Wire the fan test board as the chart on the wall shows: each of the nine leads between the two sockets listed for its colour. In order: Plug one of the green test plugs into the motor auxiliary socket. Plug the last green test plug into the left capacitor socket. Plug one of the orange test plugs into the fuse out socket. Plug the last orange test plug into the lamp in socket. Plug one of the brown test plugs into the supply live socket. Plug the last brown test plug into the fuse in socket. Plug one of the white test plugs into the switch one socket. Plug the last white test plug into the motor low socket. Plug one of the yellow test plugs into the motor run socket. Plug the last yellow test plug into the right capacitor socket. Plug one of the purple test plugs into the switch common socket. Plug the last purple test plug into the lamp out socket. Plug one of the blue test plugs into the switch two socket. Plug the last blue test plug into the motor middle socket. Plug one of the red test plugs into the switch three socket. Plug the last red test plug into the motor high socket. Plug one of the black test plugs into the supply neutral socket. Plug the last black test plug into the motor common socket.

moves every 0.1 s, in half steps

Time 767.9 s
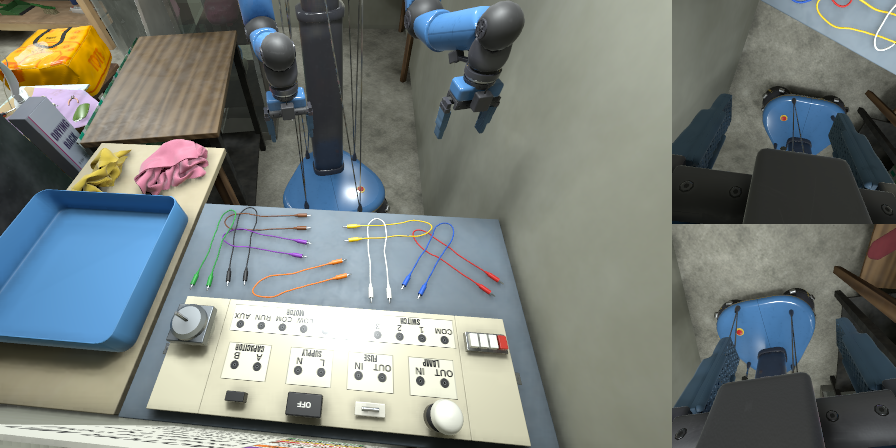C556 R468641425500600500402500483094e445604499 L574621402500600500402500483094e558588476

R500500500500500500460 L500500500500500500460
R499494494497500500460 L494494495496502502460
R499488486494500501460 L489484485492504504460
R499480473488500498500 L481478476484508507500
R501472462483498499460 L476476470477510509460
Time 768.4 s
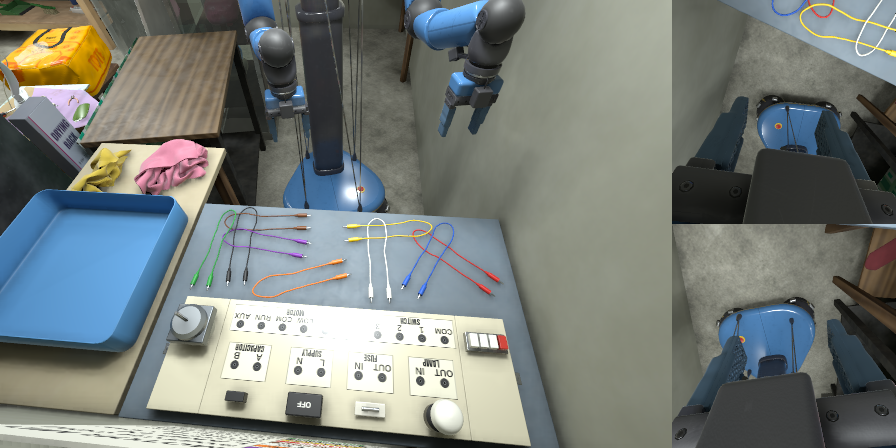C556 R468638421501600494402499482071e445604498 L571618398496599491401495487058e558588476

R500470456480498502460 L471474469474512512461
R499472455482500503462 L470472467476516516500
R498472452485498503500 L467474465481518520500
R498474449485498503500 L462474461485520521500
R499482455485500503500 L461476463488520518500
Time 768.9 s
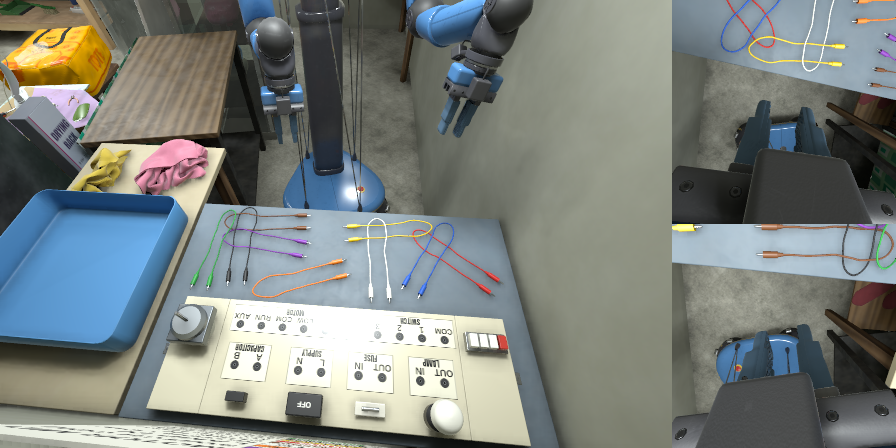C556 R468630408498597478402494482026e447603492 L562610388477594475403477506026e559587475

R499488463487500503500 L467482465489514514500
R499490473 L475488474490508510500
R500492482494500501500 L483490483492506506500
R499496492 L489494491495502503500
hold
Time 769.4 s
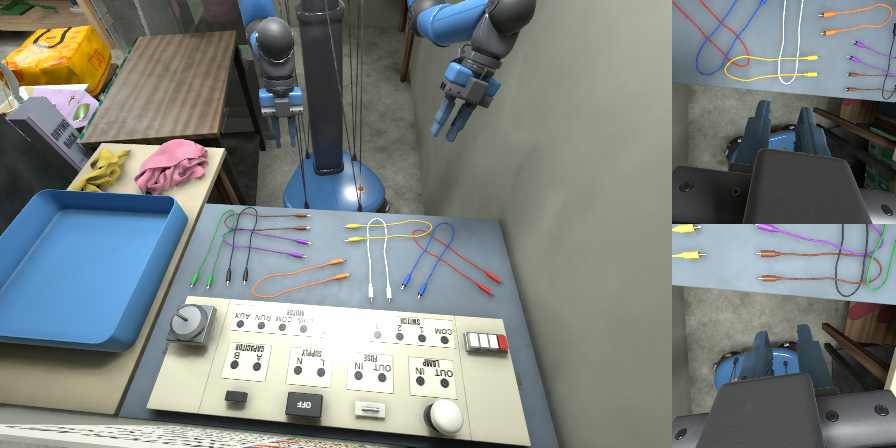C556 R467629402497596472402492482026e447602489 L556608383469590470405471513026e559585473

hold
R500500500
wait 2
B503502499
B507503497
B510505496
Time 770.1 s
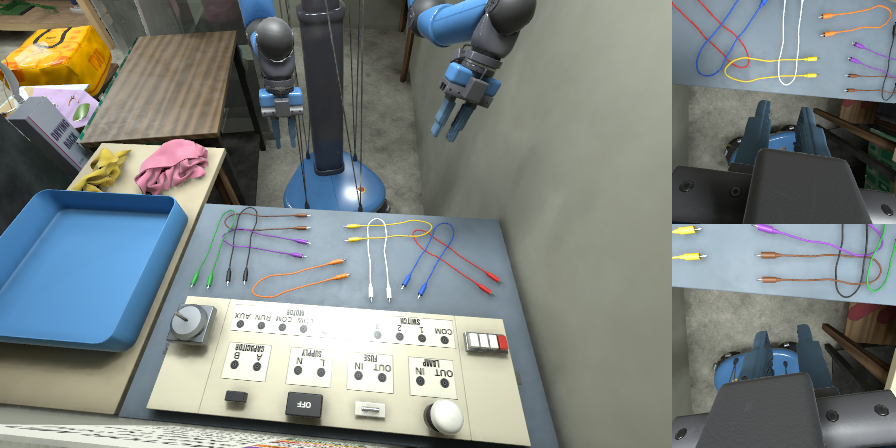C556 R468629402497596472402492482026e448602488 L556608382469590470405472514026e560585471

B513506495
B516508493
B519509492
B521511491
B523512490
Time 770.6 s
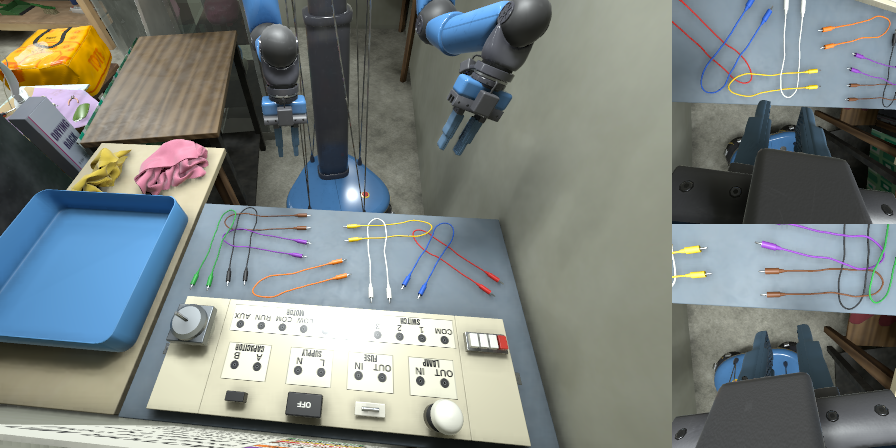C556 R470629393496596472401492485026e453602481 L558608371468590471406472516026e564585461

B525513489
B528514489
B530515488
B532515487
B534516486
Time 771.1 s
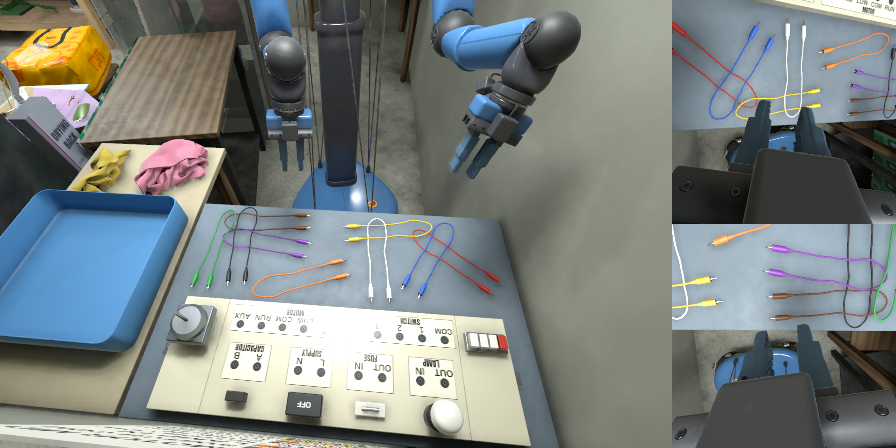C556 R474629380495596473401492490026e461602469 L561608354467590472406471520026e571585444

B535517485
B535518485
B535517485
B536517485
B536518485
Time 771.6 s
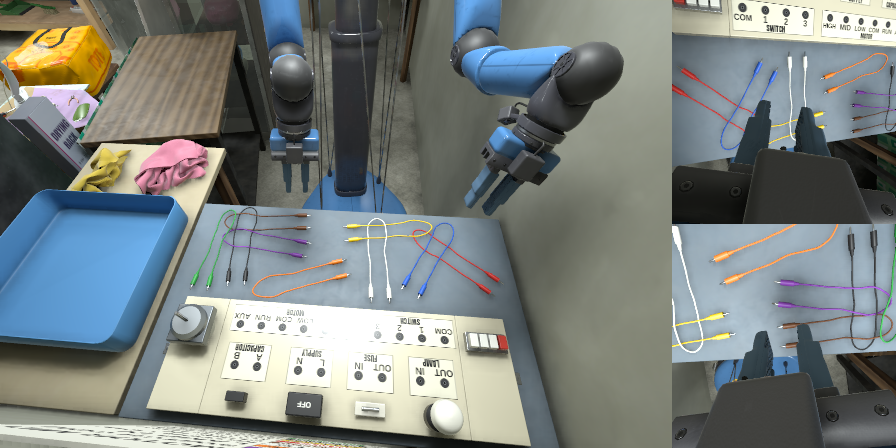C556 R477629364493596473400492495026e469602453 L563608333465590474408471526026e578585422

B536518485
B535517486
B534517486
B533516486
B532515487
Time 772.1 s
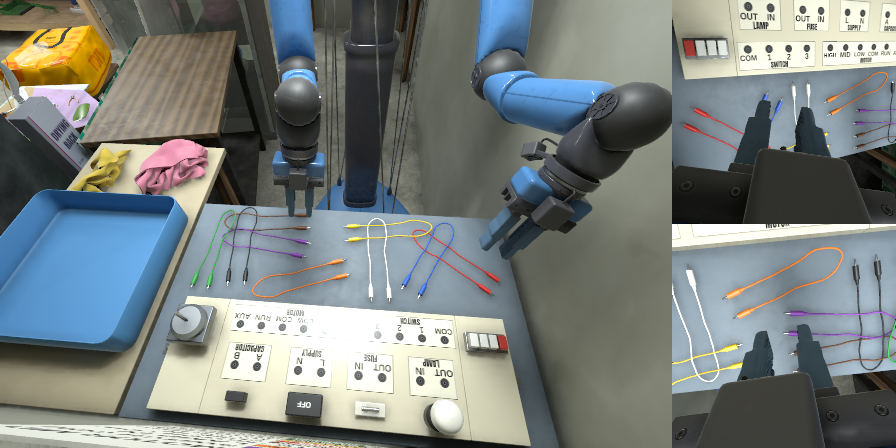C556 R480629347492596474400492501026e477602437 L564608312464590477409471531026e584585400

B530515488
B528514488
B526513489
B523512490
B521511491
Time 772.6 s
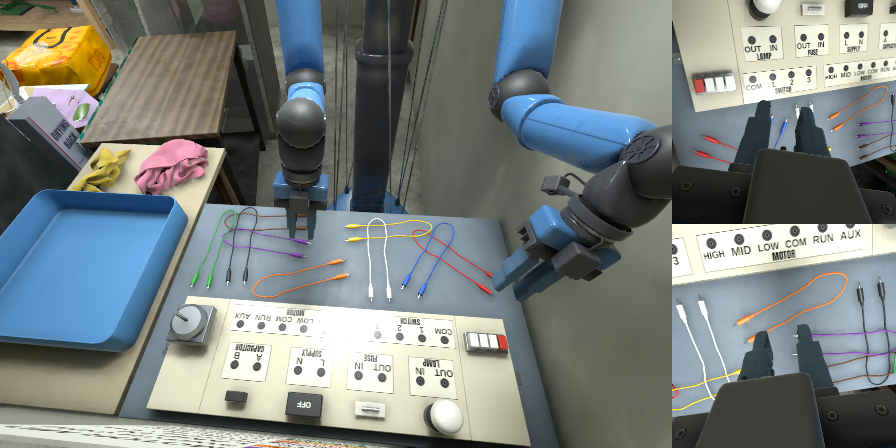C556 R482629334491596474400492505026e482602424 L564608295463590478411471535026e587585382

B519509492
B516508494
B512506495
B509505496
B506503497
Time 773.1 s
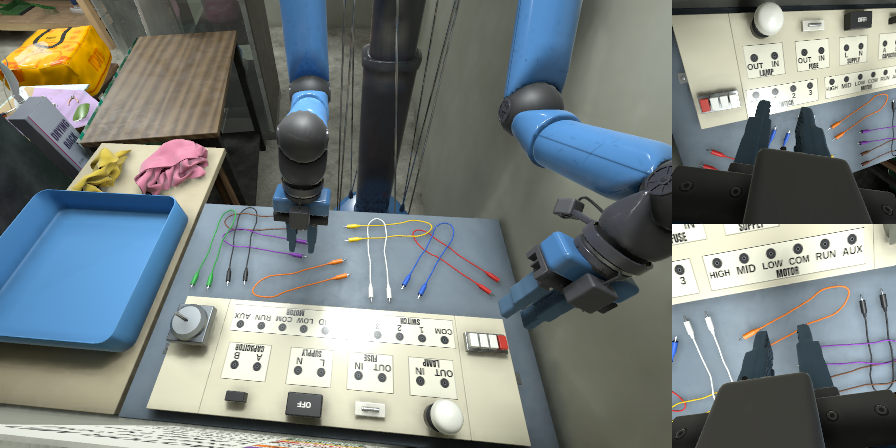C556 R482629327490596474401492507026e485602417 L563608286462590479412471537026e589585373

B503502499
hold
hold
hold
hold
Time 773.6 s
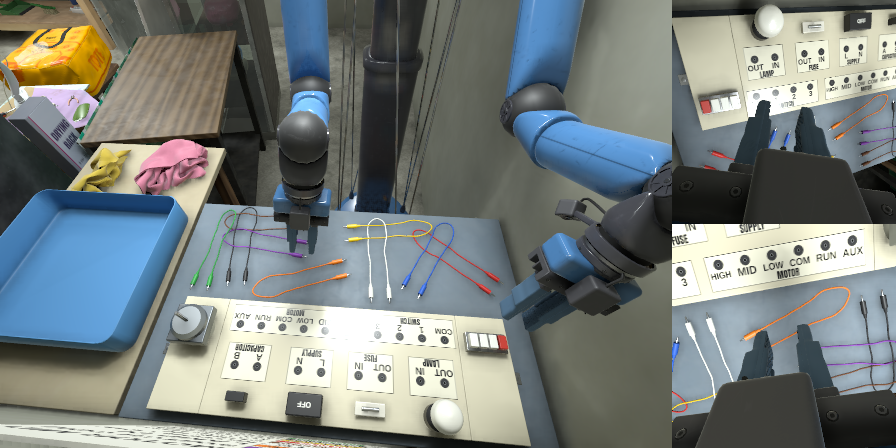C556 R482629327490596474401492508026e485602416 L563608286462590479412471537026e589585372

hold
R482508509499512494500 L510496510493508496500
R462518518499524486500 L519492524482516493500
R444526527495538478500 L526488532472524487500
R435528532495548472500 L528486536466532482500
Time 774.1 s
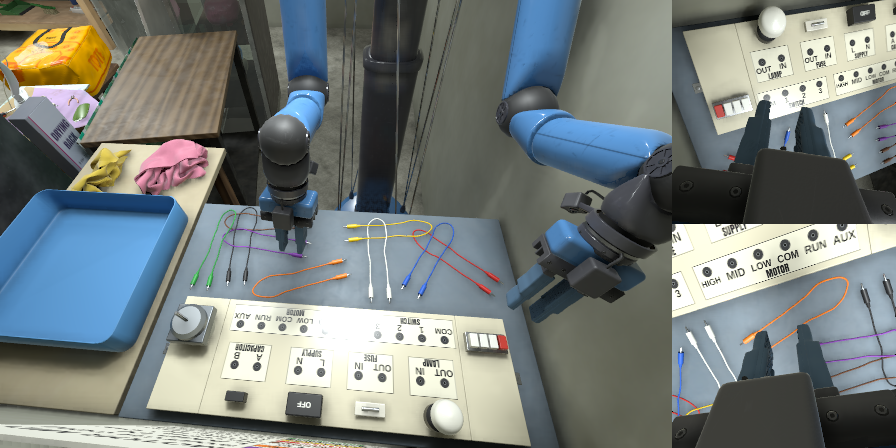C556 R475633330495596474403502525026e483603420 L567607289464589472415482550026e590589378

R436530533496552471500 L529486534465534479500
R443528528496554471500 L529488531465534476500
R448526522495554472500 L528488529466534475500
R452524520495554472500 L528488529468532473500
R455522520497554472500 L527490527474526476500
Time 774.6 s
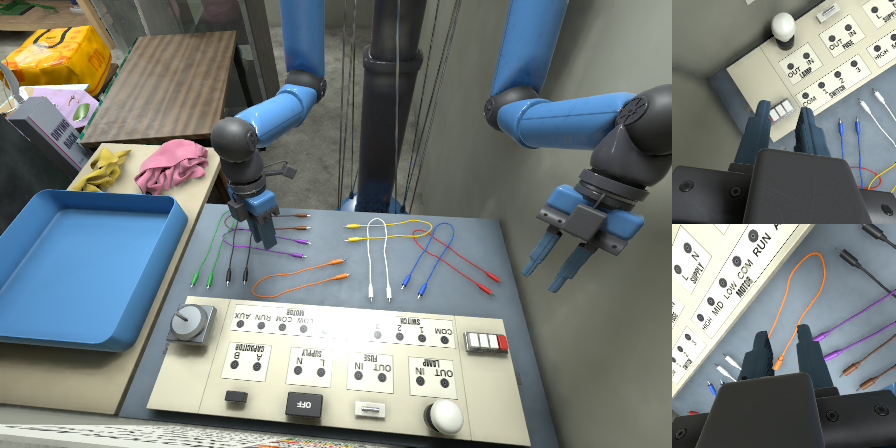C556 R460640337508594468432528567026e481604429 L575603298472584453436520574026e592597393

R458520520497554472500 L522490526480520481500
R458520517495554472500 L519492521486514486500
R459520515495554472500 L513494516490508490500
R462520515497552472500 L506496508494504495500
R463518513497552472500 L503500503498502499500
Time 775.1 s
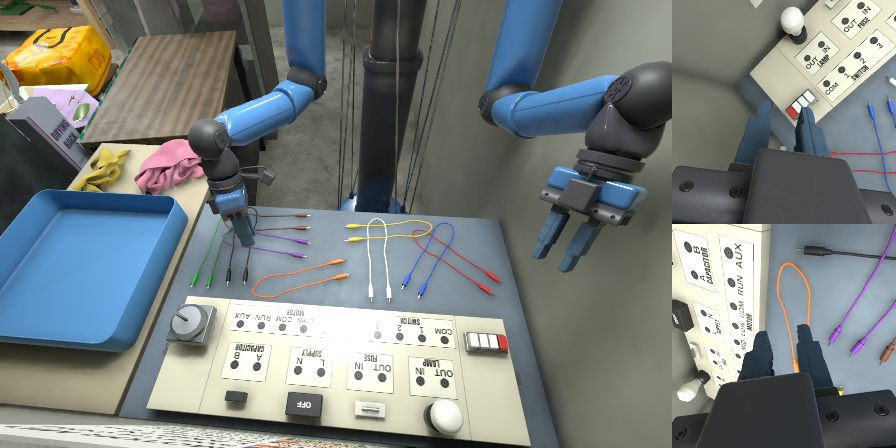C556 R448646342515590459483543589026e482604433 L579601303476580445449537577026e592600400

R461518512496554471500
R463518513494554469500
R463518513494552469500
R463518513496552471500
R461518512496552471500
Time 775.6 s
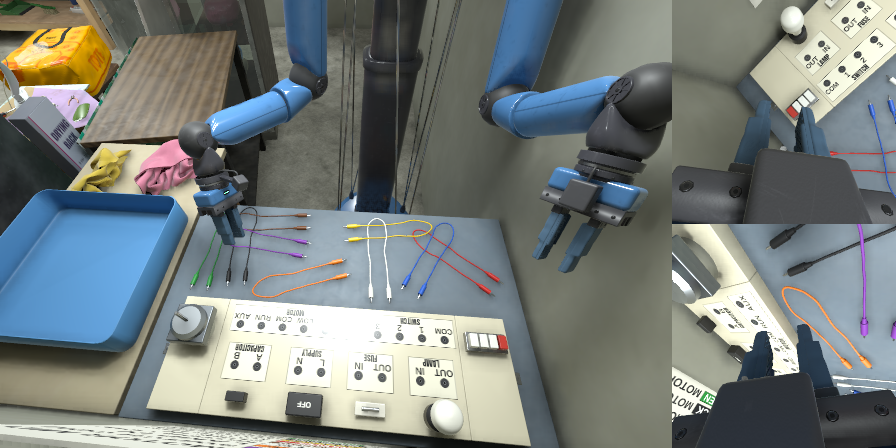C556 R438651346516583447541543580026e483604435 L580601303476580446449537578026e592600400

R461520512494552469500
R463520511493552468500
R461522509493552468500
R460522511493550468500
R458524510491550470500
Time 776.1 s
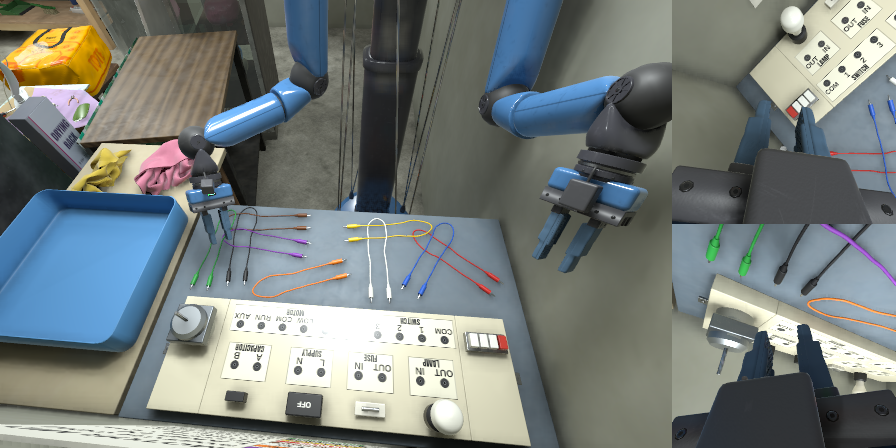C556 R427657349512575434584527546026e483604436 L580601303476580446449537578026e592600400

R457528508491552470500
R457532508493550471500
R464534506495542475500
R473532501495534481500
R484526497496524486500
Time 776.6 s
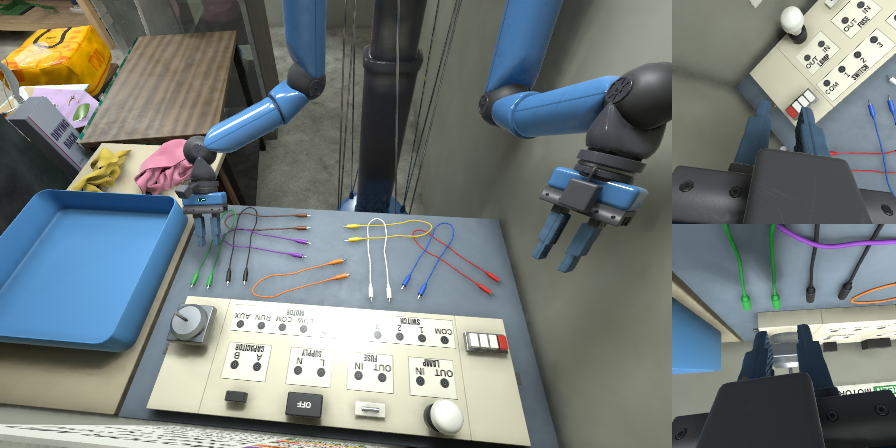C556 R417666350500568427600505505026e481604435 L580601303476580446449537578026e592600400

R493520496498516490500
R497512497499508494500
hold
hold
hold
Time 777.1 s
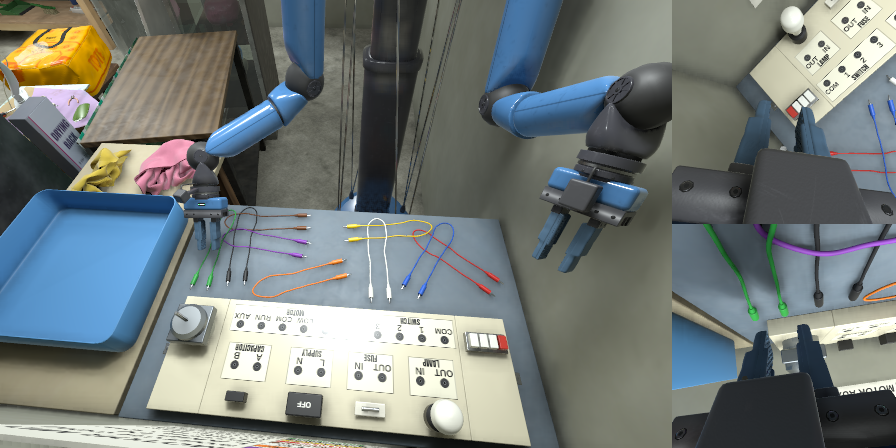C556 R415669350498567426600500498026e480604434 L580601303476580446449537578026e592600400

R500508484
R500516466
R499526445
R498534433 L498500499
R498536446502500501500
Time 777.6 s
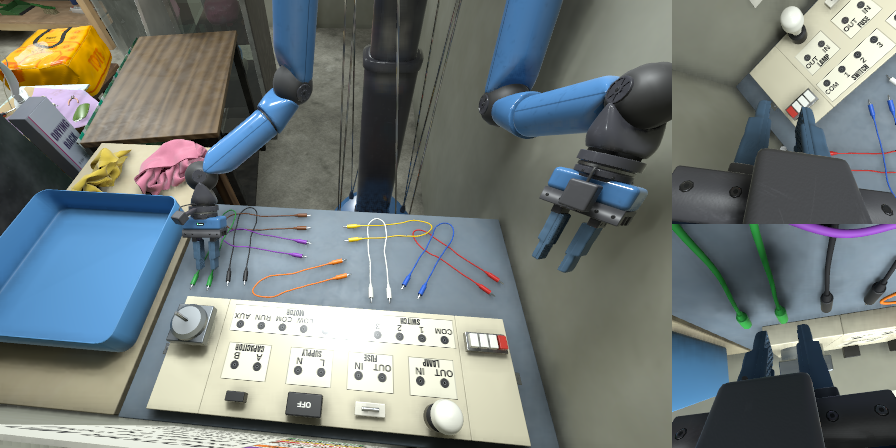C556 R415675337498567426600500498026e473603428 L579601303476580446449537578026e592600400

R500534466
R500526482
R501516493
R501508498
hold
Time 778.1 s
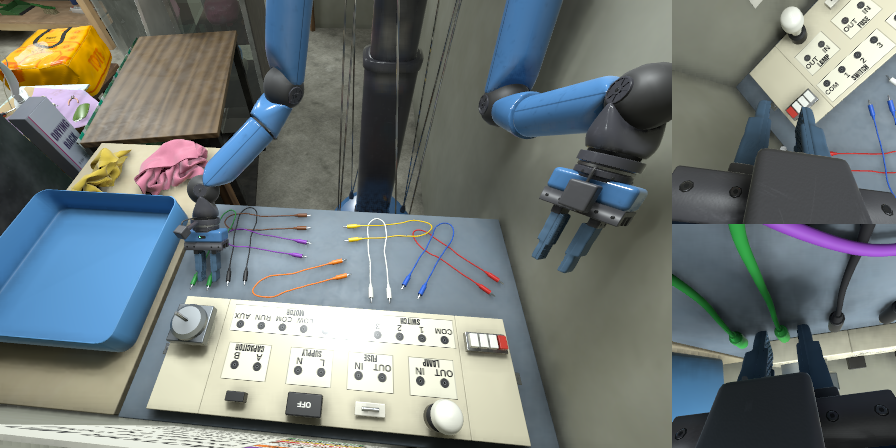C556 R415681333498568427600500498026e469602423 L579601303476580446449537578026e592600400

hold
R499500502501500498474
hold
R500498500
hold
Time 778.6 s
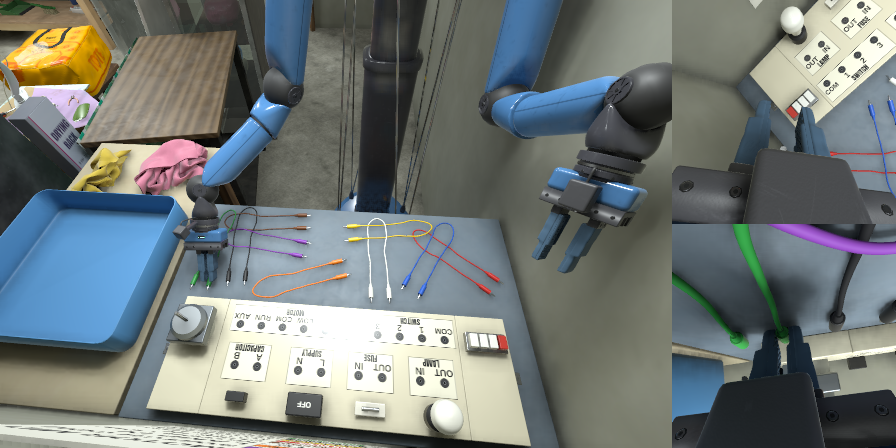C556 R415681333498568427600500498010e468602423 L579601303476580446449537578026e592600400

hold
R500500500
R500498500499500502500
R500484500498496506500
R501468498498488512500
R503454497498480519500
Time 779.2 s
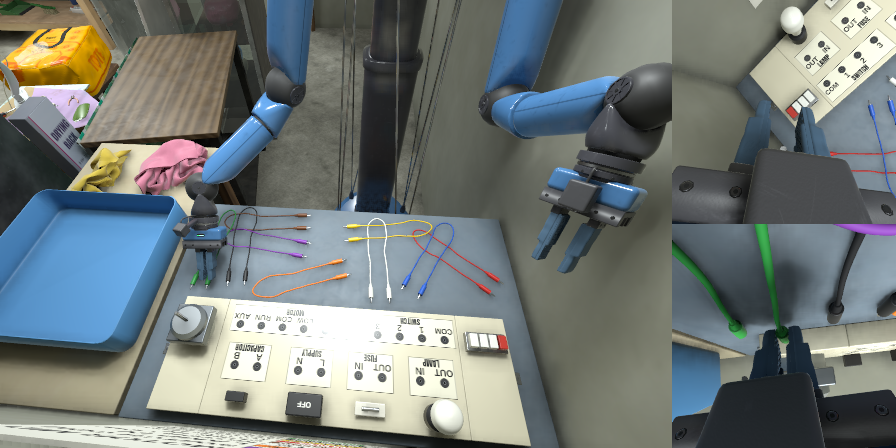C556 R415678333498568426600503500010e470602424 L579601303476581446449537578026e592600400

R507444495498472527500
R508440494500466534500
R510442490501462540500
R512448489503460544500
R513456490503458544500
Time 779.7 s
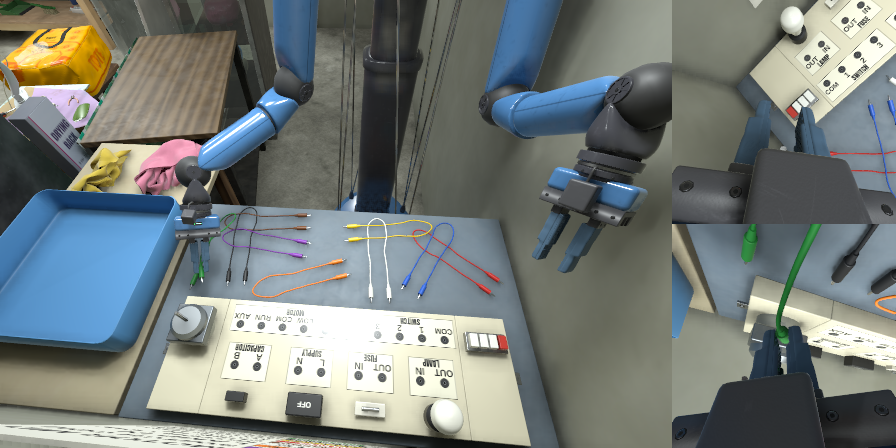C556 R417662331499568427587536533010e475603428 L579601303476580446449537578026e592600400

R515460489504458542500
R516462487504460542500
R516464487503460544500
R517468486503460544500
R518472484504460542500
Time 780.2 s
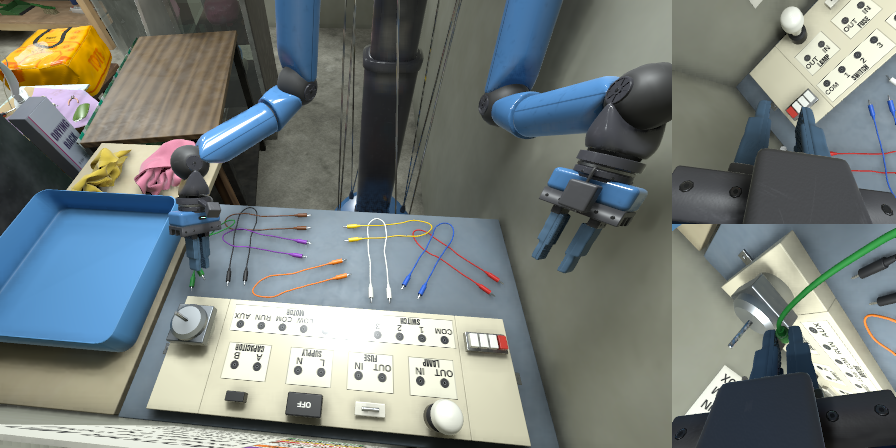C556 R422652328498570429546563562010e476604428 L579601303476580446449537578026e592600400

R518474484504458542500
R518476484503458544500
R522478482503458544500
R524482481504458542500
R522484479504458542500
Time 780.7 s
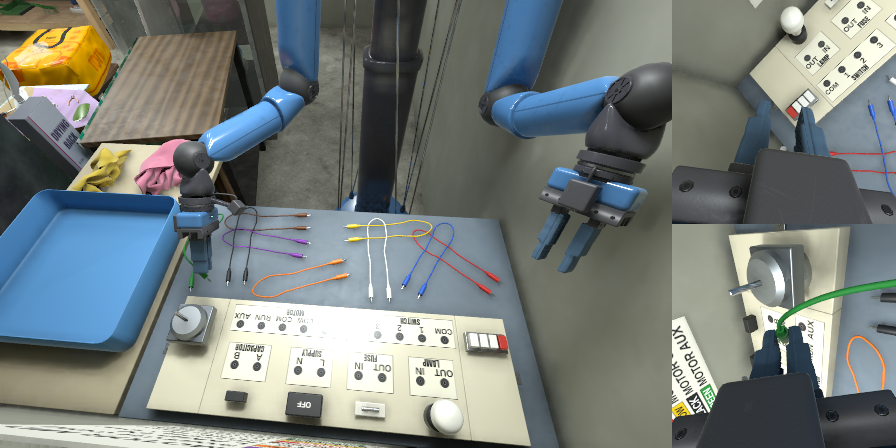C556 R427646323497572431490569572010e477604427 L579601303476580446449537578026e592600400

R523488478502458541500
R523492478502458541500
R523498478502458541500
R526502475502458541500
R526506475504458542500
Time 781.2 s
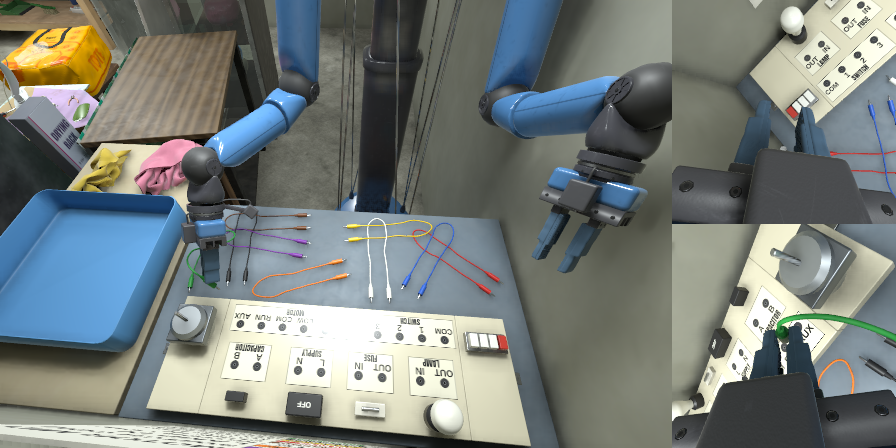C556 R434645316496573432438552559010e477603425 L579601303476580446449537578026e592600400

R523510475504458542500
R523520475502458541500
R522528474502456541500
R520540473504456542500
R517550473504460539500
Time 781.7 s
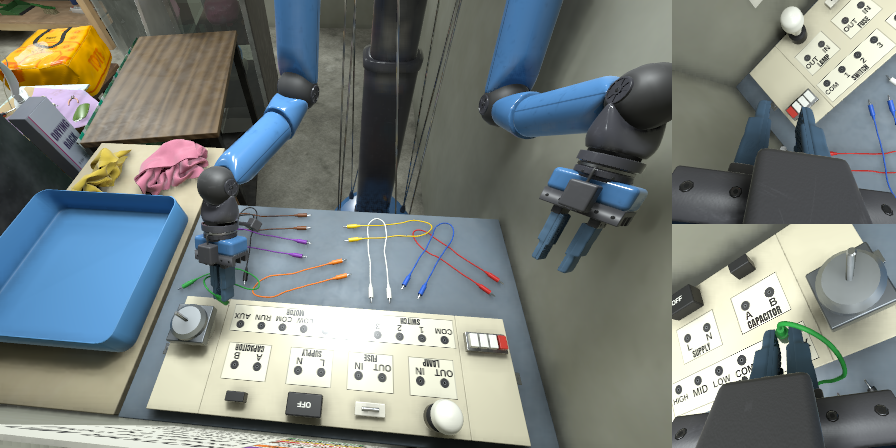C556 R440651309494573432405518527010e477603421 L579601303476580446449537578026e592600400

R513560477501468530500
R508562484501476521500
R503550490498488512500
R501534496499496504500
R500516500
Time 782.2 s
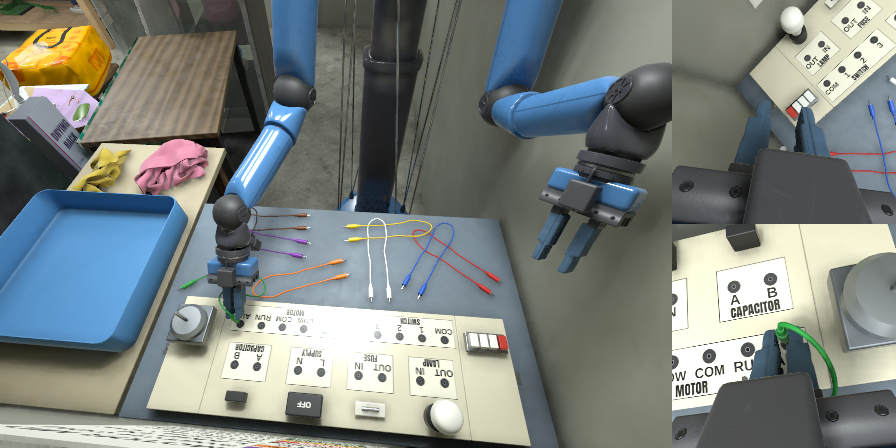C556 R442666305494572431400500509010e476602416 L579601303476581446449537578026e592600400

hold
hold
hold
hold
R502508501502498501500
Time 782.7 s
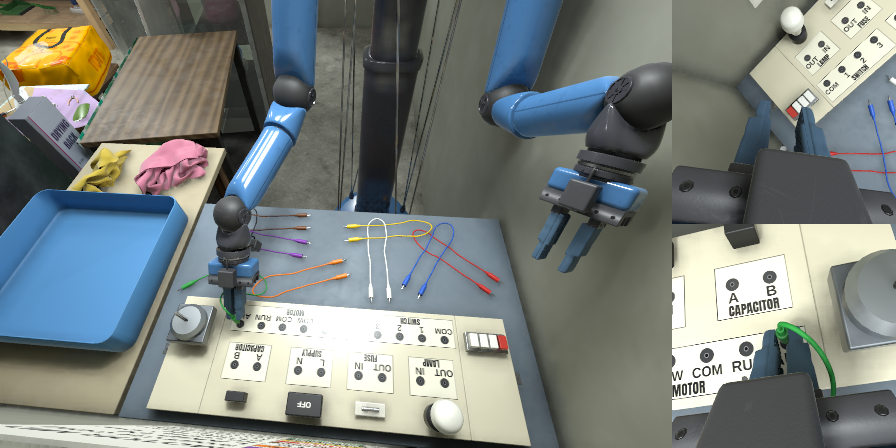C556 R442666305494573432400500509010e475602416 L579601303476580446449537578026e592600400

R502516501503498503500
R500518500
R500516500
R500518503
R500522503
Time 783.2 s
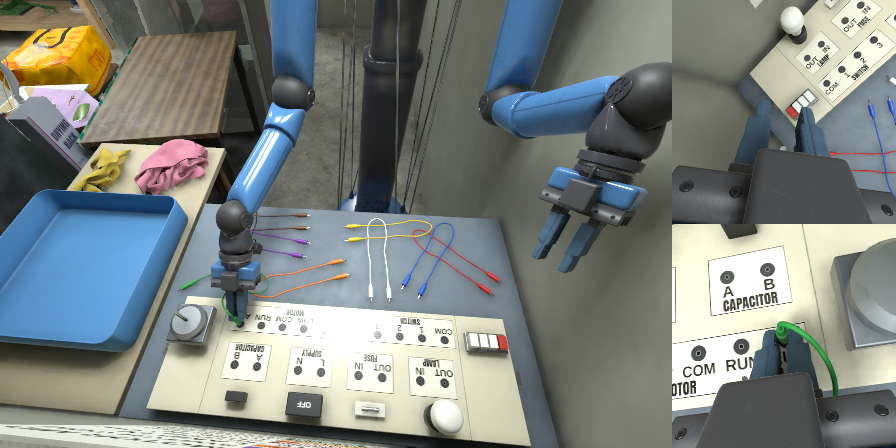C556 R442670305493573432400499508010e475601414 L579601303476580446449537578026e592600400

R500528503
R500528503
R499530504
R500526503
R501526506
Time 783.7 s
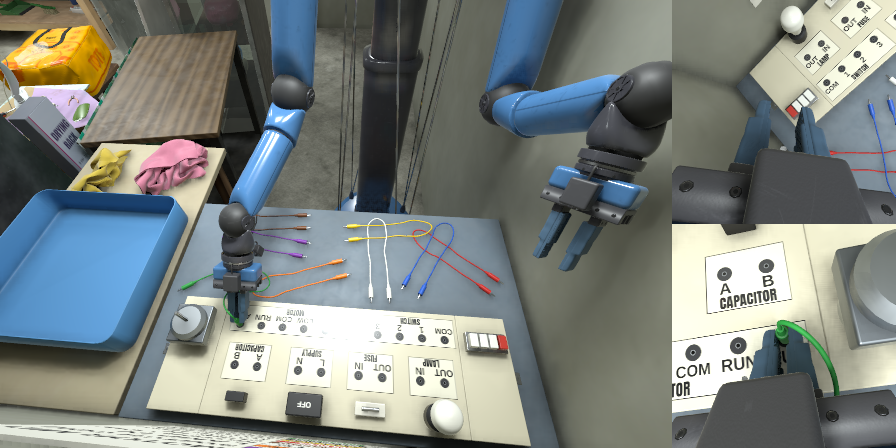C556 R442672305493571430400499508010e474601413 L580601304476580446449537578026e592600400

R501524506
R500512503
R500502503
R500498503
hold
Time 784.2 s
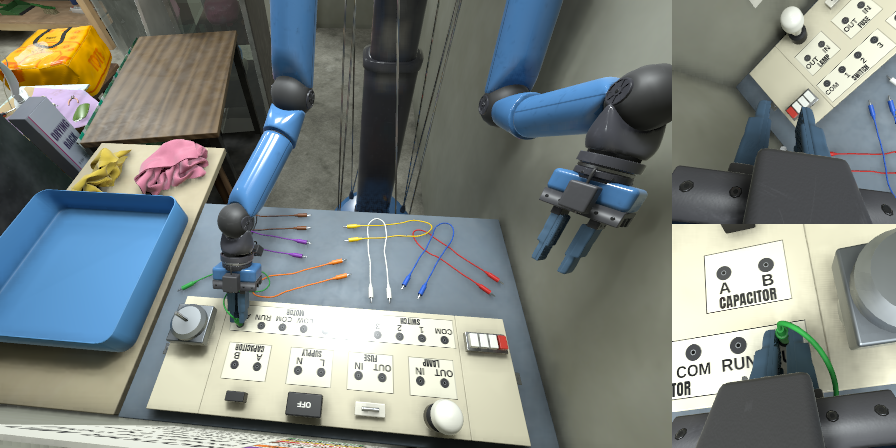C556 R442672305494573432400499508010e475601414 L579601303476581446449537578026e592600400

hold
R500498503502500501516
hold
R500498503500500500500
hold
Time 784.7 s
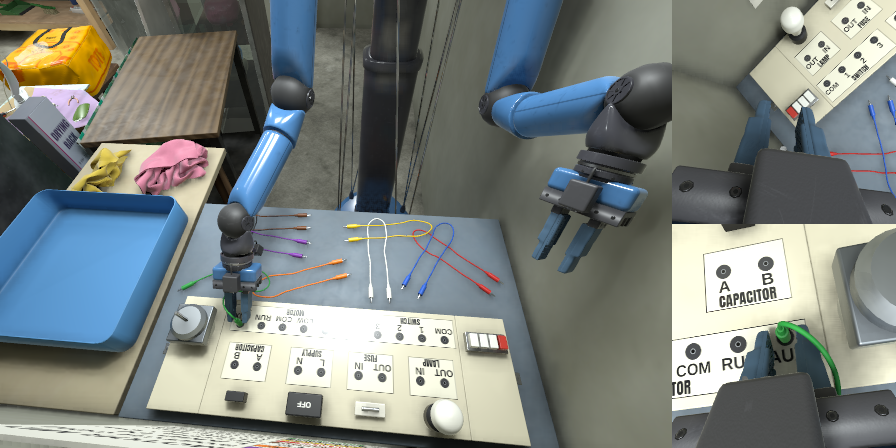C556 R442672305494574433400499508026e475601414 L579601303476580446449537578026e592600400

R500496503
R502478517499498502500
R502460535499492504500
R502446551502478520500
R500440557505466535500
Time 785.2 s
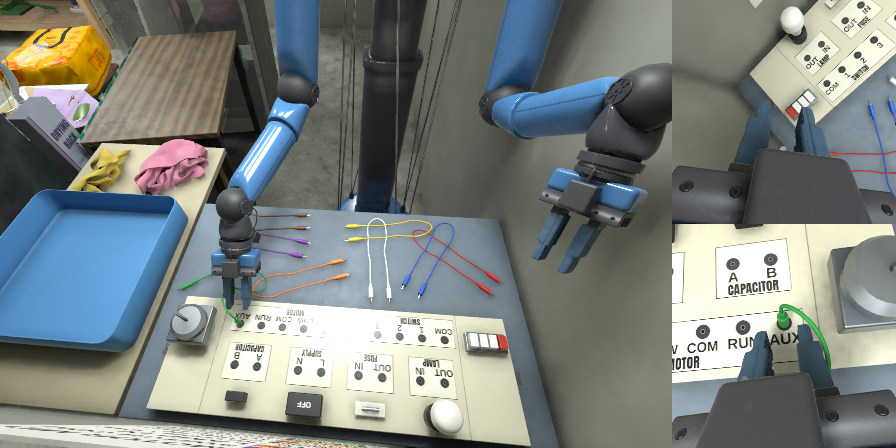C556 R443665312494573432400492500026e478603423 L579601303476581446449537578026e592600400

R496448551508460543500
R494460539510458545500
R492470532511460546500
R489474532511460546500
R487476531513460547500
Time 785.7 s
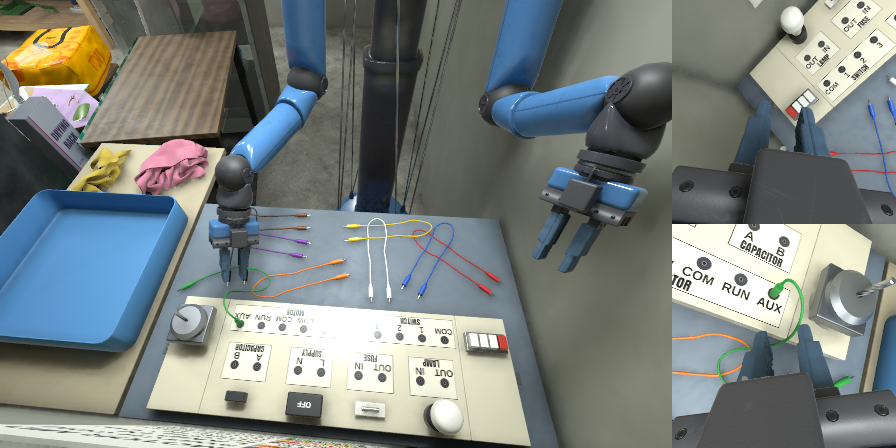C556 R441654324488576436419455462026e483604433 L579601303476580446449537578026e592600400

R486476530514462546500
R487480531516462544500
R483482530517460545500
R481484529518462544500
R481484529518462544500
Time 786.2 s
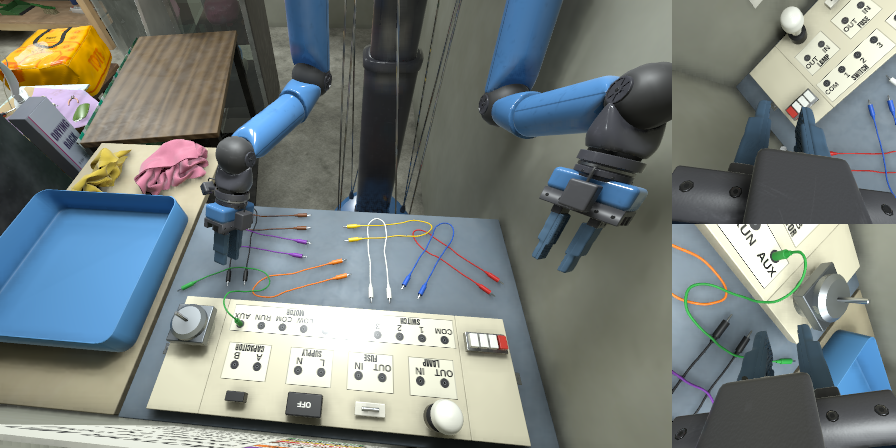C556 R437648332478578442464438430026e485604438 L579601303476580446449537578026e592600400

R480486527521462543500
R479488529522462542500
R477488531522462542500
R473490532525462542500
R470494533528464541500
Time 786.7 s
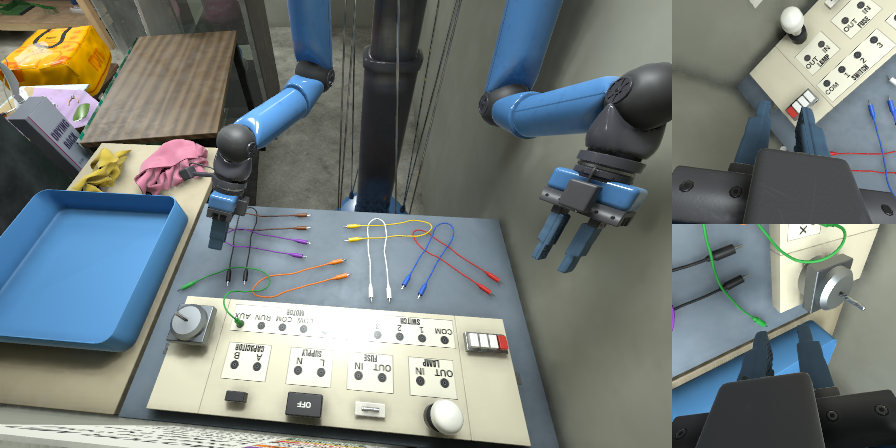C556 R430645340466579449517451414026e487604441 L579601303476580446449537578026e592600400

R469498531528464541500
R466502532529464540500
R463508532531466538500
R467518524527470530500
R473524514523476522500
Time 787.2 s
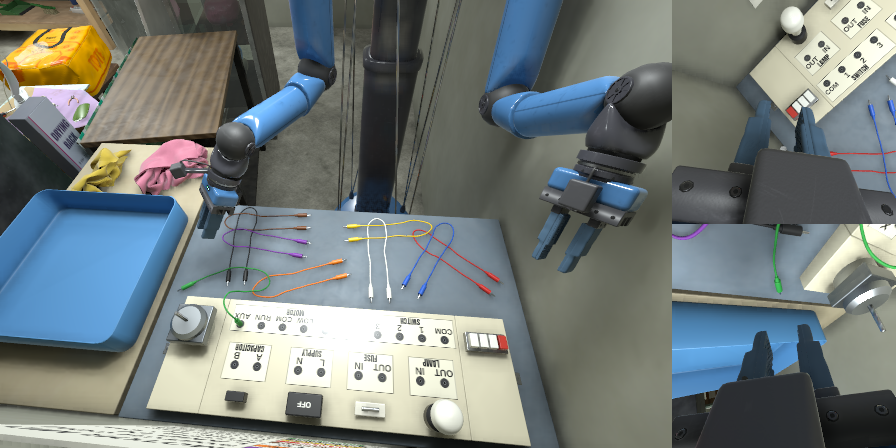C556 R421647348454578457556488418026e488604443 L579601303476580446449537578026e592600400

R481524505516482516500
R489522501509488508500
R494514501505494504500
hold
hold
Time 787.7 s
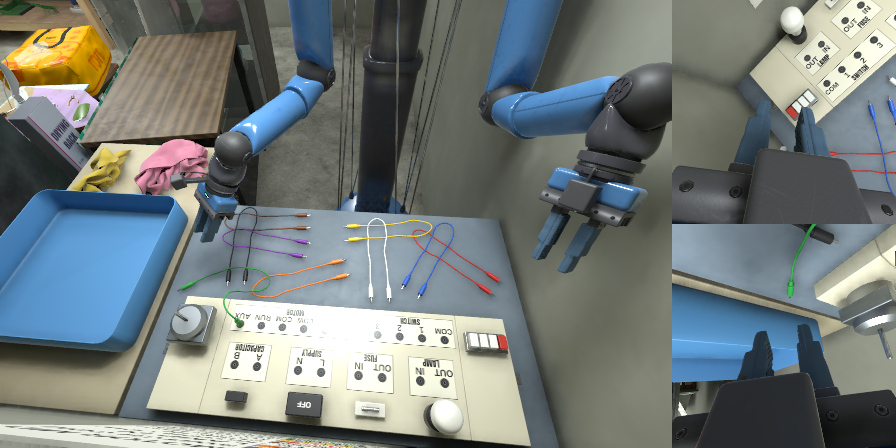C556 R418651349452578459565500424026e487604442 L579601303476580446449537578026e592600400

hold
R494512492499504502500
R483528480499510504500
R471542466499516507500
R462550458497520510500
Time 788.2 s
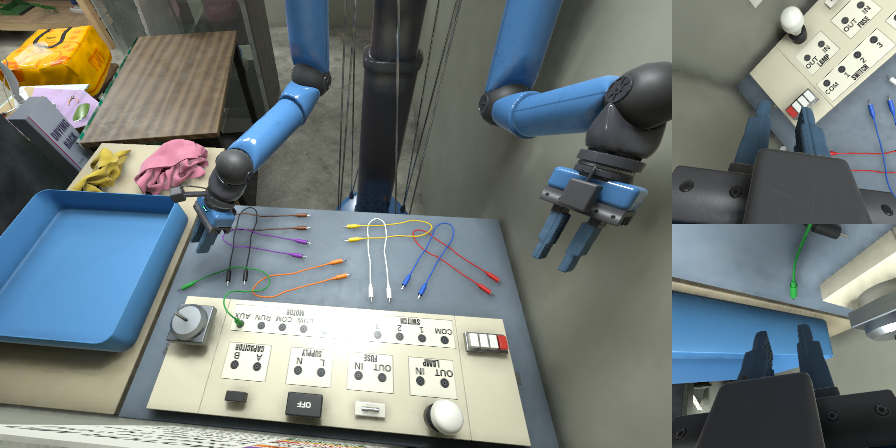C556 R414658344445575463557502418026e484604437 L580601303476580446449537578026e592600400

R460554454494516511500
R461556453491510511500
R463560457492506509500
R467562462493502505500
R475554474
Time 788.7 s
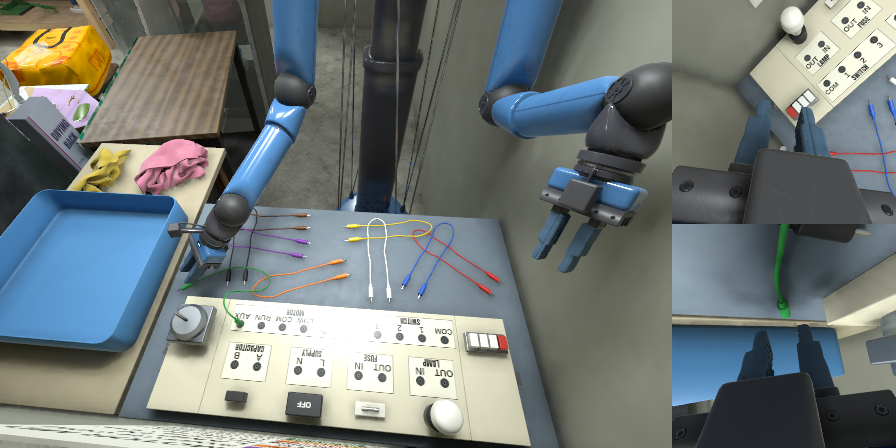C556 R403675332437568463551501414026e475602420 L579601303476580446449537578026e592600400

R484542484
R491530492
R494518495
R498508499
R500502500
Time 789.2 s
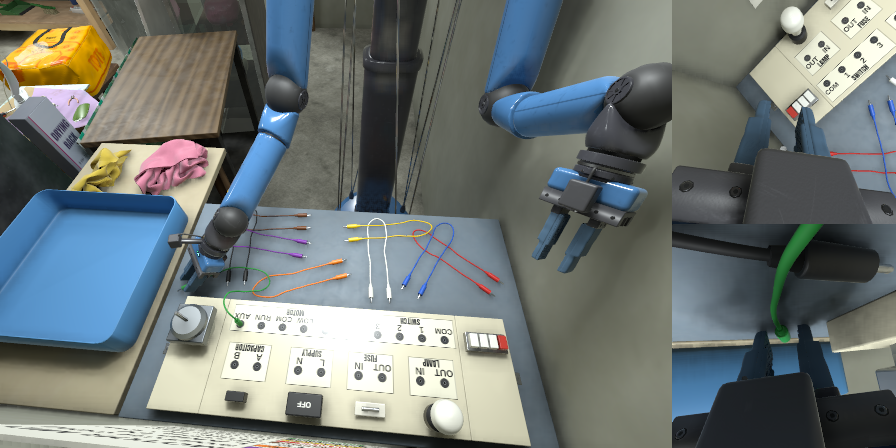C556 R401681330437568463551500414026e471600413 L579601303476580446449537578026e592600400

hold
hold
R500500500498500499474
hold
hold
hold
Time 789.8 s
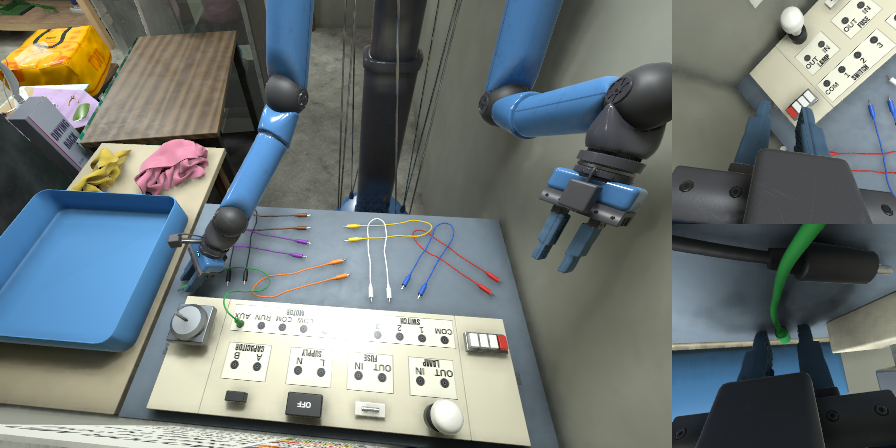C556 R401681330438568462551499414020e471600413 L579601303476580446449537578026e592600400

hold
hold
R500496500
R500484500497504500500
R503468497491512498500
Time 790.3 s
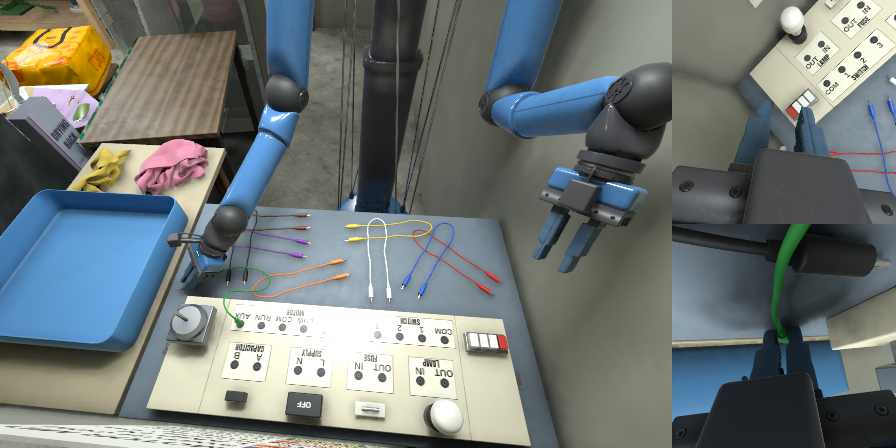C556 R401679330437568462550499414010e472601414 L579601303476580446449537578026e592600400

R510452490482518493500
R520444485475524487500
R528444479465528479500
R533448473462530474500
R535456470461532468500
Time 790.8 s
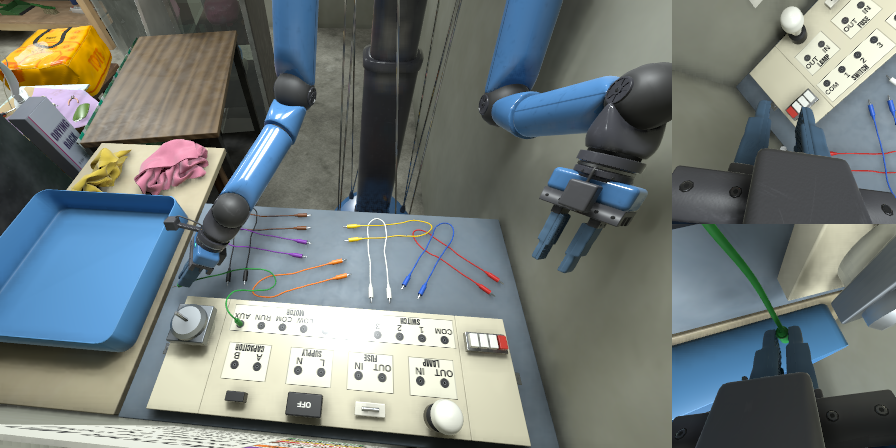C556 R407665325438567459527469409010e476602419 L579601303476580446449537578026e592600400

R537466468463530467500
R538472469464530465500
R538474469465530464500
R540476468467530462500
R540478468468530460500
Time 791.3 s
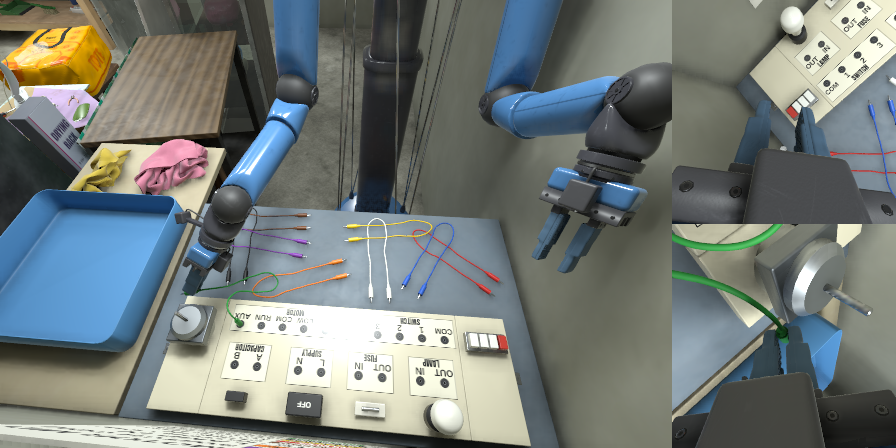C556 R418657317449571452485438423010e477602418 L579601303476580446449537578026e592600400

R540482471469530459500
R541484469469530459500
R540486468472530459500
R540488468473530457500
R541488466474530456500
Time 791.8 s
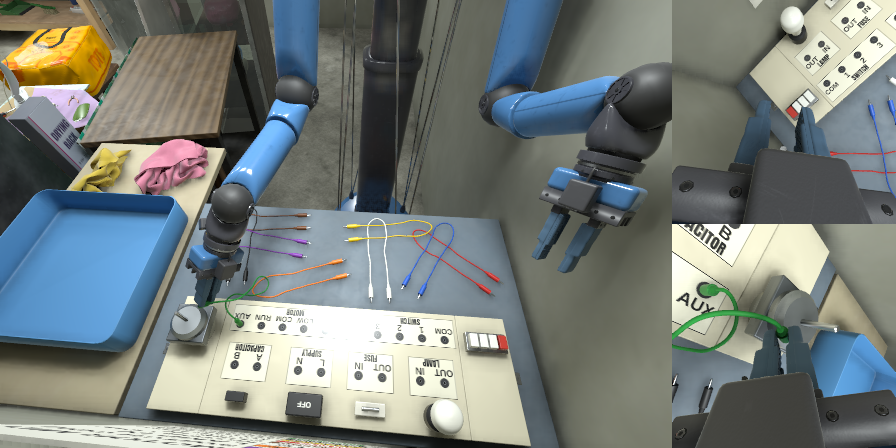C556 R429653308463574444440435453010e477602416 L579601303476580446449537578026e592600400

R544488466477530455500
R545490464477530455500
R546494463479530454500
R547494459481530453500
R548496457483530452500
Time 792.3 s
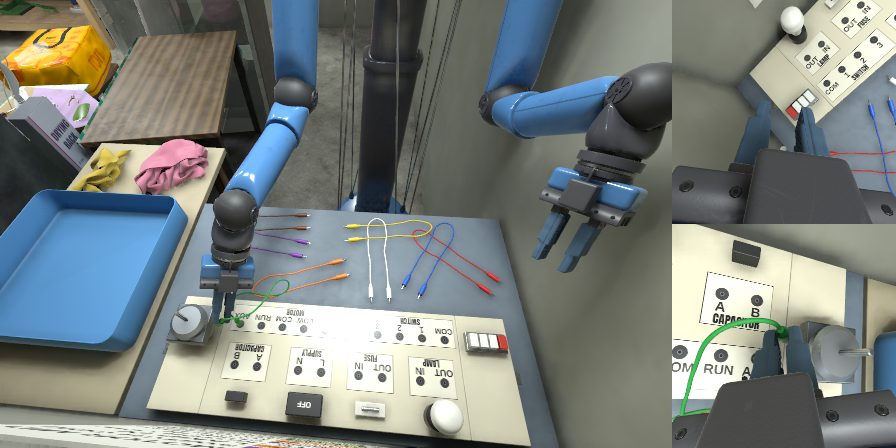C556 R441651297477575437408462488010e477600411 L579601303476580446449537578026e592600400

R552500452483530452500
R555506446484528453500
R547516446489522463500
R538528454495516475500
R521532471497510487500
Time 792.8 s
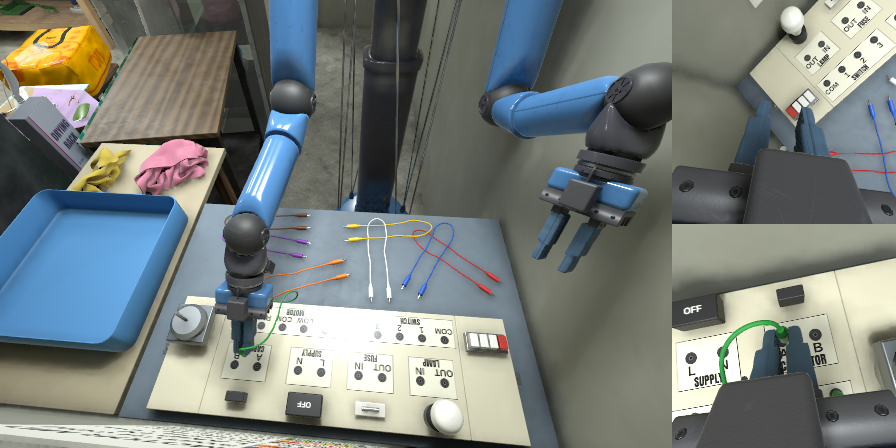C556 R454655284490573433401498513010e477596400 L579601303476580446449537578026e592600400

R507528488500506497500
R500516497
hold
hold
hold
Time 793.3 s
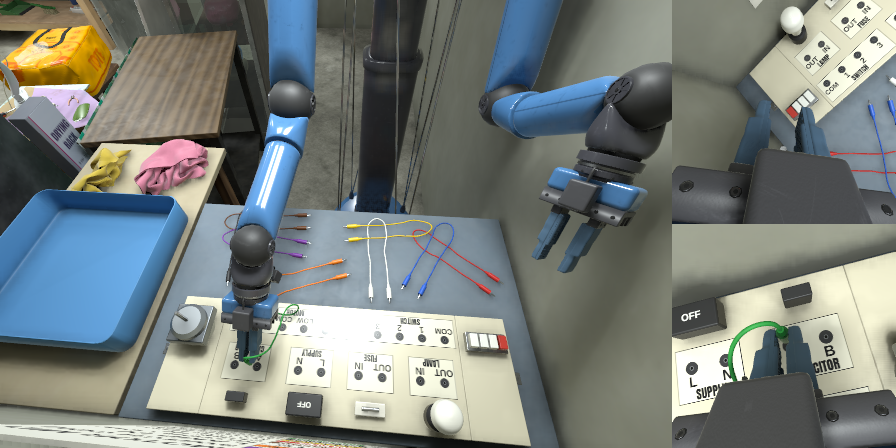C556 R455659282489573433401500516010e477595397 L579601303476580446449537578026e592600400

hold
hold
hold
R502508501e500510500 L499510502e500510500
R502524501e500526500 L499524502e500526500
R500536500e500538500 L500534500e500536500
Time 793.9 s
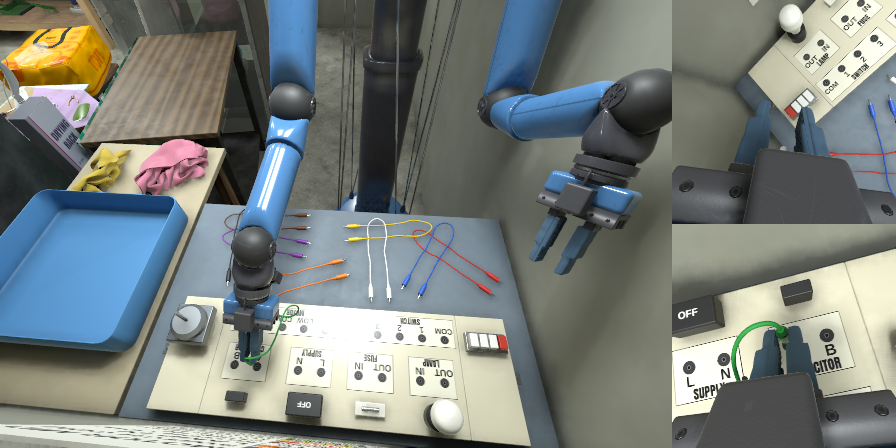C556 R455661282489573433401499516010e477597397 L579604303476581446449537578026e592603400

R498532499e500536500 L501532498e501534498
R498518499e500522500 L501520498e501522498
hold
R500500503
hold
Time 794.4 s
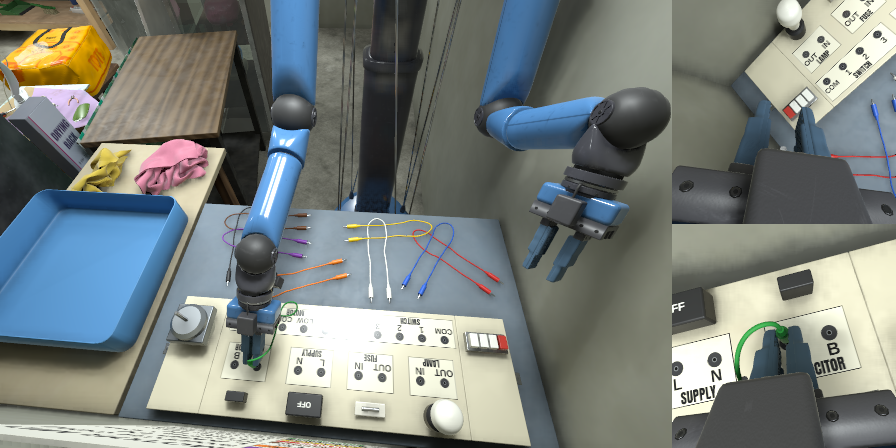C556 R455666282489573433401499516010e477603397 L579608303476580446449537578026e592608400

L500500503
hold
hold
R501508498
R503514500
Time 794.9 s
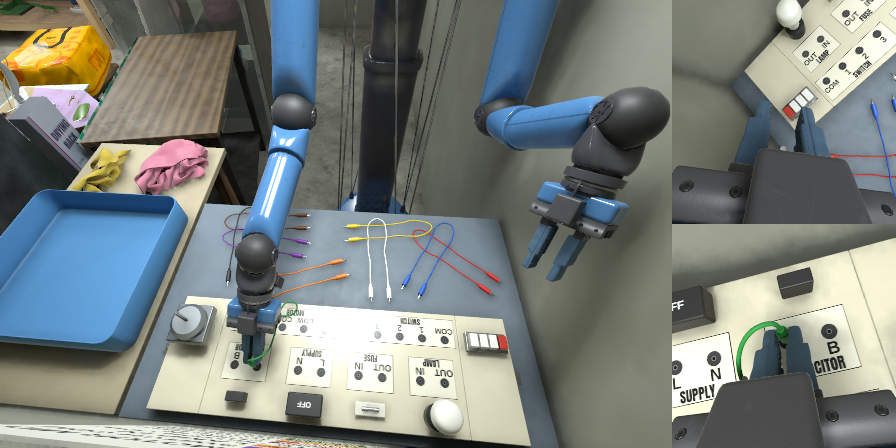C556 R455667282489573433401499516010e477602397 L579609303476580446449537578026e592608400

R503516500
R502516501
R500520503
R500524503
R500528503
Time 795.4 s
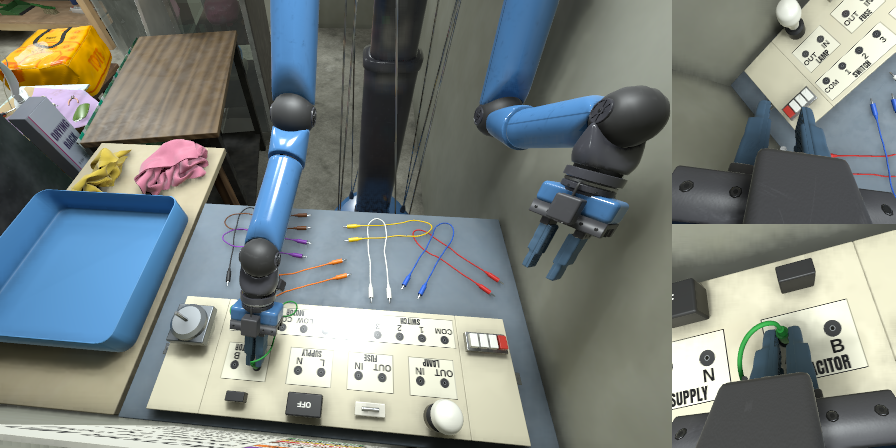C556 R455671282488572432401499516010e476601395 L580608303476580446449537578026e592608400

R502530504
R501532506
R502532507
R502524504
R502522504
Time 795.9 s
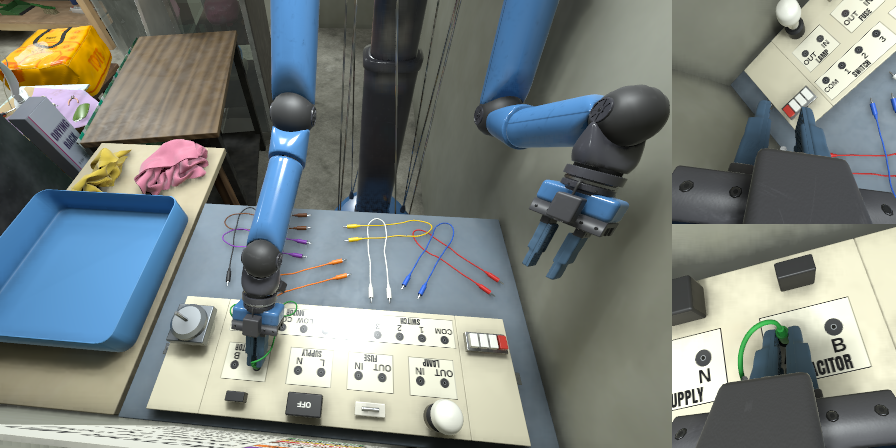C556 R455672282488571431401499516010e476601395 L580608304476580446449537578026e592608400

R500512503
R500500503
R502498501
hold
hold
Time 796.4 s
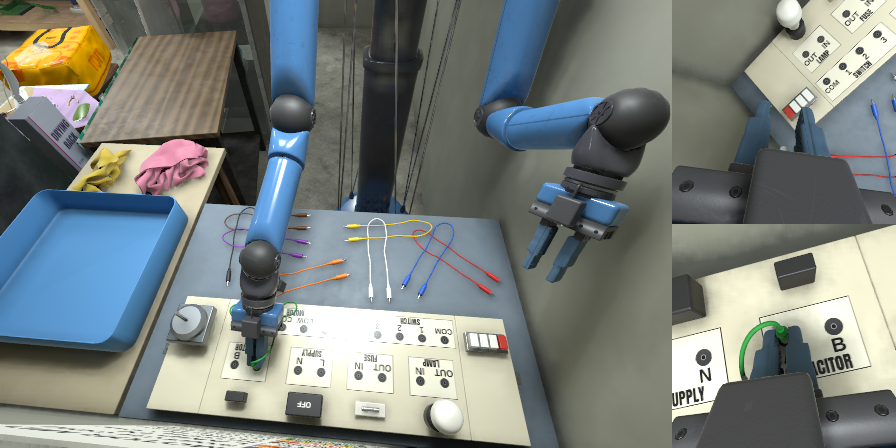C556 R455672282489573433401499516010e476602395 L579609303476581446449537578026e592608400

hold
hold
R500500500
hold
hold
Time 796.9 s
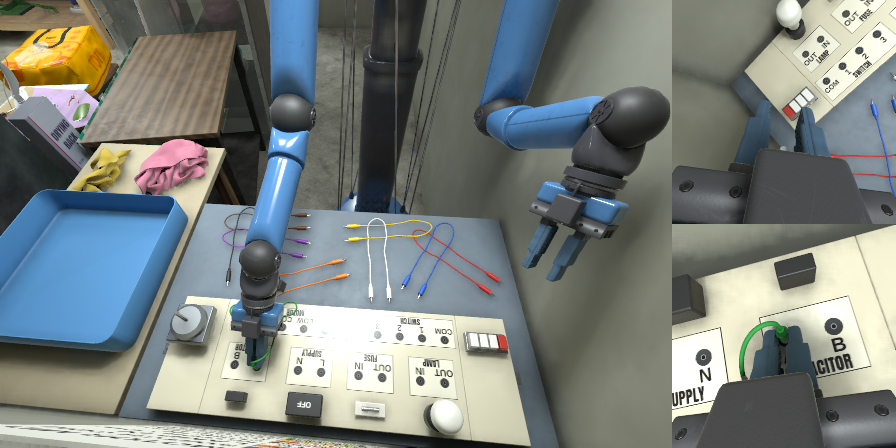C556 R455672282489573433401499516010e476601395 L579608303476580446449537578026e592608400

hold
hold
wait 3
R500500500500500500516
hold
hold
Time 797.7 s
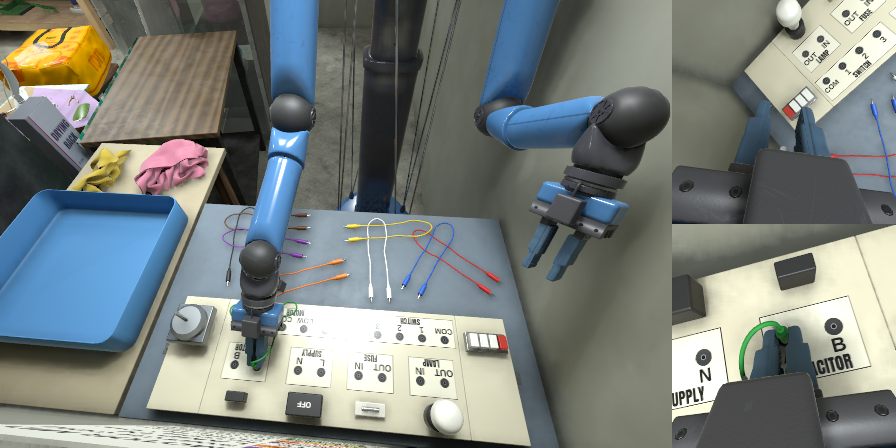C556 R455672282489573433401499516010e476601395 L579609303476580446449537578026e592608400

hold
hold
hold
R502494504
R503478521503500500500
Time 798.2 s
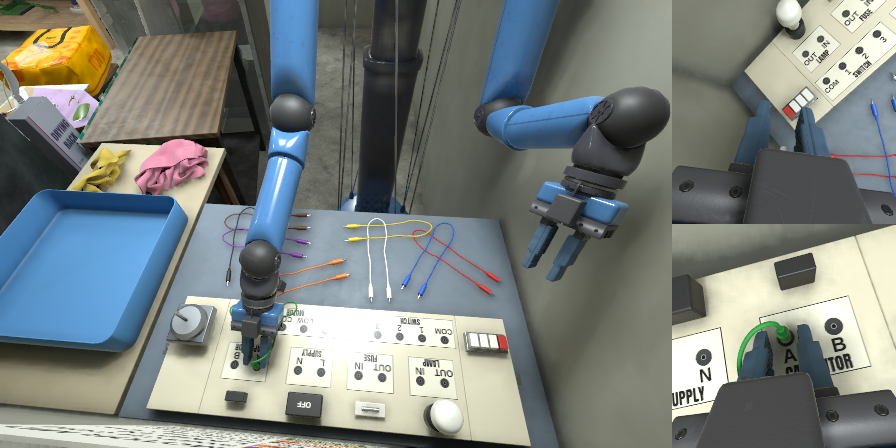C556 R455672282489573433401499516026e476602396 L579609303476581446449537578026e592608400

R507460539507504495500
R511444559511514483500
R515436572517522470500
R518446572523526462500
R519462562526528459500
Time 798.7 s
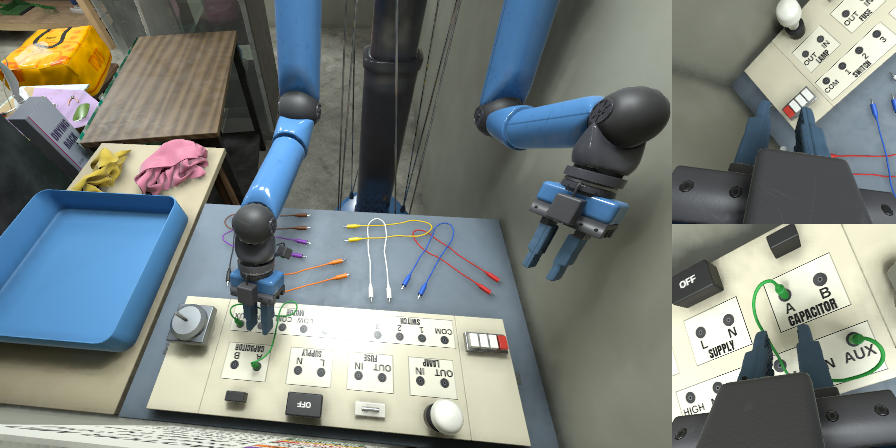C556 R458659296494581442405513528026e478607409 L580608303476580446449537578026e592608400

R519476555527530458500
R521482553530530457500
R521486553532528459500
R524490553532528459500
R525496554534526458500
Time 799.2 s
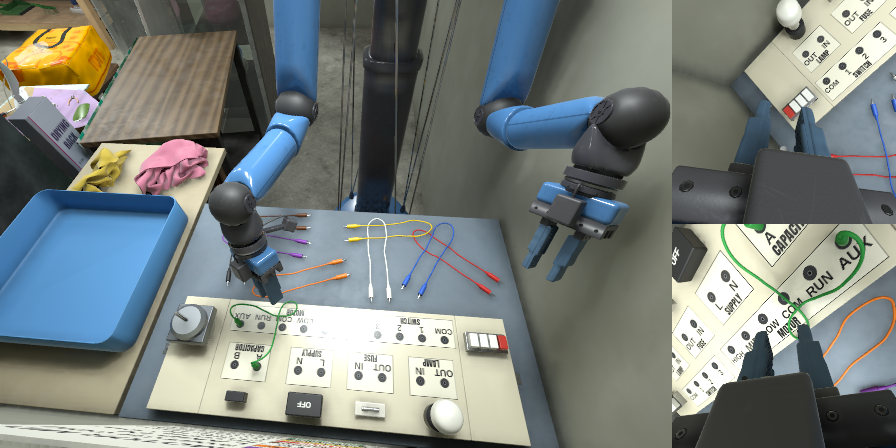C556 R464653311515592464426535558026e476607409 L579609303476581446449537578026e592608400

R527500556537524461500
R527506556539524462500
R528510554541524463500
R528516554542522465500
R532520555544518466500
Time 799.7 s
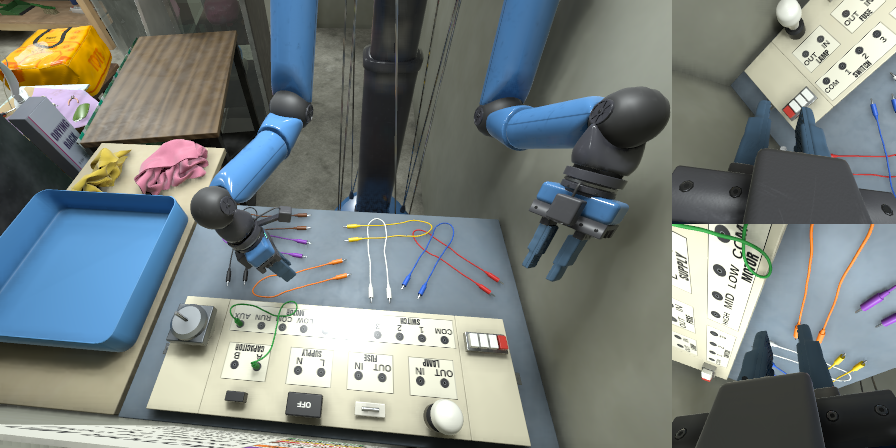C556 R473655328546589492458529586026e473606407 L579609303476580446449537578026e592608400

R534528556544516466500
R534534554542516468500
R531538547537512474500
R528540536529508480500
R521534522519506487500
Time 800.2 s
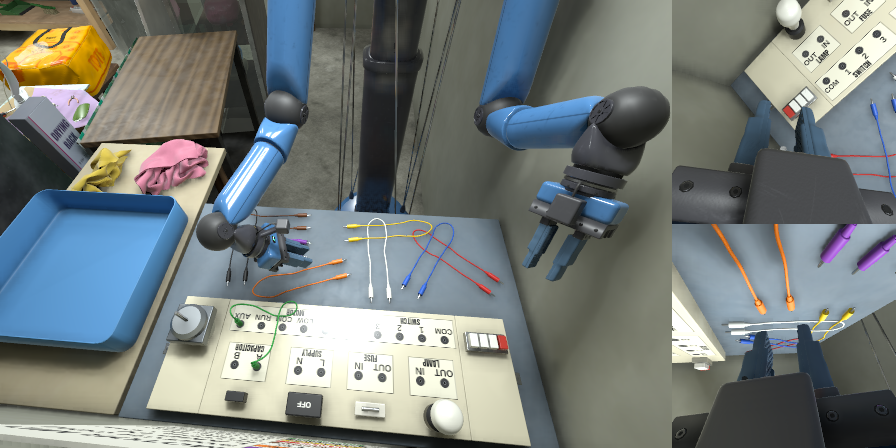C556 R482665341568572515475504597026e471605405 L579609303476580446449537578026e592608400

R512524510511504493500
R507512504
hold
hold
R502502501
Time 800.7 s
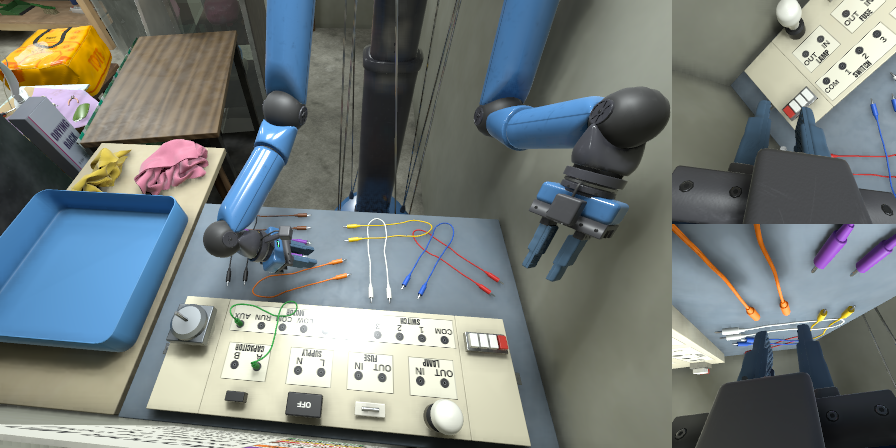C556 R483668342571569517477500597026e471604403 L580609303476580446449537578026e592608400

R515510504
R531518510
R550528515501498498500
R561536517
R553538515
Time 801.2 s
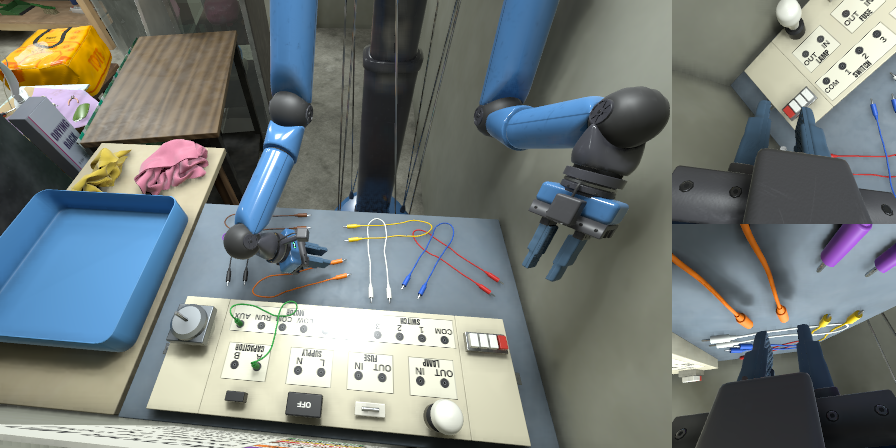C556 R493674345571568518476500597026e474606406 L579609303476581446449537578026e592608400

R534534510
R517526504
R509518502
R503508500
R500502500
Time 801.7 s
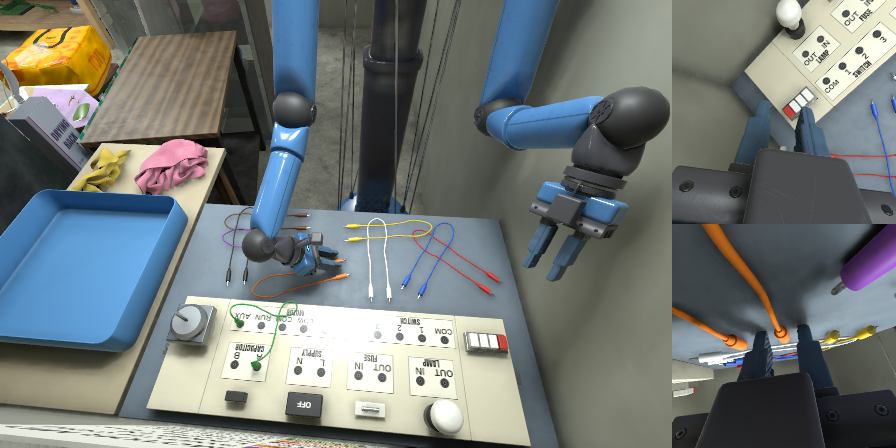C556 R499681346571568518476500597026e476606405 L579609303476580446449537578026e592608400

hold
hold
R500500500500500500474
hold
hold
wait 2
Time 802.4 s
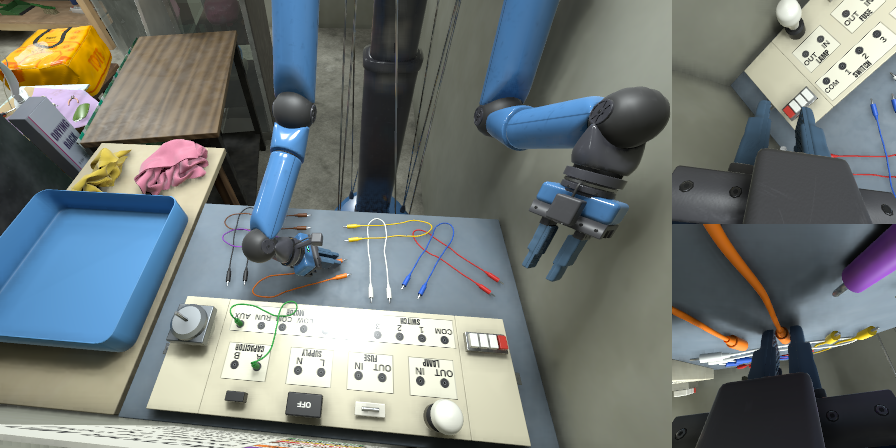C556 R499681346571568518476500597011e476606405 L579609303476580446449537578026e592608400

hold
R500490500499498502500
R500476500497494503500
R501456493492490509500
R504436485487484515500
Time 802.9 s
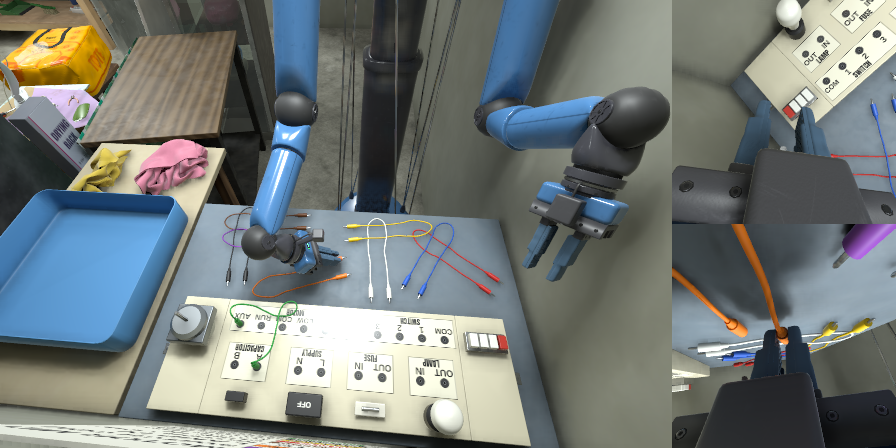C556 R499676345568571519472502596009e477607408 L579609303476581446449537578026e592608400

R509422474478478523500
R513420459469474531500
R518424447462470533500
R520434441459470534500
R520444438458470532500
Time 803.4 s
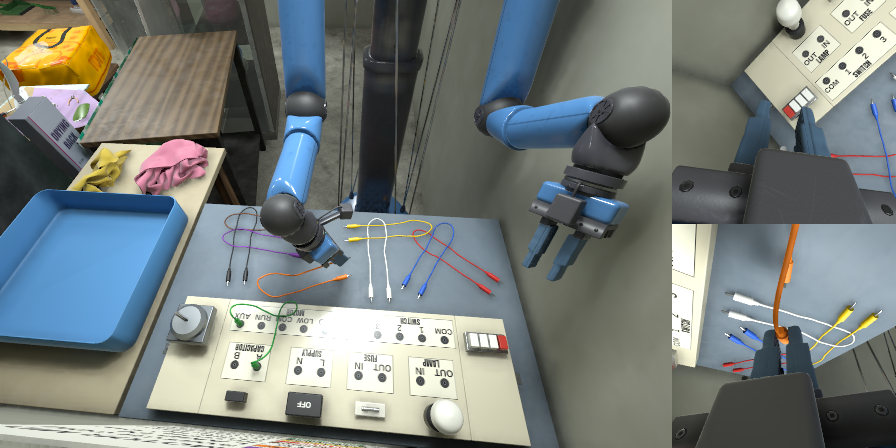C556 R502655334540591507447517583010e483608409 L580609303476580446449537578026e592608400

R522450435456470531500
R524456434456470531500
R523460431456470531500
R526462428458470532500
R527466426458470532500
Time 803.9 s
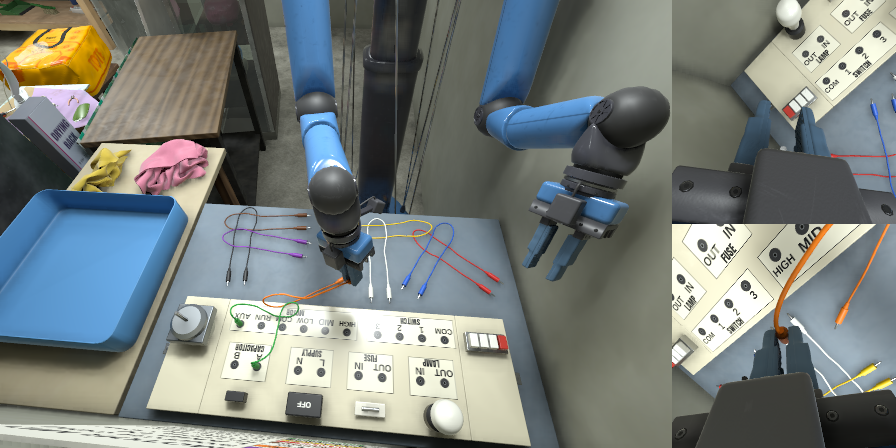C556 R509643315513596476419524554010e489606406 L579609303476580446449537578026e592608400

R530470423459468534500
R531474419459468534500
R533478410459468534500
R537484401461468535500
R538492404466472529500
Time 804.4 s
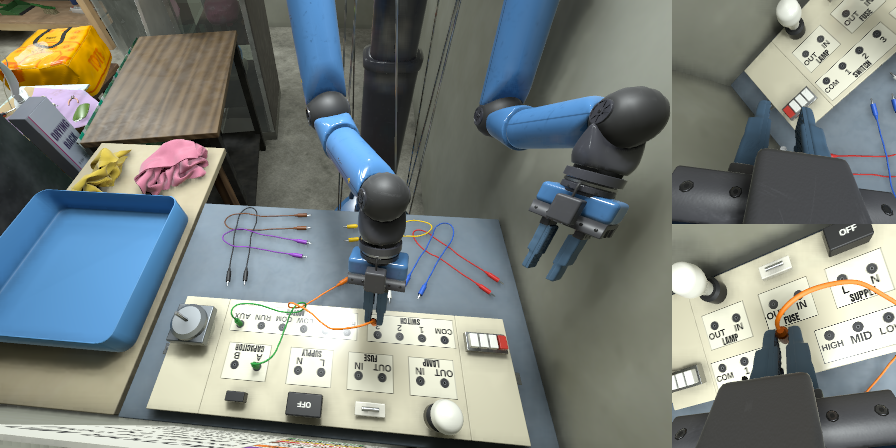C556 R517637291496582443402508519010e496603399 L579608303476580446449537578026e592608400

R530504416473480520500
R521514437484488510500
R511520462493494505500
R502518481
hold
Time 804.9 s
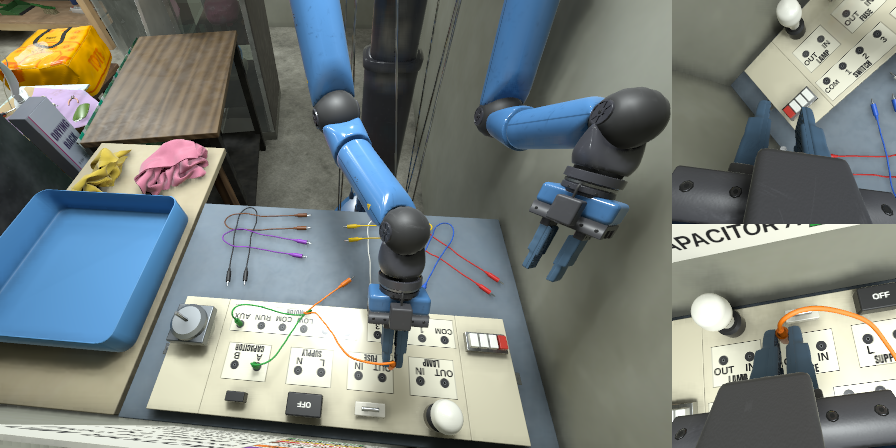C556 R523640276494573432400499508010e500598391 L580609303476581446449537578026e592608400

hold
hold
hold
R500500500
R500504500 L500504500
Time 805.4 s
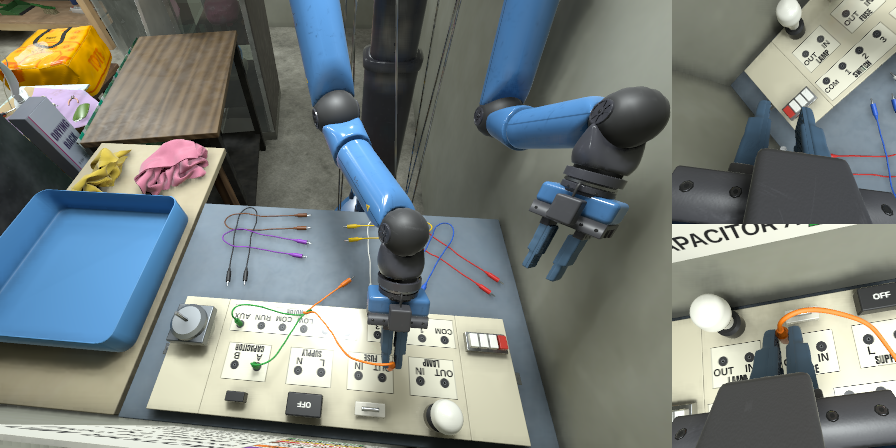C556 R522640276494573432400500508010e500598391 L580609303476580446449537578026e592608400

R500514500e500516500 L500514500e500514500
R500528500e499534502 L499528502e500532500
R500542500e499544502 L500542500e500542500
R500552500e499544502 L500552500e501544506
R500550500e499542502 L500550500e501544506
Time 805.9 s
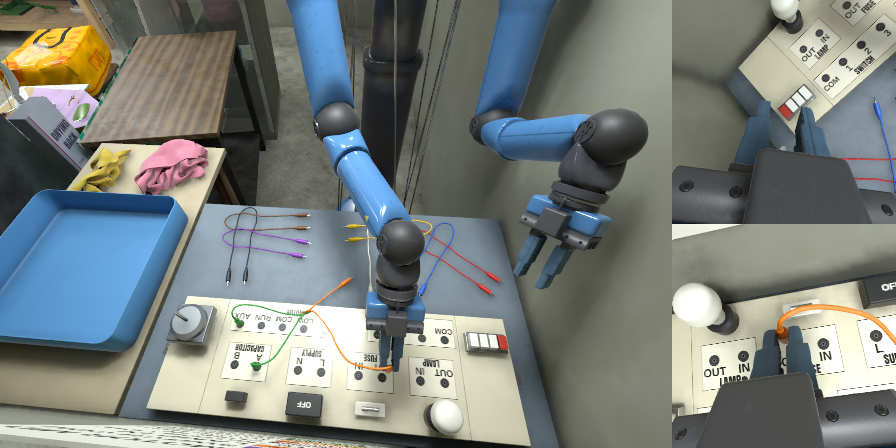C556 R522650276494574432400500508010e500606391 L579618303476581446449537578026e592616401

R500544500e499542502 L500544500e500542503
R500538500e500542500 L500538500e500540500
R500538500e500542500 L499538502e500540500
R500538500e499542502 L499538502e500540500
R500540500e499542502 L500540500e500540500
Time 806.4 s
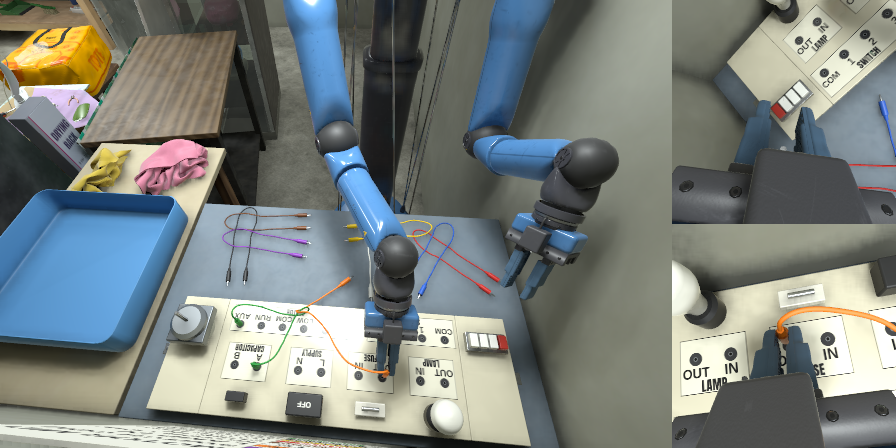C556 R522661276494573432400500508010e500618391 L579630303476580446449537578026e592627401

R500534500e500542503 L500536500e500540497
R502522501e499536502 L500522500e501534493
hold
hold
hold
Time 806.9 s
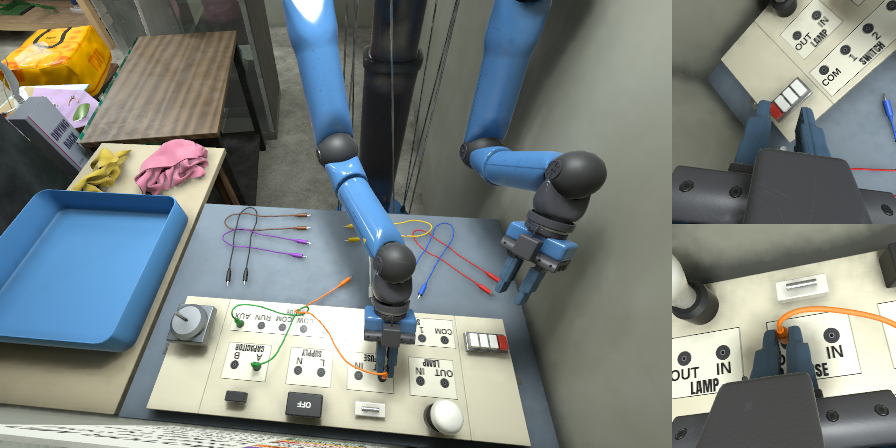C556 R523666276494573432400500508010e500624391 L579635303476580446449537578026e592634400

hold
hold
R499508502497500500500
R499516502494500501500
R499518502
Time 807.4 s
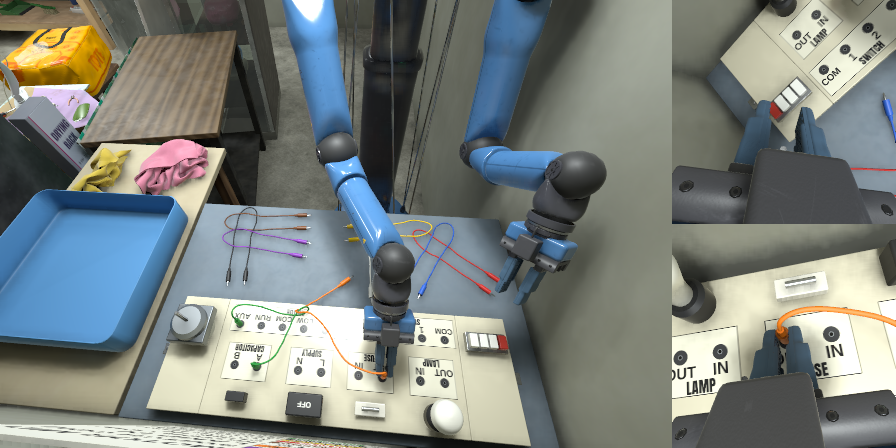C556 R522668276494572431400500508010e500625392 L579635303476580446449537578026e592634400

R499518502
R499520502
R499524502
R499528502
R497530503
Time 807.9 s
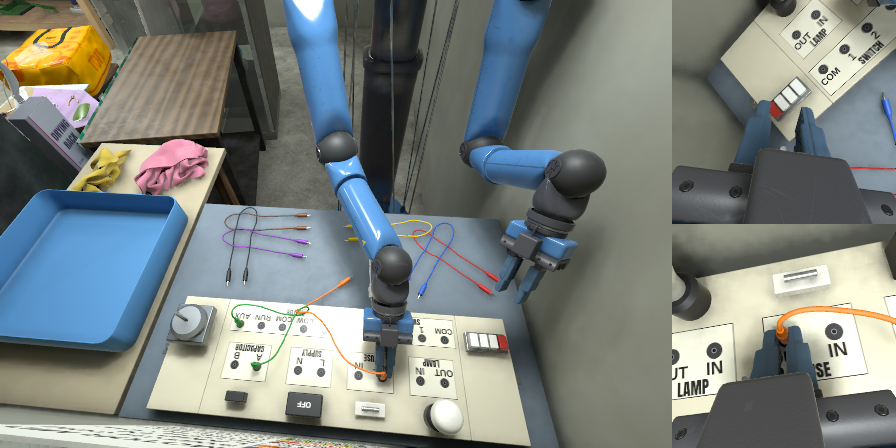C556 R522671276494571429400500508010e500625393 L579634304476580446449537578026e592634400

R497532503
R499532504
hold
R499524504
R497512503
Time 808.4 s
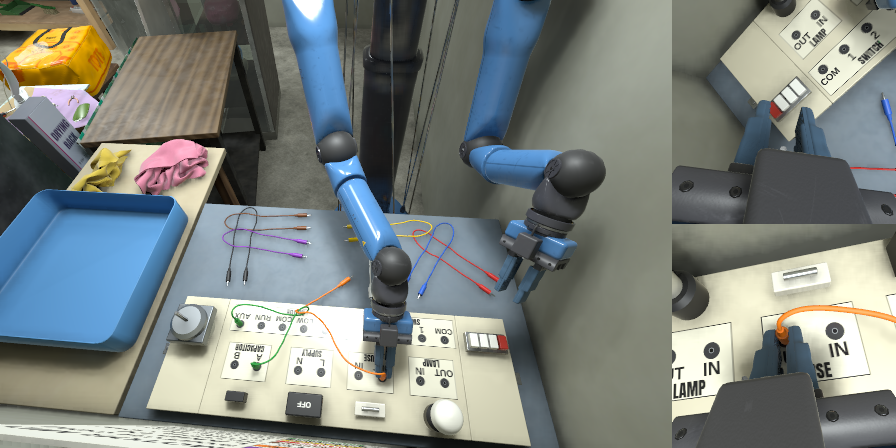C556 R522672276494570428400500508010e500625393 L579635304476580446449537578026e592634400

R499502502
R499500502
hold
hold
hold
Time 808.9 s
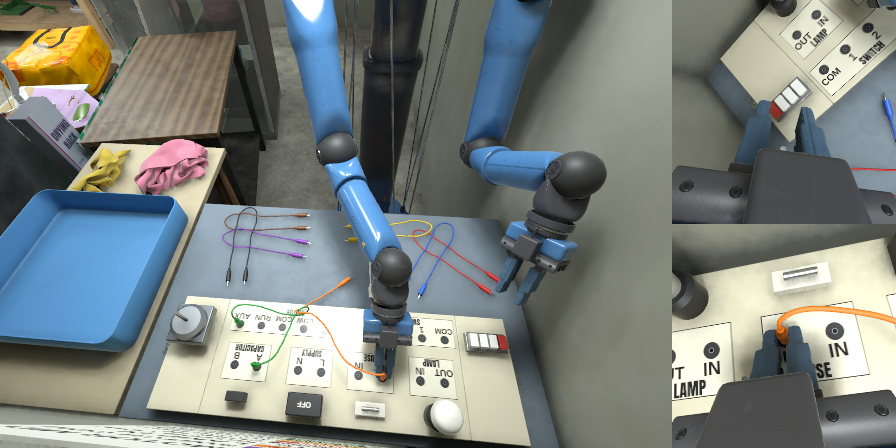C556 R522672276494571430400500508010e500625392 L579635303476580446449537578026e592634400

R500498503502502501516
hold
R500498503500500500500
hold
R499498502
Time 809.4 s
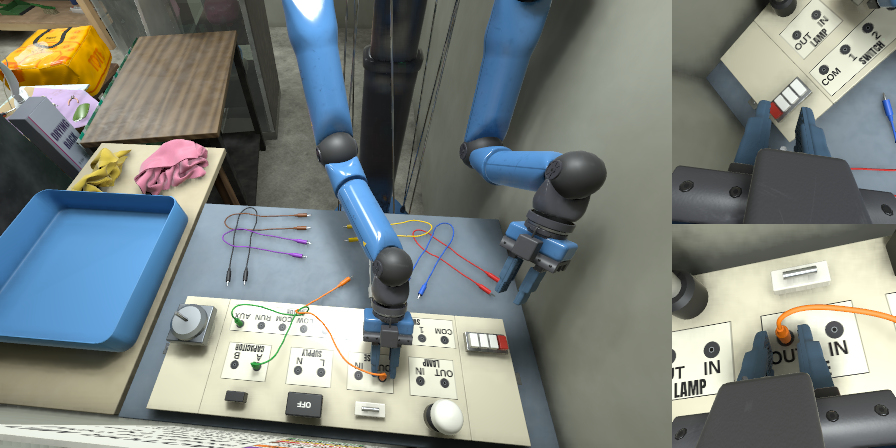C556 R522672276493571430400500509026e500625393 L579635303476580446449537578026e592634400

R500492510
R500482518
R503464534
R503450547
R504448552
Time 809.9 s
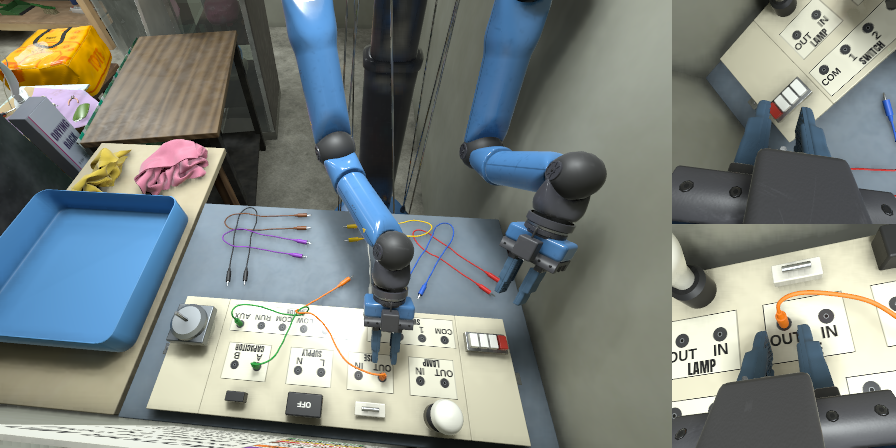C556 R523665283494572430400500509026e499629399 L579635303476581446449537578026e592634400

R505450551
R504458539
R503470528
R501484514
hold
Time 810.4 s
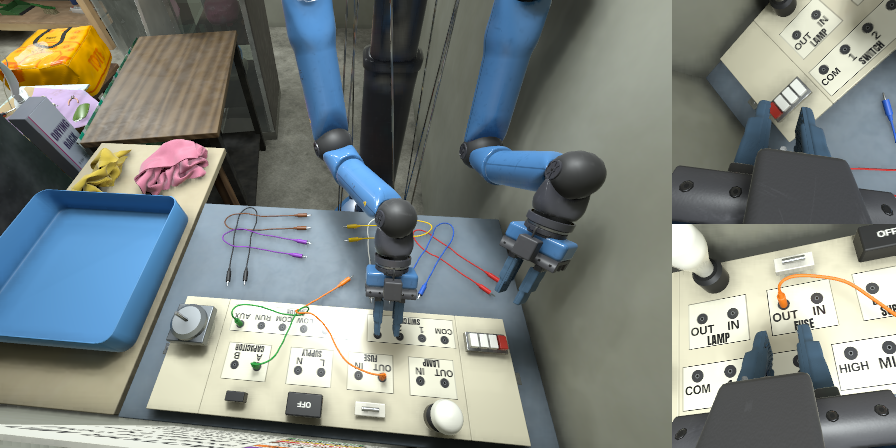C556 R524655293494572430400500509026e497632406 L579635303476580446449537578026e592634400

hold
R485494519508508494500
R468488541516518487500
R457490558525530479500
R451496566533538473500
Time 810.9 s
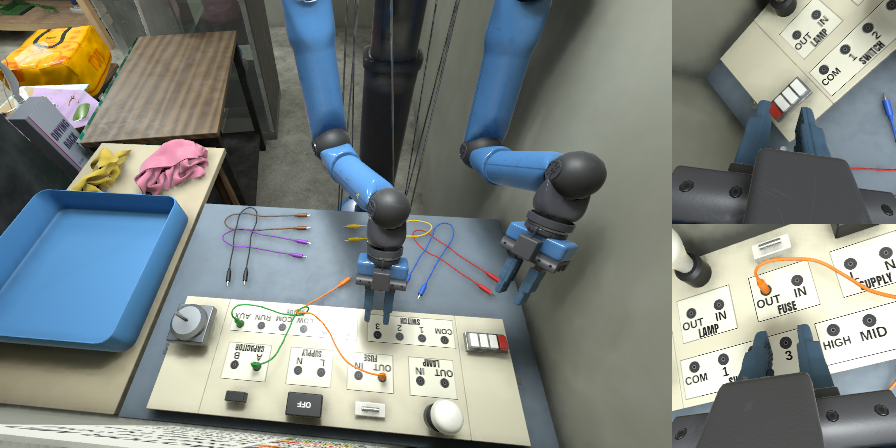C556 R518654301492579440403507522026e496632407 L579635303476580446449537578026e592634400

R451504566536542472500
R453514563537544474500
R458524561537546474500
R462530559537546474500
R463542558538546477500
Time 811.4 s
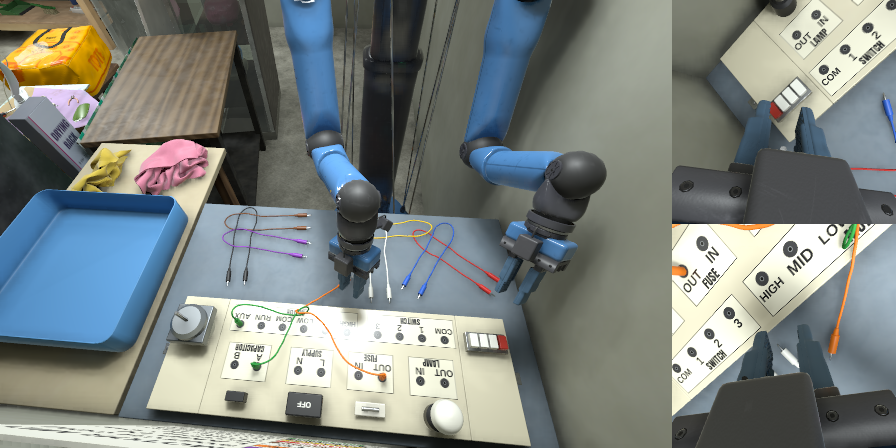C556 R506658318497596472424516563026e491633406 L579635303476580446449537578026e592634400

R467550553538546479500
R474552544534538484500
R483550533529526490500
R491542521522516495500
R497530510515510497500
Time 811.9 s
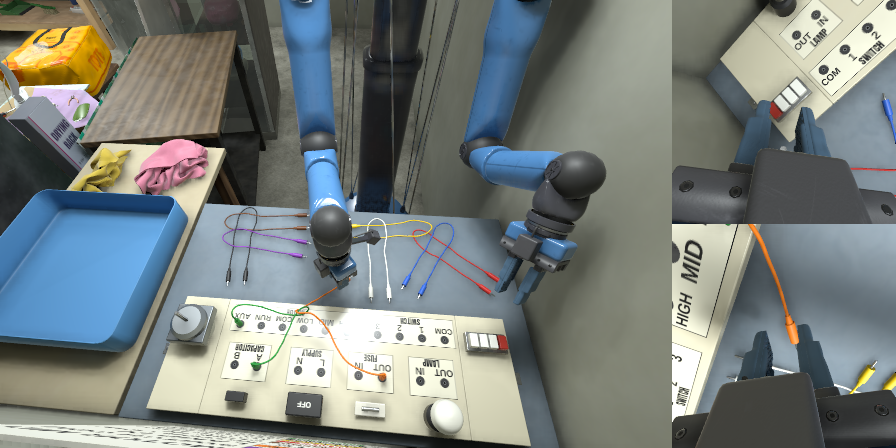C556 R500671328505600500448503586026e488632405 L579635303476580446449537578026e592634400

R499516504
R500504500503500500500
R500500500
hold
R502498501
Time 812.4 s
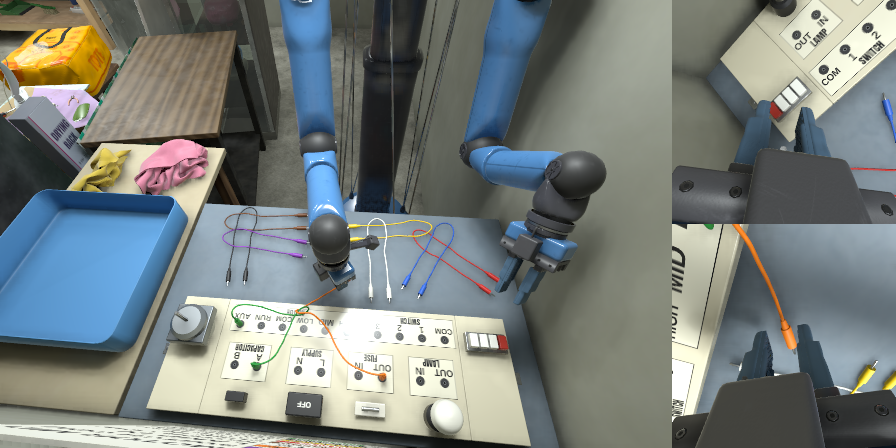C556 R500674329506600504450500587026e488632404 L579635303476580446449537578026e592634400

R500488500e500490500 L500490500e500490500
R500474500e500474500 L500474500e500474500
R500464500e500464500 L502464501e502464501
R500466500e499466502 L500466503e500466503
R499480502e499478502 L499478502e500478503
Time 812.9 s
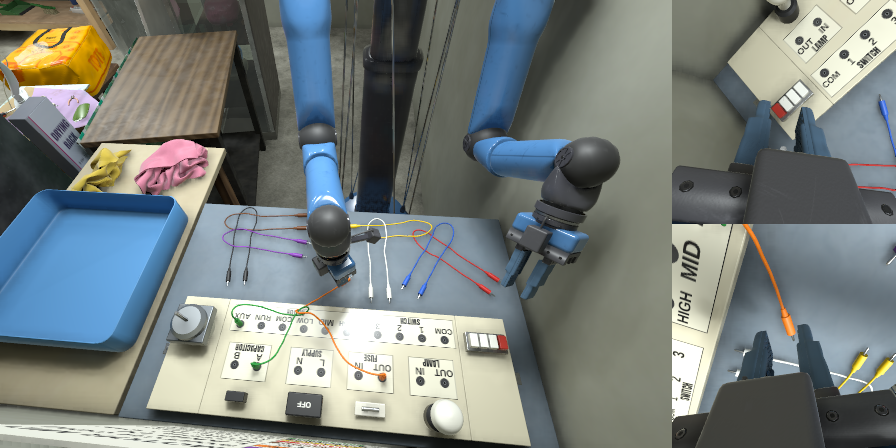C556 R500666329506600504450500587026e488626404 L579627303476580446449537578026e592627400

hold
R500500500
hold
hold
hold
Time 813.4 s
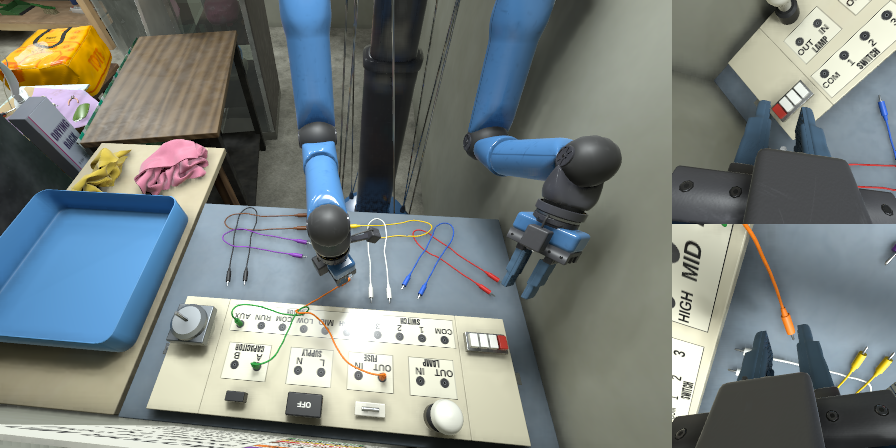C556 R500666329506600504450500587026e488625404 L579627303476581446449537578026e592626400

R503510503506496489500
R506522505513492477500
R507530504522490464500 L500500500
R509532505527490452500
R511530506529492449500
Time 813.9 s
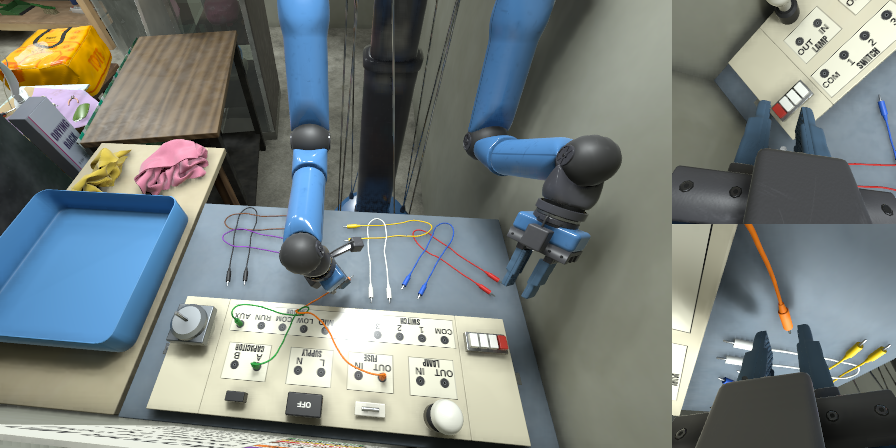C556 R502673330535591522443501582026e484622398 L579627303476580446449537578026e592626400

R509526508532494451500
R509524508529496462500
R508522509523496475500
R506520508513498487500
R503518505504500495500
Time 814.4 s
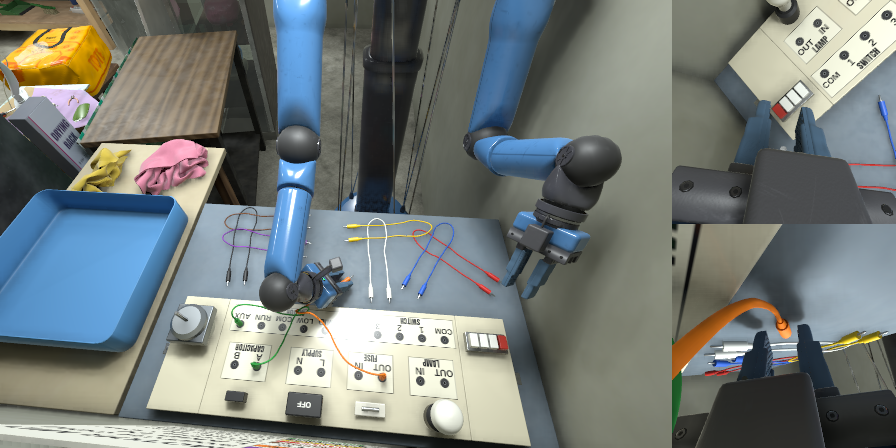C556 R504680332556572541441500581026e479613384 L579627303476581446449537578026e592626400

hold
hold
hold
hold
R500502500500500500474
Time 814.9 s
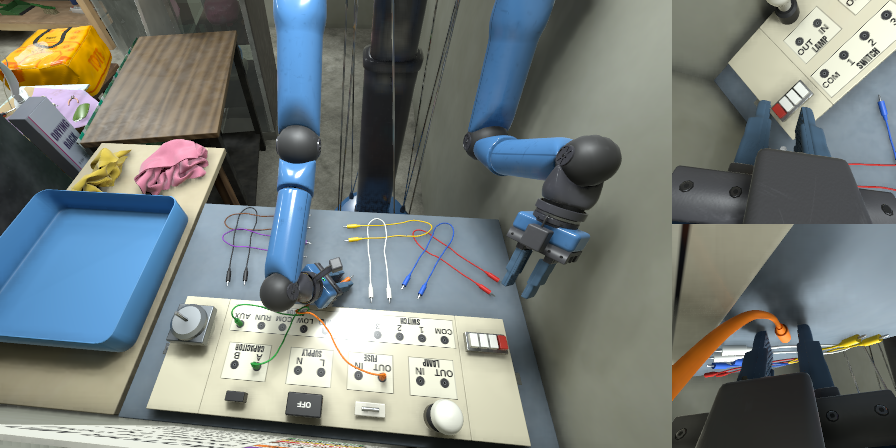C556 R504680332556572541441500581026e479613383 L579627303476580446449537578026e592626400

hold
hold
hold
hold
hold
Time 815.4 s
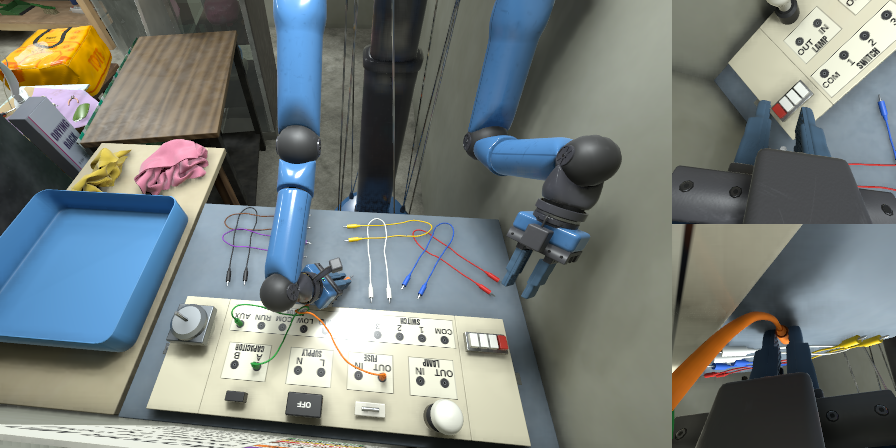C556 R504681332556572541441500581010e479613383 L579627303476580446449537578026e592626400

R500496500
R501484498494500501500
R504468493486500501500
R507454485472500503500
R513442477462500505500
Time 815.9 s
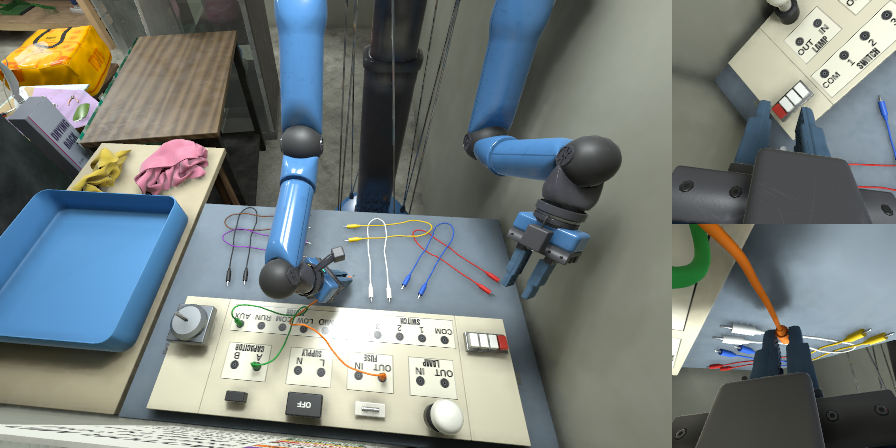C556 R505673329554579529441511580010e480617390 L579627303476581446449537578026e592626400

R522432467453494510500
R531428456447488514500
R537436445448480519500
R541446441450472523500
R544456438451468525500
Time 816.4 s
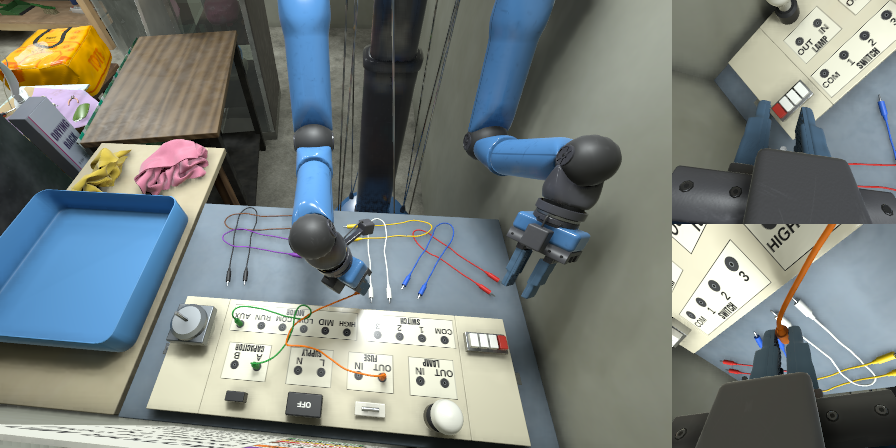C556 R514656316537593496424533556010e486621396 L579627303476580446449537578026e592626400

R544466438452468523500
R544474438452468523500
R545480436454468524500
R546486434453468526500
R546492434453468526500
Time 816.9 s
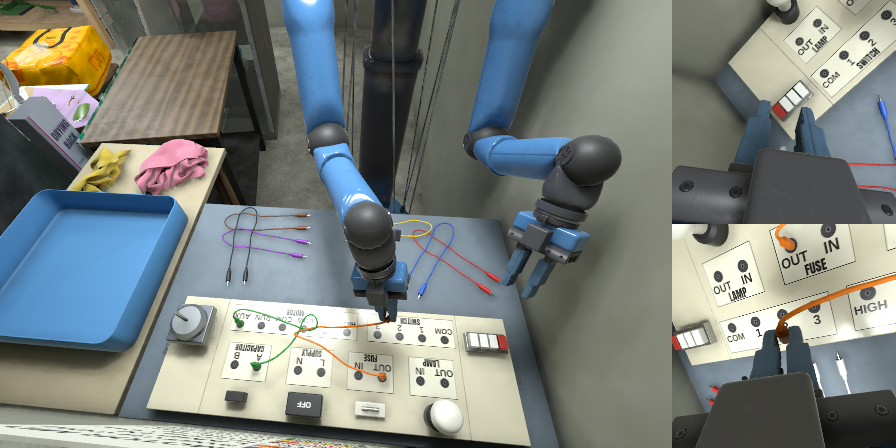C556 R526650298521591464405528515010e495619394 L579627303476580446449537578026e592626400

R548500433453468526500
R549508429453468526500
R550524427454468524500
R550540427455470523500
R539556444466478516500
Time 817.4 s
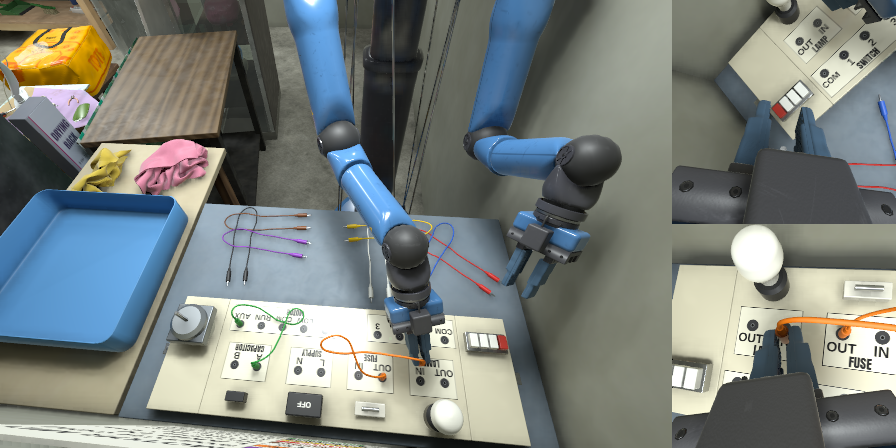C556 R540657278517574435402504479010e501617392 L579627303476580446449537578026e592626400

R522560464480486509500
R510552482490494502500
R502538494496498499500
R497520500
R496506502500500500500
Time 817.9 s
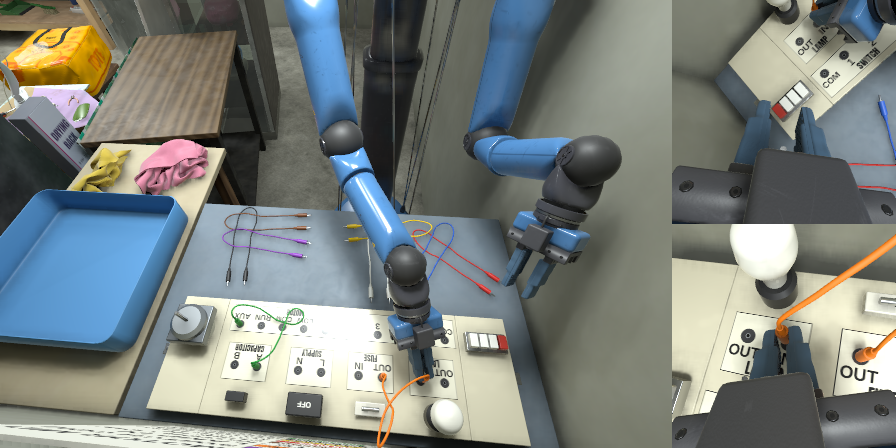C556 R542667274518569430403500474010e503615389 L579627303476580446449537578026e592626400

R499502502
hold
hold
R500506500
R499514502
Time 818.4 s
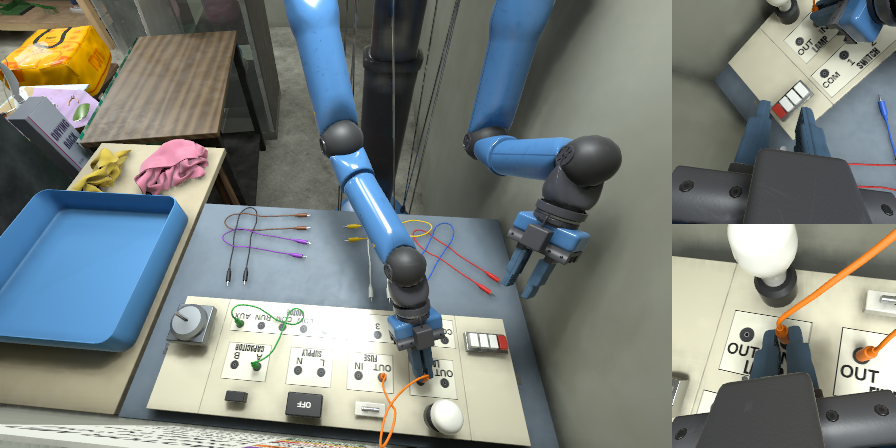C556 R542668274518569430403500474010e503615389 L579627303476580446449537578026e592626400

R499516502
R500516500
R500518500
R500524503
R499530504
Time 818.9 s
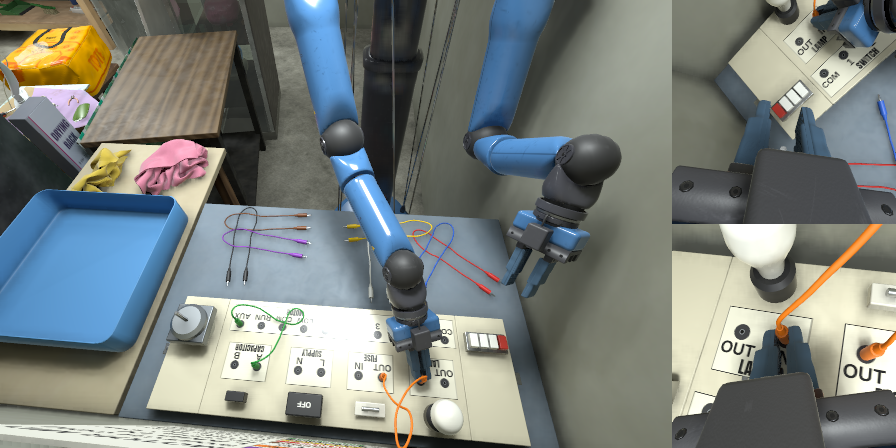C556 R542671274518568429403499474010e503614388 L579627304476580446449537578026e592626400

R499530504
R499532504
R499530504
hold
R499524504 L501502496
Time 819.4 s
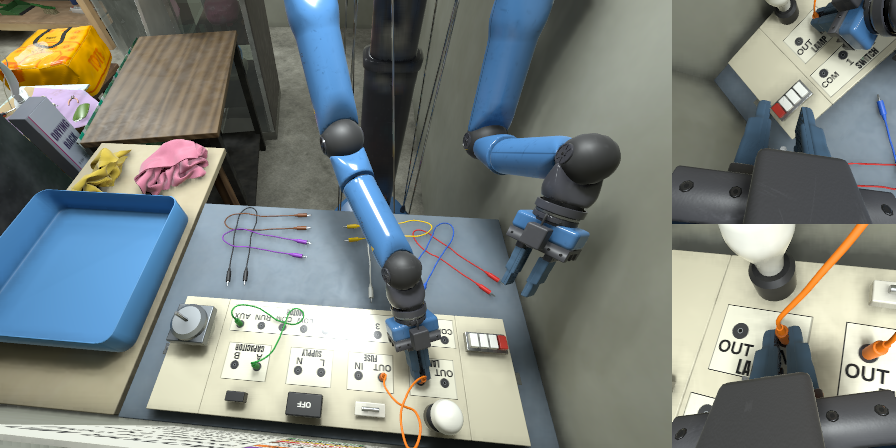C556 R542673274519567428403500475010e503614388 L579627304476580446449537578026e592626400

R499514504
R499502502
R500500503
hold
R500500503
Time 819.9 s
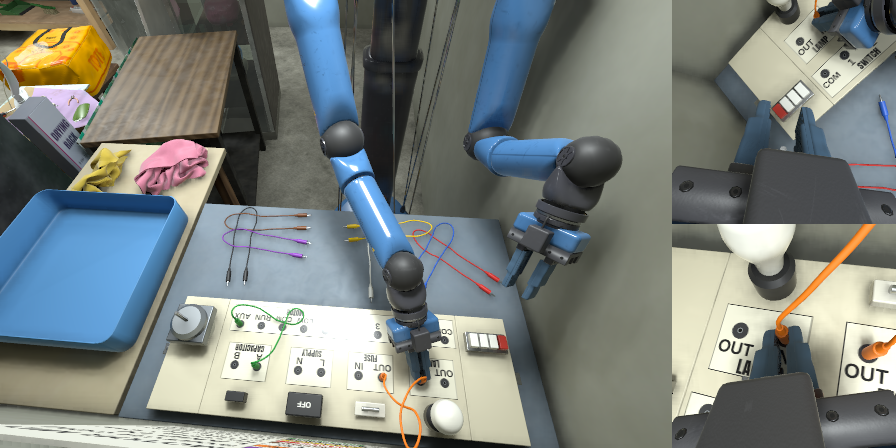C556 R542673274518569430403500474010e503614388 L579627303476580446449537578026e592626400

hold
R500498500500500500500
hold
hold
hold
R500500500500500500516
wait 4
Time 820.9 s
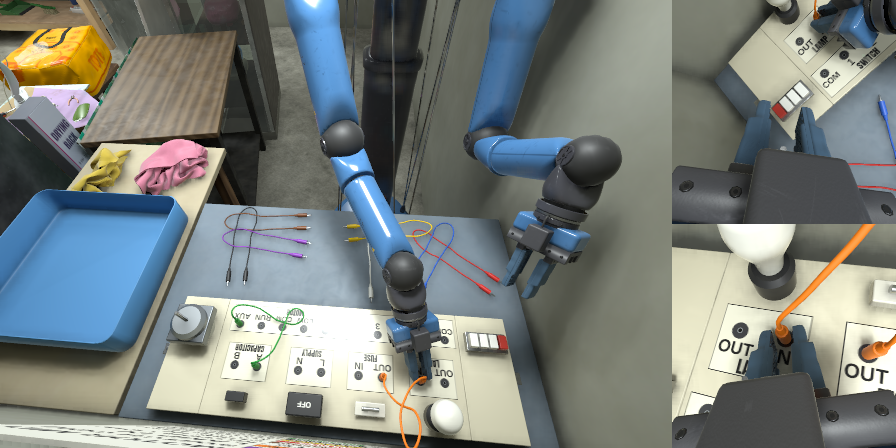C556 R542673274518569430403500474024e503614388 L579627303476580446449537578026e592626400

hold
R500496503
R496484517
R489468535500504500500
R479452560504510498500
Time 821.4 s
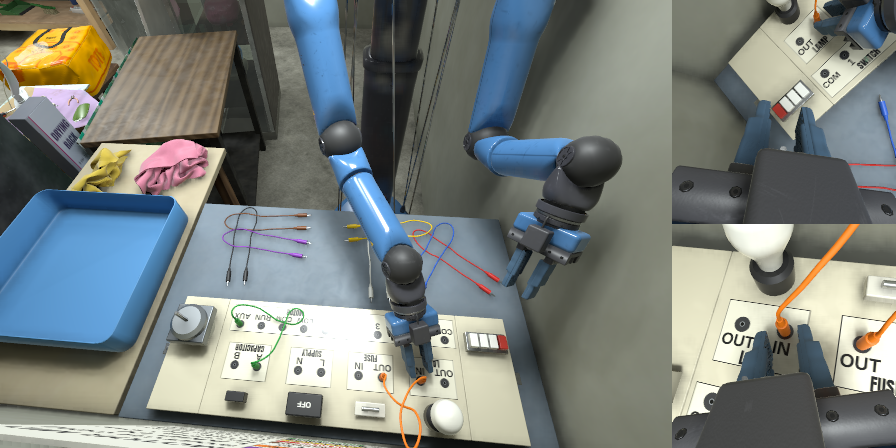C556 R541669278517569430403500476026e502618393 L579627303476581446449537578026e592626400

R469440578509516495500
R459444593513524490500
R453454601518530484500
R446466603524538481500
R440476604528542479500
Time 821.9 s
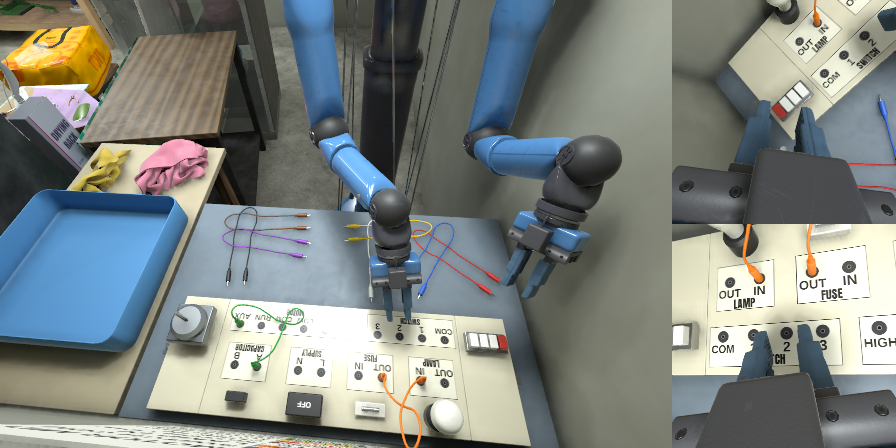C556 R529656303510577437401513501026e494627413 L579627303476580446449537578026e592626400

R440486604529546477500
R442492602528548476500
R441496599526550478500
R441500597527550480500
R441506597527550480500
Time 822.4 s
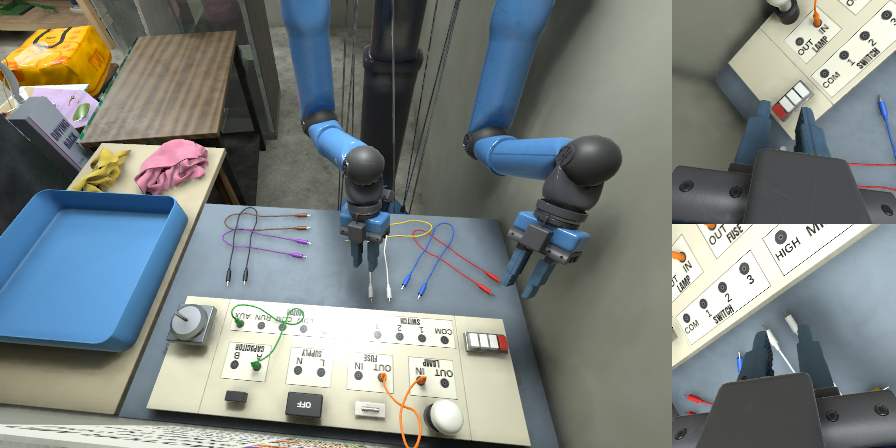C556 R514653331504589455416527547026e488630428 L579627303476580446449537578026e592626400

R440508598525552482500
R438512600524554484500
R438516600524554486500
R436520603525554489500
R435522604522556492500
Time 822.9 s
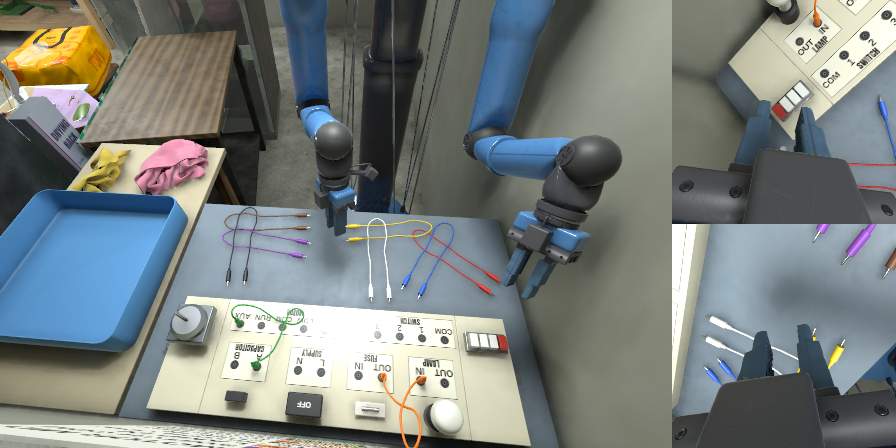C556 R499656355501596472450524583026e483630446 L579627303476580446449537578026e592626400

R435530604524554496500
R435538604525552498500
R445542589521544499500
R460544568518534500500
R474540544516522500500
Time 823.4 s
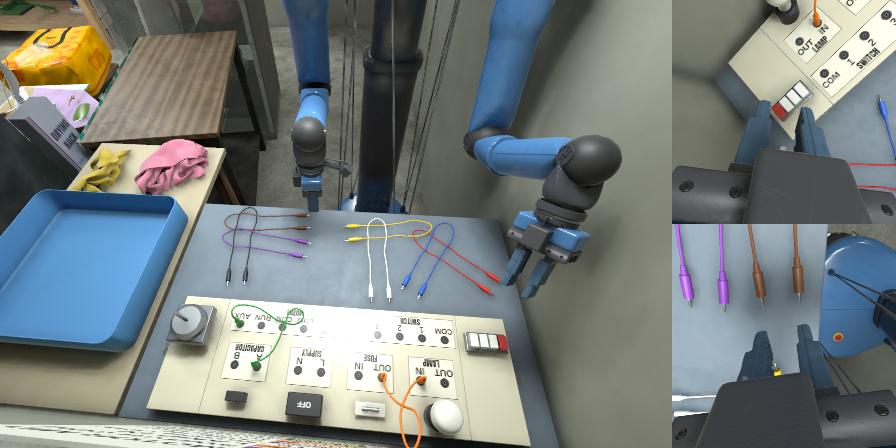C556 R482666383497600495496505600026e485627464 L579627303476580446449537578026e592626400

R485532524510514500500
R494520511
hold
hold
hold
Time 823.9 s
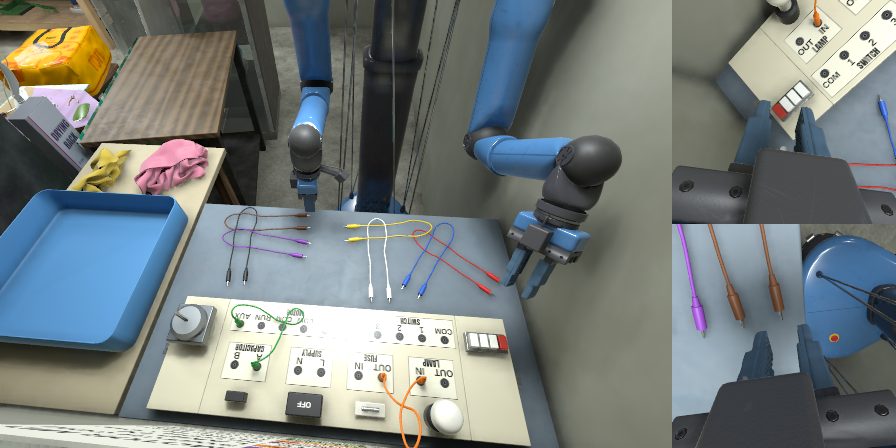C556 R480671386496600499502501600026e486626465 L579627303476580446449537578026e592626400

R500494500 L500494500
R500482500e501484498 L500482500e500482500
R500466500e501466498 L500466500e502466501
R500454500e501458498 L500454500e501458498
R499450502e501460496 L500448503e499458494
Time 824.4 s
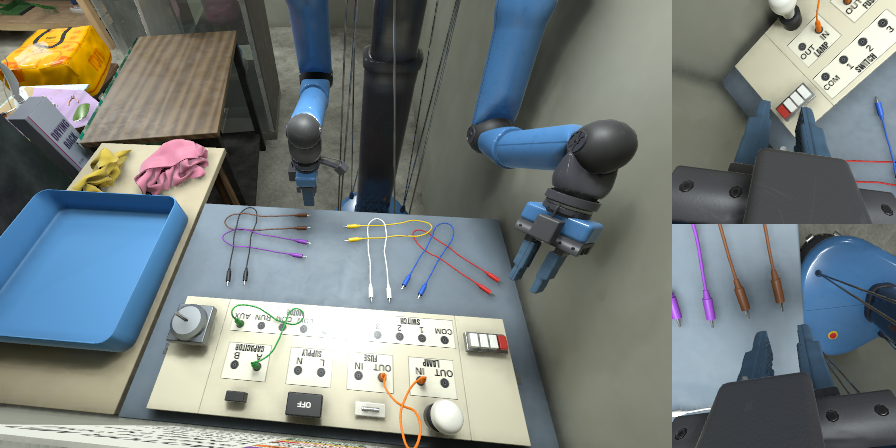C556 R480663386496600499502501600026e486620465 L579619303476580446449537578026e592620399

R499454502e500462497 L500454500e500460497
R500460500e501462498 L500462500e500460500
R500462500e501460498 L500464500e500460503
R500462500e501460498 L500460500e500460503
R500460500e501460498 L500458500e500460500
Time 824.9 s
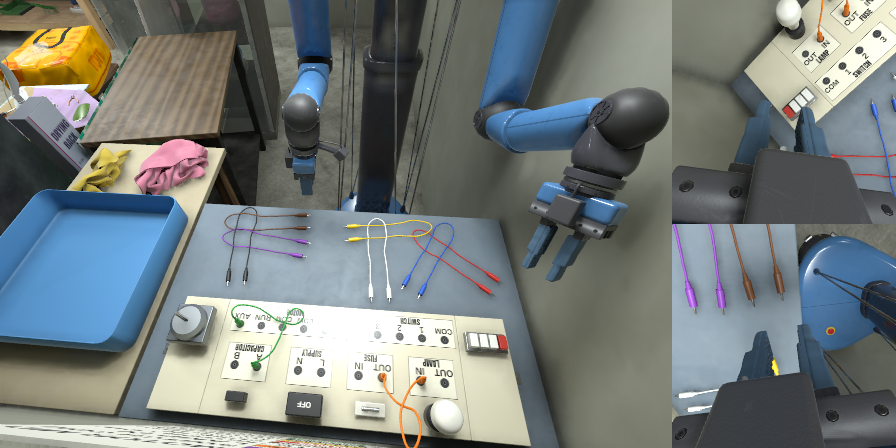C556 R480652386496600499502501600026e486609465 L579609303476580446449537578026e592609399

R502460501e501460498 L500458500e500460500
R502464501e500460500 L500464500e500460503
R500474500e502460501 L500476500e500464510
hold
hold
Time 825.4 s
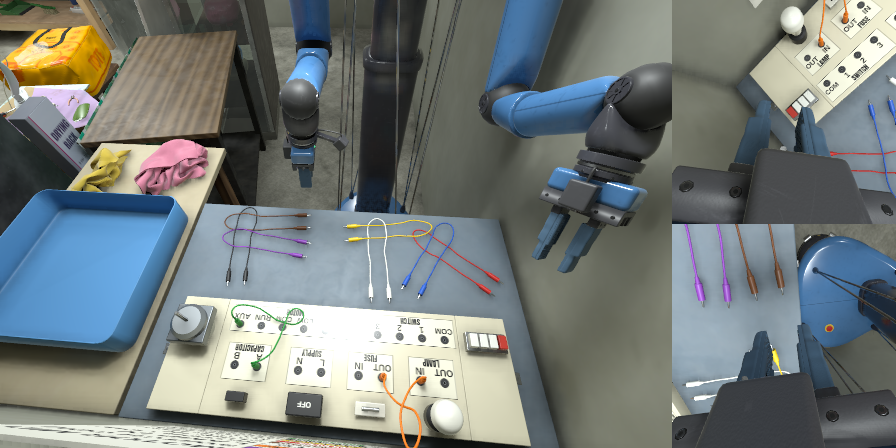C556 R480645386496600499502501600026e486600465 L579601303476581446449537578026e592600400

hold
R500498500 L500496500
hold
R499502502503500497500
R493518502508498491500
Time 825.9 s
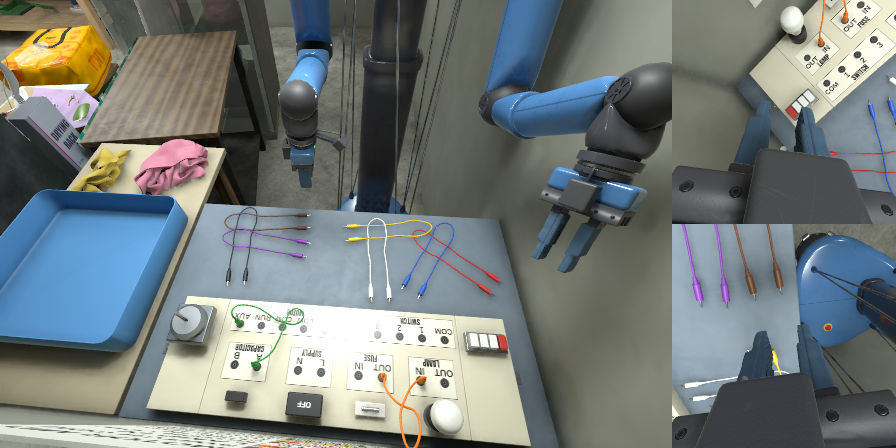C556 R480646386498600501502499600026e486600465 L579601303476580446449537578026e592600400

R487538503514496483500
R477560502520492475500
R472572500521490468500
R474568497514494457500
R478558495505500450500
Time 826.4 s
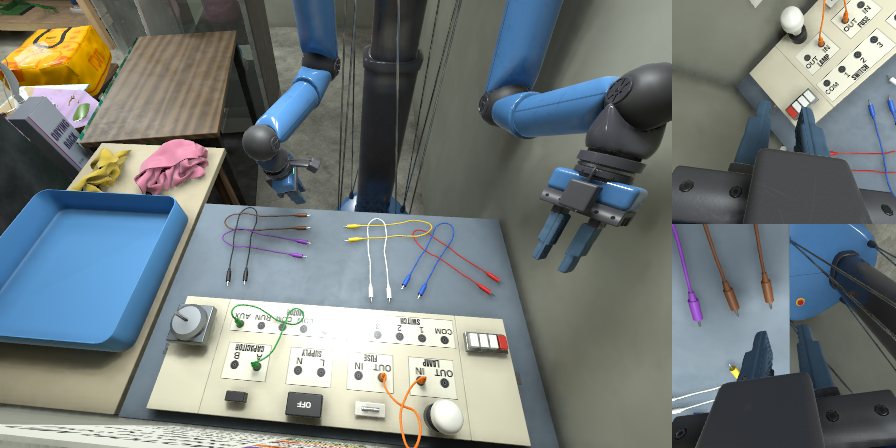C556 R474663386529594516493485599026e490603451 L580601303476580446449537578026e592600400

R487544497495508449500
R493534499488514449500
R496536499485516449500
R500542497484514453500
R501544498490508468500
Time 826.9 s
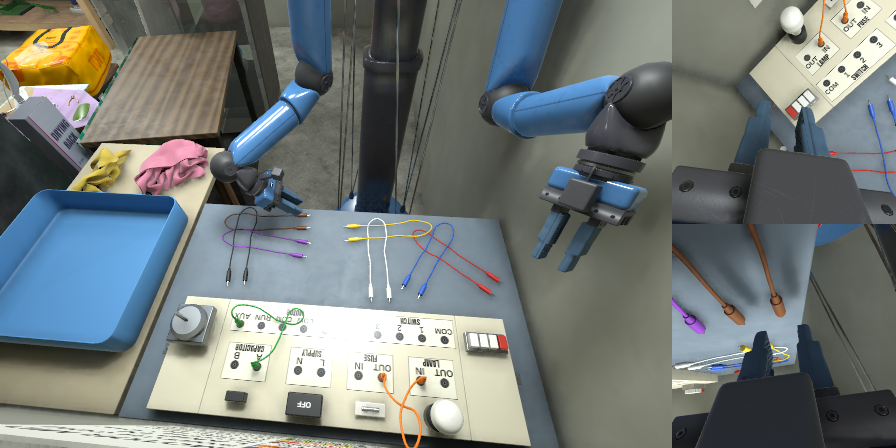C556 R472674386570571500501499600026e486605439 L579601303476580446449537578026e592600400

R503542500497502482500
R504534498
R503522500
hold
hold
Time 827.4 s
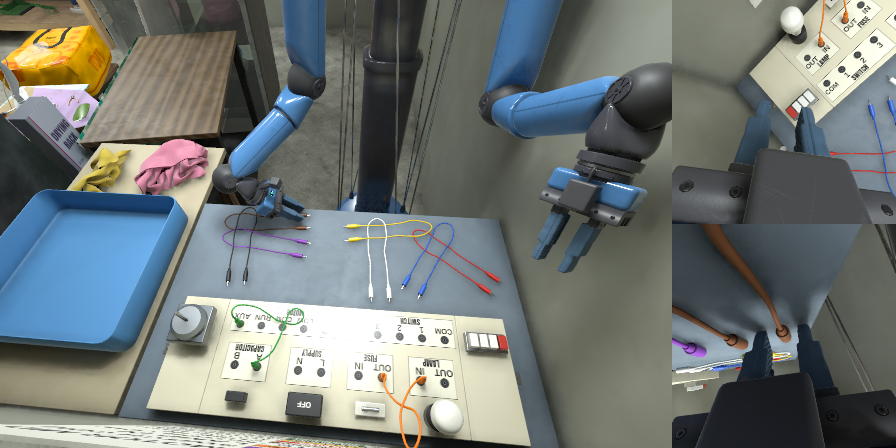C556 R473680385573568500501500600026e482604434 L579601303476580446449537578026e592600400

R502500501
hold
R500500500500500500474
hold
hold
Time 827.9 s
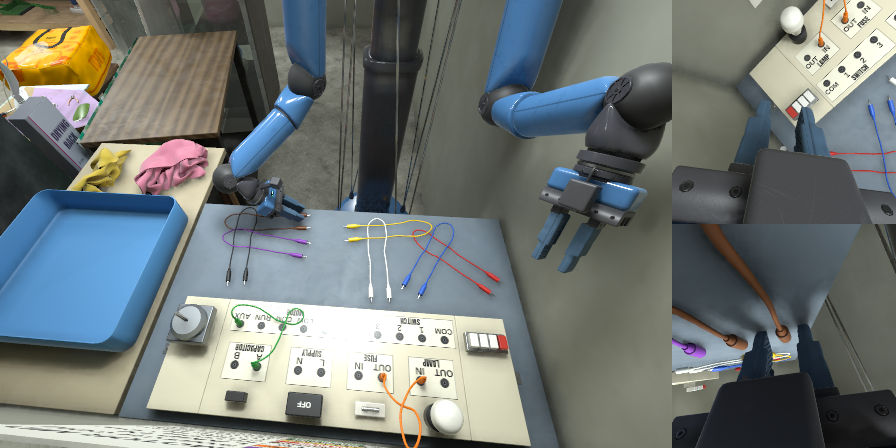C556 R473681385573568500501500600026e482604435 L579601303476580446449537578026e592600400

hold
hold
hold
hold
hold
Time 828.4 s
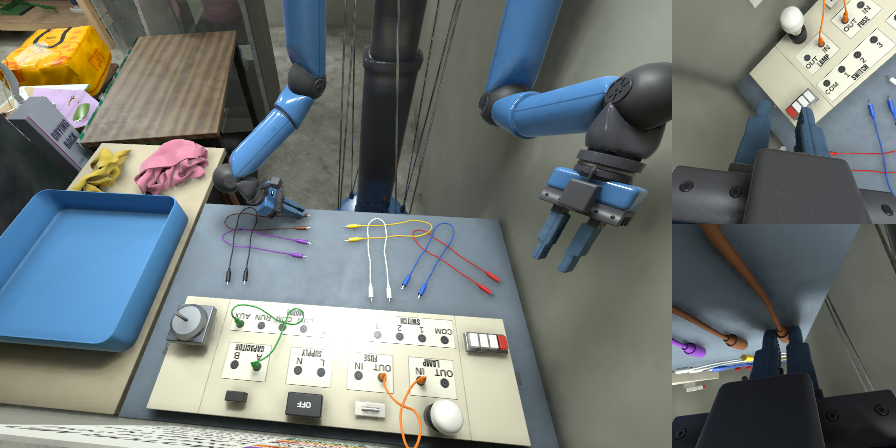C556 R473681385573568500501500600010e482604435 L579601303476580446449537578026e592600400

R500496500
R498482499497502500500
R494464495490504502500
R485444487485508506500
R474426478477512509500
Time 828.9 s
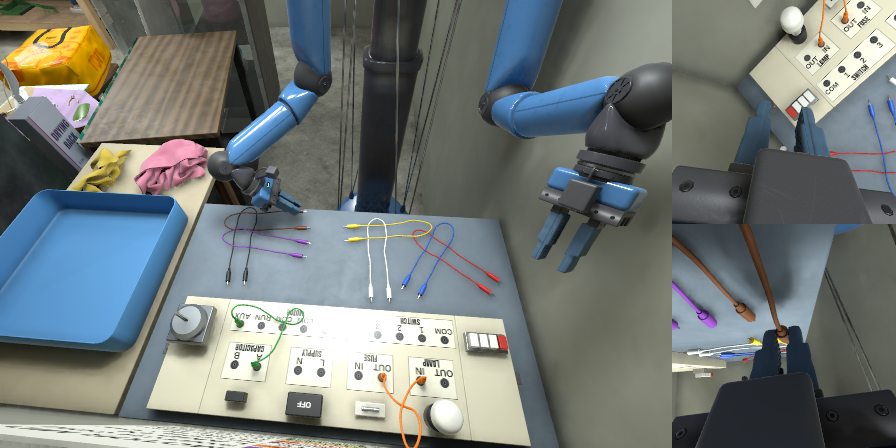C556 R470671383571570491505508600010e485605438 L579601303476580446449537578026e592600400

R457412464467516512500
R444404451460518511500
R437400448454514511500
R437396451451512512500
R440390456447508514500
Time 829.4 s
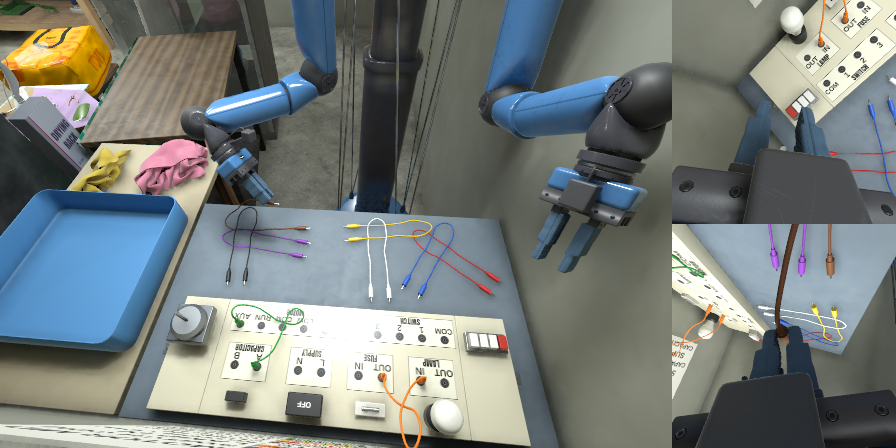C556 R455644371558566453514548587010e489604440 L579601303476580446449537578026e592600400

R448384462443504515500
R459380471442502517500
R465376479442498520500
R473372483445494522500
R479370485447492524500
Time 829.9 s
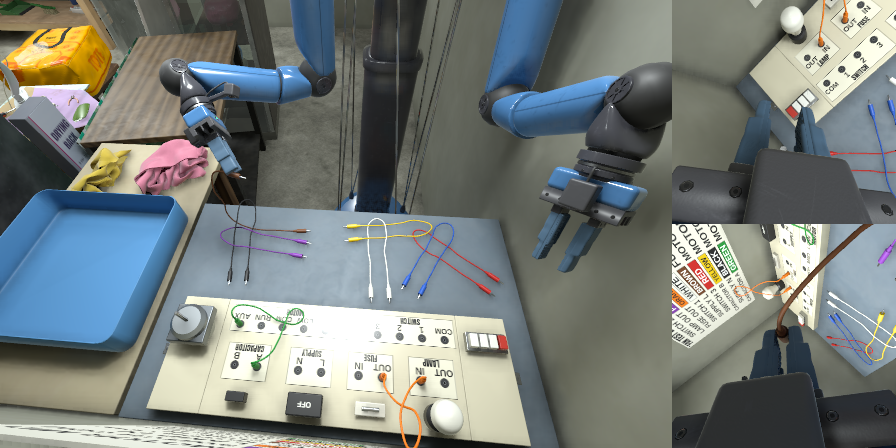C556 R445610365549545425500586551010e488604439 L580601303476580446449537578026e592600400

R483370489448488525500
R489372491451486527500
R495382493458486525500
R498392496464488522500
R500404497469490519500
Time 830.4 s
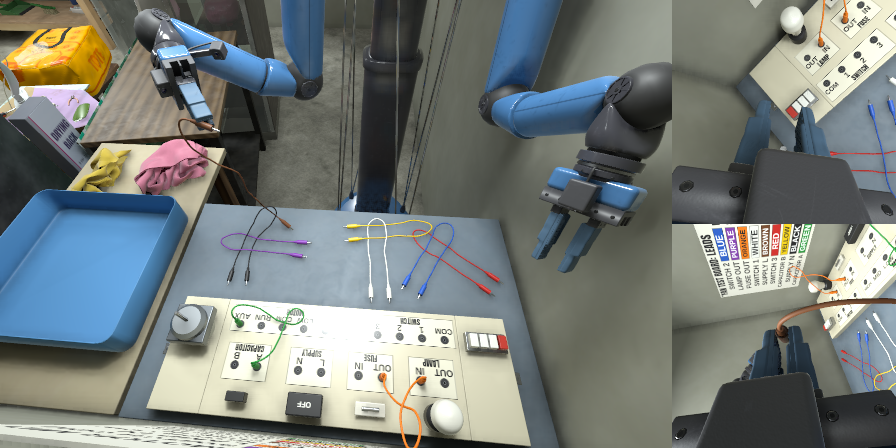C556 R443579363550526417474596514010e480604435 L579601303476580446449537578026e592600400

R501412498473490517500
R501420498477492515500
R501430498481494513500
R501444498485494511500
R500460500489496507500
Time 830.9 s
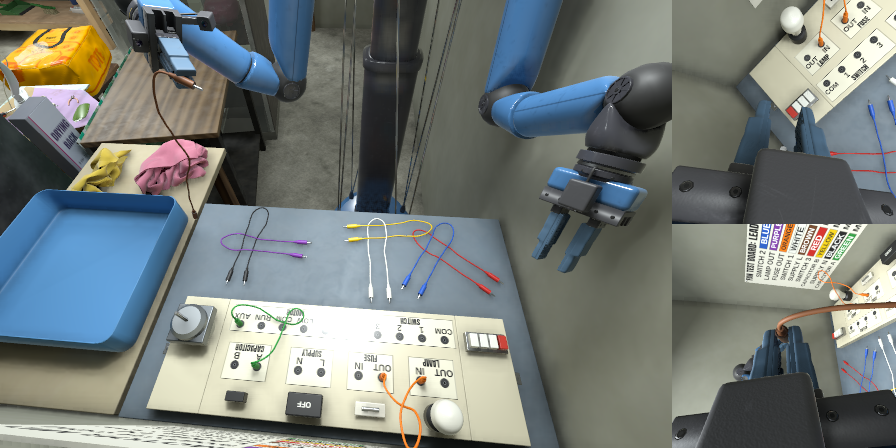C556 R444560363553518417462592495010e470603432 L579601303476580446449537578026e592600400

R502478501
hold
hold
hold
hold
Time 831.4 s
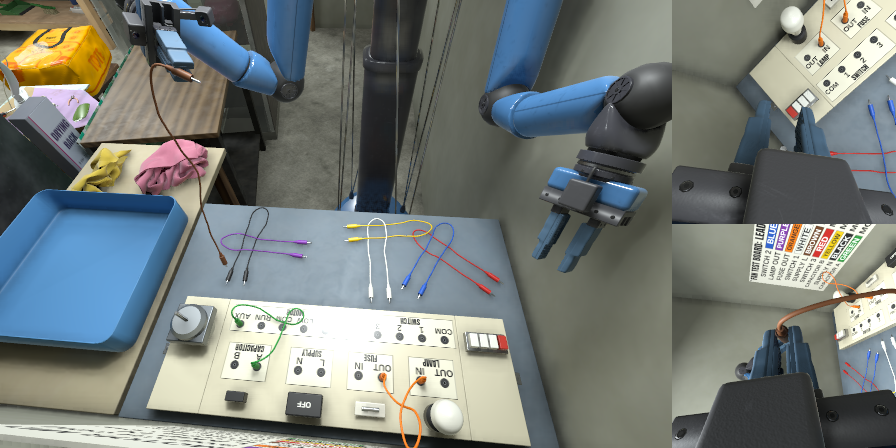C556 R444559363553517417461592494010e468603431 L579601303476580446449537578026e592600400

hold
R500500500499500502500
hold
hold
hold
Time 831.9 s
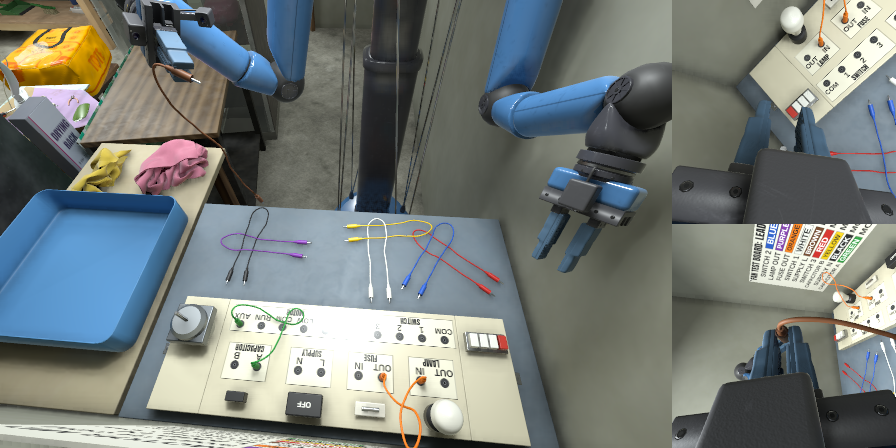C556 R444559363553517417461592494010e468603431 L579601303476580446449537578026e592600400

hold
hold
hold
hold
hold
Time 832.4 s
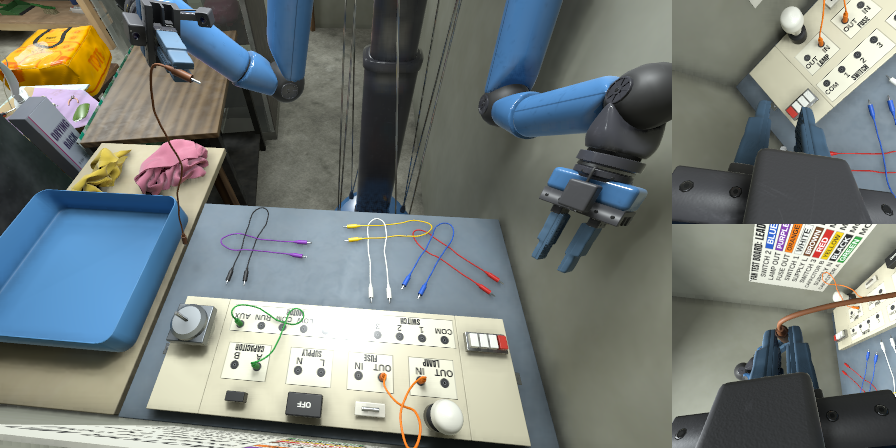C556 R444559363553517417461592494010e468603431 L579601303476580446449537578026e592600400

hold
hold
hold
hold
hold
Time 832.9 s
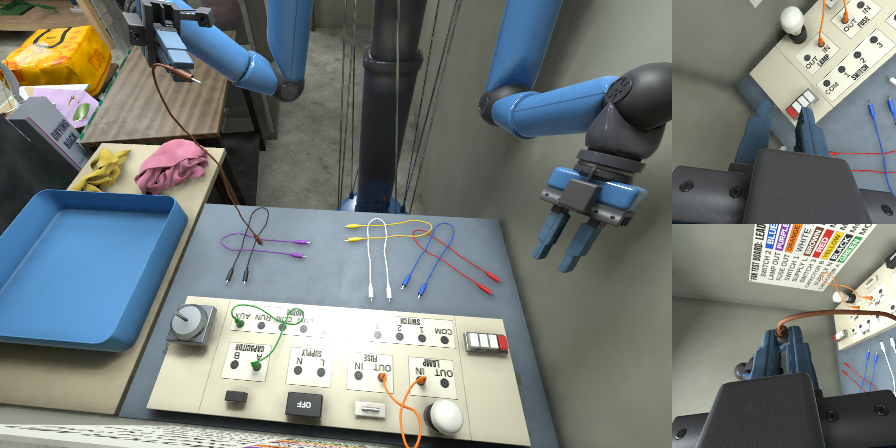C556 R444559363553517417461592494010e468603431 L579601303476580446449537578026e592600400

hold
hold
hold
hold
hold
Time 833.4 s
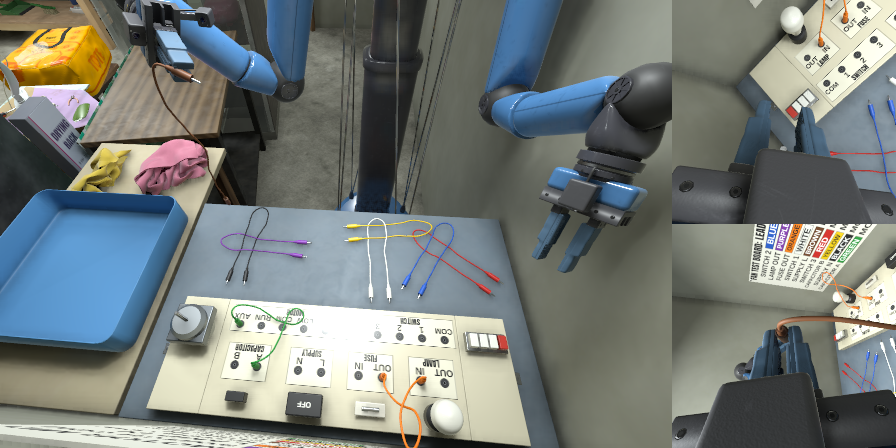C556 R444559363553517417461592494010e468603431 L579601303476580446449537578026e592600400

hold
hold
hold
hold
hold
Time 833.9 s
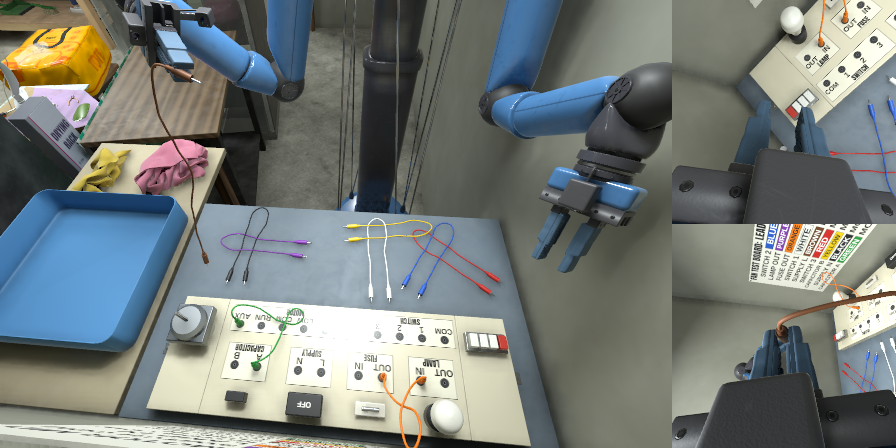C556 R444559363553517417461592494010e468603431 L579601303476580446449537578026e592600400

hold
hold
hold
hold
hold
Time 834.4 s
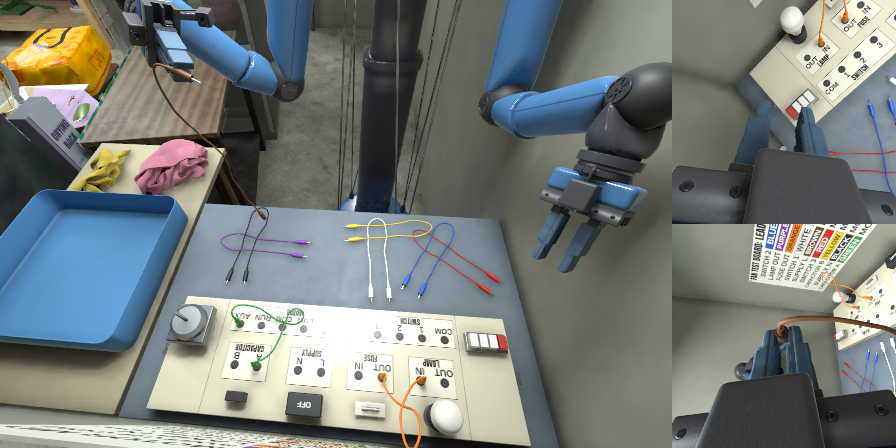C556 R444559363553517417461592494010e468603431 L579601303476580446449537578026e592600400

hold
hold
hold
hold
hold
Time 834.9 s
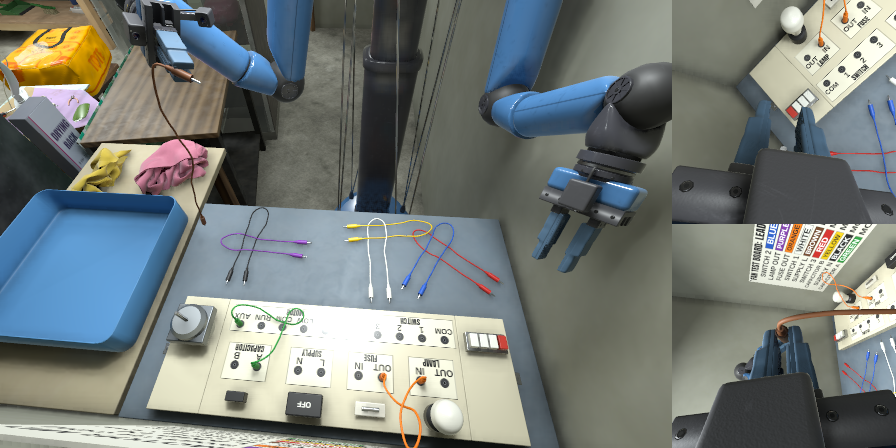C556 R444559363553517417461592494010e468603431 L579601303476580446449537578026e592600400

hold
hold
hold
hold
hold
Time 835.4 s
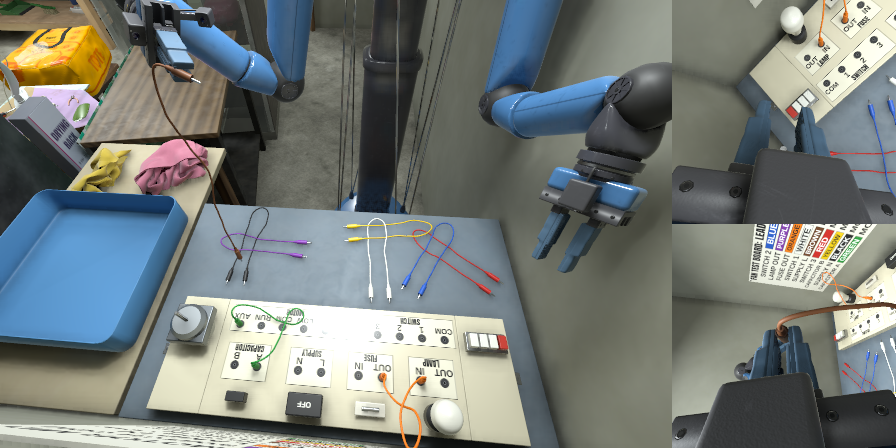C556 R444559363553517417461592494010e468603431 L579601303476580446449537578026e592600400

hold
hold
hold
hold
hold
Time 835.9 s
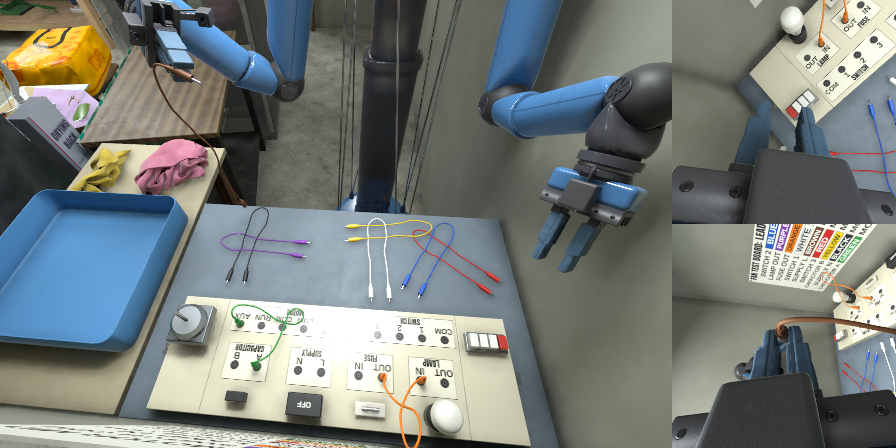C556 R444559363553517417461592494010e468603431 L579601303476580446449537578026e592600400

hold
hold
hold
hold
hold
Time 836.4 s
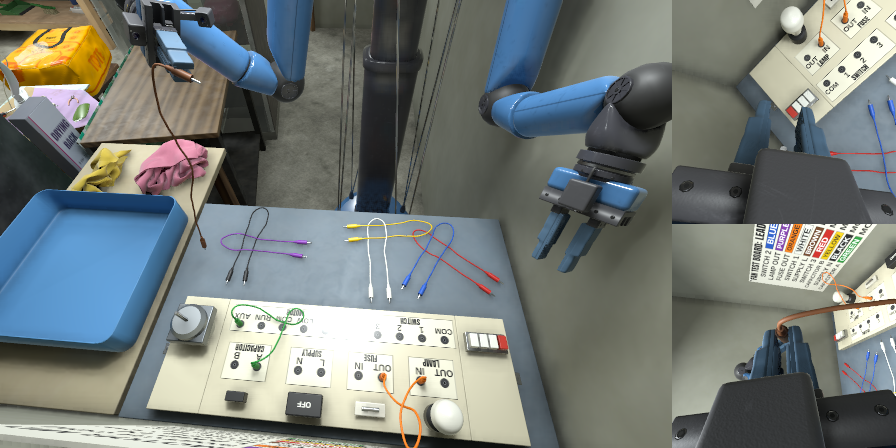C556 R444559363553517417461592494010e468603431 L579601303476580446449537578026e592600400

hold
hold
hold
hold
hold
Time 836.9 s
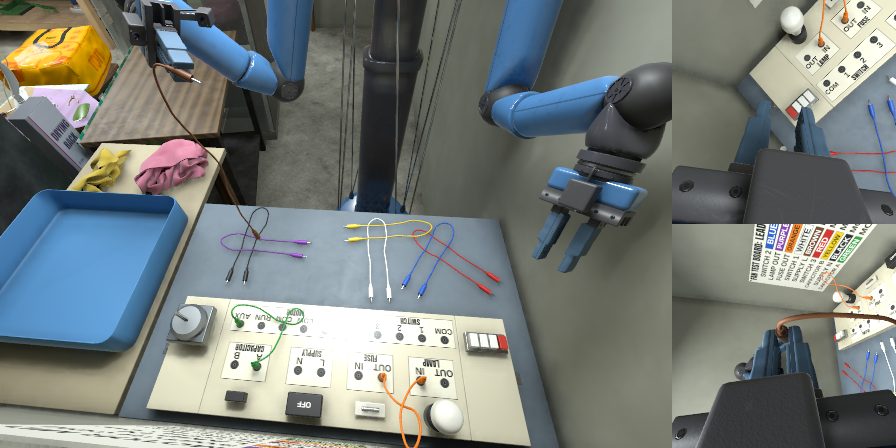C556 R444559363553517417461592494010e468603431 L579601303476580446449537578026e592600400

hold
hold
hold
hold
hold
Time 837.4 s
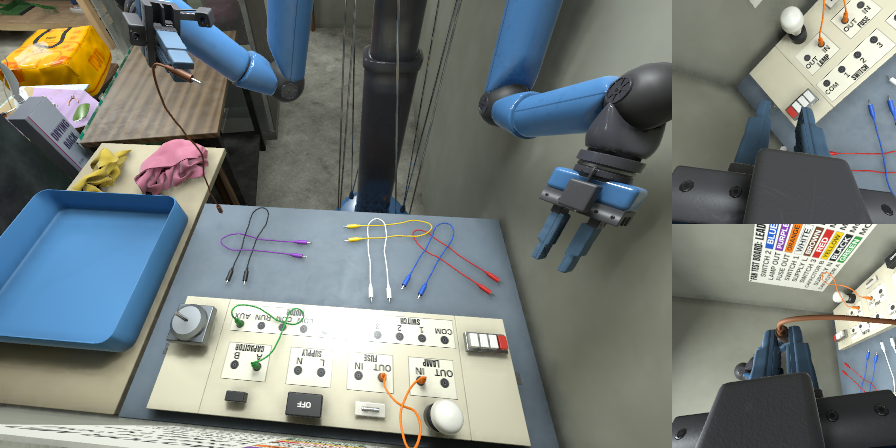C556 R444559363553517417461592494010e468603431 L579601303476580446449537578026e592600400

R512512495501498498500
R526528488503496497500
R541544479505494497500
R554556475508494496500
R568570468511490496500
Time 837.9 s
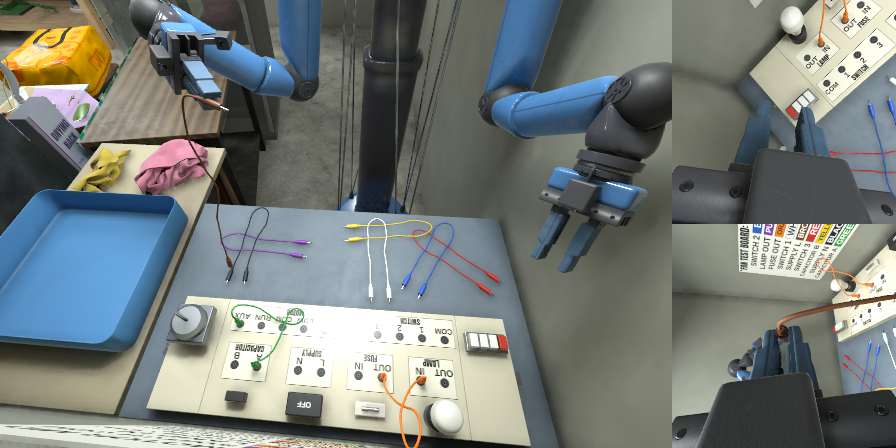C556 R454570358557519420464593496010e477604434 L579601303476581446449537578026e592600400

R579580464514488496500
R588576459515486497500
R595562457516484500500
R602540452513484503500
R605524449511486506500
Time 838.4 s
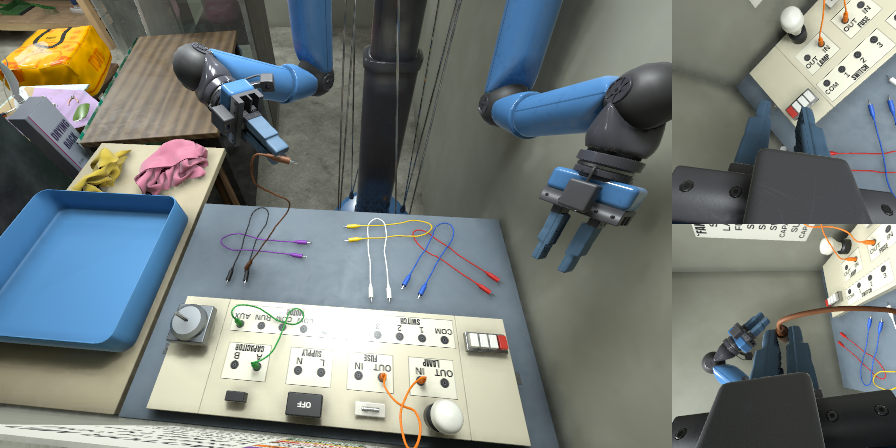C556 R477586347567527431465594503010e487604439 L579601303476580446449537578026e592600400

R591530453509490508500
R567552460509498508500
R538586469513506513500
R514612473516512521500
R500616459516514531500
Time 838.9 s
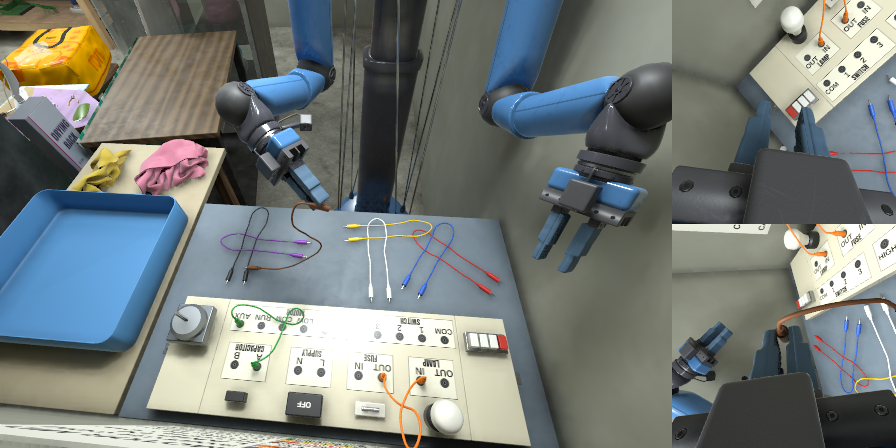C556 R493608335561546436452586516010e487604443 L580601303476580446449537578026e592600400

R495602437512512541500
R491572407505508551500
R489542385498504556500
R488524376494500560500
R490518377493498562500
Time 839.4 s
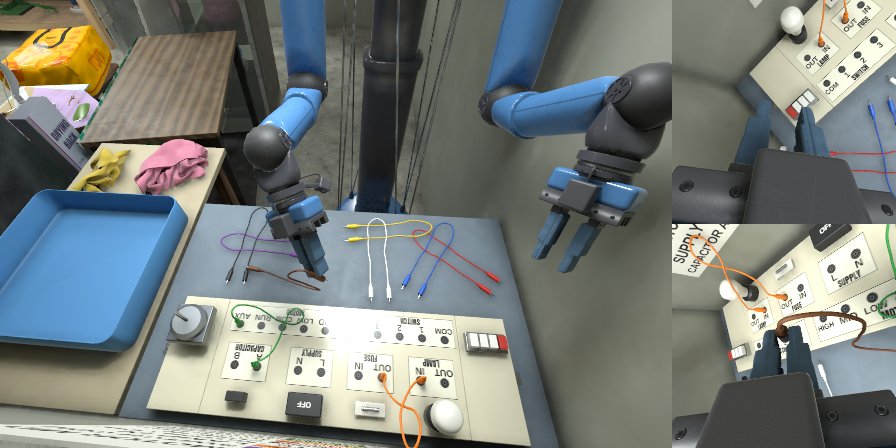C556 R491624307530570434417553519010e483604426 L579601303476581446449537578026e592600400

R489516382492498560500
R489520387492496560500
R493544401494492557500
R498570421496490551500
R500576450498490534500
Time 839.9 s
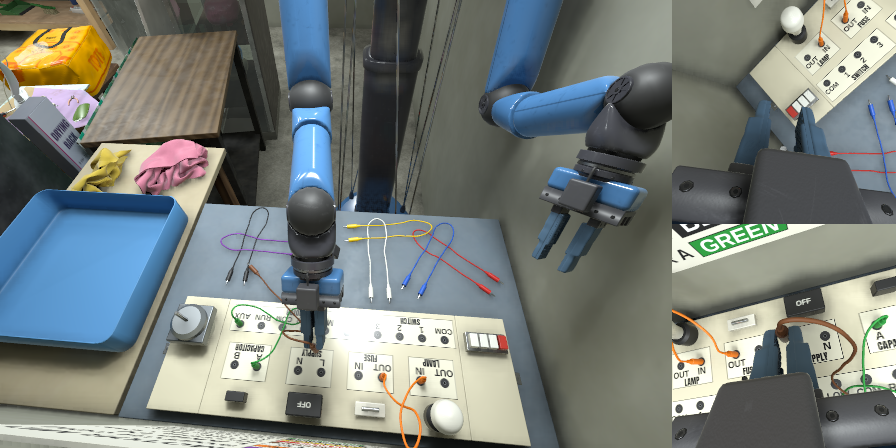C556 R490638282497574432401506511010e486598402 L580601303476580446449537578026e592600400

R502570476499494520500
R502552488498498509500
R501532493499498504500
R500514497
hold
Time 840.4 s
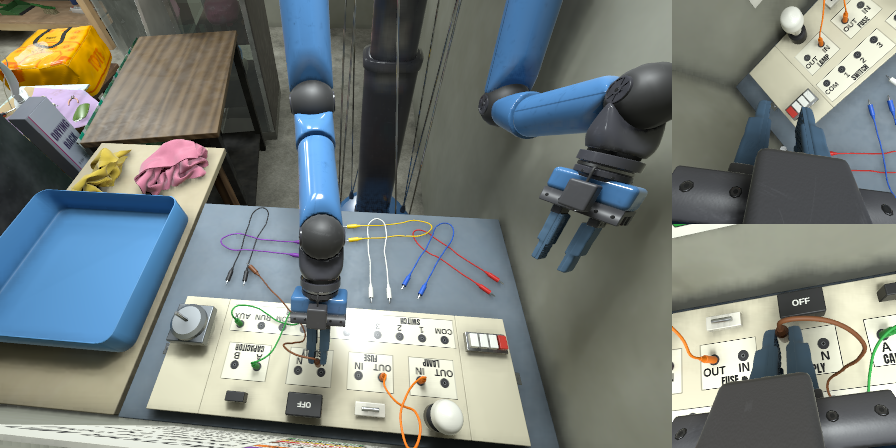C556 R490648279494573432400499508010e487596398 L579601303476580446449537578026e592600400

hold
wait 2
R499502502 L500502500
R499516502e500516500 L500516500e500516500
R500534500e500534500 L499534502e500534500
R500546500e500544500 L500546500e500544503
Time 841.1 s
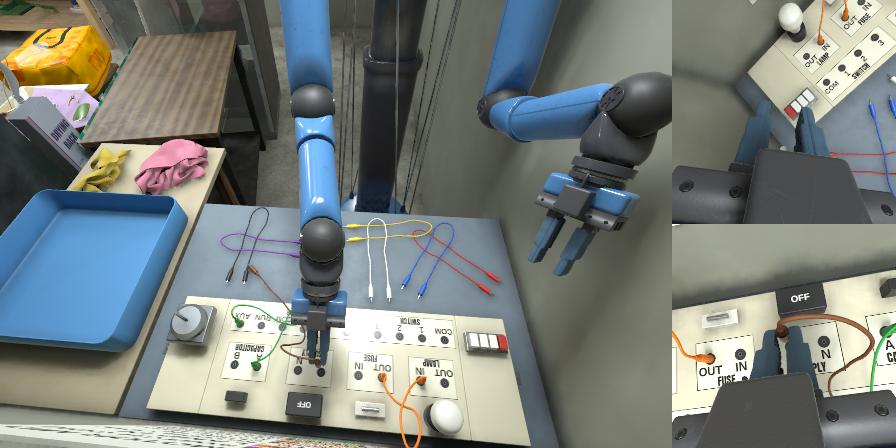C556 R490652279494573432400500508010e487599398 L579605303476581446449537578026e592604400

R500548497e500542500 L501548498e499544504
R500548500e500542500 L500548500e500542503
R500542500e500542500 L499542502e499542502
R500538503e499542502 L499538502e500542500
R500528500e500542503 L500528500e499538494
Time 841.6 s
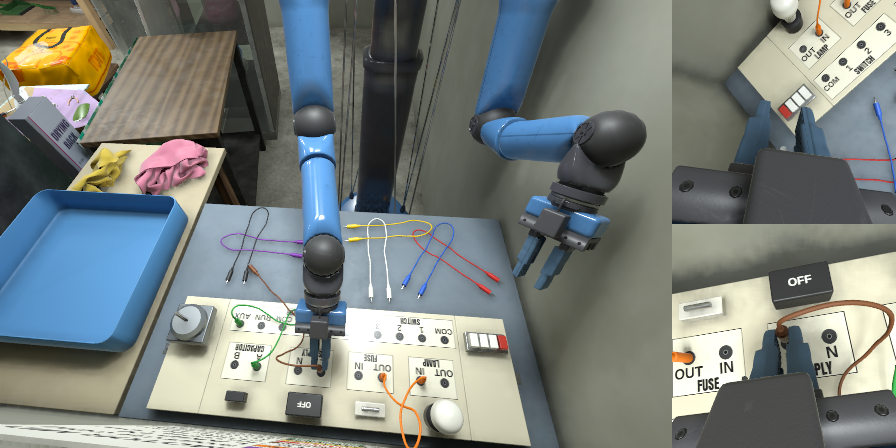C556 R490665279494573432400500508010e487611398 L579618303476581446449537578026e592616401

R500516500e500530503 L500514500e501526493
hold
hold
hold
hold
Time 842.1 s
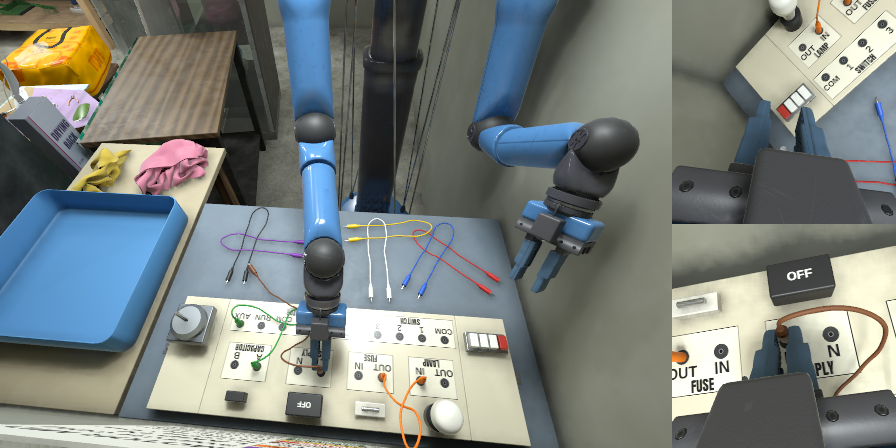C556 R490667279494573432400500508010e487615398 L579620303476580446449537578026e592619400

hold
hold
hold
hold
hold
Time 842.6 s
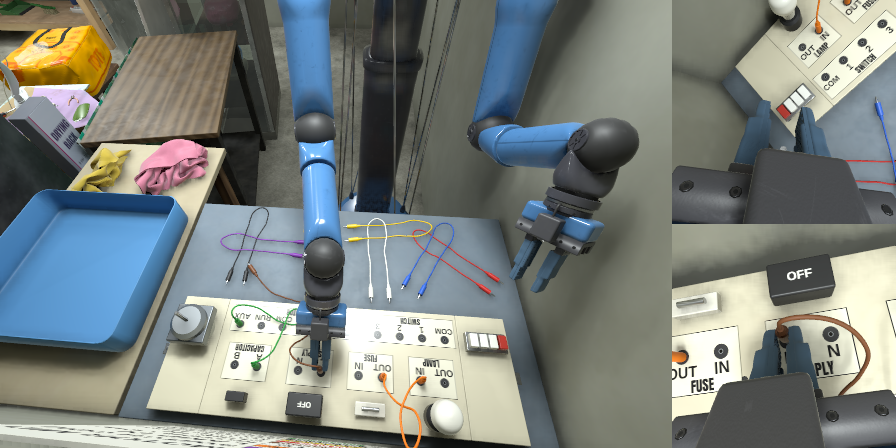C556 R490667279494573432400500508010e487615398 L579620303476580446449537578026e592619400

R500504503
R500510503
R502516501
R500518500
R500520500
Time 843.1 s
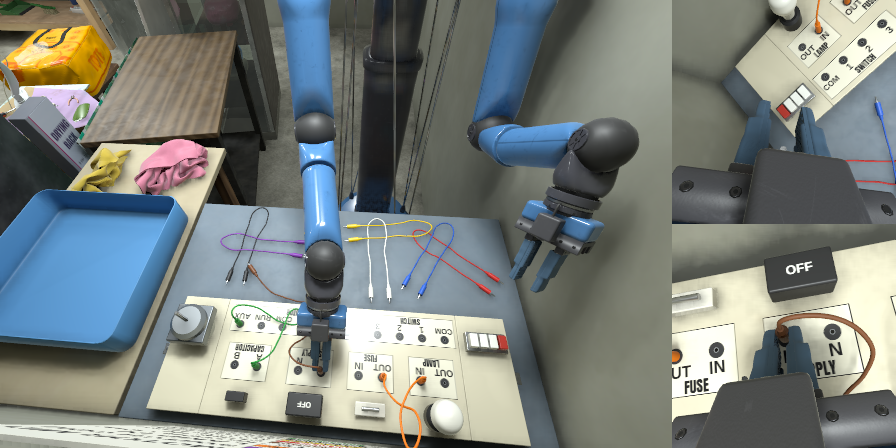C556 R490670279494573432400499508010e487614398 L579620303476580446449537578026e592619400

R500522503
R500526503
R499528504
R499530504
R499530504
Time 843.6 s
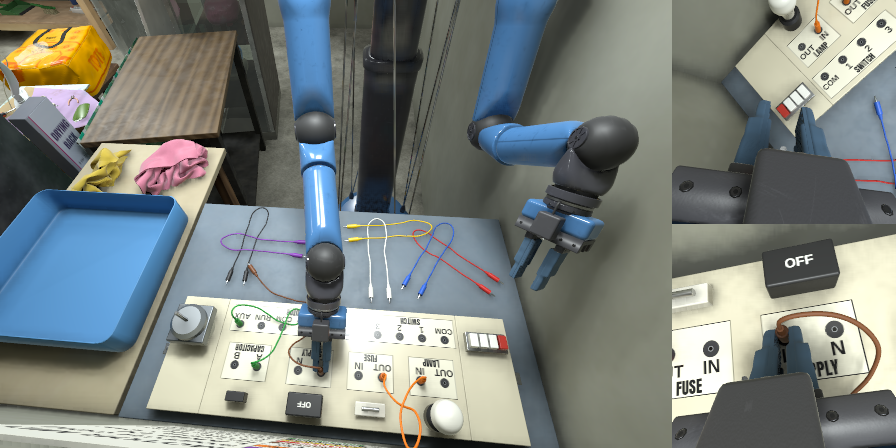C556 R490673279494571430400499508010e487614398 L579620304476580446449537578026e592619400

R501524506
R501522506
R500510503
R500500503
R500498503
R500496503
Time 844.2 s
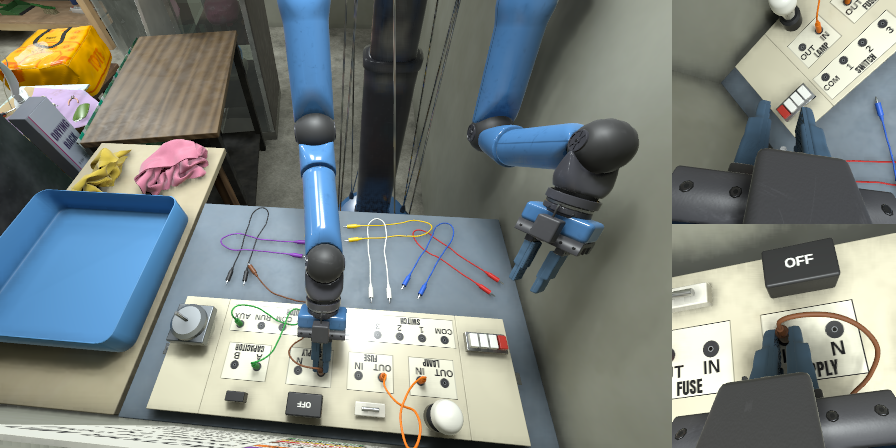C556 R490673279494573432400499508010e487614398 L579620303476581446449537578026e592619400

hold
hold
R500498503
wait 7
R499498502500500500516
hold
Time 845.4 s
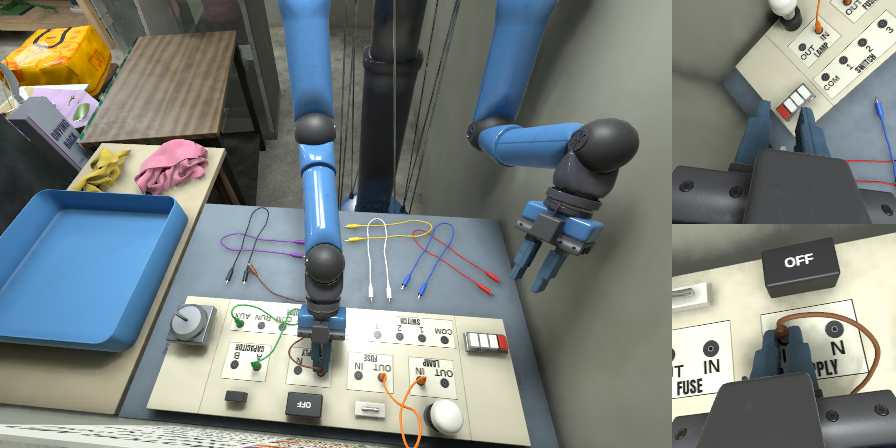C556 R490673279494573432400500508010e487614397 L579620303476581446449537578026e592619400

hold
hold
hold
R503486513502500501500
R503466531506500502500
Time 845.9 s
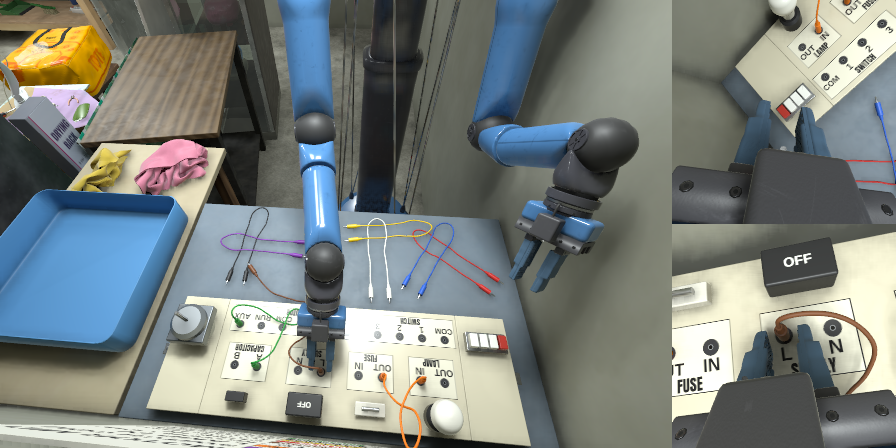C556 R490671280494573432400499508026e487615399 L579620303476581446449537578026e592619400

R498446556515496510500
R490428578526488522500
R478430583537482531500
R464446574544478534500
R455464564549478535500
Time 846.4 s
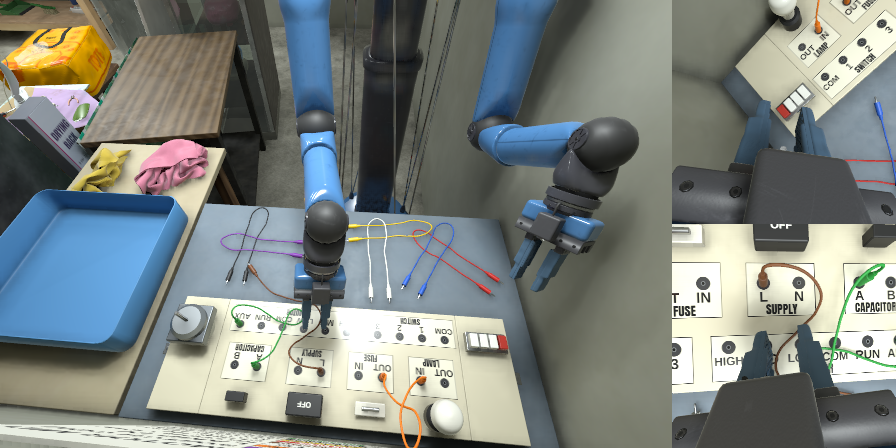C556 R486655299485587452403479493026e487618405 L579620303476580446449537578026e592619400

R446478559552478535500
R440488557554478532500
R434496555557478529500
R428504552556478526500
R425514553557478522500
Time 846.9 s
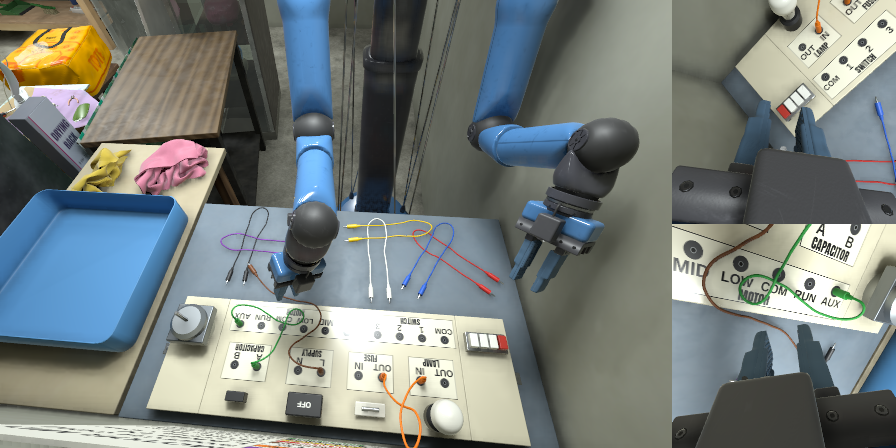C556 R470653315465593493416465458026e486614397 L579620303476580446449537578026e592619400

R425526553560482516500
R428534549563490508500
R442538543557496500500
R460538532545500496500
R479532522534502494500
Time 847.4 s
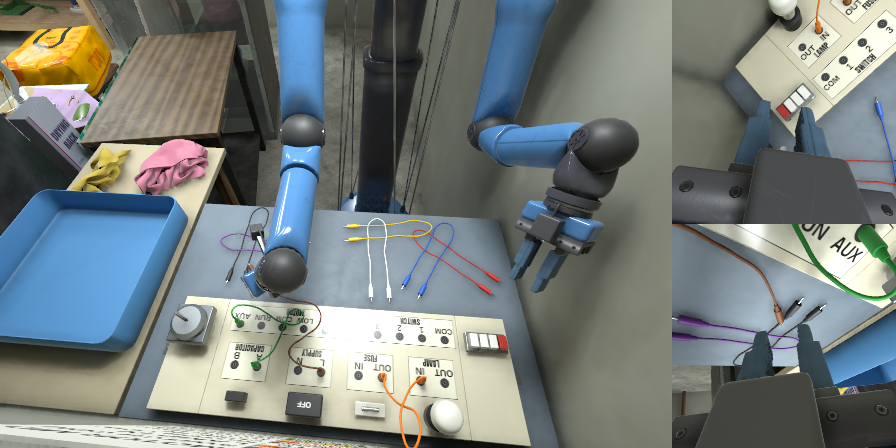C556 R453662327460584537422490438026e481607385 L579620303476580446449537578026e592619400

R492520516521504494500
R497508510511504496500
R499502504
hold
hold
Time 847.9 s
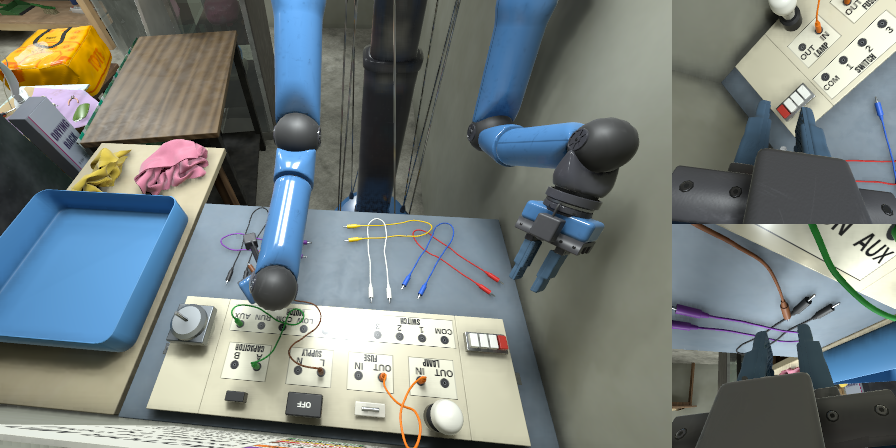C556 R452665329463581547421499439026e480603380 L579620303476580446449537578026e592619400

R499502502
R491512511503498503500
R481524523506498505500
R468540539512500510500
R462548546517500514500
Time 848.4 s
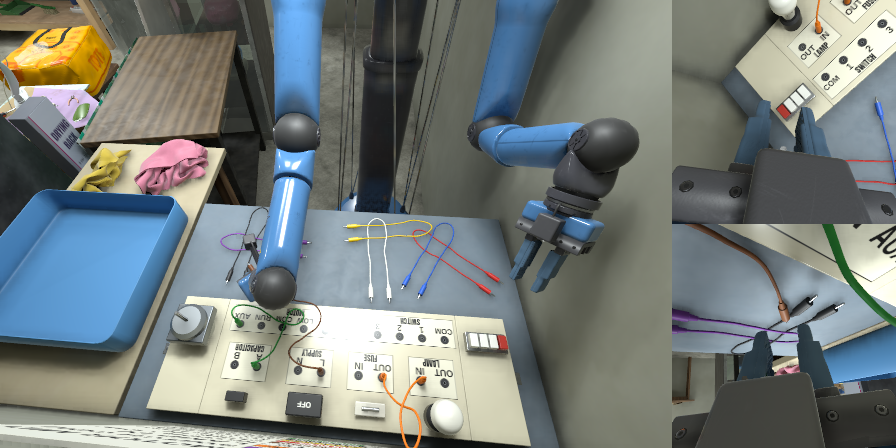C556 R448670334460576550421499438026e479604381 L579620303476580446449537578026e592619400

R468548539515498510500
R480542525509498505500
R490530512
R495518506
R497508503
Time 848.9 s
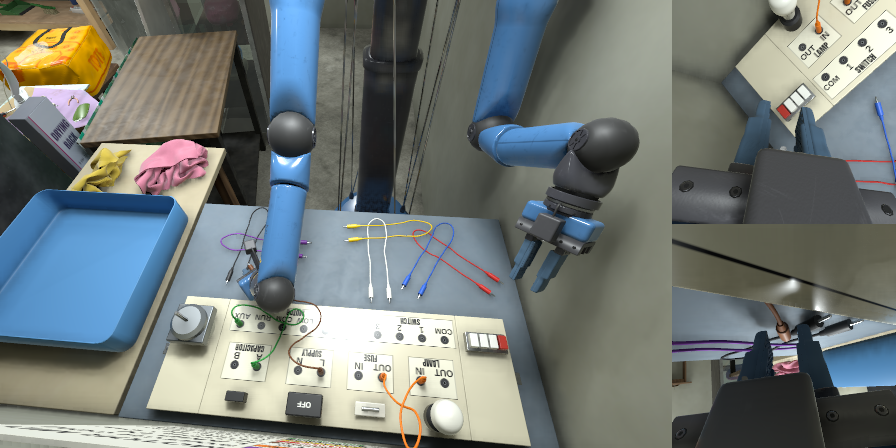C556 R443680340456570556422500438026e477601377 L580620303476580446449537578026e592619400

R497508503
hold
hold
hold
hold
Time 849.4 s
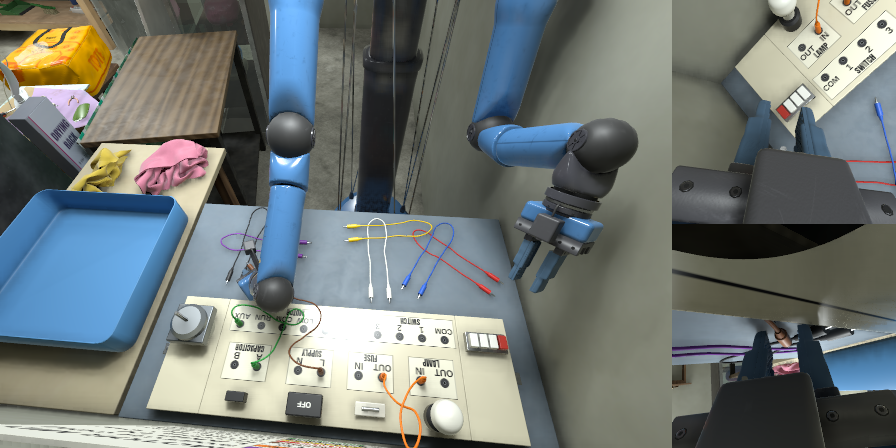C556 R442681341456570556422500438026e477601378 L579620303476581446449537578026e592619400

R503496500
hold
hold
hold
R497500503500494500500
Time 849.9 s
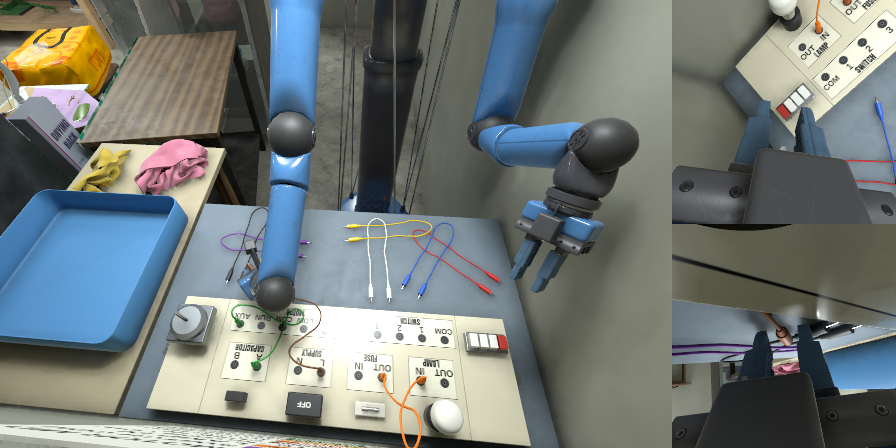C556 R443681341456570556422500437026e477601378 L579620303476580446449537578026e592619400

R498500506500490500500
R498500506499490502500
R497500503
R497502503500498500500
hold
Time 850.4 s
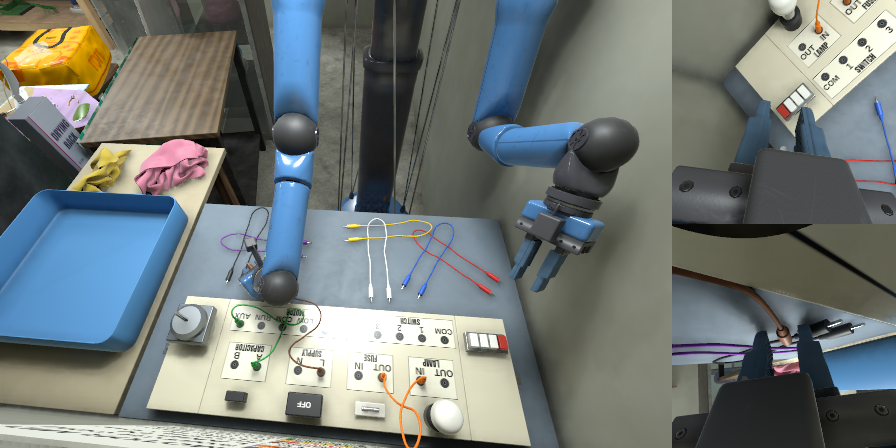C556 R442681342452570552426500433026e478605383 L579620303476580446449537578026e592619400

R500500500
hold
hold
hold
hold
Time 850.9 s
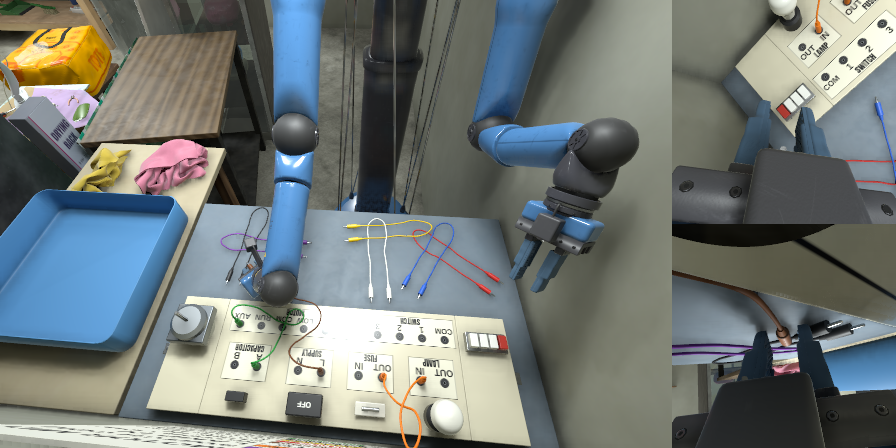C556 R442681342452570552426500433026e478605383 L579620303476580446449537578026e592619400

R499500502
hold
hold
hold
R500500500
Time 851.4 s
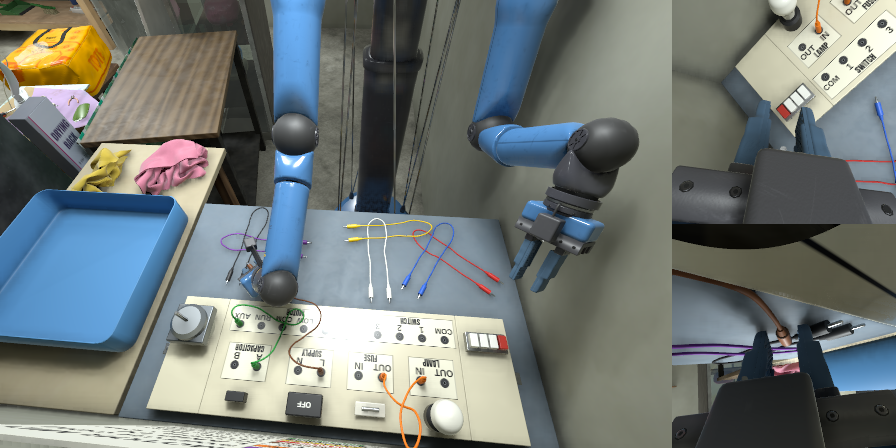C556 R442681342452570552426500433026e478605383 L579620303476580446449537578026e592619400

R500500500500500500474
hold
hold
hold
hold
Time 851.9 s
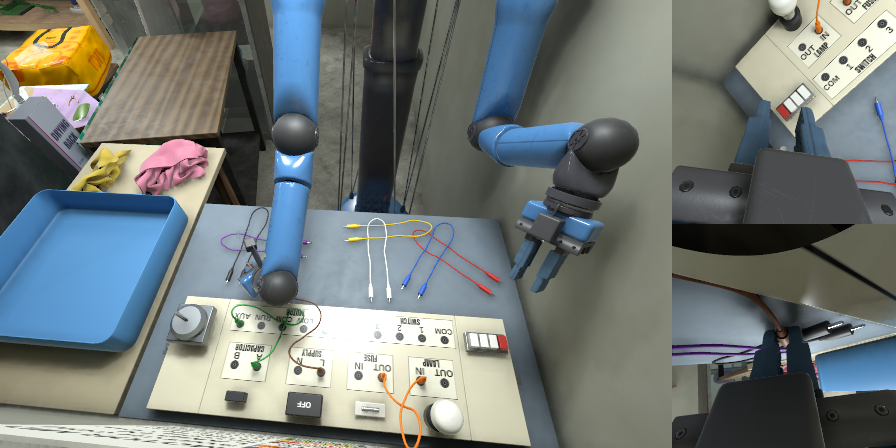C556 R442681342452570552426500433010e478605383 L579620303476580446449537578026e592619400

hold
R500490500499500502500
R500476497495500503500
R508460491488500505500
R515444481476500507500
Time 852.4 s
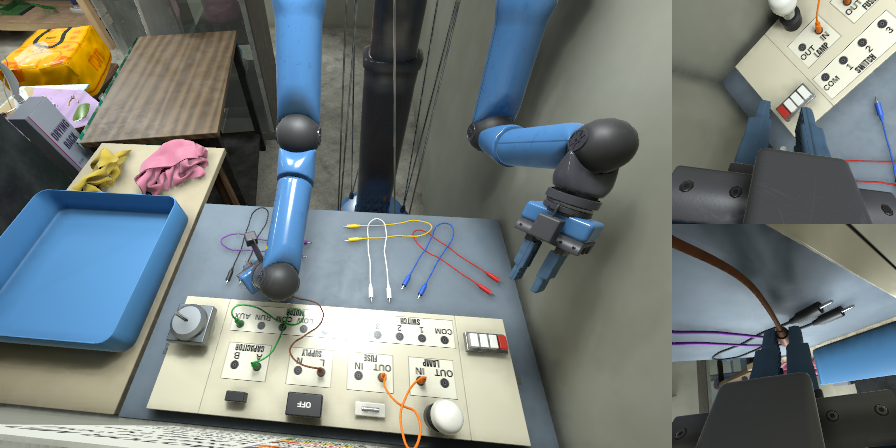C556 R442676340450572549426495433010e479609387 L579620303476581446449537578026e592619400

R527434470465498505500
R544430456450496500500
R560434443443498494500
R571442436442500488500
R577452432440504484500
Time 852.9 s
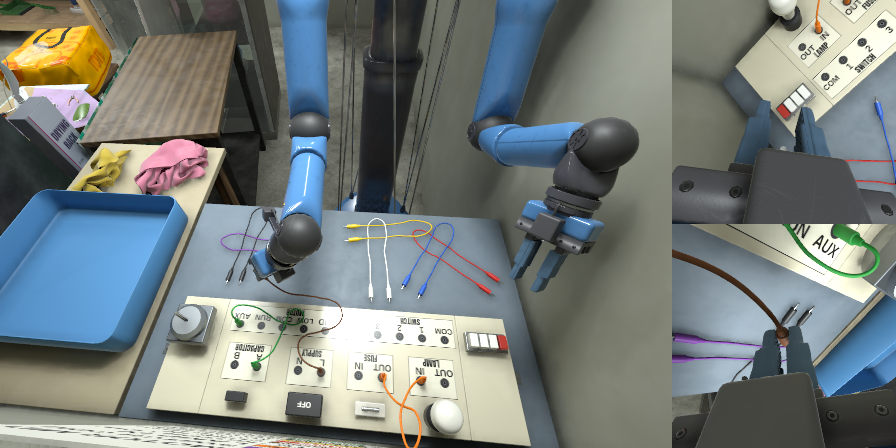C556 R458657326453588506426464443010e484616401 L579620303476580446449537578026e592619400

R581464430441506480500
R583470428445508475500
R584476427446510471500
R585482425447512467500
R588488425450512464500
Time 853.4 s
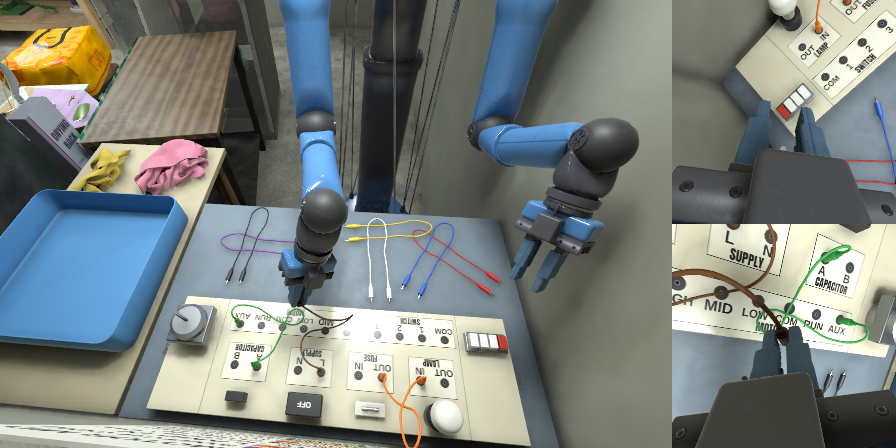C556 R480650306474589463412463471010e487617404 L579620303476580446449537578026e592619400

R589494423452512461500
R592502420455512457500
R591512415459512456500
R590530413463512457500
R576548423470510465500
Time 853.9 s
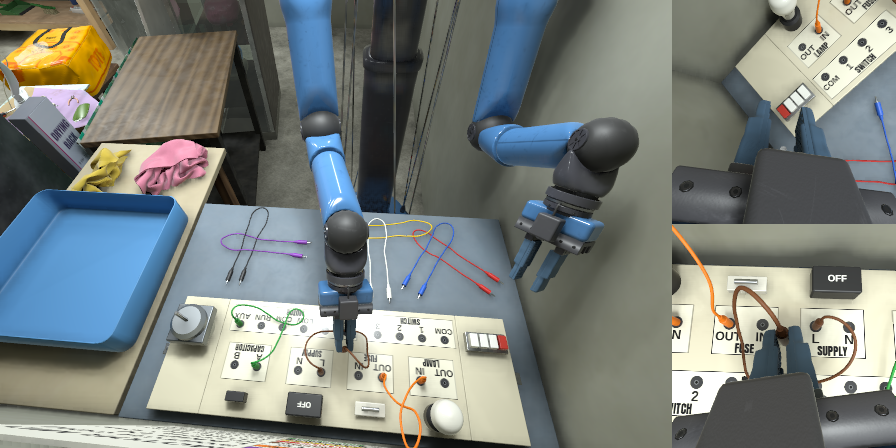C556 R504654283499574433401492492010e490616402 L579620303476580446449537578026e592619400

R553558445478506477500
R527558468487502487500
R510546485
R503532497498500499500
hold
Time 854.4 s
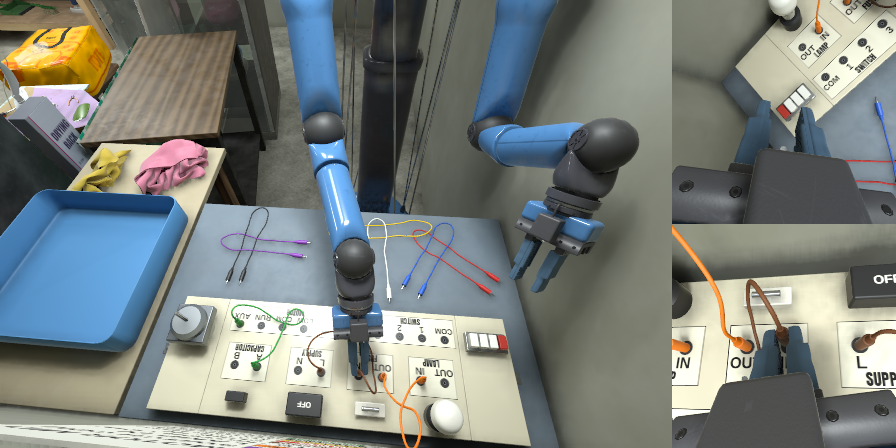C556 R510666276504568427400499494010e492614397 L579620303476580446449537578026e592619400

R499504502
hold
hold
hold
R500506500496502499500
R502514501491502498500
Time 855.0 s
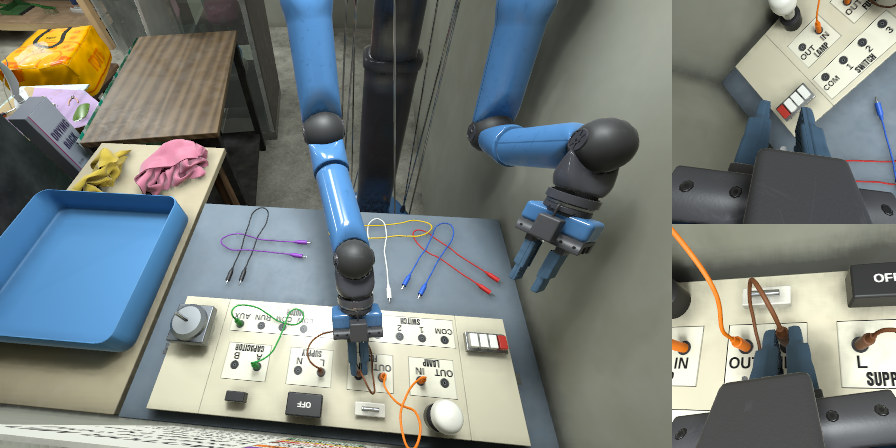C556 R510667276504567426400500495010e492614397 L579620303476580446449537578026e592619400

R500518503493500499500
R500518503
R500518500
R500522503
R500528503
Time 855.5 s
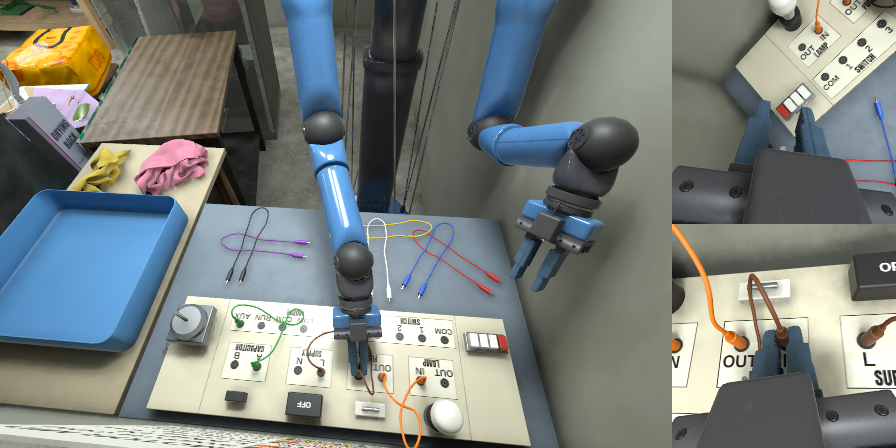C556 R510671277504564423400500495010e492614398 L579620303476580446449537578026e592619400

R500530503
R499530504
R499528504
hold
R499522504
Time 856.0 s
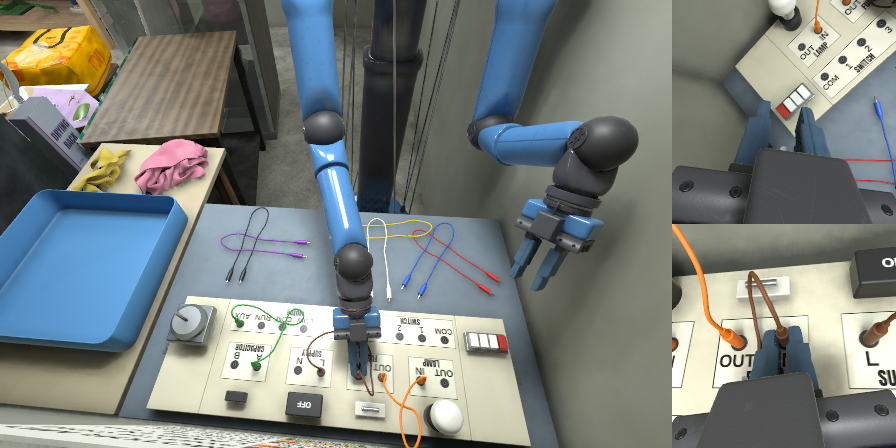C556 R510672277504563422400500495010e492614397 L579620304476580446449537578026e592619400

R500512503
R500500503
R500498503
hold
hold
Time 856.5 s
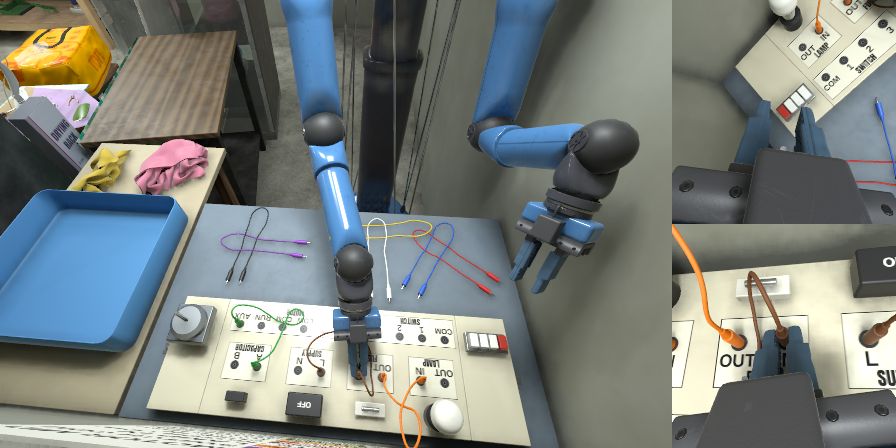C556 R510672277504565424400500495010e492614397 L579620303476581446449537578026e592619400

hold
R500498500500500500500
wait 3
R500498503500500500516
hold
hold
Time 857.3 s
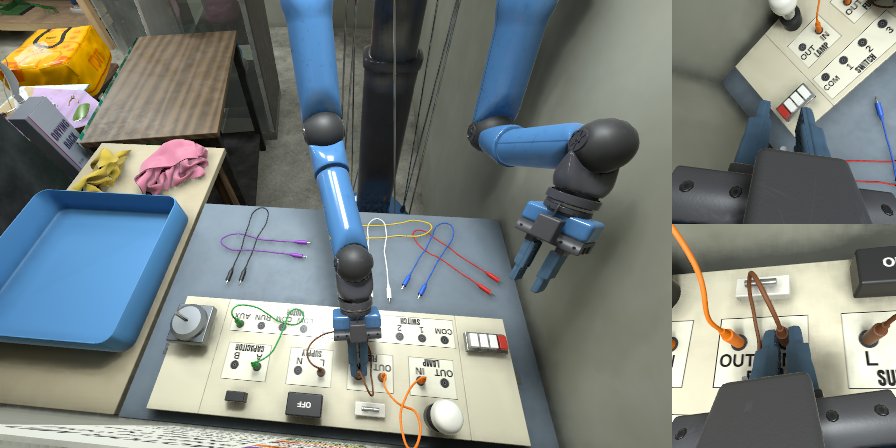C556 R510672277504565424400500495010e492614397 L579620303476581446449537578026e592619400

hold
hold
R500500500
R500500500
R500486516502496501500
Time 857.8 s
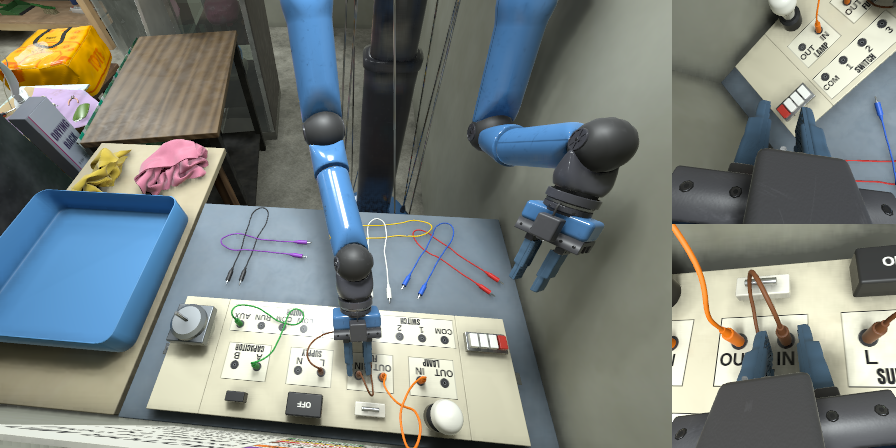C556 R510672277504565424400500495026e492614397 L579620303476580446449537578026e592619400

R499466538503492503500
R500452562504480514500
R502444577506466531500
R505450572505460541500
R508464559507458545500
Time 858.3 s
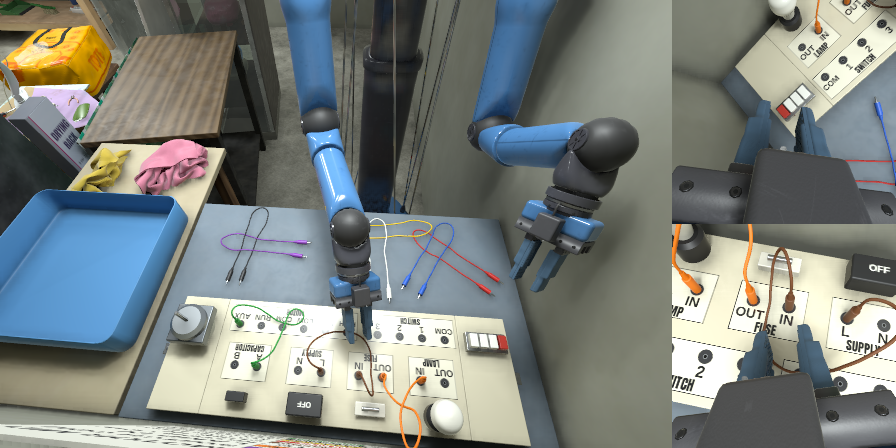C556 R510660293507569428406481472026e490620413 L579620303476580446449537578026e592619400

R510476550507456548500
R510482547507456548500
R510484545506456546500
R511488543507456545500
R511490540507456545500
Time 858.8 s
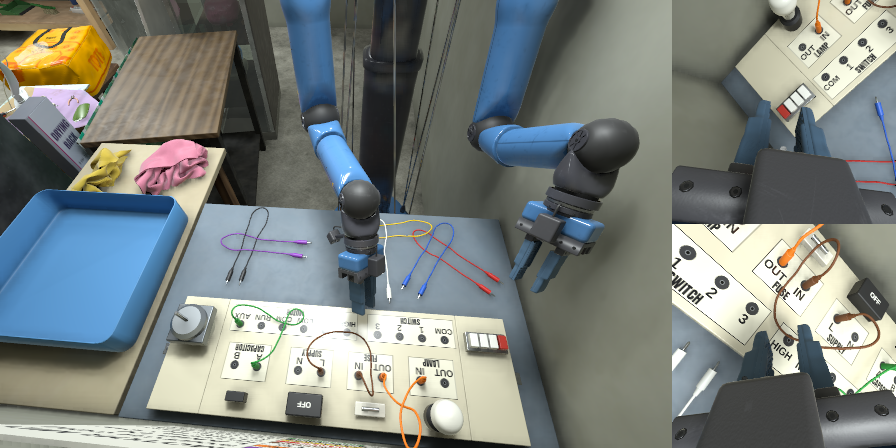C556 R513655306504576435441450437026e489622420 L579620303476580446449537578026e592619400

R512494539506456546500
R515496536504456545500
R516496534503456544500
R516496534501456543500
R516500537498454543500
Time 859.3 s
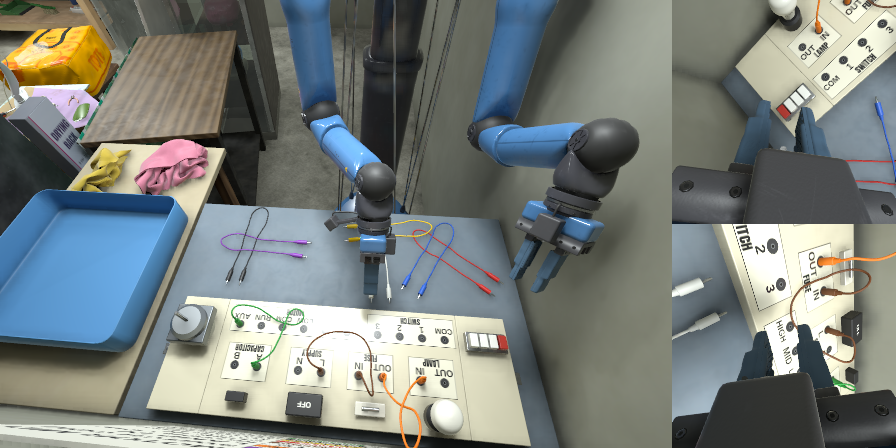C556 R517654316497579438496438421026e489622425 L579620303476581446449537578026e592619400

R514500540497454541500
R514504543496454543500
R517504540494454542500
R518506538492454540500
R519508537491454542500
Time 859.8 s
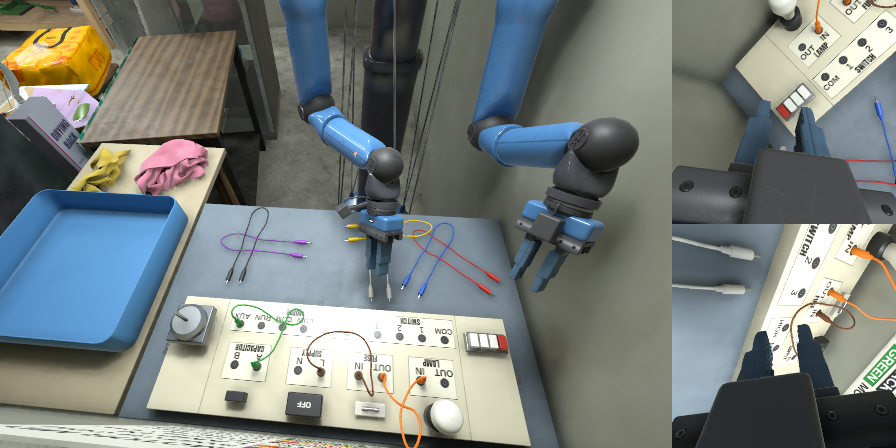C556 R522654327494574433554445436026e486623435 L579620303476580446449537578026e592619400

R520512535491454542500
R520514535491456542500
R522518536491456542500
R523524538493454543500
R525532536493456543500
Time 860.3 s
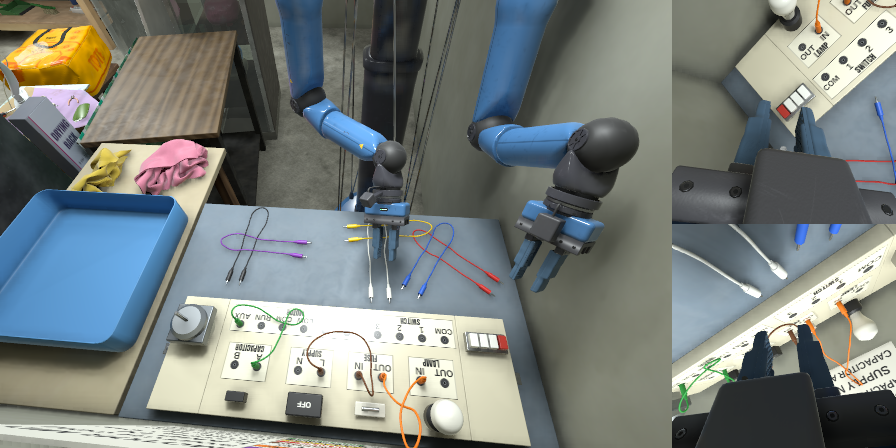C556 R528659337496566425592473472026e480623443 L579620303476580446449537578026e592619400

R521536528493462536500
R517538520496470530500
R511534509499480523500
R504528501500488516500
R501516498500494510500
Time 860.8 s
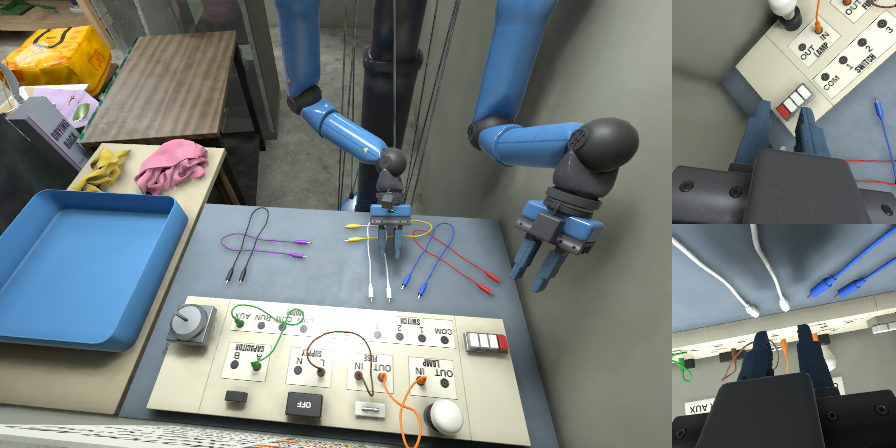C556 R532668341498563423600498496026e478623444 L579620303476580446449537578026e592619400

R501506498
hold
hold
hold
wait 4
R498506483
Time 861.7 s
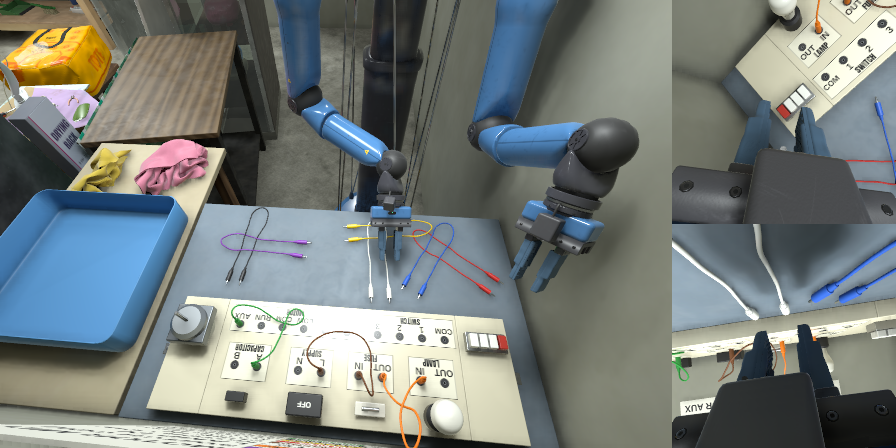C556 R532669341497563422600501497026e478623443 L579620303476580446449537578026e592619400

R499516463
R500524443
R499528432500500497500
R499532442
R501532462
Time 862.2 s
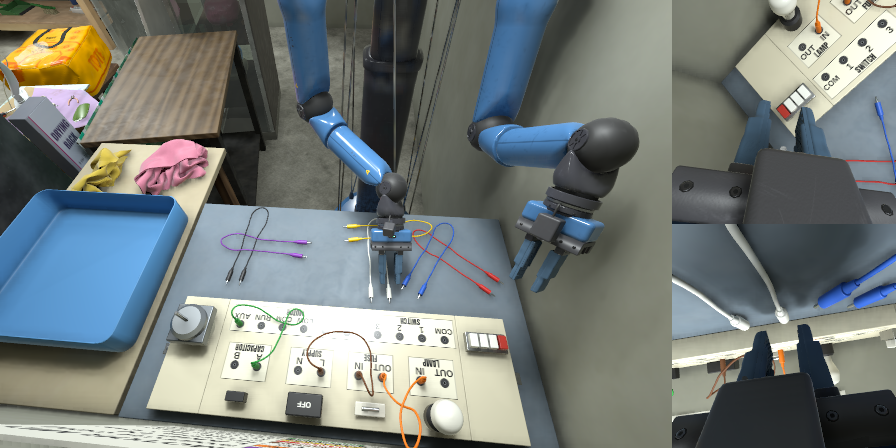C556 R532676326498563422600499497026e486623435 L579620303476581446449537578026e592619400

R501526480
R499518492
hold
hold
hold
hold
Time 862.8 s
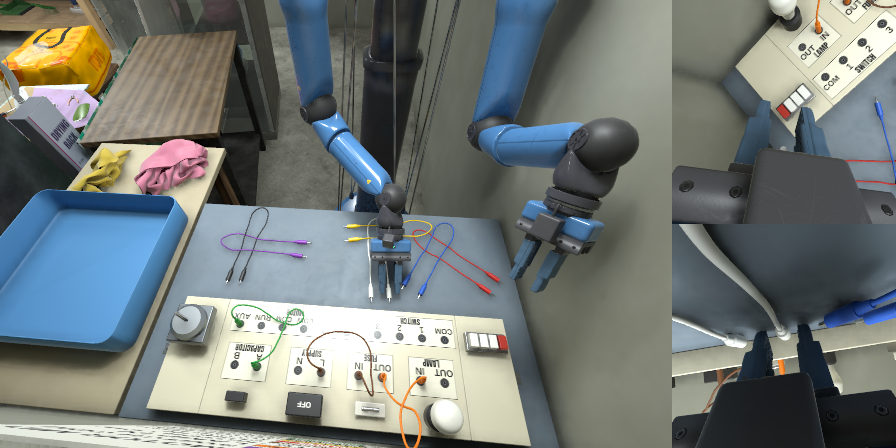C556 R532680323498563422600499497026e488623432 L579620303476580446449537578026e592619400

R500500500500498500474
hold
hold
hold
hold
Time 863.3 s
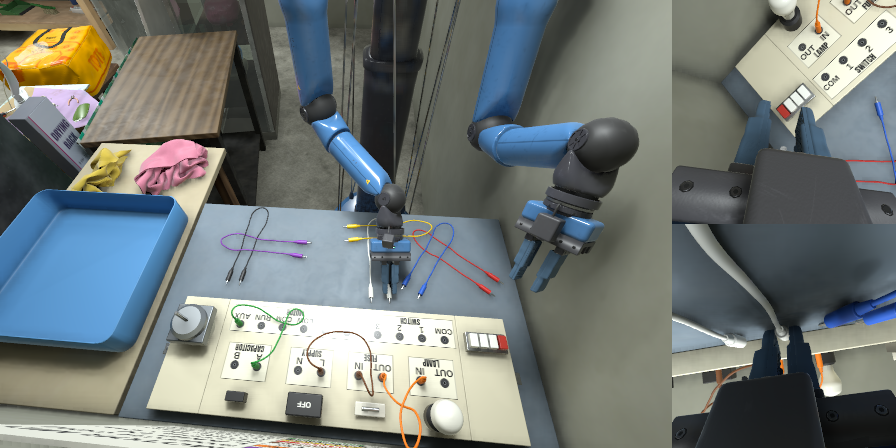C556 R532680323499563422600499498011e488623432 L579620303476580446449537578026e592619400

hold
hold
hold
R499492502503502500500
R498476506507506498500
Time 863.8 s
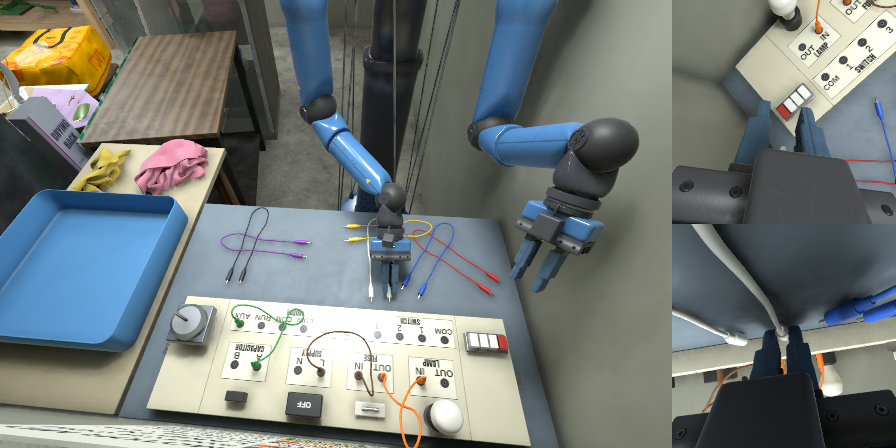C556 R531679324498564423600499497010e488623432 L579620303476580446449537578026e592619400

R495456512514512496500
R491436524524516493500
R486424530534524494500
R480420530543534499500
R479420529541542510500
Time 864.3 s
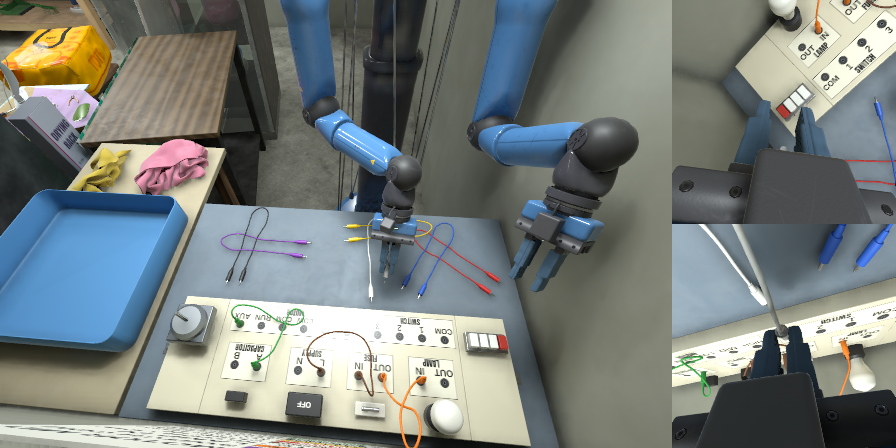C556 R528660331486583446597500474010e490623429 L579620303476580446449537578026e592619400

R477424525532546521500
R473428517516550531500
R466434506498550537500
R461438497481546539500
R458440488470540540500
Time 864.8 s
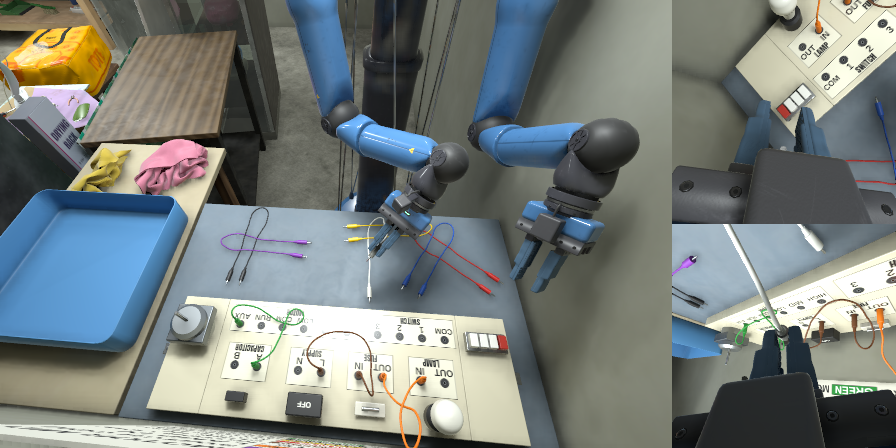C556 R519642333442572462572524435010e502619415 L579620303476580446449537578026e592619400

R455442486464534543500
R456446487462528543500
R459444490460524545500
R463442495460520545500
R469442500459516547500
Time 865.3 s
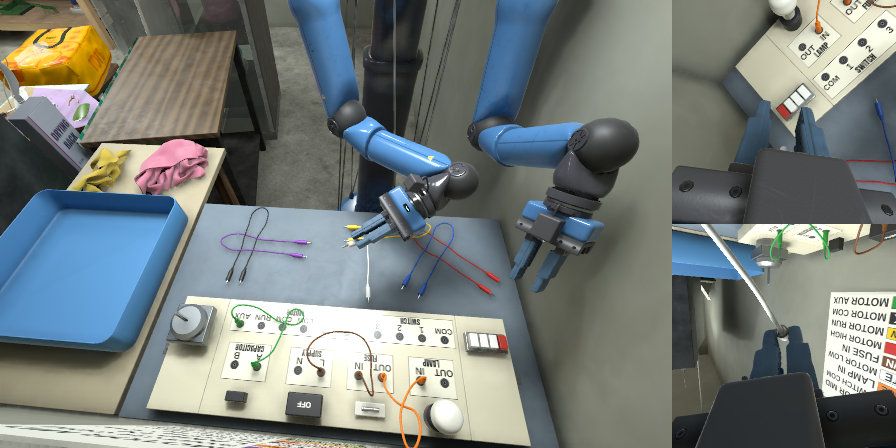C556 R508627330412527462544520412010e506617412 L579620303476580446449537578026e592619400

R475440505461512548500
R482438509461508548500
R490438515458504548500
R499440520458500548500
R507440524458496548500
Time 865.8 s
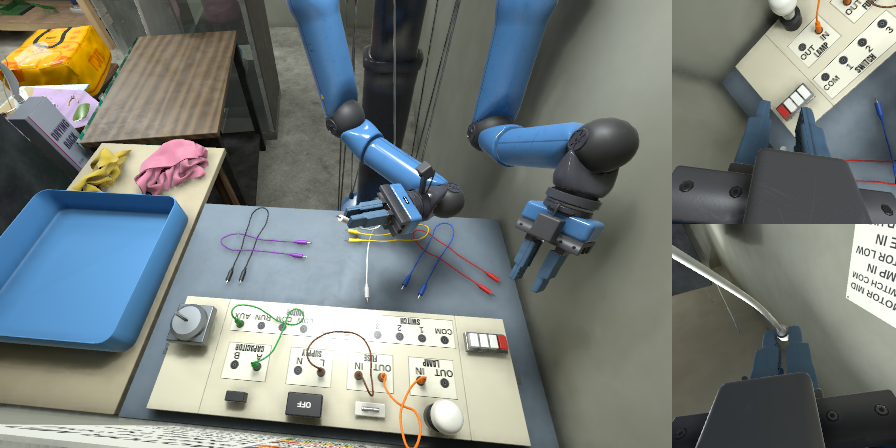C556 R505610334410471466535501406010e505618413 L579620303476580446449537578026e592619400

R514442527456492547500
R520444532456490544500
R525444539456488544500
R530446545454486543500
R530444551453482539500
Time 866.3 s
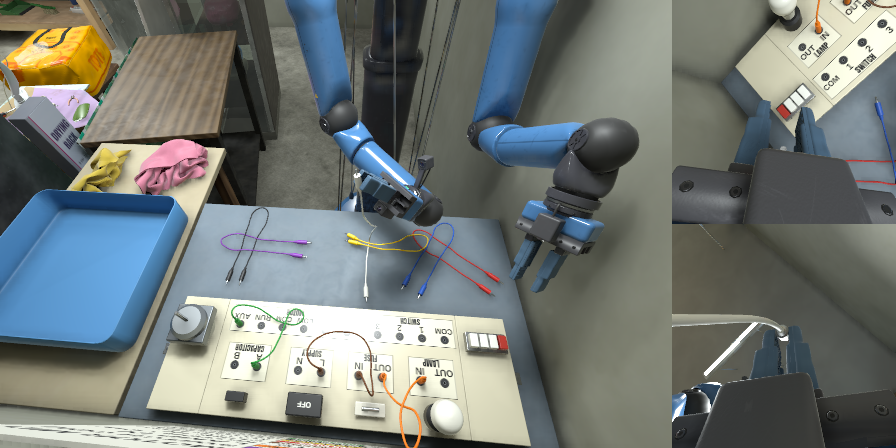C556 R512595344435427480550480416010e501619416 L579620303476580446449537578026e592619400

R529440555451480535500
R523436560446480528500
R515428564443478518500
R505416563445476507500
R494408560445476494500
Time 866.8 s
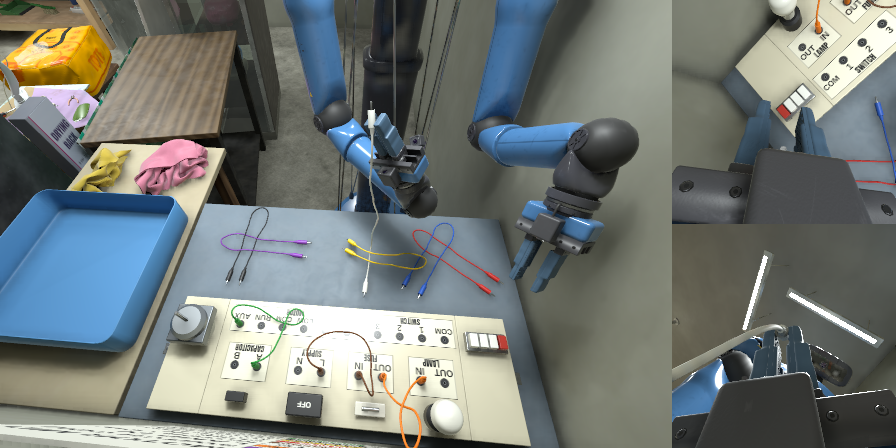C556 R516575361450414510570453446010e498621419 L579620303476580446449537578026e592619400

R491408552450476482500
R489414538459476474500
R490424525467478470500
R493434515473480470500
R494440508479482472500
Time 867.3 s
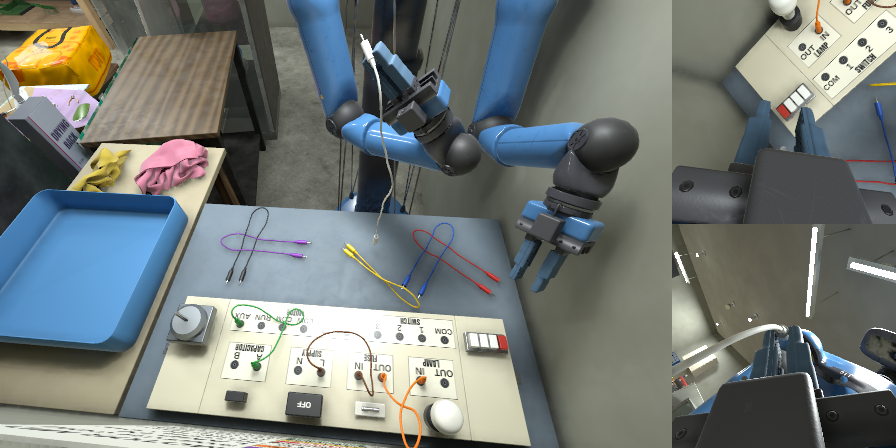C556 R513554369427436524561423481010e505618413 L579620303476580446449537578026e592619400

R495446503485480474500
R496452502489480478500
R499462502493484484500
R499476502495490491500
hold
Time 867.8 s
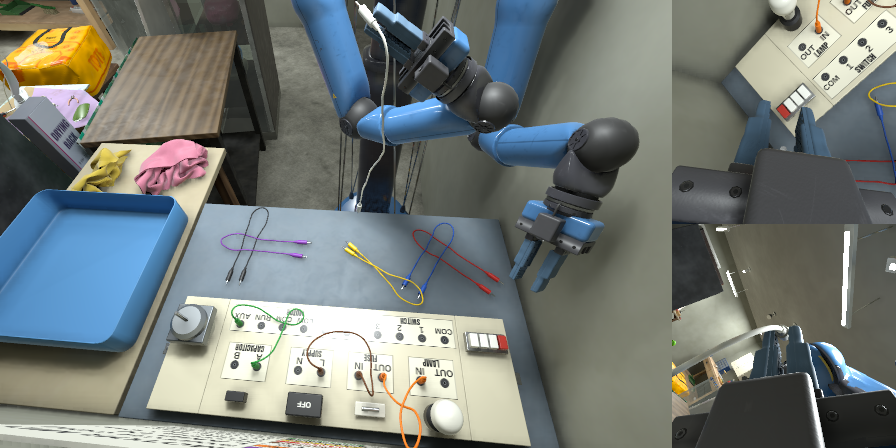C556 R513544369415450518550413496010e514613408 L579620303476580446449537578026e592619400

R500498500500498500500
hold
hold
hold
hold
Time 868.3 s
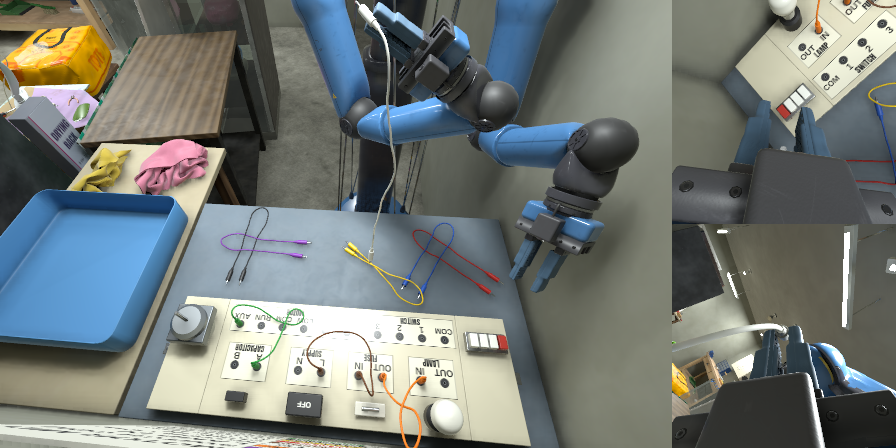C556 R513544369415450517550413496010e514613408 L579620303476580446449537578026e592619400

hold
hold
hold
hold
hold
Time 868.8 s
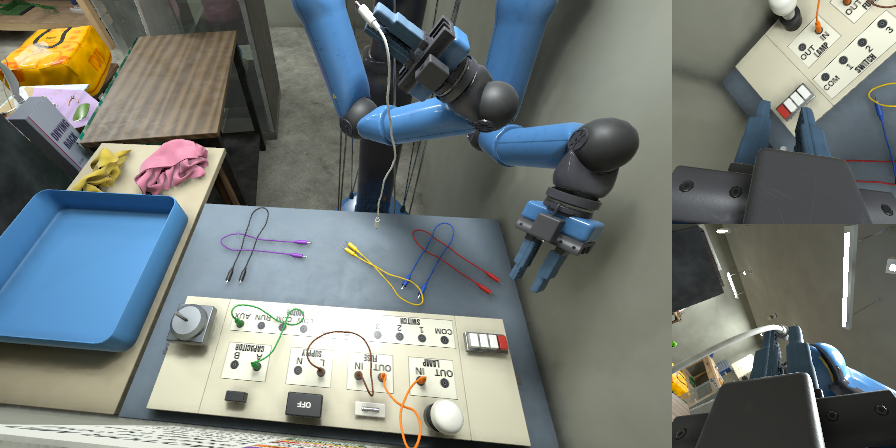C556 R513544369415450517550413496010e514613408 L579620303476580446449537578026e592619400

hold
hold
hold
hold
hold
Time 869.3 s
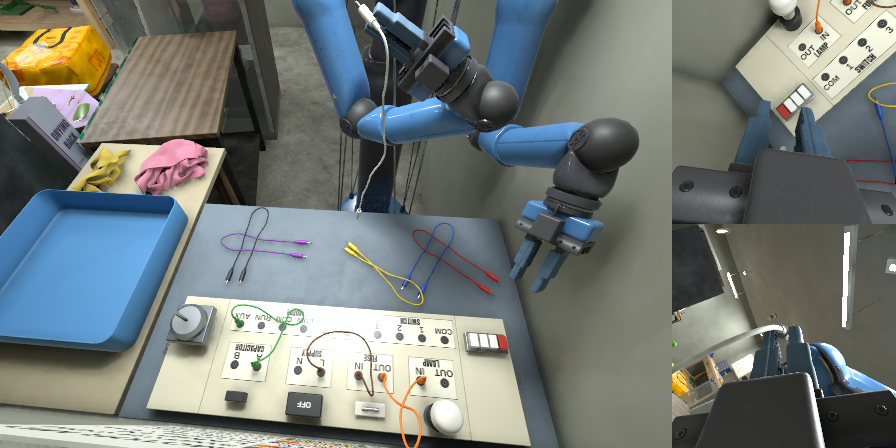C556 R513544369415450517550413496010e514613408 L579620303476580446449537578026e592619400

hold
hold
hold
hold
hold
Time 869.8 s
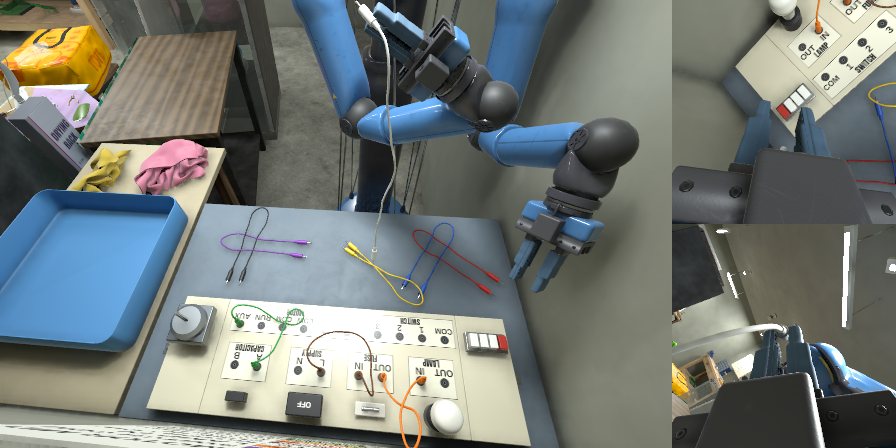C556 R513544369415450517550413496010e514613408 L579620303476580446449537578026e592619400

hold
hold
hold
hold
hold
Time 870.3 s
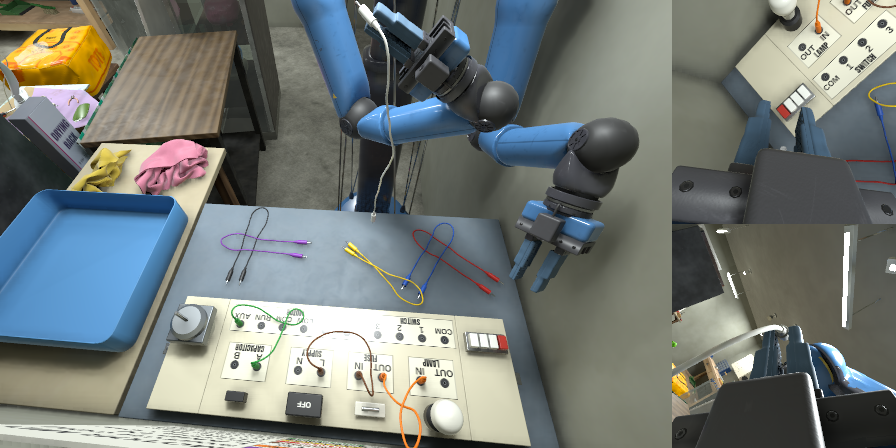C556 R513544369415450517550413496010e514613408 L579620303476580446449537578026e592619400

hold
hold
hold
hold
hold
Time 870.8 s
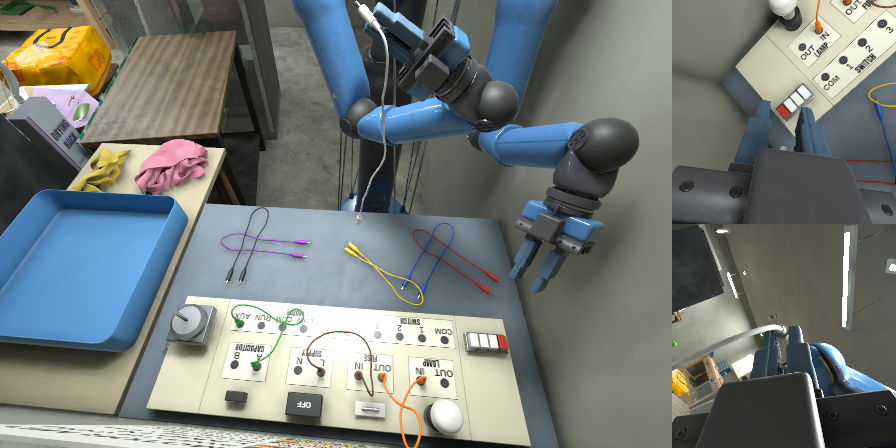C556 R513544369415450517550413496010e514613408 L579620303476580446449537578026e592619400

hold
hold
hold
hold
hold
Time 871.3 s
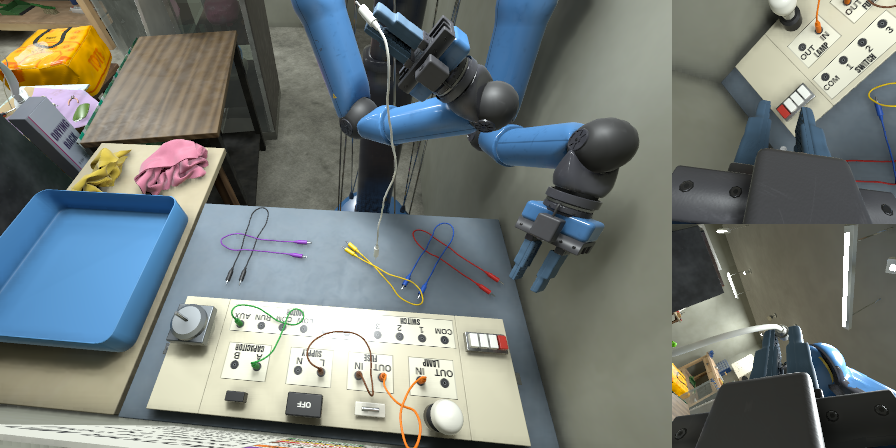C556 R513544369415450517550413496010e514613408 L579620303476580446449537578026e592619400

hold
hold
hold
hold
hold
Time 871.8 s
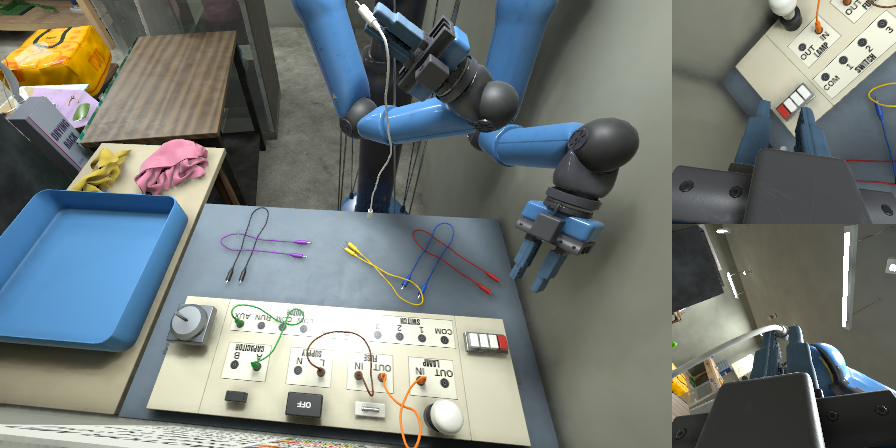C556 R513544369415450517550413496010e514613408 L579620303476580446449537578026e592619400

hold
hold
hold
hold
hold
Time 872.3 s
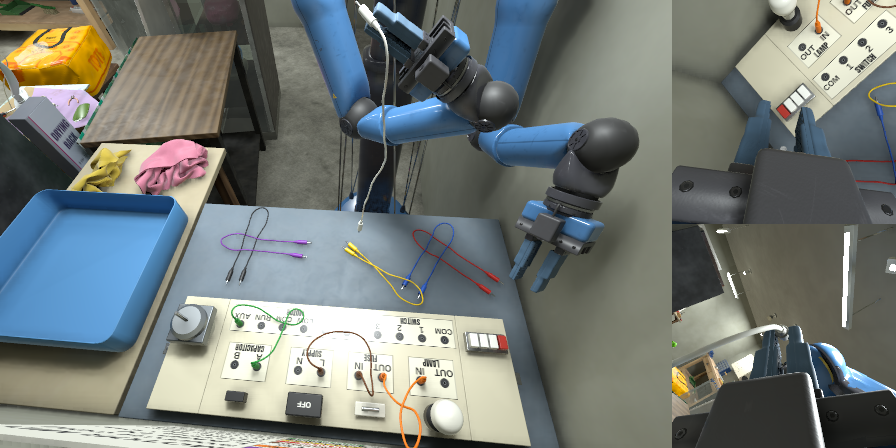C556 R513544369415450517550413496010e514613408 L579620303476580446449537578026e592619400

hold
hold
hold
hold
hold
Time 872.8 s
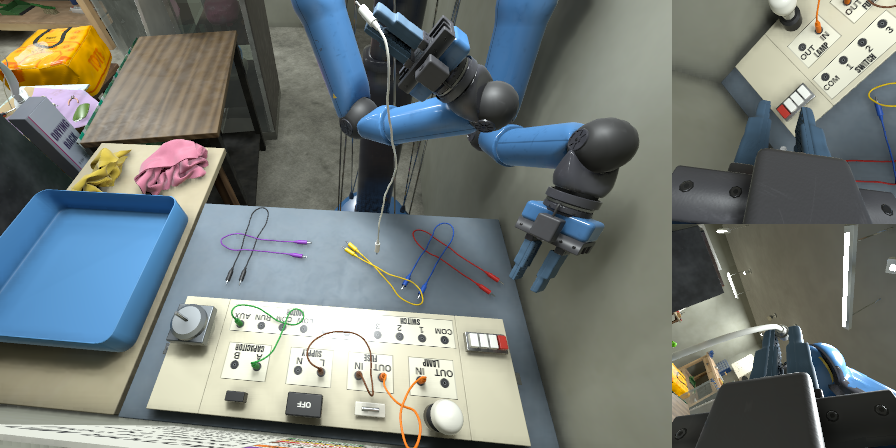C556 R513544369415450517550413496010e514613408 L579620303476580446449537578026e592619400

hold
hold
hold
hold
hold
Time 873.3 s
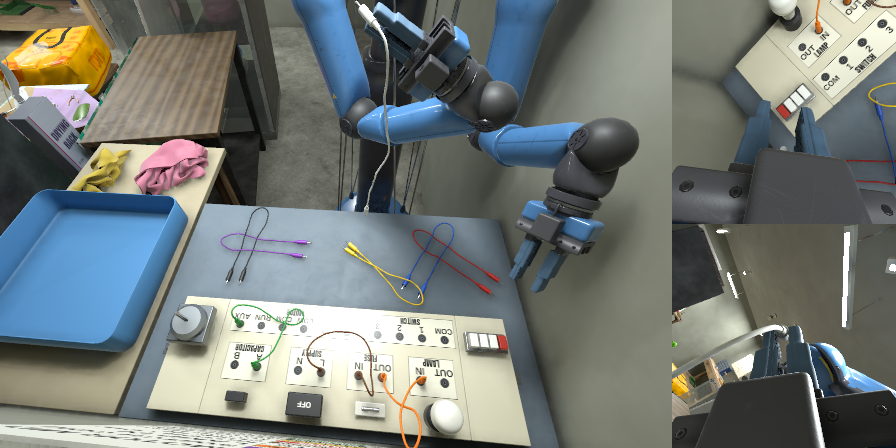C556 R513544369415450517550413496010e514613408 L579620303476580446449537578026e592619400

hold
hold
hold
hold
hold
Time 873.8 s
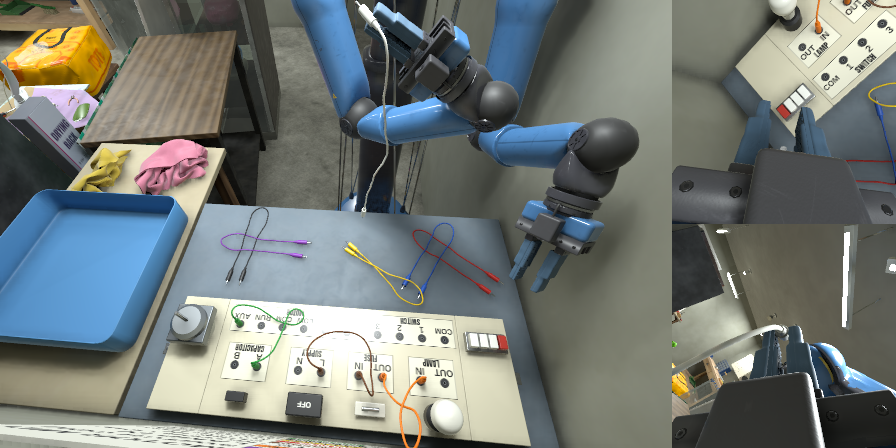C556 R513544369415450517550413496010e514613408 L579620303476580446449537578026e592619400

hold
hold
hold
hold
hold
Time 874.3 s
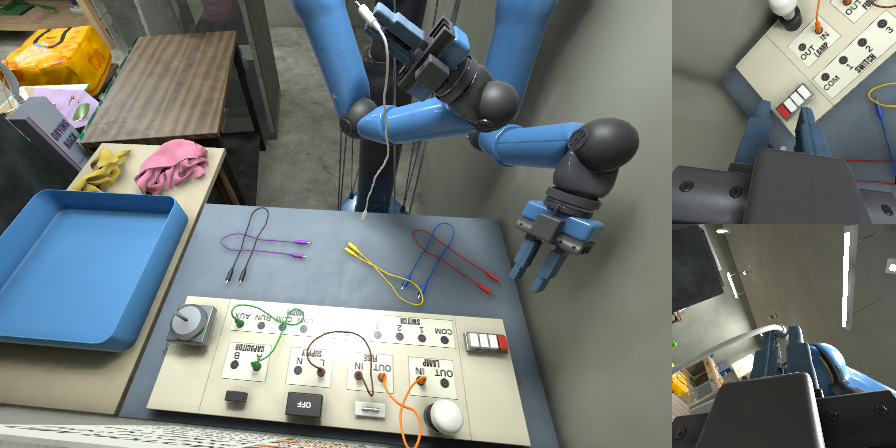C556 R513544369415450517550413496010e514613408 L579620303476580446449537578026e592619400

hold
hold
R502504501493502505500
R503510503485504511500
R506518505478500518500
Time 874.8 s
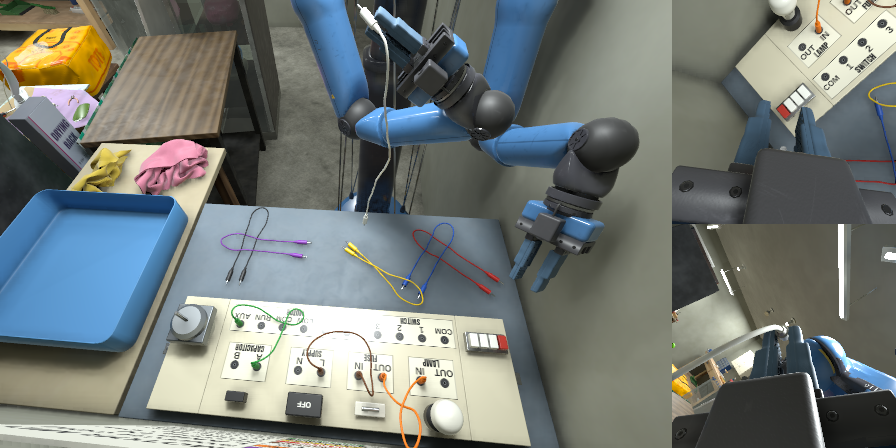C556 R513545369418447522555417502010e513614408 L579620303476580446449537578026e592619400

R508524506471494525500
R509528505466484532500
R510528503464476538500
R510524500470468540500
R507518495481464542500
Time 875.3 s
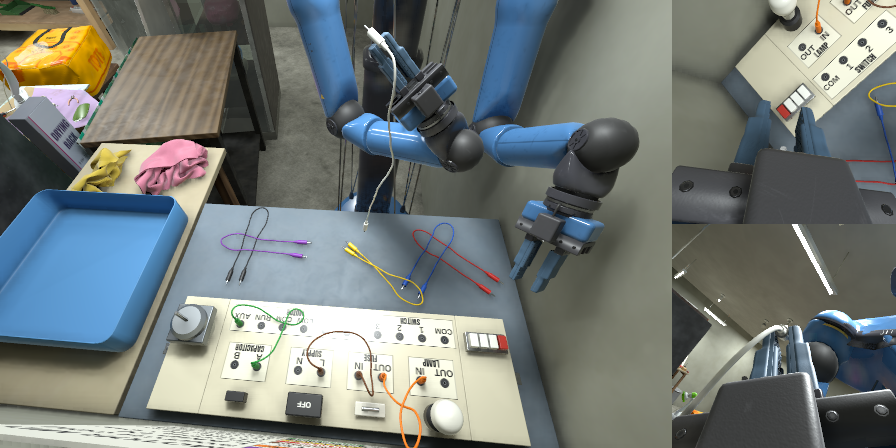C556 R516553370434429524574444537010e506617413 L579620303476580446449537578026e592619400

R506514492497460541500
R509512495509456539500
R512514502519454534500
R512518505522452526500
R516520500518448512500
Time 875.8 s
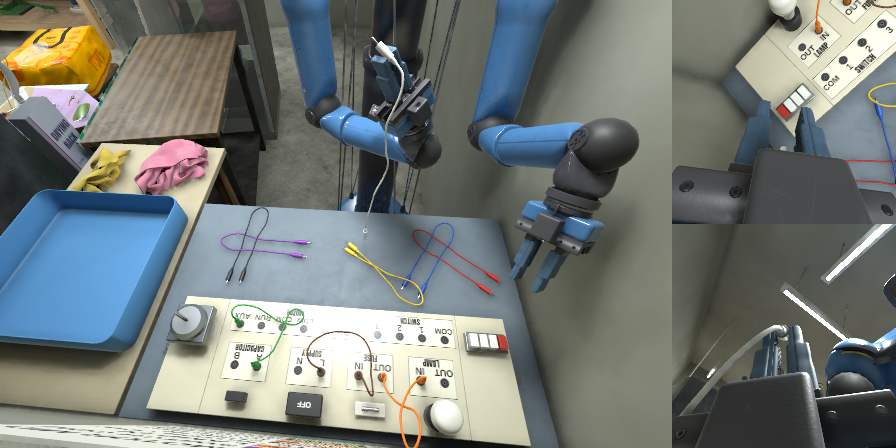C556 R519557369455411490566460563010e491623430 L579620303476580446449537578026e592619400

R518522497513446497500
R524530496505448491500
R527546499499452494500
R522578492499464507500
R514606480499476520500
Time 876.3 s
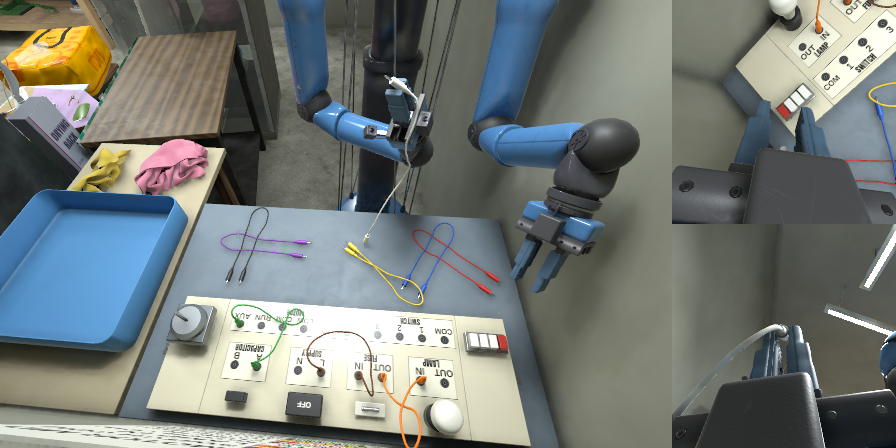C556 R525572367466411469535457583010e485623437 L580620303476580446449537578026e592619400

R506616471495484525500
R503610459492488522500
R505586434490496510500
R510564412491502495500
R519556402502502481500
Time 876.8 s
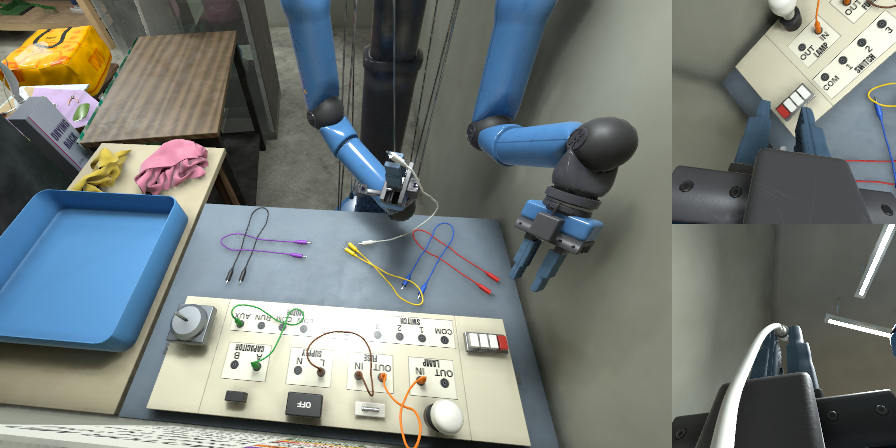C556 R526597351475407474533467588010e493622427 L579620303476580446449537578026e592619400

R525560401514500470500
R517558410526502462500
R501552420536506457500
R489544431537510452500
R483536442535514448500
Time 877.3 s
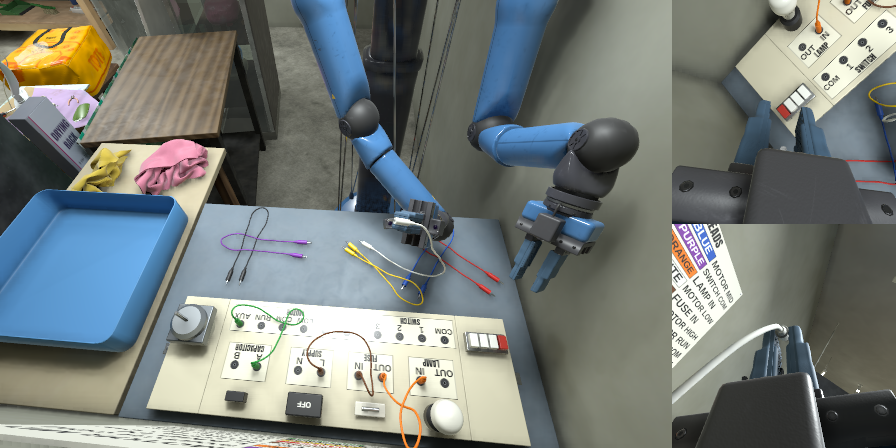C556 R528611328441432456519436574010e513613406 L579620303476580446449537578026e592619400

R483534452532514446500
R486534457529514446500
R491536464526512446500
R497536472527508445500
R508538475526504444500
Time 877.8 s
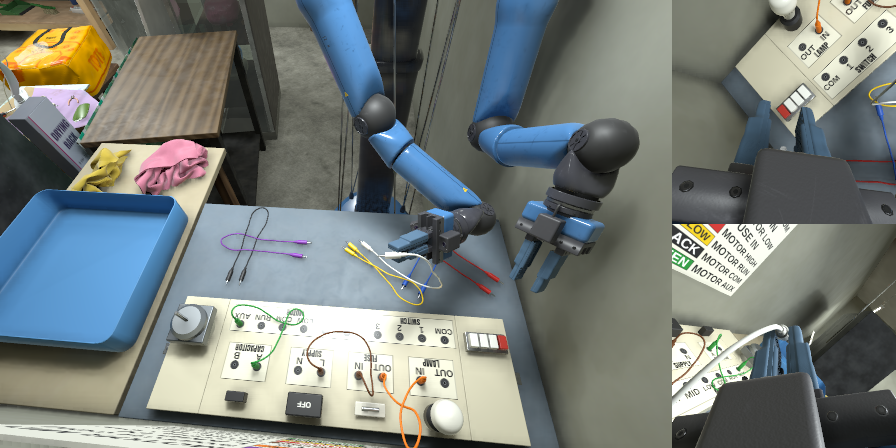C556 R525621318414484452486417554010e521607400 L579620303476581446449537578026e592619400

R516542477524500442500
R525542479523496444500
R534544481523490444500
R539544481520486444500
R540542476516482443500
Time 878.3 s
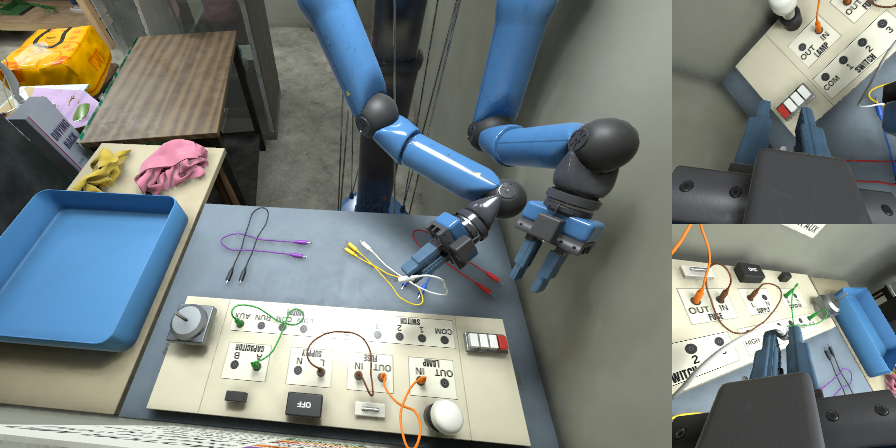C556 R533632313421534449445425536010e523606399 L579620303476580446449537578026e592619400

R539542472513480443500
R534542468510476444500
R531546463506474445500
R526552459503472446500
R523568459503472446500
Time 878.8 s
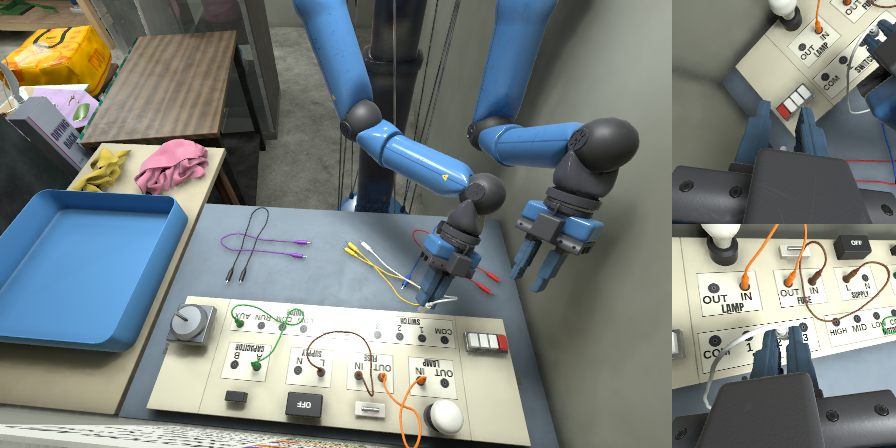C556 R543646302468572439406467511010e514610400 L579620303476580446449537578026e592619400

R521582463502472447500
R514584473500478456500
R508576484500484469500
R506558489501490480500
R504538495502494488500
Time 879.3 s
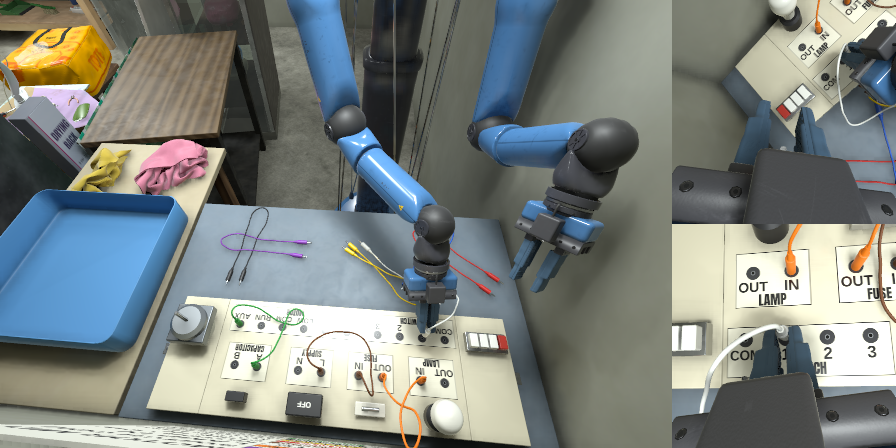C556 R546665296501578437400498496010e505614402 L579620303476580446449537578026e592619400

R501520498
hold
hold
hold
R499506502500498500500
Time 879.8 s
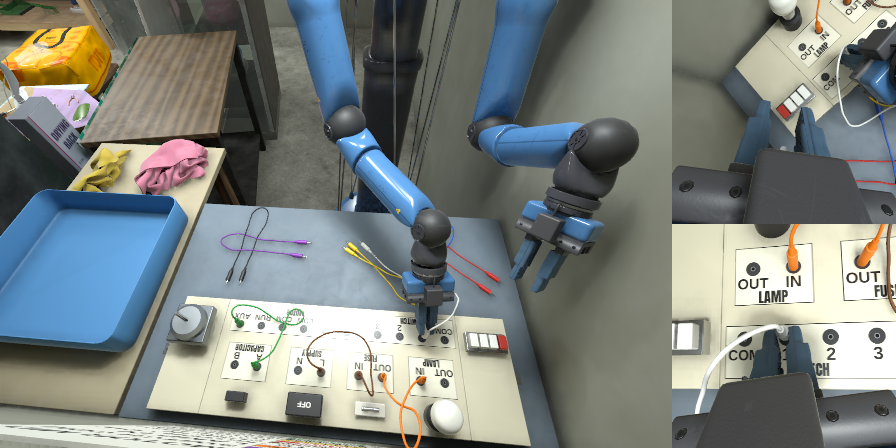C556 R546667296503578438400499495010e505614402 L579620303476580446449537578026e592619400

R499512502
R499516502
R499518502
R502520501
R499522502
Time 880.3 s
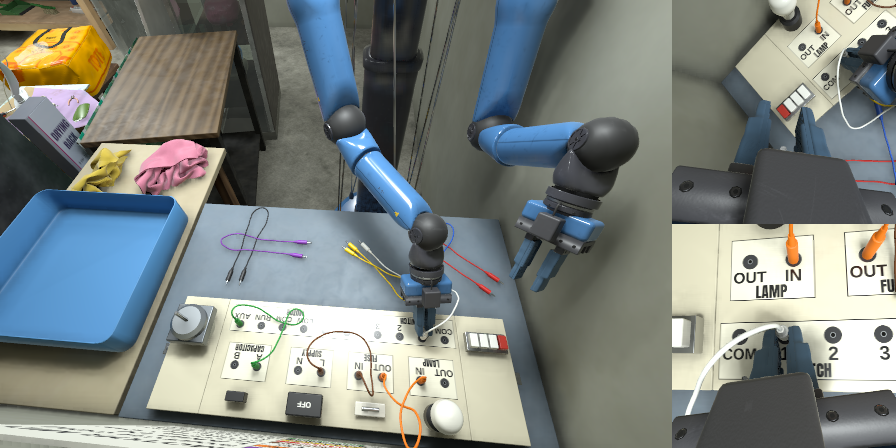C556 R546671296503578437400499494010e505614402 L579620303476580446449537578026e592619400

R499526502
R499528504
R499530504
R499528502
R499524504
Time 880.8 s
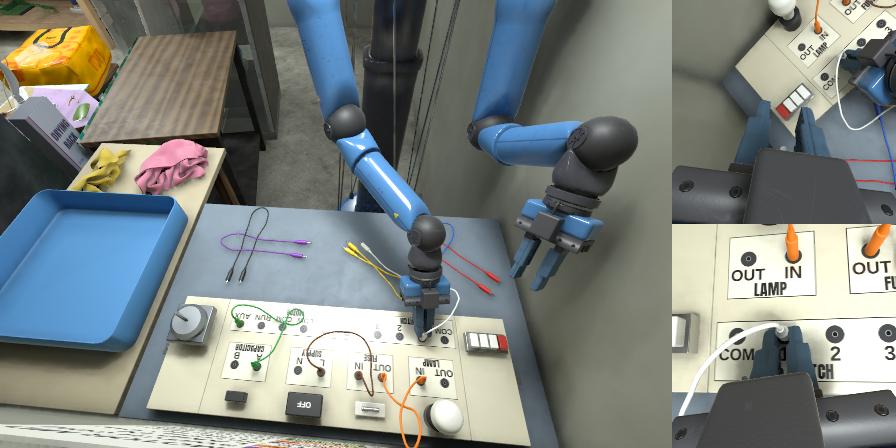C556 R546673296503576436400499494010e505613402 L579620304476580446449537578026e592619400

R499522504
R497512503
R499500502
R499498502
hold
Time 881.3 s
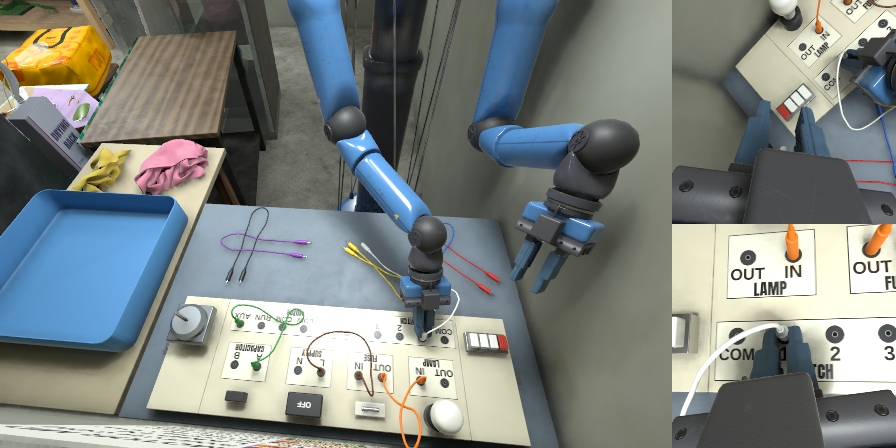C556 R546673296503578438400499494010e505614401 L580620303476581446449537578026e592619400

hold
hold
R499498502500500500516
hold
hold
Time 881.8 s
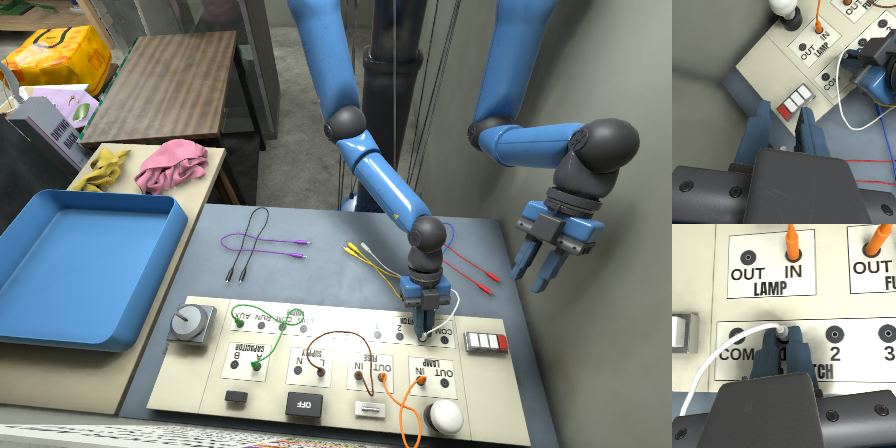C556 R546673296503578437400499494010e505614401 L579620303476580446449537578026e592619400

hold
hold
hold
R500496503
R500478518502500501500
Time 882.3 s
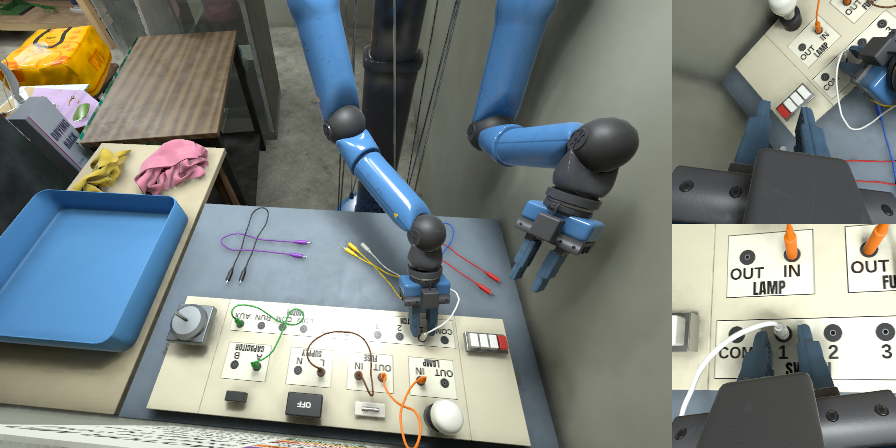C556 R546672297503578438400499494026e505614402 L579620303476580446449537578026e592619400

R498456537503498500500
R490434562508496499500
R481420586516494500500
R471422601523490501500
R459434609528484500500
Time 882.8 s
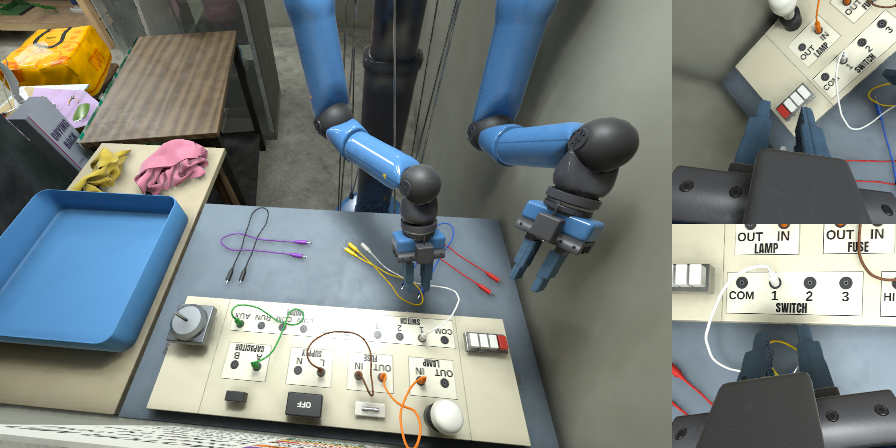C556 R542654315506584447401500489026e498619414 L579620303476580446449537578026e592619400

R450448611527478499500
R442460611523476498500
R437472614517474501500
R433484616515474507500
R429496618515474513500
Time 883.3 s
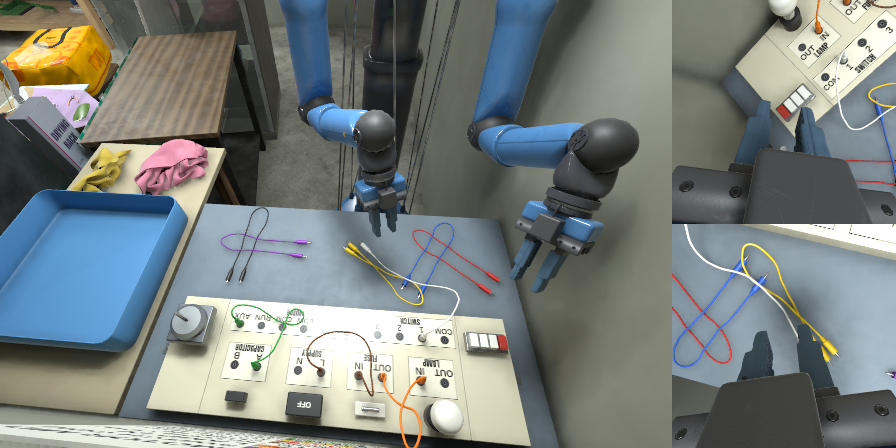C556 R525644349515593467406503465026e487623432 L579620303476580446449537578026e592619400

R428508612517474517500
R439520592517478514500
R455532567515484510500
R473536540511490506500
R488530518506494502500
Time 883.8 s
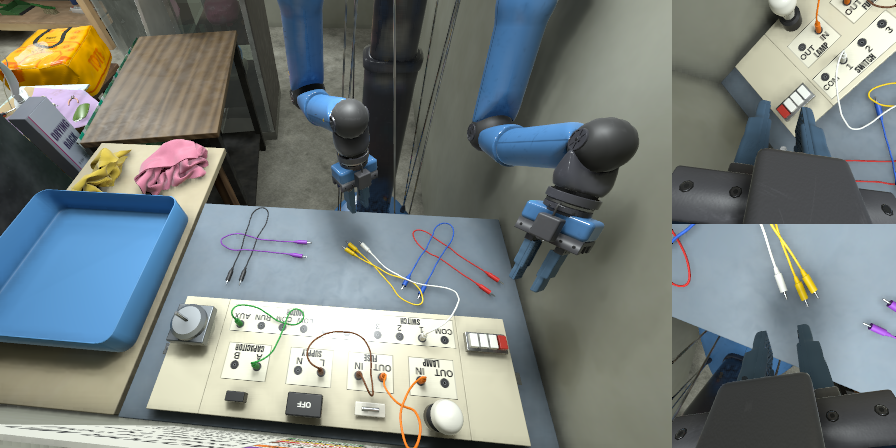C556 R512651368510598481413499451026e480622449 L579620303476580446449537578026e592619400

R498518506
hold
R500500500502500501500
hold
hold
hold
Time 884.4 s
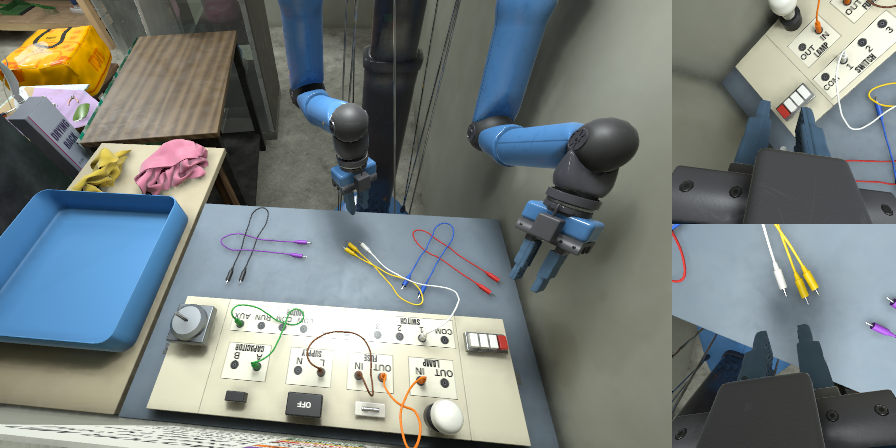C556 R512652369510598482413500450026e480622449 L579620303476580446449537578026e592619400

R500492500e499492502 L500492500e500492500
R500480500e499482502 L500480500e500482500
R500478500e499478502 L500476500e500478500
R499486502e499486502 L502486501e502486501
hold
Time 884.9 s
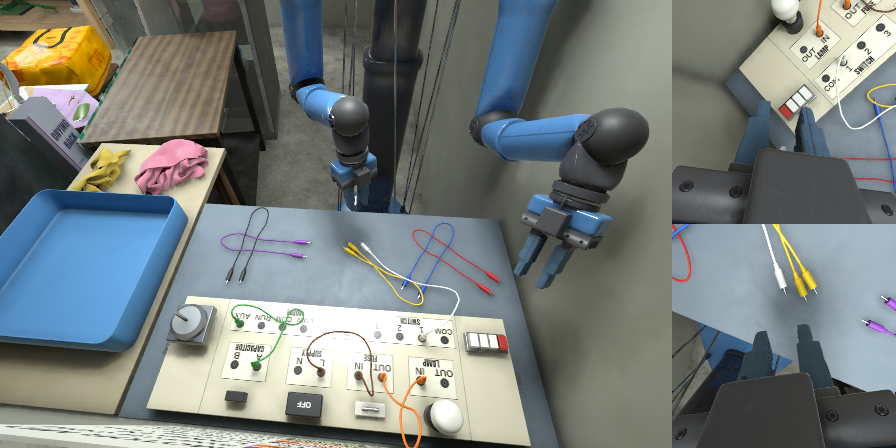C556 R512648369510598482413500450026e480619449 L580616303476580446449537578026e592615400

R500500500
hold
hold
R506516492509498505492
R513536485518496510500
R523552469525494510500
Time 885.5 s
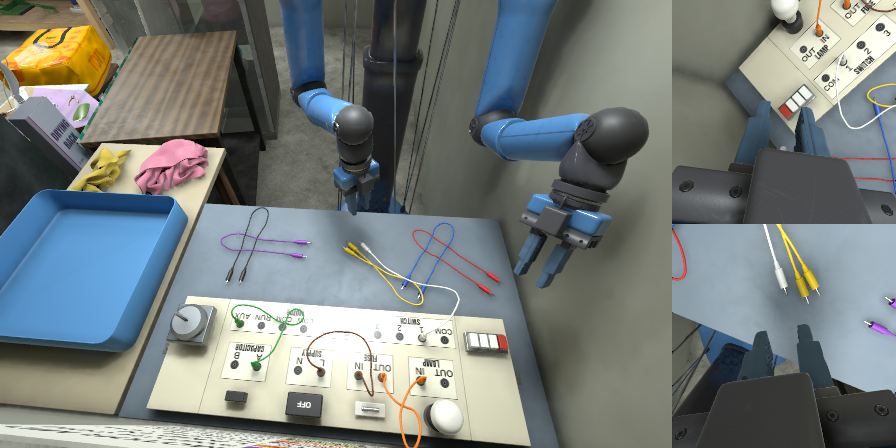C556 R513653367507599489414500449023e482619444 L579616303476580446449537578026e592615400

R530564457528492510500
R527564455524488518500
R519556461517482527500
R510544472509478539500
R501532483505476548500
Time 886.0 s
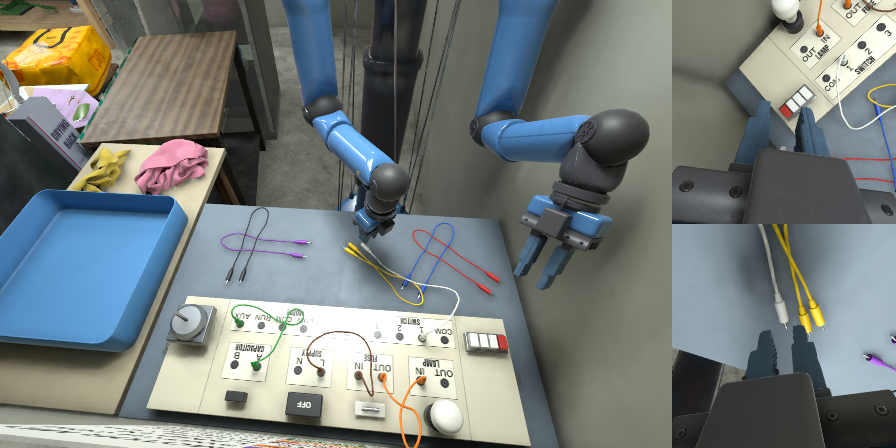C556 R519669356484598508422493438018e492618423 L580616303476581446449537578026e592615400

R496524486504474552500
R494522485506474552500
R499518479513482544500
R504514473518490538500
R505512475523494532500
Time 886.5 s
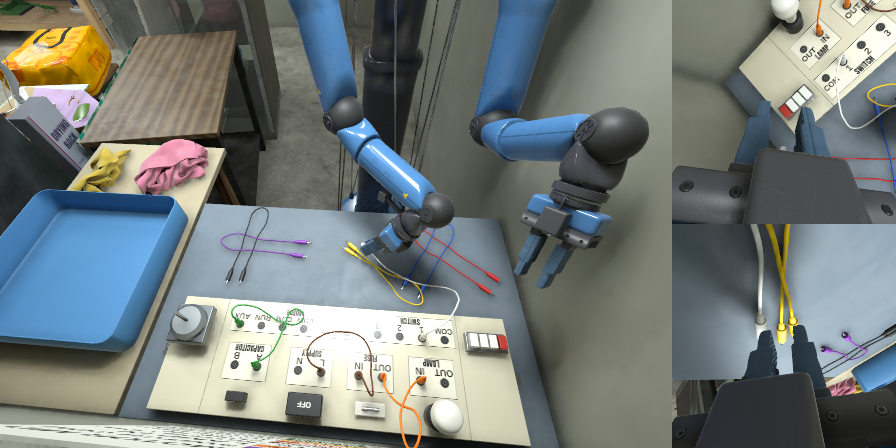C556 R519675351442581511445470422018e506612408 L580616303476580446449537578026e592615400

R501508496528502523500
R497506510531508515500
R495506519532512508500
R496506530531526497500
R496510536526538488500
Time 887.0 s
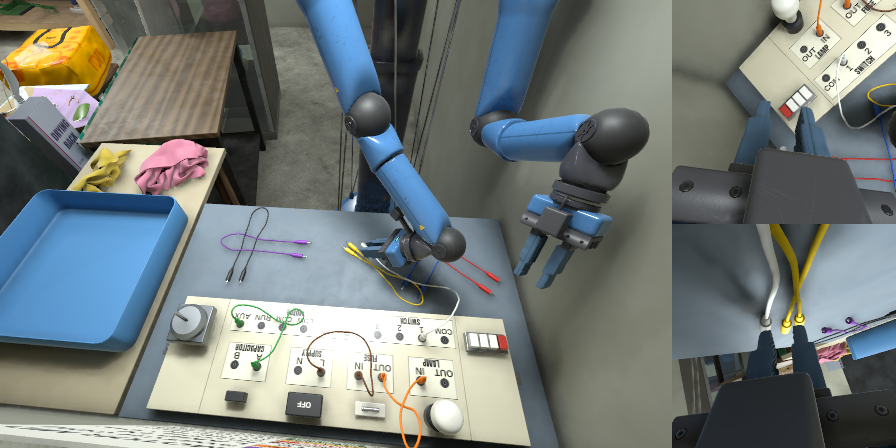C556 R518677354436566538440487421018e517599389 L580616303476580446449537578026e592615400

R499514523514536483500
R504518508502526481500
R505514504497518485500
R501510506496512489500
hold
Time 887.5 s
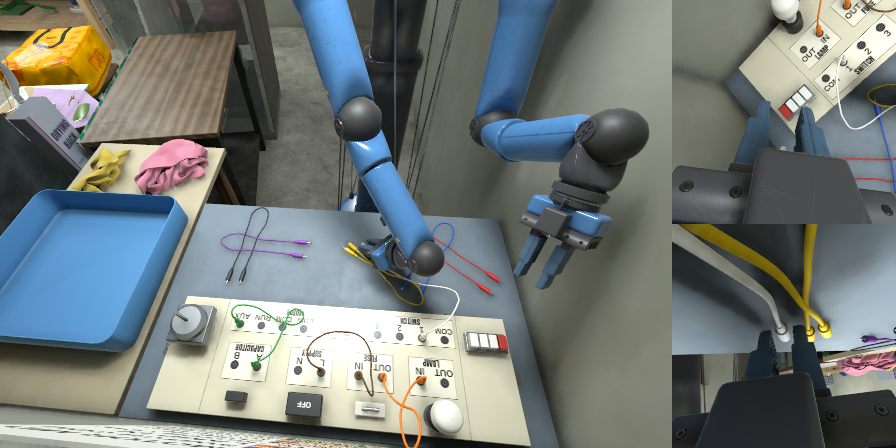C556 R519680357456572554422500437018e511600388 L579616303476580446449537578026e592615400

hold
hold
R501500498500500500482
hold
hold
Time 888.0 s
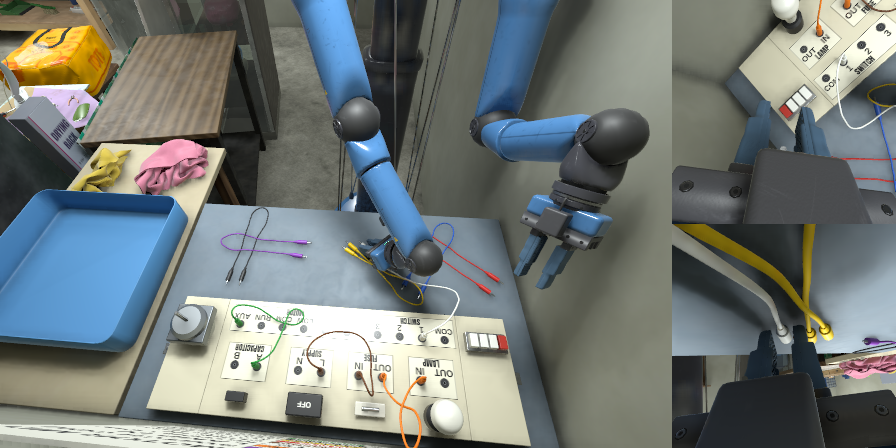C556 R519681357457572554422500437018e511600388 L580616303476580446449537578026e592615400

hold
hold
hold
hold
hold
hold
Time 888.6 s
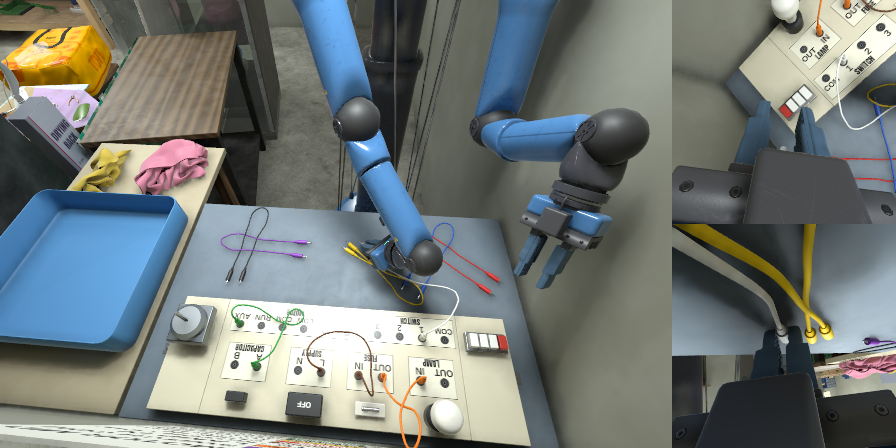C556 R519681357457572554422500437010e511600388 L580616303476580446449537578026e592615400

R500496500500496503500
R498492499502492510500
R494484495500486518500
R492476491498478527500 L500500500
R490472484492472535500
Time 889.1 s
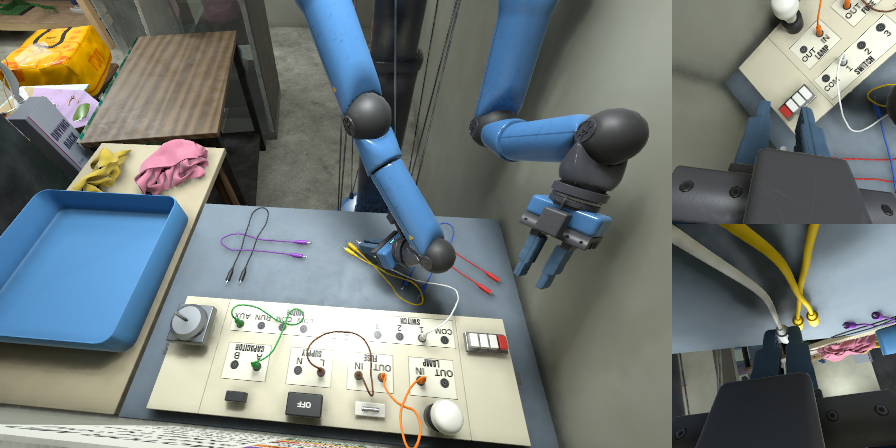C556 R517677356439564547432488427009e516597385 L579616303476580446449537578026e592615400

R490466474482466537500
R492470462470464533500
R494476454458468525500
R496476455453476513500
R491476467456486500500
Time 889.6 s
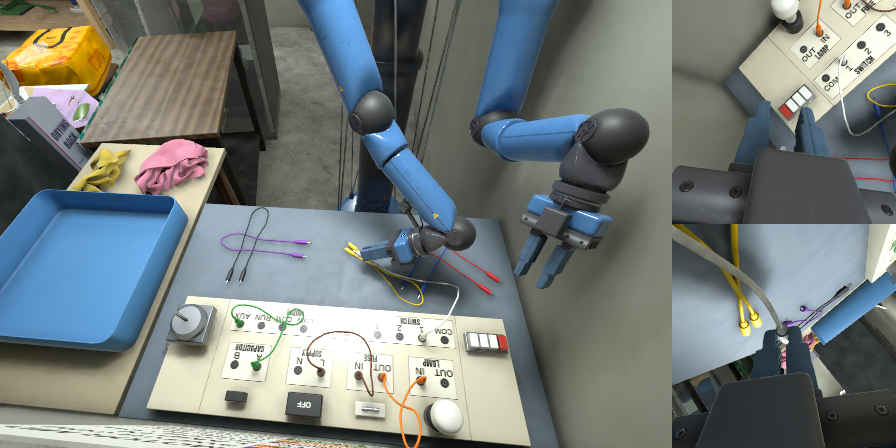C556 R516669345418556507459449424009e519602395 L580616303476580446449537578026e592615400

R488474477458492494500
R485470487461498488500
R480466496463502479500
R474462500462504474500
R470462499464508465500
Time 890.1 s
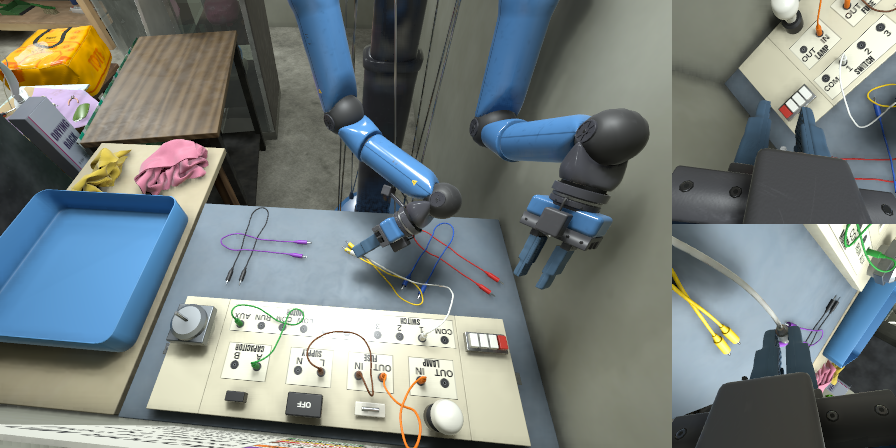C556 R511660342429568484448433447009e504614412 L580616303476580446449537578026e592615400

R468462492467512455500
R468466479471514450500
R470472467472514449500
R467476455472516449500
R464480447471518450500
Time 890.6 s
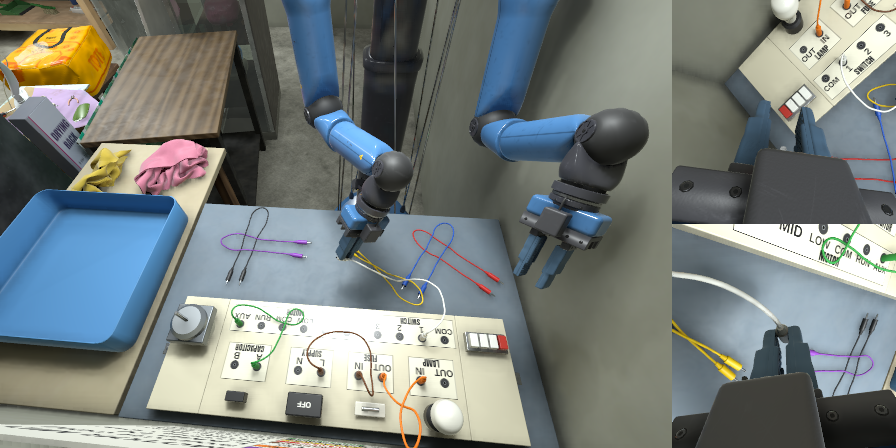C556 R502652334464588470415456473009e492618422 L579616303476580446449537578026e592615400

R459484440470520452500
R454488433467520455500
R447496425462520458500
R441506420459520461500
R438526415457520467500
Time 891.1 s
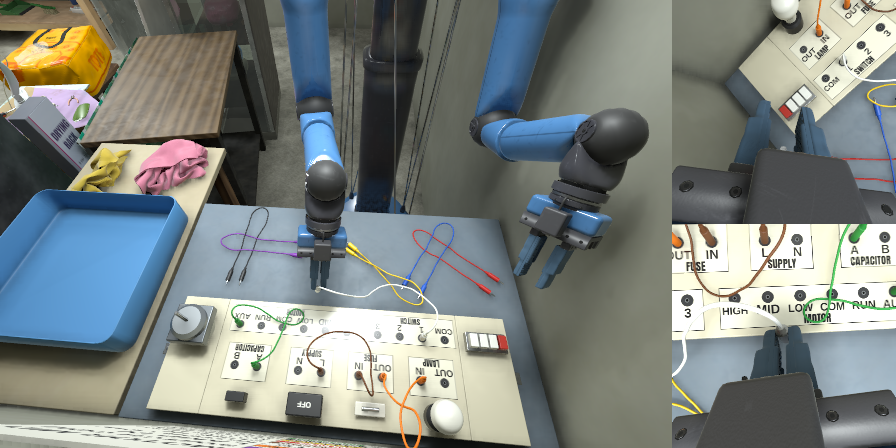C556 R487651314491583444401489500009e486619424 L579616303476580446449537578026e592615400

R442546416458518476500
R460558438467510486500
R481560463481504495500
R493550484490502500500
R499534494494500501500
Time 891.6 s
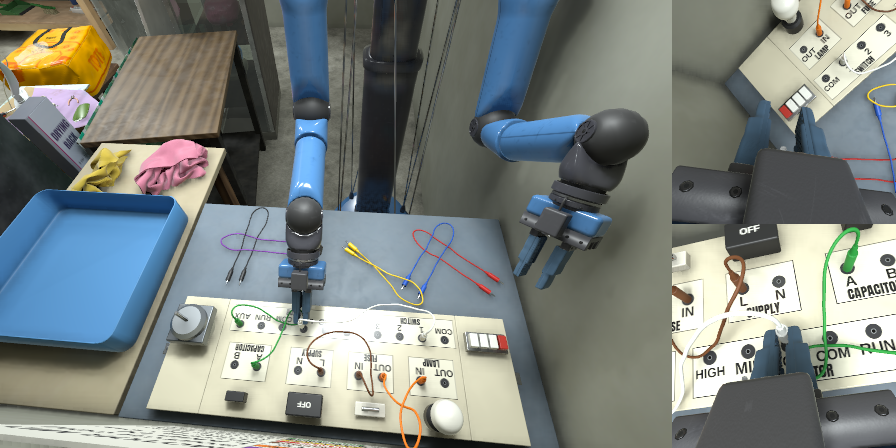C556 R479665301494570428400500509009e484619423 L579616303476581446449537578026e592615400

R502518501
hold
hold
hold
R502506501
R502512501
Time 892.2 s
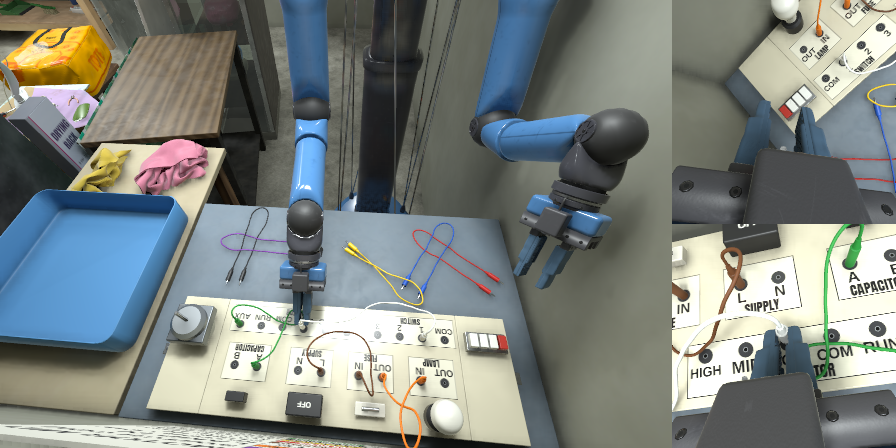C556 R480667302494569428400500508009e484619423 L579616303476580446449537578026e592615400

R502514501
R500516503501500498500
R500518503
R500526503
R500530503
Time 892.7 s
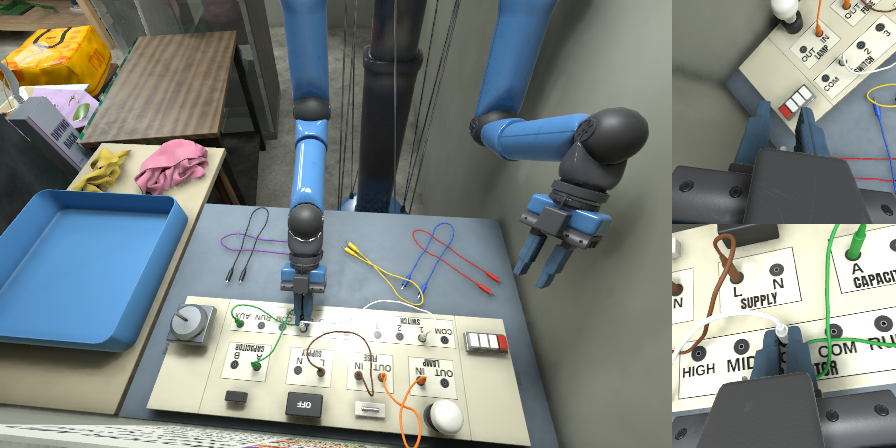C556 R480671302494569427400500509009e484619423 L579616303476580446449537578026e592615400

R502530504
R501530506
R502526504
hold
R502524504
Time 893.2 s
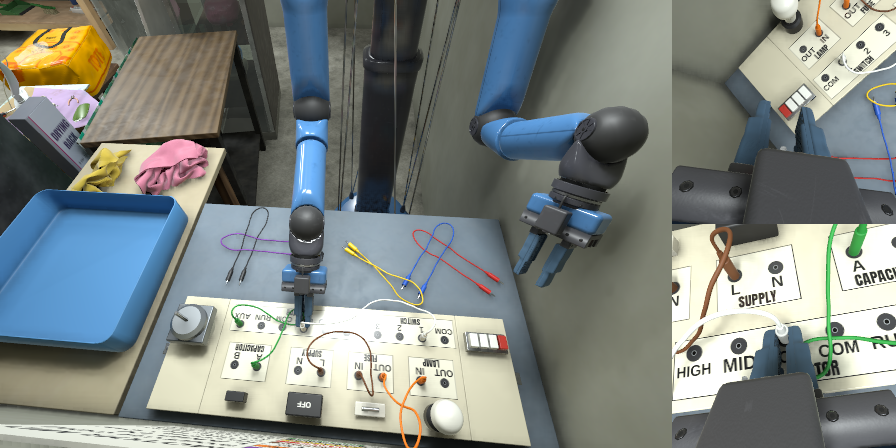C556 R479672302494567426400500509010e484619423 L580616304476580446449537578026e592615400

R500512503
R502502501
R502498501
hold
hold
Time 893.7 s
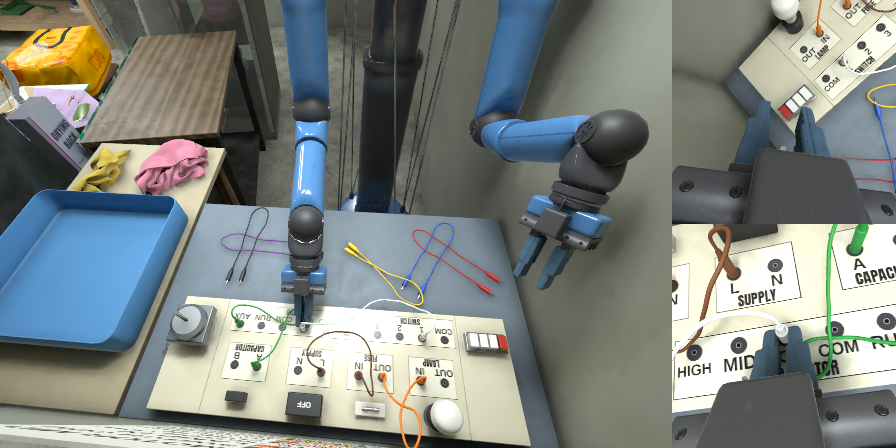C556 R479672302494569428400500509010e484619423 L579616303476581446449537578026e592615400

R502498501500500500516
hold
hold
hold
hold
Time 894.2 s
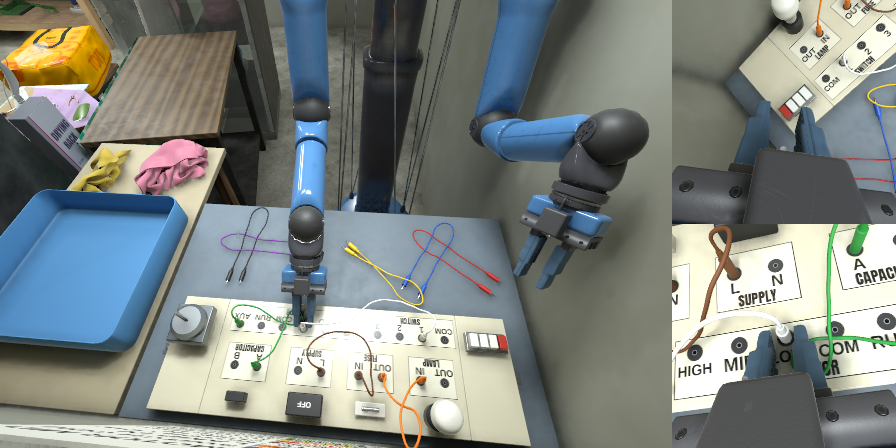C556 R480672302494570428400500509026e484619423 L579616303476580446449537578026e592615400

hold
R500498503
R500484518500498500500
R503464537503496500500
R507444563510490503500
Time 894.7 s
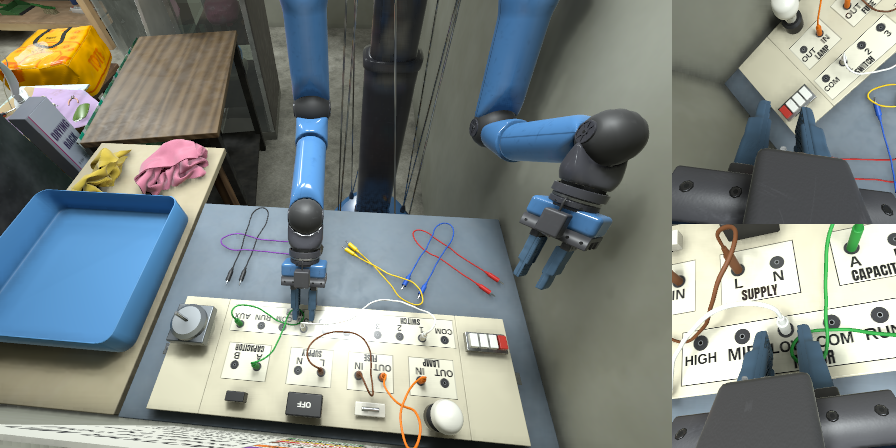C556 R480668306495570429400500507026e484619427 L579616303476581446449537578026e592615400

R511428581518484507500
R516428591524474512500
R522436593530464514500
R524446590534458515500
R525454586534454515500
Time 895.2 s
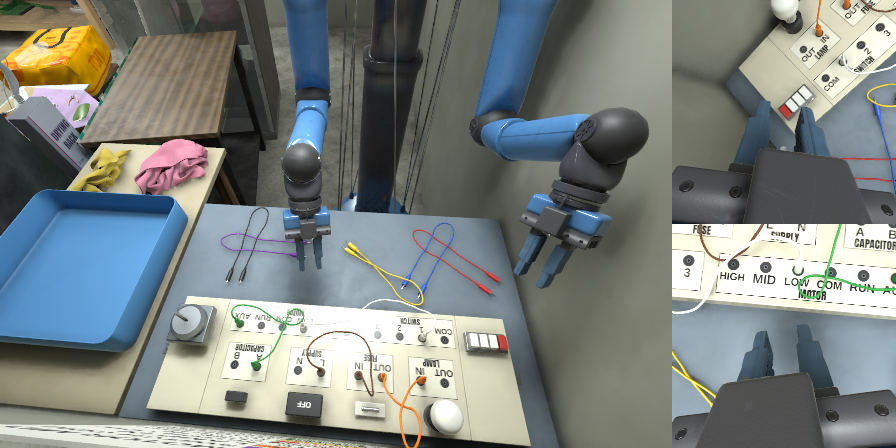C556 R485650330503585447403491479026e484620439 L580616303476580446449537578026e592615400

R528464585531450513500
R531470588528450510500
R534476591526448506500
R534486591525448505500
R531506575520456504500
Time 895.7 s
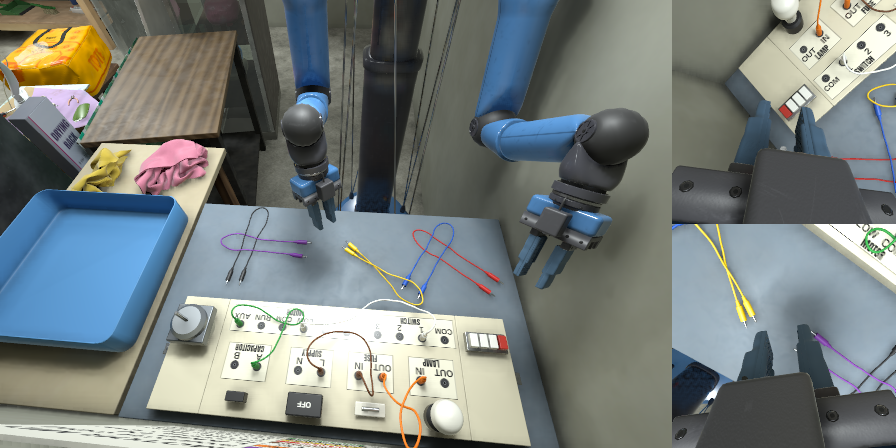C556 R493643354514595473424493435026e484620442 L579616303476580446449537578026e592615400

R527522559517466501500
R519528534513476500500
R509528515508486499500
R503518505
hold
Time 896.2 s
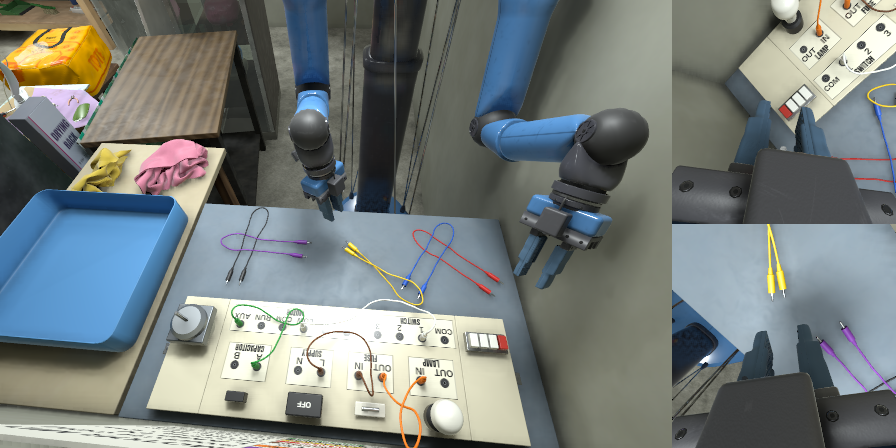C556 R498649362518597486438500421026e484619445 L579616303476580446449537578026e592615400

hold
R500498500
L500498500
R500490500e500490497 L500490500e500490500
R500476500e501476498 L500476500e500476500
R500468500e500466500 L500468500e500466503
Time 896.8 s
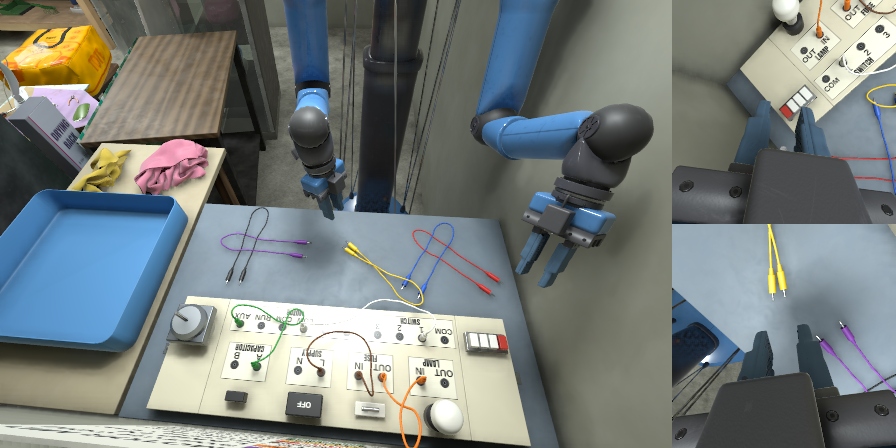C556 R498646362518597486438500421026e484617445 L579613303476580446449537578026e592613400

R500472500e500470500 L499472502e500470503
R500486500 L500486503
hold
hold
R500498500
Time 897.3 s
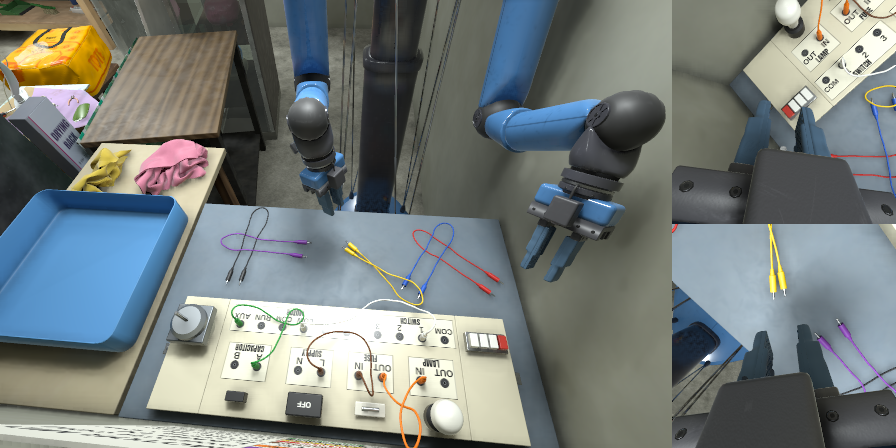C556 R498643362518597486438500421026e484613445 L580610303476580446449537578026e592609400

hold
R502502501502500501492
R503516500508502506500
R505536497514504511500
R510560490519504524500
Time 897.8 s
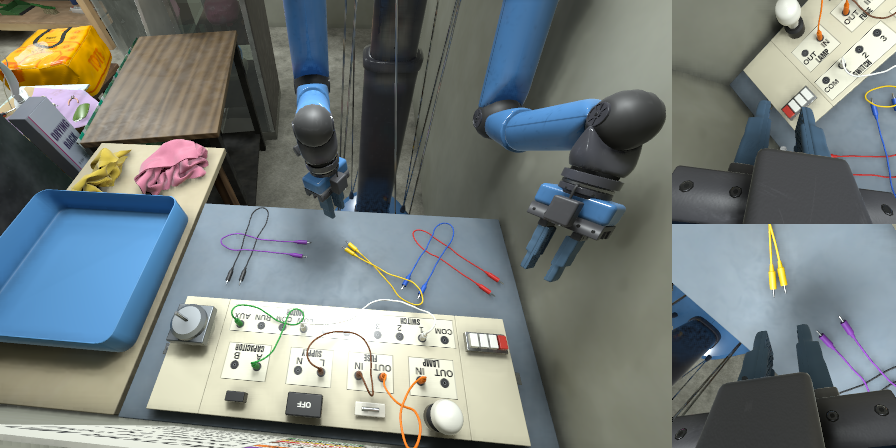C556 R498645362514598490437501422025e484613443 L579610303476580446449537578026e592609400

R513576485522504536500
R512576482523500545500
R510570482522494549500
R505560488520490551500
R501554496520488548500
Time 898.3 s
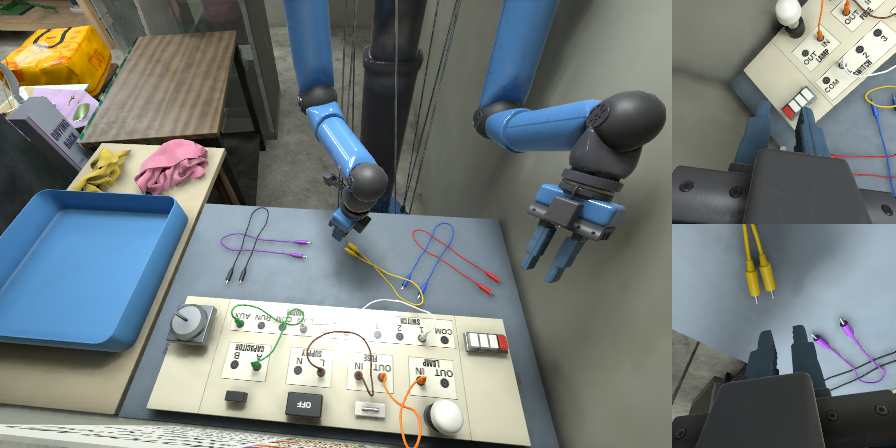C556 R501667358471595512440492420018e489613425 L580610303476581446449537578026e592609400

R500550500524492540500
R499550502528498536500
R497544503528504529500
R498530506527508517500
R499518507522510508500
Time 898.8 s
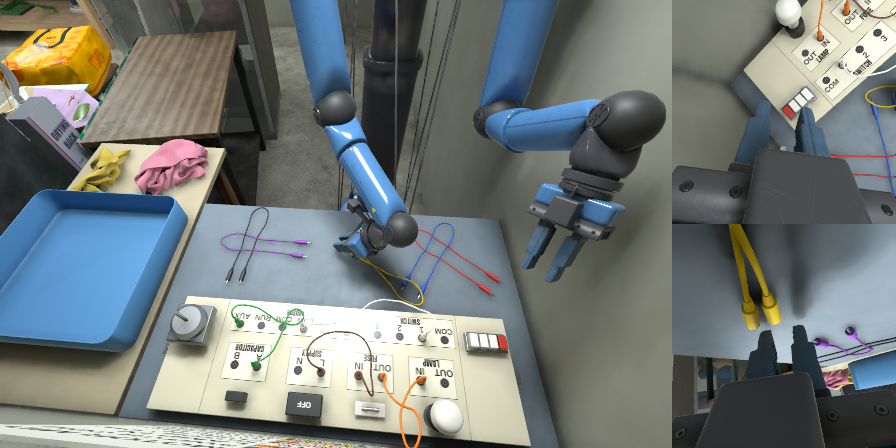C556 R501679358445576534443495418018e500607406 L580610303476581446449537578026e592609400

R499510507515510504500
R501504508509506502500 L499498502
R504500511
R507500511
R506500508500500500500
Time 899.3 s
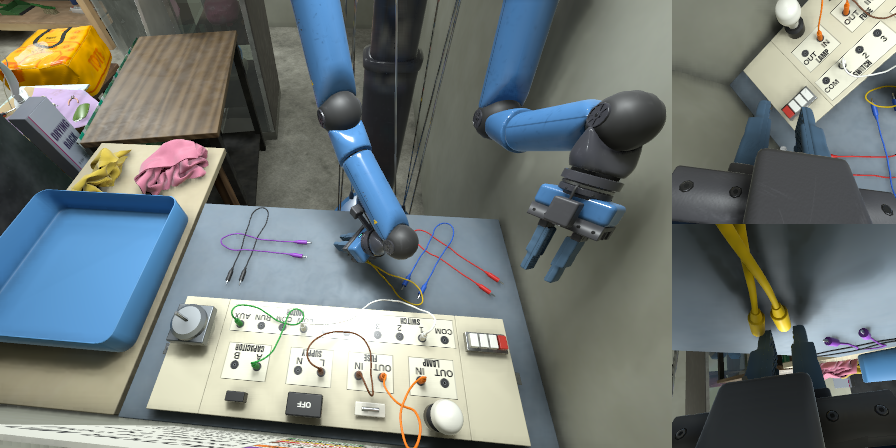C556 R501680360445572542439500421018e502604401 L579610303476580446449537578026e592609400

hold
R497500495
R495500488
R503498484
R516498484
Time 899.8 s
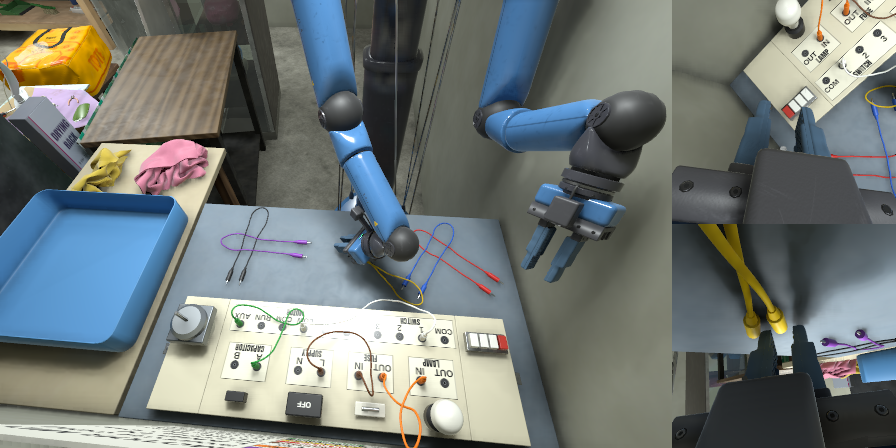C556 R501680358445572543439500421018e503603398 L579610303476580446449537578026e592609400

R527500480
R529500477
R528500479
R519500487
R505500497
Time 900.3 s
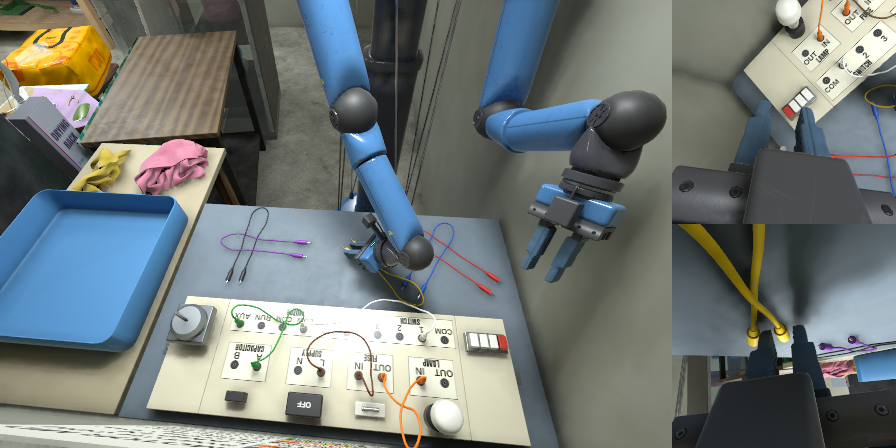C556 R508680353445572543439500421018e509596389 L580610303476580446449537578026e592609400

hold
hold
hold
hold
R500500500
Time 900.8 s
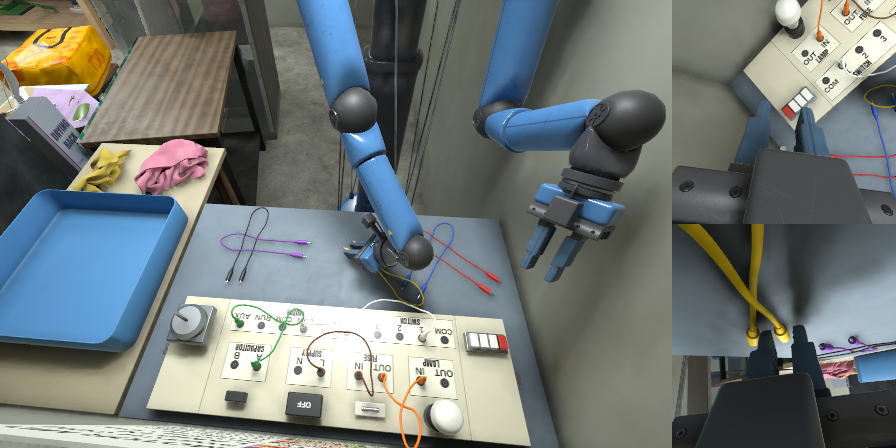C556 R508680354445572542439500421018e509596389 L579610303476580446449537578026e592609400

R500500500500500500482
hold
hold
hold
hold
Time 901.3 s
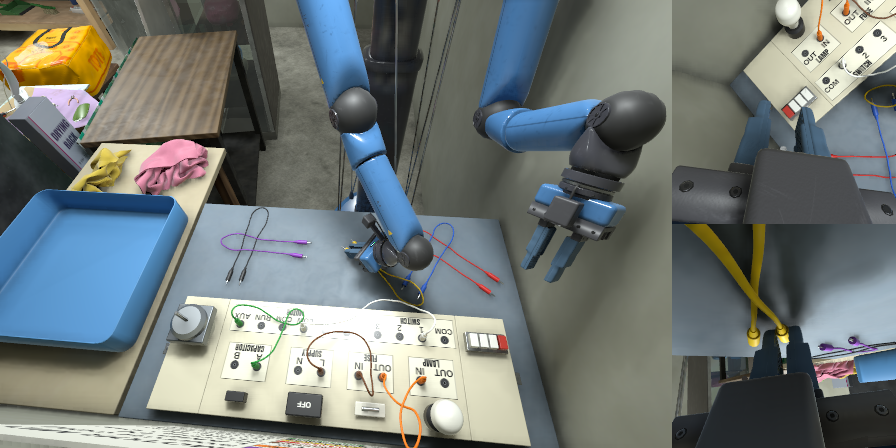C556 R508680354445572542439500421010e509596389 L579610303476580446449537578026e592609400

hold
R500494497497500500500
R501484496490500497500
R502476494484498492500
R504472493476496488500
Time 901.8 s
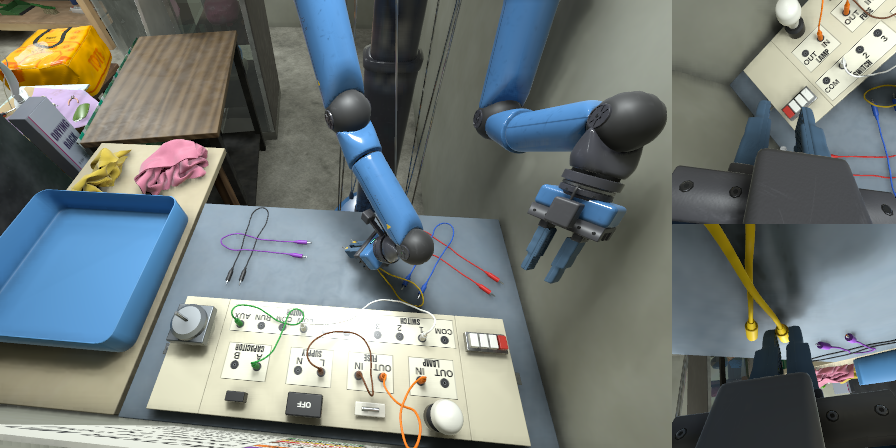C556 R508677352447576537440497420010e505601396 L580610303476581446449537578026e592609400

R506468489470496483500
R508460491468498476500
R508450494466498472500
R511440493466502466500
R516430493466506459500
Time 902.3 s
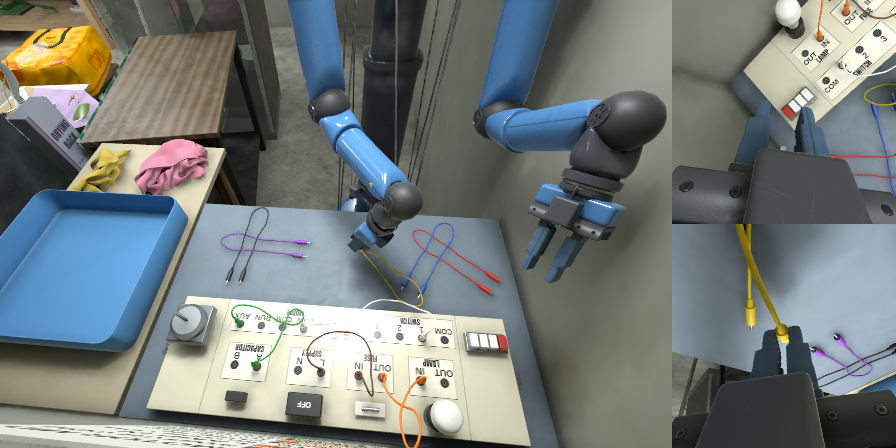C556 R511665350467594509438486422010e495611416 L579610303476580446449537578026e592609400

R520422491470510452500
R525416489475514448500
R527414489482514446500
R527410489485514443500
R527404489487510443500
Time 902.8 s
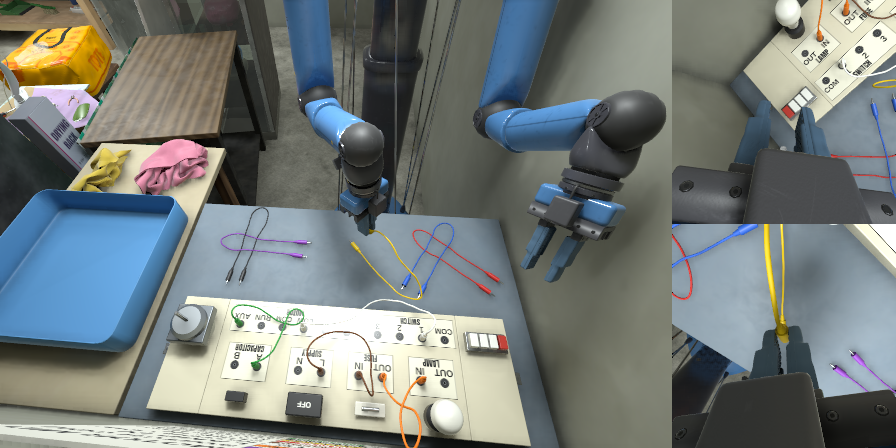C556 R517642348515598488426503432010e488613426 L579610303476580446449537578026e592609400

R526398490489506441500
R525390492489502441500
R522382495489498441500
R521374497486490444500
R518370497481482448500
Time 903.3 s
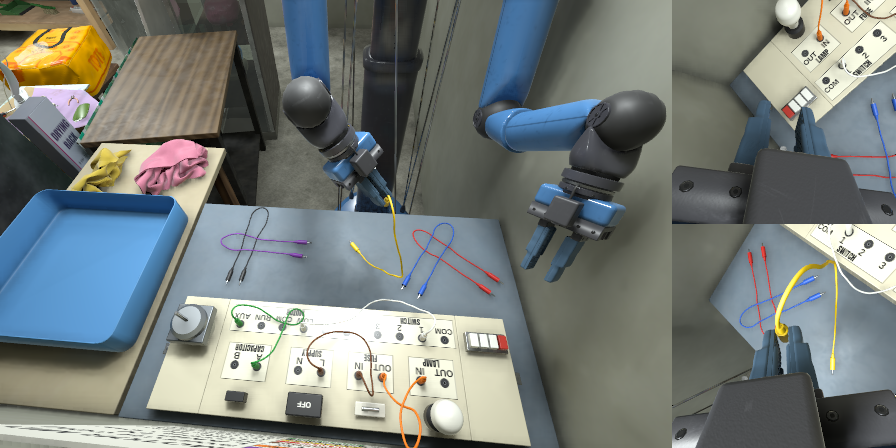C556 R524612346562575479437533430010e485613424 L579610303476580446449537578026e592609400

R514376499479480454500
R508386499478480464500
R506396499477480471500
R506406499477482478500
R504416501478486482500
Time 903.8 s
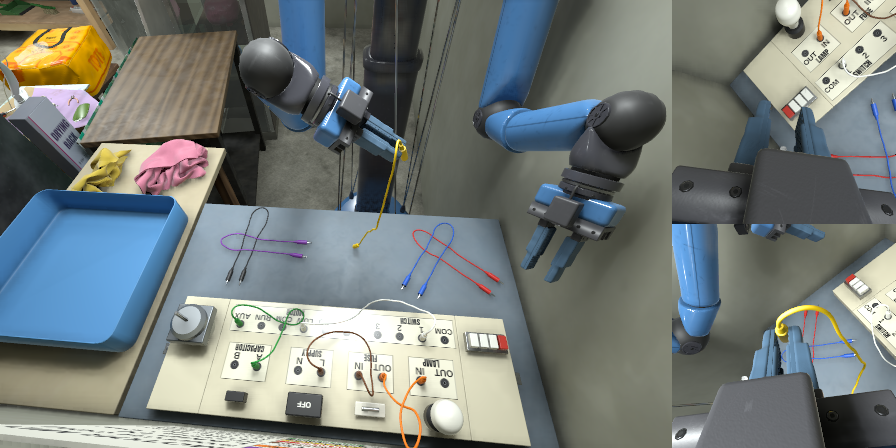C556 R526582346586548480462532413010e482611414 L579610303476580446449537578026e592609400

R504424501480488483500
R502436501482488488500
R502452501486492491500
R502470501492496494500
R500486500
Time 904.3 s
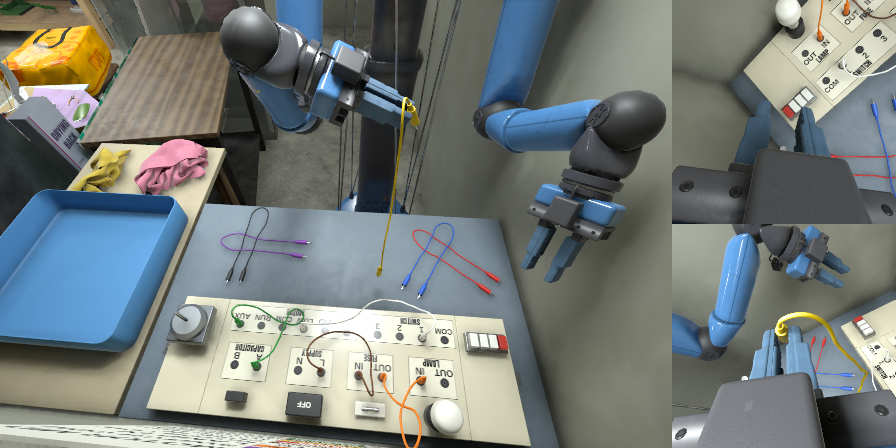C556 R527567346591536482472522407010e480608406 L579610303476580446449537578026e592609400

hold
hold
hold
hold
hold
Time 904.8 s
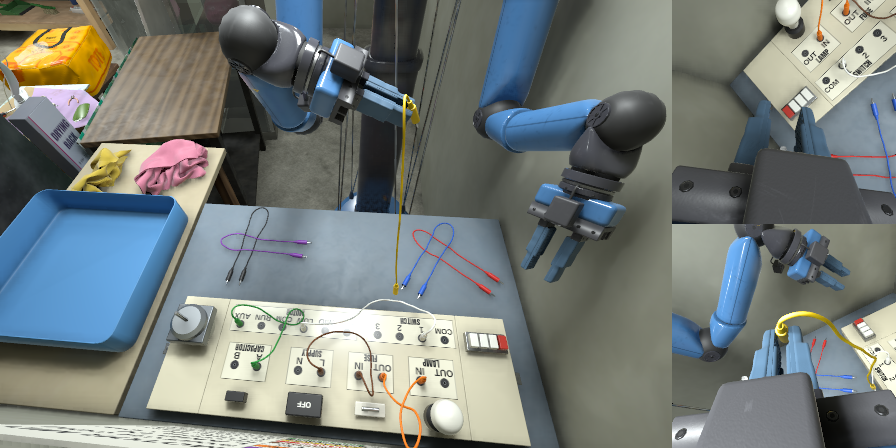C556 R526566346592536482473522406010e480608406 L579610303476580446449537578026e592609400

hold
hold
hold
hold
hold
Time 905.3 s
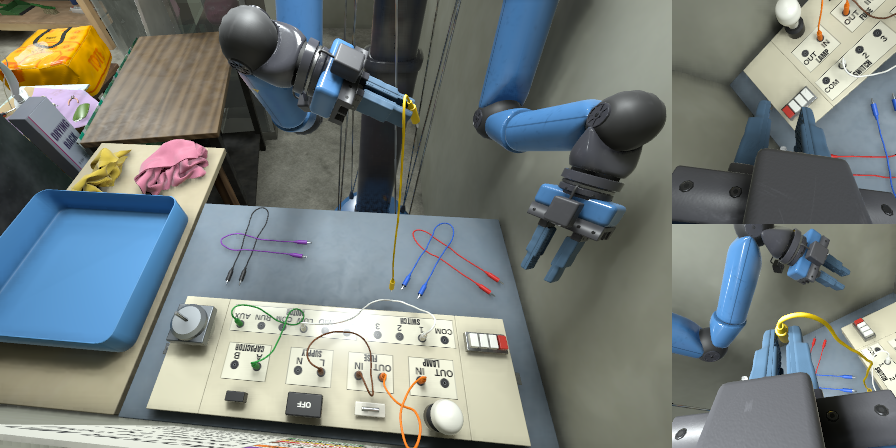C556 R527566346592536482473522406010e480608406 L579610303476580446449537578026e592609400

hold
hold
hold
hold
hold
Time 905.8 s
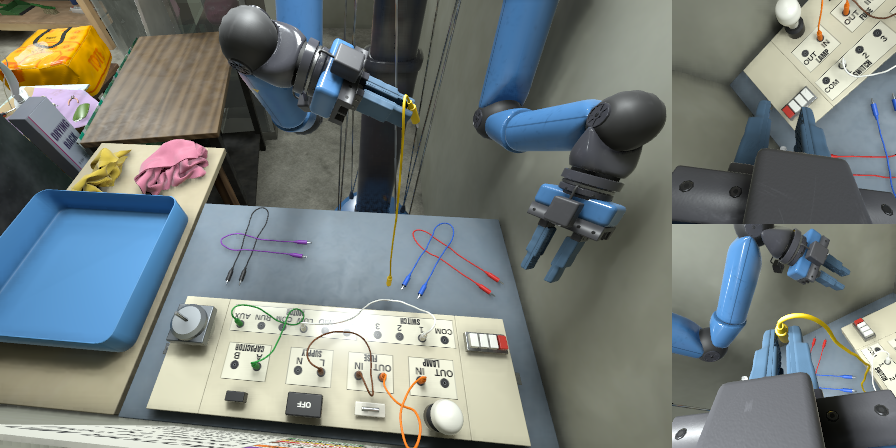C556 R527566346592536482473522406010e480608406 L579610303476580446449537578026e592609400

hold
hold
hold
hold
hold
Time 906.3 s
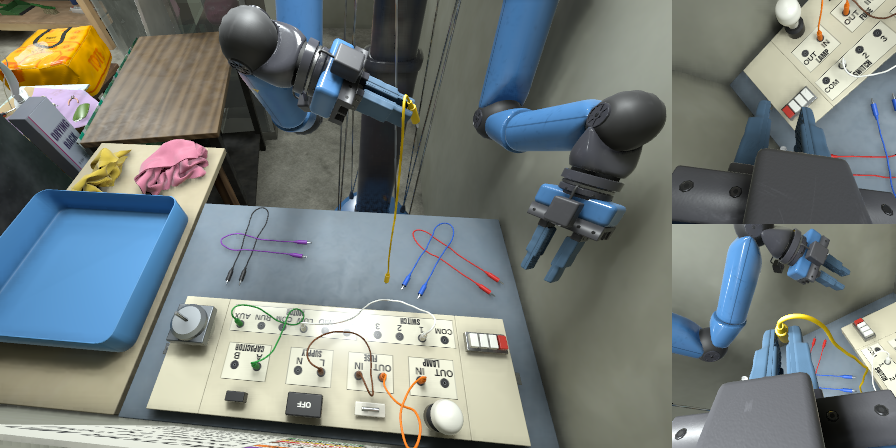C556 R527566346592536482473522406010e480608406 L579610303476580446449537578026e592609400

hold
hold
hold
hold
hold
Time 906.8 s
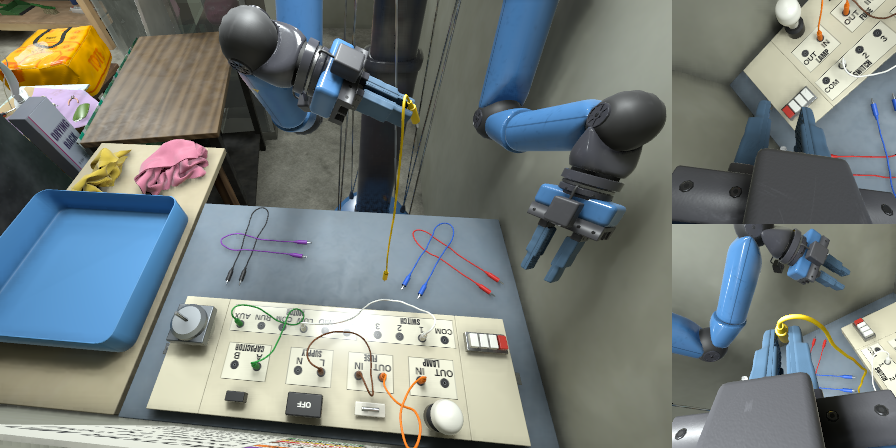C556 R527566346592536482473522406010e480608406 L579610303476580446449537578026e592609400

hold
hold
hold
R495516506504502498500
R489534514508504496500
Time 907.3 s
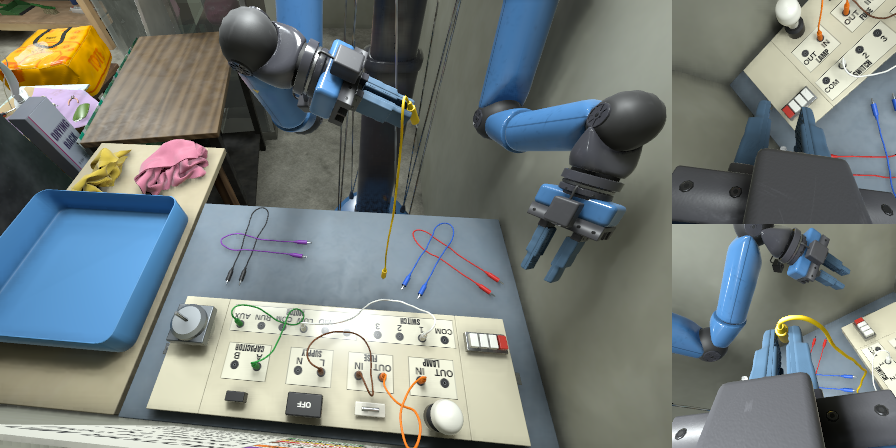C556 R526567346592536482472523407010e480609408 L579610303476580446449537578026e592609400

R482552522514506493500
R476566529522510489500
R468582539532516483500
R459584547540520476500
R448560560536520475500
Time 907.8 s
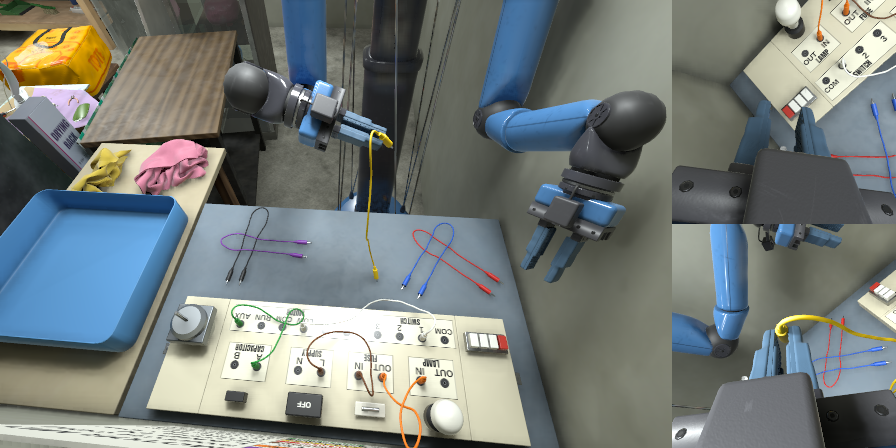C556 R518587356594527478467550420010e483613433 L579610303476580446449537578026e592609400

R442536564529518480500
R457562537526512493500
R475602502523506506500
R479620478525510513500
R472616464527518520500
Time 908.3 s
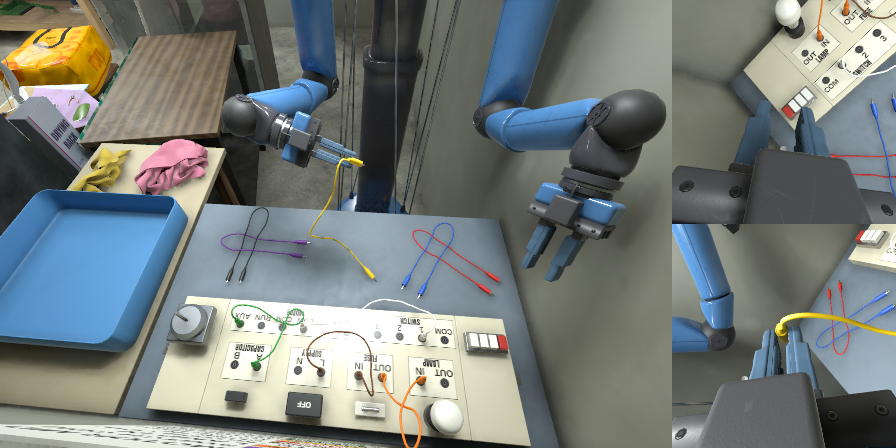C556 R508609362592529473460569440010e489613446 L580610303476580446449537578026e592609400

R455600447522532526500
R439580429514542530500
R428560417507548532500
R422546409503550534500
R417540406501548537500
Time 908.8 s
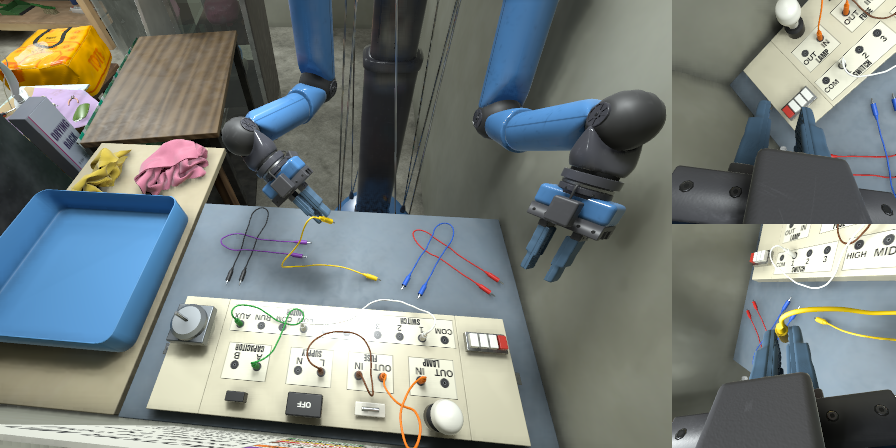C556 R491630343566555448426561471010e488613443 L579610303476580446449537578026e592609400

R414538403497544539500
R414536403492540540500
R414536406491534542500
R416538407493528543500
R419544413493524543500
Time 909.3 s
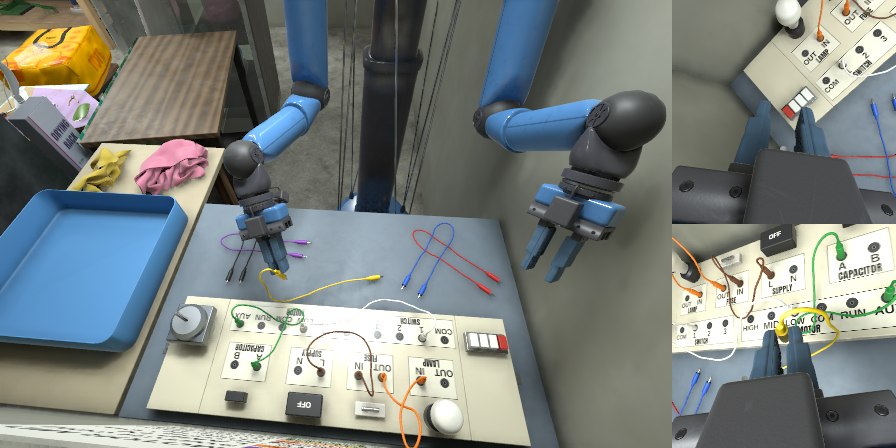C556 R468642317521569430404527498010e483613432 L579610303476580446449537578026e592609400

R431564427495518537500
R446582445499512533500
R467582468502508523500
R483570483501504514500
R491550492501502508500
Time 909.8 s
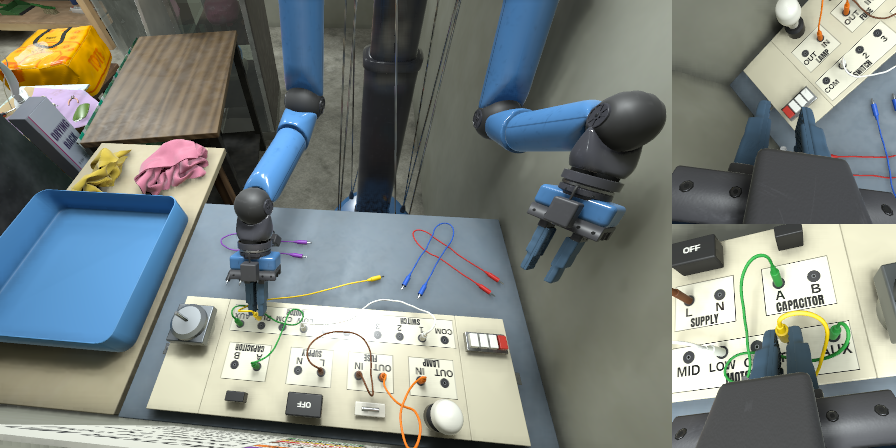C556 R455662305496571429400502507010e480612422 L579610303476581446449537578026e592609400

R495532496502502504500
R497514497
hold
hold
hold
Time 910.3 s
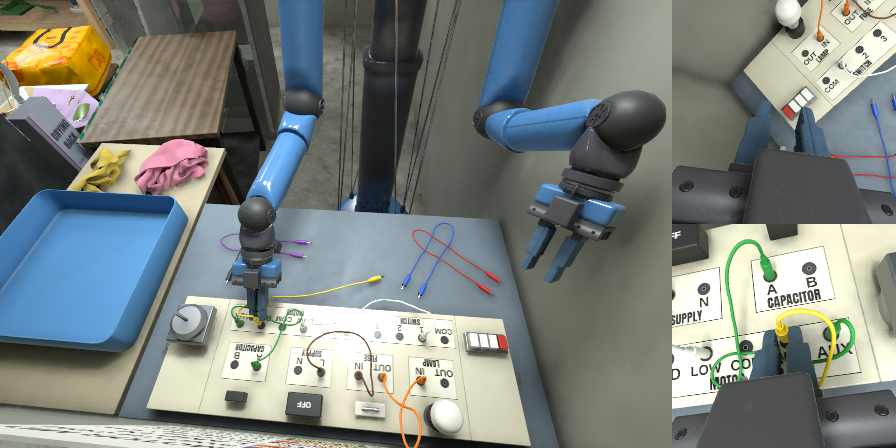C556 R455667304494571430400500508010e480612421 L579610303476580446449537578026e592609400

hold
hold
hold
hold
hold
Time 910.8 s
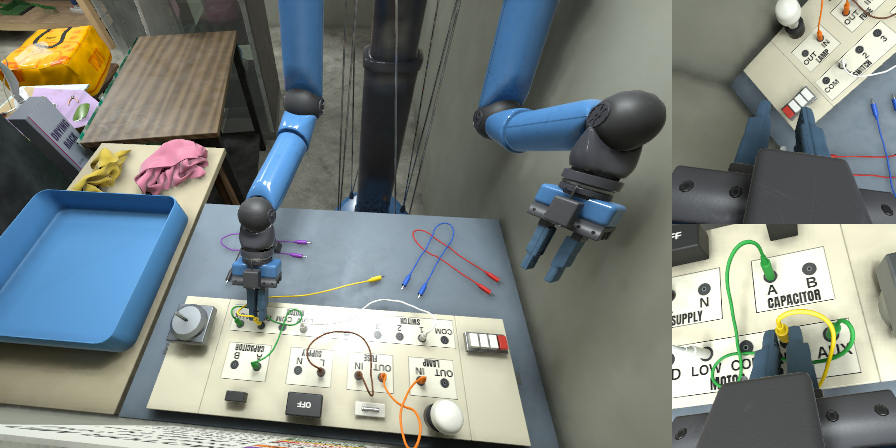C556 R455667304494571430400500508010e480612421 L579610303476580446449537578026e592609400

hold
hold
hold
hold
hold
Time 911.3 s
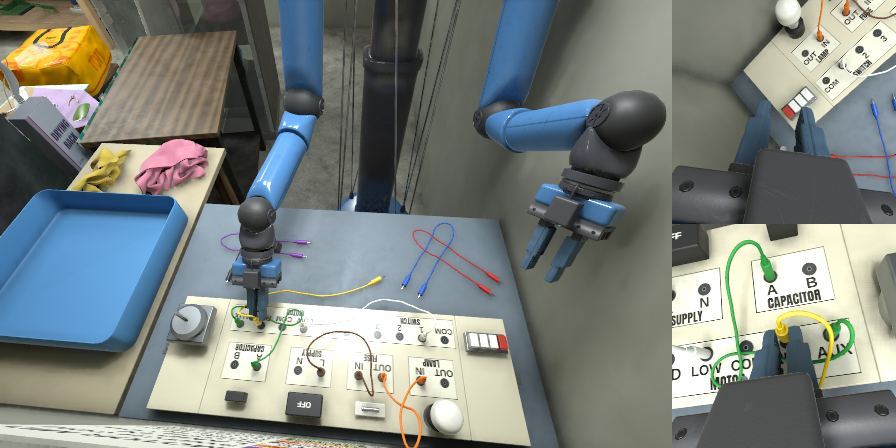C556 R455667304494571430400500508010e480612421 L579610303476580446449537578026e592609400

hold
hold
hold
R502504501496500502500
R502512501495500503500
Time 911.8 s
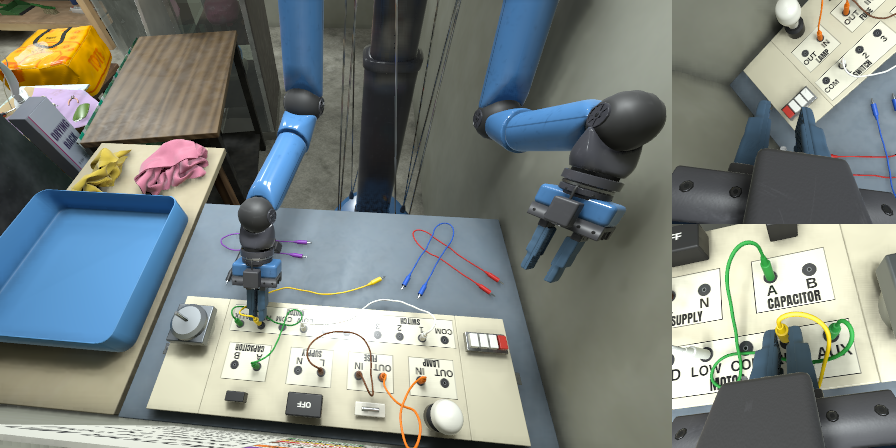C556 R455667304494570429400500508010e480612421 L579610303476580446449537578026e592609400

R502516501
R500516500
R500518500
R500524503
R500528503
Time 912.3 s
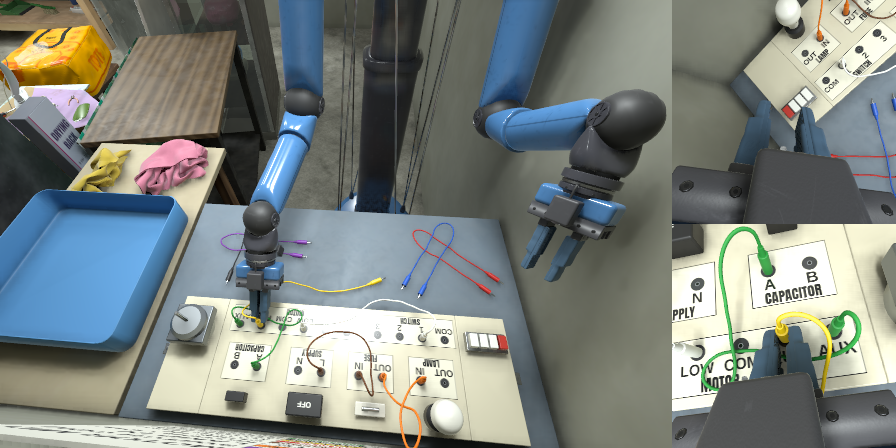C556 R455671304493569428400499508010e480612421 L580610303476580446449537578026e592609400

R502528504
R501530506
R500526503504500498500
hold
hold
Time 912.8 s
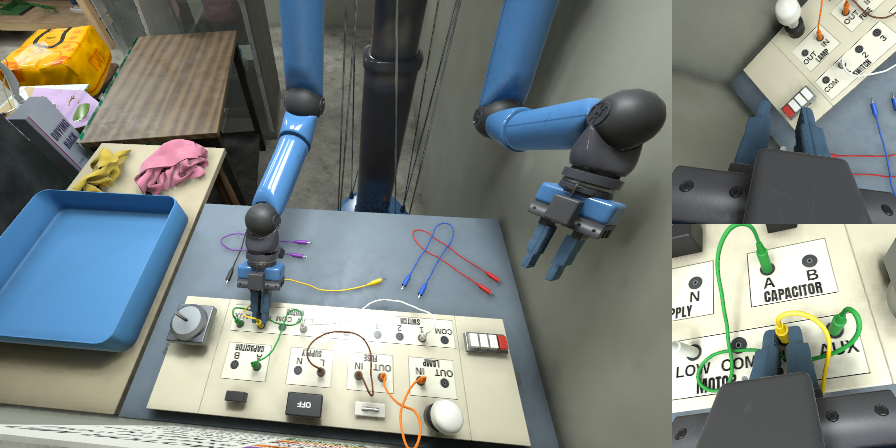C556 R455672304493567426400499509010e480612421 L580610304476580446449537578026e592609400

R500512503
R500500503
R502498501
hold
hold
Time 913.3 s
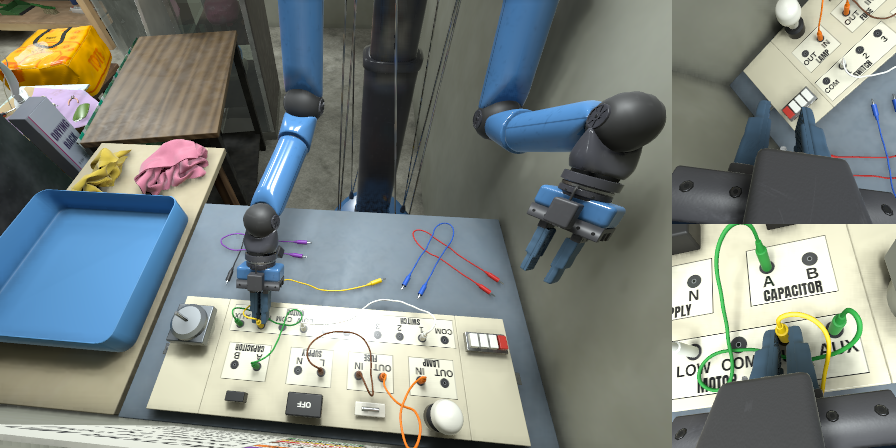C556 R455672304493569428400499509010e480612421 L579610303476581446449537578026e592609400

hold
R500498503500500500516
hold
hold
hold
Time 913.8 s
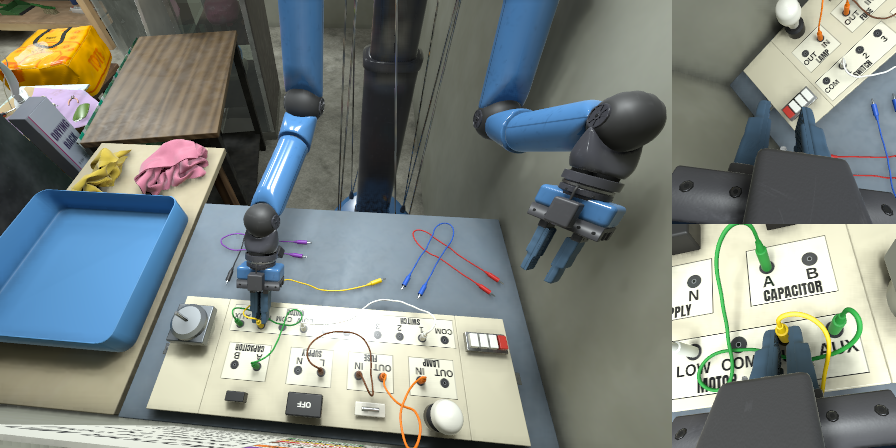C556 R455672304493569428400499509010e480612421 L579610303476581446449537578026e592609400

hold
hold
hold
hold
R500496503
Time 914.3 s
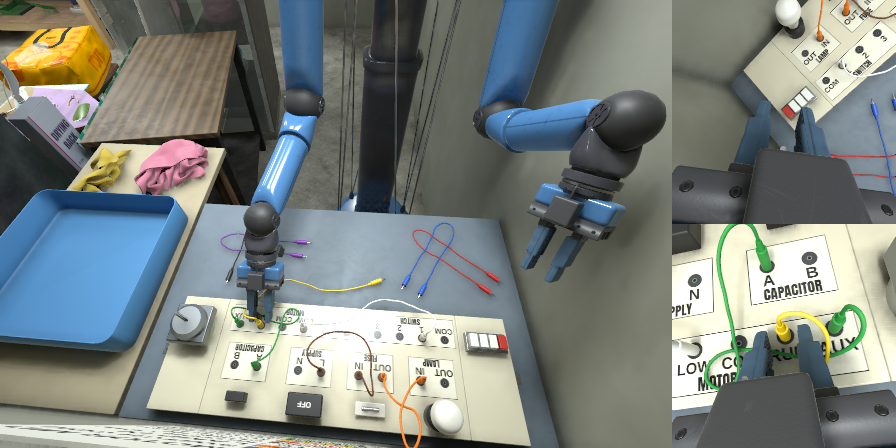C556 R455672305493569428400499509026e480612421 L579610303476580446449537578026e592609400

R502482517504502498500
R505464538507504495500
R514446558512510482500
R525434567520518467500
R535442558524522458500
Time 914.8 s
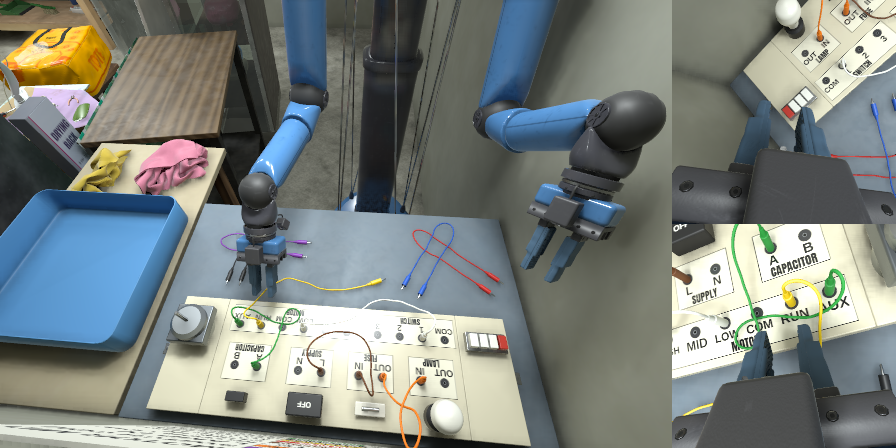C556 R459659318499578437403515519026e482613431 L579610303476580446449537578026e592609400

R541458542527522452500
R547472528528522450500
R552482519532522451500
R557488513535522454500
R559494510537520455500
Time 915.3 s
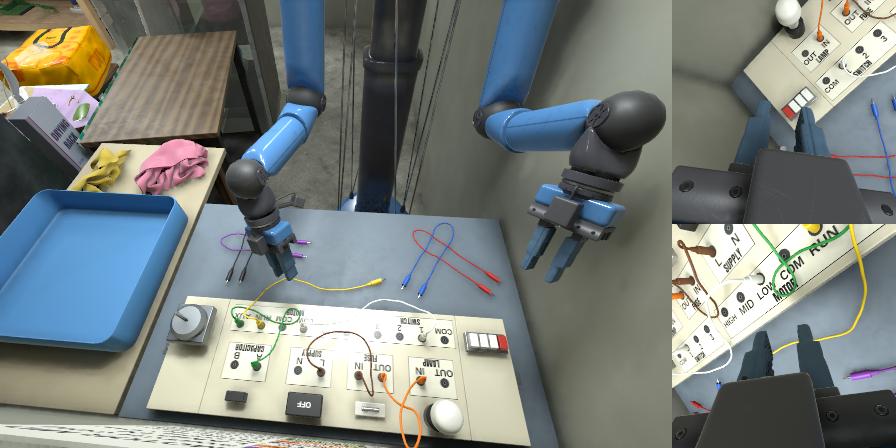C556 R473653324525587458424544547026e481613426 L579610303476581446449537578026e592609400

R560498508540518458500
R559502507543518460500
R559506504545518464500
R558512502548516467500
R558514502550516468500
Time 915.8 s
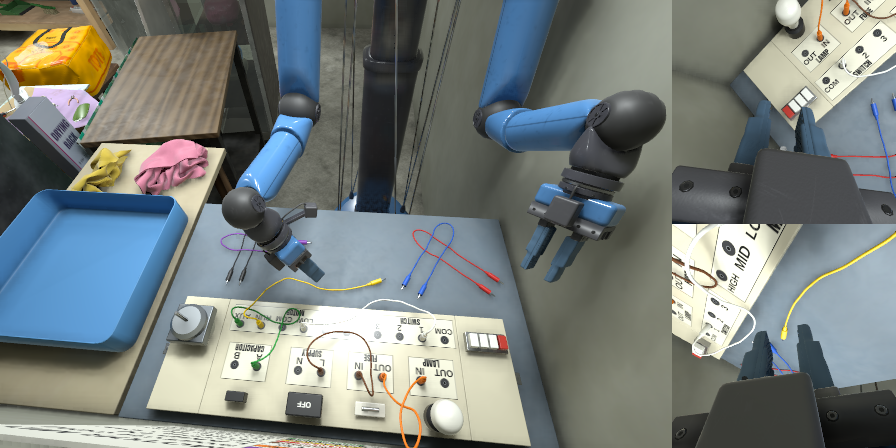C556 R487655325549586486447542574026e478610411 L579610303476580446449537578026e592609400

R561518501550516471500
R563524503552514475500
R561530501552512478500
R554534501544510484500
R546536501535508490500
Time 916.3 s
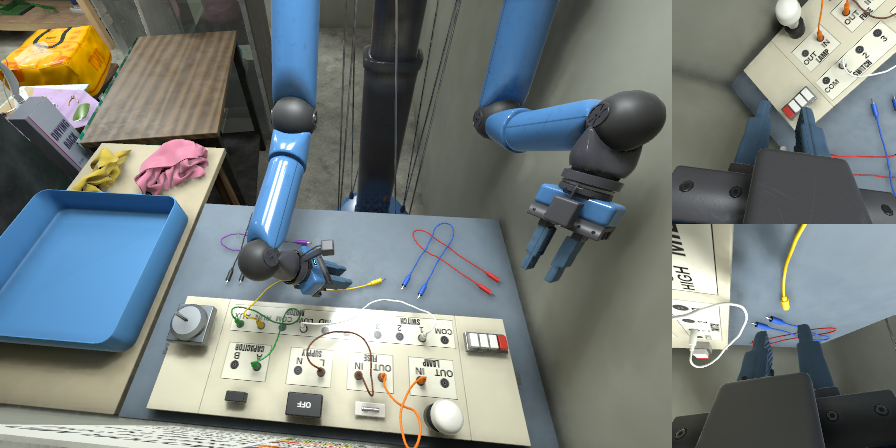C556 R505663326568571518466509593026e477602393 L579610303476580446449537578026e592609400

R533532504525508495500
R519526505515504497500
R509514505506502499500
hold
R499500502
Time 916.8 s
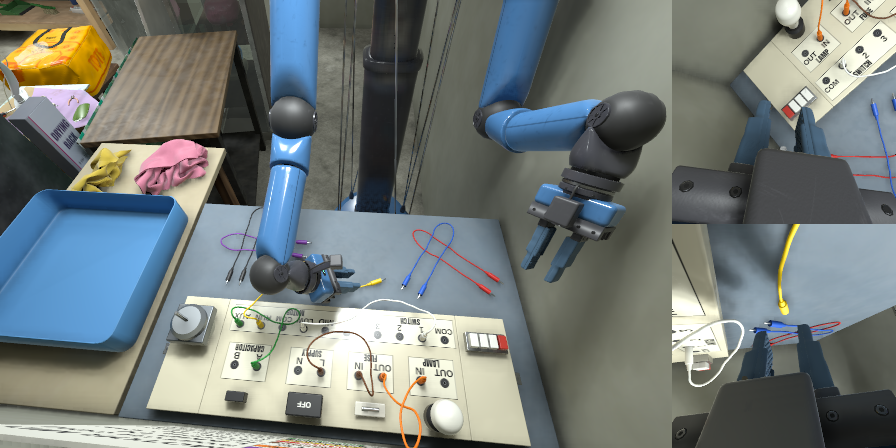C556 R509668326570568523469500595026e478598386 L579610303476580446449537578026e592609400

hold
R502502501
R515510504
R531518510500500503500
R548528517499500507500
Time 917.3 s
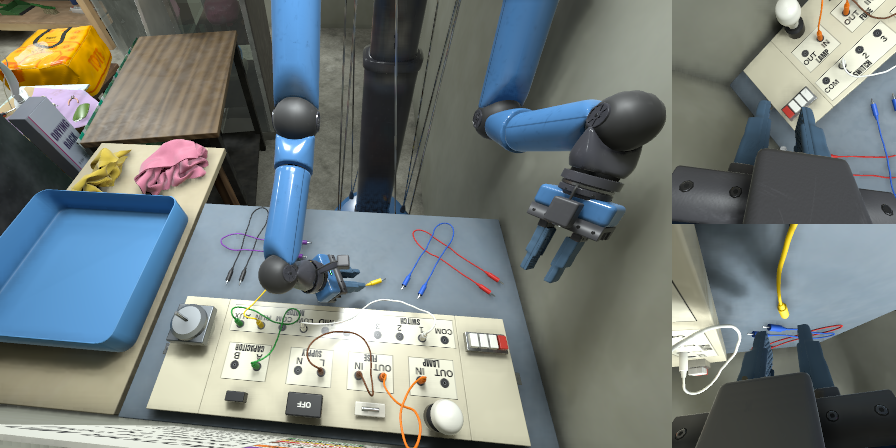C556 R514671328569569523469500595026e479598387 L579610303476581446449537578026e592609400

R559536520496500507500
R550540518498498506500
R532536511
R517526504
R509518502
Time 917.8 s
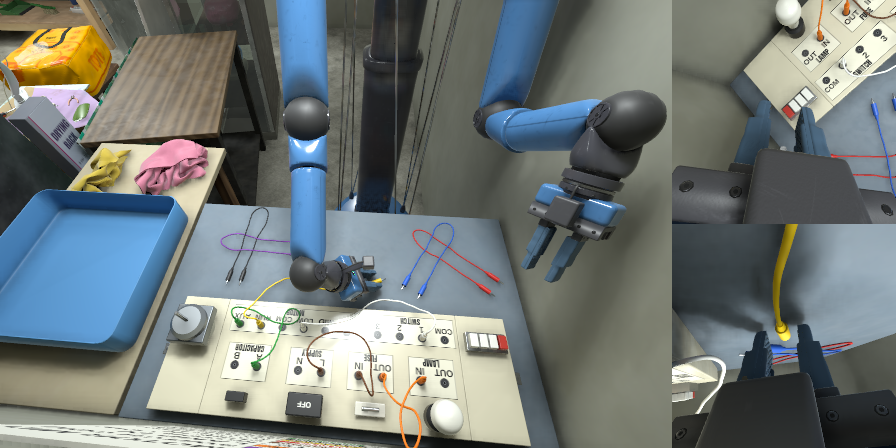C556 R524680331566572523468499595026e484599388 L580610303476580446449537578026e592609400

hold
hold
R500500500
hold
hold
R500498500500500500474
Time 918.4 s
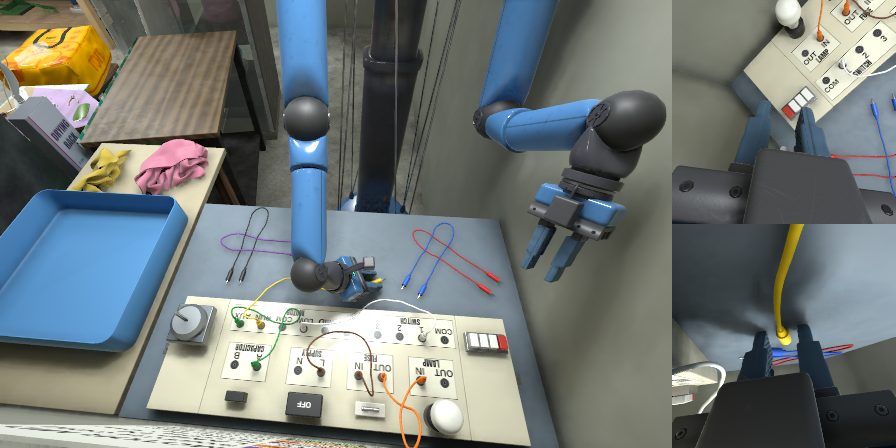C556 R524681331566572523468500595026e485598387 L580610303476580446449537578026e592609400

hold
R499500502
hold
hold
hold
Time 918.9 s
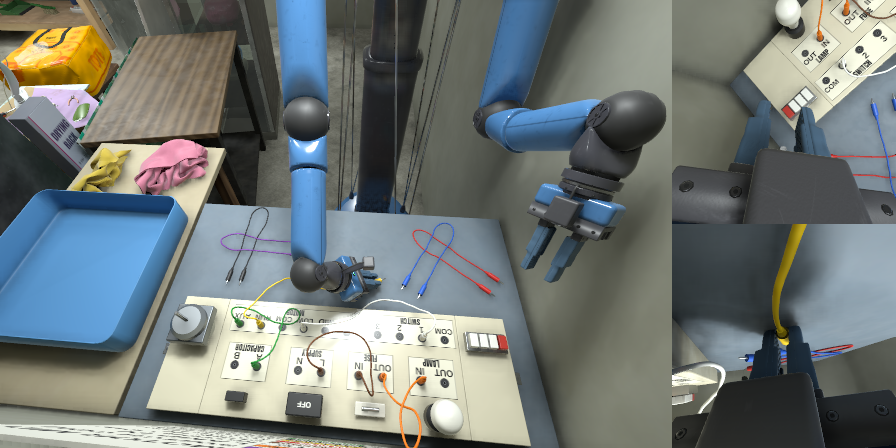C556 R524681331566572523468500595010e485599387 L579610303476580446449537578026e592609400

R500496500
R498482499496498499500
R495466496491494498500
R482444490484490500500
R468428482473488504500
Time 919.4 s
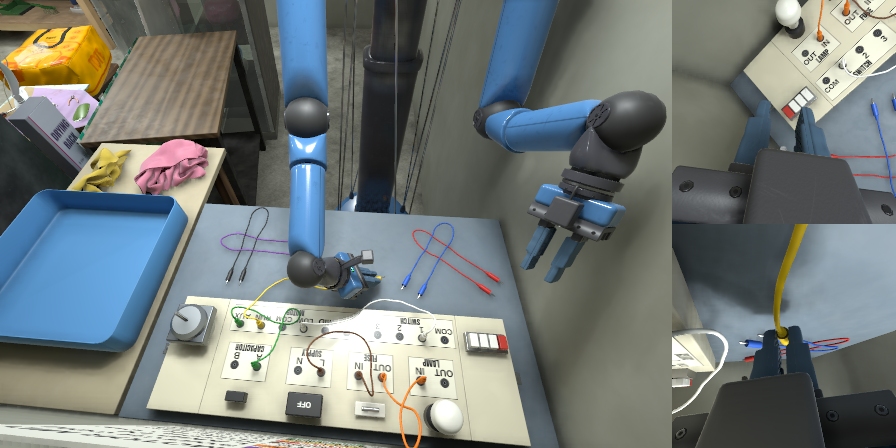C556 R522673330565573520464506593010e484602393 L579610303476581446449537578026e592609400

R447426470459488512500
R428430459448486519500
R420440455444486524500
R417454452444486527500
R416464451446484531500
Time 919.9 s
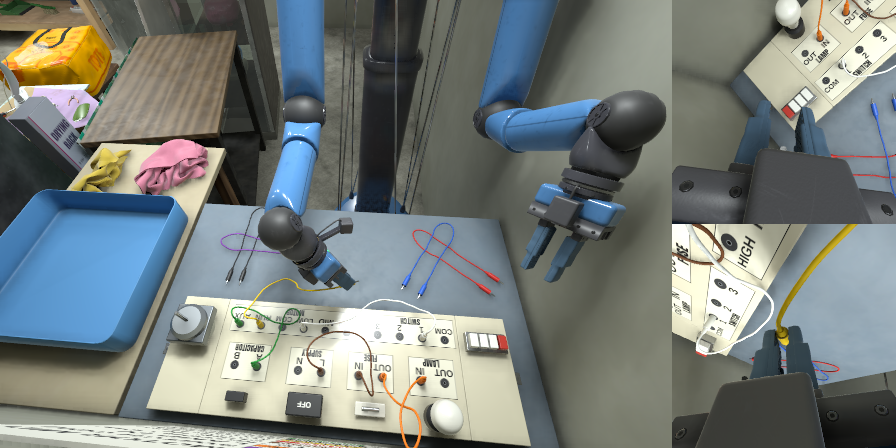C556 R503656319549587490448538576010e481608405 L579610303476580446449537578026e592609400

R417468450449484533500
R414474450451482537500
R414478450451480540500
R411480450456480544500
R409484450460480545500
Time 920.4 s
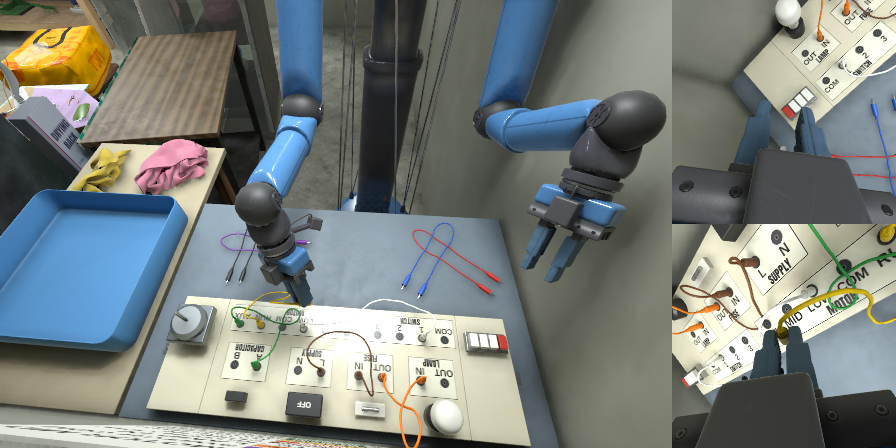C556 R480649306523587456422543545010e480609410 L579610303476580446449537578026e592609400

R406488448463480548500
R404492444465480552500
R394498436468482554500
R394508433474484551500
R411520442481488539500
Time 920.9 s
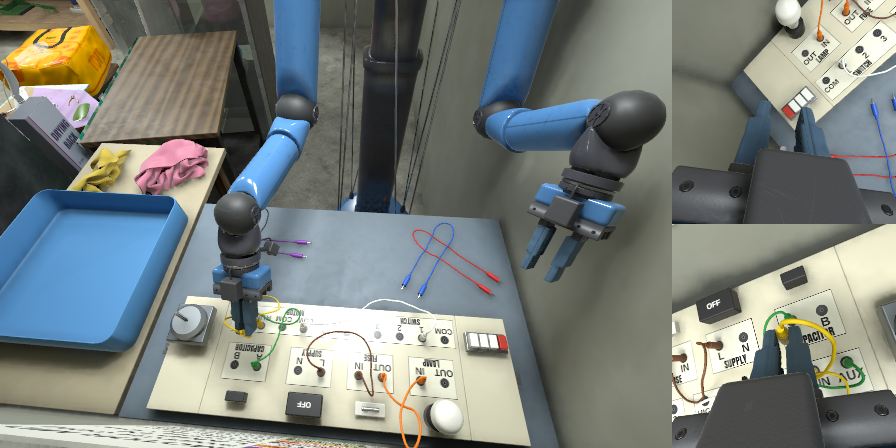C556 R452648290495574433403511520010e476608406 L579610303476580446449537578026e592609400

R433528452488494524500
R463530469493496512500
R484528484
R497518495
hold
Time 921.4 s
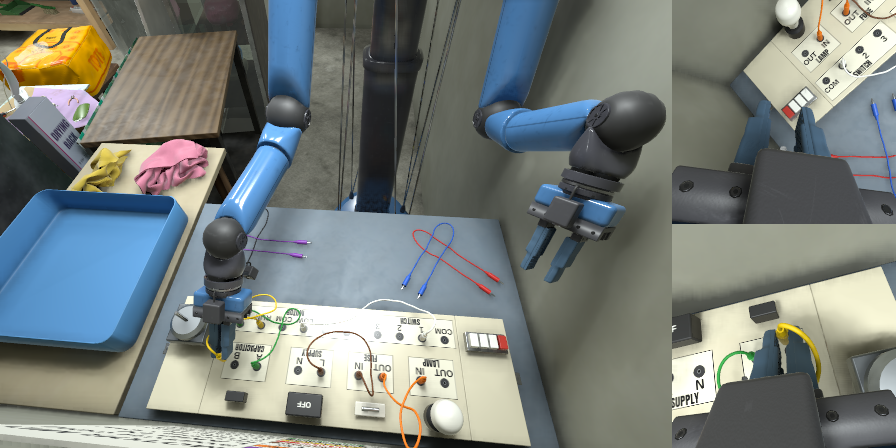C556 R443655283489569429401500516010e473605400 L579610303476581446449537578026e592609400

hold
hold
R500502500 L500500500
R500512500e500510500 L500510500e500510500
R500526500e500526500 L500526500e500526500
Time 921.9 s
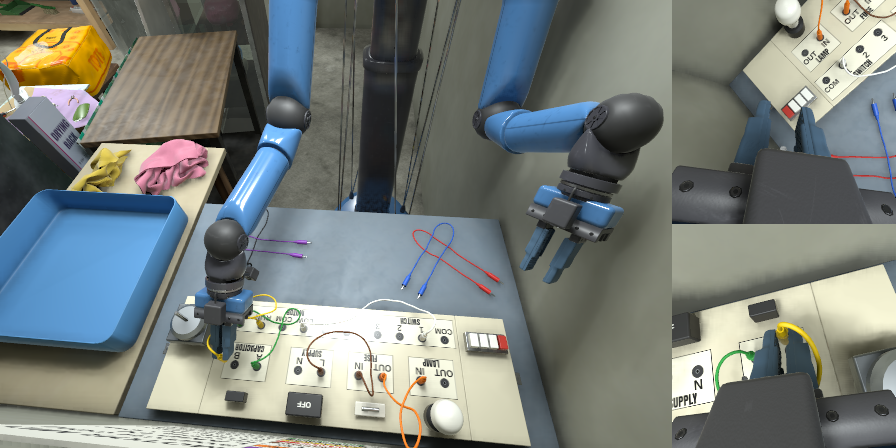C556 R443657283489569429401500516010e473606400 L579612303476580446449537578026e592610400

R500538500e500538500 L500540500e500538500
R500542500e500542500 L500542500e500542503
R500538500e500542500 L500538500e500540500
R500526500e500532500 L500526500e500530497
hold
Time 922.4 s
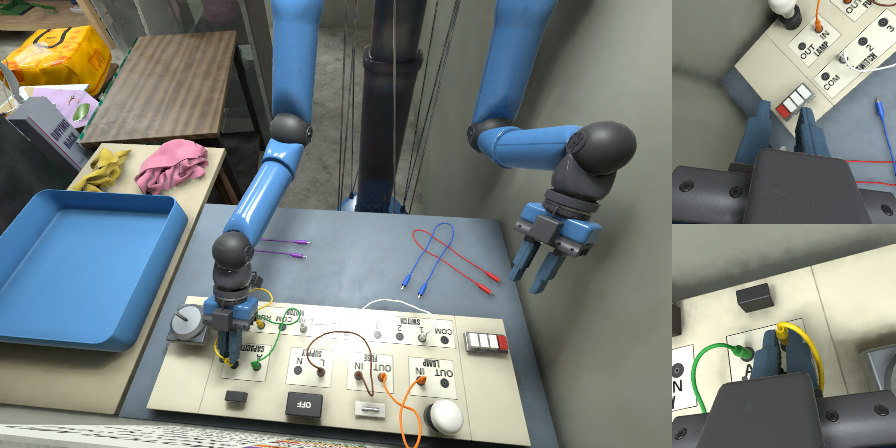C556 R443666282489569429401500516010e473616400 L579621303476581446449537578026e592620400

hold
hold
hold
hold
R499508502
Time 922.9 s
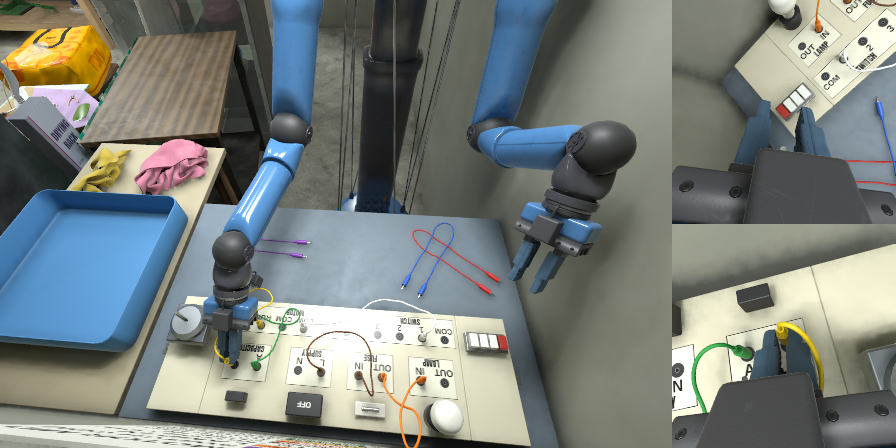C556 R443666283489569429401500516010e473616400 L579621303476580446449537578026e592620400

R500514503500500503500
R500516503
R502516501
R500518500
R500524503
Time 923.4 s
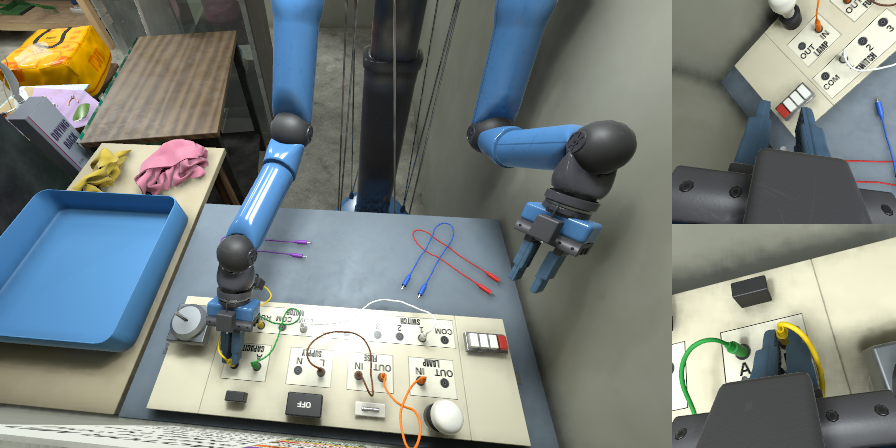C556 R443670283488569428401499516010e473616400 L580621303476580446449537578026e592620400

R499528504
R499530504
R499532504
R499530504
R501526506
R501524506
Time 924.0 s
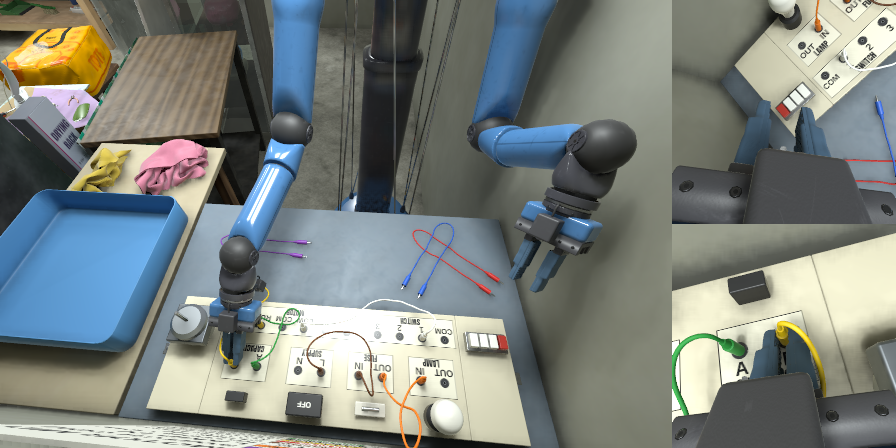C556 R443672283488567427401499516010e473616400 L580621304476580446449537578026e592620400

R500512503
R500502503
R500498503
hold
hold
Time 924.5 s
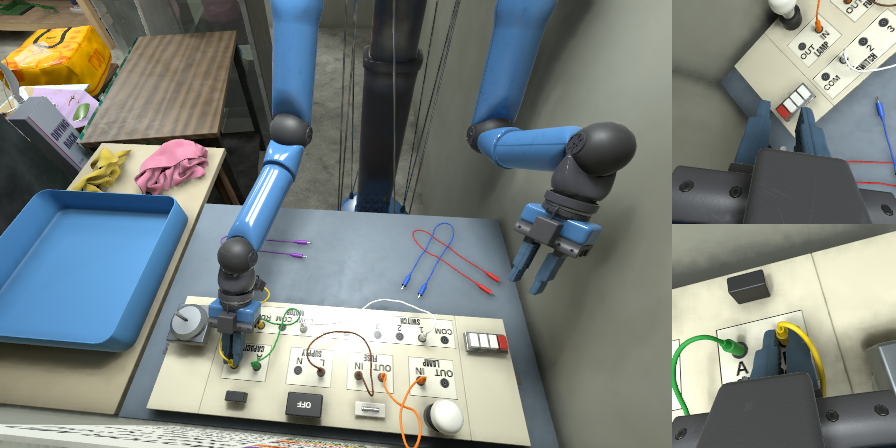C556 R443672283488569429401499515010e473616400 L579621303476581446449537578026e592620400

R500498503500500500516
hold
hold
hold
hold
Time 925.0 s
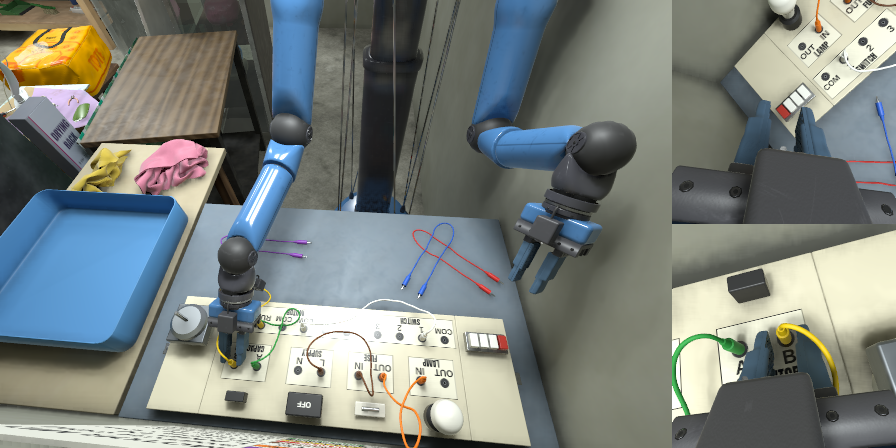C556 R443672283488569429401499515026e473616400 L579621303476580446449537578026e592620400

hold
R499496502
R502482517501502498500
R505466538505504494500
R510448563507512482500
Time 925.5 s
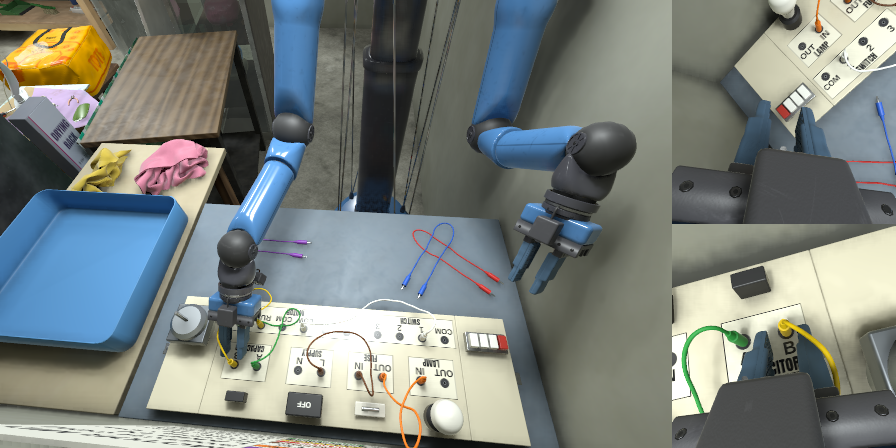C556 R444668287489571430401501517025e474618404 L579621303476581446449537578026e592620400

R512436580510522469500
R511444581515528460500
R510460570517530454500
R509474562518532453500
R510484557518532453500
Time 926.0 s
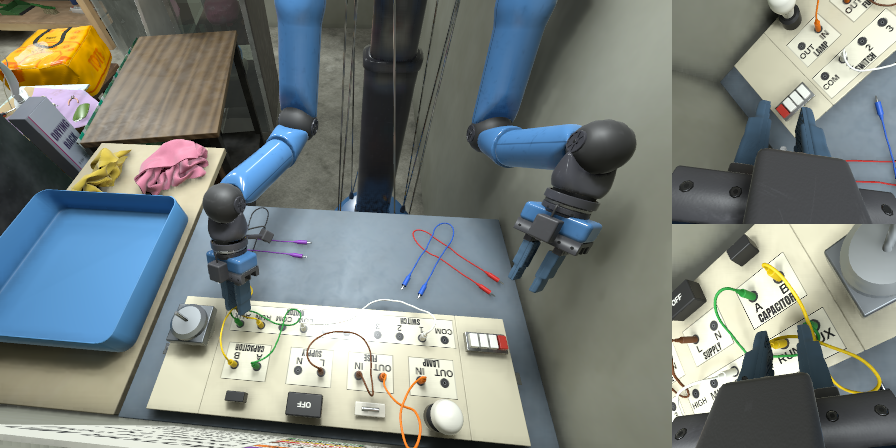C556 R447655307501581441415532543026e475621414 L579621303476580446449537578026e592620400

R511488556520532454500
R510492557521532455500
R511496559521532455500
R511498559523532457500
R510502557526532456500
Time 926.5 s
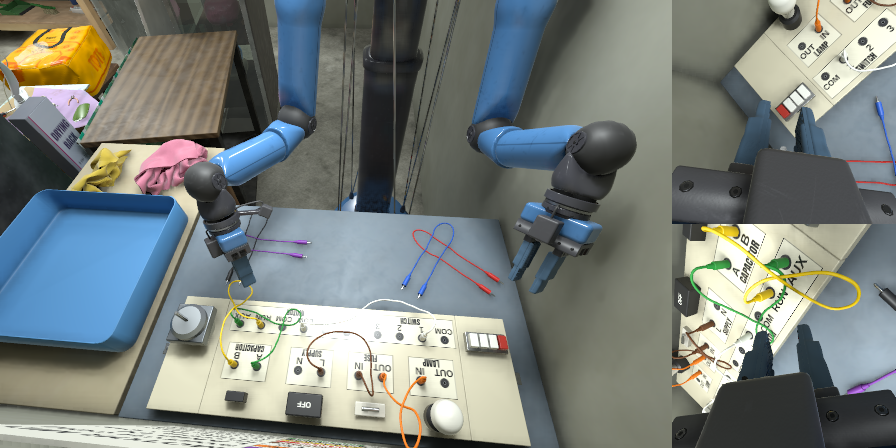C556 R450654323520587454451549572026e474622418 L579621303476580446449537578026e592620400

R510508557527532458500
R510512557529532459500
R511514559530532460500
R514520561530530460500
R513526563532530461500
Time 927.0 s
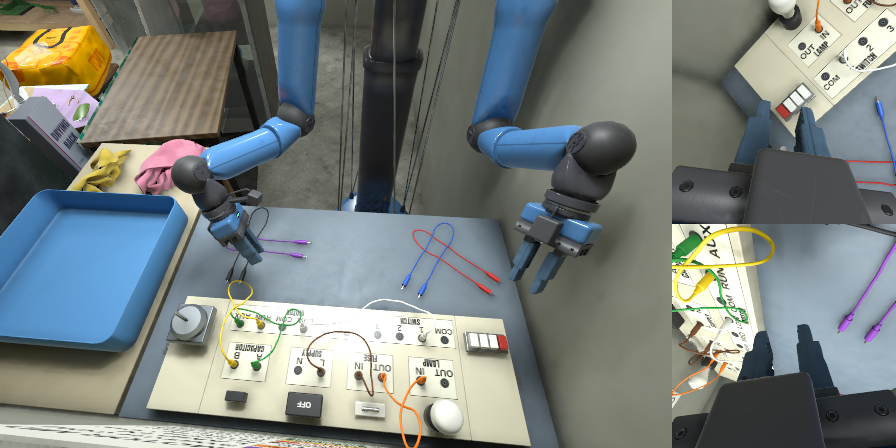C556 R453657339542585468494538592026e473623422 L579621303476580446449537578026e592620400

R515534564533528463500
R517542561533524463500
R518546551531518469500
R516544537528510476500
R513536521520506483500
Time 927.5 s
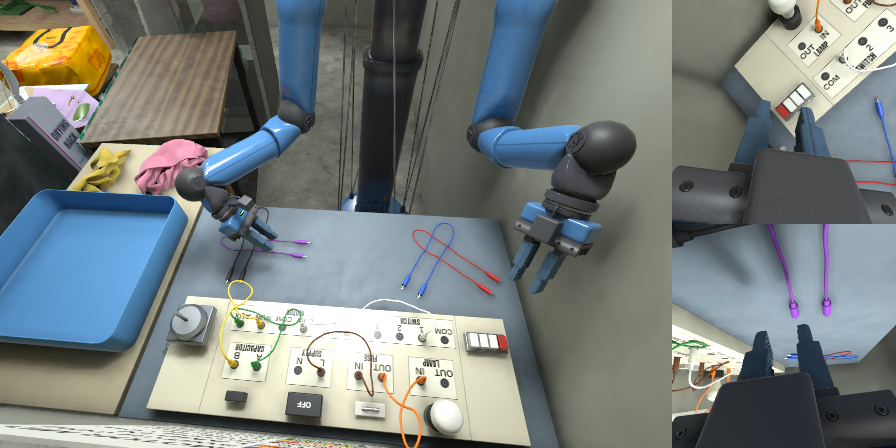C556 R457668353562576481521507598026e473623424 L579621303476580446449537578026e592620400

R512524510512502489500
R506512505507500495500
hold
hold
hold
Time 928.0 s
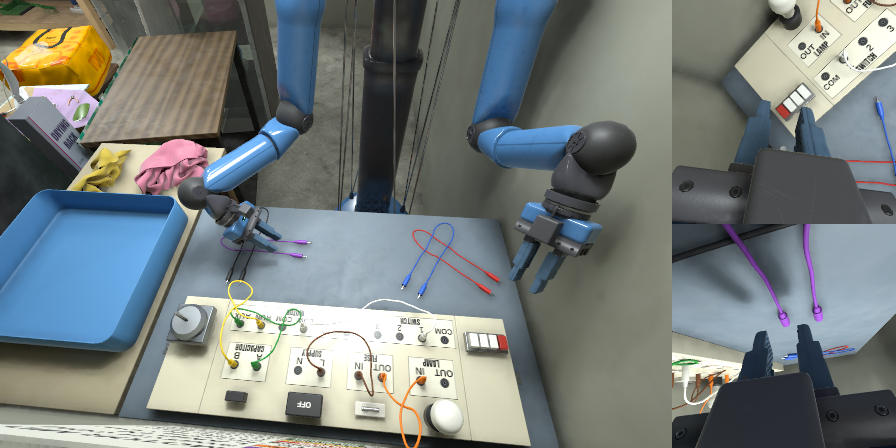C556 R459672355566573485522500598026e472623423 L579621303476580446449537578026e592620400

R513506497498500499500
R529514493498498496500
R543520489498496493500
R550524487498496490500
R542526490499498492500
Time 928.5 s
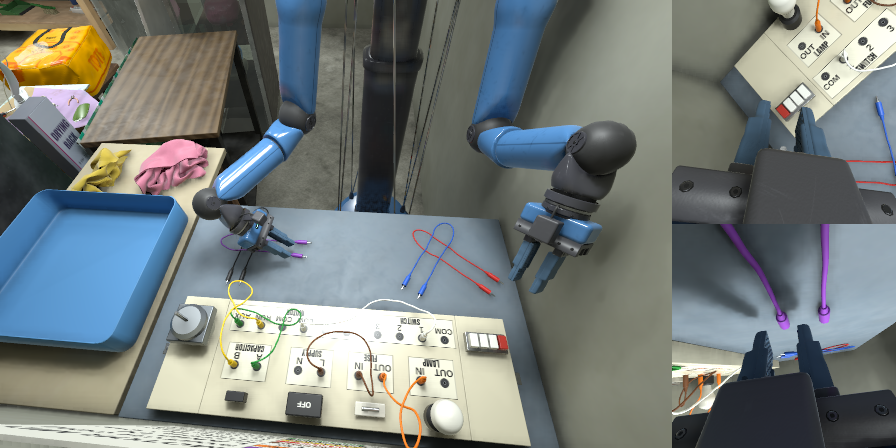C556 R469677352571569486519500598026e474623424 L579621303476580446449537578026e592620400

R528526495499500494500
R515520497
R507512498
R503506500
hold
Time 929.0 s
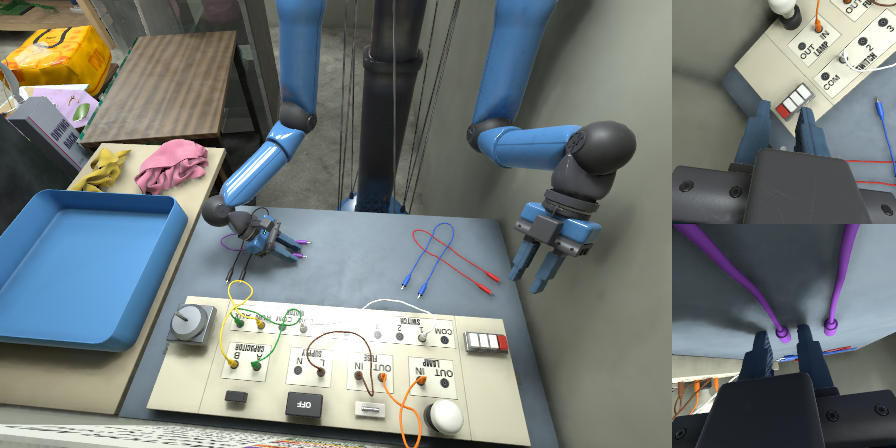C556 R472681351572568486520500598026e475623423 L579621303476580446449537578026e592620400

hold
hold
R499498502500500500474
hold
R500500500
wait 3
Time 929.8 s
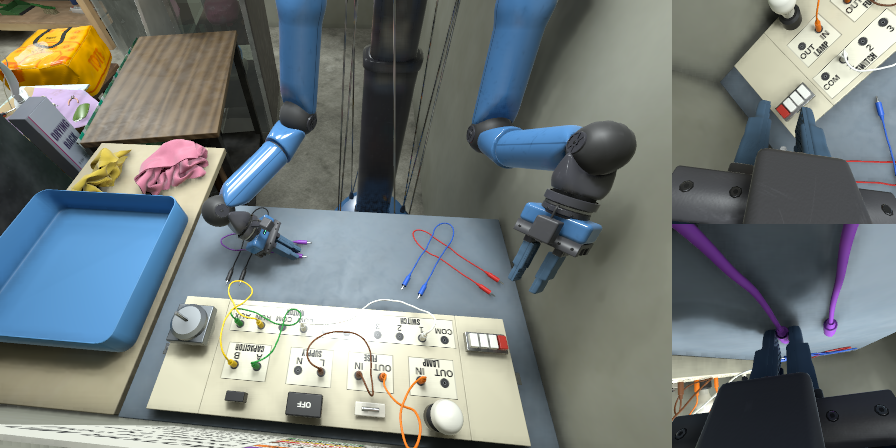C556 R472681351572568486520500598010e475623423 L579621303476580446449537578026e592620400

R499490502499500502500
R496476502498498506500
R487456503494498516500
R476438507491498526500
R463428511488498539500
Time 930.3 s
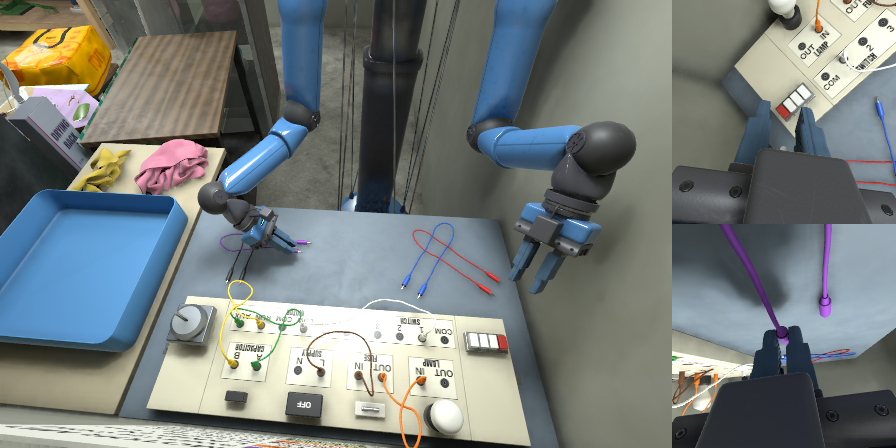C556 R469672352563576483518507598010e477624427 L579621303476581446449537578026e592620400

R449424512486500551500
R442424514486500558500
R439428514487500559500
R439430514490500562500
R438430516493500562500
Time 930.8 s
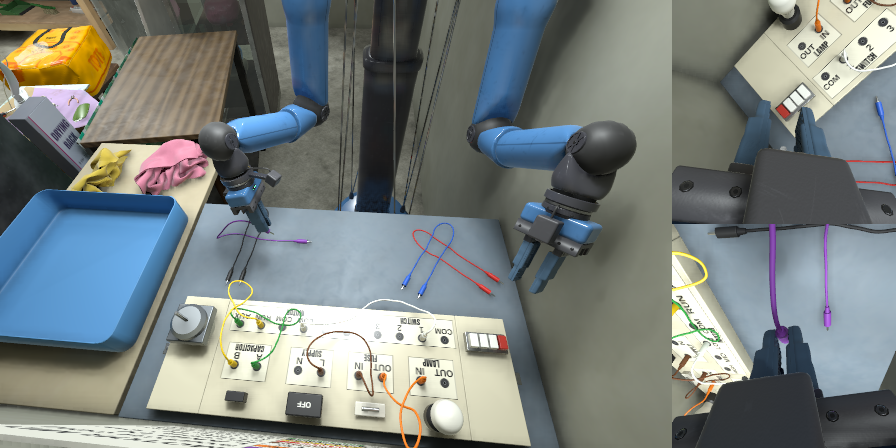C556 R453651356516595473509526596010e483625435 L579621303476580446449537578026e592620400

R438426516497500563500
R436422515500500562500
R438416516503502562500
R439410517505506563500
R442402514507510563500
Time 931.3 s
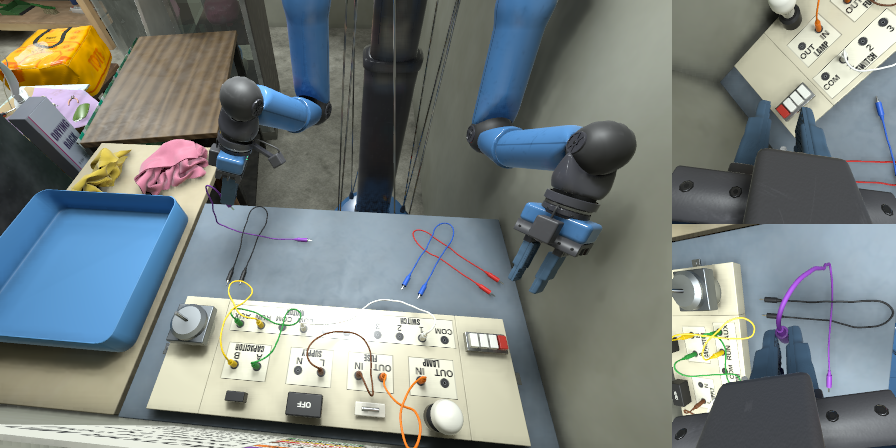C556 R436629361461588474495526596010e484625436 L579621303476580446449537578026e592620400

R446394512507516560500
R450386513506522559500
R457380511504528558500
R464380509502532554500
R474386507499532546500
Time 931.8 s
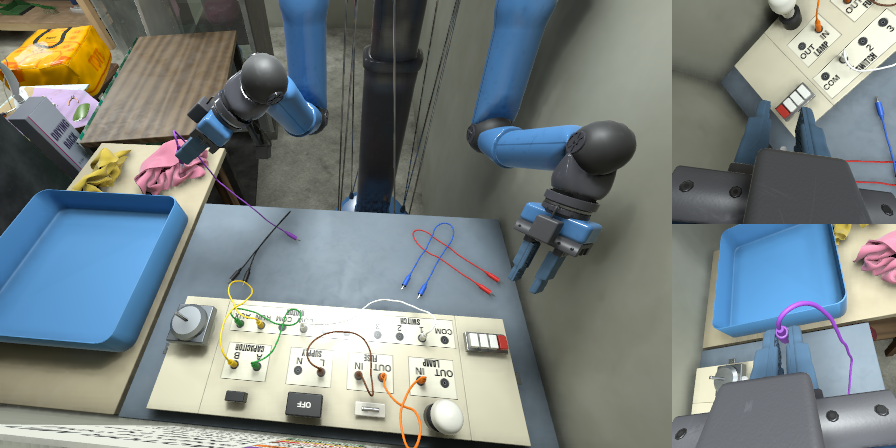C556 R424598364417556492504520598010e482624423 L579621303476580446449537578026e592620400

R482394506497530539500
R488402505493528533500
R493410505493526528500
R496418502494524523500
R497432503495520519500
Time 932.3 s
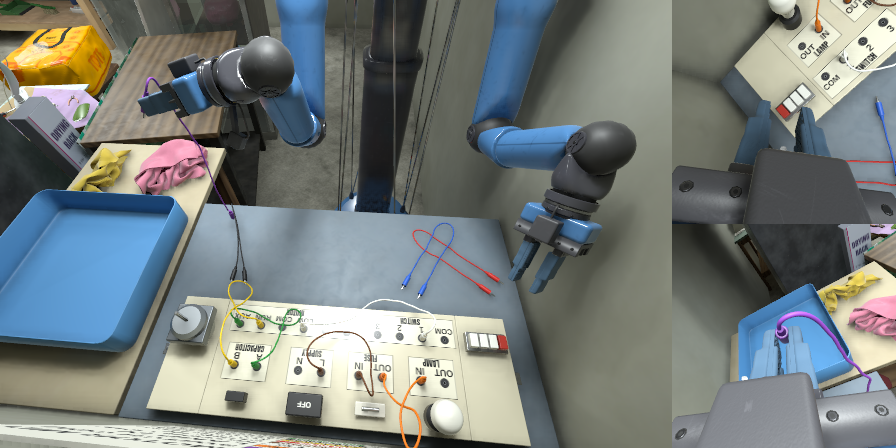C556 R421572366405530513522529593010e481619405 L579621303476580446449537578026e592620400

R497446503494514513500
R500466503495508509500
R502484501499504504500
R500496500
hold
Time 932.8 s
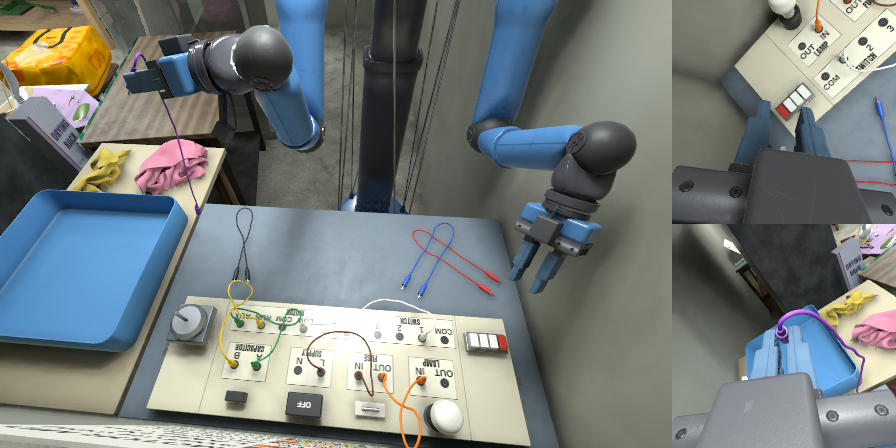C556 R421564366405524519527533590010e481616399 L579621303476580446449537578026e592620400

hold
hold
hold
hold
hold
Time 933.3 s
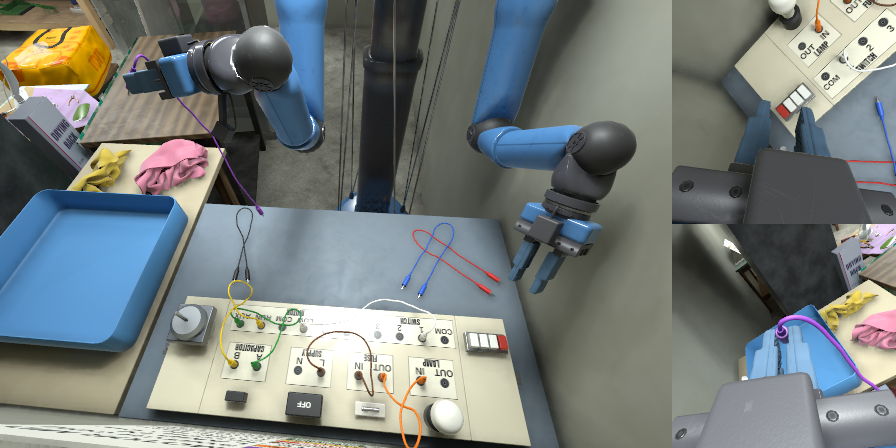C556 R421564366405524519526533590010e481616399 L579621303476580446449537578026e592620400

hold
hold
hold
hold
hold
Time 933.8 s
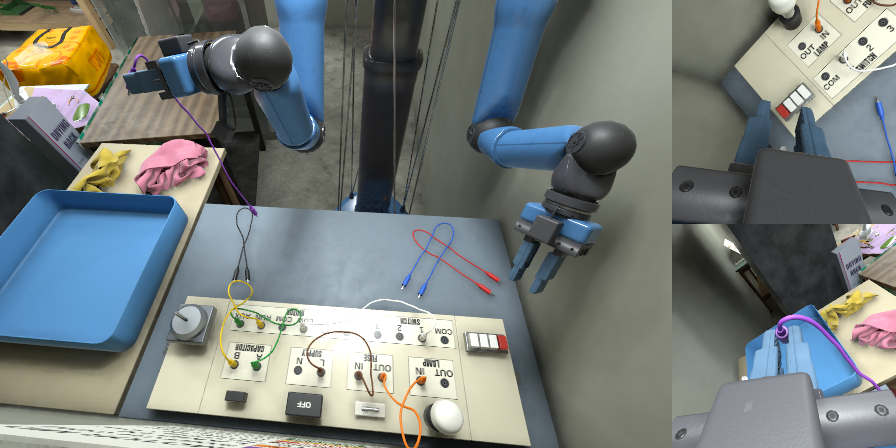C556 R421564366405524519526533590010e481616399 L579621303476580446449537578026e592620400

hold
hold
hold
hold
hold
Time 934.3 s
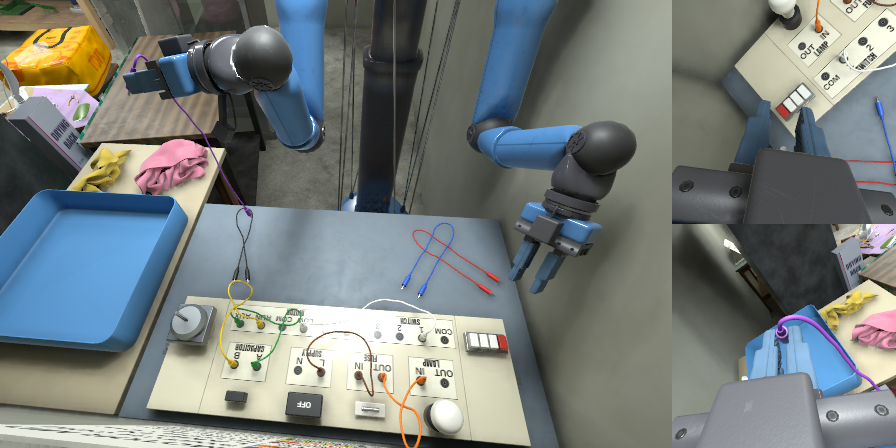C556 R421564366405524519526533590010e481616399 L579621303476580446449537578026e592620400

hold
hold
hold
hold
hold
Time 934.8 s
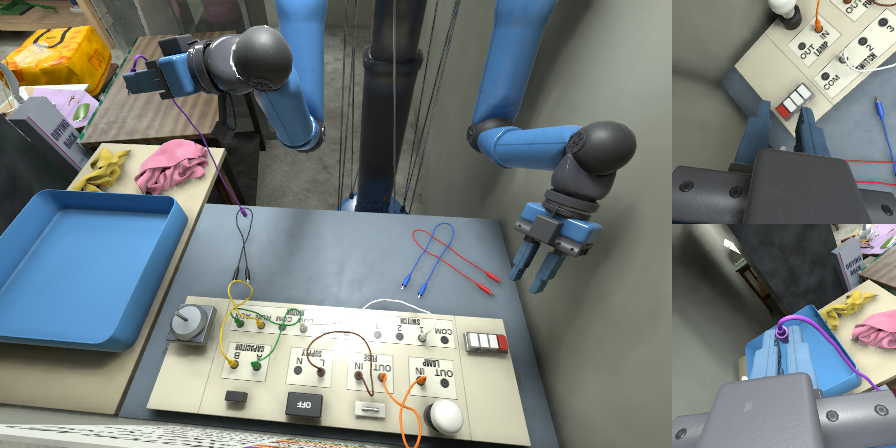C556 R421564366405524519526533590010e481616399 L579621303476580446449537578026e592620400

hold
hold
hold
R513514497501494498500
R525532495502486494500
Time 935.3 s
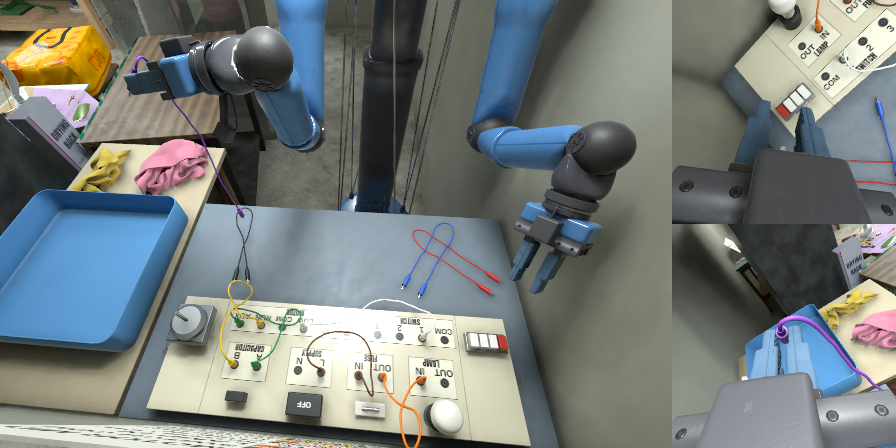C556 R422565366405524518525533591010e481617401 L579621303476581446449537578026e592620400

R539552491505476491500
R551566488507468488500
R567584482512460482500
R577596478518454478500
R584592474519450477500
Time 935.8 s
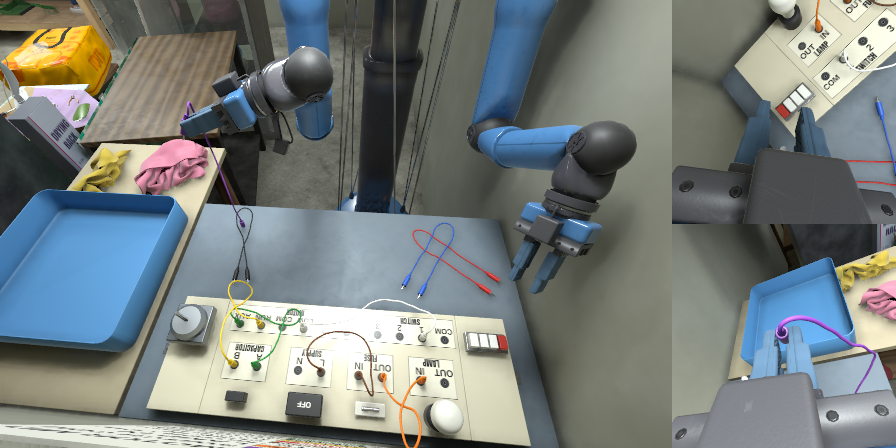C556 R437585361407536490498522598010e486623421 L580621303476580446449537578026e592620400

R591582466519448474500
R598562454514446473500
R605542442509444474500
R616528438508442475500 L500500500
R624520441508442475500
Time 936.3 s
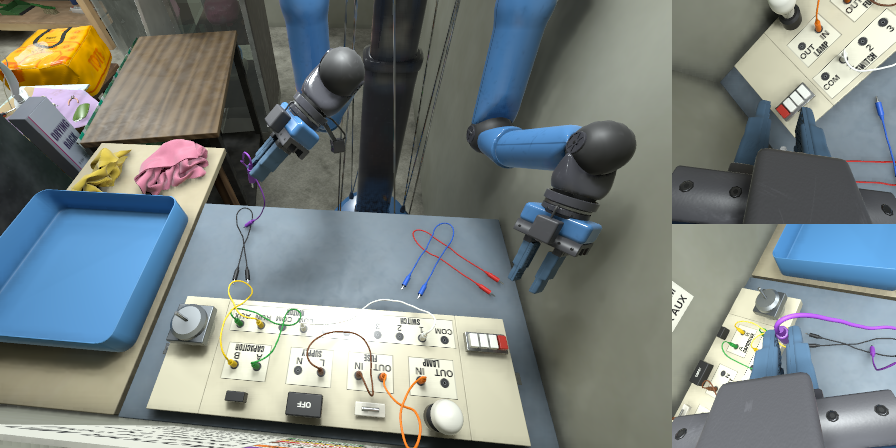C556 R465601348433558453453516587010e487624428 L579621303476580446449537578026e592620400

R629520454509442476500
R633520467511442478500
R637514481511442480500
R639506492508444484500
R636498501506450489500
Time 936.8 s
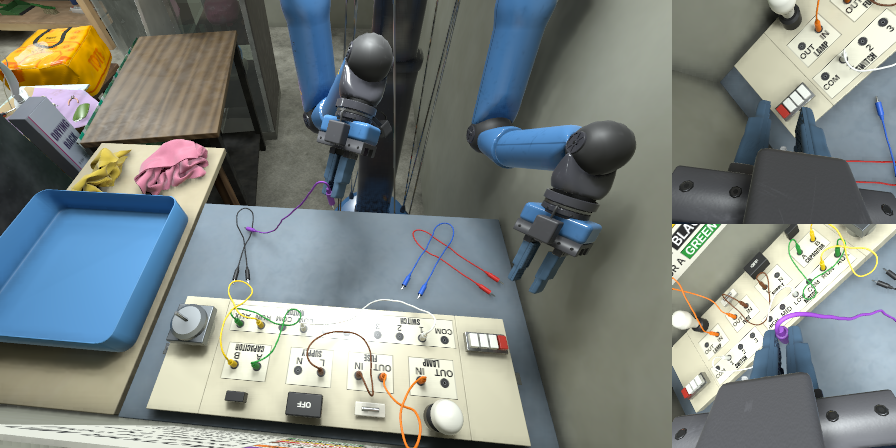C556 R502605341476572435418521554010e491624425 L579621303476581446449537578026e592620400

R635496506504456495500
R630504512499464507500
R622512515496472517500
R590522510505476509500
R558532502519476495500
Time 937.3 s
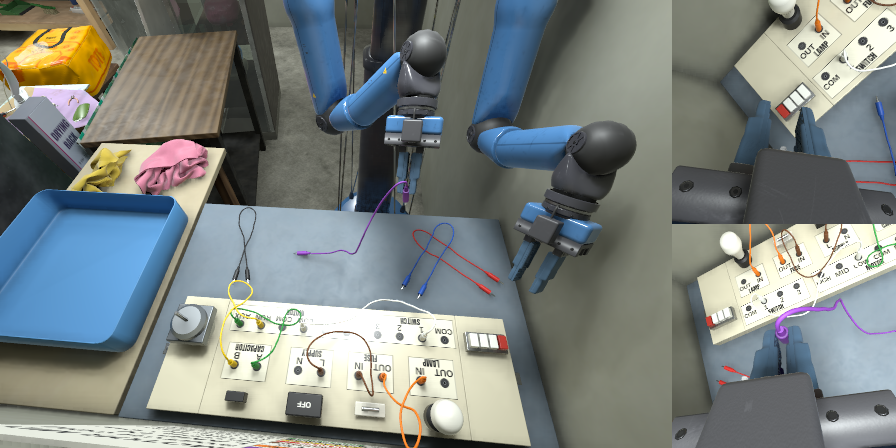C556 R534608344493573432405514526010e499622423 L580621303476580446449537578026e592620400

R533550498531472484500
R521568497538468479500
R516592493536468488500
R517608483526470500500
R524598452501478511500
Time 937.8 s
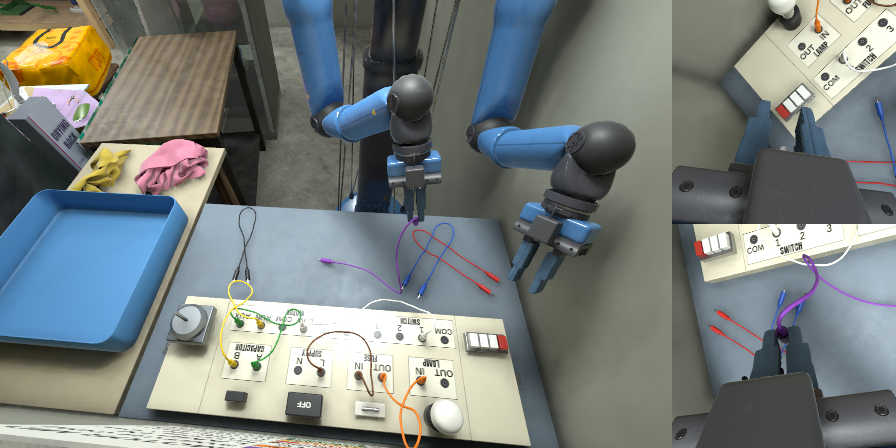C556 R541630342516590459402519504010e495622421 L579621303476581446449537578026e592620400

R532576417478482518500
R538548391463484519500
R539526377456486518500
R539518374460488514500
R540524380470490509500
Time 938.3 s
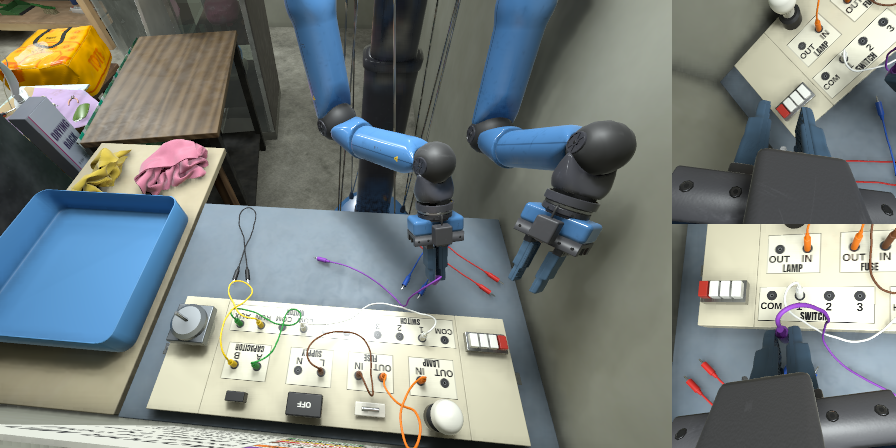C556 R551644313509577437401502487010e501620413 L580621303476580446449537578026e592620400

R537548398482492503500
R532572423492492501500
R523580454498494499500
R513572477
R508552491501498498500
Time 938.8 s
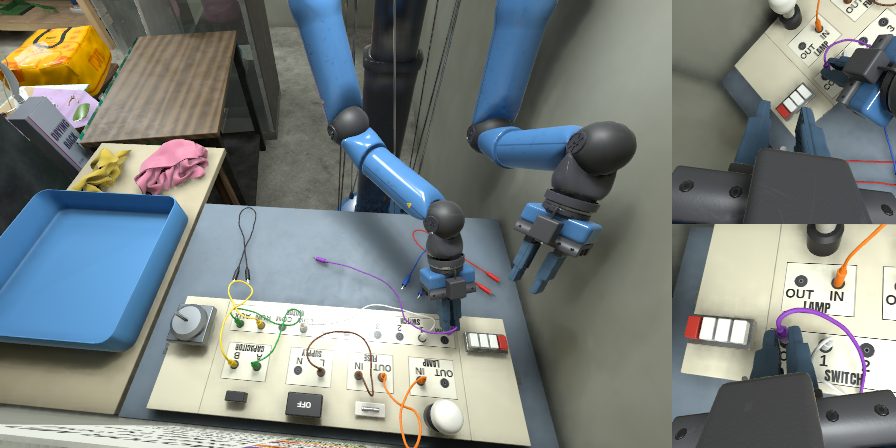C556 R558662295512573432402500482010e507614402 L580621303476581446449537578026e592620400

R504532495
R503516497
hold
hold
hold
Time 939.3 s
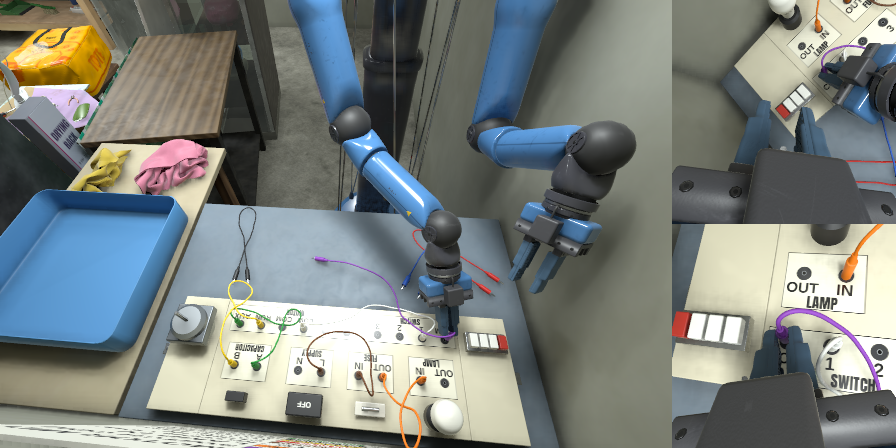C556 R559667295513573433402500481010e508614401 L579621303476580446449537578026e592620400

hold
hold
hold
hold
hold
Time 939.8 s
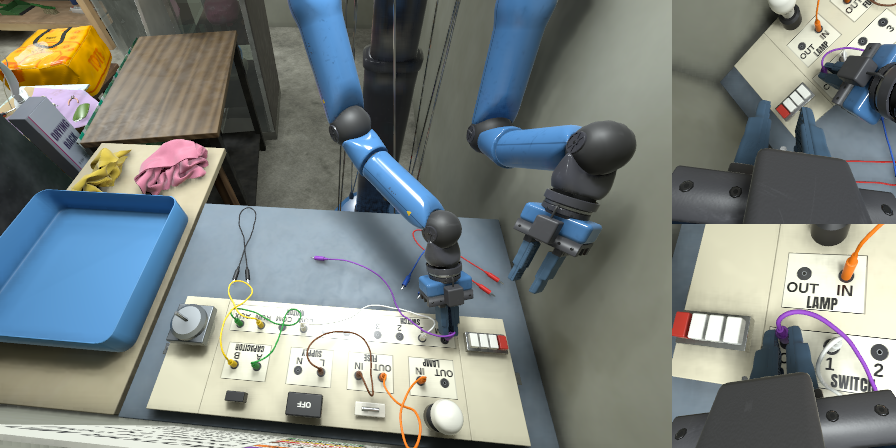C556 R559667295513573433402500481010e508614401 L579621303476580446449537578026e592620400

R500506500500498500500
R500512500
R500516500
R500518500
R500518503
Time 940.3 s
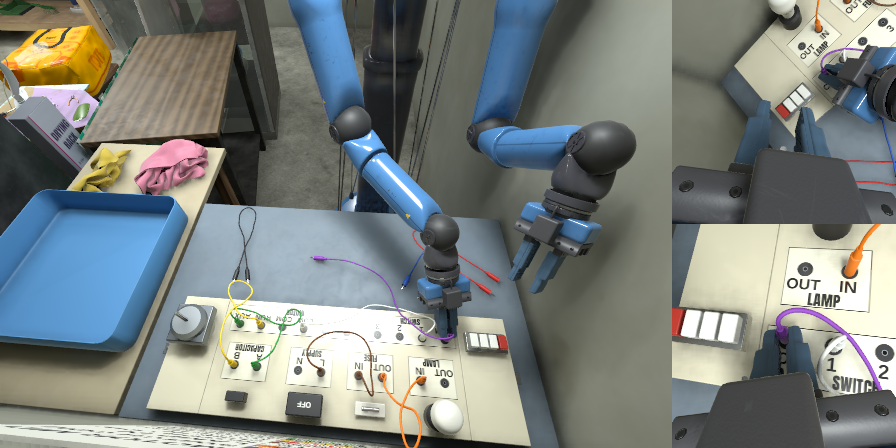C556 R559670294514573433402500480010e508613400 L579621303476580446449537578026e592620400

R499522504
R499528504
R499530504
R499532504
R499528504
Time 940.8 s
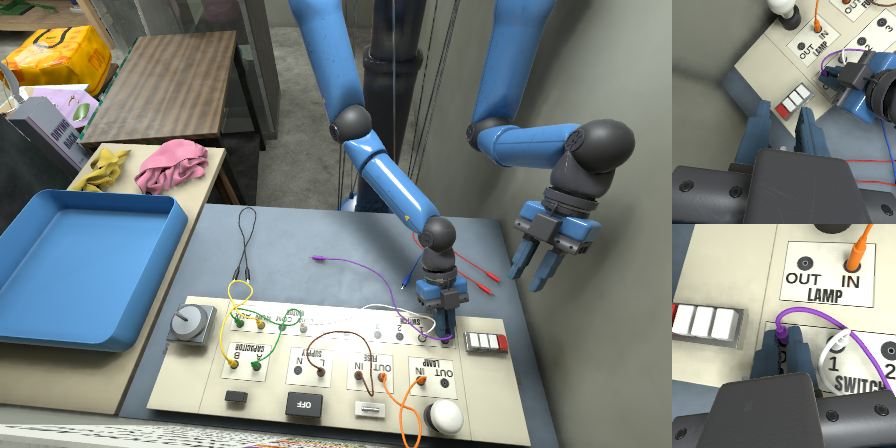C556 R559673295514571431402500481010e508613400 L579621304476580446449537578026e592620400

hold
R499522504
R499512502
R499500502
R499498502
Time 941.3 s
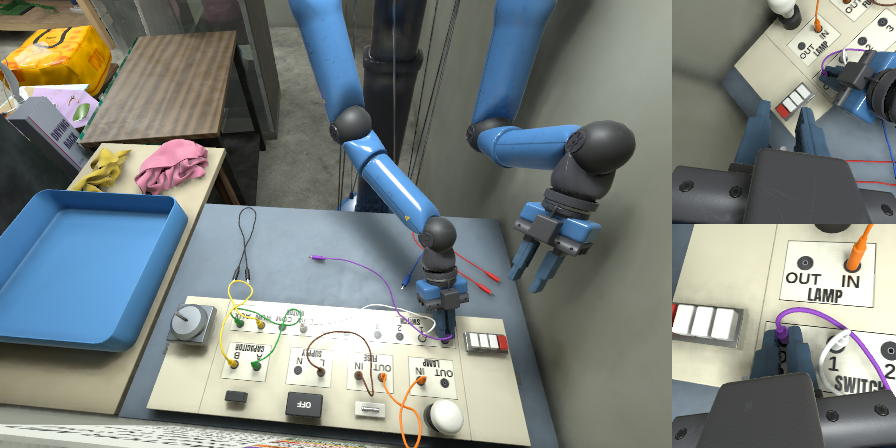C556 R559673295514572432402500480010e508613400 L579621303476580446449537578026e592620400

hold
hold
hold
hold
hold
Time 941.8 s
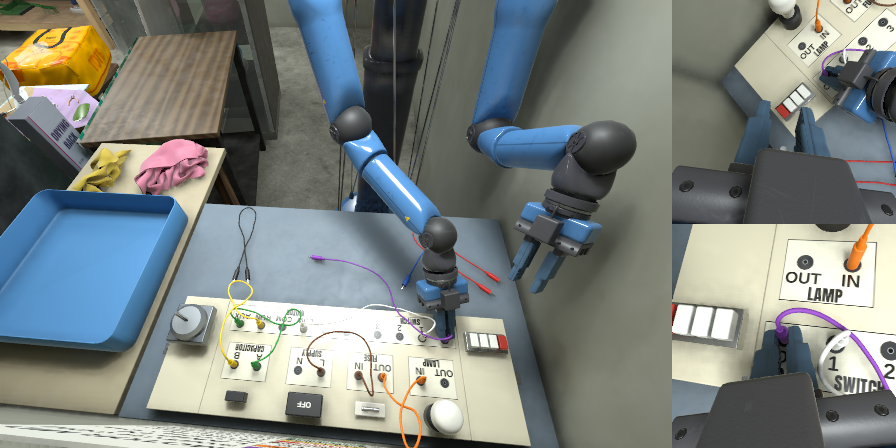C556 R559673295514573433402500480010e508613400 L579621303476580446449537578026e592620400

hold
hold
hold
hold
R500498503500500500516
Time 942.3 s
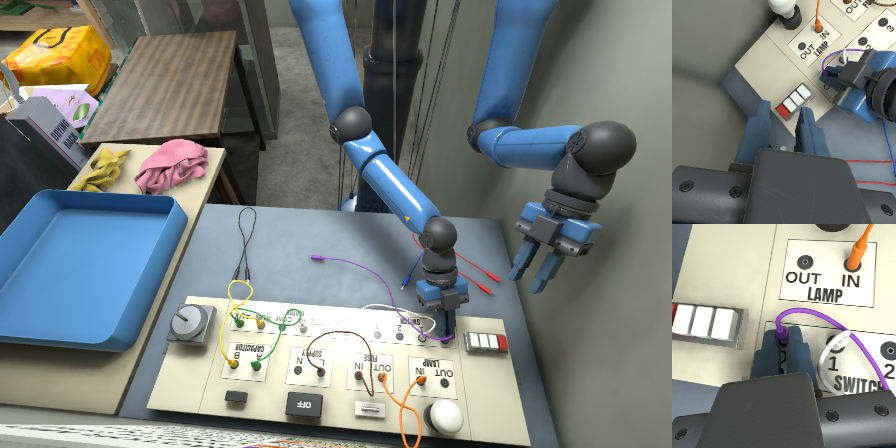C556 R559673295514573433402500480010e508613400 L579621303476580446449537578026e592620400

hold
hold
hold
hold
R500500500
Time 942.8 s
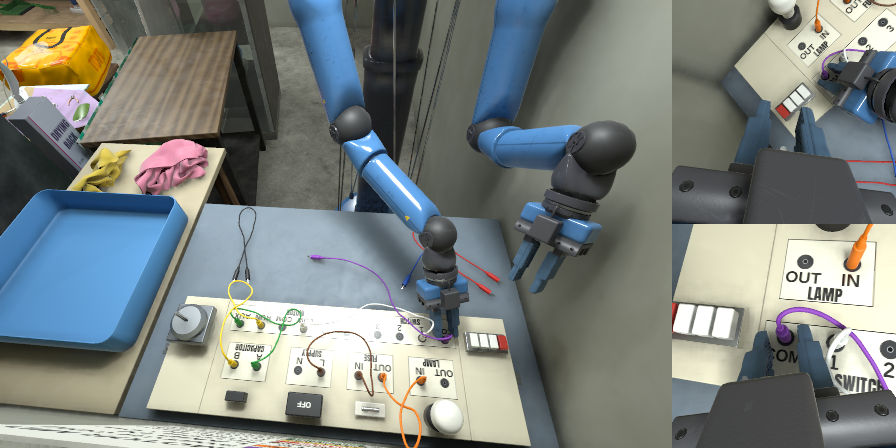C556 R559672295514573433402500480026e508613400 L579621303476580446449537578026e592620400

R500500500
R495484512
R491466529502500501500
R482442547503498503500
R467424561503494505500
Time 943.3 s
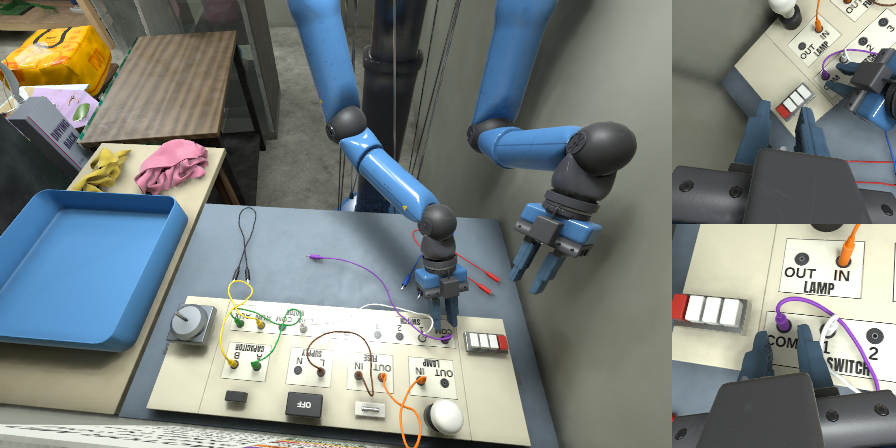C556 R557665301513574434402500480026e505617406 L580621303476581446449537578026e592620400

R447418558504492508500
R431422546505492512500 L499500502
R415430534506490515500 L481506508505494507500
R404438522506486515500 L459516518510484516500
R396446513506484518500 L436524530518474525500
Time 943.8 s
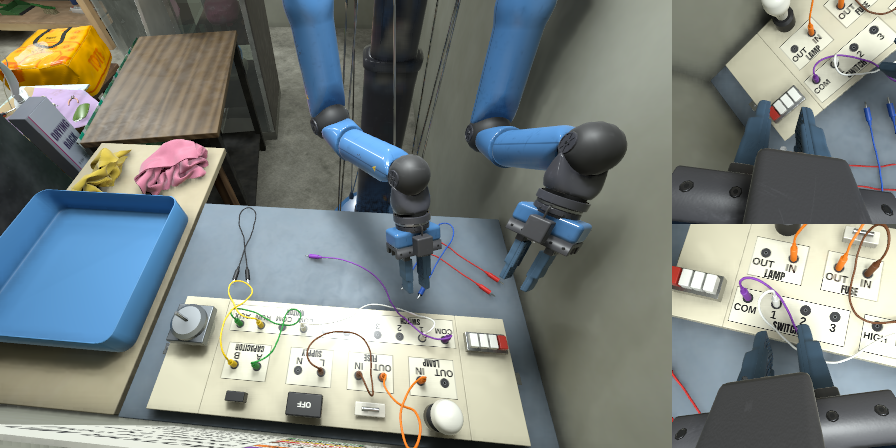C556 R540646312512577438405491471026e495622417 L577622305474581447445533577026e591621402

R393450507505482519500 L417530541527466533500
R391452503503478518500 L413530542530462535500
R389456499502476517500 L418530539530460535500
R389460496502476517500 L427528535533460532500
R389460494500474518500 L432526535536460532500
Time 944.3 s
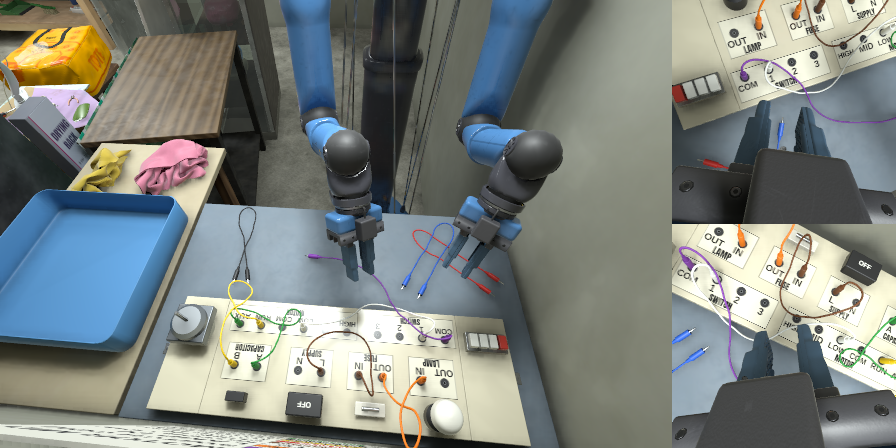C556 R508632314511581443416477450026e488622417 L553631316465585460416490553026e588622407

R388460491497474516500 L435524532535460529500
R388462491496474515500 L436524533538458526500
R403468492495478512500 L438524532538458523500
R424474494497482510500 L440524531539458522500
R447480495496488507500 L442522530540458520500
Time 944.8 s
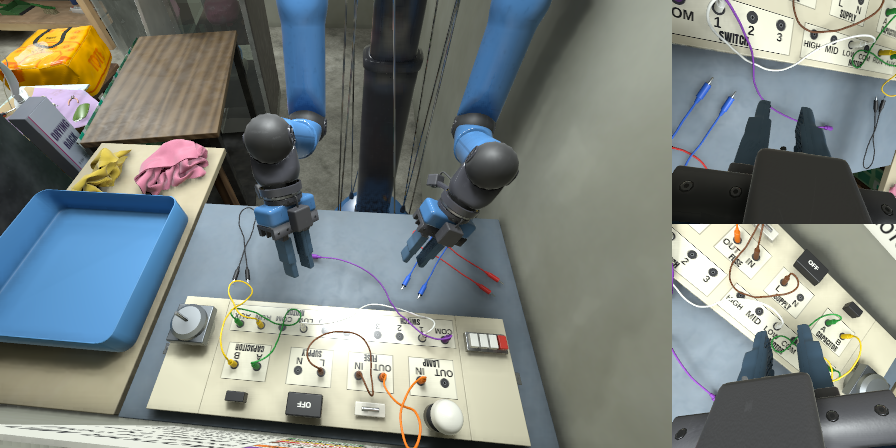C556 R481623312515581443433465434026e481621411 L536638325457587475410458507026e585622407

R466488498499492504500 L445522529540456517500
R481494498499496502500 L445524529541456516500
L443524531541458513500
R499500502 L443526531541458510500
L443526531542456509500
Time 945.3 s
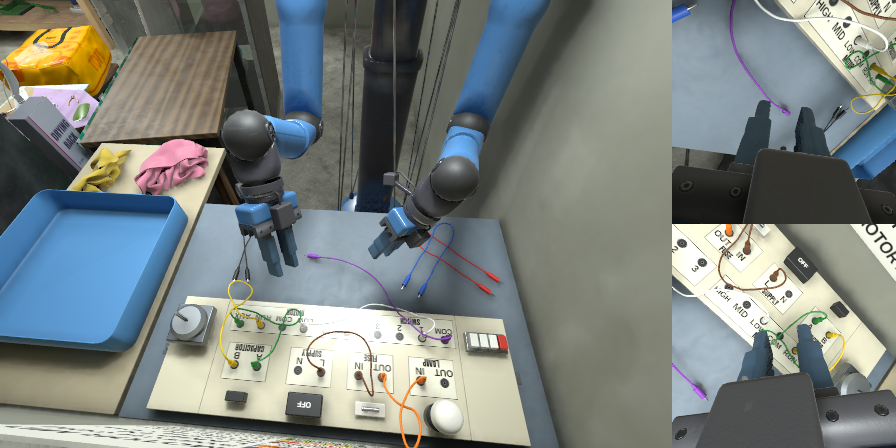C556 R476621312515580443437463432026e479620410 L520645333453588491424455454026e581621406

L442528530545456506500
L440530531544458503500
L439534533544458500500
L438538532543456499500
L445542529537462497500
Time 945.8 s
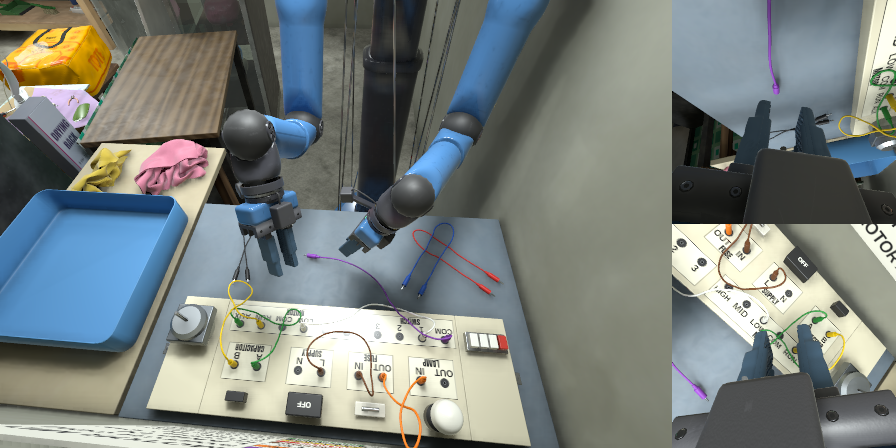C556 R476621312515580443437463432026e479620410 L503654342452587508453482414026e575619402

L457540524528470495500
L472534515519478495500
L484526507513484497500
L492516504507492498500
L499506502501498498500
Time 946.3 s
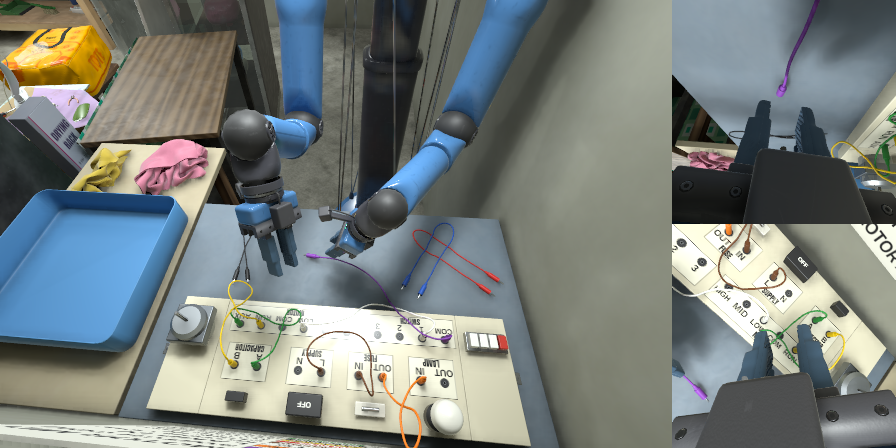C556 R476621312515580443437463432026e479620410 L496663346454587515470500405026e571618401

hold
hold
L485512506
L467526512500502500500
L448540516502506501500
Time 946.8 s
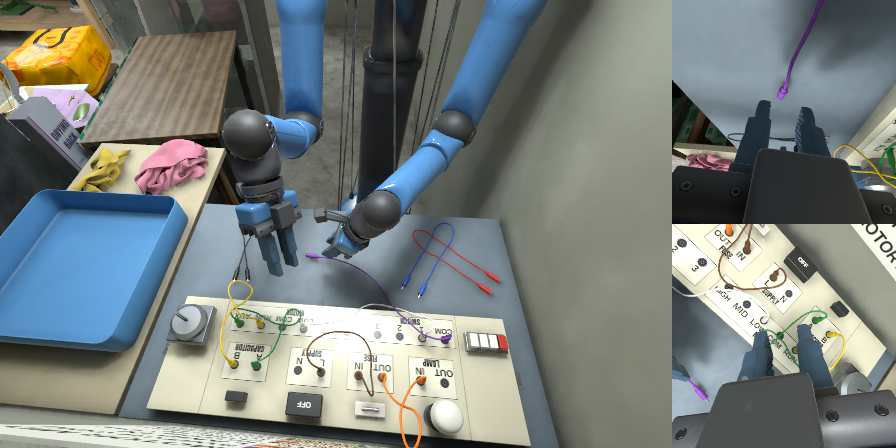C556 R476621312515580442437463432026e479620410 L493666347454588515470500405026e570618401

L437550520500508503500
L448552516
L468546510500502500500
L485532506
L495520503
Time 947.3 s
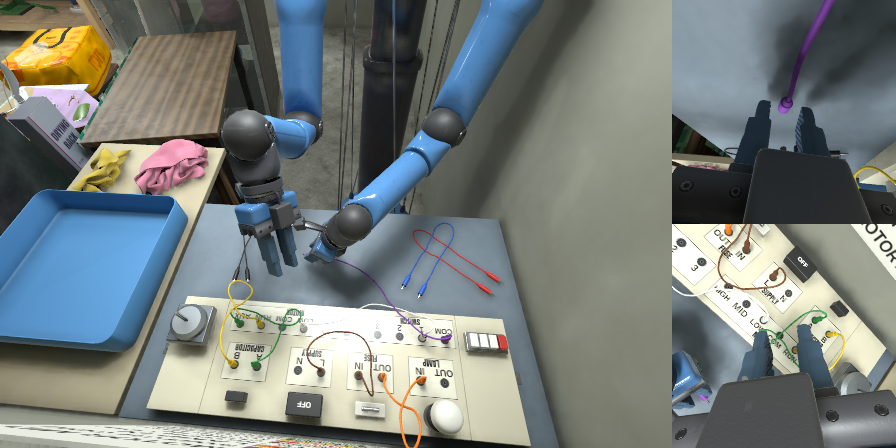C556 R476621312515580443436463432026e479620410 L481678351454587517466501406026e563614398

L499510502
hold
hold
hold
hold
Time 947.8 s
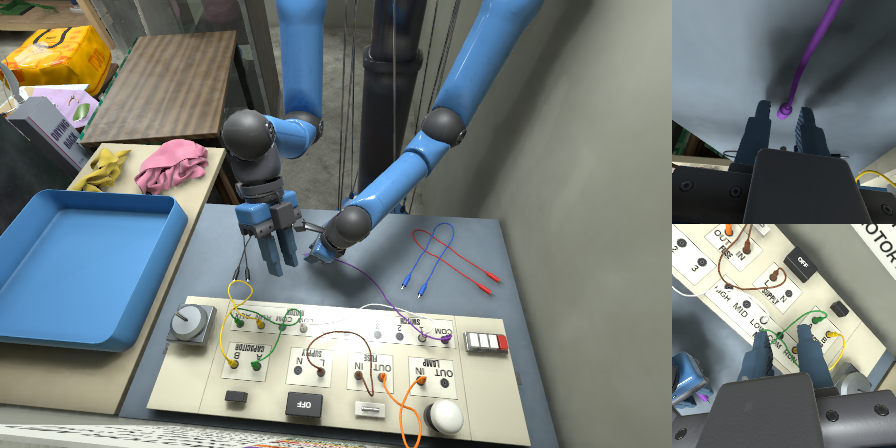C556 R476621312515580443437463432026e479620410 L481680351454587517466500406026e562614397

hold
hold
hold
hold
hold
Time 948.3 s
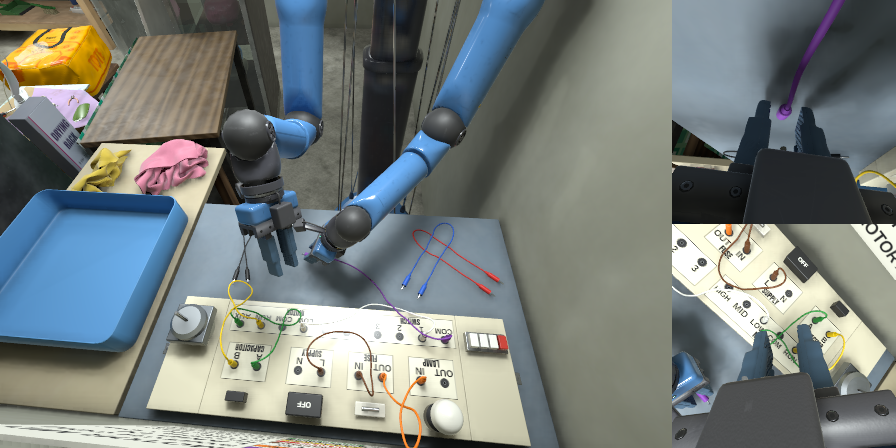C556 R476621312515580443437463432026e479620410 L481680351454587517466500406026e563614398

hold
hold
hold
hold
hold
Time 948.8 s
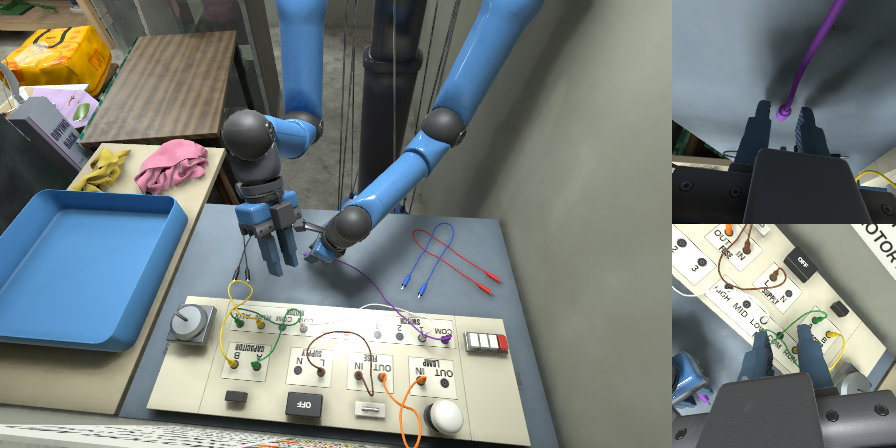C556 R476621312515580443437463432026e479620410 L481680351454587517466500406026e563614398

L496500502498502499500
L492502504497504500500
hold
L499500502500502500500
hold
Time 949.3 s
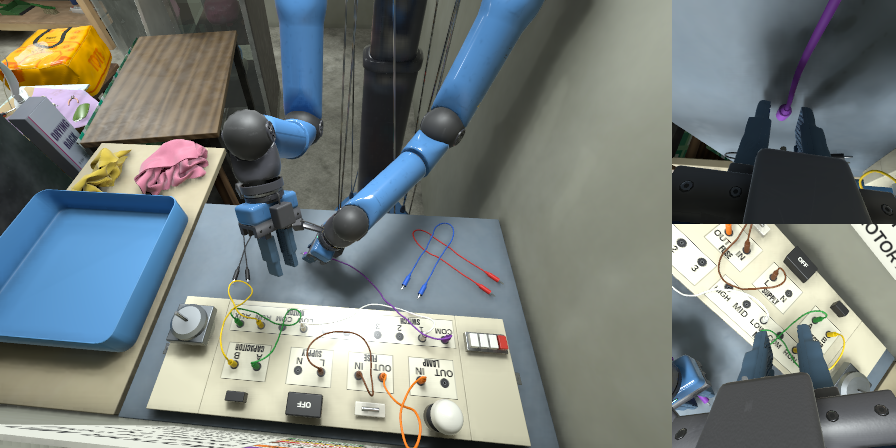C556 R476621312515580443437463432026e479620410 L480680351455587517464499407026e562614397

hold
hold
hold
hold
L500500500502498510500
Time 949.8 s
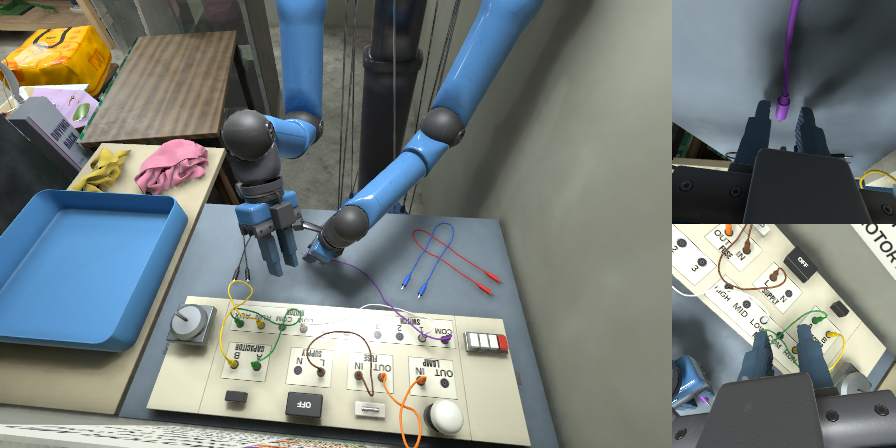C556 R476621312515580443437463432026e479620410 L480680351455587517464499407026e562614397

L499502502508496519500
L500502503509496523500
L500502500508496525500
L500502500508496525500
L502502501508496522500
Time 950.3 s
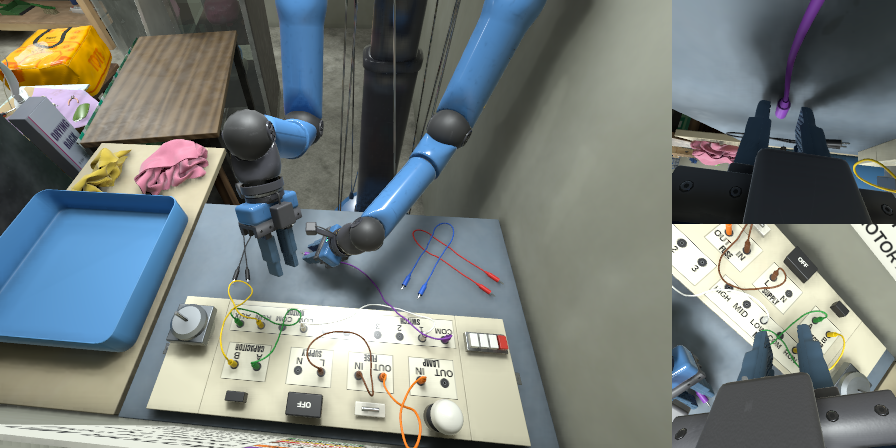C556 R476621312515580443437463432026e479620410 L480680351437575521467499406026e566616398

L500500503507498516500
L500500500505498512500
hold
hold
hold
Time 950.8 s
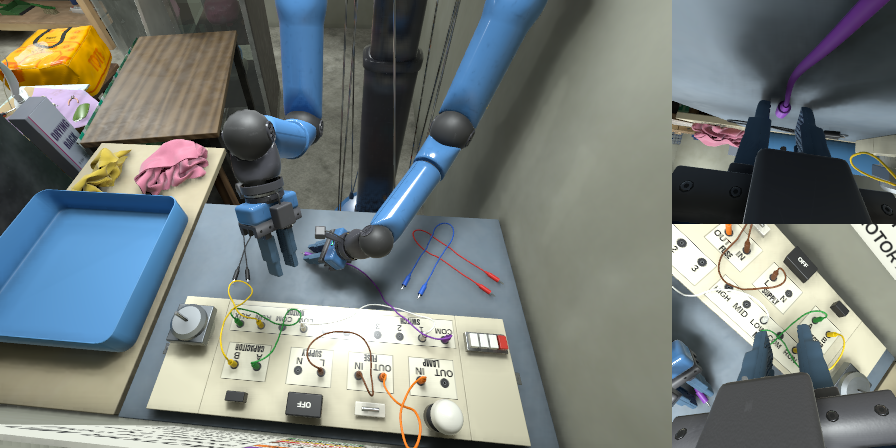C556 R476621312515580443437463432026e479620410 L480681351430568523469500405026e568616398

L500498503500500500474
hold
hold
hold
hold
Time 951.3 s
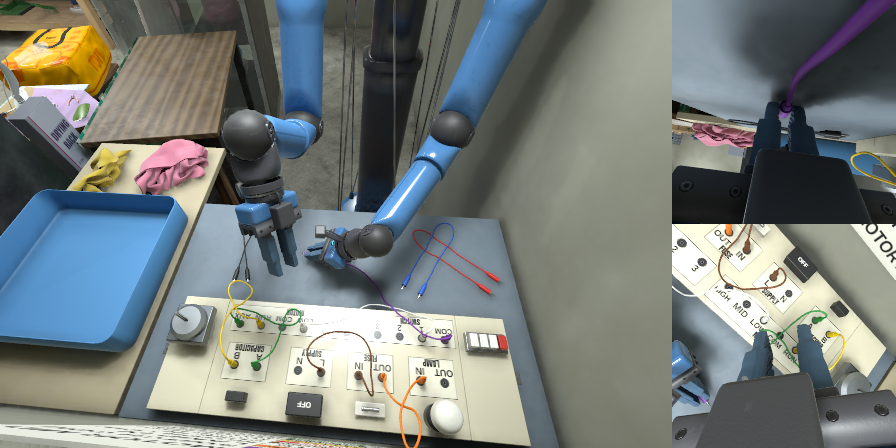C556 R476621312515580443437463432026e479620410 L480681352430568523469500405011e568616398

hold
L501492498497502500500
L503476497494506501500
L510456490489508501500
L522436479479510501500
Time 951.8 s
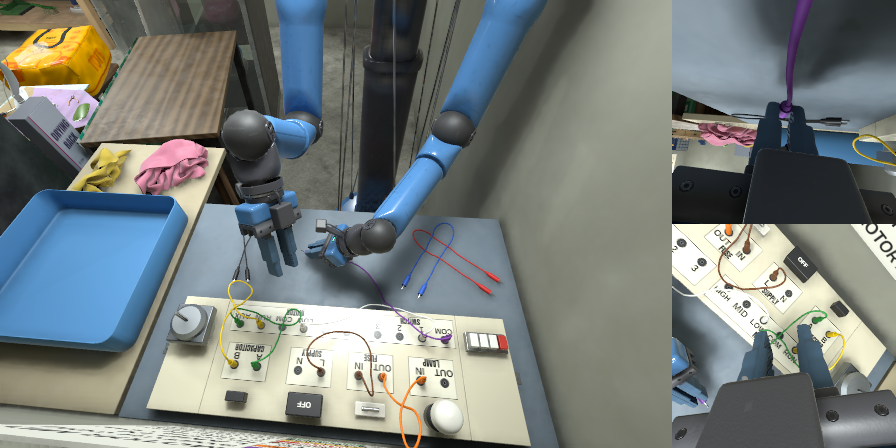C556 R476621312515580443437463432026e479620410 L481674350431569521464493407010e569617399

L539428462466514498500
L557426443454516493500
L570434431446518487500
L574448423443518484500
L575462425444518480500
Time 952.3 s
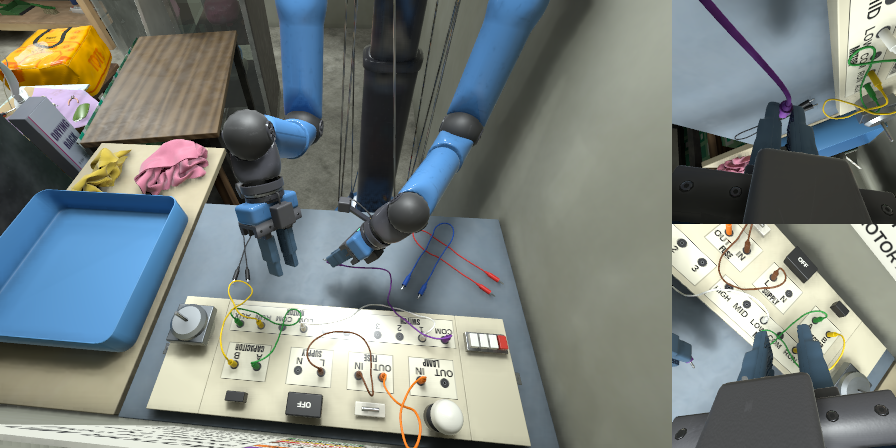C556 R476621312515580442437463432026e479620410 L498656333439579497448458426010e575619402

L575470425445518475500
L575474425446518471500
L577478426447518470500
L578484424450520466500
L579488423452522461500
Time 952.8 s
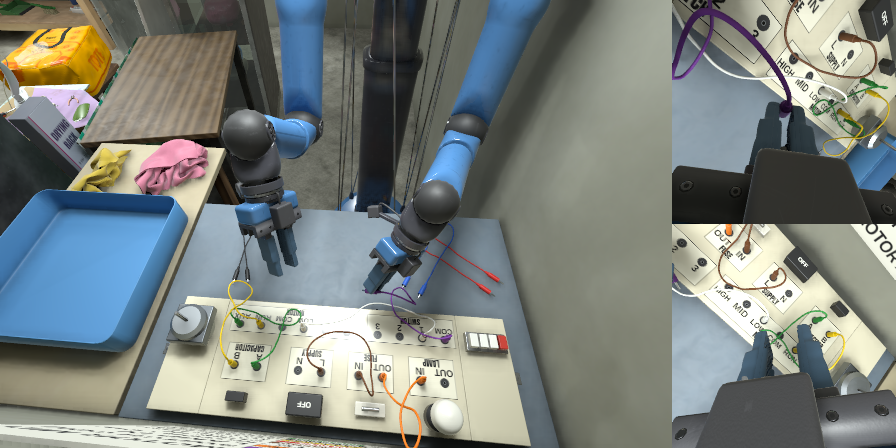C556 R476621312515580442437463432026e479620410 L519650312459584465424447462010e578620402

L578492422455522457500
L581496421458520457500
L584500417462520455500
L587508411464522452500
L586520408468520450500
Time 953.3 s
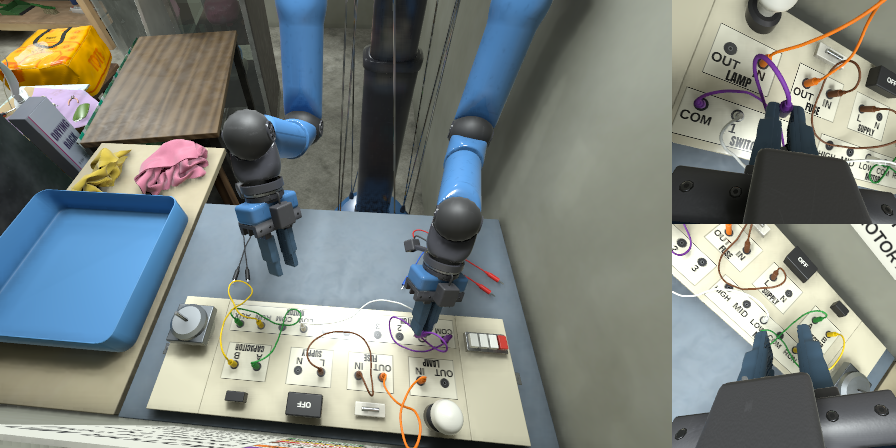C556 R476621312515580442437463432026e479620410 L542651289484579441403476495010e580619398

L584536408471518453500
L569548420479516462500
L546560444489512475500
L523556469495508488500
L507544488
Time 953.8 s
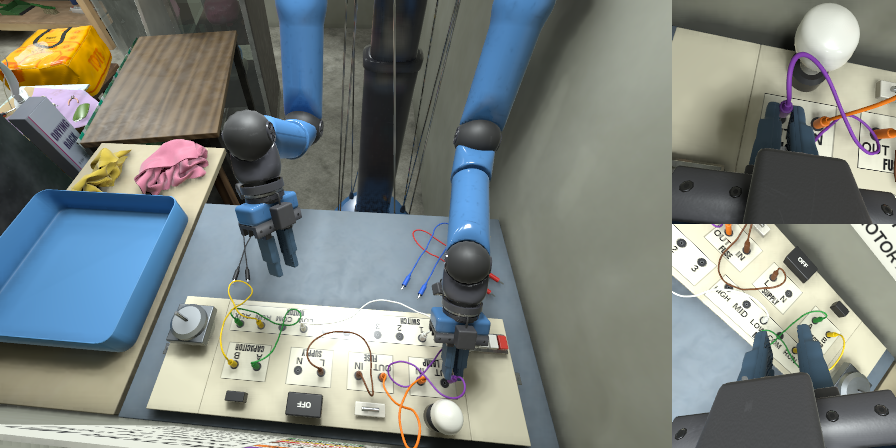C556 R476621312515580443437463432026e479620410 L555664274495573432400500508010e580616390

L501528496500502500500
L500512500
hold
hold
hold
hold
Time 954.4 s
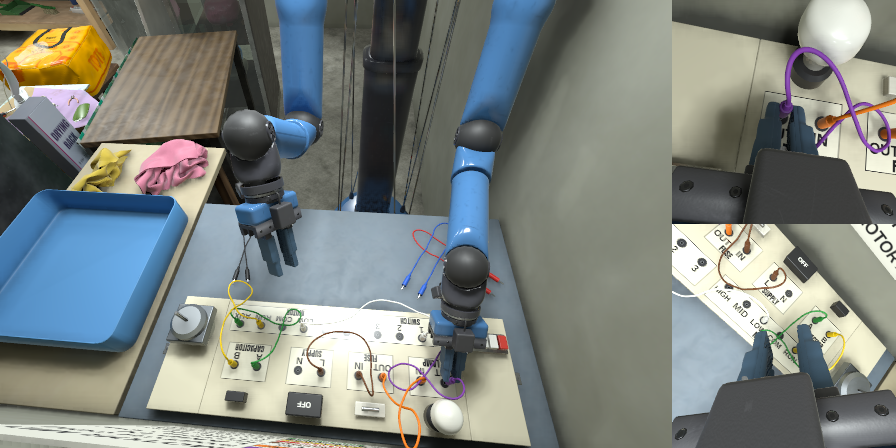C556 R476621312515580443437463432026e479620410 L555667273494573432400500508010e580615390

L499508502
L500514503
L500516503500502500500
L502518501
L500520500
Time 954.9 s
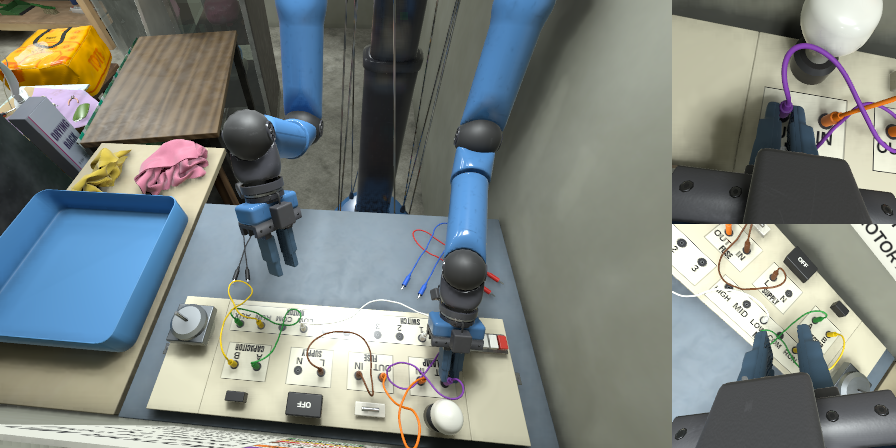C556 R476621312515580442437463432026e479620410 L555670274494573432400500509010e581615389

L500522503
L500528503
L500530503
L500530503
L500528503
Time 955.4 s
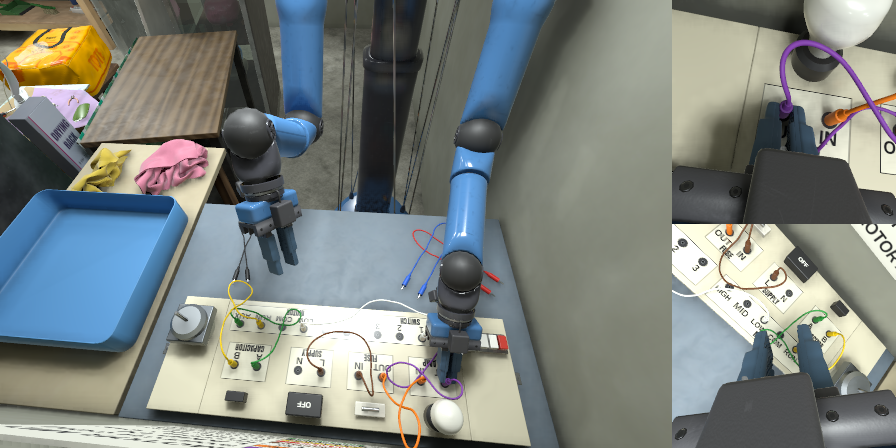C556 R476621312515580442437463432026e479620410 L555673274494571430400500509010e580615389

hold
L501522506
L500512503508500499500
L500500503
L500498503
hold
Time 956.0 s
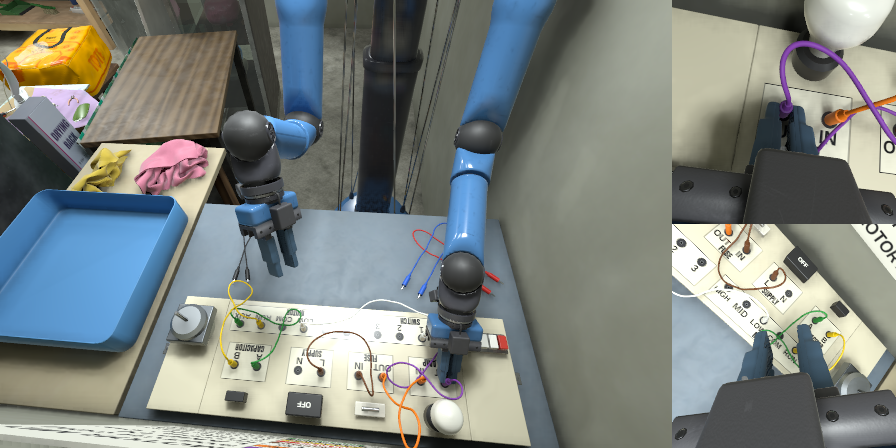C556 R476621312515580443437464432026e479620410 L555673274494573432400500509010e580615389

hold
L499498502500500500516
hold
hold
hold
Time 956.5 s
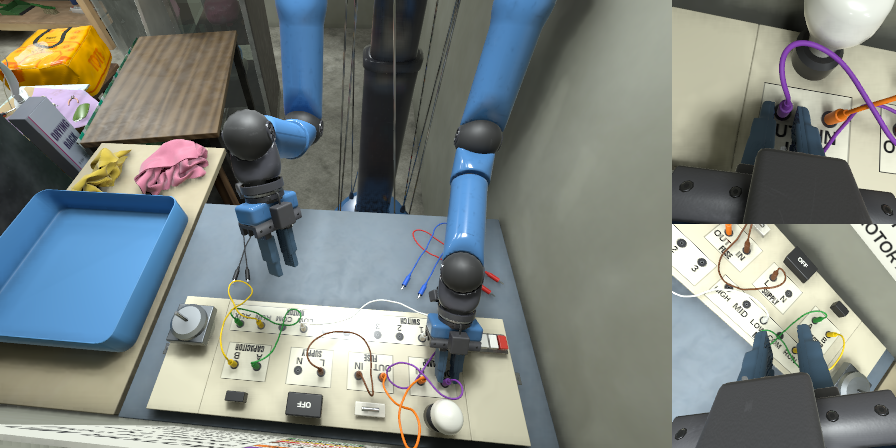C556 R476621312515580443437463432026e479620410 L555673274494574432400500509026e580615389

hold
hold
L500496503
L503478518500496500500
L505460538499492504500
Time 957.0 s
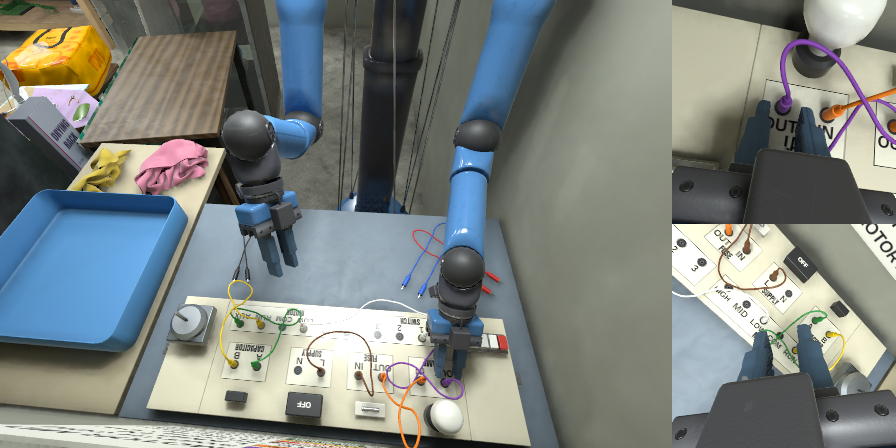C556 R476621312515580443437464432026e479620410 L555669277495573432400500507026e581616391

L506444559500480518500
L505434572503468534500
L506444568504464545500
L507462558506462549500
L506474552509462549500
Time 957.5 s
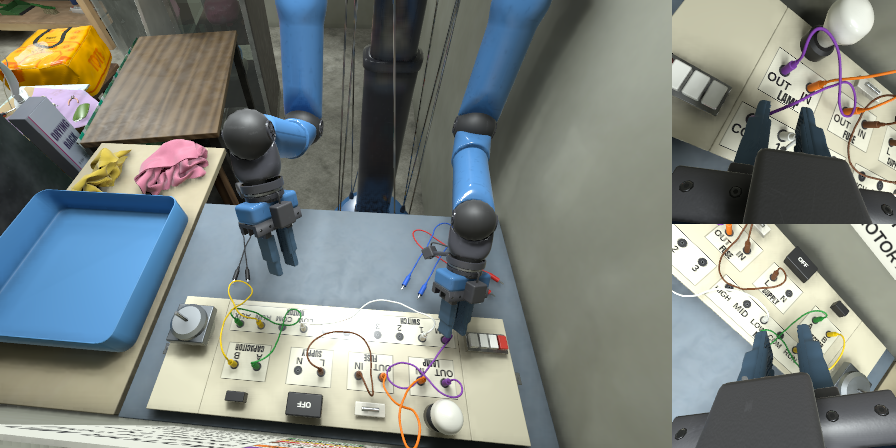C556 R476621312515580442437463432026e479620410 L557655294489573433409465477026e586622408

L505480548509462549500
L506484546509462549500
L506488546510464550500
L506492546510464550500
L506496546513464550500
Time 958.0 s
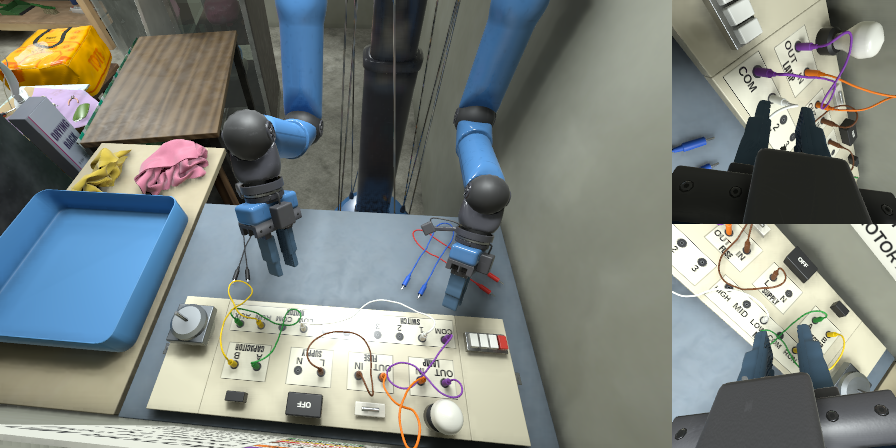C556 R476621312515580442437463432026e479620410 L558652307478572435448435445026e590624420

L507498545515464548500
L506500544516464547500
L506502544516464547500
L506504544516464547500
L506506544516464547500
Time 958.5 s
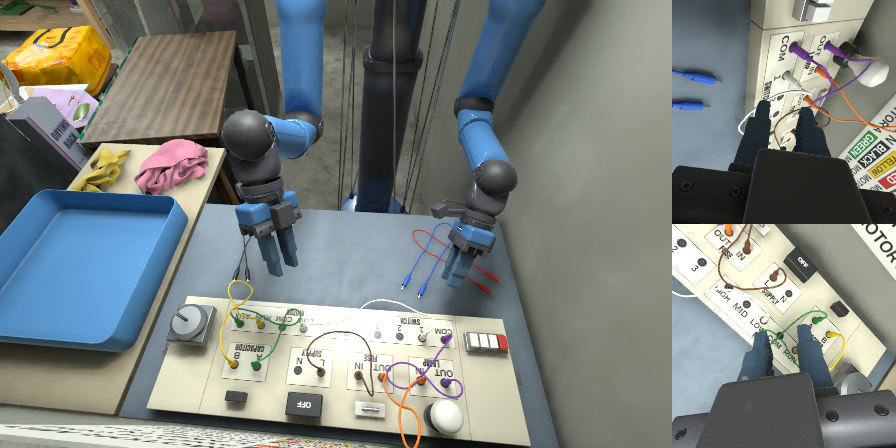C556 R476621312515580443437463432026e479620410 L560652319468570436502433426026e593625433

L507510542517464548500
L507512542519464547500
L507514545520464545500
L507518545520464545500
L507522545520464545500
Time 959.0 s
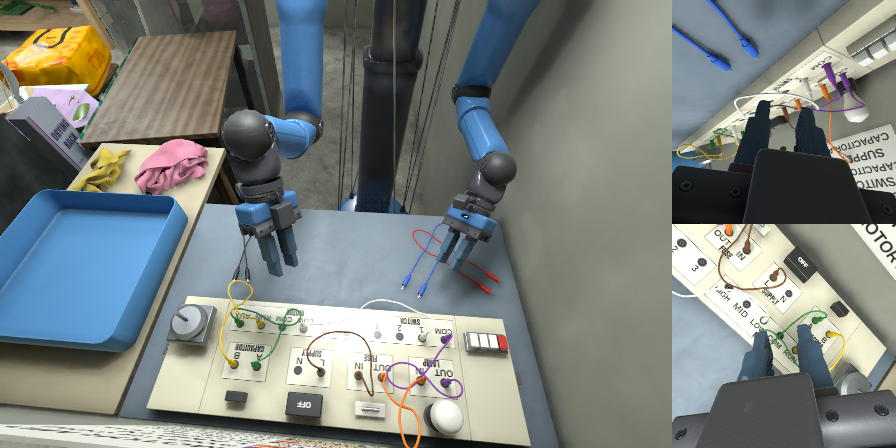C556 R476621312515580443437463432026e479620410 L562657331460566436553460425026e594623446

L506530546520464545500
L506536544521464543500
L505540535519468537500
L501540524515476528500
L497536513510484519500
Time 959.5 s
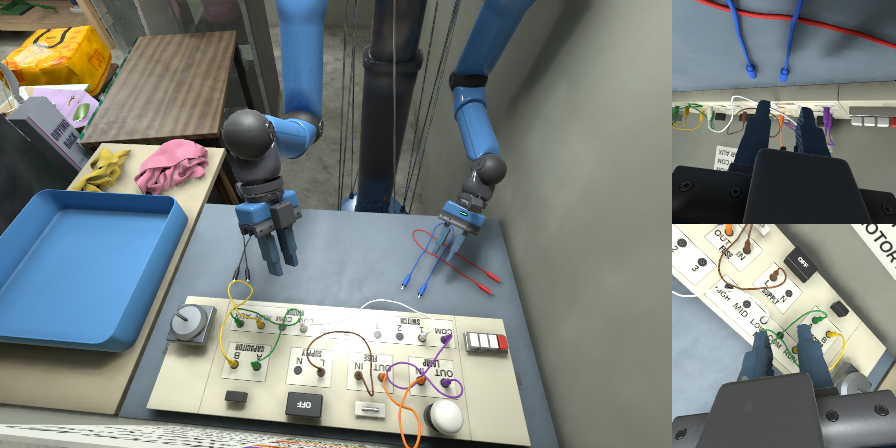C556 R476621312515580442437463432026e479620410 L563667340456563435581496441026e594620457

L496526502507490511500
L498514499503494505500
hold
hold
hold
hold
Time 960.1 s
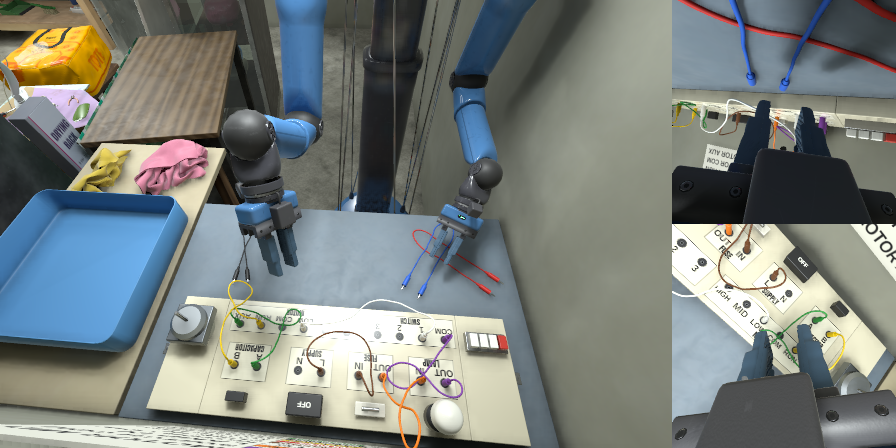C556 R476621312515580442437463432026e479620410 L563669340456562435583500444026e594620457

L489506485
L480514468
L468524450502502501500
L462530440
L467532449501502498500
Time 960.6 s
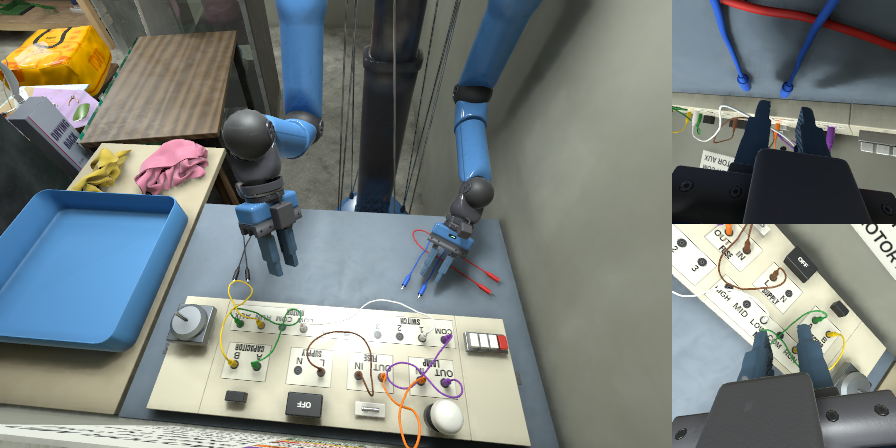C556 R476621312515580443437463432026e479620410 L555675329456563436582500443026e595623445

L479532469
L490526484
L495518493
hold
L500502500
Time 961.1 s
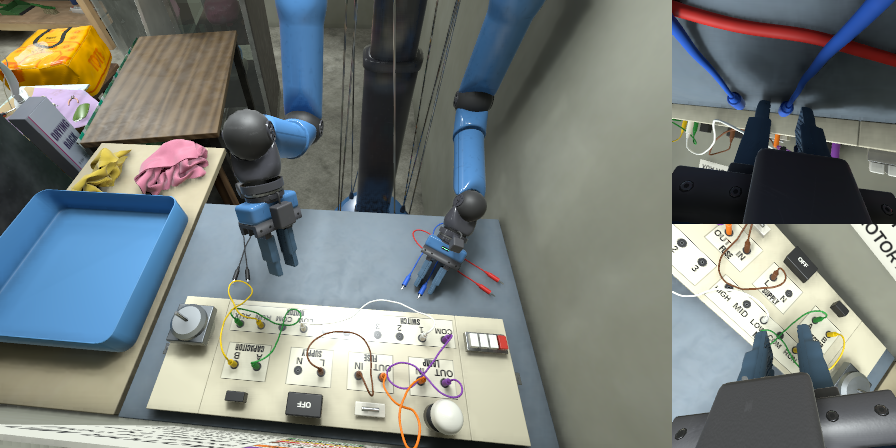C556 R476621312515580442437463432026e479620410 L553680325456563436582500443026e594624439

hold
hold
L500498500500500500474
hold
hold
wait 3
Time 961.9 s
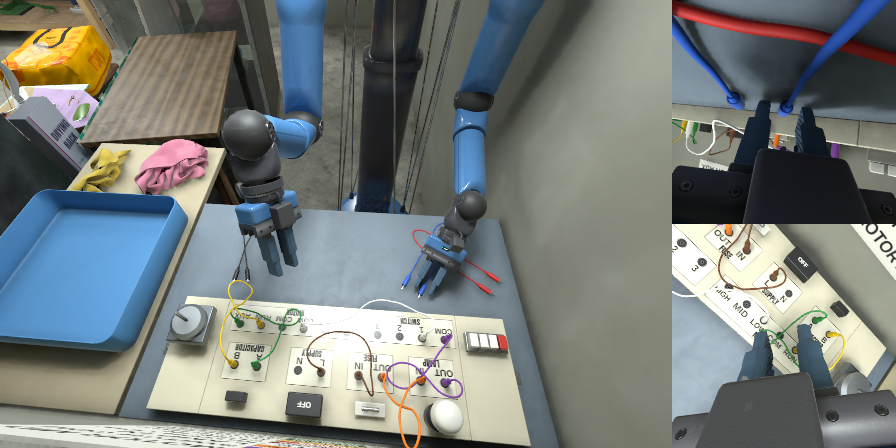C556 R476621312515580443437463432026e479620410 L553680325456563436582500443026e594624439

hold
hold
hold
hold
L500498500
L500484500498506496500
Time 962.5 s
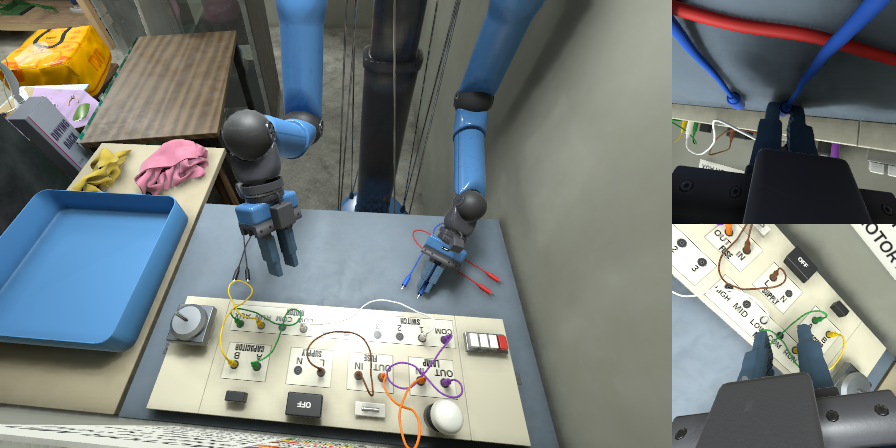C556 R476621312515580443437463432026e479620410 L553680325456563436582500443010e594624439

L500468500493512489500
L497456497490520481500
L494450495488528474500
L494446492484534466500
L492448491479538459500
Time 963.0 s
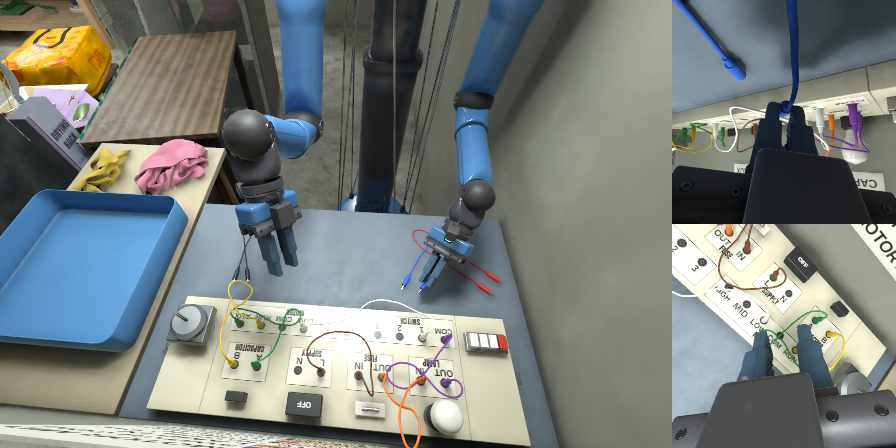C556 R476621312515580442437463432026e479620410 L552669324456566439566478428010e594624438

L489454488479540457500
L489460488482540456500
L489462485482540456500
L489466485479542457500
L487468484479542457500
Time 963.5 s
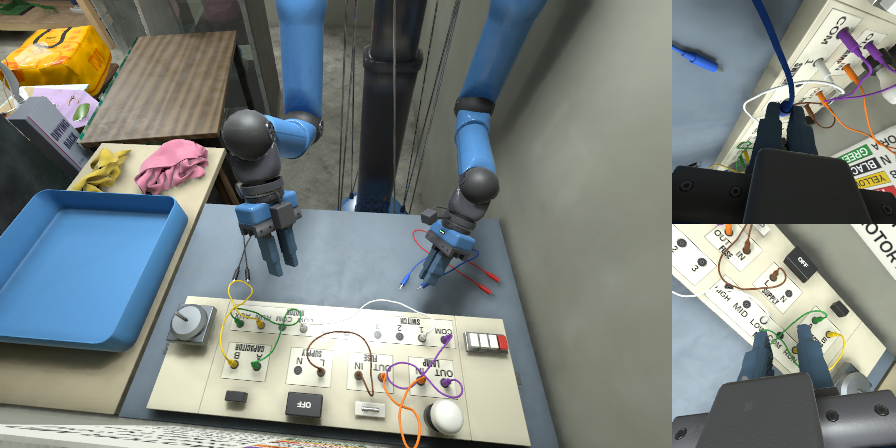C556 R476621312515580443437463432026e479620410 L549657321461571442518444419010e593625432

L484472484482540456500
L484474482482540456500
L484476479482540456500
L484480479483540455500
L482482478483540455500
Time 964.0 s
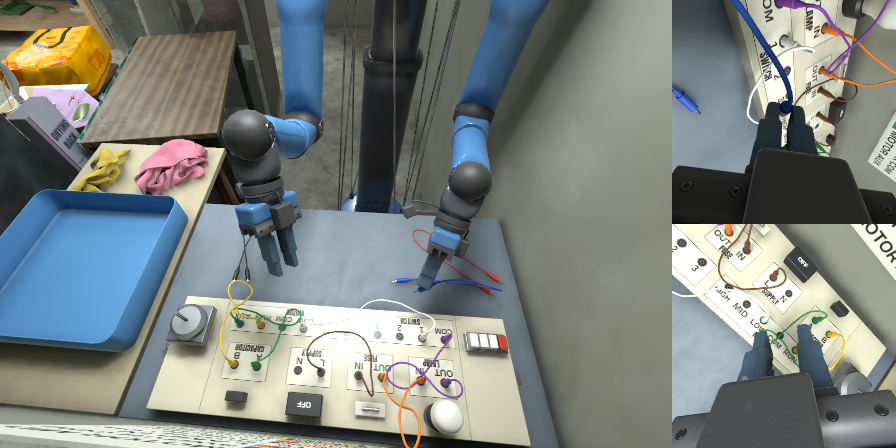C556 R476621312515580443437463432026e479620410 L545651316470576442462435435010e590624423

L482486475483540455500
L480490473484540453500
L479496472486540454500
L480500471486538454500
L480508468487538453500
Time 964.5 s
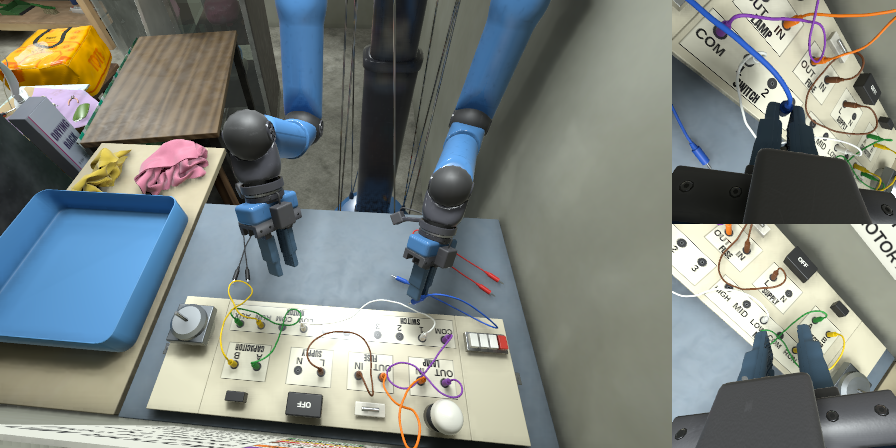C556 R476621312515580443437463432026e479620410 L539649308481577439417454467010e585623413

L480516468488540451500
L483528468491540451500
L486540467491536454500
L489550470494530464500
L492558478496522473500
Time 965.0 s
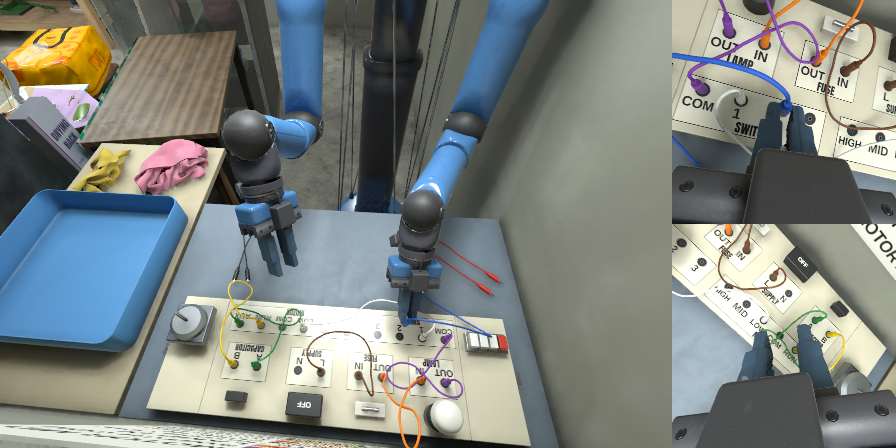C556 R476621312515580443437463432026e479620410 L535658299493577437400493502010e578621405

L496550489499512486500
L500534497498506496500
L500518500500502500500
hold
hold
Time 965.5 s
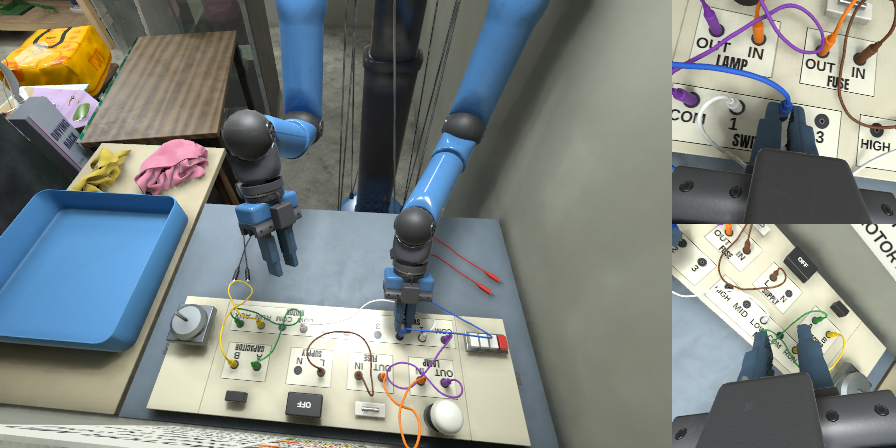C556 R476621312515580442437463432026e479620410 L534667297494577437400500509010e578620403

hold
L502506501494500498500
L503514503490500497500
L502518504491500498500
L500516503
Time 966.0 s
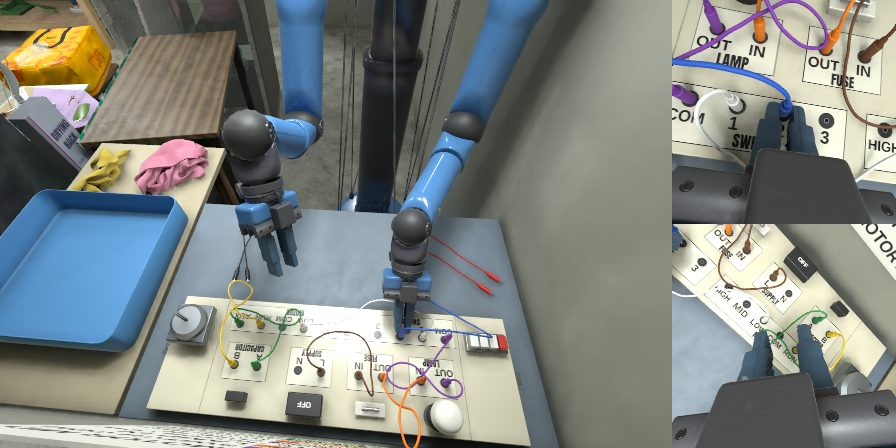C556 R476621312515580443437463432026e479620410 L534670298495574433400502509010e578621405

L499518502
L500524503
L500528503
L502528504
L502530504
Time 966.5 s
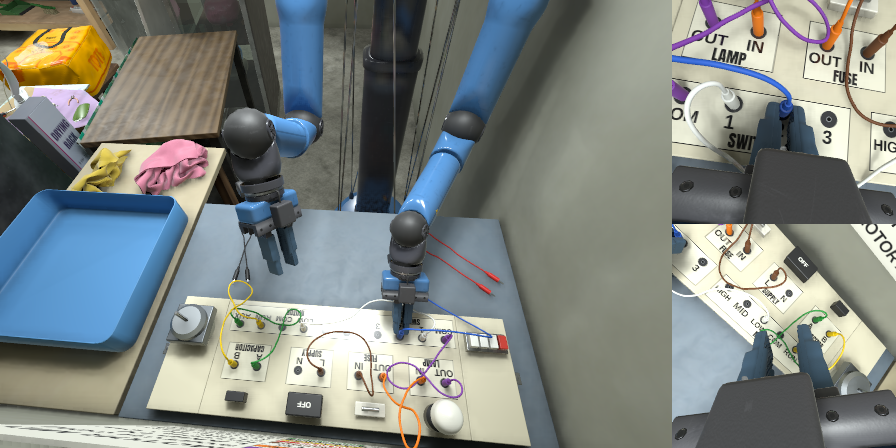C556 R476621312515580442437463432026e479620410 L534673298495572431400501508010e578621406

L502528504
L503524505
L503522505
L503512503
L503500503
L503498503
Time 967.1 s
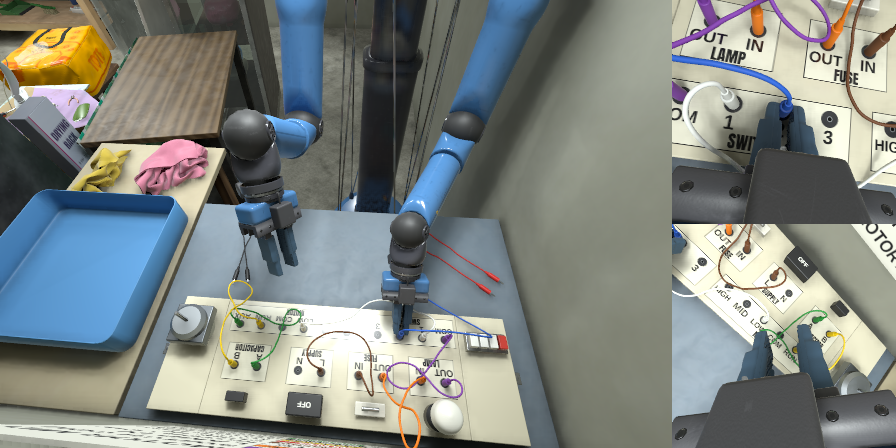C556 R476621312515580443436463432026e479620410 L534673298495573432400501509010e578621405

hold
hold
hold
L502498501500500500500
hold
hold
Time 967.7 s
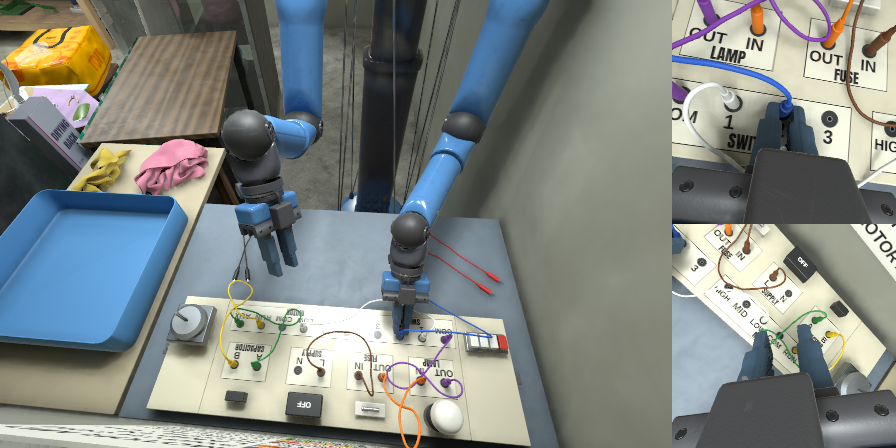C556 R476621312515580443437463432026e479620410 L534673298495574433400501509010e578621405

hold
L502498501500500500500
hold
hold
hold
L502498501500500500516
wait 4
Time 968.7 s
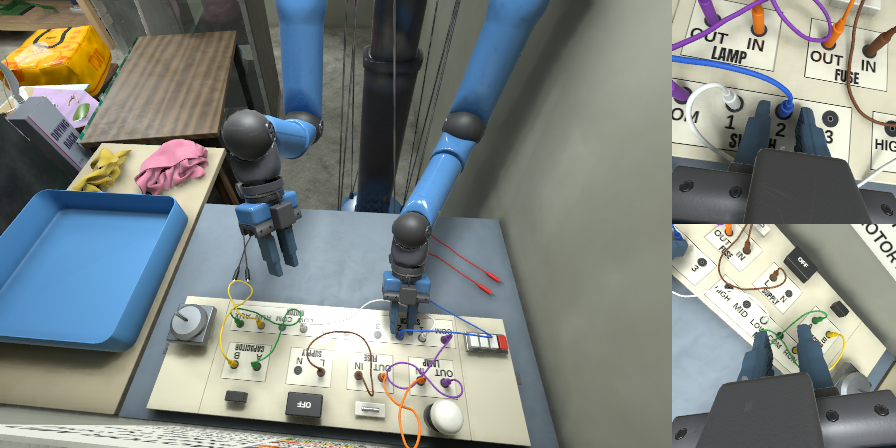C556 R476621312515580442437463432026e479620410 L534672298494574433400501509026e578621405

hold
hold
L501488511503498497500
L503468531507496498500
L506452546516488506500
L510442557530476517500
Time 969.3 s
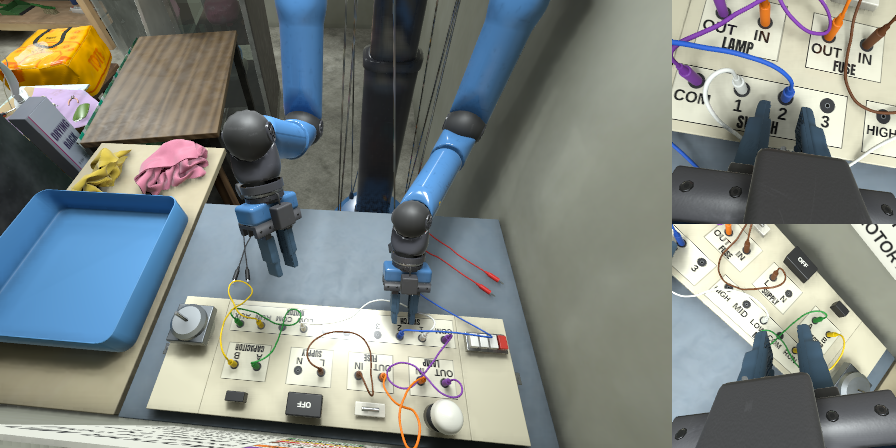C556 R476621312515580443437463432026e479620410 L535666303497578437400499505026e579622408

L513446557539470525500
L513458547544468526500
L516468537545466527500
L520472532545466527500
L525480526545468527500
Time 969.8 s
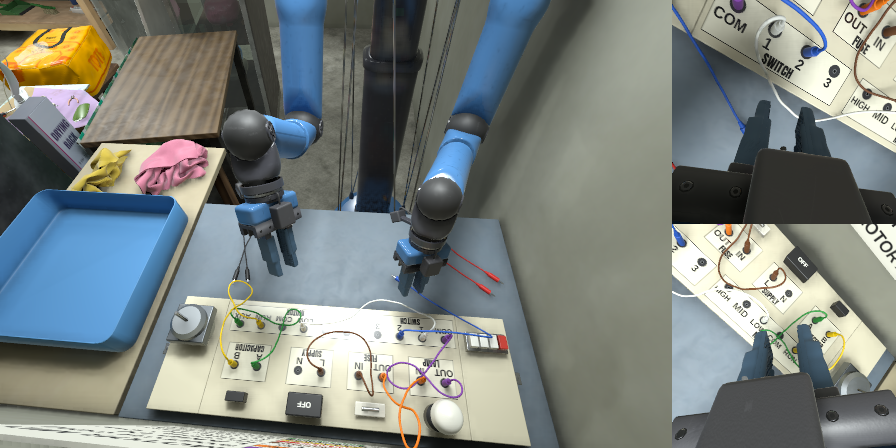C556 R476621312515580443437463432026e479620410 L539655316490595470406481471026e580620403

L529484521547468528500
L534494518547468528500
L535502511547470528500
L535512508547472528500
L533518504547472528500
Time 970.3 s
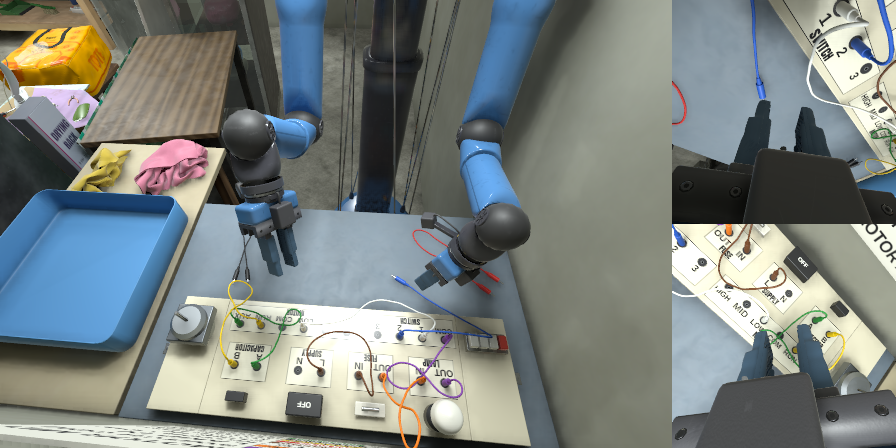C556 R476621312515580442437463432026e479620410 L548655320468594506426479437026e584617392

L530526501547476528500
L529532503550482528500
L522536505546488523500
L512538507537492518500
L504536508528496513500
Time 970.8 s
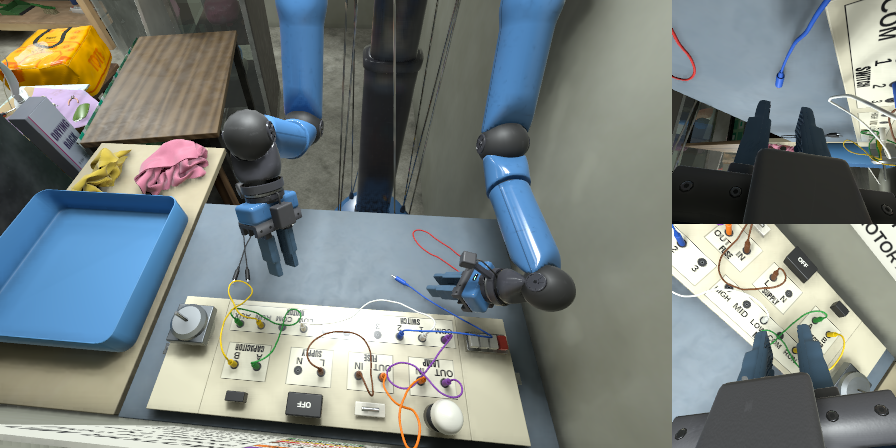C556 R476621312515580443437463432026e479620410 L555664321444575537440495420026e590610379

L498528509518498510500
L496516507511500506500
L499508504
hold
hold
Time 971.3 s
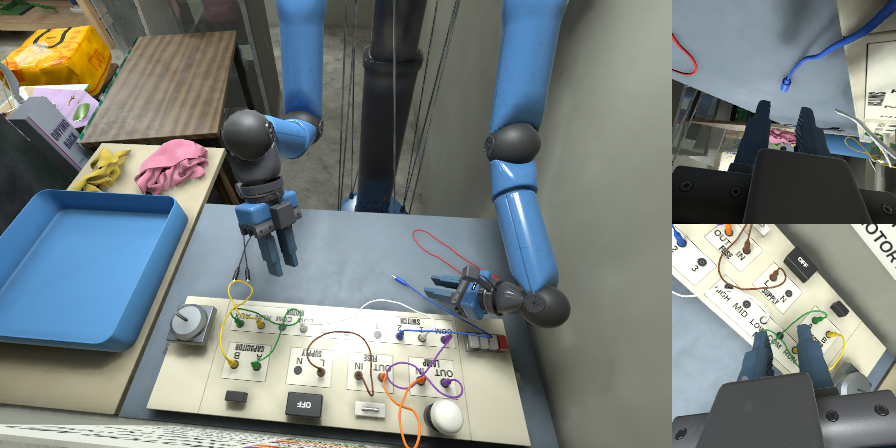C556 R476621312515580442437463432026e479620410 L554668322441568544441500419026e591607374

L497500503
L487508510
L471518520
L452528530498500499500
L443534538
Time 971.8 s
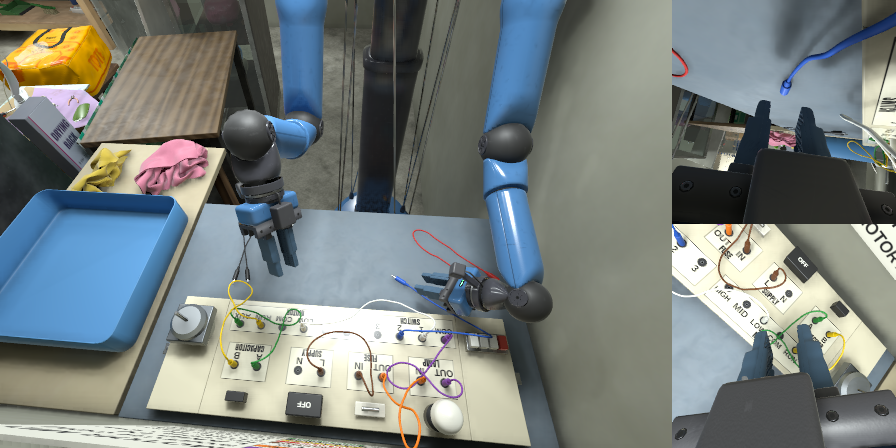C556 R476621312515580443437463432026e479620410 L548672326441568543441500419026e588609377

L452538533
L469536521
L484528510
L493518505
L499508502
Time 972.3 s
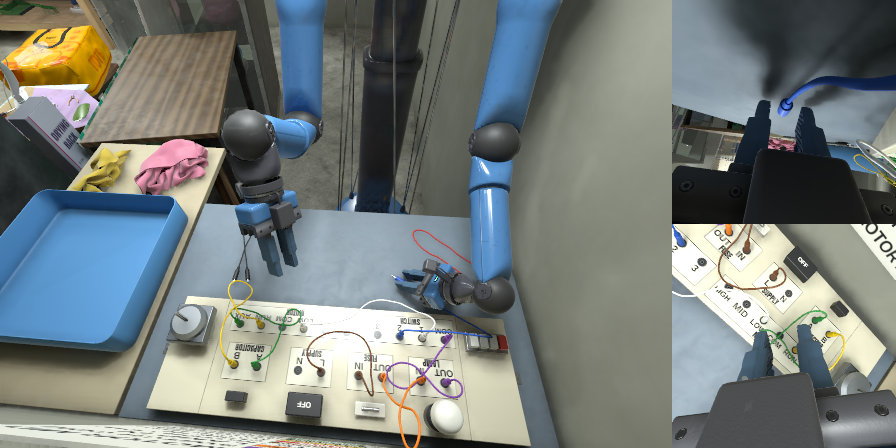C556 R476621312515580443437463432026e479620410 L540680332441568543441500419026e585611380

hold
hold
L499500502498500499474
hold
hold
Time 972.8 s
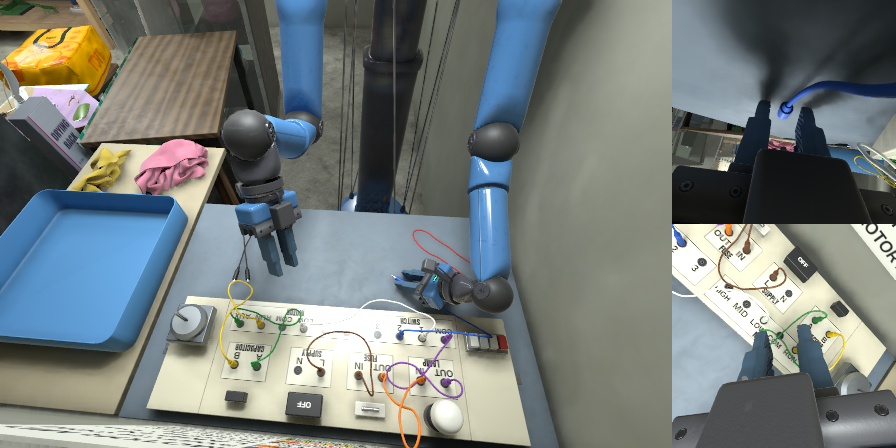C556 R476621312515580442437463432026e479620410 L540681332442569543441500419026e585611381

L501498498
hold
hold
L499498502
L499484502497502500500
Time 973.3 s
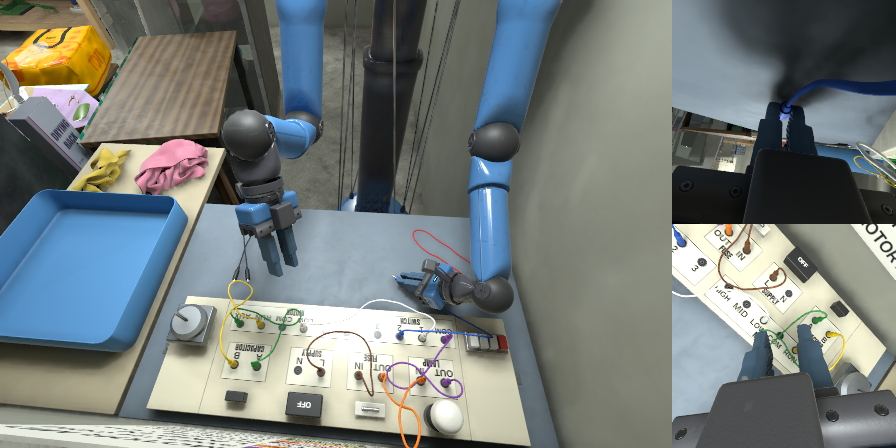C556 R476621312515580443437463432026e479620410 L540681332442569543441500419009e585611380

L498468499494506498500
L494450495484512494500
L485434490474518491500
L476432485463524488500
L468436479456526487500
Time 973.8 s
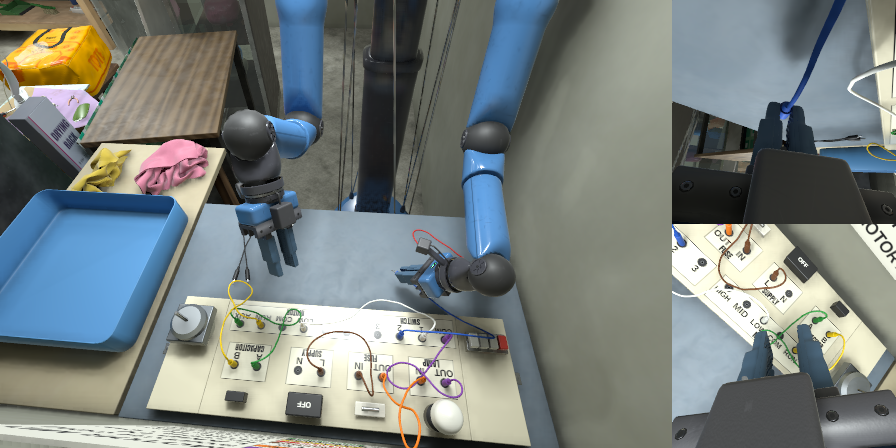C556 R476621312515580443437463432026e479620410 L537666330452580535430489429009e583614387

L462446477452528489500
L459454474451528490500
L456462472451528490500
L456468472451530490500
L453472472451530490500
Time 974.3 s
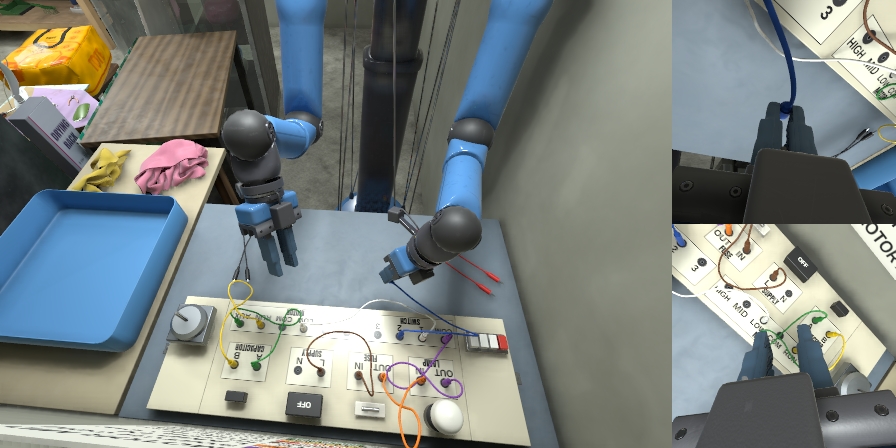C556 R476621312515580443437463432026e479620410 L526654322466594504413470461009e576616392

L452476471452530492500
L450482469454532490500
L449486468452532489500
L447490467452532489500
L447496467453534487500
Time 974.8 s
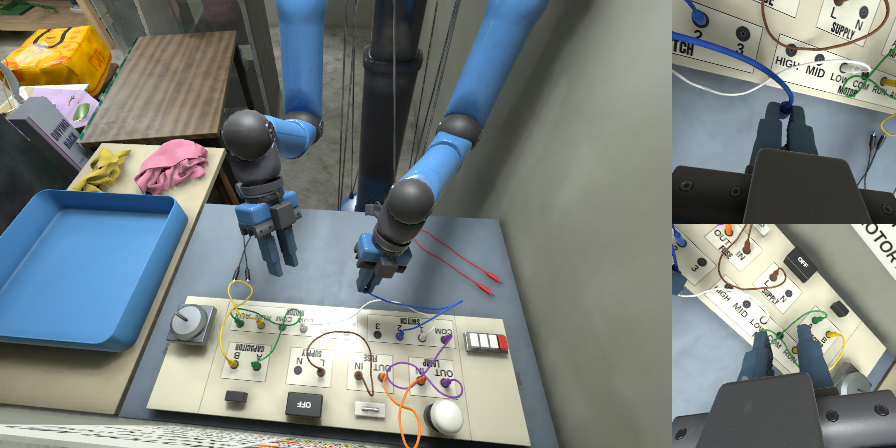C556 R476621312515580443437463432026e479620410 L512650314471591471404471503010e571616396

L446502465453534487500
L444510464453534487500
L441526462455532486500
L442542460457530486500
L456554469468524492500
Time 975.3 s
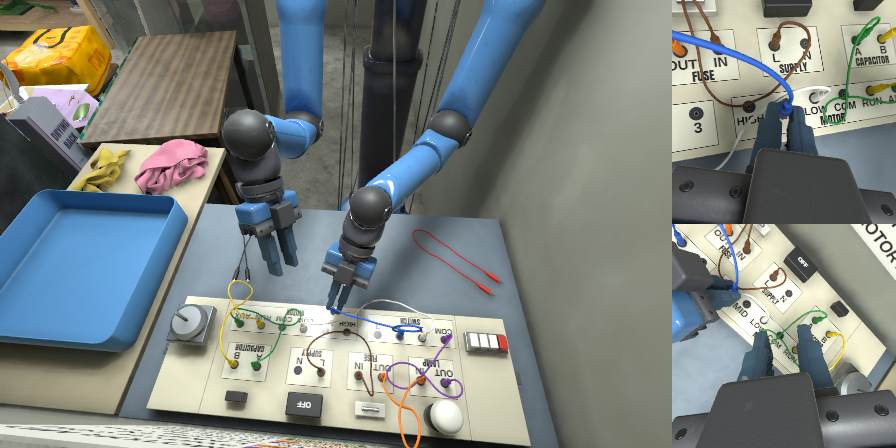C556 R476621312515580442437463432026e479620410 L496655304469577444409494541010e565615397

L474560478480516496500
L489550488490508500500
L498534496
L501518498
L502506501500500500500
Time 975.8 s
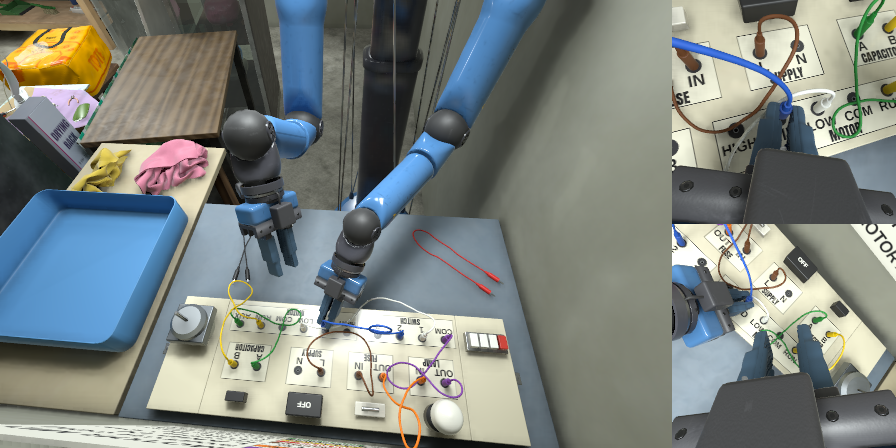C556 R476621312515580443437463432026e479620410 L492666300466572439413500549010e564614396

L502502501
hold
hold
hold
hold
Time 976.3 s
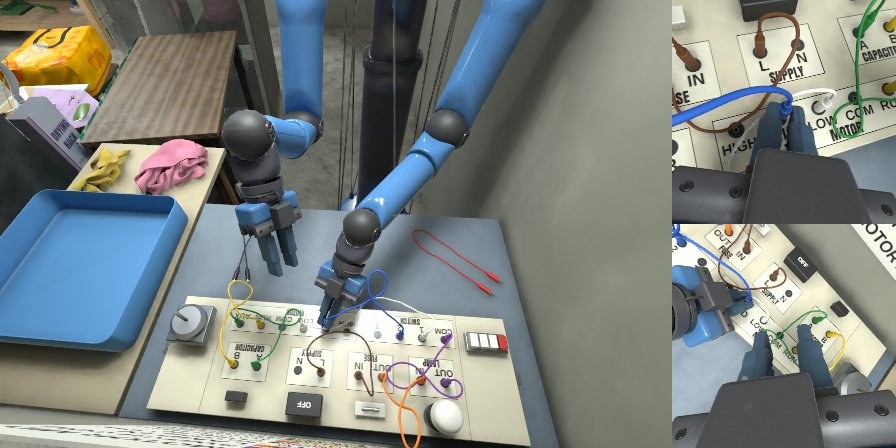C556 R476621312515580443437463432026e479620410 L492666300466572439413500549010e564614396

hold
hold
hold
hold
hold
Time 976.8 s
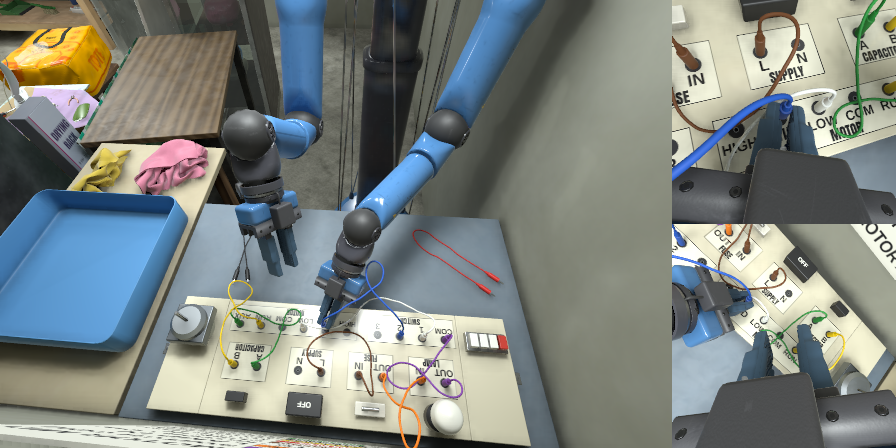C556 R476621312515580443437463432026e479620410 L492666300466572439413500549010e564614396

L500508500
L503516500
L503518500501498498500
L500518500
L499518502
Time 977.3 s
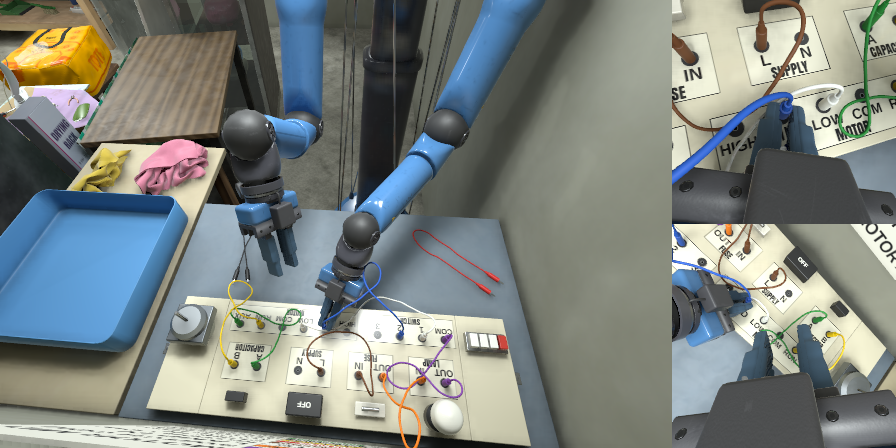C556 R476621312515580442437463432026e479620410 L492670300467572439412500548010e563614395

L502522501
L502528501
L502530504
L503532505
L503532505
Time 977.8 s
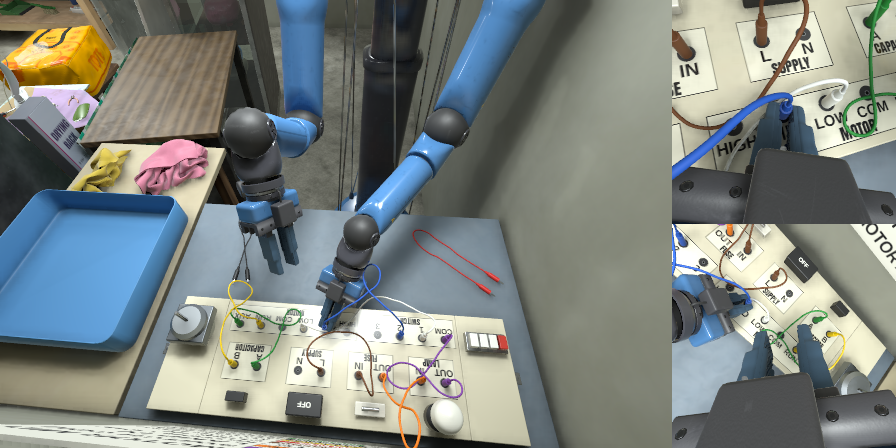C556 R476621312515580442437463432026e479620410 L492673300466570438412500548010e563613395

hold
hold
L502512501
L500500500
L500498500
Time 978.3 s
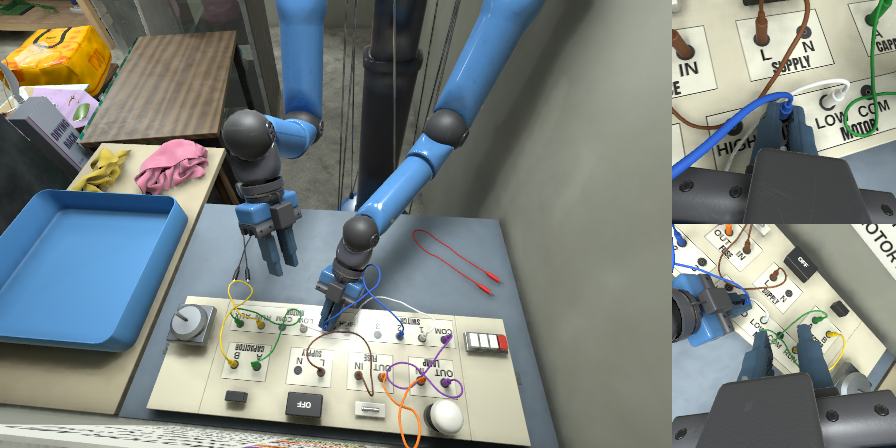C556 R476621312515580443437463432026e479620410 L492673300467572439412500548010e563614395

hold
hold
L500498500500500500516
hold
hold
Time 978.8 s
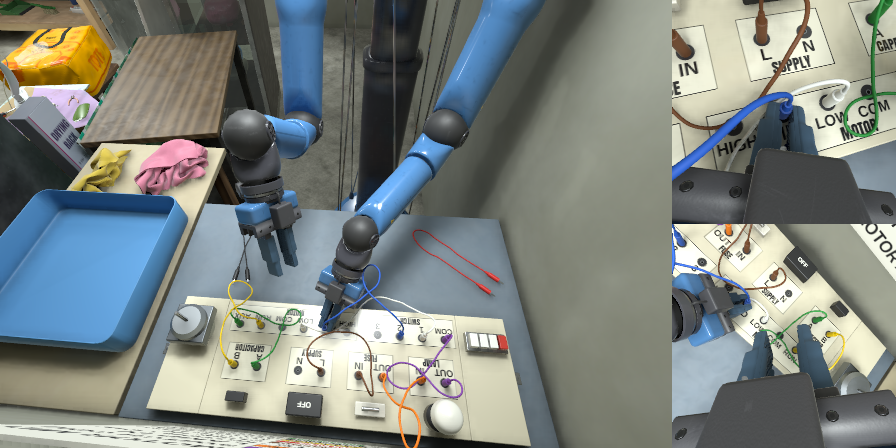C556 R476621312515580442437463432026e479620410 L492673300467573440412500548010e563613395

hold
hold
hold
L502498504500502500500
L509480518
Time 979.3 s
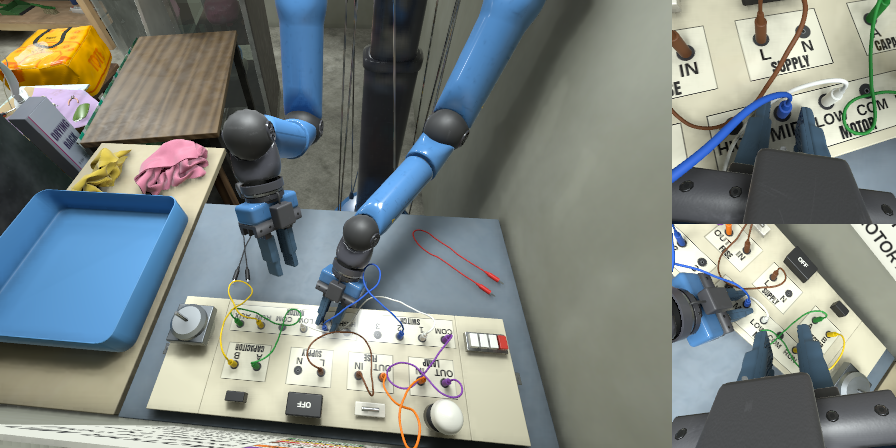C556 R476621312515580443437463432026e479620410 L493672301467573440413500549026e563614395

L522460533501506496500
L541442554501516483500
L557432566499526470500
L569442564499534460500
L573458553500536453500
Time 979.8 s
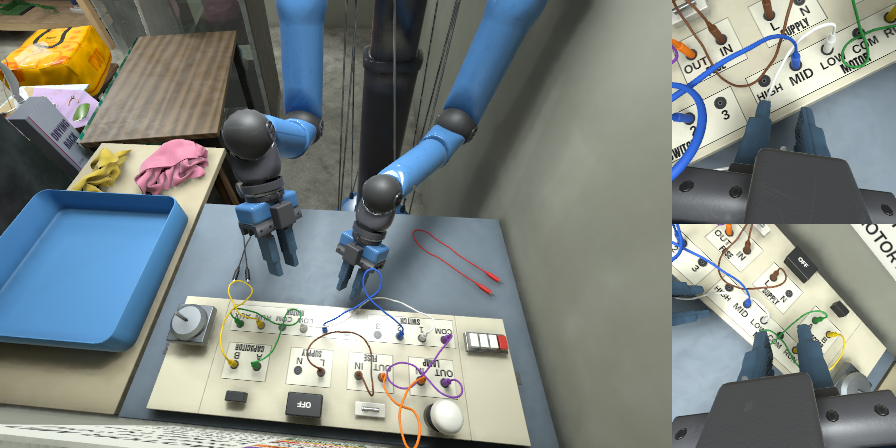C556 R476621312515580442437463432026e479620410 L507656316473580446428520566026e574620407

L574474543502538450500
L573484537504538449500
L574492533505538450500
L577496530505538450500
L579498527505540450500
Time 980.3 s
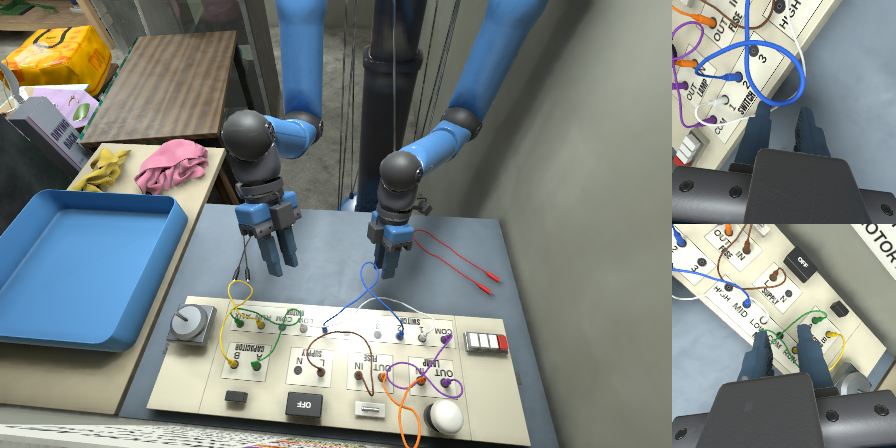C556 R476621312515580443437463432026e479620410 L527653325494589454471542586026e578622412

L580502522507540451500
L582504521504540451500
L583506522498540452500
L584512528497540451500
L584514530498538449500
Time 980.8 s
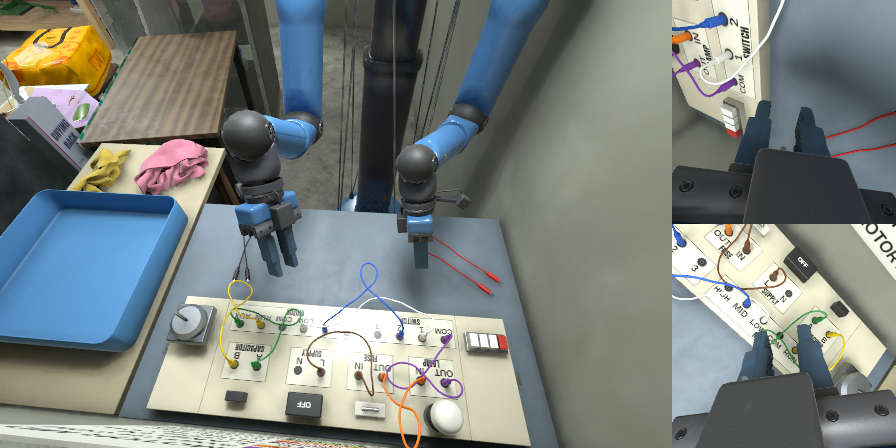C556 R476621312515580443437463432026e479620410 L550655332517586452525543587026e586624420

L579516527499534448500
L579518521502532447500
L583524516506528445500
L585530513509522445500
L576536511511516452500
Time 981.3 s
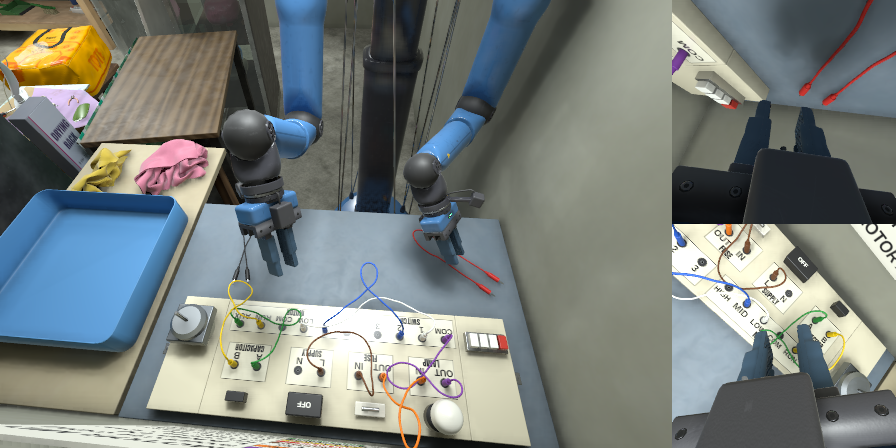C556 R476621312515580443437463432026e479620410 L572662337545573448563515576026e593625430

L563538508512512463500
L543532504509508476500
L526526500504506485500
L510514498
L501504498501502498500
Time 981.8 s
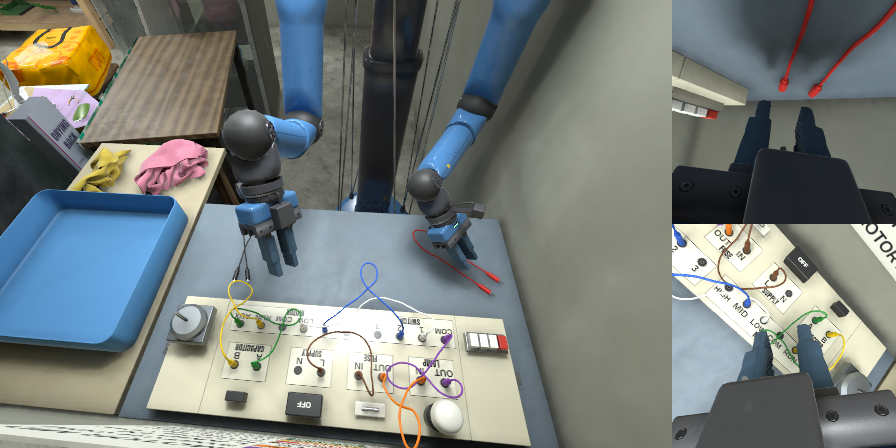C556 R476621312515580443437463432026e479620410 L581668337553568449569500572026e595624432

hold
hold
L513508490500498500500
L526518478
L541528463
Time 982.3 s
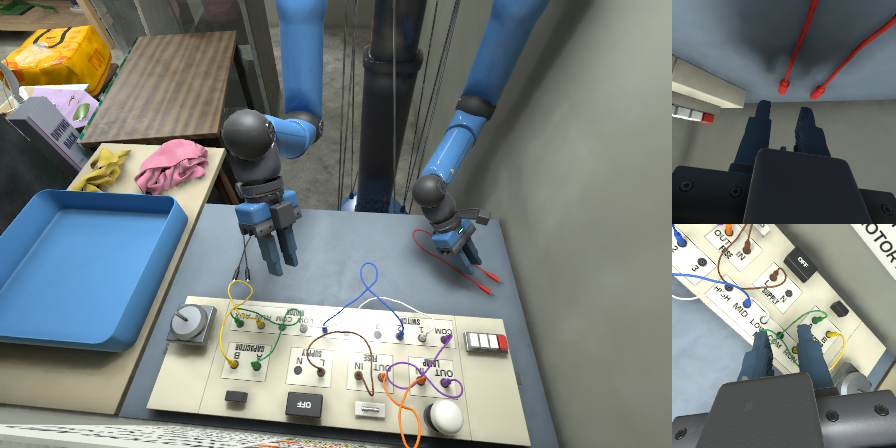C556 R476621312515580442437463432026e479620410 L585671334554568450569500573026e594625432

L548534454
L539536462
L526534478499500502500
L516526487
L506518492
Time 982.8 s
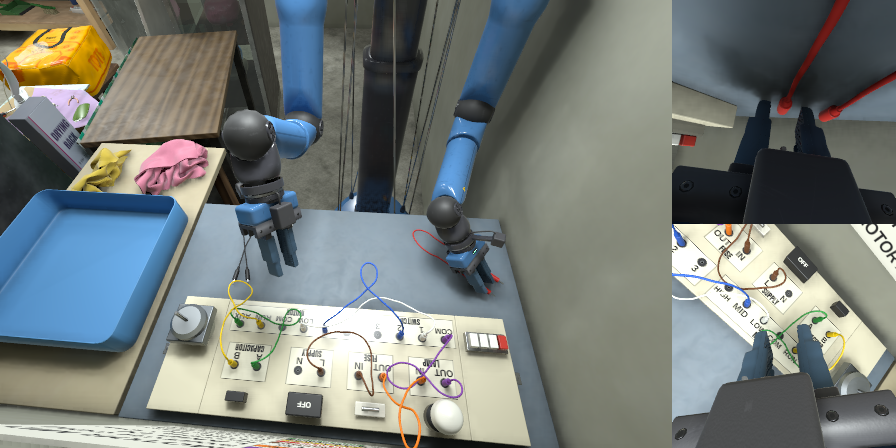C556 R476621312515580443437463432026e479620410 L593680326553568450569500573026e592625428

hold
L500502500
hold
hold
L502500501500500500474
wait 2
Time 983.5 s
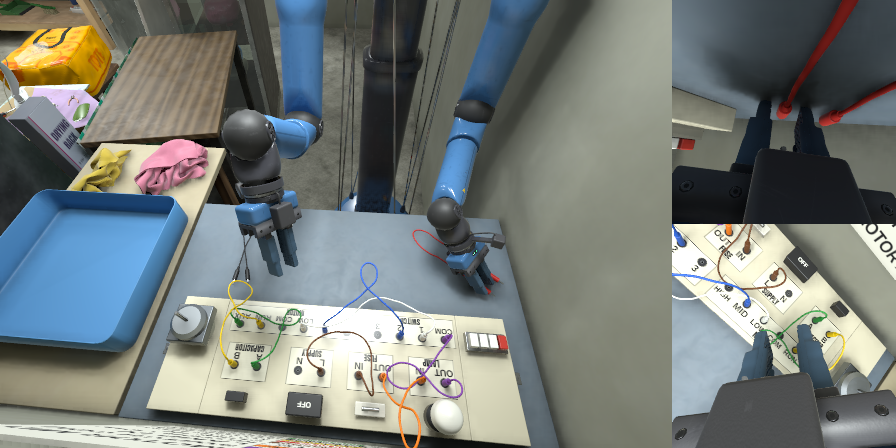C556 R476621312515580443437463432026e479620410 L593681326553568450569500573017e592625428

hold
hold
hold
L497490500499498502500
L497476500496492502500
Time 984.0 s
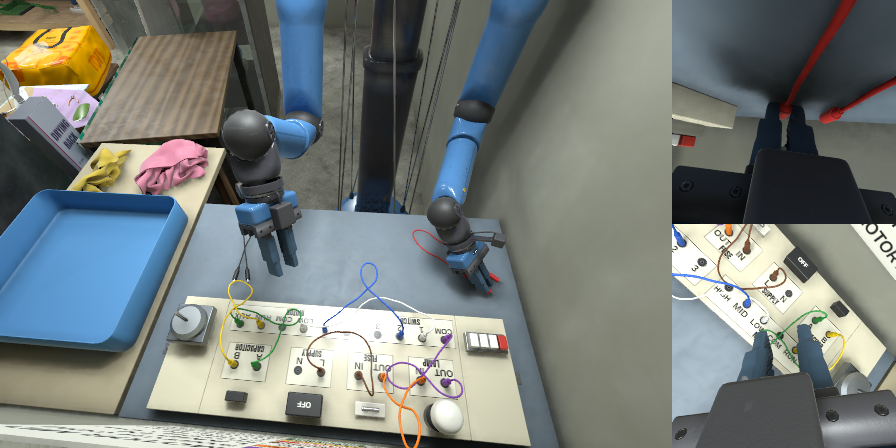C556 R476621312515580443437463432026e479620410 L593679326553568450568501574010e592625428

L491458498491486508500
L484440494484478516500
L474432491478472523500
L462434487476466532500
L452444483477464538500
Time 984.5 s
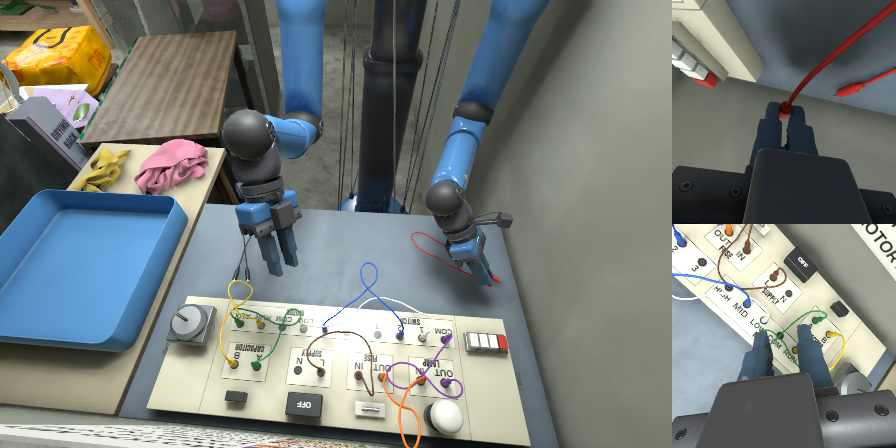C556 R476621312515580442437463432026e479620410 L585663323551571451544528585010e590625425

L448452481477464538500
L446460481477464538500
L444466480477464541500
L446472481477466543500
L446476484476468545500
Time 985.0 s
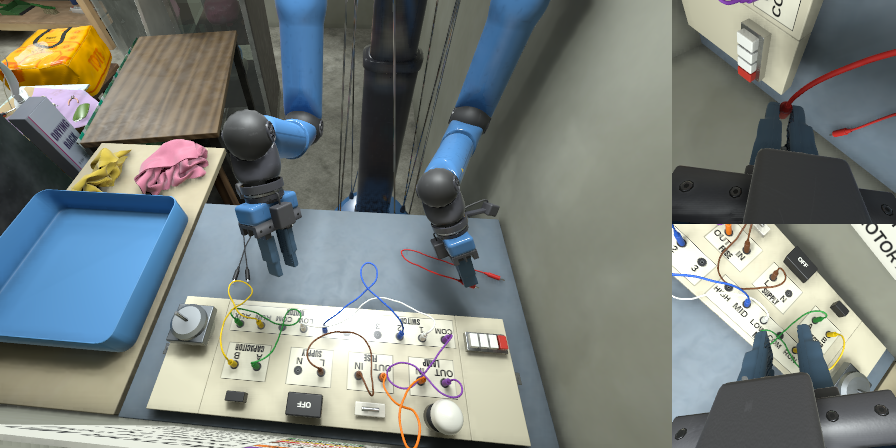C556 R476621312515580443437463432026e479620410 L570653318538577450498555583010e586624417

L444480483476468542500
L443482481477468543500
L442484483479470545500
L443488481479470545500
L443490478480470546500
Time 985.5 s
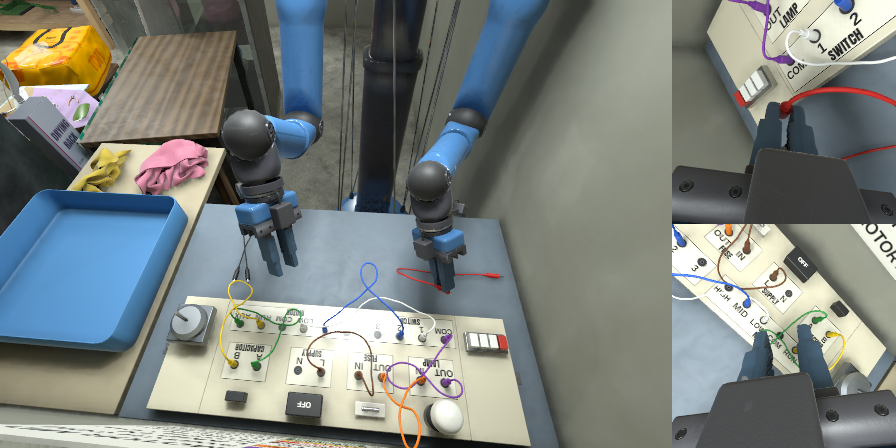C556 R476621312515580443437463432026e479620410 L554649313522579442450560563010e583623413

L440492479482468547500
L440496479485468550500
L438498477485470550500
L435504475488470549500
L434510474490470549500
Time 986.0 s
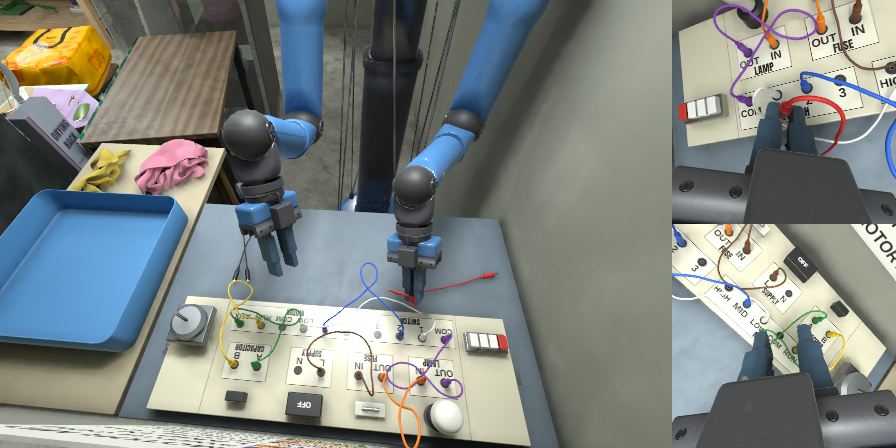C556 R476621312515580442437463432026e479620410 L537649307504577436413534535010e579622410

L432520470493468549500
L430536465495468550500
L440548466497474541500
L462558474497480526500
L481556485499488514500
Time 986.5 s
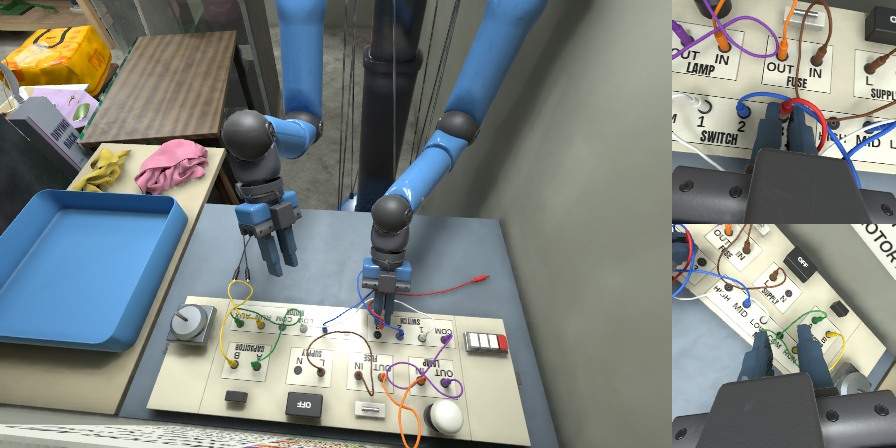C556 R476621312515580443437463432026e479620410 L522662299494574433401501511010e574619403

L494542492498494506500
L500526497
hold
L502502501
hold
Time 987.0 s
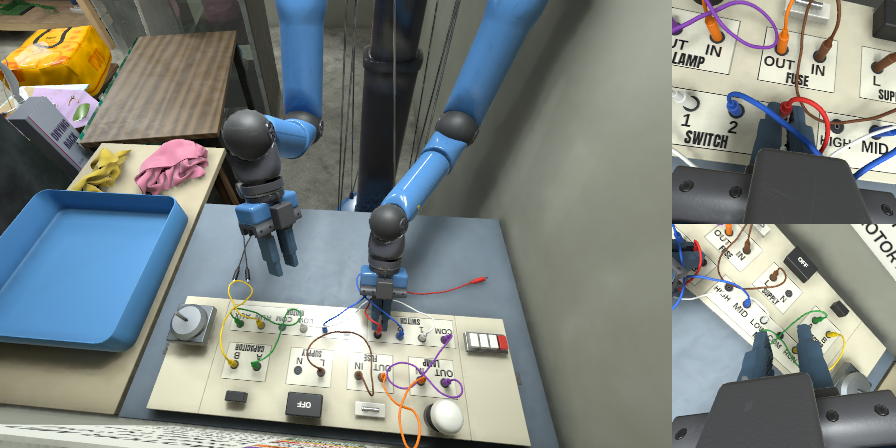C556 R476621312515580442437463432026e479620410 L522666298494573432400500509010e573619402

hold
hold
hold
hold
L499508502500498500500
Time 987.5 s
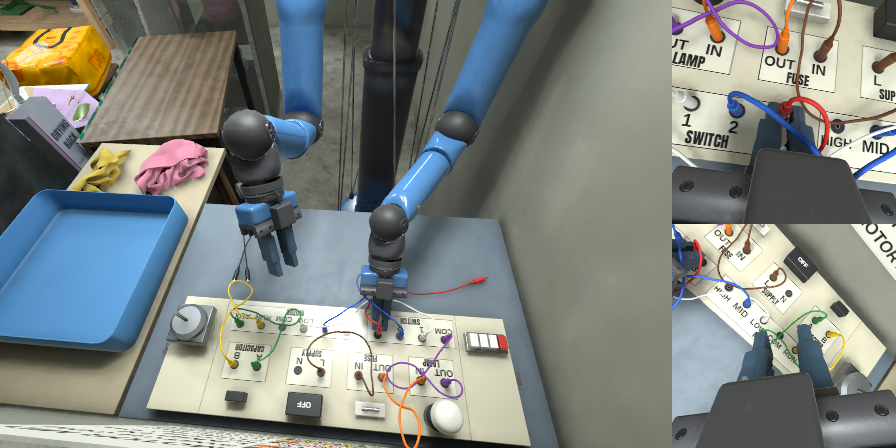C556 R476621312515580443437463432026e479620410 L522667298494573432400500509010e573619402

L499516502
L500516500
L500516500
L502518501
L500522503
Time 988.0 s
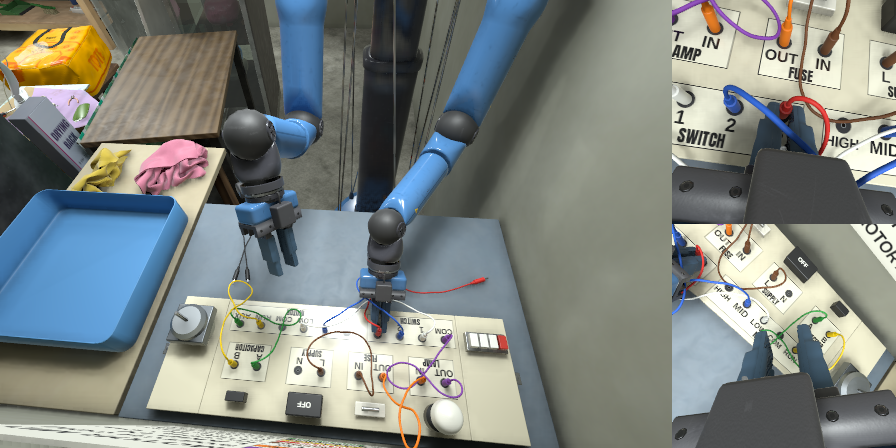C556 R476621312515580442437463432026e479620410 L522671298494572431400500508010e572619402

L500528503
L500528503
L502530504
L500526503
hold
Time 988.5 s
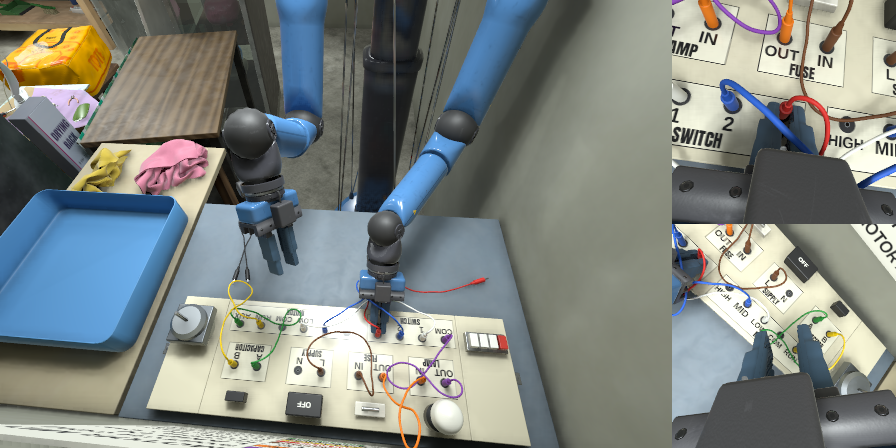C556 R476621312515580442437463432026e479620410 L522673298494571430400500508010e572619402

L502522504507500498500
L500512503
L500500503
L500498503
hold
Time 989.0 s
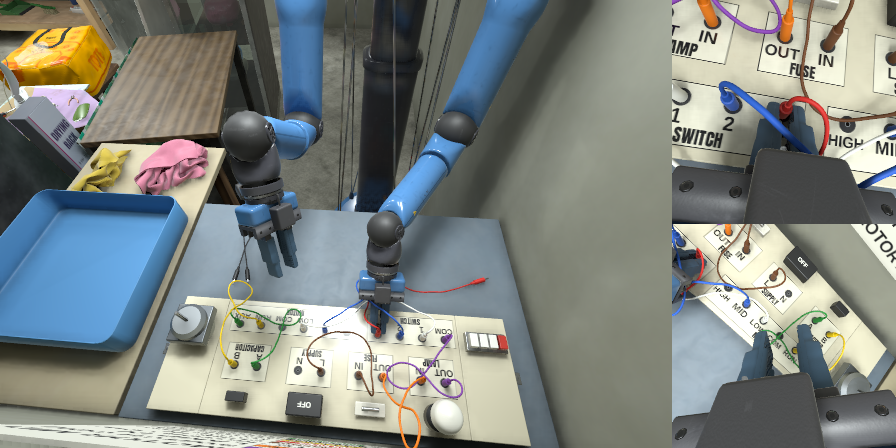C556 R476621312515580443437464432026e479620410 L522673298495573432400501508010e572619402

hold
hold
L500498500500500500500
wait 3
L500498503500500500516
hold
hold
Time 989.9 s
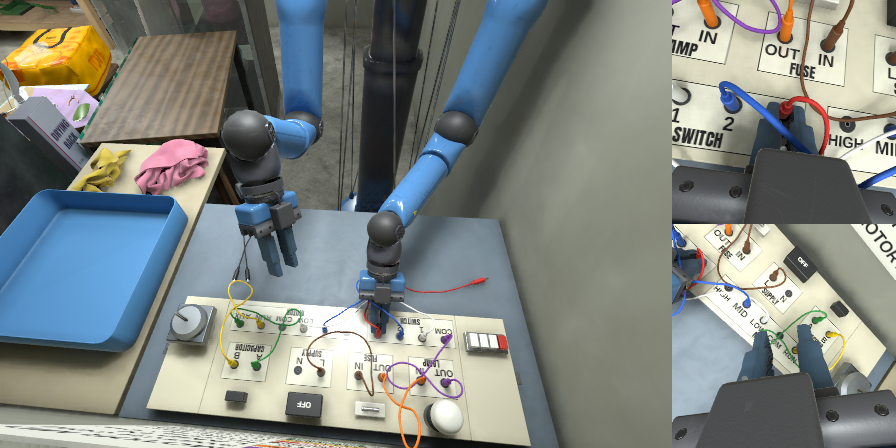C556 R476621312515580443437463432026e479620410 L522673298495573432400500508010e572619402

hold
hold
hold
hold
L501486514501500498500
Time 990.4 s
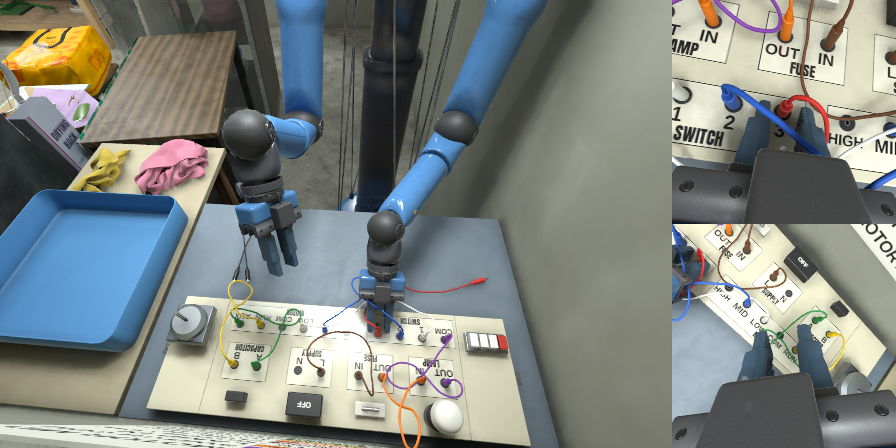C556 R476621312515580442437463432026e479620410 L522672299495573432400501508026e572619402

L504466532504502495500
L514444553511508483500
L525428567515514469500
L539434566519520458500
L549452554524522452500
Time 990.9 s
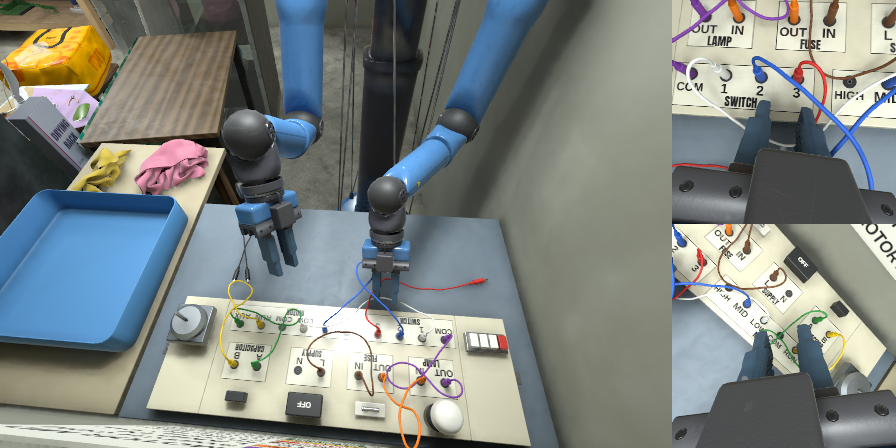C556 R476621312515580442437463432026e479620410 L527658313504580440404520519026e576621409

L556470539526522449500
L561482527528522450500
L563492521531524453500
L566498518533524454500
L567504516534524456500
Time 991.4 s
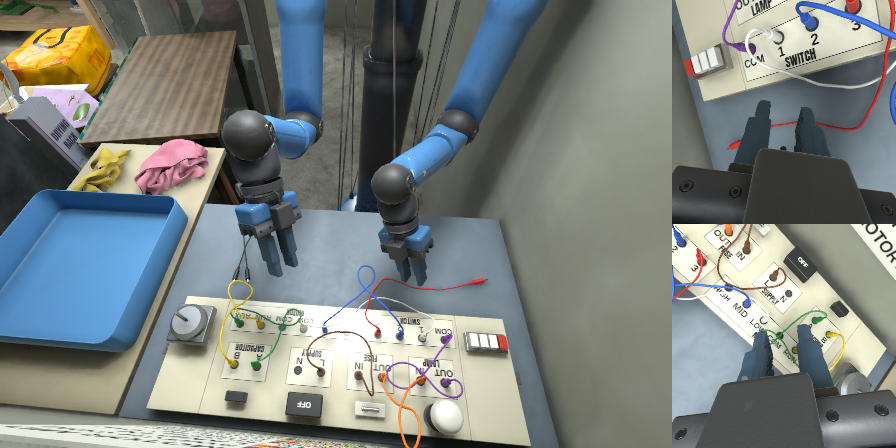C556 R476621312515580443437463432026e479620410 L543653320530586458428549548026e574620406

L567510516537524458500
L568516512539526462500
L568520509542526465500
L568526509544524469500
L568530509547522471500
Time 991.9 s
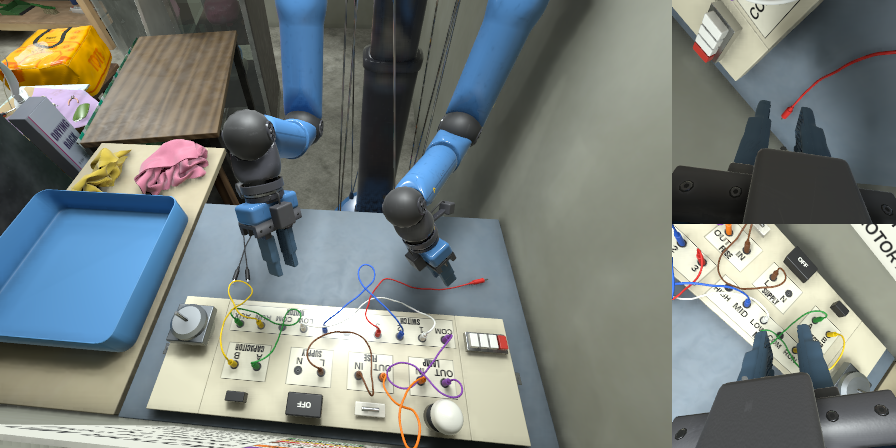C556 R476621312515580442437463432026e479620410 L562658323552583480461544581026e575619402

L566536511552516475500
L561542514553508479500
L549540512547502487500
L536536509539500491500
L522528508529498496500
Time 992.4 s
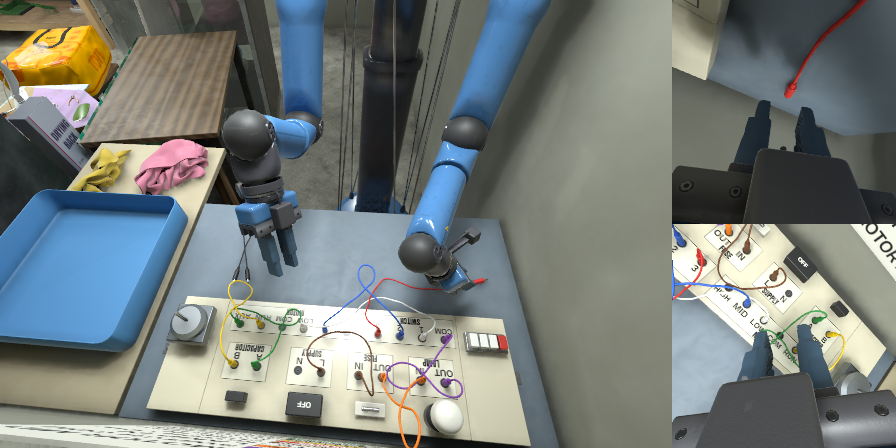C556 R476621312515580443437463432026e479620410 L577669326565575512473508596026e573614391

L514518509518498500500
L506508505508500499500
L503504503503500500500
L500500500
hold
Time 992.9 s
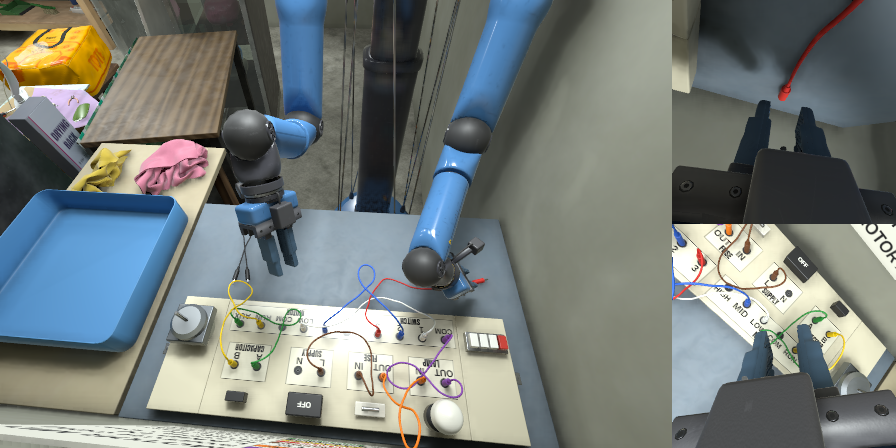C556 R476621312515580442437463432026e479620410 L579672327566573519472500596026e573613387

hold
hold
L511506506498502499500
L524514509500504497500
L537520512501506493500
L544524513502508491500
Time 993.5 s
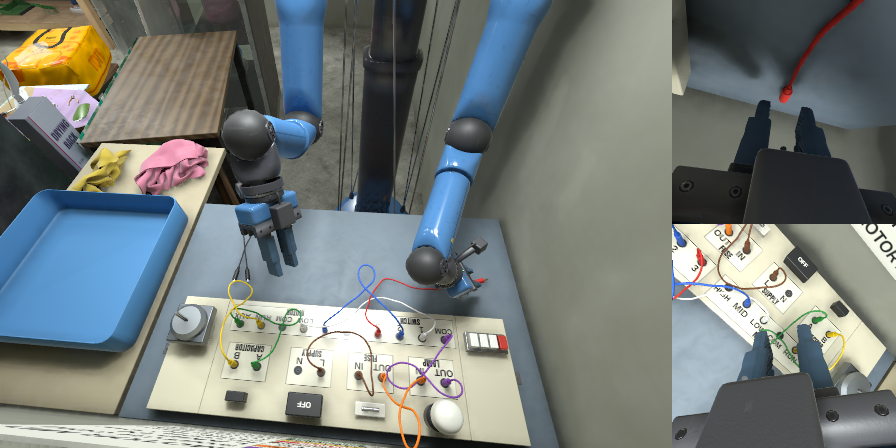C556 R476621312515580443437463432026e479620410 L584674329568571517475501597026e575614390

L538528513504506493500
L525526508501504496500
L513518506
L506512502
L502506501
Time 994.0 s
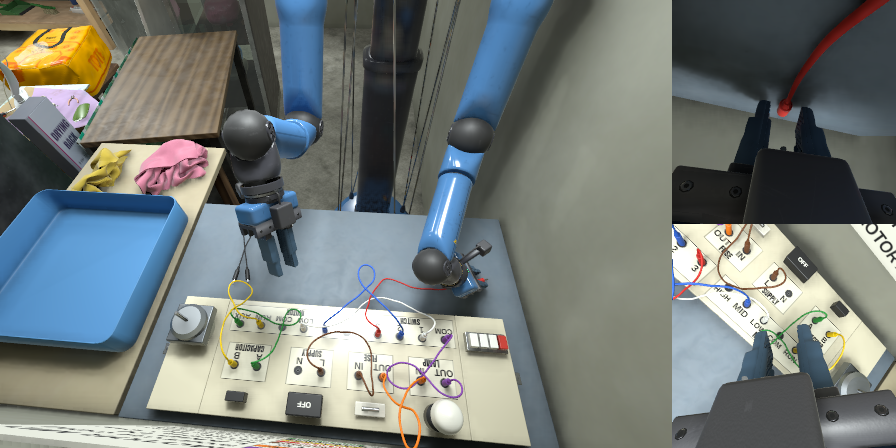C556 R476621312515580443437463432026e479620410 L590680331571568516478500598026e577616392

hold
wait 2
L500500500500500500474
hold
hold
L500498500
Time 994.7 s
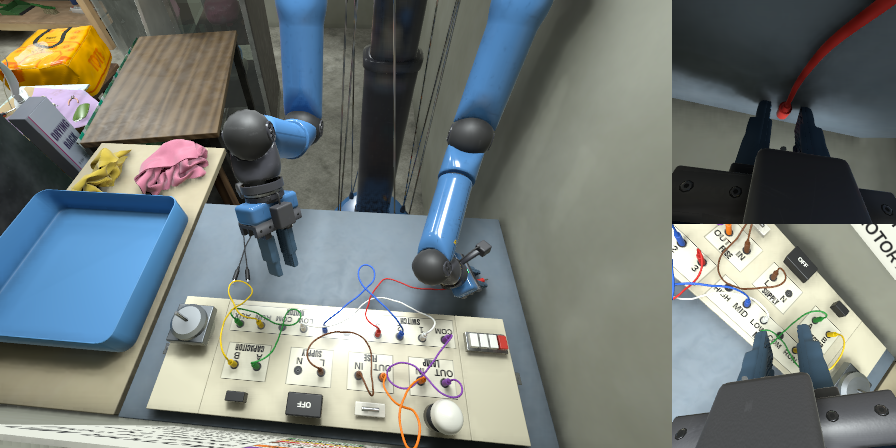C556 R476621312515580443437463432026e479620410 L590681331571568516478500598018e577616392

hold
hold
L498492499497500500500
L497478497493498499500
L489458494482498500500
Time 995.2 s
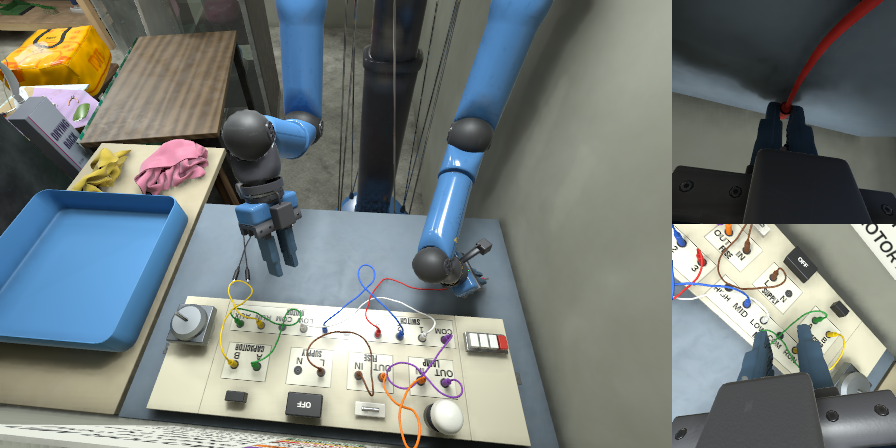C556 R476621312515580443437463432026e479620410 L590679331571569515478503597009e577616393

L480440489471500504500
L464432484461500509500
L445430478453496516500
L428436474450494523500
L419444472450490529500
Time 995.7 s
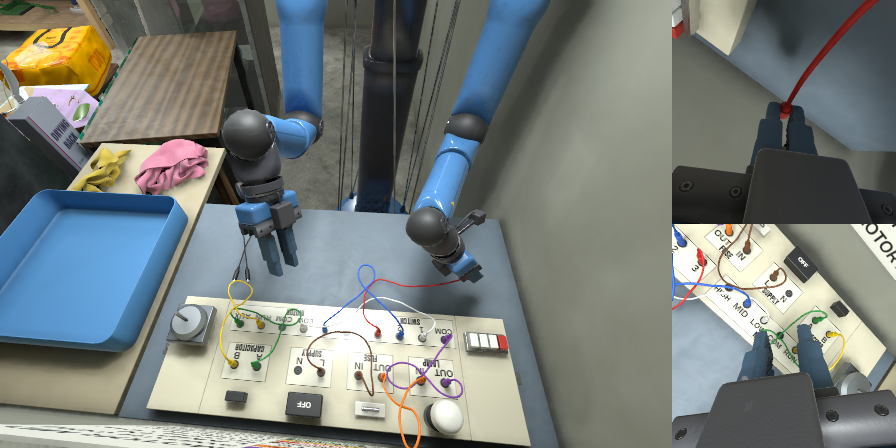C556 R476621312515580442437463432026e479620410 L577661326562578488472536589009e579620403

L415456471455488533500
L415464471457486537500
L415470471458484538500
L412476471461482541500
L412482471466480544500
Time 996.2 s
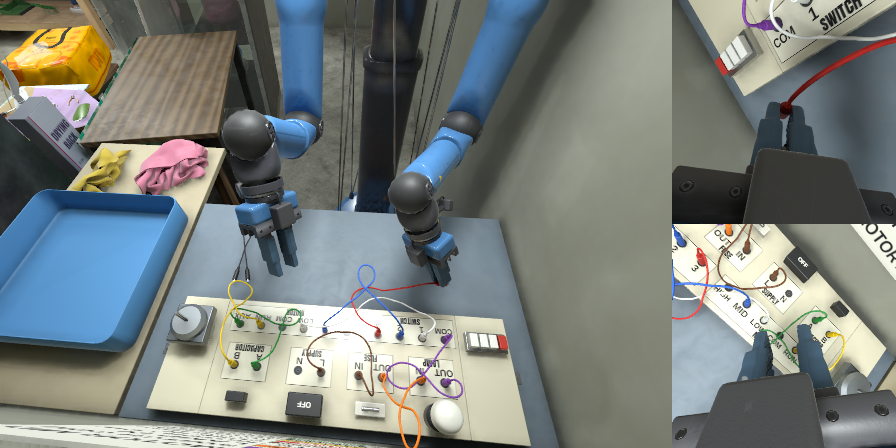C556 R476621312515580443437463432026e479620410 L554652318537585462445553564009e576620405

L412486471467480546500
L409490472472482547500
L408494470473482548500
L405500468476480551500
L403506467479482553500
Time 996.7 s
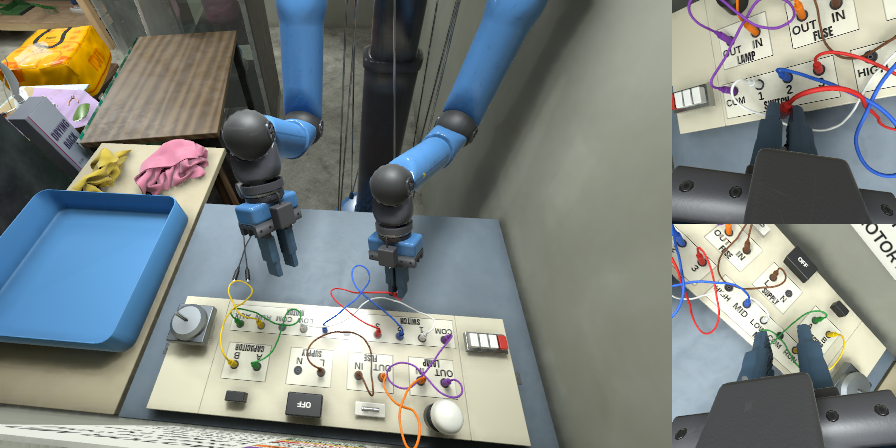C556 R476621312515580443437463432026e479620410 L528649310508582444414534538009e572619403

L401520463484484551500
L402538458485484550500
L418552461488488539500
L446560474492494525500
L474556484495496512500
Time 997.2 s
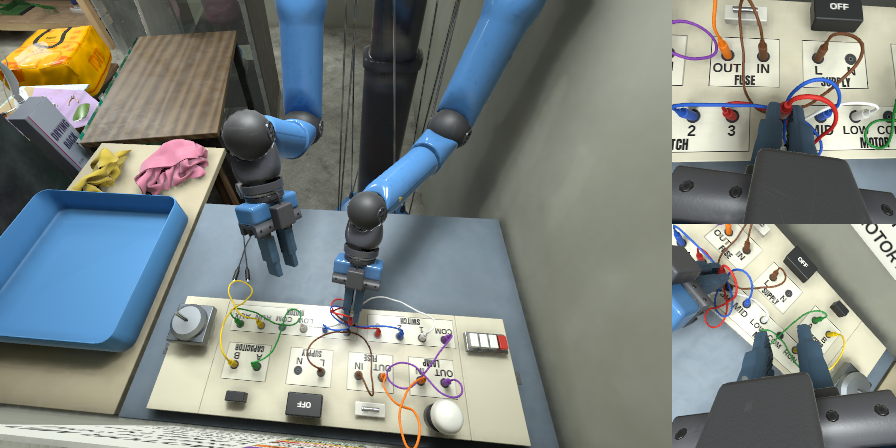C556 R476621312515580443437463432026e479620410 L506658301487574435403503524009e566616399

L492542491498498506500
L500526497
hold
L502504501
hold
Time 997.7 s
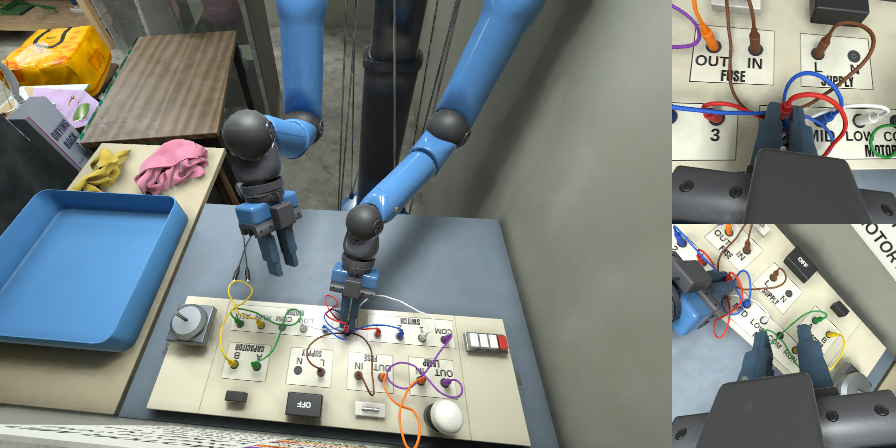C556 R476621312515580442437463432026e479620410 L504666299484573433403500522009e566616398

hold
hold
L504486501
L507470504
L508458506
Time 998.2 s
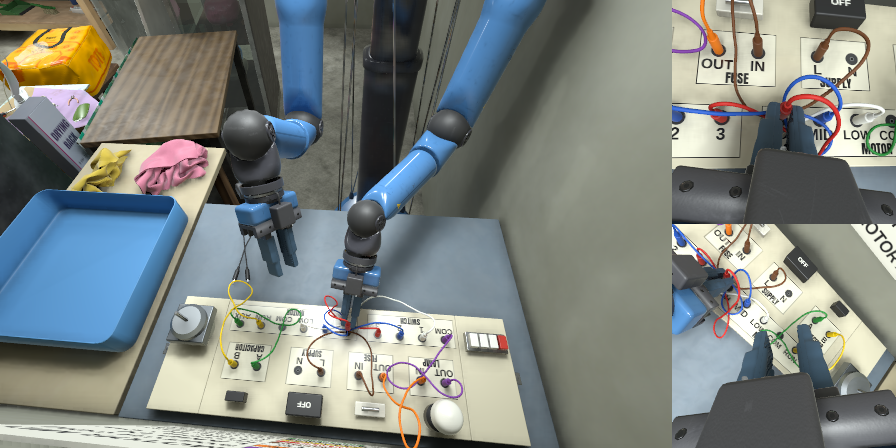C556 R476621312515580443437463432026e479620410 L505662300484573433403500523009e567616399

L506452508
L505456507
L502470504
L500484503
hold
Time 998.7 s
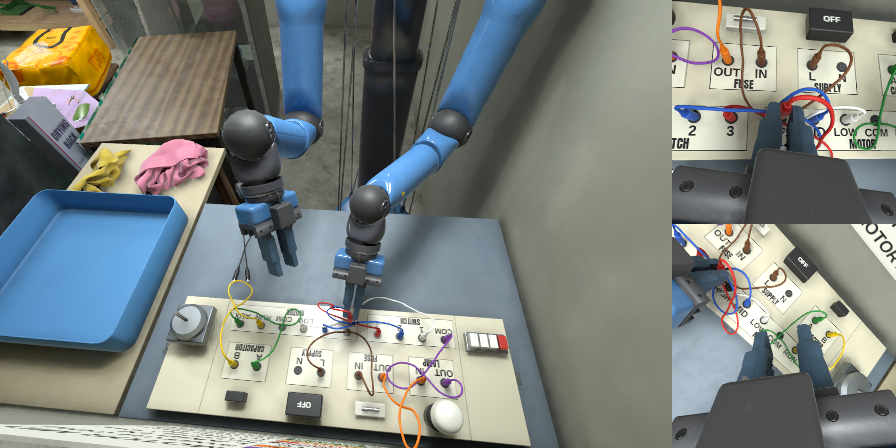C556 R476621312515580443437463432026e479620410 L506654301484573433403500522009e568617400

hold
hold
hold
hold
L497476497498500499500
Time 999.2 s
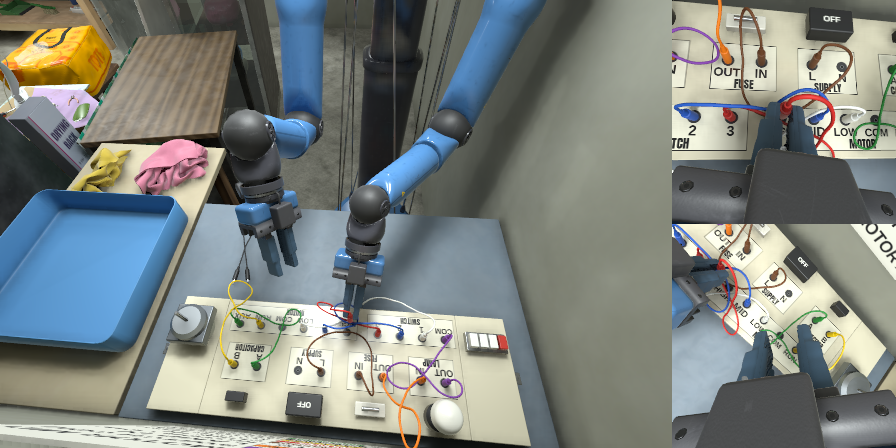C556 R476621312515580443437463432026e479620410 L506654301485573433403500522009e568617400

L495454493
L494456482
L493472471
L492496465
L494524469
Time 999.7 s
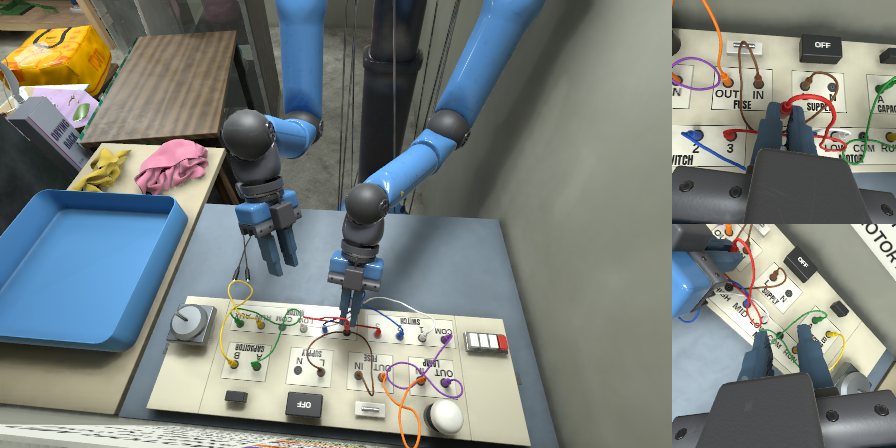C556 R476621312515580442437463432026e479620410 L504647294485573433403501522009e564614395

L498554480
L501572493497500500500
L500576503
L499566507
L501548508
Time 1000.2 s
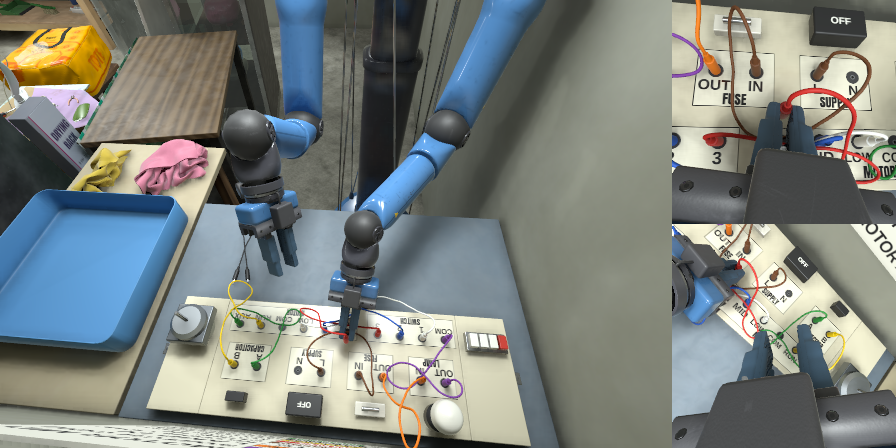C556 R476621312515580442437463432026e479620410 L504665293485572432403501522009e563613394

L503530513
L502518520
L501508524
L501502524
L502500520
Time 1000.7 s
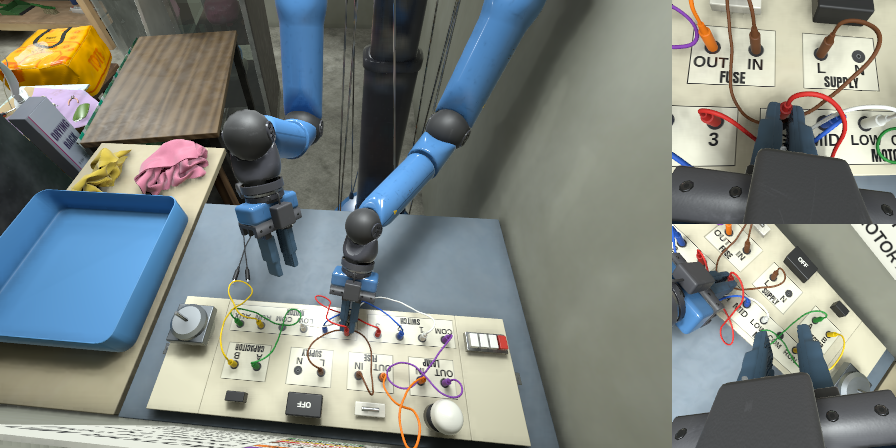C556 R476621312515580443437463432026e479620410 L504668299485572432403501522009e565615397

L501500511
hold
hold
hold
hold
L500500503503500500500
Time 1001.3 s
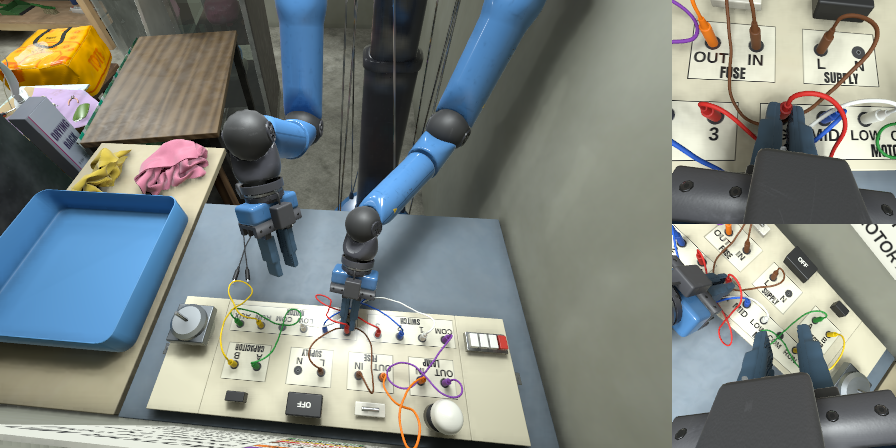C556 R476621312515580443437463432026e479620410 L504669299485572432403501522009e566616399

L500506503
L502514501
L502520501
L502522501
L500528503
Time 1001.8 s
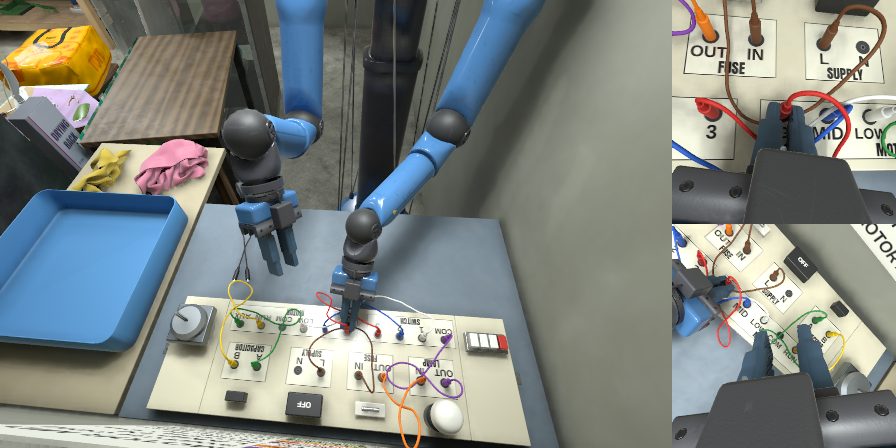C556 R476621312515580442437463432026e479620410 L504671300485572432403500522009e565615398

L502530504
L502530504
L502526504
hold
L502522504
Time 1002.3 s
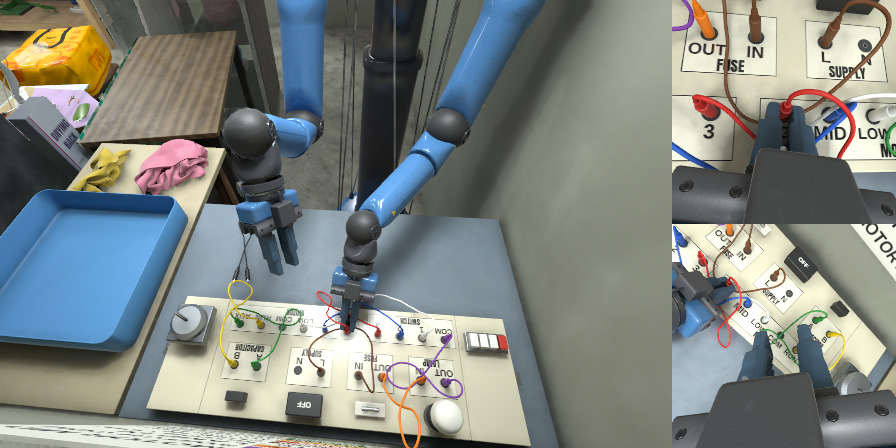C556 R476621312515580442437463432026e479620410 L504673300485571431402500522010e565615398

L503512503
L502502501
L502498501
hold
L500498503500500500500
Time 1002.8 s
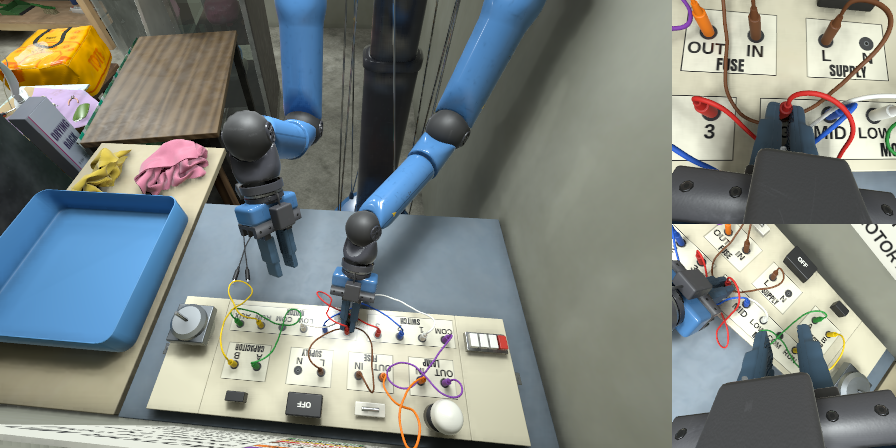C556 R476621312515580443436463432026e479620410 L504673300485573433403500522010e565616398

hold
L502498501500500500516
hold
hold
hold
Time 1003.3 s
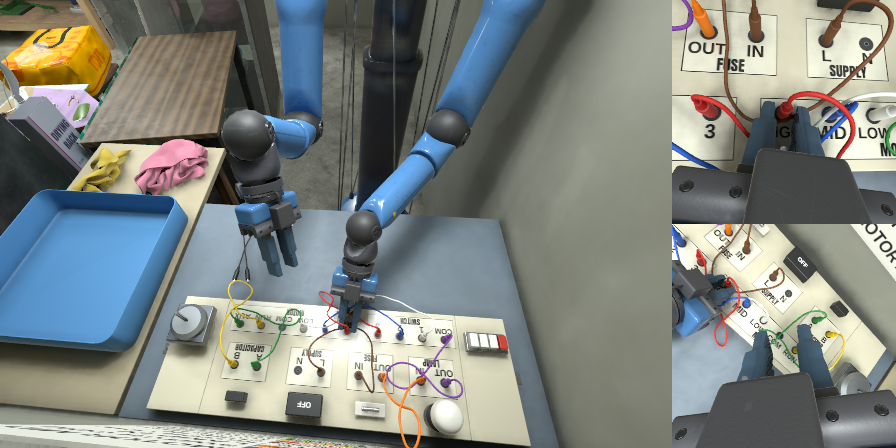C556 R476621312515580442437463432026e479620410 L505672300485573433403500522025e566615398

L499500502
hold
R499500502500502500500 L500496503
R492504509502510494500 L504480517
R485506519506522487500 L510460535501502498500
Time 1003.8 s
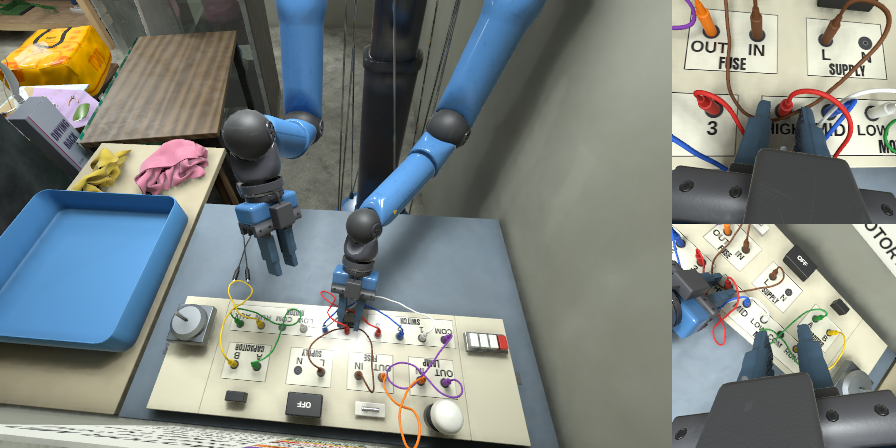C556 R475622313515581443434465434026e479621410 L505671301485573433403500522026e567616400

R474508528509534476500 L524434553504504495500
R468512536510544469500 L540414562505508494500
R468514536511550468500 L562410551506512489500
R470514533511550468500 L583416532508516484500
R473514530510550466500 L596426512508520481500
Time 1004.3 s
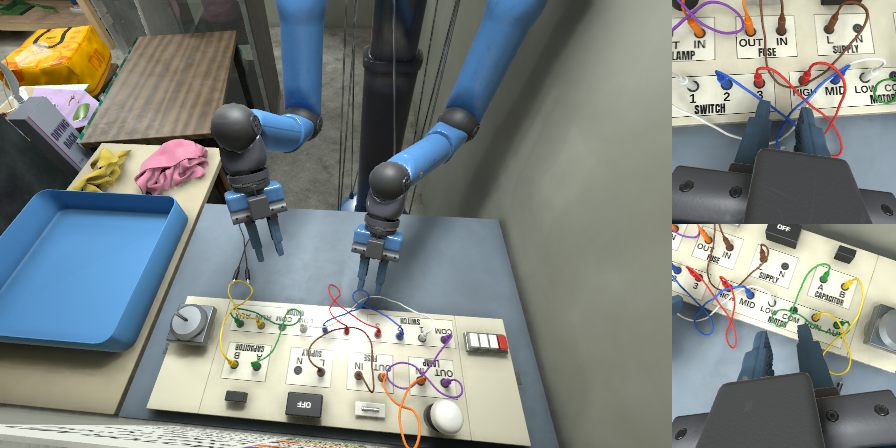C556 R467625321514582444407492465026e478622417 L519649314485577438405507532026e577622410

R476512526510550466500 L605436499507524479500
R477510525511550468500 L610442490504528480500
R477510525511550468500 L612446484501532480500
R477512525510550466500 L613448479498534480500
R478512523510550466500 L614452475497536482500
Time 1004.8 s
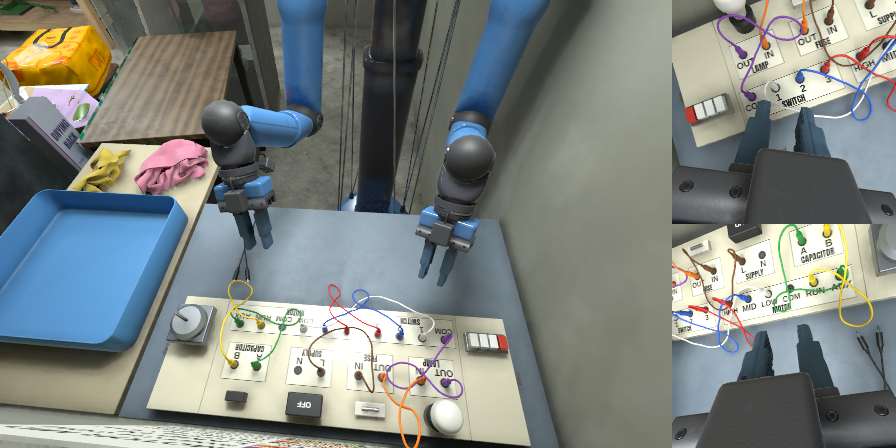C556 R461628328514582445404525513026e478623423 L548633312483581444421522557026e585623410

R478510523510550466500 L615454471496536483500
R479510522510550466500 L611458470494536485500
R481510520510550466500 L593464476493530486500
R481510520510550466500 L573470480493522489500
R479510522510550466500 L553480486495516493500
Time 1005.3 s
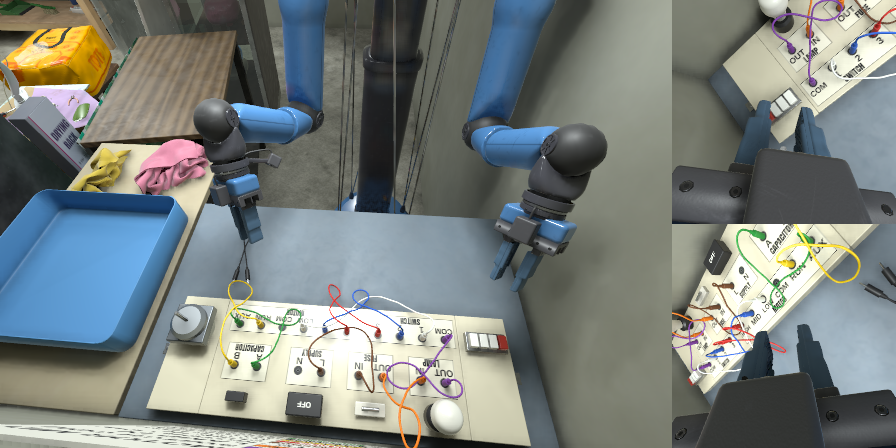C556 R455631334514583446434549557026e479624427 L575623304477581446444534576026e591621402

R479510522510550466500 L533488491495510496500
R481510520510550466500 L517494496
R481510520508550468500
R481510520508550468500
R481510520510550466500
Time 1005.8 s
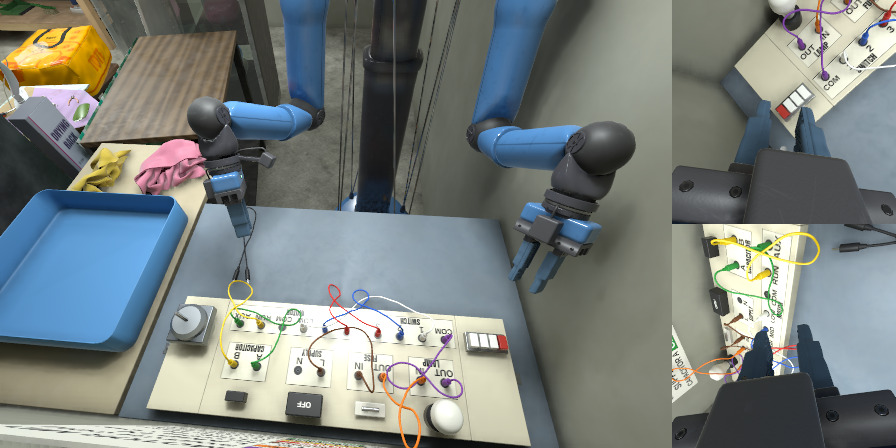C556 R450634340515582445485556581026e480624430 L579621303475580445448537577026e592620400

R481512520510550466500
R479514519508550468500
R482512519508550468500
R482512519508550468500
R479514519508550468500
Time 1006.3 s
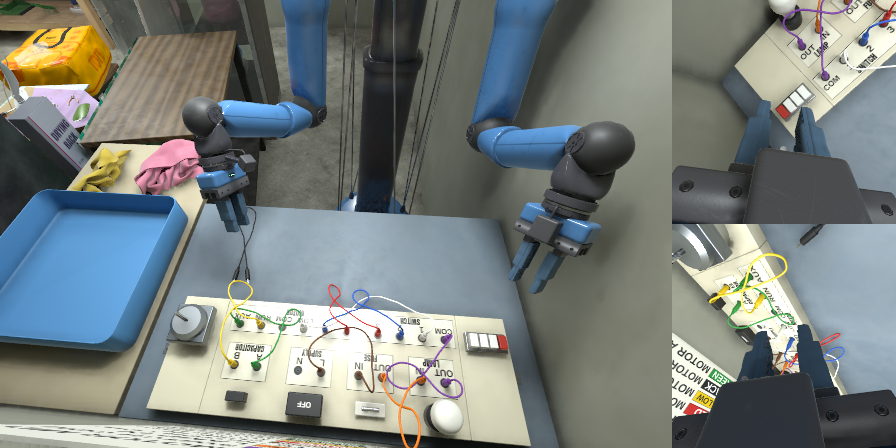C556 R444637346515582445541545579026e481624433 L579621303476580445448537577026e592620400

R479516519508550468500
R479518519508552468500
R479522519508552468500
R480524517508550468500
R482526516508548468500
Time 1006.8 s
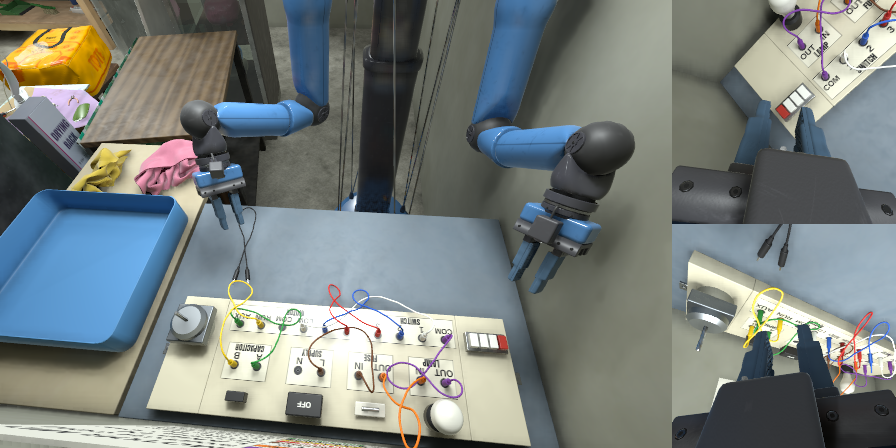C556 R439643351514582444584520550026e483625436 L579621303476580445448537577026e592620400

R485528511507542472500
R489528507505534478500
R496524502503522484500
R498518499502514491500
R498510499501508496500
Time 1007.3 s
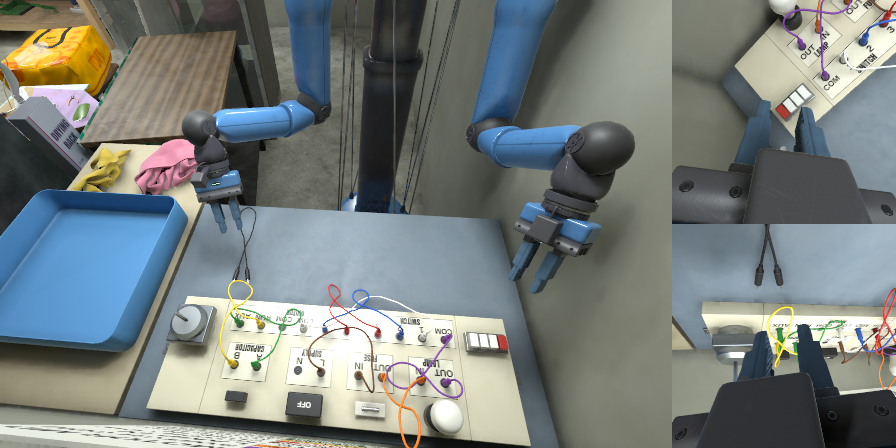C556 R436650352514582444597501525026e484625437 L579621303476580445448537577026e592620400

R500502500
hold
hold
R498518490496504499500
R494538479491512498500
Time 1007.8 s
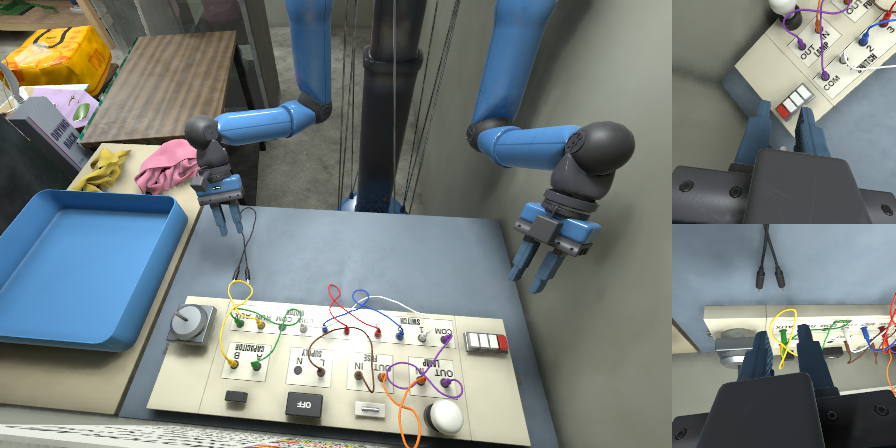C556 R436653351513580442598500521026e485625438 L579621303476580445448537577026e592620400

R490558468486524499500
R486574460480536499500
R486582457478540498500
R486580460482536500500
R490570471487524503500
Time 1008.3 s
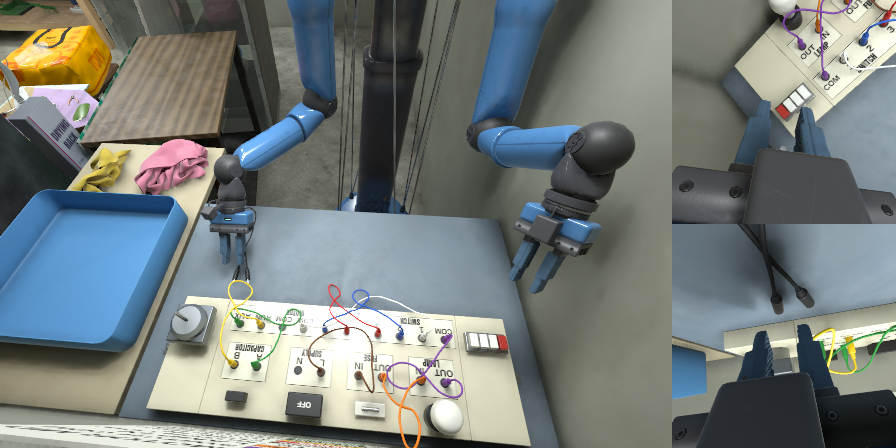C556 R432673340494570429600500491026e489624442 L580621303476580445448537577026e592620400

R492554481493514502500
R496534486
R499522492499502502500
hold
hold
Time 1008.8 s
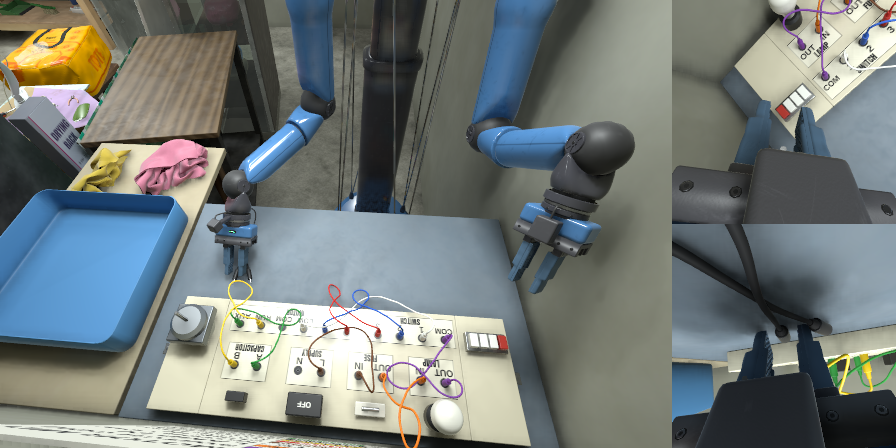C556 R432681337490568428599500487026e487625440 L579621303476580445448537577026e592620400

hold
hold
hold
R500500500500500500474
hold
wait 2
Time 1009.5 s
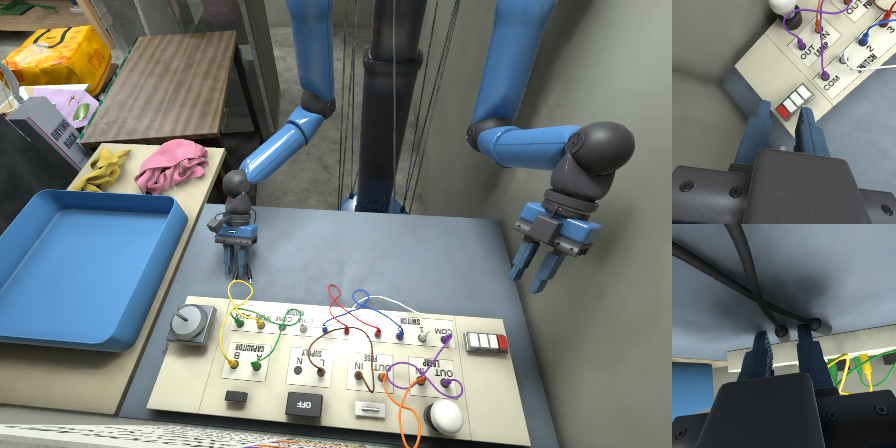C556 R432681337490568428599501487026e487625441 L579621303476580445448537577026e592620400

hold
hold
hold
hold
R500492500498498499500
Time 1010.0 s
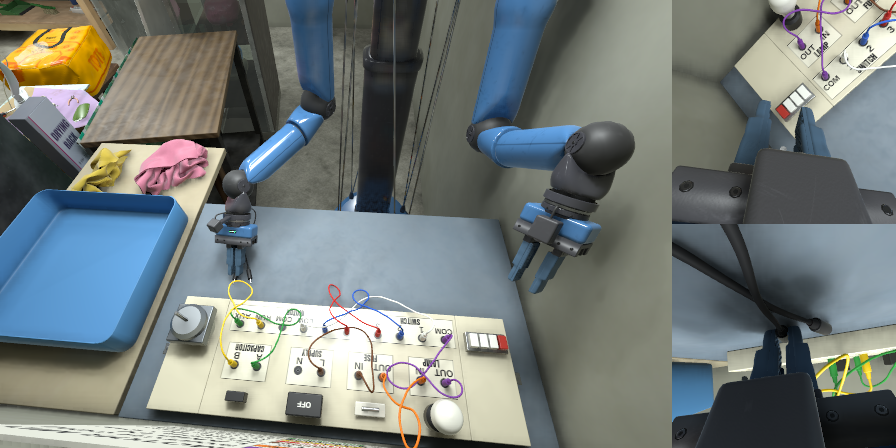C556 R432681337490568428599501487009e487625440 L579621303476580445448537577026e592620400

R502476501497496497500
R503454503495492496500
R506432508492488494500
R511410512489482494500
R514390514484474494500
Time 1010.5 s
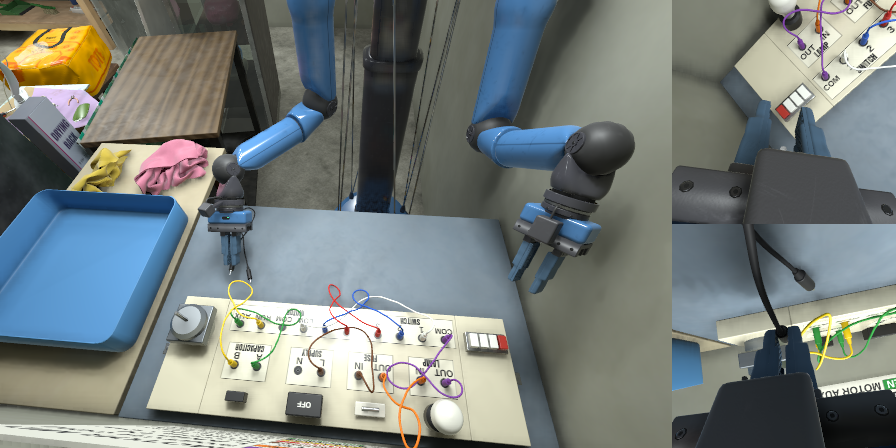C556 R433666339500564423600496496009e489624442 L579621303476580445448537577026e592620400

R517378517480468496500
R519374518475466502500
R519374518468466510500
R520372519462466515500
R520374517458468520500
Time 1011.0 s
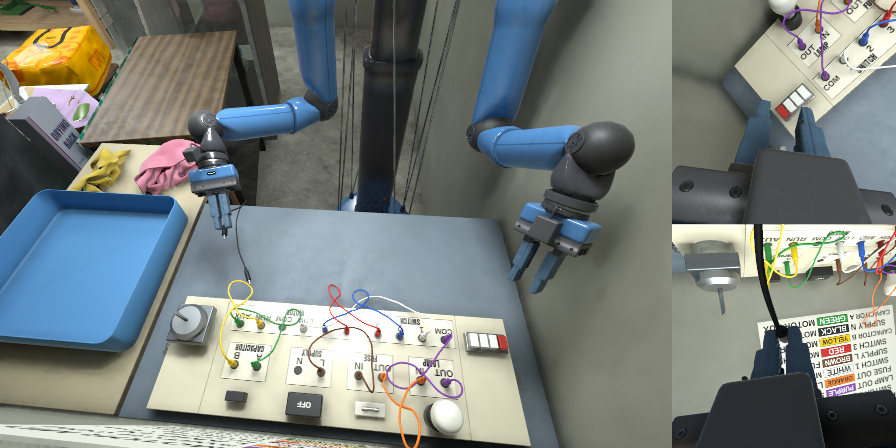C556 R438632344522544413596505527009e489624440 L579621303476580445448537577026e592620400

R519376515454472524500
R517378514450478526500
R517382514449482528500
R518384512447486529500
R517382514447488529500
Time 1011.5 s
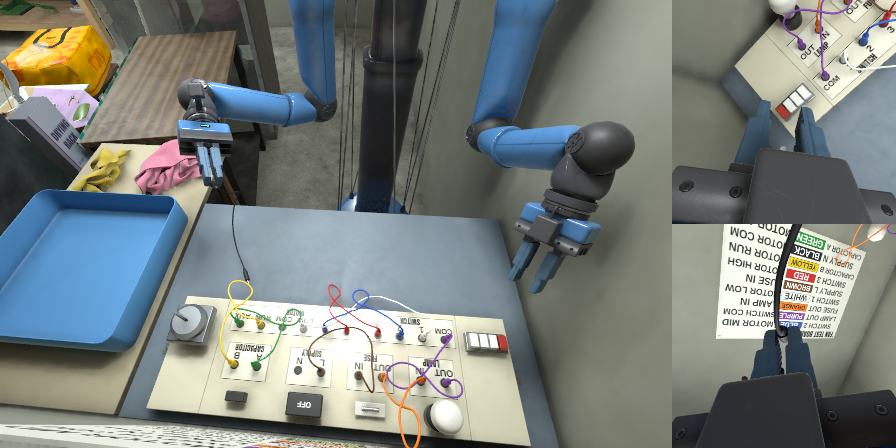C556 R443599348533510406583544534009e488625439 L579621303476580445448537577026e592620400

R515380513447490529500
R514380511449492530500
R511384509452492530500
R511392509456492528500
R509402508460492524500
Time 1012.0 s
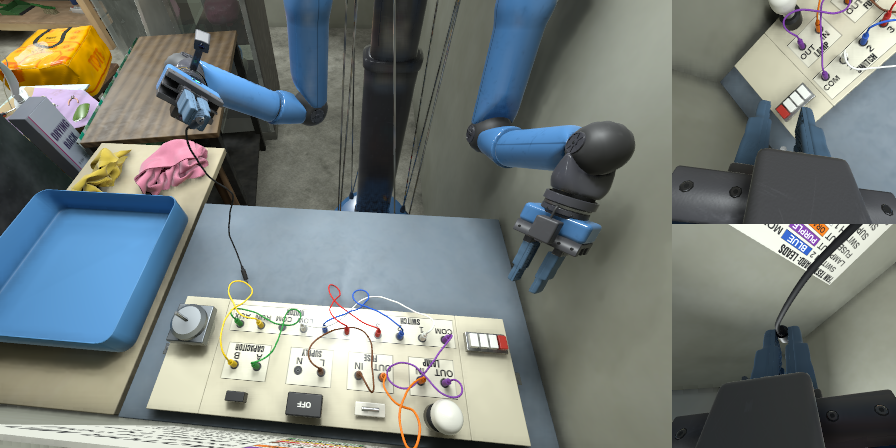C556 R447568351543479412564576513009e481625435 L579621303476580445448537577026e592620400

R508410506465492520500
R506418505471494520500
R506424505473494520500
R505436504477494515500
R503450503481496510500
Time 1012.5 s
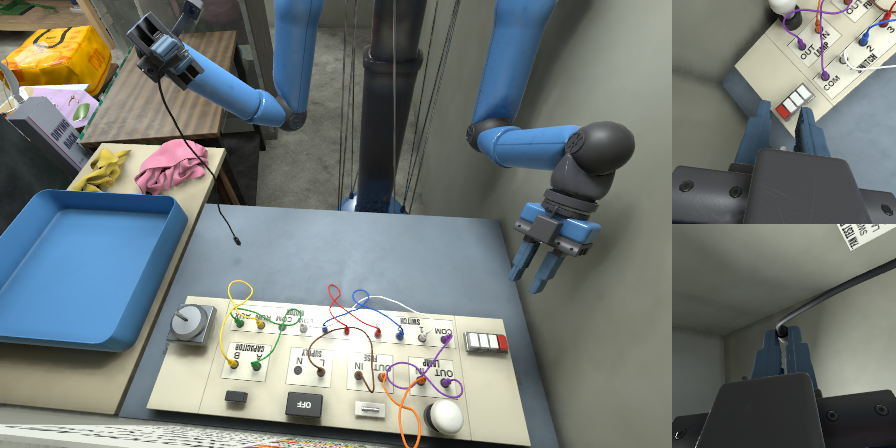C556 R449546353553466423548588494009e467622427 L579621303476580445448537577026e592620400

R500468503488498505500
hold
hold
hold
hold
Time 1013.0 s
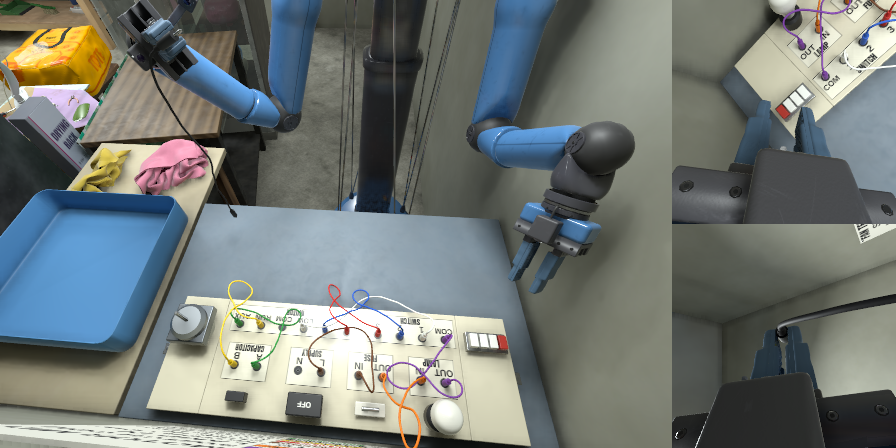C556 R449542353555463425546588490009e465622425 L579621303476580445448537577026e592620400

R500498500
hold
hold
hold
hold
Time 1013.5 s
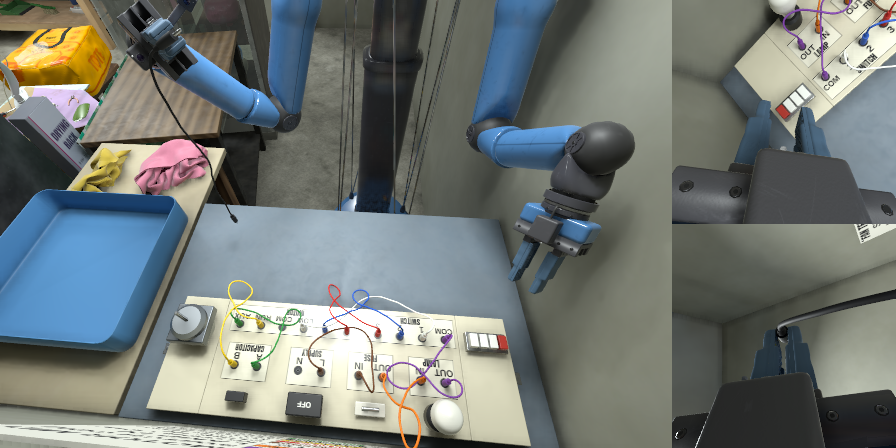C556 R449542353555463425546588490009e464622425 L579621303476580445448537577026e592620400

hold
hold
hold
hold
hold
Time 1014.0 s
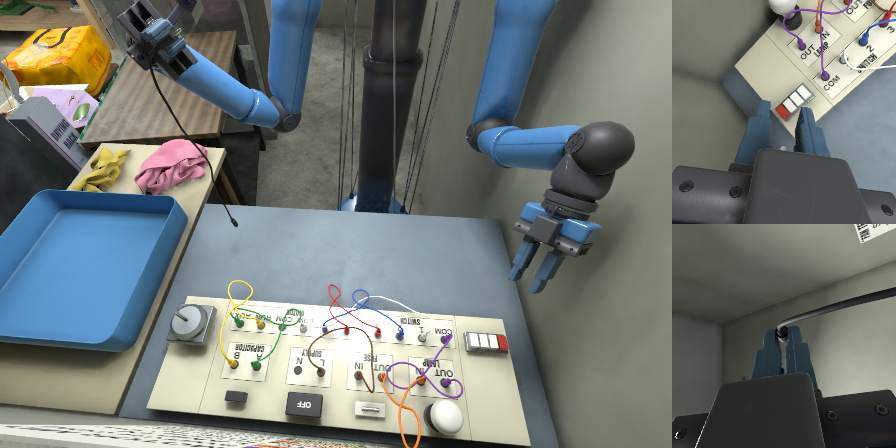C556 R449542353555463425546588490009e465622425 L579621303476580445448537577026e592620400

hold
hold
hold
hold
hold
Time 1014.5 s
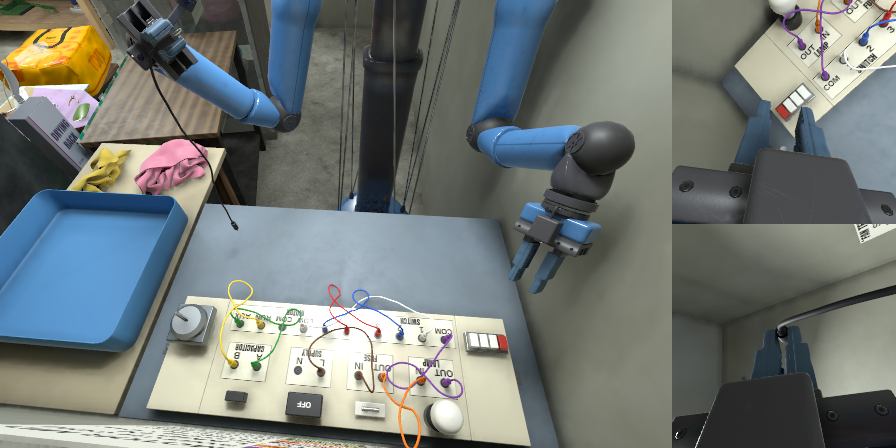C556 R449542353555463425546588490009e465622425 L579621303476580445448537577026e592620400

hold
hold
R507518501500500503500
R516538503
R522558505502500504500
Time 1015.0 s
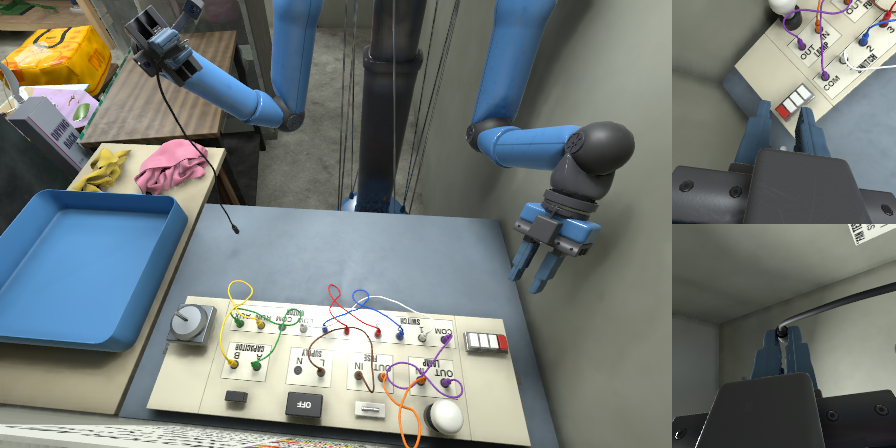C556 R451546353555464425545589490009e468623427 L579621303476580445448537577026e592620400

R531574507502500507500
R551586511502498510500
R564596511504498511500
R550606502511496515500
R530618489517492520500
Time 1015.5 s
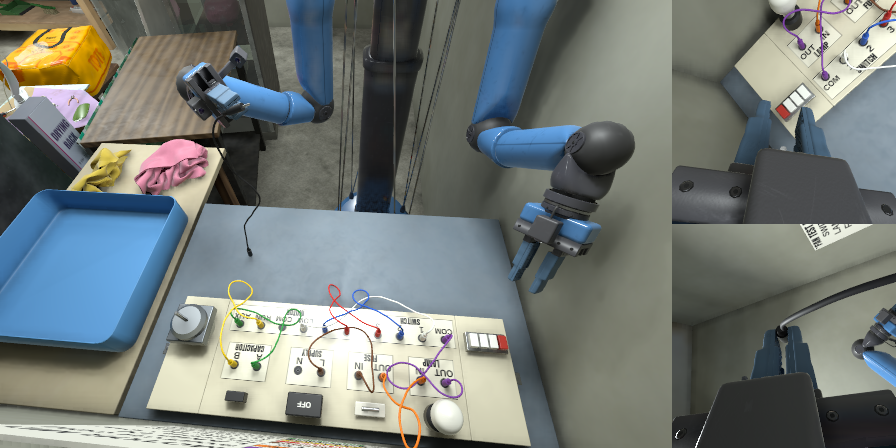C556 R463571355559472424537593494009e487625439 L580621303476580445448537577026e592620400

R516624477523492522500
R511626465526496524500
R513618446527502533500
R518606432525508542500
R518588419519510552500
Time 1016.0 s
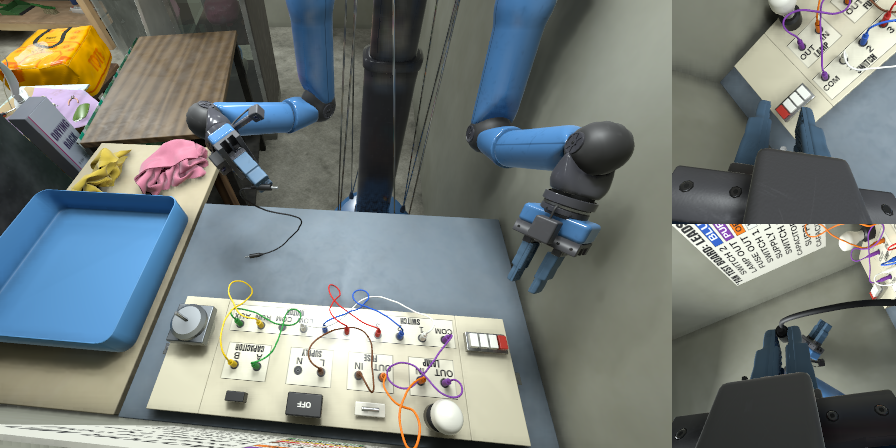C556 R467601345564502423515598515009e487625440 L579621303476580445448537577026e592620400

R517574410514508558500
R513564409510506560500
R510558412506504559500
R511552418504500561500
R510548422502498561500
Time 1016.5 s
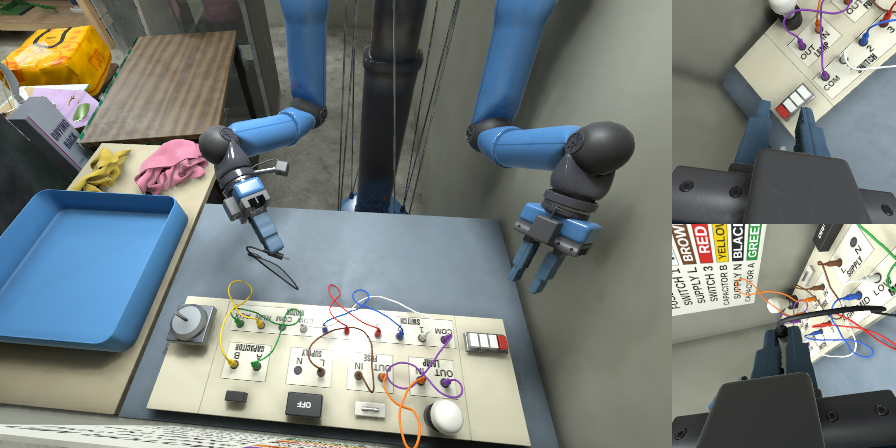C556 R472623319546545423458587526009e481624430 L579621303476580445448537577026e592620400

R510546425502496561500
R510546425502494561500
R510546422500492560500
R511546421501490558500
R511550421501488558500
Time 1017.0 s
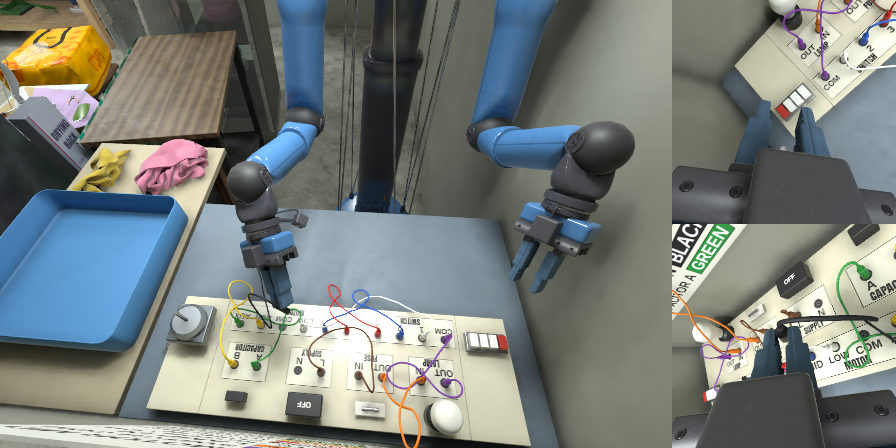C556 R475637298520565427416550522009e480622416 L579621303476580445448537577026e592620400

R510556422501486558500
R510574431504486555500
R510590444505486548500
R508586462503490537500
R504572480502494523500
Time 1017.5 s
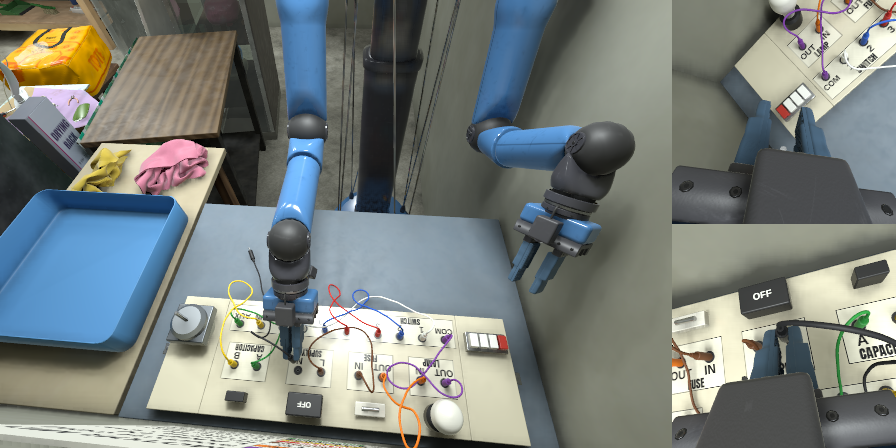C556 R477658282496572431401506511010e483618402 L580621303476580445448537577026e592620400

R503552490501496511500
R502532494
R501514498500500503500
hold
hold
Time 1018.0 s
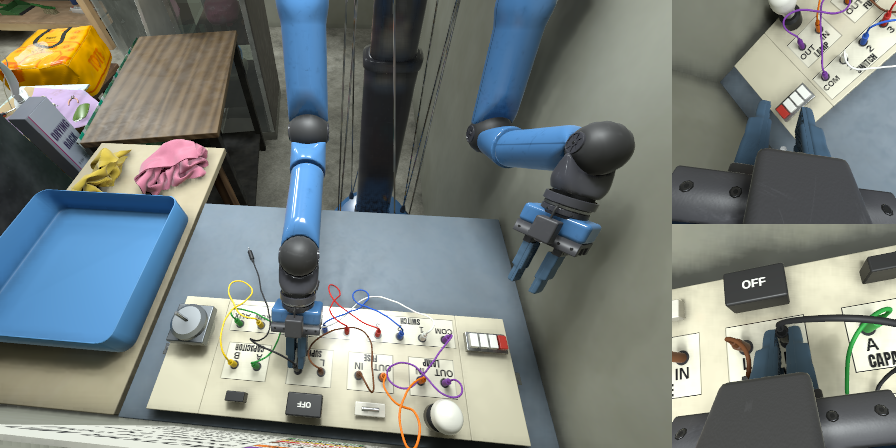C556 R478667280493573431400499509010e484617400 L579621303476580445448537577026e592620400

hold
R499504502501500498500
R497510500
R498516499501498498500
R500516500
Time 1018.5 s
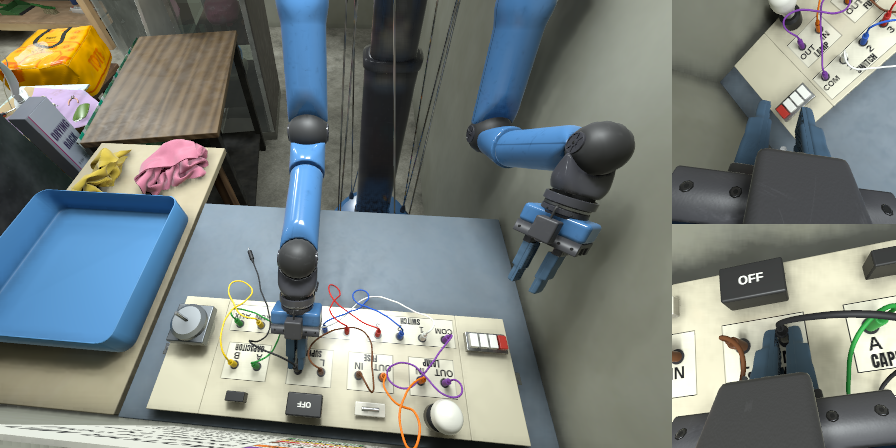C556 R478670280495573432400500508010e483616399 L579621303476580445448537577026e592620400

R500518500
R500522503
R500528503
R499528504
R499530504
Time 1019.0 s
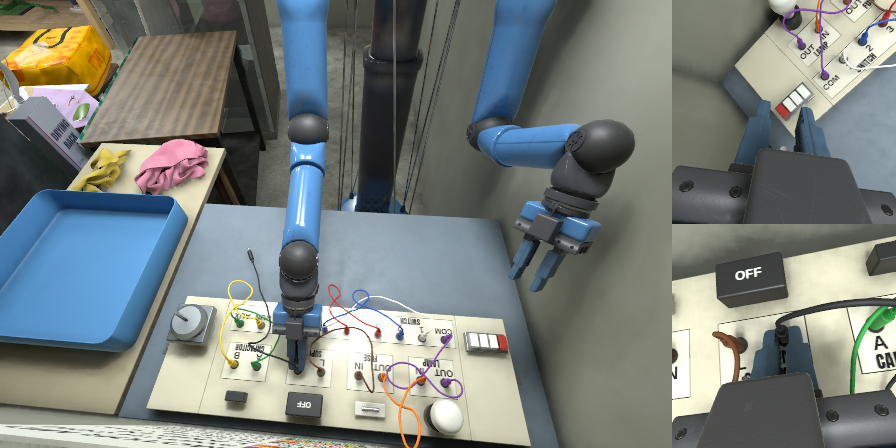C556 R478672280494571430400500508010e483616399 L580621304476580445448537577026e592620400

R499530504
hold
R499522504
R500510503
R500500503
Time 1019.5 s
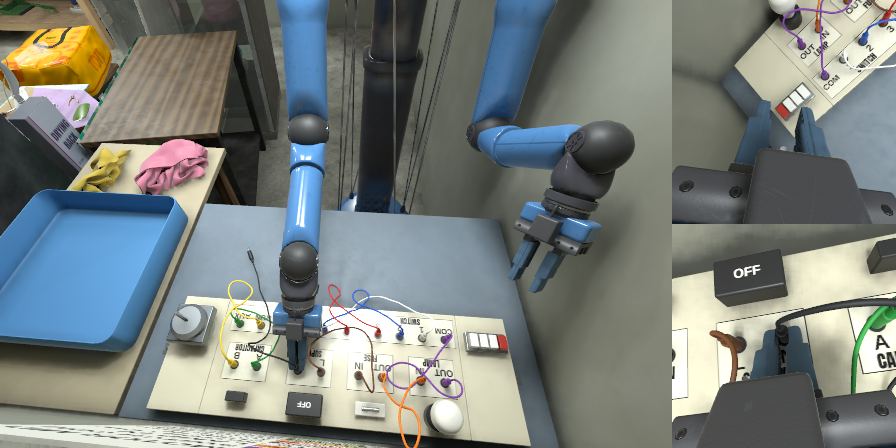C556 R478673280494572431400500508010e483616399 L580621303476580445448537577026e592620400

R500496503
hold
hold
R499496502500500500516
hold
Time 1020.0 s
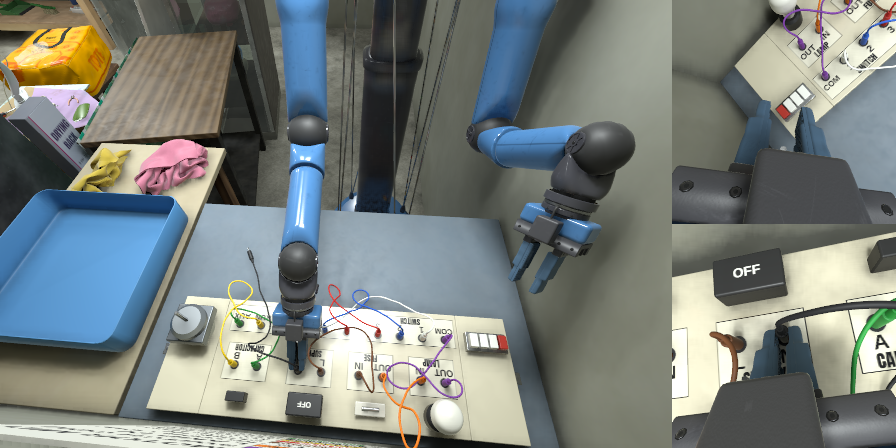C556 R478673280495573432400500508010e483616399 L580621303476580445448537577026e592620400

hold
hold
hold
R502500501
R502498504
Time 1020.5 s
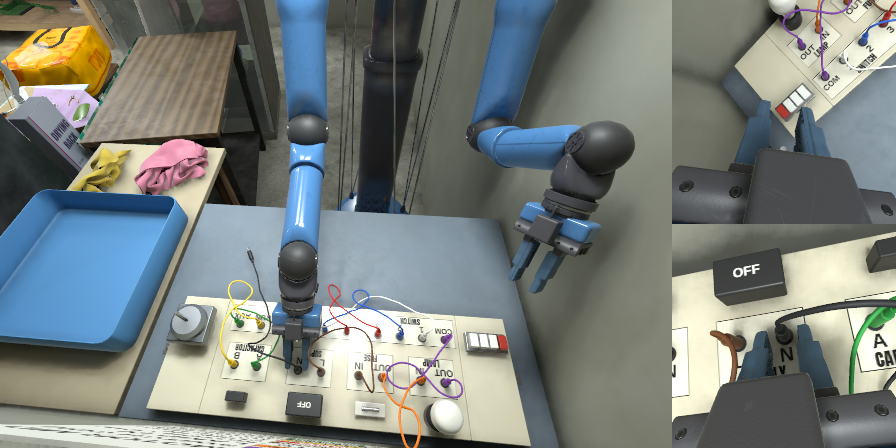C556 R478672280495573432400500508026e483616399 L579621303476580445448537577026e592620400

R502480517503500500500
R501462537506500502500
R496444561520496511500
R491432580533492520500
R481438580541490529500
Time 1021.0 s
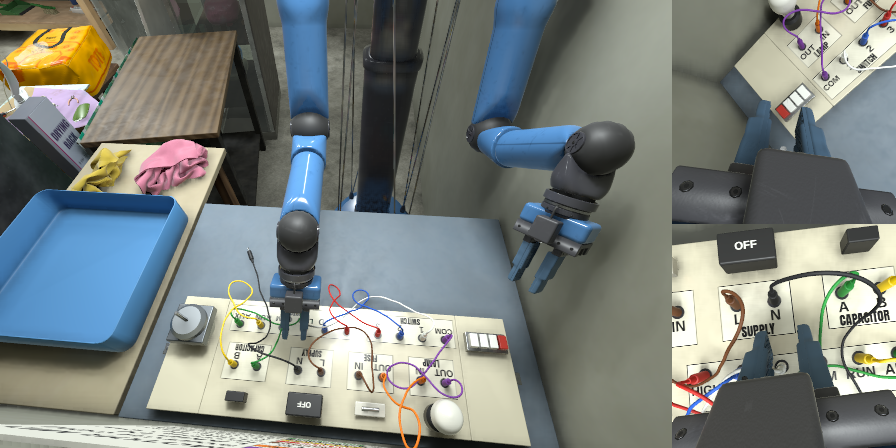C556 R476659295489583446401489503026e484619406 L579621303476580445448537577026e592620400

R471458572544490534500
R465472562548492537500
R459482557549494538500
R457488552549496538500
R455494551549500538500
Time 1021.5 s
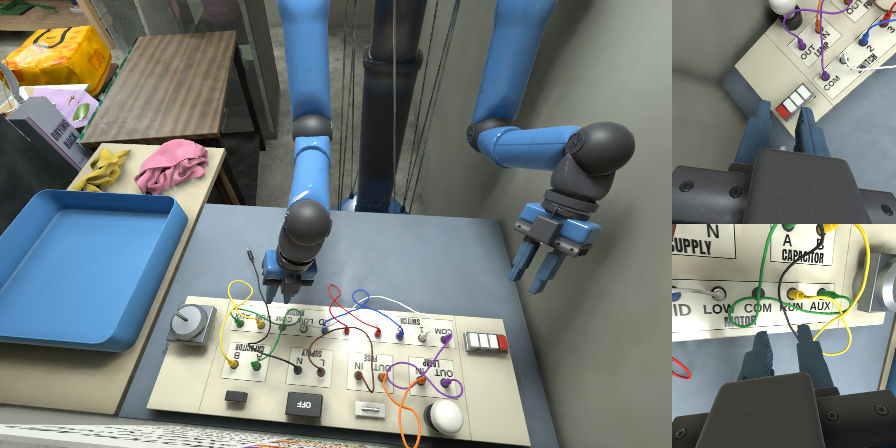C556 R466653312461591483410459485026e486617400 L579621303476580445448537577026e592620400

R456498547549500535500
R457504540550500534500
R458508532554502532500
R458512525554502529500
R461514519553500521500
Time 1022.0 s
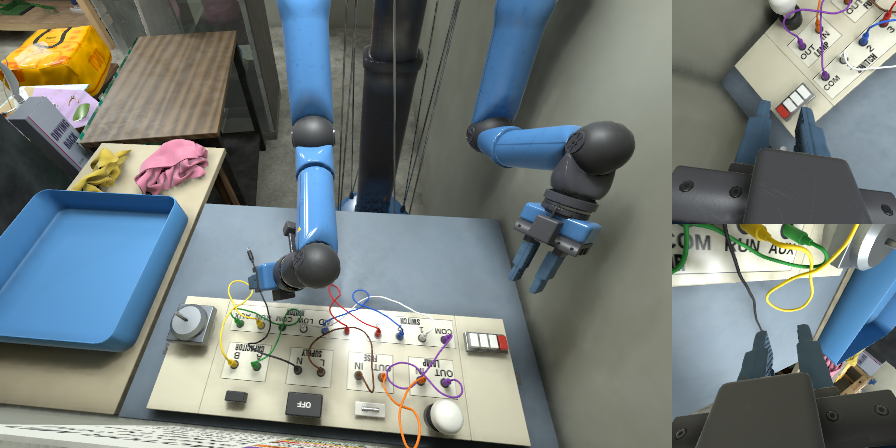C556 R454655321437574525424448462026e487610388 L579621303476580445448537577026e592620400

R463518516553498515500
R468518520549500504500
R476516526545504496500
R480518533540508486500
R484522544531516471500
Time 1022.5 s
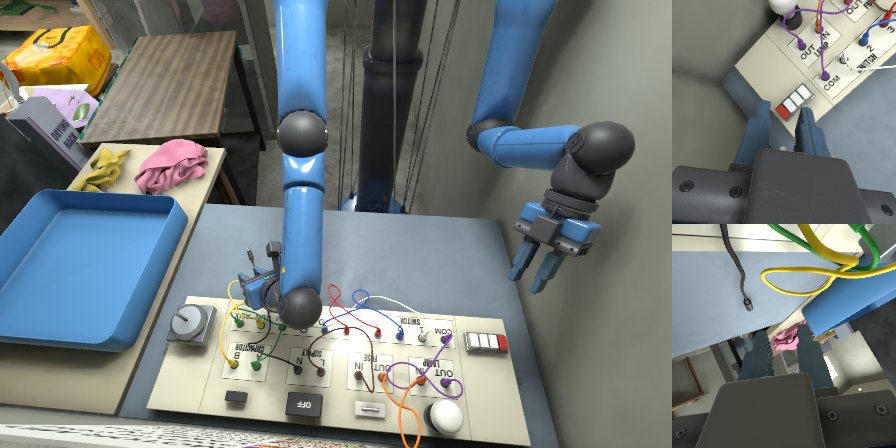C556 R447660328441559555421471446026e484596370 L580621303476580445448537577026e592620400

R487528547523522462500
R492532540511522462500
R497530529501520470500
R499524520497516479500
R501514508496510486500
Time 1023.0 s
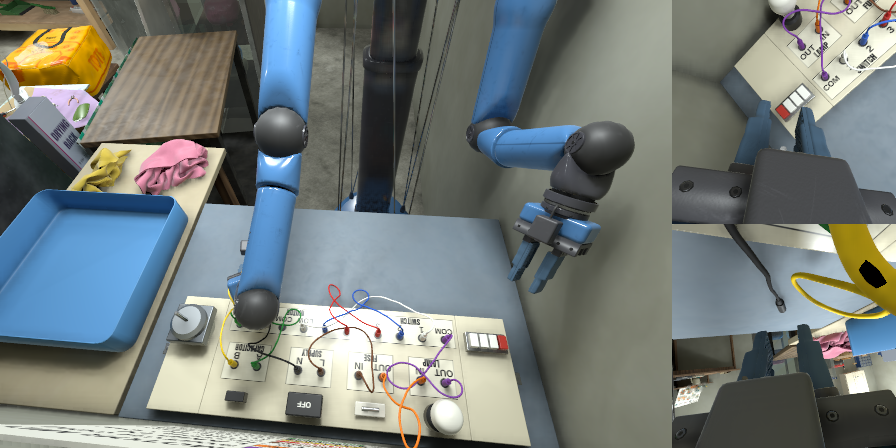C556 R445668337470568567408498460026e474592368 L579621303476580445448537577026e592620400

R502508507
hold
R500500500
hold
hold
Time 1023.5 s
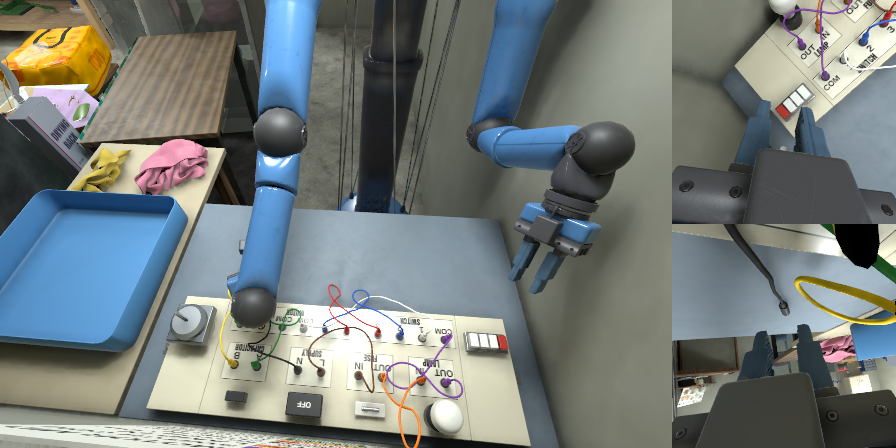C556 R446668337471568567408500461026e474593368 L579621303476580445448537577026e592620400

R493508515504500501500
R485518534507500501500
R478528552510500500500
R473534561512500502500
R476536551502498501500
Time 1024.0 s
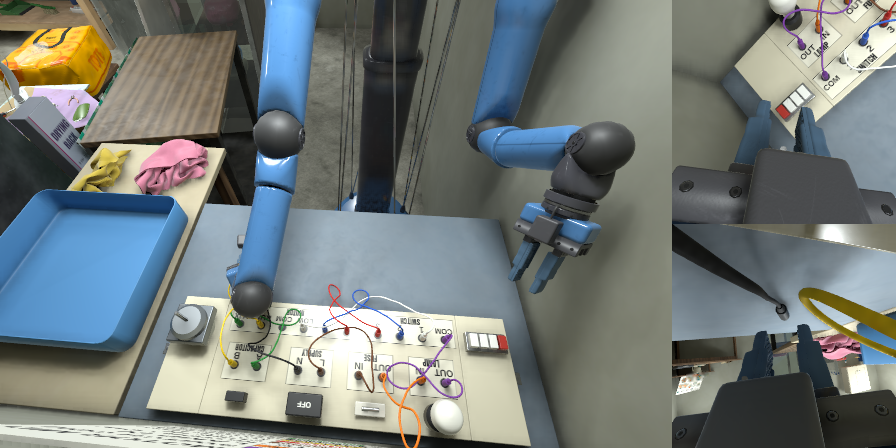C556 R441674347471563572408502461026e472597373 L579621303476580445448537577026e592620400

R483536533493496499500
R492528519493498499500
R496518507494498501500
R500510503
hold
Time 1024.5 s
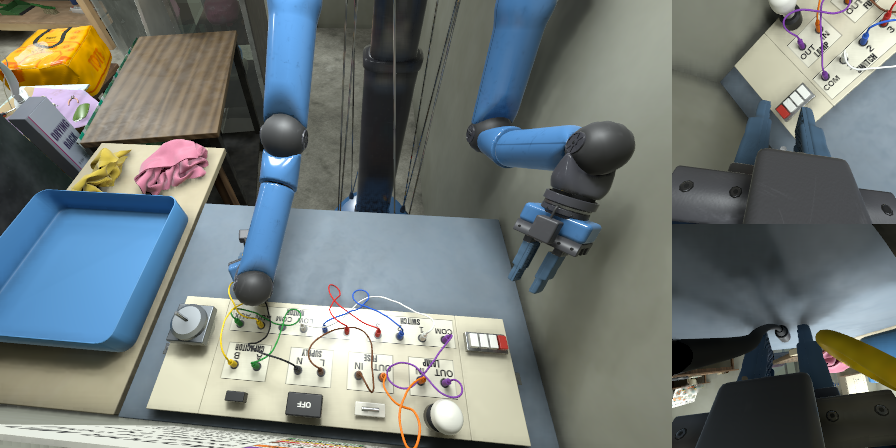C556 R439681352469567568409500459026e472605381 L580621303476580445448537577026e592620400

hold
R500500500
hold
hold
R500498500500500500474
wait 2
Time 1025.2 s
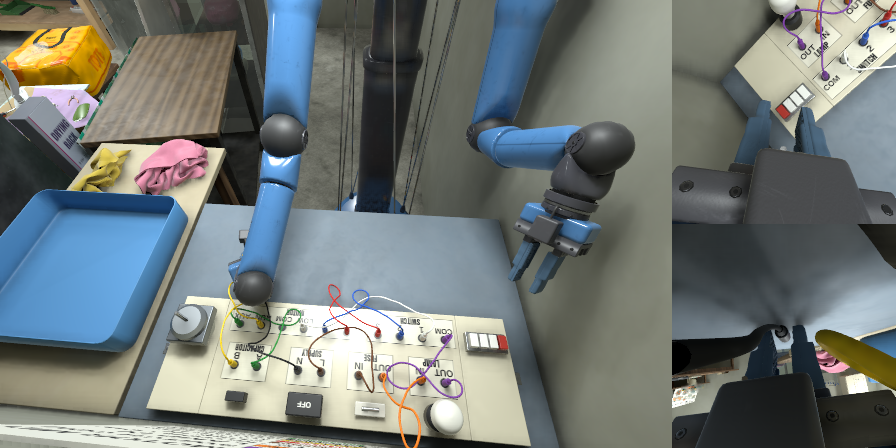C556 R439681352469567568409500459011e472605381 L579621303476580445448537577026e592620400

hold
hold
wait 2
R498496496495496503500
R494490492488492508500
R495482491481490510500
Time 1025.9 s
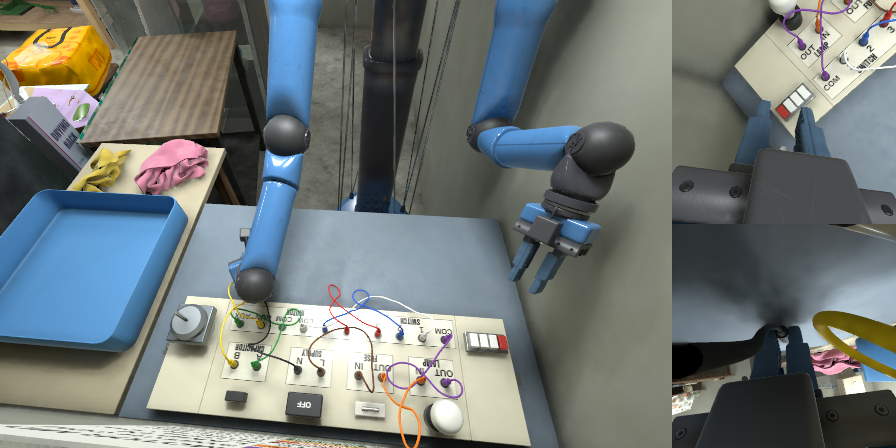C556 R438680351465569564410495456010e474608385 L579621303476580445448537577026e592620400

R496472489474486512500
R500460490467486512500
R507452488461488507500
R512446482456490503500
R519440471450496498500
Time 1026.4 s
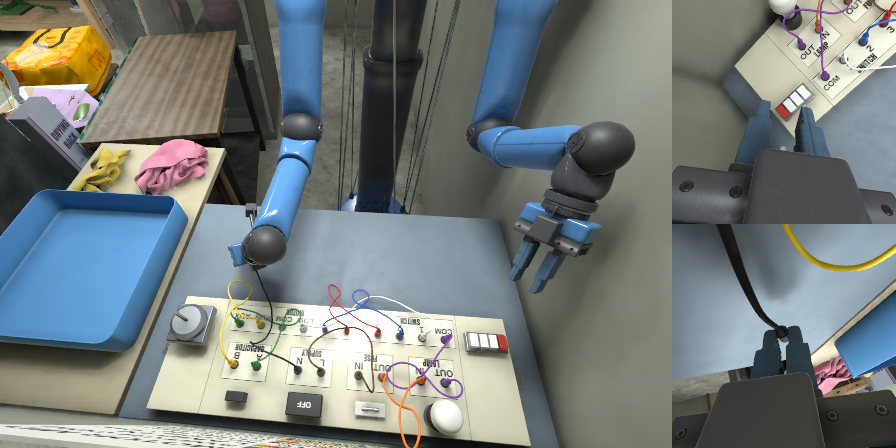C556 R439668347454582534416473452010e479619406 L579621303476580445448537577026e592620400

R526438459446504489500
R535442451447512482500
R540450445450514479500
R544458440451514478500
R545466439451514475500
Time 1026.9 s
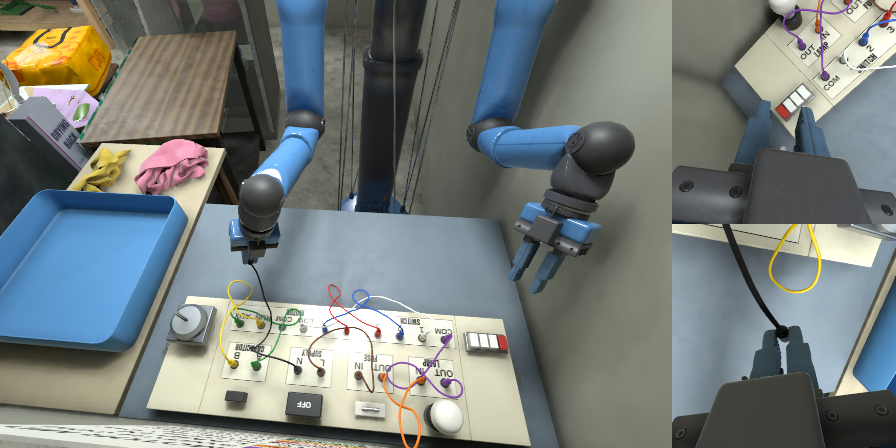C556 R449654333468595493408468476010e480621413 L579621303476580445448537577026e592620400

R546474434450514472500
R546484432450514472500
R547496430450514472500
R546512429452512473500
R544532425452512473500
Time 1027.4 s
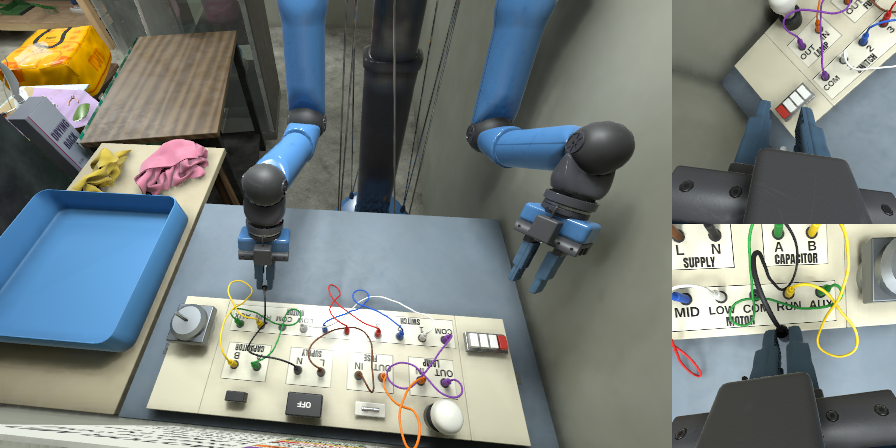C556 R462651314488588453401487500010e481622417 L579621303476580445448537577026e592620400

R536550431455512476500
R522560451469508485500
R509560474481504492500
R502546488488502498500
R500530497
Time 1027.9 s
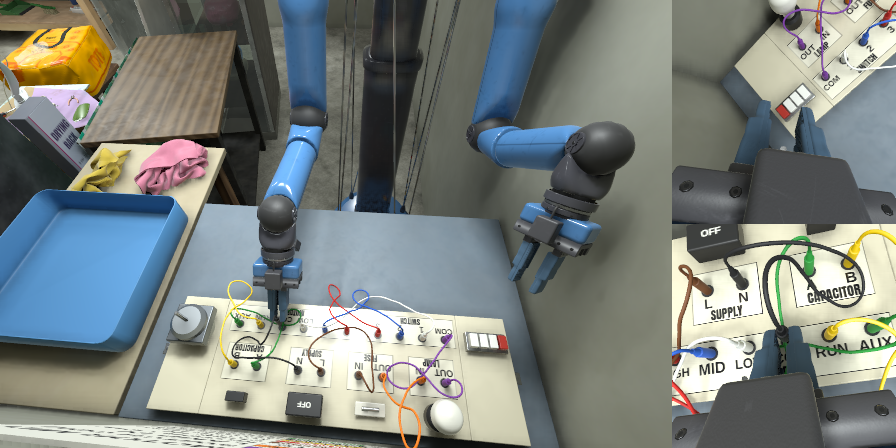C556 R467664303495574433400500508010e482623421 L579621303476580445448537577026e592620400

hold
R502504501
R500502500
R500502500
hold
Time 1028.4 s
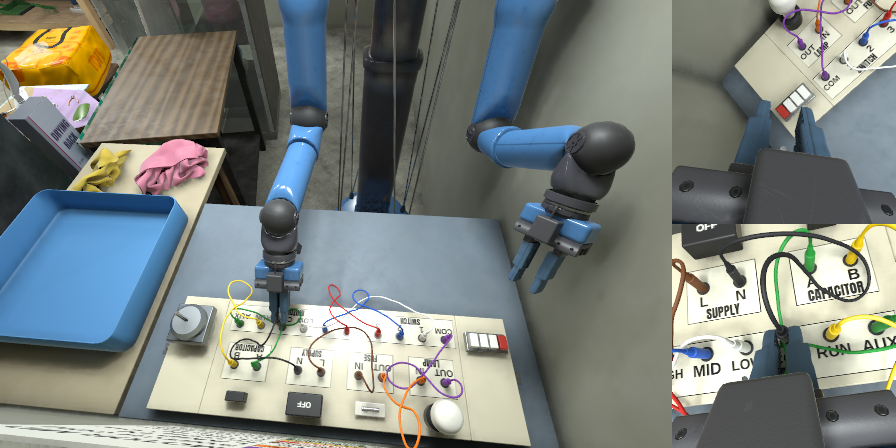C556 R467666303494574433400500508010e482623421 L579621303476580445448537577026e592620400

R500502500
R496506499502500501500
R496510499
R500508500503502500500
R507506504
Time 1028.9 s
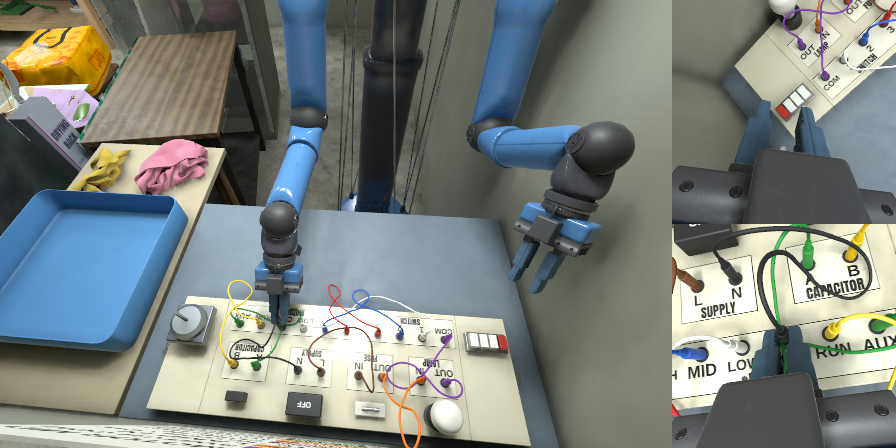C556 R467668302494575434400500509010e482623421 L579621303476580445448537577026e592620400

R518502510500500500500
R527500514
R531498515
R528500516
R518500512
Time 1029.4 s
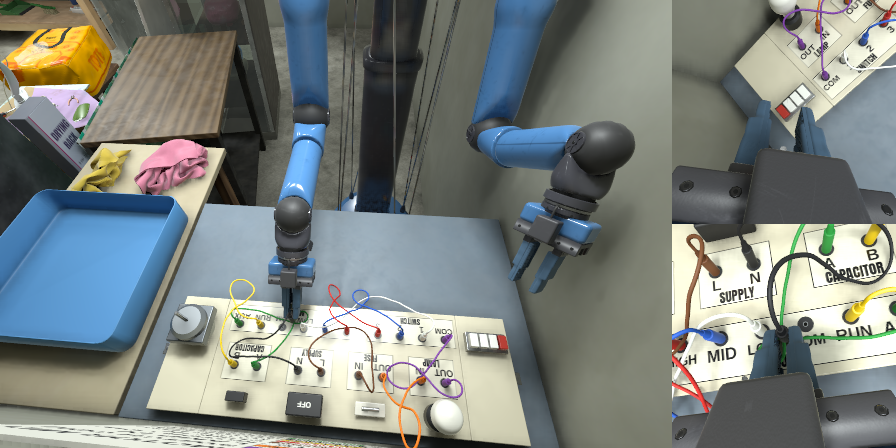C556 R474669306494574434400499509010e483624424 L580621303476580445448537577026e592620400

R505502507
R488500495
R475500490
R469498485
R472498484
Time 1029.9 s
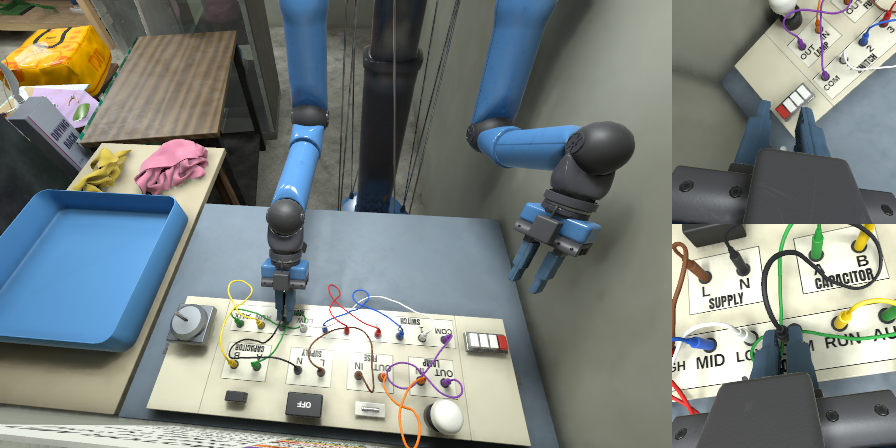C556 R469668304494574434400500509010e483624423 L579621303476580445448537577026e592620400

R480498489
R491498495
R497498497
hold
hold
R498494499
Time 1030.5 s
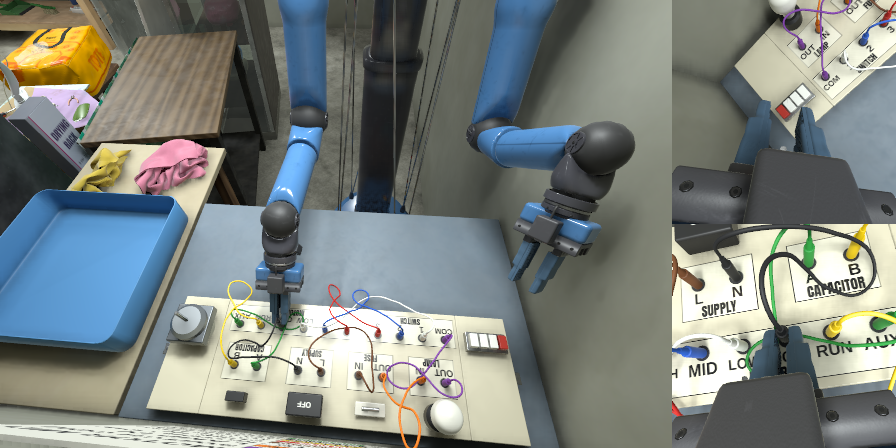C556 R467668303494574434400500509010e482623421 L579621303476580445448537577026e592620400

R498490496
R498492490
R497498487
R499506492
R500510497
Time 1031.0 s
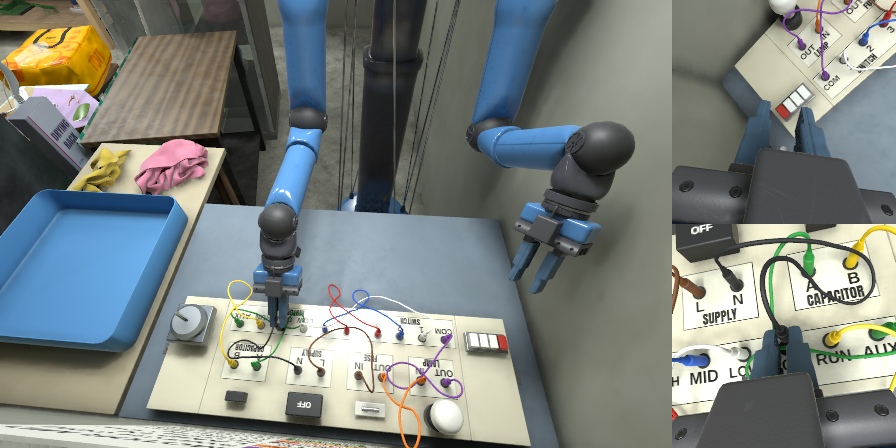C556 R466668301494575434400500509010e482623419 L579621303476580445448537577026e592620400

R502506504
R502502510
R503500518
R505500525
R507500529
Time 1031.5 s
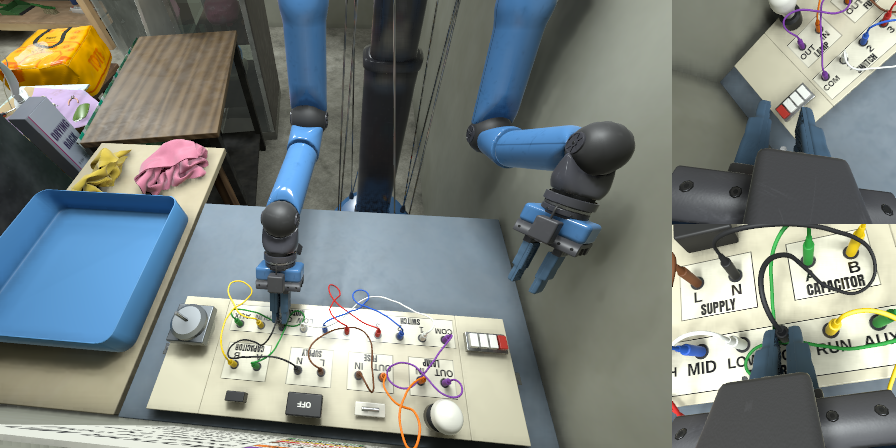C556 R467669304494574434400500509010e482623422 L579621303476580445448537577026e592620400

R505500528
R503500518
hold
R499498492
R497498482
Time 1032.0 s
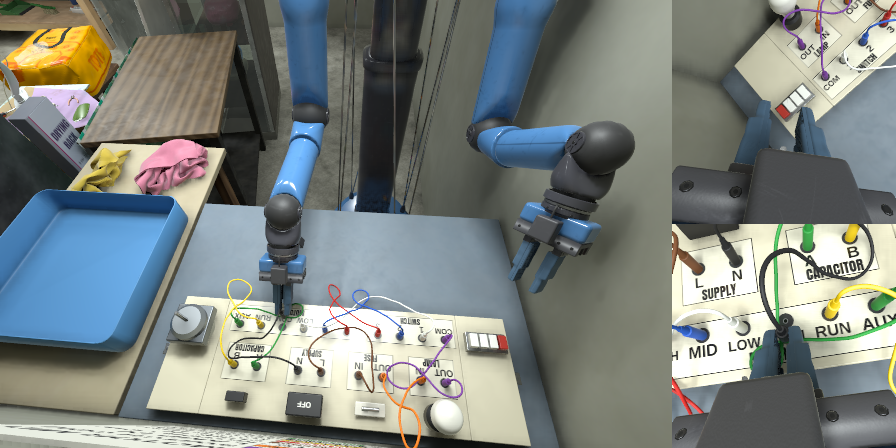C556 R468669307494574433400500509010e483624426 L579621303476580445448537577026e592620400

R496498476
R495498478
R497496487
R499498494
R501498498
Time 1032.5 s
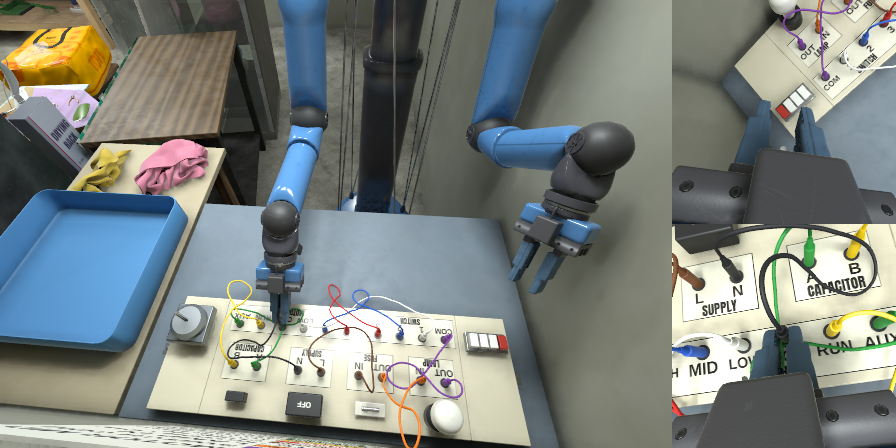C556 R467668303494575434400500509010e482623421 L579621303476580445448537577026e592620400

hold
hold
hold
R497500500500486500500
R494498501498472499500
R494498501498466499500
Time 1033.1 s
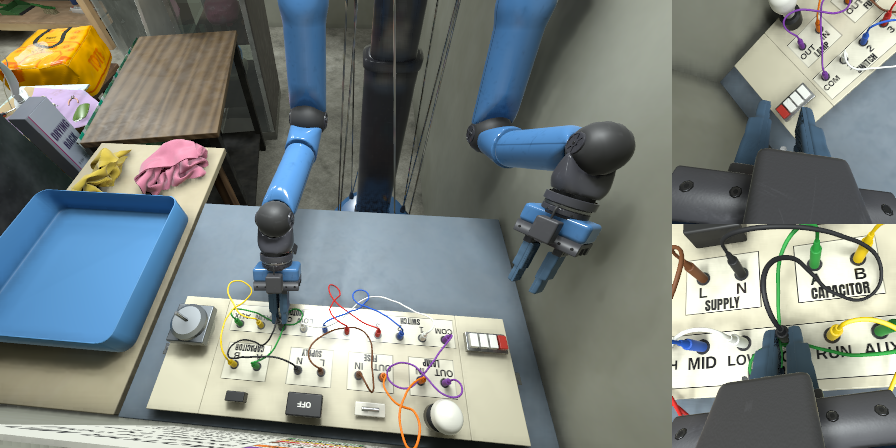C556 R467668303501574433400500498010e481623421 L580621303476580445448537577026e592620400

R494500501500464500500
R497500500500466500500
R500500500500470500500
R500500500500482500500
R500502500
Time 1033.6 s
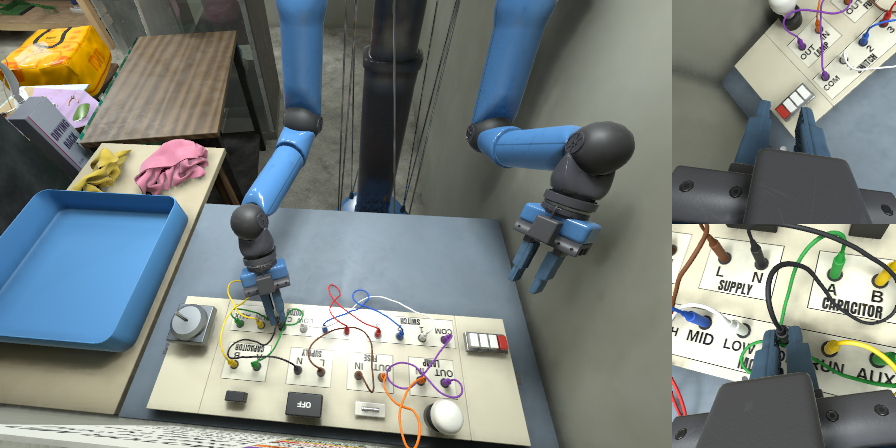C556 R466668303519574436404500471010e478622417 L579621303476580445448537577026e592620400

hold
R503500500
hold
hold
hold
R500500503500498500500
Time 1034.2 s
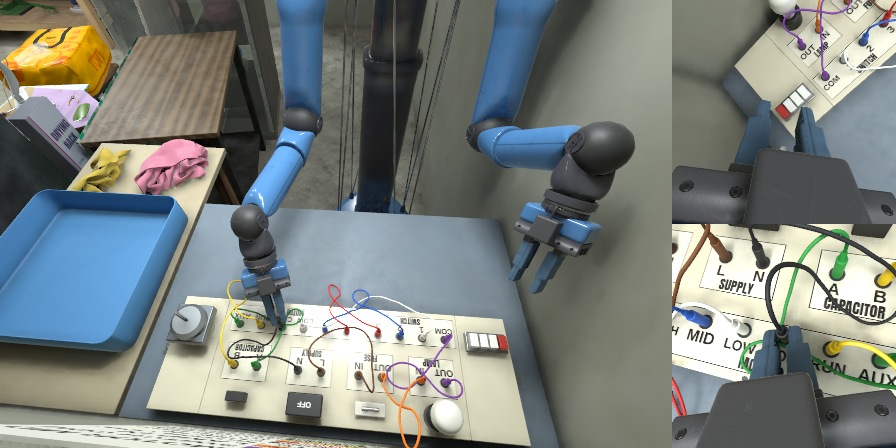C556 R466669303519574436404500471010e478622417 L579621303476580445448537577026e592620400

hold
R502506501
R502512501
R500516500
R500522503502500501500
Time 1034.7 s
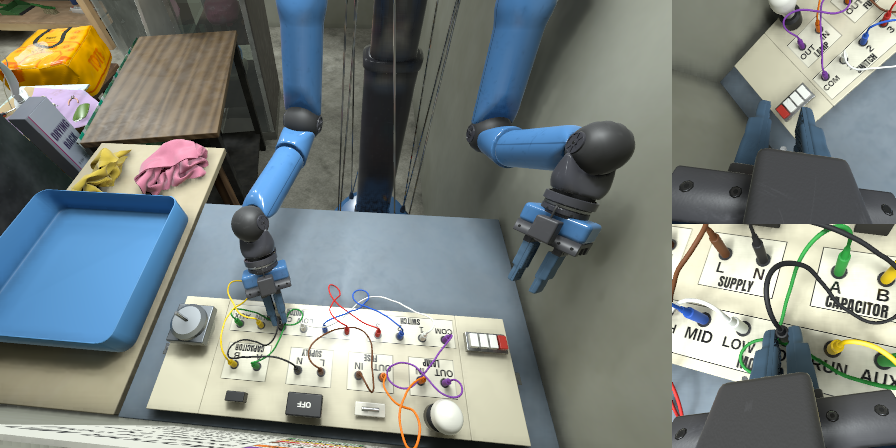C556 R466670303520574435405500470010e478622417 L579621303476580445448537577026e592620400

R499526504
R499528504 L498500499
R499530504
R499528504
hold
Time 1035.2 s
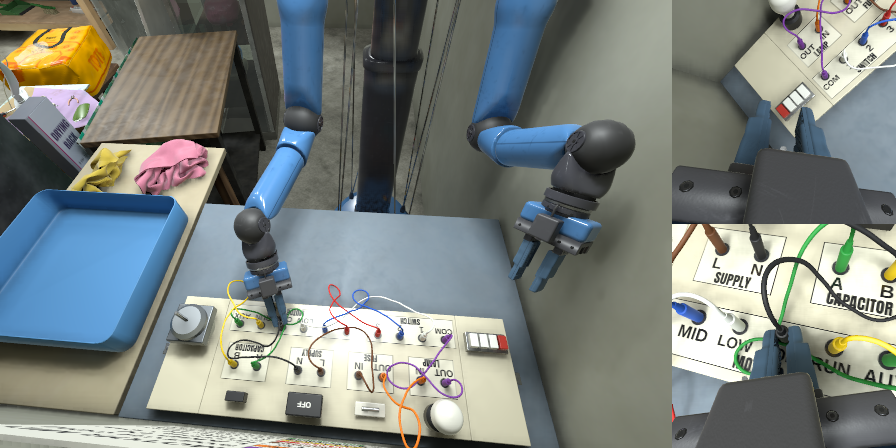C556 R466672303520572434405499470010e478622417 L580621304476580445448537577026e592620400

R499522504
R500510503
R500498503
R500496503
hold
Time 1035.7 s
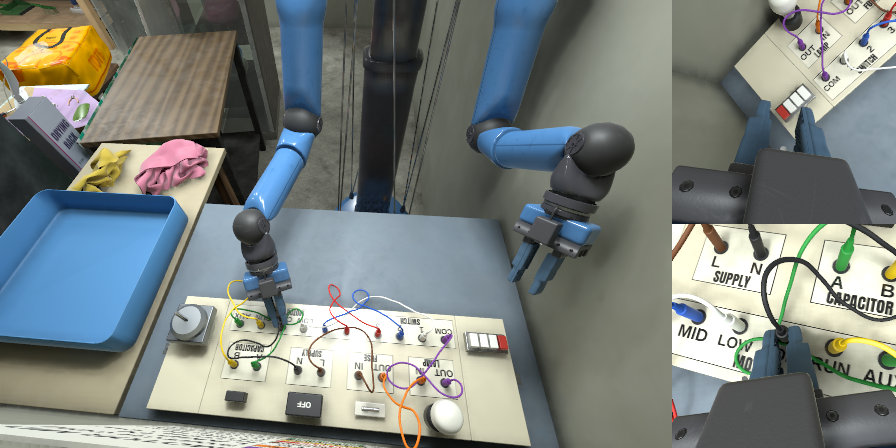C556 R466672303520574436405500470010e478622417 L579621303476580446448537577026e592620400

hold
R499496502500500500516
hold
hold
hold
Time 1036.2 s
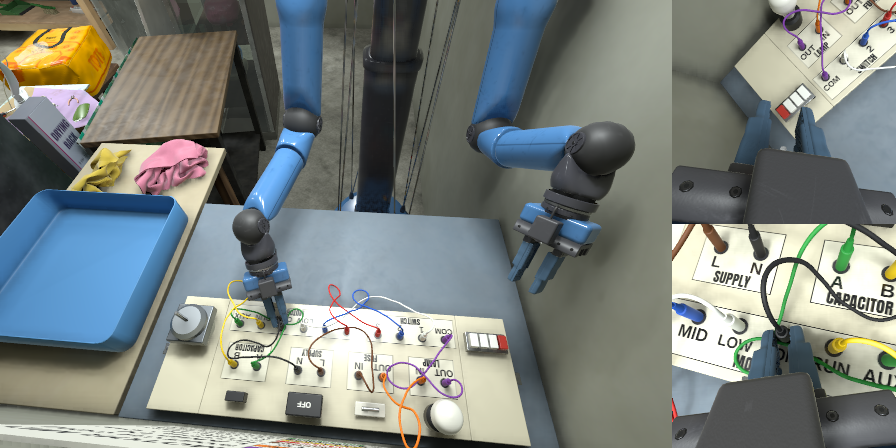C556 R466672303520574436405500470020e478622417 L579621303476580445448537577026e592620400

hold
hold
R500496503
R496480517
R490460534499496502500
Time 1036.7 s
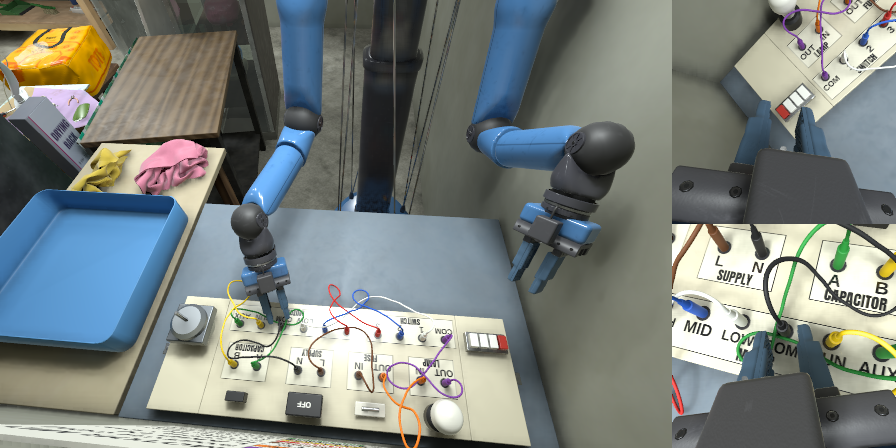C556 R466669306520575436405500470026e478622418 L579621303476580446448537577026e592620400

R488430549498488509500
R488406558499480517500
R499392551498470524500
R512386533497462532500
R528386507499460536500
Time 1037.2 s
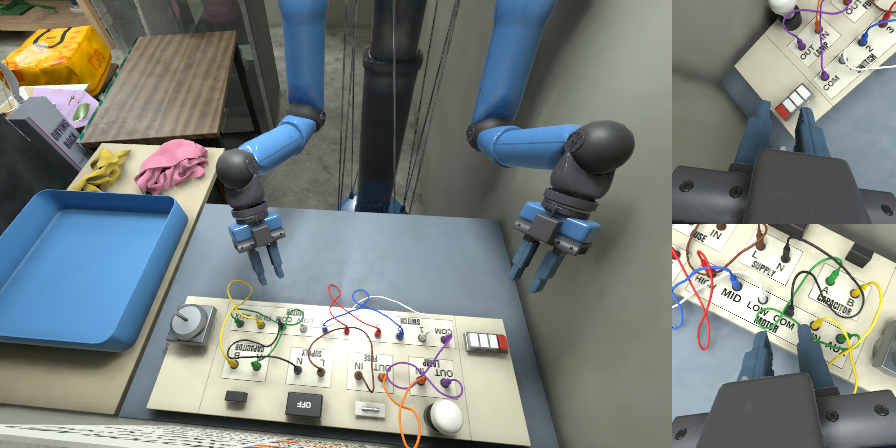C556 R465645317520577439415482450026e480624425 L579621303476580445448537577026e592620400

R540392486498462534500
R543410476498470527500
R539432475498480519500
R528454482498488512500
R517470488499494507500
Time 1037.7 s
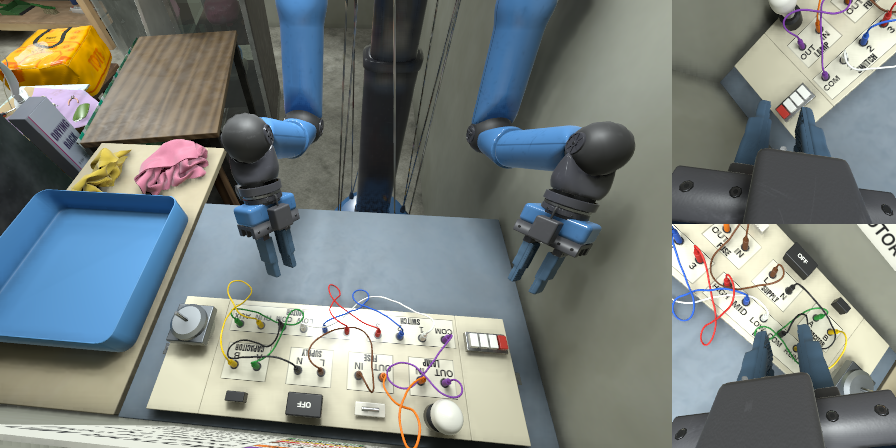C556 R475622312515580442436463433026e479621412 L579621303476580445448537577026e592620400

R508484494
hold
hold
hold
hold
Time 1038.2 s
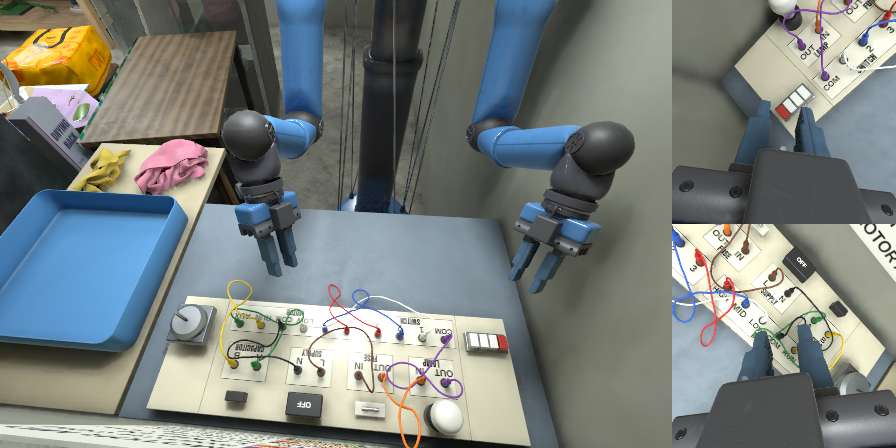C556 R476621312515580442436463432026e479620410 L579621303476580445448537577026e592620400

hold
hold
hold
hold
hold
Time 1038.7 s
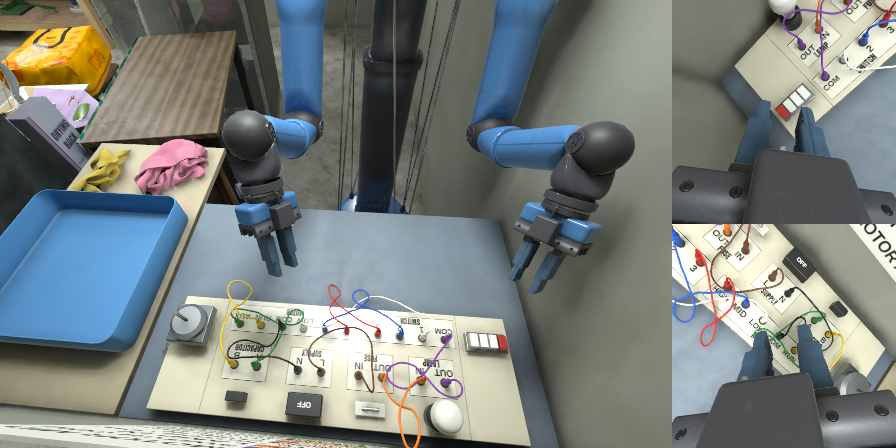C556 R476621312515580442436463432026e479620410 L579621303476580445448537577026e592620400

done
